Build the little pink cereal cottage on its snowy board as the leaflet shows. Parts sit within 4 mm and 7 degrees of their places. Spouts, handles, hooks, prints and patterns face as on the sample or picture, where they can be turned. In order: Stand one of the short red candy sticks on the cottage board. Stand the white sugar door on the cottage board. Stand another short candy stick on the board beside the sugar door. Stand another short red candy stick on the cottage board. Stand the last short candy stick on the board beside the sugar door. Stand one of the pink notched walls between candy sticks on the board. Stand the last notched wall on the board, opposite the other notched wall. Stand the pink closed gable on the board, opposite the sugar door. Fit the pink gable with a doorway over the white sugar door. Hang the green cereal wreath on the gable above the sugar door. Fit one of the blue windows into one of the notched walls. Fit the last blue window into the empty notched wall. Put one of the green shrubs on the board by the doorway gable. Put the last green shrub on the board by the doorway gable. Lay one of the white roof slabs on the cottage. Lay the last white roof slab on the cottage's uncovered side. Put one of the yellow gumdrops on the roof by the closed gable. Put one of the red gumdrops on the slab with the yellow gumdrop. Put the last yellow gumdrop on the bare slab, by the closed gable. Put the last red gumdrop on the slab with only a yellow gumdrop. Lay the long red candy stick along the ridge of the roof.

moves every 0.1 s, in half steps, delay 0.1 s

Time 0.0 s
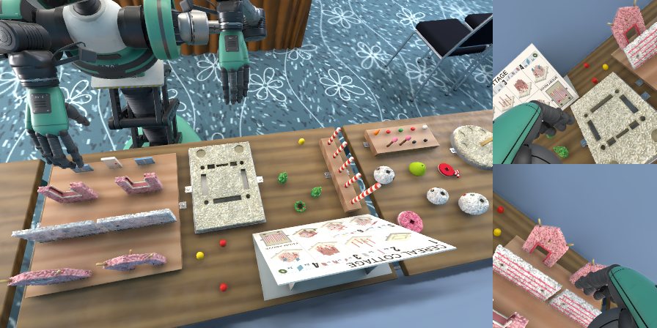C562 R407623328500600500512500401096t515488623i521606624m504606625r487607622l472604602e323600362 L494621380499600500487500599096t515512623i521394624m504394625r487393622l472396602e515629463

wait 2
Li501500500r500511501l500502501
Li502500500m501500500r500542494l502524507
Li502500500m502500500r502563467l506554496
Lr503549448l507560468
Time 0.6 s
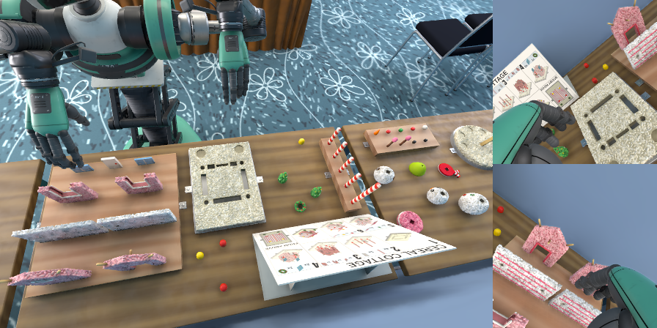C562 R407623328500600500512500401096t515488623i521606624m504606625r487607622l472604602e323600362 L494621380499600500487500599096t515512623i523395624m505394625r488440612l474425609e515629463

Lr502521458l505537455
Ll501510466
hold
Lr500500498l500498495
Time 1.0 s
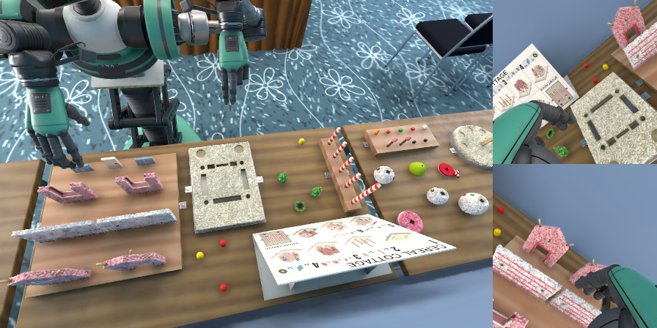C562 R407623328500600500512500401096t515488623i521606624m504606625r487607622l472604602e323600362 L494621380499600500487500599096t515512623i523394624m506394625r490461570l478462563e515629463

R498494501 L498494501r500500498l500499497
R500484503e500484506 L500484503r500500498l501500498e500496494
R500470503e499468511 L500472503r500500498e502486493
R501458504497500500500e500454516 L500460503497500500500e500470497
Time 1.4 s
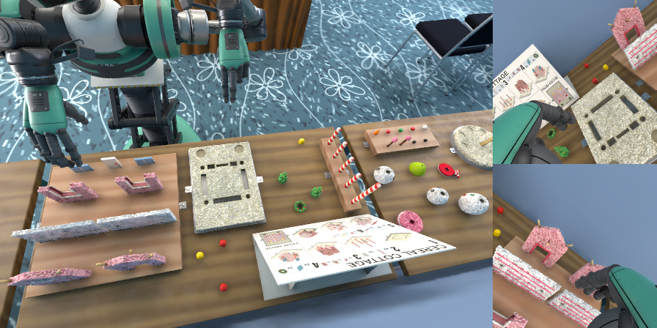C562 R407619329500600500512500401096t515488623i521606624m504606625r487607622l472604602e323596363 L494618380499600499487500599096t515512623i523394624m506394625r490461568l479461560e515628462

R498452504e500450516 L498454504e500460497
R500444503e501446517 L497444503r500499499e503452495
R500450500e503450516 L500450500e502454496
R499460498e500456513 L502460499e500460500
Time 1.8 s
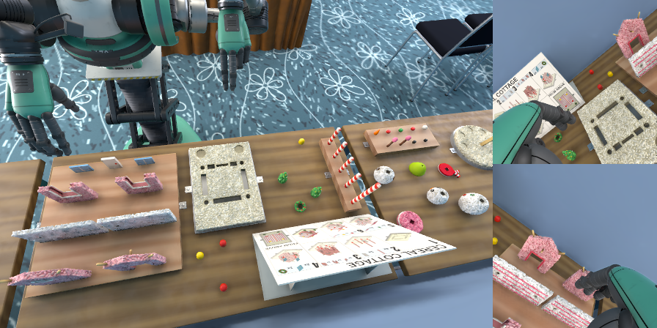C562 R407608329500600499512499401096t515488623i521606624m504606625r487607622l472604602e323585367 L493607381499600499487501599096t515512623i523394624m506394625r490460567l479461560e516618461

R499462498e499456514 L499460498e500458503
R500462500e500458513 L497460500e500458503
R500464500e501462510 L498464501e498462504
R500458500e502456512 L500458500e498456504
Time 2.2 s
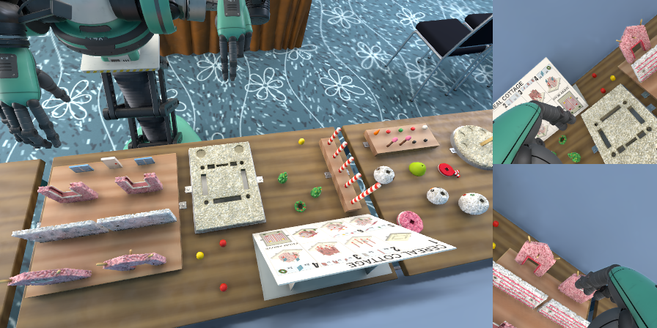C562 R407600329500600499512499401096t515488623i521606624m504606625r487607622l472604602e324576369 L493599381499600499487501599096t515512623i523394624m506394625r490460567l479461560e516609461

R500458500e500452513 L502458499e500452506
R500462500e501456510 L500460500e498456504
R500460500e501458510 L500460500e500458503
R499460498e501456510 L499460498e500458503
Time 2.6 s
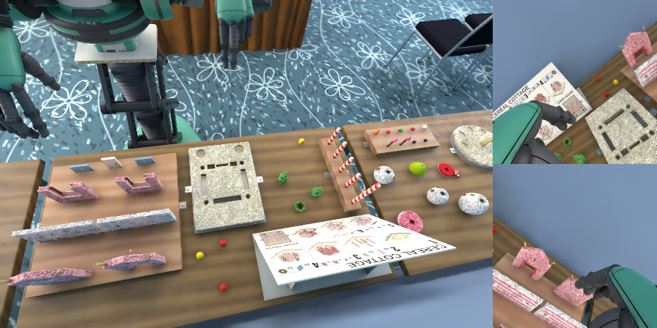C562 R407591329500600499512499401096t515488623i521606624m504606625r487607622l472604602e324566372 L494589381499600499487501599096t515512623i523394624m506394625r490460567l479461560e515599462

R499462498e502458509 L499462498e498458501
R502458499e502456509 L500458500e500456500
R502460499e502456509 L502458499e500458500
R500466500e501462507 L502464499e499464498
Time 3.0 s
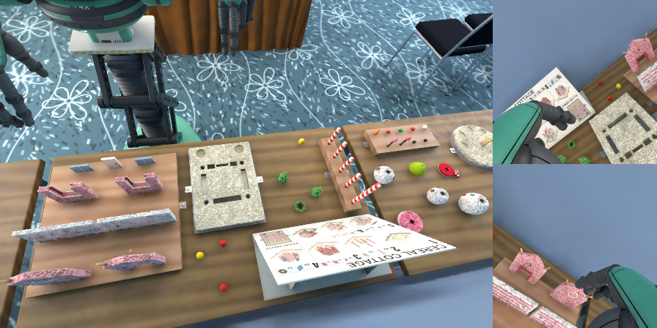C562 R407582329500600499512499401096t515488623i521606624m504606625r487607622l472604602e324557374 L494581380499600499487501599096t515512623i523394624m506394625r490460567l479461560e515590462

R499472498503500500500e500466506 L499472498e499470498
R499482498e500472503 L499482498e497482497
R500494497 L499494498503500500500e499494496
hold
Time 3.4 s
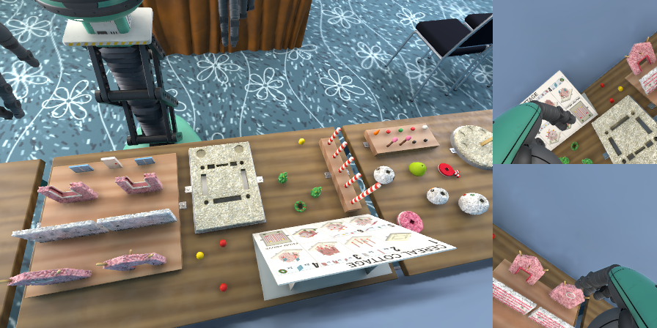C562 R407578329500600500512500401096t515488623i521606624m504606625r487607622l472604602e324551375 L494577380499600500487500599096t515512623i523394624m506394625r490460567l479461560e515586462

L500502500500500500500
hold
hold
B500501500
B502507501
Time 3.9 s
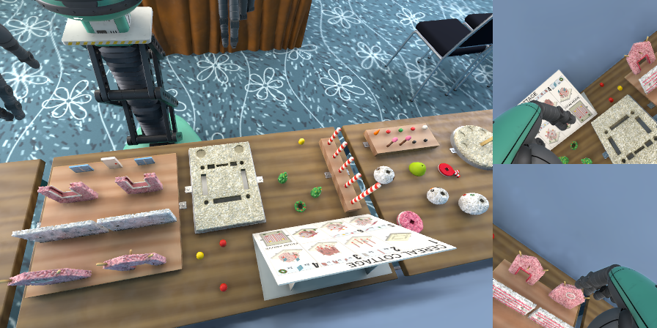C562 R408579328500600500512500401096t515488623i521606624m504606625r487607622l472604602e324551374 L494577380499600500487500599096t515512623i523394624m506394625r490460567l479461560e515587462

B505518502
L507500499 B508531504
B511541505
B514549506
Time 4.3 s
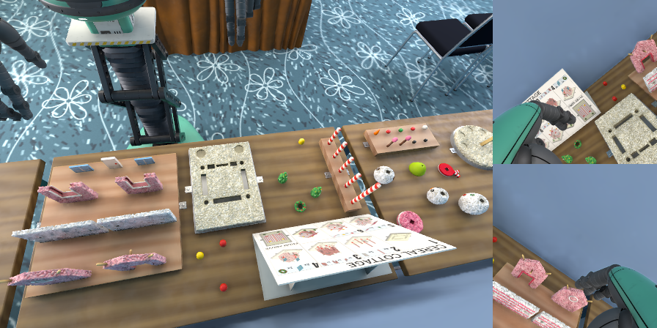C562 R416578327501600500513500401096t515488623i521606624m504606625r487607622l472604602e337551372 L502576380500600499486501599096t515512623i523394624m506394625r490460567l479461560e527586461

B515554506
B515557507
R496498501 B515556507
B514552506
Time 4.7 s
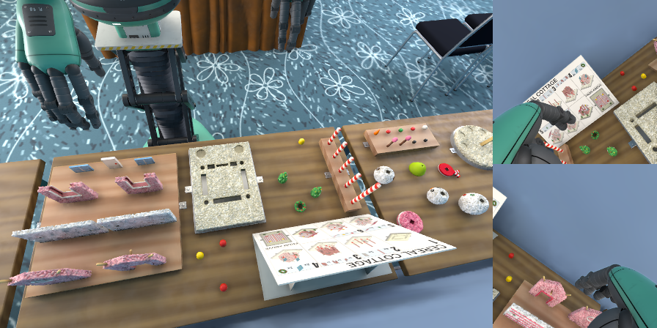C562 R441579325500600500515500401096t515488623i521606624m504606625r487607622l472604602e357551369 L526577379499600500485500599096t515512623i523394624m506394625r490460567l479461560e545586461

B512546505
B510538505
B508528504
B504516502
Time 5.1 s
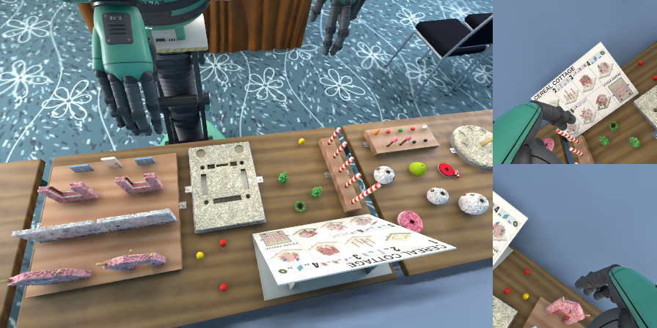C562 R467579323500600500517500401096t515488623i521606624m504606625r487607622l472604602e382551365 L551577378499600500483500599096t515512623i523394624m506394625r490460567l479461560e569586461

hold
hold
hold
hold
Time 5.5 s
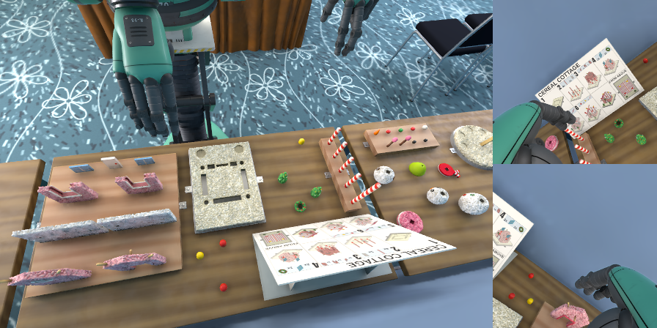C562 R469579323500600500517500401096t515488623i521606624m504606625r487607622l472604602e383551365 L553577378499600500483500598096t515512623i523394624m506394625r490460567l479461560e570586461

hold
hold
hold
hold
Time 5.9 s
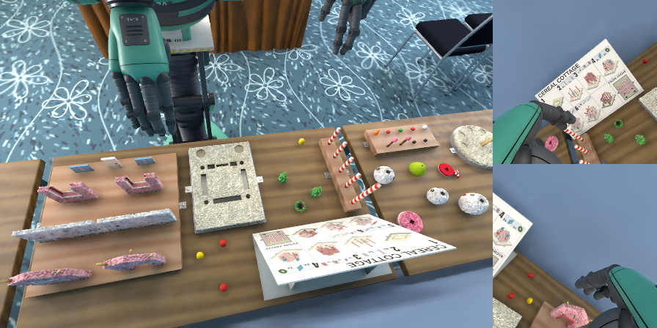C562 R469579323500600500517500401096t515488623i521606624m504606625r487607622l472604602e383551365 L553577378499600500483500598096t515512623i523394624m506394625r490460567l479461560e570586461

hold
Re498490504
Re496466514
Re494446524
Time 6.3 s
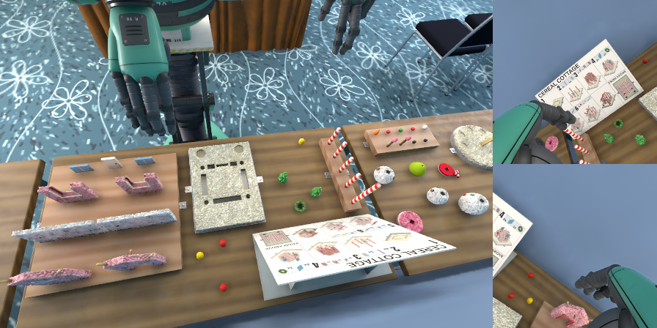C562 R468579323500600500517500401096t515488623i521606624m504606625r487607622l472604602e383550365 L552577378499600500483500598096t515512623i523394624m506394625r490460567l479461560e570586461

Re496440529
Re500442531
Re504446533
R500498500t500502501i500498501m500497500r500497500l500498501e507450533 L500500500t500497501i500506501m500503500
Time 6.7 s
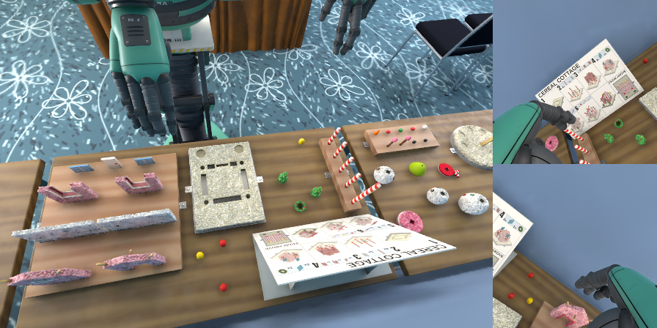C562 R469579323500600500517500401096t515488623i521606624m504606625r487607622l472604602e383536373 L552577379499600500483500598096t515512623i523394624m506394625r490460567l479461560e570586461

R505508503505502490500t500508501i500492501m500492500r500492500l500494503e500474518 L508506501t500492501i500511501m500508500
R511514509511504483500t500511501i500489501m500488500r500488500l500492504 L518514500t500488501i500514501m500512500
R512520511516508479500t500512500i500488500m500488500r500488500 L531534497t500488500i501512500m500512500
R514520514518508477500t500512500i500489500m500488500r500488500l501495502 L541552496t500489500i501511500m500512500
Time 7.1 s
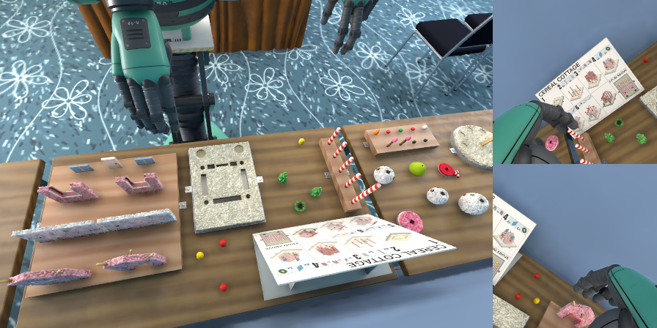C562 R470581325508600506515504401083t515498624i521595626m504596625r488596622l472597606e381534374 L555579379499600499483501598081t515502624i523408626m506404625r490460567l479461560e569591461

R517522517521510472500t500512500i500489500m500488500r500488500l501492503 L547568497t500488500i500511500m500512500
R518522521522512471500t500514500i500488500m500488500r500488500l500488503 L547578500t500486500i500511500m500512500
R517518523525514468500t500512500i500489500m500488500r500488500l500485502 L544586499t500488500i500512500m500512500
R518516524530514467500t500510500i500488500m500488500r500488500l500487500 L543586498t500490500i500511500m500512500
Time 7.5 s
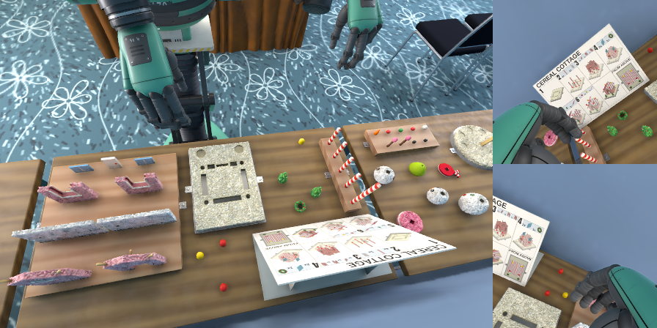C562 R475585329529594519509517402052t515514624i521580626m504581625r488581622l472586609e377539372 L565595378499600500483500598050t515486624i524423626m506420625r490460567l479461560e564606464

R518516524536518465500t500509500i500488500m500488500r500488500l500490499 L541586499t500491500i500506500m500510500
R518514527537520463500t500509500i500494500m500495500r500495500l500490500 L544584499t500496500i500504500m501505500e474538528
R518510527541524462500t500504500i500495500m500495500r500495500l500495500 L544586499t500497500m501503500
R518506527544526463500t500503500i500497500l500496500 L544586499500500497500t500499500i500502500
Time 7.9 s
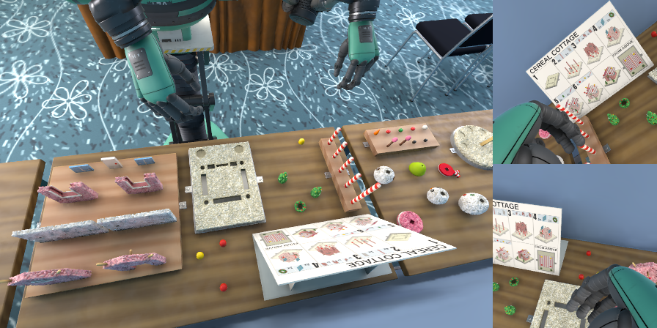C562 R480588335556575536503541409028t515525624i521568626m504569625r488569622l472571609e371547369 L574614378499600500483500599031t515477624i524431626m506431625r490460567l479461560e558615470

R515500524549528462500m500499500l500498500e466532497 L543584498t500492499i499504499m500505499r500500498l500499498
R511496522553530460500t501510498i500494499m500497499 L543586498t500499500i500500499m500501500r500500499l500499500
R507494518557534462500t500501500i500499500m500499500 L544586499t500499500i500499500
R504492515560536462500t499500500i500501500 L543586498r500500501l500500501
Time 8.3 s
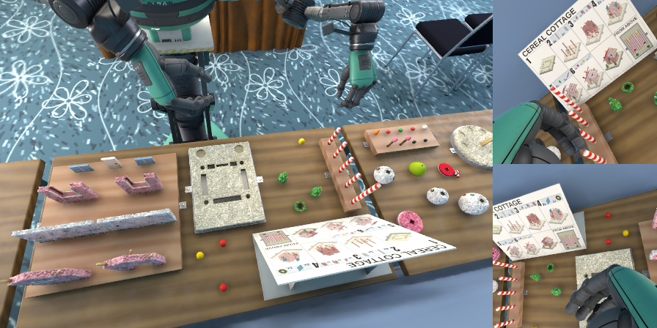C562 R484586341581540542501571430018t516531624i521563625m504565625r488566622l472568609e364554368 L584633377499600500483500599025t515473624i523434625m507433625r490460565l479461559e553620472

R501488507564538461500t499497501 L541584499
R496486501567538462500 L538584499
R489486493571540463500e464532510 L528578500
R484486487574542464500 L518570500
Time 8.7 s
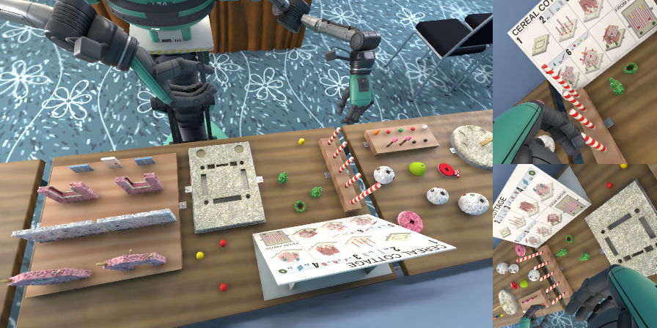C562 R484582341597497525510595470022t515528625i521565625m504565625r488566622l472568609e356562370 L593651377499600500483500598027t515474624i524432625m507433625r490460566l479461560e551623472

R478490480578542463500 L508556501
R471496472580542464500 L501548502
R465502464582544464500 L500542500
R459508464584544466500 L500540500
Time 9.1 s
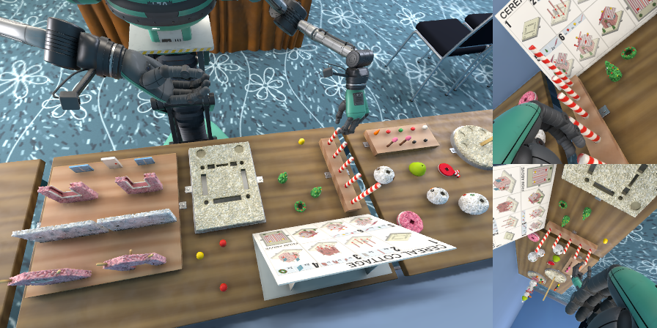C562 R479579334593469482535592520022t515528625i521565625m504565625r488566622l472568609e349569373 L594663377500600500483500598027t515474624i524432625m507433625r490460566l479461560e548626472

R454516461584544466500 L500532500
R447524459584544466500 L500522500
R442534460584546463500 L500510500
R438542464584546463500
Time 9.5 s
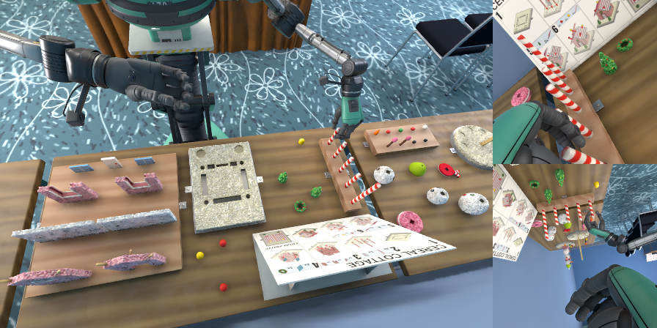C562 R468584324571474434567554551022t515528625i521565625m504565625r488566622l472568609e341574378 L595670377500600500482500598027t515474624i524432625m507433625r490460566l479461560e547627472

R433550467582546464500
R430556470581546466500
R429564478577548467500
R427568485574550466500e475534532
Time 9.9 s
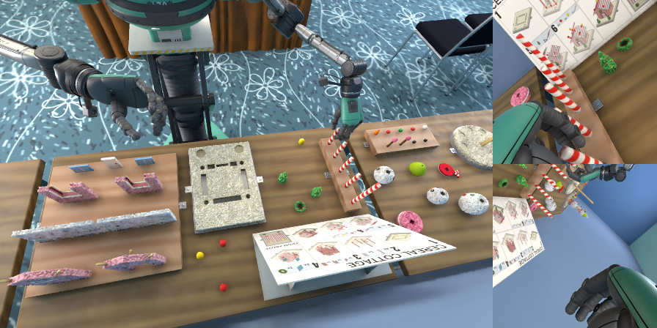C562 R452597316540510409591503541022t515528625i521565625m504565625r488566622l472568609e335579384 L594670377500600500482500598027t515474624i524432625m507433625r490460566l479461560e547627472

R427572494571550466500e476534533
R426574502569550468500e476520533
R428574511565550469500
R430574517562550471500
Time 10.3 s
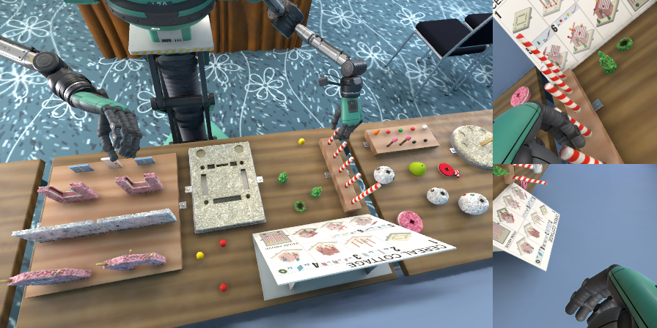C562 R437612315517547413596471503022t515528625i521565625m504565625r488566622l472568609e330583390 L594670377500600500482500598027t515474624i524432625m507433625r490460566l479461560e547627472

R433572526559550474500
R435570531556548476500
R439566536550548479500
R441560539547548481500
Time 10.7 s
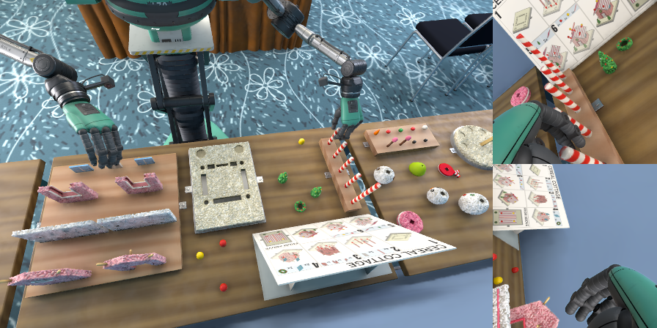C562 R420631322501582442577463449022t515528625i521565625m504565625r488566622l472568609e325585398 L594670377500600500482500598027t515474624i524432625m507433625r490460566l479461560e547627472

R447556542544546484500
R452552546540544485500
R456546547537540487500
R458542546533538490500
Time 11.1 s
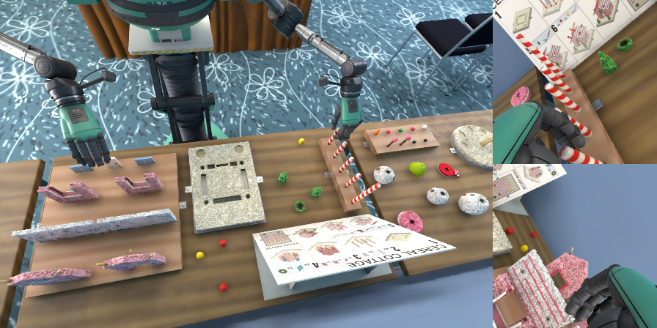C562 R410642331498595468554474420022t515528625i521565625m504565625r488566622l472568609e323585402 L594670377500600500482500598027t515474624i524432625m507433625r490460566l479461560e547627472

R462536545530536493500
R465534542527532495500
R471528540523528496500
R476522536520526496500
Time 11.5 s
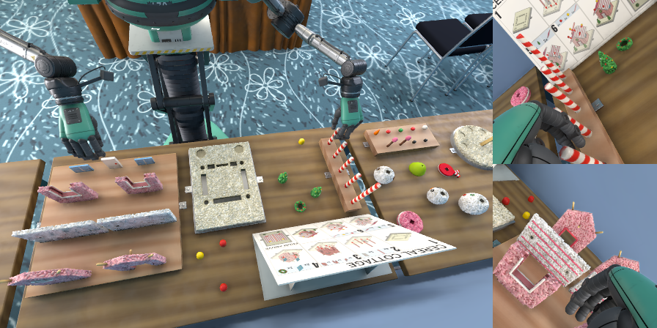C562 R401651342498600493526493404022t515528625i521565625m504565625r488566622l472568609e321584407 L594670377500600500482500598027t515474624i524432625m507433625r490460566l479461560e547627472

R487512522513516497500
hold
hold
hold
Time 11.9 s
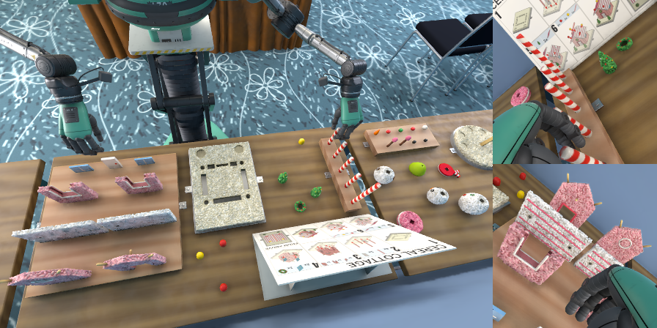C562 R398654347500600500516500401022t515528625i521565625m504565625r488566622l472568609e320583408 L594670377500600500482500598027t515474624i524432625m507433625r490460566l479461560e547627472

hold
hold
Le492510491
L500498500e479524481
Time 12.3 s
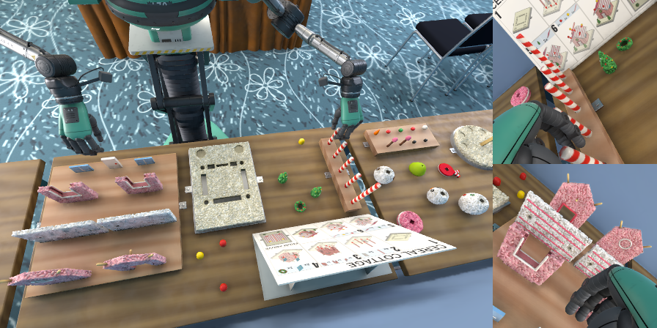C562 R399654347500600500517500401022t515528625i521565625m504565625r488566622l472568609e321583408 L594670377500600500483500598027t515474624i524432625m507433625r490460566l479461560e547628471

Le478528480
L500500500502500499500
hold
hold
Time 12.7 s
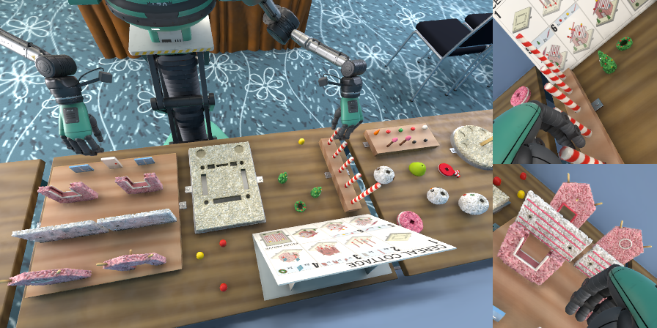C562 R399654346500600500517500401022t515528625i521565625m504565625r488566622l472568609e320583408 L594670377500600500483500598027t515474624i524432625m507433625r490460566l479461560e544632468

hold
R498500501
hold
L502498496
L502498493
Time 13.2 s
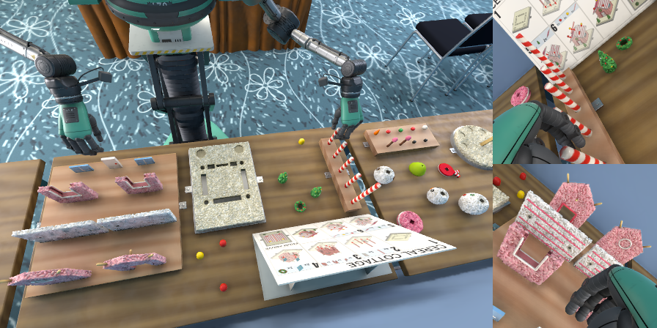C562 R398654347500600500517500401022t515528625i521565625m504565625r488566622l472568609e320583408 L594670377500600500483500598027t515474624i524432625m507433625r490460566l479461560e544631468

L502500493
hold
hold
hold
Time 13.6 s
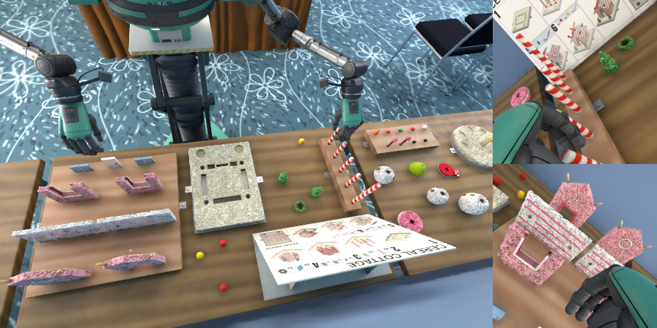C562 R398654347500600500517500401022t515528625i521565625m504565625r488566622l472568609e320583408 L595670376500600500483500598027t515474624i524432625m507433625r490460566l479461560e544631467

Lt500495500i500505500m500505500
hold
Lt500495500i500505500m500505500
Lt500496500i500505500m500505500
Lt500496500i500505500m500505500
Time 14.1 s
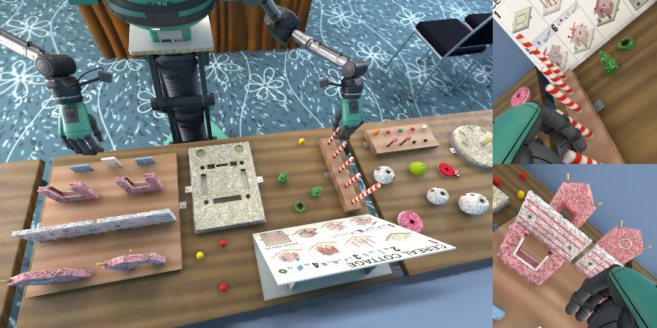C562 R398654347500600500517500401022t515528625i521565625m504565625r488566622l472568609e320583408 L595670376500600500483500598014t515468624i524439626m507439625r490460566l479461560e544631468

Lt500496500i500506500m500506500
Lt500496500i500506500m500506500
Lt500501500m500501500
Lt500496499i499501499m499501499r500500499l500500499
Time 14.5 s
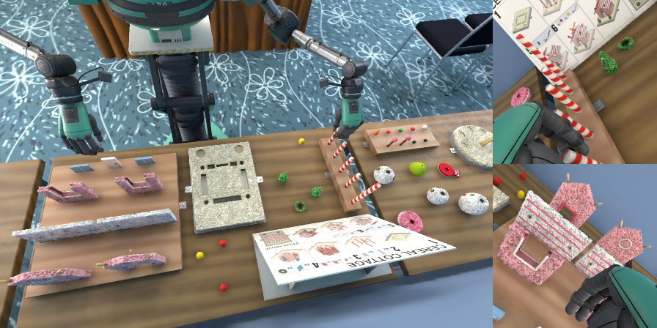C562 R398654347500600500517500401022t515528625i521565625m504565625r488566622l472568609e320583408 L595669376500600500483500598009t515467625i524444626m507444626r490460566l479461560e544631468

Lr500500498l500500498
R502504499 L500494500r500500497
R502514499 L500482500l501500498
R500530497 L500470500
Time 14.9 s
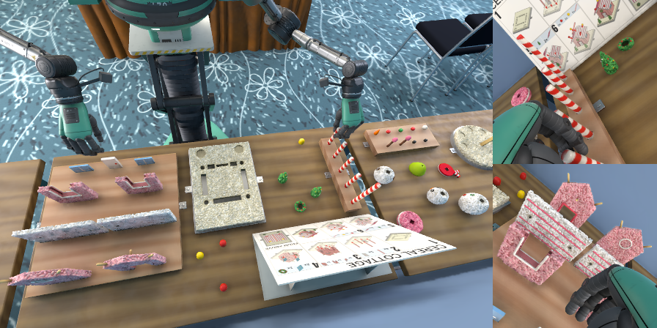C562 R399655346500600500517500401022t515528625i521565625m504565625r488566622l472568609e321584408 L595668376500600500482500598008t515466625i523443626m506443626r490460564l479461558e545631468

R500550497 L500464500
R500562497e510516481 L496458498
R499560498 L489452493
R499552498 L471454485
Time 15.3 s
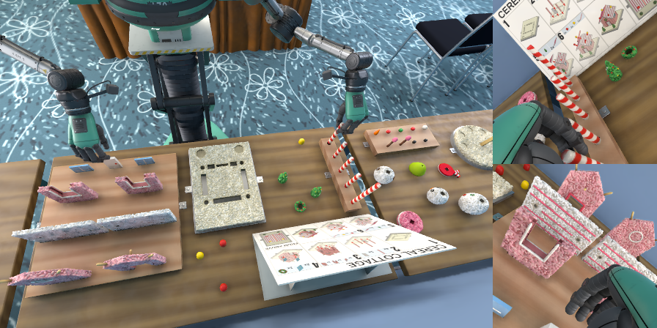C562 R399665346500600500517500401022t515528625i521565625m504565625r488566622l472568609e322586405 L594661376500600500483500598008t515466625i523443626m506443626r490460563l479461557e546630468

R500548503 L440464469
R498538501498502501500 L416476456
R500526500 L406488451
R500516500 L403494451
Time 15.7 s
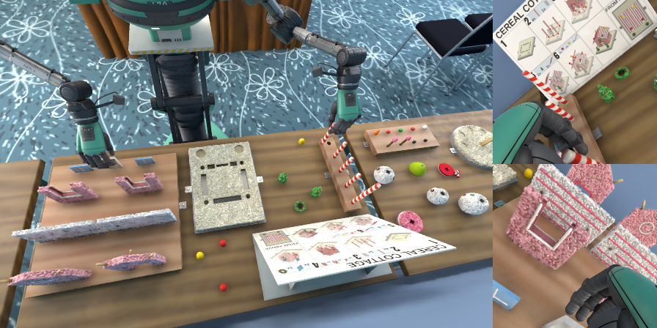C562 R398675346499600500516500401022t515528625i521565625m504565625r488566622l472568609e324591402 L578654367501600501483499598008t515466625i523443626m506443626r490460563l479461557e546630465

L402496449
L402498449498502501500
L402498449e482520460
L403496451498500501500
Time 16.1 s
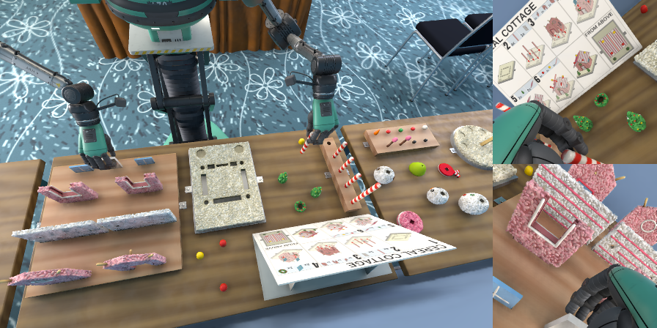C562 R398676346499600500516500401022t515528625i521565625m504565625r488566622l472568609e324591402 L557654356501600501483499599008t515466625i523443626m506443626r490460563l479461557e543633458

L402496449
L402496449
L403496451
L403498451
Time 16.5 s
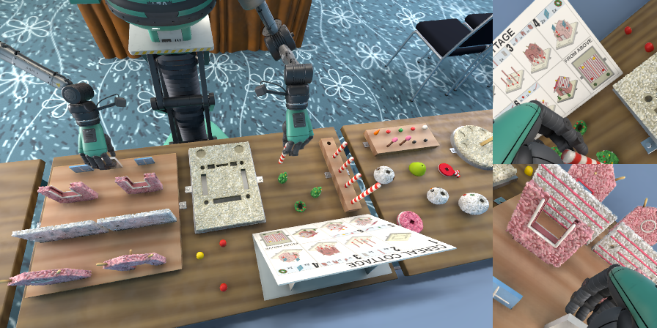C562 R398676346499600500516500401022t515528625i521565625m504565625r488566622l472568609e324591402 L537653345501600501483499598008t515466625i523443626m506443626r490460563l479461557e539637447

L403498451
L403496451
L403496451
L403496451498500501500
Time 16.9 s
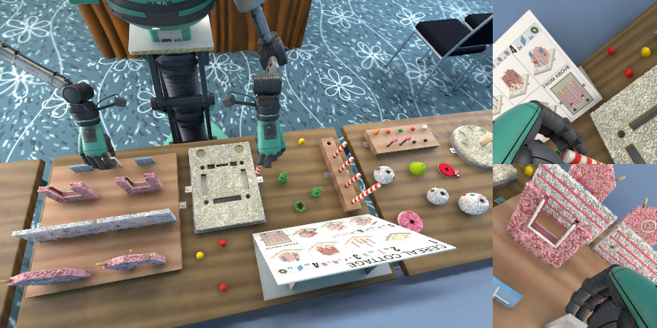C562 R398676346499600500516500401022t515528625i521565625m504565625r488566622l472568609e324591402 L516653334501600501483499598008t515466625i523443626m506443626r490460563l479461557e530639433

L403498451
R500500500 L402498449
L404496448
L406500451498502501500e455486444
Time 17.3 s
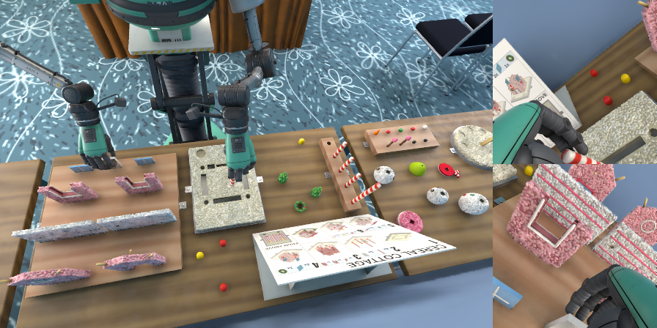C562 R398676346499600500516500401022t515528625i521565625m504565625r488566622l472568609e324591402 L495652323500600501483499598008t515466625i523443626m506443626r490460563l479461557e519638419

L409508454e479474444
L424520462e498470452
L451534476e507476471
L477540488e508490491
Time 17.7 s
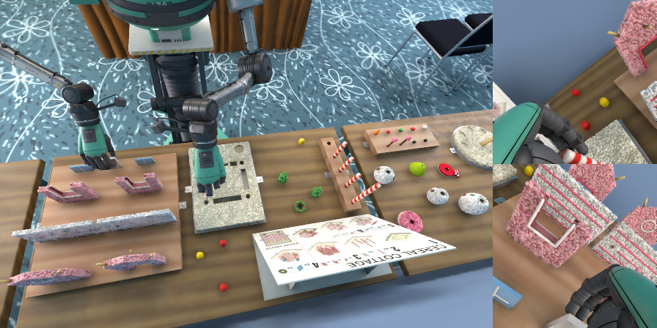C562 R398676346499600500516500401022t515528625i521565625m504565625r488566622l472568609e324591402 L479657314501600501483499599008t515466625i523443626m506443626r490460563l479461557e516633409

L495534497e505500503
L500522500e502504506
L501510502
hold
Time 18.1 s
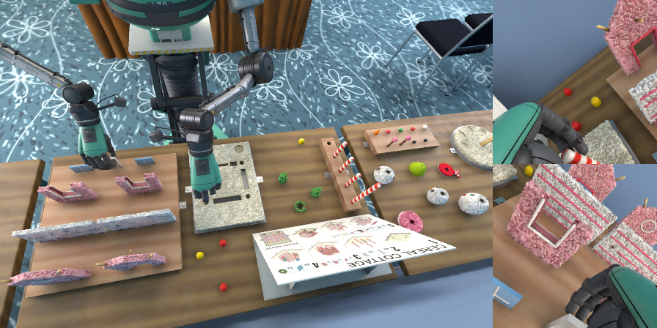C562 R398676346499600500516500401022t515528625i521565625m504565625r488566622l472568609e324591402 L478662314500600500483500599008t515466625i523443626m506443626r490460563l479461557e517633409

hold
hold
L502502499499500498500
L503504497500500497500
L502506499500500497500
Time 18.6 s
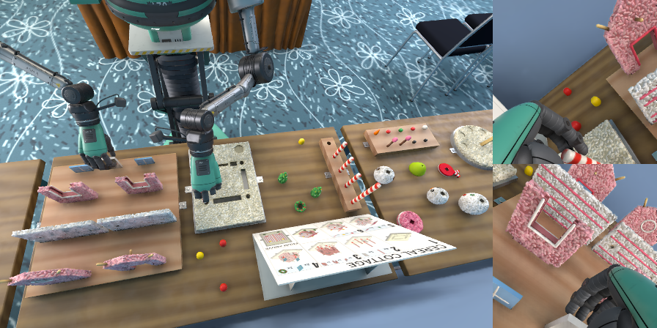C562 R398676346499600500516500401022t515528625i521565625m504565625r488566622l472568609e324591402 L479662313501600500483500599008t515466625i523443626m506443626r490460563l479461557e517633410

L500508500t499497499r500499499
L500514500
L501516502
L501516502
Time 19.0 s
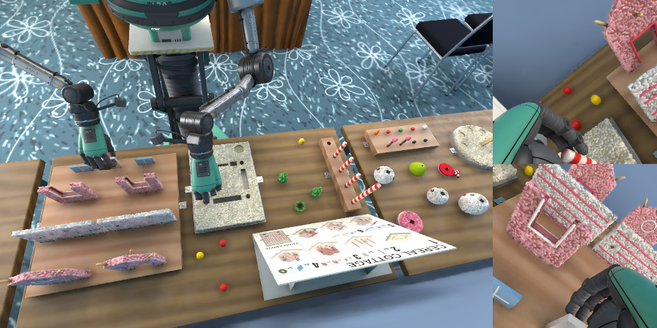C562 R398676346499600500516500401022t515528625i521565625m504565625r488566622l472568609e324591402 L479665313502600500483500599008t515466625i523443626m506443626r490459562l479461557e517633410

L500516500
L500514500
L500508500
L500504500
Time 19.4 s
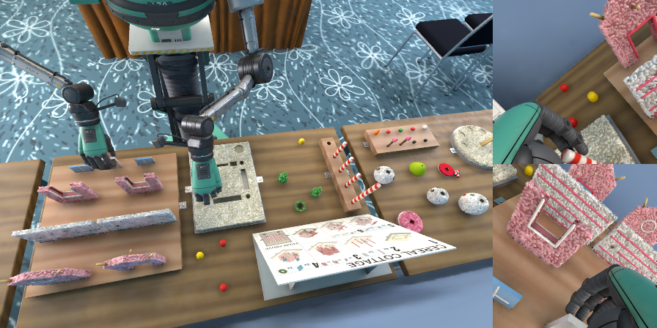C562 R398676346499600500516500401022t515528625i521565625m504565625r488566622l472568609e324591402 L479668313502600500483500599008t514466625i523443626m506443626r490459562l479461557e516634411

hold
hold
hold
Rt500506500i500495500m500495500r500495500l500495500 Lt500498500i500501500
Lt500499500i500501500m500501500
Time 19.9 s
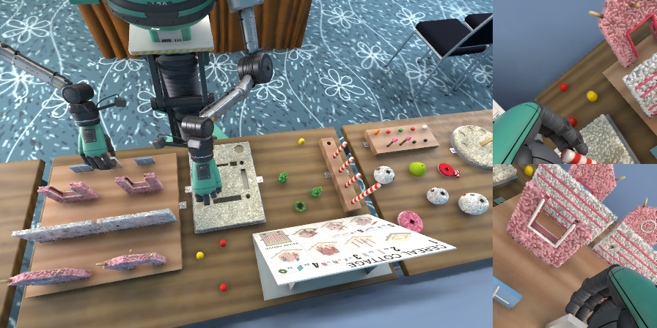C562 R398676346499600500516500401020t515529625i521564625m504564626r488565622l472567609e324591402 L479668313502600500483500599008t514466625i523443626m506443626r490459562l479461557e516634411

Rt500506500i500495500m500495500r500494500l500495500 Lt500501500i500499500m500499500
Rt500505500i500495500m500495500r500494500l500495500 Lt500502500i500498500m500498500
Rt500505500i500495500m500495500r500494500l500495500 Lt500503500i500497500m500497500
Rt500505500i500494500m500494500r500494500l500494500 Lt500503500i500497500m500497500
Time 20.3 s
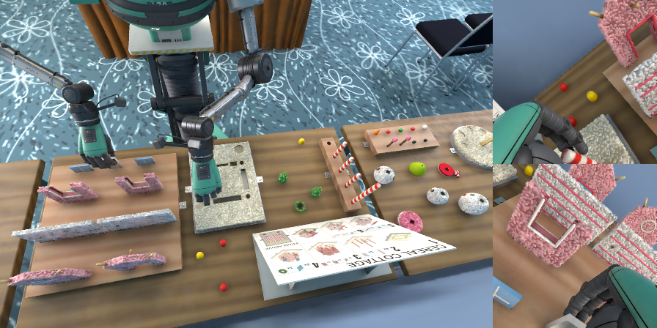C562 R398676346499600500516500401006t515536625i521558626m504557626r487557622l472560609e324591402 L479668313502600500483500599013t514468625i524441626m506441626r490459562l479461557e516634411

Rt500500499i500499500m500494500r500494500l500494500 Lt500507500i500491500m500491500r500500502l500500501
Rt501506498i500498499m500499499r500498499l501495500 Lt501505500l500500502
R500500500t501508498i500498499r500498499 Lr500500502
Ri500498499 Lr500500502
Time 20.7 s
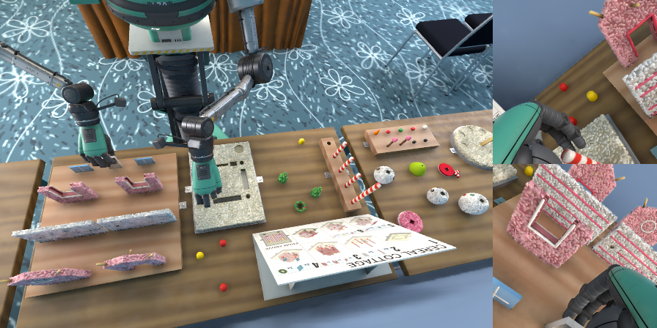C562 R398676346499600500516500401005t515536625i521556626m504556626r487554622l473553609e324591402 L479668313502600500483500599027t515474625i524432626m506432626r490459564l479461558e516634411

Rt500507498r500499499 Ll500500501
Rr501498499
R500494500 L500492500
R500482500 L500482500
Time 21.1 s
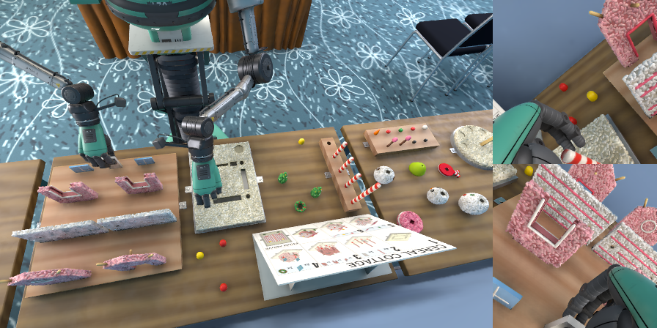C562 R398676346499600500516500401005t515536625i521556626m504556626r487555622l473553609e324591402 L479668313502600500483500599027t515474625i524432626m506432626r490459566l479461559e516634411

R500470500 L500468500
R500462500 L498456501
R508454501 L503450503
R523446502 L511448507
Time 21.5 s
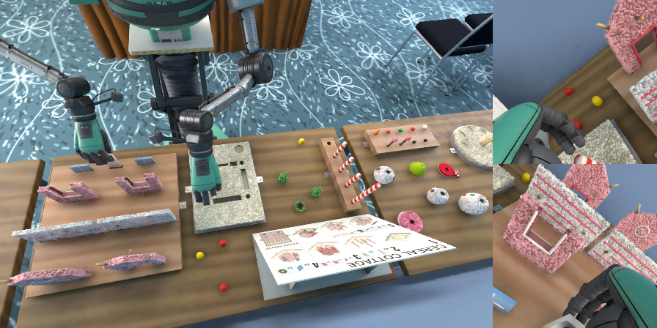C562 R399669346499600500516500401005t515537625i521557626m504556625r488554622l473553609e323589403 L479661313501600500483500599028t515474625i524432626m506432626r490459566l479461559e516633410

R547444503 L534454513
R575448502e529510447 L566466525
R596458502e545520426 L592482535
R605464503e561526417 L602494537
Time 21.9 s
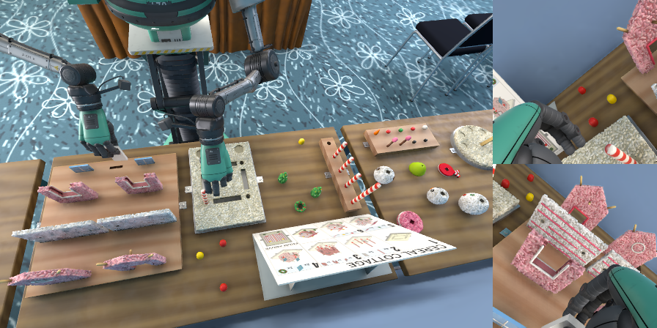C562 R413657346500600500516500401005t515537625i521557626m504556625r488554622l473553609e329590394 L491652319502600500483501599028t515474625i524432626m506432626r490459566l479461559e525632414

R605472503 L602500540
R605476503 L600500538501500502500
R605482503 L599502540e565486558
R606488505499498498500 L600502538
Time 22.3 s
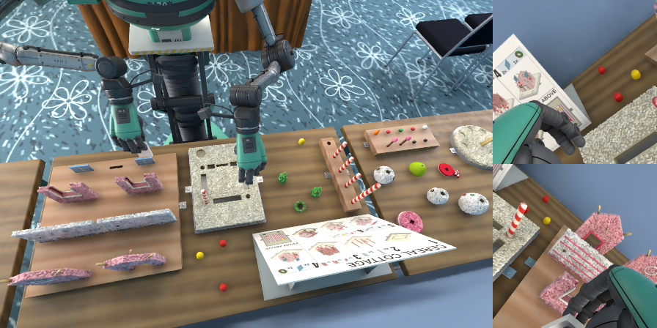C562 R436652347499600500516500401005t515537625i521557626m504556625r488554622l473553609e347597377 L513652327501600500483500599028t515474625i524432626m506432626r490459566l479461559e539631426

R606494505e601520446 L602502540
R608498503e605516453 L602500540
R608500503e607516465 L602500540
R608504503e607516475 L600500538
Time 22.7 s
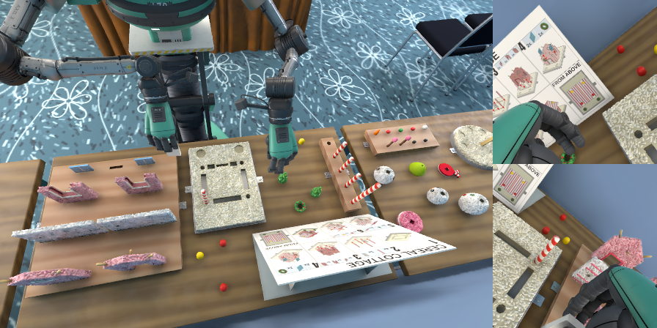C562 R459652348500600500516500401005t515537625i521557626m504556625r488554622l473553609e369601368 L534652336501600500483500599028t515474625i524432626m506432626r490459566l479461559e550626440

R605512503e606516486 L600502538
R603518504e603516494 L602502540
R600524504e599514503 L602500540
R592536504e590516510 L600502538501498502500e518476543
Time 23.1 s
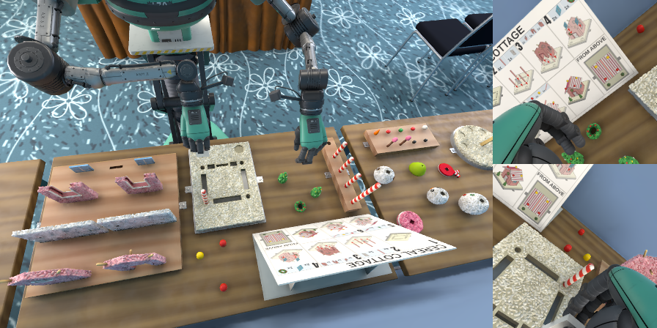C562 R481656348499600500516500401005t515537625i521557626m504556625r488554622l473553609e392605366 L556652344500600499483501599028t515474625i524432626m506432626r490459566l479461559e558619452

R569544502 L600500538e513480537
R540548501 L600502538
R516544500 L599502540
R503534500 L599502540
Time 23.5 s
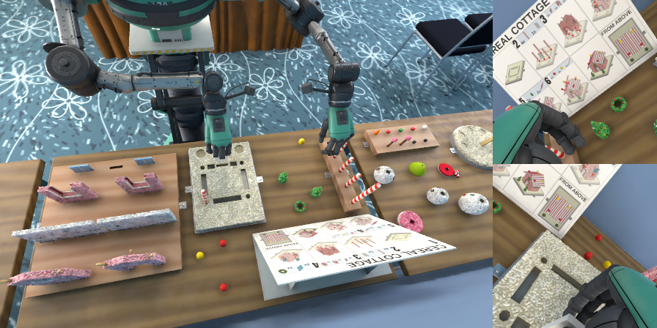C562 R492665349499600500516500401005t515537625i521557626m504556625r488554622l473553609e403608369 L578652353499600499483500598028t515474625i524432626m506432626r490459566l479461559e560615460

R498520501 L595508538
L588520533
R499502498 L566532525
L536544514
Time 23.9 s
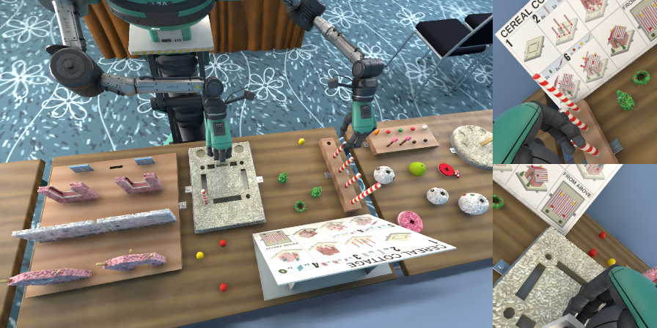C562 R492668349500600499517500401005t515537625i521557626m504556625r488554622l473553609e403610370 L596656360499600499483501598028t515474625i524432626m506432626r490459566l479461559e560614461

Rt499505499i499496499r500499500 L512550505
L501548502502500499500
L500542500
L500532500
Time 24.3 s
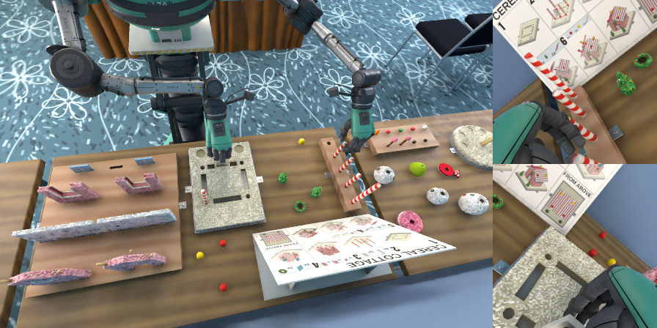C562 R492668349500600499517500401005t515536625i520557626m504556625r488554622l473553609e403610370 L598667361499600500483500598028t515474625i524432626m506432626r490459566l479461559e559617460

L498520501
L497508500
hold
L500498500
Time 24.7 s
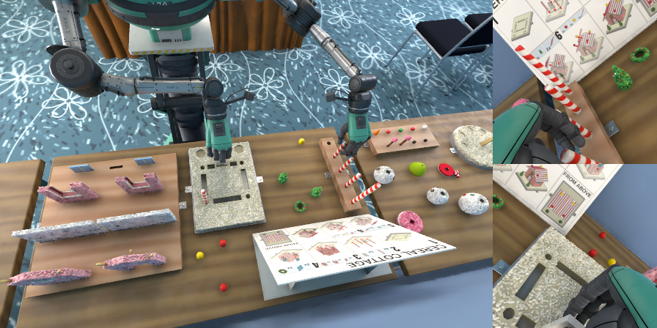C562 R492668349500600499517500401005t515536625i520557626m504556625r488554622l473553609e403610370 L597669361500600500483500598028t515474625i524432626m506432626r490459566l479461559e558618460

hold
hold
R500500500501496502500
R500500500501492502500
R502502499501488502500
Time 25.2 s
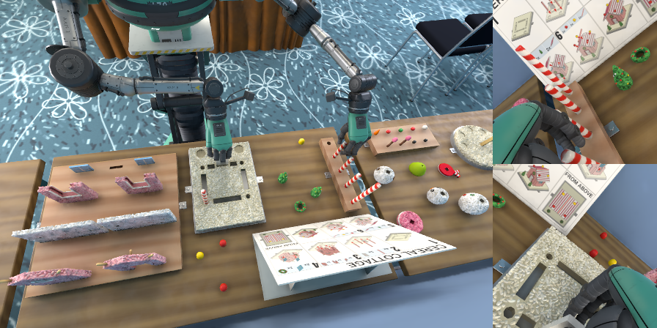C562 R492668349499600500519500402005t515536625i520557626m504556625r488554622l473553609e402609370 L597669361500600500483500598028t515474625i524432626m506432626r490459566l479461559e558618460

R500502500501488502500
R500504500
R500508500
R500512500
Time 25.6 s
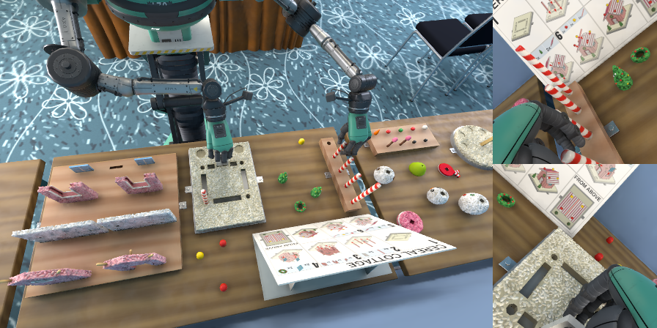C562 R492669349499600501525501403005t515536625i520557626m504556625r488554622l473553609e402609370 L597669361500600500483500598028t515474625i524432626m506432626r490459566l479461559e558618460

R500516500
R498516501
R498516501
R500512500
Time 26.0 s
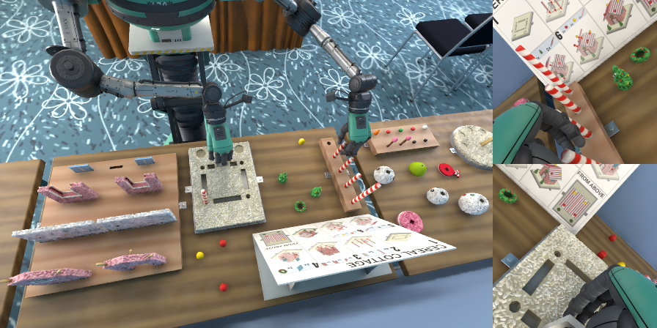C562 R492673349498600501525501403005t515536625i520557626m504556625r488554622l473553609e402611370 L597669361500600500483500598028t515474625i524432626m506432626r490459566l479461559e558618460

R500508500
hold
hold
hold
R500500500t500503499i500498499m500500501 Lt500493500i500506500m500506500
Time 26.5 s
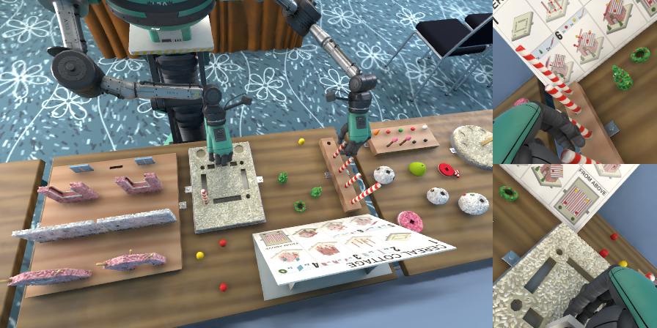C562 R492674349498600501525501403005t515536625i520557626m504556625r488554622l473553609e402611371 L597669361500600500483500598028t515474625i524432626m506432626r490459566l479461559e558618460

Rt499500500i500499500m500499500r500499500
Rt500499500i500501500m500501500r500501500l500501500 Lt500494499i500506499m500506499
Rt500498500i500502500m500502499r500502500l500502500 Lt500494499i500506499m500506499
Rt500498500i500503500m500503500r500503500l500503500 Lt500495500i500505500m500506500
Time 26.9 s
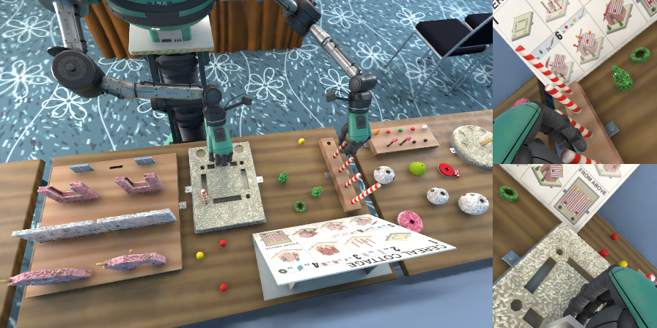C562 R492674349498600501524501403008t515535625i520558626m504557625r488555622l473554609e402612371 L597669361500600500483500598012t515466624i524440625m506440625r490459566l479461559e558618460

Rt500497500i500503500m500504500r500504500l500504500 Li500504500
Rt500493500i500507500m500508500r500507499l500509500 Lt500502500i500504500m500499500
Rt500490500i500511500m500511500r500512499l500512500 Lt500498499i500501500m500502499
Rt500492499i500509500r500511500 Lt500495499m500503499r500500499l500500499
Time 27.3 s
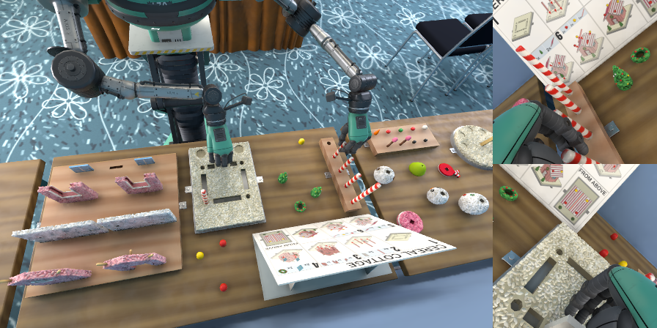C562 R492674349499600501525501403023t514528625i520566626m504566625r488563622l473563609e402612371 L597669361500600500483500598009t515466625i524443626m506441626r490459566l479461559e558618460

Rl500508500 Lt500494499r500500498l500500498
Rr500503500l500506500
Lt500496499i500501499r500500498l501500498
Ri500499500
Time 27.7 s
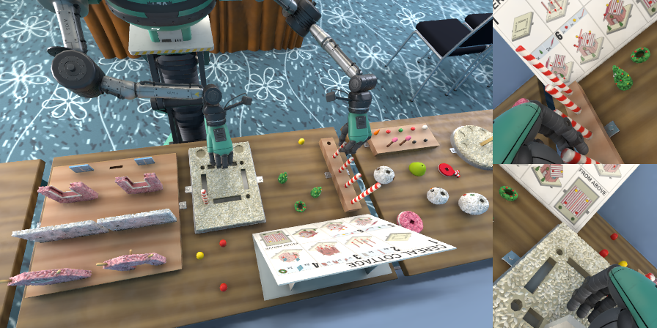C562 R492674349499600501525501403032t514524624i521571626m504570626r488571622l473572609e402612371 L597669361500600500483500598008t515465625i524442625m506442626r490459564l479461557e558618460

hold
R500492500e499490496 L500494500
R500482500 L500482500
R500470500 L500468500
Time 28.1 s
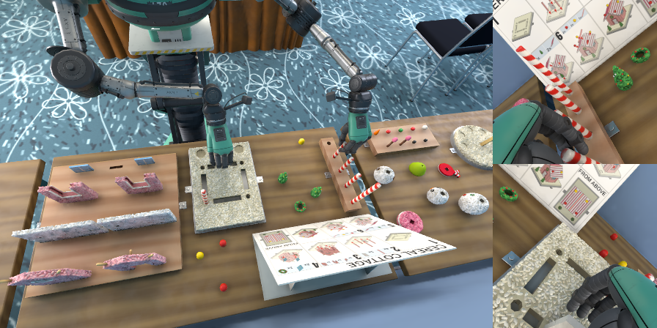C562 R492673348499600500524501403032t514523624i520570626m504570626r488571622l473572609e402610370 L597668361500600500482500598008t515465625i524443625m506442626r490459563l479461557e558617460

R500462500 L500462500
R492454496 L494456500
R478448492 L487450500
R453452485e452476483 L468446496
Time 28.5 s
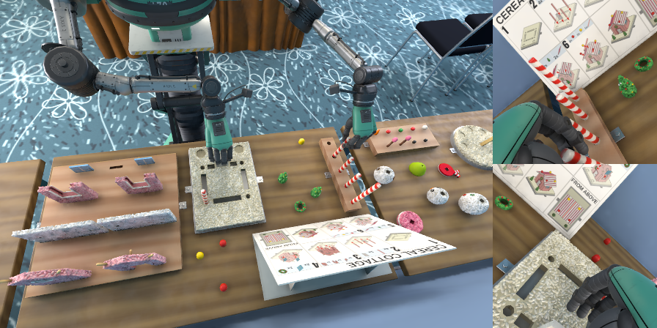C562 R491665348499600500524501403031t514523624i520570626m504570626r488571622l473572609e401608369 L597660361500600500482500598008t515465625i524443625m506442626r490459563l479461557e560615461

R421468475500502500500e423478484 L435446492
R401480466500504500500e404484492 L410452490
R392488465502504499500e398486500 L397460490
R394488467500504500500e397482508 L393466488
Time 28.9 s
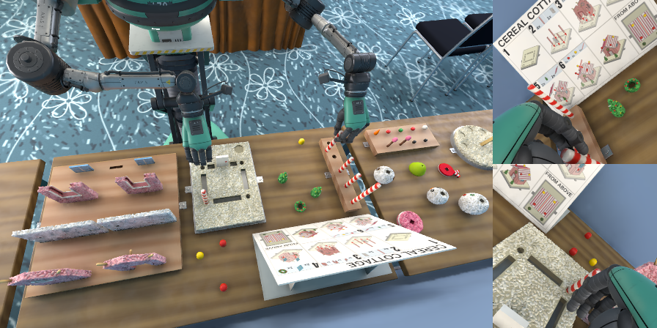C562 R474658342499600500523500403031t514523624i520570626m504570626r488571622l473572609e386604366 L582649359500600500482500598008t515465625i524443625m506442626r490459563l479461557e560613464

R396492467500504500500e401482516 L393474488
R398490466e404480523 L396476488
R395492466500504500500e407478529 L394480490
R395490466 L392480487
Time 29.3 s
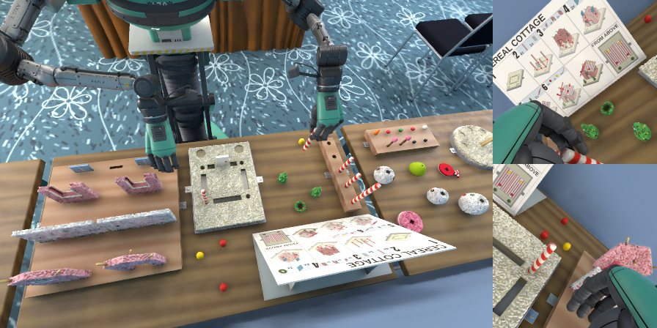C562 R448656334500600500520500402031t514523624i520570626m504570626r488571622l473572609e359599371 L557644356500600500482500598008t515465625i524443625m506442626r490459563l479461557e560614462

R395490466500504500500 L390484488
R395490466 L390488488
R396490467500504500500 L390490488
R403492469e439470546 L392492487
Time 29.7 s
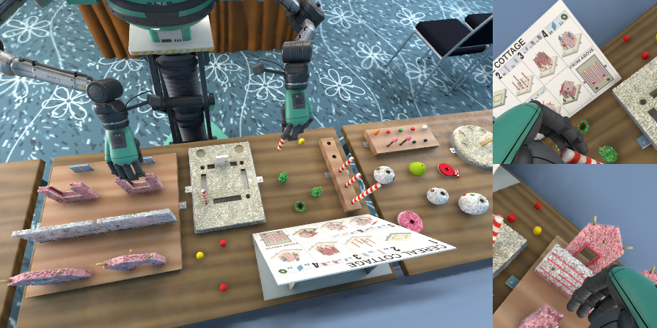C562 R426654327500600500517500402031t514523624i520570626m504570626r488571622l473572609e342594380 L533641353501600501482500598008t515465625i524443625m506442626r490459563l479461557e559617453

R417494473500502500500 L392496489
R438494479 L392498489500500503500
R460496487 L390502488
R478498492 L392504487
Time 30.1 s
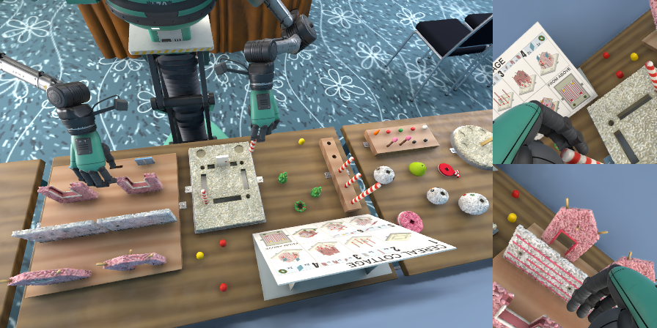C562 R412652322500600500517500401031t514523624i520570626m504570626r488571622l473572609e334590387 L510641350500600501482499598008t515465625i524443625m506442626r490459563l479461557e551625439

R492498496 L392508487
L393514488
L393518488
L403532490
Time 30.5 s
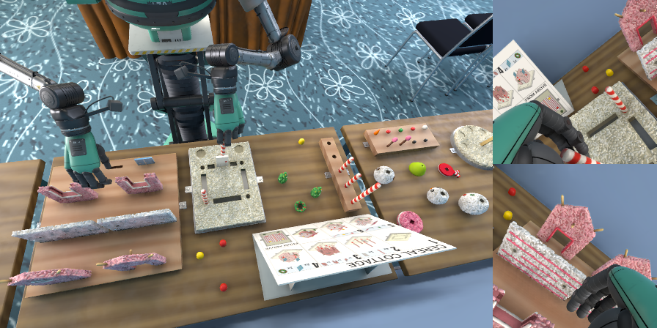C562 R411652322500600500516500401031t514523624i520570626m504570626r488571622l473572609e333589388 L487644347500600501482499598008t515465625i524443625m506442626r490459563l479461557e537632426

L417552492
L442564494
L470564499
L490552501
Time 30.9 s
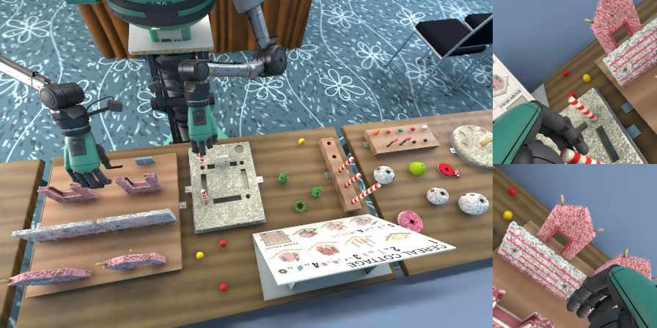C562 R411652322500600500516500401031t514523624i520570626m504570626r488571622l473572609e333589388 L473656346500600501482499598008t515465625i524443625m506442626r490459563l479461557e529636424

L498536501
L501520502
L501508502
hold
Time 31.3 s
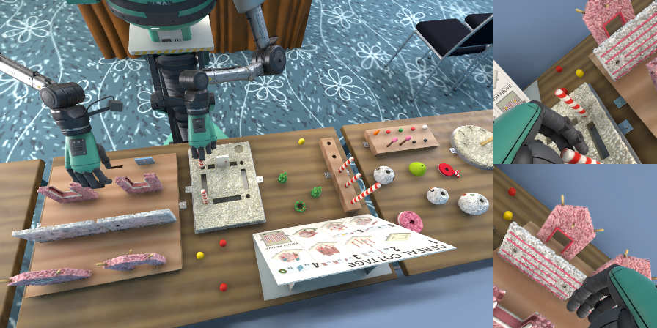C562 R411652322500600500516500401031t514523624i520570626m504570626r488571622l473572609e333589388 L473662346500600501482499598008t515465625i524443625m506442626r490459563l479461557e529637426

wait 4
L500498500
hold
hold
L500502500497500497500
L497504500496500493500
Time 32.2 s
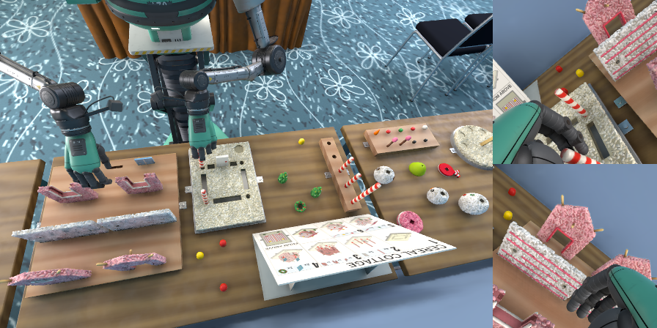C562 R411652322500600500516500401031t514523624i520570626m504570626r488571622l473572609e333589388 L473662346501600500482500598008t515465625i524443625m506442626r490459563l479461557e529637427

L497508500
L498508501
L501514502e507498502
L501516502
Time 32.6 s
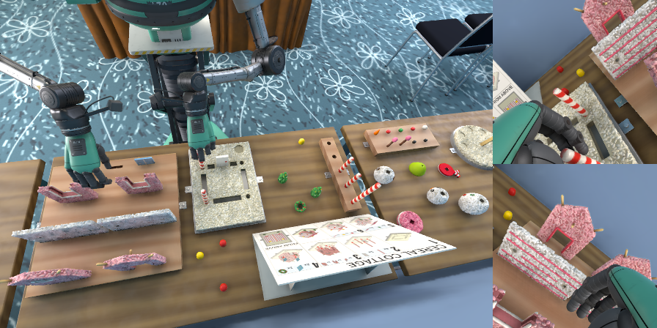C562 R411652322500600500516500401031t514523624i520570626m504570626r488571622l473572609e333589388 L473664346503600500482501598008t515465625i524443625m506442626r490459563l479461557e529637427

L500516500
L500516500
L500514500
L500510500
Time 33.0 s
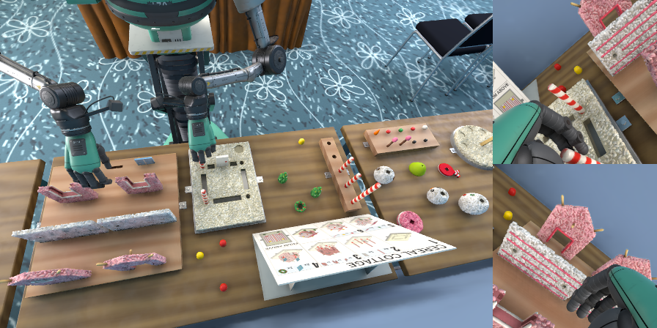C562 R411652322500600500516500401031t514523624i520570626m504570626r488571622l473572609e333589388 L473667346503600499482501598008t515465625i524443625m506442626r490459563l479461557e529638427

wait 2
L500500500
hold
Lt501497499
Lt500499500m500501500
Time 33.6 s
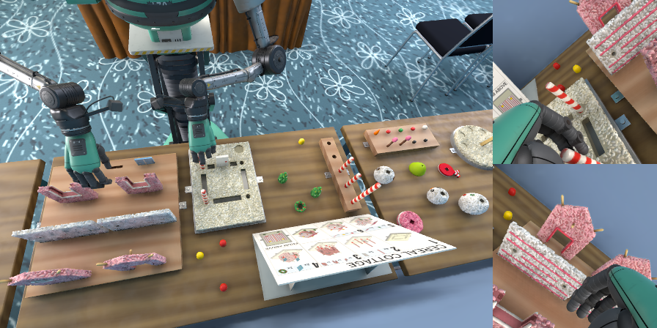C562 R411652322500600500516500401031t514523624i520570626m504570626r488571622l473572609e333589388 L473668345503600499482501598008t516465625i524443625m506442626r490459563l479461557e529638428

Lt500501500i500499500m500499500
Lt500501500i500498500m500498500
Lt500502500i500497500m500498500
Lt500503500i500497500m500497500
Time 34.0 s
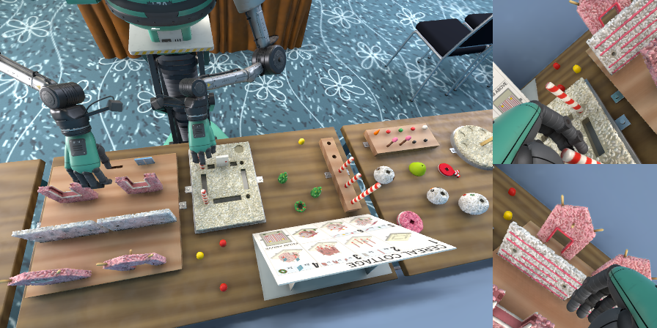C562 R411652322500600500516500401031t514523624i520570626m504570626r488571622l473572609e333589388 L473668345503600499482501598011t516466625i524441625m506440626r490459563l479461557e529638428

Lt500506500i500494500m500494500r500500501l500500501
Lt500507499i500492500m500492499r500500502l500500502
Li500494500
Lr500500502l500500502
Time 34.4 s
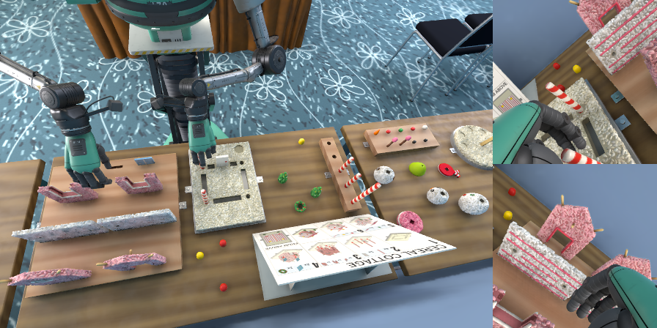C562 R411652322500600500516500401031t514523624i520570626m504570626r488571622l473572609e333589388 L473668345503600499482501598026t516473624i524433625m506432625r490459565l479461558e529638428

R501500502 L500498500m500499500
R510502502 L500486500m500501500
R525506505 L498472501m500501500
R548512507 L498460501
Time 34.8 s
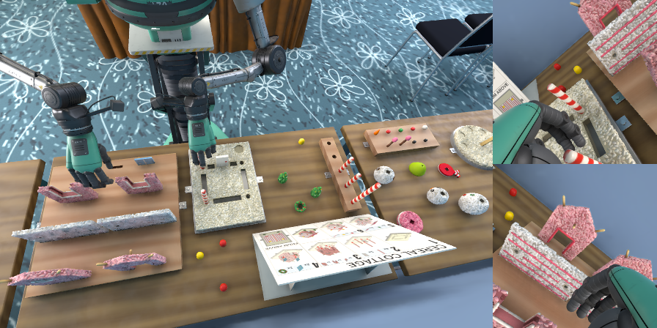C562 R413653322500600500516500401031t514523624i520570626m504570626r488571622l473572609e335590386 L473665346503600499482501598027t515474624i524432625m506432625r490459566l479461559e529638427

R566520510 L501452502
R557530509 L512446498
R541538508500502500500 L526444497
R521534503e520512486 L559450492
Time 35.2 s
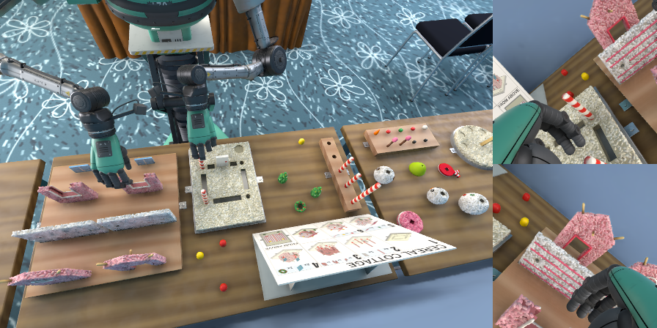C562 R425659324500600500516500401031t514523624i520570626m504570626r488571622l473572609e343596380 L476654345503600499482501598027t515474624i524432625m506432625r490459566l479461559e530636424

R507524502500500500500 L589460490
R500510500 L607472488e567468527
L612478487
L611480485
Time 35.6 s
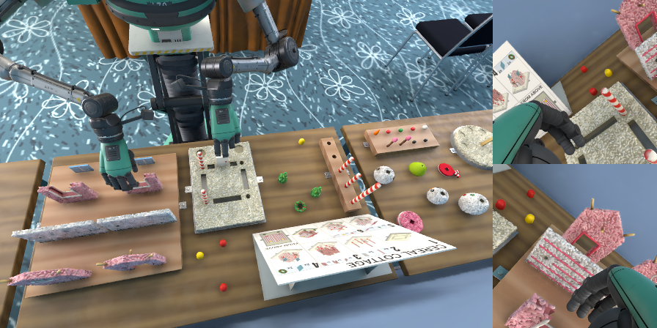C562 R426662324500600500516500401031t514523624i520570626m504570626r488571622l473572609e344596379 L497647343503600499482501598027t515474624i524432625m506432625r490459566l479461559e543630429

L611482485
L611482485500500500500
L612482487
L612482487501500502500
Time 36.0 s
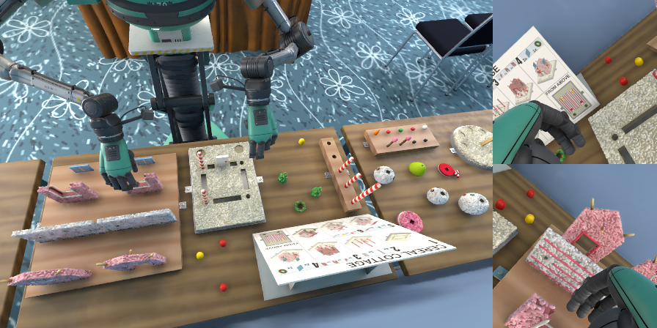C562 R425662324500600500516500401031t514523624i520570626m504570626r488571622l473572609e344596379 L521643340502600499482501598027t515474624i524432625m506432625r490459566l479461559e553622437

L613482485
L612482484
L611482485
L611482485
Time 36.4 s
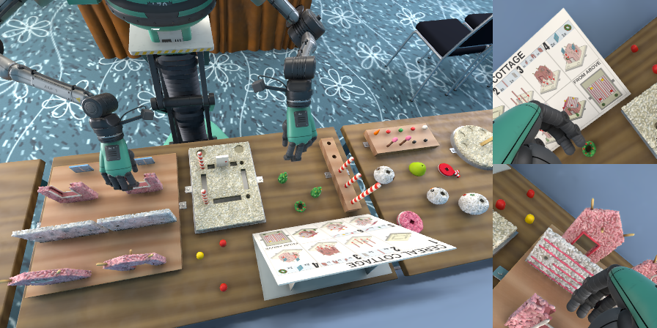C562 R426662324500600500516500401031t514523624i520570626m504570626r488571622l473572609e344596379 L545639337501600500483500598027t515474624i524432625m506432625r490459566l479461560e559615441

L611482485
L612482487500500500500
L611480485
L611482485
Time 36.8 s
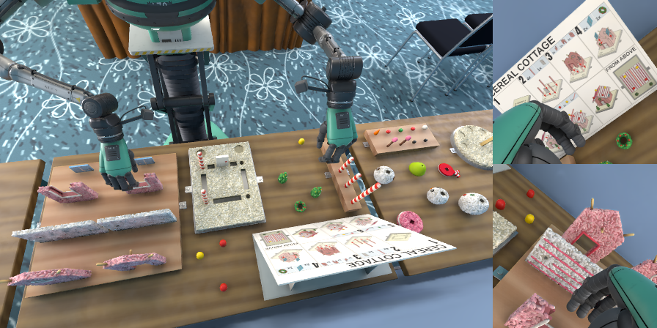C562 R426662324500600500516500401031t514523624i520570626m504570626r488571622l473572609e344596379 L569635335500600500483500599027t515474624i524432625m506432625r490459566l479461560e562610440

L611482485
L609490486500498500500
L606504486
L590540489500500500500
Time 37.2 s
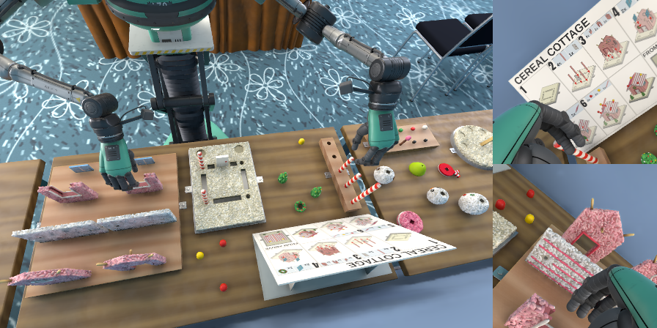C562 R426662324500600500516500401031t514523624i520570626m504570626r488571622l473572609e344596379 L592633332499600500482500598027t515474624i524432625m506432625r490459566l479461560e562606432

L569576492
L542596494
L520600496
L507588499
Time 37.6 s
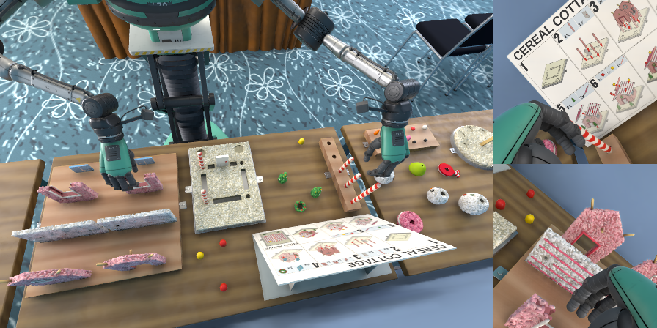C562 R426662324500600500516500401031t514523624i520570626m504570626r488571622l473572609e344596379 L603652330498600500483500599027t515474624i524432625m506432625r490459566l479461560e558609427

L501570502
L498556501
L497552500
L500542500
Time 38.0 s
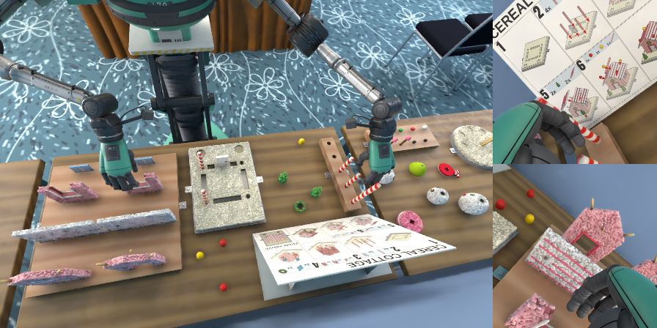C562 R426662324500600500516500401031t514523624i520570626m504570626r488571622l473572609e344596379 L603665331499600499483500598027t515474624i524432625m506432625r490459566l479461560e555612425

L500528500
L500514500500500500500
hold
hold
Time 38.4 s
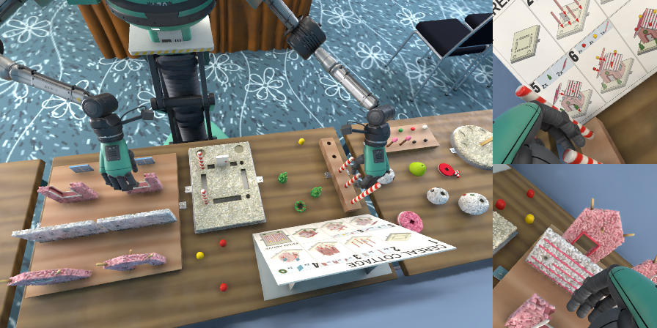C562 R426662324500600500516500401031t514523624i520570626m504570626r488571622l473572609e344596379 L603669331499600499483500598027t515474624i524432625m506432625r490459566l479461560e554613424

hold
Lt500497500i500504500m500505500
hold
Lt499497501m500505500
Lt499497501i500504501m500505500
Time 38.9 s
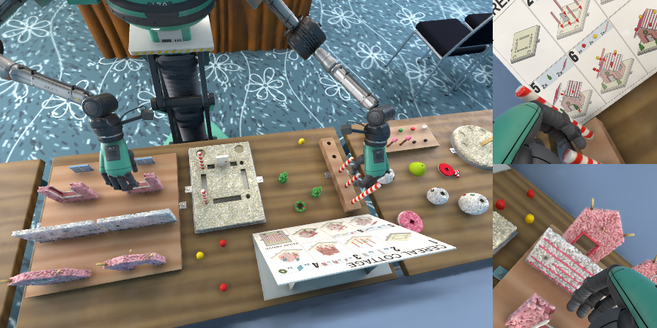C562 R426662324500600500516500401031t514523624i520570626m504570626r488571622l473572609e344596379 L603669331499600500483500598020t515472624i524436625m506437625r490459566l479461560e554613424

Lt500496500i500504500m500505500
Lt500494500i500505500m500505500
Lt500494500i500506500m500505500
Lt500495500m500505500
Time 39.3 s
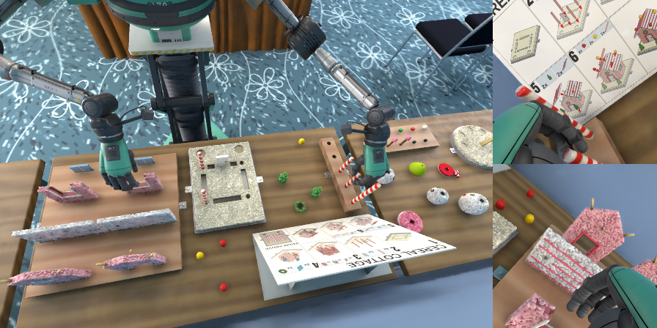C562 R426662324500600500516500401031t514523624i520570626m504570626r488571622l473572609e344596379 L603669331499600500483500598010t515467625i524440625m506443626r490459566l479461560e554613424

Lt500499500i499504500m500506500
Lt500495499i499502499m500501499
L500494500r500500498l500500498
L500482500
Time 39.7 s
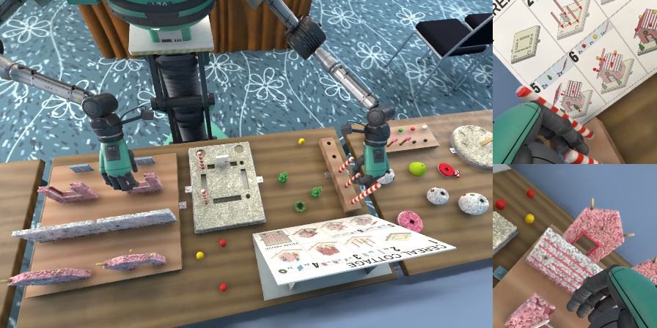C562 R426662324500600500516500401031t514523624i520570626m504570626r488571622l473572609e344596379 L603669331499600500483500598007t515466625i524442626m506445626r490459565l479461559e555613424

L500470500r500500498l500500498
L500462500
L498454501
L497448500
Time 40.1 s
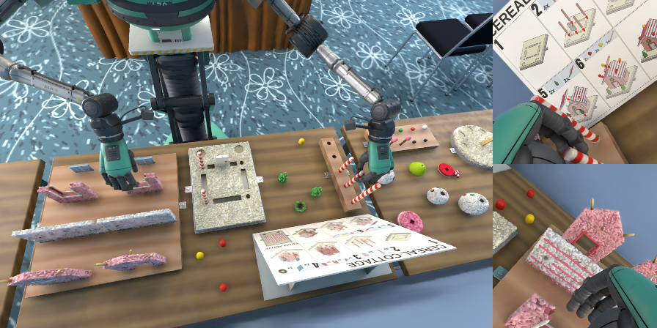C562 R426662324500600500516500401031t514523624i520570626m504570626r488571622l473572609e344596379 L603661330499600499483500598007t515465625i524442626m506444625r490460563l478461557e556612426

L483442499
L456434495
L430448494
L409474491e505508527
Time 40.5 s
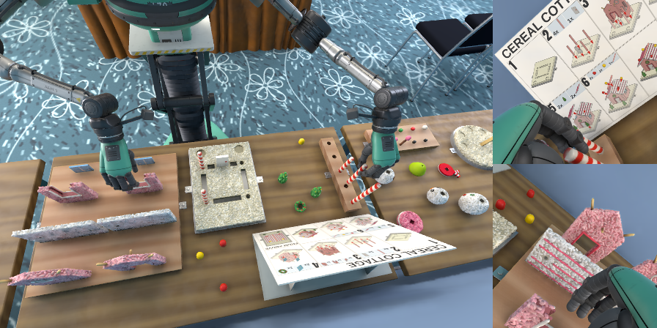C562 R426662324500600500516500401031t514523624i520570626m504570626r488571622l473572609e344596379 L597650330499600499482501598007t515465625i524442626m506444625r490460563l478461557e558611429

L396496488
L392502487
L390504488
L392504487
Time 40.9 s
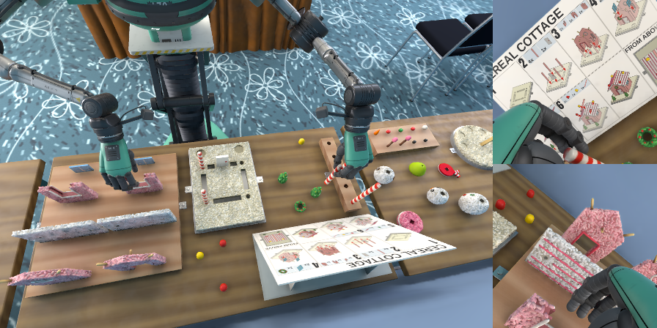C562 R426662324500600500516500401031t514523624i520570626m504570626r488571622l473572609e344596379 L572649327500600500482500598007t515465625i524442626m506444625r490460563l478461557e557615433

L392504487
L392504487
L392504489
L393502488
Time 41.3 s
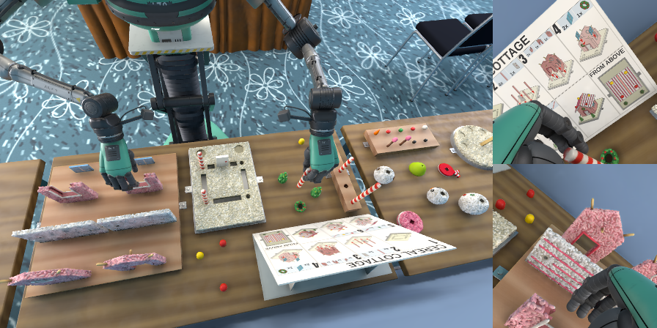C562 R426662324500600500516500401031t514523624i520570626m504570626r488571622l473572609e344596379 L549650324500600500482500598007t515465625i524442626m506444625r490460563l478461557e553620430

L393502488
L393504488
L396508488501500502500
L400514487
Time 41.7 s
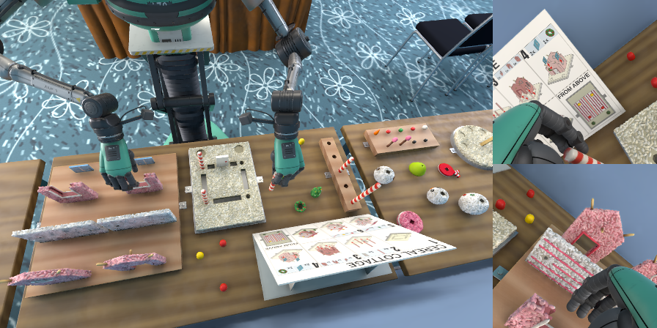C562 R426662324500600500516500401031t514523624i520570626m504570626r488571622l473572609e344596379 L526651321500600501482499598007t515465625i524442626m506444625r490460563l478461557e545625424

L420526492
L452540496
L480542498
L494534500
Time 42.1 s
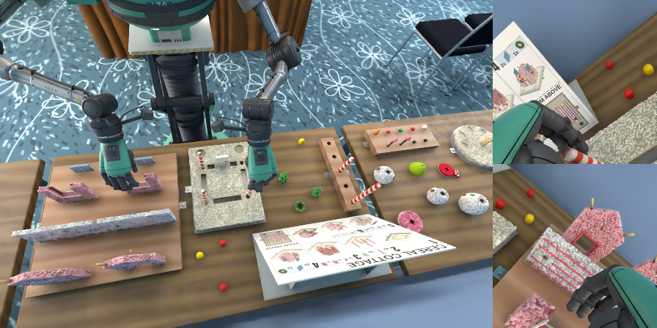C562 R425662324500600500516500401031t514523624i520570626m504570626r488571622l473572609e344596379 L514657319500600501482499598007t515465625i524442626m506444625r490460563l478461557e540628421

L500520500
hold
hold
hold
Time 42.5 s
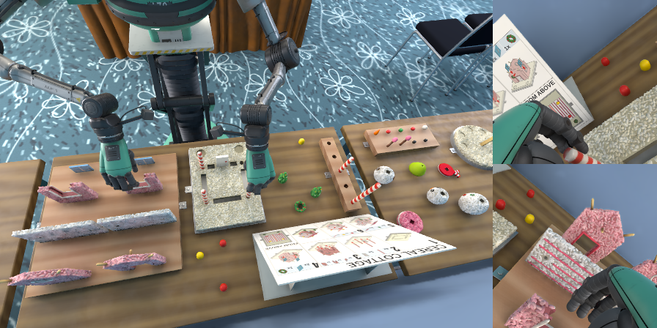C562 R426662324500600500516500401031t514523624i520570626m504570626r488571622l473572609e344596379 L514661319499600501482499598007t515465625i524442626m506444625r490460563l478461557e539629422

L503502503498500501500
L504504505498500504500
L503508503
L501510502
L500512500
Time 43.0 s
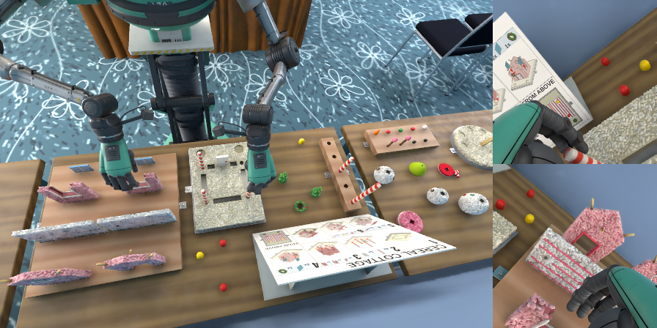C562 R426662324500600500516500401031t514523624i520570626m504570626r488571622l473572609e344596379 L515663320498600500482499598007t515465625i524442626m506444625r490460563l478461557e539630423

L499514498
L500516500t501496498i499503499r500500499l501500499
L500518500
L500514500
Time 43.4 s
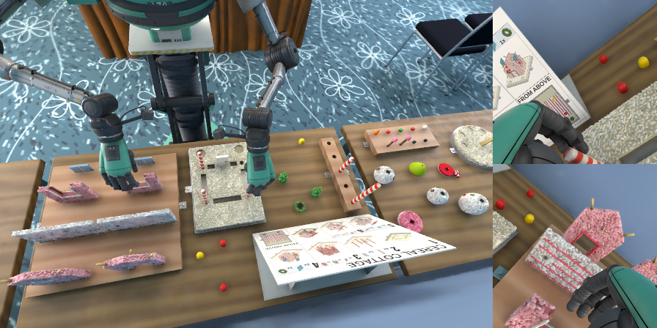C562 R425662324500600500516500401031t514523624i520570626m504570626r488571622l473572609e344596379 L515666320498600500482499598007t515465625i524442626m506444625r491460563l479461557e538630424

L500510500
hold
hold
hold
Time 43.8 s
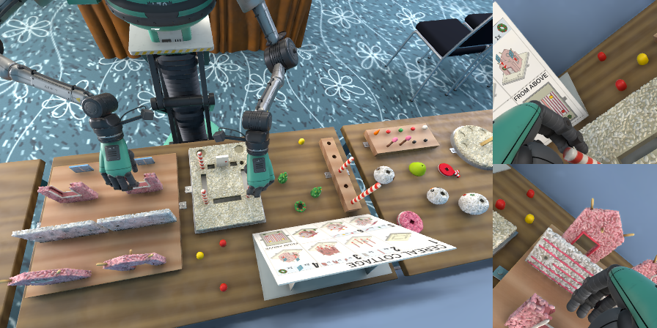C562 R426662324500600500516500401031t514523624i520570626m504570626r488571622l473572609e344596379 L515668319497600500482499598007t515465624i524442626m506444625r491460563l479461556e538631424

Lt501498500i500501500
Lt500500501i500501500m500501500
Lt500501500i500499500m500499500
Lt500501500i500498500m500498500
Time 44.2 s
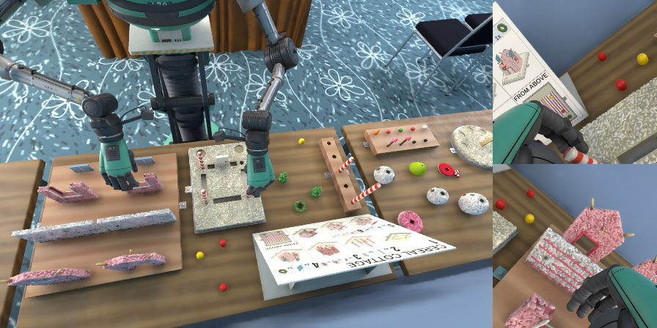C562 R426662324500600500516500401031t514523624i520570626m504570626r488571622l473572609e344596379 L515668319498600500482499598009t515466625i524441626m506444625r491460563l479461556e538631424

Lt500502499i500497500m500497500
Lt500503500i500497500m500496500
Lt500508500i500492500m500490500r500500501l500500501
Lt500506500m500491500r500500502l500500502
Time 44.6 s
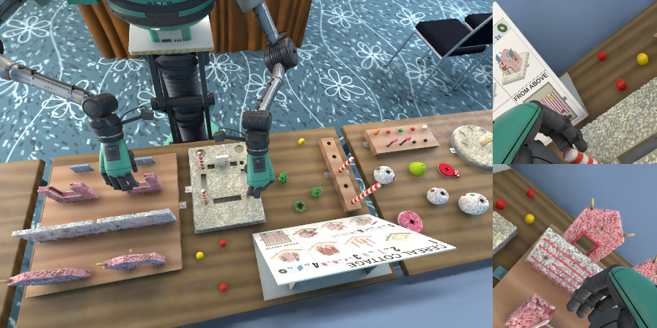C562 R426662324500600500516500401031t514523624i520570626m504570626r488571622l473572609e344596379 L515668319498600500482499598015t515469625i524438626m506440625r491460563l479461556e538631424

hold
Lr500500502l500500502
Li500500499m500499500
hold
L498492501
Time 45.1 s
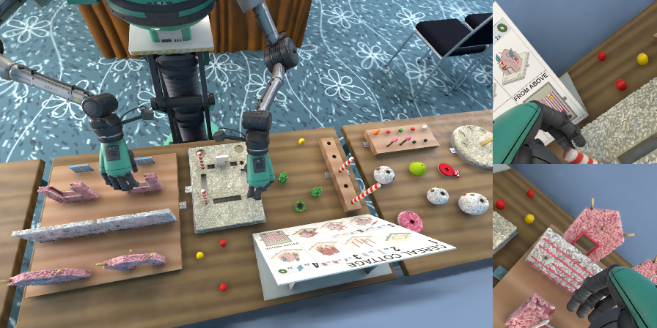C562 R426662324500600500516500401031t514523624i520570626m504570626r488571622l473572609e344596379 L515668319498600500482499598027t515474624i524432625m506432625r491460565l479461559e538631424

L501482502e509490495
L501468502
L500458500
L503452500
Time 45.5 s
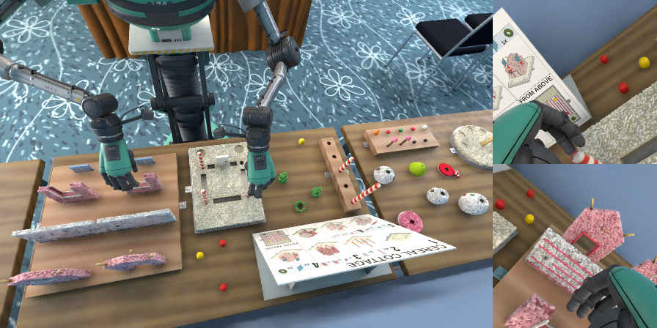C562 R426662324500600500516500401031t514523624i520570626m504570626r488571622l473572609e344596379 L515662320498600500482500598027t515474624i524432625m506432625r491460565l479461559e540629423

L510448502
L531452508
L562464518
L587480526
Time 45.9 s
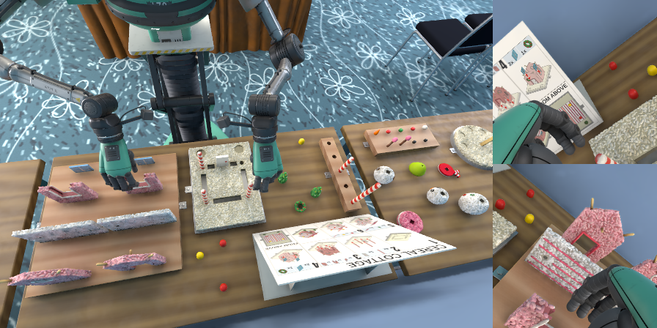C562 R425662324500600500516500401031t514523624i520570626m504570626r488571622l473572609e344596379 L521652322498600500482500598027t515474624i524432625m506432625r491460565l479461559e544626424

L598492530
L602500531502500499500
L602502531
L601502530
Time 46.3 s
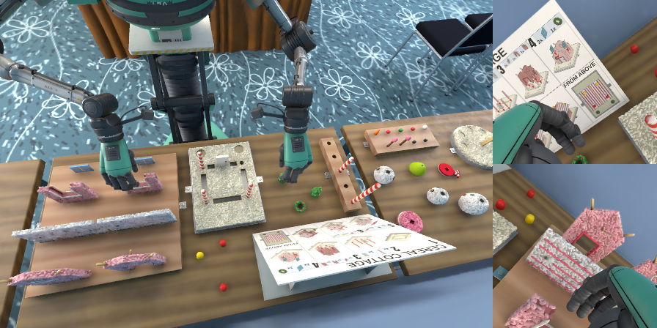C562 R426662324500600500516500401031t514523624i520570626m504570626r488571622l473572609e344596379 L543651328498600500482499598027t515474624i524432625m506432625r491460565l479461559e553621435

L603502529
L603502529499500498500
L601502530
L602502531
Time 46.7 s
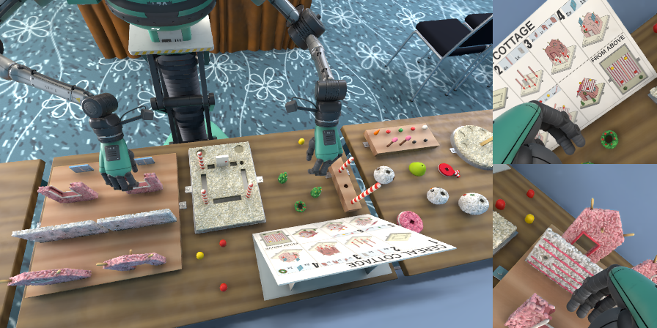C562 R426662324500600500516500401031t514523624i520570626m504570626r488571622l473572609e344596379 L565652335498600499482500598027t515474624i524432625m506432625r491460565l479461559e559615443

L602502531502500499500
L601502530
L601502530
L597508528
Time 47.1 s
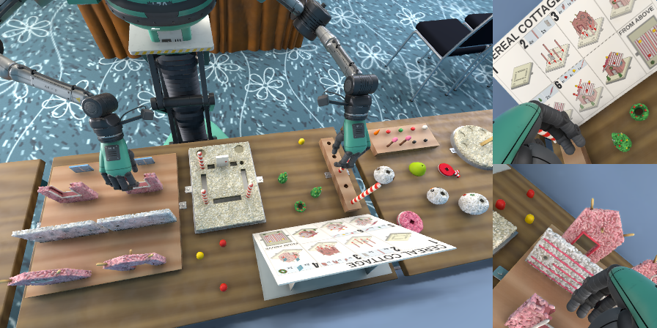C562 R426662324500600500516500401031t514523624i520570626m504570626r488571622l473572609e344596379 L587652342499600500483500598027t515474624i524432625m506432625r491460565l479461559e562610447

L584522526499500498500
L561534517
L531544508
L510548502
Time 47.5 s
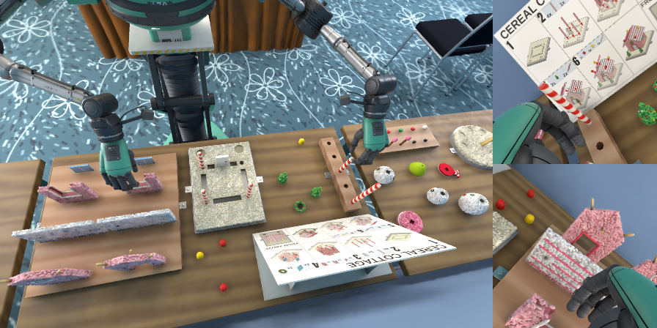C562 R426662324500600500516500401031t514523624i520570626m504570626r488571622l473572609e344596379 L600659345499600499483501599027t515474624i524432625m506432625r491460565l479461559e562611446

L501550502
L498542501
L497532500
L500520500
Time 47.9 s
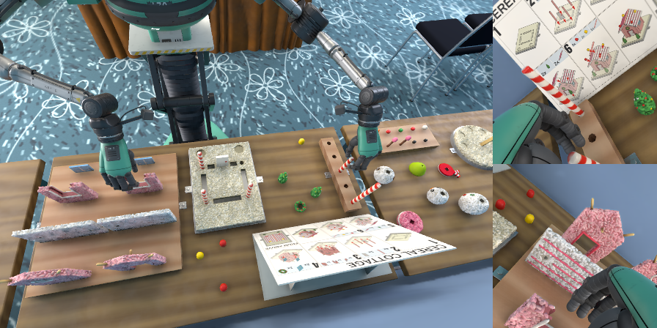C562 R426662324500600500516500401031t514523624i520570626m504570626r488571622l473572609e344596379 L600668346499600499483501598027t515474624i524432625m506432625r491460565l479461559e560614445

hold
hold
hold
Lt500495500i500504500m500505500
hold
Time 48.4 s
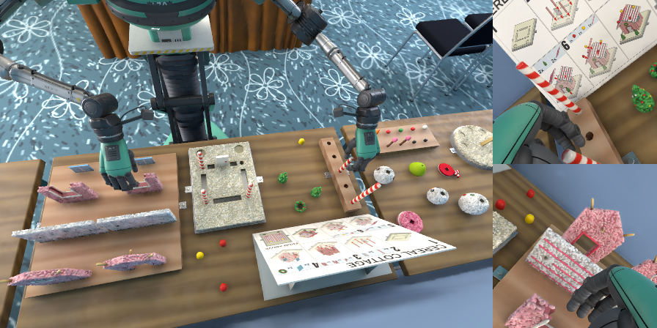C562 R426662324500600500516500401031t514523624i520570626m504570626r488571622l473572609e344596379 L600669346499600499483501598027t515474624i524432625m506432625r491460565l479461559e560615444

Lt500495500i500504500m500505500
Lt500496500i500504500m500505500
Lt500496500i500504500m500505500
Lt500496500i500504500m500505500
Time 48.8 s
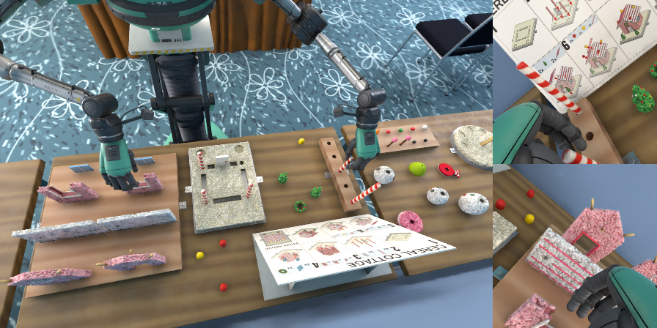C562 R426662324500600500516500401031t514523624i520570626m504570626r488571622l473572609e344596379 L600669346499600499483501598013t515467624i524438625m506440626r491460565l479461559e560615444

Lt500495500i500504500m500505500
Lt500497500i500504500m500503500
Lt500500499i500505500m500500499
Lt500496499i499501500m500502499
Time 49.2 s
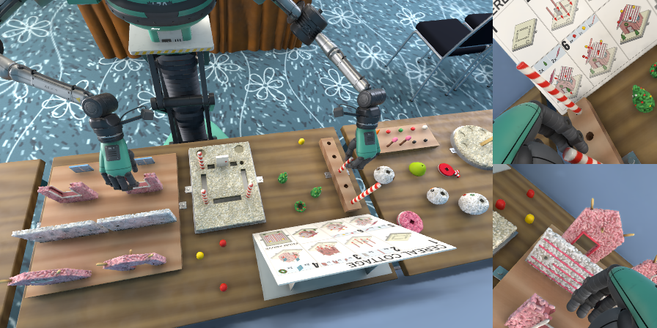C562 R426662324500600500516500401031t514523624i520570626m504570626r488571622l473572609e344596379 L600669346499600499483501598008t515466625i525442626m506443626r491460565l479461559e560615444

L500494500i499499500r499500498l500500499
L500482500l500500498
L500470500i500501499r500500498
L498462501
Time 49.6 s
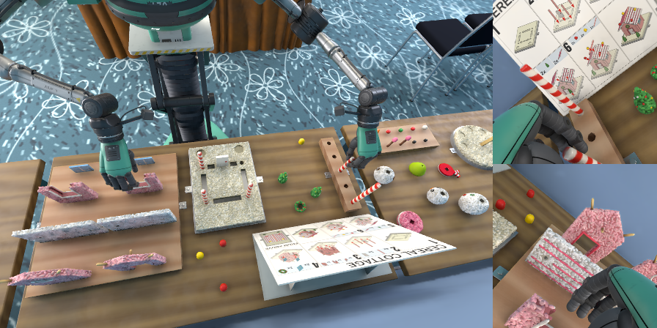C562 R426662324500600500516500401031t514523624i520570626m504570626r488571622l473572609e344596379 L600666346499600499483501598008t515465625i524441626m506443626r490460564l479461558e561614445

L496458501
L493452501
L470456502
L439462505
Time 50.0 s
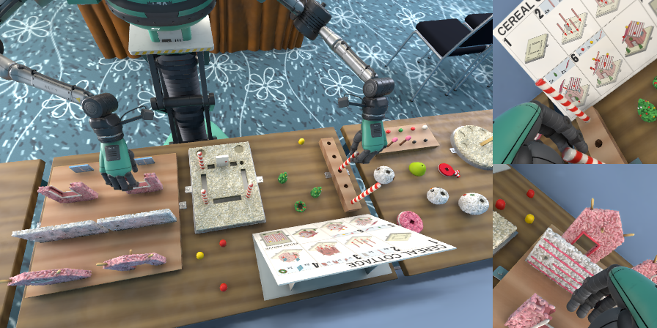C562 R426662324500600500516500401031t514523624i520570626m504570626r488571622l473572609e344596379 L599657346499600499482501598008t515465625i524441625m506443626r490460563l479461557e562611446

L410476508
L397486508
L394496508
L394496508
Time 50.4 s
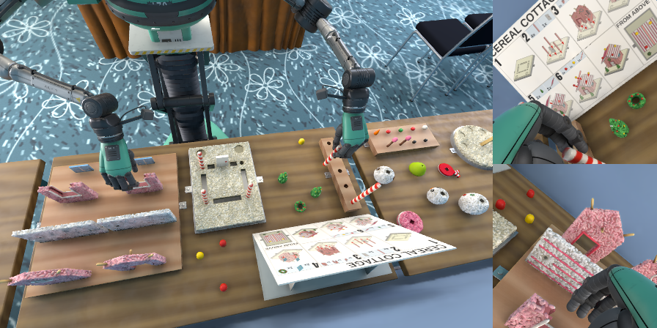C562 R425662324500600500516500401031t514523624i520570626m504570626r488571622l473572609e344596379 L577653347500600499482501598008t515465625i524441625m506443626r490460563l479461557e563610455

L394498508e498504513
L394498508
L394496508
L394496508503500500500
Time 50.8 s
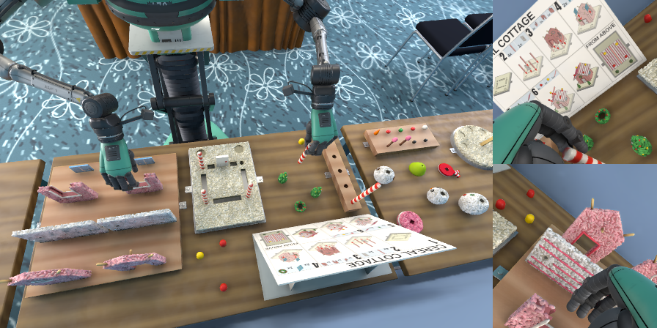C562 R426662324500600500516500401031t514523624i520570626m504570626r488571622l473572609e344596379 L557653348500600499482501598008t515465625i524441625m506443626r490460563l479461557e563611457

L393496507
L393496507
L394496508
L394498508
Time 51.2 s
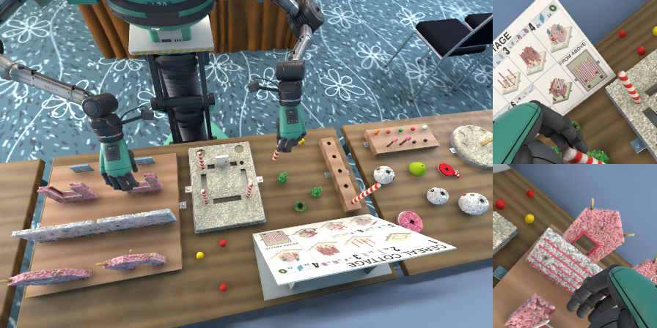C562 R426662324500600500516500401031t514523624i520570626m504570626r488571622l473572609e344596379 L531652350501600501482500598008t515465625i524441625m506443626r490460563l479461557e558618452

L397502508
L401508507
L421520506
L453536503
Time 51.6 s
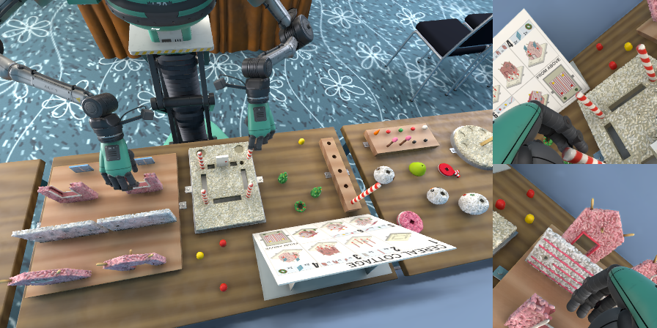C562 R426662324500600500516500401031t514523624i520570626m504570626r488571622l473572609e344596379 L513654351501600501482499598008t515465625i524441625m506443626r490460563l479461557e552625447

L479540502
L494532502
L501520502
hold
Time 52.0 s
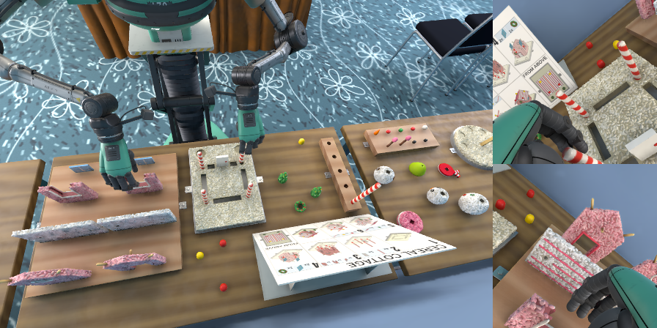C562 R426662324500600500516500401031t514523624i520570626m504570626r488571622l473572609e344596379 L509661351500600501482499598008t515465625i524441625m506443626r490460563l479461557e548629447

L500502500
hold
hold
R501512502 L501502502496500498500
R501528502 L501504504495500497500
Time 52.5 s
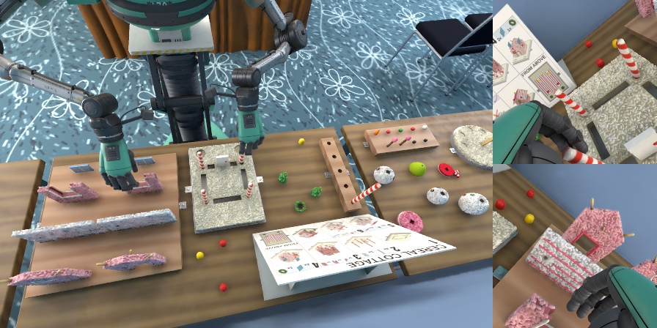C562 R426663324500600500516500401031t514523624i520570626m504570626r488571622l473572609e344597379 L509662351501600501482500598008t515465625i524441625m506443626r490460563l479461557e548629448

R501544502 L500506503496500495500
R500554500 L500508500
R500556500 L500512500
R500550500 L500516500
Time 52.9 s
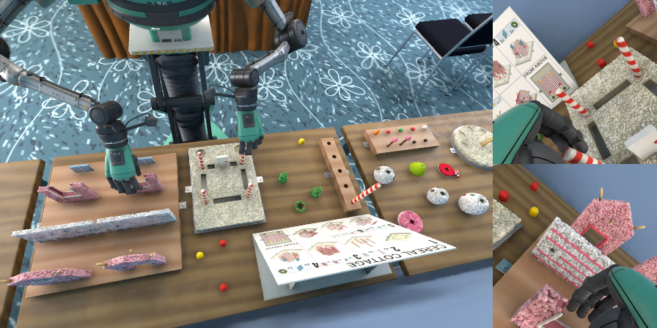C562 R426671324500600500516500401032t514523624i520570626m504570626r488571622l473572609e345600380 L509663352503600498482502598008t515465625i524441625m506443626r490460563l479461557e548629449

R500538500 L500518500
R498528501 L500516500
R500514500 L501514502
R501504502 L501510502
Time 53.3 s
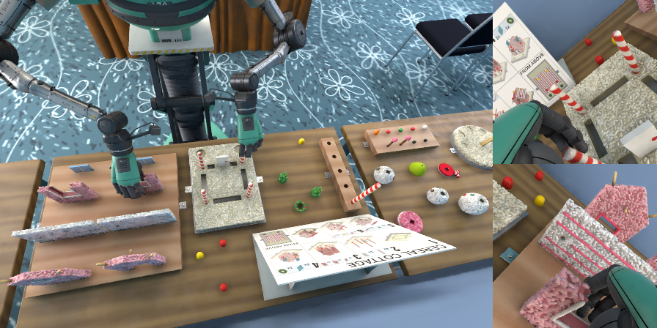C562 R425680324500600500516500401032t514523624i520570626m504570626r488571622l473572609e347604380 L509667352503600498482502598008t515465625i524441625m506443626r490460563l479461557e548630450

L500504500
hold
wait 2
Rt501505500i501493499m500494499r500495500l500496500 Lt501498500m500501500
Lt500499500i500501500m500501500
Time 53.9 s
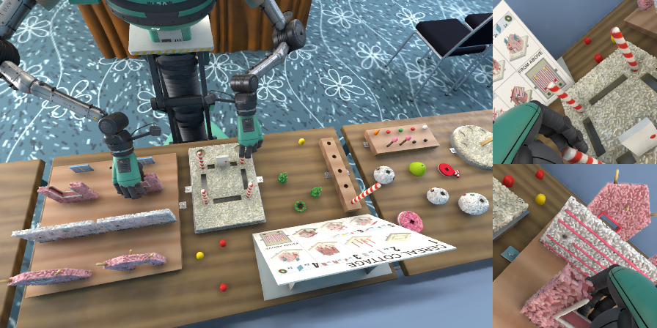C562 R426680324500600500516500401031t514523624i521569626m504570626r488571622l473572609e347604380 L509668352503600498482502598008t515465625i524441625m506443626r490460563l479461557e548630450

Ri500494500m500495500r500495500l500495500 Lt500501500i500499500m500499500
Rt500504500i500496500m500496500r500495500l500495500 Lt500502500i500498500m500498500
Ri500496500m500496500r500495500l500495500 Lt500503500i500497500m500497500
Rt500504500i500495500m500495500r500495500l500495500 Lt500503500i500497500m500496500
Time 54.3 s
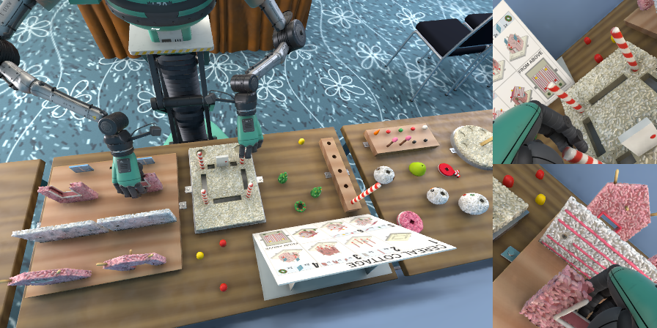C562 R426680324500600500516500401018t515529624i521561625m504563625r488563622l473566609e347604380 L509668352503600498482502598011t515466625i524439625m506442626r490460563l479461557e548630450

Rt500504500i500495500m500496500r500495500l500495500 Lt500508500i500492500m500491500r500500501l500500501
Rt500499500i499500500m500495500r500495500l500494500 Lt500512499i500487500m500487499r500500502
Rt500503499i500498499m500500499r500494500l500494500 Lt500515499i500484500m500484499l500500502
Rt501509498i500496499r500499499 Li499489500r500500502
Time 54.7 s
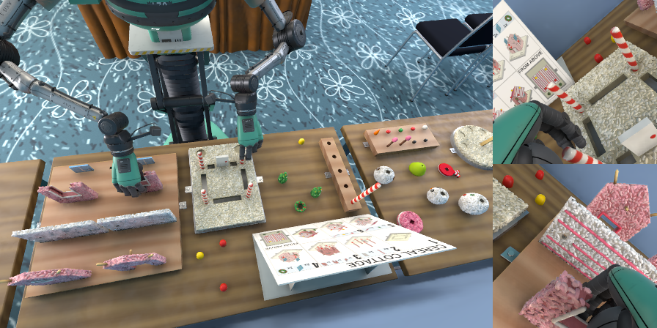C562 R426680324500600500516500401015t515529625i521559626m504558625r487558622l472559609e347604380 L509668352503600498482502598032t515476625i524428625m506430625r490460565l478461558e548630450

Rt501514496i500494498m500500499r500498499 Li499496500
Rm500498499
Ri499493498m500497500r500498499l500498499 Lt500501500
hold
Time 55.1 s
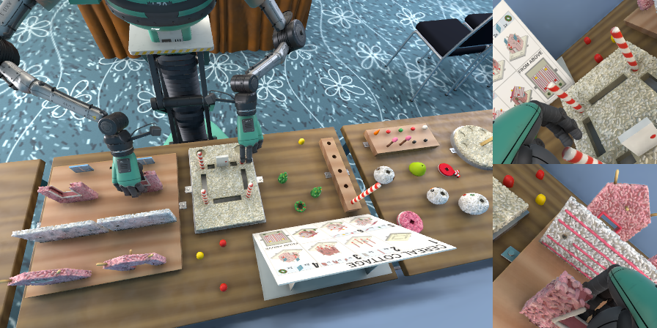C562 R426680324500600500516500401012t515531624i521558625m504559624r487558622l472556610e347604380 L509668352503600498482502598048t515485624i523421625m506422625r490460566l478461559e548630450

R500494500 L500492500
R500482500l501499500 L498482501
R500470500e495484497 L498470501
R500462500e492478496 L500462503
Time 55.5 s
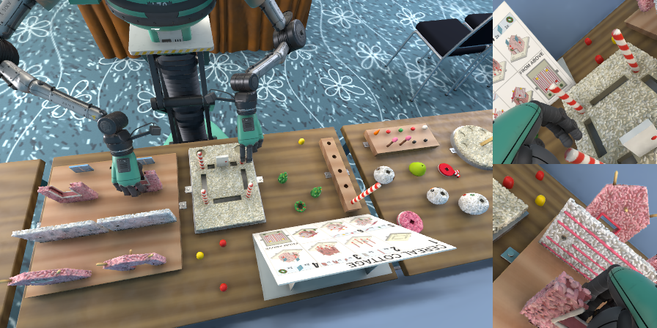C562 R426678324500600500516500401012t515531624i521558626m504558625r487558622l472556609e346602380 L509666352503600498482502598049t515485624i523421625m506422625r490460566l478461559e548630449

R506452500500496500500 L501454502
R517444504500490500500 L502450499
R529442504500480500500 L517464486
R542448504500470500500 L547488463501500502500
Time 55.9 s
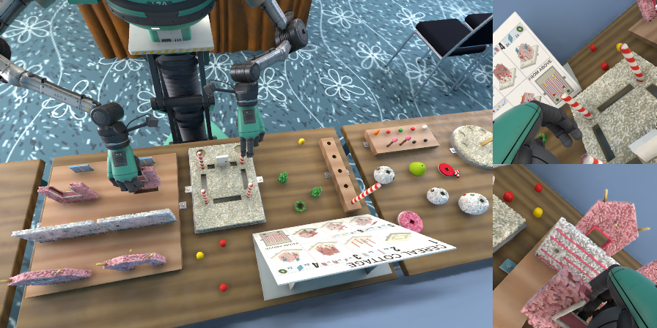C562 R428668325500600500521500402012t516531624i521558626m504558625r487557621l473555609e345598379 L509656352503600498482503598049t515485624i523421625m506422625r490460566l478461559e549628446

R554456505500464500500 L571512445
R560460507500464500500 L582530439501500502500
R562462508500464500500e525482477 L583540437
R560464507500462500500e526480475 L585544436
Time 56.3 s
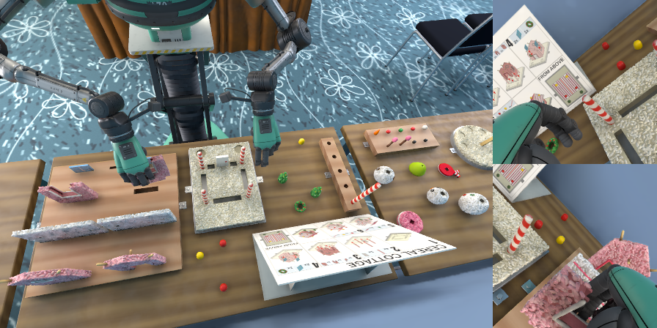C562 R440658326500600500545500411012t516532624i521558626m504558625r487557621l473555609e350595375 L524659340502600499482501598049t515485624i523421625m506422625r490460566l478461559e551626442

R560468507500462500500e528482477 L582544436500500500500
R562470508502464499500 L582544436501500502500
R565470508502464499500 L582544436
R565474508500464500500t499511497i500492497m500498499r501500500l499500500 L583546437
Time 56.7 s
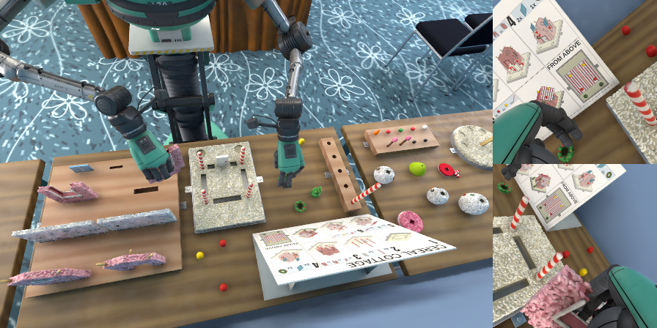C562 R453652328500600500568500427012t516532624i521558626m504558625r487557621l473555609e357592370 L542668327500600501482499598049t515485624i523421625m506422625r490460566l478461559e549625434

R565474508499462498500 L577540440
R565476508499462498500 L568530448498500501500
R565478508500464500500 L550520460
R567482509500464500500 L533510474
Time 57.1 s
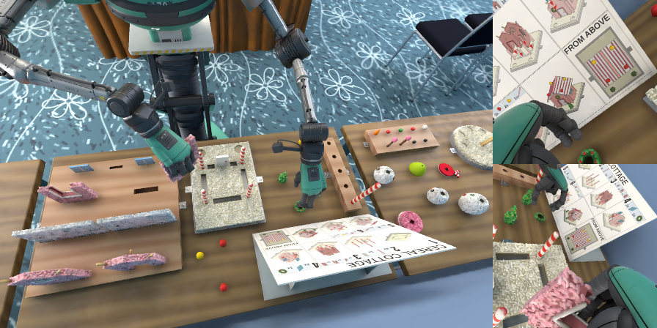C562 R465647329500600500584500446012t515531624i521558626m504558625r488558622l472556609e364590366 L556675316499600501482499598049t515485624i523421625m506422625r490460566l478461559e546624424

R569484510502464499500 L517504486
R569486510500464497500e561496485 L509502495
R567488509499462498500
R567490509499462498500l501499500
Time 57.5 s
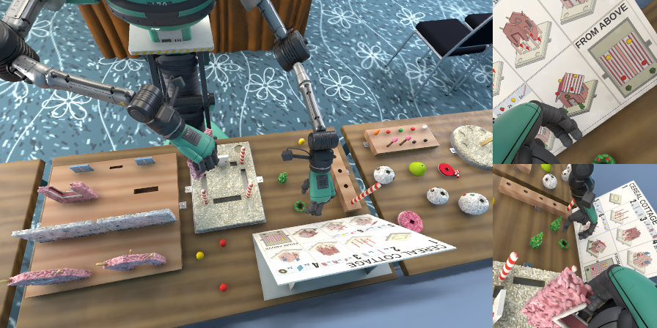C562 R482643331500600500596500473012t515531624i521558626m504558625r488558622l472556609e381590362 L561677313499600500483500598049t515485624i523421625m506422625r490460566l478461559e545622420

R569494510500464500500
R569498510500464500500
R569502507499462498500
R567506509499464498500
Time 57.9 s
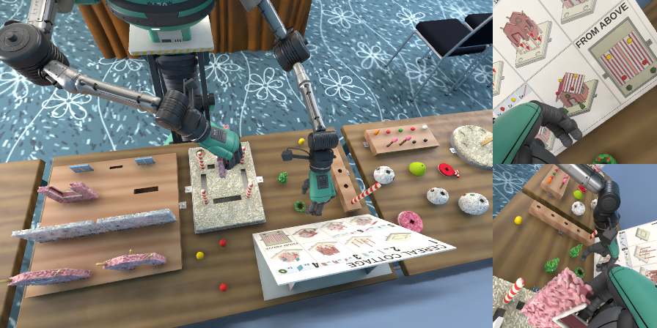C562 R497643333500600501600500501012t515531624i521558626m504558625r488558622l472556610e398592363 L561677312499600500482500598049t515485624i523421625m506422625r490460566l478461559e545622420

R560516509497468500500
R549532508498474501500e579498522
R532536504500484500500e557496518
R514528498499494498500m501497498e527502511
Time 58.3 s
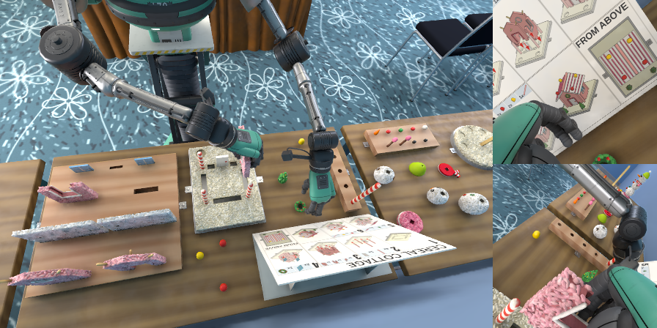C562 R509648335499600500597501523012t515531624i521558626m504558625r488558622l472556610e415592367 L561677313499600500482500598049t515485624i523421625m506422625r490460566l478461559e545622420

R502520499
hold
R497502500
hold
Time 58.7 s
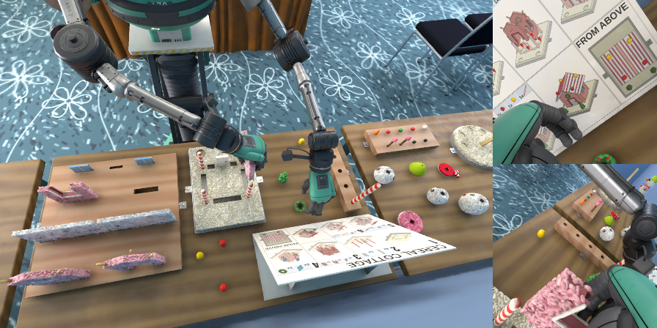C562 R510651335500600500597500524012t515531624i521558626m504558624r488558622l472555610e416594368 L561677312499600500482500598049t515485624i523421625m506422625r490460566l478461559e545622420

hold
Lt500501500i500499500
Lt500507501i498492501m499509497
Lt500516501i495482501m499526481
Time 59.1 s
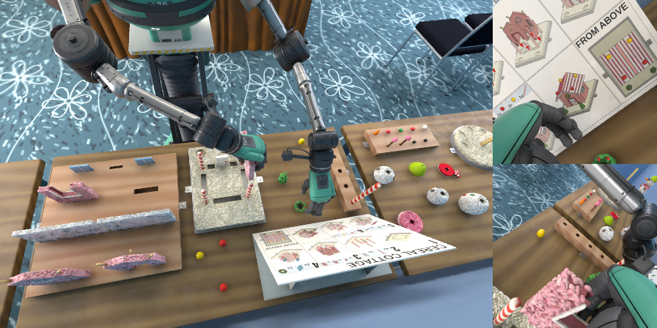C562 R510651335500600500597500524012t515531624i521558626m505558624r488558622l472555610e416594368 L561677313499600500482500598051t515487625i523419626m506424624r490460566l478461559e545622420

Lt500522499i495481499m500532462
Lt500519498i494483497m501522458
Lm501508475
Rm500498499r499501500l502499499 Lm500502491
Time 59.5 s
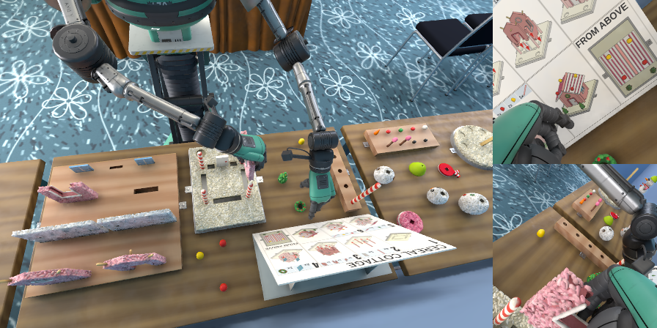C562 R510651335500600500597500524012t515531624i521558626m505558624r488558622l472555610e416594368 L561677313499600500482500598070t515511623i516395624m506456580r490460566l478461559e545622420

Lm500500495
Rr500499500
Rl500501500
R501500502498502504500
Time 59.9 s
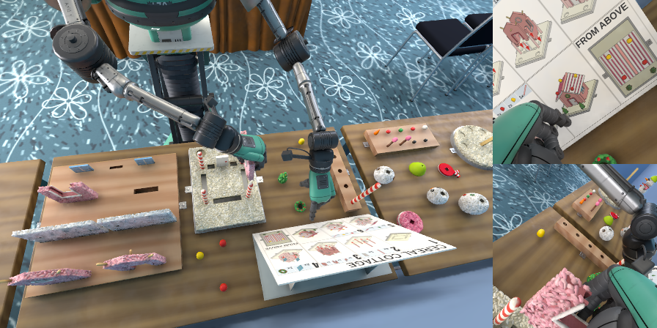C562 R510651335500600500597500524012t515531624i521558626m504558624r487558622l474555609e416594368 L561677313499600500482500598072t515512623i515394624m506456575r490460566l478461559e545622420

R504502502498504507500
R504502502498506507500
R504504502500504506500
R501508502
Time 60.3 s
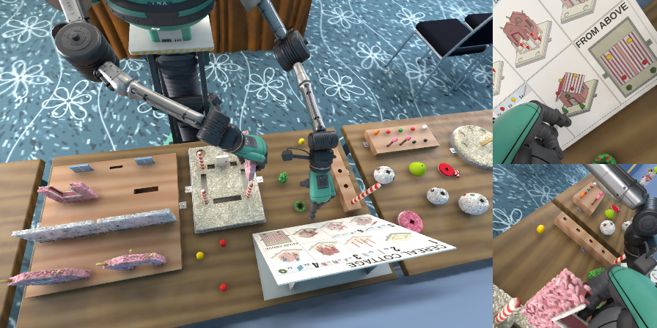C562 R510652335495600499598505521012t515531624i521558626m504558624r488558622l473557609e418593368 L561677313499600500482500598072t515512623i515394624m506456575r490460566l478461559e545622420

R498514501
R497522500
R500530500
R501542502
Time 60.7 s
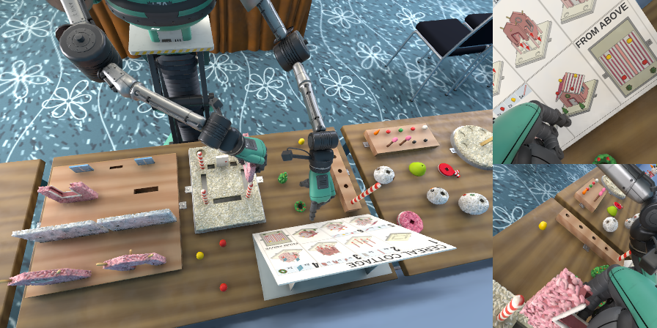C562 R510657335495600499598505521012t515531624i521558626m504558624r488558622l473557609e419595370 L561677313499600500482500598072t515512623i515394624m506456575r490460566l478461559e545622420

R501548502
R500552500
R500548500
R500542500t500511497r500498499l499500500
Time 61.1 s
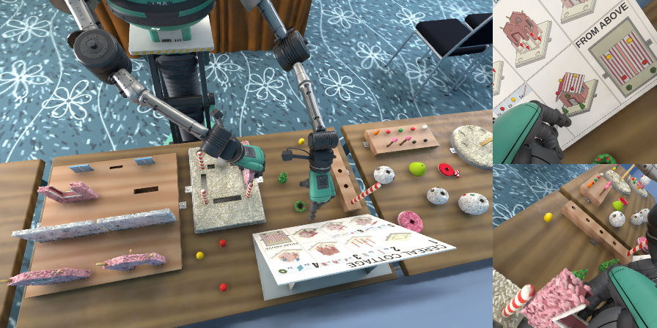C562 R510666335495600499598505521012t515531624i521558626m504558624r488558622l473557609e422599372 L561677313499600500482500598072t515512623i515394624m506456575r490460566l478461559e545622420

R500532500
R500520500
R498510501
hold
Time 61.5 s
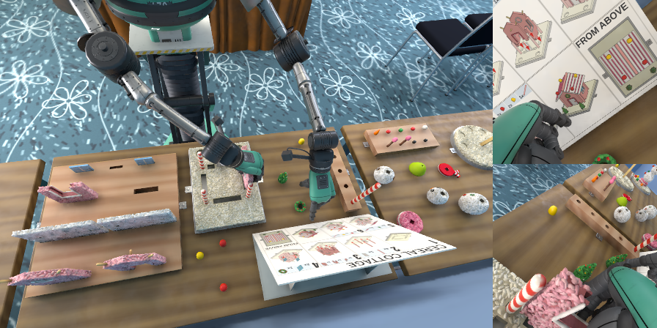C562 R510673335495600499598505521012t515531624i521558626m504558624r487557621l472557609e425602375 L561677313499600500482500598072t515512623i515394624m506456575r490460566l478461559e545622420

hold
hold
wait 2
R502498499
hold
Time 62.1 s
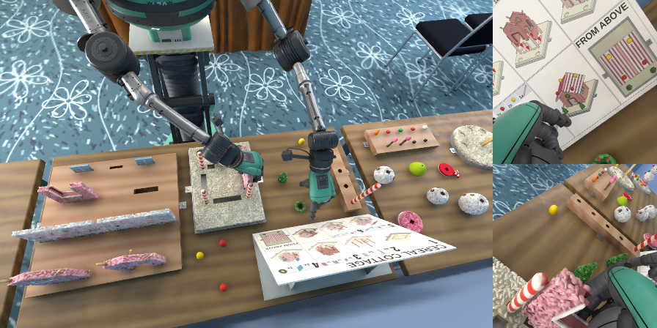C562 R510673335495600499598505521012t515531624i521558626m504558624r487557621l472557609e425602376 L561677313499600500482500598072t515512623i515394624m506456575r490460566l478461559e545622420

R501498502
hold
hold
R497500500500502500500
R497504500502504499500
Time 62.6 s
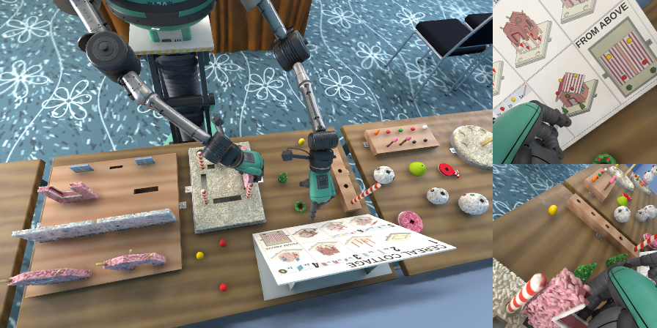C562 R510673335495600499598505521012t515531624i521558626m504558624r487557621l472557609e426602376 L561677313499600500482500598072t515512623i515394624m506456575r490460566l478461559e545622420

R498508501
R501508502
R501508502
R500508500
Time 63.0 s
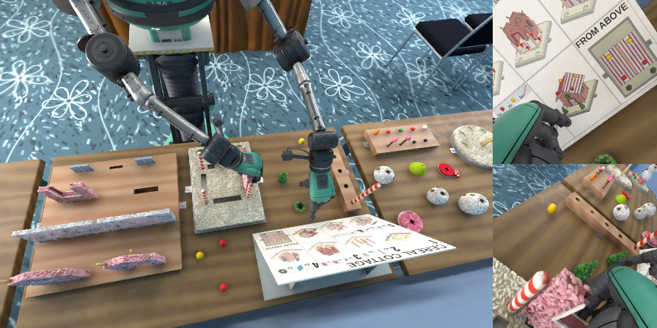C562 R510674335496600500598504519012t515531624i521558626m504558624r487557621l472557609e426603376 L561677313499600500482500598072t515512623i515394624m506456575r490460566l478461559e545622420

hold
hold
hold
R500504503
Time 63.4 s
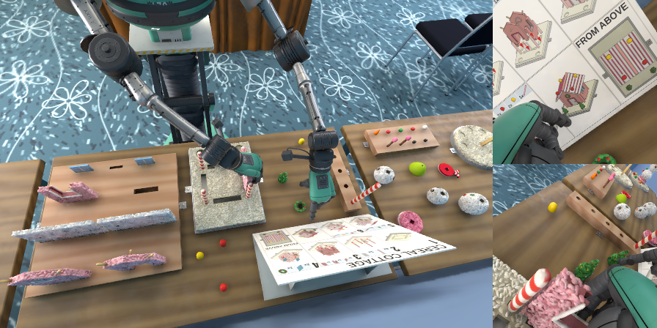C562 R510675335496600500598504519012t515531624i521558626m504558624r487557621l472557609e426603376 L561677313499600500482500598072t515512623i515394624m506456575r490460566l478461559e545622420

R500510503
R500512500
R500510500
R500510500
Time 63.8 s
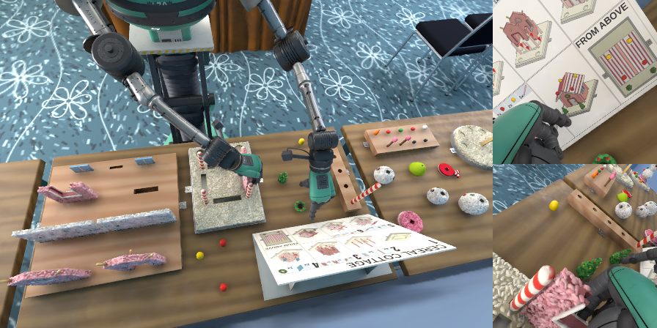C562 R510678335496600500598504519012t515531624i521558626m504558624r487557621l472557609e428604378 L561677313499600500482500598072t515512623i515394624m506456575r490460566l478461559e545622420

R500510500
hold
hold
hold
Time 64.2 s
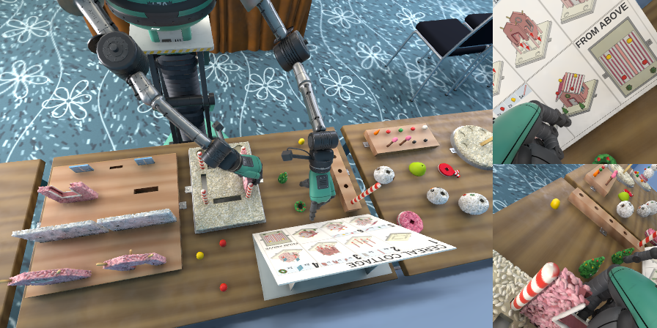C562 R510679335496600500598504519012t515531624i521558626m504558624r487557621l472557609e430604379 L561677313499600500482500598072t515512623i515394624m506456575r490460566l478461559e545622420

Rt500506499i500496499m500499500r500499500 Lt501495501i500505501
Rt499500500i500499500m500499500r500499500 Lt501490501i500511501
Rt500499500i500501500m500501500r500501500l500501500 Lt500487501i500512501
Rt500499500i500502500m500502500r500502500l500502500 Lt500489498i500512495
Rt500499500i500503500m500503500r500503500l500503500 Lt500489492i500514487
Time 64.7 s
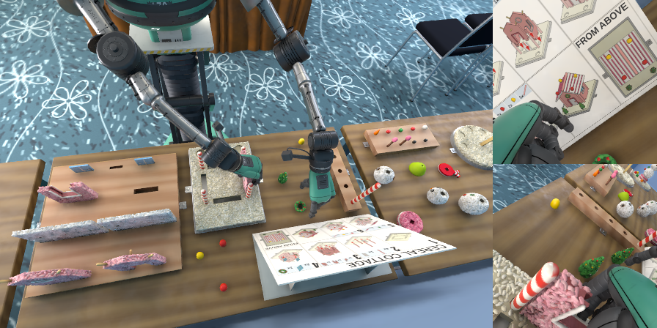C562 R510679335496600500598504519015t515529625i521559626m504559625r487558622l472557609e429604379 L561677313499600500482500598053t515500624i515407625m506456575r490460566l478461559e545622420

Rt500498500i500503500m500503500r500503500l500504500 Lt500488484i500512484
Rt500493499i500510499m500508500r500511500l501509500 Lt501490493i500502501m500500499
Rt500495500m500508501r500509500l501510500 Lt499494498i500503500m500500497r500500498l501500498
Ri500506500r500507500l500509500 Lt500499496i501501497m500501500r499500500l501500500
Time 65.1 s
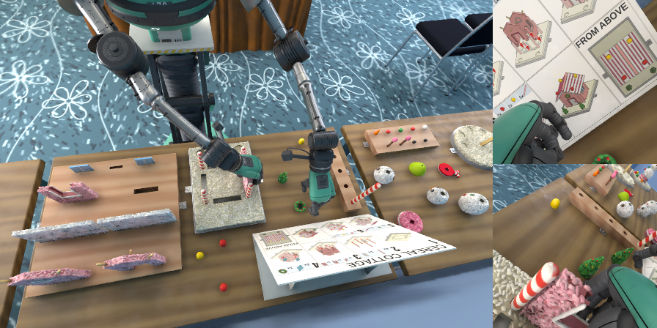C562 R510679335496600500598504519026t515525624i521566625m504565625r487566622l473565609e429604379 L561677313499600500482500598033t516485613i515419616m506456574r490460566l478461559e545622420

Rm500503500l500506500 Lt499500497i500502496m500501500
Lt500497498i500502499m500500498r500499498l500500499
Lt500495499i500505499m500500497r500500497l500500497
Lm500500497r500500497
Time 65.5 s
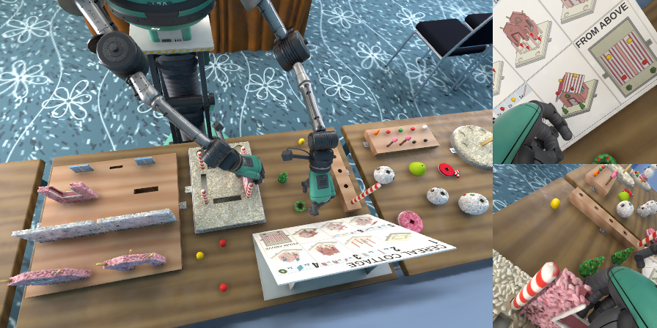C562 R510679335496600500598504519032t515523625i521570626m504570625r487570622l473572609e429604379 L561677313499600500482500598028t515483611i516423612m506457572r490459564l479461558e545622420

Lm500500497r500500497l501499498
Lt501505498i500495498m500500504r500500503l500500503
Lt500505500i500496500m500500504
R500494500 Lt500501500i500500499m500500501r500500501l500500501
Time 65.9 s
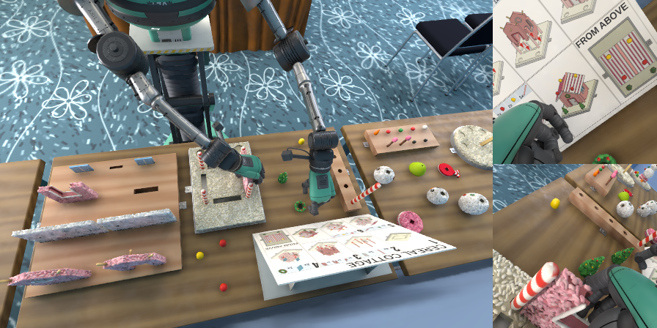C562 R510679335496600500598504519032t515523625i521570626m504570625r487570622l473572609e429604379 L561677313499600500482500598027t516482609i516424610m506457572r490460564l479461558e545622420

R500482500 L500500500t500501500i500499500m500499501r500500501l500500501
R500466500 L500502500t500498499i500502499m500500499r500500499l500500499
R503456500 L499506498t500496499i500504499m500500497r500500497l501500497
R503450500e478476477 L498508501r500500497l501499497
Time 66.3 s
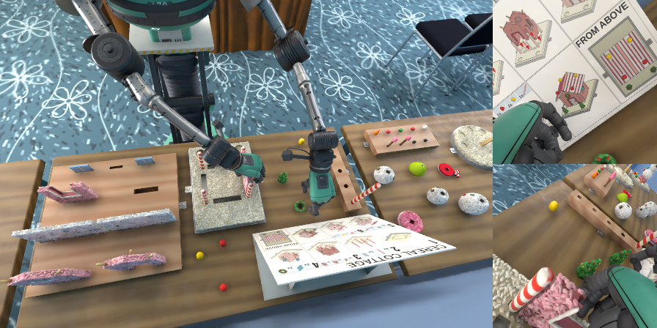C562 R510674335495600500598504519032t515523625i521570626m504570625r487570622l473572609e425602375 L561678312499600500482500598027t516483608i516424609m506457573r490460565l478461558e544622419

R501450502e481472474 L498510501t500503499i500496499m500500503r500500502l500500502
R501450502e483476480 L501514502m500500504r500500502l500501503
R501450502 L500518500r500500502
R492440496500504500500 L500516500t500502500r500500501
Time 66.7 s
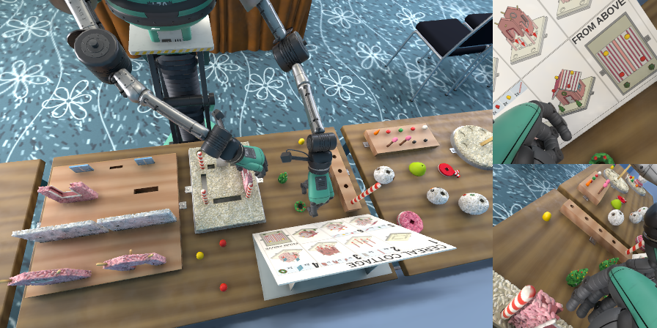C562 R511663335496600500598504519032t515523625i521570626m504570625r487570622l473572609e421597371 L561680313499600500482500598030t516484607i516422608m506457574r490460565l479461559e544623419

R473430496500510500500 L498516501
R445434491500520500500 L498516501r500500501
R416456487500530500500e384470462 L498514501
R396480486502534499500e375474472 L500512500
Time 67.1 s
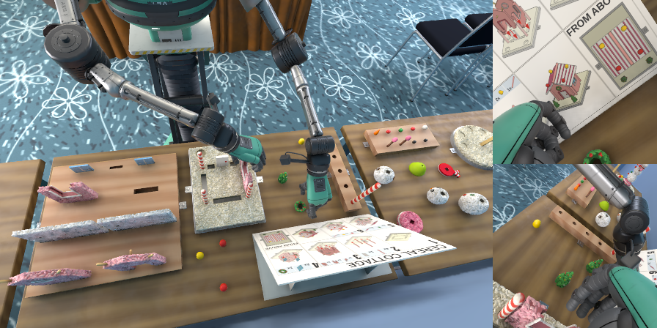C562 R503650334496600499600505508032t515523625i521570626m504570625r487570622l473572609e403591363 L561684313499600500482500598031t516485608i516421608m506457574r490460566l479461559e543623419

R390494488502536499500e376478487 L500512500
R390498488500536500500e384482499 L499508498
R392500487500536500500e390484509 L500506500
R392502487502536499500e395486518 L501504502
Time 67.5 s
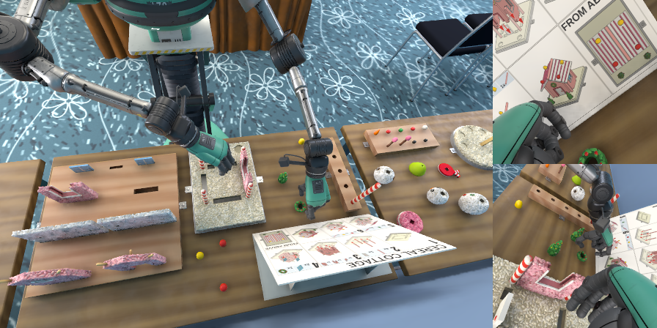C562 R479649331497600500598503481032t515523625i521570626m504570625r487570622l473572609e377587362 L561687312499600500482500598031t516485608i516421608m506457574r490460566l479461559e542624418

R392500487502536499500e403486524
R391502485500536500500e408488531
R391500485500536500500e413490537 L500500500
R391502485501536502500e420494541 L500500500
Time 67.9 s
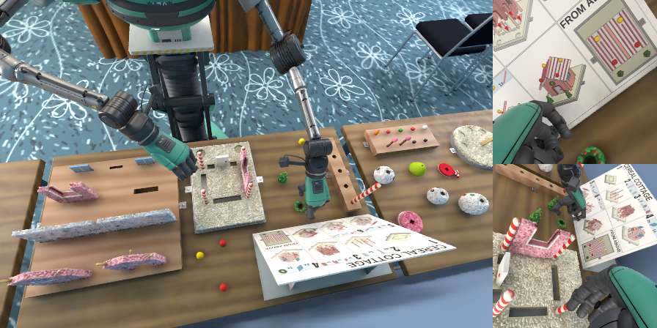C562 R456649327498600500590502456032t515523625i521570626m504570625r487570622l473572609e356584369 L561687313499600500482500598031t516485608i516421608m506457574r490460566l479461559e542624418

R391502485501536502500e424492546
R391502485498536501500
R391500485498536501500
R391500485500536500500
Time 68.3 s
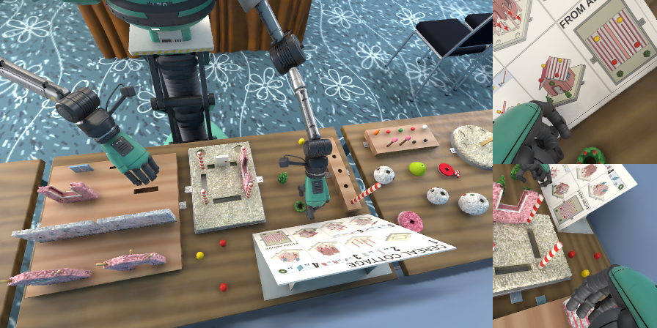C562 R435649324498600500577501436032t515523625i521570626m504570625r487570622l473572609e343583377 L561687312499600500482500598031t516485608i516421608m506457574r490460566l479461559e542624418

R391500485500536500500
R392502487500536500500
R392502487500536500500
R392502484500536500500
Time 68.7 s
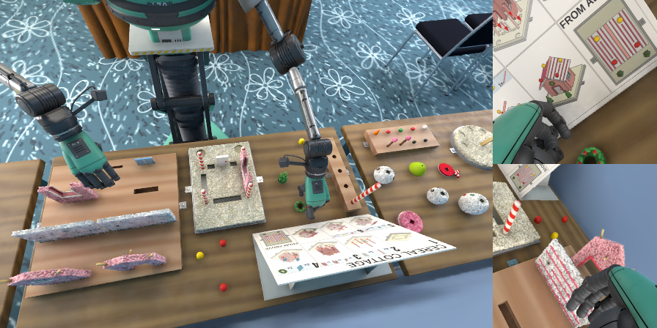C562 R409649321499600500554501416032t515523625i521570626m504570625r487570622l473572609e329582392 L561687313499600500482500598031t516485608i516421608m506457574r490460566l479461559e542624418

R392502484500536500500
R393510485498536501500
R396524486498536501500
R414542489500530500500
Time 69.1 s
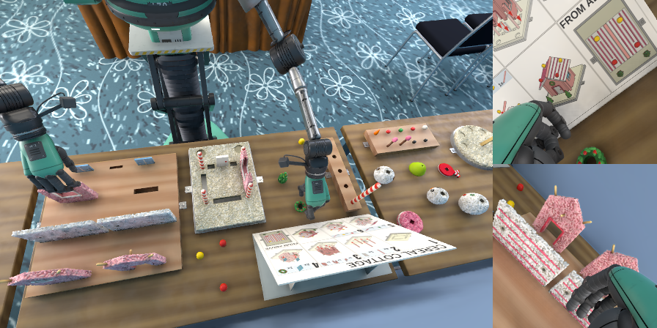C562 R386651318500600500529500404032t515523625i521570626m504570625r487570622l473572609e323582402 L561687313499600500482500598031t516485608i516421608m506457574r490460566l479461559e542624418

R447558493500520500500e498502504
R473564496500510500500e505504490
R490556498
R498554501
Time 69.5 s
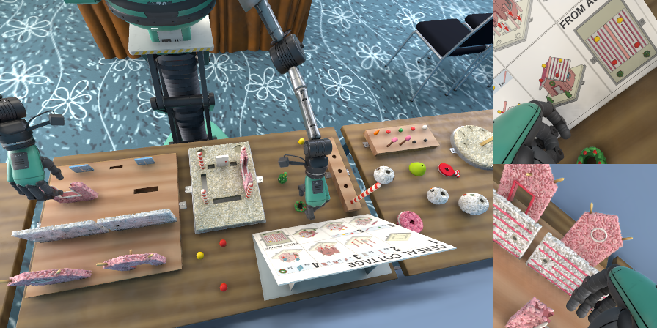C562 R375663316500600500516500401032t515523625i521570626m504570625r487570622l473572609e323583402 L561687313499600500482500598031t516485608i516421608m506457574r490460566l479461559e542624418

R501550502498500501500
R500548500
R500548500
R500542500
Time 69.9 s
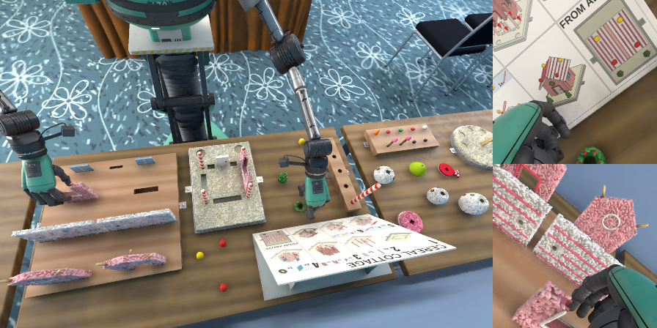C562 R375674316500600500516500401032t515523625i521570626m504570625r487570622l473572609e325586399 L561687313499600500482500598031t516485608i516421608m506457574r490460566l479461559e542624418

R501532502
R501520502
R500508500
hold
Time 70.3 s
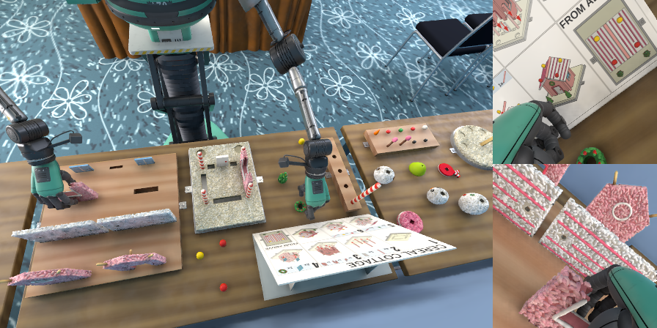C562 R375680316500600500516500401032t515523625i521570626m504570625r487570622l473572609e326588397 L561687312499600500482500598031t516485608i516421608m506457574r490460566l479461559e542624418

hold
Rt500504500i500496500m500498501r500497500l500498500
Rt500507500i500494500m500496501r500494500l500495500
Ri500494500m500495500
Rt500505500i500494500m500494500r500494500l500495500
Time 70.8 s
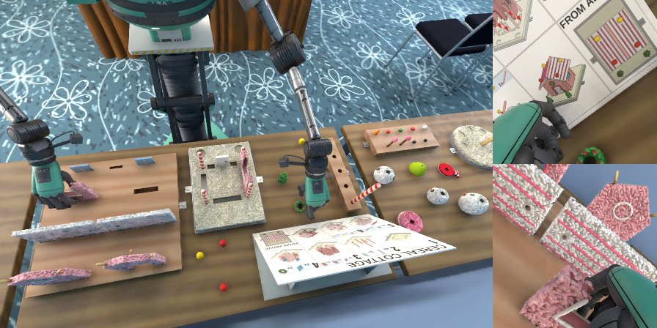C562 R375680316500600500516500401023t515528625i521565626m504567626r487566622l473569609e326588397 L561687313499600500482500598031t516485608i516421608m506457574r490460566l479461559e542624418

Rt500505500i500494500m500494500r500494500l500495500
Rt500505500i500494500m500495500r500494500l500495500
Rt500501500i500498500m500494500r500494500l500495500
Rt500500499m500494499r500499499l500495500
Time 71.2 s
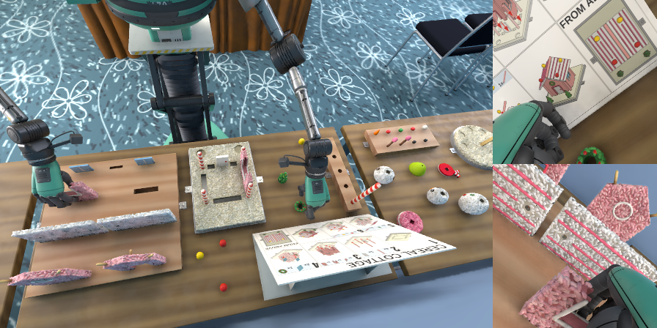C562 R375680316500600499516499401014t515531625i521560626m504561626r487560622l473563609e326588397 L561687313499600500482500598031t516485608i516421608m506457574r490460566l479461559e542624418

Rt500505499i500496499m500499499r500498499l500493500
Rt501511497i499494498l500494500
Rt501515496i499493498m500499499
Rt501516496i499493498l500499500
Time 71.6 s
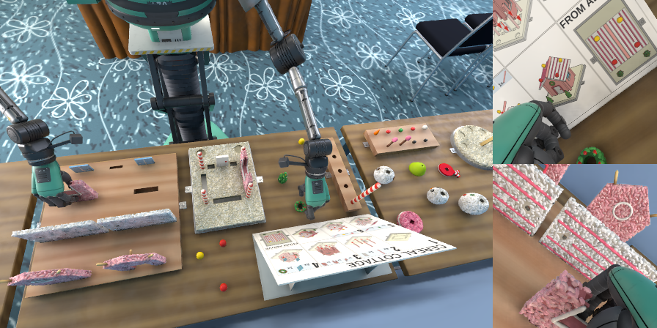C562 R375680316500600499516500401013t515531625i521558626m504559625r487558622l472556610e326588397 L561687313499600500482500598031t516485608i516421608m506457574r490460566l479461559e542624418

R500498500t501515496m500497499r501498499l501498499
R500488500
R500476500i500492497
R500464500m500498499l500499500
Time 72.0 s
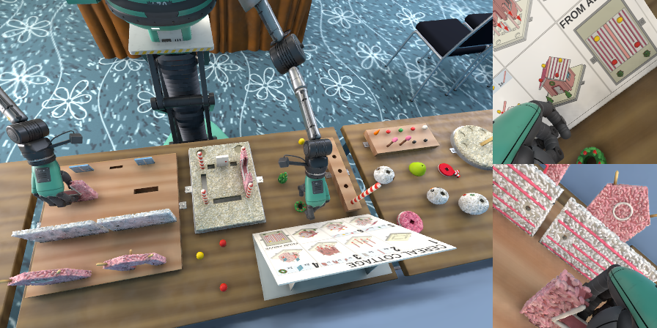C562 R375679316500600500516500401012t515532625i521558626m504559625r488558621l472556609e326587398 L561687312499600500482500598031t516485608i516421608m506457574r490460566l479461559e542624418

R503456500
R517450501500494500500
R535448504500486500500
R552456506500476500500
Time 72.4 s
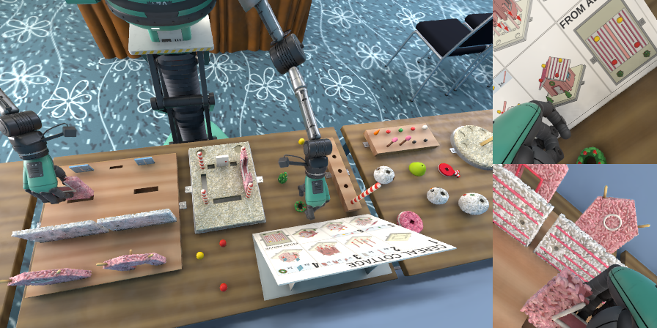C562 R377671316500600499518499402012t515532625i521559626m504559625r488558621l472556610e324585400 L561687313499600500482500598031t516485608i516421608m506457574r490460566l479461559e542624418

R566468510500466500500
R574476511500462500500e510492478
R576480509502462499500
R577480508502464499500r500499500l501498499
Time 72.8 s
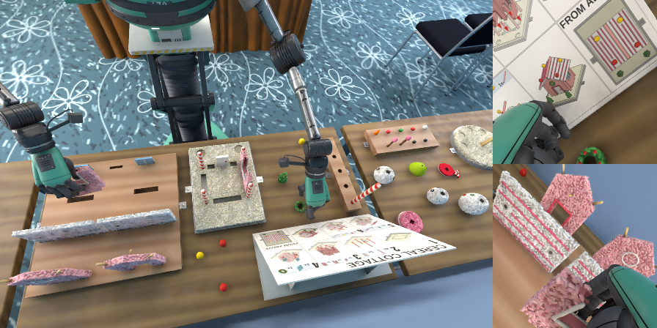C562 R392663318500600499543499410012t516532625i521559626m504559625r488558621l472556610e327583396 L561687313499600500482500598031t516485608i516421608m506457574r490460566l479461559e542624418

R577480511500464500500
R576482512500462500500
R574482511500462500500t499514495l500501500
R575480508500464500500
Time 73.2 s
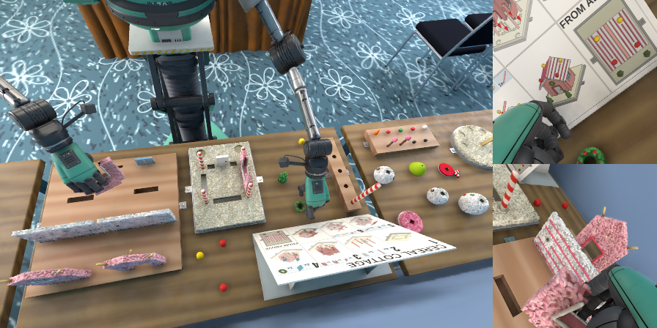C562 R408659321500600500566500425012t516532625i521559626m504559625r488558621l473555609e332584389 L561687313499600500482500598031t516485608i516421608m506457574r490460566l479461559e542624418

R576480509500464500500e532496463
R576482509500462497500e535492460
R574482511500462497500
R574482511500464500500
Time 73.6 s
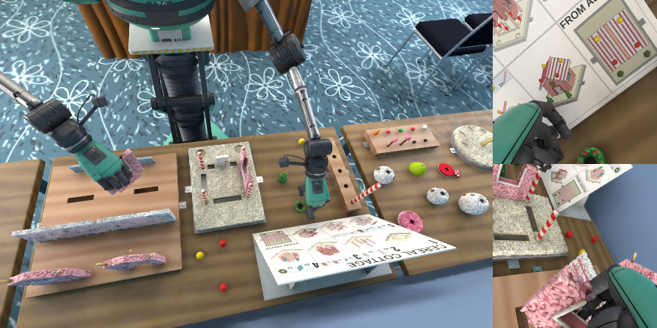C562 R424655322500600500584499446011t515533624i521559626m504559625r488558622l473556609e339583380 L561687312499600500482500598031t516485608i516421608m506457574r490460566l479461559e542624418

R576478509500464500500
R576482512500462500500
R574482511500462500500
R576480509499464498500
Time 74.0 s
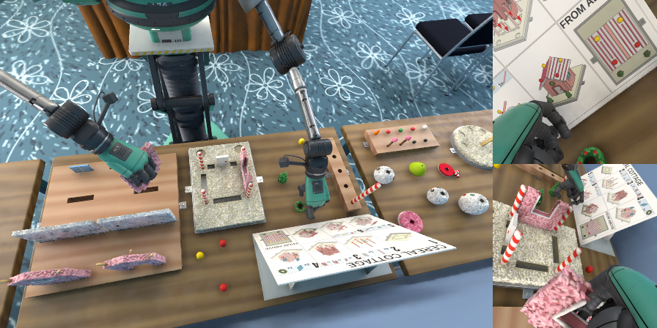C562 R441651325500600500596500471011t515533624i521559626m504559625r488558622l473556609e350584372 L561687312499600500482500598031t516485608i516421608m506457574r490460566l479461559e542624418

R576480509499464498500e561504467
R574482511500464500500e565500469
R574482511500464500500
R576484512500464500500
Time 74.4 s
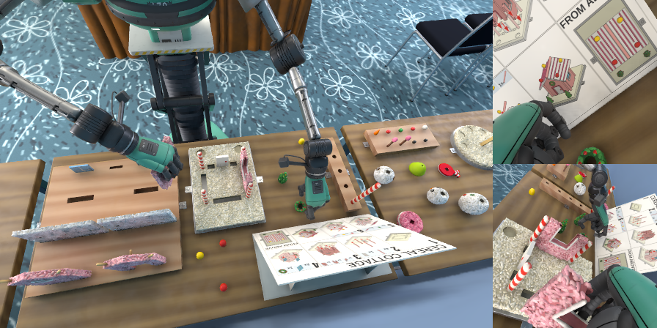C562 R457647327500600500600500498011t515533624i521559626m504559625r488558622l473556609e364585365 L561687312499600500482500598031t516485608i516421608m506457574r490460566l479461559e542624418

R574488511499464498500
R565504508499472498500
R553520507500480500500t499513496r500498499
R531526505500490500500
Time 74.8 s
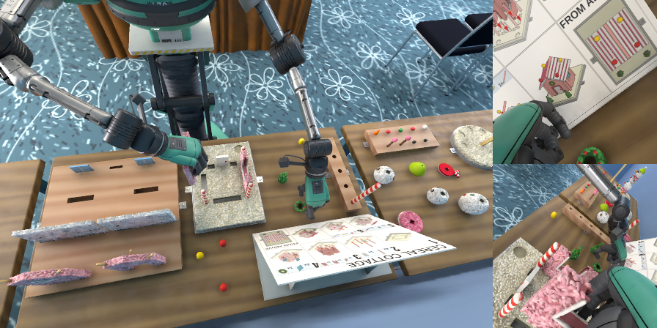C562 R472647329500600500598500521011t515533624i521559626m504559625r488558622l473556609e379589362 L561687312499600500482500598031t516485608i516421608m506457574r490460566l479461559e542624418

R511522501
R499514498
R497504500500500500500
hold
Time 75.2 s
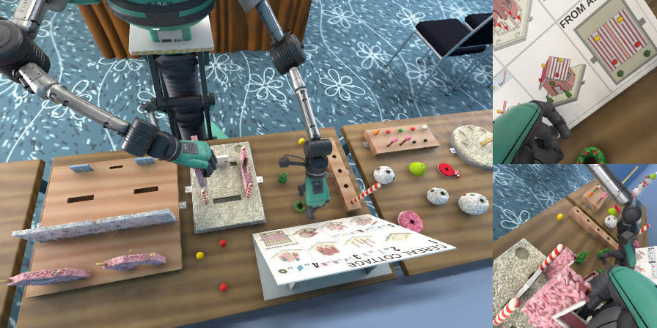C562 R474651329500600500597500524011t515532624i521559626m504559625r487558621l473556609e381591362 L561687312499600500482500598031t516485608i516421608m506457574r490460566l479461559e542624418

hold
R504500502500502503500e507488496
R504504502501504507500
R503508503
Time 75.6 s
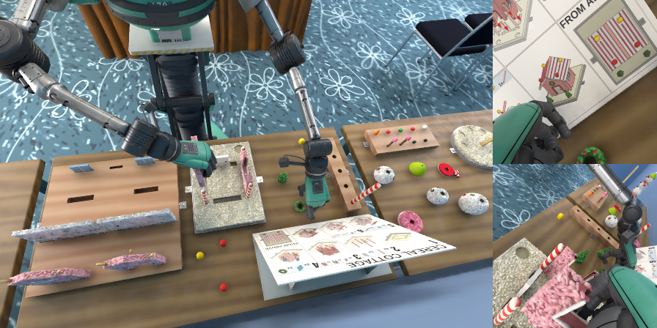C562 R475651329499600500597501523011t515532624i521559626m504559625r487558621l473556609e382589362 L561687313499600500482500598031t516485608i516421608m506457574r490460566l479461559e542624418

R501512502
R500518500
R498524501
R498536501
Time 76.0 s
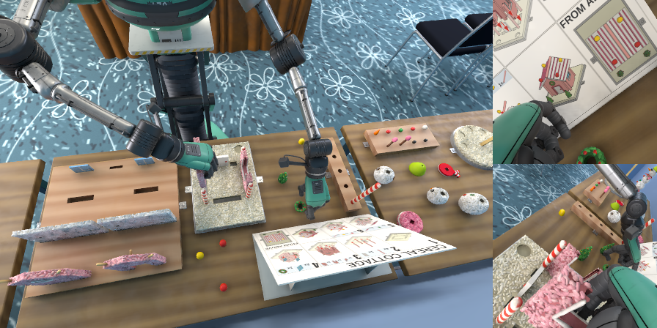C562 R475655329497600500597503522011t515532624i521559626m504559625r487558621l473556609e383591362 L561687313499600500482500598031t516485608i516421608m506457574r490460566l479461559e542624418

R500546500
R500552500
R500552500
R500546500
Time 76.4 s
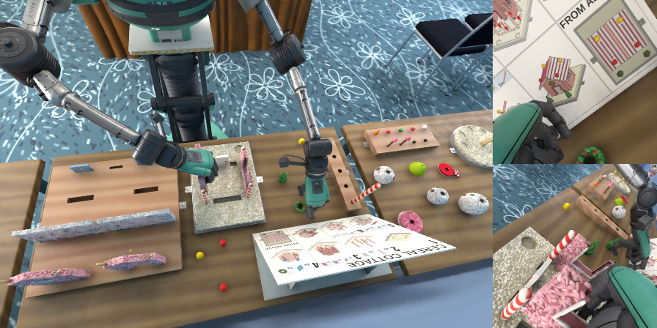C562 R475665329497600500597503523011t515532624i521559626m504559625r487558621l473556609e385597363 L561687312499600500482500598031t516485608i516421608m506457574r490460566l479461559e542624418

R500536500
R500524500
R498516501
Rt498512497i500491497m500499500r500499500
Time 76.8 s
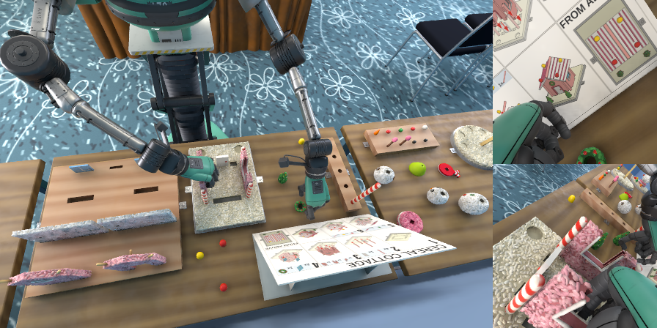C562 R475672329497600500597503523011t515532624i521559626m504559625r487558621l473556609e387600364 L561687312499600500482500598031t516485608i516421608m506457574r490460566l479461559e542624418

R500500500
hold
hold
R501502502498500504500e505488496
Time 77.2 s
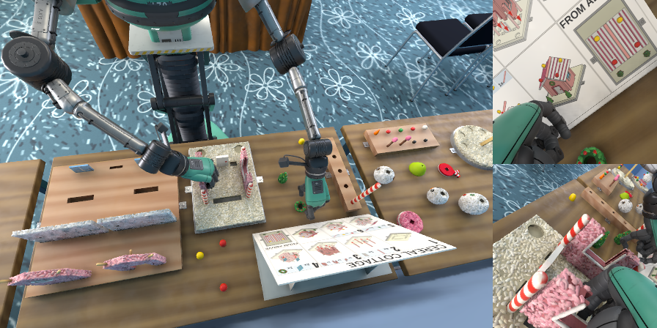C562 R475673329497600500597503523012t515532625i522559626m504559626r487558622l473557609e387600364 L561687312499600500482500598031t516485608i516421608m506457574r490460566l479461559e542624418

R501504502497502505500
R501506502497502505500
R500508500
R500508500500500500500
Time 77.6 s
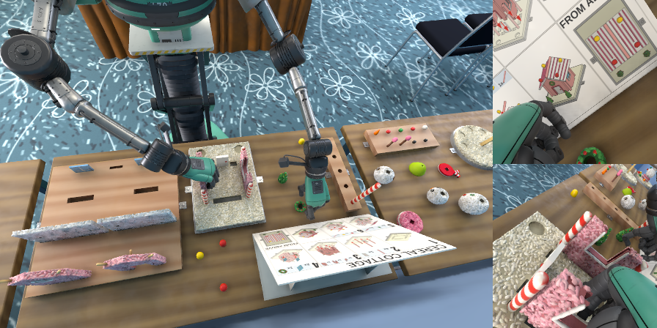C562 R475674329494600499597507522012t515532625i522559626m504559626r487558622l472557609e388599364 L561687312499600500482500598031t516485608i516421608m506457574r490460566l479461559e542624418

R498506501
R498504501
hold
hold
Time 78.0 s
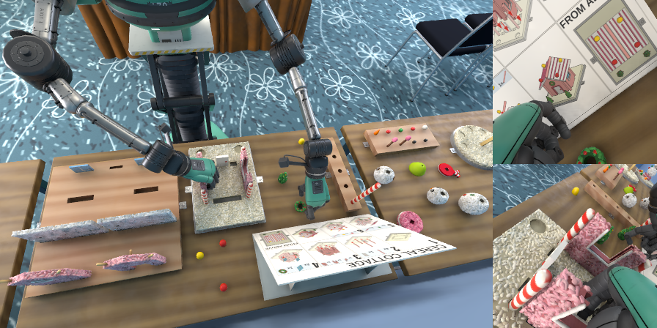C562 R475675329494600499597506522012t515532625i522559626m504559626r487558622l472557609e388599364 L561687312499600500482500598031t516485608i516421608m506457574r490460566l479461559e542624418

hold
R500504500
R500508500500502500500
R500510500
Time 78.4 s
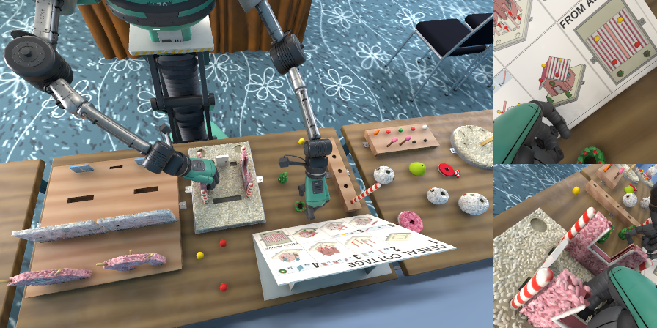C562 R475676329494600499598506521012t515532625i522559626m504559626r487558622l472557609e389600364 L561687313499600500482500598031t516485608i516421608m506457574r490460566l479461559e542624418

R500510500
R500510500t500513496r500497499
R500508500
hold
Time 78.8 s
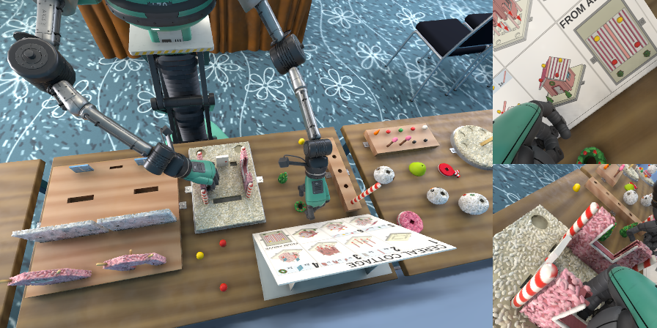C562 R475678329494600499598506521012t515532625i522559626m504559626r487558622l473557609e389601365 L561687312499600500482500598031t516485608i516421608m506457574r490460566l479461559e542624418

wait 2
Rt500507499i499496499m500499500r500499500
Rt500500501i500499500m500499500r501500500
Rt500499500i500501500m500501500r500501500l500501500
Rt500499499i500502500m500502500r500502500l500502500
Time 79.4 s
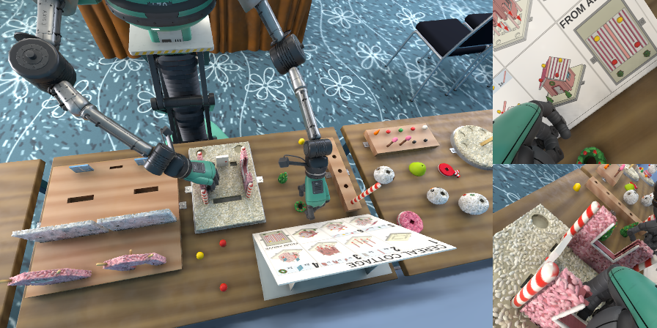C562 R475679329494600499598506521014t515530626i522559626m504559626r487558622l473556609e389601365 L561687312499600500482500598031t516485608i516421608m506457574r490460566l479461559e542624418

Rt500499499i500502500m500503500r500503500l500503500
Rt500498500i500503500m500504500r500503500l500504500
Rt500493500i500508500m500508500r500509500l499512500
Ri500509499m500508499r500509500l500512500
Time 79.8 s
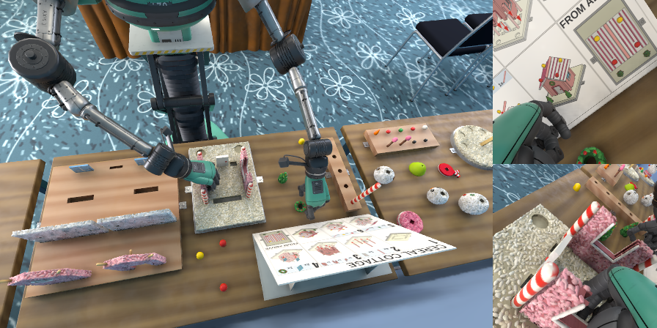C562 R475678329494600499598506521019t515528625i522563626m504563626r487562622l473561609e389601365 L561687312499600500482500598031t516485608i516421608m506457574r490460566l479461559e542624418

Rt500496499r500507500l500509500
Ri499502500m500502500l500504500
Rl500502500
hold
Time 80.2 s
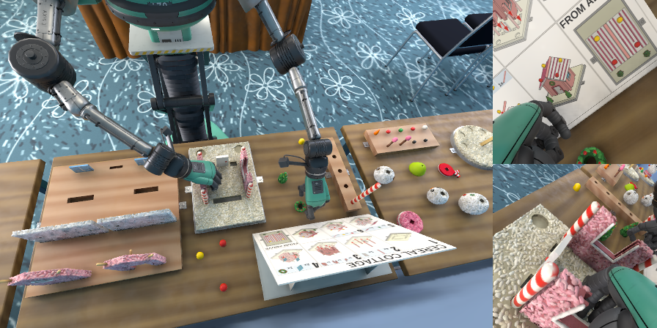C562 R475679329494600499598506521031t515523624i521570626m504570625r487570622l472572609e389601365 L561687312499600500482500598031t516485608i516421608m506457574r490460566l479461559e542624418

R500492500
R501482502
R503468500
R503456500
R501450502
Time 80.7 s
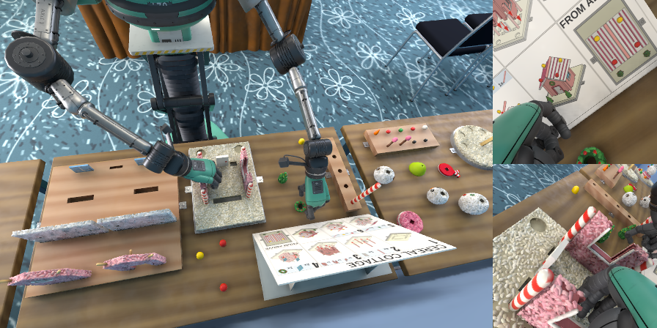C562 R475674329494600499598506521031t515523624i521570626m504570625r487570622l472573609e388598364 L561687312499600500482500598031t516485608i516421608m506457574r490460566l479461559e542624418

R501450502
R503450500e492470494
R503450500e492468494
R489450491500506500500
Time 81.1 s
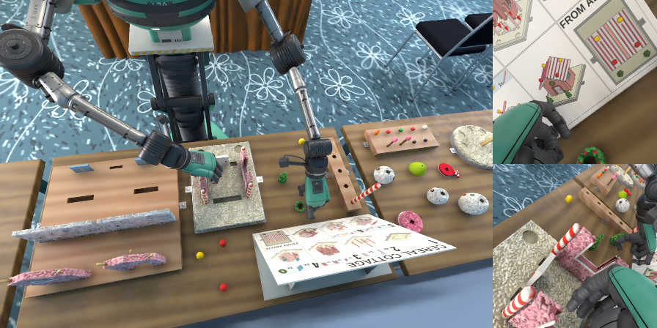C562 R476663329494600498598506521031t515523624i521570626m504570625r487570622l472573609e386592362 L561687313499600500482500598031t516485608i516421608m506457574r490460566l479461559e542624418

R467450473500514500500
R448454457499524498500
R435470450499532498500
R429480444499536498500e444478508
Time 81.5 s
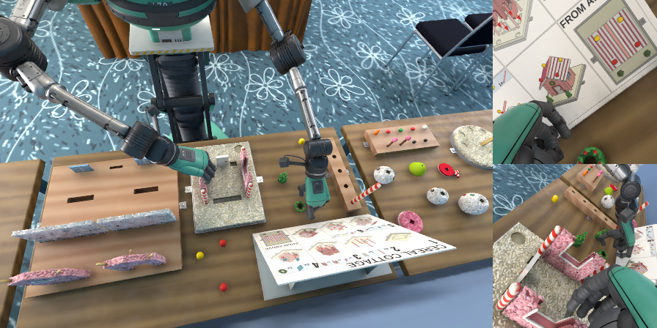C562 R468653323494600498600506508031t515523624i521570626m504570625r487570622l472573609e376588362 L561687312499600500482500598031t516485608i516421608m506457574r490460566l479461559e542624418

R428486443500538500500
R429488444500538500500
R428488446499538498500
R427486444499538498500
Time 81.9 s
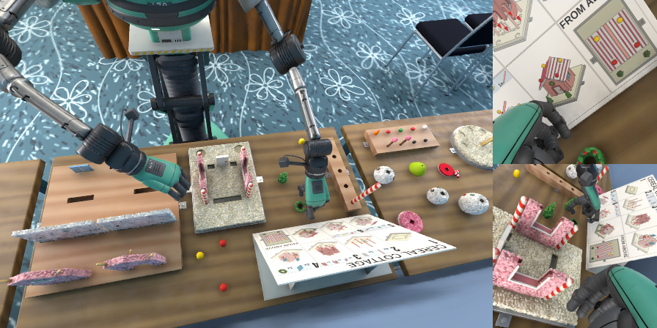C562 R453650311495600500598505480031t515523624i521570626m504570625r487570622l472573609e366584365 L561687312499600500482500598031t516485608i516421608m506457574r490460566l479461559e542624418

R428486443499538498500e468484511
R428488443499536498500e472482510
R429488444499536498500
R429490444500538500500
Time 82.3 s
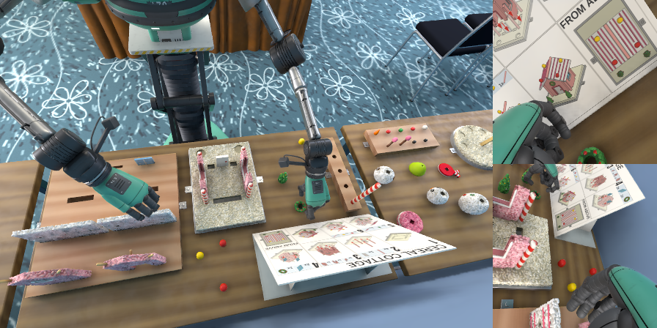C562 R437647299497600500588503454031t515523624i521570626m504570625r487570622l472573609e359582367 L561687312499600500482500598031t516485608i516421608m506457574r490460566l479461559e542624418

R428486443500538500500
R428486446499538498500
R428486446497538500500
R429486444497538500500
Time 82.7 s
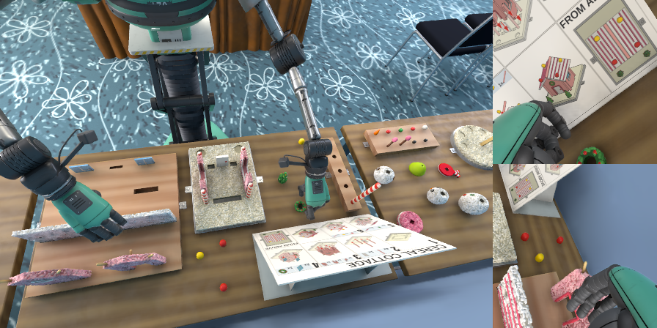C562 R422645287498600501572502430031t515523624i521570626m504570625r487570622l472573609e356580368 L561687312499600500482500598031t516485608i516421608m506457574r490460566l479461559e542624418

R429488444499538498500e498488501
R429488444499536498500e506486495
R429486444500536500500e510492497
R429486444498538501500e515498493
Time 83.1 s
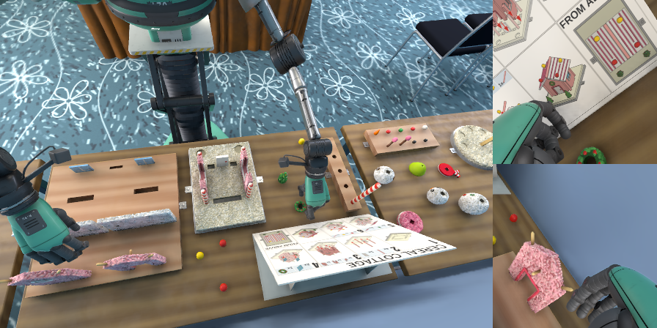C562 R407642275499600501550501413031t515523624i521570626m504570625r487570622l472573609e357578368 L561687312499600500482500598031t516485608i516421608m506457574r490460566l479461559e542624418

R429488444497538500500e519500492
R429494444497536500500e528504490
R431504446499532498500e543514482
R445522457500524500500
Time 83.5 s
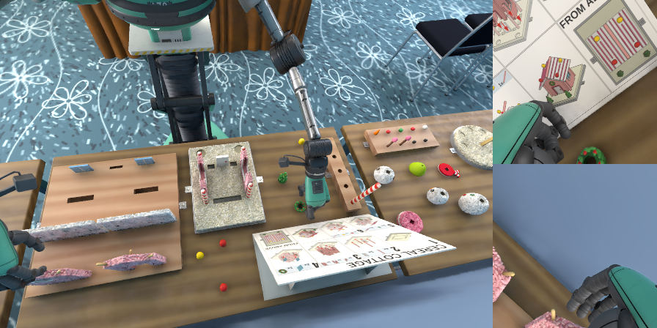C562 R391640263500600500524500403031t515523624i521570626m504570625r487570622l472573609e363580365 L561687313499600500482500598031t516485608i516421608m506457574r490460566l479461559e542624418

R469540476498512501500
R489550491
R497552497
R500544500
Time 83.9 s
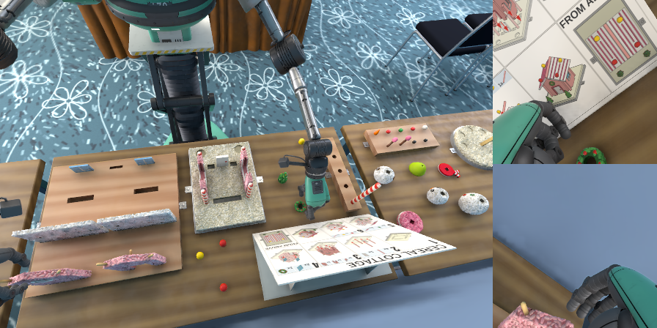C562 R385649258500600500516500401031t515523624i521570626m504570625r487570622l472573609e371586363 L561687312499600500482500598031t516485608i516421608m506457574r490460566l479461559e542624418

R501532502
R500520500
R500510500
hold
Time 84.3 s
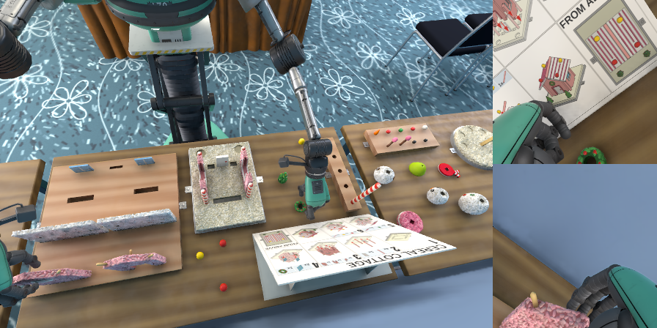C562 R385655258500600500517500401031t515523624i521570626m504570625r487570622l472573609e373589363 L561687312499600500482500598031t516485608i516421608m506457574r490460566l479461559e542624418

hold
Rt500504500i500493500m500495500r500494500l500495500
hold
Rt500504501i500493500m500495500r500494500l500495500
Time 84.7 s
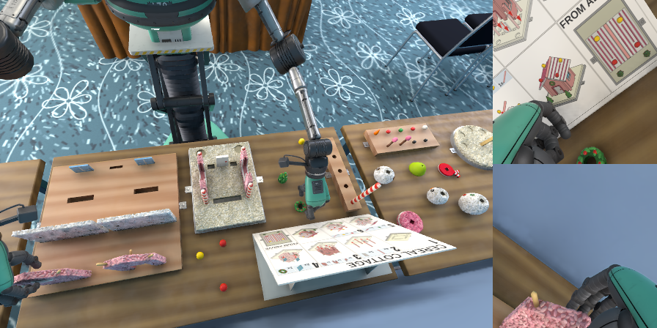C562 R385655258500600500517500401026t515525624i521566626m504567625r487567622l472570609e373589363 L561687313499600500482500598031t516485608i516421608m506457574r490460566l479461559e542624418

Rt500504501i500493500m500495500r500494500l500495500
Rt500504500i500493500m500495500r500494500l500495500
Rt500506500i500493500m500495500r500494500l500495500
Rt500502499i500498499m500495500r500494500l500495500
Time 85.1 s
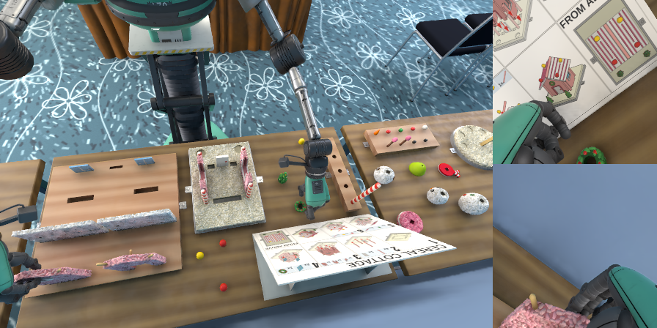C562 R385655258500600500517500401015t515529625i521558627m504560626r487559622l472563609e373589363 L561687312499600500482500598031t516485608i516421608m506457574r490460566l479461559e542624418

Rm500495500r500494500l500495500
Ri500499499m500494500r500499499l500495500
Rm500497500l500495500
Rt500508498i500497499m500500499r501498499l500495500
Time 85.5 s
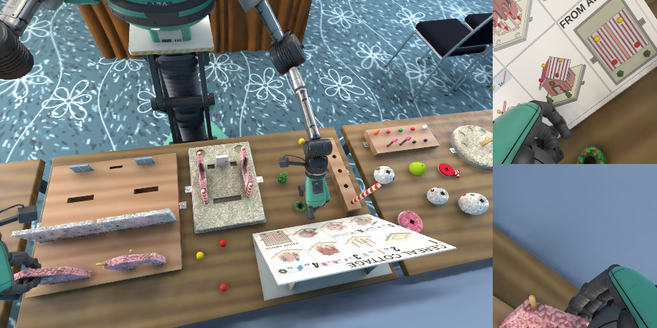C562 R385655258500600500517500401014t515528625i521557626m504556626r487556622l472556609e373589363 L561687312499600500482500598031t516485608i516421608m506457574r490460566l479461559e542624418

Rt501513497i500495498m500499498r501499500
R500492500m500498498
R500480500t500511498r500498499
R500468500m500497499
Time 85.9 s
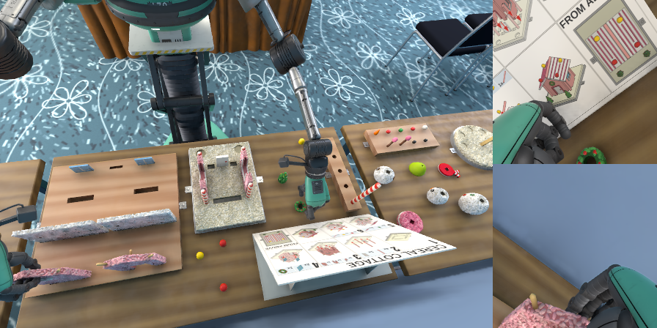C562 R385654258500600500517500401012t515530624i521557625m504557625r488557622l472553609e373589363 L561687312499600500482500598031t516485608i516421608m506457574r490460566l479461559e542624418

R501460502
R508450509
R520438520e452454509
R537434537e443444517
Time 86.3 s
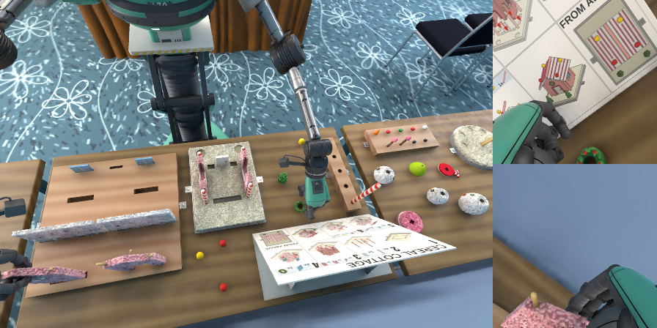C562 R387643259500600499517499401012t516530625i521557625m504557626r487556622l472553609e365581365 L561687312499600500482500598031t516485608i516421608m506457574r490460566l479461559e542624418

R555438556e443444522
R567442567e453450522
R572446570502498499500e466456518
R577448569
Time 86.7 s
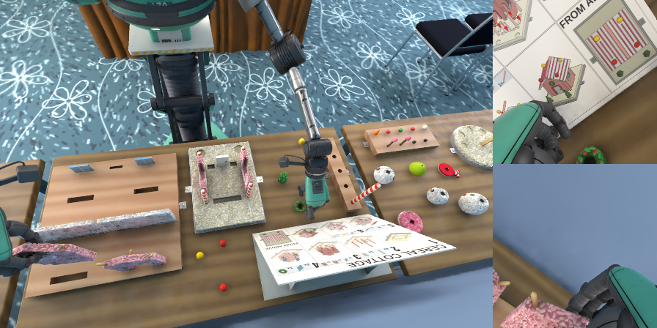C562 R400631272500600499517499401012t516530625i521557625m504557626r487556622l472553609e354570369 L561687313499600500482500598031t516485608i516421608m506457574r490460566l479461559e542624418

R581454568
R584454562503498500500
R586456561
R589458559500498500500e519472494
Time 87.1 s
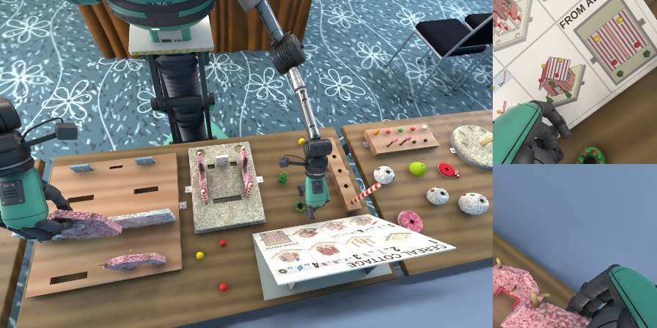C562 R418621286500600500518500402012t516530625i521557625m504557626r487556622l472553609e354564371 L561687312499600500482500598031t516485608i516421608m506457574r490460566l479461559e542624418

R589460556500498500500e529468491
R593462555e538468489
R594468552
R597468546502498499500
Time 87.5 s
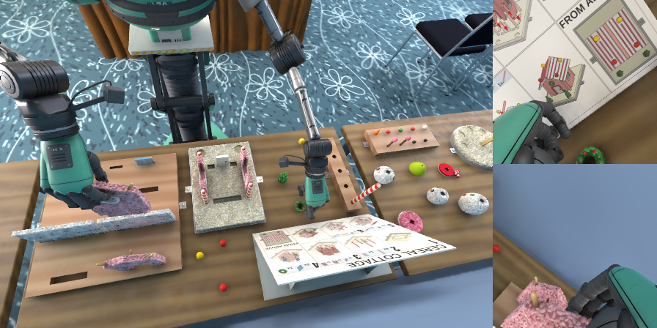C562 R437614298500600500518500402012t516530625i521557625m504557626r487556622l472553609e361558368 L561687313499600500482500598031t516485608i516421608m506457574r490460566l479461559e542624418

R598470545
R601474543500498500500e566478486
R602476540500498500500e575480486
R605480537e580484490
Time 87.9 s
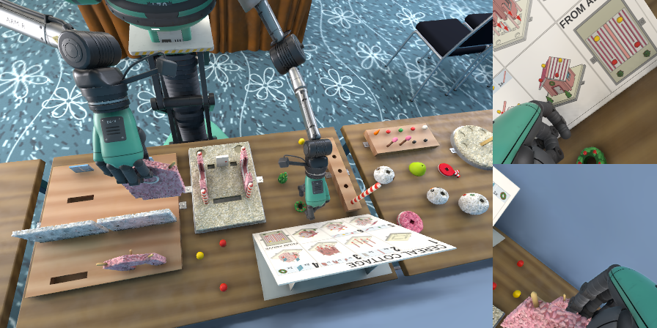C562 R459608307500600500520500402012t516530625i521557625m504557626r487556622l472553609e375554365 L561687312499600500482500598031t516485608i516421608m506457574r490460566l479461559e542624418

R606484533500498500500e586490493
R607490527e594496497
R607498525e598504501
R599520521e592516504
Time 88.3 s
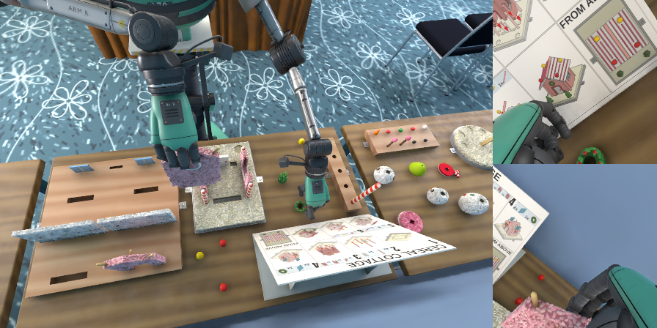C562 R482606313500600500521500402012t516530625i521557625m504557626r487556622l472553609e395553365 L561687312499600500482500598031t516485608i516421608m506457574r490460566l479461559e542624418

R582552517499498498500e578528502
R556574510e555536500
R528578505e529538497
R508564501e515530496
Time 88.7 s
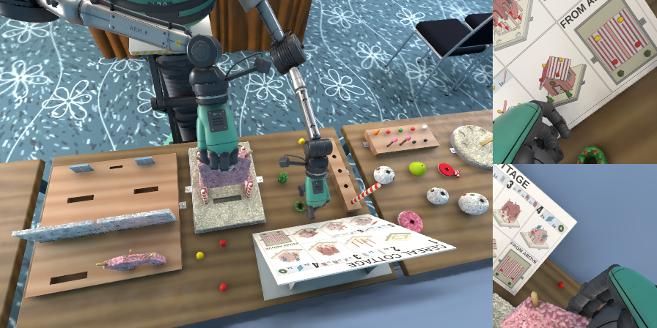C562 R495620316500600500522500402012t516530625i521557625m504557626r487556622l472553609e408560365 L561687313499600500482500598031t516485608i516421608m506457574r490460566l479461559e542624418

R502542499e504514499
R498524501e500512497
R498508501e500508497
R500498500500500500500e503498500
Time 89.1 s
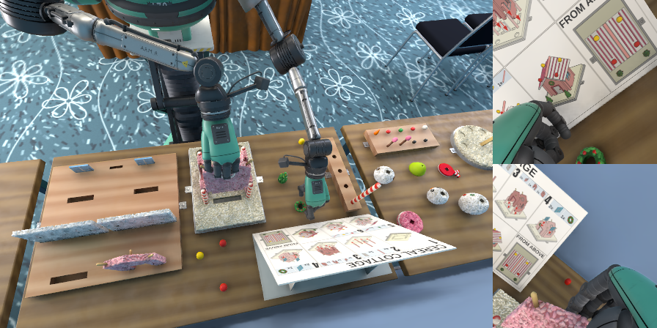C562 R495626316500600500522499402012t516530625i521557625m504557626r487556622l472553609e409563365 L561687312499600500482500598031t516485608i516421608m506457574r490460566l479461559e542624418

hold
hold
R499500496504498499500
R499504493508498501500
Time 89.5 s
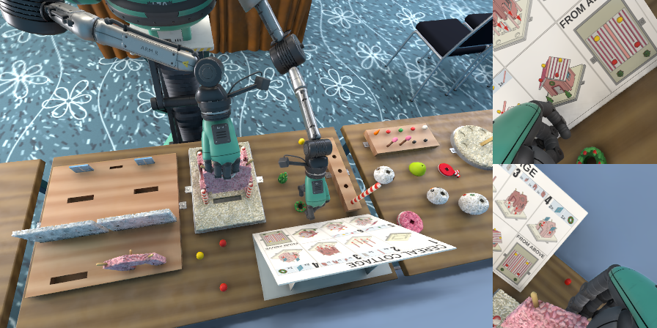C562 R496626316500600501522501403012t516530625i521557625m504557626r487556622l472553609e409563365 L561687313499600500482500598031t516485608i516421608m506457574r490460566l479461559e542624418

R498508494506498500500
R499512498
R498518501
R500524503
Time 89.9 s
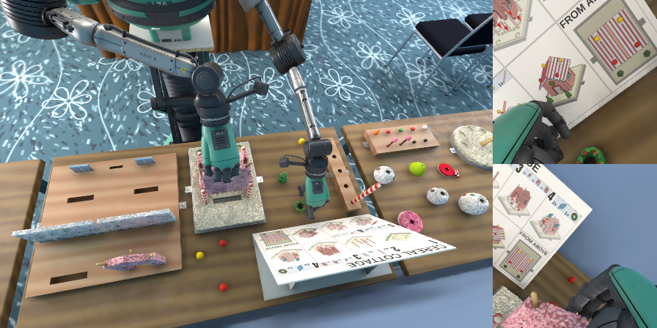C562 R495629315500600504523503403012t516530625i521557625m504557626r487556622l472553609e409565364 L561687312499600500482500598031t516485608i516421608m506457574r490460566l479461559e542624418

R501536502
R500546500
R500552500e502544496
R500550500
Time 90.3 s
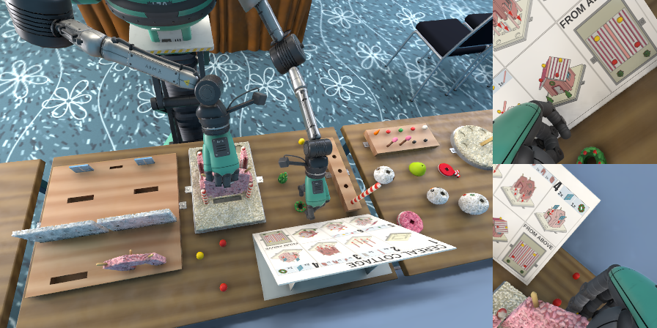C562 R495638315500600504523503403012t516530625i521557625m504557626r487556622l472553609e410571364 L561687313499600500482500598031t516485608i516421608m506457574r490460566l479461559e542624418

R500544500
R500536500e500536500
R500524503
R498514501t499510497i499494498
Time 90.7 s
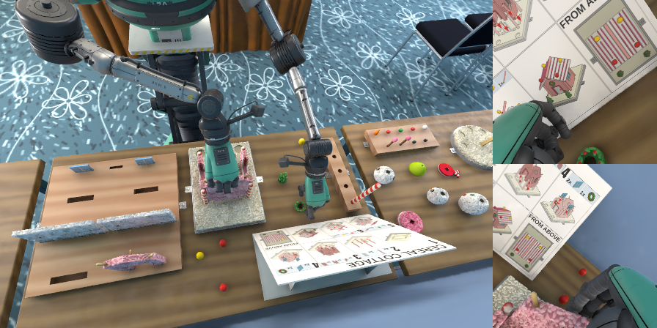C562 R495646315500600504523503403012t516530625i521557625m504557626r487556622l472553609e410579364 L561687312499600500482500598031t516485608i516421608m506457574r490460566l479461559e542624418

R500506500
hold
hold
hold
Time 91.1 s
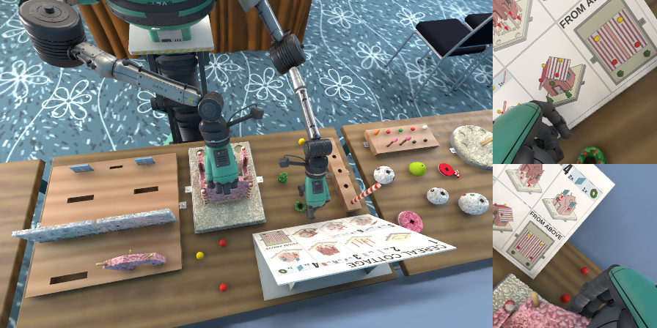C562 R495647315500600503523503403012t515530625i520557625m504557626r487556622l472553609e410579364 L561687312499600500482500598031t516485608i516421608m506457574r490460566l479461559e542624418

R500500500
R501502502498500501500e498510501
R501506502e498520501
R501510502e498520501
R497510500
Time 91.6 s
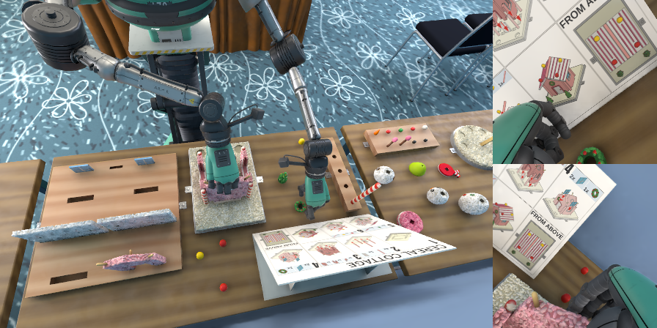C562 R496649315499600503523503403012t515530625i520557625m504557626r487556622l472553609e410582364 L561687312499600500482500598031t516485608i516421608m506457574r490460566l479461559e542624418

R498508501
hold
hold
hold
R500504500
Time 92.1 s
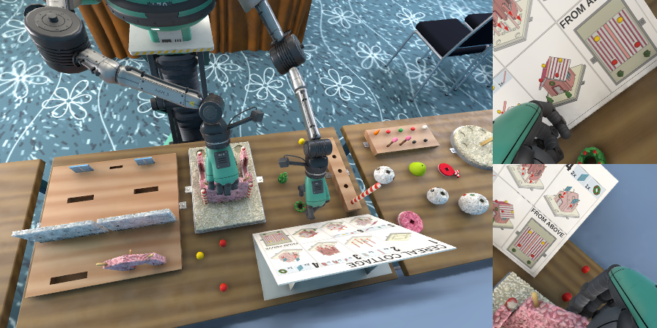C562 R495650315500600503523503403012t515530625i520557625m504557626r487556622l472553609e410583364 L561687313499600500482500598031t516485608i516421608m506457574r490460566l479461559e542624418

R500508500e501516502
R500510500e500522503
R500510500e500518503
R500512500t498509497
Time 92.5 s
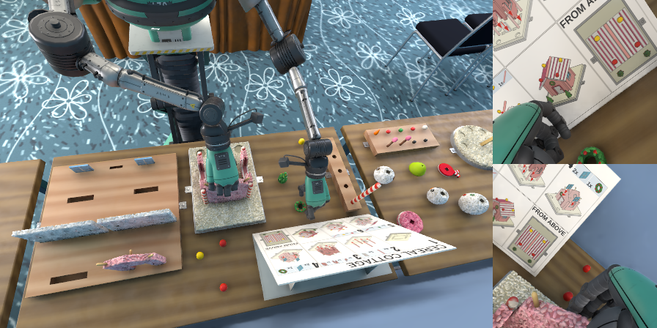C562 R496652315499600503523503403012t515530625i520557625m504557626r487556622l472553609e410586364 L561687312499600500482500598031t516485608i516421608m506457574r490460566l479461559e542624418

R501510502
R500504500
R500500500
R498500501
hold
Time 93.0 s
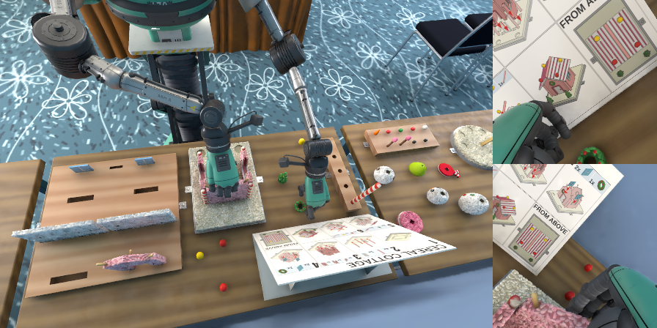C562 R496654315499600503523503403012t515530624i520557625m504557626r487556622l472553609e411587365 L561687312499600500482500598031t516485608i516421608m506457574r490460566l479461559e542624418

Rt499507498i500496499
Rt500502500i500499500m500499500r500499500
Rt500499500i500501500m500501500r500501500l500501500
Rt500499500i500501500m500502500r500502500l500502500
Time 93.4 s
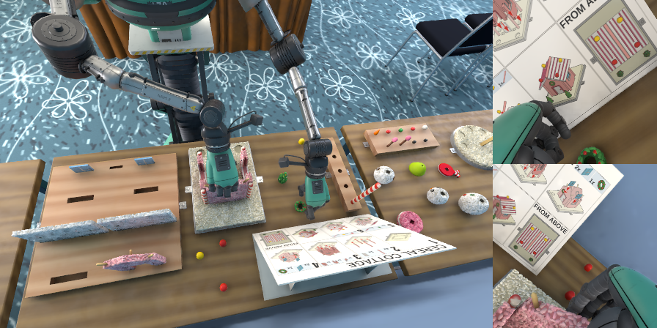C562 R496654315499600503523503403013t515529625i520557626m504557626r487556622l472553609e410587365 L561687312499600500482500598031t516485608i516421608m506457574r490460566l479461559e542624418

Rt500499500i500502500m500503500r500503500l500503500
Rt500498500i500503500m500503500r500503500l500503500
Rt500495500i500507500m500507500r500507500l500506500
Rt500493500i500510500m500511500r500512500l500513500
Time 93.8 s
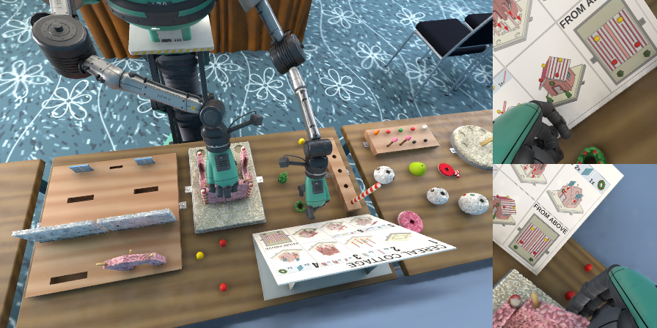C562 R496654315499600503523503403019t515527625i520561626m504560626r487559622l472557609e410587365 L561687312499600500482500598031t516485608i516421608m506457574r490460566l479461559e542624418

Rt500497500r500509500l500510500
Rm500504500r500506500l500511500
Rt500501500
Rt500501500
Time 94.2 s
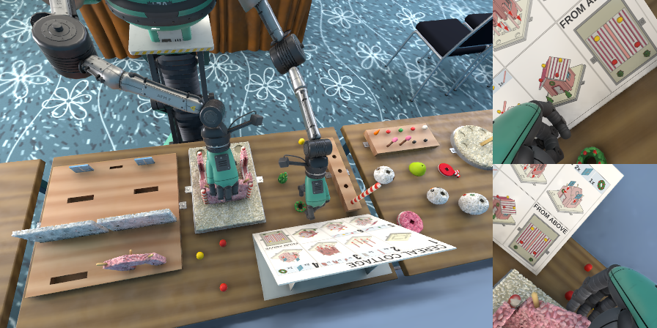C562 R496654315499600503523503403032t515523625i520570626m504570626r487570622l472570609e410587365 L561687313499600500482500598031t516485608i516421608m506457574r490460566l479461559e542624418

R500498500
R500488500
R500474500
R499462498
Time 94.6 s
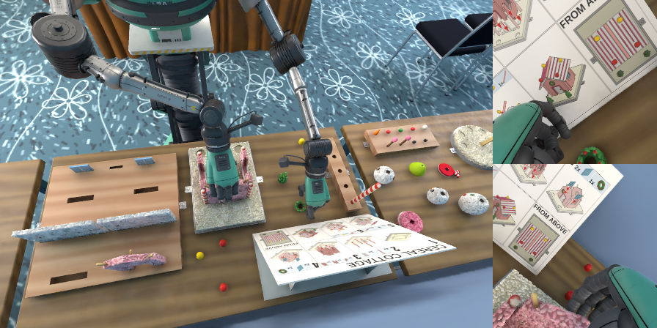C562 R496652315500600503523503403031t515523625i520570626m504570626r487571622l472573609e410586364 L561687312499600500482500598031t516485608i516421608m506457574r490460566l479461559e542624418

R499454498
R497448497
R492448491
R468458472
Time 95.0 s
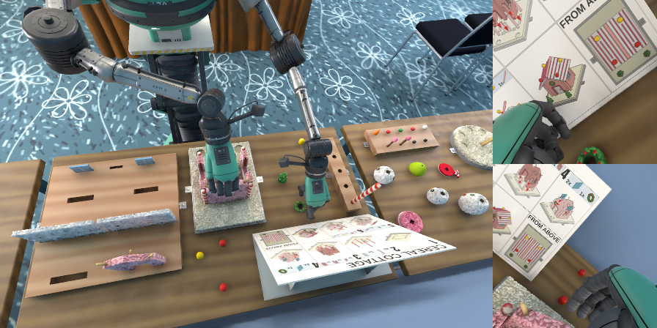C562 R495643315500600503523503403031t515523625i520570626m504570626r487571622l472573609e409583364 L561687313499600500482500598031t516485608i516421608m506457574r490460566l479461559e542624418

R442470452500502500500e454480489
R423486440
R418496433500502500500
R415502433500504500500
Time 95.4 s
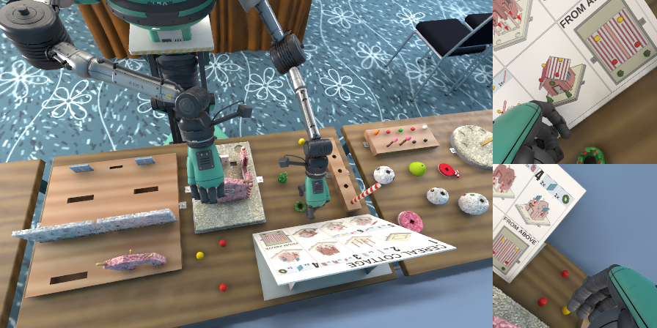C562 R483637304500600503522503402031t515523625i520570626m504570626r487571622l472573609e398580361 L561687312499600500482500598031t516485608i516421608m506457574r490460566l479461559e542624418

R416502435497504500500
R416502435e456500498
R418504433497502500500e465498498
R416502432
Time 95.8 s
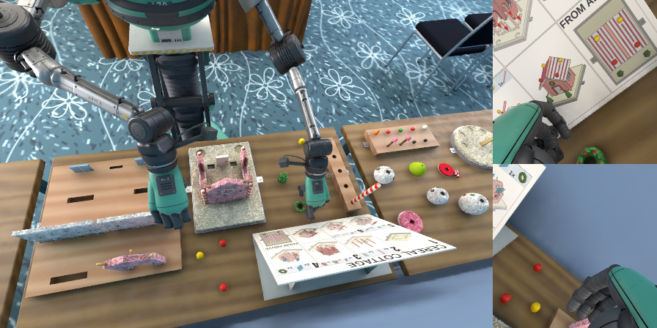C562 R467637291500600502520502402031t515523625i520570626m504570626r487571622l472573609e390580361 L561687313499600500482500598031t516485608i516421608m506457574r490460566l479461559e542624418

R415504433500504500500
R416502435500504500500
R419506435497504500500
R427514441
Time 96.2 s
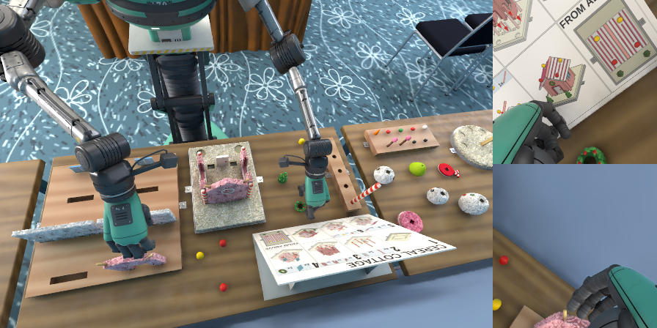C562 R447638275500600501518501402031t515523625i520570626m504570626r487571622l472573609e384582361 L561687312499600500482500598031t516485608i516421608m506457574r490460566l479461559e542624418

R437528451
R463542471
R485548489498502501500
R499548498
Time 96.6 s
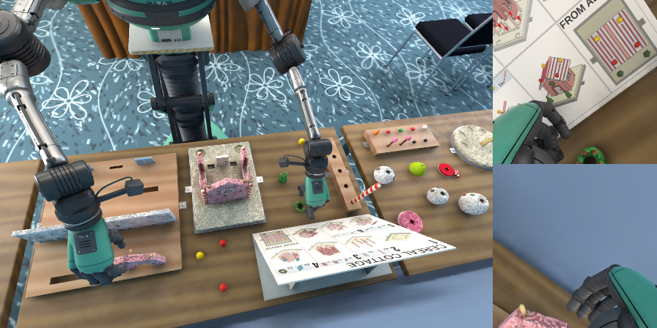C562 R436645266500600501517501401031t515523625i520570626m504570626r487571622l472573609e386587361 L561687312499600500482500598031t516485608i516421608m506457574r490460566l479461559e542624418

R500544500
R500538500e510512502
R501526502e508506501
R500512500
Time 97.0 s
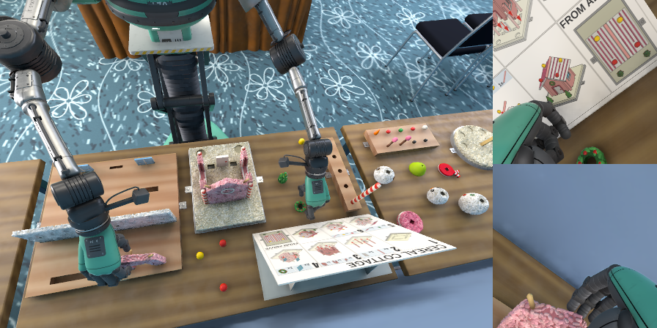C562 R436654266499600500516500401031t515523625i520570626m504570626r487571622l472573609e389590362 L561687312499600500482500598031t516485608i516421608m506457574r490460566l479461559e542624418

hold
hold
hold
Rt500504500i501496500m500496500r500497500l500497500
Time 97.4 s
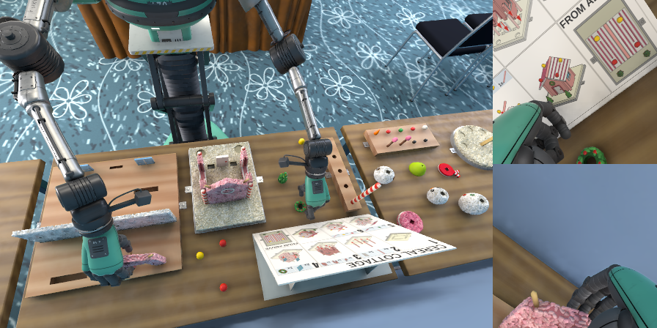C562 R436655266500600500516500401031t515523625i520570626m504570626r487571622l472573609e389590362 L561687313499600500482500598031t516485608i516421608m506457574r490460566l479461559e542624418

Rt500506500i501494500m500494500r500495500l500495500
Rt500506500i500494500m500494500r500495500l500495500
Rt500505500i500494500m500494500r500495500l500495500
Rt500505500i500494500m500494500r500495500l500495500
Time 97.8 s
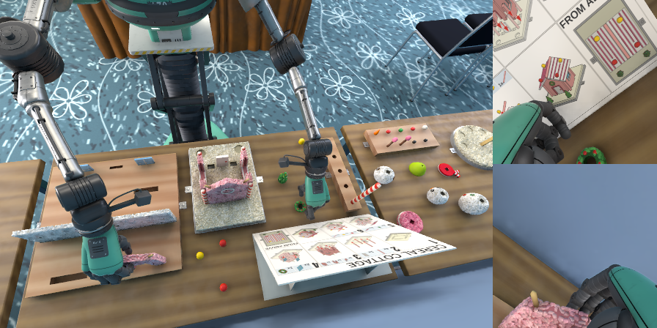C562 R436655266500600500516500401019t515529625i521564626m504564626r487566622l472568609e389590362 L561687312499600500482500598031t516485608i516421608m506457574r490460566l479461559e542624418

Rt500505500i500494500m500494500r500495500l500494500
Rt500501500i500493500r500495500l500494500
Rt500505498i500497499m501499499r500492500l500492500
Rt501511497i500497498m501499498
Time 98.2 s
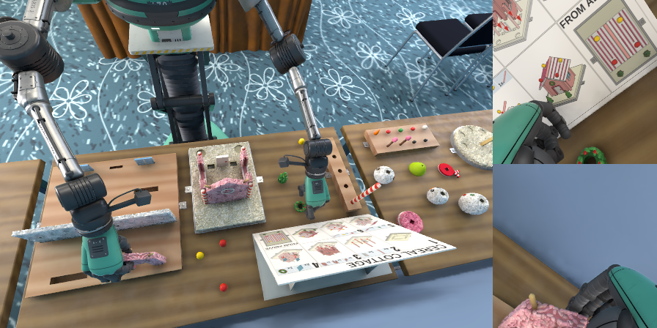C562 R436655266500600500516500401013t515530625i521558626m504559626r487558622l472559609e389590362 L561687313499600500482500598031t516485608i516421608m506457574r490460566l479461559e542624418

Rr500498499
Rt501511497r501497499
R500490500i499496499
R500476500r501497499
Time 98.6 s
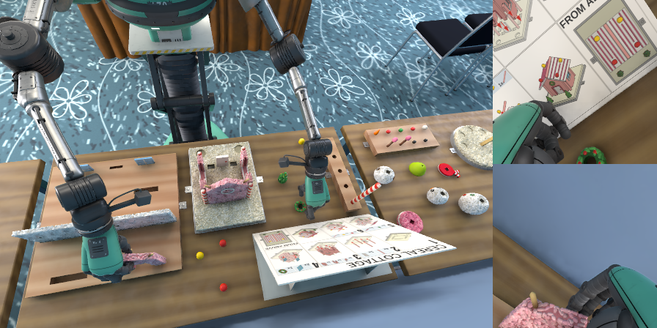C562 R436655266499600500516500401012t515532625i521559626m504560625r487558623l472555609e389590362 L561687312499600500482500598031t516485608i516421608m506457574r490460566l479461559e542624418

R500464500r500496498
R500456503
R501442507
R503430513i500494498r501499500
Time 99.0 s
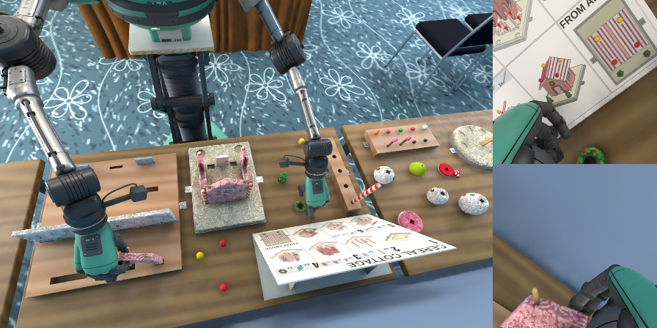C562 R436645267500600500516500401012t516532624i521560626m504559625r487557622l472555609e385586361 L561687312499600500482500598031t516485608i516421608m506457574r490460566l479461559e542624418

R507420533e453458500
R512420555500498500500e441454505
R516428575e438460510
R521436587502498499500e442468512
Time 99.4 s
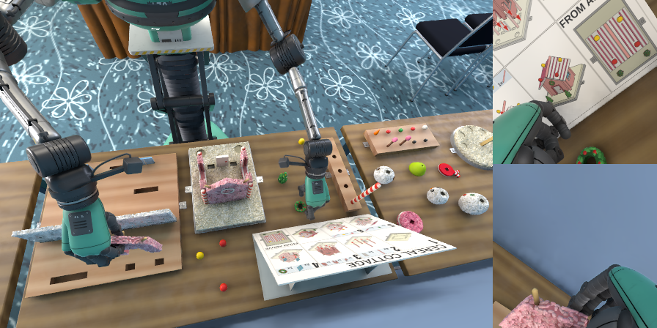C562 R438629277500600499517499401012t516532624i521560626m504559625r488557622l472555609e374577362 L561687312499600500482500598031t516485608i516421608m506457574r490460566l479461559e541623418

R525446592t499509497m500499500r500497499e457470511
R531454592503498500500
R538450591
R542458593
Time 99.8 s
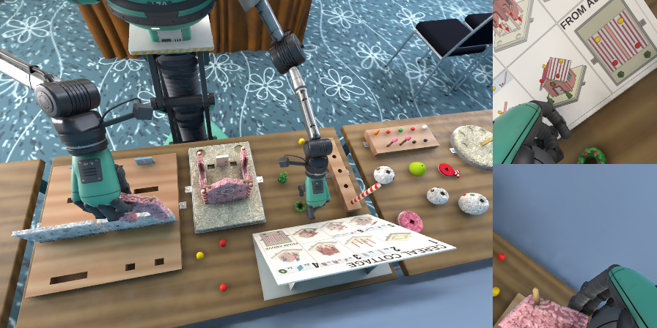C562 R444618297500600499518499402012t516532624i521560626m504559625r487557622l472555609e366572364 L561687312499600500482500598031t516485608i516421608m506457574r490460566l479461559e542624418

R545460590503498500500
R551462588e512476498
R558466587e525474495
R562470586501498502500e536474493
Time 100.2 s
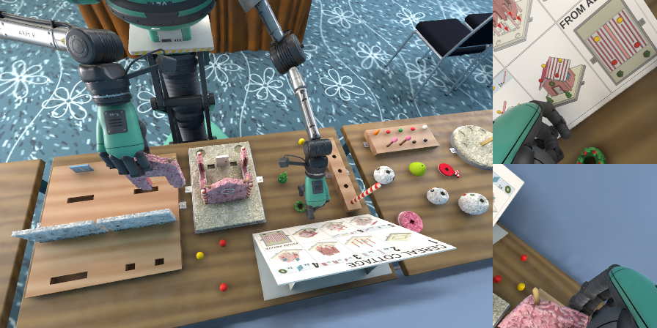C562 R455610316500600499518499402012t516532624i521560626m504559625r487557622l472555609e368567364 L561687313499600500482500598031t516485608i516421608m506457574r490460566l479461559e542624418

R568472584
R571478581
R574482576502498499500t498508498
R579488572
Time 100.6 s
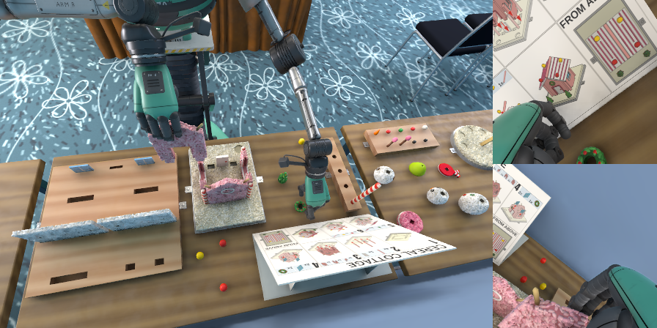C562 R470605333500600500520500402012t516532624i521560626m504559625r487557622l472555609e379563362 L561687313499600500482500598031t516485608i516421608m506457574r490460566l479461559e542624418

R582500567500498500500e578488497
R581514562500498500500e579490501
R567544548
R547572534500498500500
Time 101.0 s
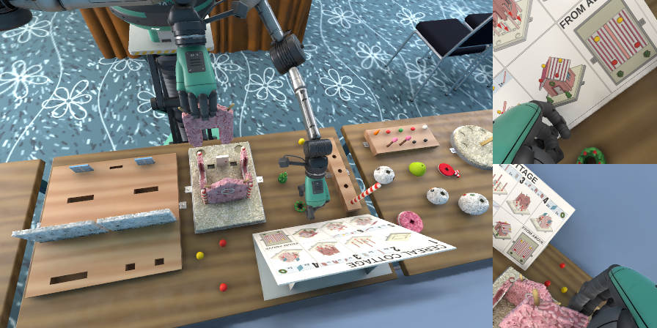C562 R486610346500600500521500402012t515532624i521559626m504559625r487557622l472555609e396562362 L561687313499600500482500598031t516485608i516421608m506457574r490460566l479461559e542624418

R525578518
R511570509
R501550504
R500530503
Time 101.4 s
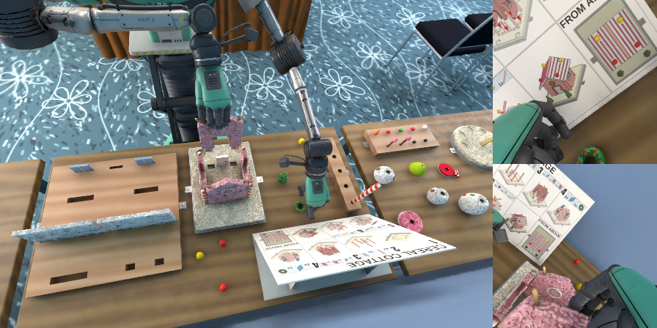C562 R490624348500600500521500402012t515532624i521559626m504559625r487557622l472555609e400570362 L561687312499600500482500598031t516485608i516421608m506457574r490460566l479461559e542624418

R500512500
hold
hold
R499502498500496500500
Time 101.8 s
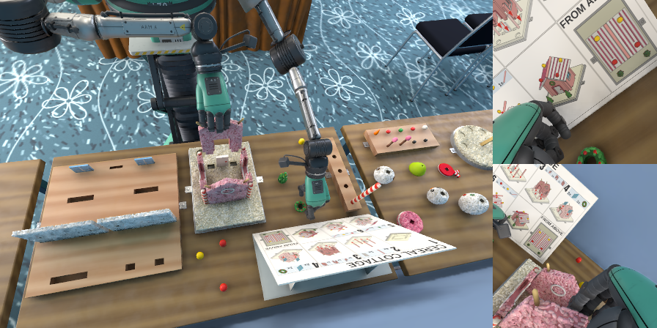C562 R490626348500600500521500402012t515532624i521559626m504559625r487557622l472555609e400570362 L561687313499600500482500598031t516485608i516421608m506457574r490460566l479461559e542624418

R499504498500494500500
R500508500
R500512500500498500500
R500518500
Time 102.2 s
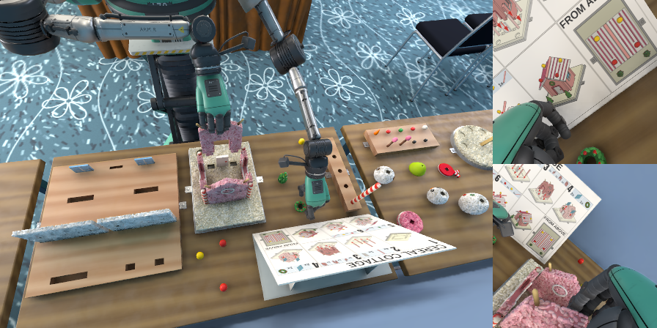C562 R490628348500600500524500403012t515532624i521559626m504559625r487557622l472555609e399571361 L561687312499600500482500598031t516485608i516421608m506457574r490460566l479461559e542624418

R500524500e503504500
R498536501
R498544501i500495498r500496498
R501552502
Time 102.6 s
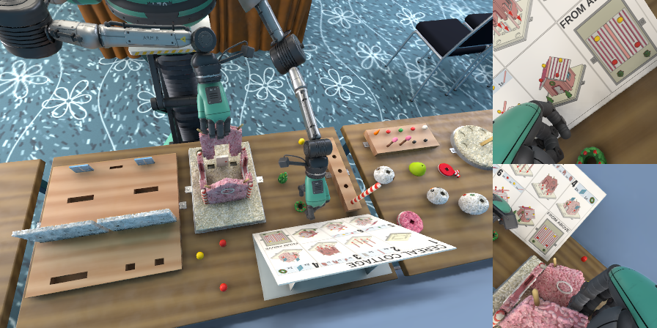C562 R490635348500600500525500403012t515532624i521559626m504559625r487557622l472555609e400574361 L561687313499600500482500598031t516485608i516421608m506457574r490460566l479461559e542624418

R500550500
R500546500
R500536500
R498524501
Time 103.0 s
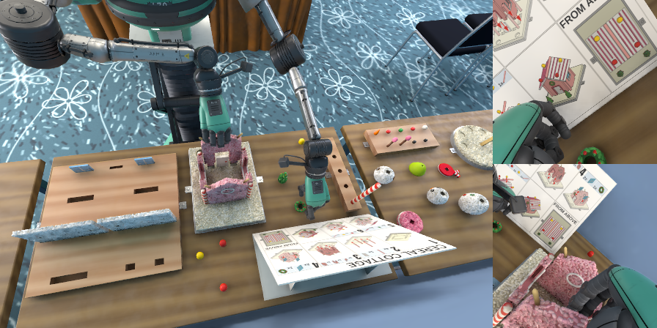C562 R490645348500600500525500403012t515532624i521559625m504559625r487556621l472555609e401579361 L561687312499600500482500598031t516485608i516421608m506457574r490460566l479461559e542624418

R498514501e503498500
Re503496500
R500500500
hold
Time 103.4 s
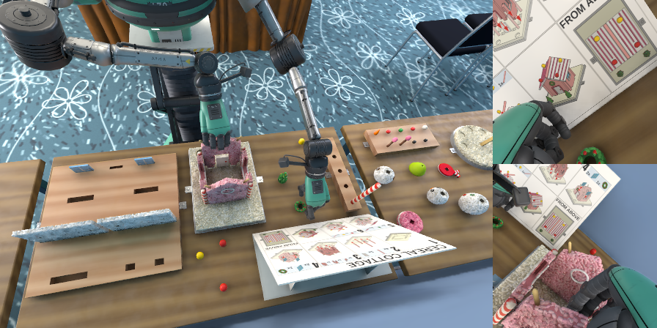C562 R490647348500600500525500403012t515532624i521559625m504559625r487556621l472555609e401580362 L561687312499600500482500598031t516485608i516421608m506457574r490460566l479461559e542624418

hold
R500502500503498500500
R499504498506498500500
R499506498
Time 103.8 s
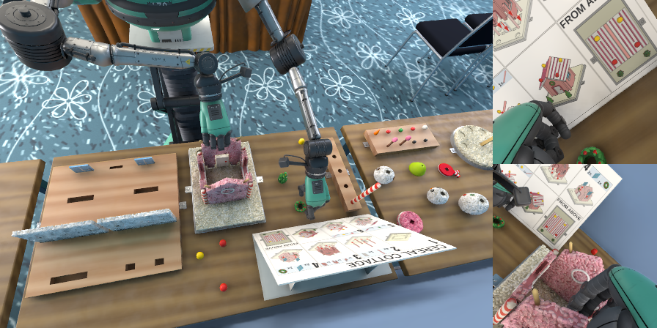C562 R490648348500600501525501403012t515532624i521559625m504559625r487556621l472555609e401580362 L561687313499600500482500598031t516485608i516421608m506457574r490460566l479461559e542624418

R500508500
R500508500
R500506500
R500504500
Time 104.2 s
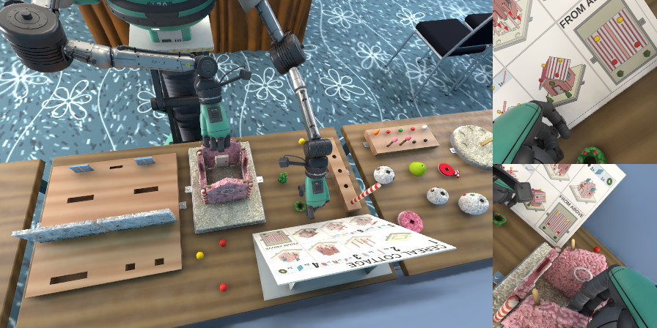C562 R490650348500600502525502403012t515532624i521559625m504559625r487556621l472555609e401581362 L561687312499600500482500598031t516485608i516421608m506457574r490460566l479461559e542624418

hold
hold
hold
R501502502500498500500r501498499 L500502500500496500500
R501508502 L500506500500490500500
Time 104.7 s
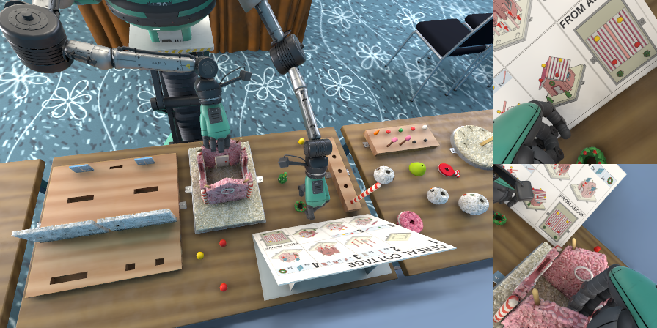C562 R490650348500600502526502403012t515532624i521559625m504559625r487556621l472555609e401581362 L561687312499600500481500598031t516485608i516421608m506457574r490460566l479461559e542624418

R500510500 L498512501500484500500
R498510501 L498518501500480500500
R498510501 L498528501502482499500
R500508500 L500534503502484499500
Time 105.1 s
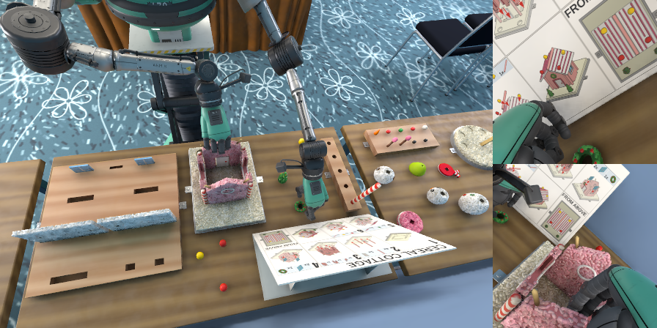C562 R490653348500600502526502404012t515532624i521559625m504559625r488556621l472555609e401583362 L561691313499600501469499595031t516485608i516421608m506457574r490460566l479461559e539626417

R500504500 L500528500
L500520500
L501510502
hold
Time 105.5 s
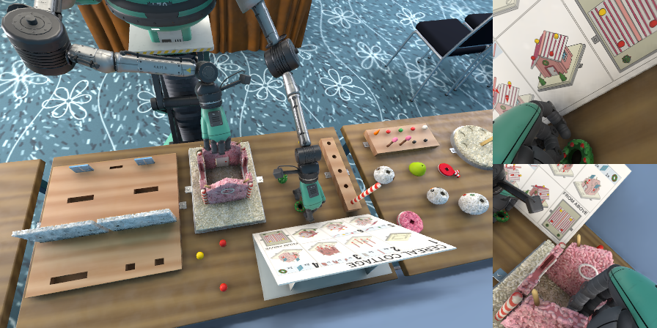C562 R490653348500600502526502404012t515532624i521559625m504559625r488556621l472555609e401583362 L561696313499600501465499594031t516485608i516421608m506457574r490460566l479461559e537626416

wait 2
Rt498507498i500497499r500499499 Lt500498499i500503500
Rt499502500i500499500r500499500 Lt501495499i501505500
Rt500499500i500501500m500501500r500501500l500501500
Rt500499500i500501500m500502500r500501500l500502500 Lt501496500i501505500
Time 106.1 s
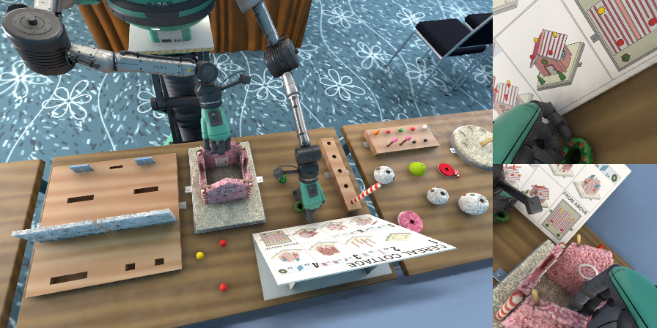C562 R490653348500600502526502404014t515530625i521560626m504559625r487557622l472556609e401583362 L561696313499600501465499594025t516481607i517425608m506457574r490460566l479461559e537626416

Rt500498500i500502500m500503500r500502500l500503500 Lt500496500i500505500
Rt500498500i500502500m500503500r500503500l500503500 Lt500499500i500501500
Rt500495500i500506500m500506500r500507500l500507500 Lt500500499i500502499r500500499
Rt500494500i500508500m500508500r500511500l499512500 Lt500498499i500504498m500500497r500500497l501499498
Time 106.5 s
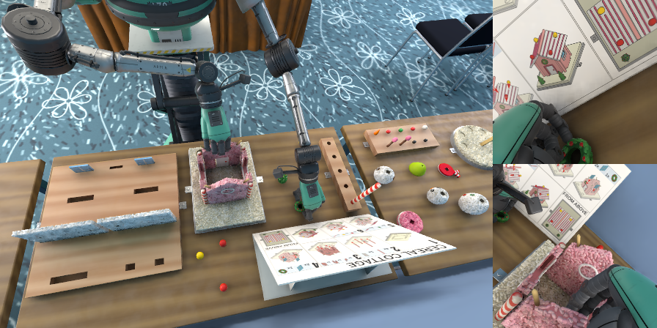C562 R490653348500600502526502404021t515527625i521563626m504564625r487561621l472560609e401583362 L561696313499600501465499594023t517480607i517427608m506457574r490460566l479461559e537626416

Rl500508500
Rt500498500l500508500 Lt500496499i501504499m500500497r500500497l501500497
Rr500502500 Lt500496499m500500497r500500497l500500498
Lm500500497r500500497l500500498
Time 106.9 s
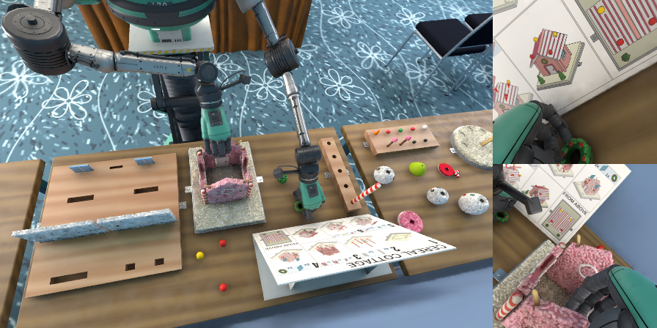C562 R490653348500600502526502404032t515523625i521570626m504570625r487570622l472571609e401583362 L561696313499600501465499594022t516479606i517428607m506457570r490460562l479461556e537626416

R500498500 L499496498i500505499m500500497r500500497l500500498
R500490500 L500486500
R500478500 L498474501499500498500m500500497r500499498l500499498
R500466500 L496456508498506494500
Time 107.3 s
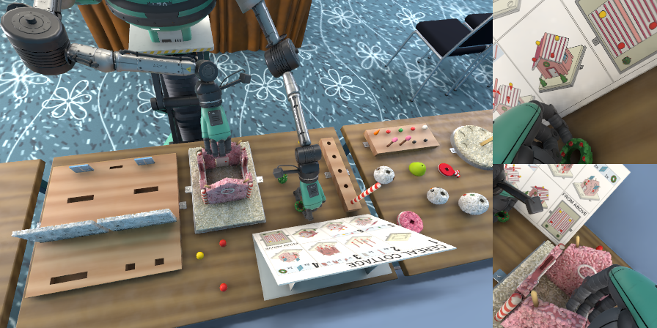C562 R490651348500600502526502404032t515523625i521570626m504570625r487571622l472572609e401582362 L561694313500600500465500594021t516479606i517428608m506456567r490460559l479460554e538627417

R500460500 L496440517497512487500
R499458498e496474498 L494438526494518481500m500499499r499499499l500499499e541494552
R494458500 L489448533493522477500
R476462499 L487460540494524474500
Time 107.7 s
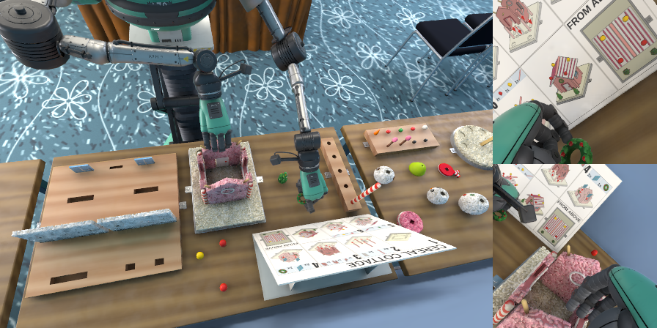C562 R490642348500600502526502404032t515523625i521570626m504570625r487571622l472572609e400577361 L560681318513599496477507597022t516479606i517428608m506456565r490459558l478459552e546626428

R452472502500502500500 L486466546494526474500
R426494502500504500500 L484470550494526474500
R408518502500504500500e419498500 L483474551494526474500
R400532503500504500500e413502505 L481478552494526474500
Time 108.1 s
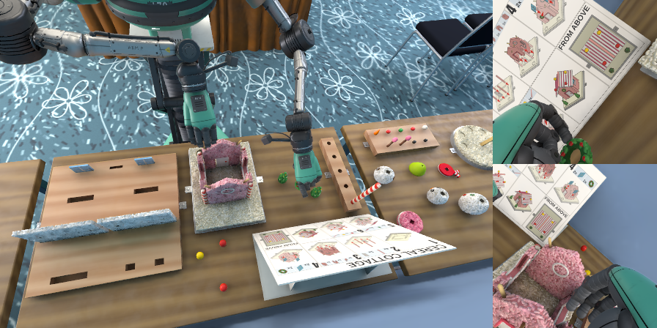C562 R475641348500600502524502403032t515523625i521570626m504570625r487571622l472572609e386576361 L558675327532594487498514599022t516479606i517428608m506456565r490459558l478459552e553623442

R400534503498504501500e412508511 L483478554494524474500
R402536504498504501500e412510517 L481482555494524474500
R402534504500506500500e410508524 L480480551492524472500
R400534503500506500500e411510531 L477482551494526474500
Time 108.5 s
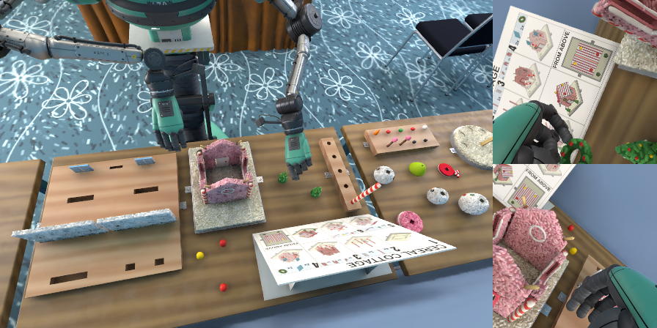C562 R454648349501600501521501402032t515523625i521570626m504570625r487571622l472572609e366577364 L554670338547585475520518596022t516479606i517428608m506456565r490459558l478459552e559617454

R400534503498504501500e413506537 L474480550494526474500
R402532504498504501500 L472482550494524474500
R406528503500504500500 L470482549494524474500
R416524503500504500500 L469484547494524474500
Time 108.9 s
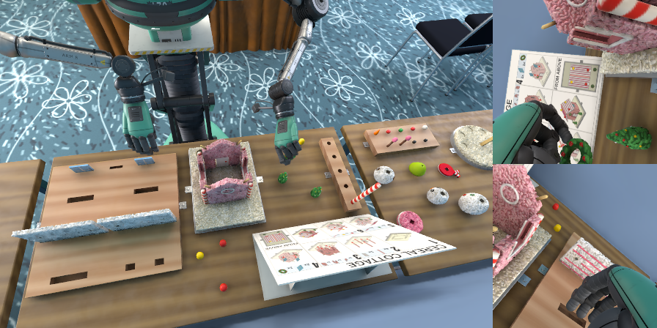C562 R433655349501600500518500402032t515523625i521570626m504570625r487571622l472572609e347579373 L549665348557573461541516590022t517479606i517428608m506456565r490459558l478459552e563608464

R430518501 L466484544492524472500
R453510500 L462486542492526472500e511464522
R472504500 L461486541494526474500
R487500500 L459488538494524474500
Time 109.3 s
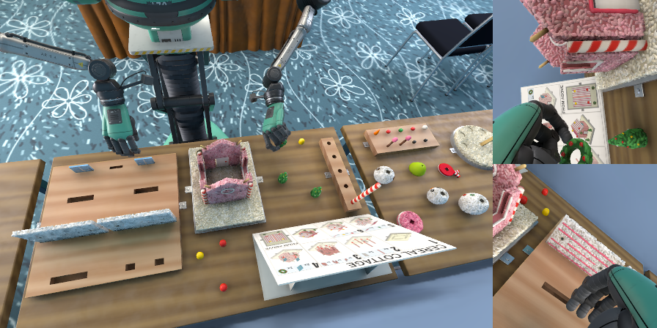C562 R422658350501600500517500401032t515523625i521570626m504570625r487571622l472572609e337580382 L541661357561558446560510579022t517479606i517428608m506456565r490459558l478459552e565600469

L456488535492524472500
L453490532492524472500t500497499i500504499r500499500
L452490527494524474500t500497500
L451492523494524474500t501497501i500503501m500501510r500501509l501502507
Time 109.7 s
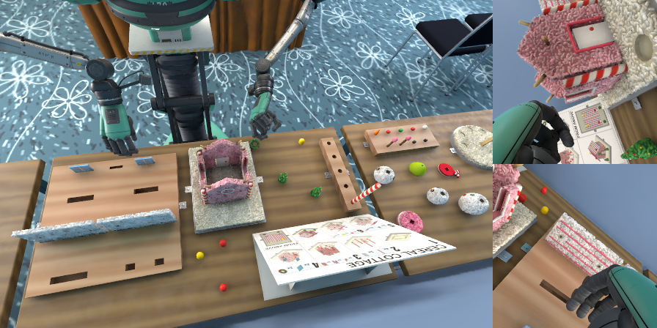C562 R422658350501600500517500401032t515523625i521570626m504570625r487571622l472572609e337580382 L530659363560543433574500567015t516474605i518434606m506456565r490458558l478459552e565598471

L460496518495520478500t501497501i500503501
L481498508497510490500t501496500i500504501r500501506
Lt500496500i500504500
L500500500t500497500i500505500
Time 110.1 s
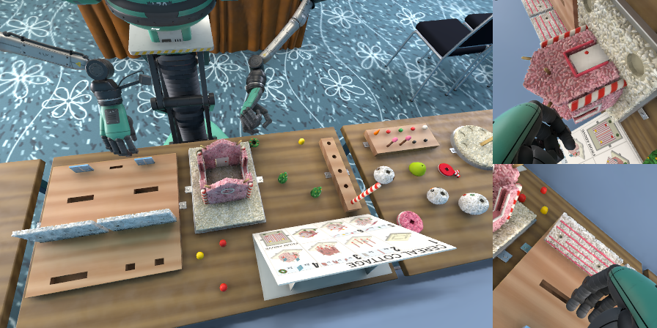C562 R422658350501600500517500401032t515523625i521570626m504570625r487571622l472572609e337580382 L525658365558535426580494560008t517470606i518438608m506457574r490460566l479461559e565598472

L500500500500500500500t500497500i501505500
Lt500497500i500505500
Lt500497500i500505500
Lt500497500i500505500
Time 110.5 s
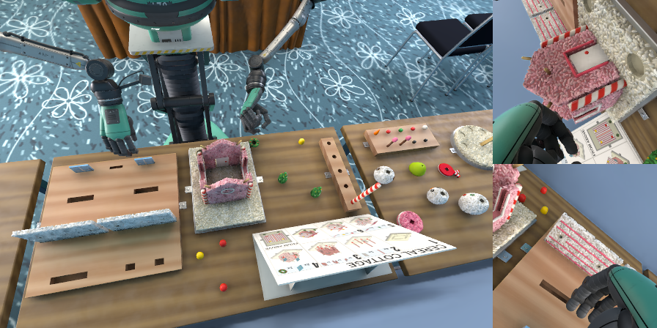C562 R422658350501600500517500401032t515523625i521570626m504570625r487571622l472572609e337580382 L525658365558535426580494560001t517466606i519444608m506457574r490460566l479461559e565599472

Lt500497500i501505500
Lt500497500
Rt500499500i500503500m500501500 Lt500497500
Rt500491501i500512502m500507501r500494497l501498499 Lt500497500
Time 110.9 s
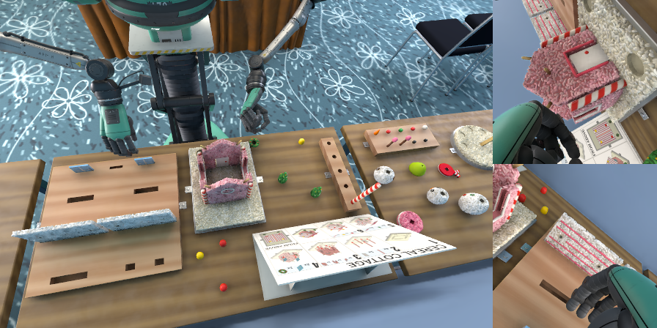C562 R422658350501600500517500401032t515523625i521571626m504570625r487571622l472572609e337580382 L525658365558535426580494560000t517463606i520449608m506457574r490460566l479461559e565599472

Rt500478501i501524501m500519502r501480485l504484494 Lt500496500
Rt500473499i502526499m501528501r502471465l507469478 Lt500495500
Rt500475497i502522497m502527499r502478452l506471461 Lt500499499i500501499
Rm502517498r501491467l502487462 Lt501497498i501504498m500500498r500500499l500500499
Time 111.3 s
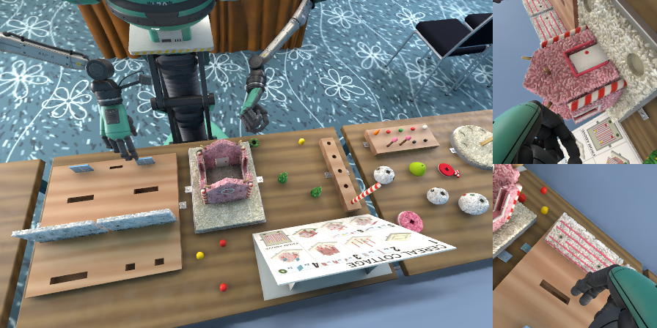C562 R422658350501600500517500401089t515496625i523600626m505599627r489540584l479541585e337580382 L525658365558535426580494560000t517460607i519448608m506457574r490460566l479461559e565599472

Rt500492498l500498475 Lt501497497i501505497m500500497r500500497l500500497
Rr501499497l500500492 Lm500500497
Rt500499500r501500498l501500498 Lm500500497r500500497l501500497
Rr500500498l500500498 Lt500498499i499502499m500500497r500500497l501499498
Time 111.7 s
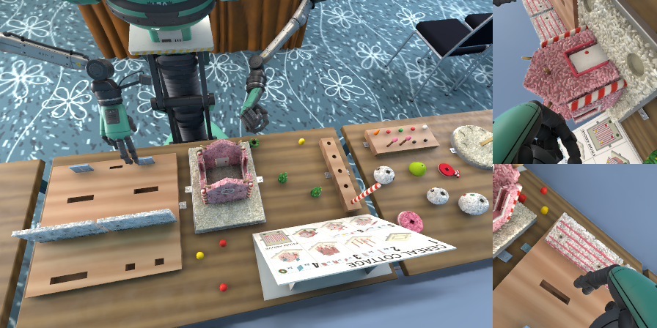C562 R422658350501600500517500401096t515488623i524606624m506606625r490539570l479538562e337580382 L525658365558535426580494560000t518460606i520449608m506456571r490460563l479461556e565599472

Rr500502497 L498500501i500501499l500500498
L498504507501496504500t500506502i499493501m500501500r500500501l500500501
Rr500501499 L496508511502492509500t498516503i498480502m500500502
L496510514504486515500t497521502i496477501m500499504r500500502
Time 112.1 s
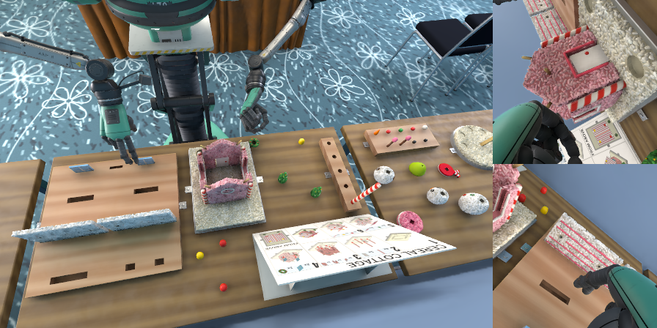C562 R422658350501600500517500401096t515488623i524606624m506606625r490540567l478539560e337580382 L525659366559538428578496562003t517467608i519441609m506457570r490460562l479460556e564600473

L496510514505480522500t498518500i497480499m500499504r500500502l500500502
L496510514506476526500m500500503r500500502
L495512512508474528500r500500502l500500502
L496514511508474528500t501502500i500499500r500500502l500500502
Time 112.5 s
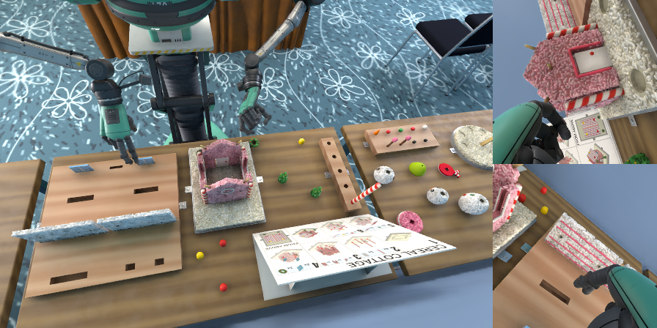C562 R422658350501600500517500401096t515488623i524606624m506606625r490540567l478539560e337580382 L524662370562551440567506574031t515484608i516421608m506456574r490460565l478460558e561605476

L498516510508474528500
L498516507508474528500
L497516505508476528500
L500518506508476528500
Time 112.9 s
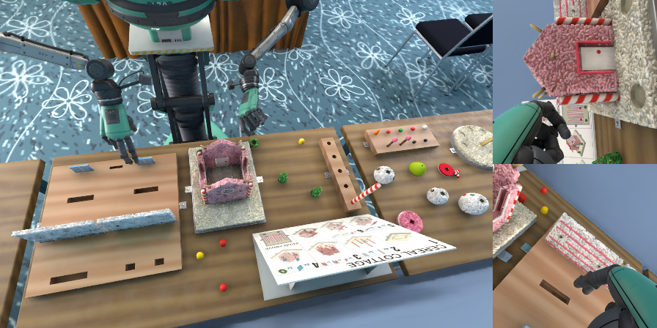C562 R422658350501600500517500401096t515488623i524606624m506606625r490540567l478539560e337580382 L523666372559567455549514586032t516485608i516421608m506456574r490460566l478461559e557612479

L501518504508474528500
L500518506508474528500
L500518506508474528500
L501518507508474528500
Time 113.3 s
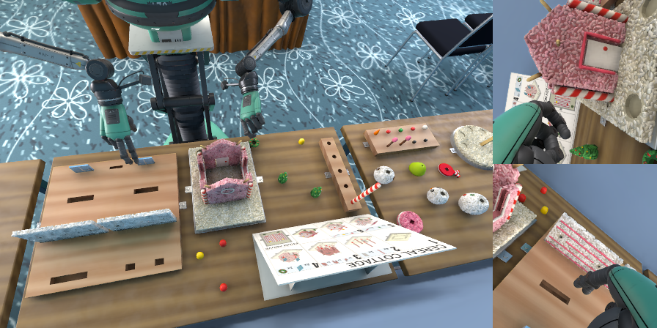C562 R422658350501600500517500401096t515488623i524606624m506606625r490540567l478539560e337580382 L523671374551581470529517594032t516485608i516421608m506456574r490460566l478460559e552617481

L501518507508474528500e487516500
L501518504508474528500e487516500
L501518504508474528500
L502518506508474528500
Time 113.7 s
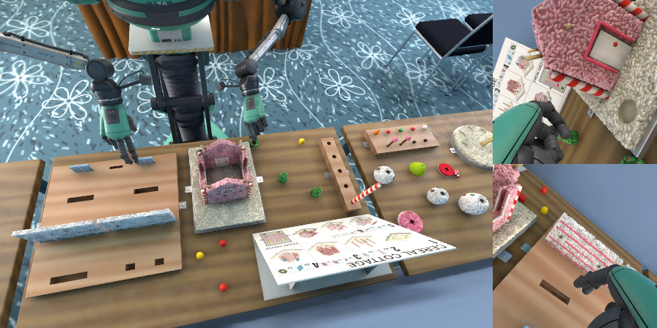C562 R422658350501600500517500401096t515488623i524606624m506606625r490540567l478539560e337580382 L522675375539590481509516598032t516485608i516421608m506456574r490460566l478460559e550620481

L501520507508474528500
L502520506508474528500
L503520503508476528500
L503520500508476528500
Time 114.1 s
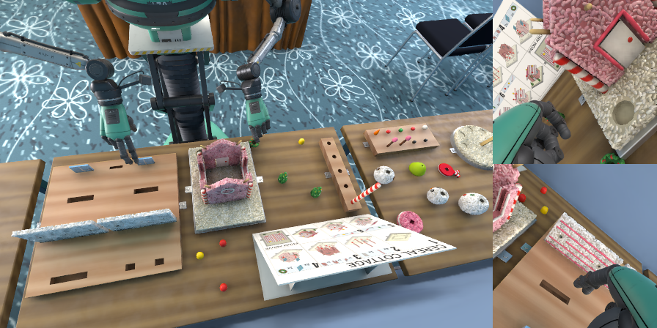C562 R422658350501600500517500401096t515488623i524606624m506606625r490540567l478539560e337580382 L522681377519598494484509598032t516485608i516421608m506456574r490460566l478460559e545625482

L504520499506476526500
L504520499507478523500
L503520500506482519500
L501520502503488510500
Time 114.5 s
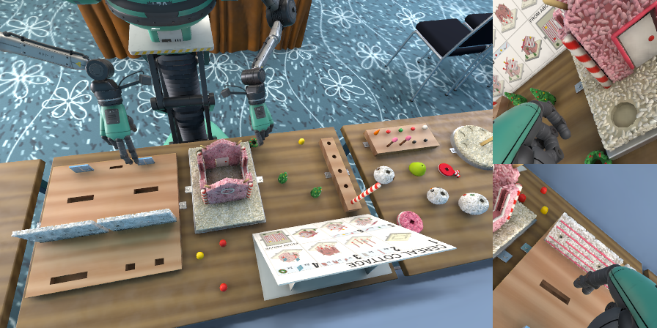C562 R422658350501600500517500401096t515488623i524606624m506606625r490540567l478539560e337580382 L522684377504600499469502595032t516485608i516421608m506456574r490460566l478460559e542627482

L501520502501496504500
L500512500
hold
hold
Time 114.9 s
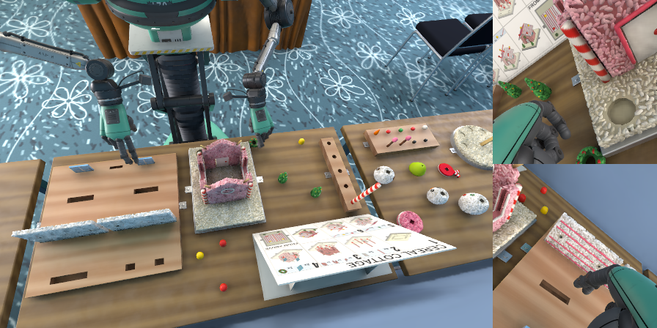C562 R422658350501600500517500401096t515488623i524606624m506606625r490540567l478539560e337580382 L522688378500600500466500594032t516485608i516421608m506456574r490460566l478460559e540629482

L500500500
L500508500
L500520500
L500532500
L501538502
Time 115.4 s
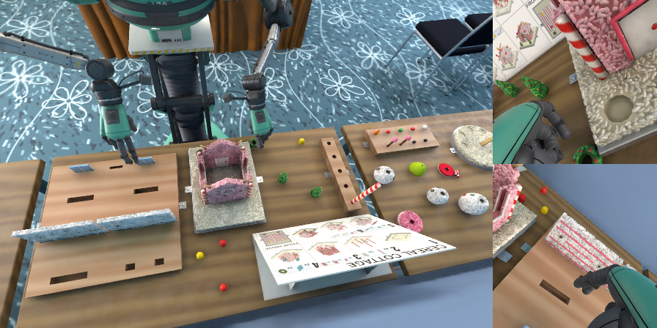C562 R422658350501600500517500401096t515488623i524606624m506606625r490540567l478539560e337580382 L522692378500600501466500594032t516485608i516421608m506456574r490460566l478460559e539630481

L500530500
L500520500
L500510500
hold
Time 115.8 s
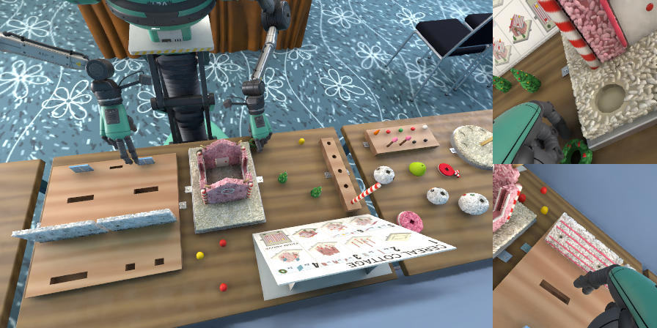C562 R422658350501600500517500401096t515488623i524606624m506606625r490540567l478539560e337580382 L522697378500600500466500594032t516485608i516421608m506456574r490460566l478460559e538631481

hold
Lt501495499i501505500
hold
hold
Lt500496499i500505499
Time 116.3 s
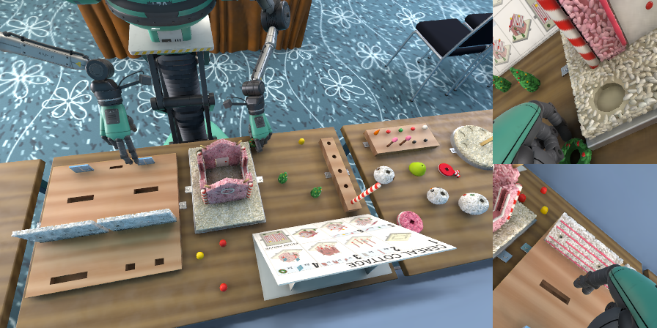C562 R422658350501600500517500401096t515488623i524606624m506606625r490540567l478539560e337580382 L522697378501600500466500594025t517481607i517425608m506456574r490460566l478460559e538631481

Li500505500
Lt500501500i500501500
Lt500499500i500502499m500500499r500500499l501500499
Lt500497499i501503498m500500497r500500497l501500497
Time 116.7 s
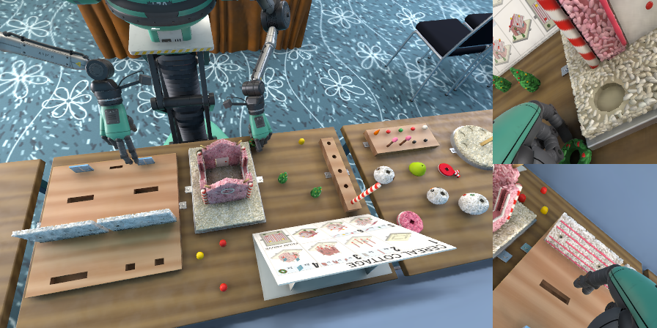C562 R422658350501600500517500401096t515488623i524606624m506606625r490540567l478539560e337580382 L522697378501600500466500594024t516481607i517428608m506456574r490460566l478461559e538631481

L500496500
L500490500t501496499i501505499m500500497r500500497l500500498
L500484500m500500497r500500497l500500498
L500480500t500496499m500500497l500500498
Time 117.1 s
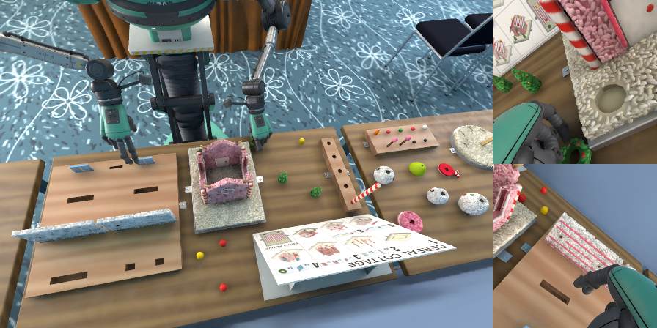C562 R422658350501600500517500401096t515488623i524606624m506606625r490540567l478539560e337580382 L522695378501600500466500594022t517479606i517429607m506456570r490460562l479460556e538631482

L500478500i500504499m500500497r500500497l501499498
L500480500e512494498
L500484500m500500497r500499498l500499498e510494497
hold
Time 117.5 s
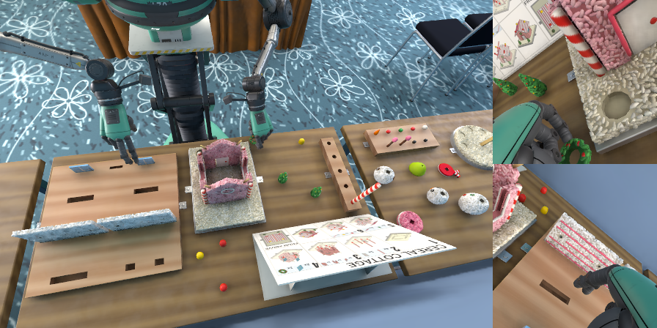C562 R422658350501600500517500401096t515488623i524606624m506606625r490540567l478539560e337580382 L522692378501600500466500594021t517479606i517428608m506456567r490460559l479459554e539630482

hold
Lm500499499r500499499
hold
Rt500505501i500495501m500495500
Rt500511501i500489501m500489500
Rt500511501i500487500m500488500
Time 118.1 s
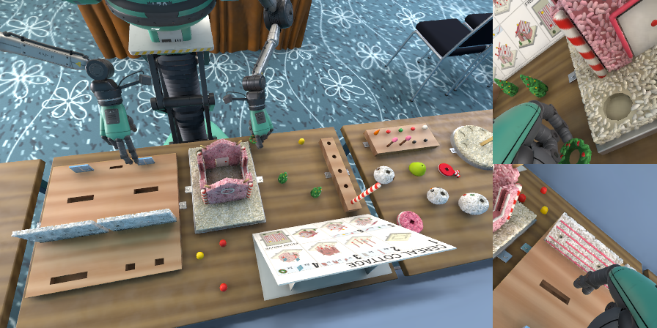C562 R422658350501600500517500401096t515489623i524604625m506605625r490540567l478539560e337580382 L522691378501600500466500594022t517479606i517428608m506455564r490459558l479459552e540629481

Rt500512500i500489500m500488500
Rt500512500i500489500m500488500
Rt500512500i500488500m500488500
Rt500513500i500489500m500488500
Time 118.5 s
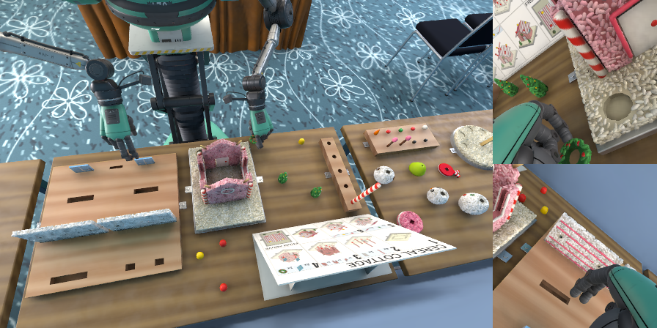C562 R422658350501600500517500401064t515507624i523585626m506586625r490540567l478539560e337580382 L522691378501600500466500594022t517479606i517428608m506455564r490459558l479459552e540629481

Rt500511500i500488500m500488500
Rt500510500i500488500m500488500
Rt500509500i500488500m500488500
Rt500509500i500494500m500495500
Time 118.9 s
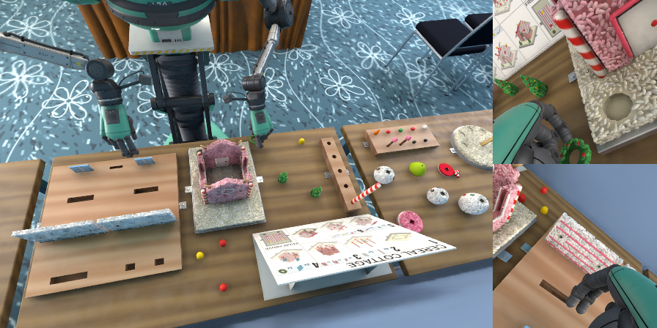C562 R422658350501600500517500401034t515521624i523570626m506571626r490540567l478539560e337580382 L522691378501600500466500594022t517479606i517428608m506455564r490459558l479459552e540629481

Rt500503500i500496500m500496500
Rt500504500m500498500
Rt500502499i500497499m500497499r500500499
Rt501507499i500496499m500496499r500500497l501500498
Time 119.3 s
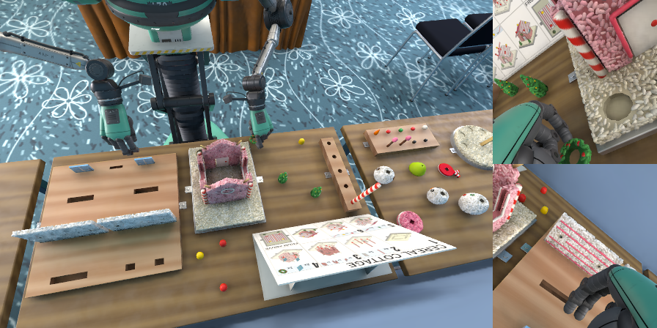C562 R422658350501600500517500401022t515527625i523564626m506565625r490540567l478539560e337580382 L522691378501600500466500594022t517479606i517428608m506455564r490459558l479459552e540629481

Rt500502500i500501500m500499500r500500499l501500500
R500504500m500501501r500500501 L500492500
R500512500l500500501 L500482500
R500528500t500499500m500501500 L500470500500500497500
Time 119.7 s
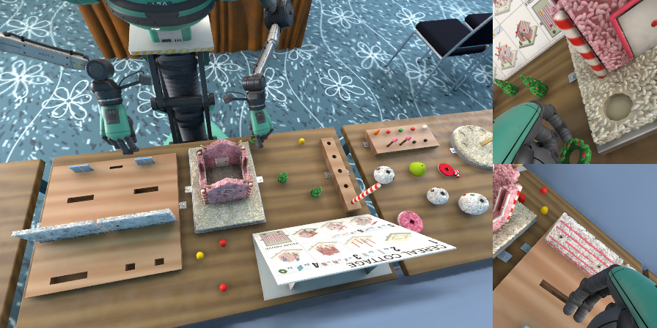C562 R422658350501600500517500401019t515530624i523564625m506564625r490540566l479539560e337581382 L522690378501600500466500594022t517479606i517428608m506455564r490459558l479459552e540629482

R500546500 L497464500499504496500
R501558502 L494464500497510490500
R500564500 L492470499496518483500
R500560500500502500500e518524487 L489474499495522475500
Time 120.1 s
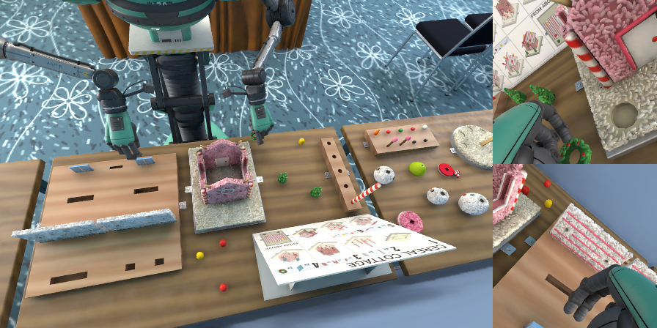C562 R422669350501600500517500401020t515529624i523564625m506564625r490540566l479539560e340586380 L522683377506600498471503596022t517479606i517428608m506455564r490459558l479459552e543627482

R498550501e517518489 L485478497494524474500
R500540500e514516491 L483480496492526472500
R500538500 L481484496492526472500
R500532500 L478486495492524472500
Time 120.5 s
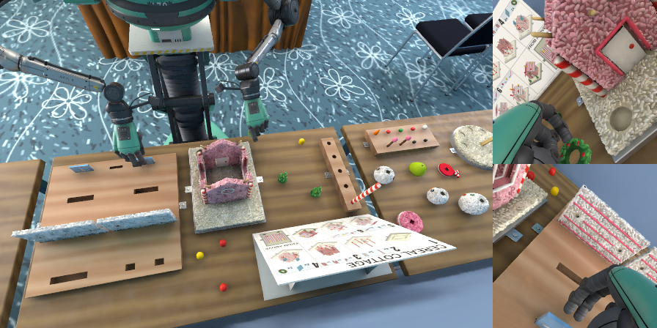C562 R422679349500600500516500401020t515529624i523564625m506564625r490540566l479539560e343590378 L519678376525596491491512599022t517479606i517428608m506455564r490459558l479459552e545626480

R498522501 L476488494494524474500
R501512502 L476488494494526474500
L478490495492526472500
R500500500 L478490495491526474500
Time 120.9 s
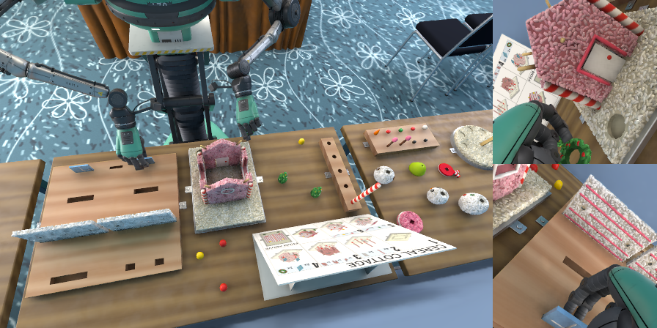C562 R422684350500600500516500401020t515529624i523564625m506564625r490540566l479539560e344592378 L515675375542589481512516598022t517479606i517428608m506455564r490459558l479459552e545626479

L478490492492526475500
L479488494494524474500
L478490495494524474500
L478490495492526472500
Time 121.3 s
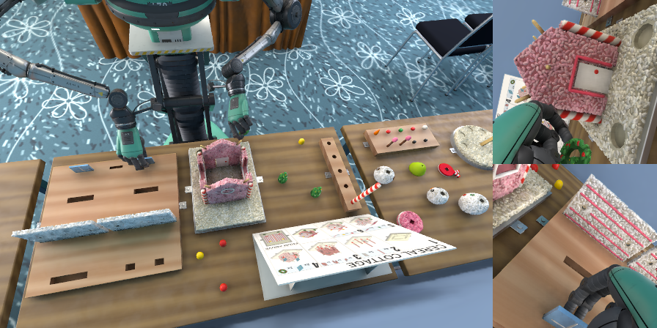C562 R422684350500600500516500401020t515529624i523564625m506564625r490540566l479539560e344592378 L511672373554578467533516593022t517479606i517428608m506455564r490459558l479459552e546626477

L479490494492526472500e511492488
L481490496494526474500e512492487
L479490494492526475500e509494489
L481492496492524475500
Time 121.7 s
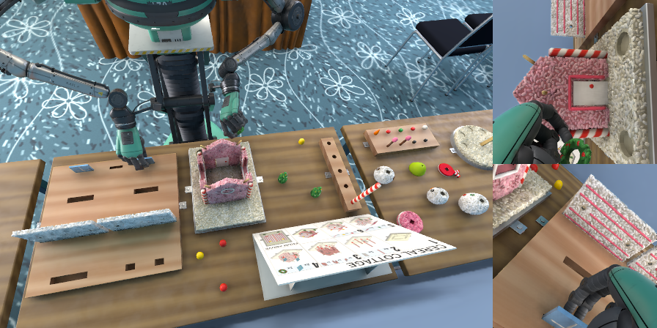C562 R422684350500600500516500401020t515529624i523564625m506564625r490540566l479539560e344592378 L506670371560564453553511584022t517479606i517428608m506455564r490459558l479459552e548625475

L479490494494524474500
L481490496492526472500
L481490496492526472500
L482490494494526474500
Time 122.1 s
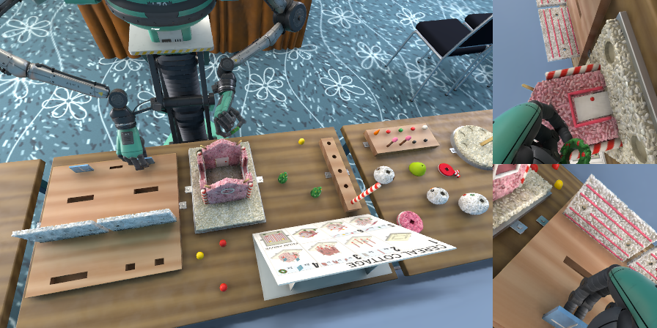C562 R422684350500600500516500401020t515529624i523564625m506564625r490540566l479539560e344592378 L502668369562551440568504573022t517479606i517428608m506455564r490459558l479459552e549625473

L482490494494526474500
L482490494492526475500
L482490494491524474500
L482490494492524472500
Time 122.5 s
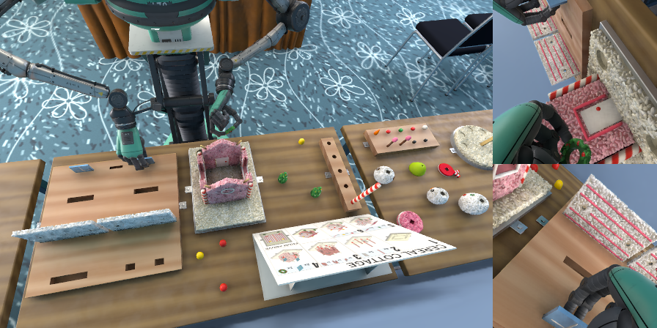C562 R422684350500600500516500401020t515529624i523564625m506564625r490540566l479539560e344592378 L498664367557534425581491557022t517479606i517428608m506455564r490459558l479459552e552623471

L482490494494526474500
L484490493494526474500
L484490493494526474500
L484490493492526472500
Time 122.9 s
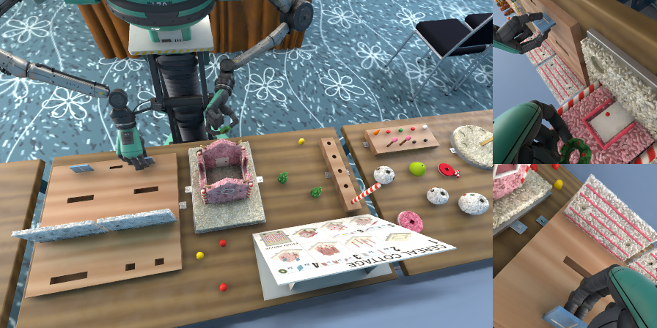C562 R422684350500600500516500401020t515529624i523564625m506564625r490540566l479539560e344592378 L494662365547519414588476542022t517479606i517428608m506455564r490459558l479459552e555620468

L484490490492526472500
L488492486494524474500
L493494482494524474500
L495498478493524477500
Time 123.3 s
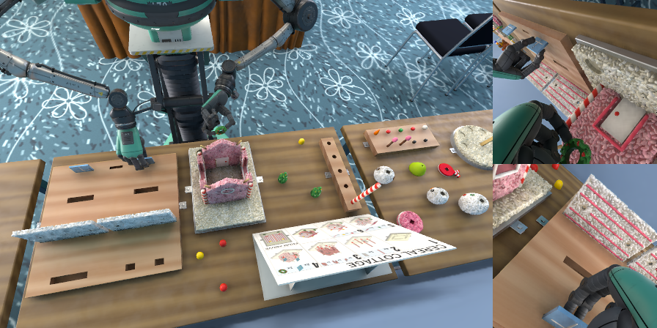C562 R422684350500600500516500401020t515529624i523564625m506564625r490540566l479539560e344592378 L490660362533507406587460527022t517479606i517428608m506455564r490459558l479459552e557618464

L498502473493520480500
L502504472496514485500
L502504475
L503502482
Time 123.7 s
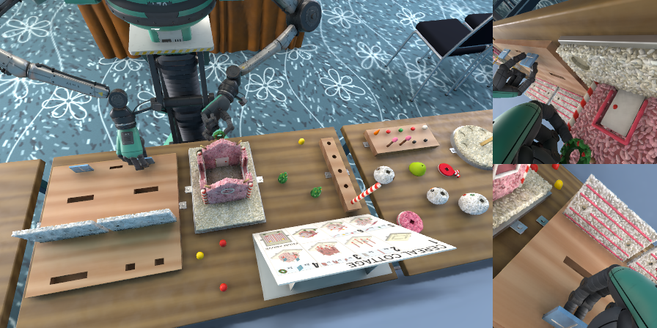C562 R422684350500600500516500401020t515529624i523564625m506564625r490540566l479539560e344592378 L490660357521499402584449518022t517479606i517428608m506455564r490459558l479459552e558617460

L501500492500500500500
L502500499
hold
hold
hold
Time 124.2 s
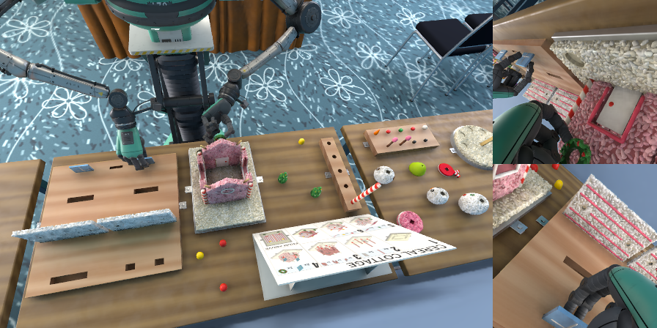C562 R422684350500600500516500401020t515529624i523564625m506564625r490540566l479539560e344592378 L490660355521499402584449518022t517479606i517428608m506455564r490459558l479459552e558618459

hold
L498500501
hold
hold
L500500500
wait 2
L500500500500504500500
L502500499502510499500
L502500496502512499500
L502500496501512502500
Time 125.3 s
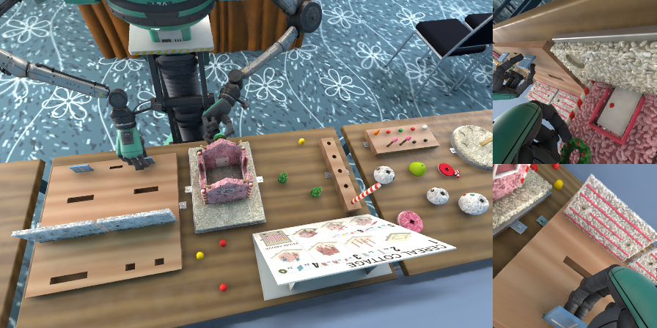C562 R422684350500600500516500401020t515529624i523564625m506564625r490540566l479539560e344592378 L490660355516500401585449514022t517479606i517428608m506455564r490459558l479459552e559616459

L501500492
L501502489500502500500
L501502483
L504504481
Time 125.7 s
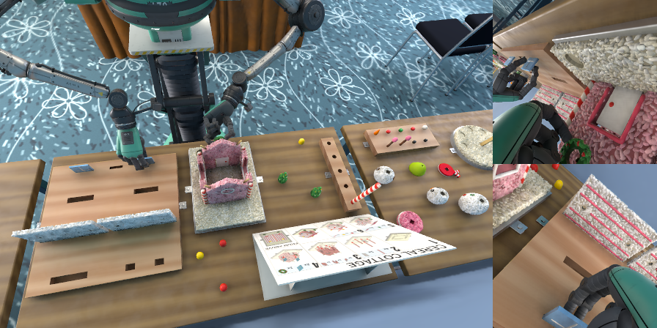C562 R422684350500600500516500401020t515529624i523564625m506564625r490540566l479539560e344592378 L490660353512500401585449510022t517479606i517428608m506455564r490459558l479459552e559616457

L503502482
L501502486
L501500492
hold
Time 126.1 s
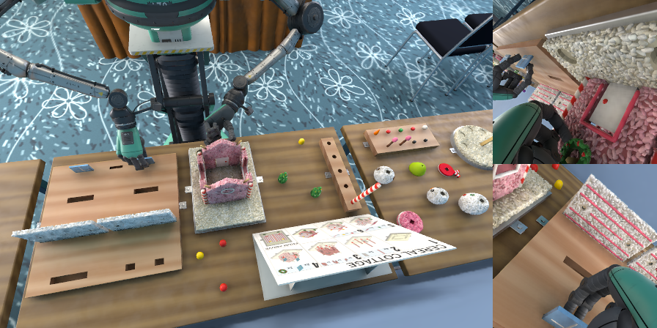C562 R422684350500600500516500401020t515529624i523564625m506564625r490540566l479539560e344592378 L491661349512500401585449510022t517479606i517428608m506455564r490459558l479459552e559617456

hold
Rt500502500i500498500m500497500 Lt500498500i500504499r500499499
Rt500505500i500495500m500495500 Lt500499500i500501500r500499500
Rm500495500 Lt500501500i500499500r500501500
Rt500504500i500495500m500495500 Lt500501500i500499500r500501500
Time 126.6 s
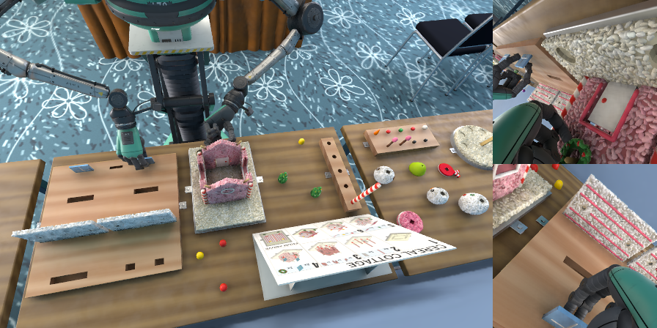C562 R422684350500600500516500401013t515532624i524561625m506561625r490540566l479539560e344592378 L491661349512500401585449510022t517479607i517428608m506455564r490458558l479459552e559617456

Rt500504500i500495500m500495500 Lt500502500i500499500
Rt500504500i500495500m500495500 Lt499503500i500498500
Rt500504500i500495500m500495500 Lt498505501i499494500m500500502r500500501l500500501
Rt500502500i500495500m500497500 Lt499504501i499495500m500501505r500501504l500500503
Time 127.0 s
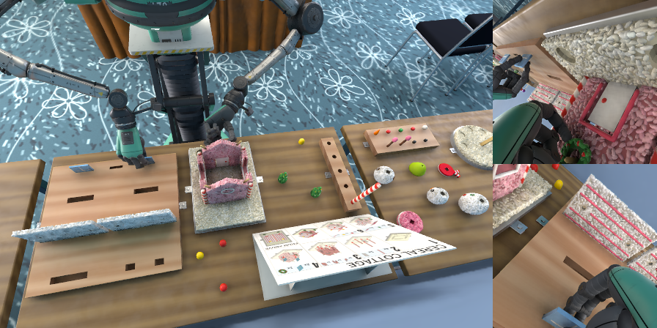C562 R422684350500600500516500401004t515537624i524555626m506555626r490540566l479539560e344592378 L491661349512500401585449510027t516482607i516425608m506455564r490459558l478459552e559617456

Rt500503499i500499499m500498499r500500499 Lm500500506l500501503
Rt501508497i499498498m500497497r500500497l500501498 Lm500500506l500500503
R500498500t501510496i499498498l501500497 L500500503m500500505r500500502l500500502
R500488500t501509497i499496499m499495498r500500497l501500497 L499500511r500500502
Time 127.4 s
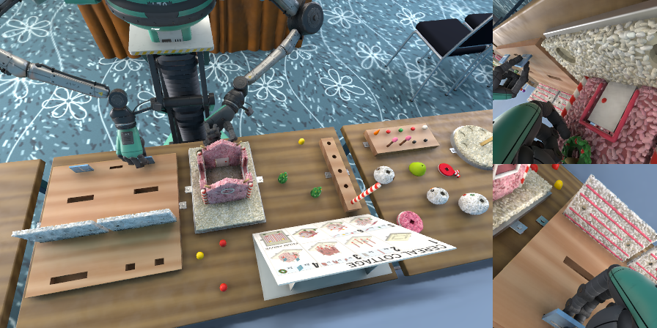C562 R422684350500600500516500401002t515538624i524554625m507554625r490540564l479539559e344592378 L491661349512500401585449510032t515485608i516421608m506456572r491460562l478460556e559617456

R500476500r500500497l501500497 L497500524r500500502l500500502
R500466500r500500497 L497498537501500502500r500500502
R503458500500498500500r500500497l500500498 L499498543505498503500r500500503l501501502
R510448494500494500500m500496498r500500497l500500498e494472500 L508496540514494507500
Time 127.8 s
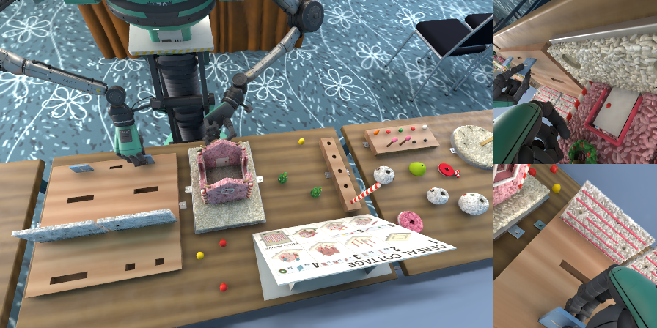C562 R422678349501600500516500401001t515538624i524554626m506554625r491540561l479539555e342589379 L490661355512501401586450510032t515485608i516421608m506456574r491460564l478460558e560614460

R522442486500486500500e500466494 L517494533523492512500
R537442476500476500500r499501498l500501498 L528492524530490514500
R547448468500468500500 L535490517531490515500
R554452465500464500500 L539492512533490517500
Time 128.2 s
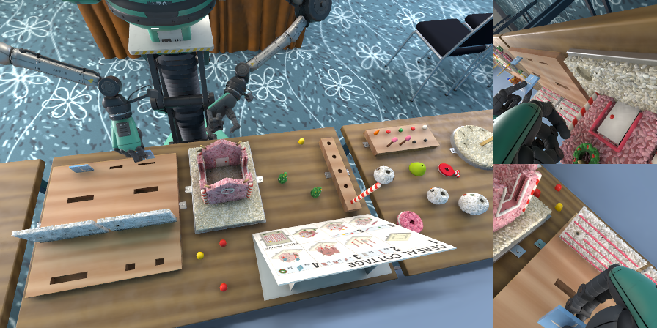C562 R428666346501600500529500404001t515538624i524554626m506554625r490541558l479540553e343582377 L495660362517520404589456507032t515485608i516421608m506456574r491460566l479460559e566603459

R558456467500462500500t500508498r500501498l500501499 L539492506533490517500
R561458467500462500500 L541490502533488517500
R562460468500464500500e538466473 L543490501531488515500
R565460471500464500500r500502499l500501499e545466473 L543490498531490515500
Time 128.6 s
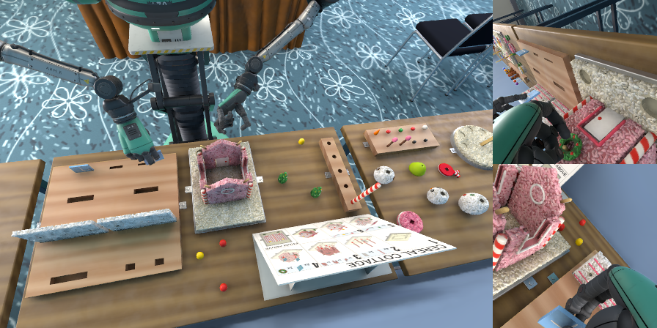C562 R440657339500600500554500416001t515538624i524554626m506554625r490542556l478541551e350576372 L503659363521544413594466506032t515485608i516421608m506456574r491460566l479460559e570589458

R566462473499464498500e545466475 L542492494533490517500
R566466479499464498500 L539490491533488517500
R564470480500466500500 L538492489530488517500
R567472483500466500500 L539492488530490517500
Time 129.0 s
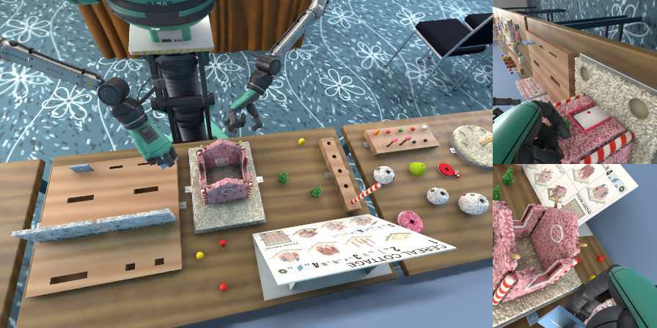C562 R454650334500600500575500433001t515538624i524554626m506554625r490543556l478542551e361569366 L512658362520565427597477506032t515485608i516421608m506456574r491460566l479460559e571583458

R571472485500464500500 L541492484531490515500
R573472488499464498500 L539492481533490517500
R576476491499464498500 L536492477534488518500
R576480496500462500500e565512484 L536492475533488517500
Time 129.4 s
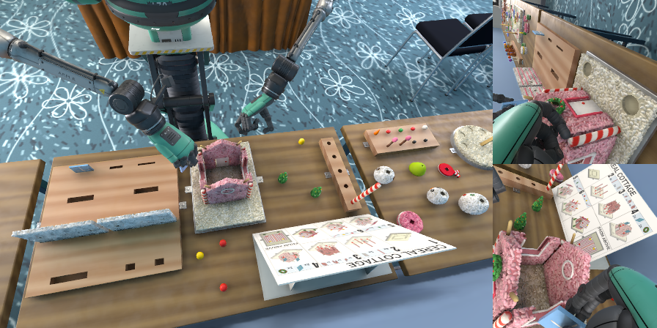C562 R470644330500600500589500455001t515538624i524554626m506554625r490543556l478542551e373568363 L521657360516582445599488510032t515485608i516421608m506456574r491460566l479460559e571584456

R577482498500462500500e563516488 L535492473533490517500
R578484502500462500500 L537492466531490515500
R579486507499464498500 L542492460529490515500
R577492511499464498500 L551492446520492512500
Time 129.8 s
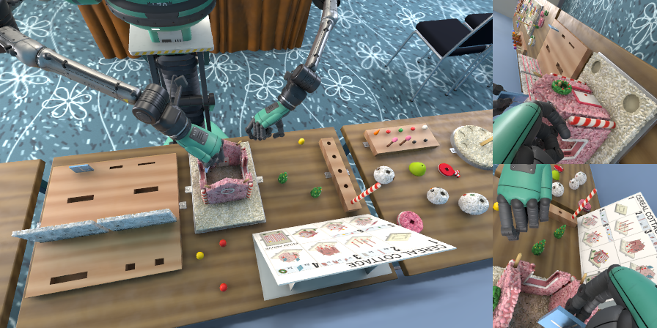C562 R487640330499600500598501481001t515538624i524554626m506554625r490543556l478542551e388574360 L528655354508594467599498515032t515485608i516421608m506456574r491460566l479460559e569592448

R577496514500462500500 L560490431
R577504516500464500500 L559492434
R574512516499466498500 L557496449
R554526515499476498500 L547496468
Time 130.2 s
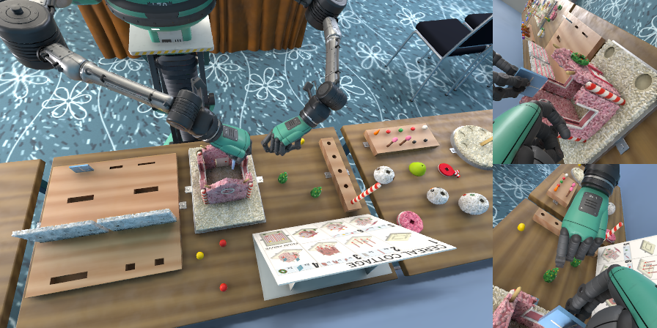C562 R503641333499600500600501508001t515538624i524554626m506554625r490543555l478542551e407582363 L540654341504596473598501518032t515485608i516421608m506456574r491460566l479460559e566599437

R532538510499488498500 L532496486
R514538504499496498500 L515498496
R503528500
R499514498 L500500500
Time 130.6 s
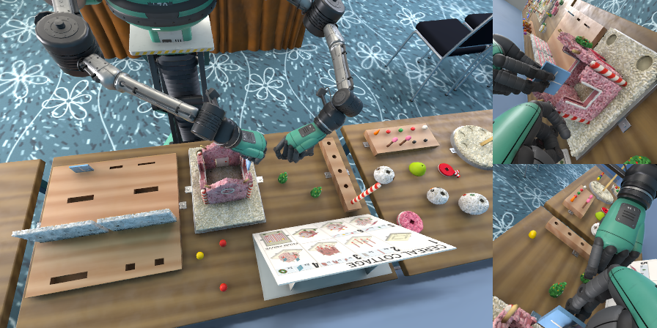C562 R510648335500600500599500517001t515538624i524554626m506554625r490543556l478542551e413588366 L546653338504596472598501518032t515485608i516421608m506456574r491460566l479460559e565600435

R499504498
hold
hold
hold
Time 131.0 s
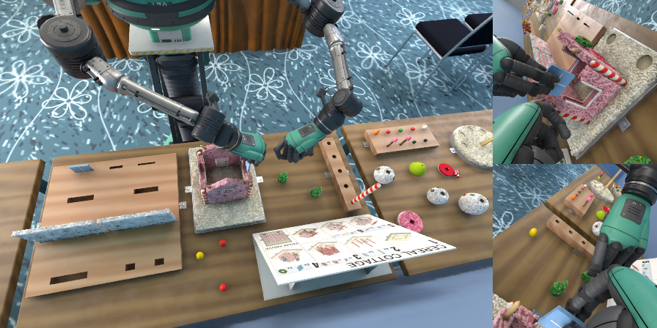C562 R510649335500600500599500517001t515538624i524554626m506554625r490543555l478542551e413588366 L546653338504596472598501518032t515485608i516421608m506456574r491460566l479460559e565600435

Lt501501502i500498504m500500503
Lt502506510i501491512m499498518
Lt501515515i504482515m498478540
Lt499522512i507477510m499456544
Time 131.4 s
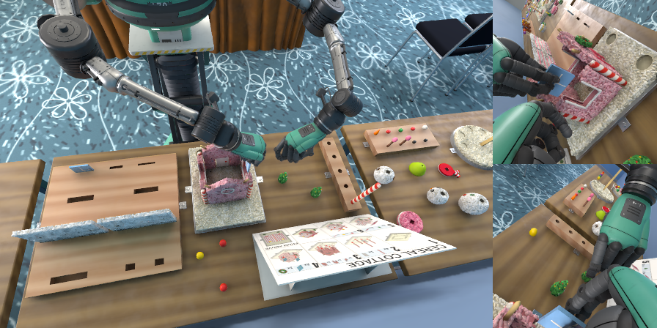C562 R510649335500600500599500517001t515538624i524554626m506554625r490543556l478542551e413588366 L546653338504596472598501518047t517492618i517409621m505453597r491460566l479460559e565600435

Lt498518505i505488504m501447530
Lt500510501i504498501m502463511
Lt499504500i502499500m501478501
Lt499502500
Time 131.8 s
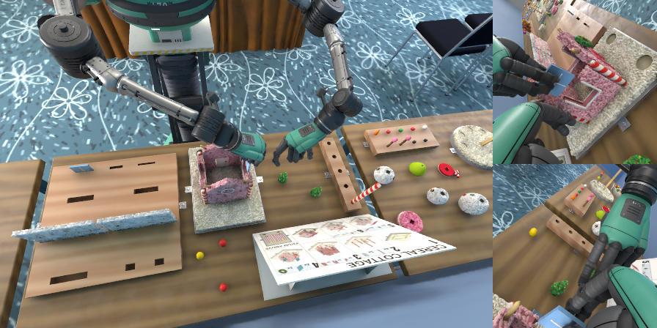C562 R510649335500600500599500517001t515538624i524554626m506554625r490543556l478542551e413588366 L546653338504596472598501518096t516511624i523396625m506398626r491460566l479460559e565600435

hold
Lt500495501i500503501m500501499
Lt500489501i500509501m500507499
Lt500486501i500511501m500511500
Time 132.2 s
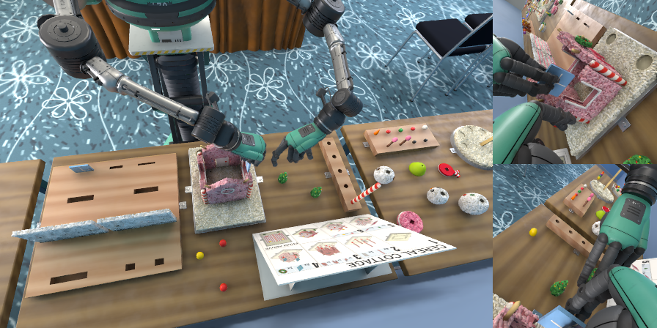C562 R510649335500600500599500517001t515538624i524554626m506554625r490543555l478542551e413588366 L546653338504596472598501518094t515507624i523399626m506397625r491460566l479460559e565600435

Li500511499m500512500
Li500510499m500512500
Li500511500m500512500
Lt500498498i500512500m500512500
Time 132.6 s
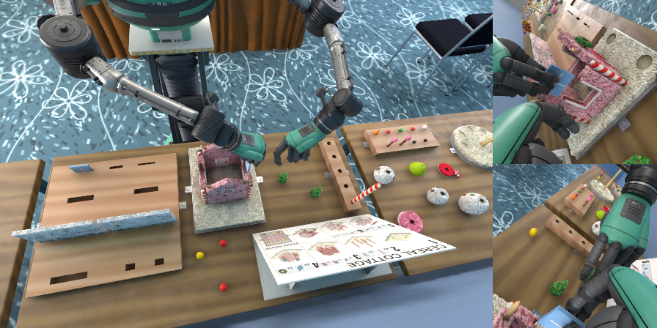C562 R510649335500600500599500517001t515538624i524554626m506554625r490543556l478542551e413588366 L546653338504596472598501518068t515496625i523414625m506413625r491460566l479460559e565600435

Lt500492499i500506500m500510500
Lt500489500i500505500m500505500
Lt500498500m500501500
Lt500495500i500505500m500504499r499500498l500500498
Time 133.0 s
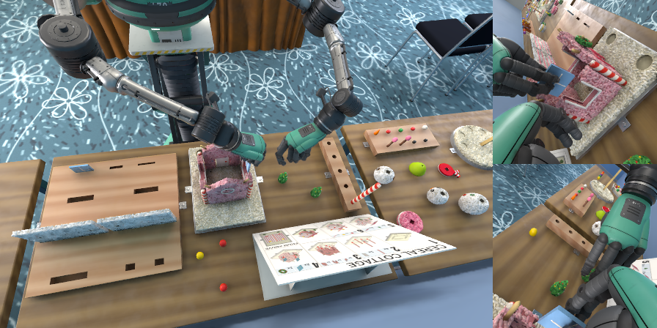C562 R510649335500600500599500517001t515538624i524554626m506554625r490543556l478542551e413588366 L546653338504596472598501518051t515488624i523422625m506422625r491460566l479460559e565600435

Lt500497500i501500500m500501500r499500500l500501500
Li500501500m500501500
Li500498500r500500501l500500501
Lt500499500i500499500
R500500500502498499500 L500506500t500499500
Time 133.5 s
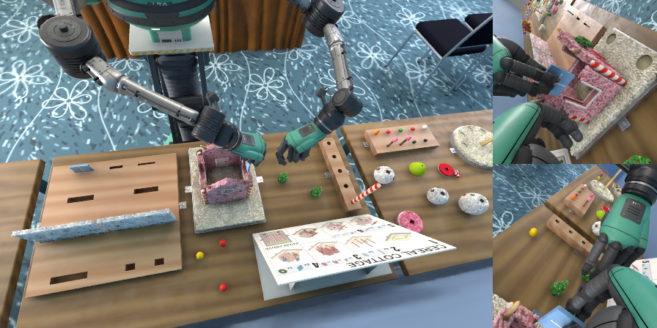C562 R510649335500600500599500517001t515538624i524554626m506554625r490543556l478542551e413588366 L546653338504596472598501518047t515485624i524423625m506423625r490460566l479461559e565600435

R500502500503496497500 L500518500
R498502501502494496500i499495498 L500538500
R500502500502494496500 L500556500
R500504500 L500560500
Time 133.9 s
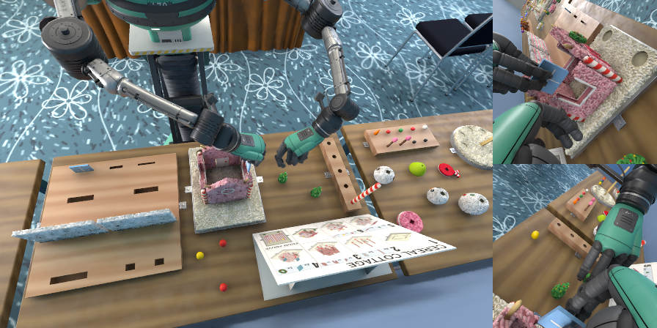C562 R510650335503600501598497521001t515538624i524554625m506554625r490543556l478542551e413590366 L546661338504596472598501518046t515484624i524423625m506423625r490460566l479461559e564603434

R501506502 L500556500
R500510500 L500540500
R500512500 L498526501e496502495
R498510501 L498510501
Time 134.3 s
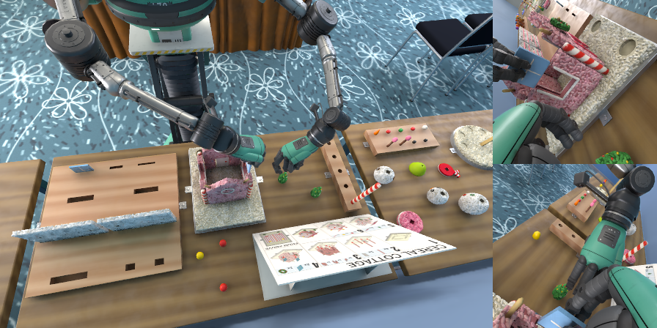C562 R510652335503600502598497521001t515538624i524554625m506554625r490543556l478542551e414591366 L546671338504596473598501518046t515484624i524423625m506423625r490460566l479461559e562606433

R498506501 L500502500
hold
R500500500
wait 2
R500504500
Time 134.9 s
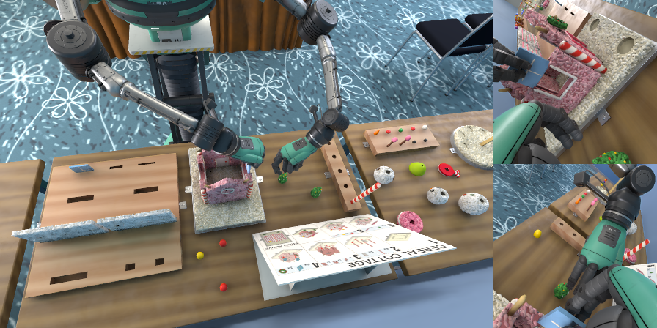C562 R510653335503600502598497521001t515538624i524554625m506554625r490543556l478542551e414591367 L546671338504596472598501518046t515484624i524423625m506423625r490460566l479461559e562606433

R500508500498502501500
R501512502
R501512502
R500518500
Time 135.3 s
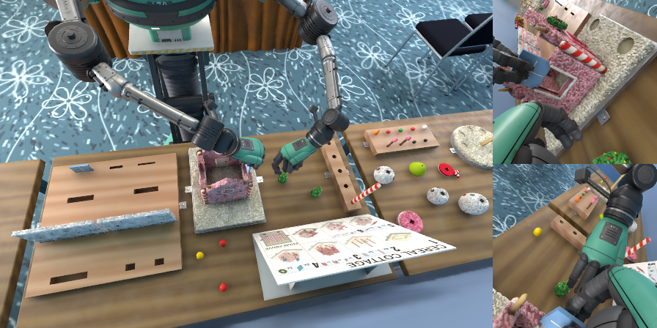C562 R510654335502600501598498520001t515538624i524554625m506554625r490543555l478542551e415592367 L546671338504596472598501518046t515484624i524423625m506423625r490460566l479461559e562606433

R498522501
R498526501
R499528498
R500530500
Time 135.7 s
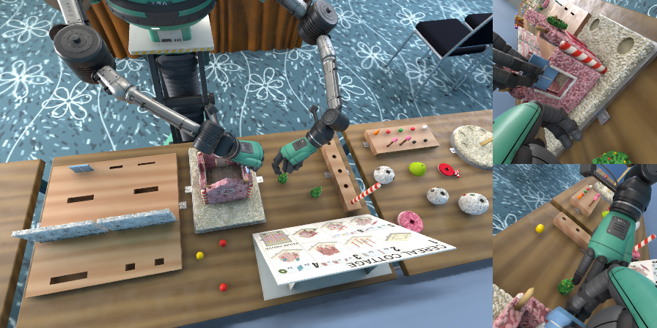C562 R510660335502600501598498520001t515538624i524554625m506554625r490543555l478542551e416595369 L546671338504596472598501518046t515484624i524423625m506423625r490460566l479461559e562606433

R500528500
R500520500
R500512500
hold
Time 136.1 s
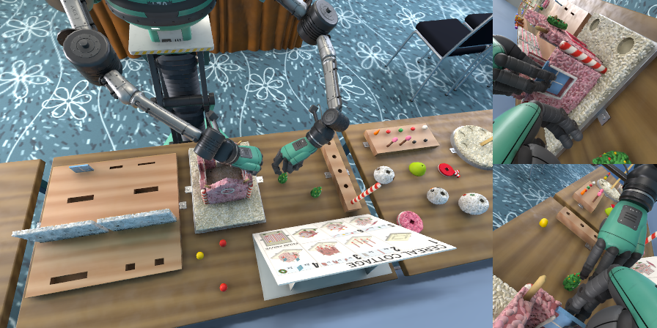C562 R510665335502600501598498520001t515538624i524554625m506554625r490543556l478542551e418598370 L546671338504596472598501518046t515484624i524423625m506423625r490460566l479461559e562606433

hold
hold
Rt500504499i500498499m500498499
Rt499500500i500499500m500499500
Rt500499500i500501500m500501500
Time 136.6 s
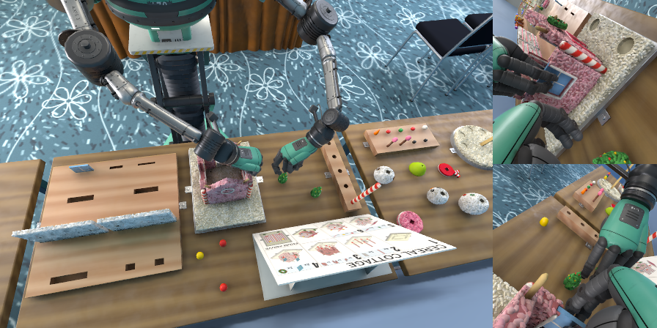C562 R510666335502600501598498520002t515537624i524554625m506554626r490543556l478542551e418598370 L546671338504596472598501518046t515484624i524423625m506423625r490460566l479461559e562606433

Rt500498500i500502500m500502500
Rt500498500i500503500m500503500
Rt500498500i500503500m500503500
Rt500493500i500508500m500508500r500498504l500499503
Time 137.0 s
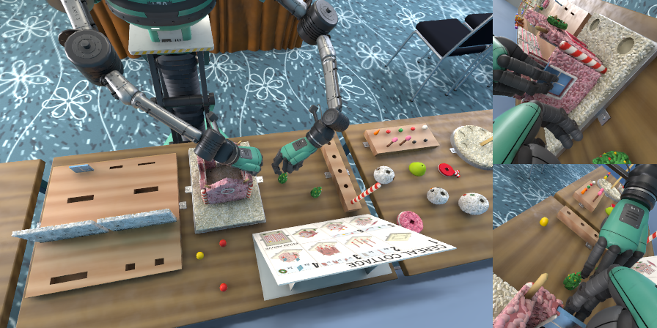C562 R510666335502600501598498520008t515535625i524557625m506557626r490543556l478542551e418598370 L546671338504596472598501518046t515484624i524423625m506423625r490460566l479461559e562606433

Rt500495500
Rr500498507l501498506
R500500500l500499503
Rr500500504l500500503
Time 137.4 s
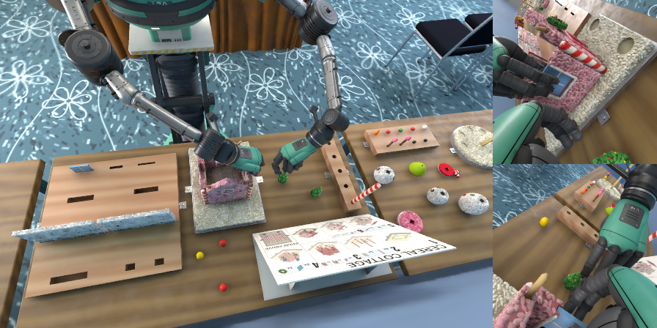C562 R510666335502600501598498520019t515530625i524564625m506564626r490541563l478540556e418598370 L546671338504596472598501518046t515484624i524423625m506423625r490460566l479461559e562606433

Rr500500502l500500502
R500492500r500500502
R498480501
R497468500r500500501l501500501
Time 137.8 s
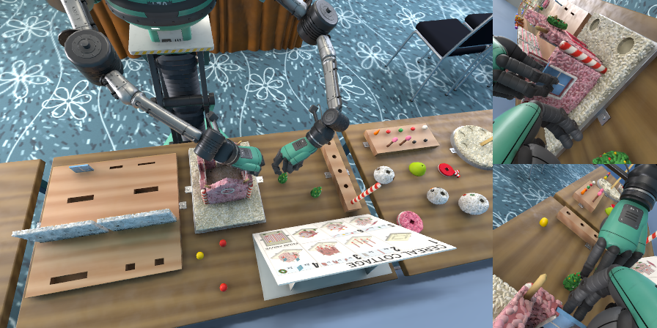C562 R510664335502600501598498520019t515529625i524564625m506564626r490541565l478540558e417597369 L546671338504596472598501518046t515484624i524423625m506423625r490460566l479461559e562606433

R499458498
R496452501
R487448500500502500500l500499501
R464452501500508500500e438466474
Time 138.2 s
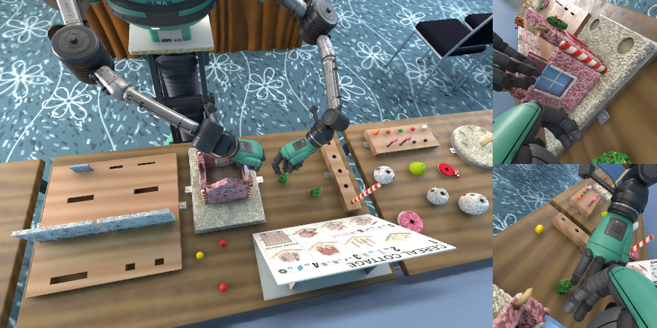C562 R509654335502600501598498520020t515529625i524564625m506564626r490541566l479540559e413593366 L546671338504596472598501518046t515484624i524423625m506423625r490460566l479461559e562606433

R430460501500518500500e403460466
R405472502501526502500
R395482505503532500500
R391492508503536500500
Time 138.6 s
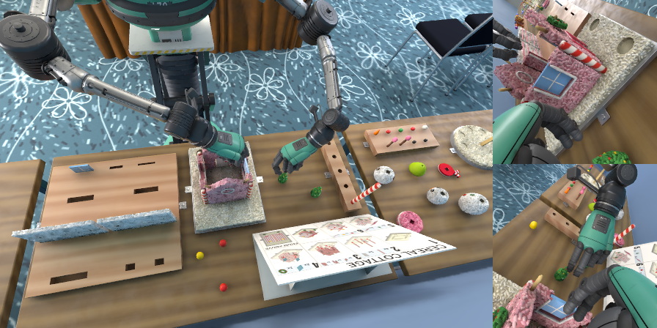C562 R494648335502600500600498505020t515529625i524564625m506564626r490541566l479539560e396586361 L546671338504596472598501518046t515484624i524423625m506423625r490460566l479461559e562606433

R391496508501536502500e387458509
R394500508501536502500e395458518
R394502508501536502500
R393506507501536502500
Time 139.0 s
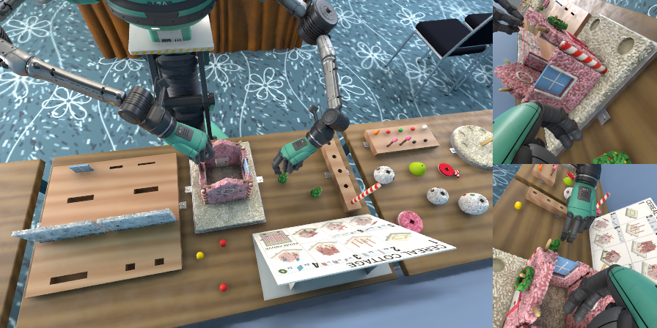C562 R468648337502600500597498475020t515529625i524564625m506564626r490541566l478539560e365577364 L546671338504596472598501518046t515484624i524423625m506423625r490460566l479461559e562606433

R393506507501536502500
R393510507501536502500
R395512505501536502500e420502551
R395514505501536502500e421500559
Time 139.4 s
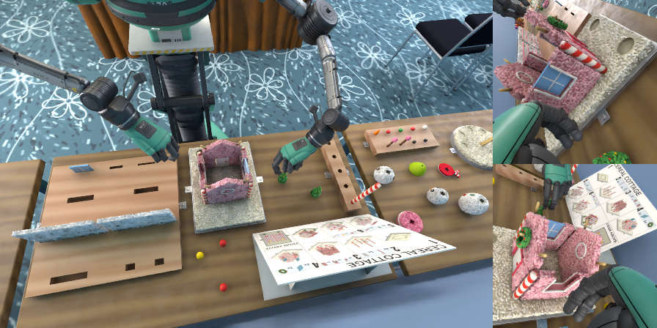C562 R445650338502600499586498450020t515529625i524564625m506564626r490541566l478539560e346576374 L546671338504596472598501518046t515484624i524423625m506423625r490460566l479461559e562606433

R395516505501536502500
R395518505501538502500
R395520505501536502500
R395524505501536502500
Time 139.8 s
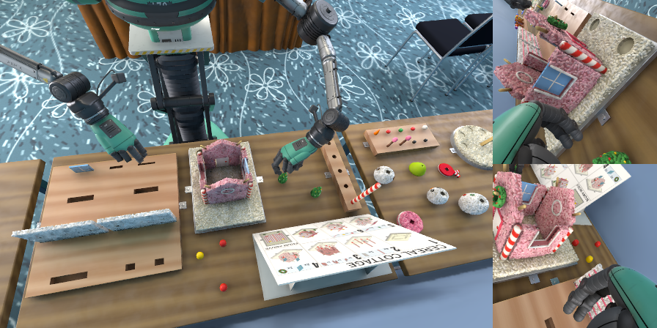C562 R422653339502600499569498428020t515529625i524564625m506564626r490541566l478539560e330579390 L546671338504596472598501518046t515484624i524423625m506423625r490460566l479461559e562606433

R396526504501536502500
R397526506501536502500
R397528506501536502500
R399532504500536503500
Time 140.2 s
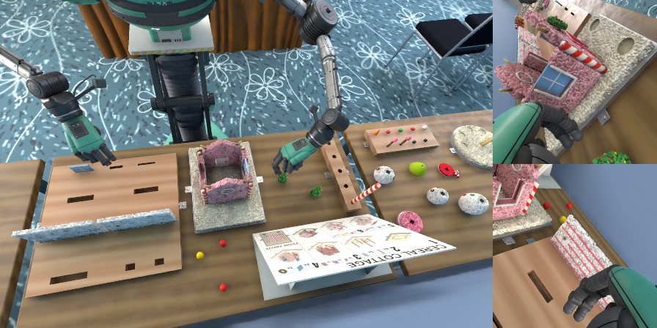C562 R399659340502600500547499412020t515529625i524564625m506564626r490541566l478539560e321580406 L546671338504596472598501518046t515484624i524423625m506423625r490460566l479461559e562606433

R399534504500536503500
R402538504501536502500
R406544503501534502500
R424550504501526502500
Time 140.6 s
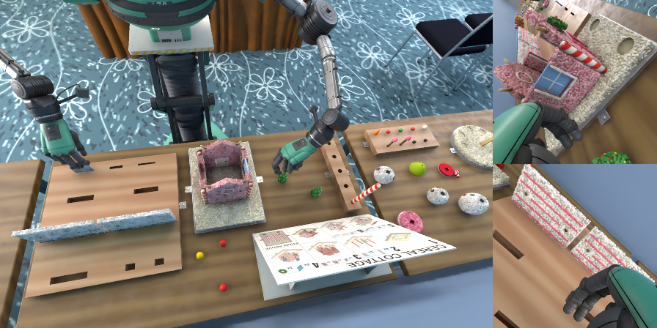C562 R378667341501600500523499403020t515529625i524564625m506564626r490541566l478539560e318580417 L546671338504596472598501518046t515484624i524423625m506423625r490460566l479461559e562606433

R449554504498514501500
R473554502498506501500
R490550501
R500542500
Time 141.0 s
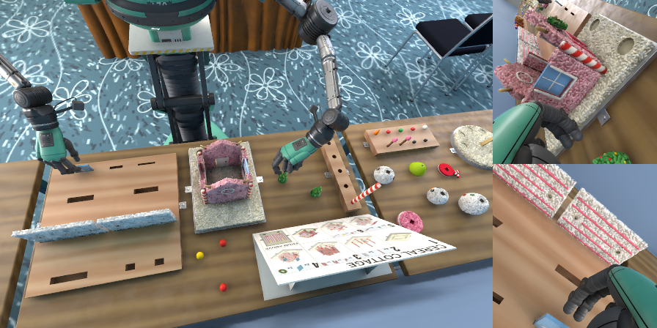C562 R371677341500600499516499401020t515529625i524564625m506564626r490541566l478539560e318581416 L546671338504596472598501518046t515484624i524423625m506423625r490460566l479461559e562606433

R503532500
R500520500
hold
R500500500
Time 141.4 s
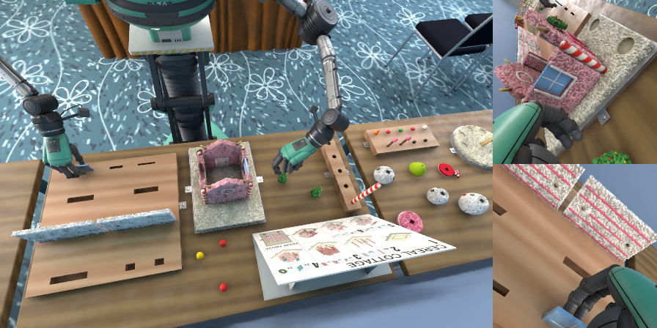C562 R371684341500600499516499401020t515529625i524564625m506564626r490541566l478539560e319583412 L546671338504596472598501518046t515484624i524423625m506423625r490460566l479461559e562606433

hold
hold
Rt500506500i500495500m500494500
hold
Rt500506500i500494500m500494500
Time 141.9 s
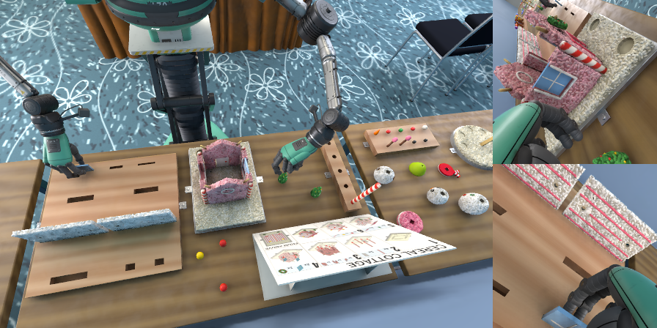C562 R371684341500600499516499401011t515534625i524560626m506560626r490541566l478539560e319583412 L546671338504596472598501518046t515484624i524423625m506423625r490460566l479461559e562606433

Rt500506500i500494500m500494500
Rt500505500i500494500m500494500
Rt500505500i500494500m500494500
R500494500t500504498i499498499m500498498
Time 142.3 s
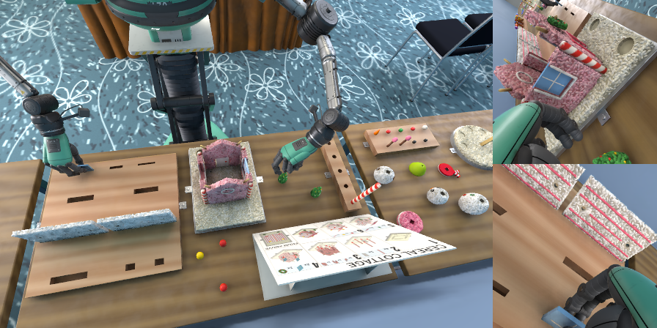C562 R371683341500600499516499401002t515537625i524555626m507554627r490541566l478539560e319583412 L546671338504596472598501518046t515484624i524423625m506423625r490460566l479461559e562606433

R500484500t501509496i499497498m499497497r500500499l500500498
R500472500t501511496m499496497r500500497l501500497
R500462500
R508454501500496500500i499496499m500495498r500500497l501501497
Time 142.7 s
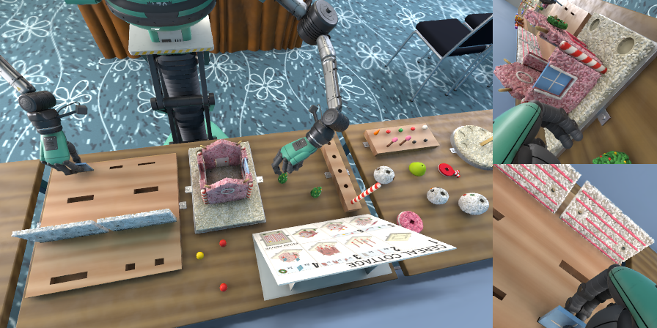C562 R371679341500600499516499401001t515539624i524555625m506555626r490541564l479539557e318582414 L546671338504596472598501518046t515484624i524423625m506423625r490460566l479461559e562606433

R524446498500490500500r500500497
R545448494500482500500
R564456493503472500500t501508497i499495498r500500497l500500498
R578466490502466499500
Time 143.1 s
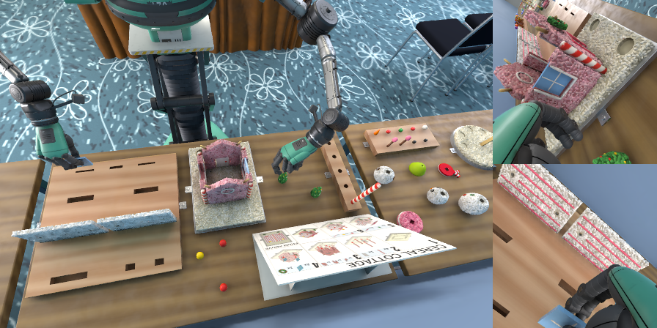C562 R380668340500600500529500404001t515539624i524555626m506555626r490540560l479540554e318580415 L546671338504596472598501518046t515484624i524423625m506423625r490460566l479461559e562606433

R582472488500464500500t501509497r500501497l500500498
R582476491500462500500e516498447
R582474491500462500500e520492444
R580472490500464500500i499496499r499501498l500501499
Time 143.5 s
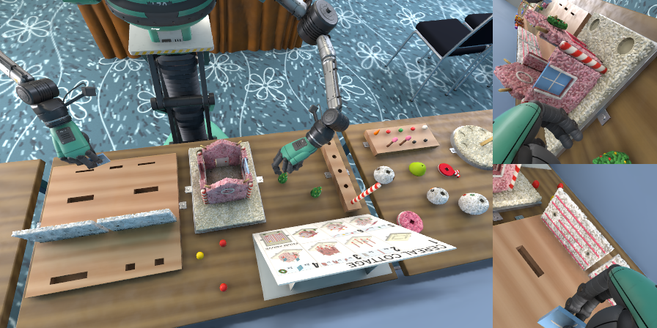C562 R398662338500600499554500416001t515538624i524554625m506554626r491541557l479540552e322580405 L546671338504596472598501518046t515484624i524423625m506423625r490460566l479461559e562606433

R582476491500464500500
R582476488499462498500
R582476491500462497500r500501499l500501499
R582474491502464499500
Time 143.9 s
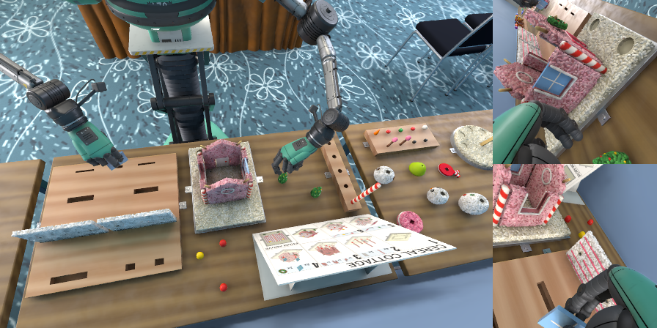C562 R415657336500600500575500434001t515538624i524555626m506554626r490542556l478541551e329579392 L546671338504596472598501518046t515484624i524423625m506423625r490460566l479461559e562606433

R580474490500464500500e548482439
R580474490500464500500e550480442
R580474490499464498500e557486444
R582476491500462500500
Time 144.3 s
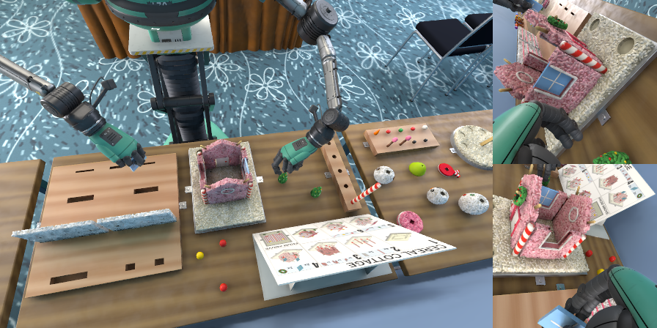C562 R433652334500600500590500456001t515538624i524555626m506554626r490543556l478542551e340576379 L546671338504596472598501518046t515484624i524423625m506423625r490460566l479461559e562606433

R582476491500462500500
R582476491499464498500
R580474490499464498500
R580474490500464500500
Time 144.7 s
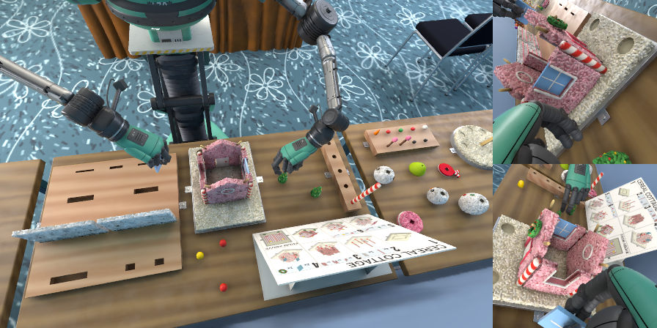C562 R450647332500600500599500483001t515538624i524555626m506554626r490543556l478542551e354576369 L546671338504596472598501518046t515484624i524423625m506423625r490460566l479461559e562606433

R582474491500462500500e575508465
R582480491500464500500e585510467
R583486490499466498500e587514473
R570500493499474498500
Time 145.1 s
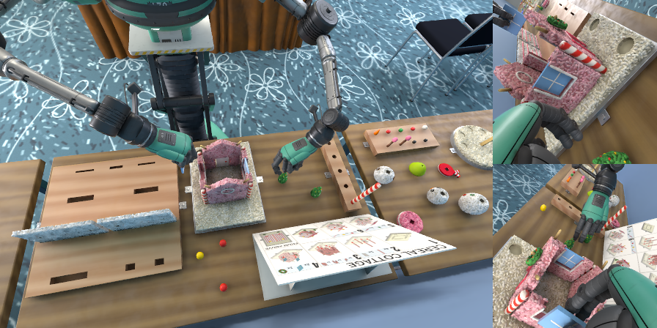C562 R468642330500600500600500510001t515538624i524555626m506554626r490543556l478542551e372579362 L546671338504596472598501518046t515484624i524423625m506423625r490460566l479461559e562606433

R546524495499484498500
R521534498
R507530499
R500518500500500500500
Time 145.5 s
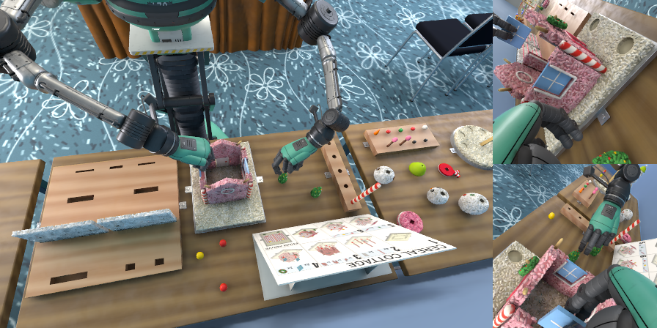C562 R475648329500600500599500517001t515538624i524555626m506554626r490543556l478542551e380583361 L546671338504596472598501518046t515484624i524423625m506423625r490460566l479461559e562606433

hold
hold
R500500500
hold
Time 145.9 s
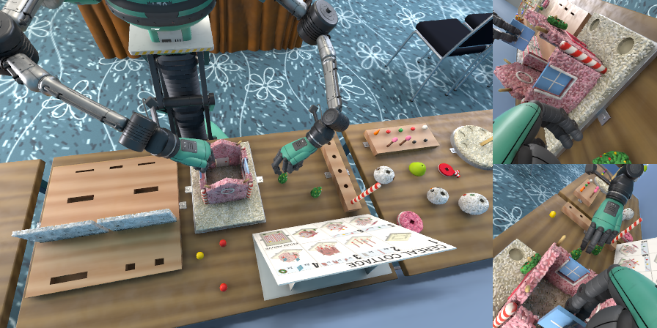C562 R475649329500600500599500517001t515538624i524555626m506554626r490543556l478542551e380584361 L546671338504596472598501518046t515484624i524423625m506423625r490460566l479461559e562606433

R498500501500500497500
R498500501502500496500
R497502500503498495500
R499502498503498495500
R499504498503500495500
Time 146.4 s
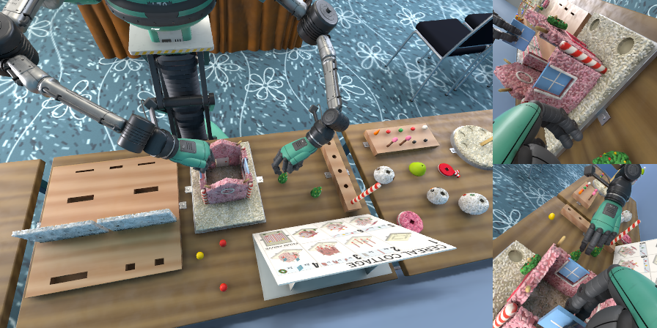C562 R474649329503600501598497518001t515538624i524555626m506554626r490543556l478542551e379586362 L546671338504596472598501518046t515484624i524423625m506423625r490460566l479461559e562606433

R500506500
R500508500
R501510502
R498512501
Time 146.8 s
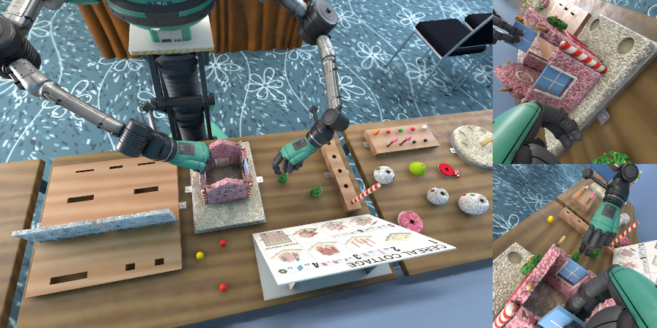C562 R474651329505600503598495518001t515538624i524555626m506554626r490543556l478542551e379588362 L546671338504596472598501518046t515484624i524423625m506423625r490460566l479461559e562606433

R498510501
hold
hold
Rt501508498i498495498
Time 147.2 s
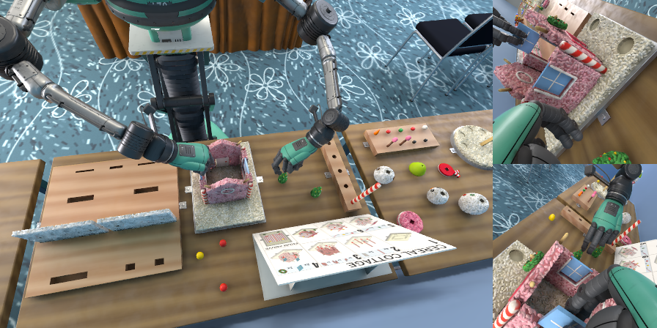C562 R474653329505600503598495518001t515538624i524555626m506554626r490543556l478542551e379588362 L546671338504596472598501518046t515484624i524423625m506423625r490460566l479461559e562606433

hold
R500500500
R500502500 L500506500
R501506502500498500500 L500516500
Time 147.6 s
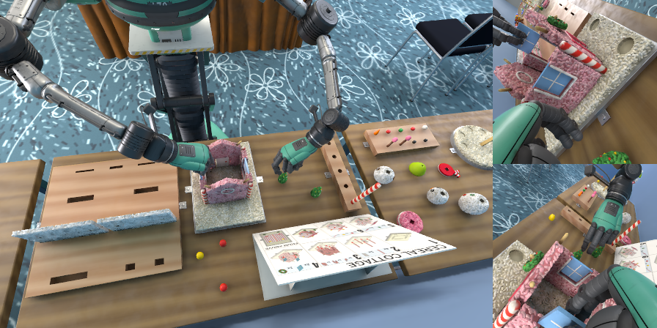C562 R474653329505600503598495518001t515538625i523554625m506554626r490543556l478542551e379588362 L546671338504596472598501518046t515484624i524423625m506423625r490460566l479461559e562606433

R501510502 L500530500
R500512500 L501544502
R499514498 L501550502
R500520500e507502499 L498550501
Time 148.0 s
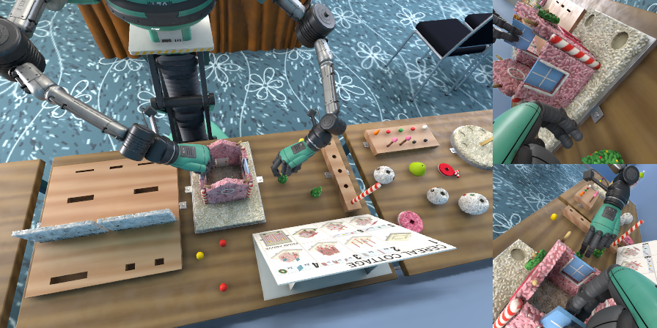C562 R474655329505600503598495519001t515538625i523554625m506554626r490543556l478542551e380590362 L547679338504596472598501518046t515484624i524423625m506423625r490460566l479461559e560610431

R500526500e506504500 L497540500
R500528500e507512502 L500528500
R500530503 L500518500
R500528500
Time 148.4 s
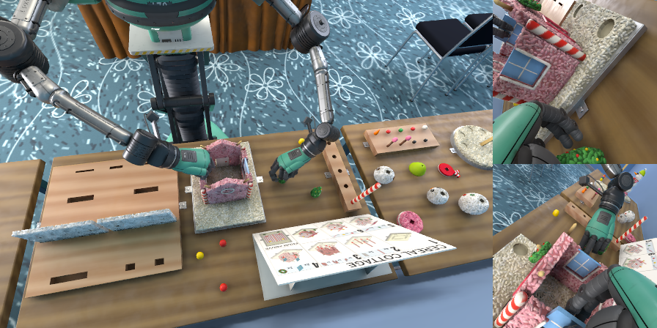C562 R474660329505600503598495519001t515538625i523554625m506554626r490543556l478542551e381591362 L546686338504596472598501518046t515484624i524423625m506423625r490460566l479461559e558612430

R500526500
R500516500
R500508500
hold
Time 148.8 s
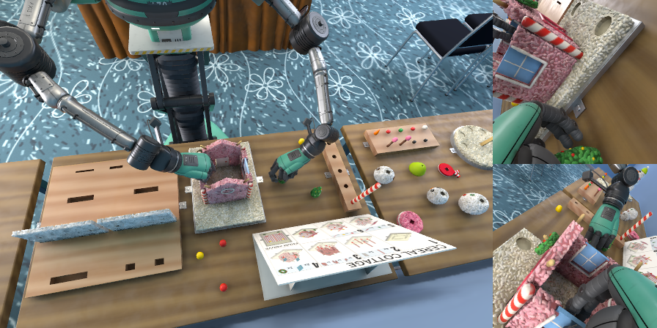C562 R475666329505600503598495518001t515538625i523554625m506554626r490543556l478542551e382595363 L546687338504596472598501518046t515484624i524423625m506423625r490460566l479461559e557612429

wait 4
R498502501
hold
hold
hold
Rt500505498i500498499m500498499 Lt500495500i500505500m500504500
Rt501500500i500499500m500499500
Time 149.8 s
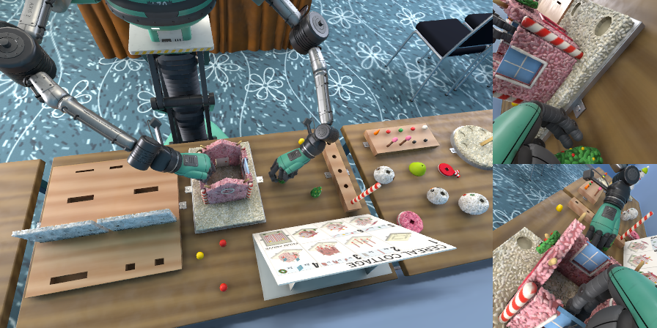C562 R474666329505600503598495518001t515538625i523554625m506554625r490543556l478542551e382595363 L546687338504596472598501518046t515484624i524423625m506423625r490460566l479461559e557612429

Rt500499500i500501500m500501500 Lt500495500i500505500m500504500
Rt500498500i500502500m500502500 Lt500496500i500505500m500504500
Rt500498500i500503500m500503500 Lt500496500i500505500m500504500
Rt500497500i500503500m500503500 Lt500496500i500505500m500504500
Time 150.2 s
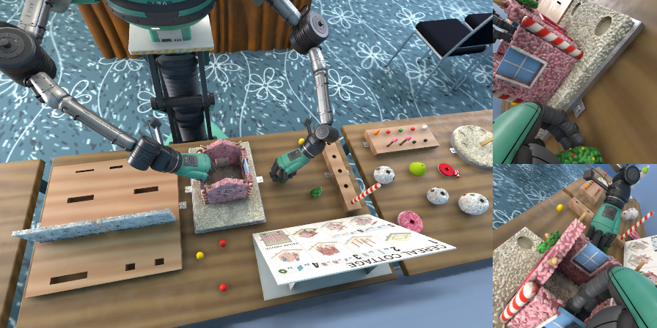C562 R474666329505600503598495518005t515536625i523556625m506556626r490543556l478542551e382595363 L546687338504596472598501518033t515478624i524430625m506429625r490460566l479461559e557612429

Rt500493500i500508500m500508500r500499504l500499503 Lt500496500i500505500m500504500
Rt500492500i500509500m500510500 Lt500501500i500499500m500504500
Rr500498506l501498506 Lt500501500i500499500m500504500
Rr500499504 Lm500505500
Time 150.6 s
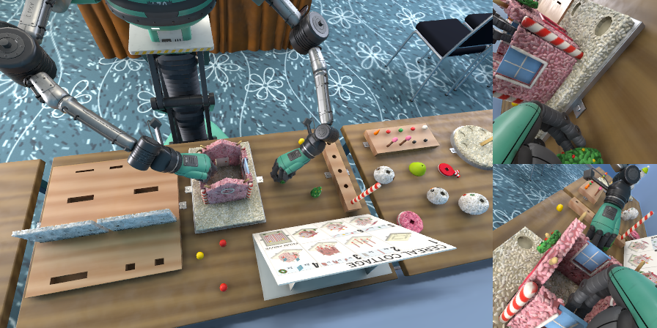C562 R474666329505600503598495518021t515529625i523565625m507565626r490542559l478541554e382595363 L546687338504596472598501518029t515477625i524432626m506434625r490460566l479461559e557612429

Rr500500504l500500503 Lt500496500i500502500m501500500
Rr500500503l500500502 Lt501491498i499504499m500501499r500499498l500500498
Lt500492498m500500499r500500497
Rr500500502 Lt500493499i500504499m500503499r500500497l501500497
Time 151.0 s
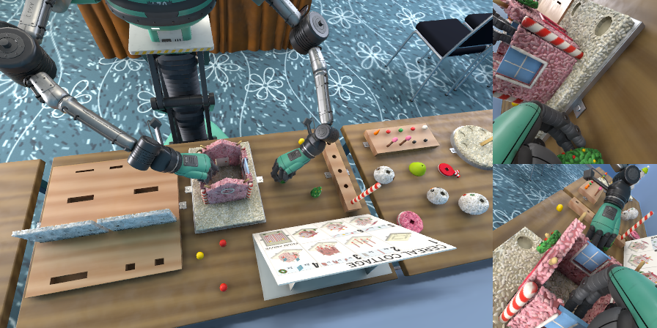C562 R474666329505600503598495518025t515527625i523566626m507567626r490541564l478540558e382595363 L546687338504596472598501518027t515475624i524433625m506434625r490460565l478461558e557612429

R499492498l501500501 L500492500t500493499i500505499m500505499r500500497
R497480500r500500501 L500480500t501492499r500500497l501499498
R497466500 L496466511t501491498r500500497l500499498
R497456500 L486456530r500500497l500500498
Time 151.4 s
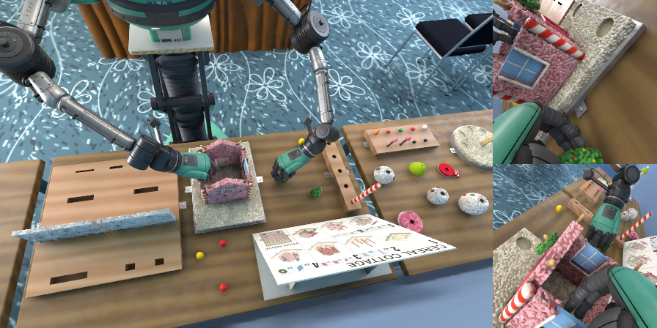C562 R474663329505600503598495519025t515527625i523566626m507567626r490541566l479539559e381593363 L546684338504596472598501518026t515475625i524434625m506435625r490460561l479460555e559611431

R496448498500504500500 L471458556r500499497l500500498
R493446495501508502500e483464496 L459468582500500500500t501491498i499505499m500504498l500499498
R485454489501518502500 L447480595t501490498m500505498r500499498l500499498
R475470482501528502500 L437488595t501488498i499506499r500499498
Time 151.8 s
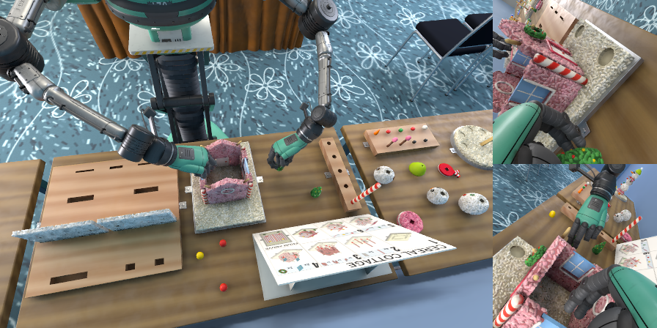C562 R473653328505600503599495514025t515527625i523566626m507567626r490541566l479539559e377586362 L540677351506596472598500518026t515475624i524434625m506435625r490459558l478459553e567601446

R465484474498536501500 L429490586t501488497l500499499
R460496471498538501500 L418490577r500499499l500499499
R461502470501538502500 L407488563r500499499
R461504470501538502500e474472506 L398488547t501492499i499505499m500504499r499498499
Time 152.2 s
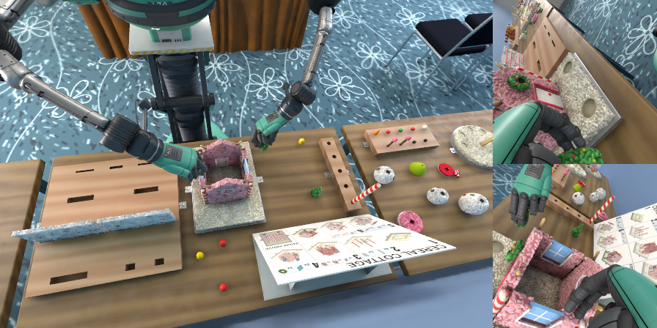C562 R466650323504600501599496488025t515527625i523566626m507567626r490541566l479539559e369582363 L523675369506596472598499518025t515475624i524434626m506435625r490458556l478458551e570591455

R463504471501540502500 L394488527
R461502470500540500500 L391488508501502502500t501492498e490542472
R463504471500538503500 L390490491t501491498i500504499
R461504470500538503500 L390490472
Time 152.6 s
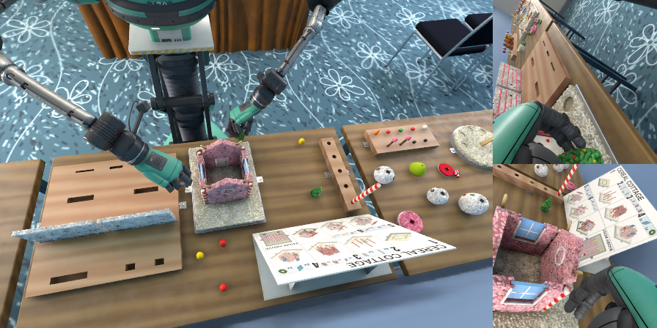C562 R457651316504600501591497460025t515527625i523566626m507567626r490541566l479539559e365576365 L501673373506596473599499517026t515475625i524434626m506435625r489457556l478458551e567600450

R463502471501538502500 L396490460
R461502470500540500500 L401494450
R461504470500540503500 L413506453t501489498i499505499m499505498
R463504471500538503500e497484503 L432524463t501488497i499506498
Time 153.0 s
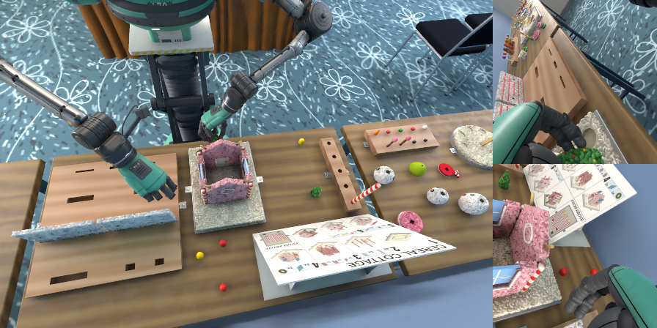C562 R449652310503600500576498435025t515527625i523566626m507567626r490541566l479539559e362572366 L478672364505596474599499517026t515475625i524434626m506435625r489457556l478458551e557617436

R463504471501538502500 L458532475
R463502471500540500500 L482530491m500505498
R461502473500540503500 L497520500
R463502471500538503500 L501510502t501490498i499505499m500504498
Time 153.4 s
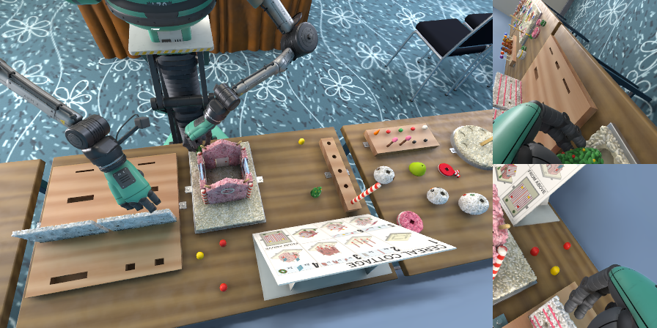C562 R441653304502600500555499416025t515527625i523566626m507567626r490541566l479539559e361571366 L471678360506596474598499517025t515475624i524434625m506436625r489457556l478458551e552622432

R463504471501538502500 Lt501492498i499504499
R463510471501538502500 Lm500503499
R469520476498536501500e512504495
R477530482498530501500e513512494 Lr500500501
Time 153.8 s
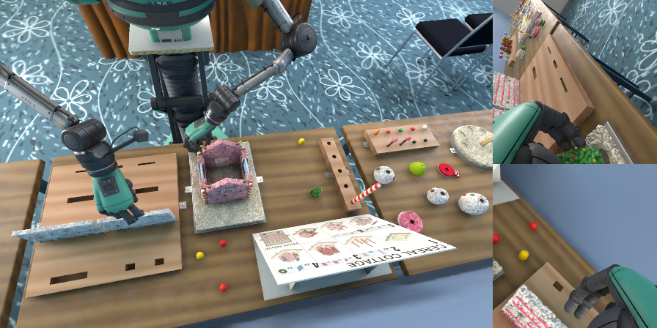C562 R433654297501600500529500404025t515527625i523566626m507567626r490541566l479539559e362572366 L471679360505596473598499517025t515475624i524434625m506436625r489457556l478458551e552622433

R487532490500522503500e512518495
R495532497e513518494
R499518498500504500500
hold
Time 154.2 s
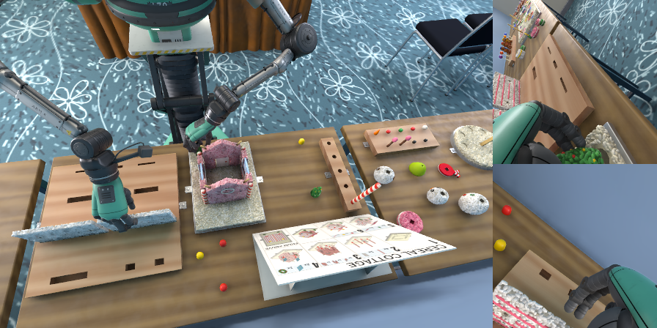C562 R430661295500600500516500401025t515527625i523566626m507567626r490541566l479539559e364576365 L471679360505596473598499517025t515475624i524434625m506435625r490457557l478458551e552622433

hold
hold
hold
L500502503497500500500
R500500500 L500504503494500500500
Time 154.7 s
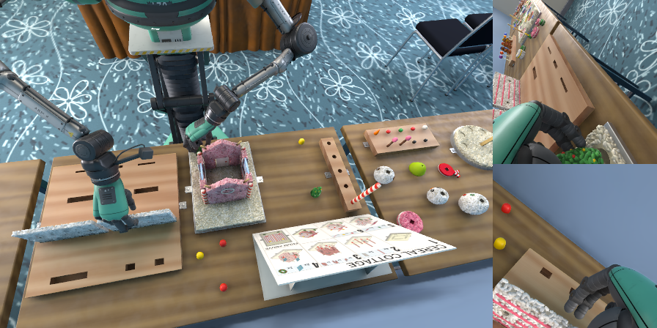C562 R430661296500600500516500401025t515527625i523566626m507567626r490541566l479539559e364576365 L471679360505596473598499517025t515475624i524434625m506435625r490457557l478458551e552622433

L500508503
L501510502
L500512500
L500512500
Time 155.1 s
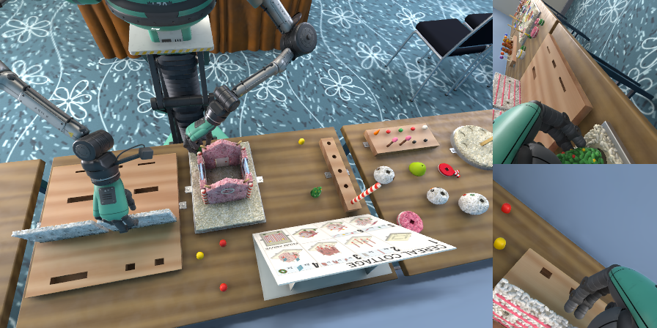C562 R430661295500600500516500401025t515527625i523566626m507567626r490541566l479539559e364576365 L471681360506596471598499517025t515475624i524434625m506435625r490457557l478458551e552623434

L500510500
L500508500
hold
hold
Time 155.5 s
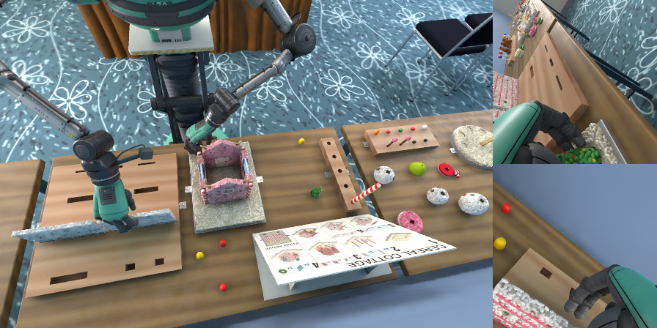C562 R430661295500600500516500401025t515527625i523566626m507567626r490541566l479539559e364576365 L471683360506596471598500517025t515475624i524434625m506435625r490457557l478458551e551623434

Lt500494499i500503499m500503499
Lt500498500i500501500m500501500
Lt500501500i500499500m500499500
Lt500501500i500499500
Lt500502500i500498500m500498500
Lt500502500i500497500m500497500
Lt500505500i500494500m500492500r500501501l500501501
Lt500507500i500492500m500490500r500500502l500500503
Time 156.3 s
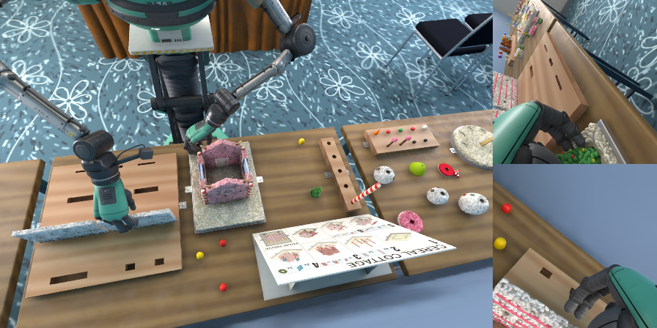C562 R430662295500600500516500401025t515527625i523566626m507567626r490541566l479539559e364576365 L471683360506596471598499517032t515478624i524430625m506432625r490457557l478458551e551623434

Lt500505500r500503504l500501504
Lr501503505l501502506
Lr500502505
Lr500500504l501500502
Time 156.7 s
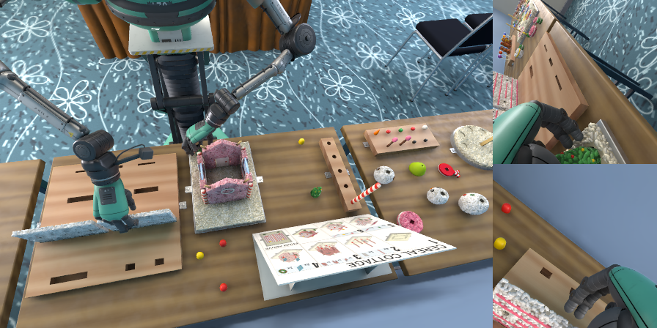C562 R430661295500600500516500401025t515527625i523566626m507567626r490541566l479539559e364576365 L471683360506596471598499517046t515484624i524423625m506423625r490460562l478460557e551623434

L500496500r500499503l500500502
L500486500r500500502
L500474500
L501462502l501501501
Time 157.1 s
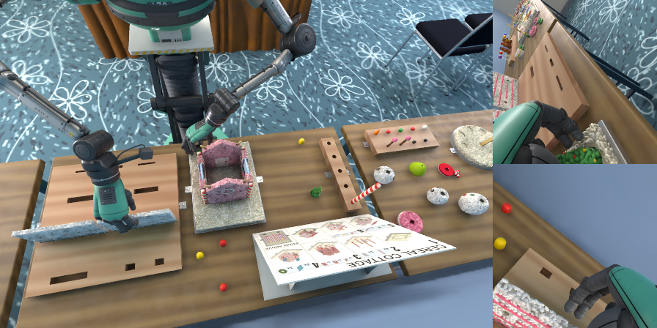C562 R430661295500600500516500401025t515527625i523566626m507567626r490541566l479539559e364576365 L471681360506596471598499517046t515484624i524423625m506423625r490460565l478460559e552622434

L501454502
L504450502
L514448504500498500500
L544456515500494500500
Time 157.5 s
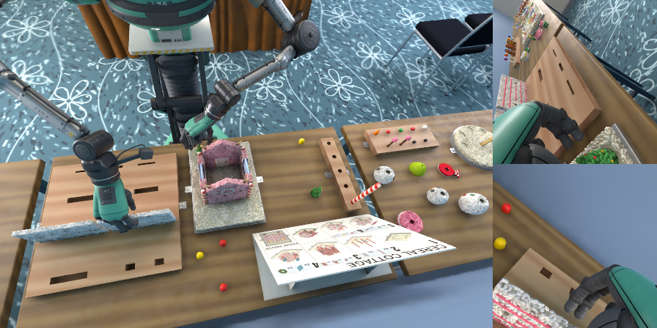C562 R430661295500600500516500401025t515527625i523566626m507567626r490541566l479539559e364576365 L472671360506595471598500517046t515484624i524423625m506423625r490460566l479461560e555619434

L576468525500490500500
L597482531500488500500
L604492530500488500500
L606498526503488500500
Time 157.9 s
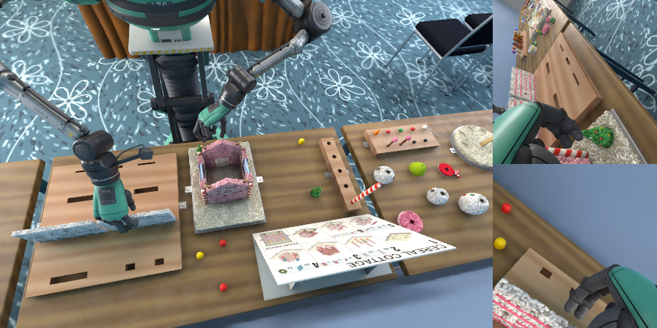C562 R430661295500600500516500401025t515527625i523566626m507567626r490541566l479539559e364576365 L488665366508595471597500525046t515484624i524423625m506423625r490460566l479461560e566604446

L606500517503486500500
L609500508502486499500
L609498499500486500500
L607500491500486500500
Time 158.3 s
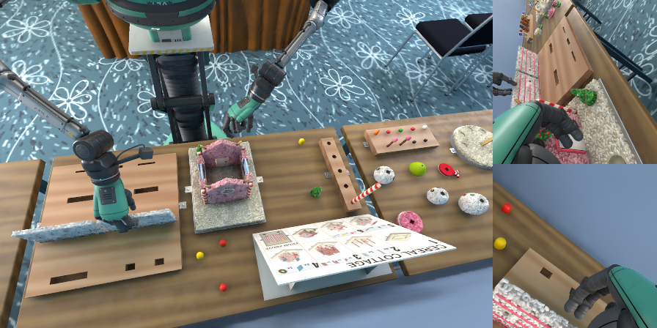C562 R430662295500600500516500401025t515527625i523566626m507567626r490541566l479539559e364576365 L512664369510596472594500534046t515484624i524423625m506423625r490460566l479461560e570586456

L607500481502486499500
L603498470502486499500
L601498462500486500500
L598498451500486500500
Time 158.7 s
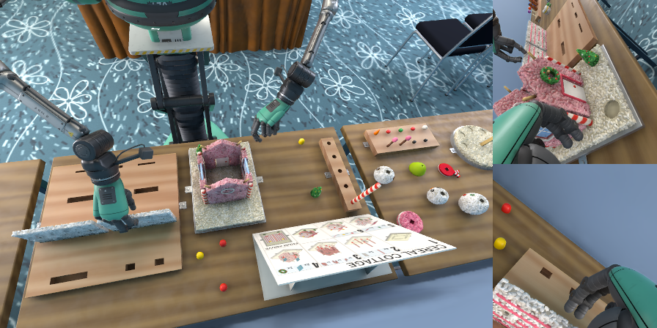C562 R430661296500600500516500401025t515527625i523566626m507567626r490541566l479539559e364576365 L534664365513596474590500544046t515484624i524423625m506423625r490460566l479461560e571582458

L591498444503486500500
L586498435502486499500
L581500429500486500500
L575498421500486500500e486556443
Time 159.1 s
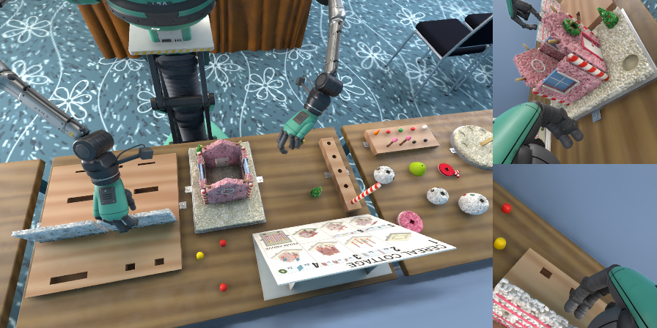C562 R430661296500600500516500401025t515527625i523566626m507567626r490541566l479539559e364576365 L554663352515596476585500553046t515484624i524423625m506423625r490460566l479461560e570592452

L570498415502486499500e480552433
L564502412500486497500e474548420
L557508413499486498500
L546520427499490498500
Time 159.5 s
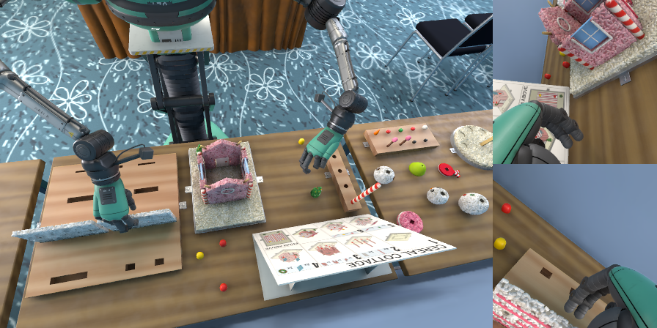C562 R430661296500600500516500401025t515527625i523566626m507567626r490541566l479539559e364576365 L568663337516596478580501560046t515484624i524423625m506423625r490460566l479461560e566600440

L534530445500494497500
L520532470500496497500
L505526490
L500514500
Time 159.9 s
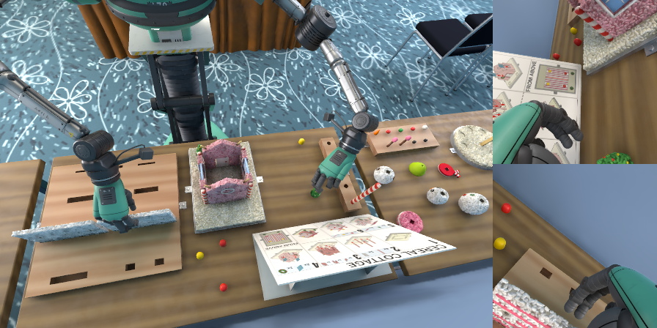C562 R430662295500600500516500401025t515527625i523566626m507567626r490541566l479539559e364576365 L575670325517596479576501564046t515484624i524423625m506423625r490460566l479461560e559606424

hold
hold
hold
L500510500
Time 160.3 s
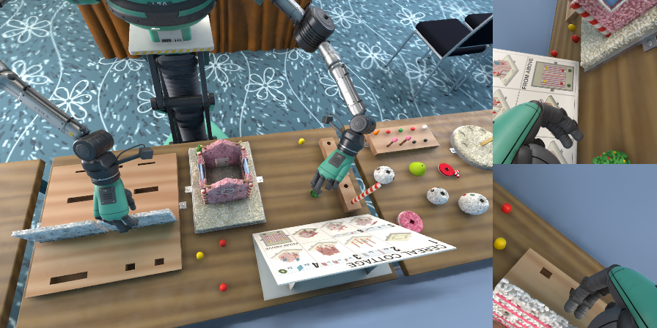C562 R430661295500600500516500401025t515527625i523566626m507567626r490541566l479539559e364576365 L575671325517596479576501565046t515484624i524423625m506423625r490460566l479461560e558607424

L500524500
L500538500
L499548498
L499550498
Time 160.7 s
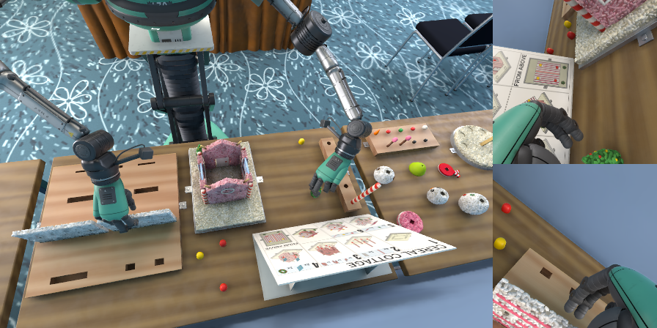C562 R430661296500600500516500401025t515527625i523566626m507567626r490541566l479539559e364576365 L575678325517596479576501565046t515484624i524423625m506423625r490460566l479461560e556609422

L500546500
L500534500
L500522500
L500510500
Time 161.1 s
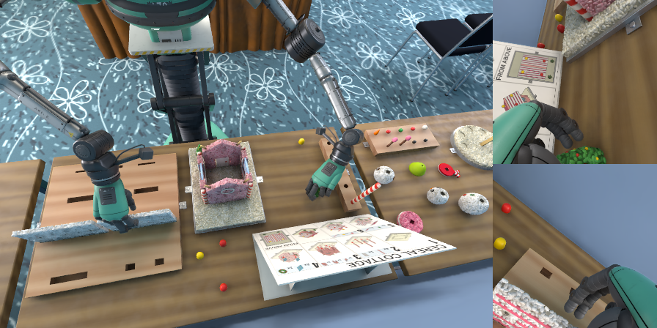C562 R430662295500600500516500401025t515527625i523566626m507567626r490541566l479539559e364576365 L575686325517596479576501565046t515484624i524423625m506423625r490460566l479461560e552612418

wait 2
Lt500497500i500503500m501503500
Lt500495500i500505500m501505500
Lt500495500i500505500m500505500
Lt500495500i500505500m500505500
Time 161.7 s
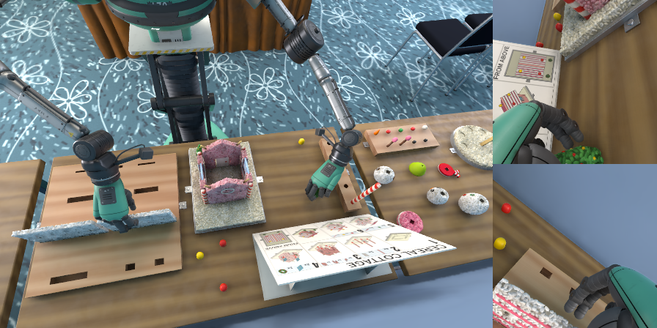C562 R430661295500600500516500401025t515527625i523566626m507567626r490541566l479539559e364576365 L575687325517596479576501565039t515481624i524427625m507427625r490460566l479461560e551612418

Lt500496500i500505500m500505500
Lt500496500i500505500m500505500
Lt500495500i500506500m500505500
Lt500495500i500503500m500505500
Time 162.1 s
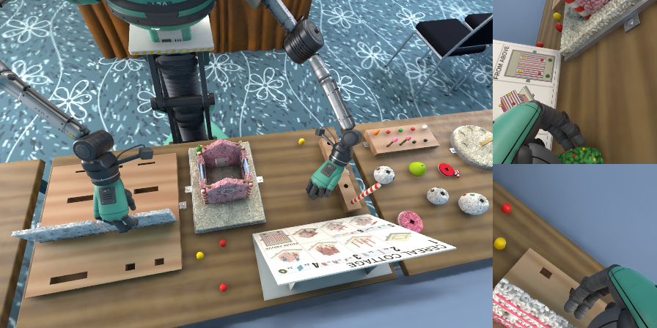C562 R430661295500600500516500401025t515527625i523566626m507567626r490541566l479539559e364576365 L575687325517596479576501565030t515477625i524432626m506432625r490460566l479461560e551612418

Lt500500499i499500500m500505500
Lt501495499i499503499m500501499l500500499
Lt501490498i499506499m500502499r500499498l500499498
Lt501489498r500500497l501500497
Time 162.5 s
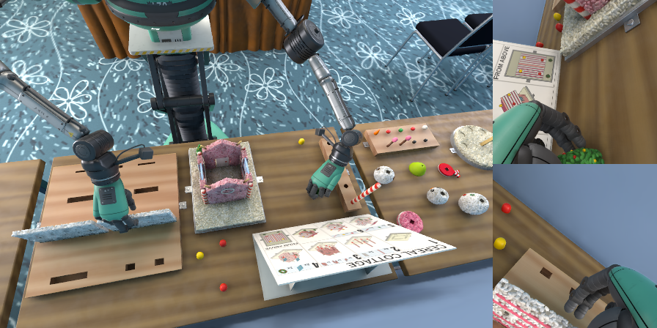C562 R430661295500600500516500401025t515527625i523566626m507567626r490541566l479539559e364576365 L575687325517596479576501565027t515476624i524433626m506435625r490460566l479461559e552612418

Lm500503499r500500497l501500497
L500488500i499506498r500500497l501500497
L498474501r500500497
L488452508m499504498r500500497l500500498
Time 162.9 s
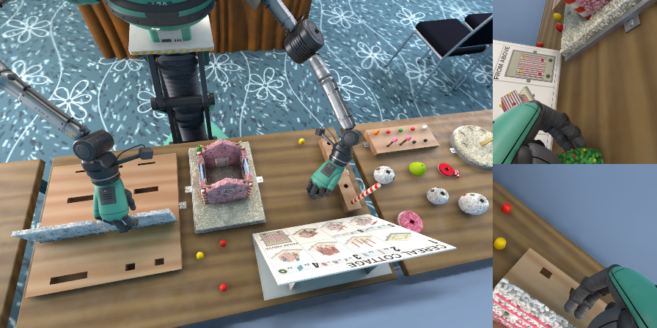C562 R430662295500600500516500401025t515527625i523566626m507567626r490541566l479539559e364576365 L575685325517596479576501565025t515475624i524434626m507435625r490460562l479461556e553612419

L473436518t501490498r500500497l500500498e546474558
L452430530t501489498l500500498e551464572
L431432542t501488497i499507498r500499498l500499498e547458578
L421436549m500504499e539456571
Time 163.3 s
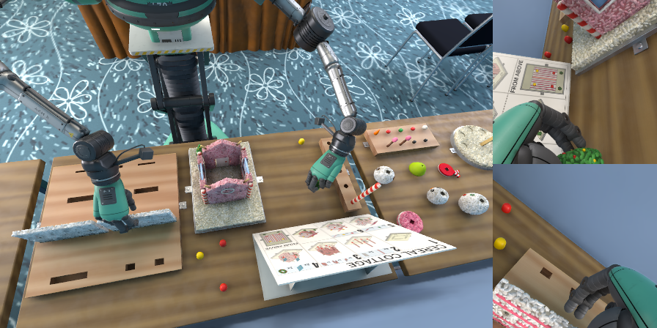C562 R430662295500600500516500401025t515527625i523566626m507567626r490541566l479539559e364576365 L568672329518596479576500565025t514475624i524434625m506436625r490460559l479460553e563605434

L416438550r500499498l500499499e532450562
L416438550r499499499l500499499
L416438550
L418440548
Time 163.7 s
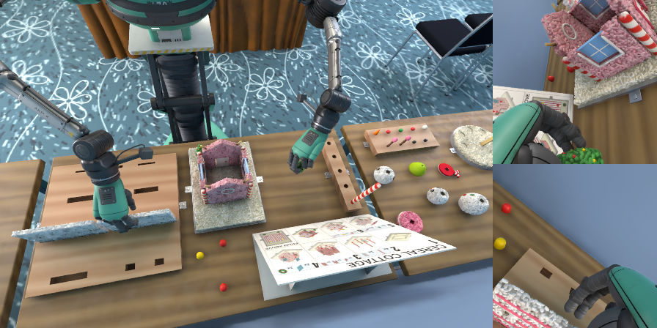C562 R430661295500600500516500401025t515527625i523566626m507567626r490541566l479539559e364576365 L551659340519596479576500565025t514474624i524434625m506436625r490459557l478459552e569594446

L419438547r500498499l500499499
L419438550
L419438550
L418438548
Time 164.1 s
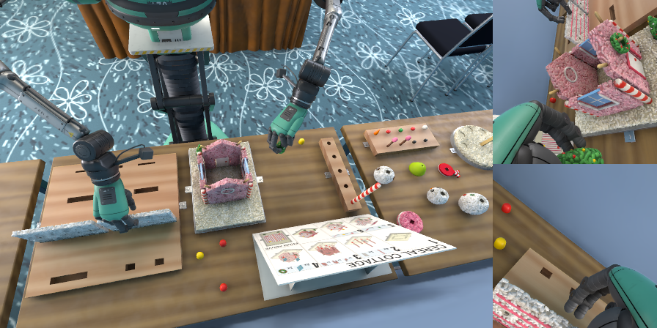C562 R430662295500600500516500401025t515527625i523566626m507567626r490541566l479539559e364576365 L533646350519596479576500565025t514474624i524434625m506436625r490457556l478458551e571584453

L419440547
L418446548
L421464549
L437516537
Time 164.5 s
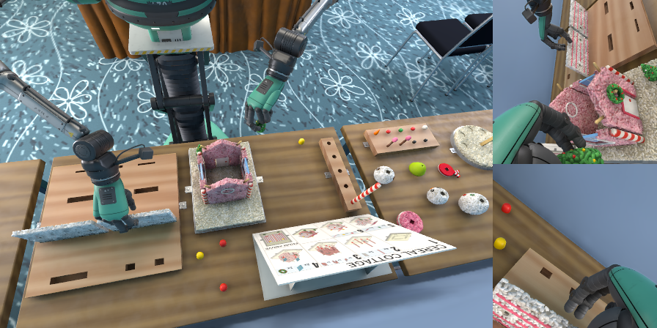C562 R430661295500600500516500401025t515527625i523566626m507567626r490541566l479539559e364576365 L515634361519596479576499565025t514474624i524434625m506436625r490457556l478458551e571580455

L458572525
L475604513
L486612509
L494612505
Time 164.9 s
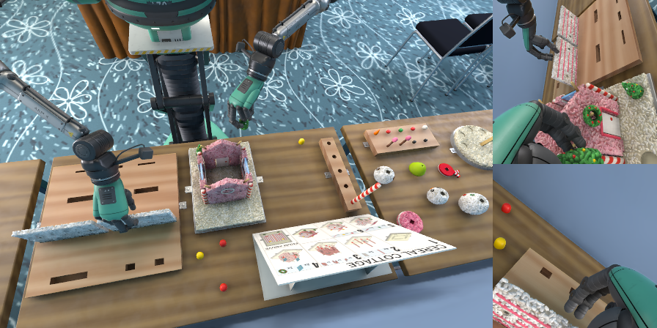C562 R430661295500600500516500401025t515527625i523566626m507567626r490541566l479539559e364576365 L507650365519596479576499565025t514474624i524434625m506436625r490457556l478458551e570589453

L495606504
L497594503
L500578503
L501554502
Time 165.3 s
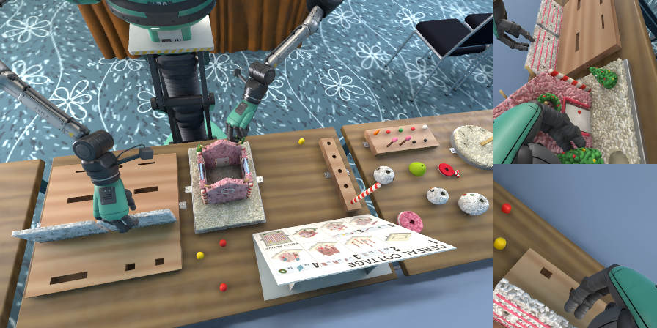C562 R430661295500600500516500401025t515527625i523566626m507567626r490541566l479539559e364576365 L506670366519596479576499565025t514474624i524434625m506436625r490457556l478458551e568597451

L500534500
L500516500
hold
hold
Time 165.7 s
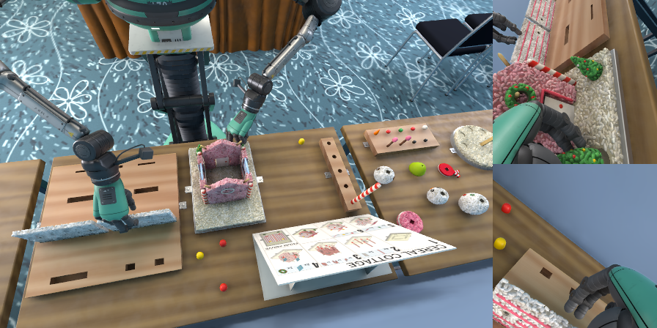C562 R430661295500600500516500401025t515527625i523566626m507567626r490541566l479539559e364576365 L507678366519596479576499565025t514474624i524434625m506436625r490457556l478458551e567601451

hold
hold
L500498500
L499496498
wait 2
L500500500
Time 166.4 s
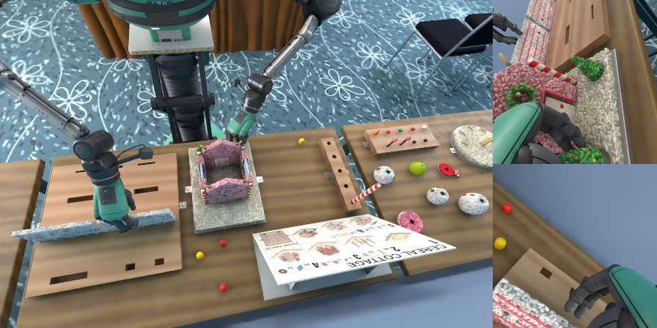C562 R430661295500600500516500401025t515527625i523566626m507567626r490541566l479539559e364576365 L507678366519596479576499565025t514474624i524434625m506436625r490457556l478458551e567601451

hold
R500504500 L500502500499500498500
R500510500 L498504501497500497500
R500520500 L497506503497500497500
R500530500 L498506501
R500530500 L500510500
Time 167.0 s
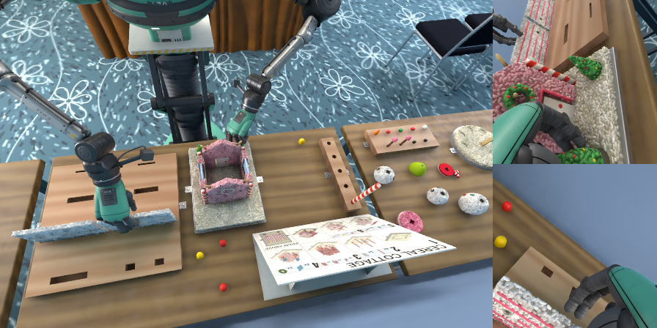C562 R430665295500600500516500401025t515527625i523566626m507567626r490541566l479539559e365578364 L506679366521595478576499565025t514474624i524434625m506436625r490457556l478458551e566602451

R500522500 L500514500
R500510500 L500514500
L500510500
R500500500 L501506502
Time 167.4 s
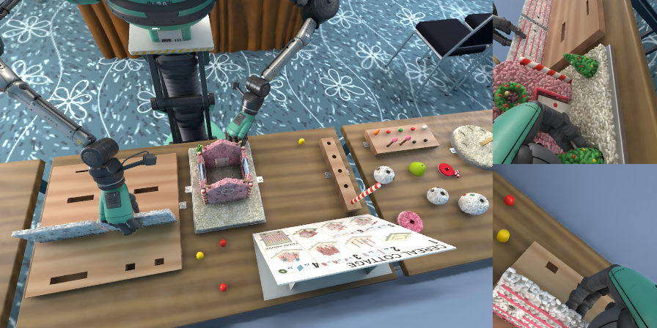C562 R430669295500600500516500401025t515527625i523566626m507567626r490541566l479539559e366580364 L506682366521595478576499565025t514474624i524434625m506436625r490457556l478458551e566604451

hold
hold
hold
Rt500506500i500494500m500494500 Lt500494499i500504499m500502499
Lt501500500i500500501m500501500
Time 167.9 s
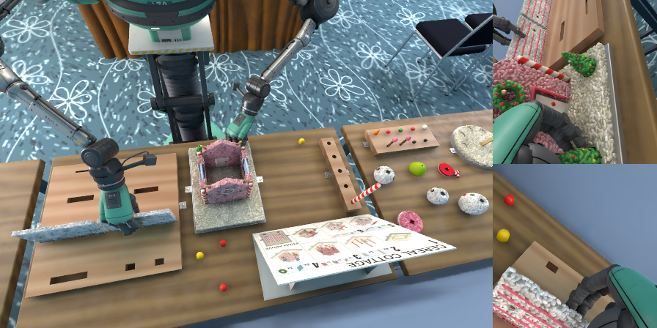C562 R430669295500600500516500401022t515528625i523565626m507566626r490541566l479539559e366580364 L506682366521595478576499565025t514474624i524434625m506435625r490457556l478458551e566604451

Rt500506500i500494500m500494500 Lt500501500i500499500m500499500
Rt500506500i500494500m500494500 Lt500501500i500498500m500498500
Rt500505500i500494500m500494500 Lt500502500i500498499m500497500
Rt500501499i500497499m500494499 Lt500503500i500497500m500497500
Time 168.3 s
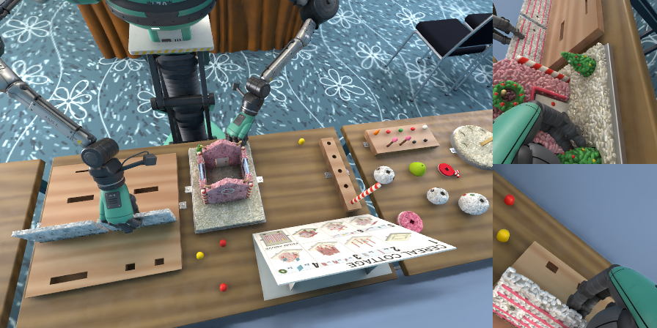C562 R430669295500600500516500401009t515534625i524558626m507558626r490541566l479539559e366580364 L507682366521595478576498565029t514477624i524432626m506433625r490457556l478458551e566604451

Rt501506498i500497499m500498498 Lt501508500i500492500m500490500r500501504l500502503
Rt502513496i499496498m499496497r500500498l500500498 Lt501506500i500492500l500501503
Rt502518494i499494498m499495497r500500497 Lr500502506l501502505
Ri498493497m499493497r500500497l501500497 Lr500500504l501500503
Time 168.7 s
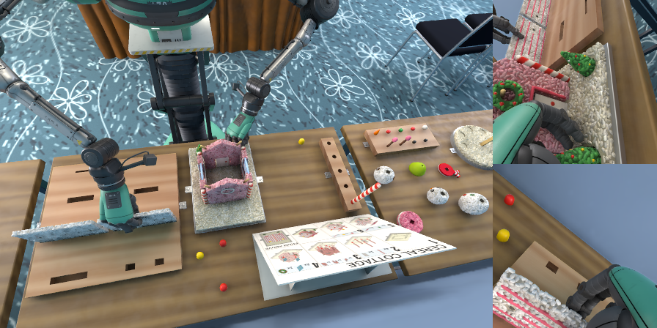C562 R430669295500600500516500401008t515535624i524558626m506558625r490541564l479539558e366580364 L507683366521595478576498565045t515483624i524423625m506423625r490458560l478460554e566604451

Ri498492497r500500497 Lr500499503l500500503
Rr500500497l501500498 Lr500500502l500500502
R500492500t502515495r500500497l500500498 L500494500
R500482500 L498482501r500501501l500500501
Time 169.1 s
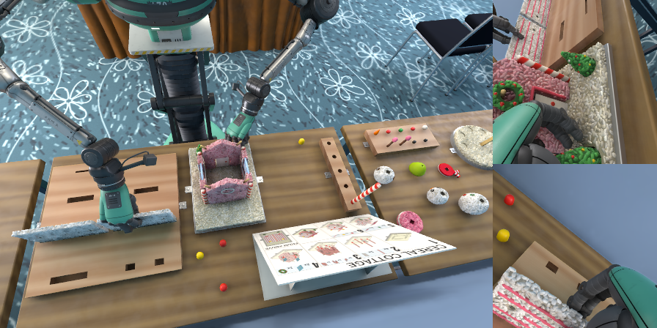C562 R430669295500600500516500401007t515536624i523558625m506558625r490540561l479540555e366580364 L506682366521595478576499565046t515484624i524423625m506423625r490459564l478460558e566604451

R500470500r500500497l500500498 L500470500r500501501l500500501
R500462503 L500462500r500501501
R501450502502502499500r500501498l500501498e490472503 L500456500r500500501
R505436503505506496500e494462502 L498454501r500500501
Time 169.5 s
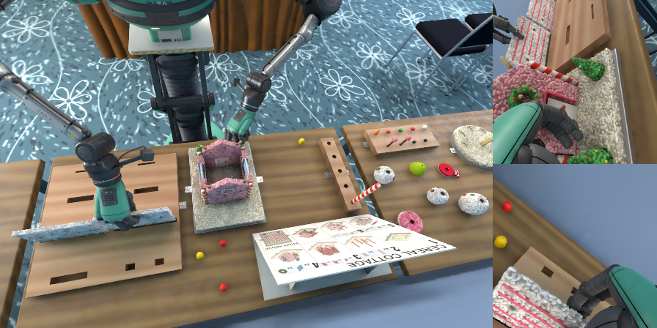C562 R431661296501600500515500401007t515535624i523558625m506558625r490541558l479540553e364576365 L506674366521595478576499565046t515484624i524423625m506423625r490460565l478460558e567600451

R512428505508514494500 L500446500l501501501
R522426510514524491500t501515495r499501499l500501499 L502428499
R530430514518528487500 L504412499501500502500
R538434517520530486500 L513400497504498502500
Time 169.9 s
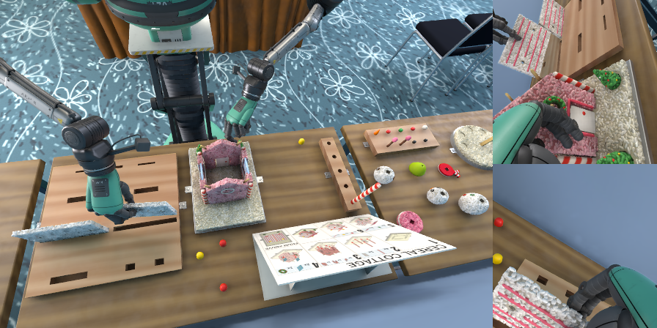C562 R435645298508599509500509400007t514536624i523558625m506558625r490542557l478541551e364569365 L507659366520595478576499565046t515484624i524423625m506423625r490460566l479461559e569592453

R544442521518530487500r500501499 L530422493505498503500
R549446524518530487500 L555470485
R553450526518530487500e536478493 L573522488503500503500
R556452526519530489500e539478493 L577558498503500503500
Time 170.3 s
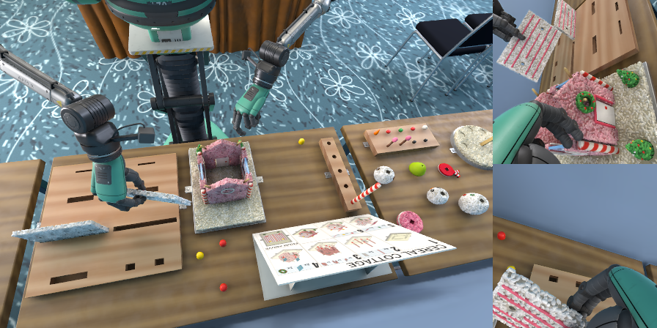C562 R446634303521596519480523405007t514536624i523558625m506558625r490543556l478541551e370565364 L517652364518596480576499565046t515484624i524423625m506423625r490460566l479461559e571583456

R557456528519528489500e539486493 L572576517503498503500
R559460529518528487500e537488495 L562580536503498503500
R557466530518530487500e536492496 L546578555503498503500
R560466531517530486500e539490496 L532572569
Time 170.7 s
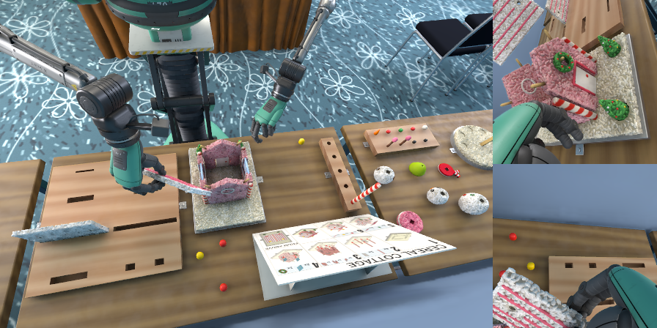C562 R457626309533591525464536414007t514536624i523558625m506558625r490543556l478541551e376563363 L529666369516597482575499566046t515484624i524423625m506423625r490460566l479461559e571580459

R562474534518530487500 L526562575503498500500
R564478532518530487500 L530544566504500502500
R565484534520528486500 L530526548
R567492535520528486500 L525510529
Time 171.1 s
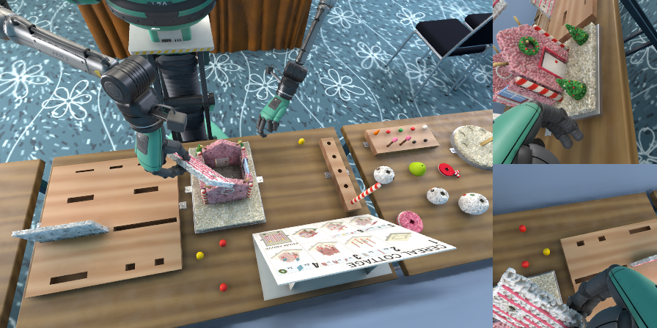C562 R473620317549583528450553432007t514536624i523558625m506558625r490543556l478541551e387562362 L536679384515598484575499566046t515484624i524423625m506423625r490460566l479461559e570573463

R567498535518530487500 L514502514500500500500
R565502534517530486500e540506501 L507500505
R565510534517530486500
R565516534518530487500
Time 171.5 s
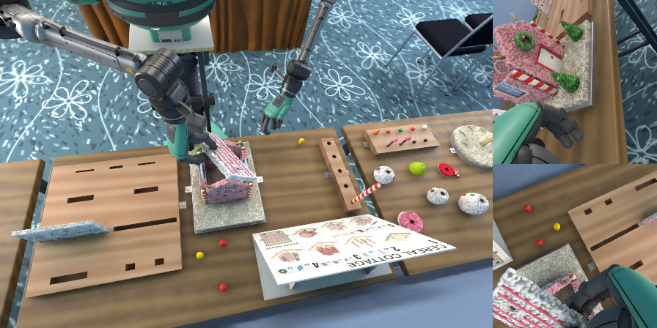C562 R488620324563574525442566452007t514536624i523558625m506558625r490543556l478541551e396564362 L538679386515598484575499566046t515484624i524423625m506423625r490460566l479461559e570572463

R565522537518530487500 L500498500
R564528535517530486500
R553540531517530486500
R540552529517528486500e516532500
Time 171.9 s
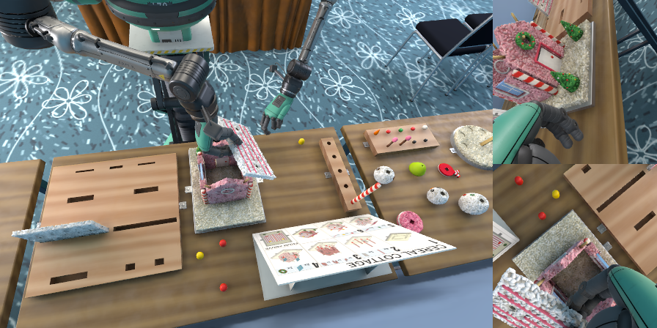C562 R502627331574564519441576475007t514536624i523558625m506558625r490543556l478541551e404570362 L538679386515598484575499566046t515484624i524423625m506423625r490460566l479461559e570571463

R518562521515524487500e500530497
R493564511512518490500e482534494
R479556502507512496500
R480534498503504497500
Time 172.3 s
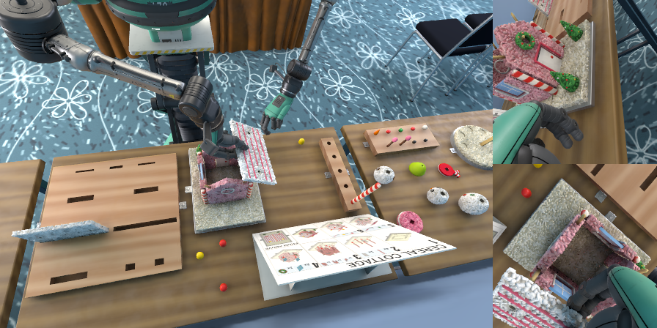C562 R503639334581557513443582490007t514536624i523558625m506558625r490543556l478541551e402577362 L538679386515598484575499566046t515484624i524423625m506423625r490460566l479461559e570571463

R486516499
hold
hold
hold
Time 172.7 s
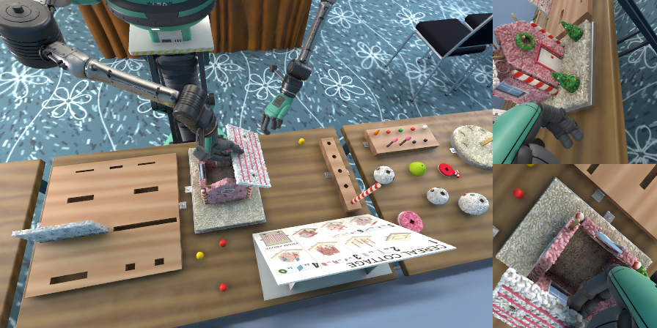C562 R501642334581557514444582490007t514536624i523558625m506558625r490543556l478541551e400578361 L538679386515598484575499566046t515484624i524423625m506423625r490460566l479461559e570571463

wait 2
R502498499 L498500501
hold
R500498500
hold
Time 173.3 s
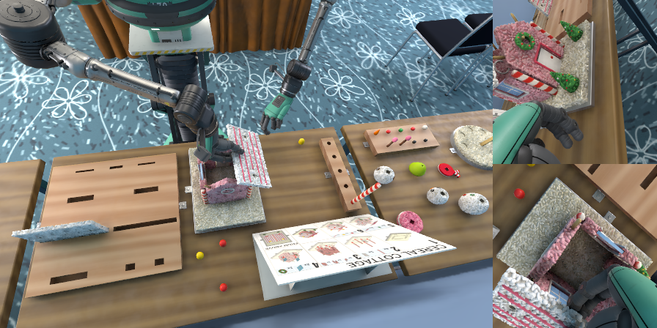C562 R501641334581557514444582490007t514536624i523558625m506558625r490543556l478541551e400578361 L538679386515598484575499566046t515484624i524423625m506423625r490460566l479461559e570571463

hold
R497502500500502500500
R497504500
R497506500500502500500
R494506500
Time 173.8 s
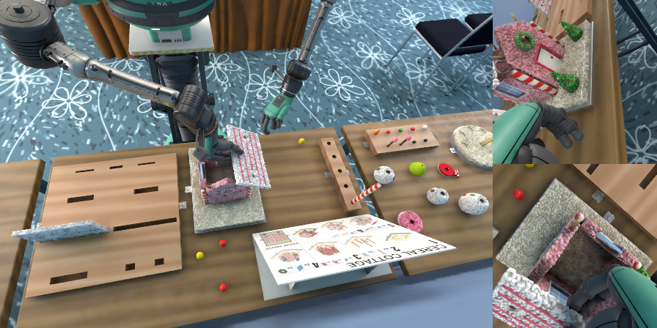C562 R501642333581557513444582491007t514536624i523558625m506558625r490543556l478541551e400579361 L538679386515598484575499566046t515484624i524423625m506423625r490460566l479461559e570571463

R492508499
R492510499
R494510500
R494506500
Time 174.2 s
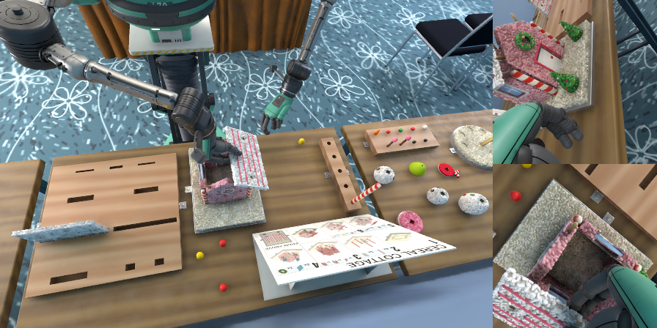C562 R499644333581557513444582491007t514536624i523558625m506558625r490543556l478541551e399580361 L538679386515598484575499566046t515484624i524423625m506423625r490460566l479461559e570571463

hold
hold
hold
R497504500
R494508500
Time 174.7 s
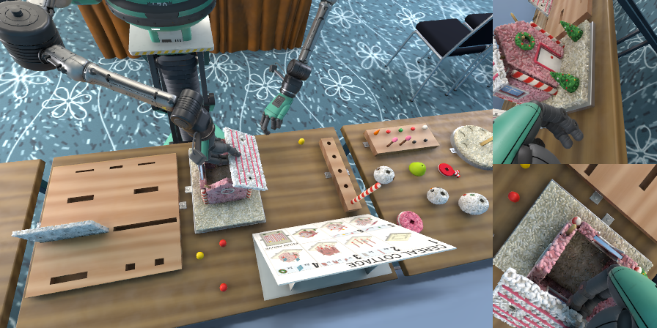C562 R499645333581557513444582491007t514536624i523558625m506558625r490543556l478541551e398580361 L538679386515598484575499566046t515484624i524423625m506423625r490460566l479461559e570571463

R494510500
R494508500
R492510499
R492510499
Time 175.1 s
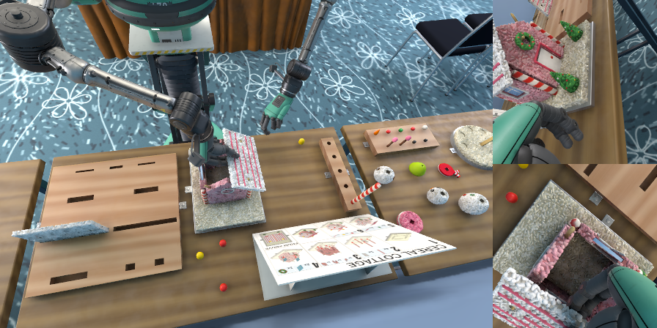C562 R498647333581557512444582491007t514536624i523558625m506558625r490543556l478541551e397581361 L538679386515598484575499566046t515484624i524423625m506423625r490460566l479461559e570571463

R493508498
R494506500
hold
hold
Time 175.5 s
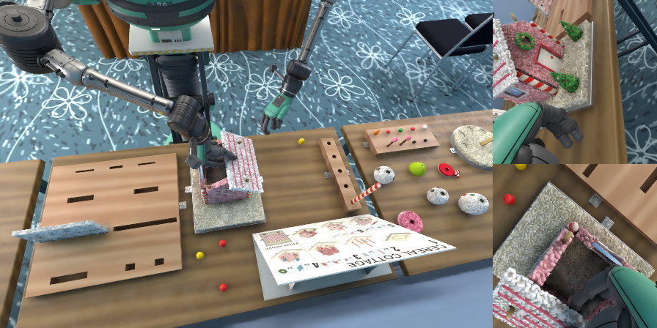C562 R496649333581557513444582491007t514536624i523558625m506558625r490543556l478541551e396582361 L538679386515598484575499566046t515484624i524423625m506423625r490460566l479461559e570571463

hold
Rt500507498i500496499m500496499
Rt501500500i500499500m500499500
Rt500499500i500501500m500501500
R500500500t500499500i499502500m500502500
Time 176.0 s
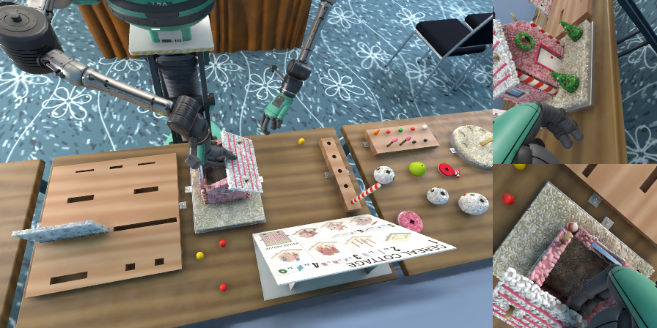C562 R496649333581557513444582491010t515533625i524558626m506559626r490543556l478541551e396582361 L538679386515598484575499566046t515484624i524423625m506423625r490460566l479461559e570571463

Rt500499500i500503500m500503500
Rt500498500i500503500m500503500
Rt500494500i500506500m500506500r500500503l500500502
Rt500495500r500499504l500499503
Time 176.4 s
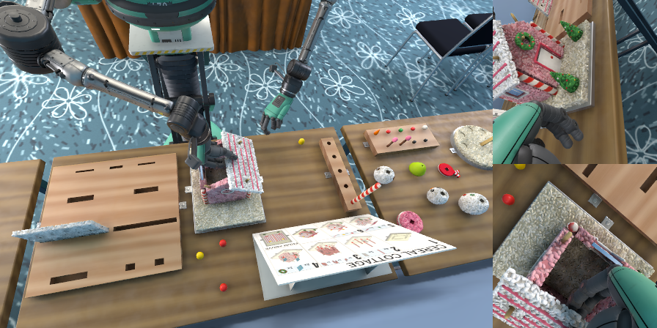C562 R496649333581557513444582491017t514531625i523563626m506563626r490542557l478541552e396582361 L538679386515598484575499566046t515484624i524423625m506423625r490460566l479461559e570571463

Rr500497504l501498506
Rr500498505
Rt501500500r500499505l500500503
Rr500501503l500500502
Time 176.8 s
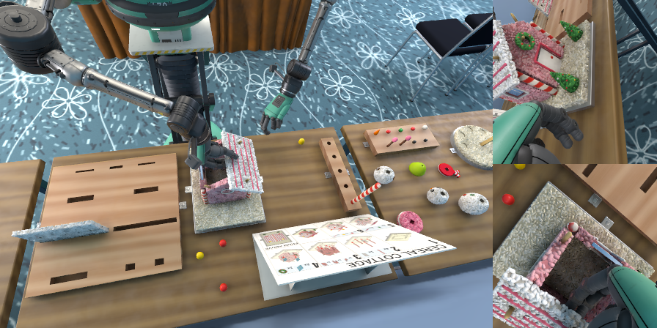C562 R496649333581557513444582491023t515528625i523566626m506566626r490540563l479540557e396582361 L538679386515598484575499566046t515484624i524423625m506423625r490460566l479461559e570571463

R494496500i501500500r500500502l500500502
R485488497r500500502
R472480495
R465474496
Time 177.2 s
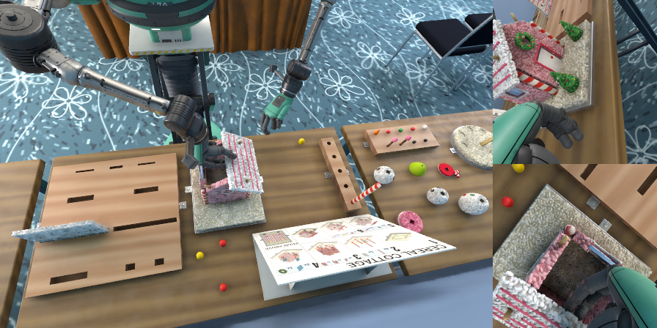C562 R493647332581557512444582491023t515528625i524566626m506566626r490540566l478539559e393581361 L538679386515598484575499566046t515484624i524423625m506423625r490460566l479461559e570571463

R457472492500498500500e462480498
R446474488497494503500e457478499
R434478480492488506500e450478503
R426488474488478510500e456482503
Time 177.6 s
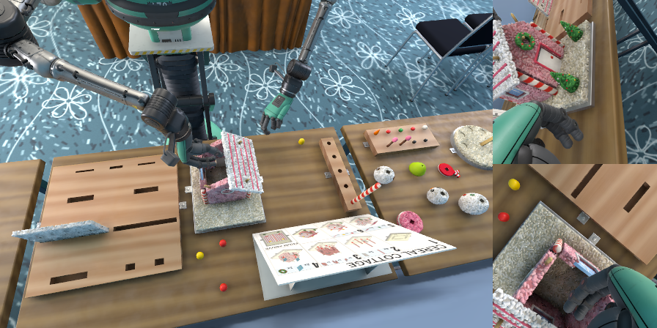C562 R482642330579559514442581486023t515528625i524566626m506566626r490540566l478540559e383576361 L538679386515598484575499566046t515484624i524423625m506423625r490460566l479461559e570571463

R423496468485472513500
R425506467483470514500
R428506467482468513500
R428506467482468513500
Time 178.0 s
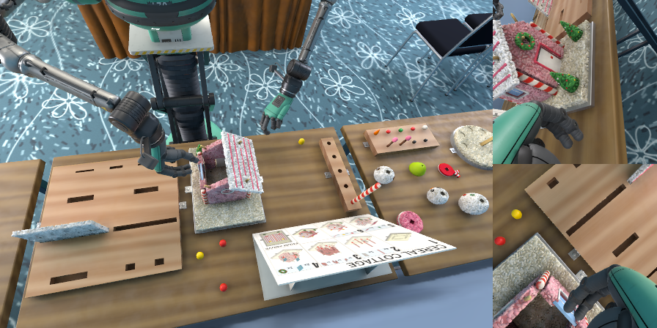C562 R465642323569568523441572464023t515528625i524566626m506566626r490540566l478540559e374574362 L538679386515598484575499566046t515484624i524423625m506423625r490460566l479461559e570571463

R426508468482470513500
R426508468480470514500e468486509
R427508470482470515500
R429506468482470513500
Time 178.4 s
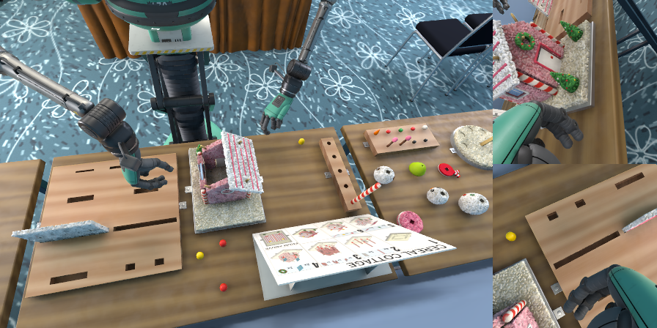C562 R449644316556578527445560441023t515528625i524566626m506566626r490540566l478540559e367572364 L538679386515598484575499566046t515484624i524423625m506423625r490460566l479461559e570571463

R429508468482470513500
R426508468480470514500
R427508470480470514500
R427508470482470513500e466496516
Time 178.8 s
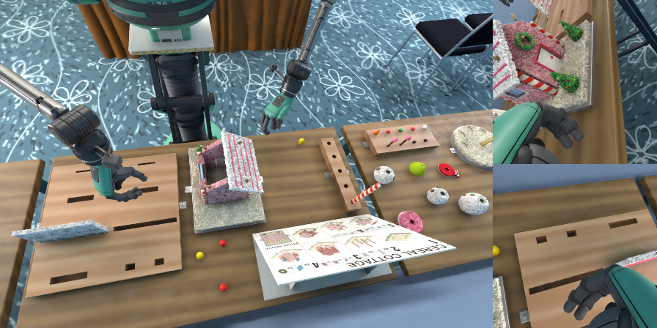C562 R433647309542587527456545423023t515528625i524566626m506566626r490540566l478540559e359572367 L538679386515598484575499566046t515484624i524423625m506423625r490460566l479461559e570571463

R427506470483472514500e467494517
R427506470483472514500e467498517
R427508470482470513500e467498520
R427510470480470514500
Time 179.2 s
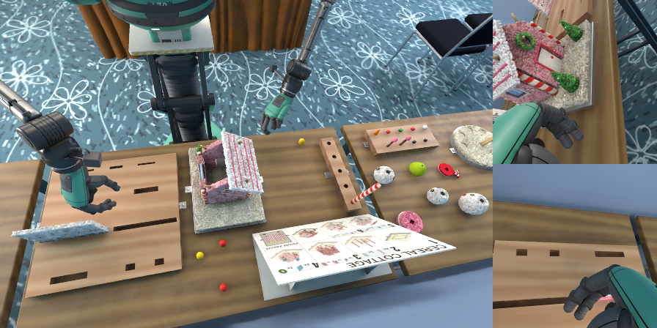C562 R417649303527593523471531410023t515528625i524566626m506566626r490540566l478540559e351572371 L538679386515598484575499566046t515484624i524423625m506423625r490460566l479461559e570572463

R429504468479470512500
R427516475482470513500
R427508473482470513500
R427508470482470513500
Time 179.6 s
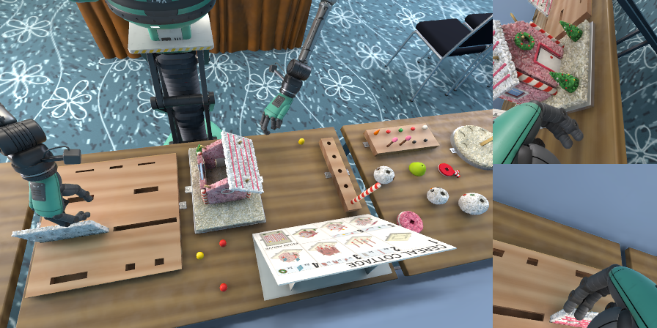C562 R400650296514598514490516402023t515528625i524566626m506566626r490540566l478540559e344573376 L538679386515598484575499566046t515484624i524423625m506423625r490460566l479461559e570571463

R427512470480470514500
R426514471480470514500
R432522476483474511500e482504515
R444538480489482509500e492512506
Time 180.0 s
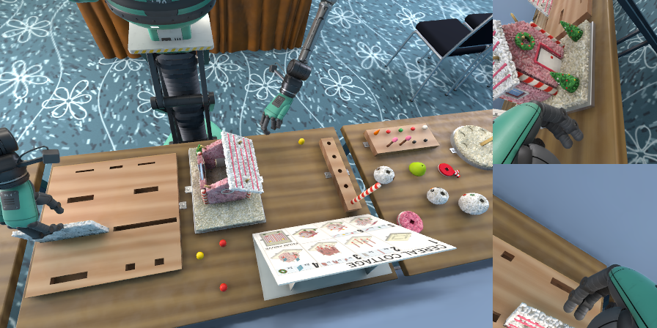C562 R386653290504600504509504400023t515528625i524566626m506566626r490540566l478540559e340575379 L538679386515598484575499566046t515484624i524423625m506423625r490460566l479461559e570571463

R464548486494488505500e500522500
R485548492e509516492
R497544497
R500532500
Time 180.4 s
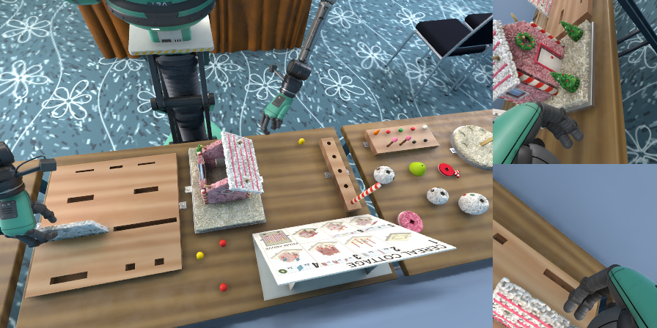C562 R380663287500600500516500401023t515528625i524566626m506566626r490540566l478540559e340578379 L538679386515598484575499566046t515484624i524423625m506423625r490460566l479461559e570571463

R501520502
hold
hold
hold
Rt500506500i500493500m500494500
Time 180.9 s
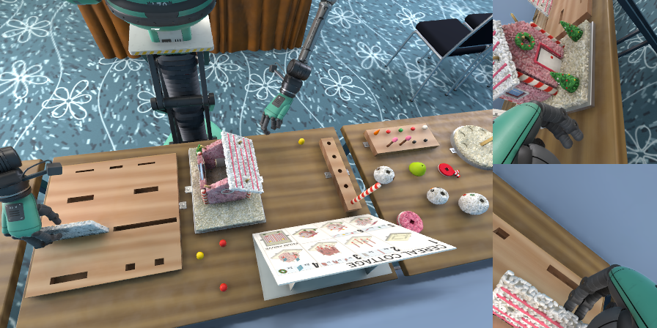C562 R380667287500600500516500401023t515528625i524566626m506566626r490540566l478540559e342580378 L538679386515598484575499566046t515484624i524423625m506423625r490460566l479461559e570571463

hold
Rt500506499i500493499m500493499
Rt500505499i499493499m500493499
Rt500505500i500495500
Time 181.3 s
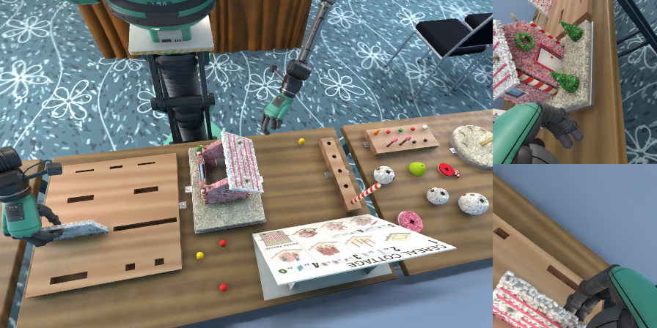C562 R380667287500600500516500401010t515534624i524558626m506559626r490540566l478540559e341580378 L538679386515598484575499566046t515484624i524423625m506423625r490460566l479461559e570571463

Rt500502499i499499499m500499499
Rt501508497i499498498m500498498r500500498l501500499
Rt501514495i498495497m500495497r500500497l501500497
R500494500t501514495i499493498m500494497r500500497
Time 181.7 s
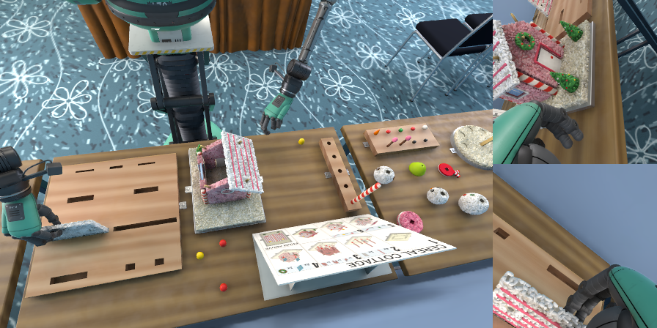C562 R380667287500600500516500401008t515535624i524558625m506558625r490540565l479540558e341580378 L538679386515598484575499566046t515484624i524423625m506423625r490460566l479461559e570571463

R500482500t501513496r500500497l500500497
R500468500r500500497
R500458500r500500497l500500498
R508454504503502497500r500500497l501501498
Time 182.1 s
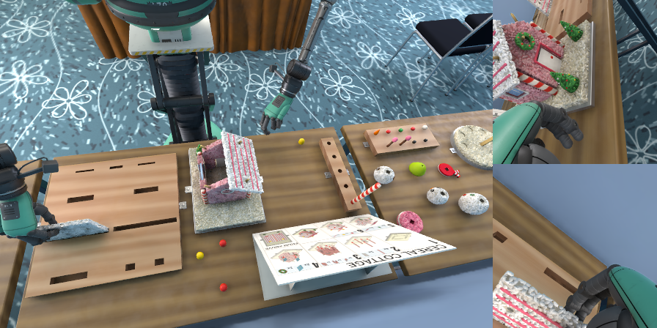C562 R380661287500600500516500401007t515535624i524557625m507558625r490540561l479540555e340578379 L538679386515598484575499566046t515484624i524423625m506423625r490460566l479461559e570571463

R519452510512506492500
R530460514520508486500r500501497l500501498
R536474514526510481500
R539486515529512478500
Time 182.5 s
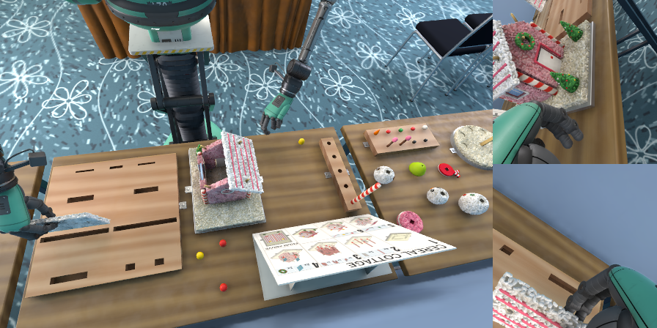C562 R386653290510599512511511401007t515535624i524557625m507558625r490541558l479541552e340576379 L538679386515598484575499566046t515484624i524423625m506423625r490460566l479461559e570571463

R540494516530514480500r500501499l500501499
R541498518530514480500
R540498519529514478500e520506483
R538498517529514478500r499501499l500500499e520504486
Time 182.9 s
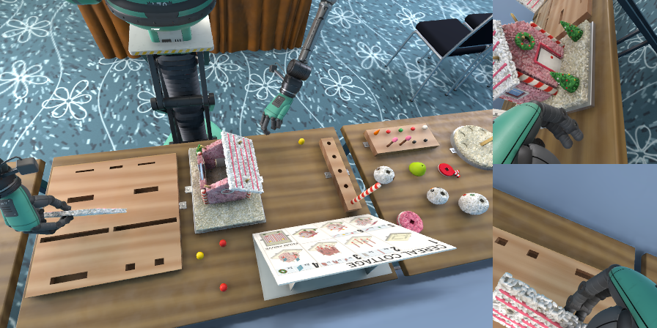C562 R395652295527591532504532405007t515535624i524557625m507558625r490541557l478542552e344577375 L538679386515598484575499566046t515484624i524423625m506423625r490460566l479461559e570571463

R538498517529514478500e520508486
R540498519529512478500e520512486
R538500517529512478500
R538498517529512478500
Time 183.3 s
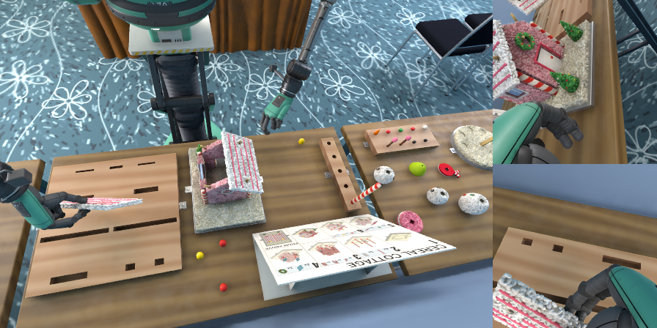C562 R404652299544577546502551414007t515535624i524557625m507558625r490542556l478542551e349579372 L538679386515598484575499566046t515484624i524423625m506423625r490460566l479461559e570571463

R540500519530514480500
R540500519530514480500
R541500520529512478500
R539502522529512478500
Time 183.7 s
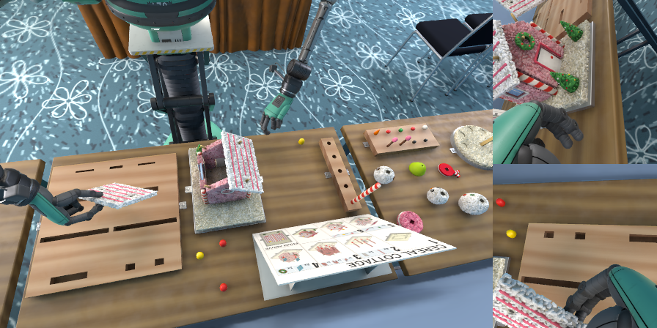C562 R413651304560557556504568427007t515535624i524557625m507558625r490542556l478542551e353584370 L538679386515598484575499566046t515484624i524423625m506423625r490460566l479461559e570571463

R539502522529514478500
R540500519529514478500
R541500520529514478500
R541502523530512480500
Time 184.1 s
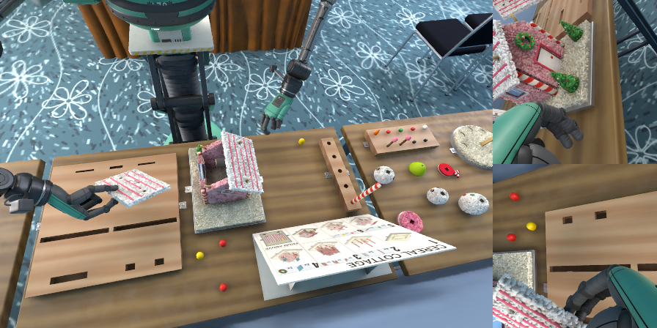C562 R421650307571537559508580440007t515535624i524557625m507558625r490542556l478542551e355588370 L538679386515598484575499566046t515484624i524423625m506423625r490460566l479461559e570571463

R539502522530512480500
R541500520530514477500
R542502522530514477500e506540510
R541502523529514478500e503548513
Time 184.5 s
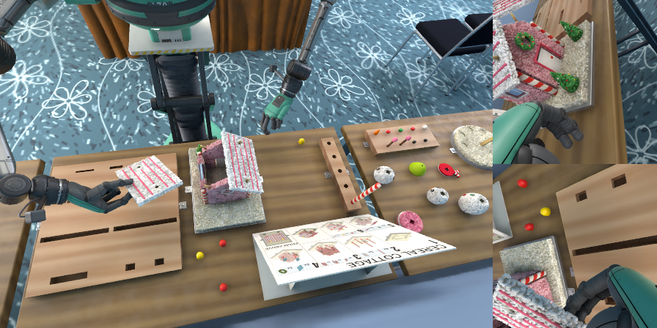C562 R432650313582509556518590460007t515535624i524557625m507558625r490542556l478542551e358596370 L538679386515598484575499566046t515484624i524423625m506423625r490460566l479461559e570571463

R542502525529512478500e504548517
R542500525529512478500e507550518
R542500525529514478500e506552519
R542502525529514478500e507552523
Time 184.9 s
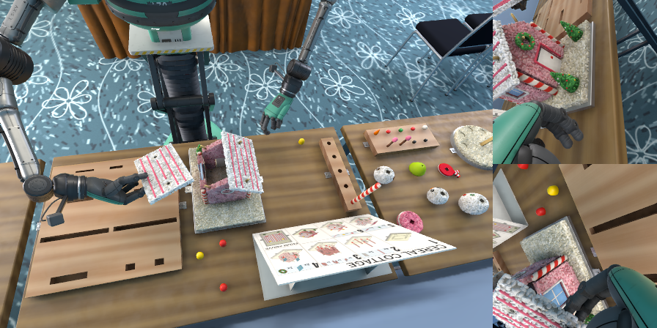C562 R441649317587484548529593478007t515535624i524557625m507558625r490542556l478542551e359606374 L538679386515598484575499566046t515484624i524423625m506423625r490460566l479461559e570571463

R542502525529514478500e507550523
R543500524529514478500e509548523
R545502525529512478500e513552528
R545504525529512478500e517554533
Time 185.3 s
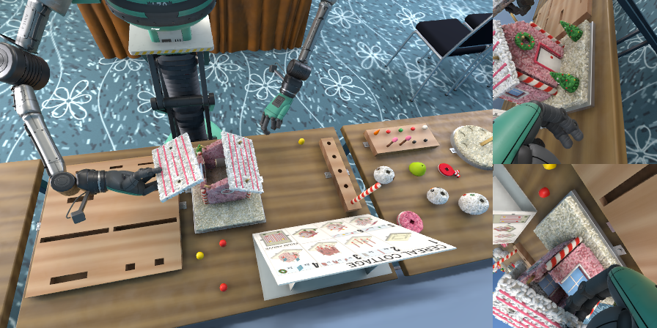C562 R450649322586462533542591494007t515535624i524557625m507558625r490542556l478542551e361617380 L538679386515598484575499566046t515484624i524423625m506423625r490460566l479461559e570571463

R545508525529514478500e521556537
R545512522527512480500e527550535
R545522519523510483500e533544527
R540528516515506490500e535534520
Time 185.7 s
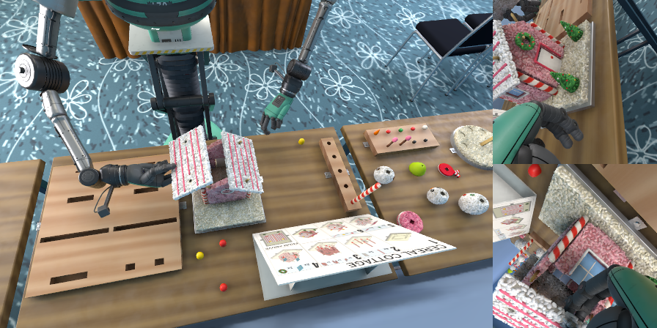C562 R459650326582446518553584506007t515535624i524557625m507558625r490542556l478542551e365626385 L538679386515598484575499566046t515484624i524423625m506423625r490460566l479461559e570571463

R526526509t502513496r500501500e529522512
R514516504502502499500e519510507
Re508504504
hold
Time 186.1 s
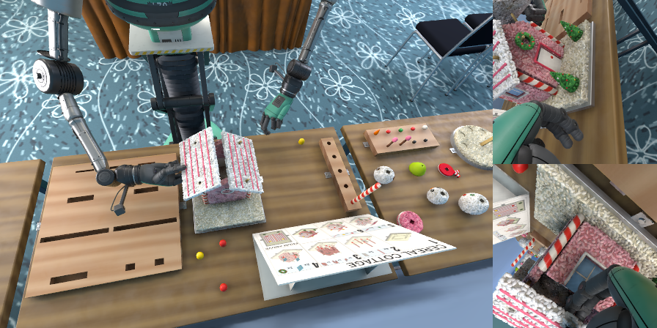C562 R464655327581443513557582509007t515535624i524557625m507558625r490543556l478542551e371631388 L538679386515598484575499566046t515484624i524423625m506423625r490460566l479461559e570571463

hold
hold
R502502499503500497500
R503506500505502493500
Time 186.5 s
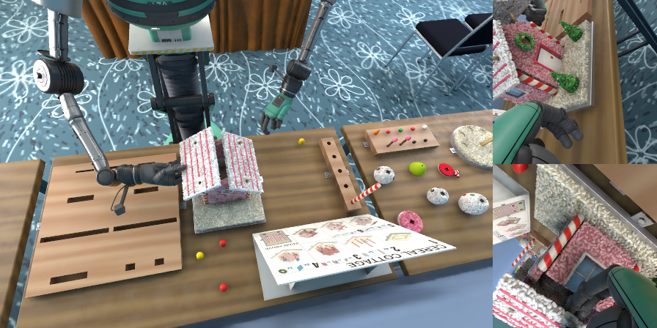C562 R464655327581442513557582510007t515535624i524557625m507558625r490543556l478542551e371631388 L538679386515598484575499566046t515484624i524423625m506423625r490460566l479461559e570571463

R504506502
R504506502
R506508500
R508512501
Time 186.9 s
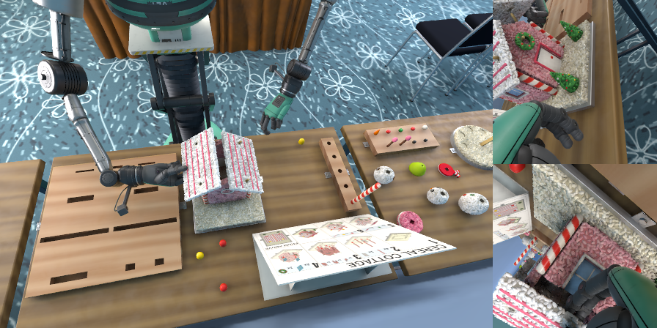C562 R465657327579440512559580510007t515535624i524557625m507558625r490543556l478542551e374632389 L538679386515598484575499566046t515484624i524423625m506423625r490460566l479461559e570571463

R508510501
R506506500
hold
hold
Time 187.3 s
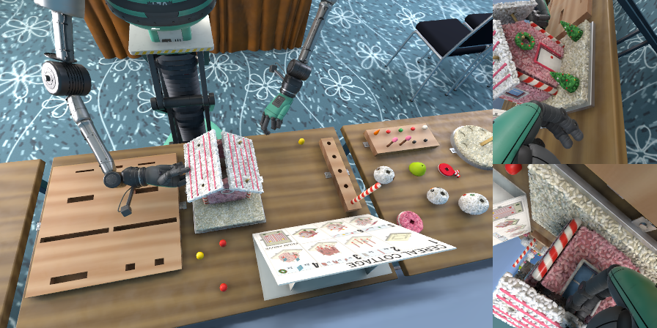C562 R466659327579440512559580510007t515535624i524557625m507558625r490543556l478542551e376632388 L538679386515598484575499566046t515484624i524423625m506423625r490460566l479461559e570571463

hold
R504502502502500499500
R507506502
R507508502
R506508500
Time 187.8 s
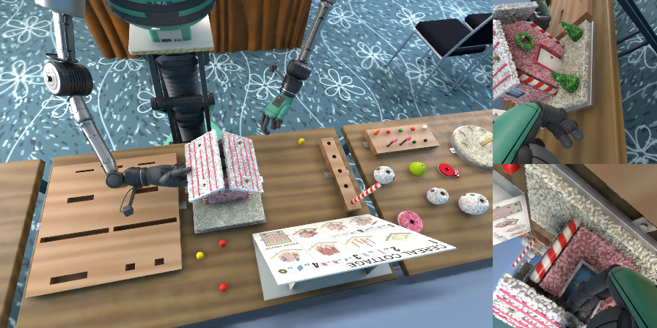C562 R467660328579440511559580511007t515535624i524557625m507558625r490543556l478542551e377633388 L538679386515598484575499566046t515484624i524423625m506423625r490460566l479461559e570571463

R507508502m499495499
R506508500
R503504500
hold
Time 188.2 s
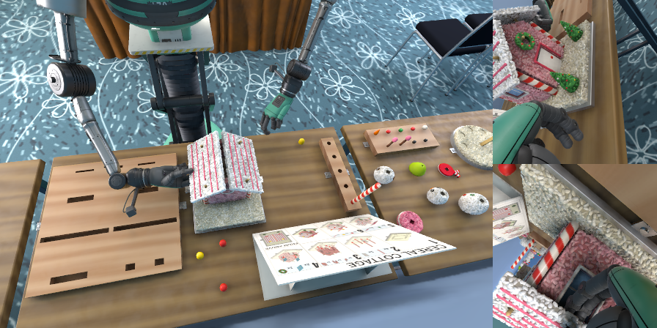C562 R468661328579440511559580511007t515535624i524557625m506558626r490543556l478542551e379633388 L538679386515598484575499566046t515484624i524423625m506423625r490460566l479461559e570571463

hold
Rt501506498i499497499m500497499
Rt500501500i500499500m500499500
Rt500499500i500501500m500501500
Rt500499500i500502500m500502500
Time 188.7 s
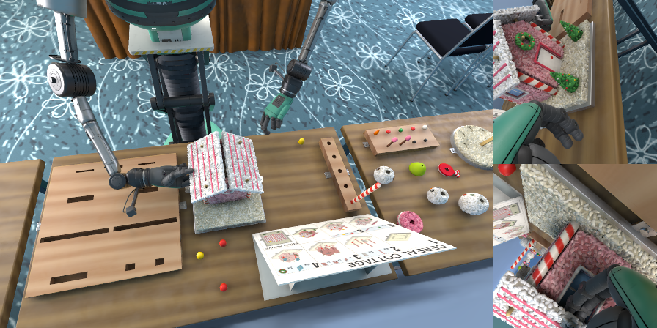C562 R468661328579440511559580511009t515534624i524558626m506558626r490543556l478542551e379633388 L538679386515598484575499566046t515484624i524423625m506423625r490460566l479461559e570571463

Rt500499500i500503500m500503500
Rt500498500i500503500m500503500
Rt500497500i500503500m500504500
Rt500498500m500502500
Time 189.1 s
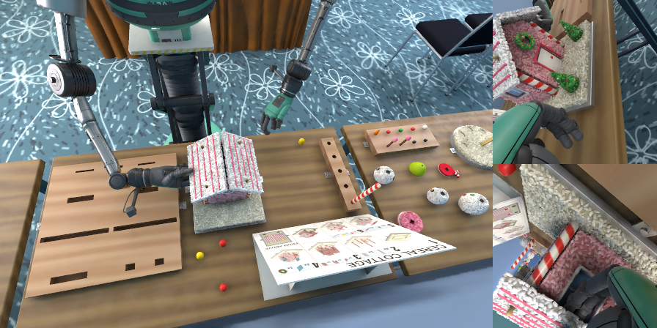C562 R468661328579440511559580511014t515532624i524561626m506561626r490543556l478542551e379633388 L538679386515598484575499566046t515484624i524423625m506423625r490460566l479461559e570571463

hold
hold
R494504500
R486510499
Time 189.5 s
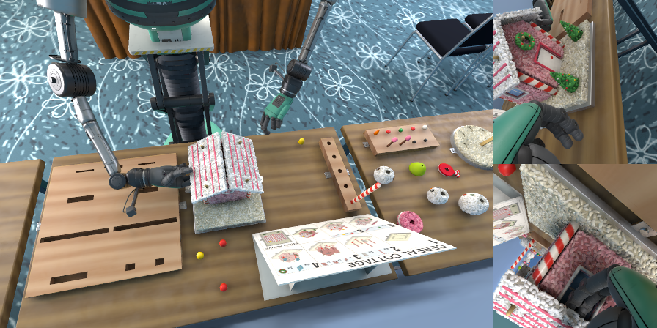C562 R468662328579440511559580511018t515530624i524563626m506564626r490543556l478542551e379633388 L538679386515598484575499566046t515484624i524423625m506423625r490460566l479461559e570571463

R476516497
R469522497
R461518494497500503500
R450504490494498508500i500501500m500501500r500500501l500500501
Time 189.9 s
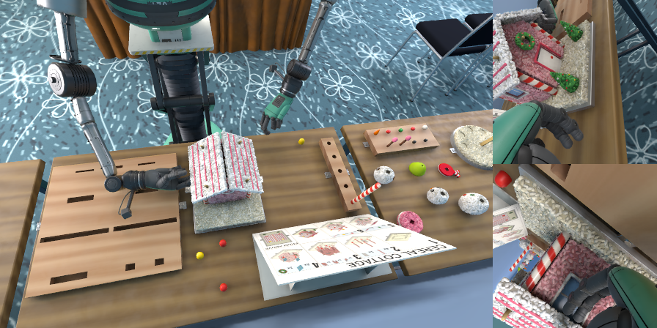C562 R461666327580440512559580510018t515530624i524563626m506564626r490543556l478542551e379633388 L538679386515598484575499566046t515484624i524423625m506423625r490460566l479461559e570571463

R444494487487496516500r500499502l500498504
R445494484482492523500r500498506l500499503
R449494483479490528500t500499500m500500499r500499504l501498505
R450494482478490529500l501500503
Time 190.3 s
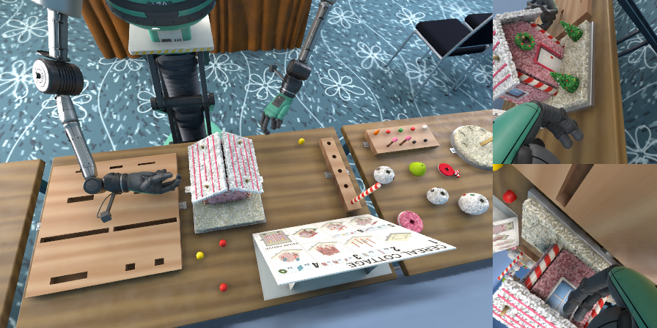C562 R450665324587455522545589503019t515530624i524564626m506564626r490541561l478540555e369628386 L538679386515598484575499566046t515484624i524423625m506423625r490460566l479461559e570571463

R452498480476490531500r500500502l500500503
R451498479476492531500l500500502e462462483
R452496480479492531500r500500502e463462484
R452496480479490531500r500500502l501500501e470466486
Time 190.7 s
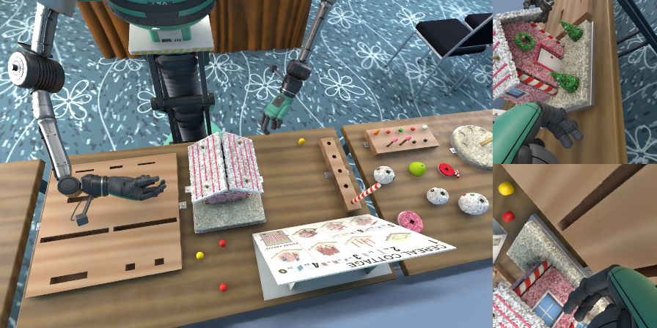C562 R440666320592481533524596489020t515530624i524564626m506564625r490541563l478540558e361621382 L538679386515598484575499566046t515484624i524423625m506423625r490460566l479461559e570571463

R453498482478490529500r500500502l501500501e471468488
R455496481478490529500
R455496481476492531500r500499501l500499501
R455496481476492531500r500499501
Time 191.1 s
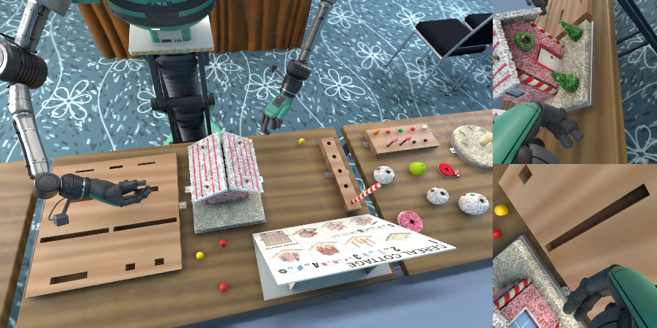C562 R431666317592504540506597476020t515530624i524564626m506564625r490541565l479540559e357615380 L538679386515598484575499566046t515484624i524423625m506423625r490460566l479461559e570571463

R455496483478490529500
R455496483479490531500
R456498482479492531500
R458496481478492529500
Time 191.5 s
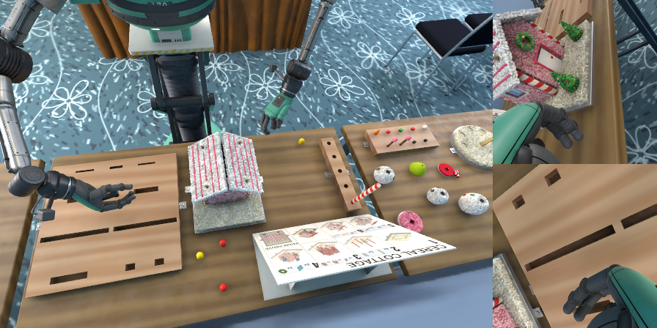C562 R420667312584534543485589458020t515530624i524564626m506564625r490540566l478539560e351608379 L538679386515598484575499566046t515484624i524423625m506423625r490460566l479461559e570571463

R457498484476490531500
R456498485476490531500
R457498484479490531500
R457498484479492531500
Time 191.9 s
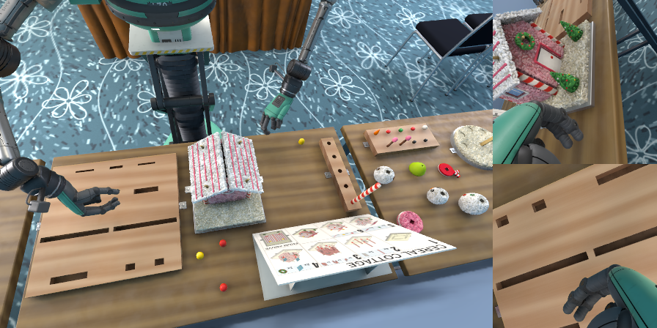C562 R410667309570559540470575442020t515530624i524564626m506564625r490540566l478539560e347603380 L538679386515598484575499566046t515484624i524423625m506423625r490460566l479461559e570571463

R457498484478492529500
R456498485478490529500
R457500486478490529500
R457500486476492531500
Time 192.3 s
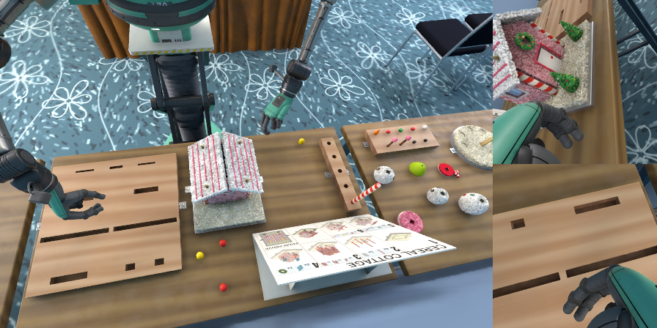C562 R400668305552579533459557428020t515530624i524564626m506564625r490540566l478539560e344600381 L538679386515598484575499566046t515484624i524423625m506423625r490460566l479461559e570571463

R458502488477492532500
R459500485479492531500e488482505
R458502488478490529500
R457502486478490529500
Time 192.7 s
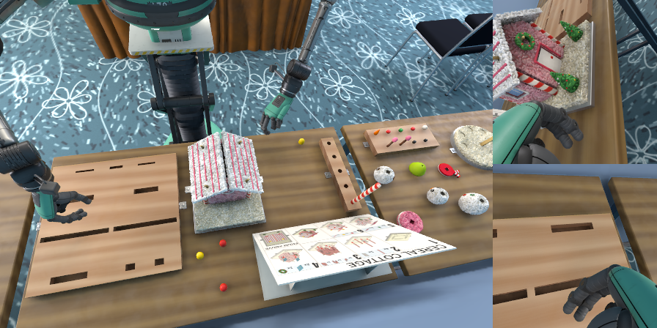C562 R390669301531593520454533418020t515530624i524564626m506564625r490540566l478539560e341596382 L538679386515598484575499566046t515484624i524423625m506423625r490460566l479461559e570571463

R458506488478492529500
R458504488478492529500
R457504489479492528500
R458504488482492525500
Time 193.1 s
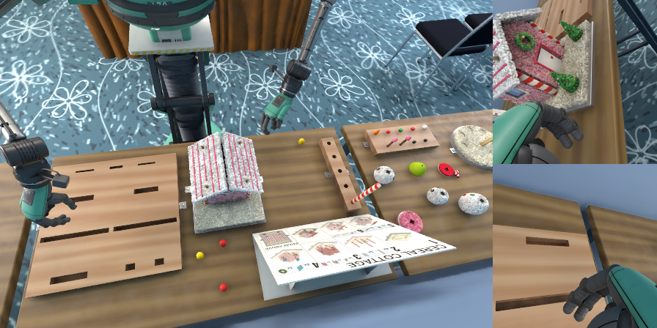C562 R380670298509599506455510411020t515530624i524564626m506564625r490540566l478539560e338596384 L538679386515598484575499566046t515484624i524423625m506423625r490460566l479461559e570571463

R463504490487494519500
R469504492492498509500
R479502494
R492500496498500501500
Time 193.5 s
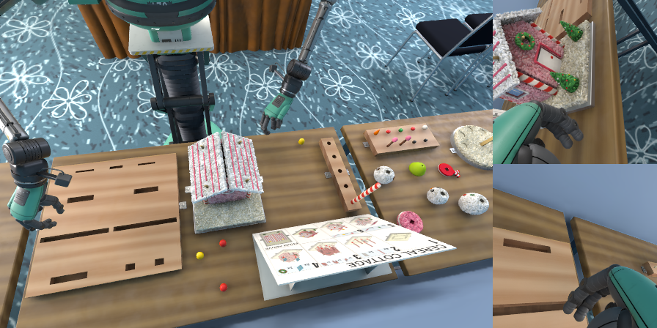C562 R373671296500600500457500410020t515530624i524564626m506564625r490540566l478539560e337596386 L538679386515598484575499566046t515484624i524423625m506423625r490460566l479461559e570571463

hold
R501500502
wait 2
B500500501
B503504508
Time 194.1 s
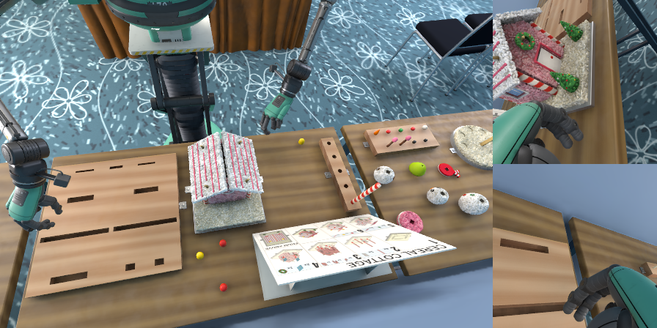C562 R373671296500600499457499410020t515530624i524564626m506564625r490540566l478539560e337596386 L538679386515598484575499566046t515484624i524423625m506423625r490460566l479461559e570571463

B507510523
B512517539
B516523552
B519528562
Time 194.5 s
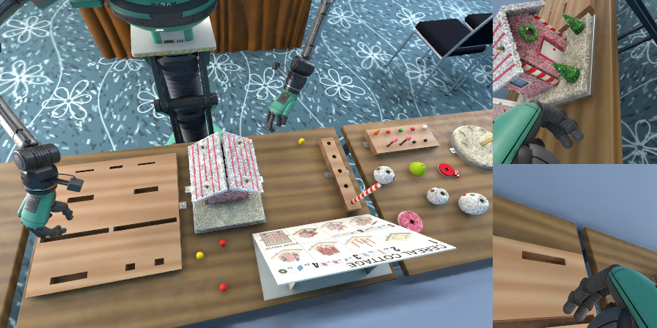C562 R390671288501600499465499407020t515530624i524564626m506564625r490540566l478539560e351596372 L548678392517597485569499572046t515484624i524423625m506423625r490460566l479461559e575571473

B520531569
B520532571
B520531568
B518527561
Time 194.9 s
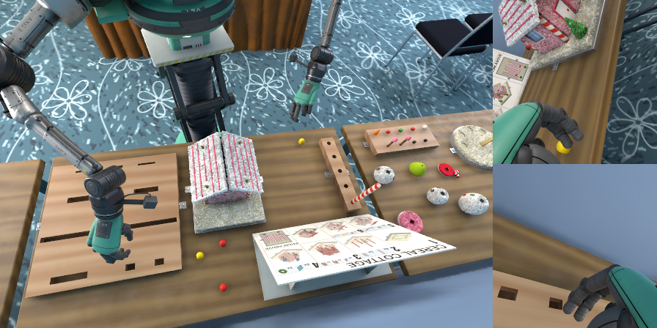C562 R433671276500600499482499402020t515530624i524564626m506564625r490540566l478539560e376596354 L570679406519598489555499583046t515484624i524423625m506423625r490460566l479461559e581571489

B515522550
B511516537
B506509521
hold
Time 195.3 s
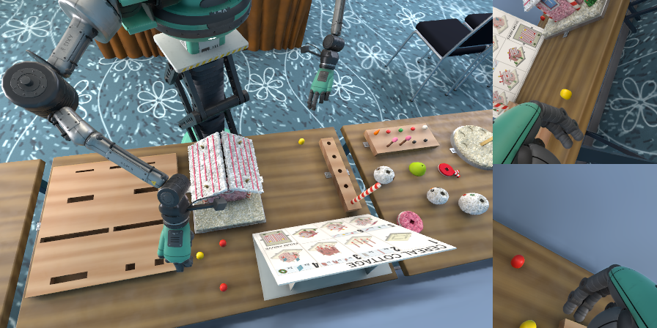C562 R473671272500600499498499400020t515530624i524564626m506564625r490540566l478539560e404596339 L587679423520598492541500591046t515484624i524423625m506423625r490460566l479461559e584571507

hold
R494500500
hold
hold
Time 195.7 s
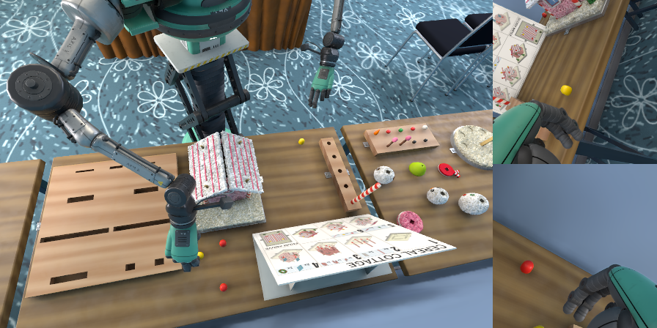C562 R473671272500600499498499400020t515530624i524564626m506564625r490540566l478539560e404596339 L586679423520598492541499591046t515484624i524423625m506423625r490460566l479461559e584571507

hold
hold
hold
hold
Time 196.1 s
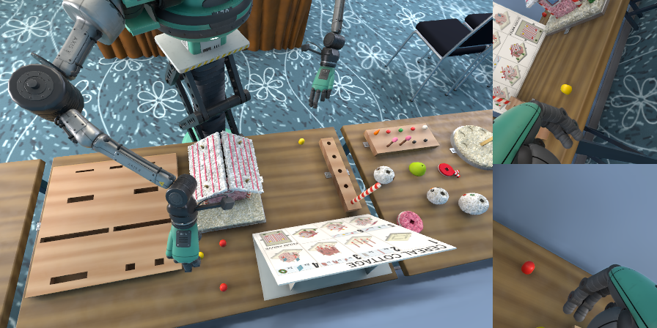C562 R474671272500600499498499400020t515530624i524564626m506564625r490540566l478539560e404596339 L587679423520598492541499591046t515484624i524423625m506423625r490460566l479461559e584571507

R500512500e496534508 L500510500e502510499
R501528502e496576517 L500528500e502524496
R500546503e495600522 L498542501e503536495
R499542498500500500500e498600523 L500540500e502536496
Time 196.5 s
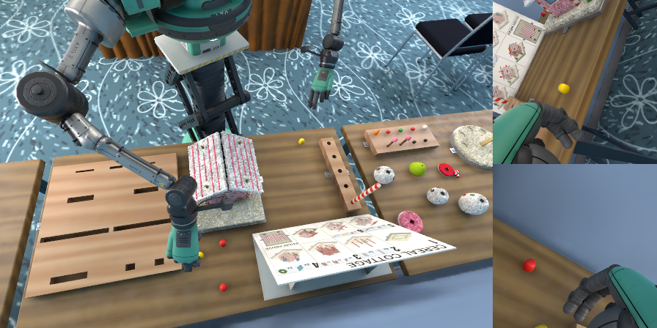C562 R473675273500600499498499400020t515530624i524564626m506564625r490540566l478539560e403609342 L586683423520598492541499591046t515484624i524423625m506423625r490460566l479461559e584576506

R499532498e500592521 L502530499e500530497
R499514498e504572523 L500516500
Re506542519 L499502498
R500494500
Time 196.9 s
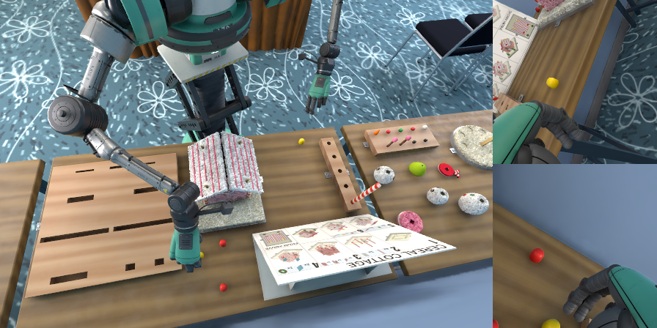C562 R473681272500600499498499400020t515530624i524564626m506564625r490540566l478539560e404624347 L586689423520598492541499591046t515484624i524423625m506423625r490460566l479461559e584580506

hold
hold
R507494499t500499500i500501500m500501500 L497498490
R510486497t500493500i500506500m500506500 L492494475501502502500
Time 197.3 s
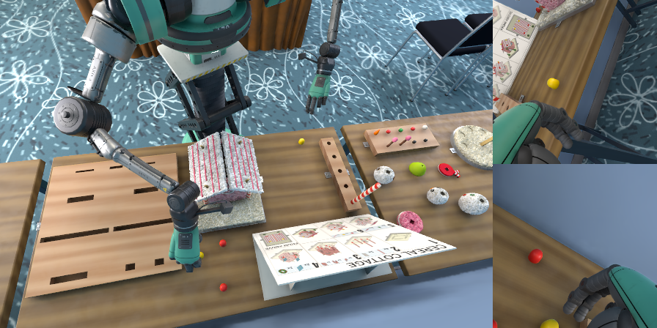C562 R473680272500600499498499400020t515529624i524564626m506564625r490540566l478539560e404625347 L586688423520598492541499591046t515484624i524423625m506423625r490460566l479461559e585580505

R509494498t500492500i500508500m500508500 L483488455502502506500
R504508499 L476480434504504507500
R500510500 L471472420505506509500
L469466414506506510500
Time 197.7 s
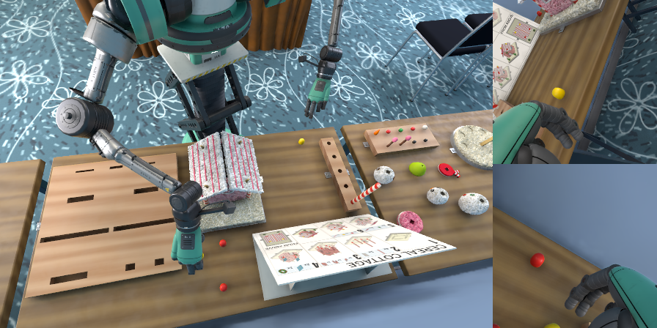C562 R475680272500600499499499400035t515522624i524572626m506572625r490540566l478539560e405625347 L582685412516598493543499590046t515484624i524423625m506423625r490460566l479461559e587589502

L466464411506506513500
R500500500 L468462409505506512500
L469464411505506512500
L469470416505506512500
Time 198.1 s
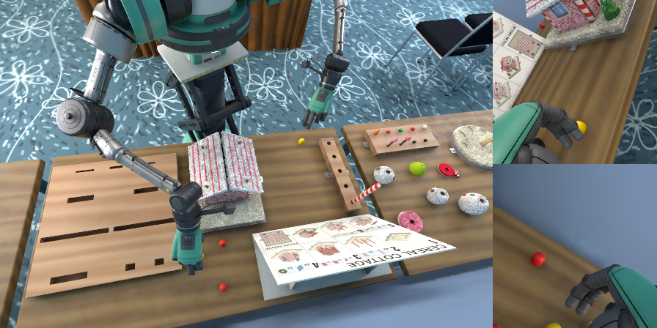C562 R475680272500600499498499400036t515522624i524572626m506572625r490540566l478539560e405625347 L575678393507600497547499588046t515484624i524423625m506423625r490460566l479461559e589606492

L474496435505504509500
L482522457502502506500
L492530481
L499522496
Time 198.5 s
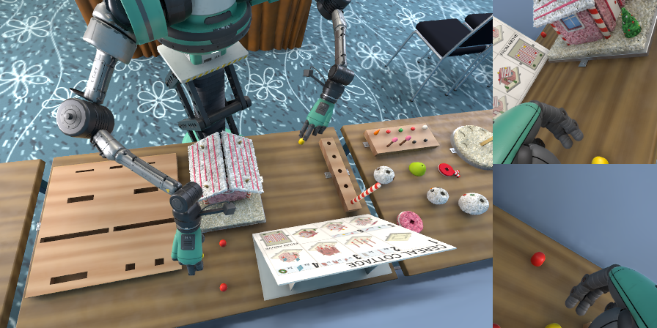C562 R475680272500600499498499400036t515522624i524572626m506572625r490540566l478539560e405625347 L570678380500600500549500587046t515484624i524423625m506423625r490460566l479461559e588616482

L501512502
hold
L500500500
hold
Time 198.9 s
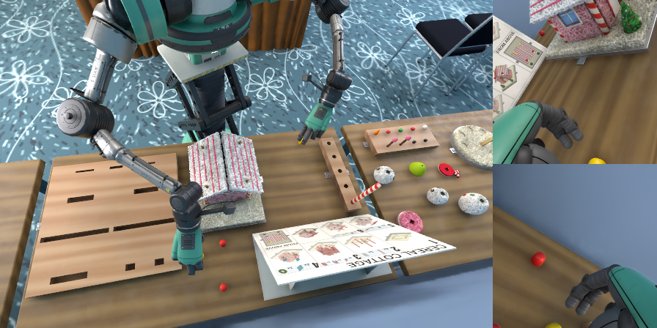C562 R475680272500600499498499400036t515522624i524572626m506572625r490540566l478539560e405625347 L570680380500600500549500587046t515484624i524423625m506423625r490460566l479461559e588617482

R500502500
R500510500
R501522502
R501536502
R500544500
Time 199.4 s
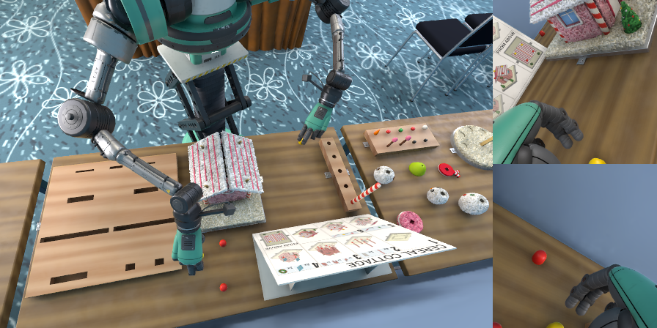C562 R475683272500600499498499400036t515522624i524572626m506572625r490540566l478539560e406627347 L570680380500600500549500587046t515484624i524423625m506423625r490460566l479461559e588617482

R500538500
R500524500
hold
R498504501
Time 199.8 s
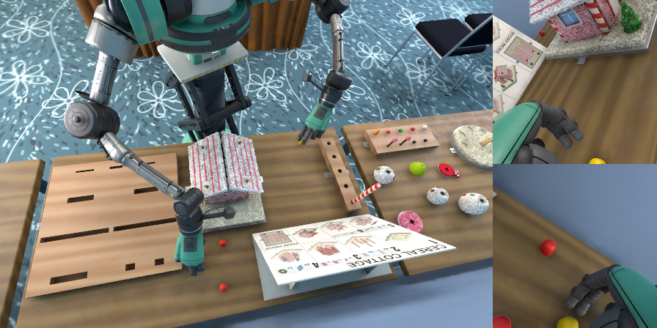C562 R475690272500600499498499400036t515522624i524572626m506572625r490540566l478539560e408628348 L570680380500600500549500587046t515484624i524423625m506423625r490460566l479461559e588617482

hold
R500500500
hold
Re505518512
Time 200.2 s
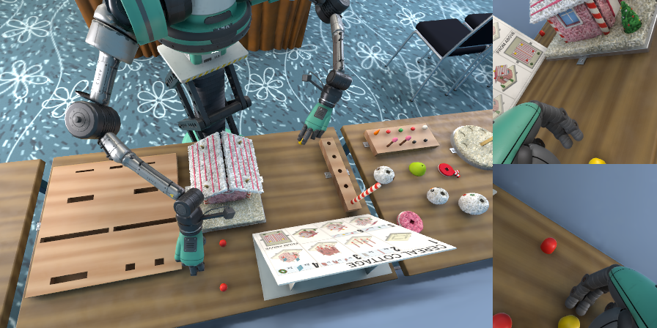C562 R475691272500600499498499400036t515522624i524572626m506572625r490540566l478539560e408629348 L570680380500600500549500587046t515484624i524423625m506423625r490460566l479461559e588617482

Re513538525
Re520548533
R500500500500500500500e525548536
Re532548538
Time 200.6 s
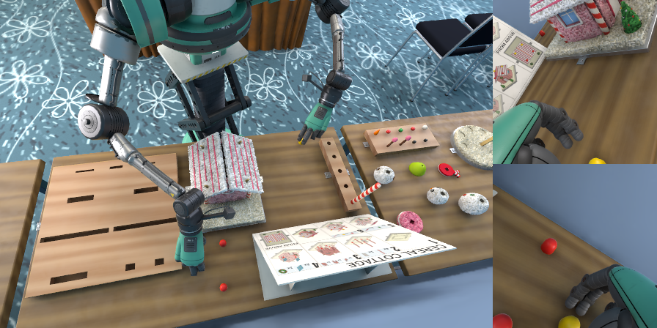C562 R475691272500600499499499400036t515522624i524572626m506572625r490540566l478539560e412638354 L570680380500600500549500587046t515484624i524423625m506423625r490460566l479461559e588617482

Re536546540
Re542544540
Re548540541
Re555536540
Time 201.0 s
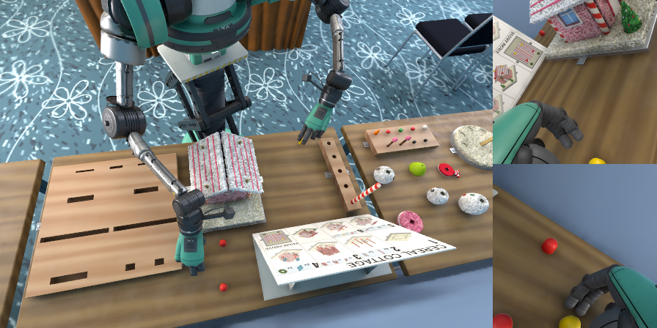C562 R475691272500600499499499400036t515522624i524572626m506572625r490540566l478539560e421647363 L570680380500600500549500587046t515484624i524423625m506423625r490460566l479461559e588617482

R501500502e559532539
Re550522531
hold
hold
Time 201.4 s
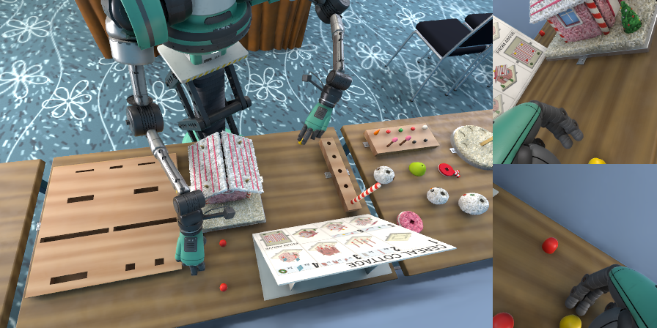C562 R475691272500600499499499400036t515522624i524572626m506572625r490540566l478539560e430651369 L570680380500600500549500587046t515484624i524423625m506423625r490460566l479461559e588617482

R498500501
hold
Rt500502500i500497500m500499500
Rt500506500i500494500m500495500
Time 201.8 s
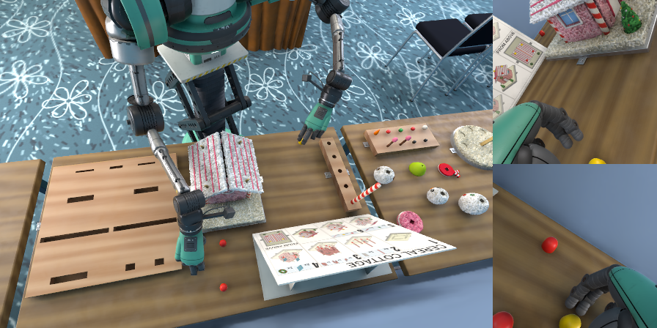C562 R475691272500600499498499400036t515522624i524572626m506572625r490540566l478539560e430652369 L570680380500600500549500587046t515484624i524423625m506423625r490460566l479461559e588617482

Ri500493500
Rt500505500i500493500m500495500
Rt500504500i500493499m500495500
Rt500504500i500493499m500495500
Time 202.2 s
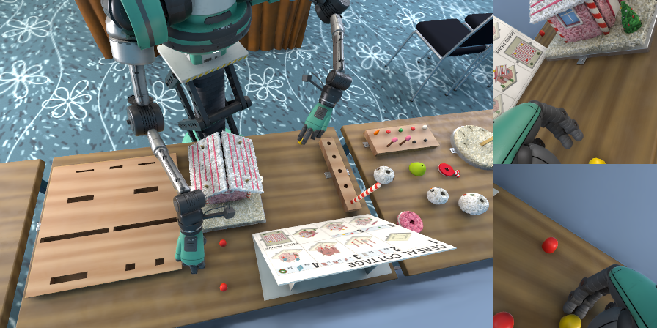C562 R475691272500600499498499400021t515529624i524563626m506566625r490540566l478539560e430652369 L570680380500600500549500587046t515484624i524423625m506423625r490460566l479461559e588617482

Rt500504500i500494500m500495500
Rt500504500m500495500
Rt500502500i499500500m500499500
Rt501508497i499498498m500498498r500500499l501501499
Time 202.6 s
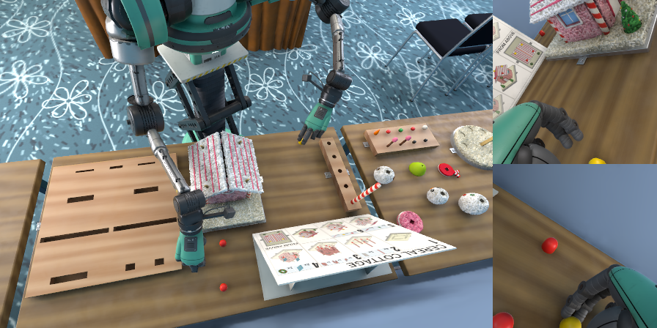C562 R475690272500600499498499400015t515530625i524558626m506562626r490540566l478539560e430652369 L570680380500600500549500587046t515484624i524423625m506423625r490460566l479461559e588617482

Rt501513495i498495497m500495497r500500497l501500497
Rt501514495m500494497l501500497
Ri499494498m500493497r500500497l501500497
R500490500t501512497r500500497l501500497
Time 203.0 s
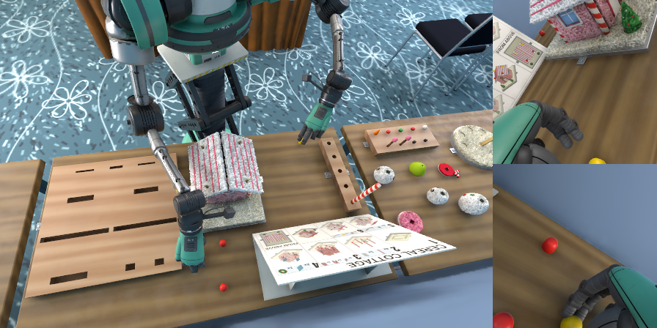C562 R475691272500600499498499400013t515532624i524559625m506563625r490540562l479539556e430652369 L570680380500600500549500587046t515484624i524423625m506423625r490460566l479461559e588617482

R500476500
R498452501500498494500r500500497l500500498
R496428508501496486500
R492414525502494477500r500501497l500501498
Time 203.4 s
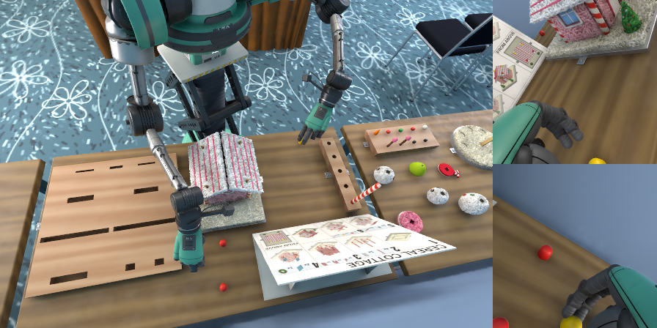C562 R475681273505600499500499400013t515532624i524558625m507563625r490540559l479539554e428651369 L570680380500600500549500587046t515484624i524423625m506423625r490460566l479461559e588617482

R490410547502492472500
R489414567503490469500
R488418578504490468500r500501499l500501499
R489422583504490468500
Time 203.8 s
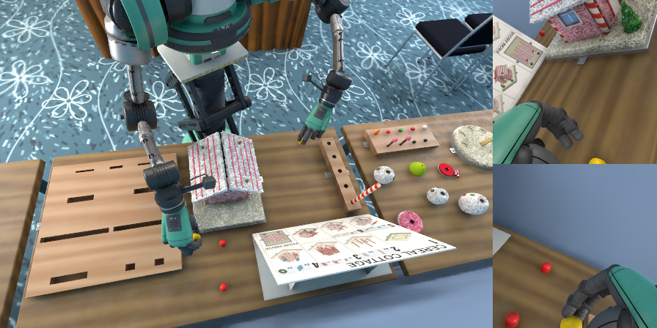C562 R473663286526596502506500400013t515532624i524558625m507563625r490541557l479540552e422654376 L570680380500600500549500587046t515484624i524423625m506423625r490460566l479461559e588617482

R489424583504490468500
R489426583504490468500r499501499l500501499
R487428581504492468500
R498448572504492473500e478506542
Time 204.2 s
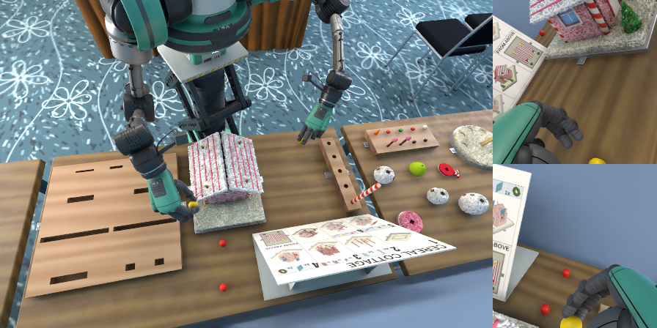C562 R472648302545589505513499401013t515532624i524558625m507563625r490542556l478542551e420657384 L570680380500600500549500587046t515484624i524423625m506423625r490460566l479461559e588617482

R512476561503494479500e464500541
R518500540504496486500e467498533
R517514517e477498519
R511514504e486498509
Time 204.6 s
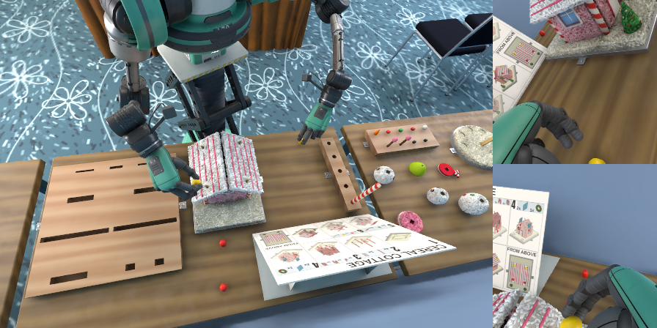C562 R475644313556582509516499401013t515532624i524558625m507563625r490542556l478542551e415657393 L570680380500600500549500587046t515484624i524423625m506423625r490460566l479461559e588617482

R504508499e494500502
hold
hold
R504498502498500504500
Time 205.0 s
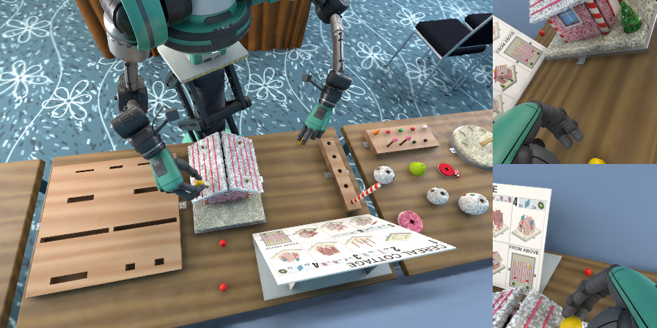C562 R476646313556582509516500401013t515532624i524558625m507563625r490542556l478542551e413657394 L570680380500600500549500587046t515484624i524423625m506423625r490460566l479461559e588617482

R507500502495502510500
R510502502
R508506501
R508512501
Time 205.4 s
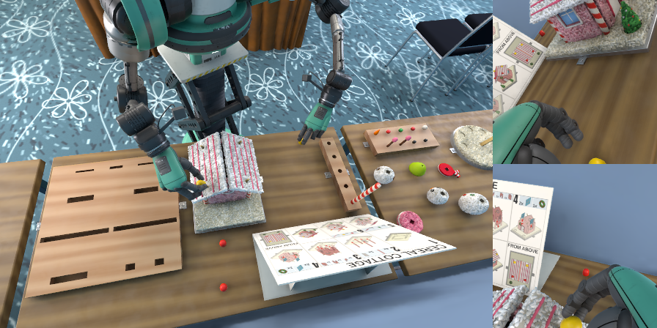C562 R477646313553585507515498401013t515532624i524558625m507563625r490542556l478542551e413657393 L570680380500600500549500587046t515484624i524423625m506423625r490460566l479461559e588617482

R510514502
R510516502
R510518502
R510516502
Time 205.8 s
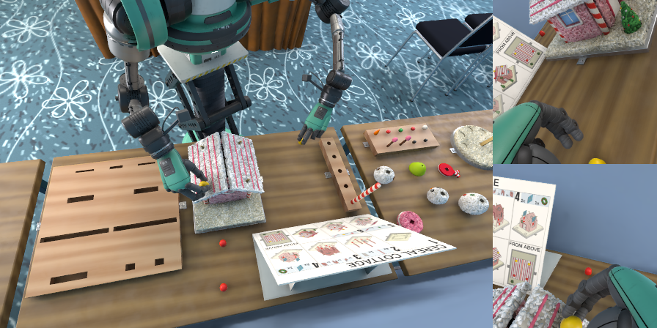C562 R479649313553584506515498401013t516532624i524558625m507562625r490542556l478542551e413657395 L570680380500600500549500587046t515484624i524423625m506423625r490460566l479461559e588617482

R508514501
R506512500
hold
R501504502
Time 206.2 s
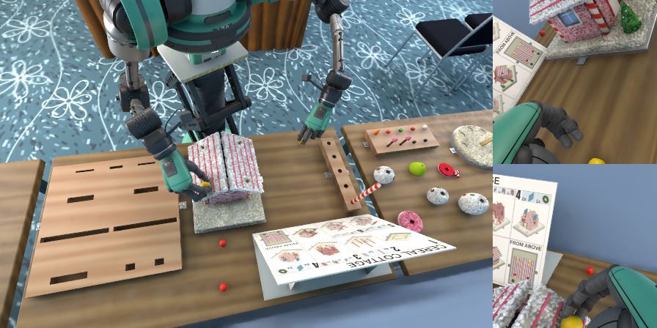C562 R480650313553584506515498401013t516532624i524558625m506562624r490542556l478542551e414657396 L570680380500600500549500587046t515484624i524423625m506423625r490460566l479461559e588617482

R500502500
Rt499513496r500501500
R500502500
hold
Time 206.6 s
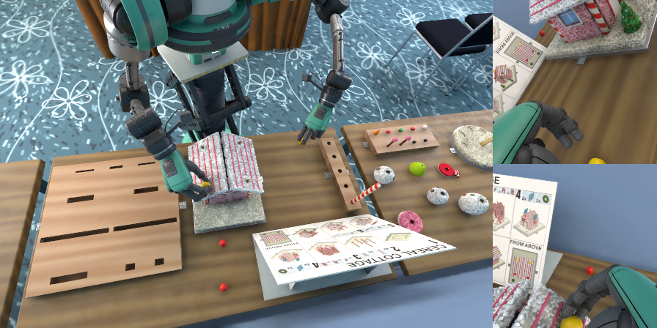C562 R480650314553584507516498401013t515532624i524558625m506562624r490543556l478542551e414657395 L570680380500600500549500587046t515484624i524423625m506423625r490460566l479461559e588617482

hold
Rt500509497i499496499m499495498
Rt500503499i500499499m500498499
Rt500499500i500501500m500501500
Rt500499500
Rt500498500i500502500m500502500
Rt500498500i500503500m500502500
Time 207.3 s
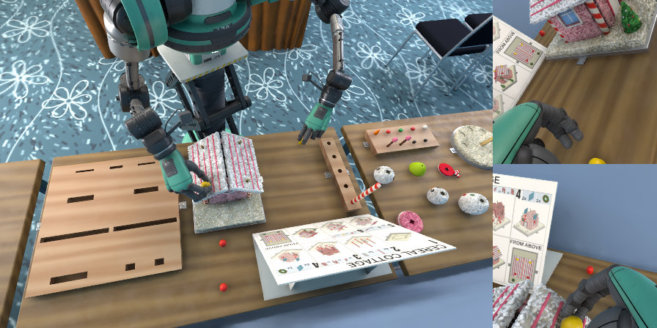C562 R480650314553585507516498401017t515530624i524560625m506564625r490543556l478542551e414657396 L570680380500600500549500587046t515484624i524423625m506423625r490460566l479461559e588617482

Rt500494500i500508500m500506500r500499501l500499501
Rt499492500i500509500r500498504
Rt499492501i500506501r500499504l501498505
Rt499493501r500499507l501499504
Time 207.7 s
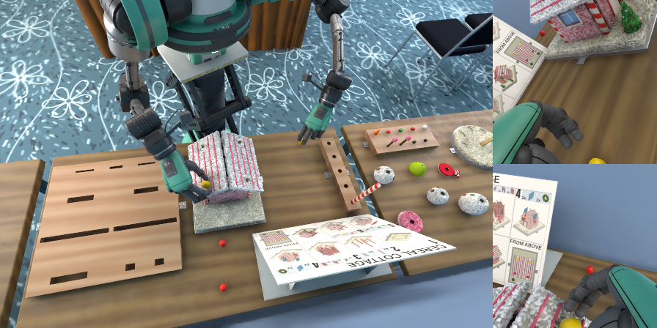C562 R480650314553585507516498401030t515524624i524569625m506570625r490541559l478540553e414657396 L570680380500600500549500587046t515484624i524423625m506423625r490460566l479461559e588617482

R499498498l501498504
R493488498i499500500r500499504l501498503
R486476499t499500500m500500501r500500502l500499502
R479464494498500501500t500503500l500500502
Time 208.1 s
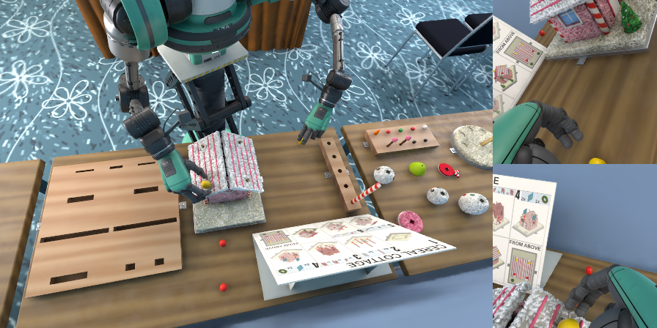C562 R478648313553585507516498401035t515520625i523569626m506570625r490540565l479538558e413657394 L570680380500600500549500587046t515484624i524423625m506423625r490460566l479461559e588617482

R477458482500498503500r500500501
R493464451498496510500t501503500
R513480419497494518500l500501501
R527502401495494522500
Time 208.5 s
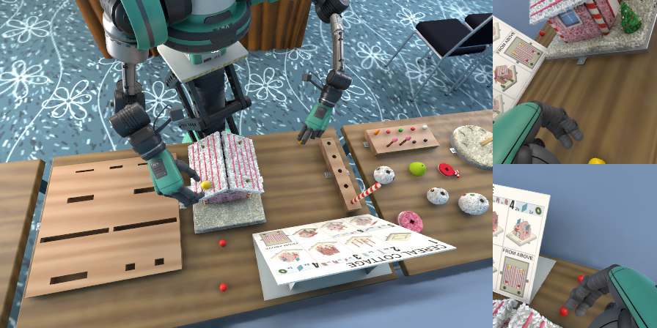C562 R477641304546588507518498402032t515523625i523569626m506570626r490540566l479538559e414653379 L570680380500600500549500587046t515484624i524423625m506423625r490460566l479461559e588617482

R533518396495494522500
R535532399492494522500
R534540403492494522500
R535548408492494522500
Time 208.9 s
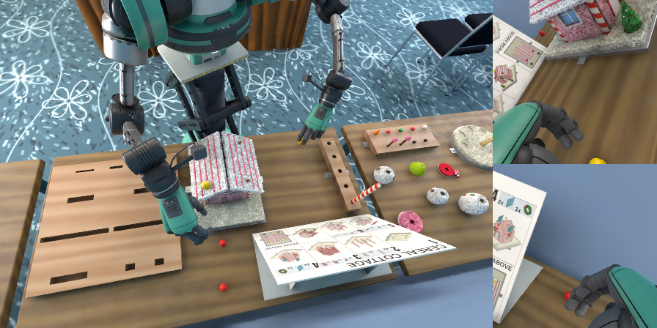C562 R482646284533594506523498403031t515524625i523569626m506570626r490540566l478539560e417648365 L570680380500600500549500587046t515484624i524423625m506423625r490460566l479461559e588617482

R533556409492494522500
R533564412492492522500
R534568416492492522500
R532574423492494522500
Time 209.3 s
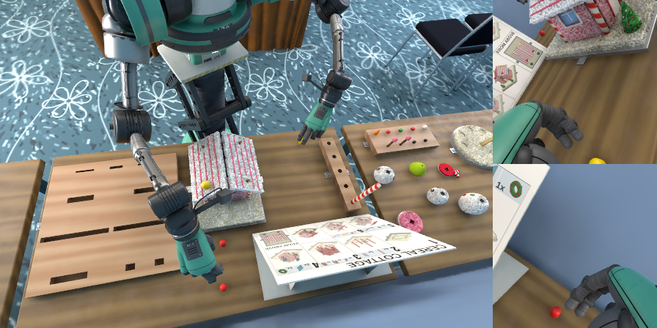C562 R489660262514599503529499404031t515524625i523569626m506570626r490540566l478539560e429638351 L570680380500600500549500587046t515484624i524423625m506423625r490460566l479461559e588617482

R530578430492494522500
R523576447494494518500
R516568466495496512500
R508552485495498507500
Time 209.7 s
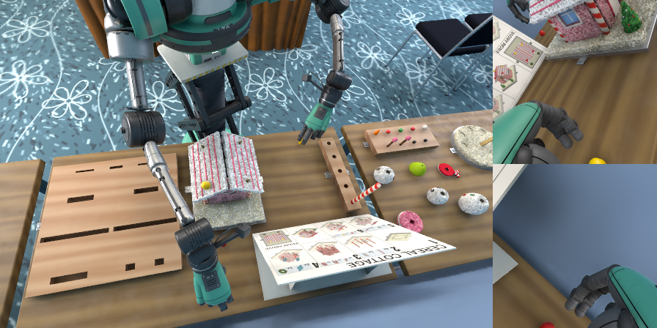C562 R493675250501600501532500405031t515524625i523569626m506570626r490540566l478539560e440631345 L570681380500600500549500587046t515484624i524423625m506423625r490460566l479461559e588617482

R505534496
R504518502
hold
hold
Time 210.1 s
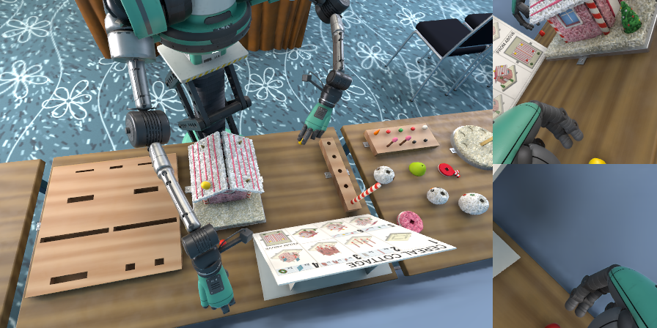C562 R493680250500600499533499406031t515524625i523569626m506570626r490540566l478539560e442631345 L570680380500600500549500587046t515484624i524423625m506423625r490460566l479461559e588617482

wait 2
R498500501
R498506501t500498500i500503500m500502500
R500516500
R500530500
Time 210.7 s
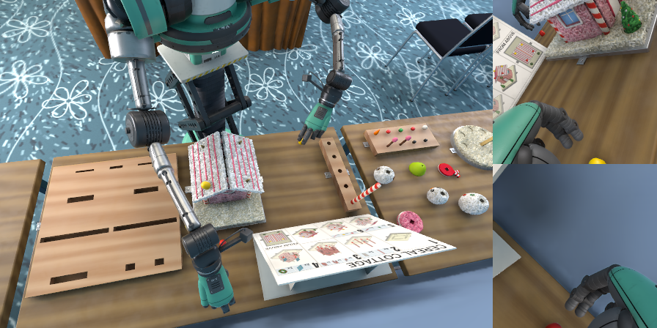C562 R493681250500600499533499406033t515523625i523571626m506571626r490540566l478539560e442631346 L570680380500600500549500587046t515484624i524423625m506423625r490460566l479461559e588617482

R500542500
R500542500
R500530500
R500516500
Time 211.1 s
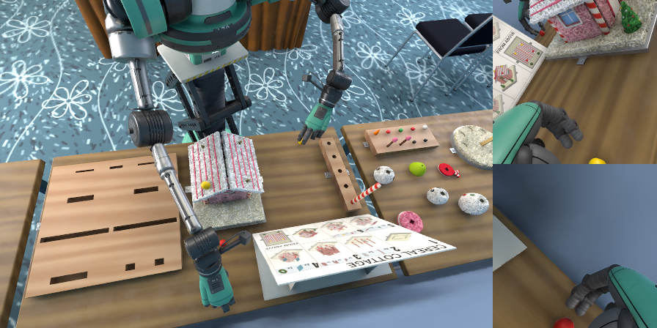C562 R493689249500600500533500406035t515522625i523572626m506572626r490540566l478539560e444631346 L570680380500600500549500587046t515484624i524423625m506423625r490460566l479461559e588617482

hold
hold
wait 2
Rt500506500i500494500m500494500
hold
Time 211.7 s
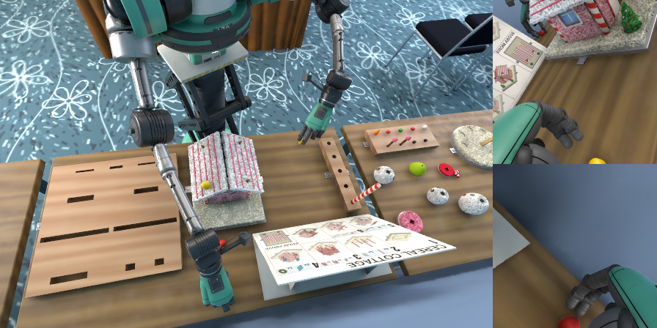C562 R493690249500600499533499406035t515522625i523572626m506572626r490540566l478539560e444631346 L570680380500600500549500587046t515484624i524423625m506423625r490460566l479461559e588617482

Rt500506500i500494500m500494500
Rt500505500i500494500m500494500
Rt500505500i500494500m500494500
Rt500505500i500494500m500494500
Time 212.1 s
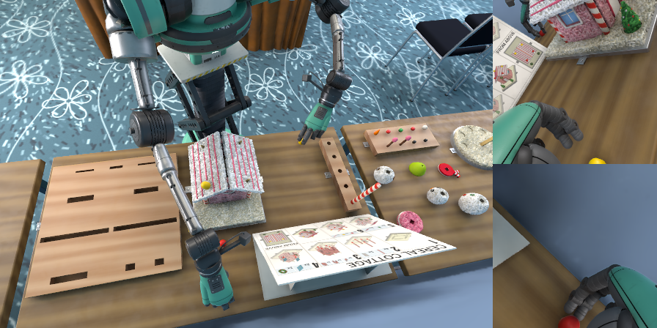C562 R493690249500600499533499406019t515530625i523564626m506563626r490540566l478539560e444631346 L570680380500600500549500587046t515484624i524423625m506423625r490460566l479461559e588617482

Rt500501500i500494500m500499500
Rt500504498i500498499m500497498
Rt500510497i499497498m500495497r500500498l501500499
Rt501515496i499495498m500493497r500500497l501500497
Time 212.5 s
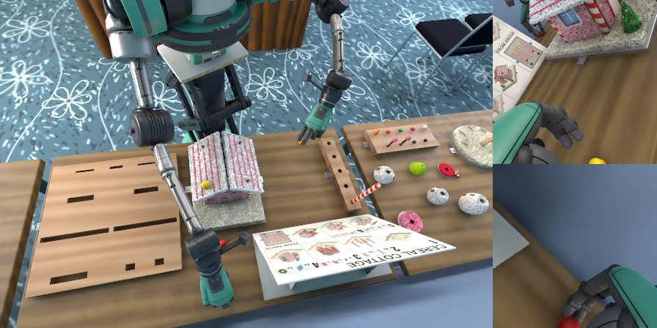C562 R493690249500600499533499406015t515530625i524560626m506561626r490540566l478539560e444631346 L570680380500600500549500587046t515484624i524423625m506423625r490460566l479461559e588617482

R500494500t501512497i499496499m500495498r500500497
R500482500i499495499m499494498r500500497l501500497
R495464507499498498500i499495498r500500497
R484448519499494496500r500500497l500500498
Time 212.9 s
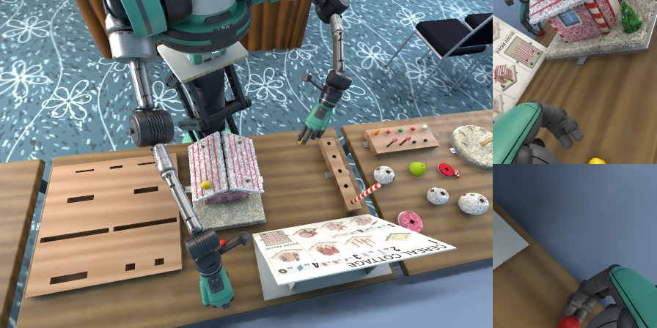C562 R493689249500600499533499406014t516532624i523560626m506561626r490540562l479539556e444631346 L570680380500600500549500587046t515484624i524423625m506423625r490460566l479461559e588617482

R471438537498486491500t501512496i499494498m500493497r500500497l500500498
R457432555495478488500t501514496l500500498
R449434567494474484500t501515496i499493498m500492497r500501497l500501498
R446438572496472483500l500501498
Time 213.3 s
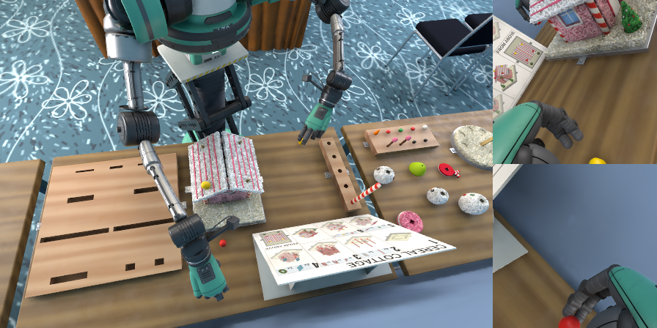C562 R487674258507600496544493410014t516532624i523560625m506561626r490540559l479539553e424640354 L570680380500600500549500587046t515484624i524423625m506423625r490460566l479461559e588617482

R447442576496470483500
R451444581494470484500r500501499l500501499
R455446583494470484500
R457448586496470483500
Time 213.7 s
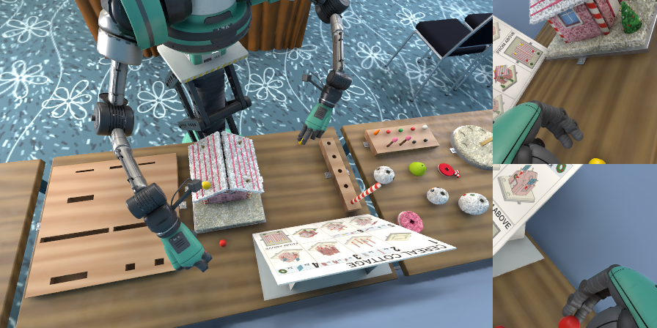C562 R477662275520598494560483422013t516532625i524560625m506561626r490541557l478541552e404643365 L570680380500600500549500587046t515484624i524423625m506423625r490460566l479461559e588617482

R461450588496470483500r499502499l500501499
R464454591496470483500
R468458592496470483500e463508568
R472460594496470483500
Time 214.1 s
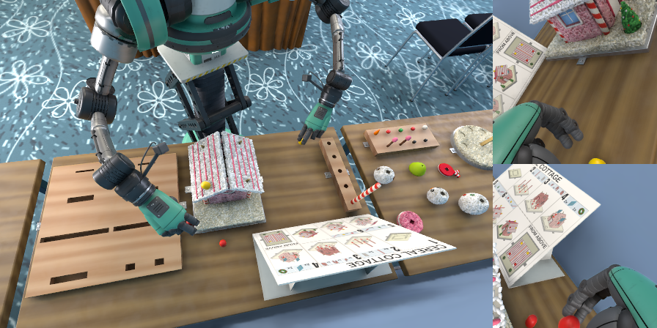C562 R469652294533594495573472438013t516532625i524560625m506561626r490543556l478542551e393644379 L570680380500600500549500587046t515484624i524423625m506423625r490460566l479461559e588617482

R478464597496470483500
R482468599496470483500
R487472600496470483500
R493476603496472483500
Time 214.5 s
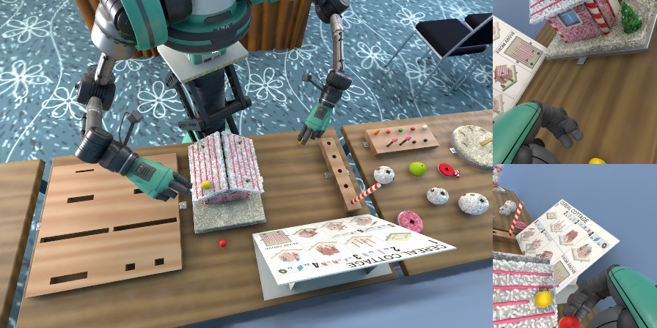C562 R465644315544590499580460456013t516532625i524560625m506561626r490543556l478542551e390646394 L570680380500600500549500587046t515484624i524423625m506423625r490460566l479461559e588617482

R498482603496472483500
R506488603496470483500
R515500589497474487500
R523518567499484490500
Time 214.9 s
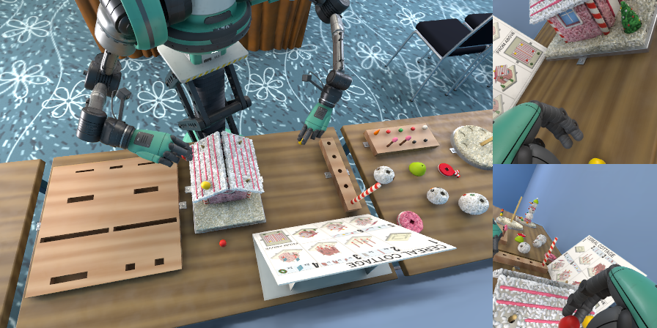C562 R466641338554584506582449475013t516532625i524560625m506561626r490543556l478542551e391647410 L570680380500600500549500587046t515484624i524423625m506423625r490460566l479461559e588617482

R523526543500492494500
R518524519500496497500
R512516505
Rt500514496
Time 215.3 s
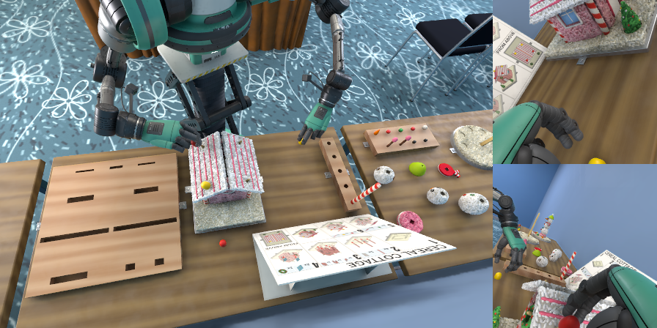C562 R470646345556582509582446480013t516532625i524560625m506561626r490543556l478542551e393647416 L570680380500600500549500587046t515484624i524423625m506423625r490460566l479461559e588617482

hold
hold
R500502500 L500510500
R501504502500500503500 L500524500500502500500
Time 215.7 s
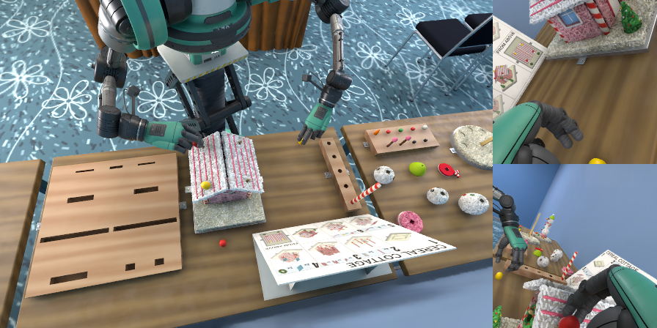C562 R471646345556582509582446480013t515532625i524560625m506561626r490543556l478542551e393648416 L570681380500600500549500587046t515484624i524423625m506423625r490460566l479461559e588617482

R504506502 L500538500
R506506500500500500500 L500542500
R508510501 L500536500
R510512502 L500524500
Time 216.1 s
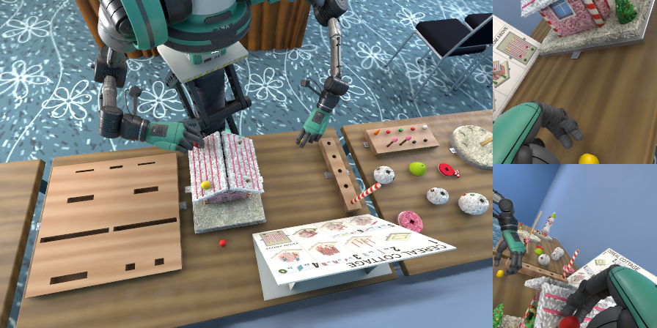C562 R472647346556583509582447480013t515532625i524560625m506561626r490543556l478542551e393648416 L570689380500600500550500587046t515484624i524423625m506423625r490460566l479461559e586621481

R510514502
R510518502 L500502500
R511518501
R511516501
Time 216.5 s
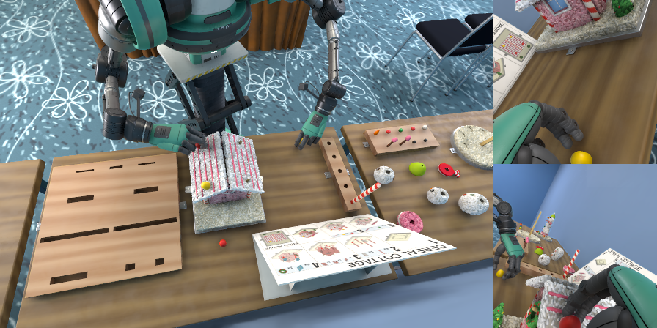C562 R473650346556582509582446480013t515532625i524560625m506561626r490543556l478542551e394648416 L570691380500600500550500586046t515484624i524423625m506423625r490460566l479461559e586621481

hold
Rt500515495
R500504500
R500502500
R500500500
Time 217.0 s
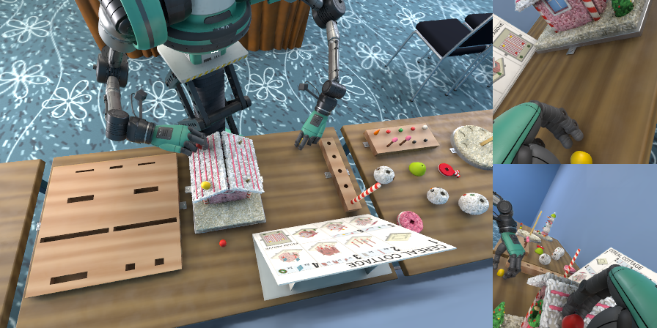C562 R474650346556582509582446480014t515532625i524560625m506561626r490543556l478542551e394648416 L570691380500600500550500587046t515484624i524423625m506423625r490460566l479461559e586621481

hold
hold
hold
R504508499
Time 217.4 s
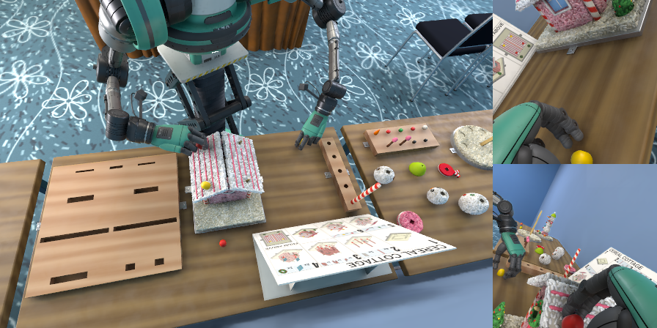C562 R474650346556583509582447480014t515531624i524560625m506561626r490543556l478542551e394648416 L570691380500600500550500587046t515484624i524423625m506423625r490460566l479461559e586621481

R508514501t502521493i498491497m500490496
R510516502t502522492i498490496m500489495
R511518501t502522492
R511518501 L502502499
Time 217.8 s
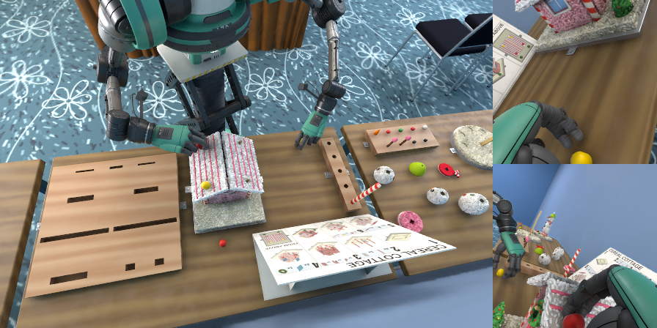C562 R474651346556582508582446480013t515532624i524560625m506562625r490543556l478542551e394648417 L570691380501600500550500587046t515484624i524423625m506423625r490460566l479461559e586621481

hold
R504510502
R500504500
hold
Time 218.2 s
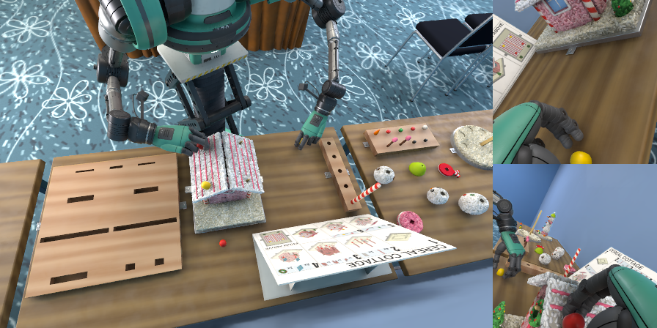C562 R474651346556582509582446480013t515533624i524560625m507562625r490543556l478542551e394648417 L570691380500600500550500587046t515484624i524423625m506423625r490460566l479461559e586621481

hold
R503504500
hold
R503506500t503524491i498488496m499487495
R507510502t503526489i498487495m499486494
R510516502t503527489
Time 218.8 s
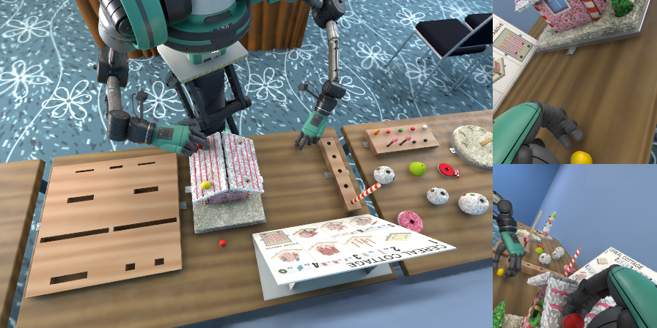C562 R474651346556582509582446480013t515533624i524560625m506562625r490543556l478542551e394648417 L570691380500600500550500587046t515484624i524423625m506423625r490460566l479461559e586621481

R513520502
R514522501m499485494
hold
hold
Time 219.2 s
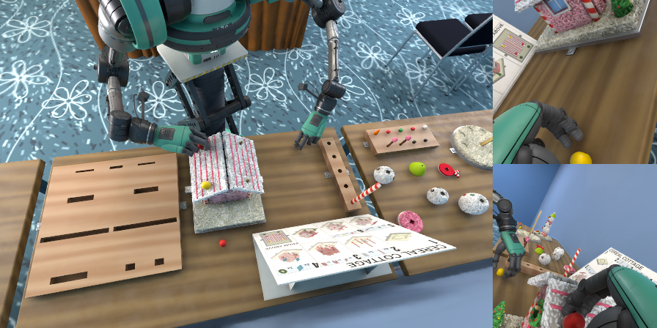C562 R475652346556582508582446480012t515533624i525560625m506562625r490543556l478542551e395648417 L570691380501600500550500587046t515484624i524423625m506423625r490460566l479461559e586621481

R504512499
R500504500
R500504500
hold
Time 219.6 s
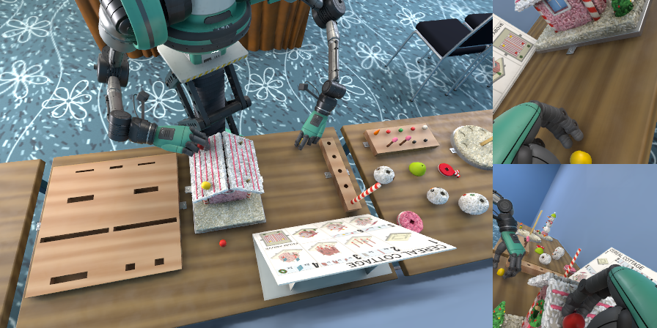C562 R475651346556582508582446480013t515533624i525559625m505562625r490543556l478542551e394648417 L570691380500600500550500587046t515484624i524423625m506423625r490460566l479461559e586621481

hold
hold
hold
R507512499
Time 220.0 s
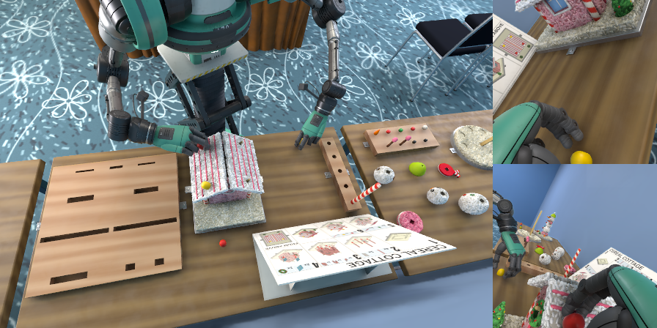C562 R475651346556582508582446480012t515533624i525560625m505562625r490543556l478542551e394648417 L570691380500600500550500587046t515484624i524423625m506423625r490460566l479461559e586621481

R511518501
R514522501
R514524501
hold
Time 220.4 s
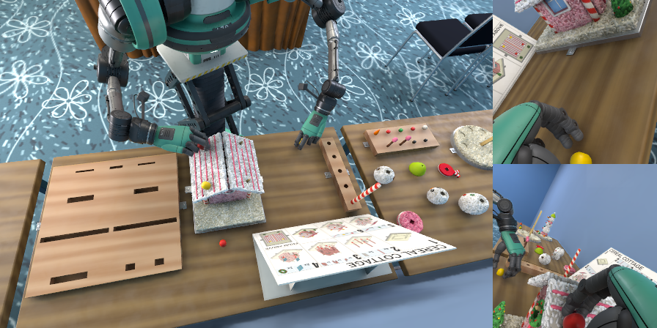C562 R475652346556582508582446480012t515533624i525560625m505562625r490543556l478542551e395648417 L570691380501600500550500587046t515484624i524423625m506423625r490460566l479461559e586621481

hold
R507514499
R502508499
R502508499
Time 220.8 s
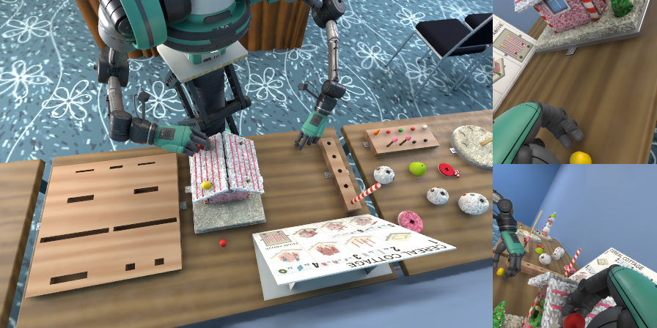C562 R475652346556582508582446480012t515533624i525560625m505562625r490543556l478542551e395648417 L570691380500600500550500587046t515484624i524423625m506423625r490460566l479461559e586621481

R503508500
hold
hold
hold
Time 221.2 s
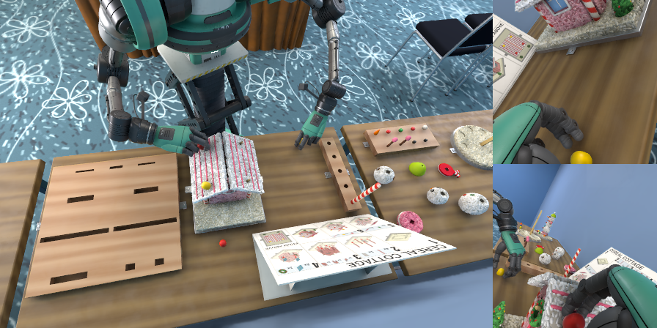C562 R475652346556582508582446480012t515533624i525560625m505562625r490543556l478542551e394648417 L570691380500600500550500587046t515484624i524423625m506423625r490460566l479461559e586621481

hold
R503506500t501514496i498494498m500492497
R502504499t500501500i500500501m500499500
R500502500t500499500i500501500m500501500
R500502500t500499500i500501500m500502500
Rt500499500i500502500m500502500
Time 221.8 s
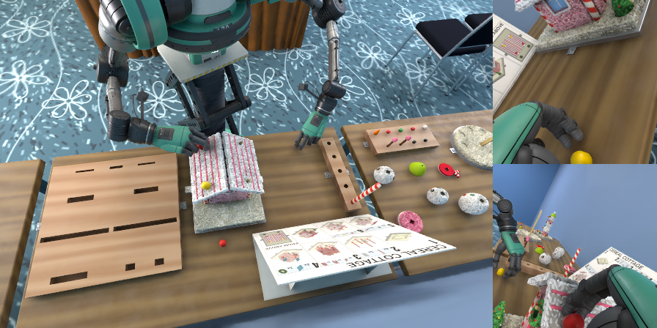C562 R474651346556582509582447480016t515531624i525561625m505563625r490543556l478542551e394648417 L570691380500600500550500587046t515484624i524423625m506423625r490460566l479461559e586621481

Rt500498500i500503500m500503500
Rt500491500i500509500m500508500r500499504l500498503
Rt500490500i500510500m501509500
Rt500490500i499509500m501508500r500498507l501498506
R500500500t500492500i498507500l501500504
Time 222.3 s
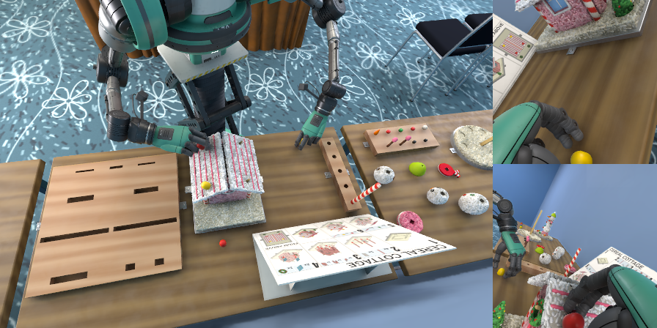C562 R474651346556582509582447480030t515525624i525569625m506571625r490542559l478540553e394648417 L570691380500600500550500587046t515484624i524423625m506423625r490460566l479461559e586621481

R497496500r500501503l501500502
R494492500t500499501r500500503l500499503
R490486498t501510499i500496500m500497500r500499502l500499502e502502499
R487480498t501521496i500490499m500491498r500499499l500500499
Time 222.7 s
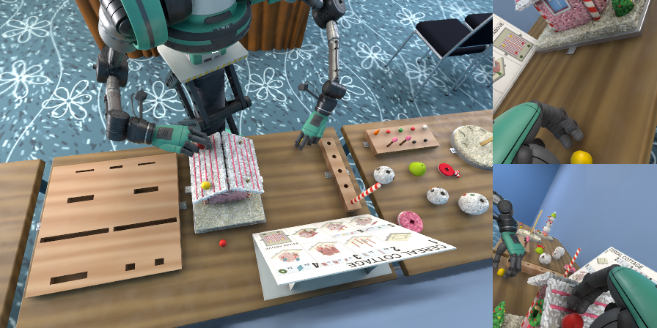C562 R473650346556583509582447480040t515520624i523575625m506574625r490541565l478539558e394648416 L570691380500600500550500587046t515484624i524423625m506423625r490460566l479461559e586621481

R486478499t500502500i501498500m500496500r500500501l501500501
R486480499t500501500i500499500m500498500r500500501l501500501
R490486498t499491502i501502501m500502501r500500502
R494490500l500500501
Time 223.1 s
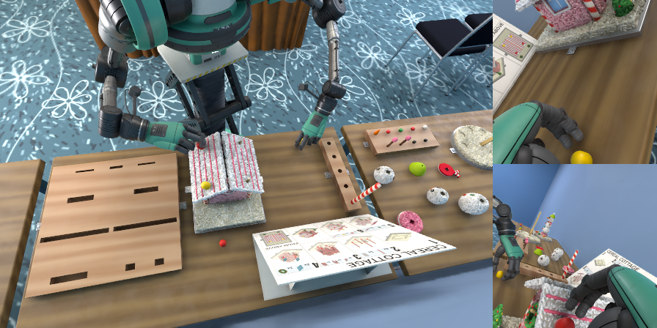C562 R471646346556583509582447480025t515529623i523570625m506569624r490540566l479539559e393648415 L570691380500600500550500587046t515484624i524423625m506423625r490460566l479461559e586621481

R497496500m500501501
hold
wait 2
Rt500505500i500495500m500495500
hold
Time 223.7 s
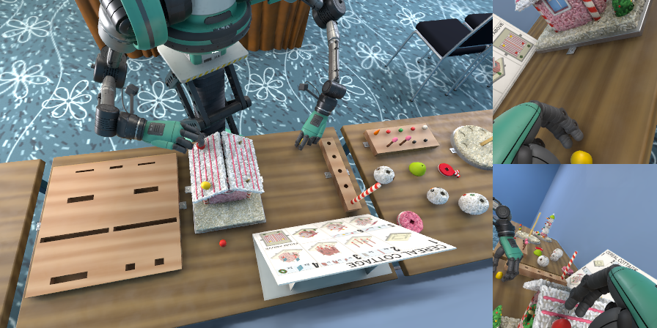C562 R470645345556583509582447480031t515524624i524570625m506570625r490540566l479539560e393648415 L570691380500600500550500587046t515484624i524423625m506423625r490460566l479461559e586621481

Ri500494500m500494500
Rt500504500i500494500m500495500
Ri500494500m500495500
Rt500503500i500494500m500494500
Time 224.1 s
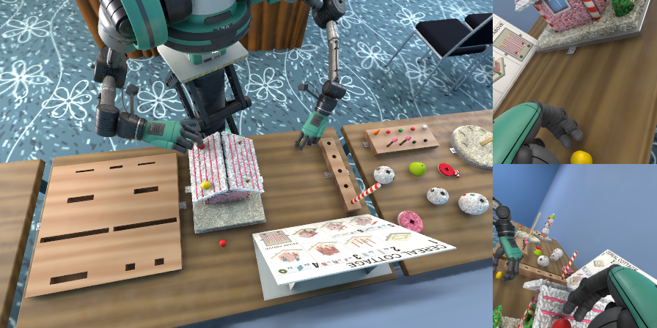C562 R470645345556583509582447480017t515530624i524562626m506562626r490540566l479539560e393648415 L570691380500600500550500587046t515484624i524423625m506423625r490460566l479461559e586621481

Rt500504500i500494500m500494500
Rt500504500i500494500m500494500
Rt500504500i499494499m500494499
Rt500504500i499495499m500495499
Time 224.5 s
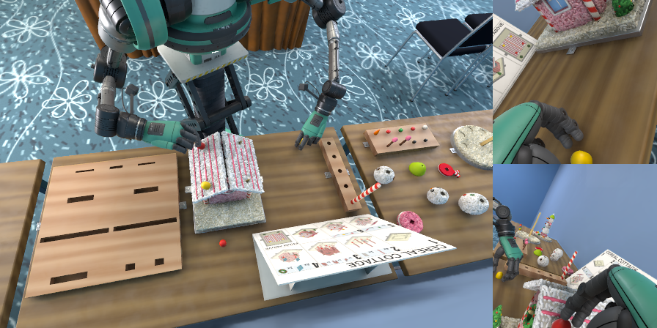C562 R470645345556583509582447480005t515534624i524554626m506555626r490540566l479539560e393648415 L570691380500600500550500587046t515484624i524423625m506423625r490460566l479461559e586621481

Rt500504500i500497500
Rt500504500m500498500
R501500502t500505500i500499500
R503502503t500505500
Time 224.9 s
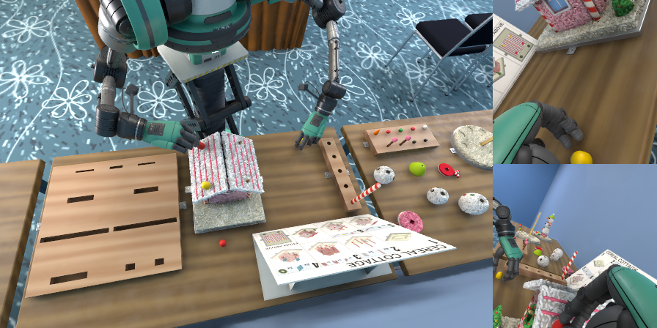C562 R470645345556583509582447480000t515539624i524551626m506551625r490540566l479539560e393648415 L570691380500600500550500587046t515484624i524423625m506423625r490460566l479461559e586621481

R504506502t500504499i499498499m500498499
R506508500t501512495i498494497m499494497r500500498l500501498
R506512500t500505498i499497499m500497499r500500497l501500497
R507514502t501507498i499496499m500497500r500500497l501500497
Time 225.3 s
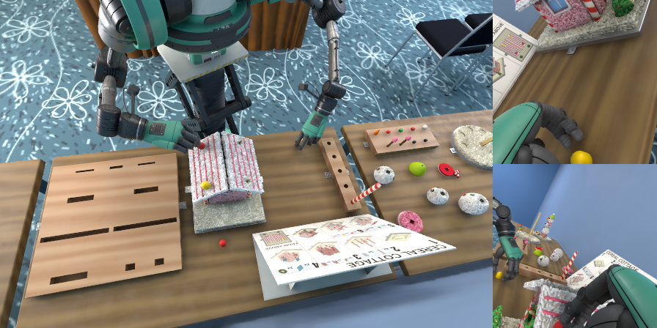C562 R471646346556583509582447480000t515542624i523550625m506549623r490540565l478539559e393648416 L570691380500600500550500587046t515484624i524423625m506423625r490460566l479461559e586621481

R510514502502500499500t502518493i498492497m499494498r500500497l501500498
R511514501t503528487i496487494m499491495r500500497l500500498
R513516502500500500500r500500497l500500498
R514518501t503524488i497486494m500493496r500500497l500501498
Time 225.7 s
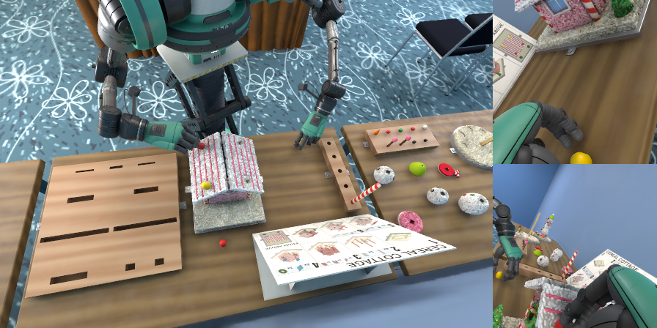C562 R471647346557582509582446480000t514543624i520550625m505545622r490540561l479539555e394648416 L570691380501600500550500587046t515484624i524423625m506423625r490460566l479461559e586621481

Rt503519492i501488495m501496499r500501497l501501498
Rt503520491l500501498
R508510501t503522490
R506504500t502523490m499497500r500501499l500501499
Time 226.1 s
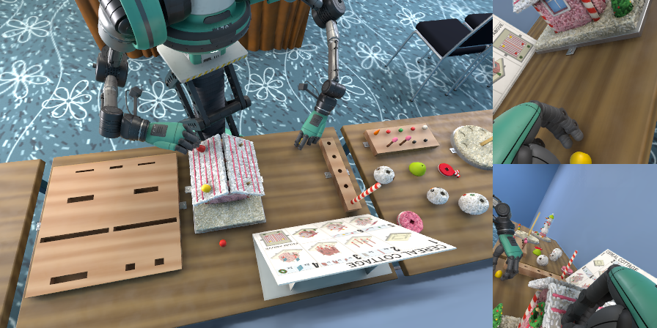C562 R471648346556582508582446480000t516542624i522549625m506542620r490541558l479540553e394648417 L570691380500600500550500587046t515484624i524423625m506423625r490460566l479461559e586621481

R501498502t502524489i497489495m499497499r500501499
R498492501t502524488i497488494l500501499
R494486500i497486494m501496498r500501499
R490484498t503522489i497485493
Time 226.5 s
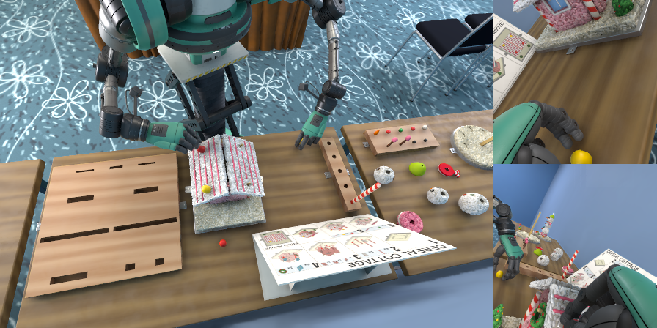C562 R471647346556582509582446480000t515547622i523551626m504542621r490542557l478542552e394648416 L570691380500600500550500587046t515484624i524423625m506423625r490460566l479461559e586621481

R490486498r499501499
Rt503517491i495488495
Rt503510494i496494497m501498498
R500500500t503506496i496495497m501500499r500501498l500501499
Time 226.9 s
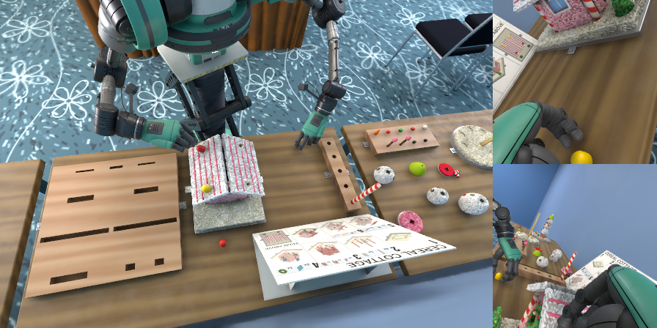C562 R470644346556582509582446480000t515557618i525545624m504540620r490543556l478542551e393647416 L570691380500600500550500587046t515484624i524423625m506423625r490460566l479461559e586621481

Rt502499501i497498499m501503502l500501498
Rt501497502i499499498m501504502r500500499l500500499
Rt499490504i501503500m500510504r500498504l500499501
Rt498483505i502508501m500515504r500497508l501498506
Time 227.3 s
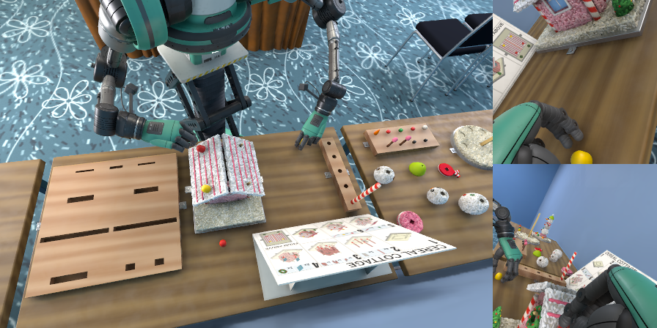C562 R470644346556582509582446480000t516556618i524547623m505541620r490543555l478542550e393647416 L570691380500600500550500587046t515484624i524423625m506423625r490460566l479461559e586621481

Rt497479506i502510503m500516505r500498509l501498506
Rm500516506
Rt496479506i503509503r500499503
Rm500514506r500500502l500500502
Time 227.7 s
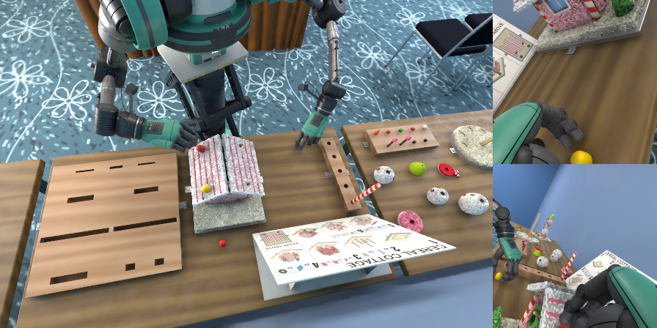C562 R470644346556582509582446480000t516556617i524550624m505544618r490540565l478540556e393647416 L570691380500600500550500587046t515484624i524423625m506423625r490460566l479461559e586621481

R502500496i503508503
R501500492t495479506i503509504l500500502
R501500492i503509504m499513507
R501500492m499512506
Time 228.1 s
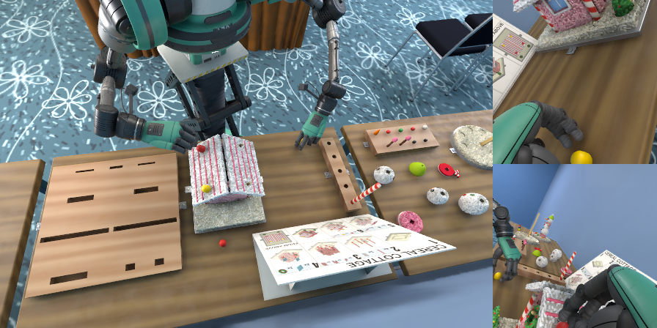C562 R470645344556582509582446480000t514542621i528558627m505553622r490540566l478540558e393648414 L570691380500600500550500587046t515484624i524423625m506423625r490460566l479461559e586621481

R502500493t497493502i500501500m500505503l501499501
R500498494t500499501i499499499
Rt501500501
R500500500t502501501i498499499m501500501
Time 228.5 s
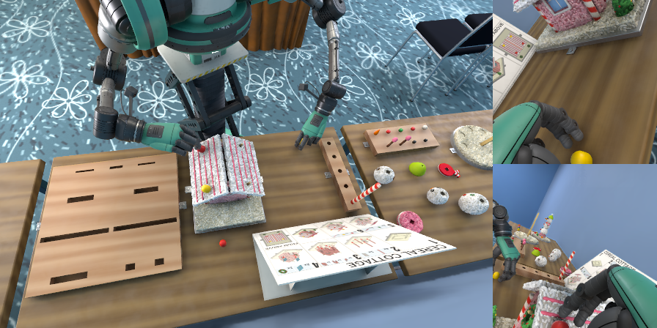C562 R470644343556582509582446480007t512536623i527558627m505558625r490540566l479539559e393648413 L570691380500600500550500587046t515484624i524423625m506423625r490460566l479461559e586621481

Rm501499500
Rm501499500
Rt501500500i499500500
R500500500t501500500
R503506500
R507512499t501501500i499500499
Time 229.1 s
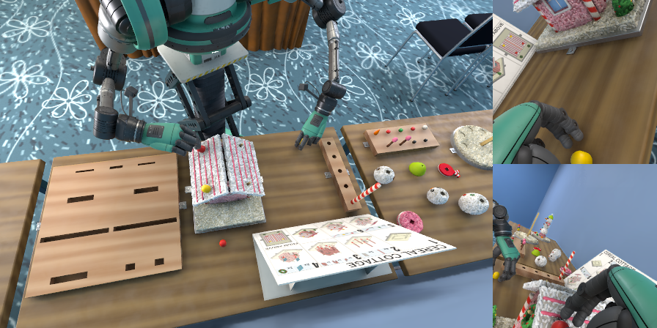C562 R470645343556582509582446480006t514536624i525557626m506557625r490540566l479539559e393648413 L570691380500600500550500587046t515484624i524423625m506423625r490460566l479461559e586621481

R507512499
R507510499
R504506502
R503504503t500499500
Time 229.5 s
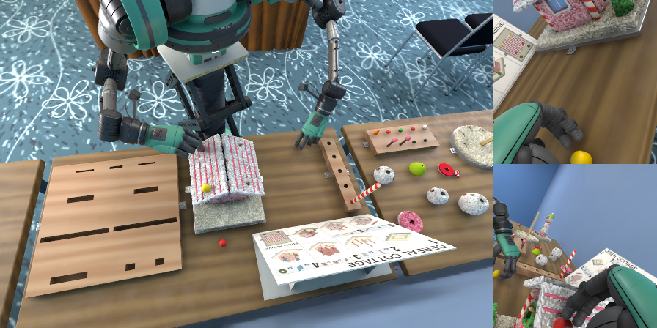C562 R471647343556582509582446480005t515537624i524557625m506558625r490540566l479539559e394648413 L570691380500600500550500587046t515484624i524423625m506423625r490460566l479461559e586621481

R502504506t501504499i499498499m500497499r500500499l500500499
R504504507t501506498i499497499r500500497l500500498
R502504509l500500497
R501504510m500497499r500500497
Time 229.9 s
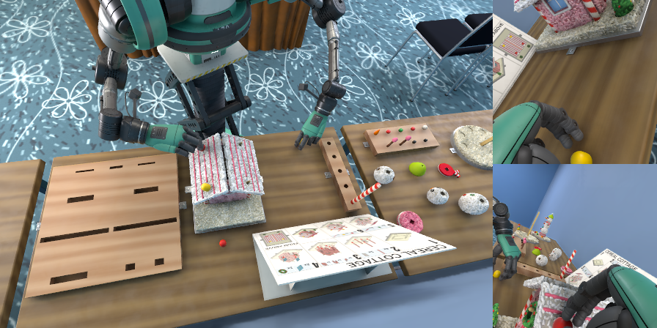C562 R471647344556582508582446480004t515537624i523556625m506558625r490540564l479539557e394648415 L570691380500600500550500587046t515484624i524423625m506423625r490460566l479461559e586621481

R502504509r500500497l500501498
R502504509r500501498
Rr500501498
R503504503t500506499
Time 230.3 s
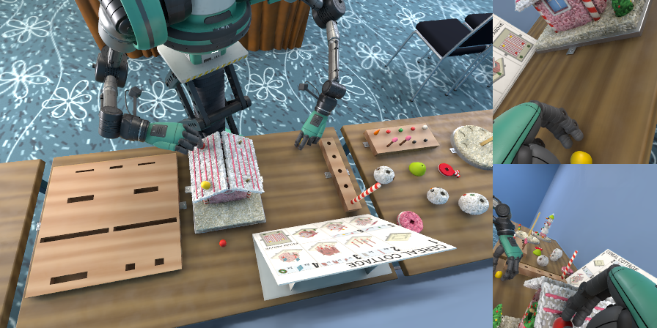C562 R471647346556582508582446480004t515537624i523555625m506558625r490541561l478540555e394648417 L570691380500600500550500587046t515484624i524423625m506423625r490460566l479461559e586621481

R503504503
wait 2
Ri500499500l501500499
hold
R506508500r500501499
R508510501l500500499
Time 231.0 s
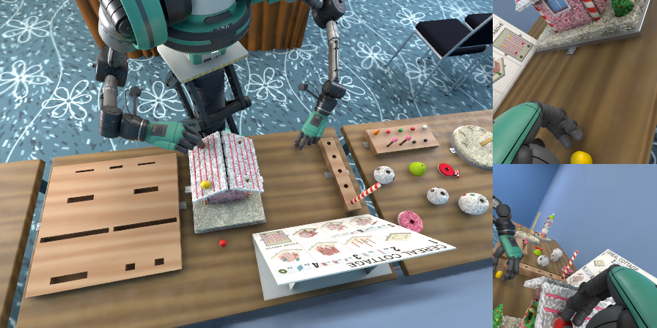C562 R471647346556582508582446480004t515538624i523556625m506558625r490541560l479540555e394648417 L570691380500600500550500587046t515484624i524423625m506423625r490460566l479461559e586621481

R510514502r500501498
R511516504t500505498l500501498
R513518502t501505498
R513520502i500498499
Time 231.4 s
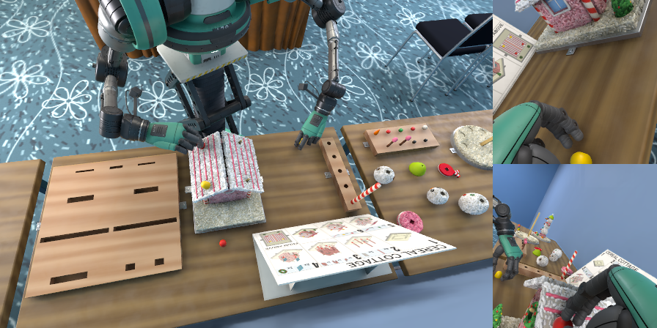C562 R471648346557582508581445480004t515538624i523556625m506558625r490542559l478541553e394648417 L570691380501600500550500587046t515484624i524423625m506423625r490460566l479461559e586621481

hold
Rr500500501l500499501
Rl500499502
Rr500499502
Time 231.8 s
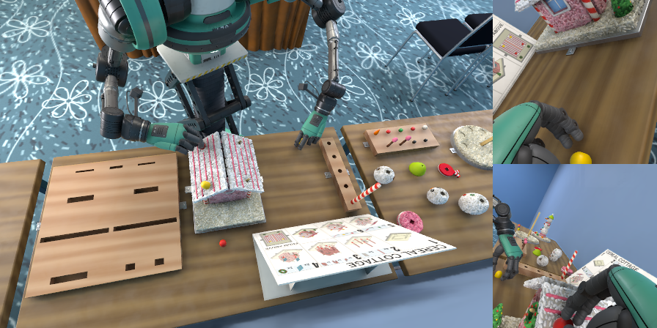C562 R472648346557582508581445480004t515539623i524556625m506559625r490542559l478541553e394648417 L570691380501600500550500587046t515484624i524423625m506423625r490460566l479461559e586621481

R508512504l501500502
R504506502
R503502500r500500501
R501500502
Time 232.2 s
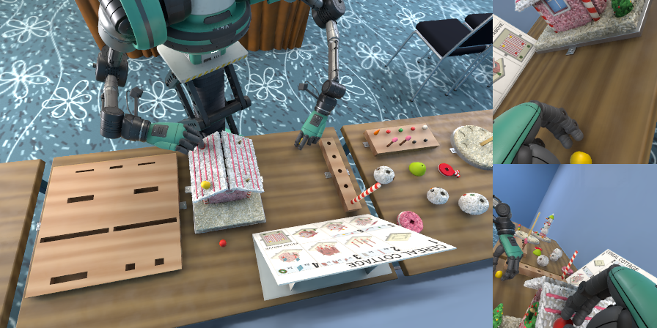C562 R472648346556582508582446480003t515539623i524556625m506559626r490541561l479540555e394648417 L570691380500600500550500587046t515484624i524423625m506423625r490460566l479461559e586621481

R501500502
hold
Ri500499500
hold
Rm500497499 Lt500497500i499503500m501502500
Rt500501500i499500500m500499500 Lt500495500i499505500m501505500
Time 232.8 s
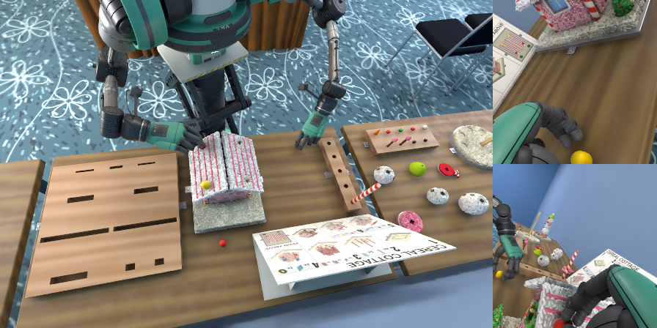C562 R472648346556582508582446480002t515539623i524555625m506559626r490541561l479540555e394648417 L570691380500600500550500587045t515483624i524423625m506423625r490460566l479461559e586621481

Rt500499500i500501500m500501500 Lt500495500i500505500
Rt500498500i500502500 Lt500495500i500505500m500505500
Rt500497500i500502500m500502500 Lt500496500i500505500m500505500
Rt500497500i500503500m500503500 Lt500496500i500505500m500505500
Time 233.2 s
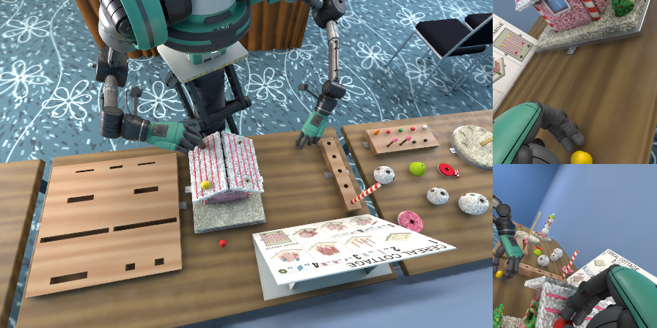C562 R472648346556582509582446480005t515538623i524557625m506560626r490541561l479540555e394648417 L570691380500600500550500587032t515477624i524430625m507430625r490460566l479461559e586621481

Rt500493501i500507500m500506500r500500501l500500501 Lt500496500i500505500m500505500
Rt500486501i501514500m500509500r500500502l500500502 Lt500495500i500505500m500505500
Ri500512500r500499503 Lt500495500i500505500m500505500
Rt500493501i500506501r500499503l500500502 Lt500495500i500505500m500505500
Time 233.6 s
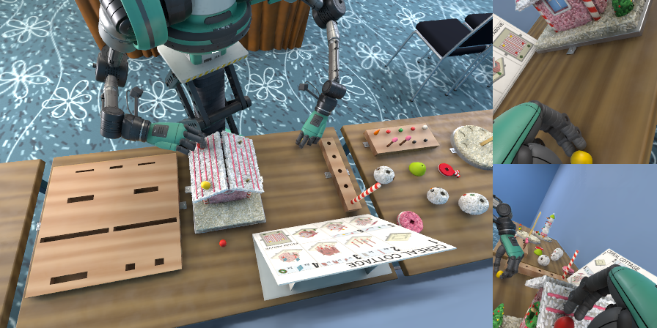C562 R472648346556582509582446480025t515528624i524567625m506568626r490541563l479540557e394648417 L570691380500600500550500587022t515472625i524436625m507436625r490460566l479461559e586621481

Lt500495500i500505500m500505500
Rr500500502 Lt500500499i500506500m500505500
Rl500499501 Lt500495498i499502499m499502499
Lt501488497i499503498m499503498r500500497l500500498
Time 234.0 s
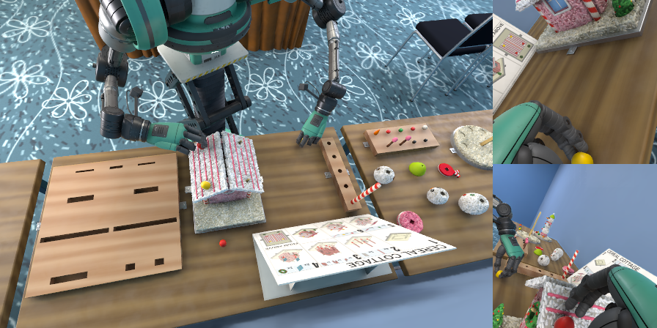C562 R472648346556582509582446480032t515524625i524570626m506570626r490540566l479540559e394648417 L570691380500600500550500587016t515471624i524441626m506440626r490460566l479461559e586621481

R497498500 L500498500t502482495i499504497m499504497l501500497
R492488499 L500488500t502485496i499506498r500500497
R485478497 L499474498501500502500t501487496i499509497m500506497r500500497l501499497
R478466492 L490456488501498504500r500500497
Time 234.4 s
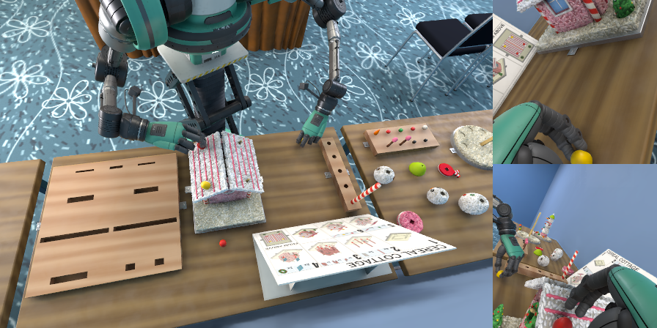C562 R471646346556582509582446480032t515524625i524570626m506570626r490540566l478539559e393648417 L570689380500600500550500587014t515467624i524438625m506440625r490460563l479461557e586621481

R477458482500498503500 L479442476501496507500r500500497l500500498
R494458453499496508500 L464438454500492513500m500506498r500500497l500500498
R518466422497496515500 L451440439501490520500
R535482402496496519500 L445444429501488523500r500499498l500499498e498518442
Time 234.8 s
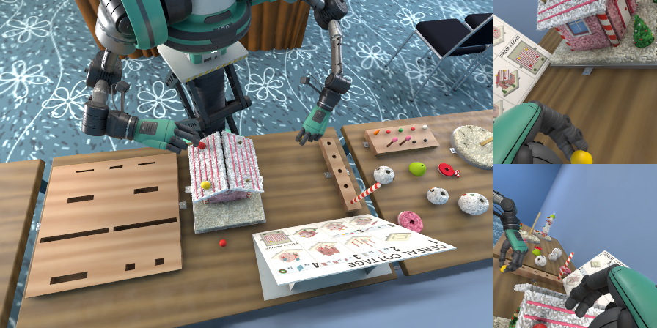C562 R469637337551586509585451482032t515524625i524570626m506570626r490540566l478539559e389646399 L563676372490600500545504589013t515468624i525439625m506440625r490460559l479460553e587622475

R544498397494494521500 L444448427500488521500
R547512398494494521500 L444450427500488521500
R547520400492496522500 L443448430500488521500r499499499l500499499
R545530404491496521500 L442448431500488521500
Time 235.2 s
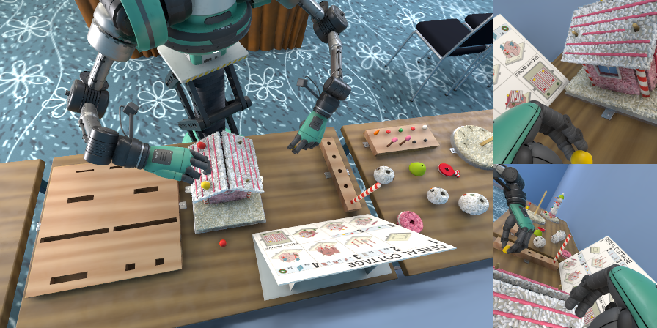C562 R478639315536593508593465488031t515524625i524570626m506570626r490540566l478539559e391638371 L550664356475597499536511593013t515468624i525439625m506440625r490459557l479459552e585626461

R543538406493494519500 L442448431500488521500
R545548407494494521500 L443448430500488521500r500499499
R544554410492494522500 L443450430500488521500
R541564418491494521500 L443450430500488521500
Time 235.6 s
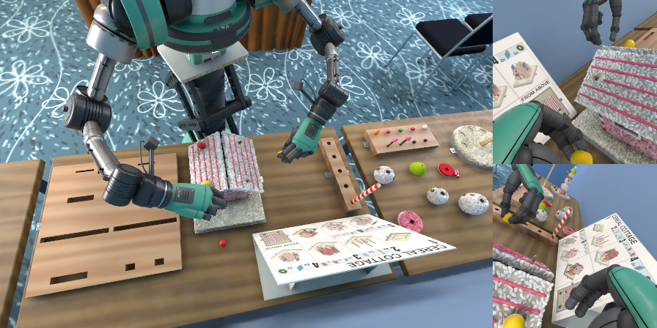C562 R486649294521598505598480493031t515524625i524570626m506570626r490540566l478539559e403632353 L537653340460591496526515595013t515468624i525439625m506440625r490458556l478458551e581628446

R537574429491494521500 L443450430500488521500
R531590450492494522500 L442452431498488520500
R523600468493494519500 L440458435498488520500e470494439
R514596486494496515500 L443480448499492514500
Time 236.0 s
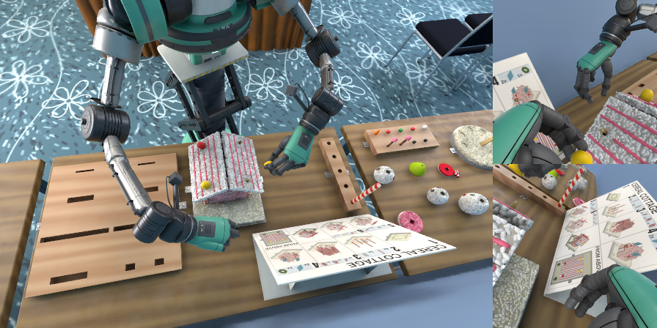C562 R491667282505600501600495497031t515524625i524570626m506570626r490540566l478539559e417631346 L524643325447584492515518597013t515468624i525439625m506440625r490458556l478458551e574628432

R509580495495496512500 L451504463499494508500
R506558500 L465516480
R503536503 L479518494500498503500
L492510499
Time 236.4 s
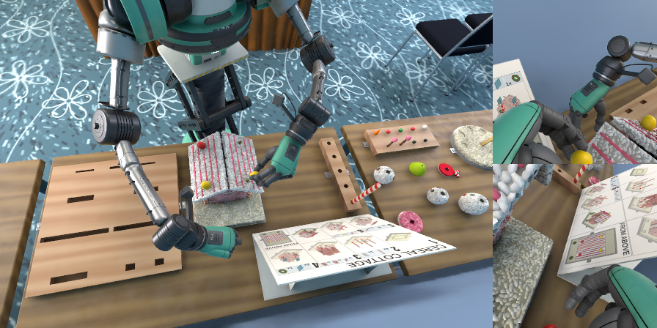C562 R492680281500600499600500499031t515524625i524570626m506570626r490540566l478539559e421633347 L516645320443582491512519598013t515468624i525439625m506440625r490458556l478458551e569629427

R501504502
L501500502499500498500
hold
R500502500t500498500i500502500m500502500 Lt502484495i497511497m500507497r500499500
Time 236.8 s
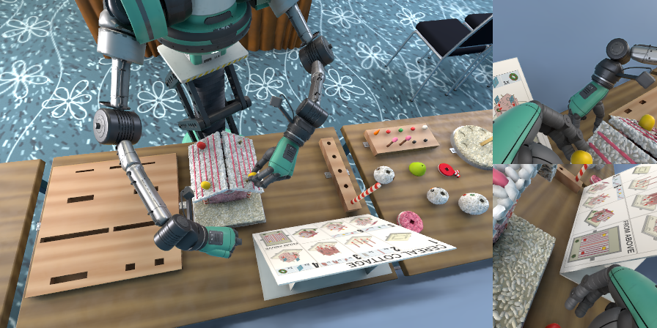C562 R492680281500600499600500499031t515524625i524570626m506570626r490540566l478539559e421633347 L516646320443582491512519597013t515468624i525439625m506440625r490458556l478458551e569630427

R500510500 L500502500t502478492i497514495m500510495
R498522501 L502506499502500499500t503477491m500511495
R498536501 L499508498t503476491
R500544500 L494510500i497514495
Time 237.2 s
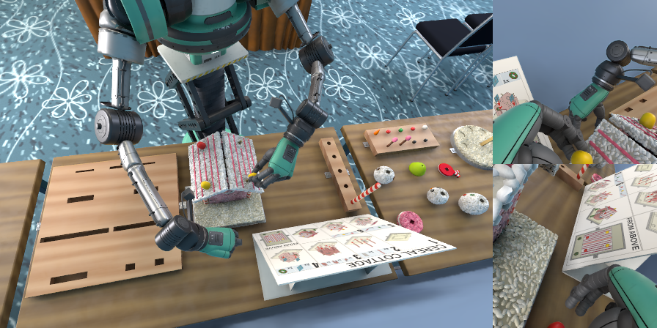C562 R492685281500600499600500499035t515522625i524572626m506572626r490540566l478539559e422634348 L516647319444582491512518598013t515467624i524440625m507440625r490457556l478458551e569630427

R500536500 L492512499
R501524502 L490514501
R500512500 L487516500
L486522499
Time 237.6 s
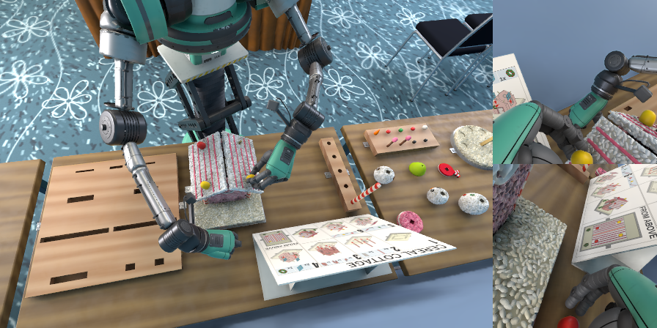C562 R492691281500600499600500499035t515522625i524572626m506572626r490540566l478539559e424635348 L514649319444582491511519598013t515467624i524440625m507440625r490457556l478458551e568631427

L486522499
L487522500
hold
hold
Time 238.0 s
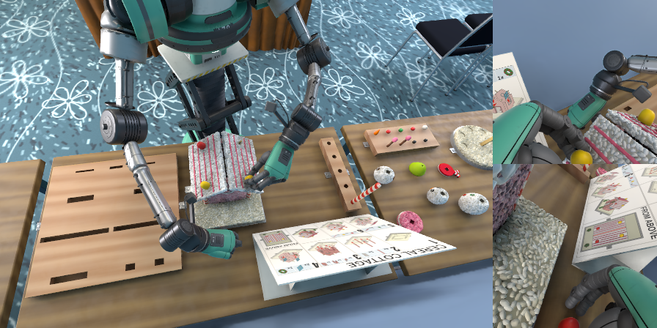C562 R492691281500600499600500499035t515522625i524572626m506572626r490540566l478539559e424635348 L514650319444582490511519597013t515467624i524440625m507440625r490457556l478458551e567631427

L496512501
L498506501
hold
hold
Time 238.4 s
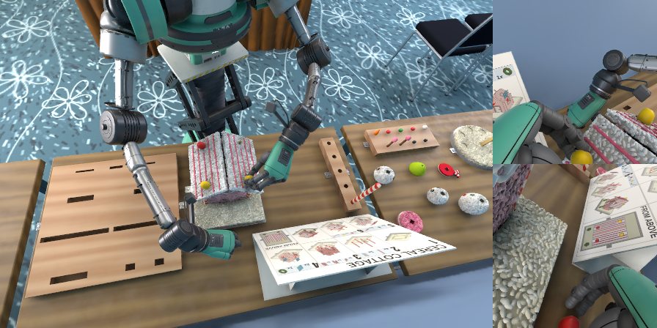C562 R492691281500600499600500499035t515522625i524572626m506572626r490540566l478539559e424635348 L514650319444582491511519598013t515467624i524440625m507440625r490457556l478458551e567631427

hold
L493510501t504474490i496516494m499512495
L492516499t504472489i496517493m499513494
L490518501t504472488
L487522500
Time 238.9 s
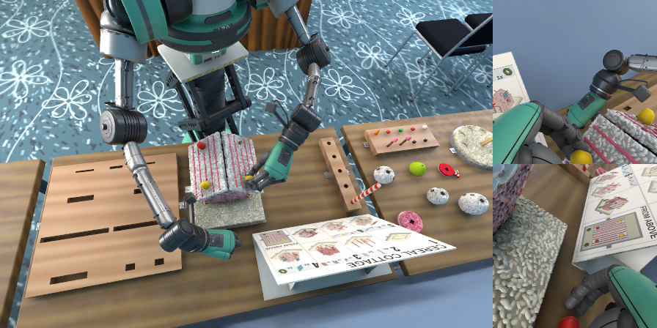C562 R492691281500600499600500499035t515522625i524572626m506572626r490540566l478539559e424635348 L513650319444582490511519597013t515467624i523439625m506440625r490457556l478458551e567631427

hold
Lt503471488i498516494
L490520501
L490518501
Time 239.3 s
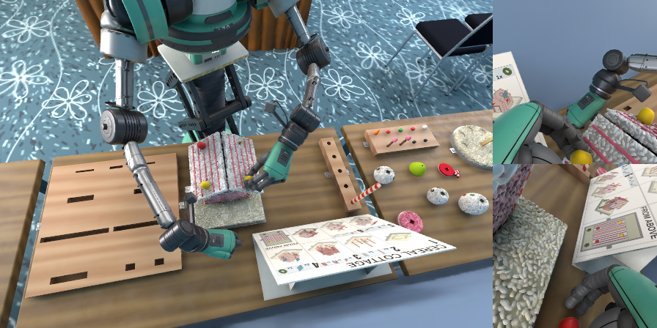C562 R492691281500600499600500499035t515522625i524572626m506572626r490540566l478539559e424635348 L513651319444582490511520597012t515467624i524440625m507440625r490457556l478458551e567632427

L494512502
L500504503
hold
L500504500
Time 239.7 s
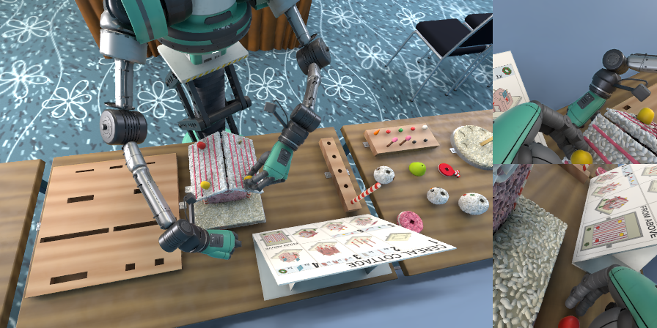C562 R492691281500600499600500499035t515522625i524572626m506572626r490540566l478539559e424635348 L513650319444582491511519598012t515467624i525440625m507440625r490457556l478458551e567631427

hold
L498504501
Rt500504500i500496500m500496500 Lt502478492i497512496m499511495
Rt500506500i500494500m500494500 Lt501492498i499504499m500504499
Rt500506500i500494500m500494500 Lt500501500i500499500m500499500
Rt500506500i500494500m500494500 Lt500501500i500499500
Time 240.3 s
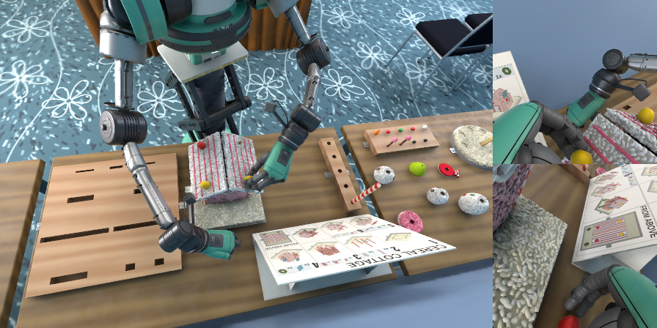C562 R492691281500600499600500499026t515526625i524568626m506567626r490540566l478539559e424635348 L513650319444582491511519598014t515468624i525439626m507440625r490457556l478458551e567631427

Rt500505500i500494500m500494500 Lt500502500i500499500m500498500
Rt500505500i500494500m500494500 Lt500502500i500499500m500497500
Rt500503500i500494500 Lt500505500i500495499m500494500r500501501l500501501
Rt500503499i500498499m500498499 Lt500507500i500492499m500493500r500500503l500501504
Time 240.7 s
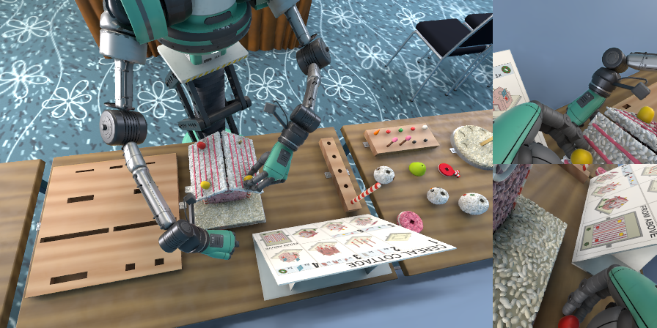C562 R492691281500600499600500499016t515530625i524561626m506561626r490540566l478539559e424635348 L513651319444582491512518598019t515470624i525436626m507436625r490457556l478458551e567631427

Rt501509497i499497498m500496497r500500499 Lt500505500i499493499r500502505l500501503
Rt501514496i499495498m500494497r500500497l501500497 Li499497500r500501503l501501505
R498498501t501516495i498493498m500492497 L501496502r500503504l501501504
R498486501r500500497 L507488502r500502504l501501504
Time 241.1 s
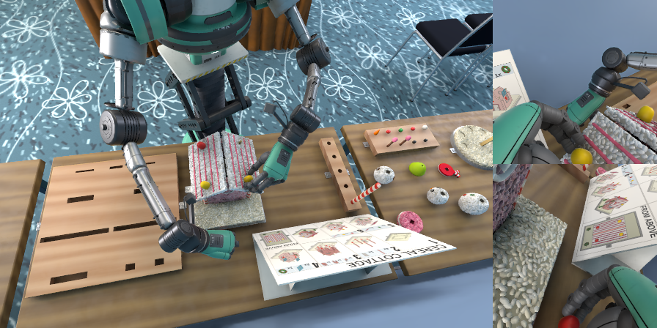C562 R492691281500600499600500499014t515532624i524560625m506561626r490540564l479539557e424635348 L513651319444582491512518598032t515476624i524429625m507430625r490459561l478460556e567631427

R500470500r500500497l501500498 L517476501i500501500l500500502
R503448500498502504500l500500498 L527466501r500500502l500500501
R505426503498502507500r500500497l500500498 L538460499500498503500l500500501
R509406508498504513500l500500498 L565464487499490511500r500499501
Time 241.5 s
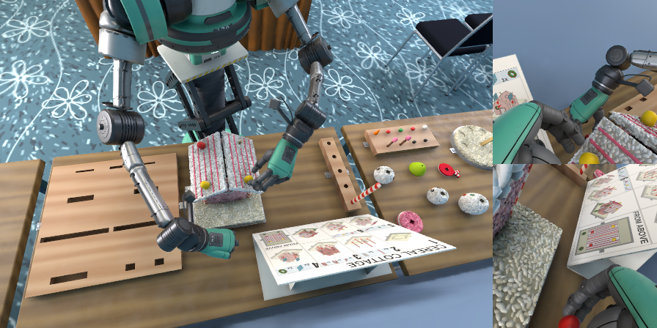C562 R492683281498600498600502498014t515532624i523561626m507561626r491540561l479539555e421633347 L517645319444582491511519598031t515476624i524430625m507430625r490461565l479461559e570629427

R512396514497504515500r499500497l500501498 L587472473497480518500r500499501
R522396523497504518500 L601484465497476524500
R533402533497506518500 L606494461498474525500
R547418549496506519500r500501499l500501499 L608500467496472527500
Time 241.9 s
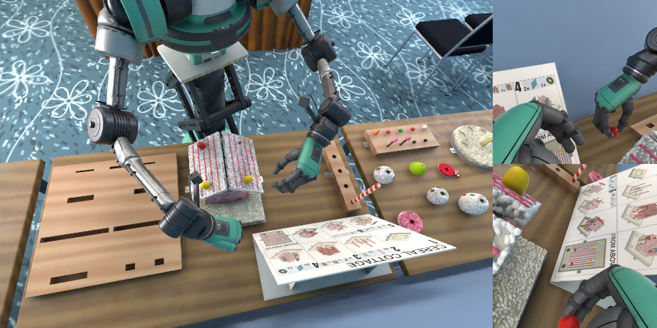C562 R495661285487599496599513495014t515532624i523561626m507561626r490540558l479540553e422627343 L536640313435573481495521598031t515476624i524430625m507430625r490460566l479461560e571629428

R557432564496504519500 L609500474495472525500
R562444576497504518500 L611500482495470525500
R557450583496506517500r500501499l500501499 L612498490496470527500e508498509
R551458591497506518500 L614498498496472527500
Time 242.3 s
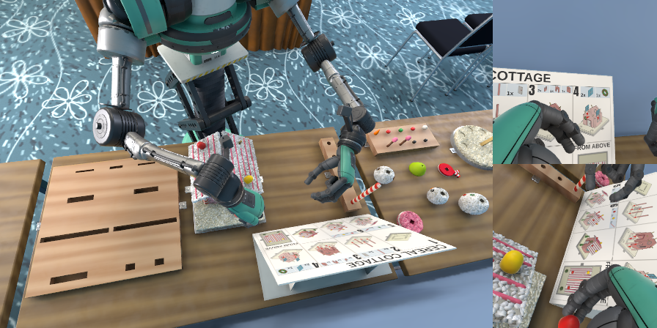C562 R506647299473596493596526490014t515532624i523561626m507561626r490541557l478541552e430625340 L559639308427558464470521593031t515476624i524430625m507430625r490460566l479461560e572629430

R543462594497504518500 L612496505495472525500
R537468600497504518500t501514496r500502499e543488495 L609500515496472527500
R530474603496506517500e531474487 L609500521496472527500
R518484608496506519500e521462482 L608502529498472525500
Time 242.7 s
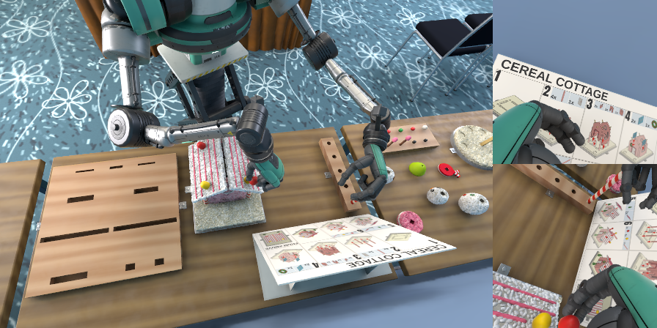C562 R514640317462592492592537486014t515532624i523560626m507561626r490542556l478542551e438623340 L580638309426544449451516586031t515476624i524430625m507430625r490460566l479461560e573629432

R506492610497506518500e519456482 L602510534497472524500
R497502608497506518500e517456483 L582540532495472525500
R486512601499504517500e514460486 L560574528496472527500
R475526579499504514500e500468487 L534588516497478521500
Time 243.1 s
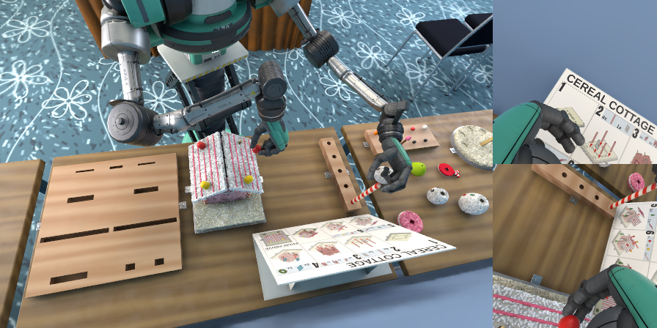C562 R516638340450586490586548480014t515532624i523560626m507561626r490543556l478542551e442614336 L602641315431529433432507573031t515476624i524430625m507430625r490460566l479461560e574631436

R470536551e483476489 L515582506498486513500
R472534523503502503500e477484491 L503570500500492506500
R481524506e479490494 L499556498
R492512499 L499540498
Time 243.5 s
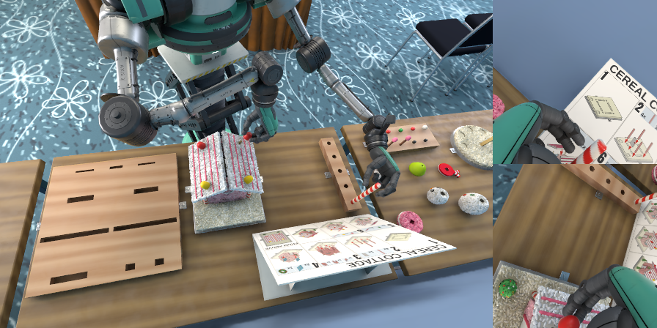C562 R509645352444582490582553478014t515532624i523560626m507561626r490543556l478542551e439608333 L607660317437520425424500565031t515476624i524430625m507430625r490460566l479461560e568636433

L500526500
L501514502
hold
hold
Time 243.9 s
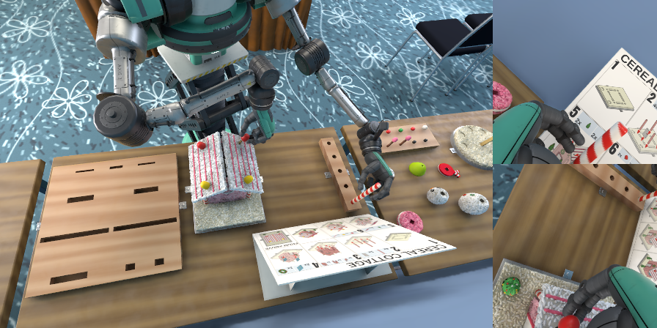C562 R509646352444582491582553478014t515532624i523560626m507561626r490543556l478542551e438608333 L607665317437520425424500564031t515476624i524430625m507430625r490460566l479461560e567635431

hold
R497502500498500501500t501517494i499492497m499490495
R496502498t502527489i498487495m499486493r500500501e495486497
R493506498t503530487i498485494m499484492e493480495
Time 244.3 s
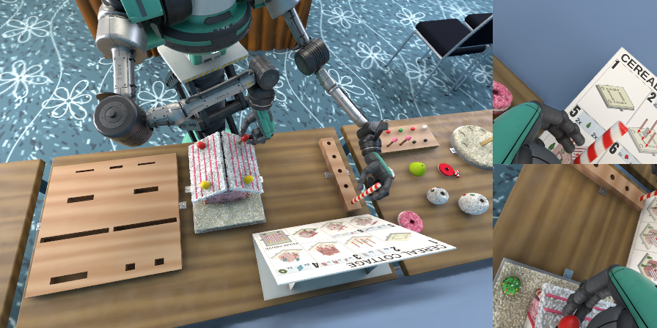C562 R508647352443582490581554478013t515532624i524560625m506561625r490543556l478542551e438608333 L607665317437520425424500564031t515476624i524430625m507430625r490460566l479461560e567634430

R493508498e490486495
R489514499r499500499e489498499
R489514499m499483492
R487516498
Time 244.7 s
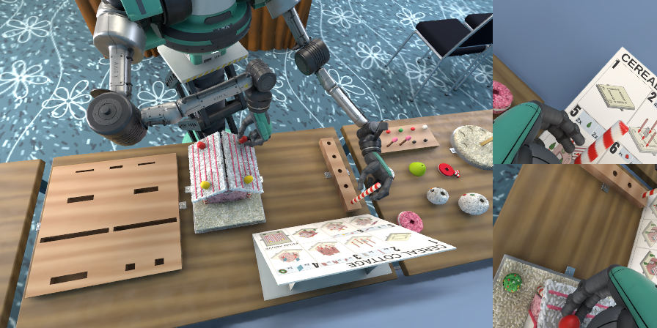C562 R507648351444582490582553478012t515533624i525559625m506561626r490543556l478542551e436606332 L607665317437520425424501564031t515476624i524430625m507430625r490460566l479461560e567634430

R486522499
R485522497 L499500498
R485522497
Ri497488496m499485493
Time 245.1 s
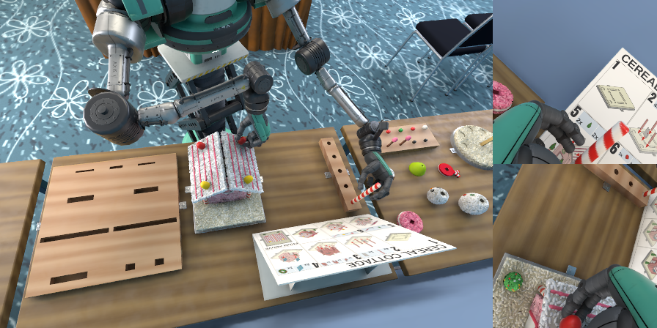C562 R506650351444582490582553478012t515532624i525558625m506560625r489543556l478542551e434607333 L607665317437520425424500564031t515476624i524430625m507430625r490460566l479461560e567634430

Rt504531487i497487495
R494506500
R500498500
hold
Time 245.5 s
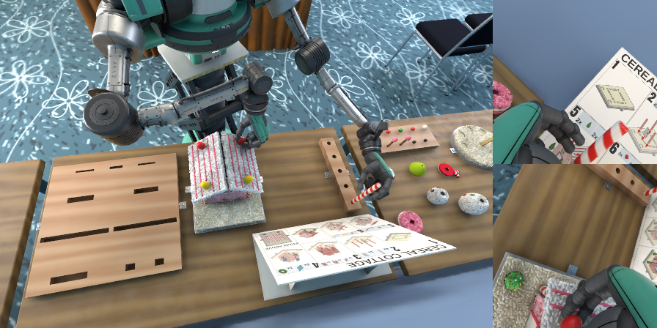C562 R505651351443582490581554478011t515532624i525558625m504560625r489543556l478542551e434607333 L607665317437520425424500565031t515476624i524430625m507430625r490460566l479461560e567634430

R499498498
hold
hold
Rt502523491i497490496m501488494
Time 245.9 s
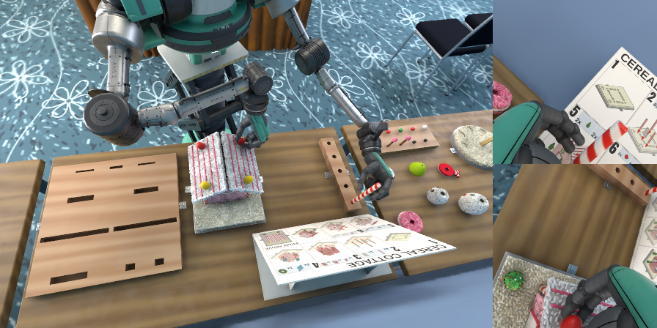C562 R505650351443582490581554478011t515533624i525558625m504561625r489543556l478542551e434607333 L607665317437520425424500565031t515476624i524430625m507430625r490460566l479461560e567634430

Rt500508498i499497499m501496498
Rt500499500i500501500m500501500
Rt500499500i500501500
Rt500498500i500501500m499501500
Rt500498500i500502500m500502500
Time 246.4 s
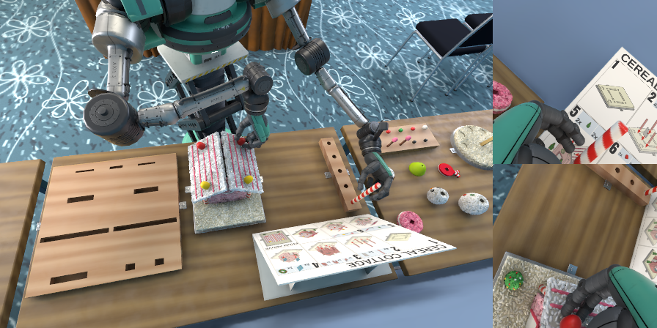C562 R505650351443582490581554478016t515531624i526560625m504563626r489543556l478542551e434607333 L607665317437520425424500564031t515476624i524430625m507430625r490460566l479461560e567634430

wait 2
R501498502i500501500r500499501l500499501
R504494502i499502500m501500500r500499502
R507488502r500498506l500499504
R510484502i499501500m501500500r500499504l502497505
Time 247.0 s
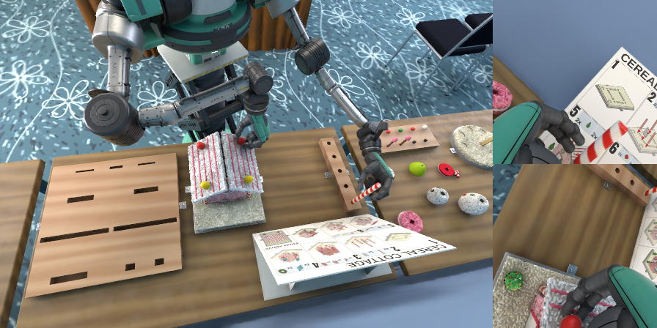C562 R506650351443582490581554478019t515529624i525563625m505564626r490542557l478541552e435606333 L607665317437520425424500564031t515476624i524430625m507430625r490460566l479461560e567634430

R513484502i499501500r500499506l501498505
R510486502m501500500r500499505l501499504
R507490502r501499503
R503494500r500500502
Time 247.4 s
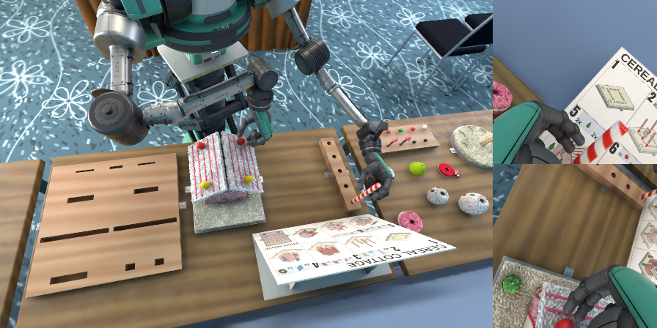C562 R508647352443582490581554478020t515529624i524564625m506564626r490540565l479539558e438605332 L607665317437520425424500564031t515476624i524430625m507430625r490460566l479461560e567634430

Rr500500501l500500501
R500498500
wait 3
Rt500505500i500496500m500494500
hold
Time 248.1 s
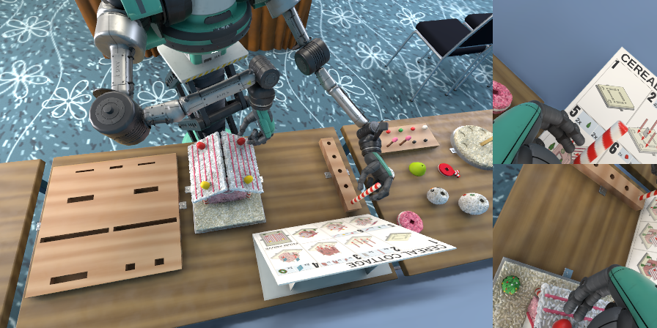C562 R508646352443582490581554478020t515529624i524564625m506564626r490540566l478539559e438605332 L607665317437520425424500564031t515476624i524430625m507430625r490460566l479461560e567634430

Rt500505500i500496500
Rt500503499i500499500m500498499
Rt501509497i499496499m500495498r500500498l501501499
Rt500501500i499500500m500499500r500501500l501500500
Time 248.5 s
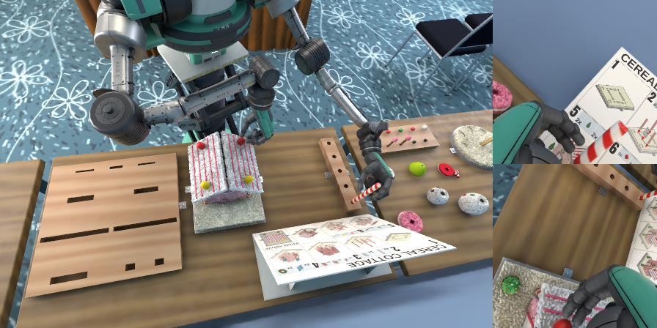C562 R508646352443582490581554478008t515536624i524560625m506558625r490540566l478539559e438605332 L607665317437520425424500564031t515476624i524430625m507430625r490460566l479461560e567634430

R497502500t500505499i499497499m500497499r500500499l500500499
R494504500t501509497i499495498m499496498r500500497l500500497
R493508501t500497501i501500501m500502501r500500501l500500501
R493510501502500499500m500505502r500500502
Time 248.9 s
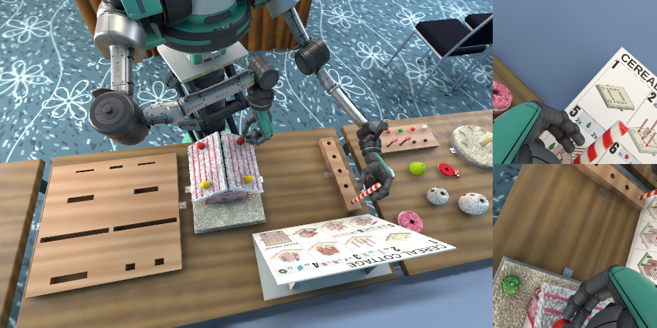C562 R508647352443582490581554478000t516543622i522555624m506554623r490540563l479539557e437606332 L607665317437520425424500564031t515476624i524430625m507430625r490460566l479461560e567634430

R492512499t499492503m501507503l500500502
R490512498t499495501
R490514498t500495501m500501500
R489516499m500499499
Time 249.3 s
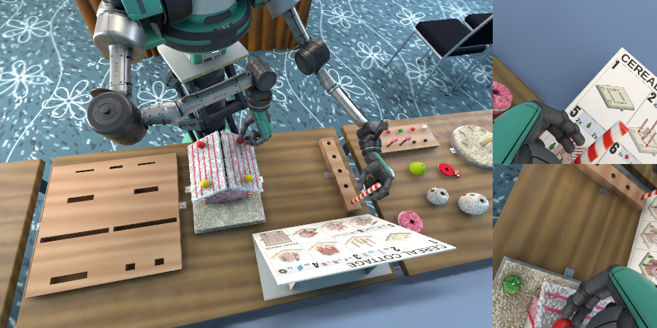C562 R507648352444582490582553478010t514534624i524559626m507560626r490540566l478539559e436606333 L607665317437520425424500564031t515476624i524430625m507430625r490460566l479461560e567634430

R492510499m500498499
R494506500t501503500
Rt501505500i499498499m500497500
R497502500t501507499i499496499m500497499
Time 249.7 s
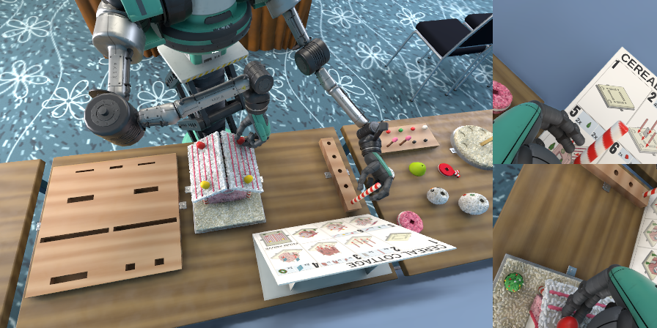C562 R506650352444582491582553478015t515530626i524560626m507560626r490540566l478539559e435607333 L607665317437520425424500564031t515476624i524430625m507430625r490460566l479461560e567634430

R500500500t501512497i499494498m499496498r500500497l501500498
R503494500t500510497i499495499
R504488502t500508498i499496499m500497499r500500497l501500497
R507484502t500506498r500500497
R510486502m500497499r500501498l500501498
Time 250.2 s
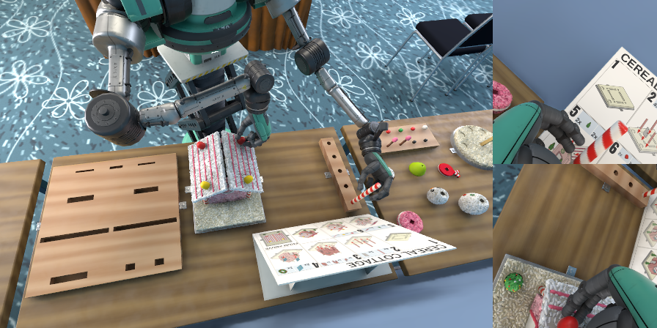C562 R506649352444582491582554478014t515531625i524560626m506561626r490540563l479539557e435607333 L607665317437520425424500564031t515476624i524430625m507430625r490460566l479461560e567634430

Ri500496499
Rt501504499i500497499
Rt501504499i500499499m500498499r500500499
Rr500501498l500500499
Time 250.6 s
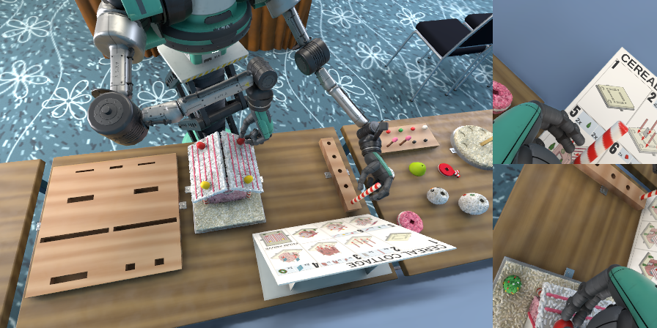C562 R508647352444582491582553478004t515538623i523555625m506558625r490541561l479540555e437606333 L607665317437520425424500564031t515476624i524430625m507430625r490460566l479461560e567634430

Rt500501499i500502500m500499499r500501499 Lt500496500i500504500m500505500
Rt500494501i500507501m500504500r500500502l500500502
Rt499487501i500512501m500510500r500499505l500500502 Lt500496500i500504500m500505500
Rt499486501i500512501m500511501 Lt500496500i500504500m500505500
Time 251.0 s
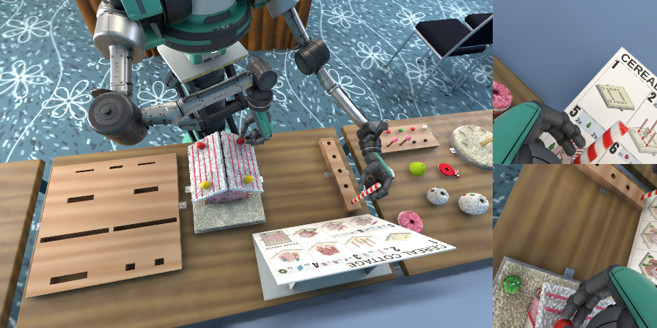C562 R508647352444582491582553478009t516535623i523560625m506560624r490541562l478540556e437606333 L607665317437520425424500564024t515473624i524433625m507435625r490460566l479461560e567634430

Rm500508501r500499503l500500502 Li500504500m500505500
Rr500500502 Lt500497500i500504500m500505500
Rl500500502 Lt500497500i500504500m500505500
Lt500496500i500504500m500505500
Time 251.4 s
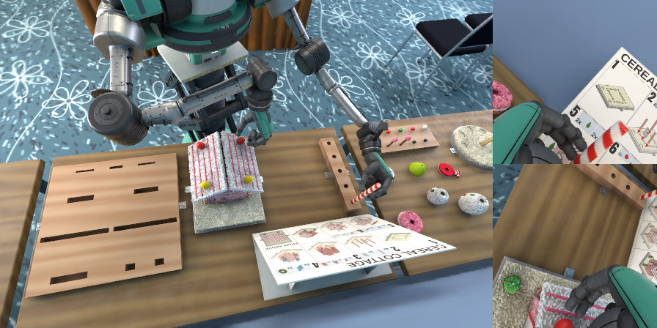C562 R508647352444582491582553478031t515524624i523569626m506570625r490540566l478540558e437606333 L607665317437520425424500564014t515469624i524439625m507441626r490460566l479461560e567634430

Lt500496500i500504500m500506499
Rl501499501 Lt500501500i500504500m500500499
Li500505500
Lt500496499i499500500m499503499
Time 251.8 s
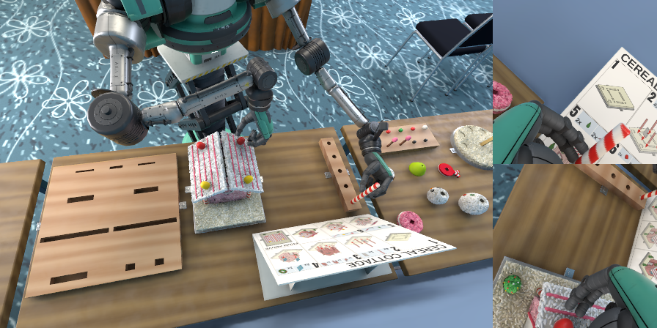C562 R508647352444582491582553478031t515523624i523569626m506570625r490541566l479539559e437606333 L607665317437520425424501564012t515470625i524443625m507443625r490460566l479461560e567634430

Lt501490498i499501499m499505499r500500499l500500499
Lt501487497i499502498m499506498r500500497l501500497
R503494500 L500492500t501490498i499504499
R508486501 L500482500i499504499r500500497l501499497
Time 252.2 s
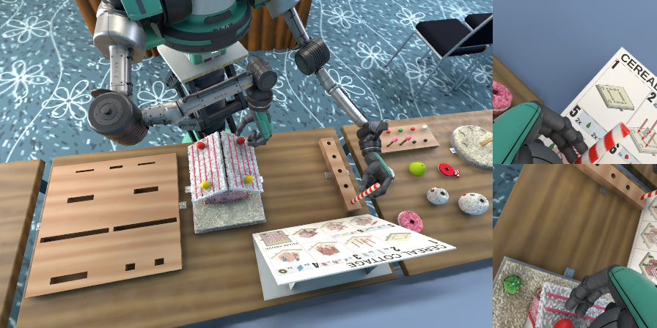C562 R508647352444582491582553478031t515523624i523569626m506570625r490540566l479539560e437606333 L607664317437520425424500564009t515467624i524442625m506443626r490460563l479461557e567634431

R515476503e520480496 L500470500r500500497
R519468504e523464493 L498462501r500500497l500500498
R504460499e508450491 L497456503r500500497l500500498
R474452488e473444489 L490450503499502498500
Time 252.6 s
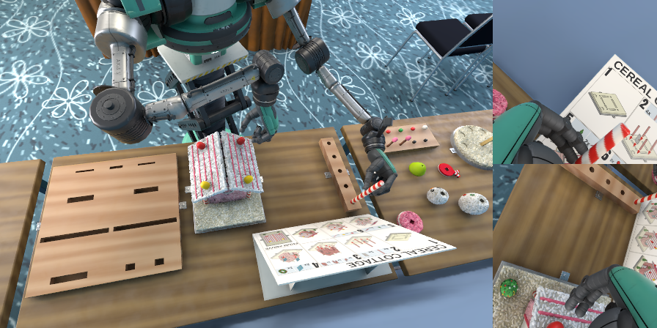C562 R511640352444582491582554478032t515523624i523569626m506570625r490540566l479539560e440599331 L607657317437520425424500564009t515467625i523442625m506444625r490460560l479460555e569636435

R441456477e438458492 L474452506496510493500t500491497m500505498r500499497l500499498
R416468469 L454456507493518482500
R402482465 L442470509492522475500
R399490465 L442478509491524474500r499499499l500499498
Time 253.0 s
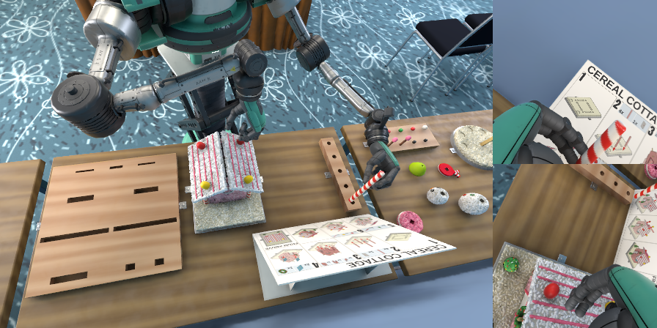C562 R495633346444582490582553478032t514523624i523570626m506570625r490540566l479539560e422593331 L598649318432525431432511572008t515467624i523442625m506445625r491459557l479459553e570638440

R401496466 L444484511491526474500
R402500465 L444486511491526474500
R402504465 L444486511491526474500t500493498m500503499r500498499
R401510466 L442486509489524475500t501496499i500502499r500499500l500500501
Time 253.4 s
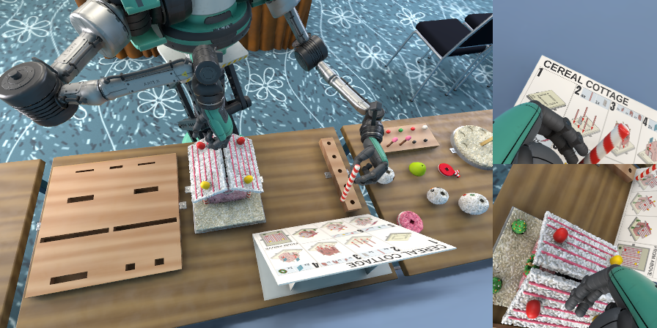C562 R473633338444582491582553478032t514523624i523570626m506570625r490540566l479539560e398591338 L586646321426536443450528582000t515460622i523445624m506448624r490458556l478458551e569639441

R401516466 L442488509491524474500t501499500
R402520465 L442488509491526474500t500504502i501499501m500499501r500503510l501503508
R403526466 L444488511491526474500t500501502i501501501m500501501l501503508e506496500
R406530467 L442488509491526474500t500499501i500502501r500501507e507496499
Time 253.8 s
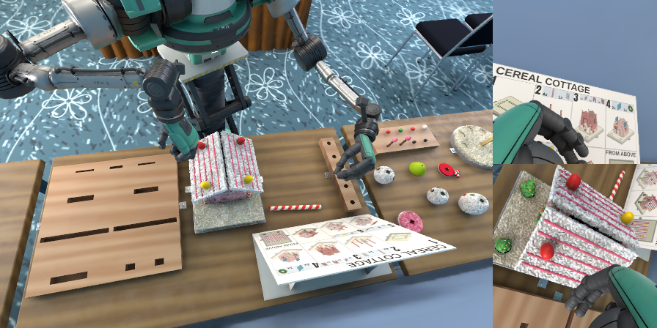C562 R452638331444582491582553478032t514523624i523570626m506570625r490540566l479539560e378587354 L573644323425547454473542587001t515462624i524445625m506448625r490460564l479461558e569639442

R406534467 L442488509491526474500t500496500i500504500e506496498
R409536467 L442486509491526474500t500495500i500504500e502496496
R434526477 L457490508494518481500t500498500i500501500m500501500
R471510490 Lt501493498i499503499m500504499r500500498l500499498
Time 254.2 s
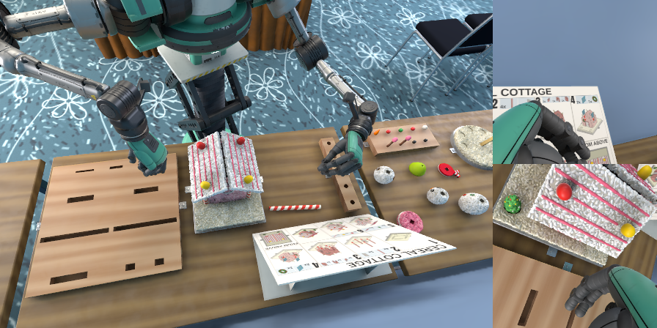C562 R434645324444582491582554478032t514523624i523570626m506570625r490540566l479539560e368582368 L562642325428558463496550587000t515459625i524448626m506449625r490460566l479461560e570638441

Lt501491497i498505498m500505498r500500497l501500497
Lt500495498i499503499m500503499r500500497l501500497
R500500500 L500500500500500500500t500497499i500501500
Lt499508502i501488503m499506495
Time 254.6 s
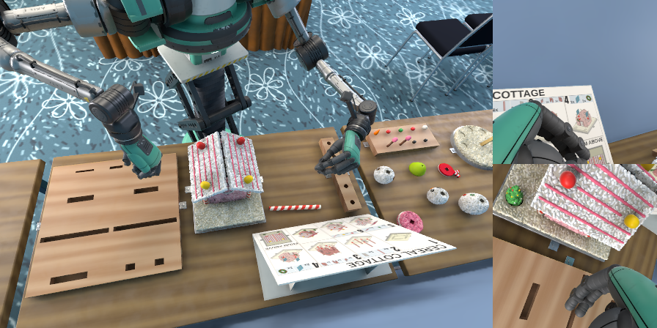C562 R434645324444582491582554478032t514523624i523570626m506570625r490540566l479539560e367582369 L562642325428559464497550587000t515458624i524449626m506450625r490460563l479461556e570638441

R498500501 Lt500525504i499469504m498513476r500500501l500500501
Lt498544500i497456500m499510460r500500502
Lt501537499i492462496m501500460r500500502l500500502
Lt501530495i494477495m501495478r500500502l500500502
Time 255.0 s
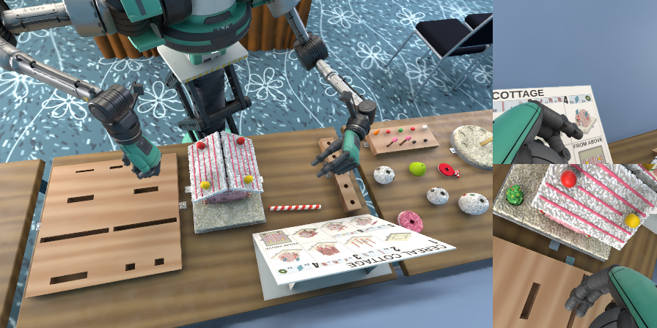C562 R433645324444582491582554478032t514523624i523570626m506570625r490540566l479539560e367582369 L561642325428559464497550587049t514497626i521405627m505461584r490460564l479461558e570638441

Li495489496m501497493
Lt500508498m501498497l500500501
Lm500498497
hold
Lt500498501i500502501
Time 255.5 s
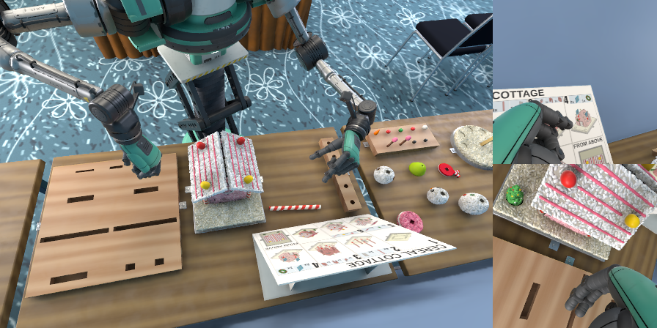C562 R434645324444582491582554478032t514523624i523570626m506570625r490540566l479539560e367582369 L561642325428559464497550587070t515512623i516398625m506457574r490460566l479461559e570638441

R493498498 L499502496t500493501i500507500
R482498497 L496506493502500499500t500488501i500511500
R465500496 L491512489503498495500t500486501i500510496
R451500494 L487516485505498490500i500511488
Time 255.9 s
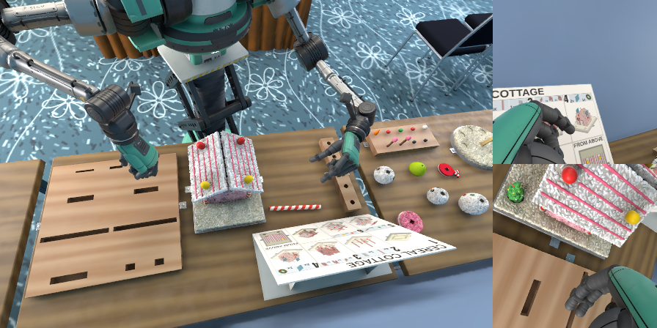C562 R430645324443582491582554478032t514523624i523570626m506570625r490540566l479539560e366580372 L561644324429560464497549587052t515501626i516411625m506456574r490460566l479461559e569638440

R448500491 L486522480508496485500i500512483
R452500493 L488526479511494483500t500499497i501510487
R466500494 L489528481513494481500t500495493i501510494
R479500497 L489532483512494480500t500490485i501509499
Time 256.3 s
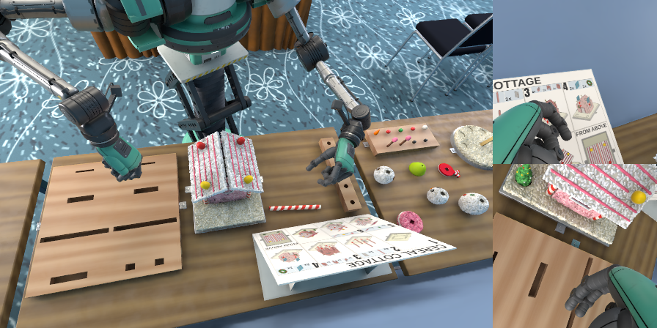C562 R420645322444582491582554478032t514523624i523570626m506570625r490540566l479539560e363577380 L558650320438571467499542591038t516494623i516426608m506456574r490460566l479461559e570636438

R490500498 L489532483512494480500t500490484i500505500
L489532483512494480500t500491489i500504500
L489532483513494478500t501491495
L489534483513494478500t501490499
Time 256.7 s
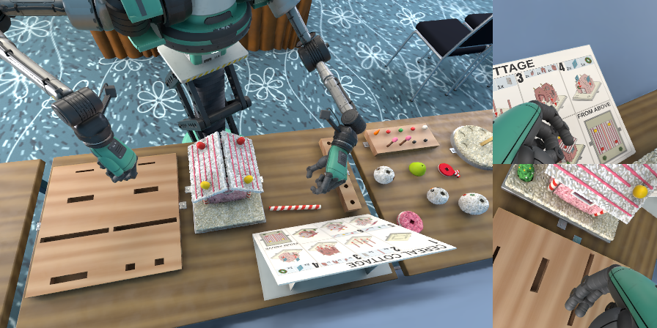C562 R419645322444582491582554478032t514523624i523570626m506570625r490540566l479539560e363577381 L556657316451582472501533594021t516480607i517432608m506456574r490460566l479461559e570634435

L487534482514494480500t500500499i500503499m500500499
L487532482513494481500t500504500i500501500m501500500
L488534486512494480500t501498500
L491536489513494478500t501497500i500499500m500500501
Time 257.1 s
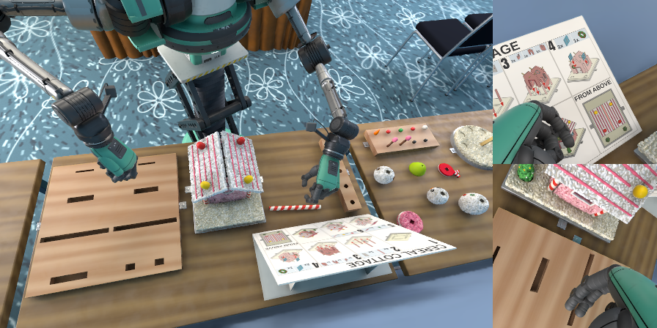C562 R419645322444582491582554478032t514523624i523570626m506570625r490540566l479539560e363577381 L555665313464591479501523597019t517479607i517433608m507457574r490460566l479461559e569632430

L494538492513494478500t501495500
L495536494512496480500t500500499i500501499
L495538497513496481500t500498499i501504498m500500498r500499498l500500498
L495540497514494480500t499500500i500501500m500499500r500500501l501500500
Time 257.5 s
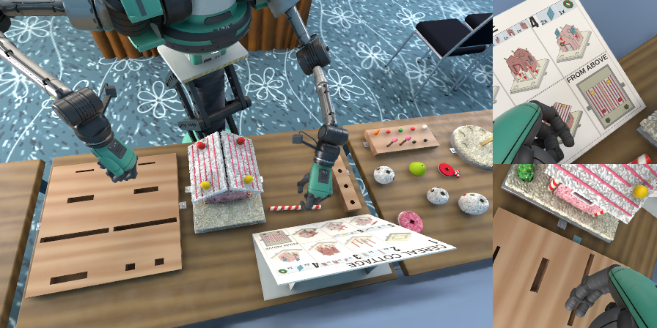C562 R419645322444582491582554478032t514523624i523570626m506570625r490540566l479539560e363577381 L554674312479597488500513599015t517475606i518434607m506457574r490460565l479461559e566631426

L496538498513494478500t500497500i500502500m500500499r500500499
L496536498512494480500t500499501i499498501m500500501r500500501l500500501
L496534498511496483500e489492481
L496532498508496485500e487492482
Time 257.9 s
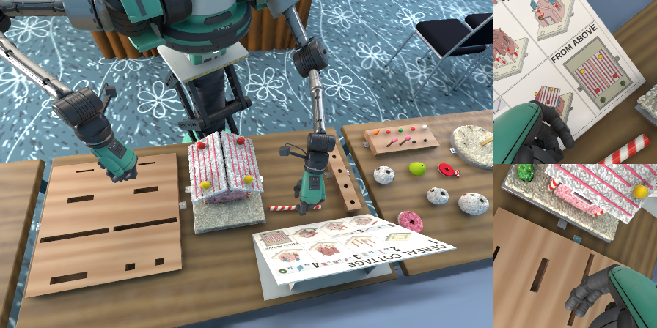C562 R419645322444582491582554478032t514523624i523570626m506570625r490540566l479539560e363577381 L553682312493600497497503600013t517473607i517434608m506457574r490460566l479461559e563630422

L499530498507496489500i500499500e487498488
L497528500505498493500
L501524502
L500514500
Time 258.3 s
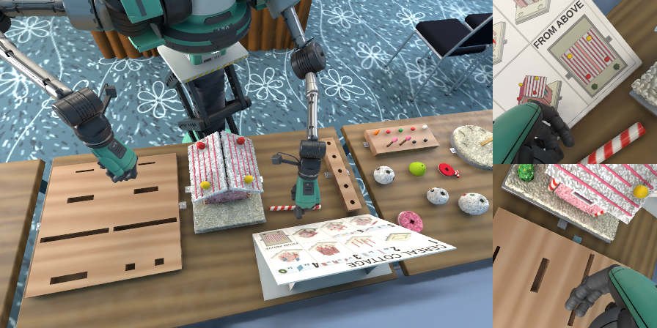C562 R419645322444582491582554478032t514523624i523570626m506570625r490540566l479539560e363577381 L554688312499600501495499600014t517473607i517433608m506456574r490460566l479461559e561630419

L500506500499500498500
hold
hold
hold
L500506500
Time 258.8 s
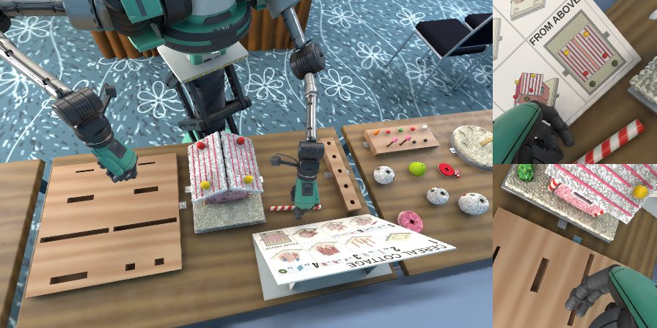C562 R419645322444582491582554478032t514523624i523570626m506570625r490540566l479539560e363577381 L554689312500600500495500600014t517473607i517433608m506456574r490460566l479461559e560631419

L499516498
L497526500500498500500
L498530501
L500526500
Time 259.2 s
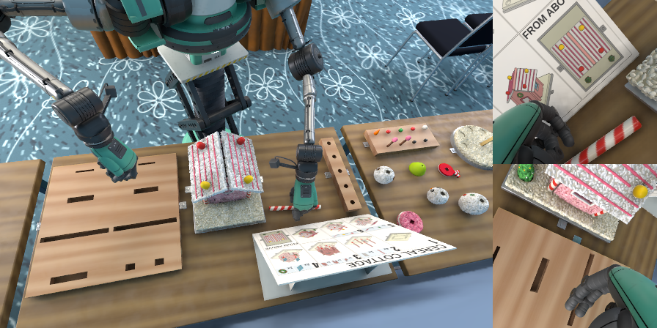C562 R419645322444582491582554478032t514523624i523570626m506570625r490540566l479539560e363577381 L553694312500600500494500600014t517473607i517433608m506456574r490460566l479461559e558632419

L500518500
hold
hold
L500500500
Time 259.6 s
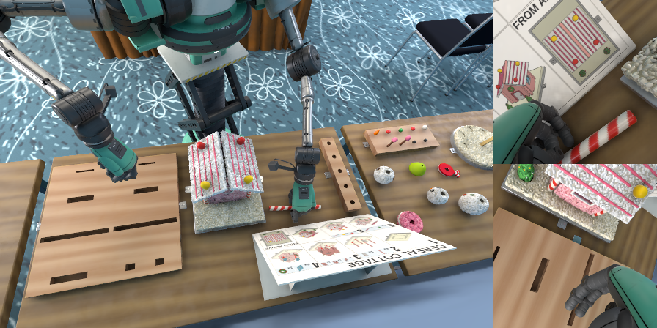C562 R419645322444582491582554478032t514523624i523570626m506570625r490540566l479539560e363577381 L553697311500600500494500600014t517473607i517433608m506456574r490460566l479461559e557632419

hold
Lt500497499i500503500
Lt500495499i500505500
hold
Li501505500
Li501505500
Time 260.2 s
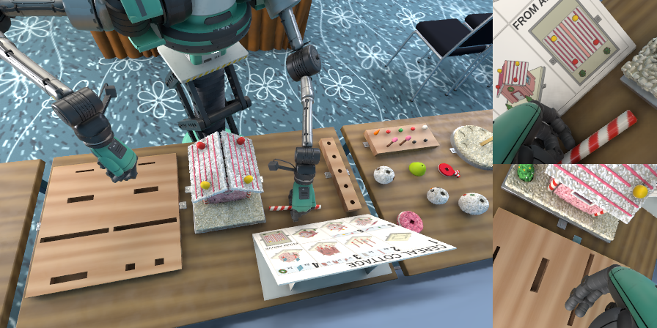C562 R419645322444582491582554478032t514523624i523570626m506570625r490540566l479539560e363577381 L553697311500600500494500600006t517468606i518438608m506457574r490460566l479461559e557632418

Lt500499500i500505500
Lt500498500i500505500
Lt501500500i500501500
Lt501498499i501502498m500500499r500500499l500500499
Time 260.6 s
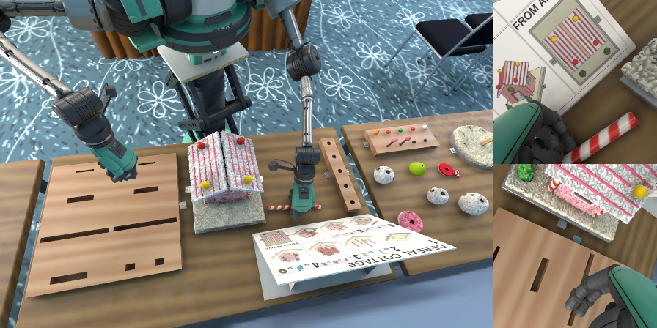C562 R419645322444582491582554478032t514523624i523570626m506570625r490540566l479539560e363577381 L553696311500600500494500600004t517468606i518442608m506457574r490460566l479461559e557632418

Lt501496498i501504497m500500497r500500497l501500497
L500498500
L500486500t500495498i501506498m500500497r500500497l501499497
L500472500500502500500m500500497r500500497
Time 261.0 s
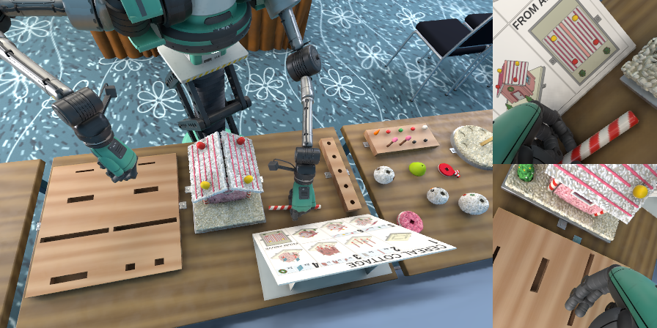C562 R419645322444582491582554478032t514523624i523570626m506570625r490540566l479539560e363577381 L553696311500600500494500600002t518467606i519442607m506456571r490460563l479461556e558632419

L500452500500506500500m500500497l500500498
L498434501500514500500m500500497r500500497l500500498
L497420503500526500500
L494416502501534502500m500500497r500499497l500499498
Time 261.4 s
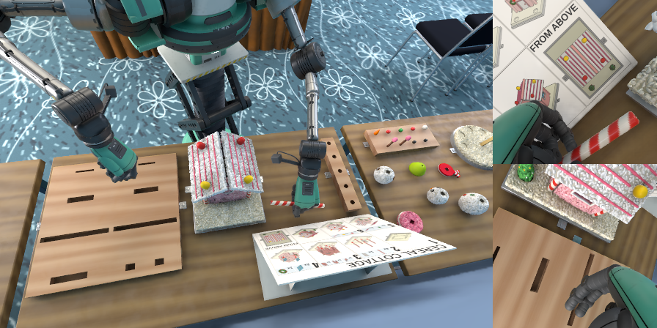C562 R419645322444582491582554478032t514523624i523570626m506570625r490540566l479539560e363577381 L553683312500600500505500600002t518466606i519442608m506456567r490460559l479460554e563629420

L490416503501538502500
L482416507500540500500m500500497l500499498
L471422512500540500500m500499498r499499498
L457432518501540502500
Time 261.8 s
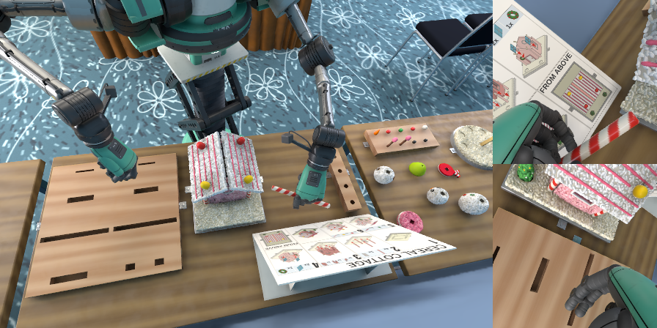C562 R419645322444582491582554478032t514523624i523570626m506570625r490540566l479539560e363577381 L549665313500600500534500594002t518466606i519442608m506456564r490459557l478459551e567623419

L443448522501540502500
L434458527500538500500e502488493
L428464529502538499500e499490493
L428466529503538500500e494492490
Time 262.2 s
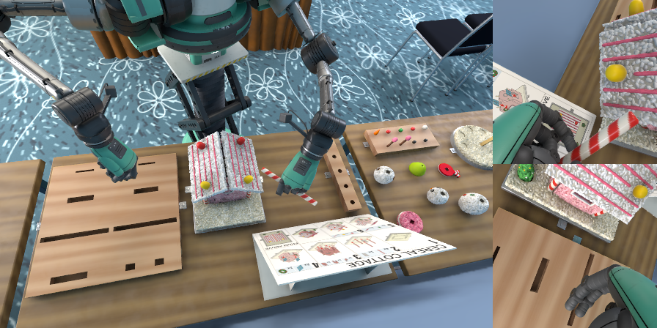C562 R419645322444582491582554478032t514523624i523570626m506570625r490540566l479539560e363577381 L535655318500600500559500581003t518466606i519442608m506455563r490458556l478459551e567621417

L428466529501540502500e490494485
L430464528501540502500e487490485
L428464529501540502500
L428464529500538500500
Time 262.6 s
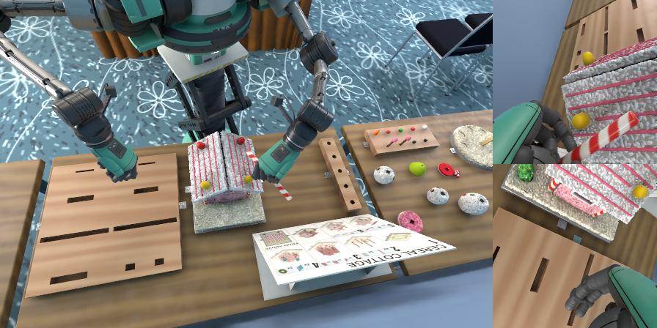C562 R419645322444582491582554478032t514523624i523570626m506570625r490540566l479539560e363577381 L520648324500600500580500559003t518466606i519442608m506455563r490458556l478459551e564619414

L428464529500538500500
L428464529501538502500
L430466528501540502500
L432470528500538500500
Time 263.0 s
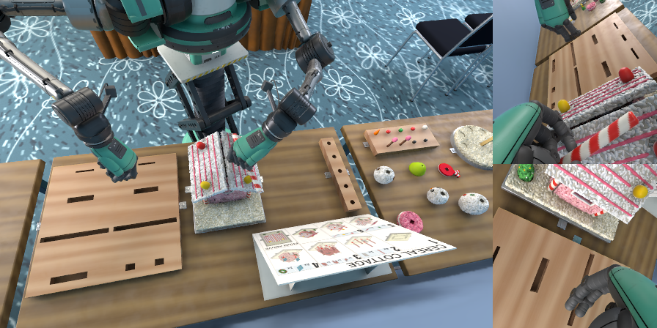C562 R419645322444582491582554478032t514523624i523570626m506570625r490540566l479539560e363577381 L504640331500600500594500534003t517466606i519442608m506455563r490458556l478459551e559617409

L438488526500530500500
L448512523501522502500
L471526512501512502500
L490524503
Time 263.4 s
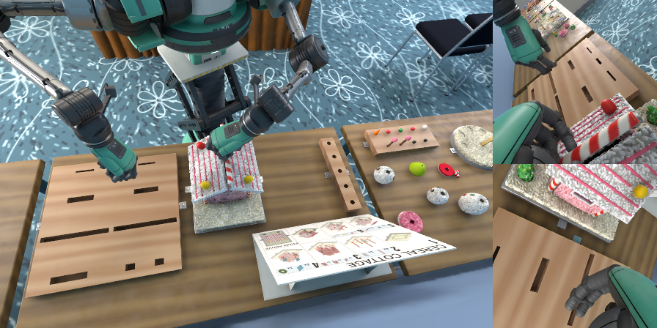C562 R419645322444582491582554478032t514523624i523570626m506570625r490540566l479539560e363577381 L493641335500600501599500517003t517466606i519442608m506455563r490458556l478459551e554617406

L500514500500500500500
hold
L501500502
hold
hold
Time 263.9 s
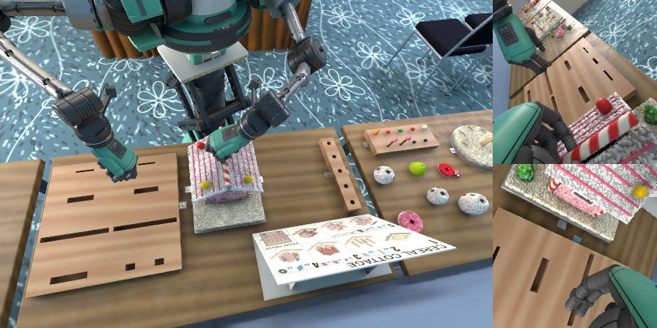C562 R419645322444582491582554478032t514523624i523570626m506570625r490540566l479539560e363577381 L493643335500600501599500517003t517466606i519442608m506455563r490458556l478459551e554618407

L500500500503498500500
L500502500506494500500
L500502500507494499500
L500502500507494499500
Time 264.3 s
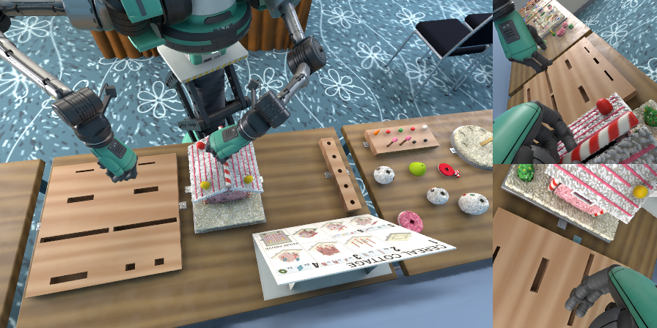C562 R419645322444582491582554478032t514523624i523570626m506570625r490540566l479539560e363577381 L493644335500600504598500520003t517466606i519442608m506455563r490458556l478459551e554618406

L500504500
L500508500501498502500
L500510500
L500508500
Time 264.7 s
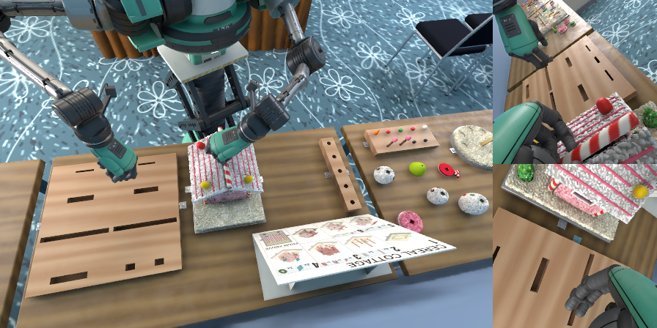C562 R419645322444582491582554478032t514523624i523570626m506570625r490540566l479539560e363577381 L493645335499600506598500522003t517466606i519442608m506455563r490458556l478459551e553618406

L501504502
hold
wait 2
L500500500t500498499i500503498r500499500
Lt500501500i500501500r500500499
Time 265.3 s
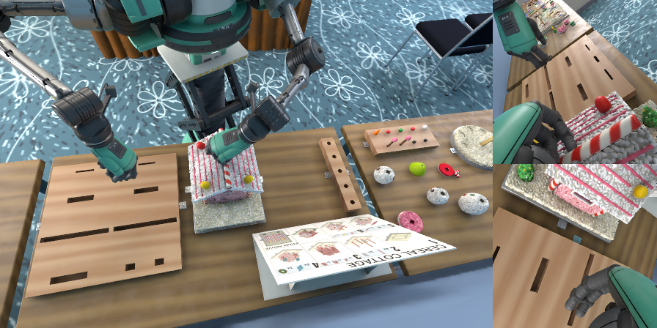C562 R419645322444582491582554478032t514523624i523570626m506570625r490540566l479539560e363577381 L493646335499600506598500522003t517466606i519442608m506455563r490458556l478459551e553619407

Li500499500r500501500
Lt500502500i500498500r500501500
Lt500502500i500498500
Lt500503501i500497500r500499500
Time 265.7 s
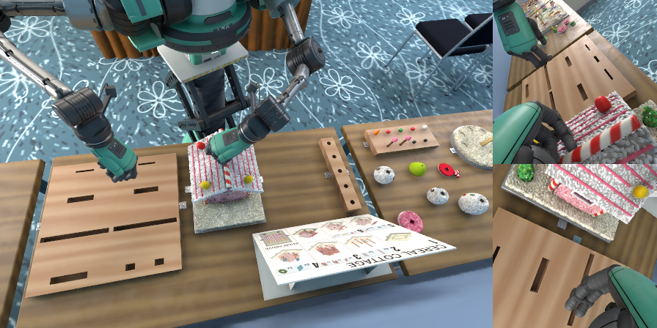C562 R419645322444582491582554478032t514523624i523570626m506570625r490540566l479539560e363577381 L493646335499600506598500522006t517468606i519440608m506455563r490459556l478459551e553619407

Lt500505500i499492500m500501504r500501502l500500502
Lt500503500i499492499m500500506r500500504l500501503
Li499496499m500500506r500501504l501503504
Lm500500506l501501505
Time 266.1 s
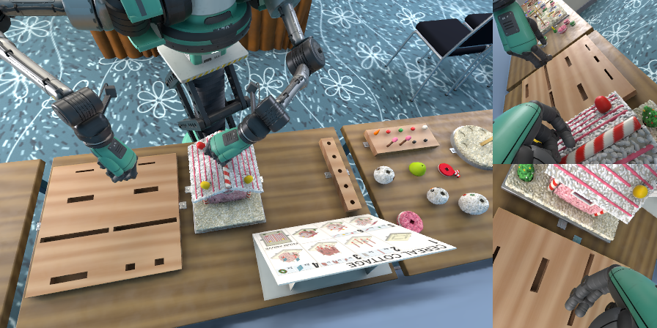C562 R419645322444582491582554478032t514523624i523570626m506570625r490540566l479539560e363577381 L493646335499600506598500522014t517473606i518432608m506456568r490459559l478460554e553619407

L500492500i500501500m500501505r500499504
L500482500r500499504l500499503
L500470500l500500502
L502462499r500500502e508476491
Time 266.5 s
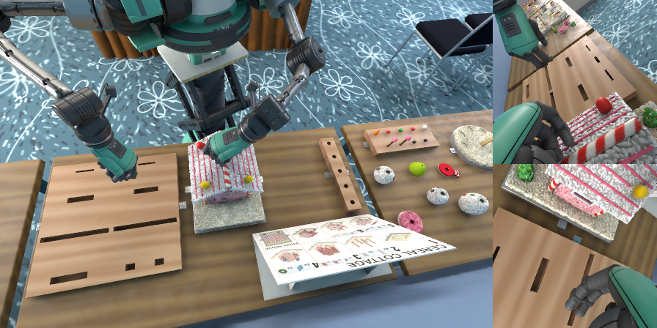C562 R419645322444582491582554478032t514523624i523570626m506570625r490540566l479539560e363577381 L493644335499600506598500522013t517473607i518433607m506457574r490459564l479460558e554617406

L510462505493500501500e529474504
L527468522483498504500r500501501e556494529
L539482537475498508500r500501501e569522557
L546502545469498510500e565546576
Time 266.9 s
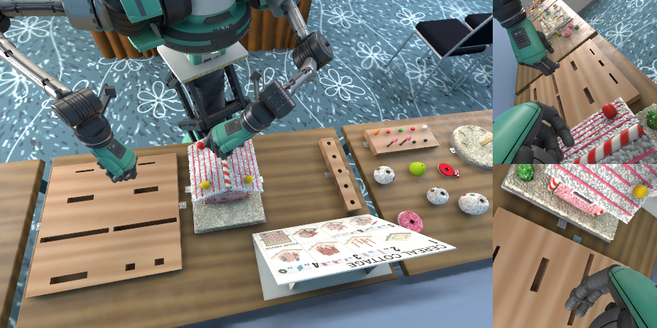C562 R419645322444582491582554478032t514523624i523570626m506570625r490540566l479539560e363577381 L497636337497600497597503522013t517472607i518433607m506457574r490459566l478461559e564616412

L547514547467498510500e555560590
L544520546465498511500
L540524547467498510500
L536526548465498508500
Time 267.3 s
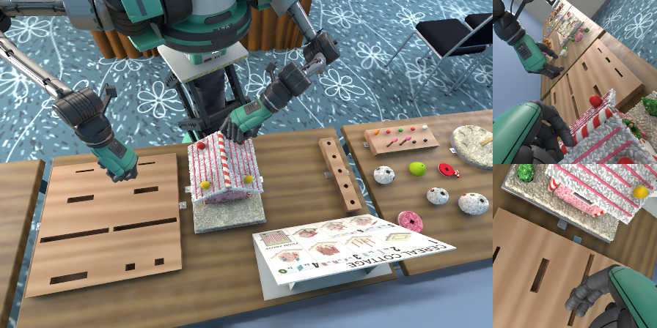C562 R419645322444582491582554478032t514523624i523570626m506570625r490540566l479539560e363577381 L506639346490595472596516522013t517472607i518433607m506457574r490460566l478461559e574628432

L530532551465498508500
L521536553467498510500
L510538552465498511500
L493542548465498511500
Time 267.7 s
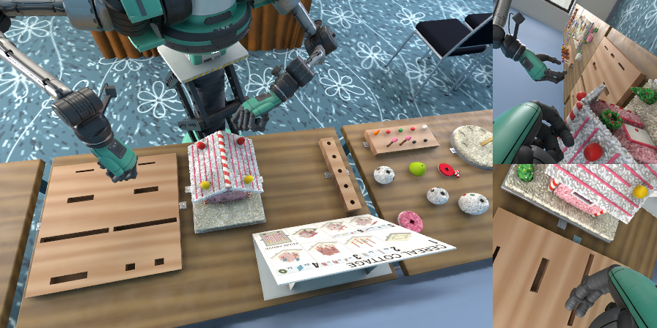C562 R419645322444582491582554478032t514523624i523570626m506570625r490540566l479539560e363577381 L512646356485584448595527518013t517472607i518433607m506457574r490460566l478461559e578635458

L477542541465498508500
L463540534465498508500
L454536526467498510500
L447534518465498511500
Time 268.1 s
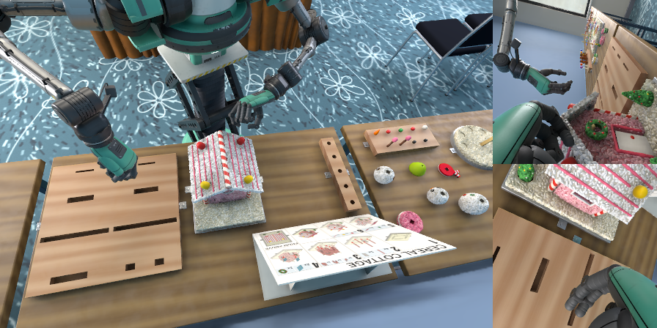C562 R419645322444582491582554478032t514523624i523570626m506570625r490540566l479539560e363577381 L506655364481566428592537510013t517472607i518433607m506457574r490460566l478461559e574639475

L444530511464498510500
L444528505464498510500e448536525
L443524501465498508500e418550530
L444524495465496508500e385558534
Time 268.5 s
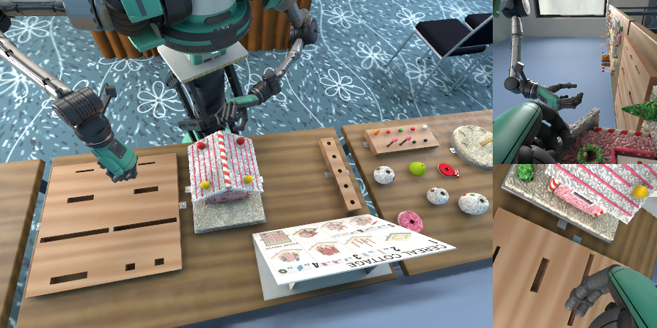C562 R419645322444582491582554478032t514523624i523570626m506570625r490540566l479539560e363577381 L495660365478547414589545502013t517472607i518433607m506457574r490460566l478461559e567644480

L453520485470496507500
L467514467475498505500
L482508463484500503500
L494504468493500501500
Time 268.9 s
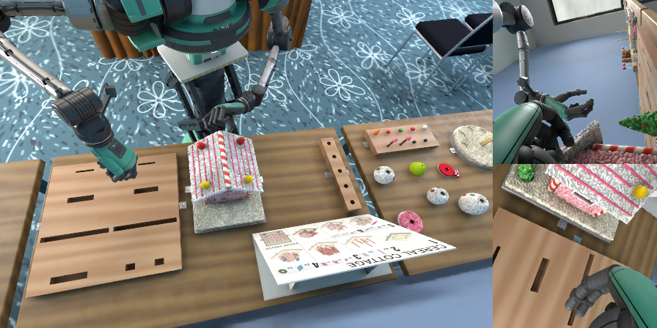C562 R419645322444582491582554478032t514523624i523570626m506570625r490540566l479539560e363577381 L485664361478524406586550492013t517472607i518433607m506457574r490460566l478461559e541656482

L502500480
L504500492
hold
hold
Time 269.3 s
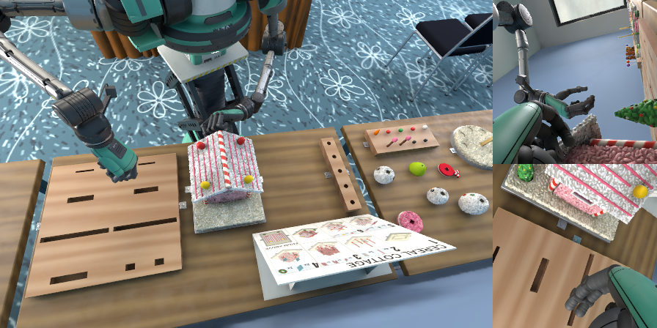C562 R419645322444582491582554478032t514523624i523570626m506570625r490540566l479539560e363577381 L485664357478523405586550492013t517472607i518433607m506457574r490460566l478461559e540657479

hold
L499498493
L497498487
L497500484
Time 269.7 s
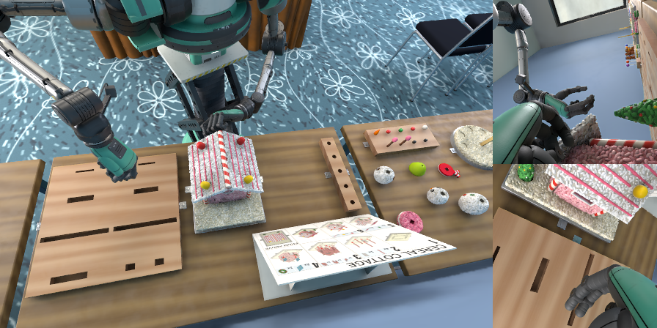C562 R419645322444582491582554478032t514523624i523570626m506570625r490540566l479539560e363577381 L484664356478523405586550492013t517472607i518433607m506457574r490460566l478461559e540657478

L500500487
L502498490
L502500493
L500500494
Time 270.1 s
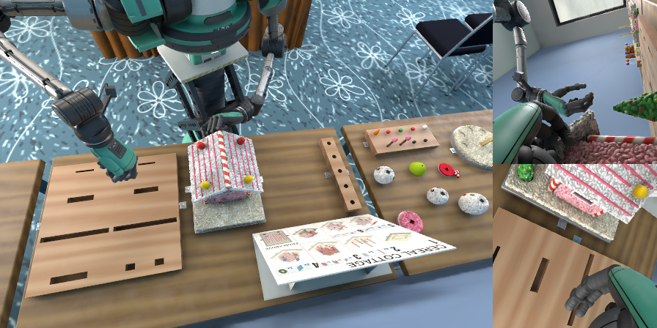C562 R419645322444582491582554478032t514523624i523570626m506570625r490540566l479539560e363577381 L484664353478523405586550492013t517472607i518433607m506457574r490460566l478461559e540657476

L502500496
hold
Lt500501500
hold
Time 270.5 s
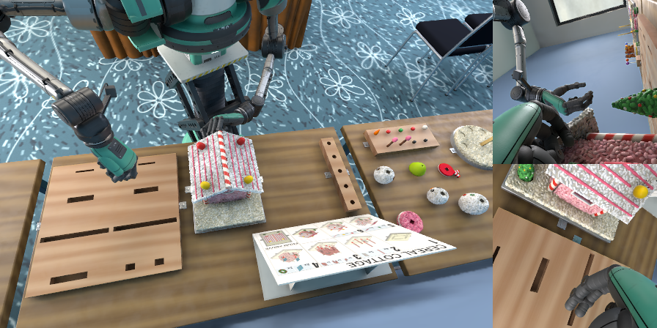C562 R419645322444582491582554478032t514523624i523570626m506570625r490540566l479539560e363577381 L485664353478523405586550492013t517472606i518433607m506457574r490460566l478461559e540657475

L498498501
L500498503
L500500503
L500500503
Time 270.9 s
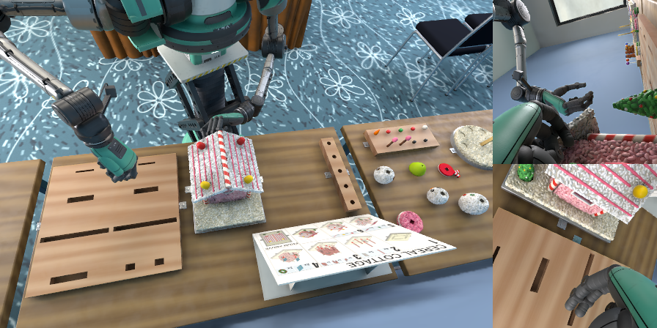C562 R419645322444582491582554478032t514523624i523570626m506570625r490540566l479539560e363577381 L485664353478523405586550492013t517473606i518433607m506457574r490460566l478461559e540657476

hold
L500500503
hold
L500500503
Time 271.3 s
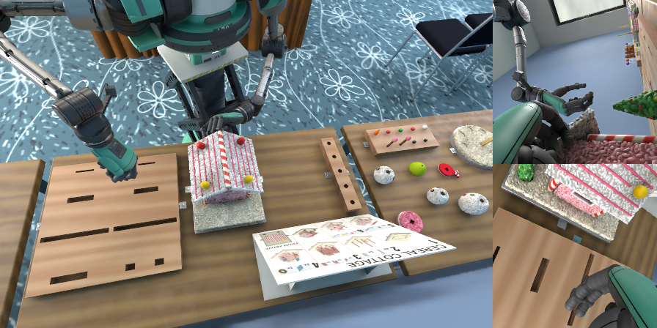C562 R419645322444582491582554478032t514523624i523570626m506570625r490540566l479539560e363577381 L484664354478523405586550492013t517473606i518433607m506457574r490460566l478461559e540657476

hold
L500498503
L500498503
L498500504
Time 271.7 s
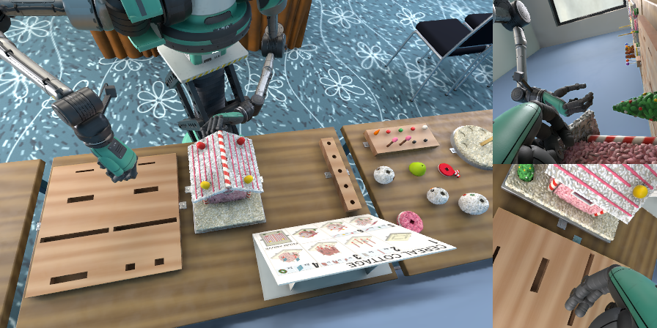C562 R419645322444582491582554478032t514523624i523570626m506570625r490540566l479539560e363577381 L484664354478523405586550492013t517473606i518433607m506457574r490460566l478461559e540657477

L498500507
L502498514
L508496522e512494521
L528492526e523488528
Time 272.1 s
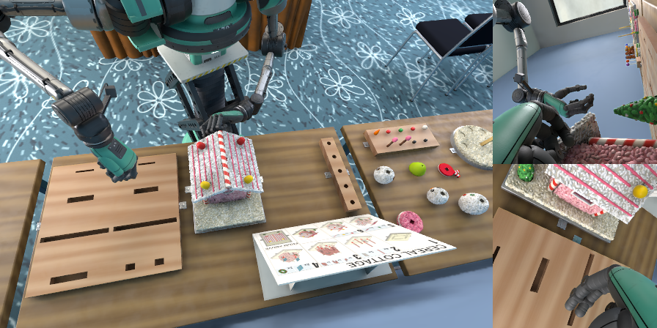C562 R419645322444582491582554478032t514523624i523570626m506570625r490540566l479539560e363577381 L484664356478523405586550492013t517473606i518433607m506457574r490460566l478461559e541657479

L549486527e530484532
L562480526e533480533
L568480524e534480531
L569478523
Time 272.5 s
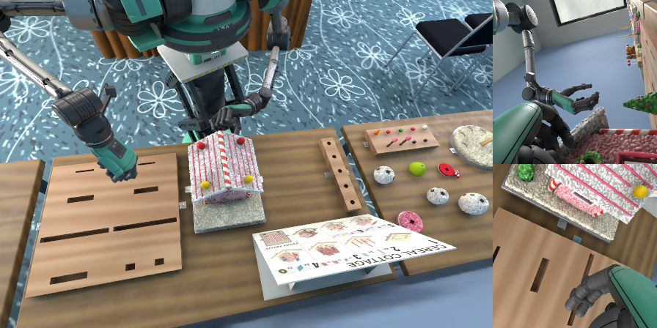C562 R419645322444582491582554478032t514523624i523570626m506570625r490540566l479539560e363577381 L495660362478523405586550492013t517473606i518433607m506457574r490460566l478461559e548653486

L568480521
L561482519
L554484517
L539488512
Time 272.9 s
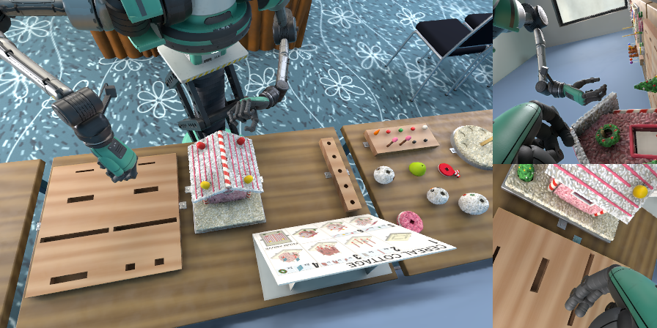C562 R419645322444582491582554478032t514523624i523570626m506570625r490540566l479539560e363577381 L509656367478523405586550492013t517473606i518433607m506457574r490460566l478461559e553648492

L525492508
Le508494504
L503500500
hold
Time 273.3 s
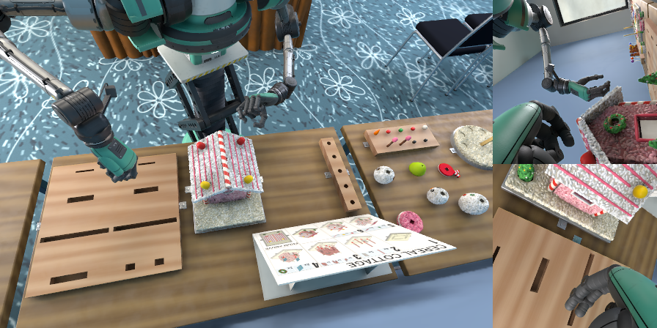C562 R419645322444582491582554478032t514523624i523570626m506570625r490540566l479539560e363577381 L514655368478523405586550492013t517473606i518433607m506457574r490460566l478461559e555647493

hold
L489500496
L477502491
L456508488
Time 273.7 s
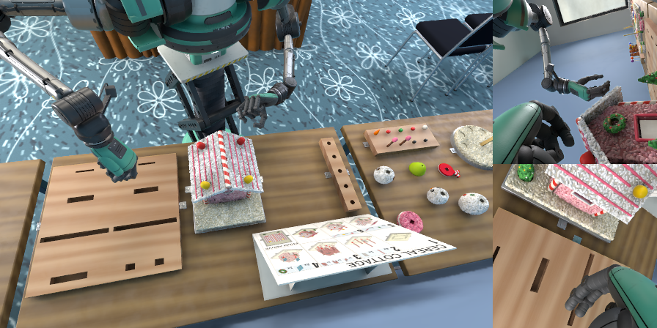C562 R419645322444582491582554478032t514523624i523570626m506570625r490540566l479539560e363577381 L512655368478523405586550492013t517473606i518433607m506457574r490460566l478461559e554648492

L434514487
L419520490e469520482
L411526494e465520483
L411528494e459520482
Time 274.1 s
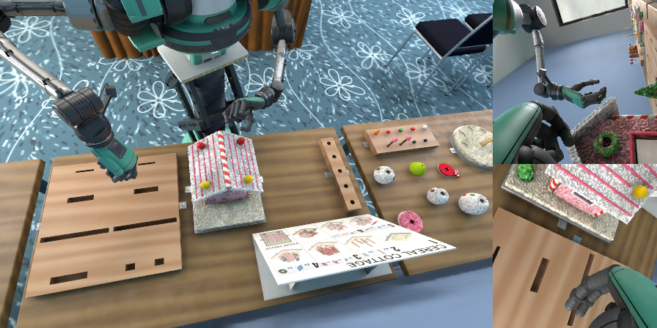C562 R419645322444582491582554478032t514523624i523570626m506570625r490540566l479539560e363577381 L497659365478523405586550492013t517473606i518433607m506457574r490460566l478461559e547652488

L422526488e458520478
L451516473e473518465
L484508459e489514457
L500502463e500510463
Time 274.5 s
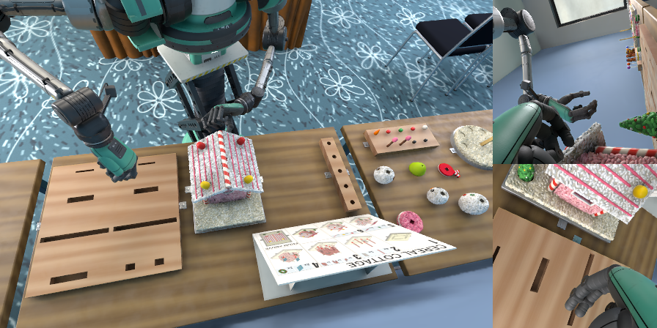C562 R419645322444582491582554478032t514523624i523570626m506570625r490540566l479539560e363577381 L484663362478523405586550492013t517473606i518433607m506457574r490460566l478461559e541655484

L504500473e502506475
L504500483
L504498486
L502498490
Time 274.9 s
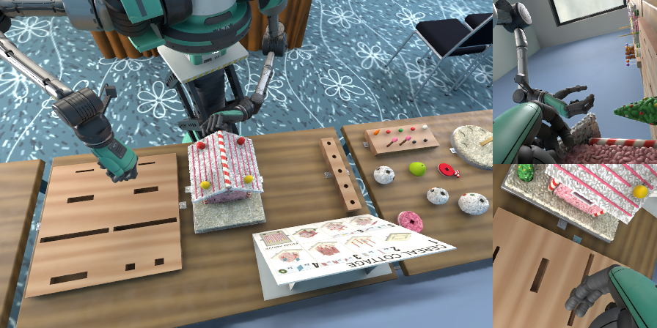C562 R419645322444582491582554478032t514523624i523570626m506570625r490540566l479539560e363577381 L484664355478523405586550492013t517473606i518433607m506457574r490460566l478461559e541657478

L502500490
L502500490
L502500493
L500500497
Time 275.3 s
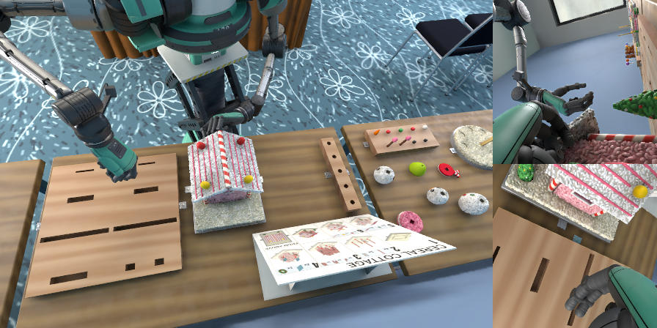C562 R419645322444582491582554478032t514523624i523570626m506570625r490540566l479539560e363577381 L485664353478523405586550492013t517473606i518433607m506457574r490460566l478461559e541657475

L500500497
hold
hold
L500498500
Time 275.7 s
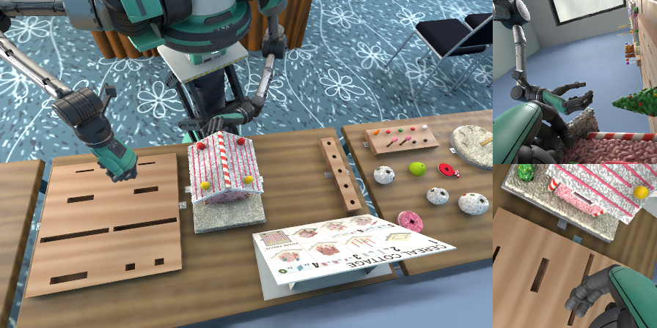C562 R419645322444582491582554478032t514523624i523570626m506570625r490540566l479539560e363577381 L485664352478523405586550492013t517473606i518433607m506457574r490460566l478461559e541658475

hold
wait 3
L500500503
hold
L500500503
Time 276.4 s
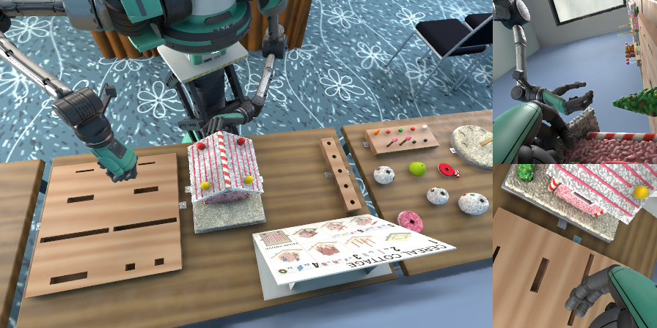C562 R419645322444582491582554478032t514523624i523570626m506570625r490540566l479539560e363577381 L485664353478523405586550492013t517473606i518433607m506457574r490460566l478461559e541657475

hold
hold
L500500503
hold
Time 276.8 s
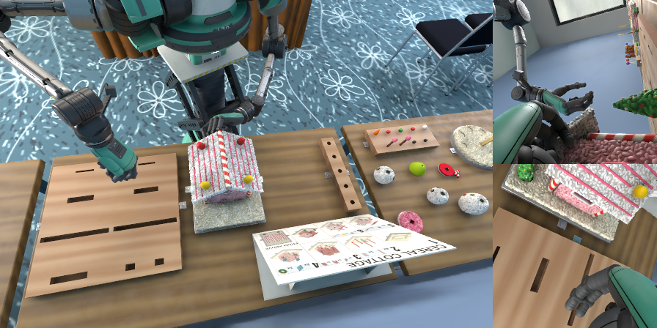C562 R419645322444582491582554478032t514523624i523570626m506570625r490540566l479539560e363577381 L485664353478523405586550492013t517473606i518433607m506457574r490460566l478461559e540657476

hold
hold
L500500503
hold
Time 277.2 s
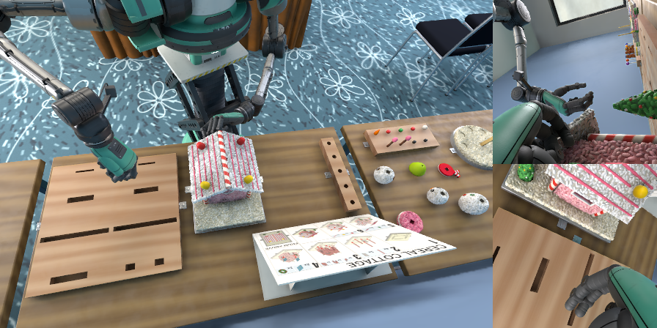C562 R419645322444582491582554478032t514523624i523570626m506570625r490540566l479539560e363577381 L485664354478523405586550492013t517473606i518433607m506457574r490460566l478461559e540657476

L500500503
hold
L500498503
L498498504
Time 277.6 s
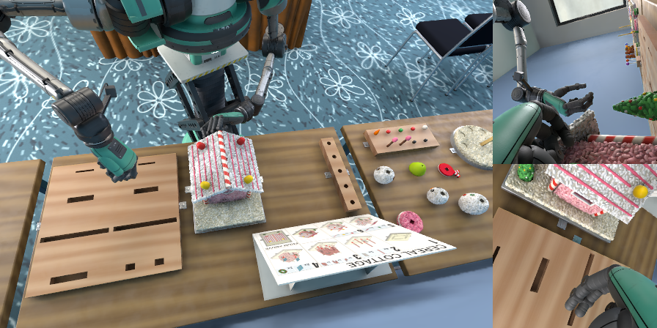C562 R419645322444582491582554478032t514523624i523570626m506570625r490540566l479539560e363577381 L485664354478523405586550492013t517473606i518433607m506457574r490460566l478461559e540657477

L498500507
L500498513
L504496520
L519490526
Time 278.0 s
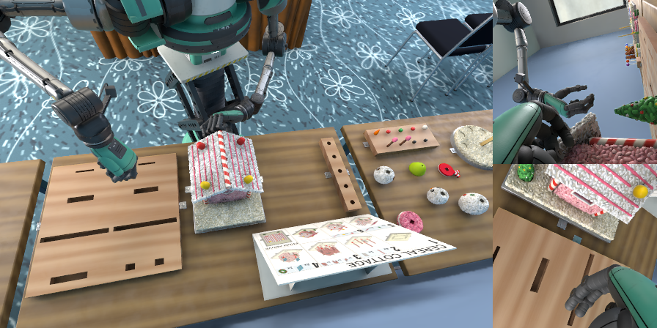C562 R419645322444582491582554478032t514523624i523570626m506570625r490540566l479539560e363577381 L485663357478523405586550492013t517473606i518433607m506457574r490460566l478461559e541657479

L534480528
L546474529e536480530
L550472526e537478529
L546474521e532480525
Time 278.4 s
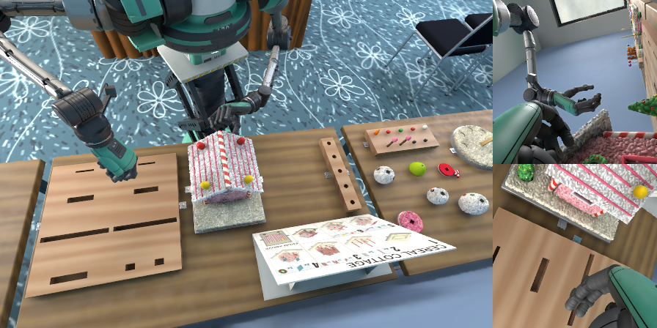C562 R419645322444582491582554478032t514523624i523570626m506570625r490540566l479539560e363577381 L494658363478523405586550492013t517473606i518433607m506457574r490460566l478461559e547653486

L538480517
L529486512
L516490507
L508496504
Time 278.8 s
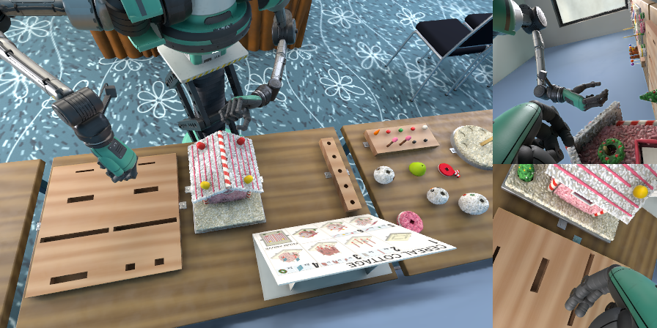C562 R419645322444582491582554478032t514523624i523570626m506570625r490540566l479539560e363577381 L500655366478523405586550492013t517473606i518433607m506457574r490460566l478461559e551650489

hold
hold
hold
L490500495
L479504491
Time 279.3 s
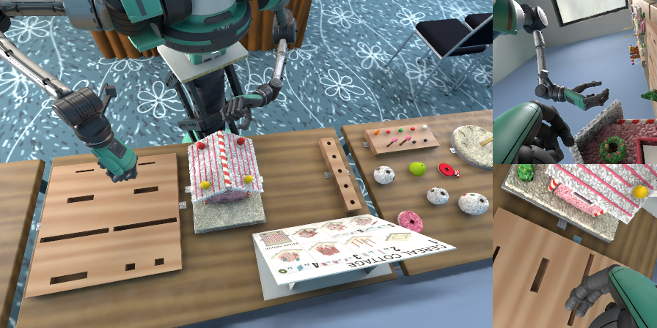C562 R419645322444582491582554478032t514523624i523570626m506570625r490540566l479539560e363577381 L500655366478523405586550492013t517473606i518433607m506457574r490460566l478461559e551650489

L463512487
L446522488
L435532495e464518486
L435536495e461516485
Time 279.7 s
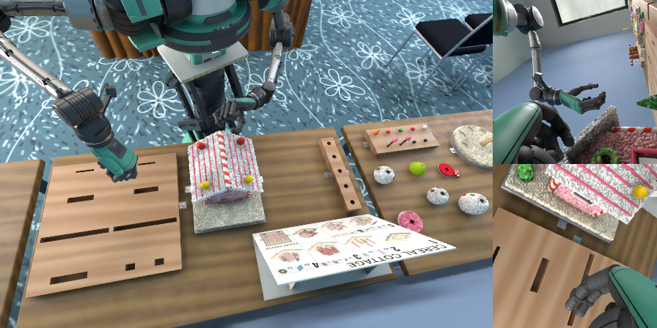C562 R419645322444582491582554478032t514523624i523570626m506570625r490540566l479539560e363577381 L491659363478523405586550492013t517473606i518433607m506457574r490460566l478461559e545654486

L459524480
L486510465
L501504467
L503500476
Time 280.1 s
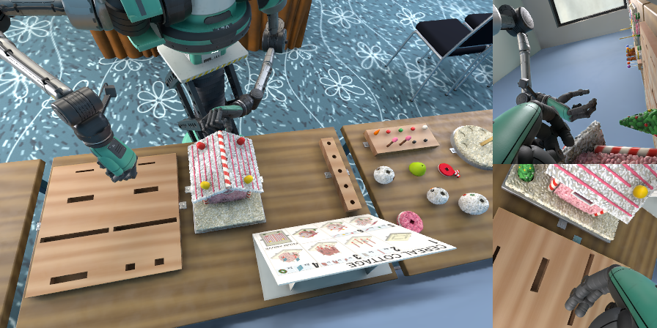C562 R419645322444582491582554478032t514523624i523570626m506570625r490540566l479539560e363577381 L484663358478523405586550492013t517473606i518433607m506457574r490460566l478461559e541656480

L504500483
L502498487
L502500490
L502500490
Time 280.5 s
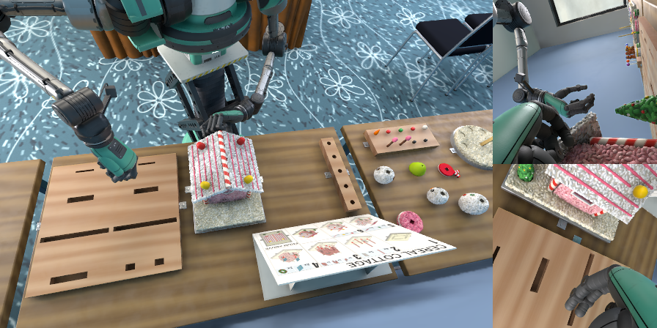C562 R419645322444582491582554478032t514523624i523570626m506570625r490540566l479539560e363577381 L484663355478523405586550492013t517473606i518433607m506457574r490460566l478461559e541657477

L504500492
L502500493
hold
L500500497
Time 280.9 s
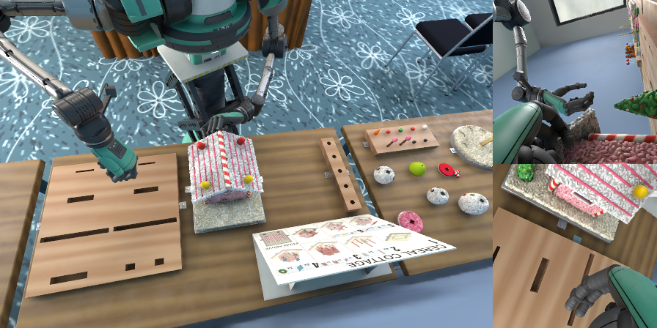C562 R419645322444582491582554478032t514523624i523570626m506570625r490540566l479539560e363577381 L485663353478523405586550492013t517473606i518433607m506457574r490460566l478461559e540657476

hold
L500502500
L500502500
hold
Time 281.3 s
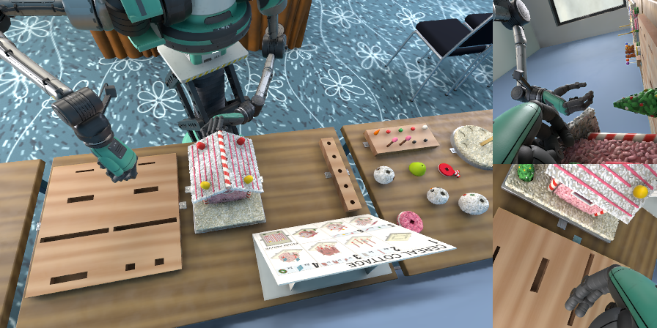C562 R419645322444582491582554478032t514523624i523570626m506570625r490540566l479539560e363577381 L485664353478523405586550492013t517473606i518433607m506457574r490460566l478461559e540657475

hold
hold
hold
L500500503
hold
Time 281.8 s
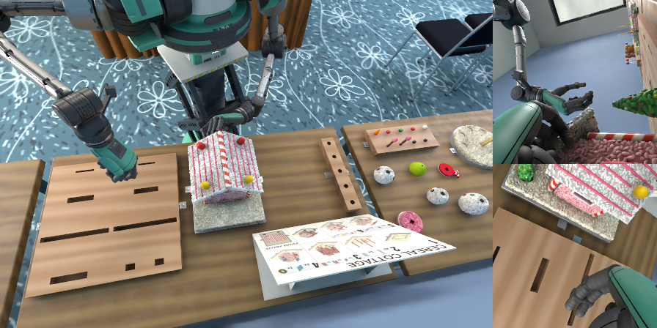C562 R419645322444582491582554478032t514523624i523570626m506570625r490540566l479539560e363577381 L485664353478523405586550492013t517473606i518433607m506457574r490460566l478461559e540657475

hold
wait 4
L500500503
hold
hold
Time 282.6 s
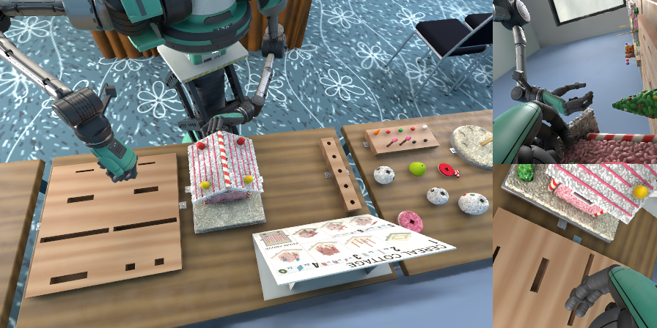C562 R419645322444582491582554478032t514523624i523570626m506570625r490540566l479539560e363577381 L485664353478523405586550492013t517473606i518433607m506457574r490460566l478461559e540657476

hold
L498500501
L500498503
L498498504
L500500506
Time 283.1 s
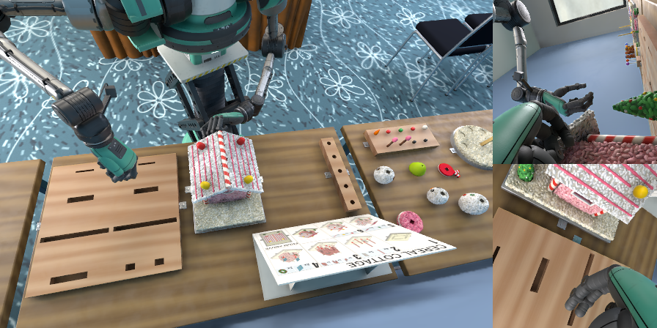C562 R419645322444582491582554478032t514523624i523570626m506570625r490540566l479539560e363577381 L484664354478523405586550492013t517473606i518433607m506457574r490460566l478461559e540657476

L499500508
L498498513
L497498518
L497498521
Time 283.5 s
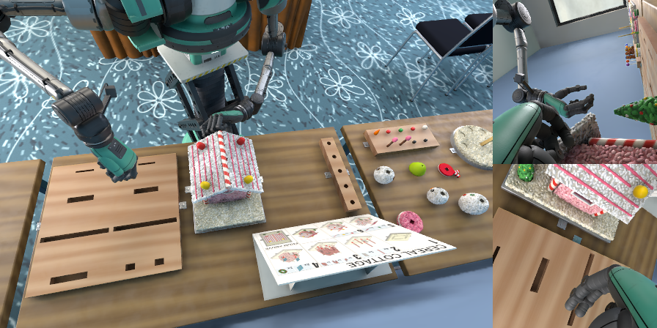C562 R419645322444582491582554478032t514523624i523570626m506570625r490540566l479539560e363577381 L484664357478523405586550492013t517473606i518433607m506457574r490460566l478461559e540657479

L499498514
hold
hold
hold
L507498505e511498504
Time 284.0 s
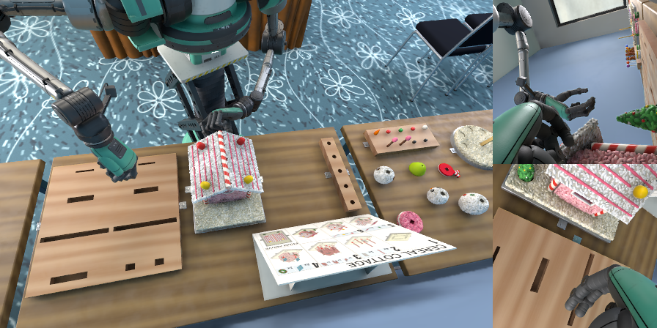C562 R419645322444582491582554478032t514523624i523570626m506570625r490540566l479539560e363577381 L484664358478523405586550492013t517473606i518433607m506457574r490460566l478461559e540656481

L517494511
L532490520
L548484525
L562482524
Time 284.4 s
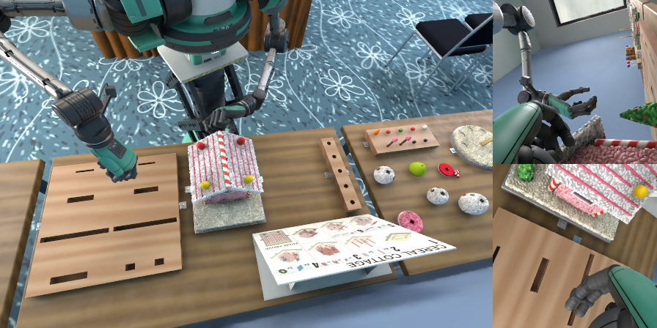C562 R419645322444582491582554478032t514523624i523570626m506570625r490540566l479539560e363577381 L489662361478523405586550492013t517473606i518433607m506457574r490460566l478461559e544654485

L568482519e535480526
L571480516e535478523
L571480516e529478522
L561482514e524482519
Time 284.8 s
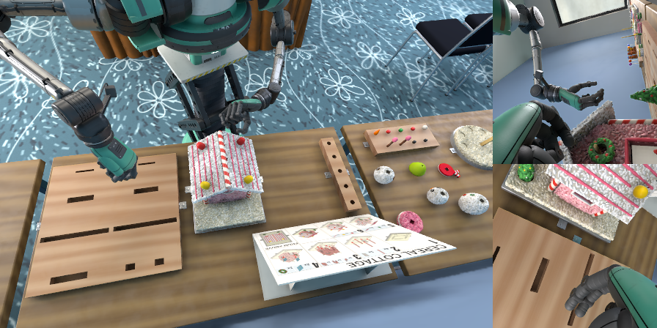C562 R419645322444582491582554478032t514523624i523570626m506570625r490540566l479539560e363577381 L503658366478523405586550492013t517473606i518433607m506457574r490460566l478461559e551650491

L550486510e519486513
L535490507e512490508
L522494505e505494506
Le503498503
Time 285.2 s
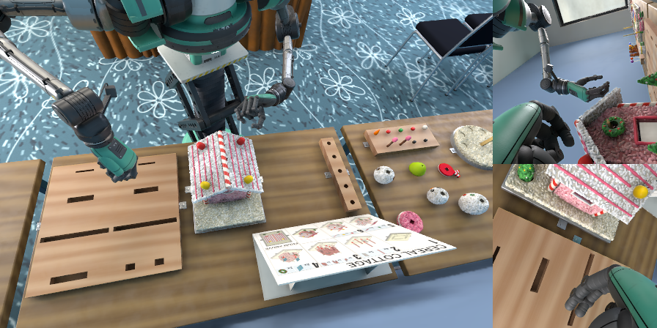C562 R419645322444582491582554478032t514523624i523570626m506570625r490540566l479539560e363577381 L513655368478523405586550492013t517473606i518433607m506457574r490460566l478461559e554647493

hold
L500498500
hold
hold
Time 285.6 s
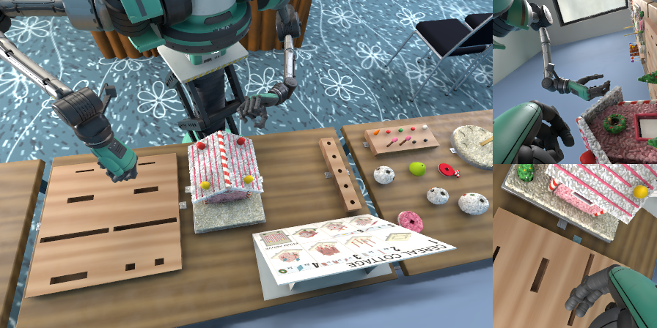C562 R419645322444582491582554478032t514523624i523570626m506570625r490540566l479539560e363577381 L514654368478523405586550492013t517473606i518433607m506457574r490460566l478461559e555647493

hold
R495498497t501494501i500506500m500506500 L510496502t499506500i499494500
R492498494t501489501i500512500m500511500 L521492506t498509501i498489500
R489500491t500487500i500513500m500513500 L533486511t497514507i497485508
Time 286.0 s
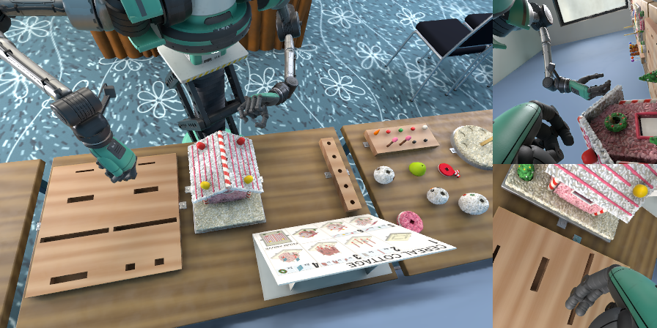C562 R418645321444582491582554478043t515518625i523576626m506576626r490540566l479539560e363577381 L516654369478523405586550492022t516478607i517427608m506457574r490460566l478461559e555646494

R488500489 L541480515t498512509i499491508
R488500489 L547480515i500494506
R491500492 L544480515t500503502i500498502e497492515
L533484511
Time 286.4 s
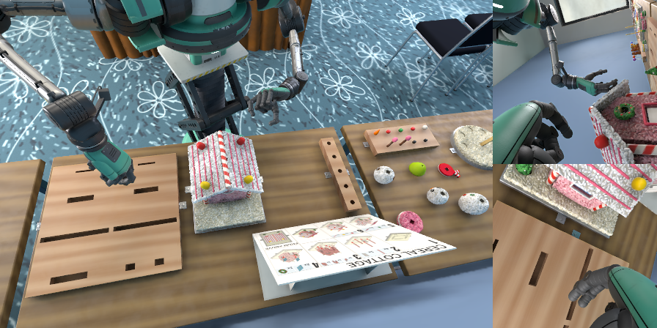C562 R416645319444582491582554478060t515509624i523584626m506585626r490540566l479539560e363577381 L525649372478523405586550492039t514490615i515416616m506457574r490460566l478461559e557643497

L521490506
L511496504
Lt500501500
hold
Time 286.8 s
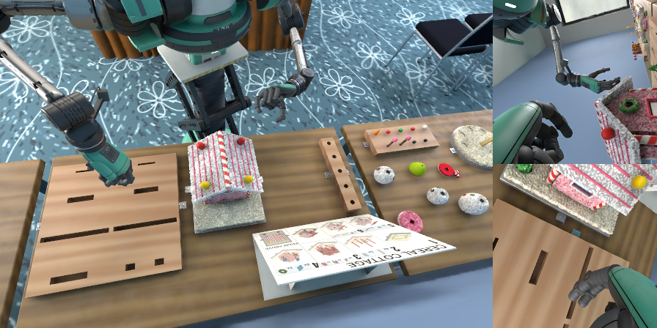C562 R415645319444582491582554478060t515509624i523584626m506585626r490540566l479539560e363577381 L528648373478523405586550492039t515490615i515416616m506457574r490460566l478461559e557643498

hold
hold
hold
hold
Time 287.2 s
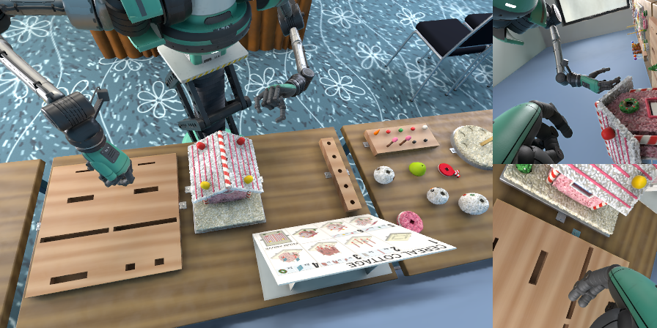C562 R415645319444582491582554478060t515509624i523584626m506585626r490540566l479539560e363577381 L528648373478522405586550492040t515491615i515416616m506457574r490460566l478461559e557643498

hold
hold
hold
hold
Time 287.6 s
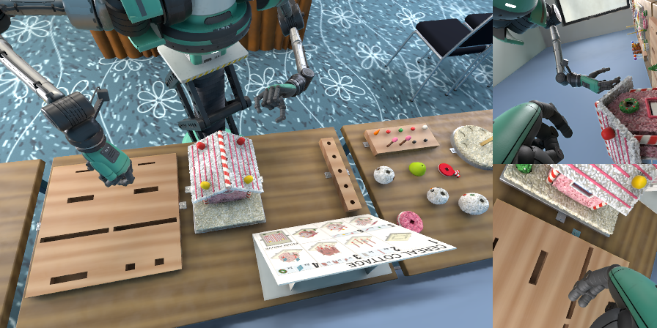C562 R416645319444582491582554478060t515509624i523584626m506585626r490540566l479539560e363577381 L528648373478522405586550492040t515491615i515416616m506457574r490460566l478461559e557643498

done
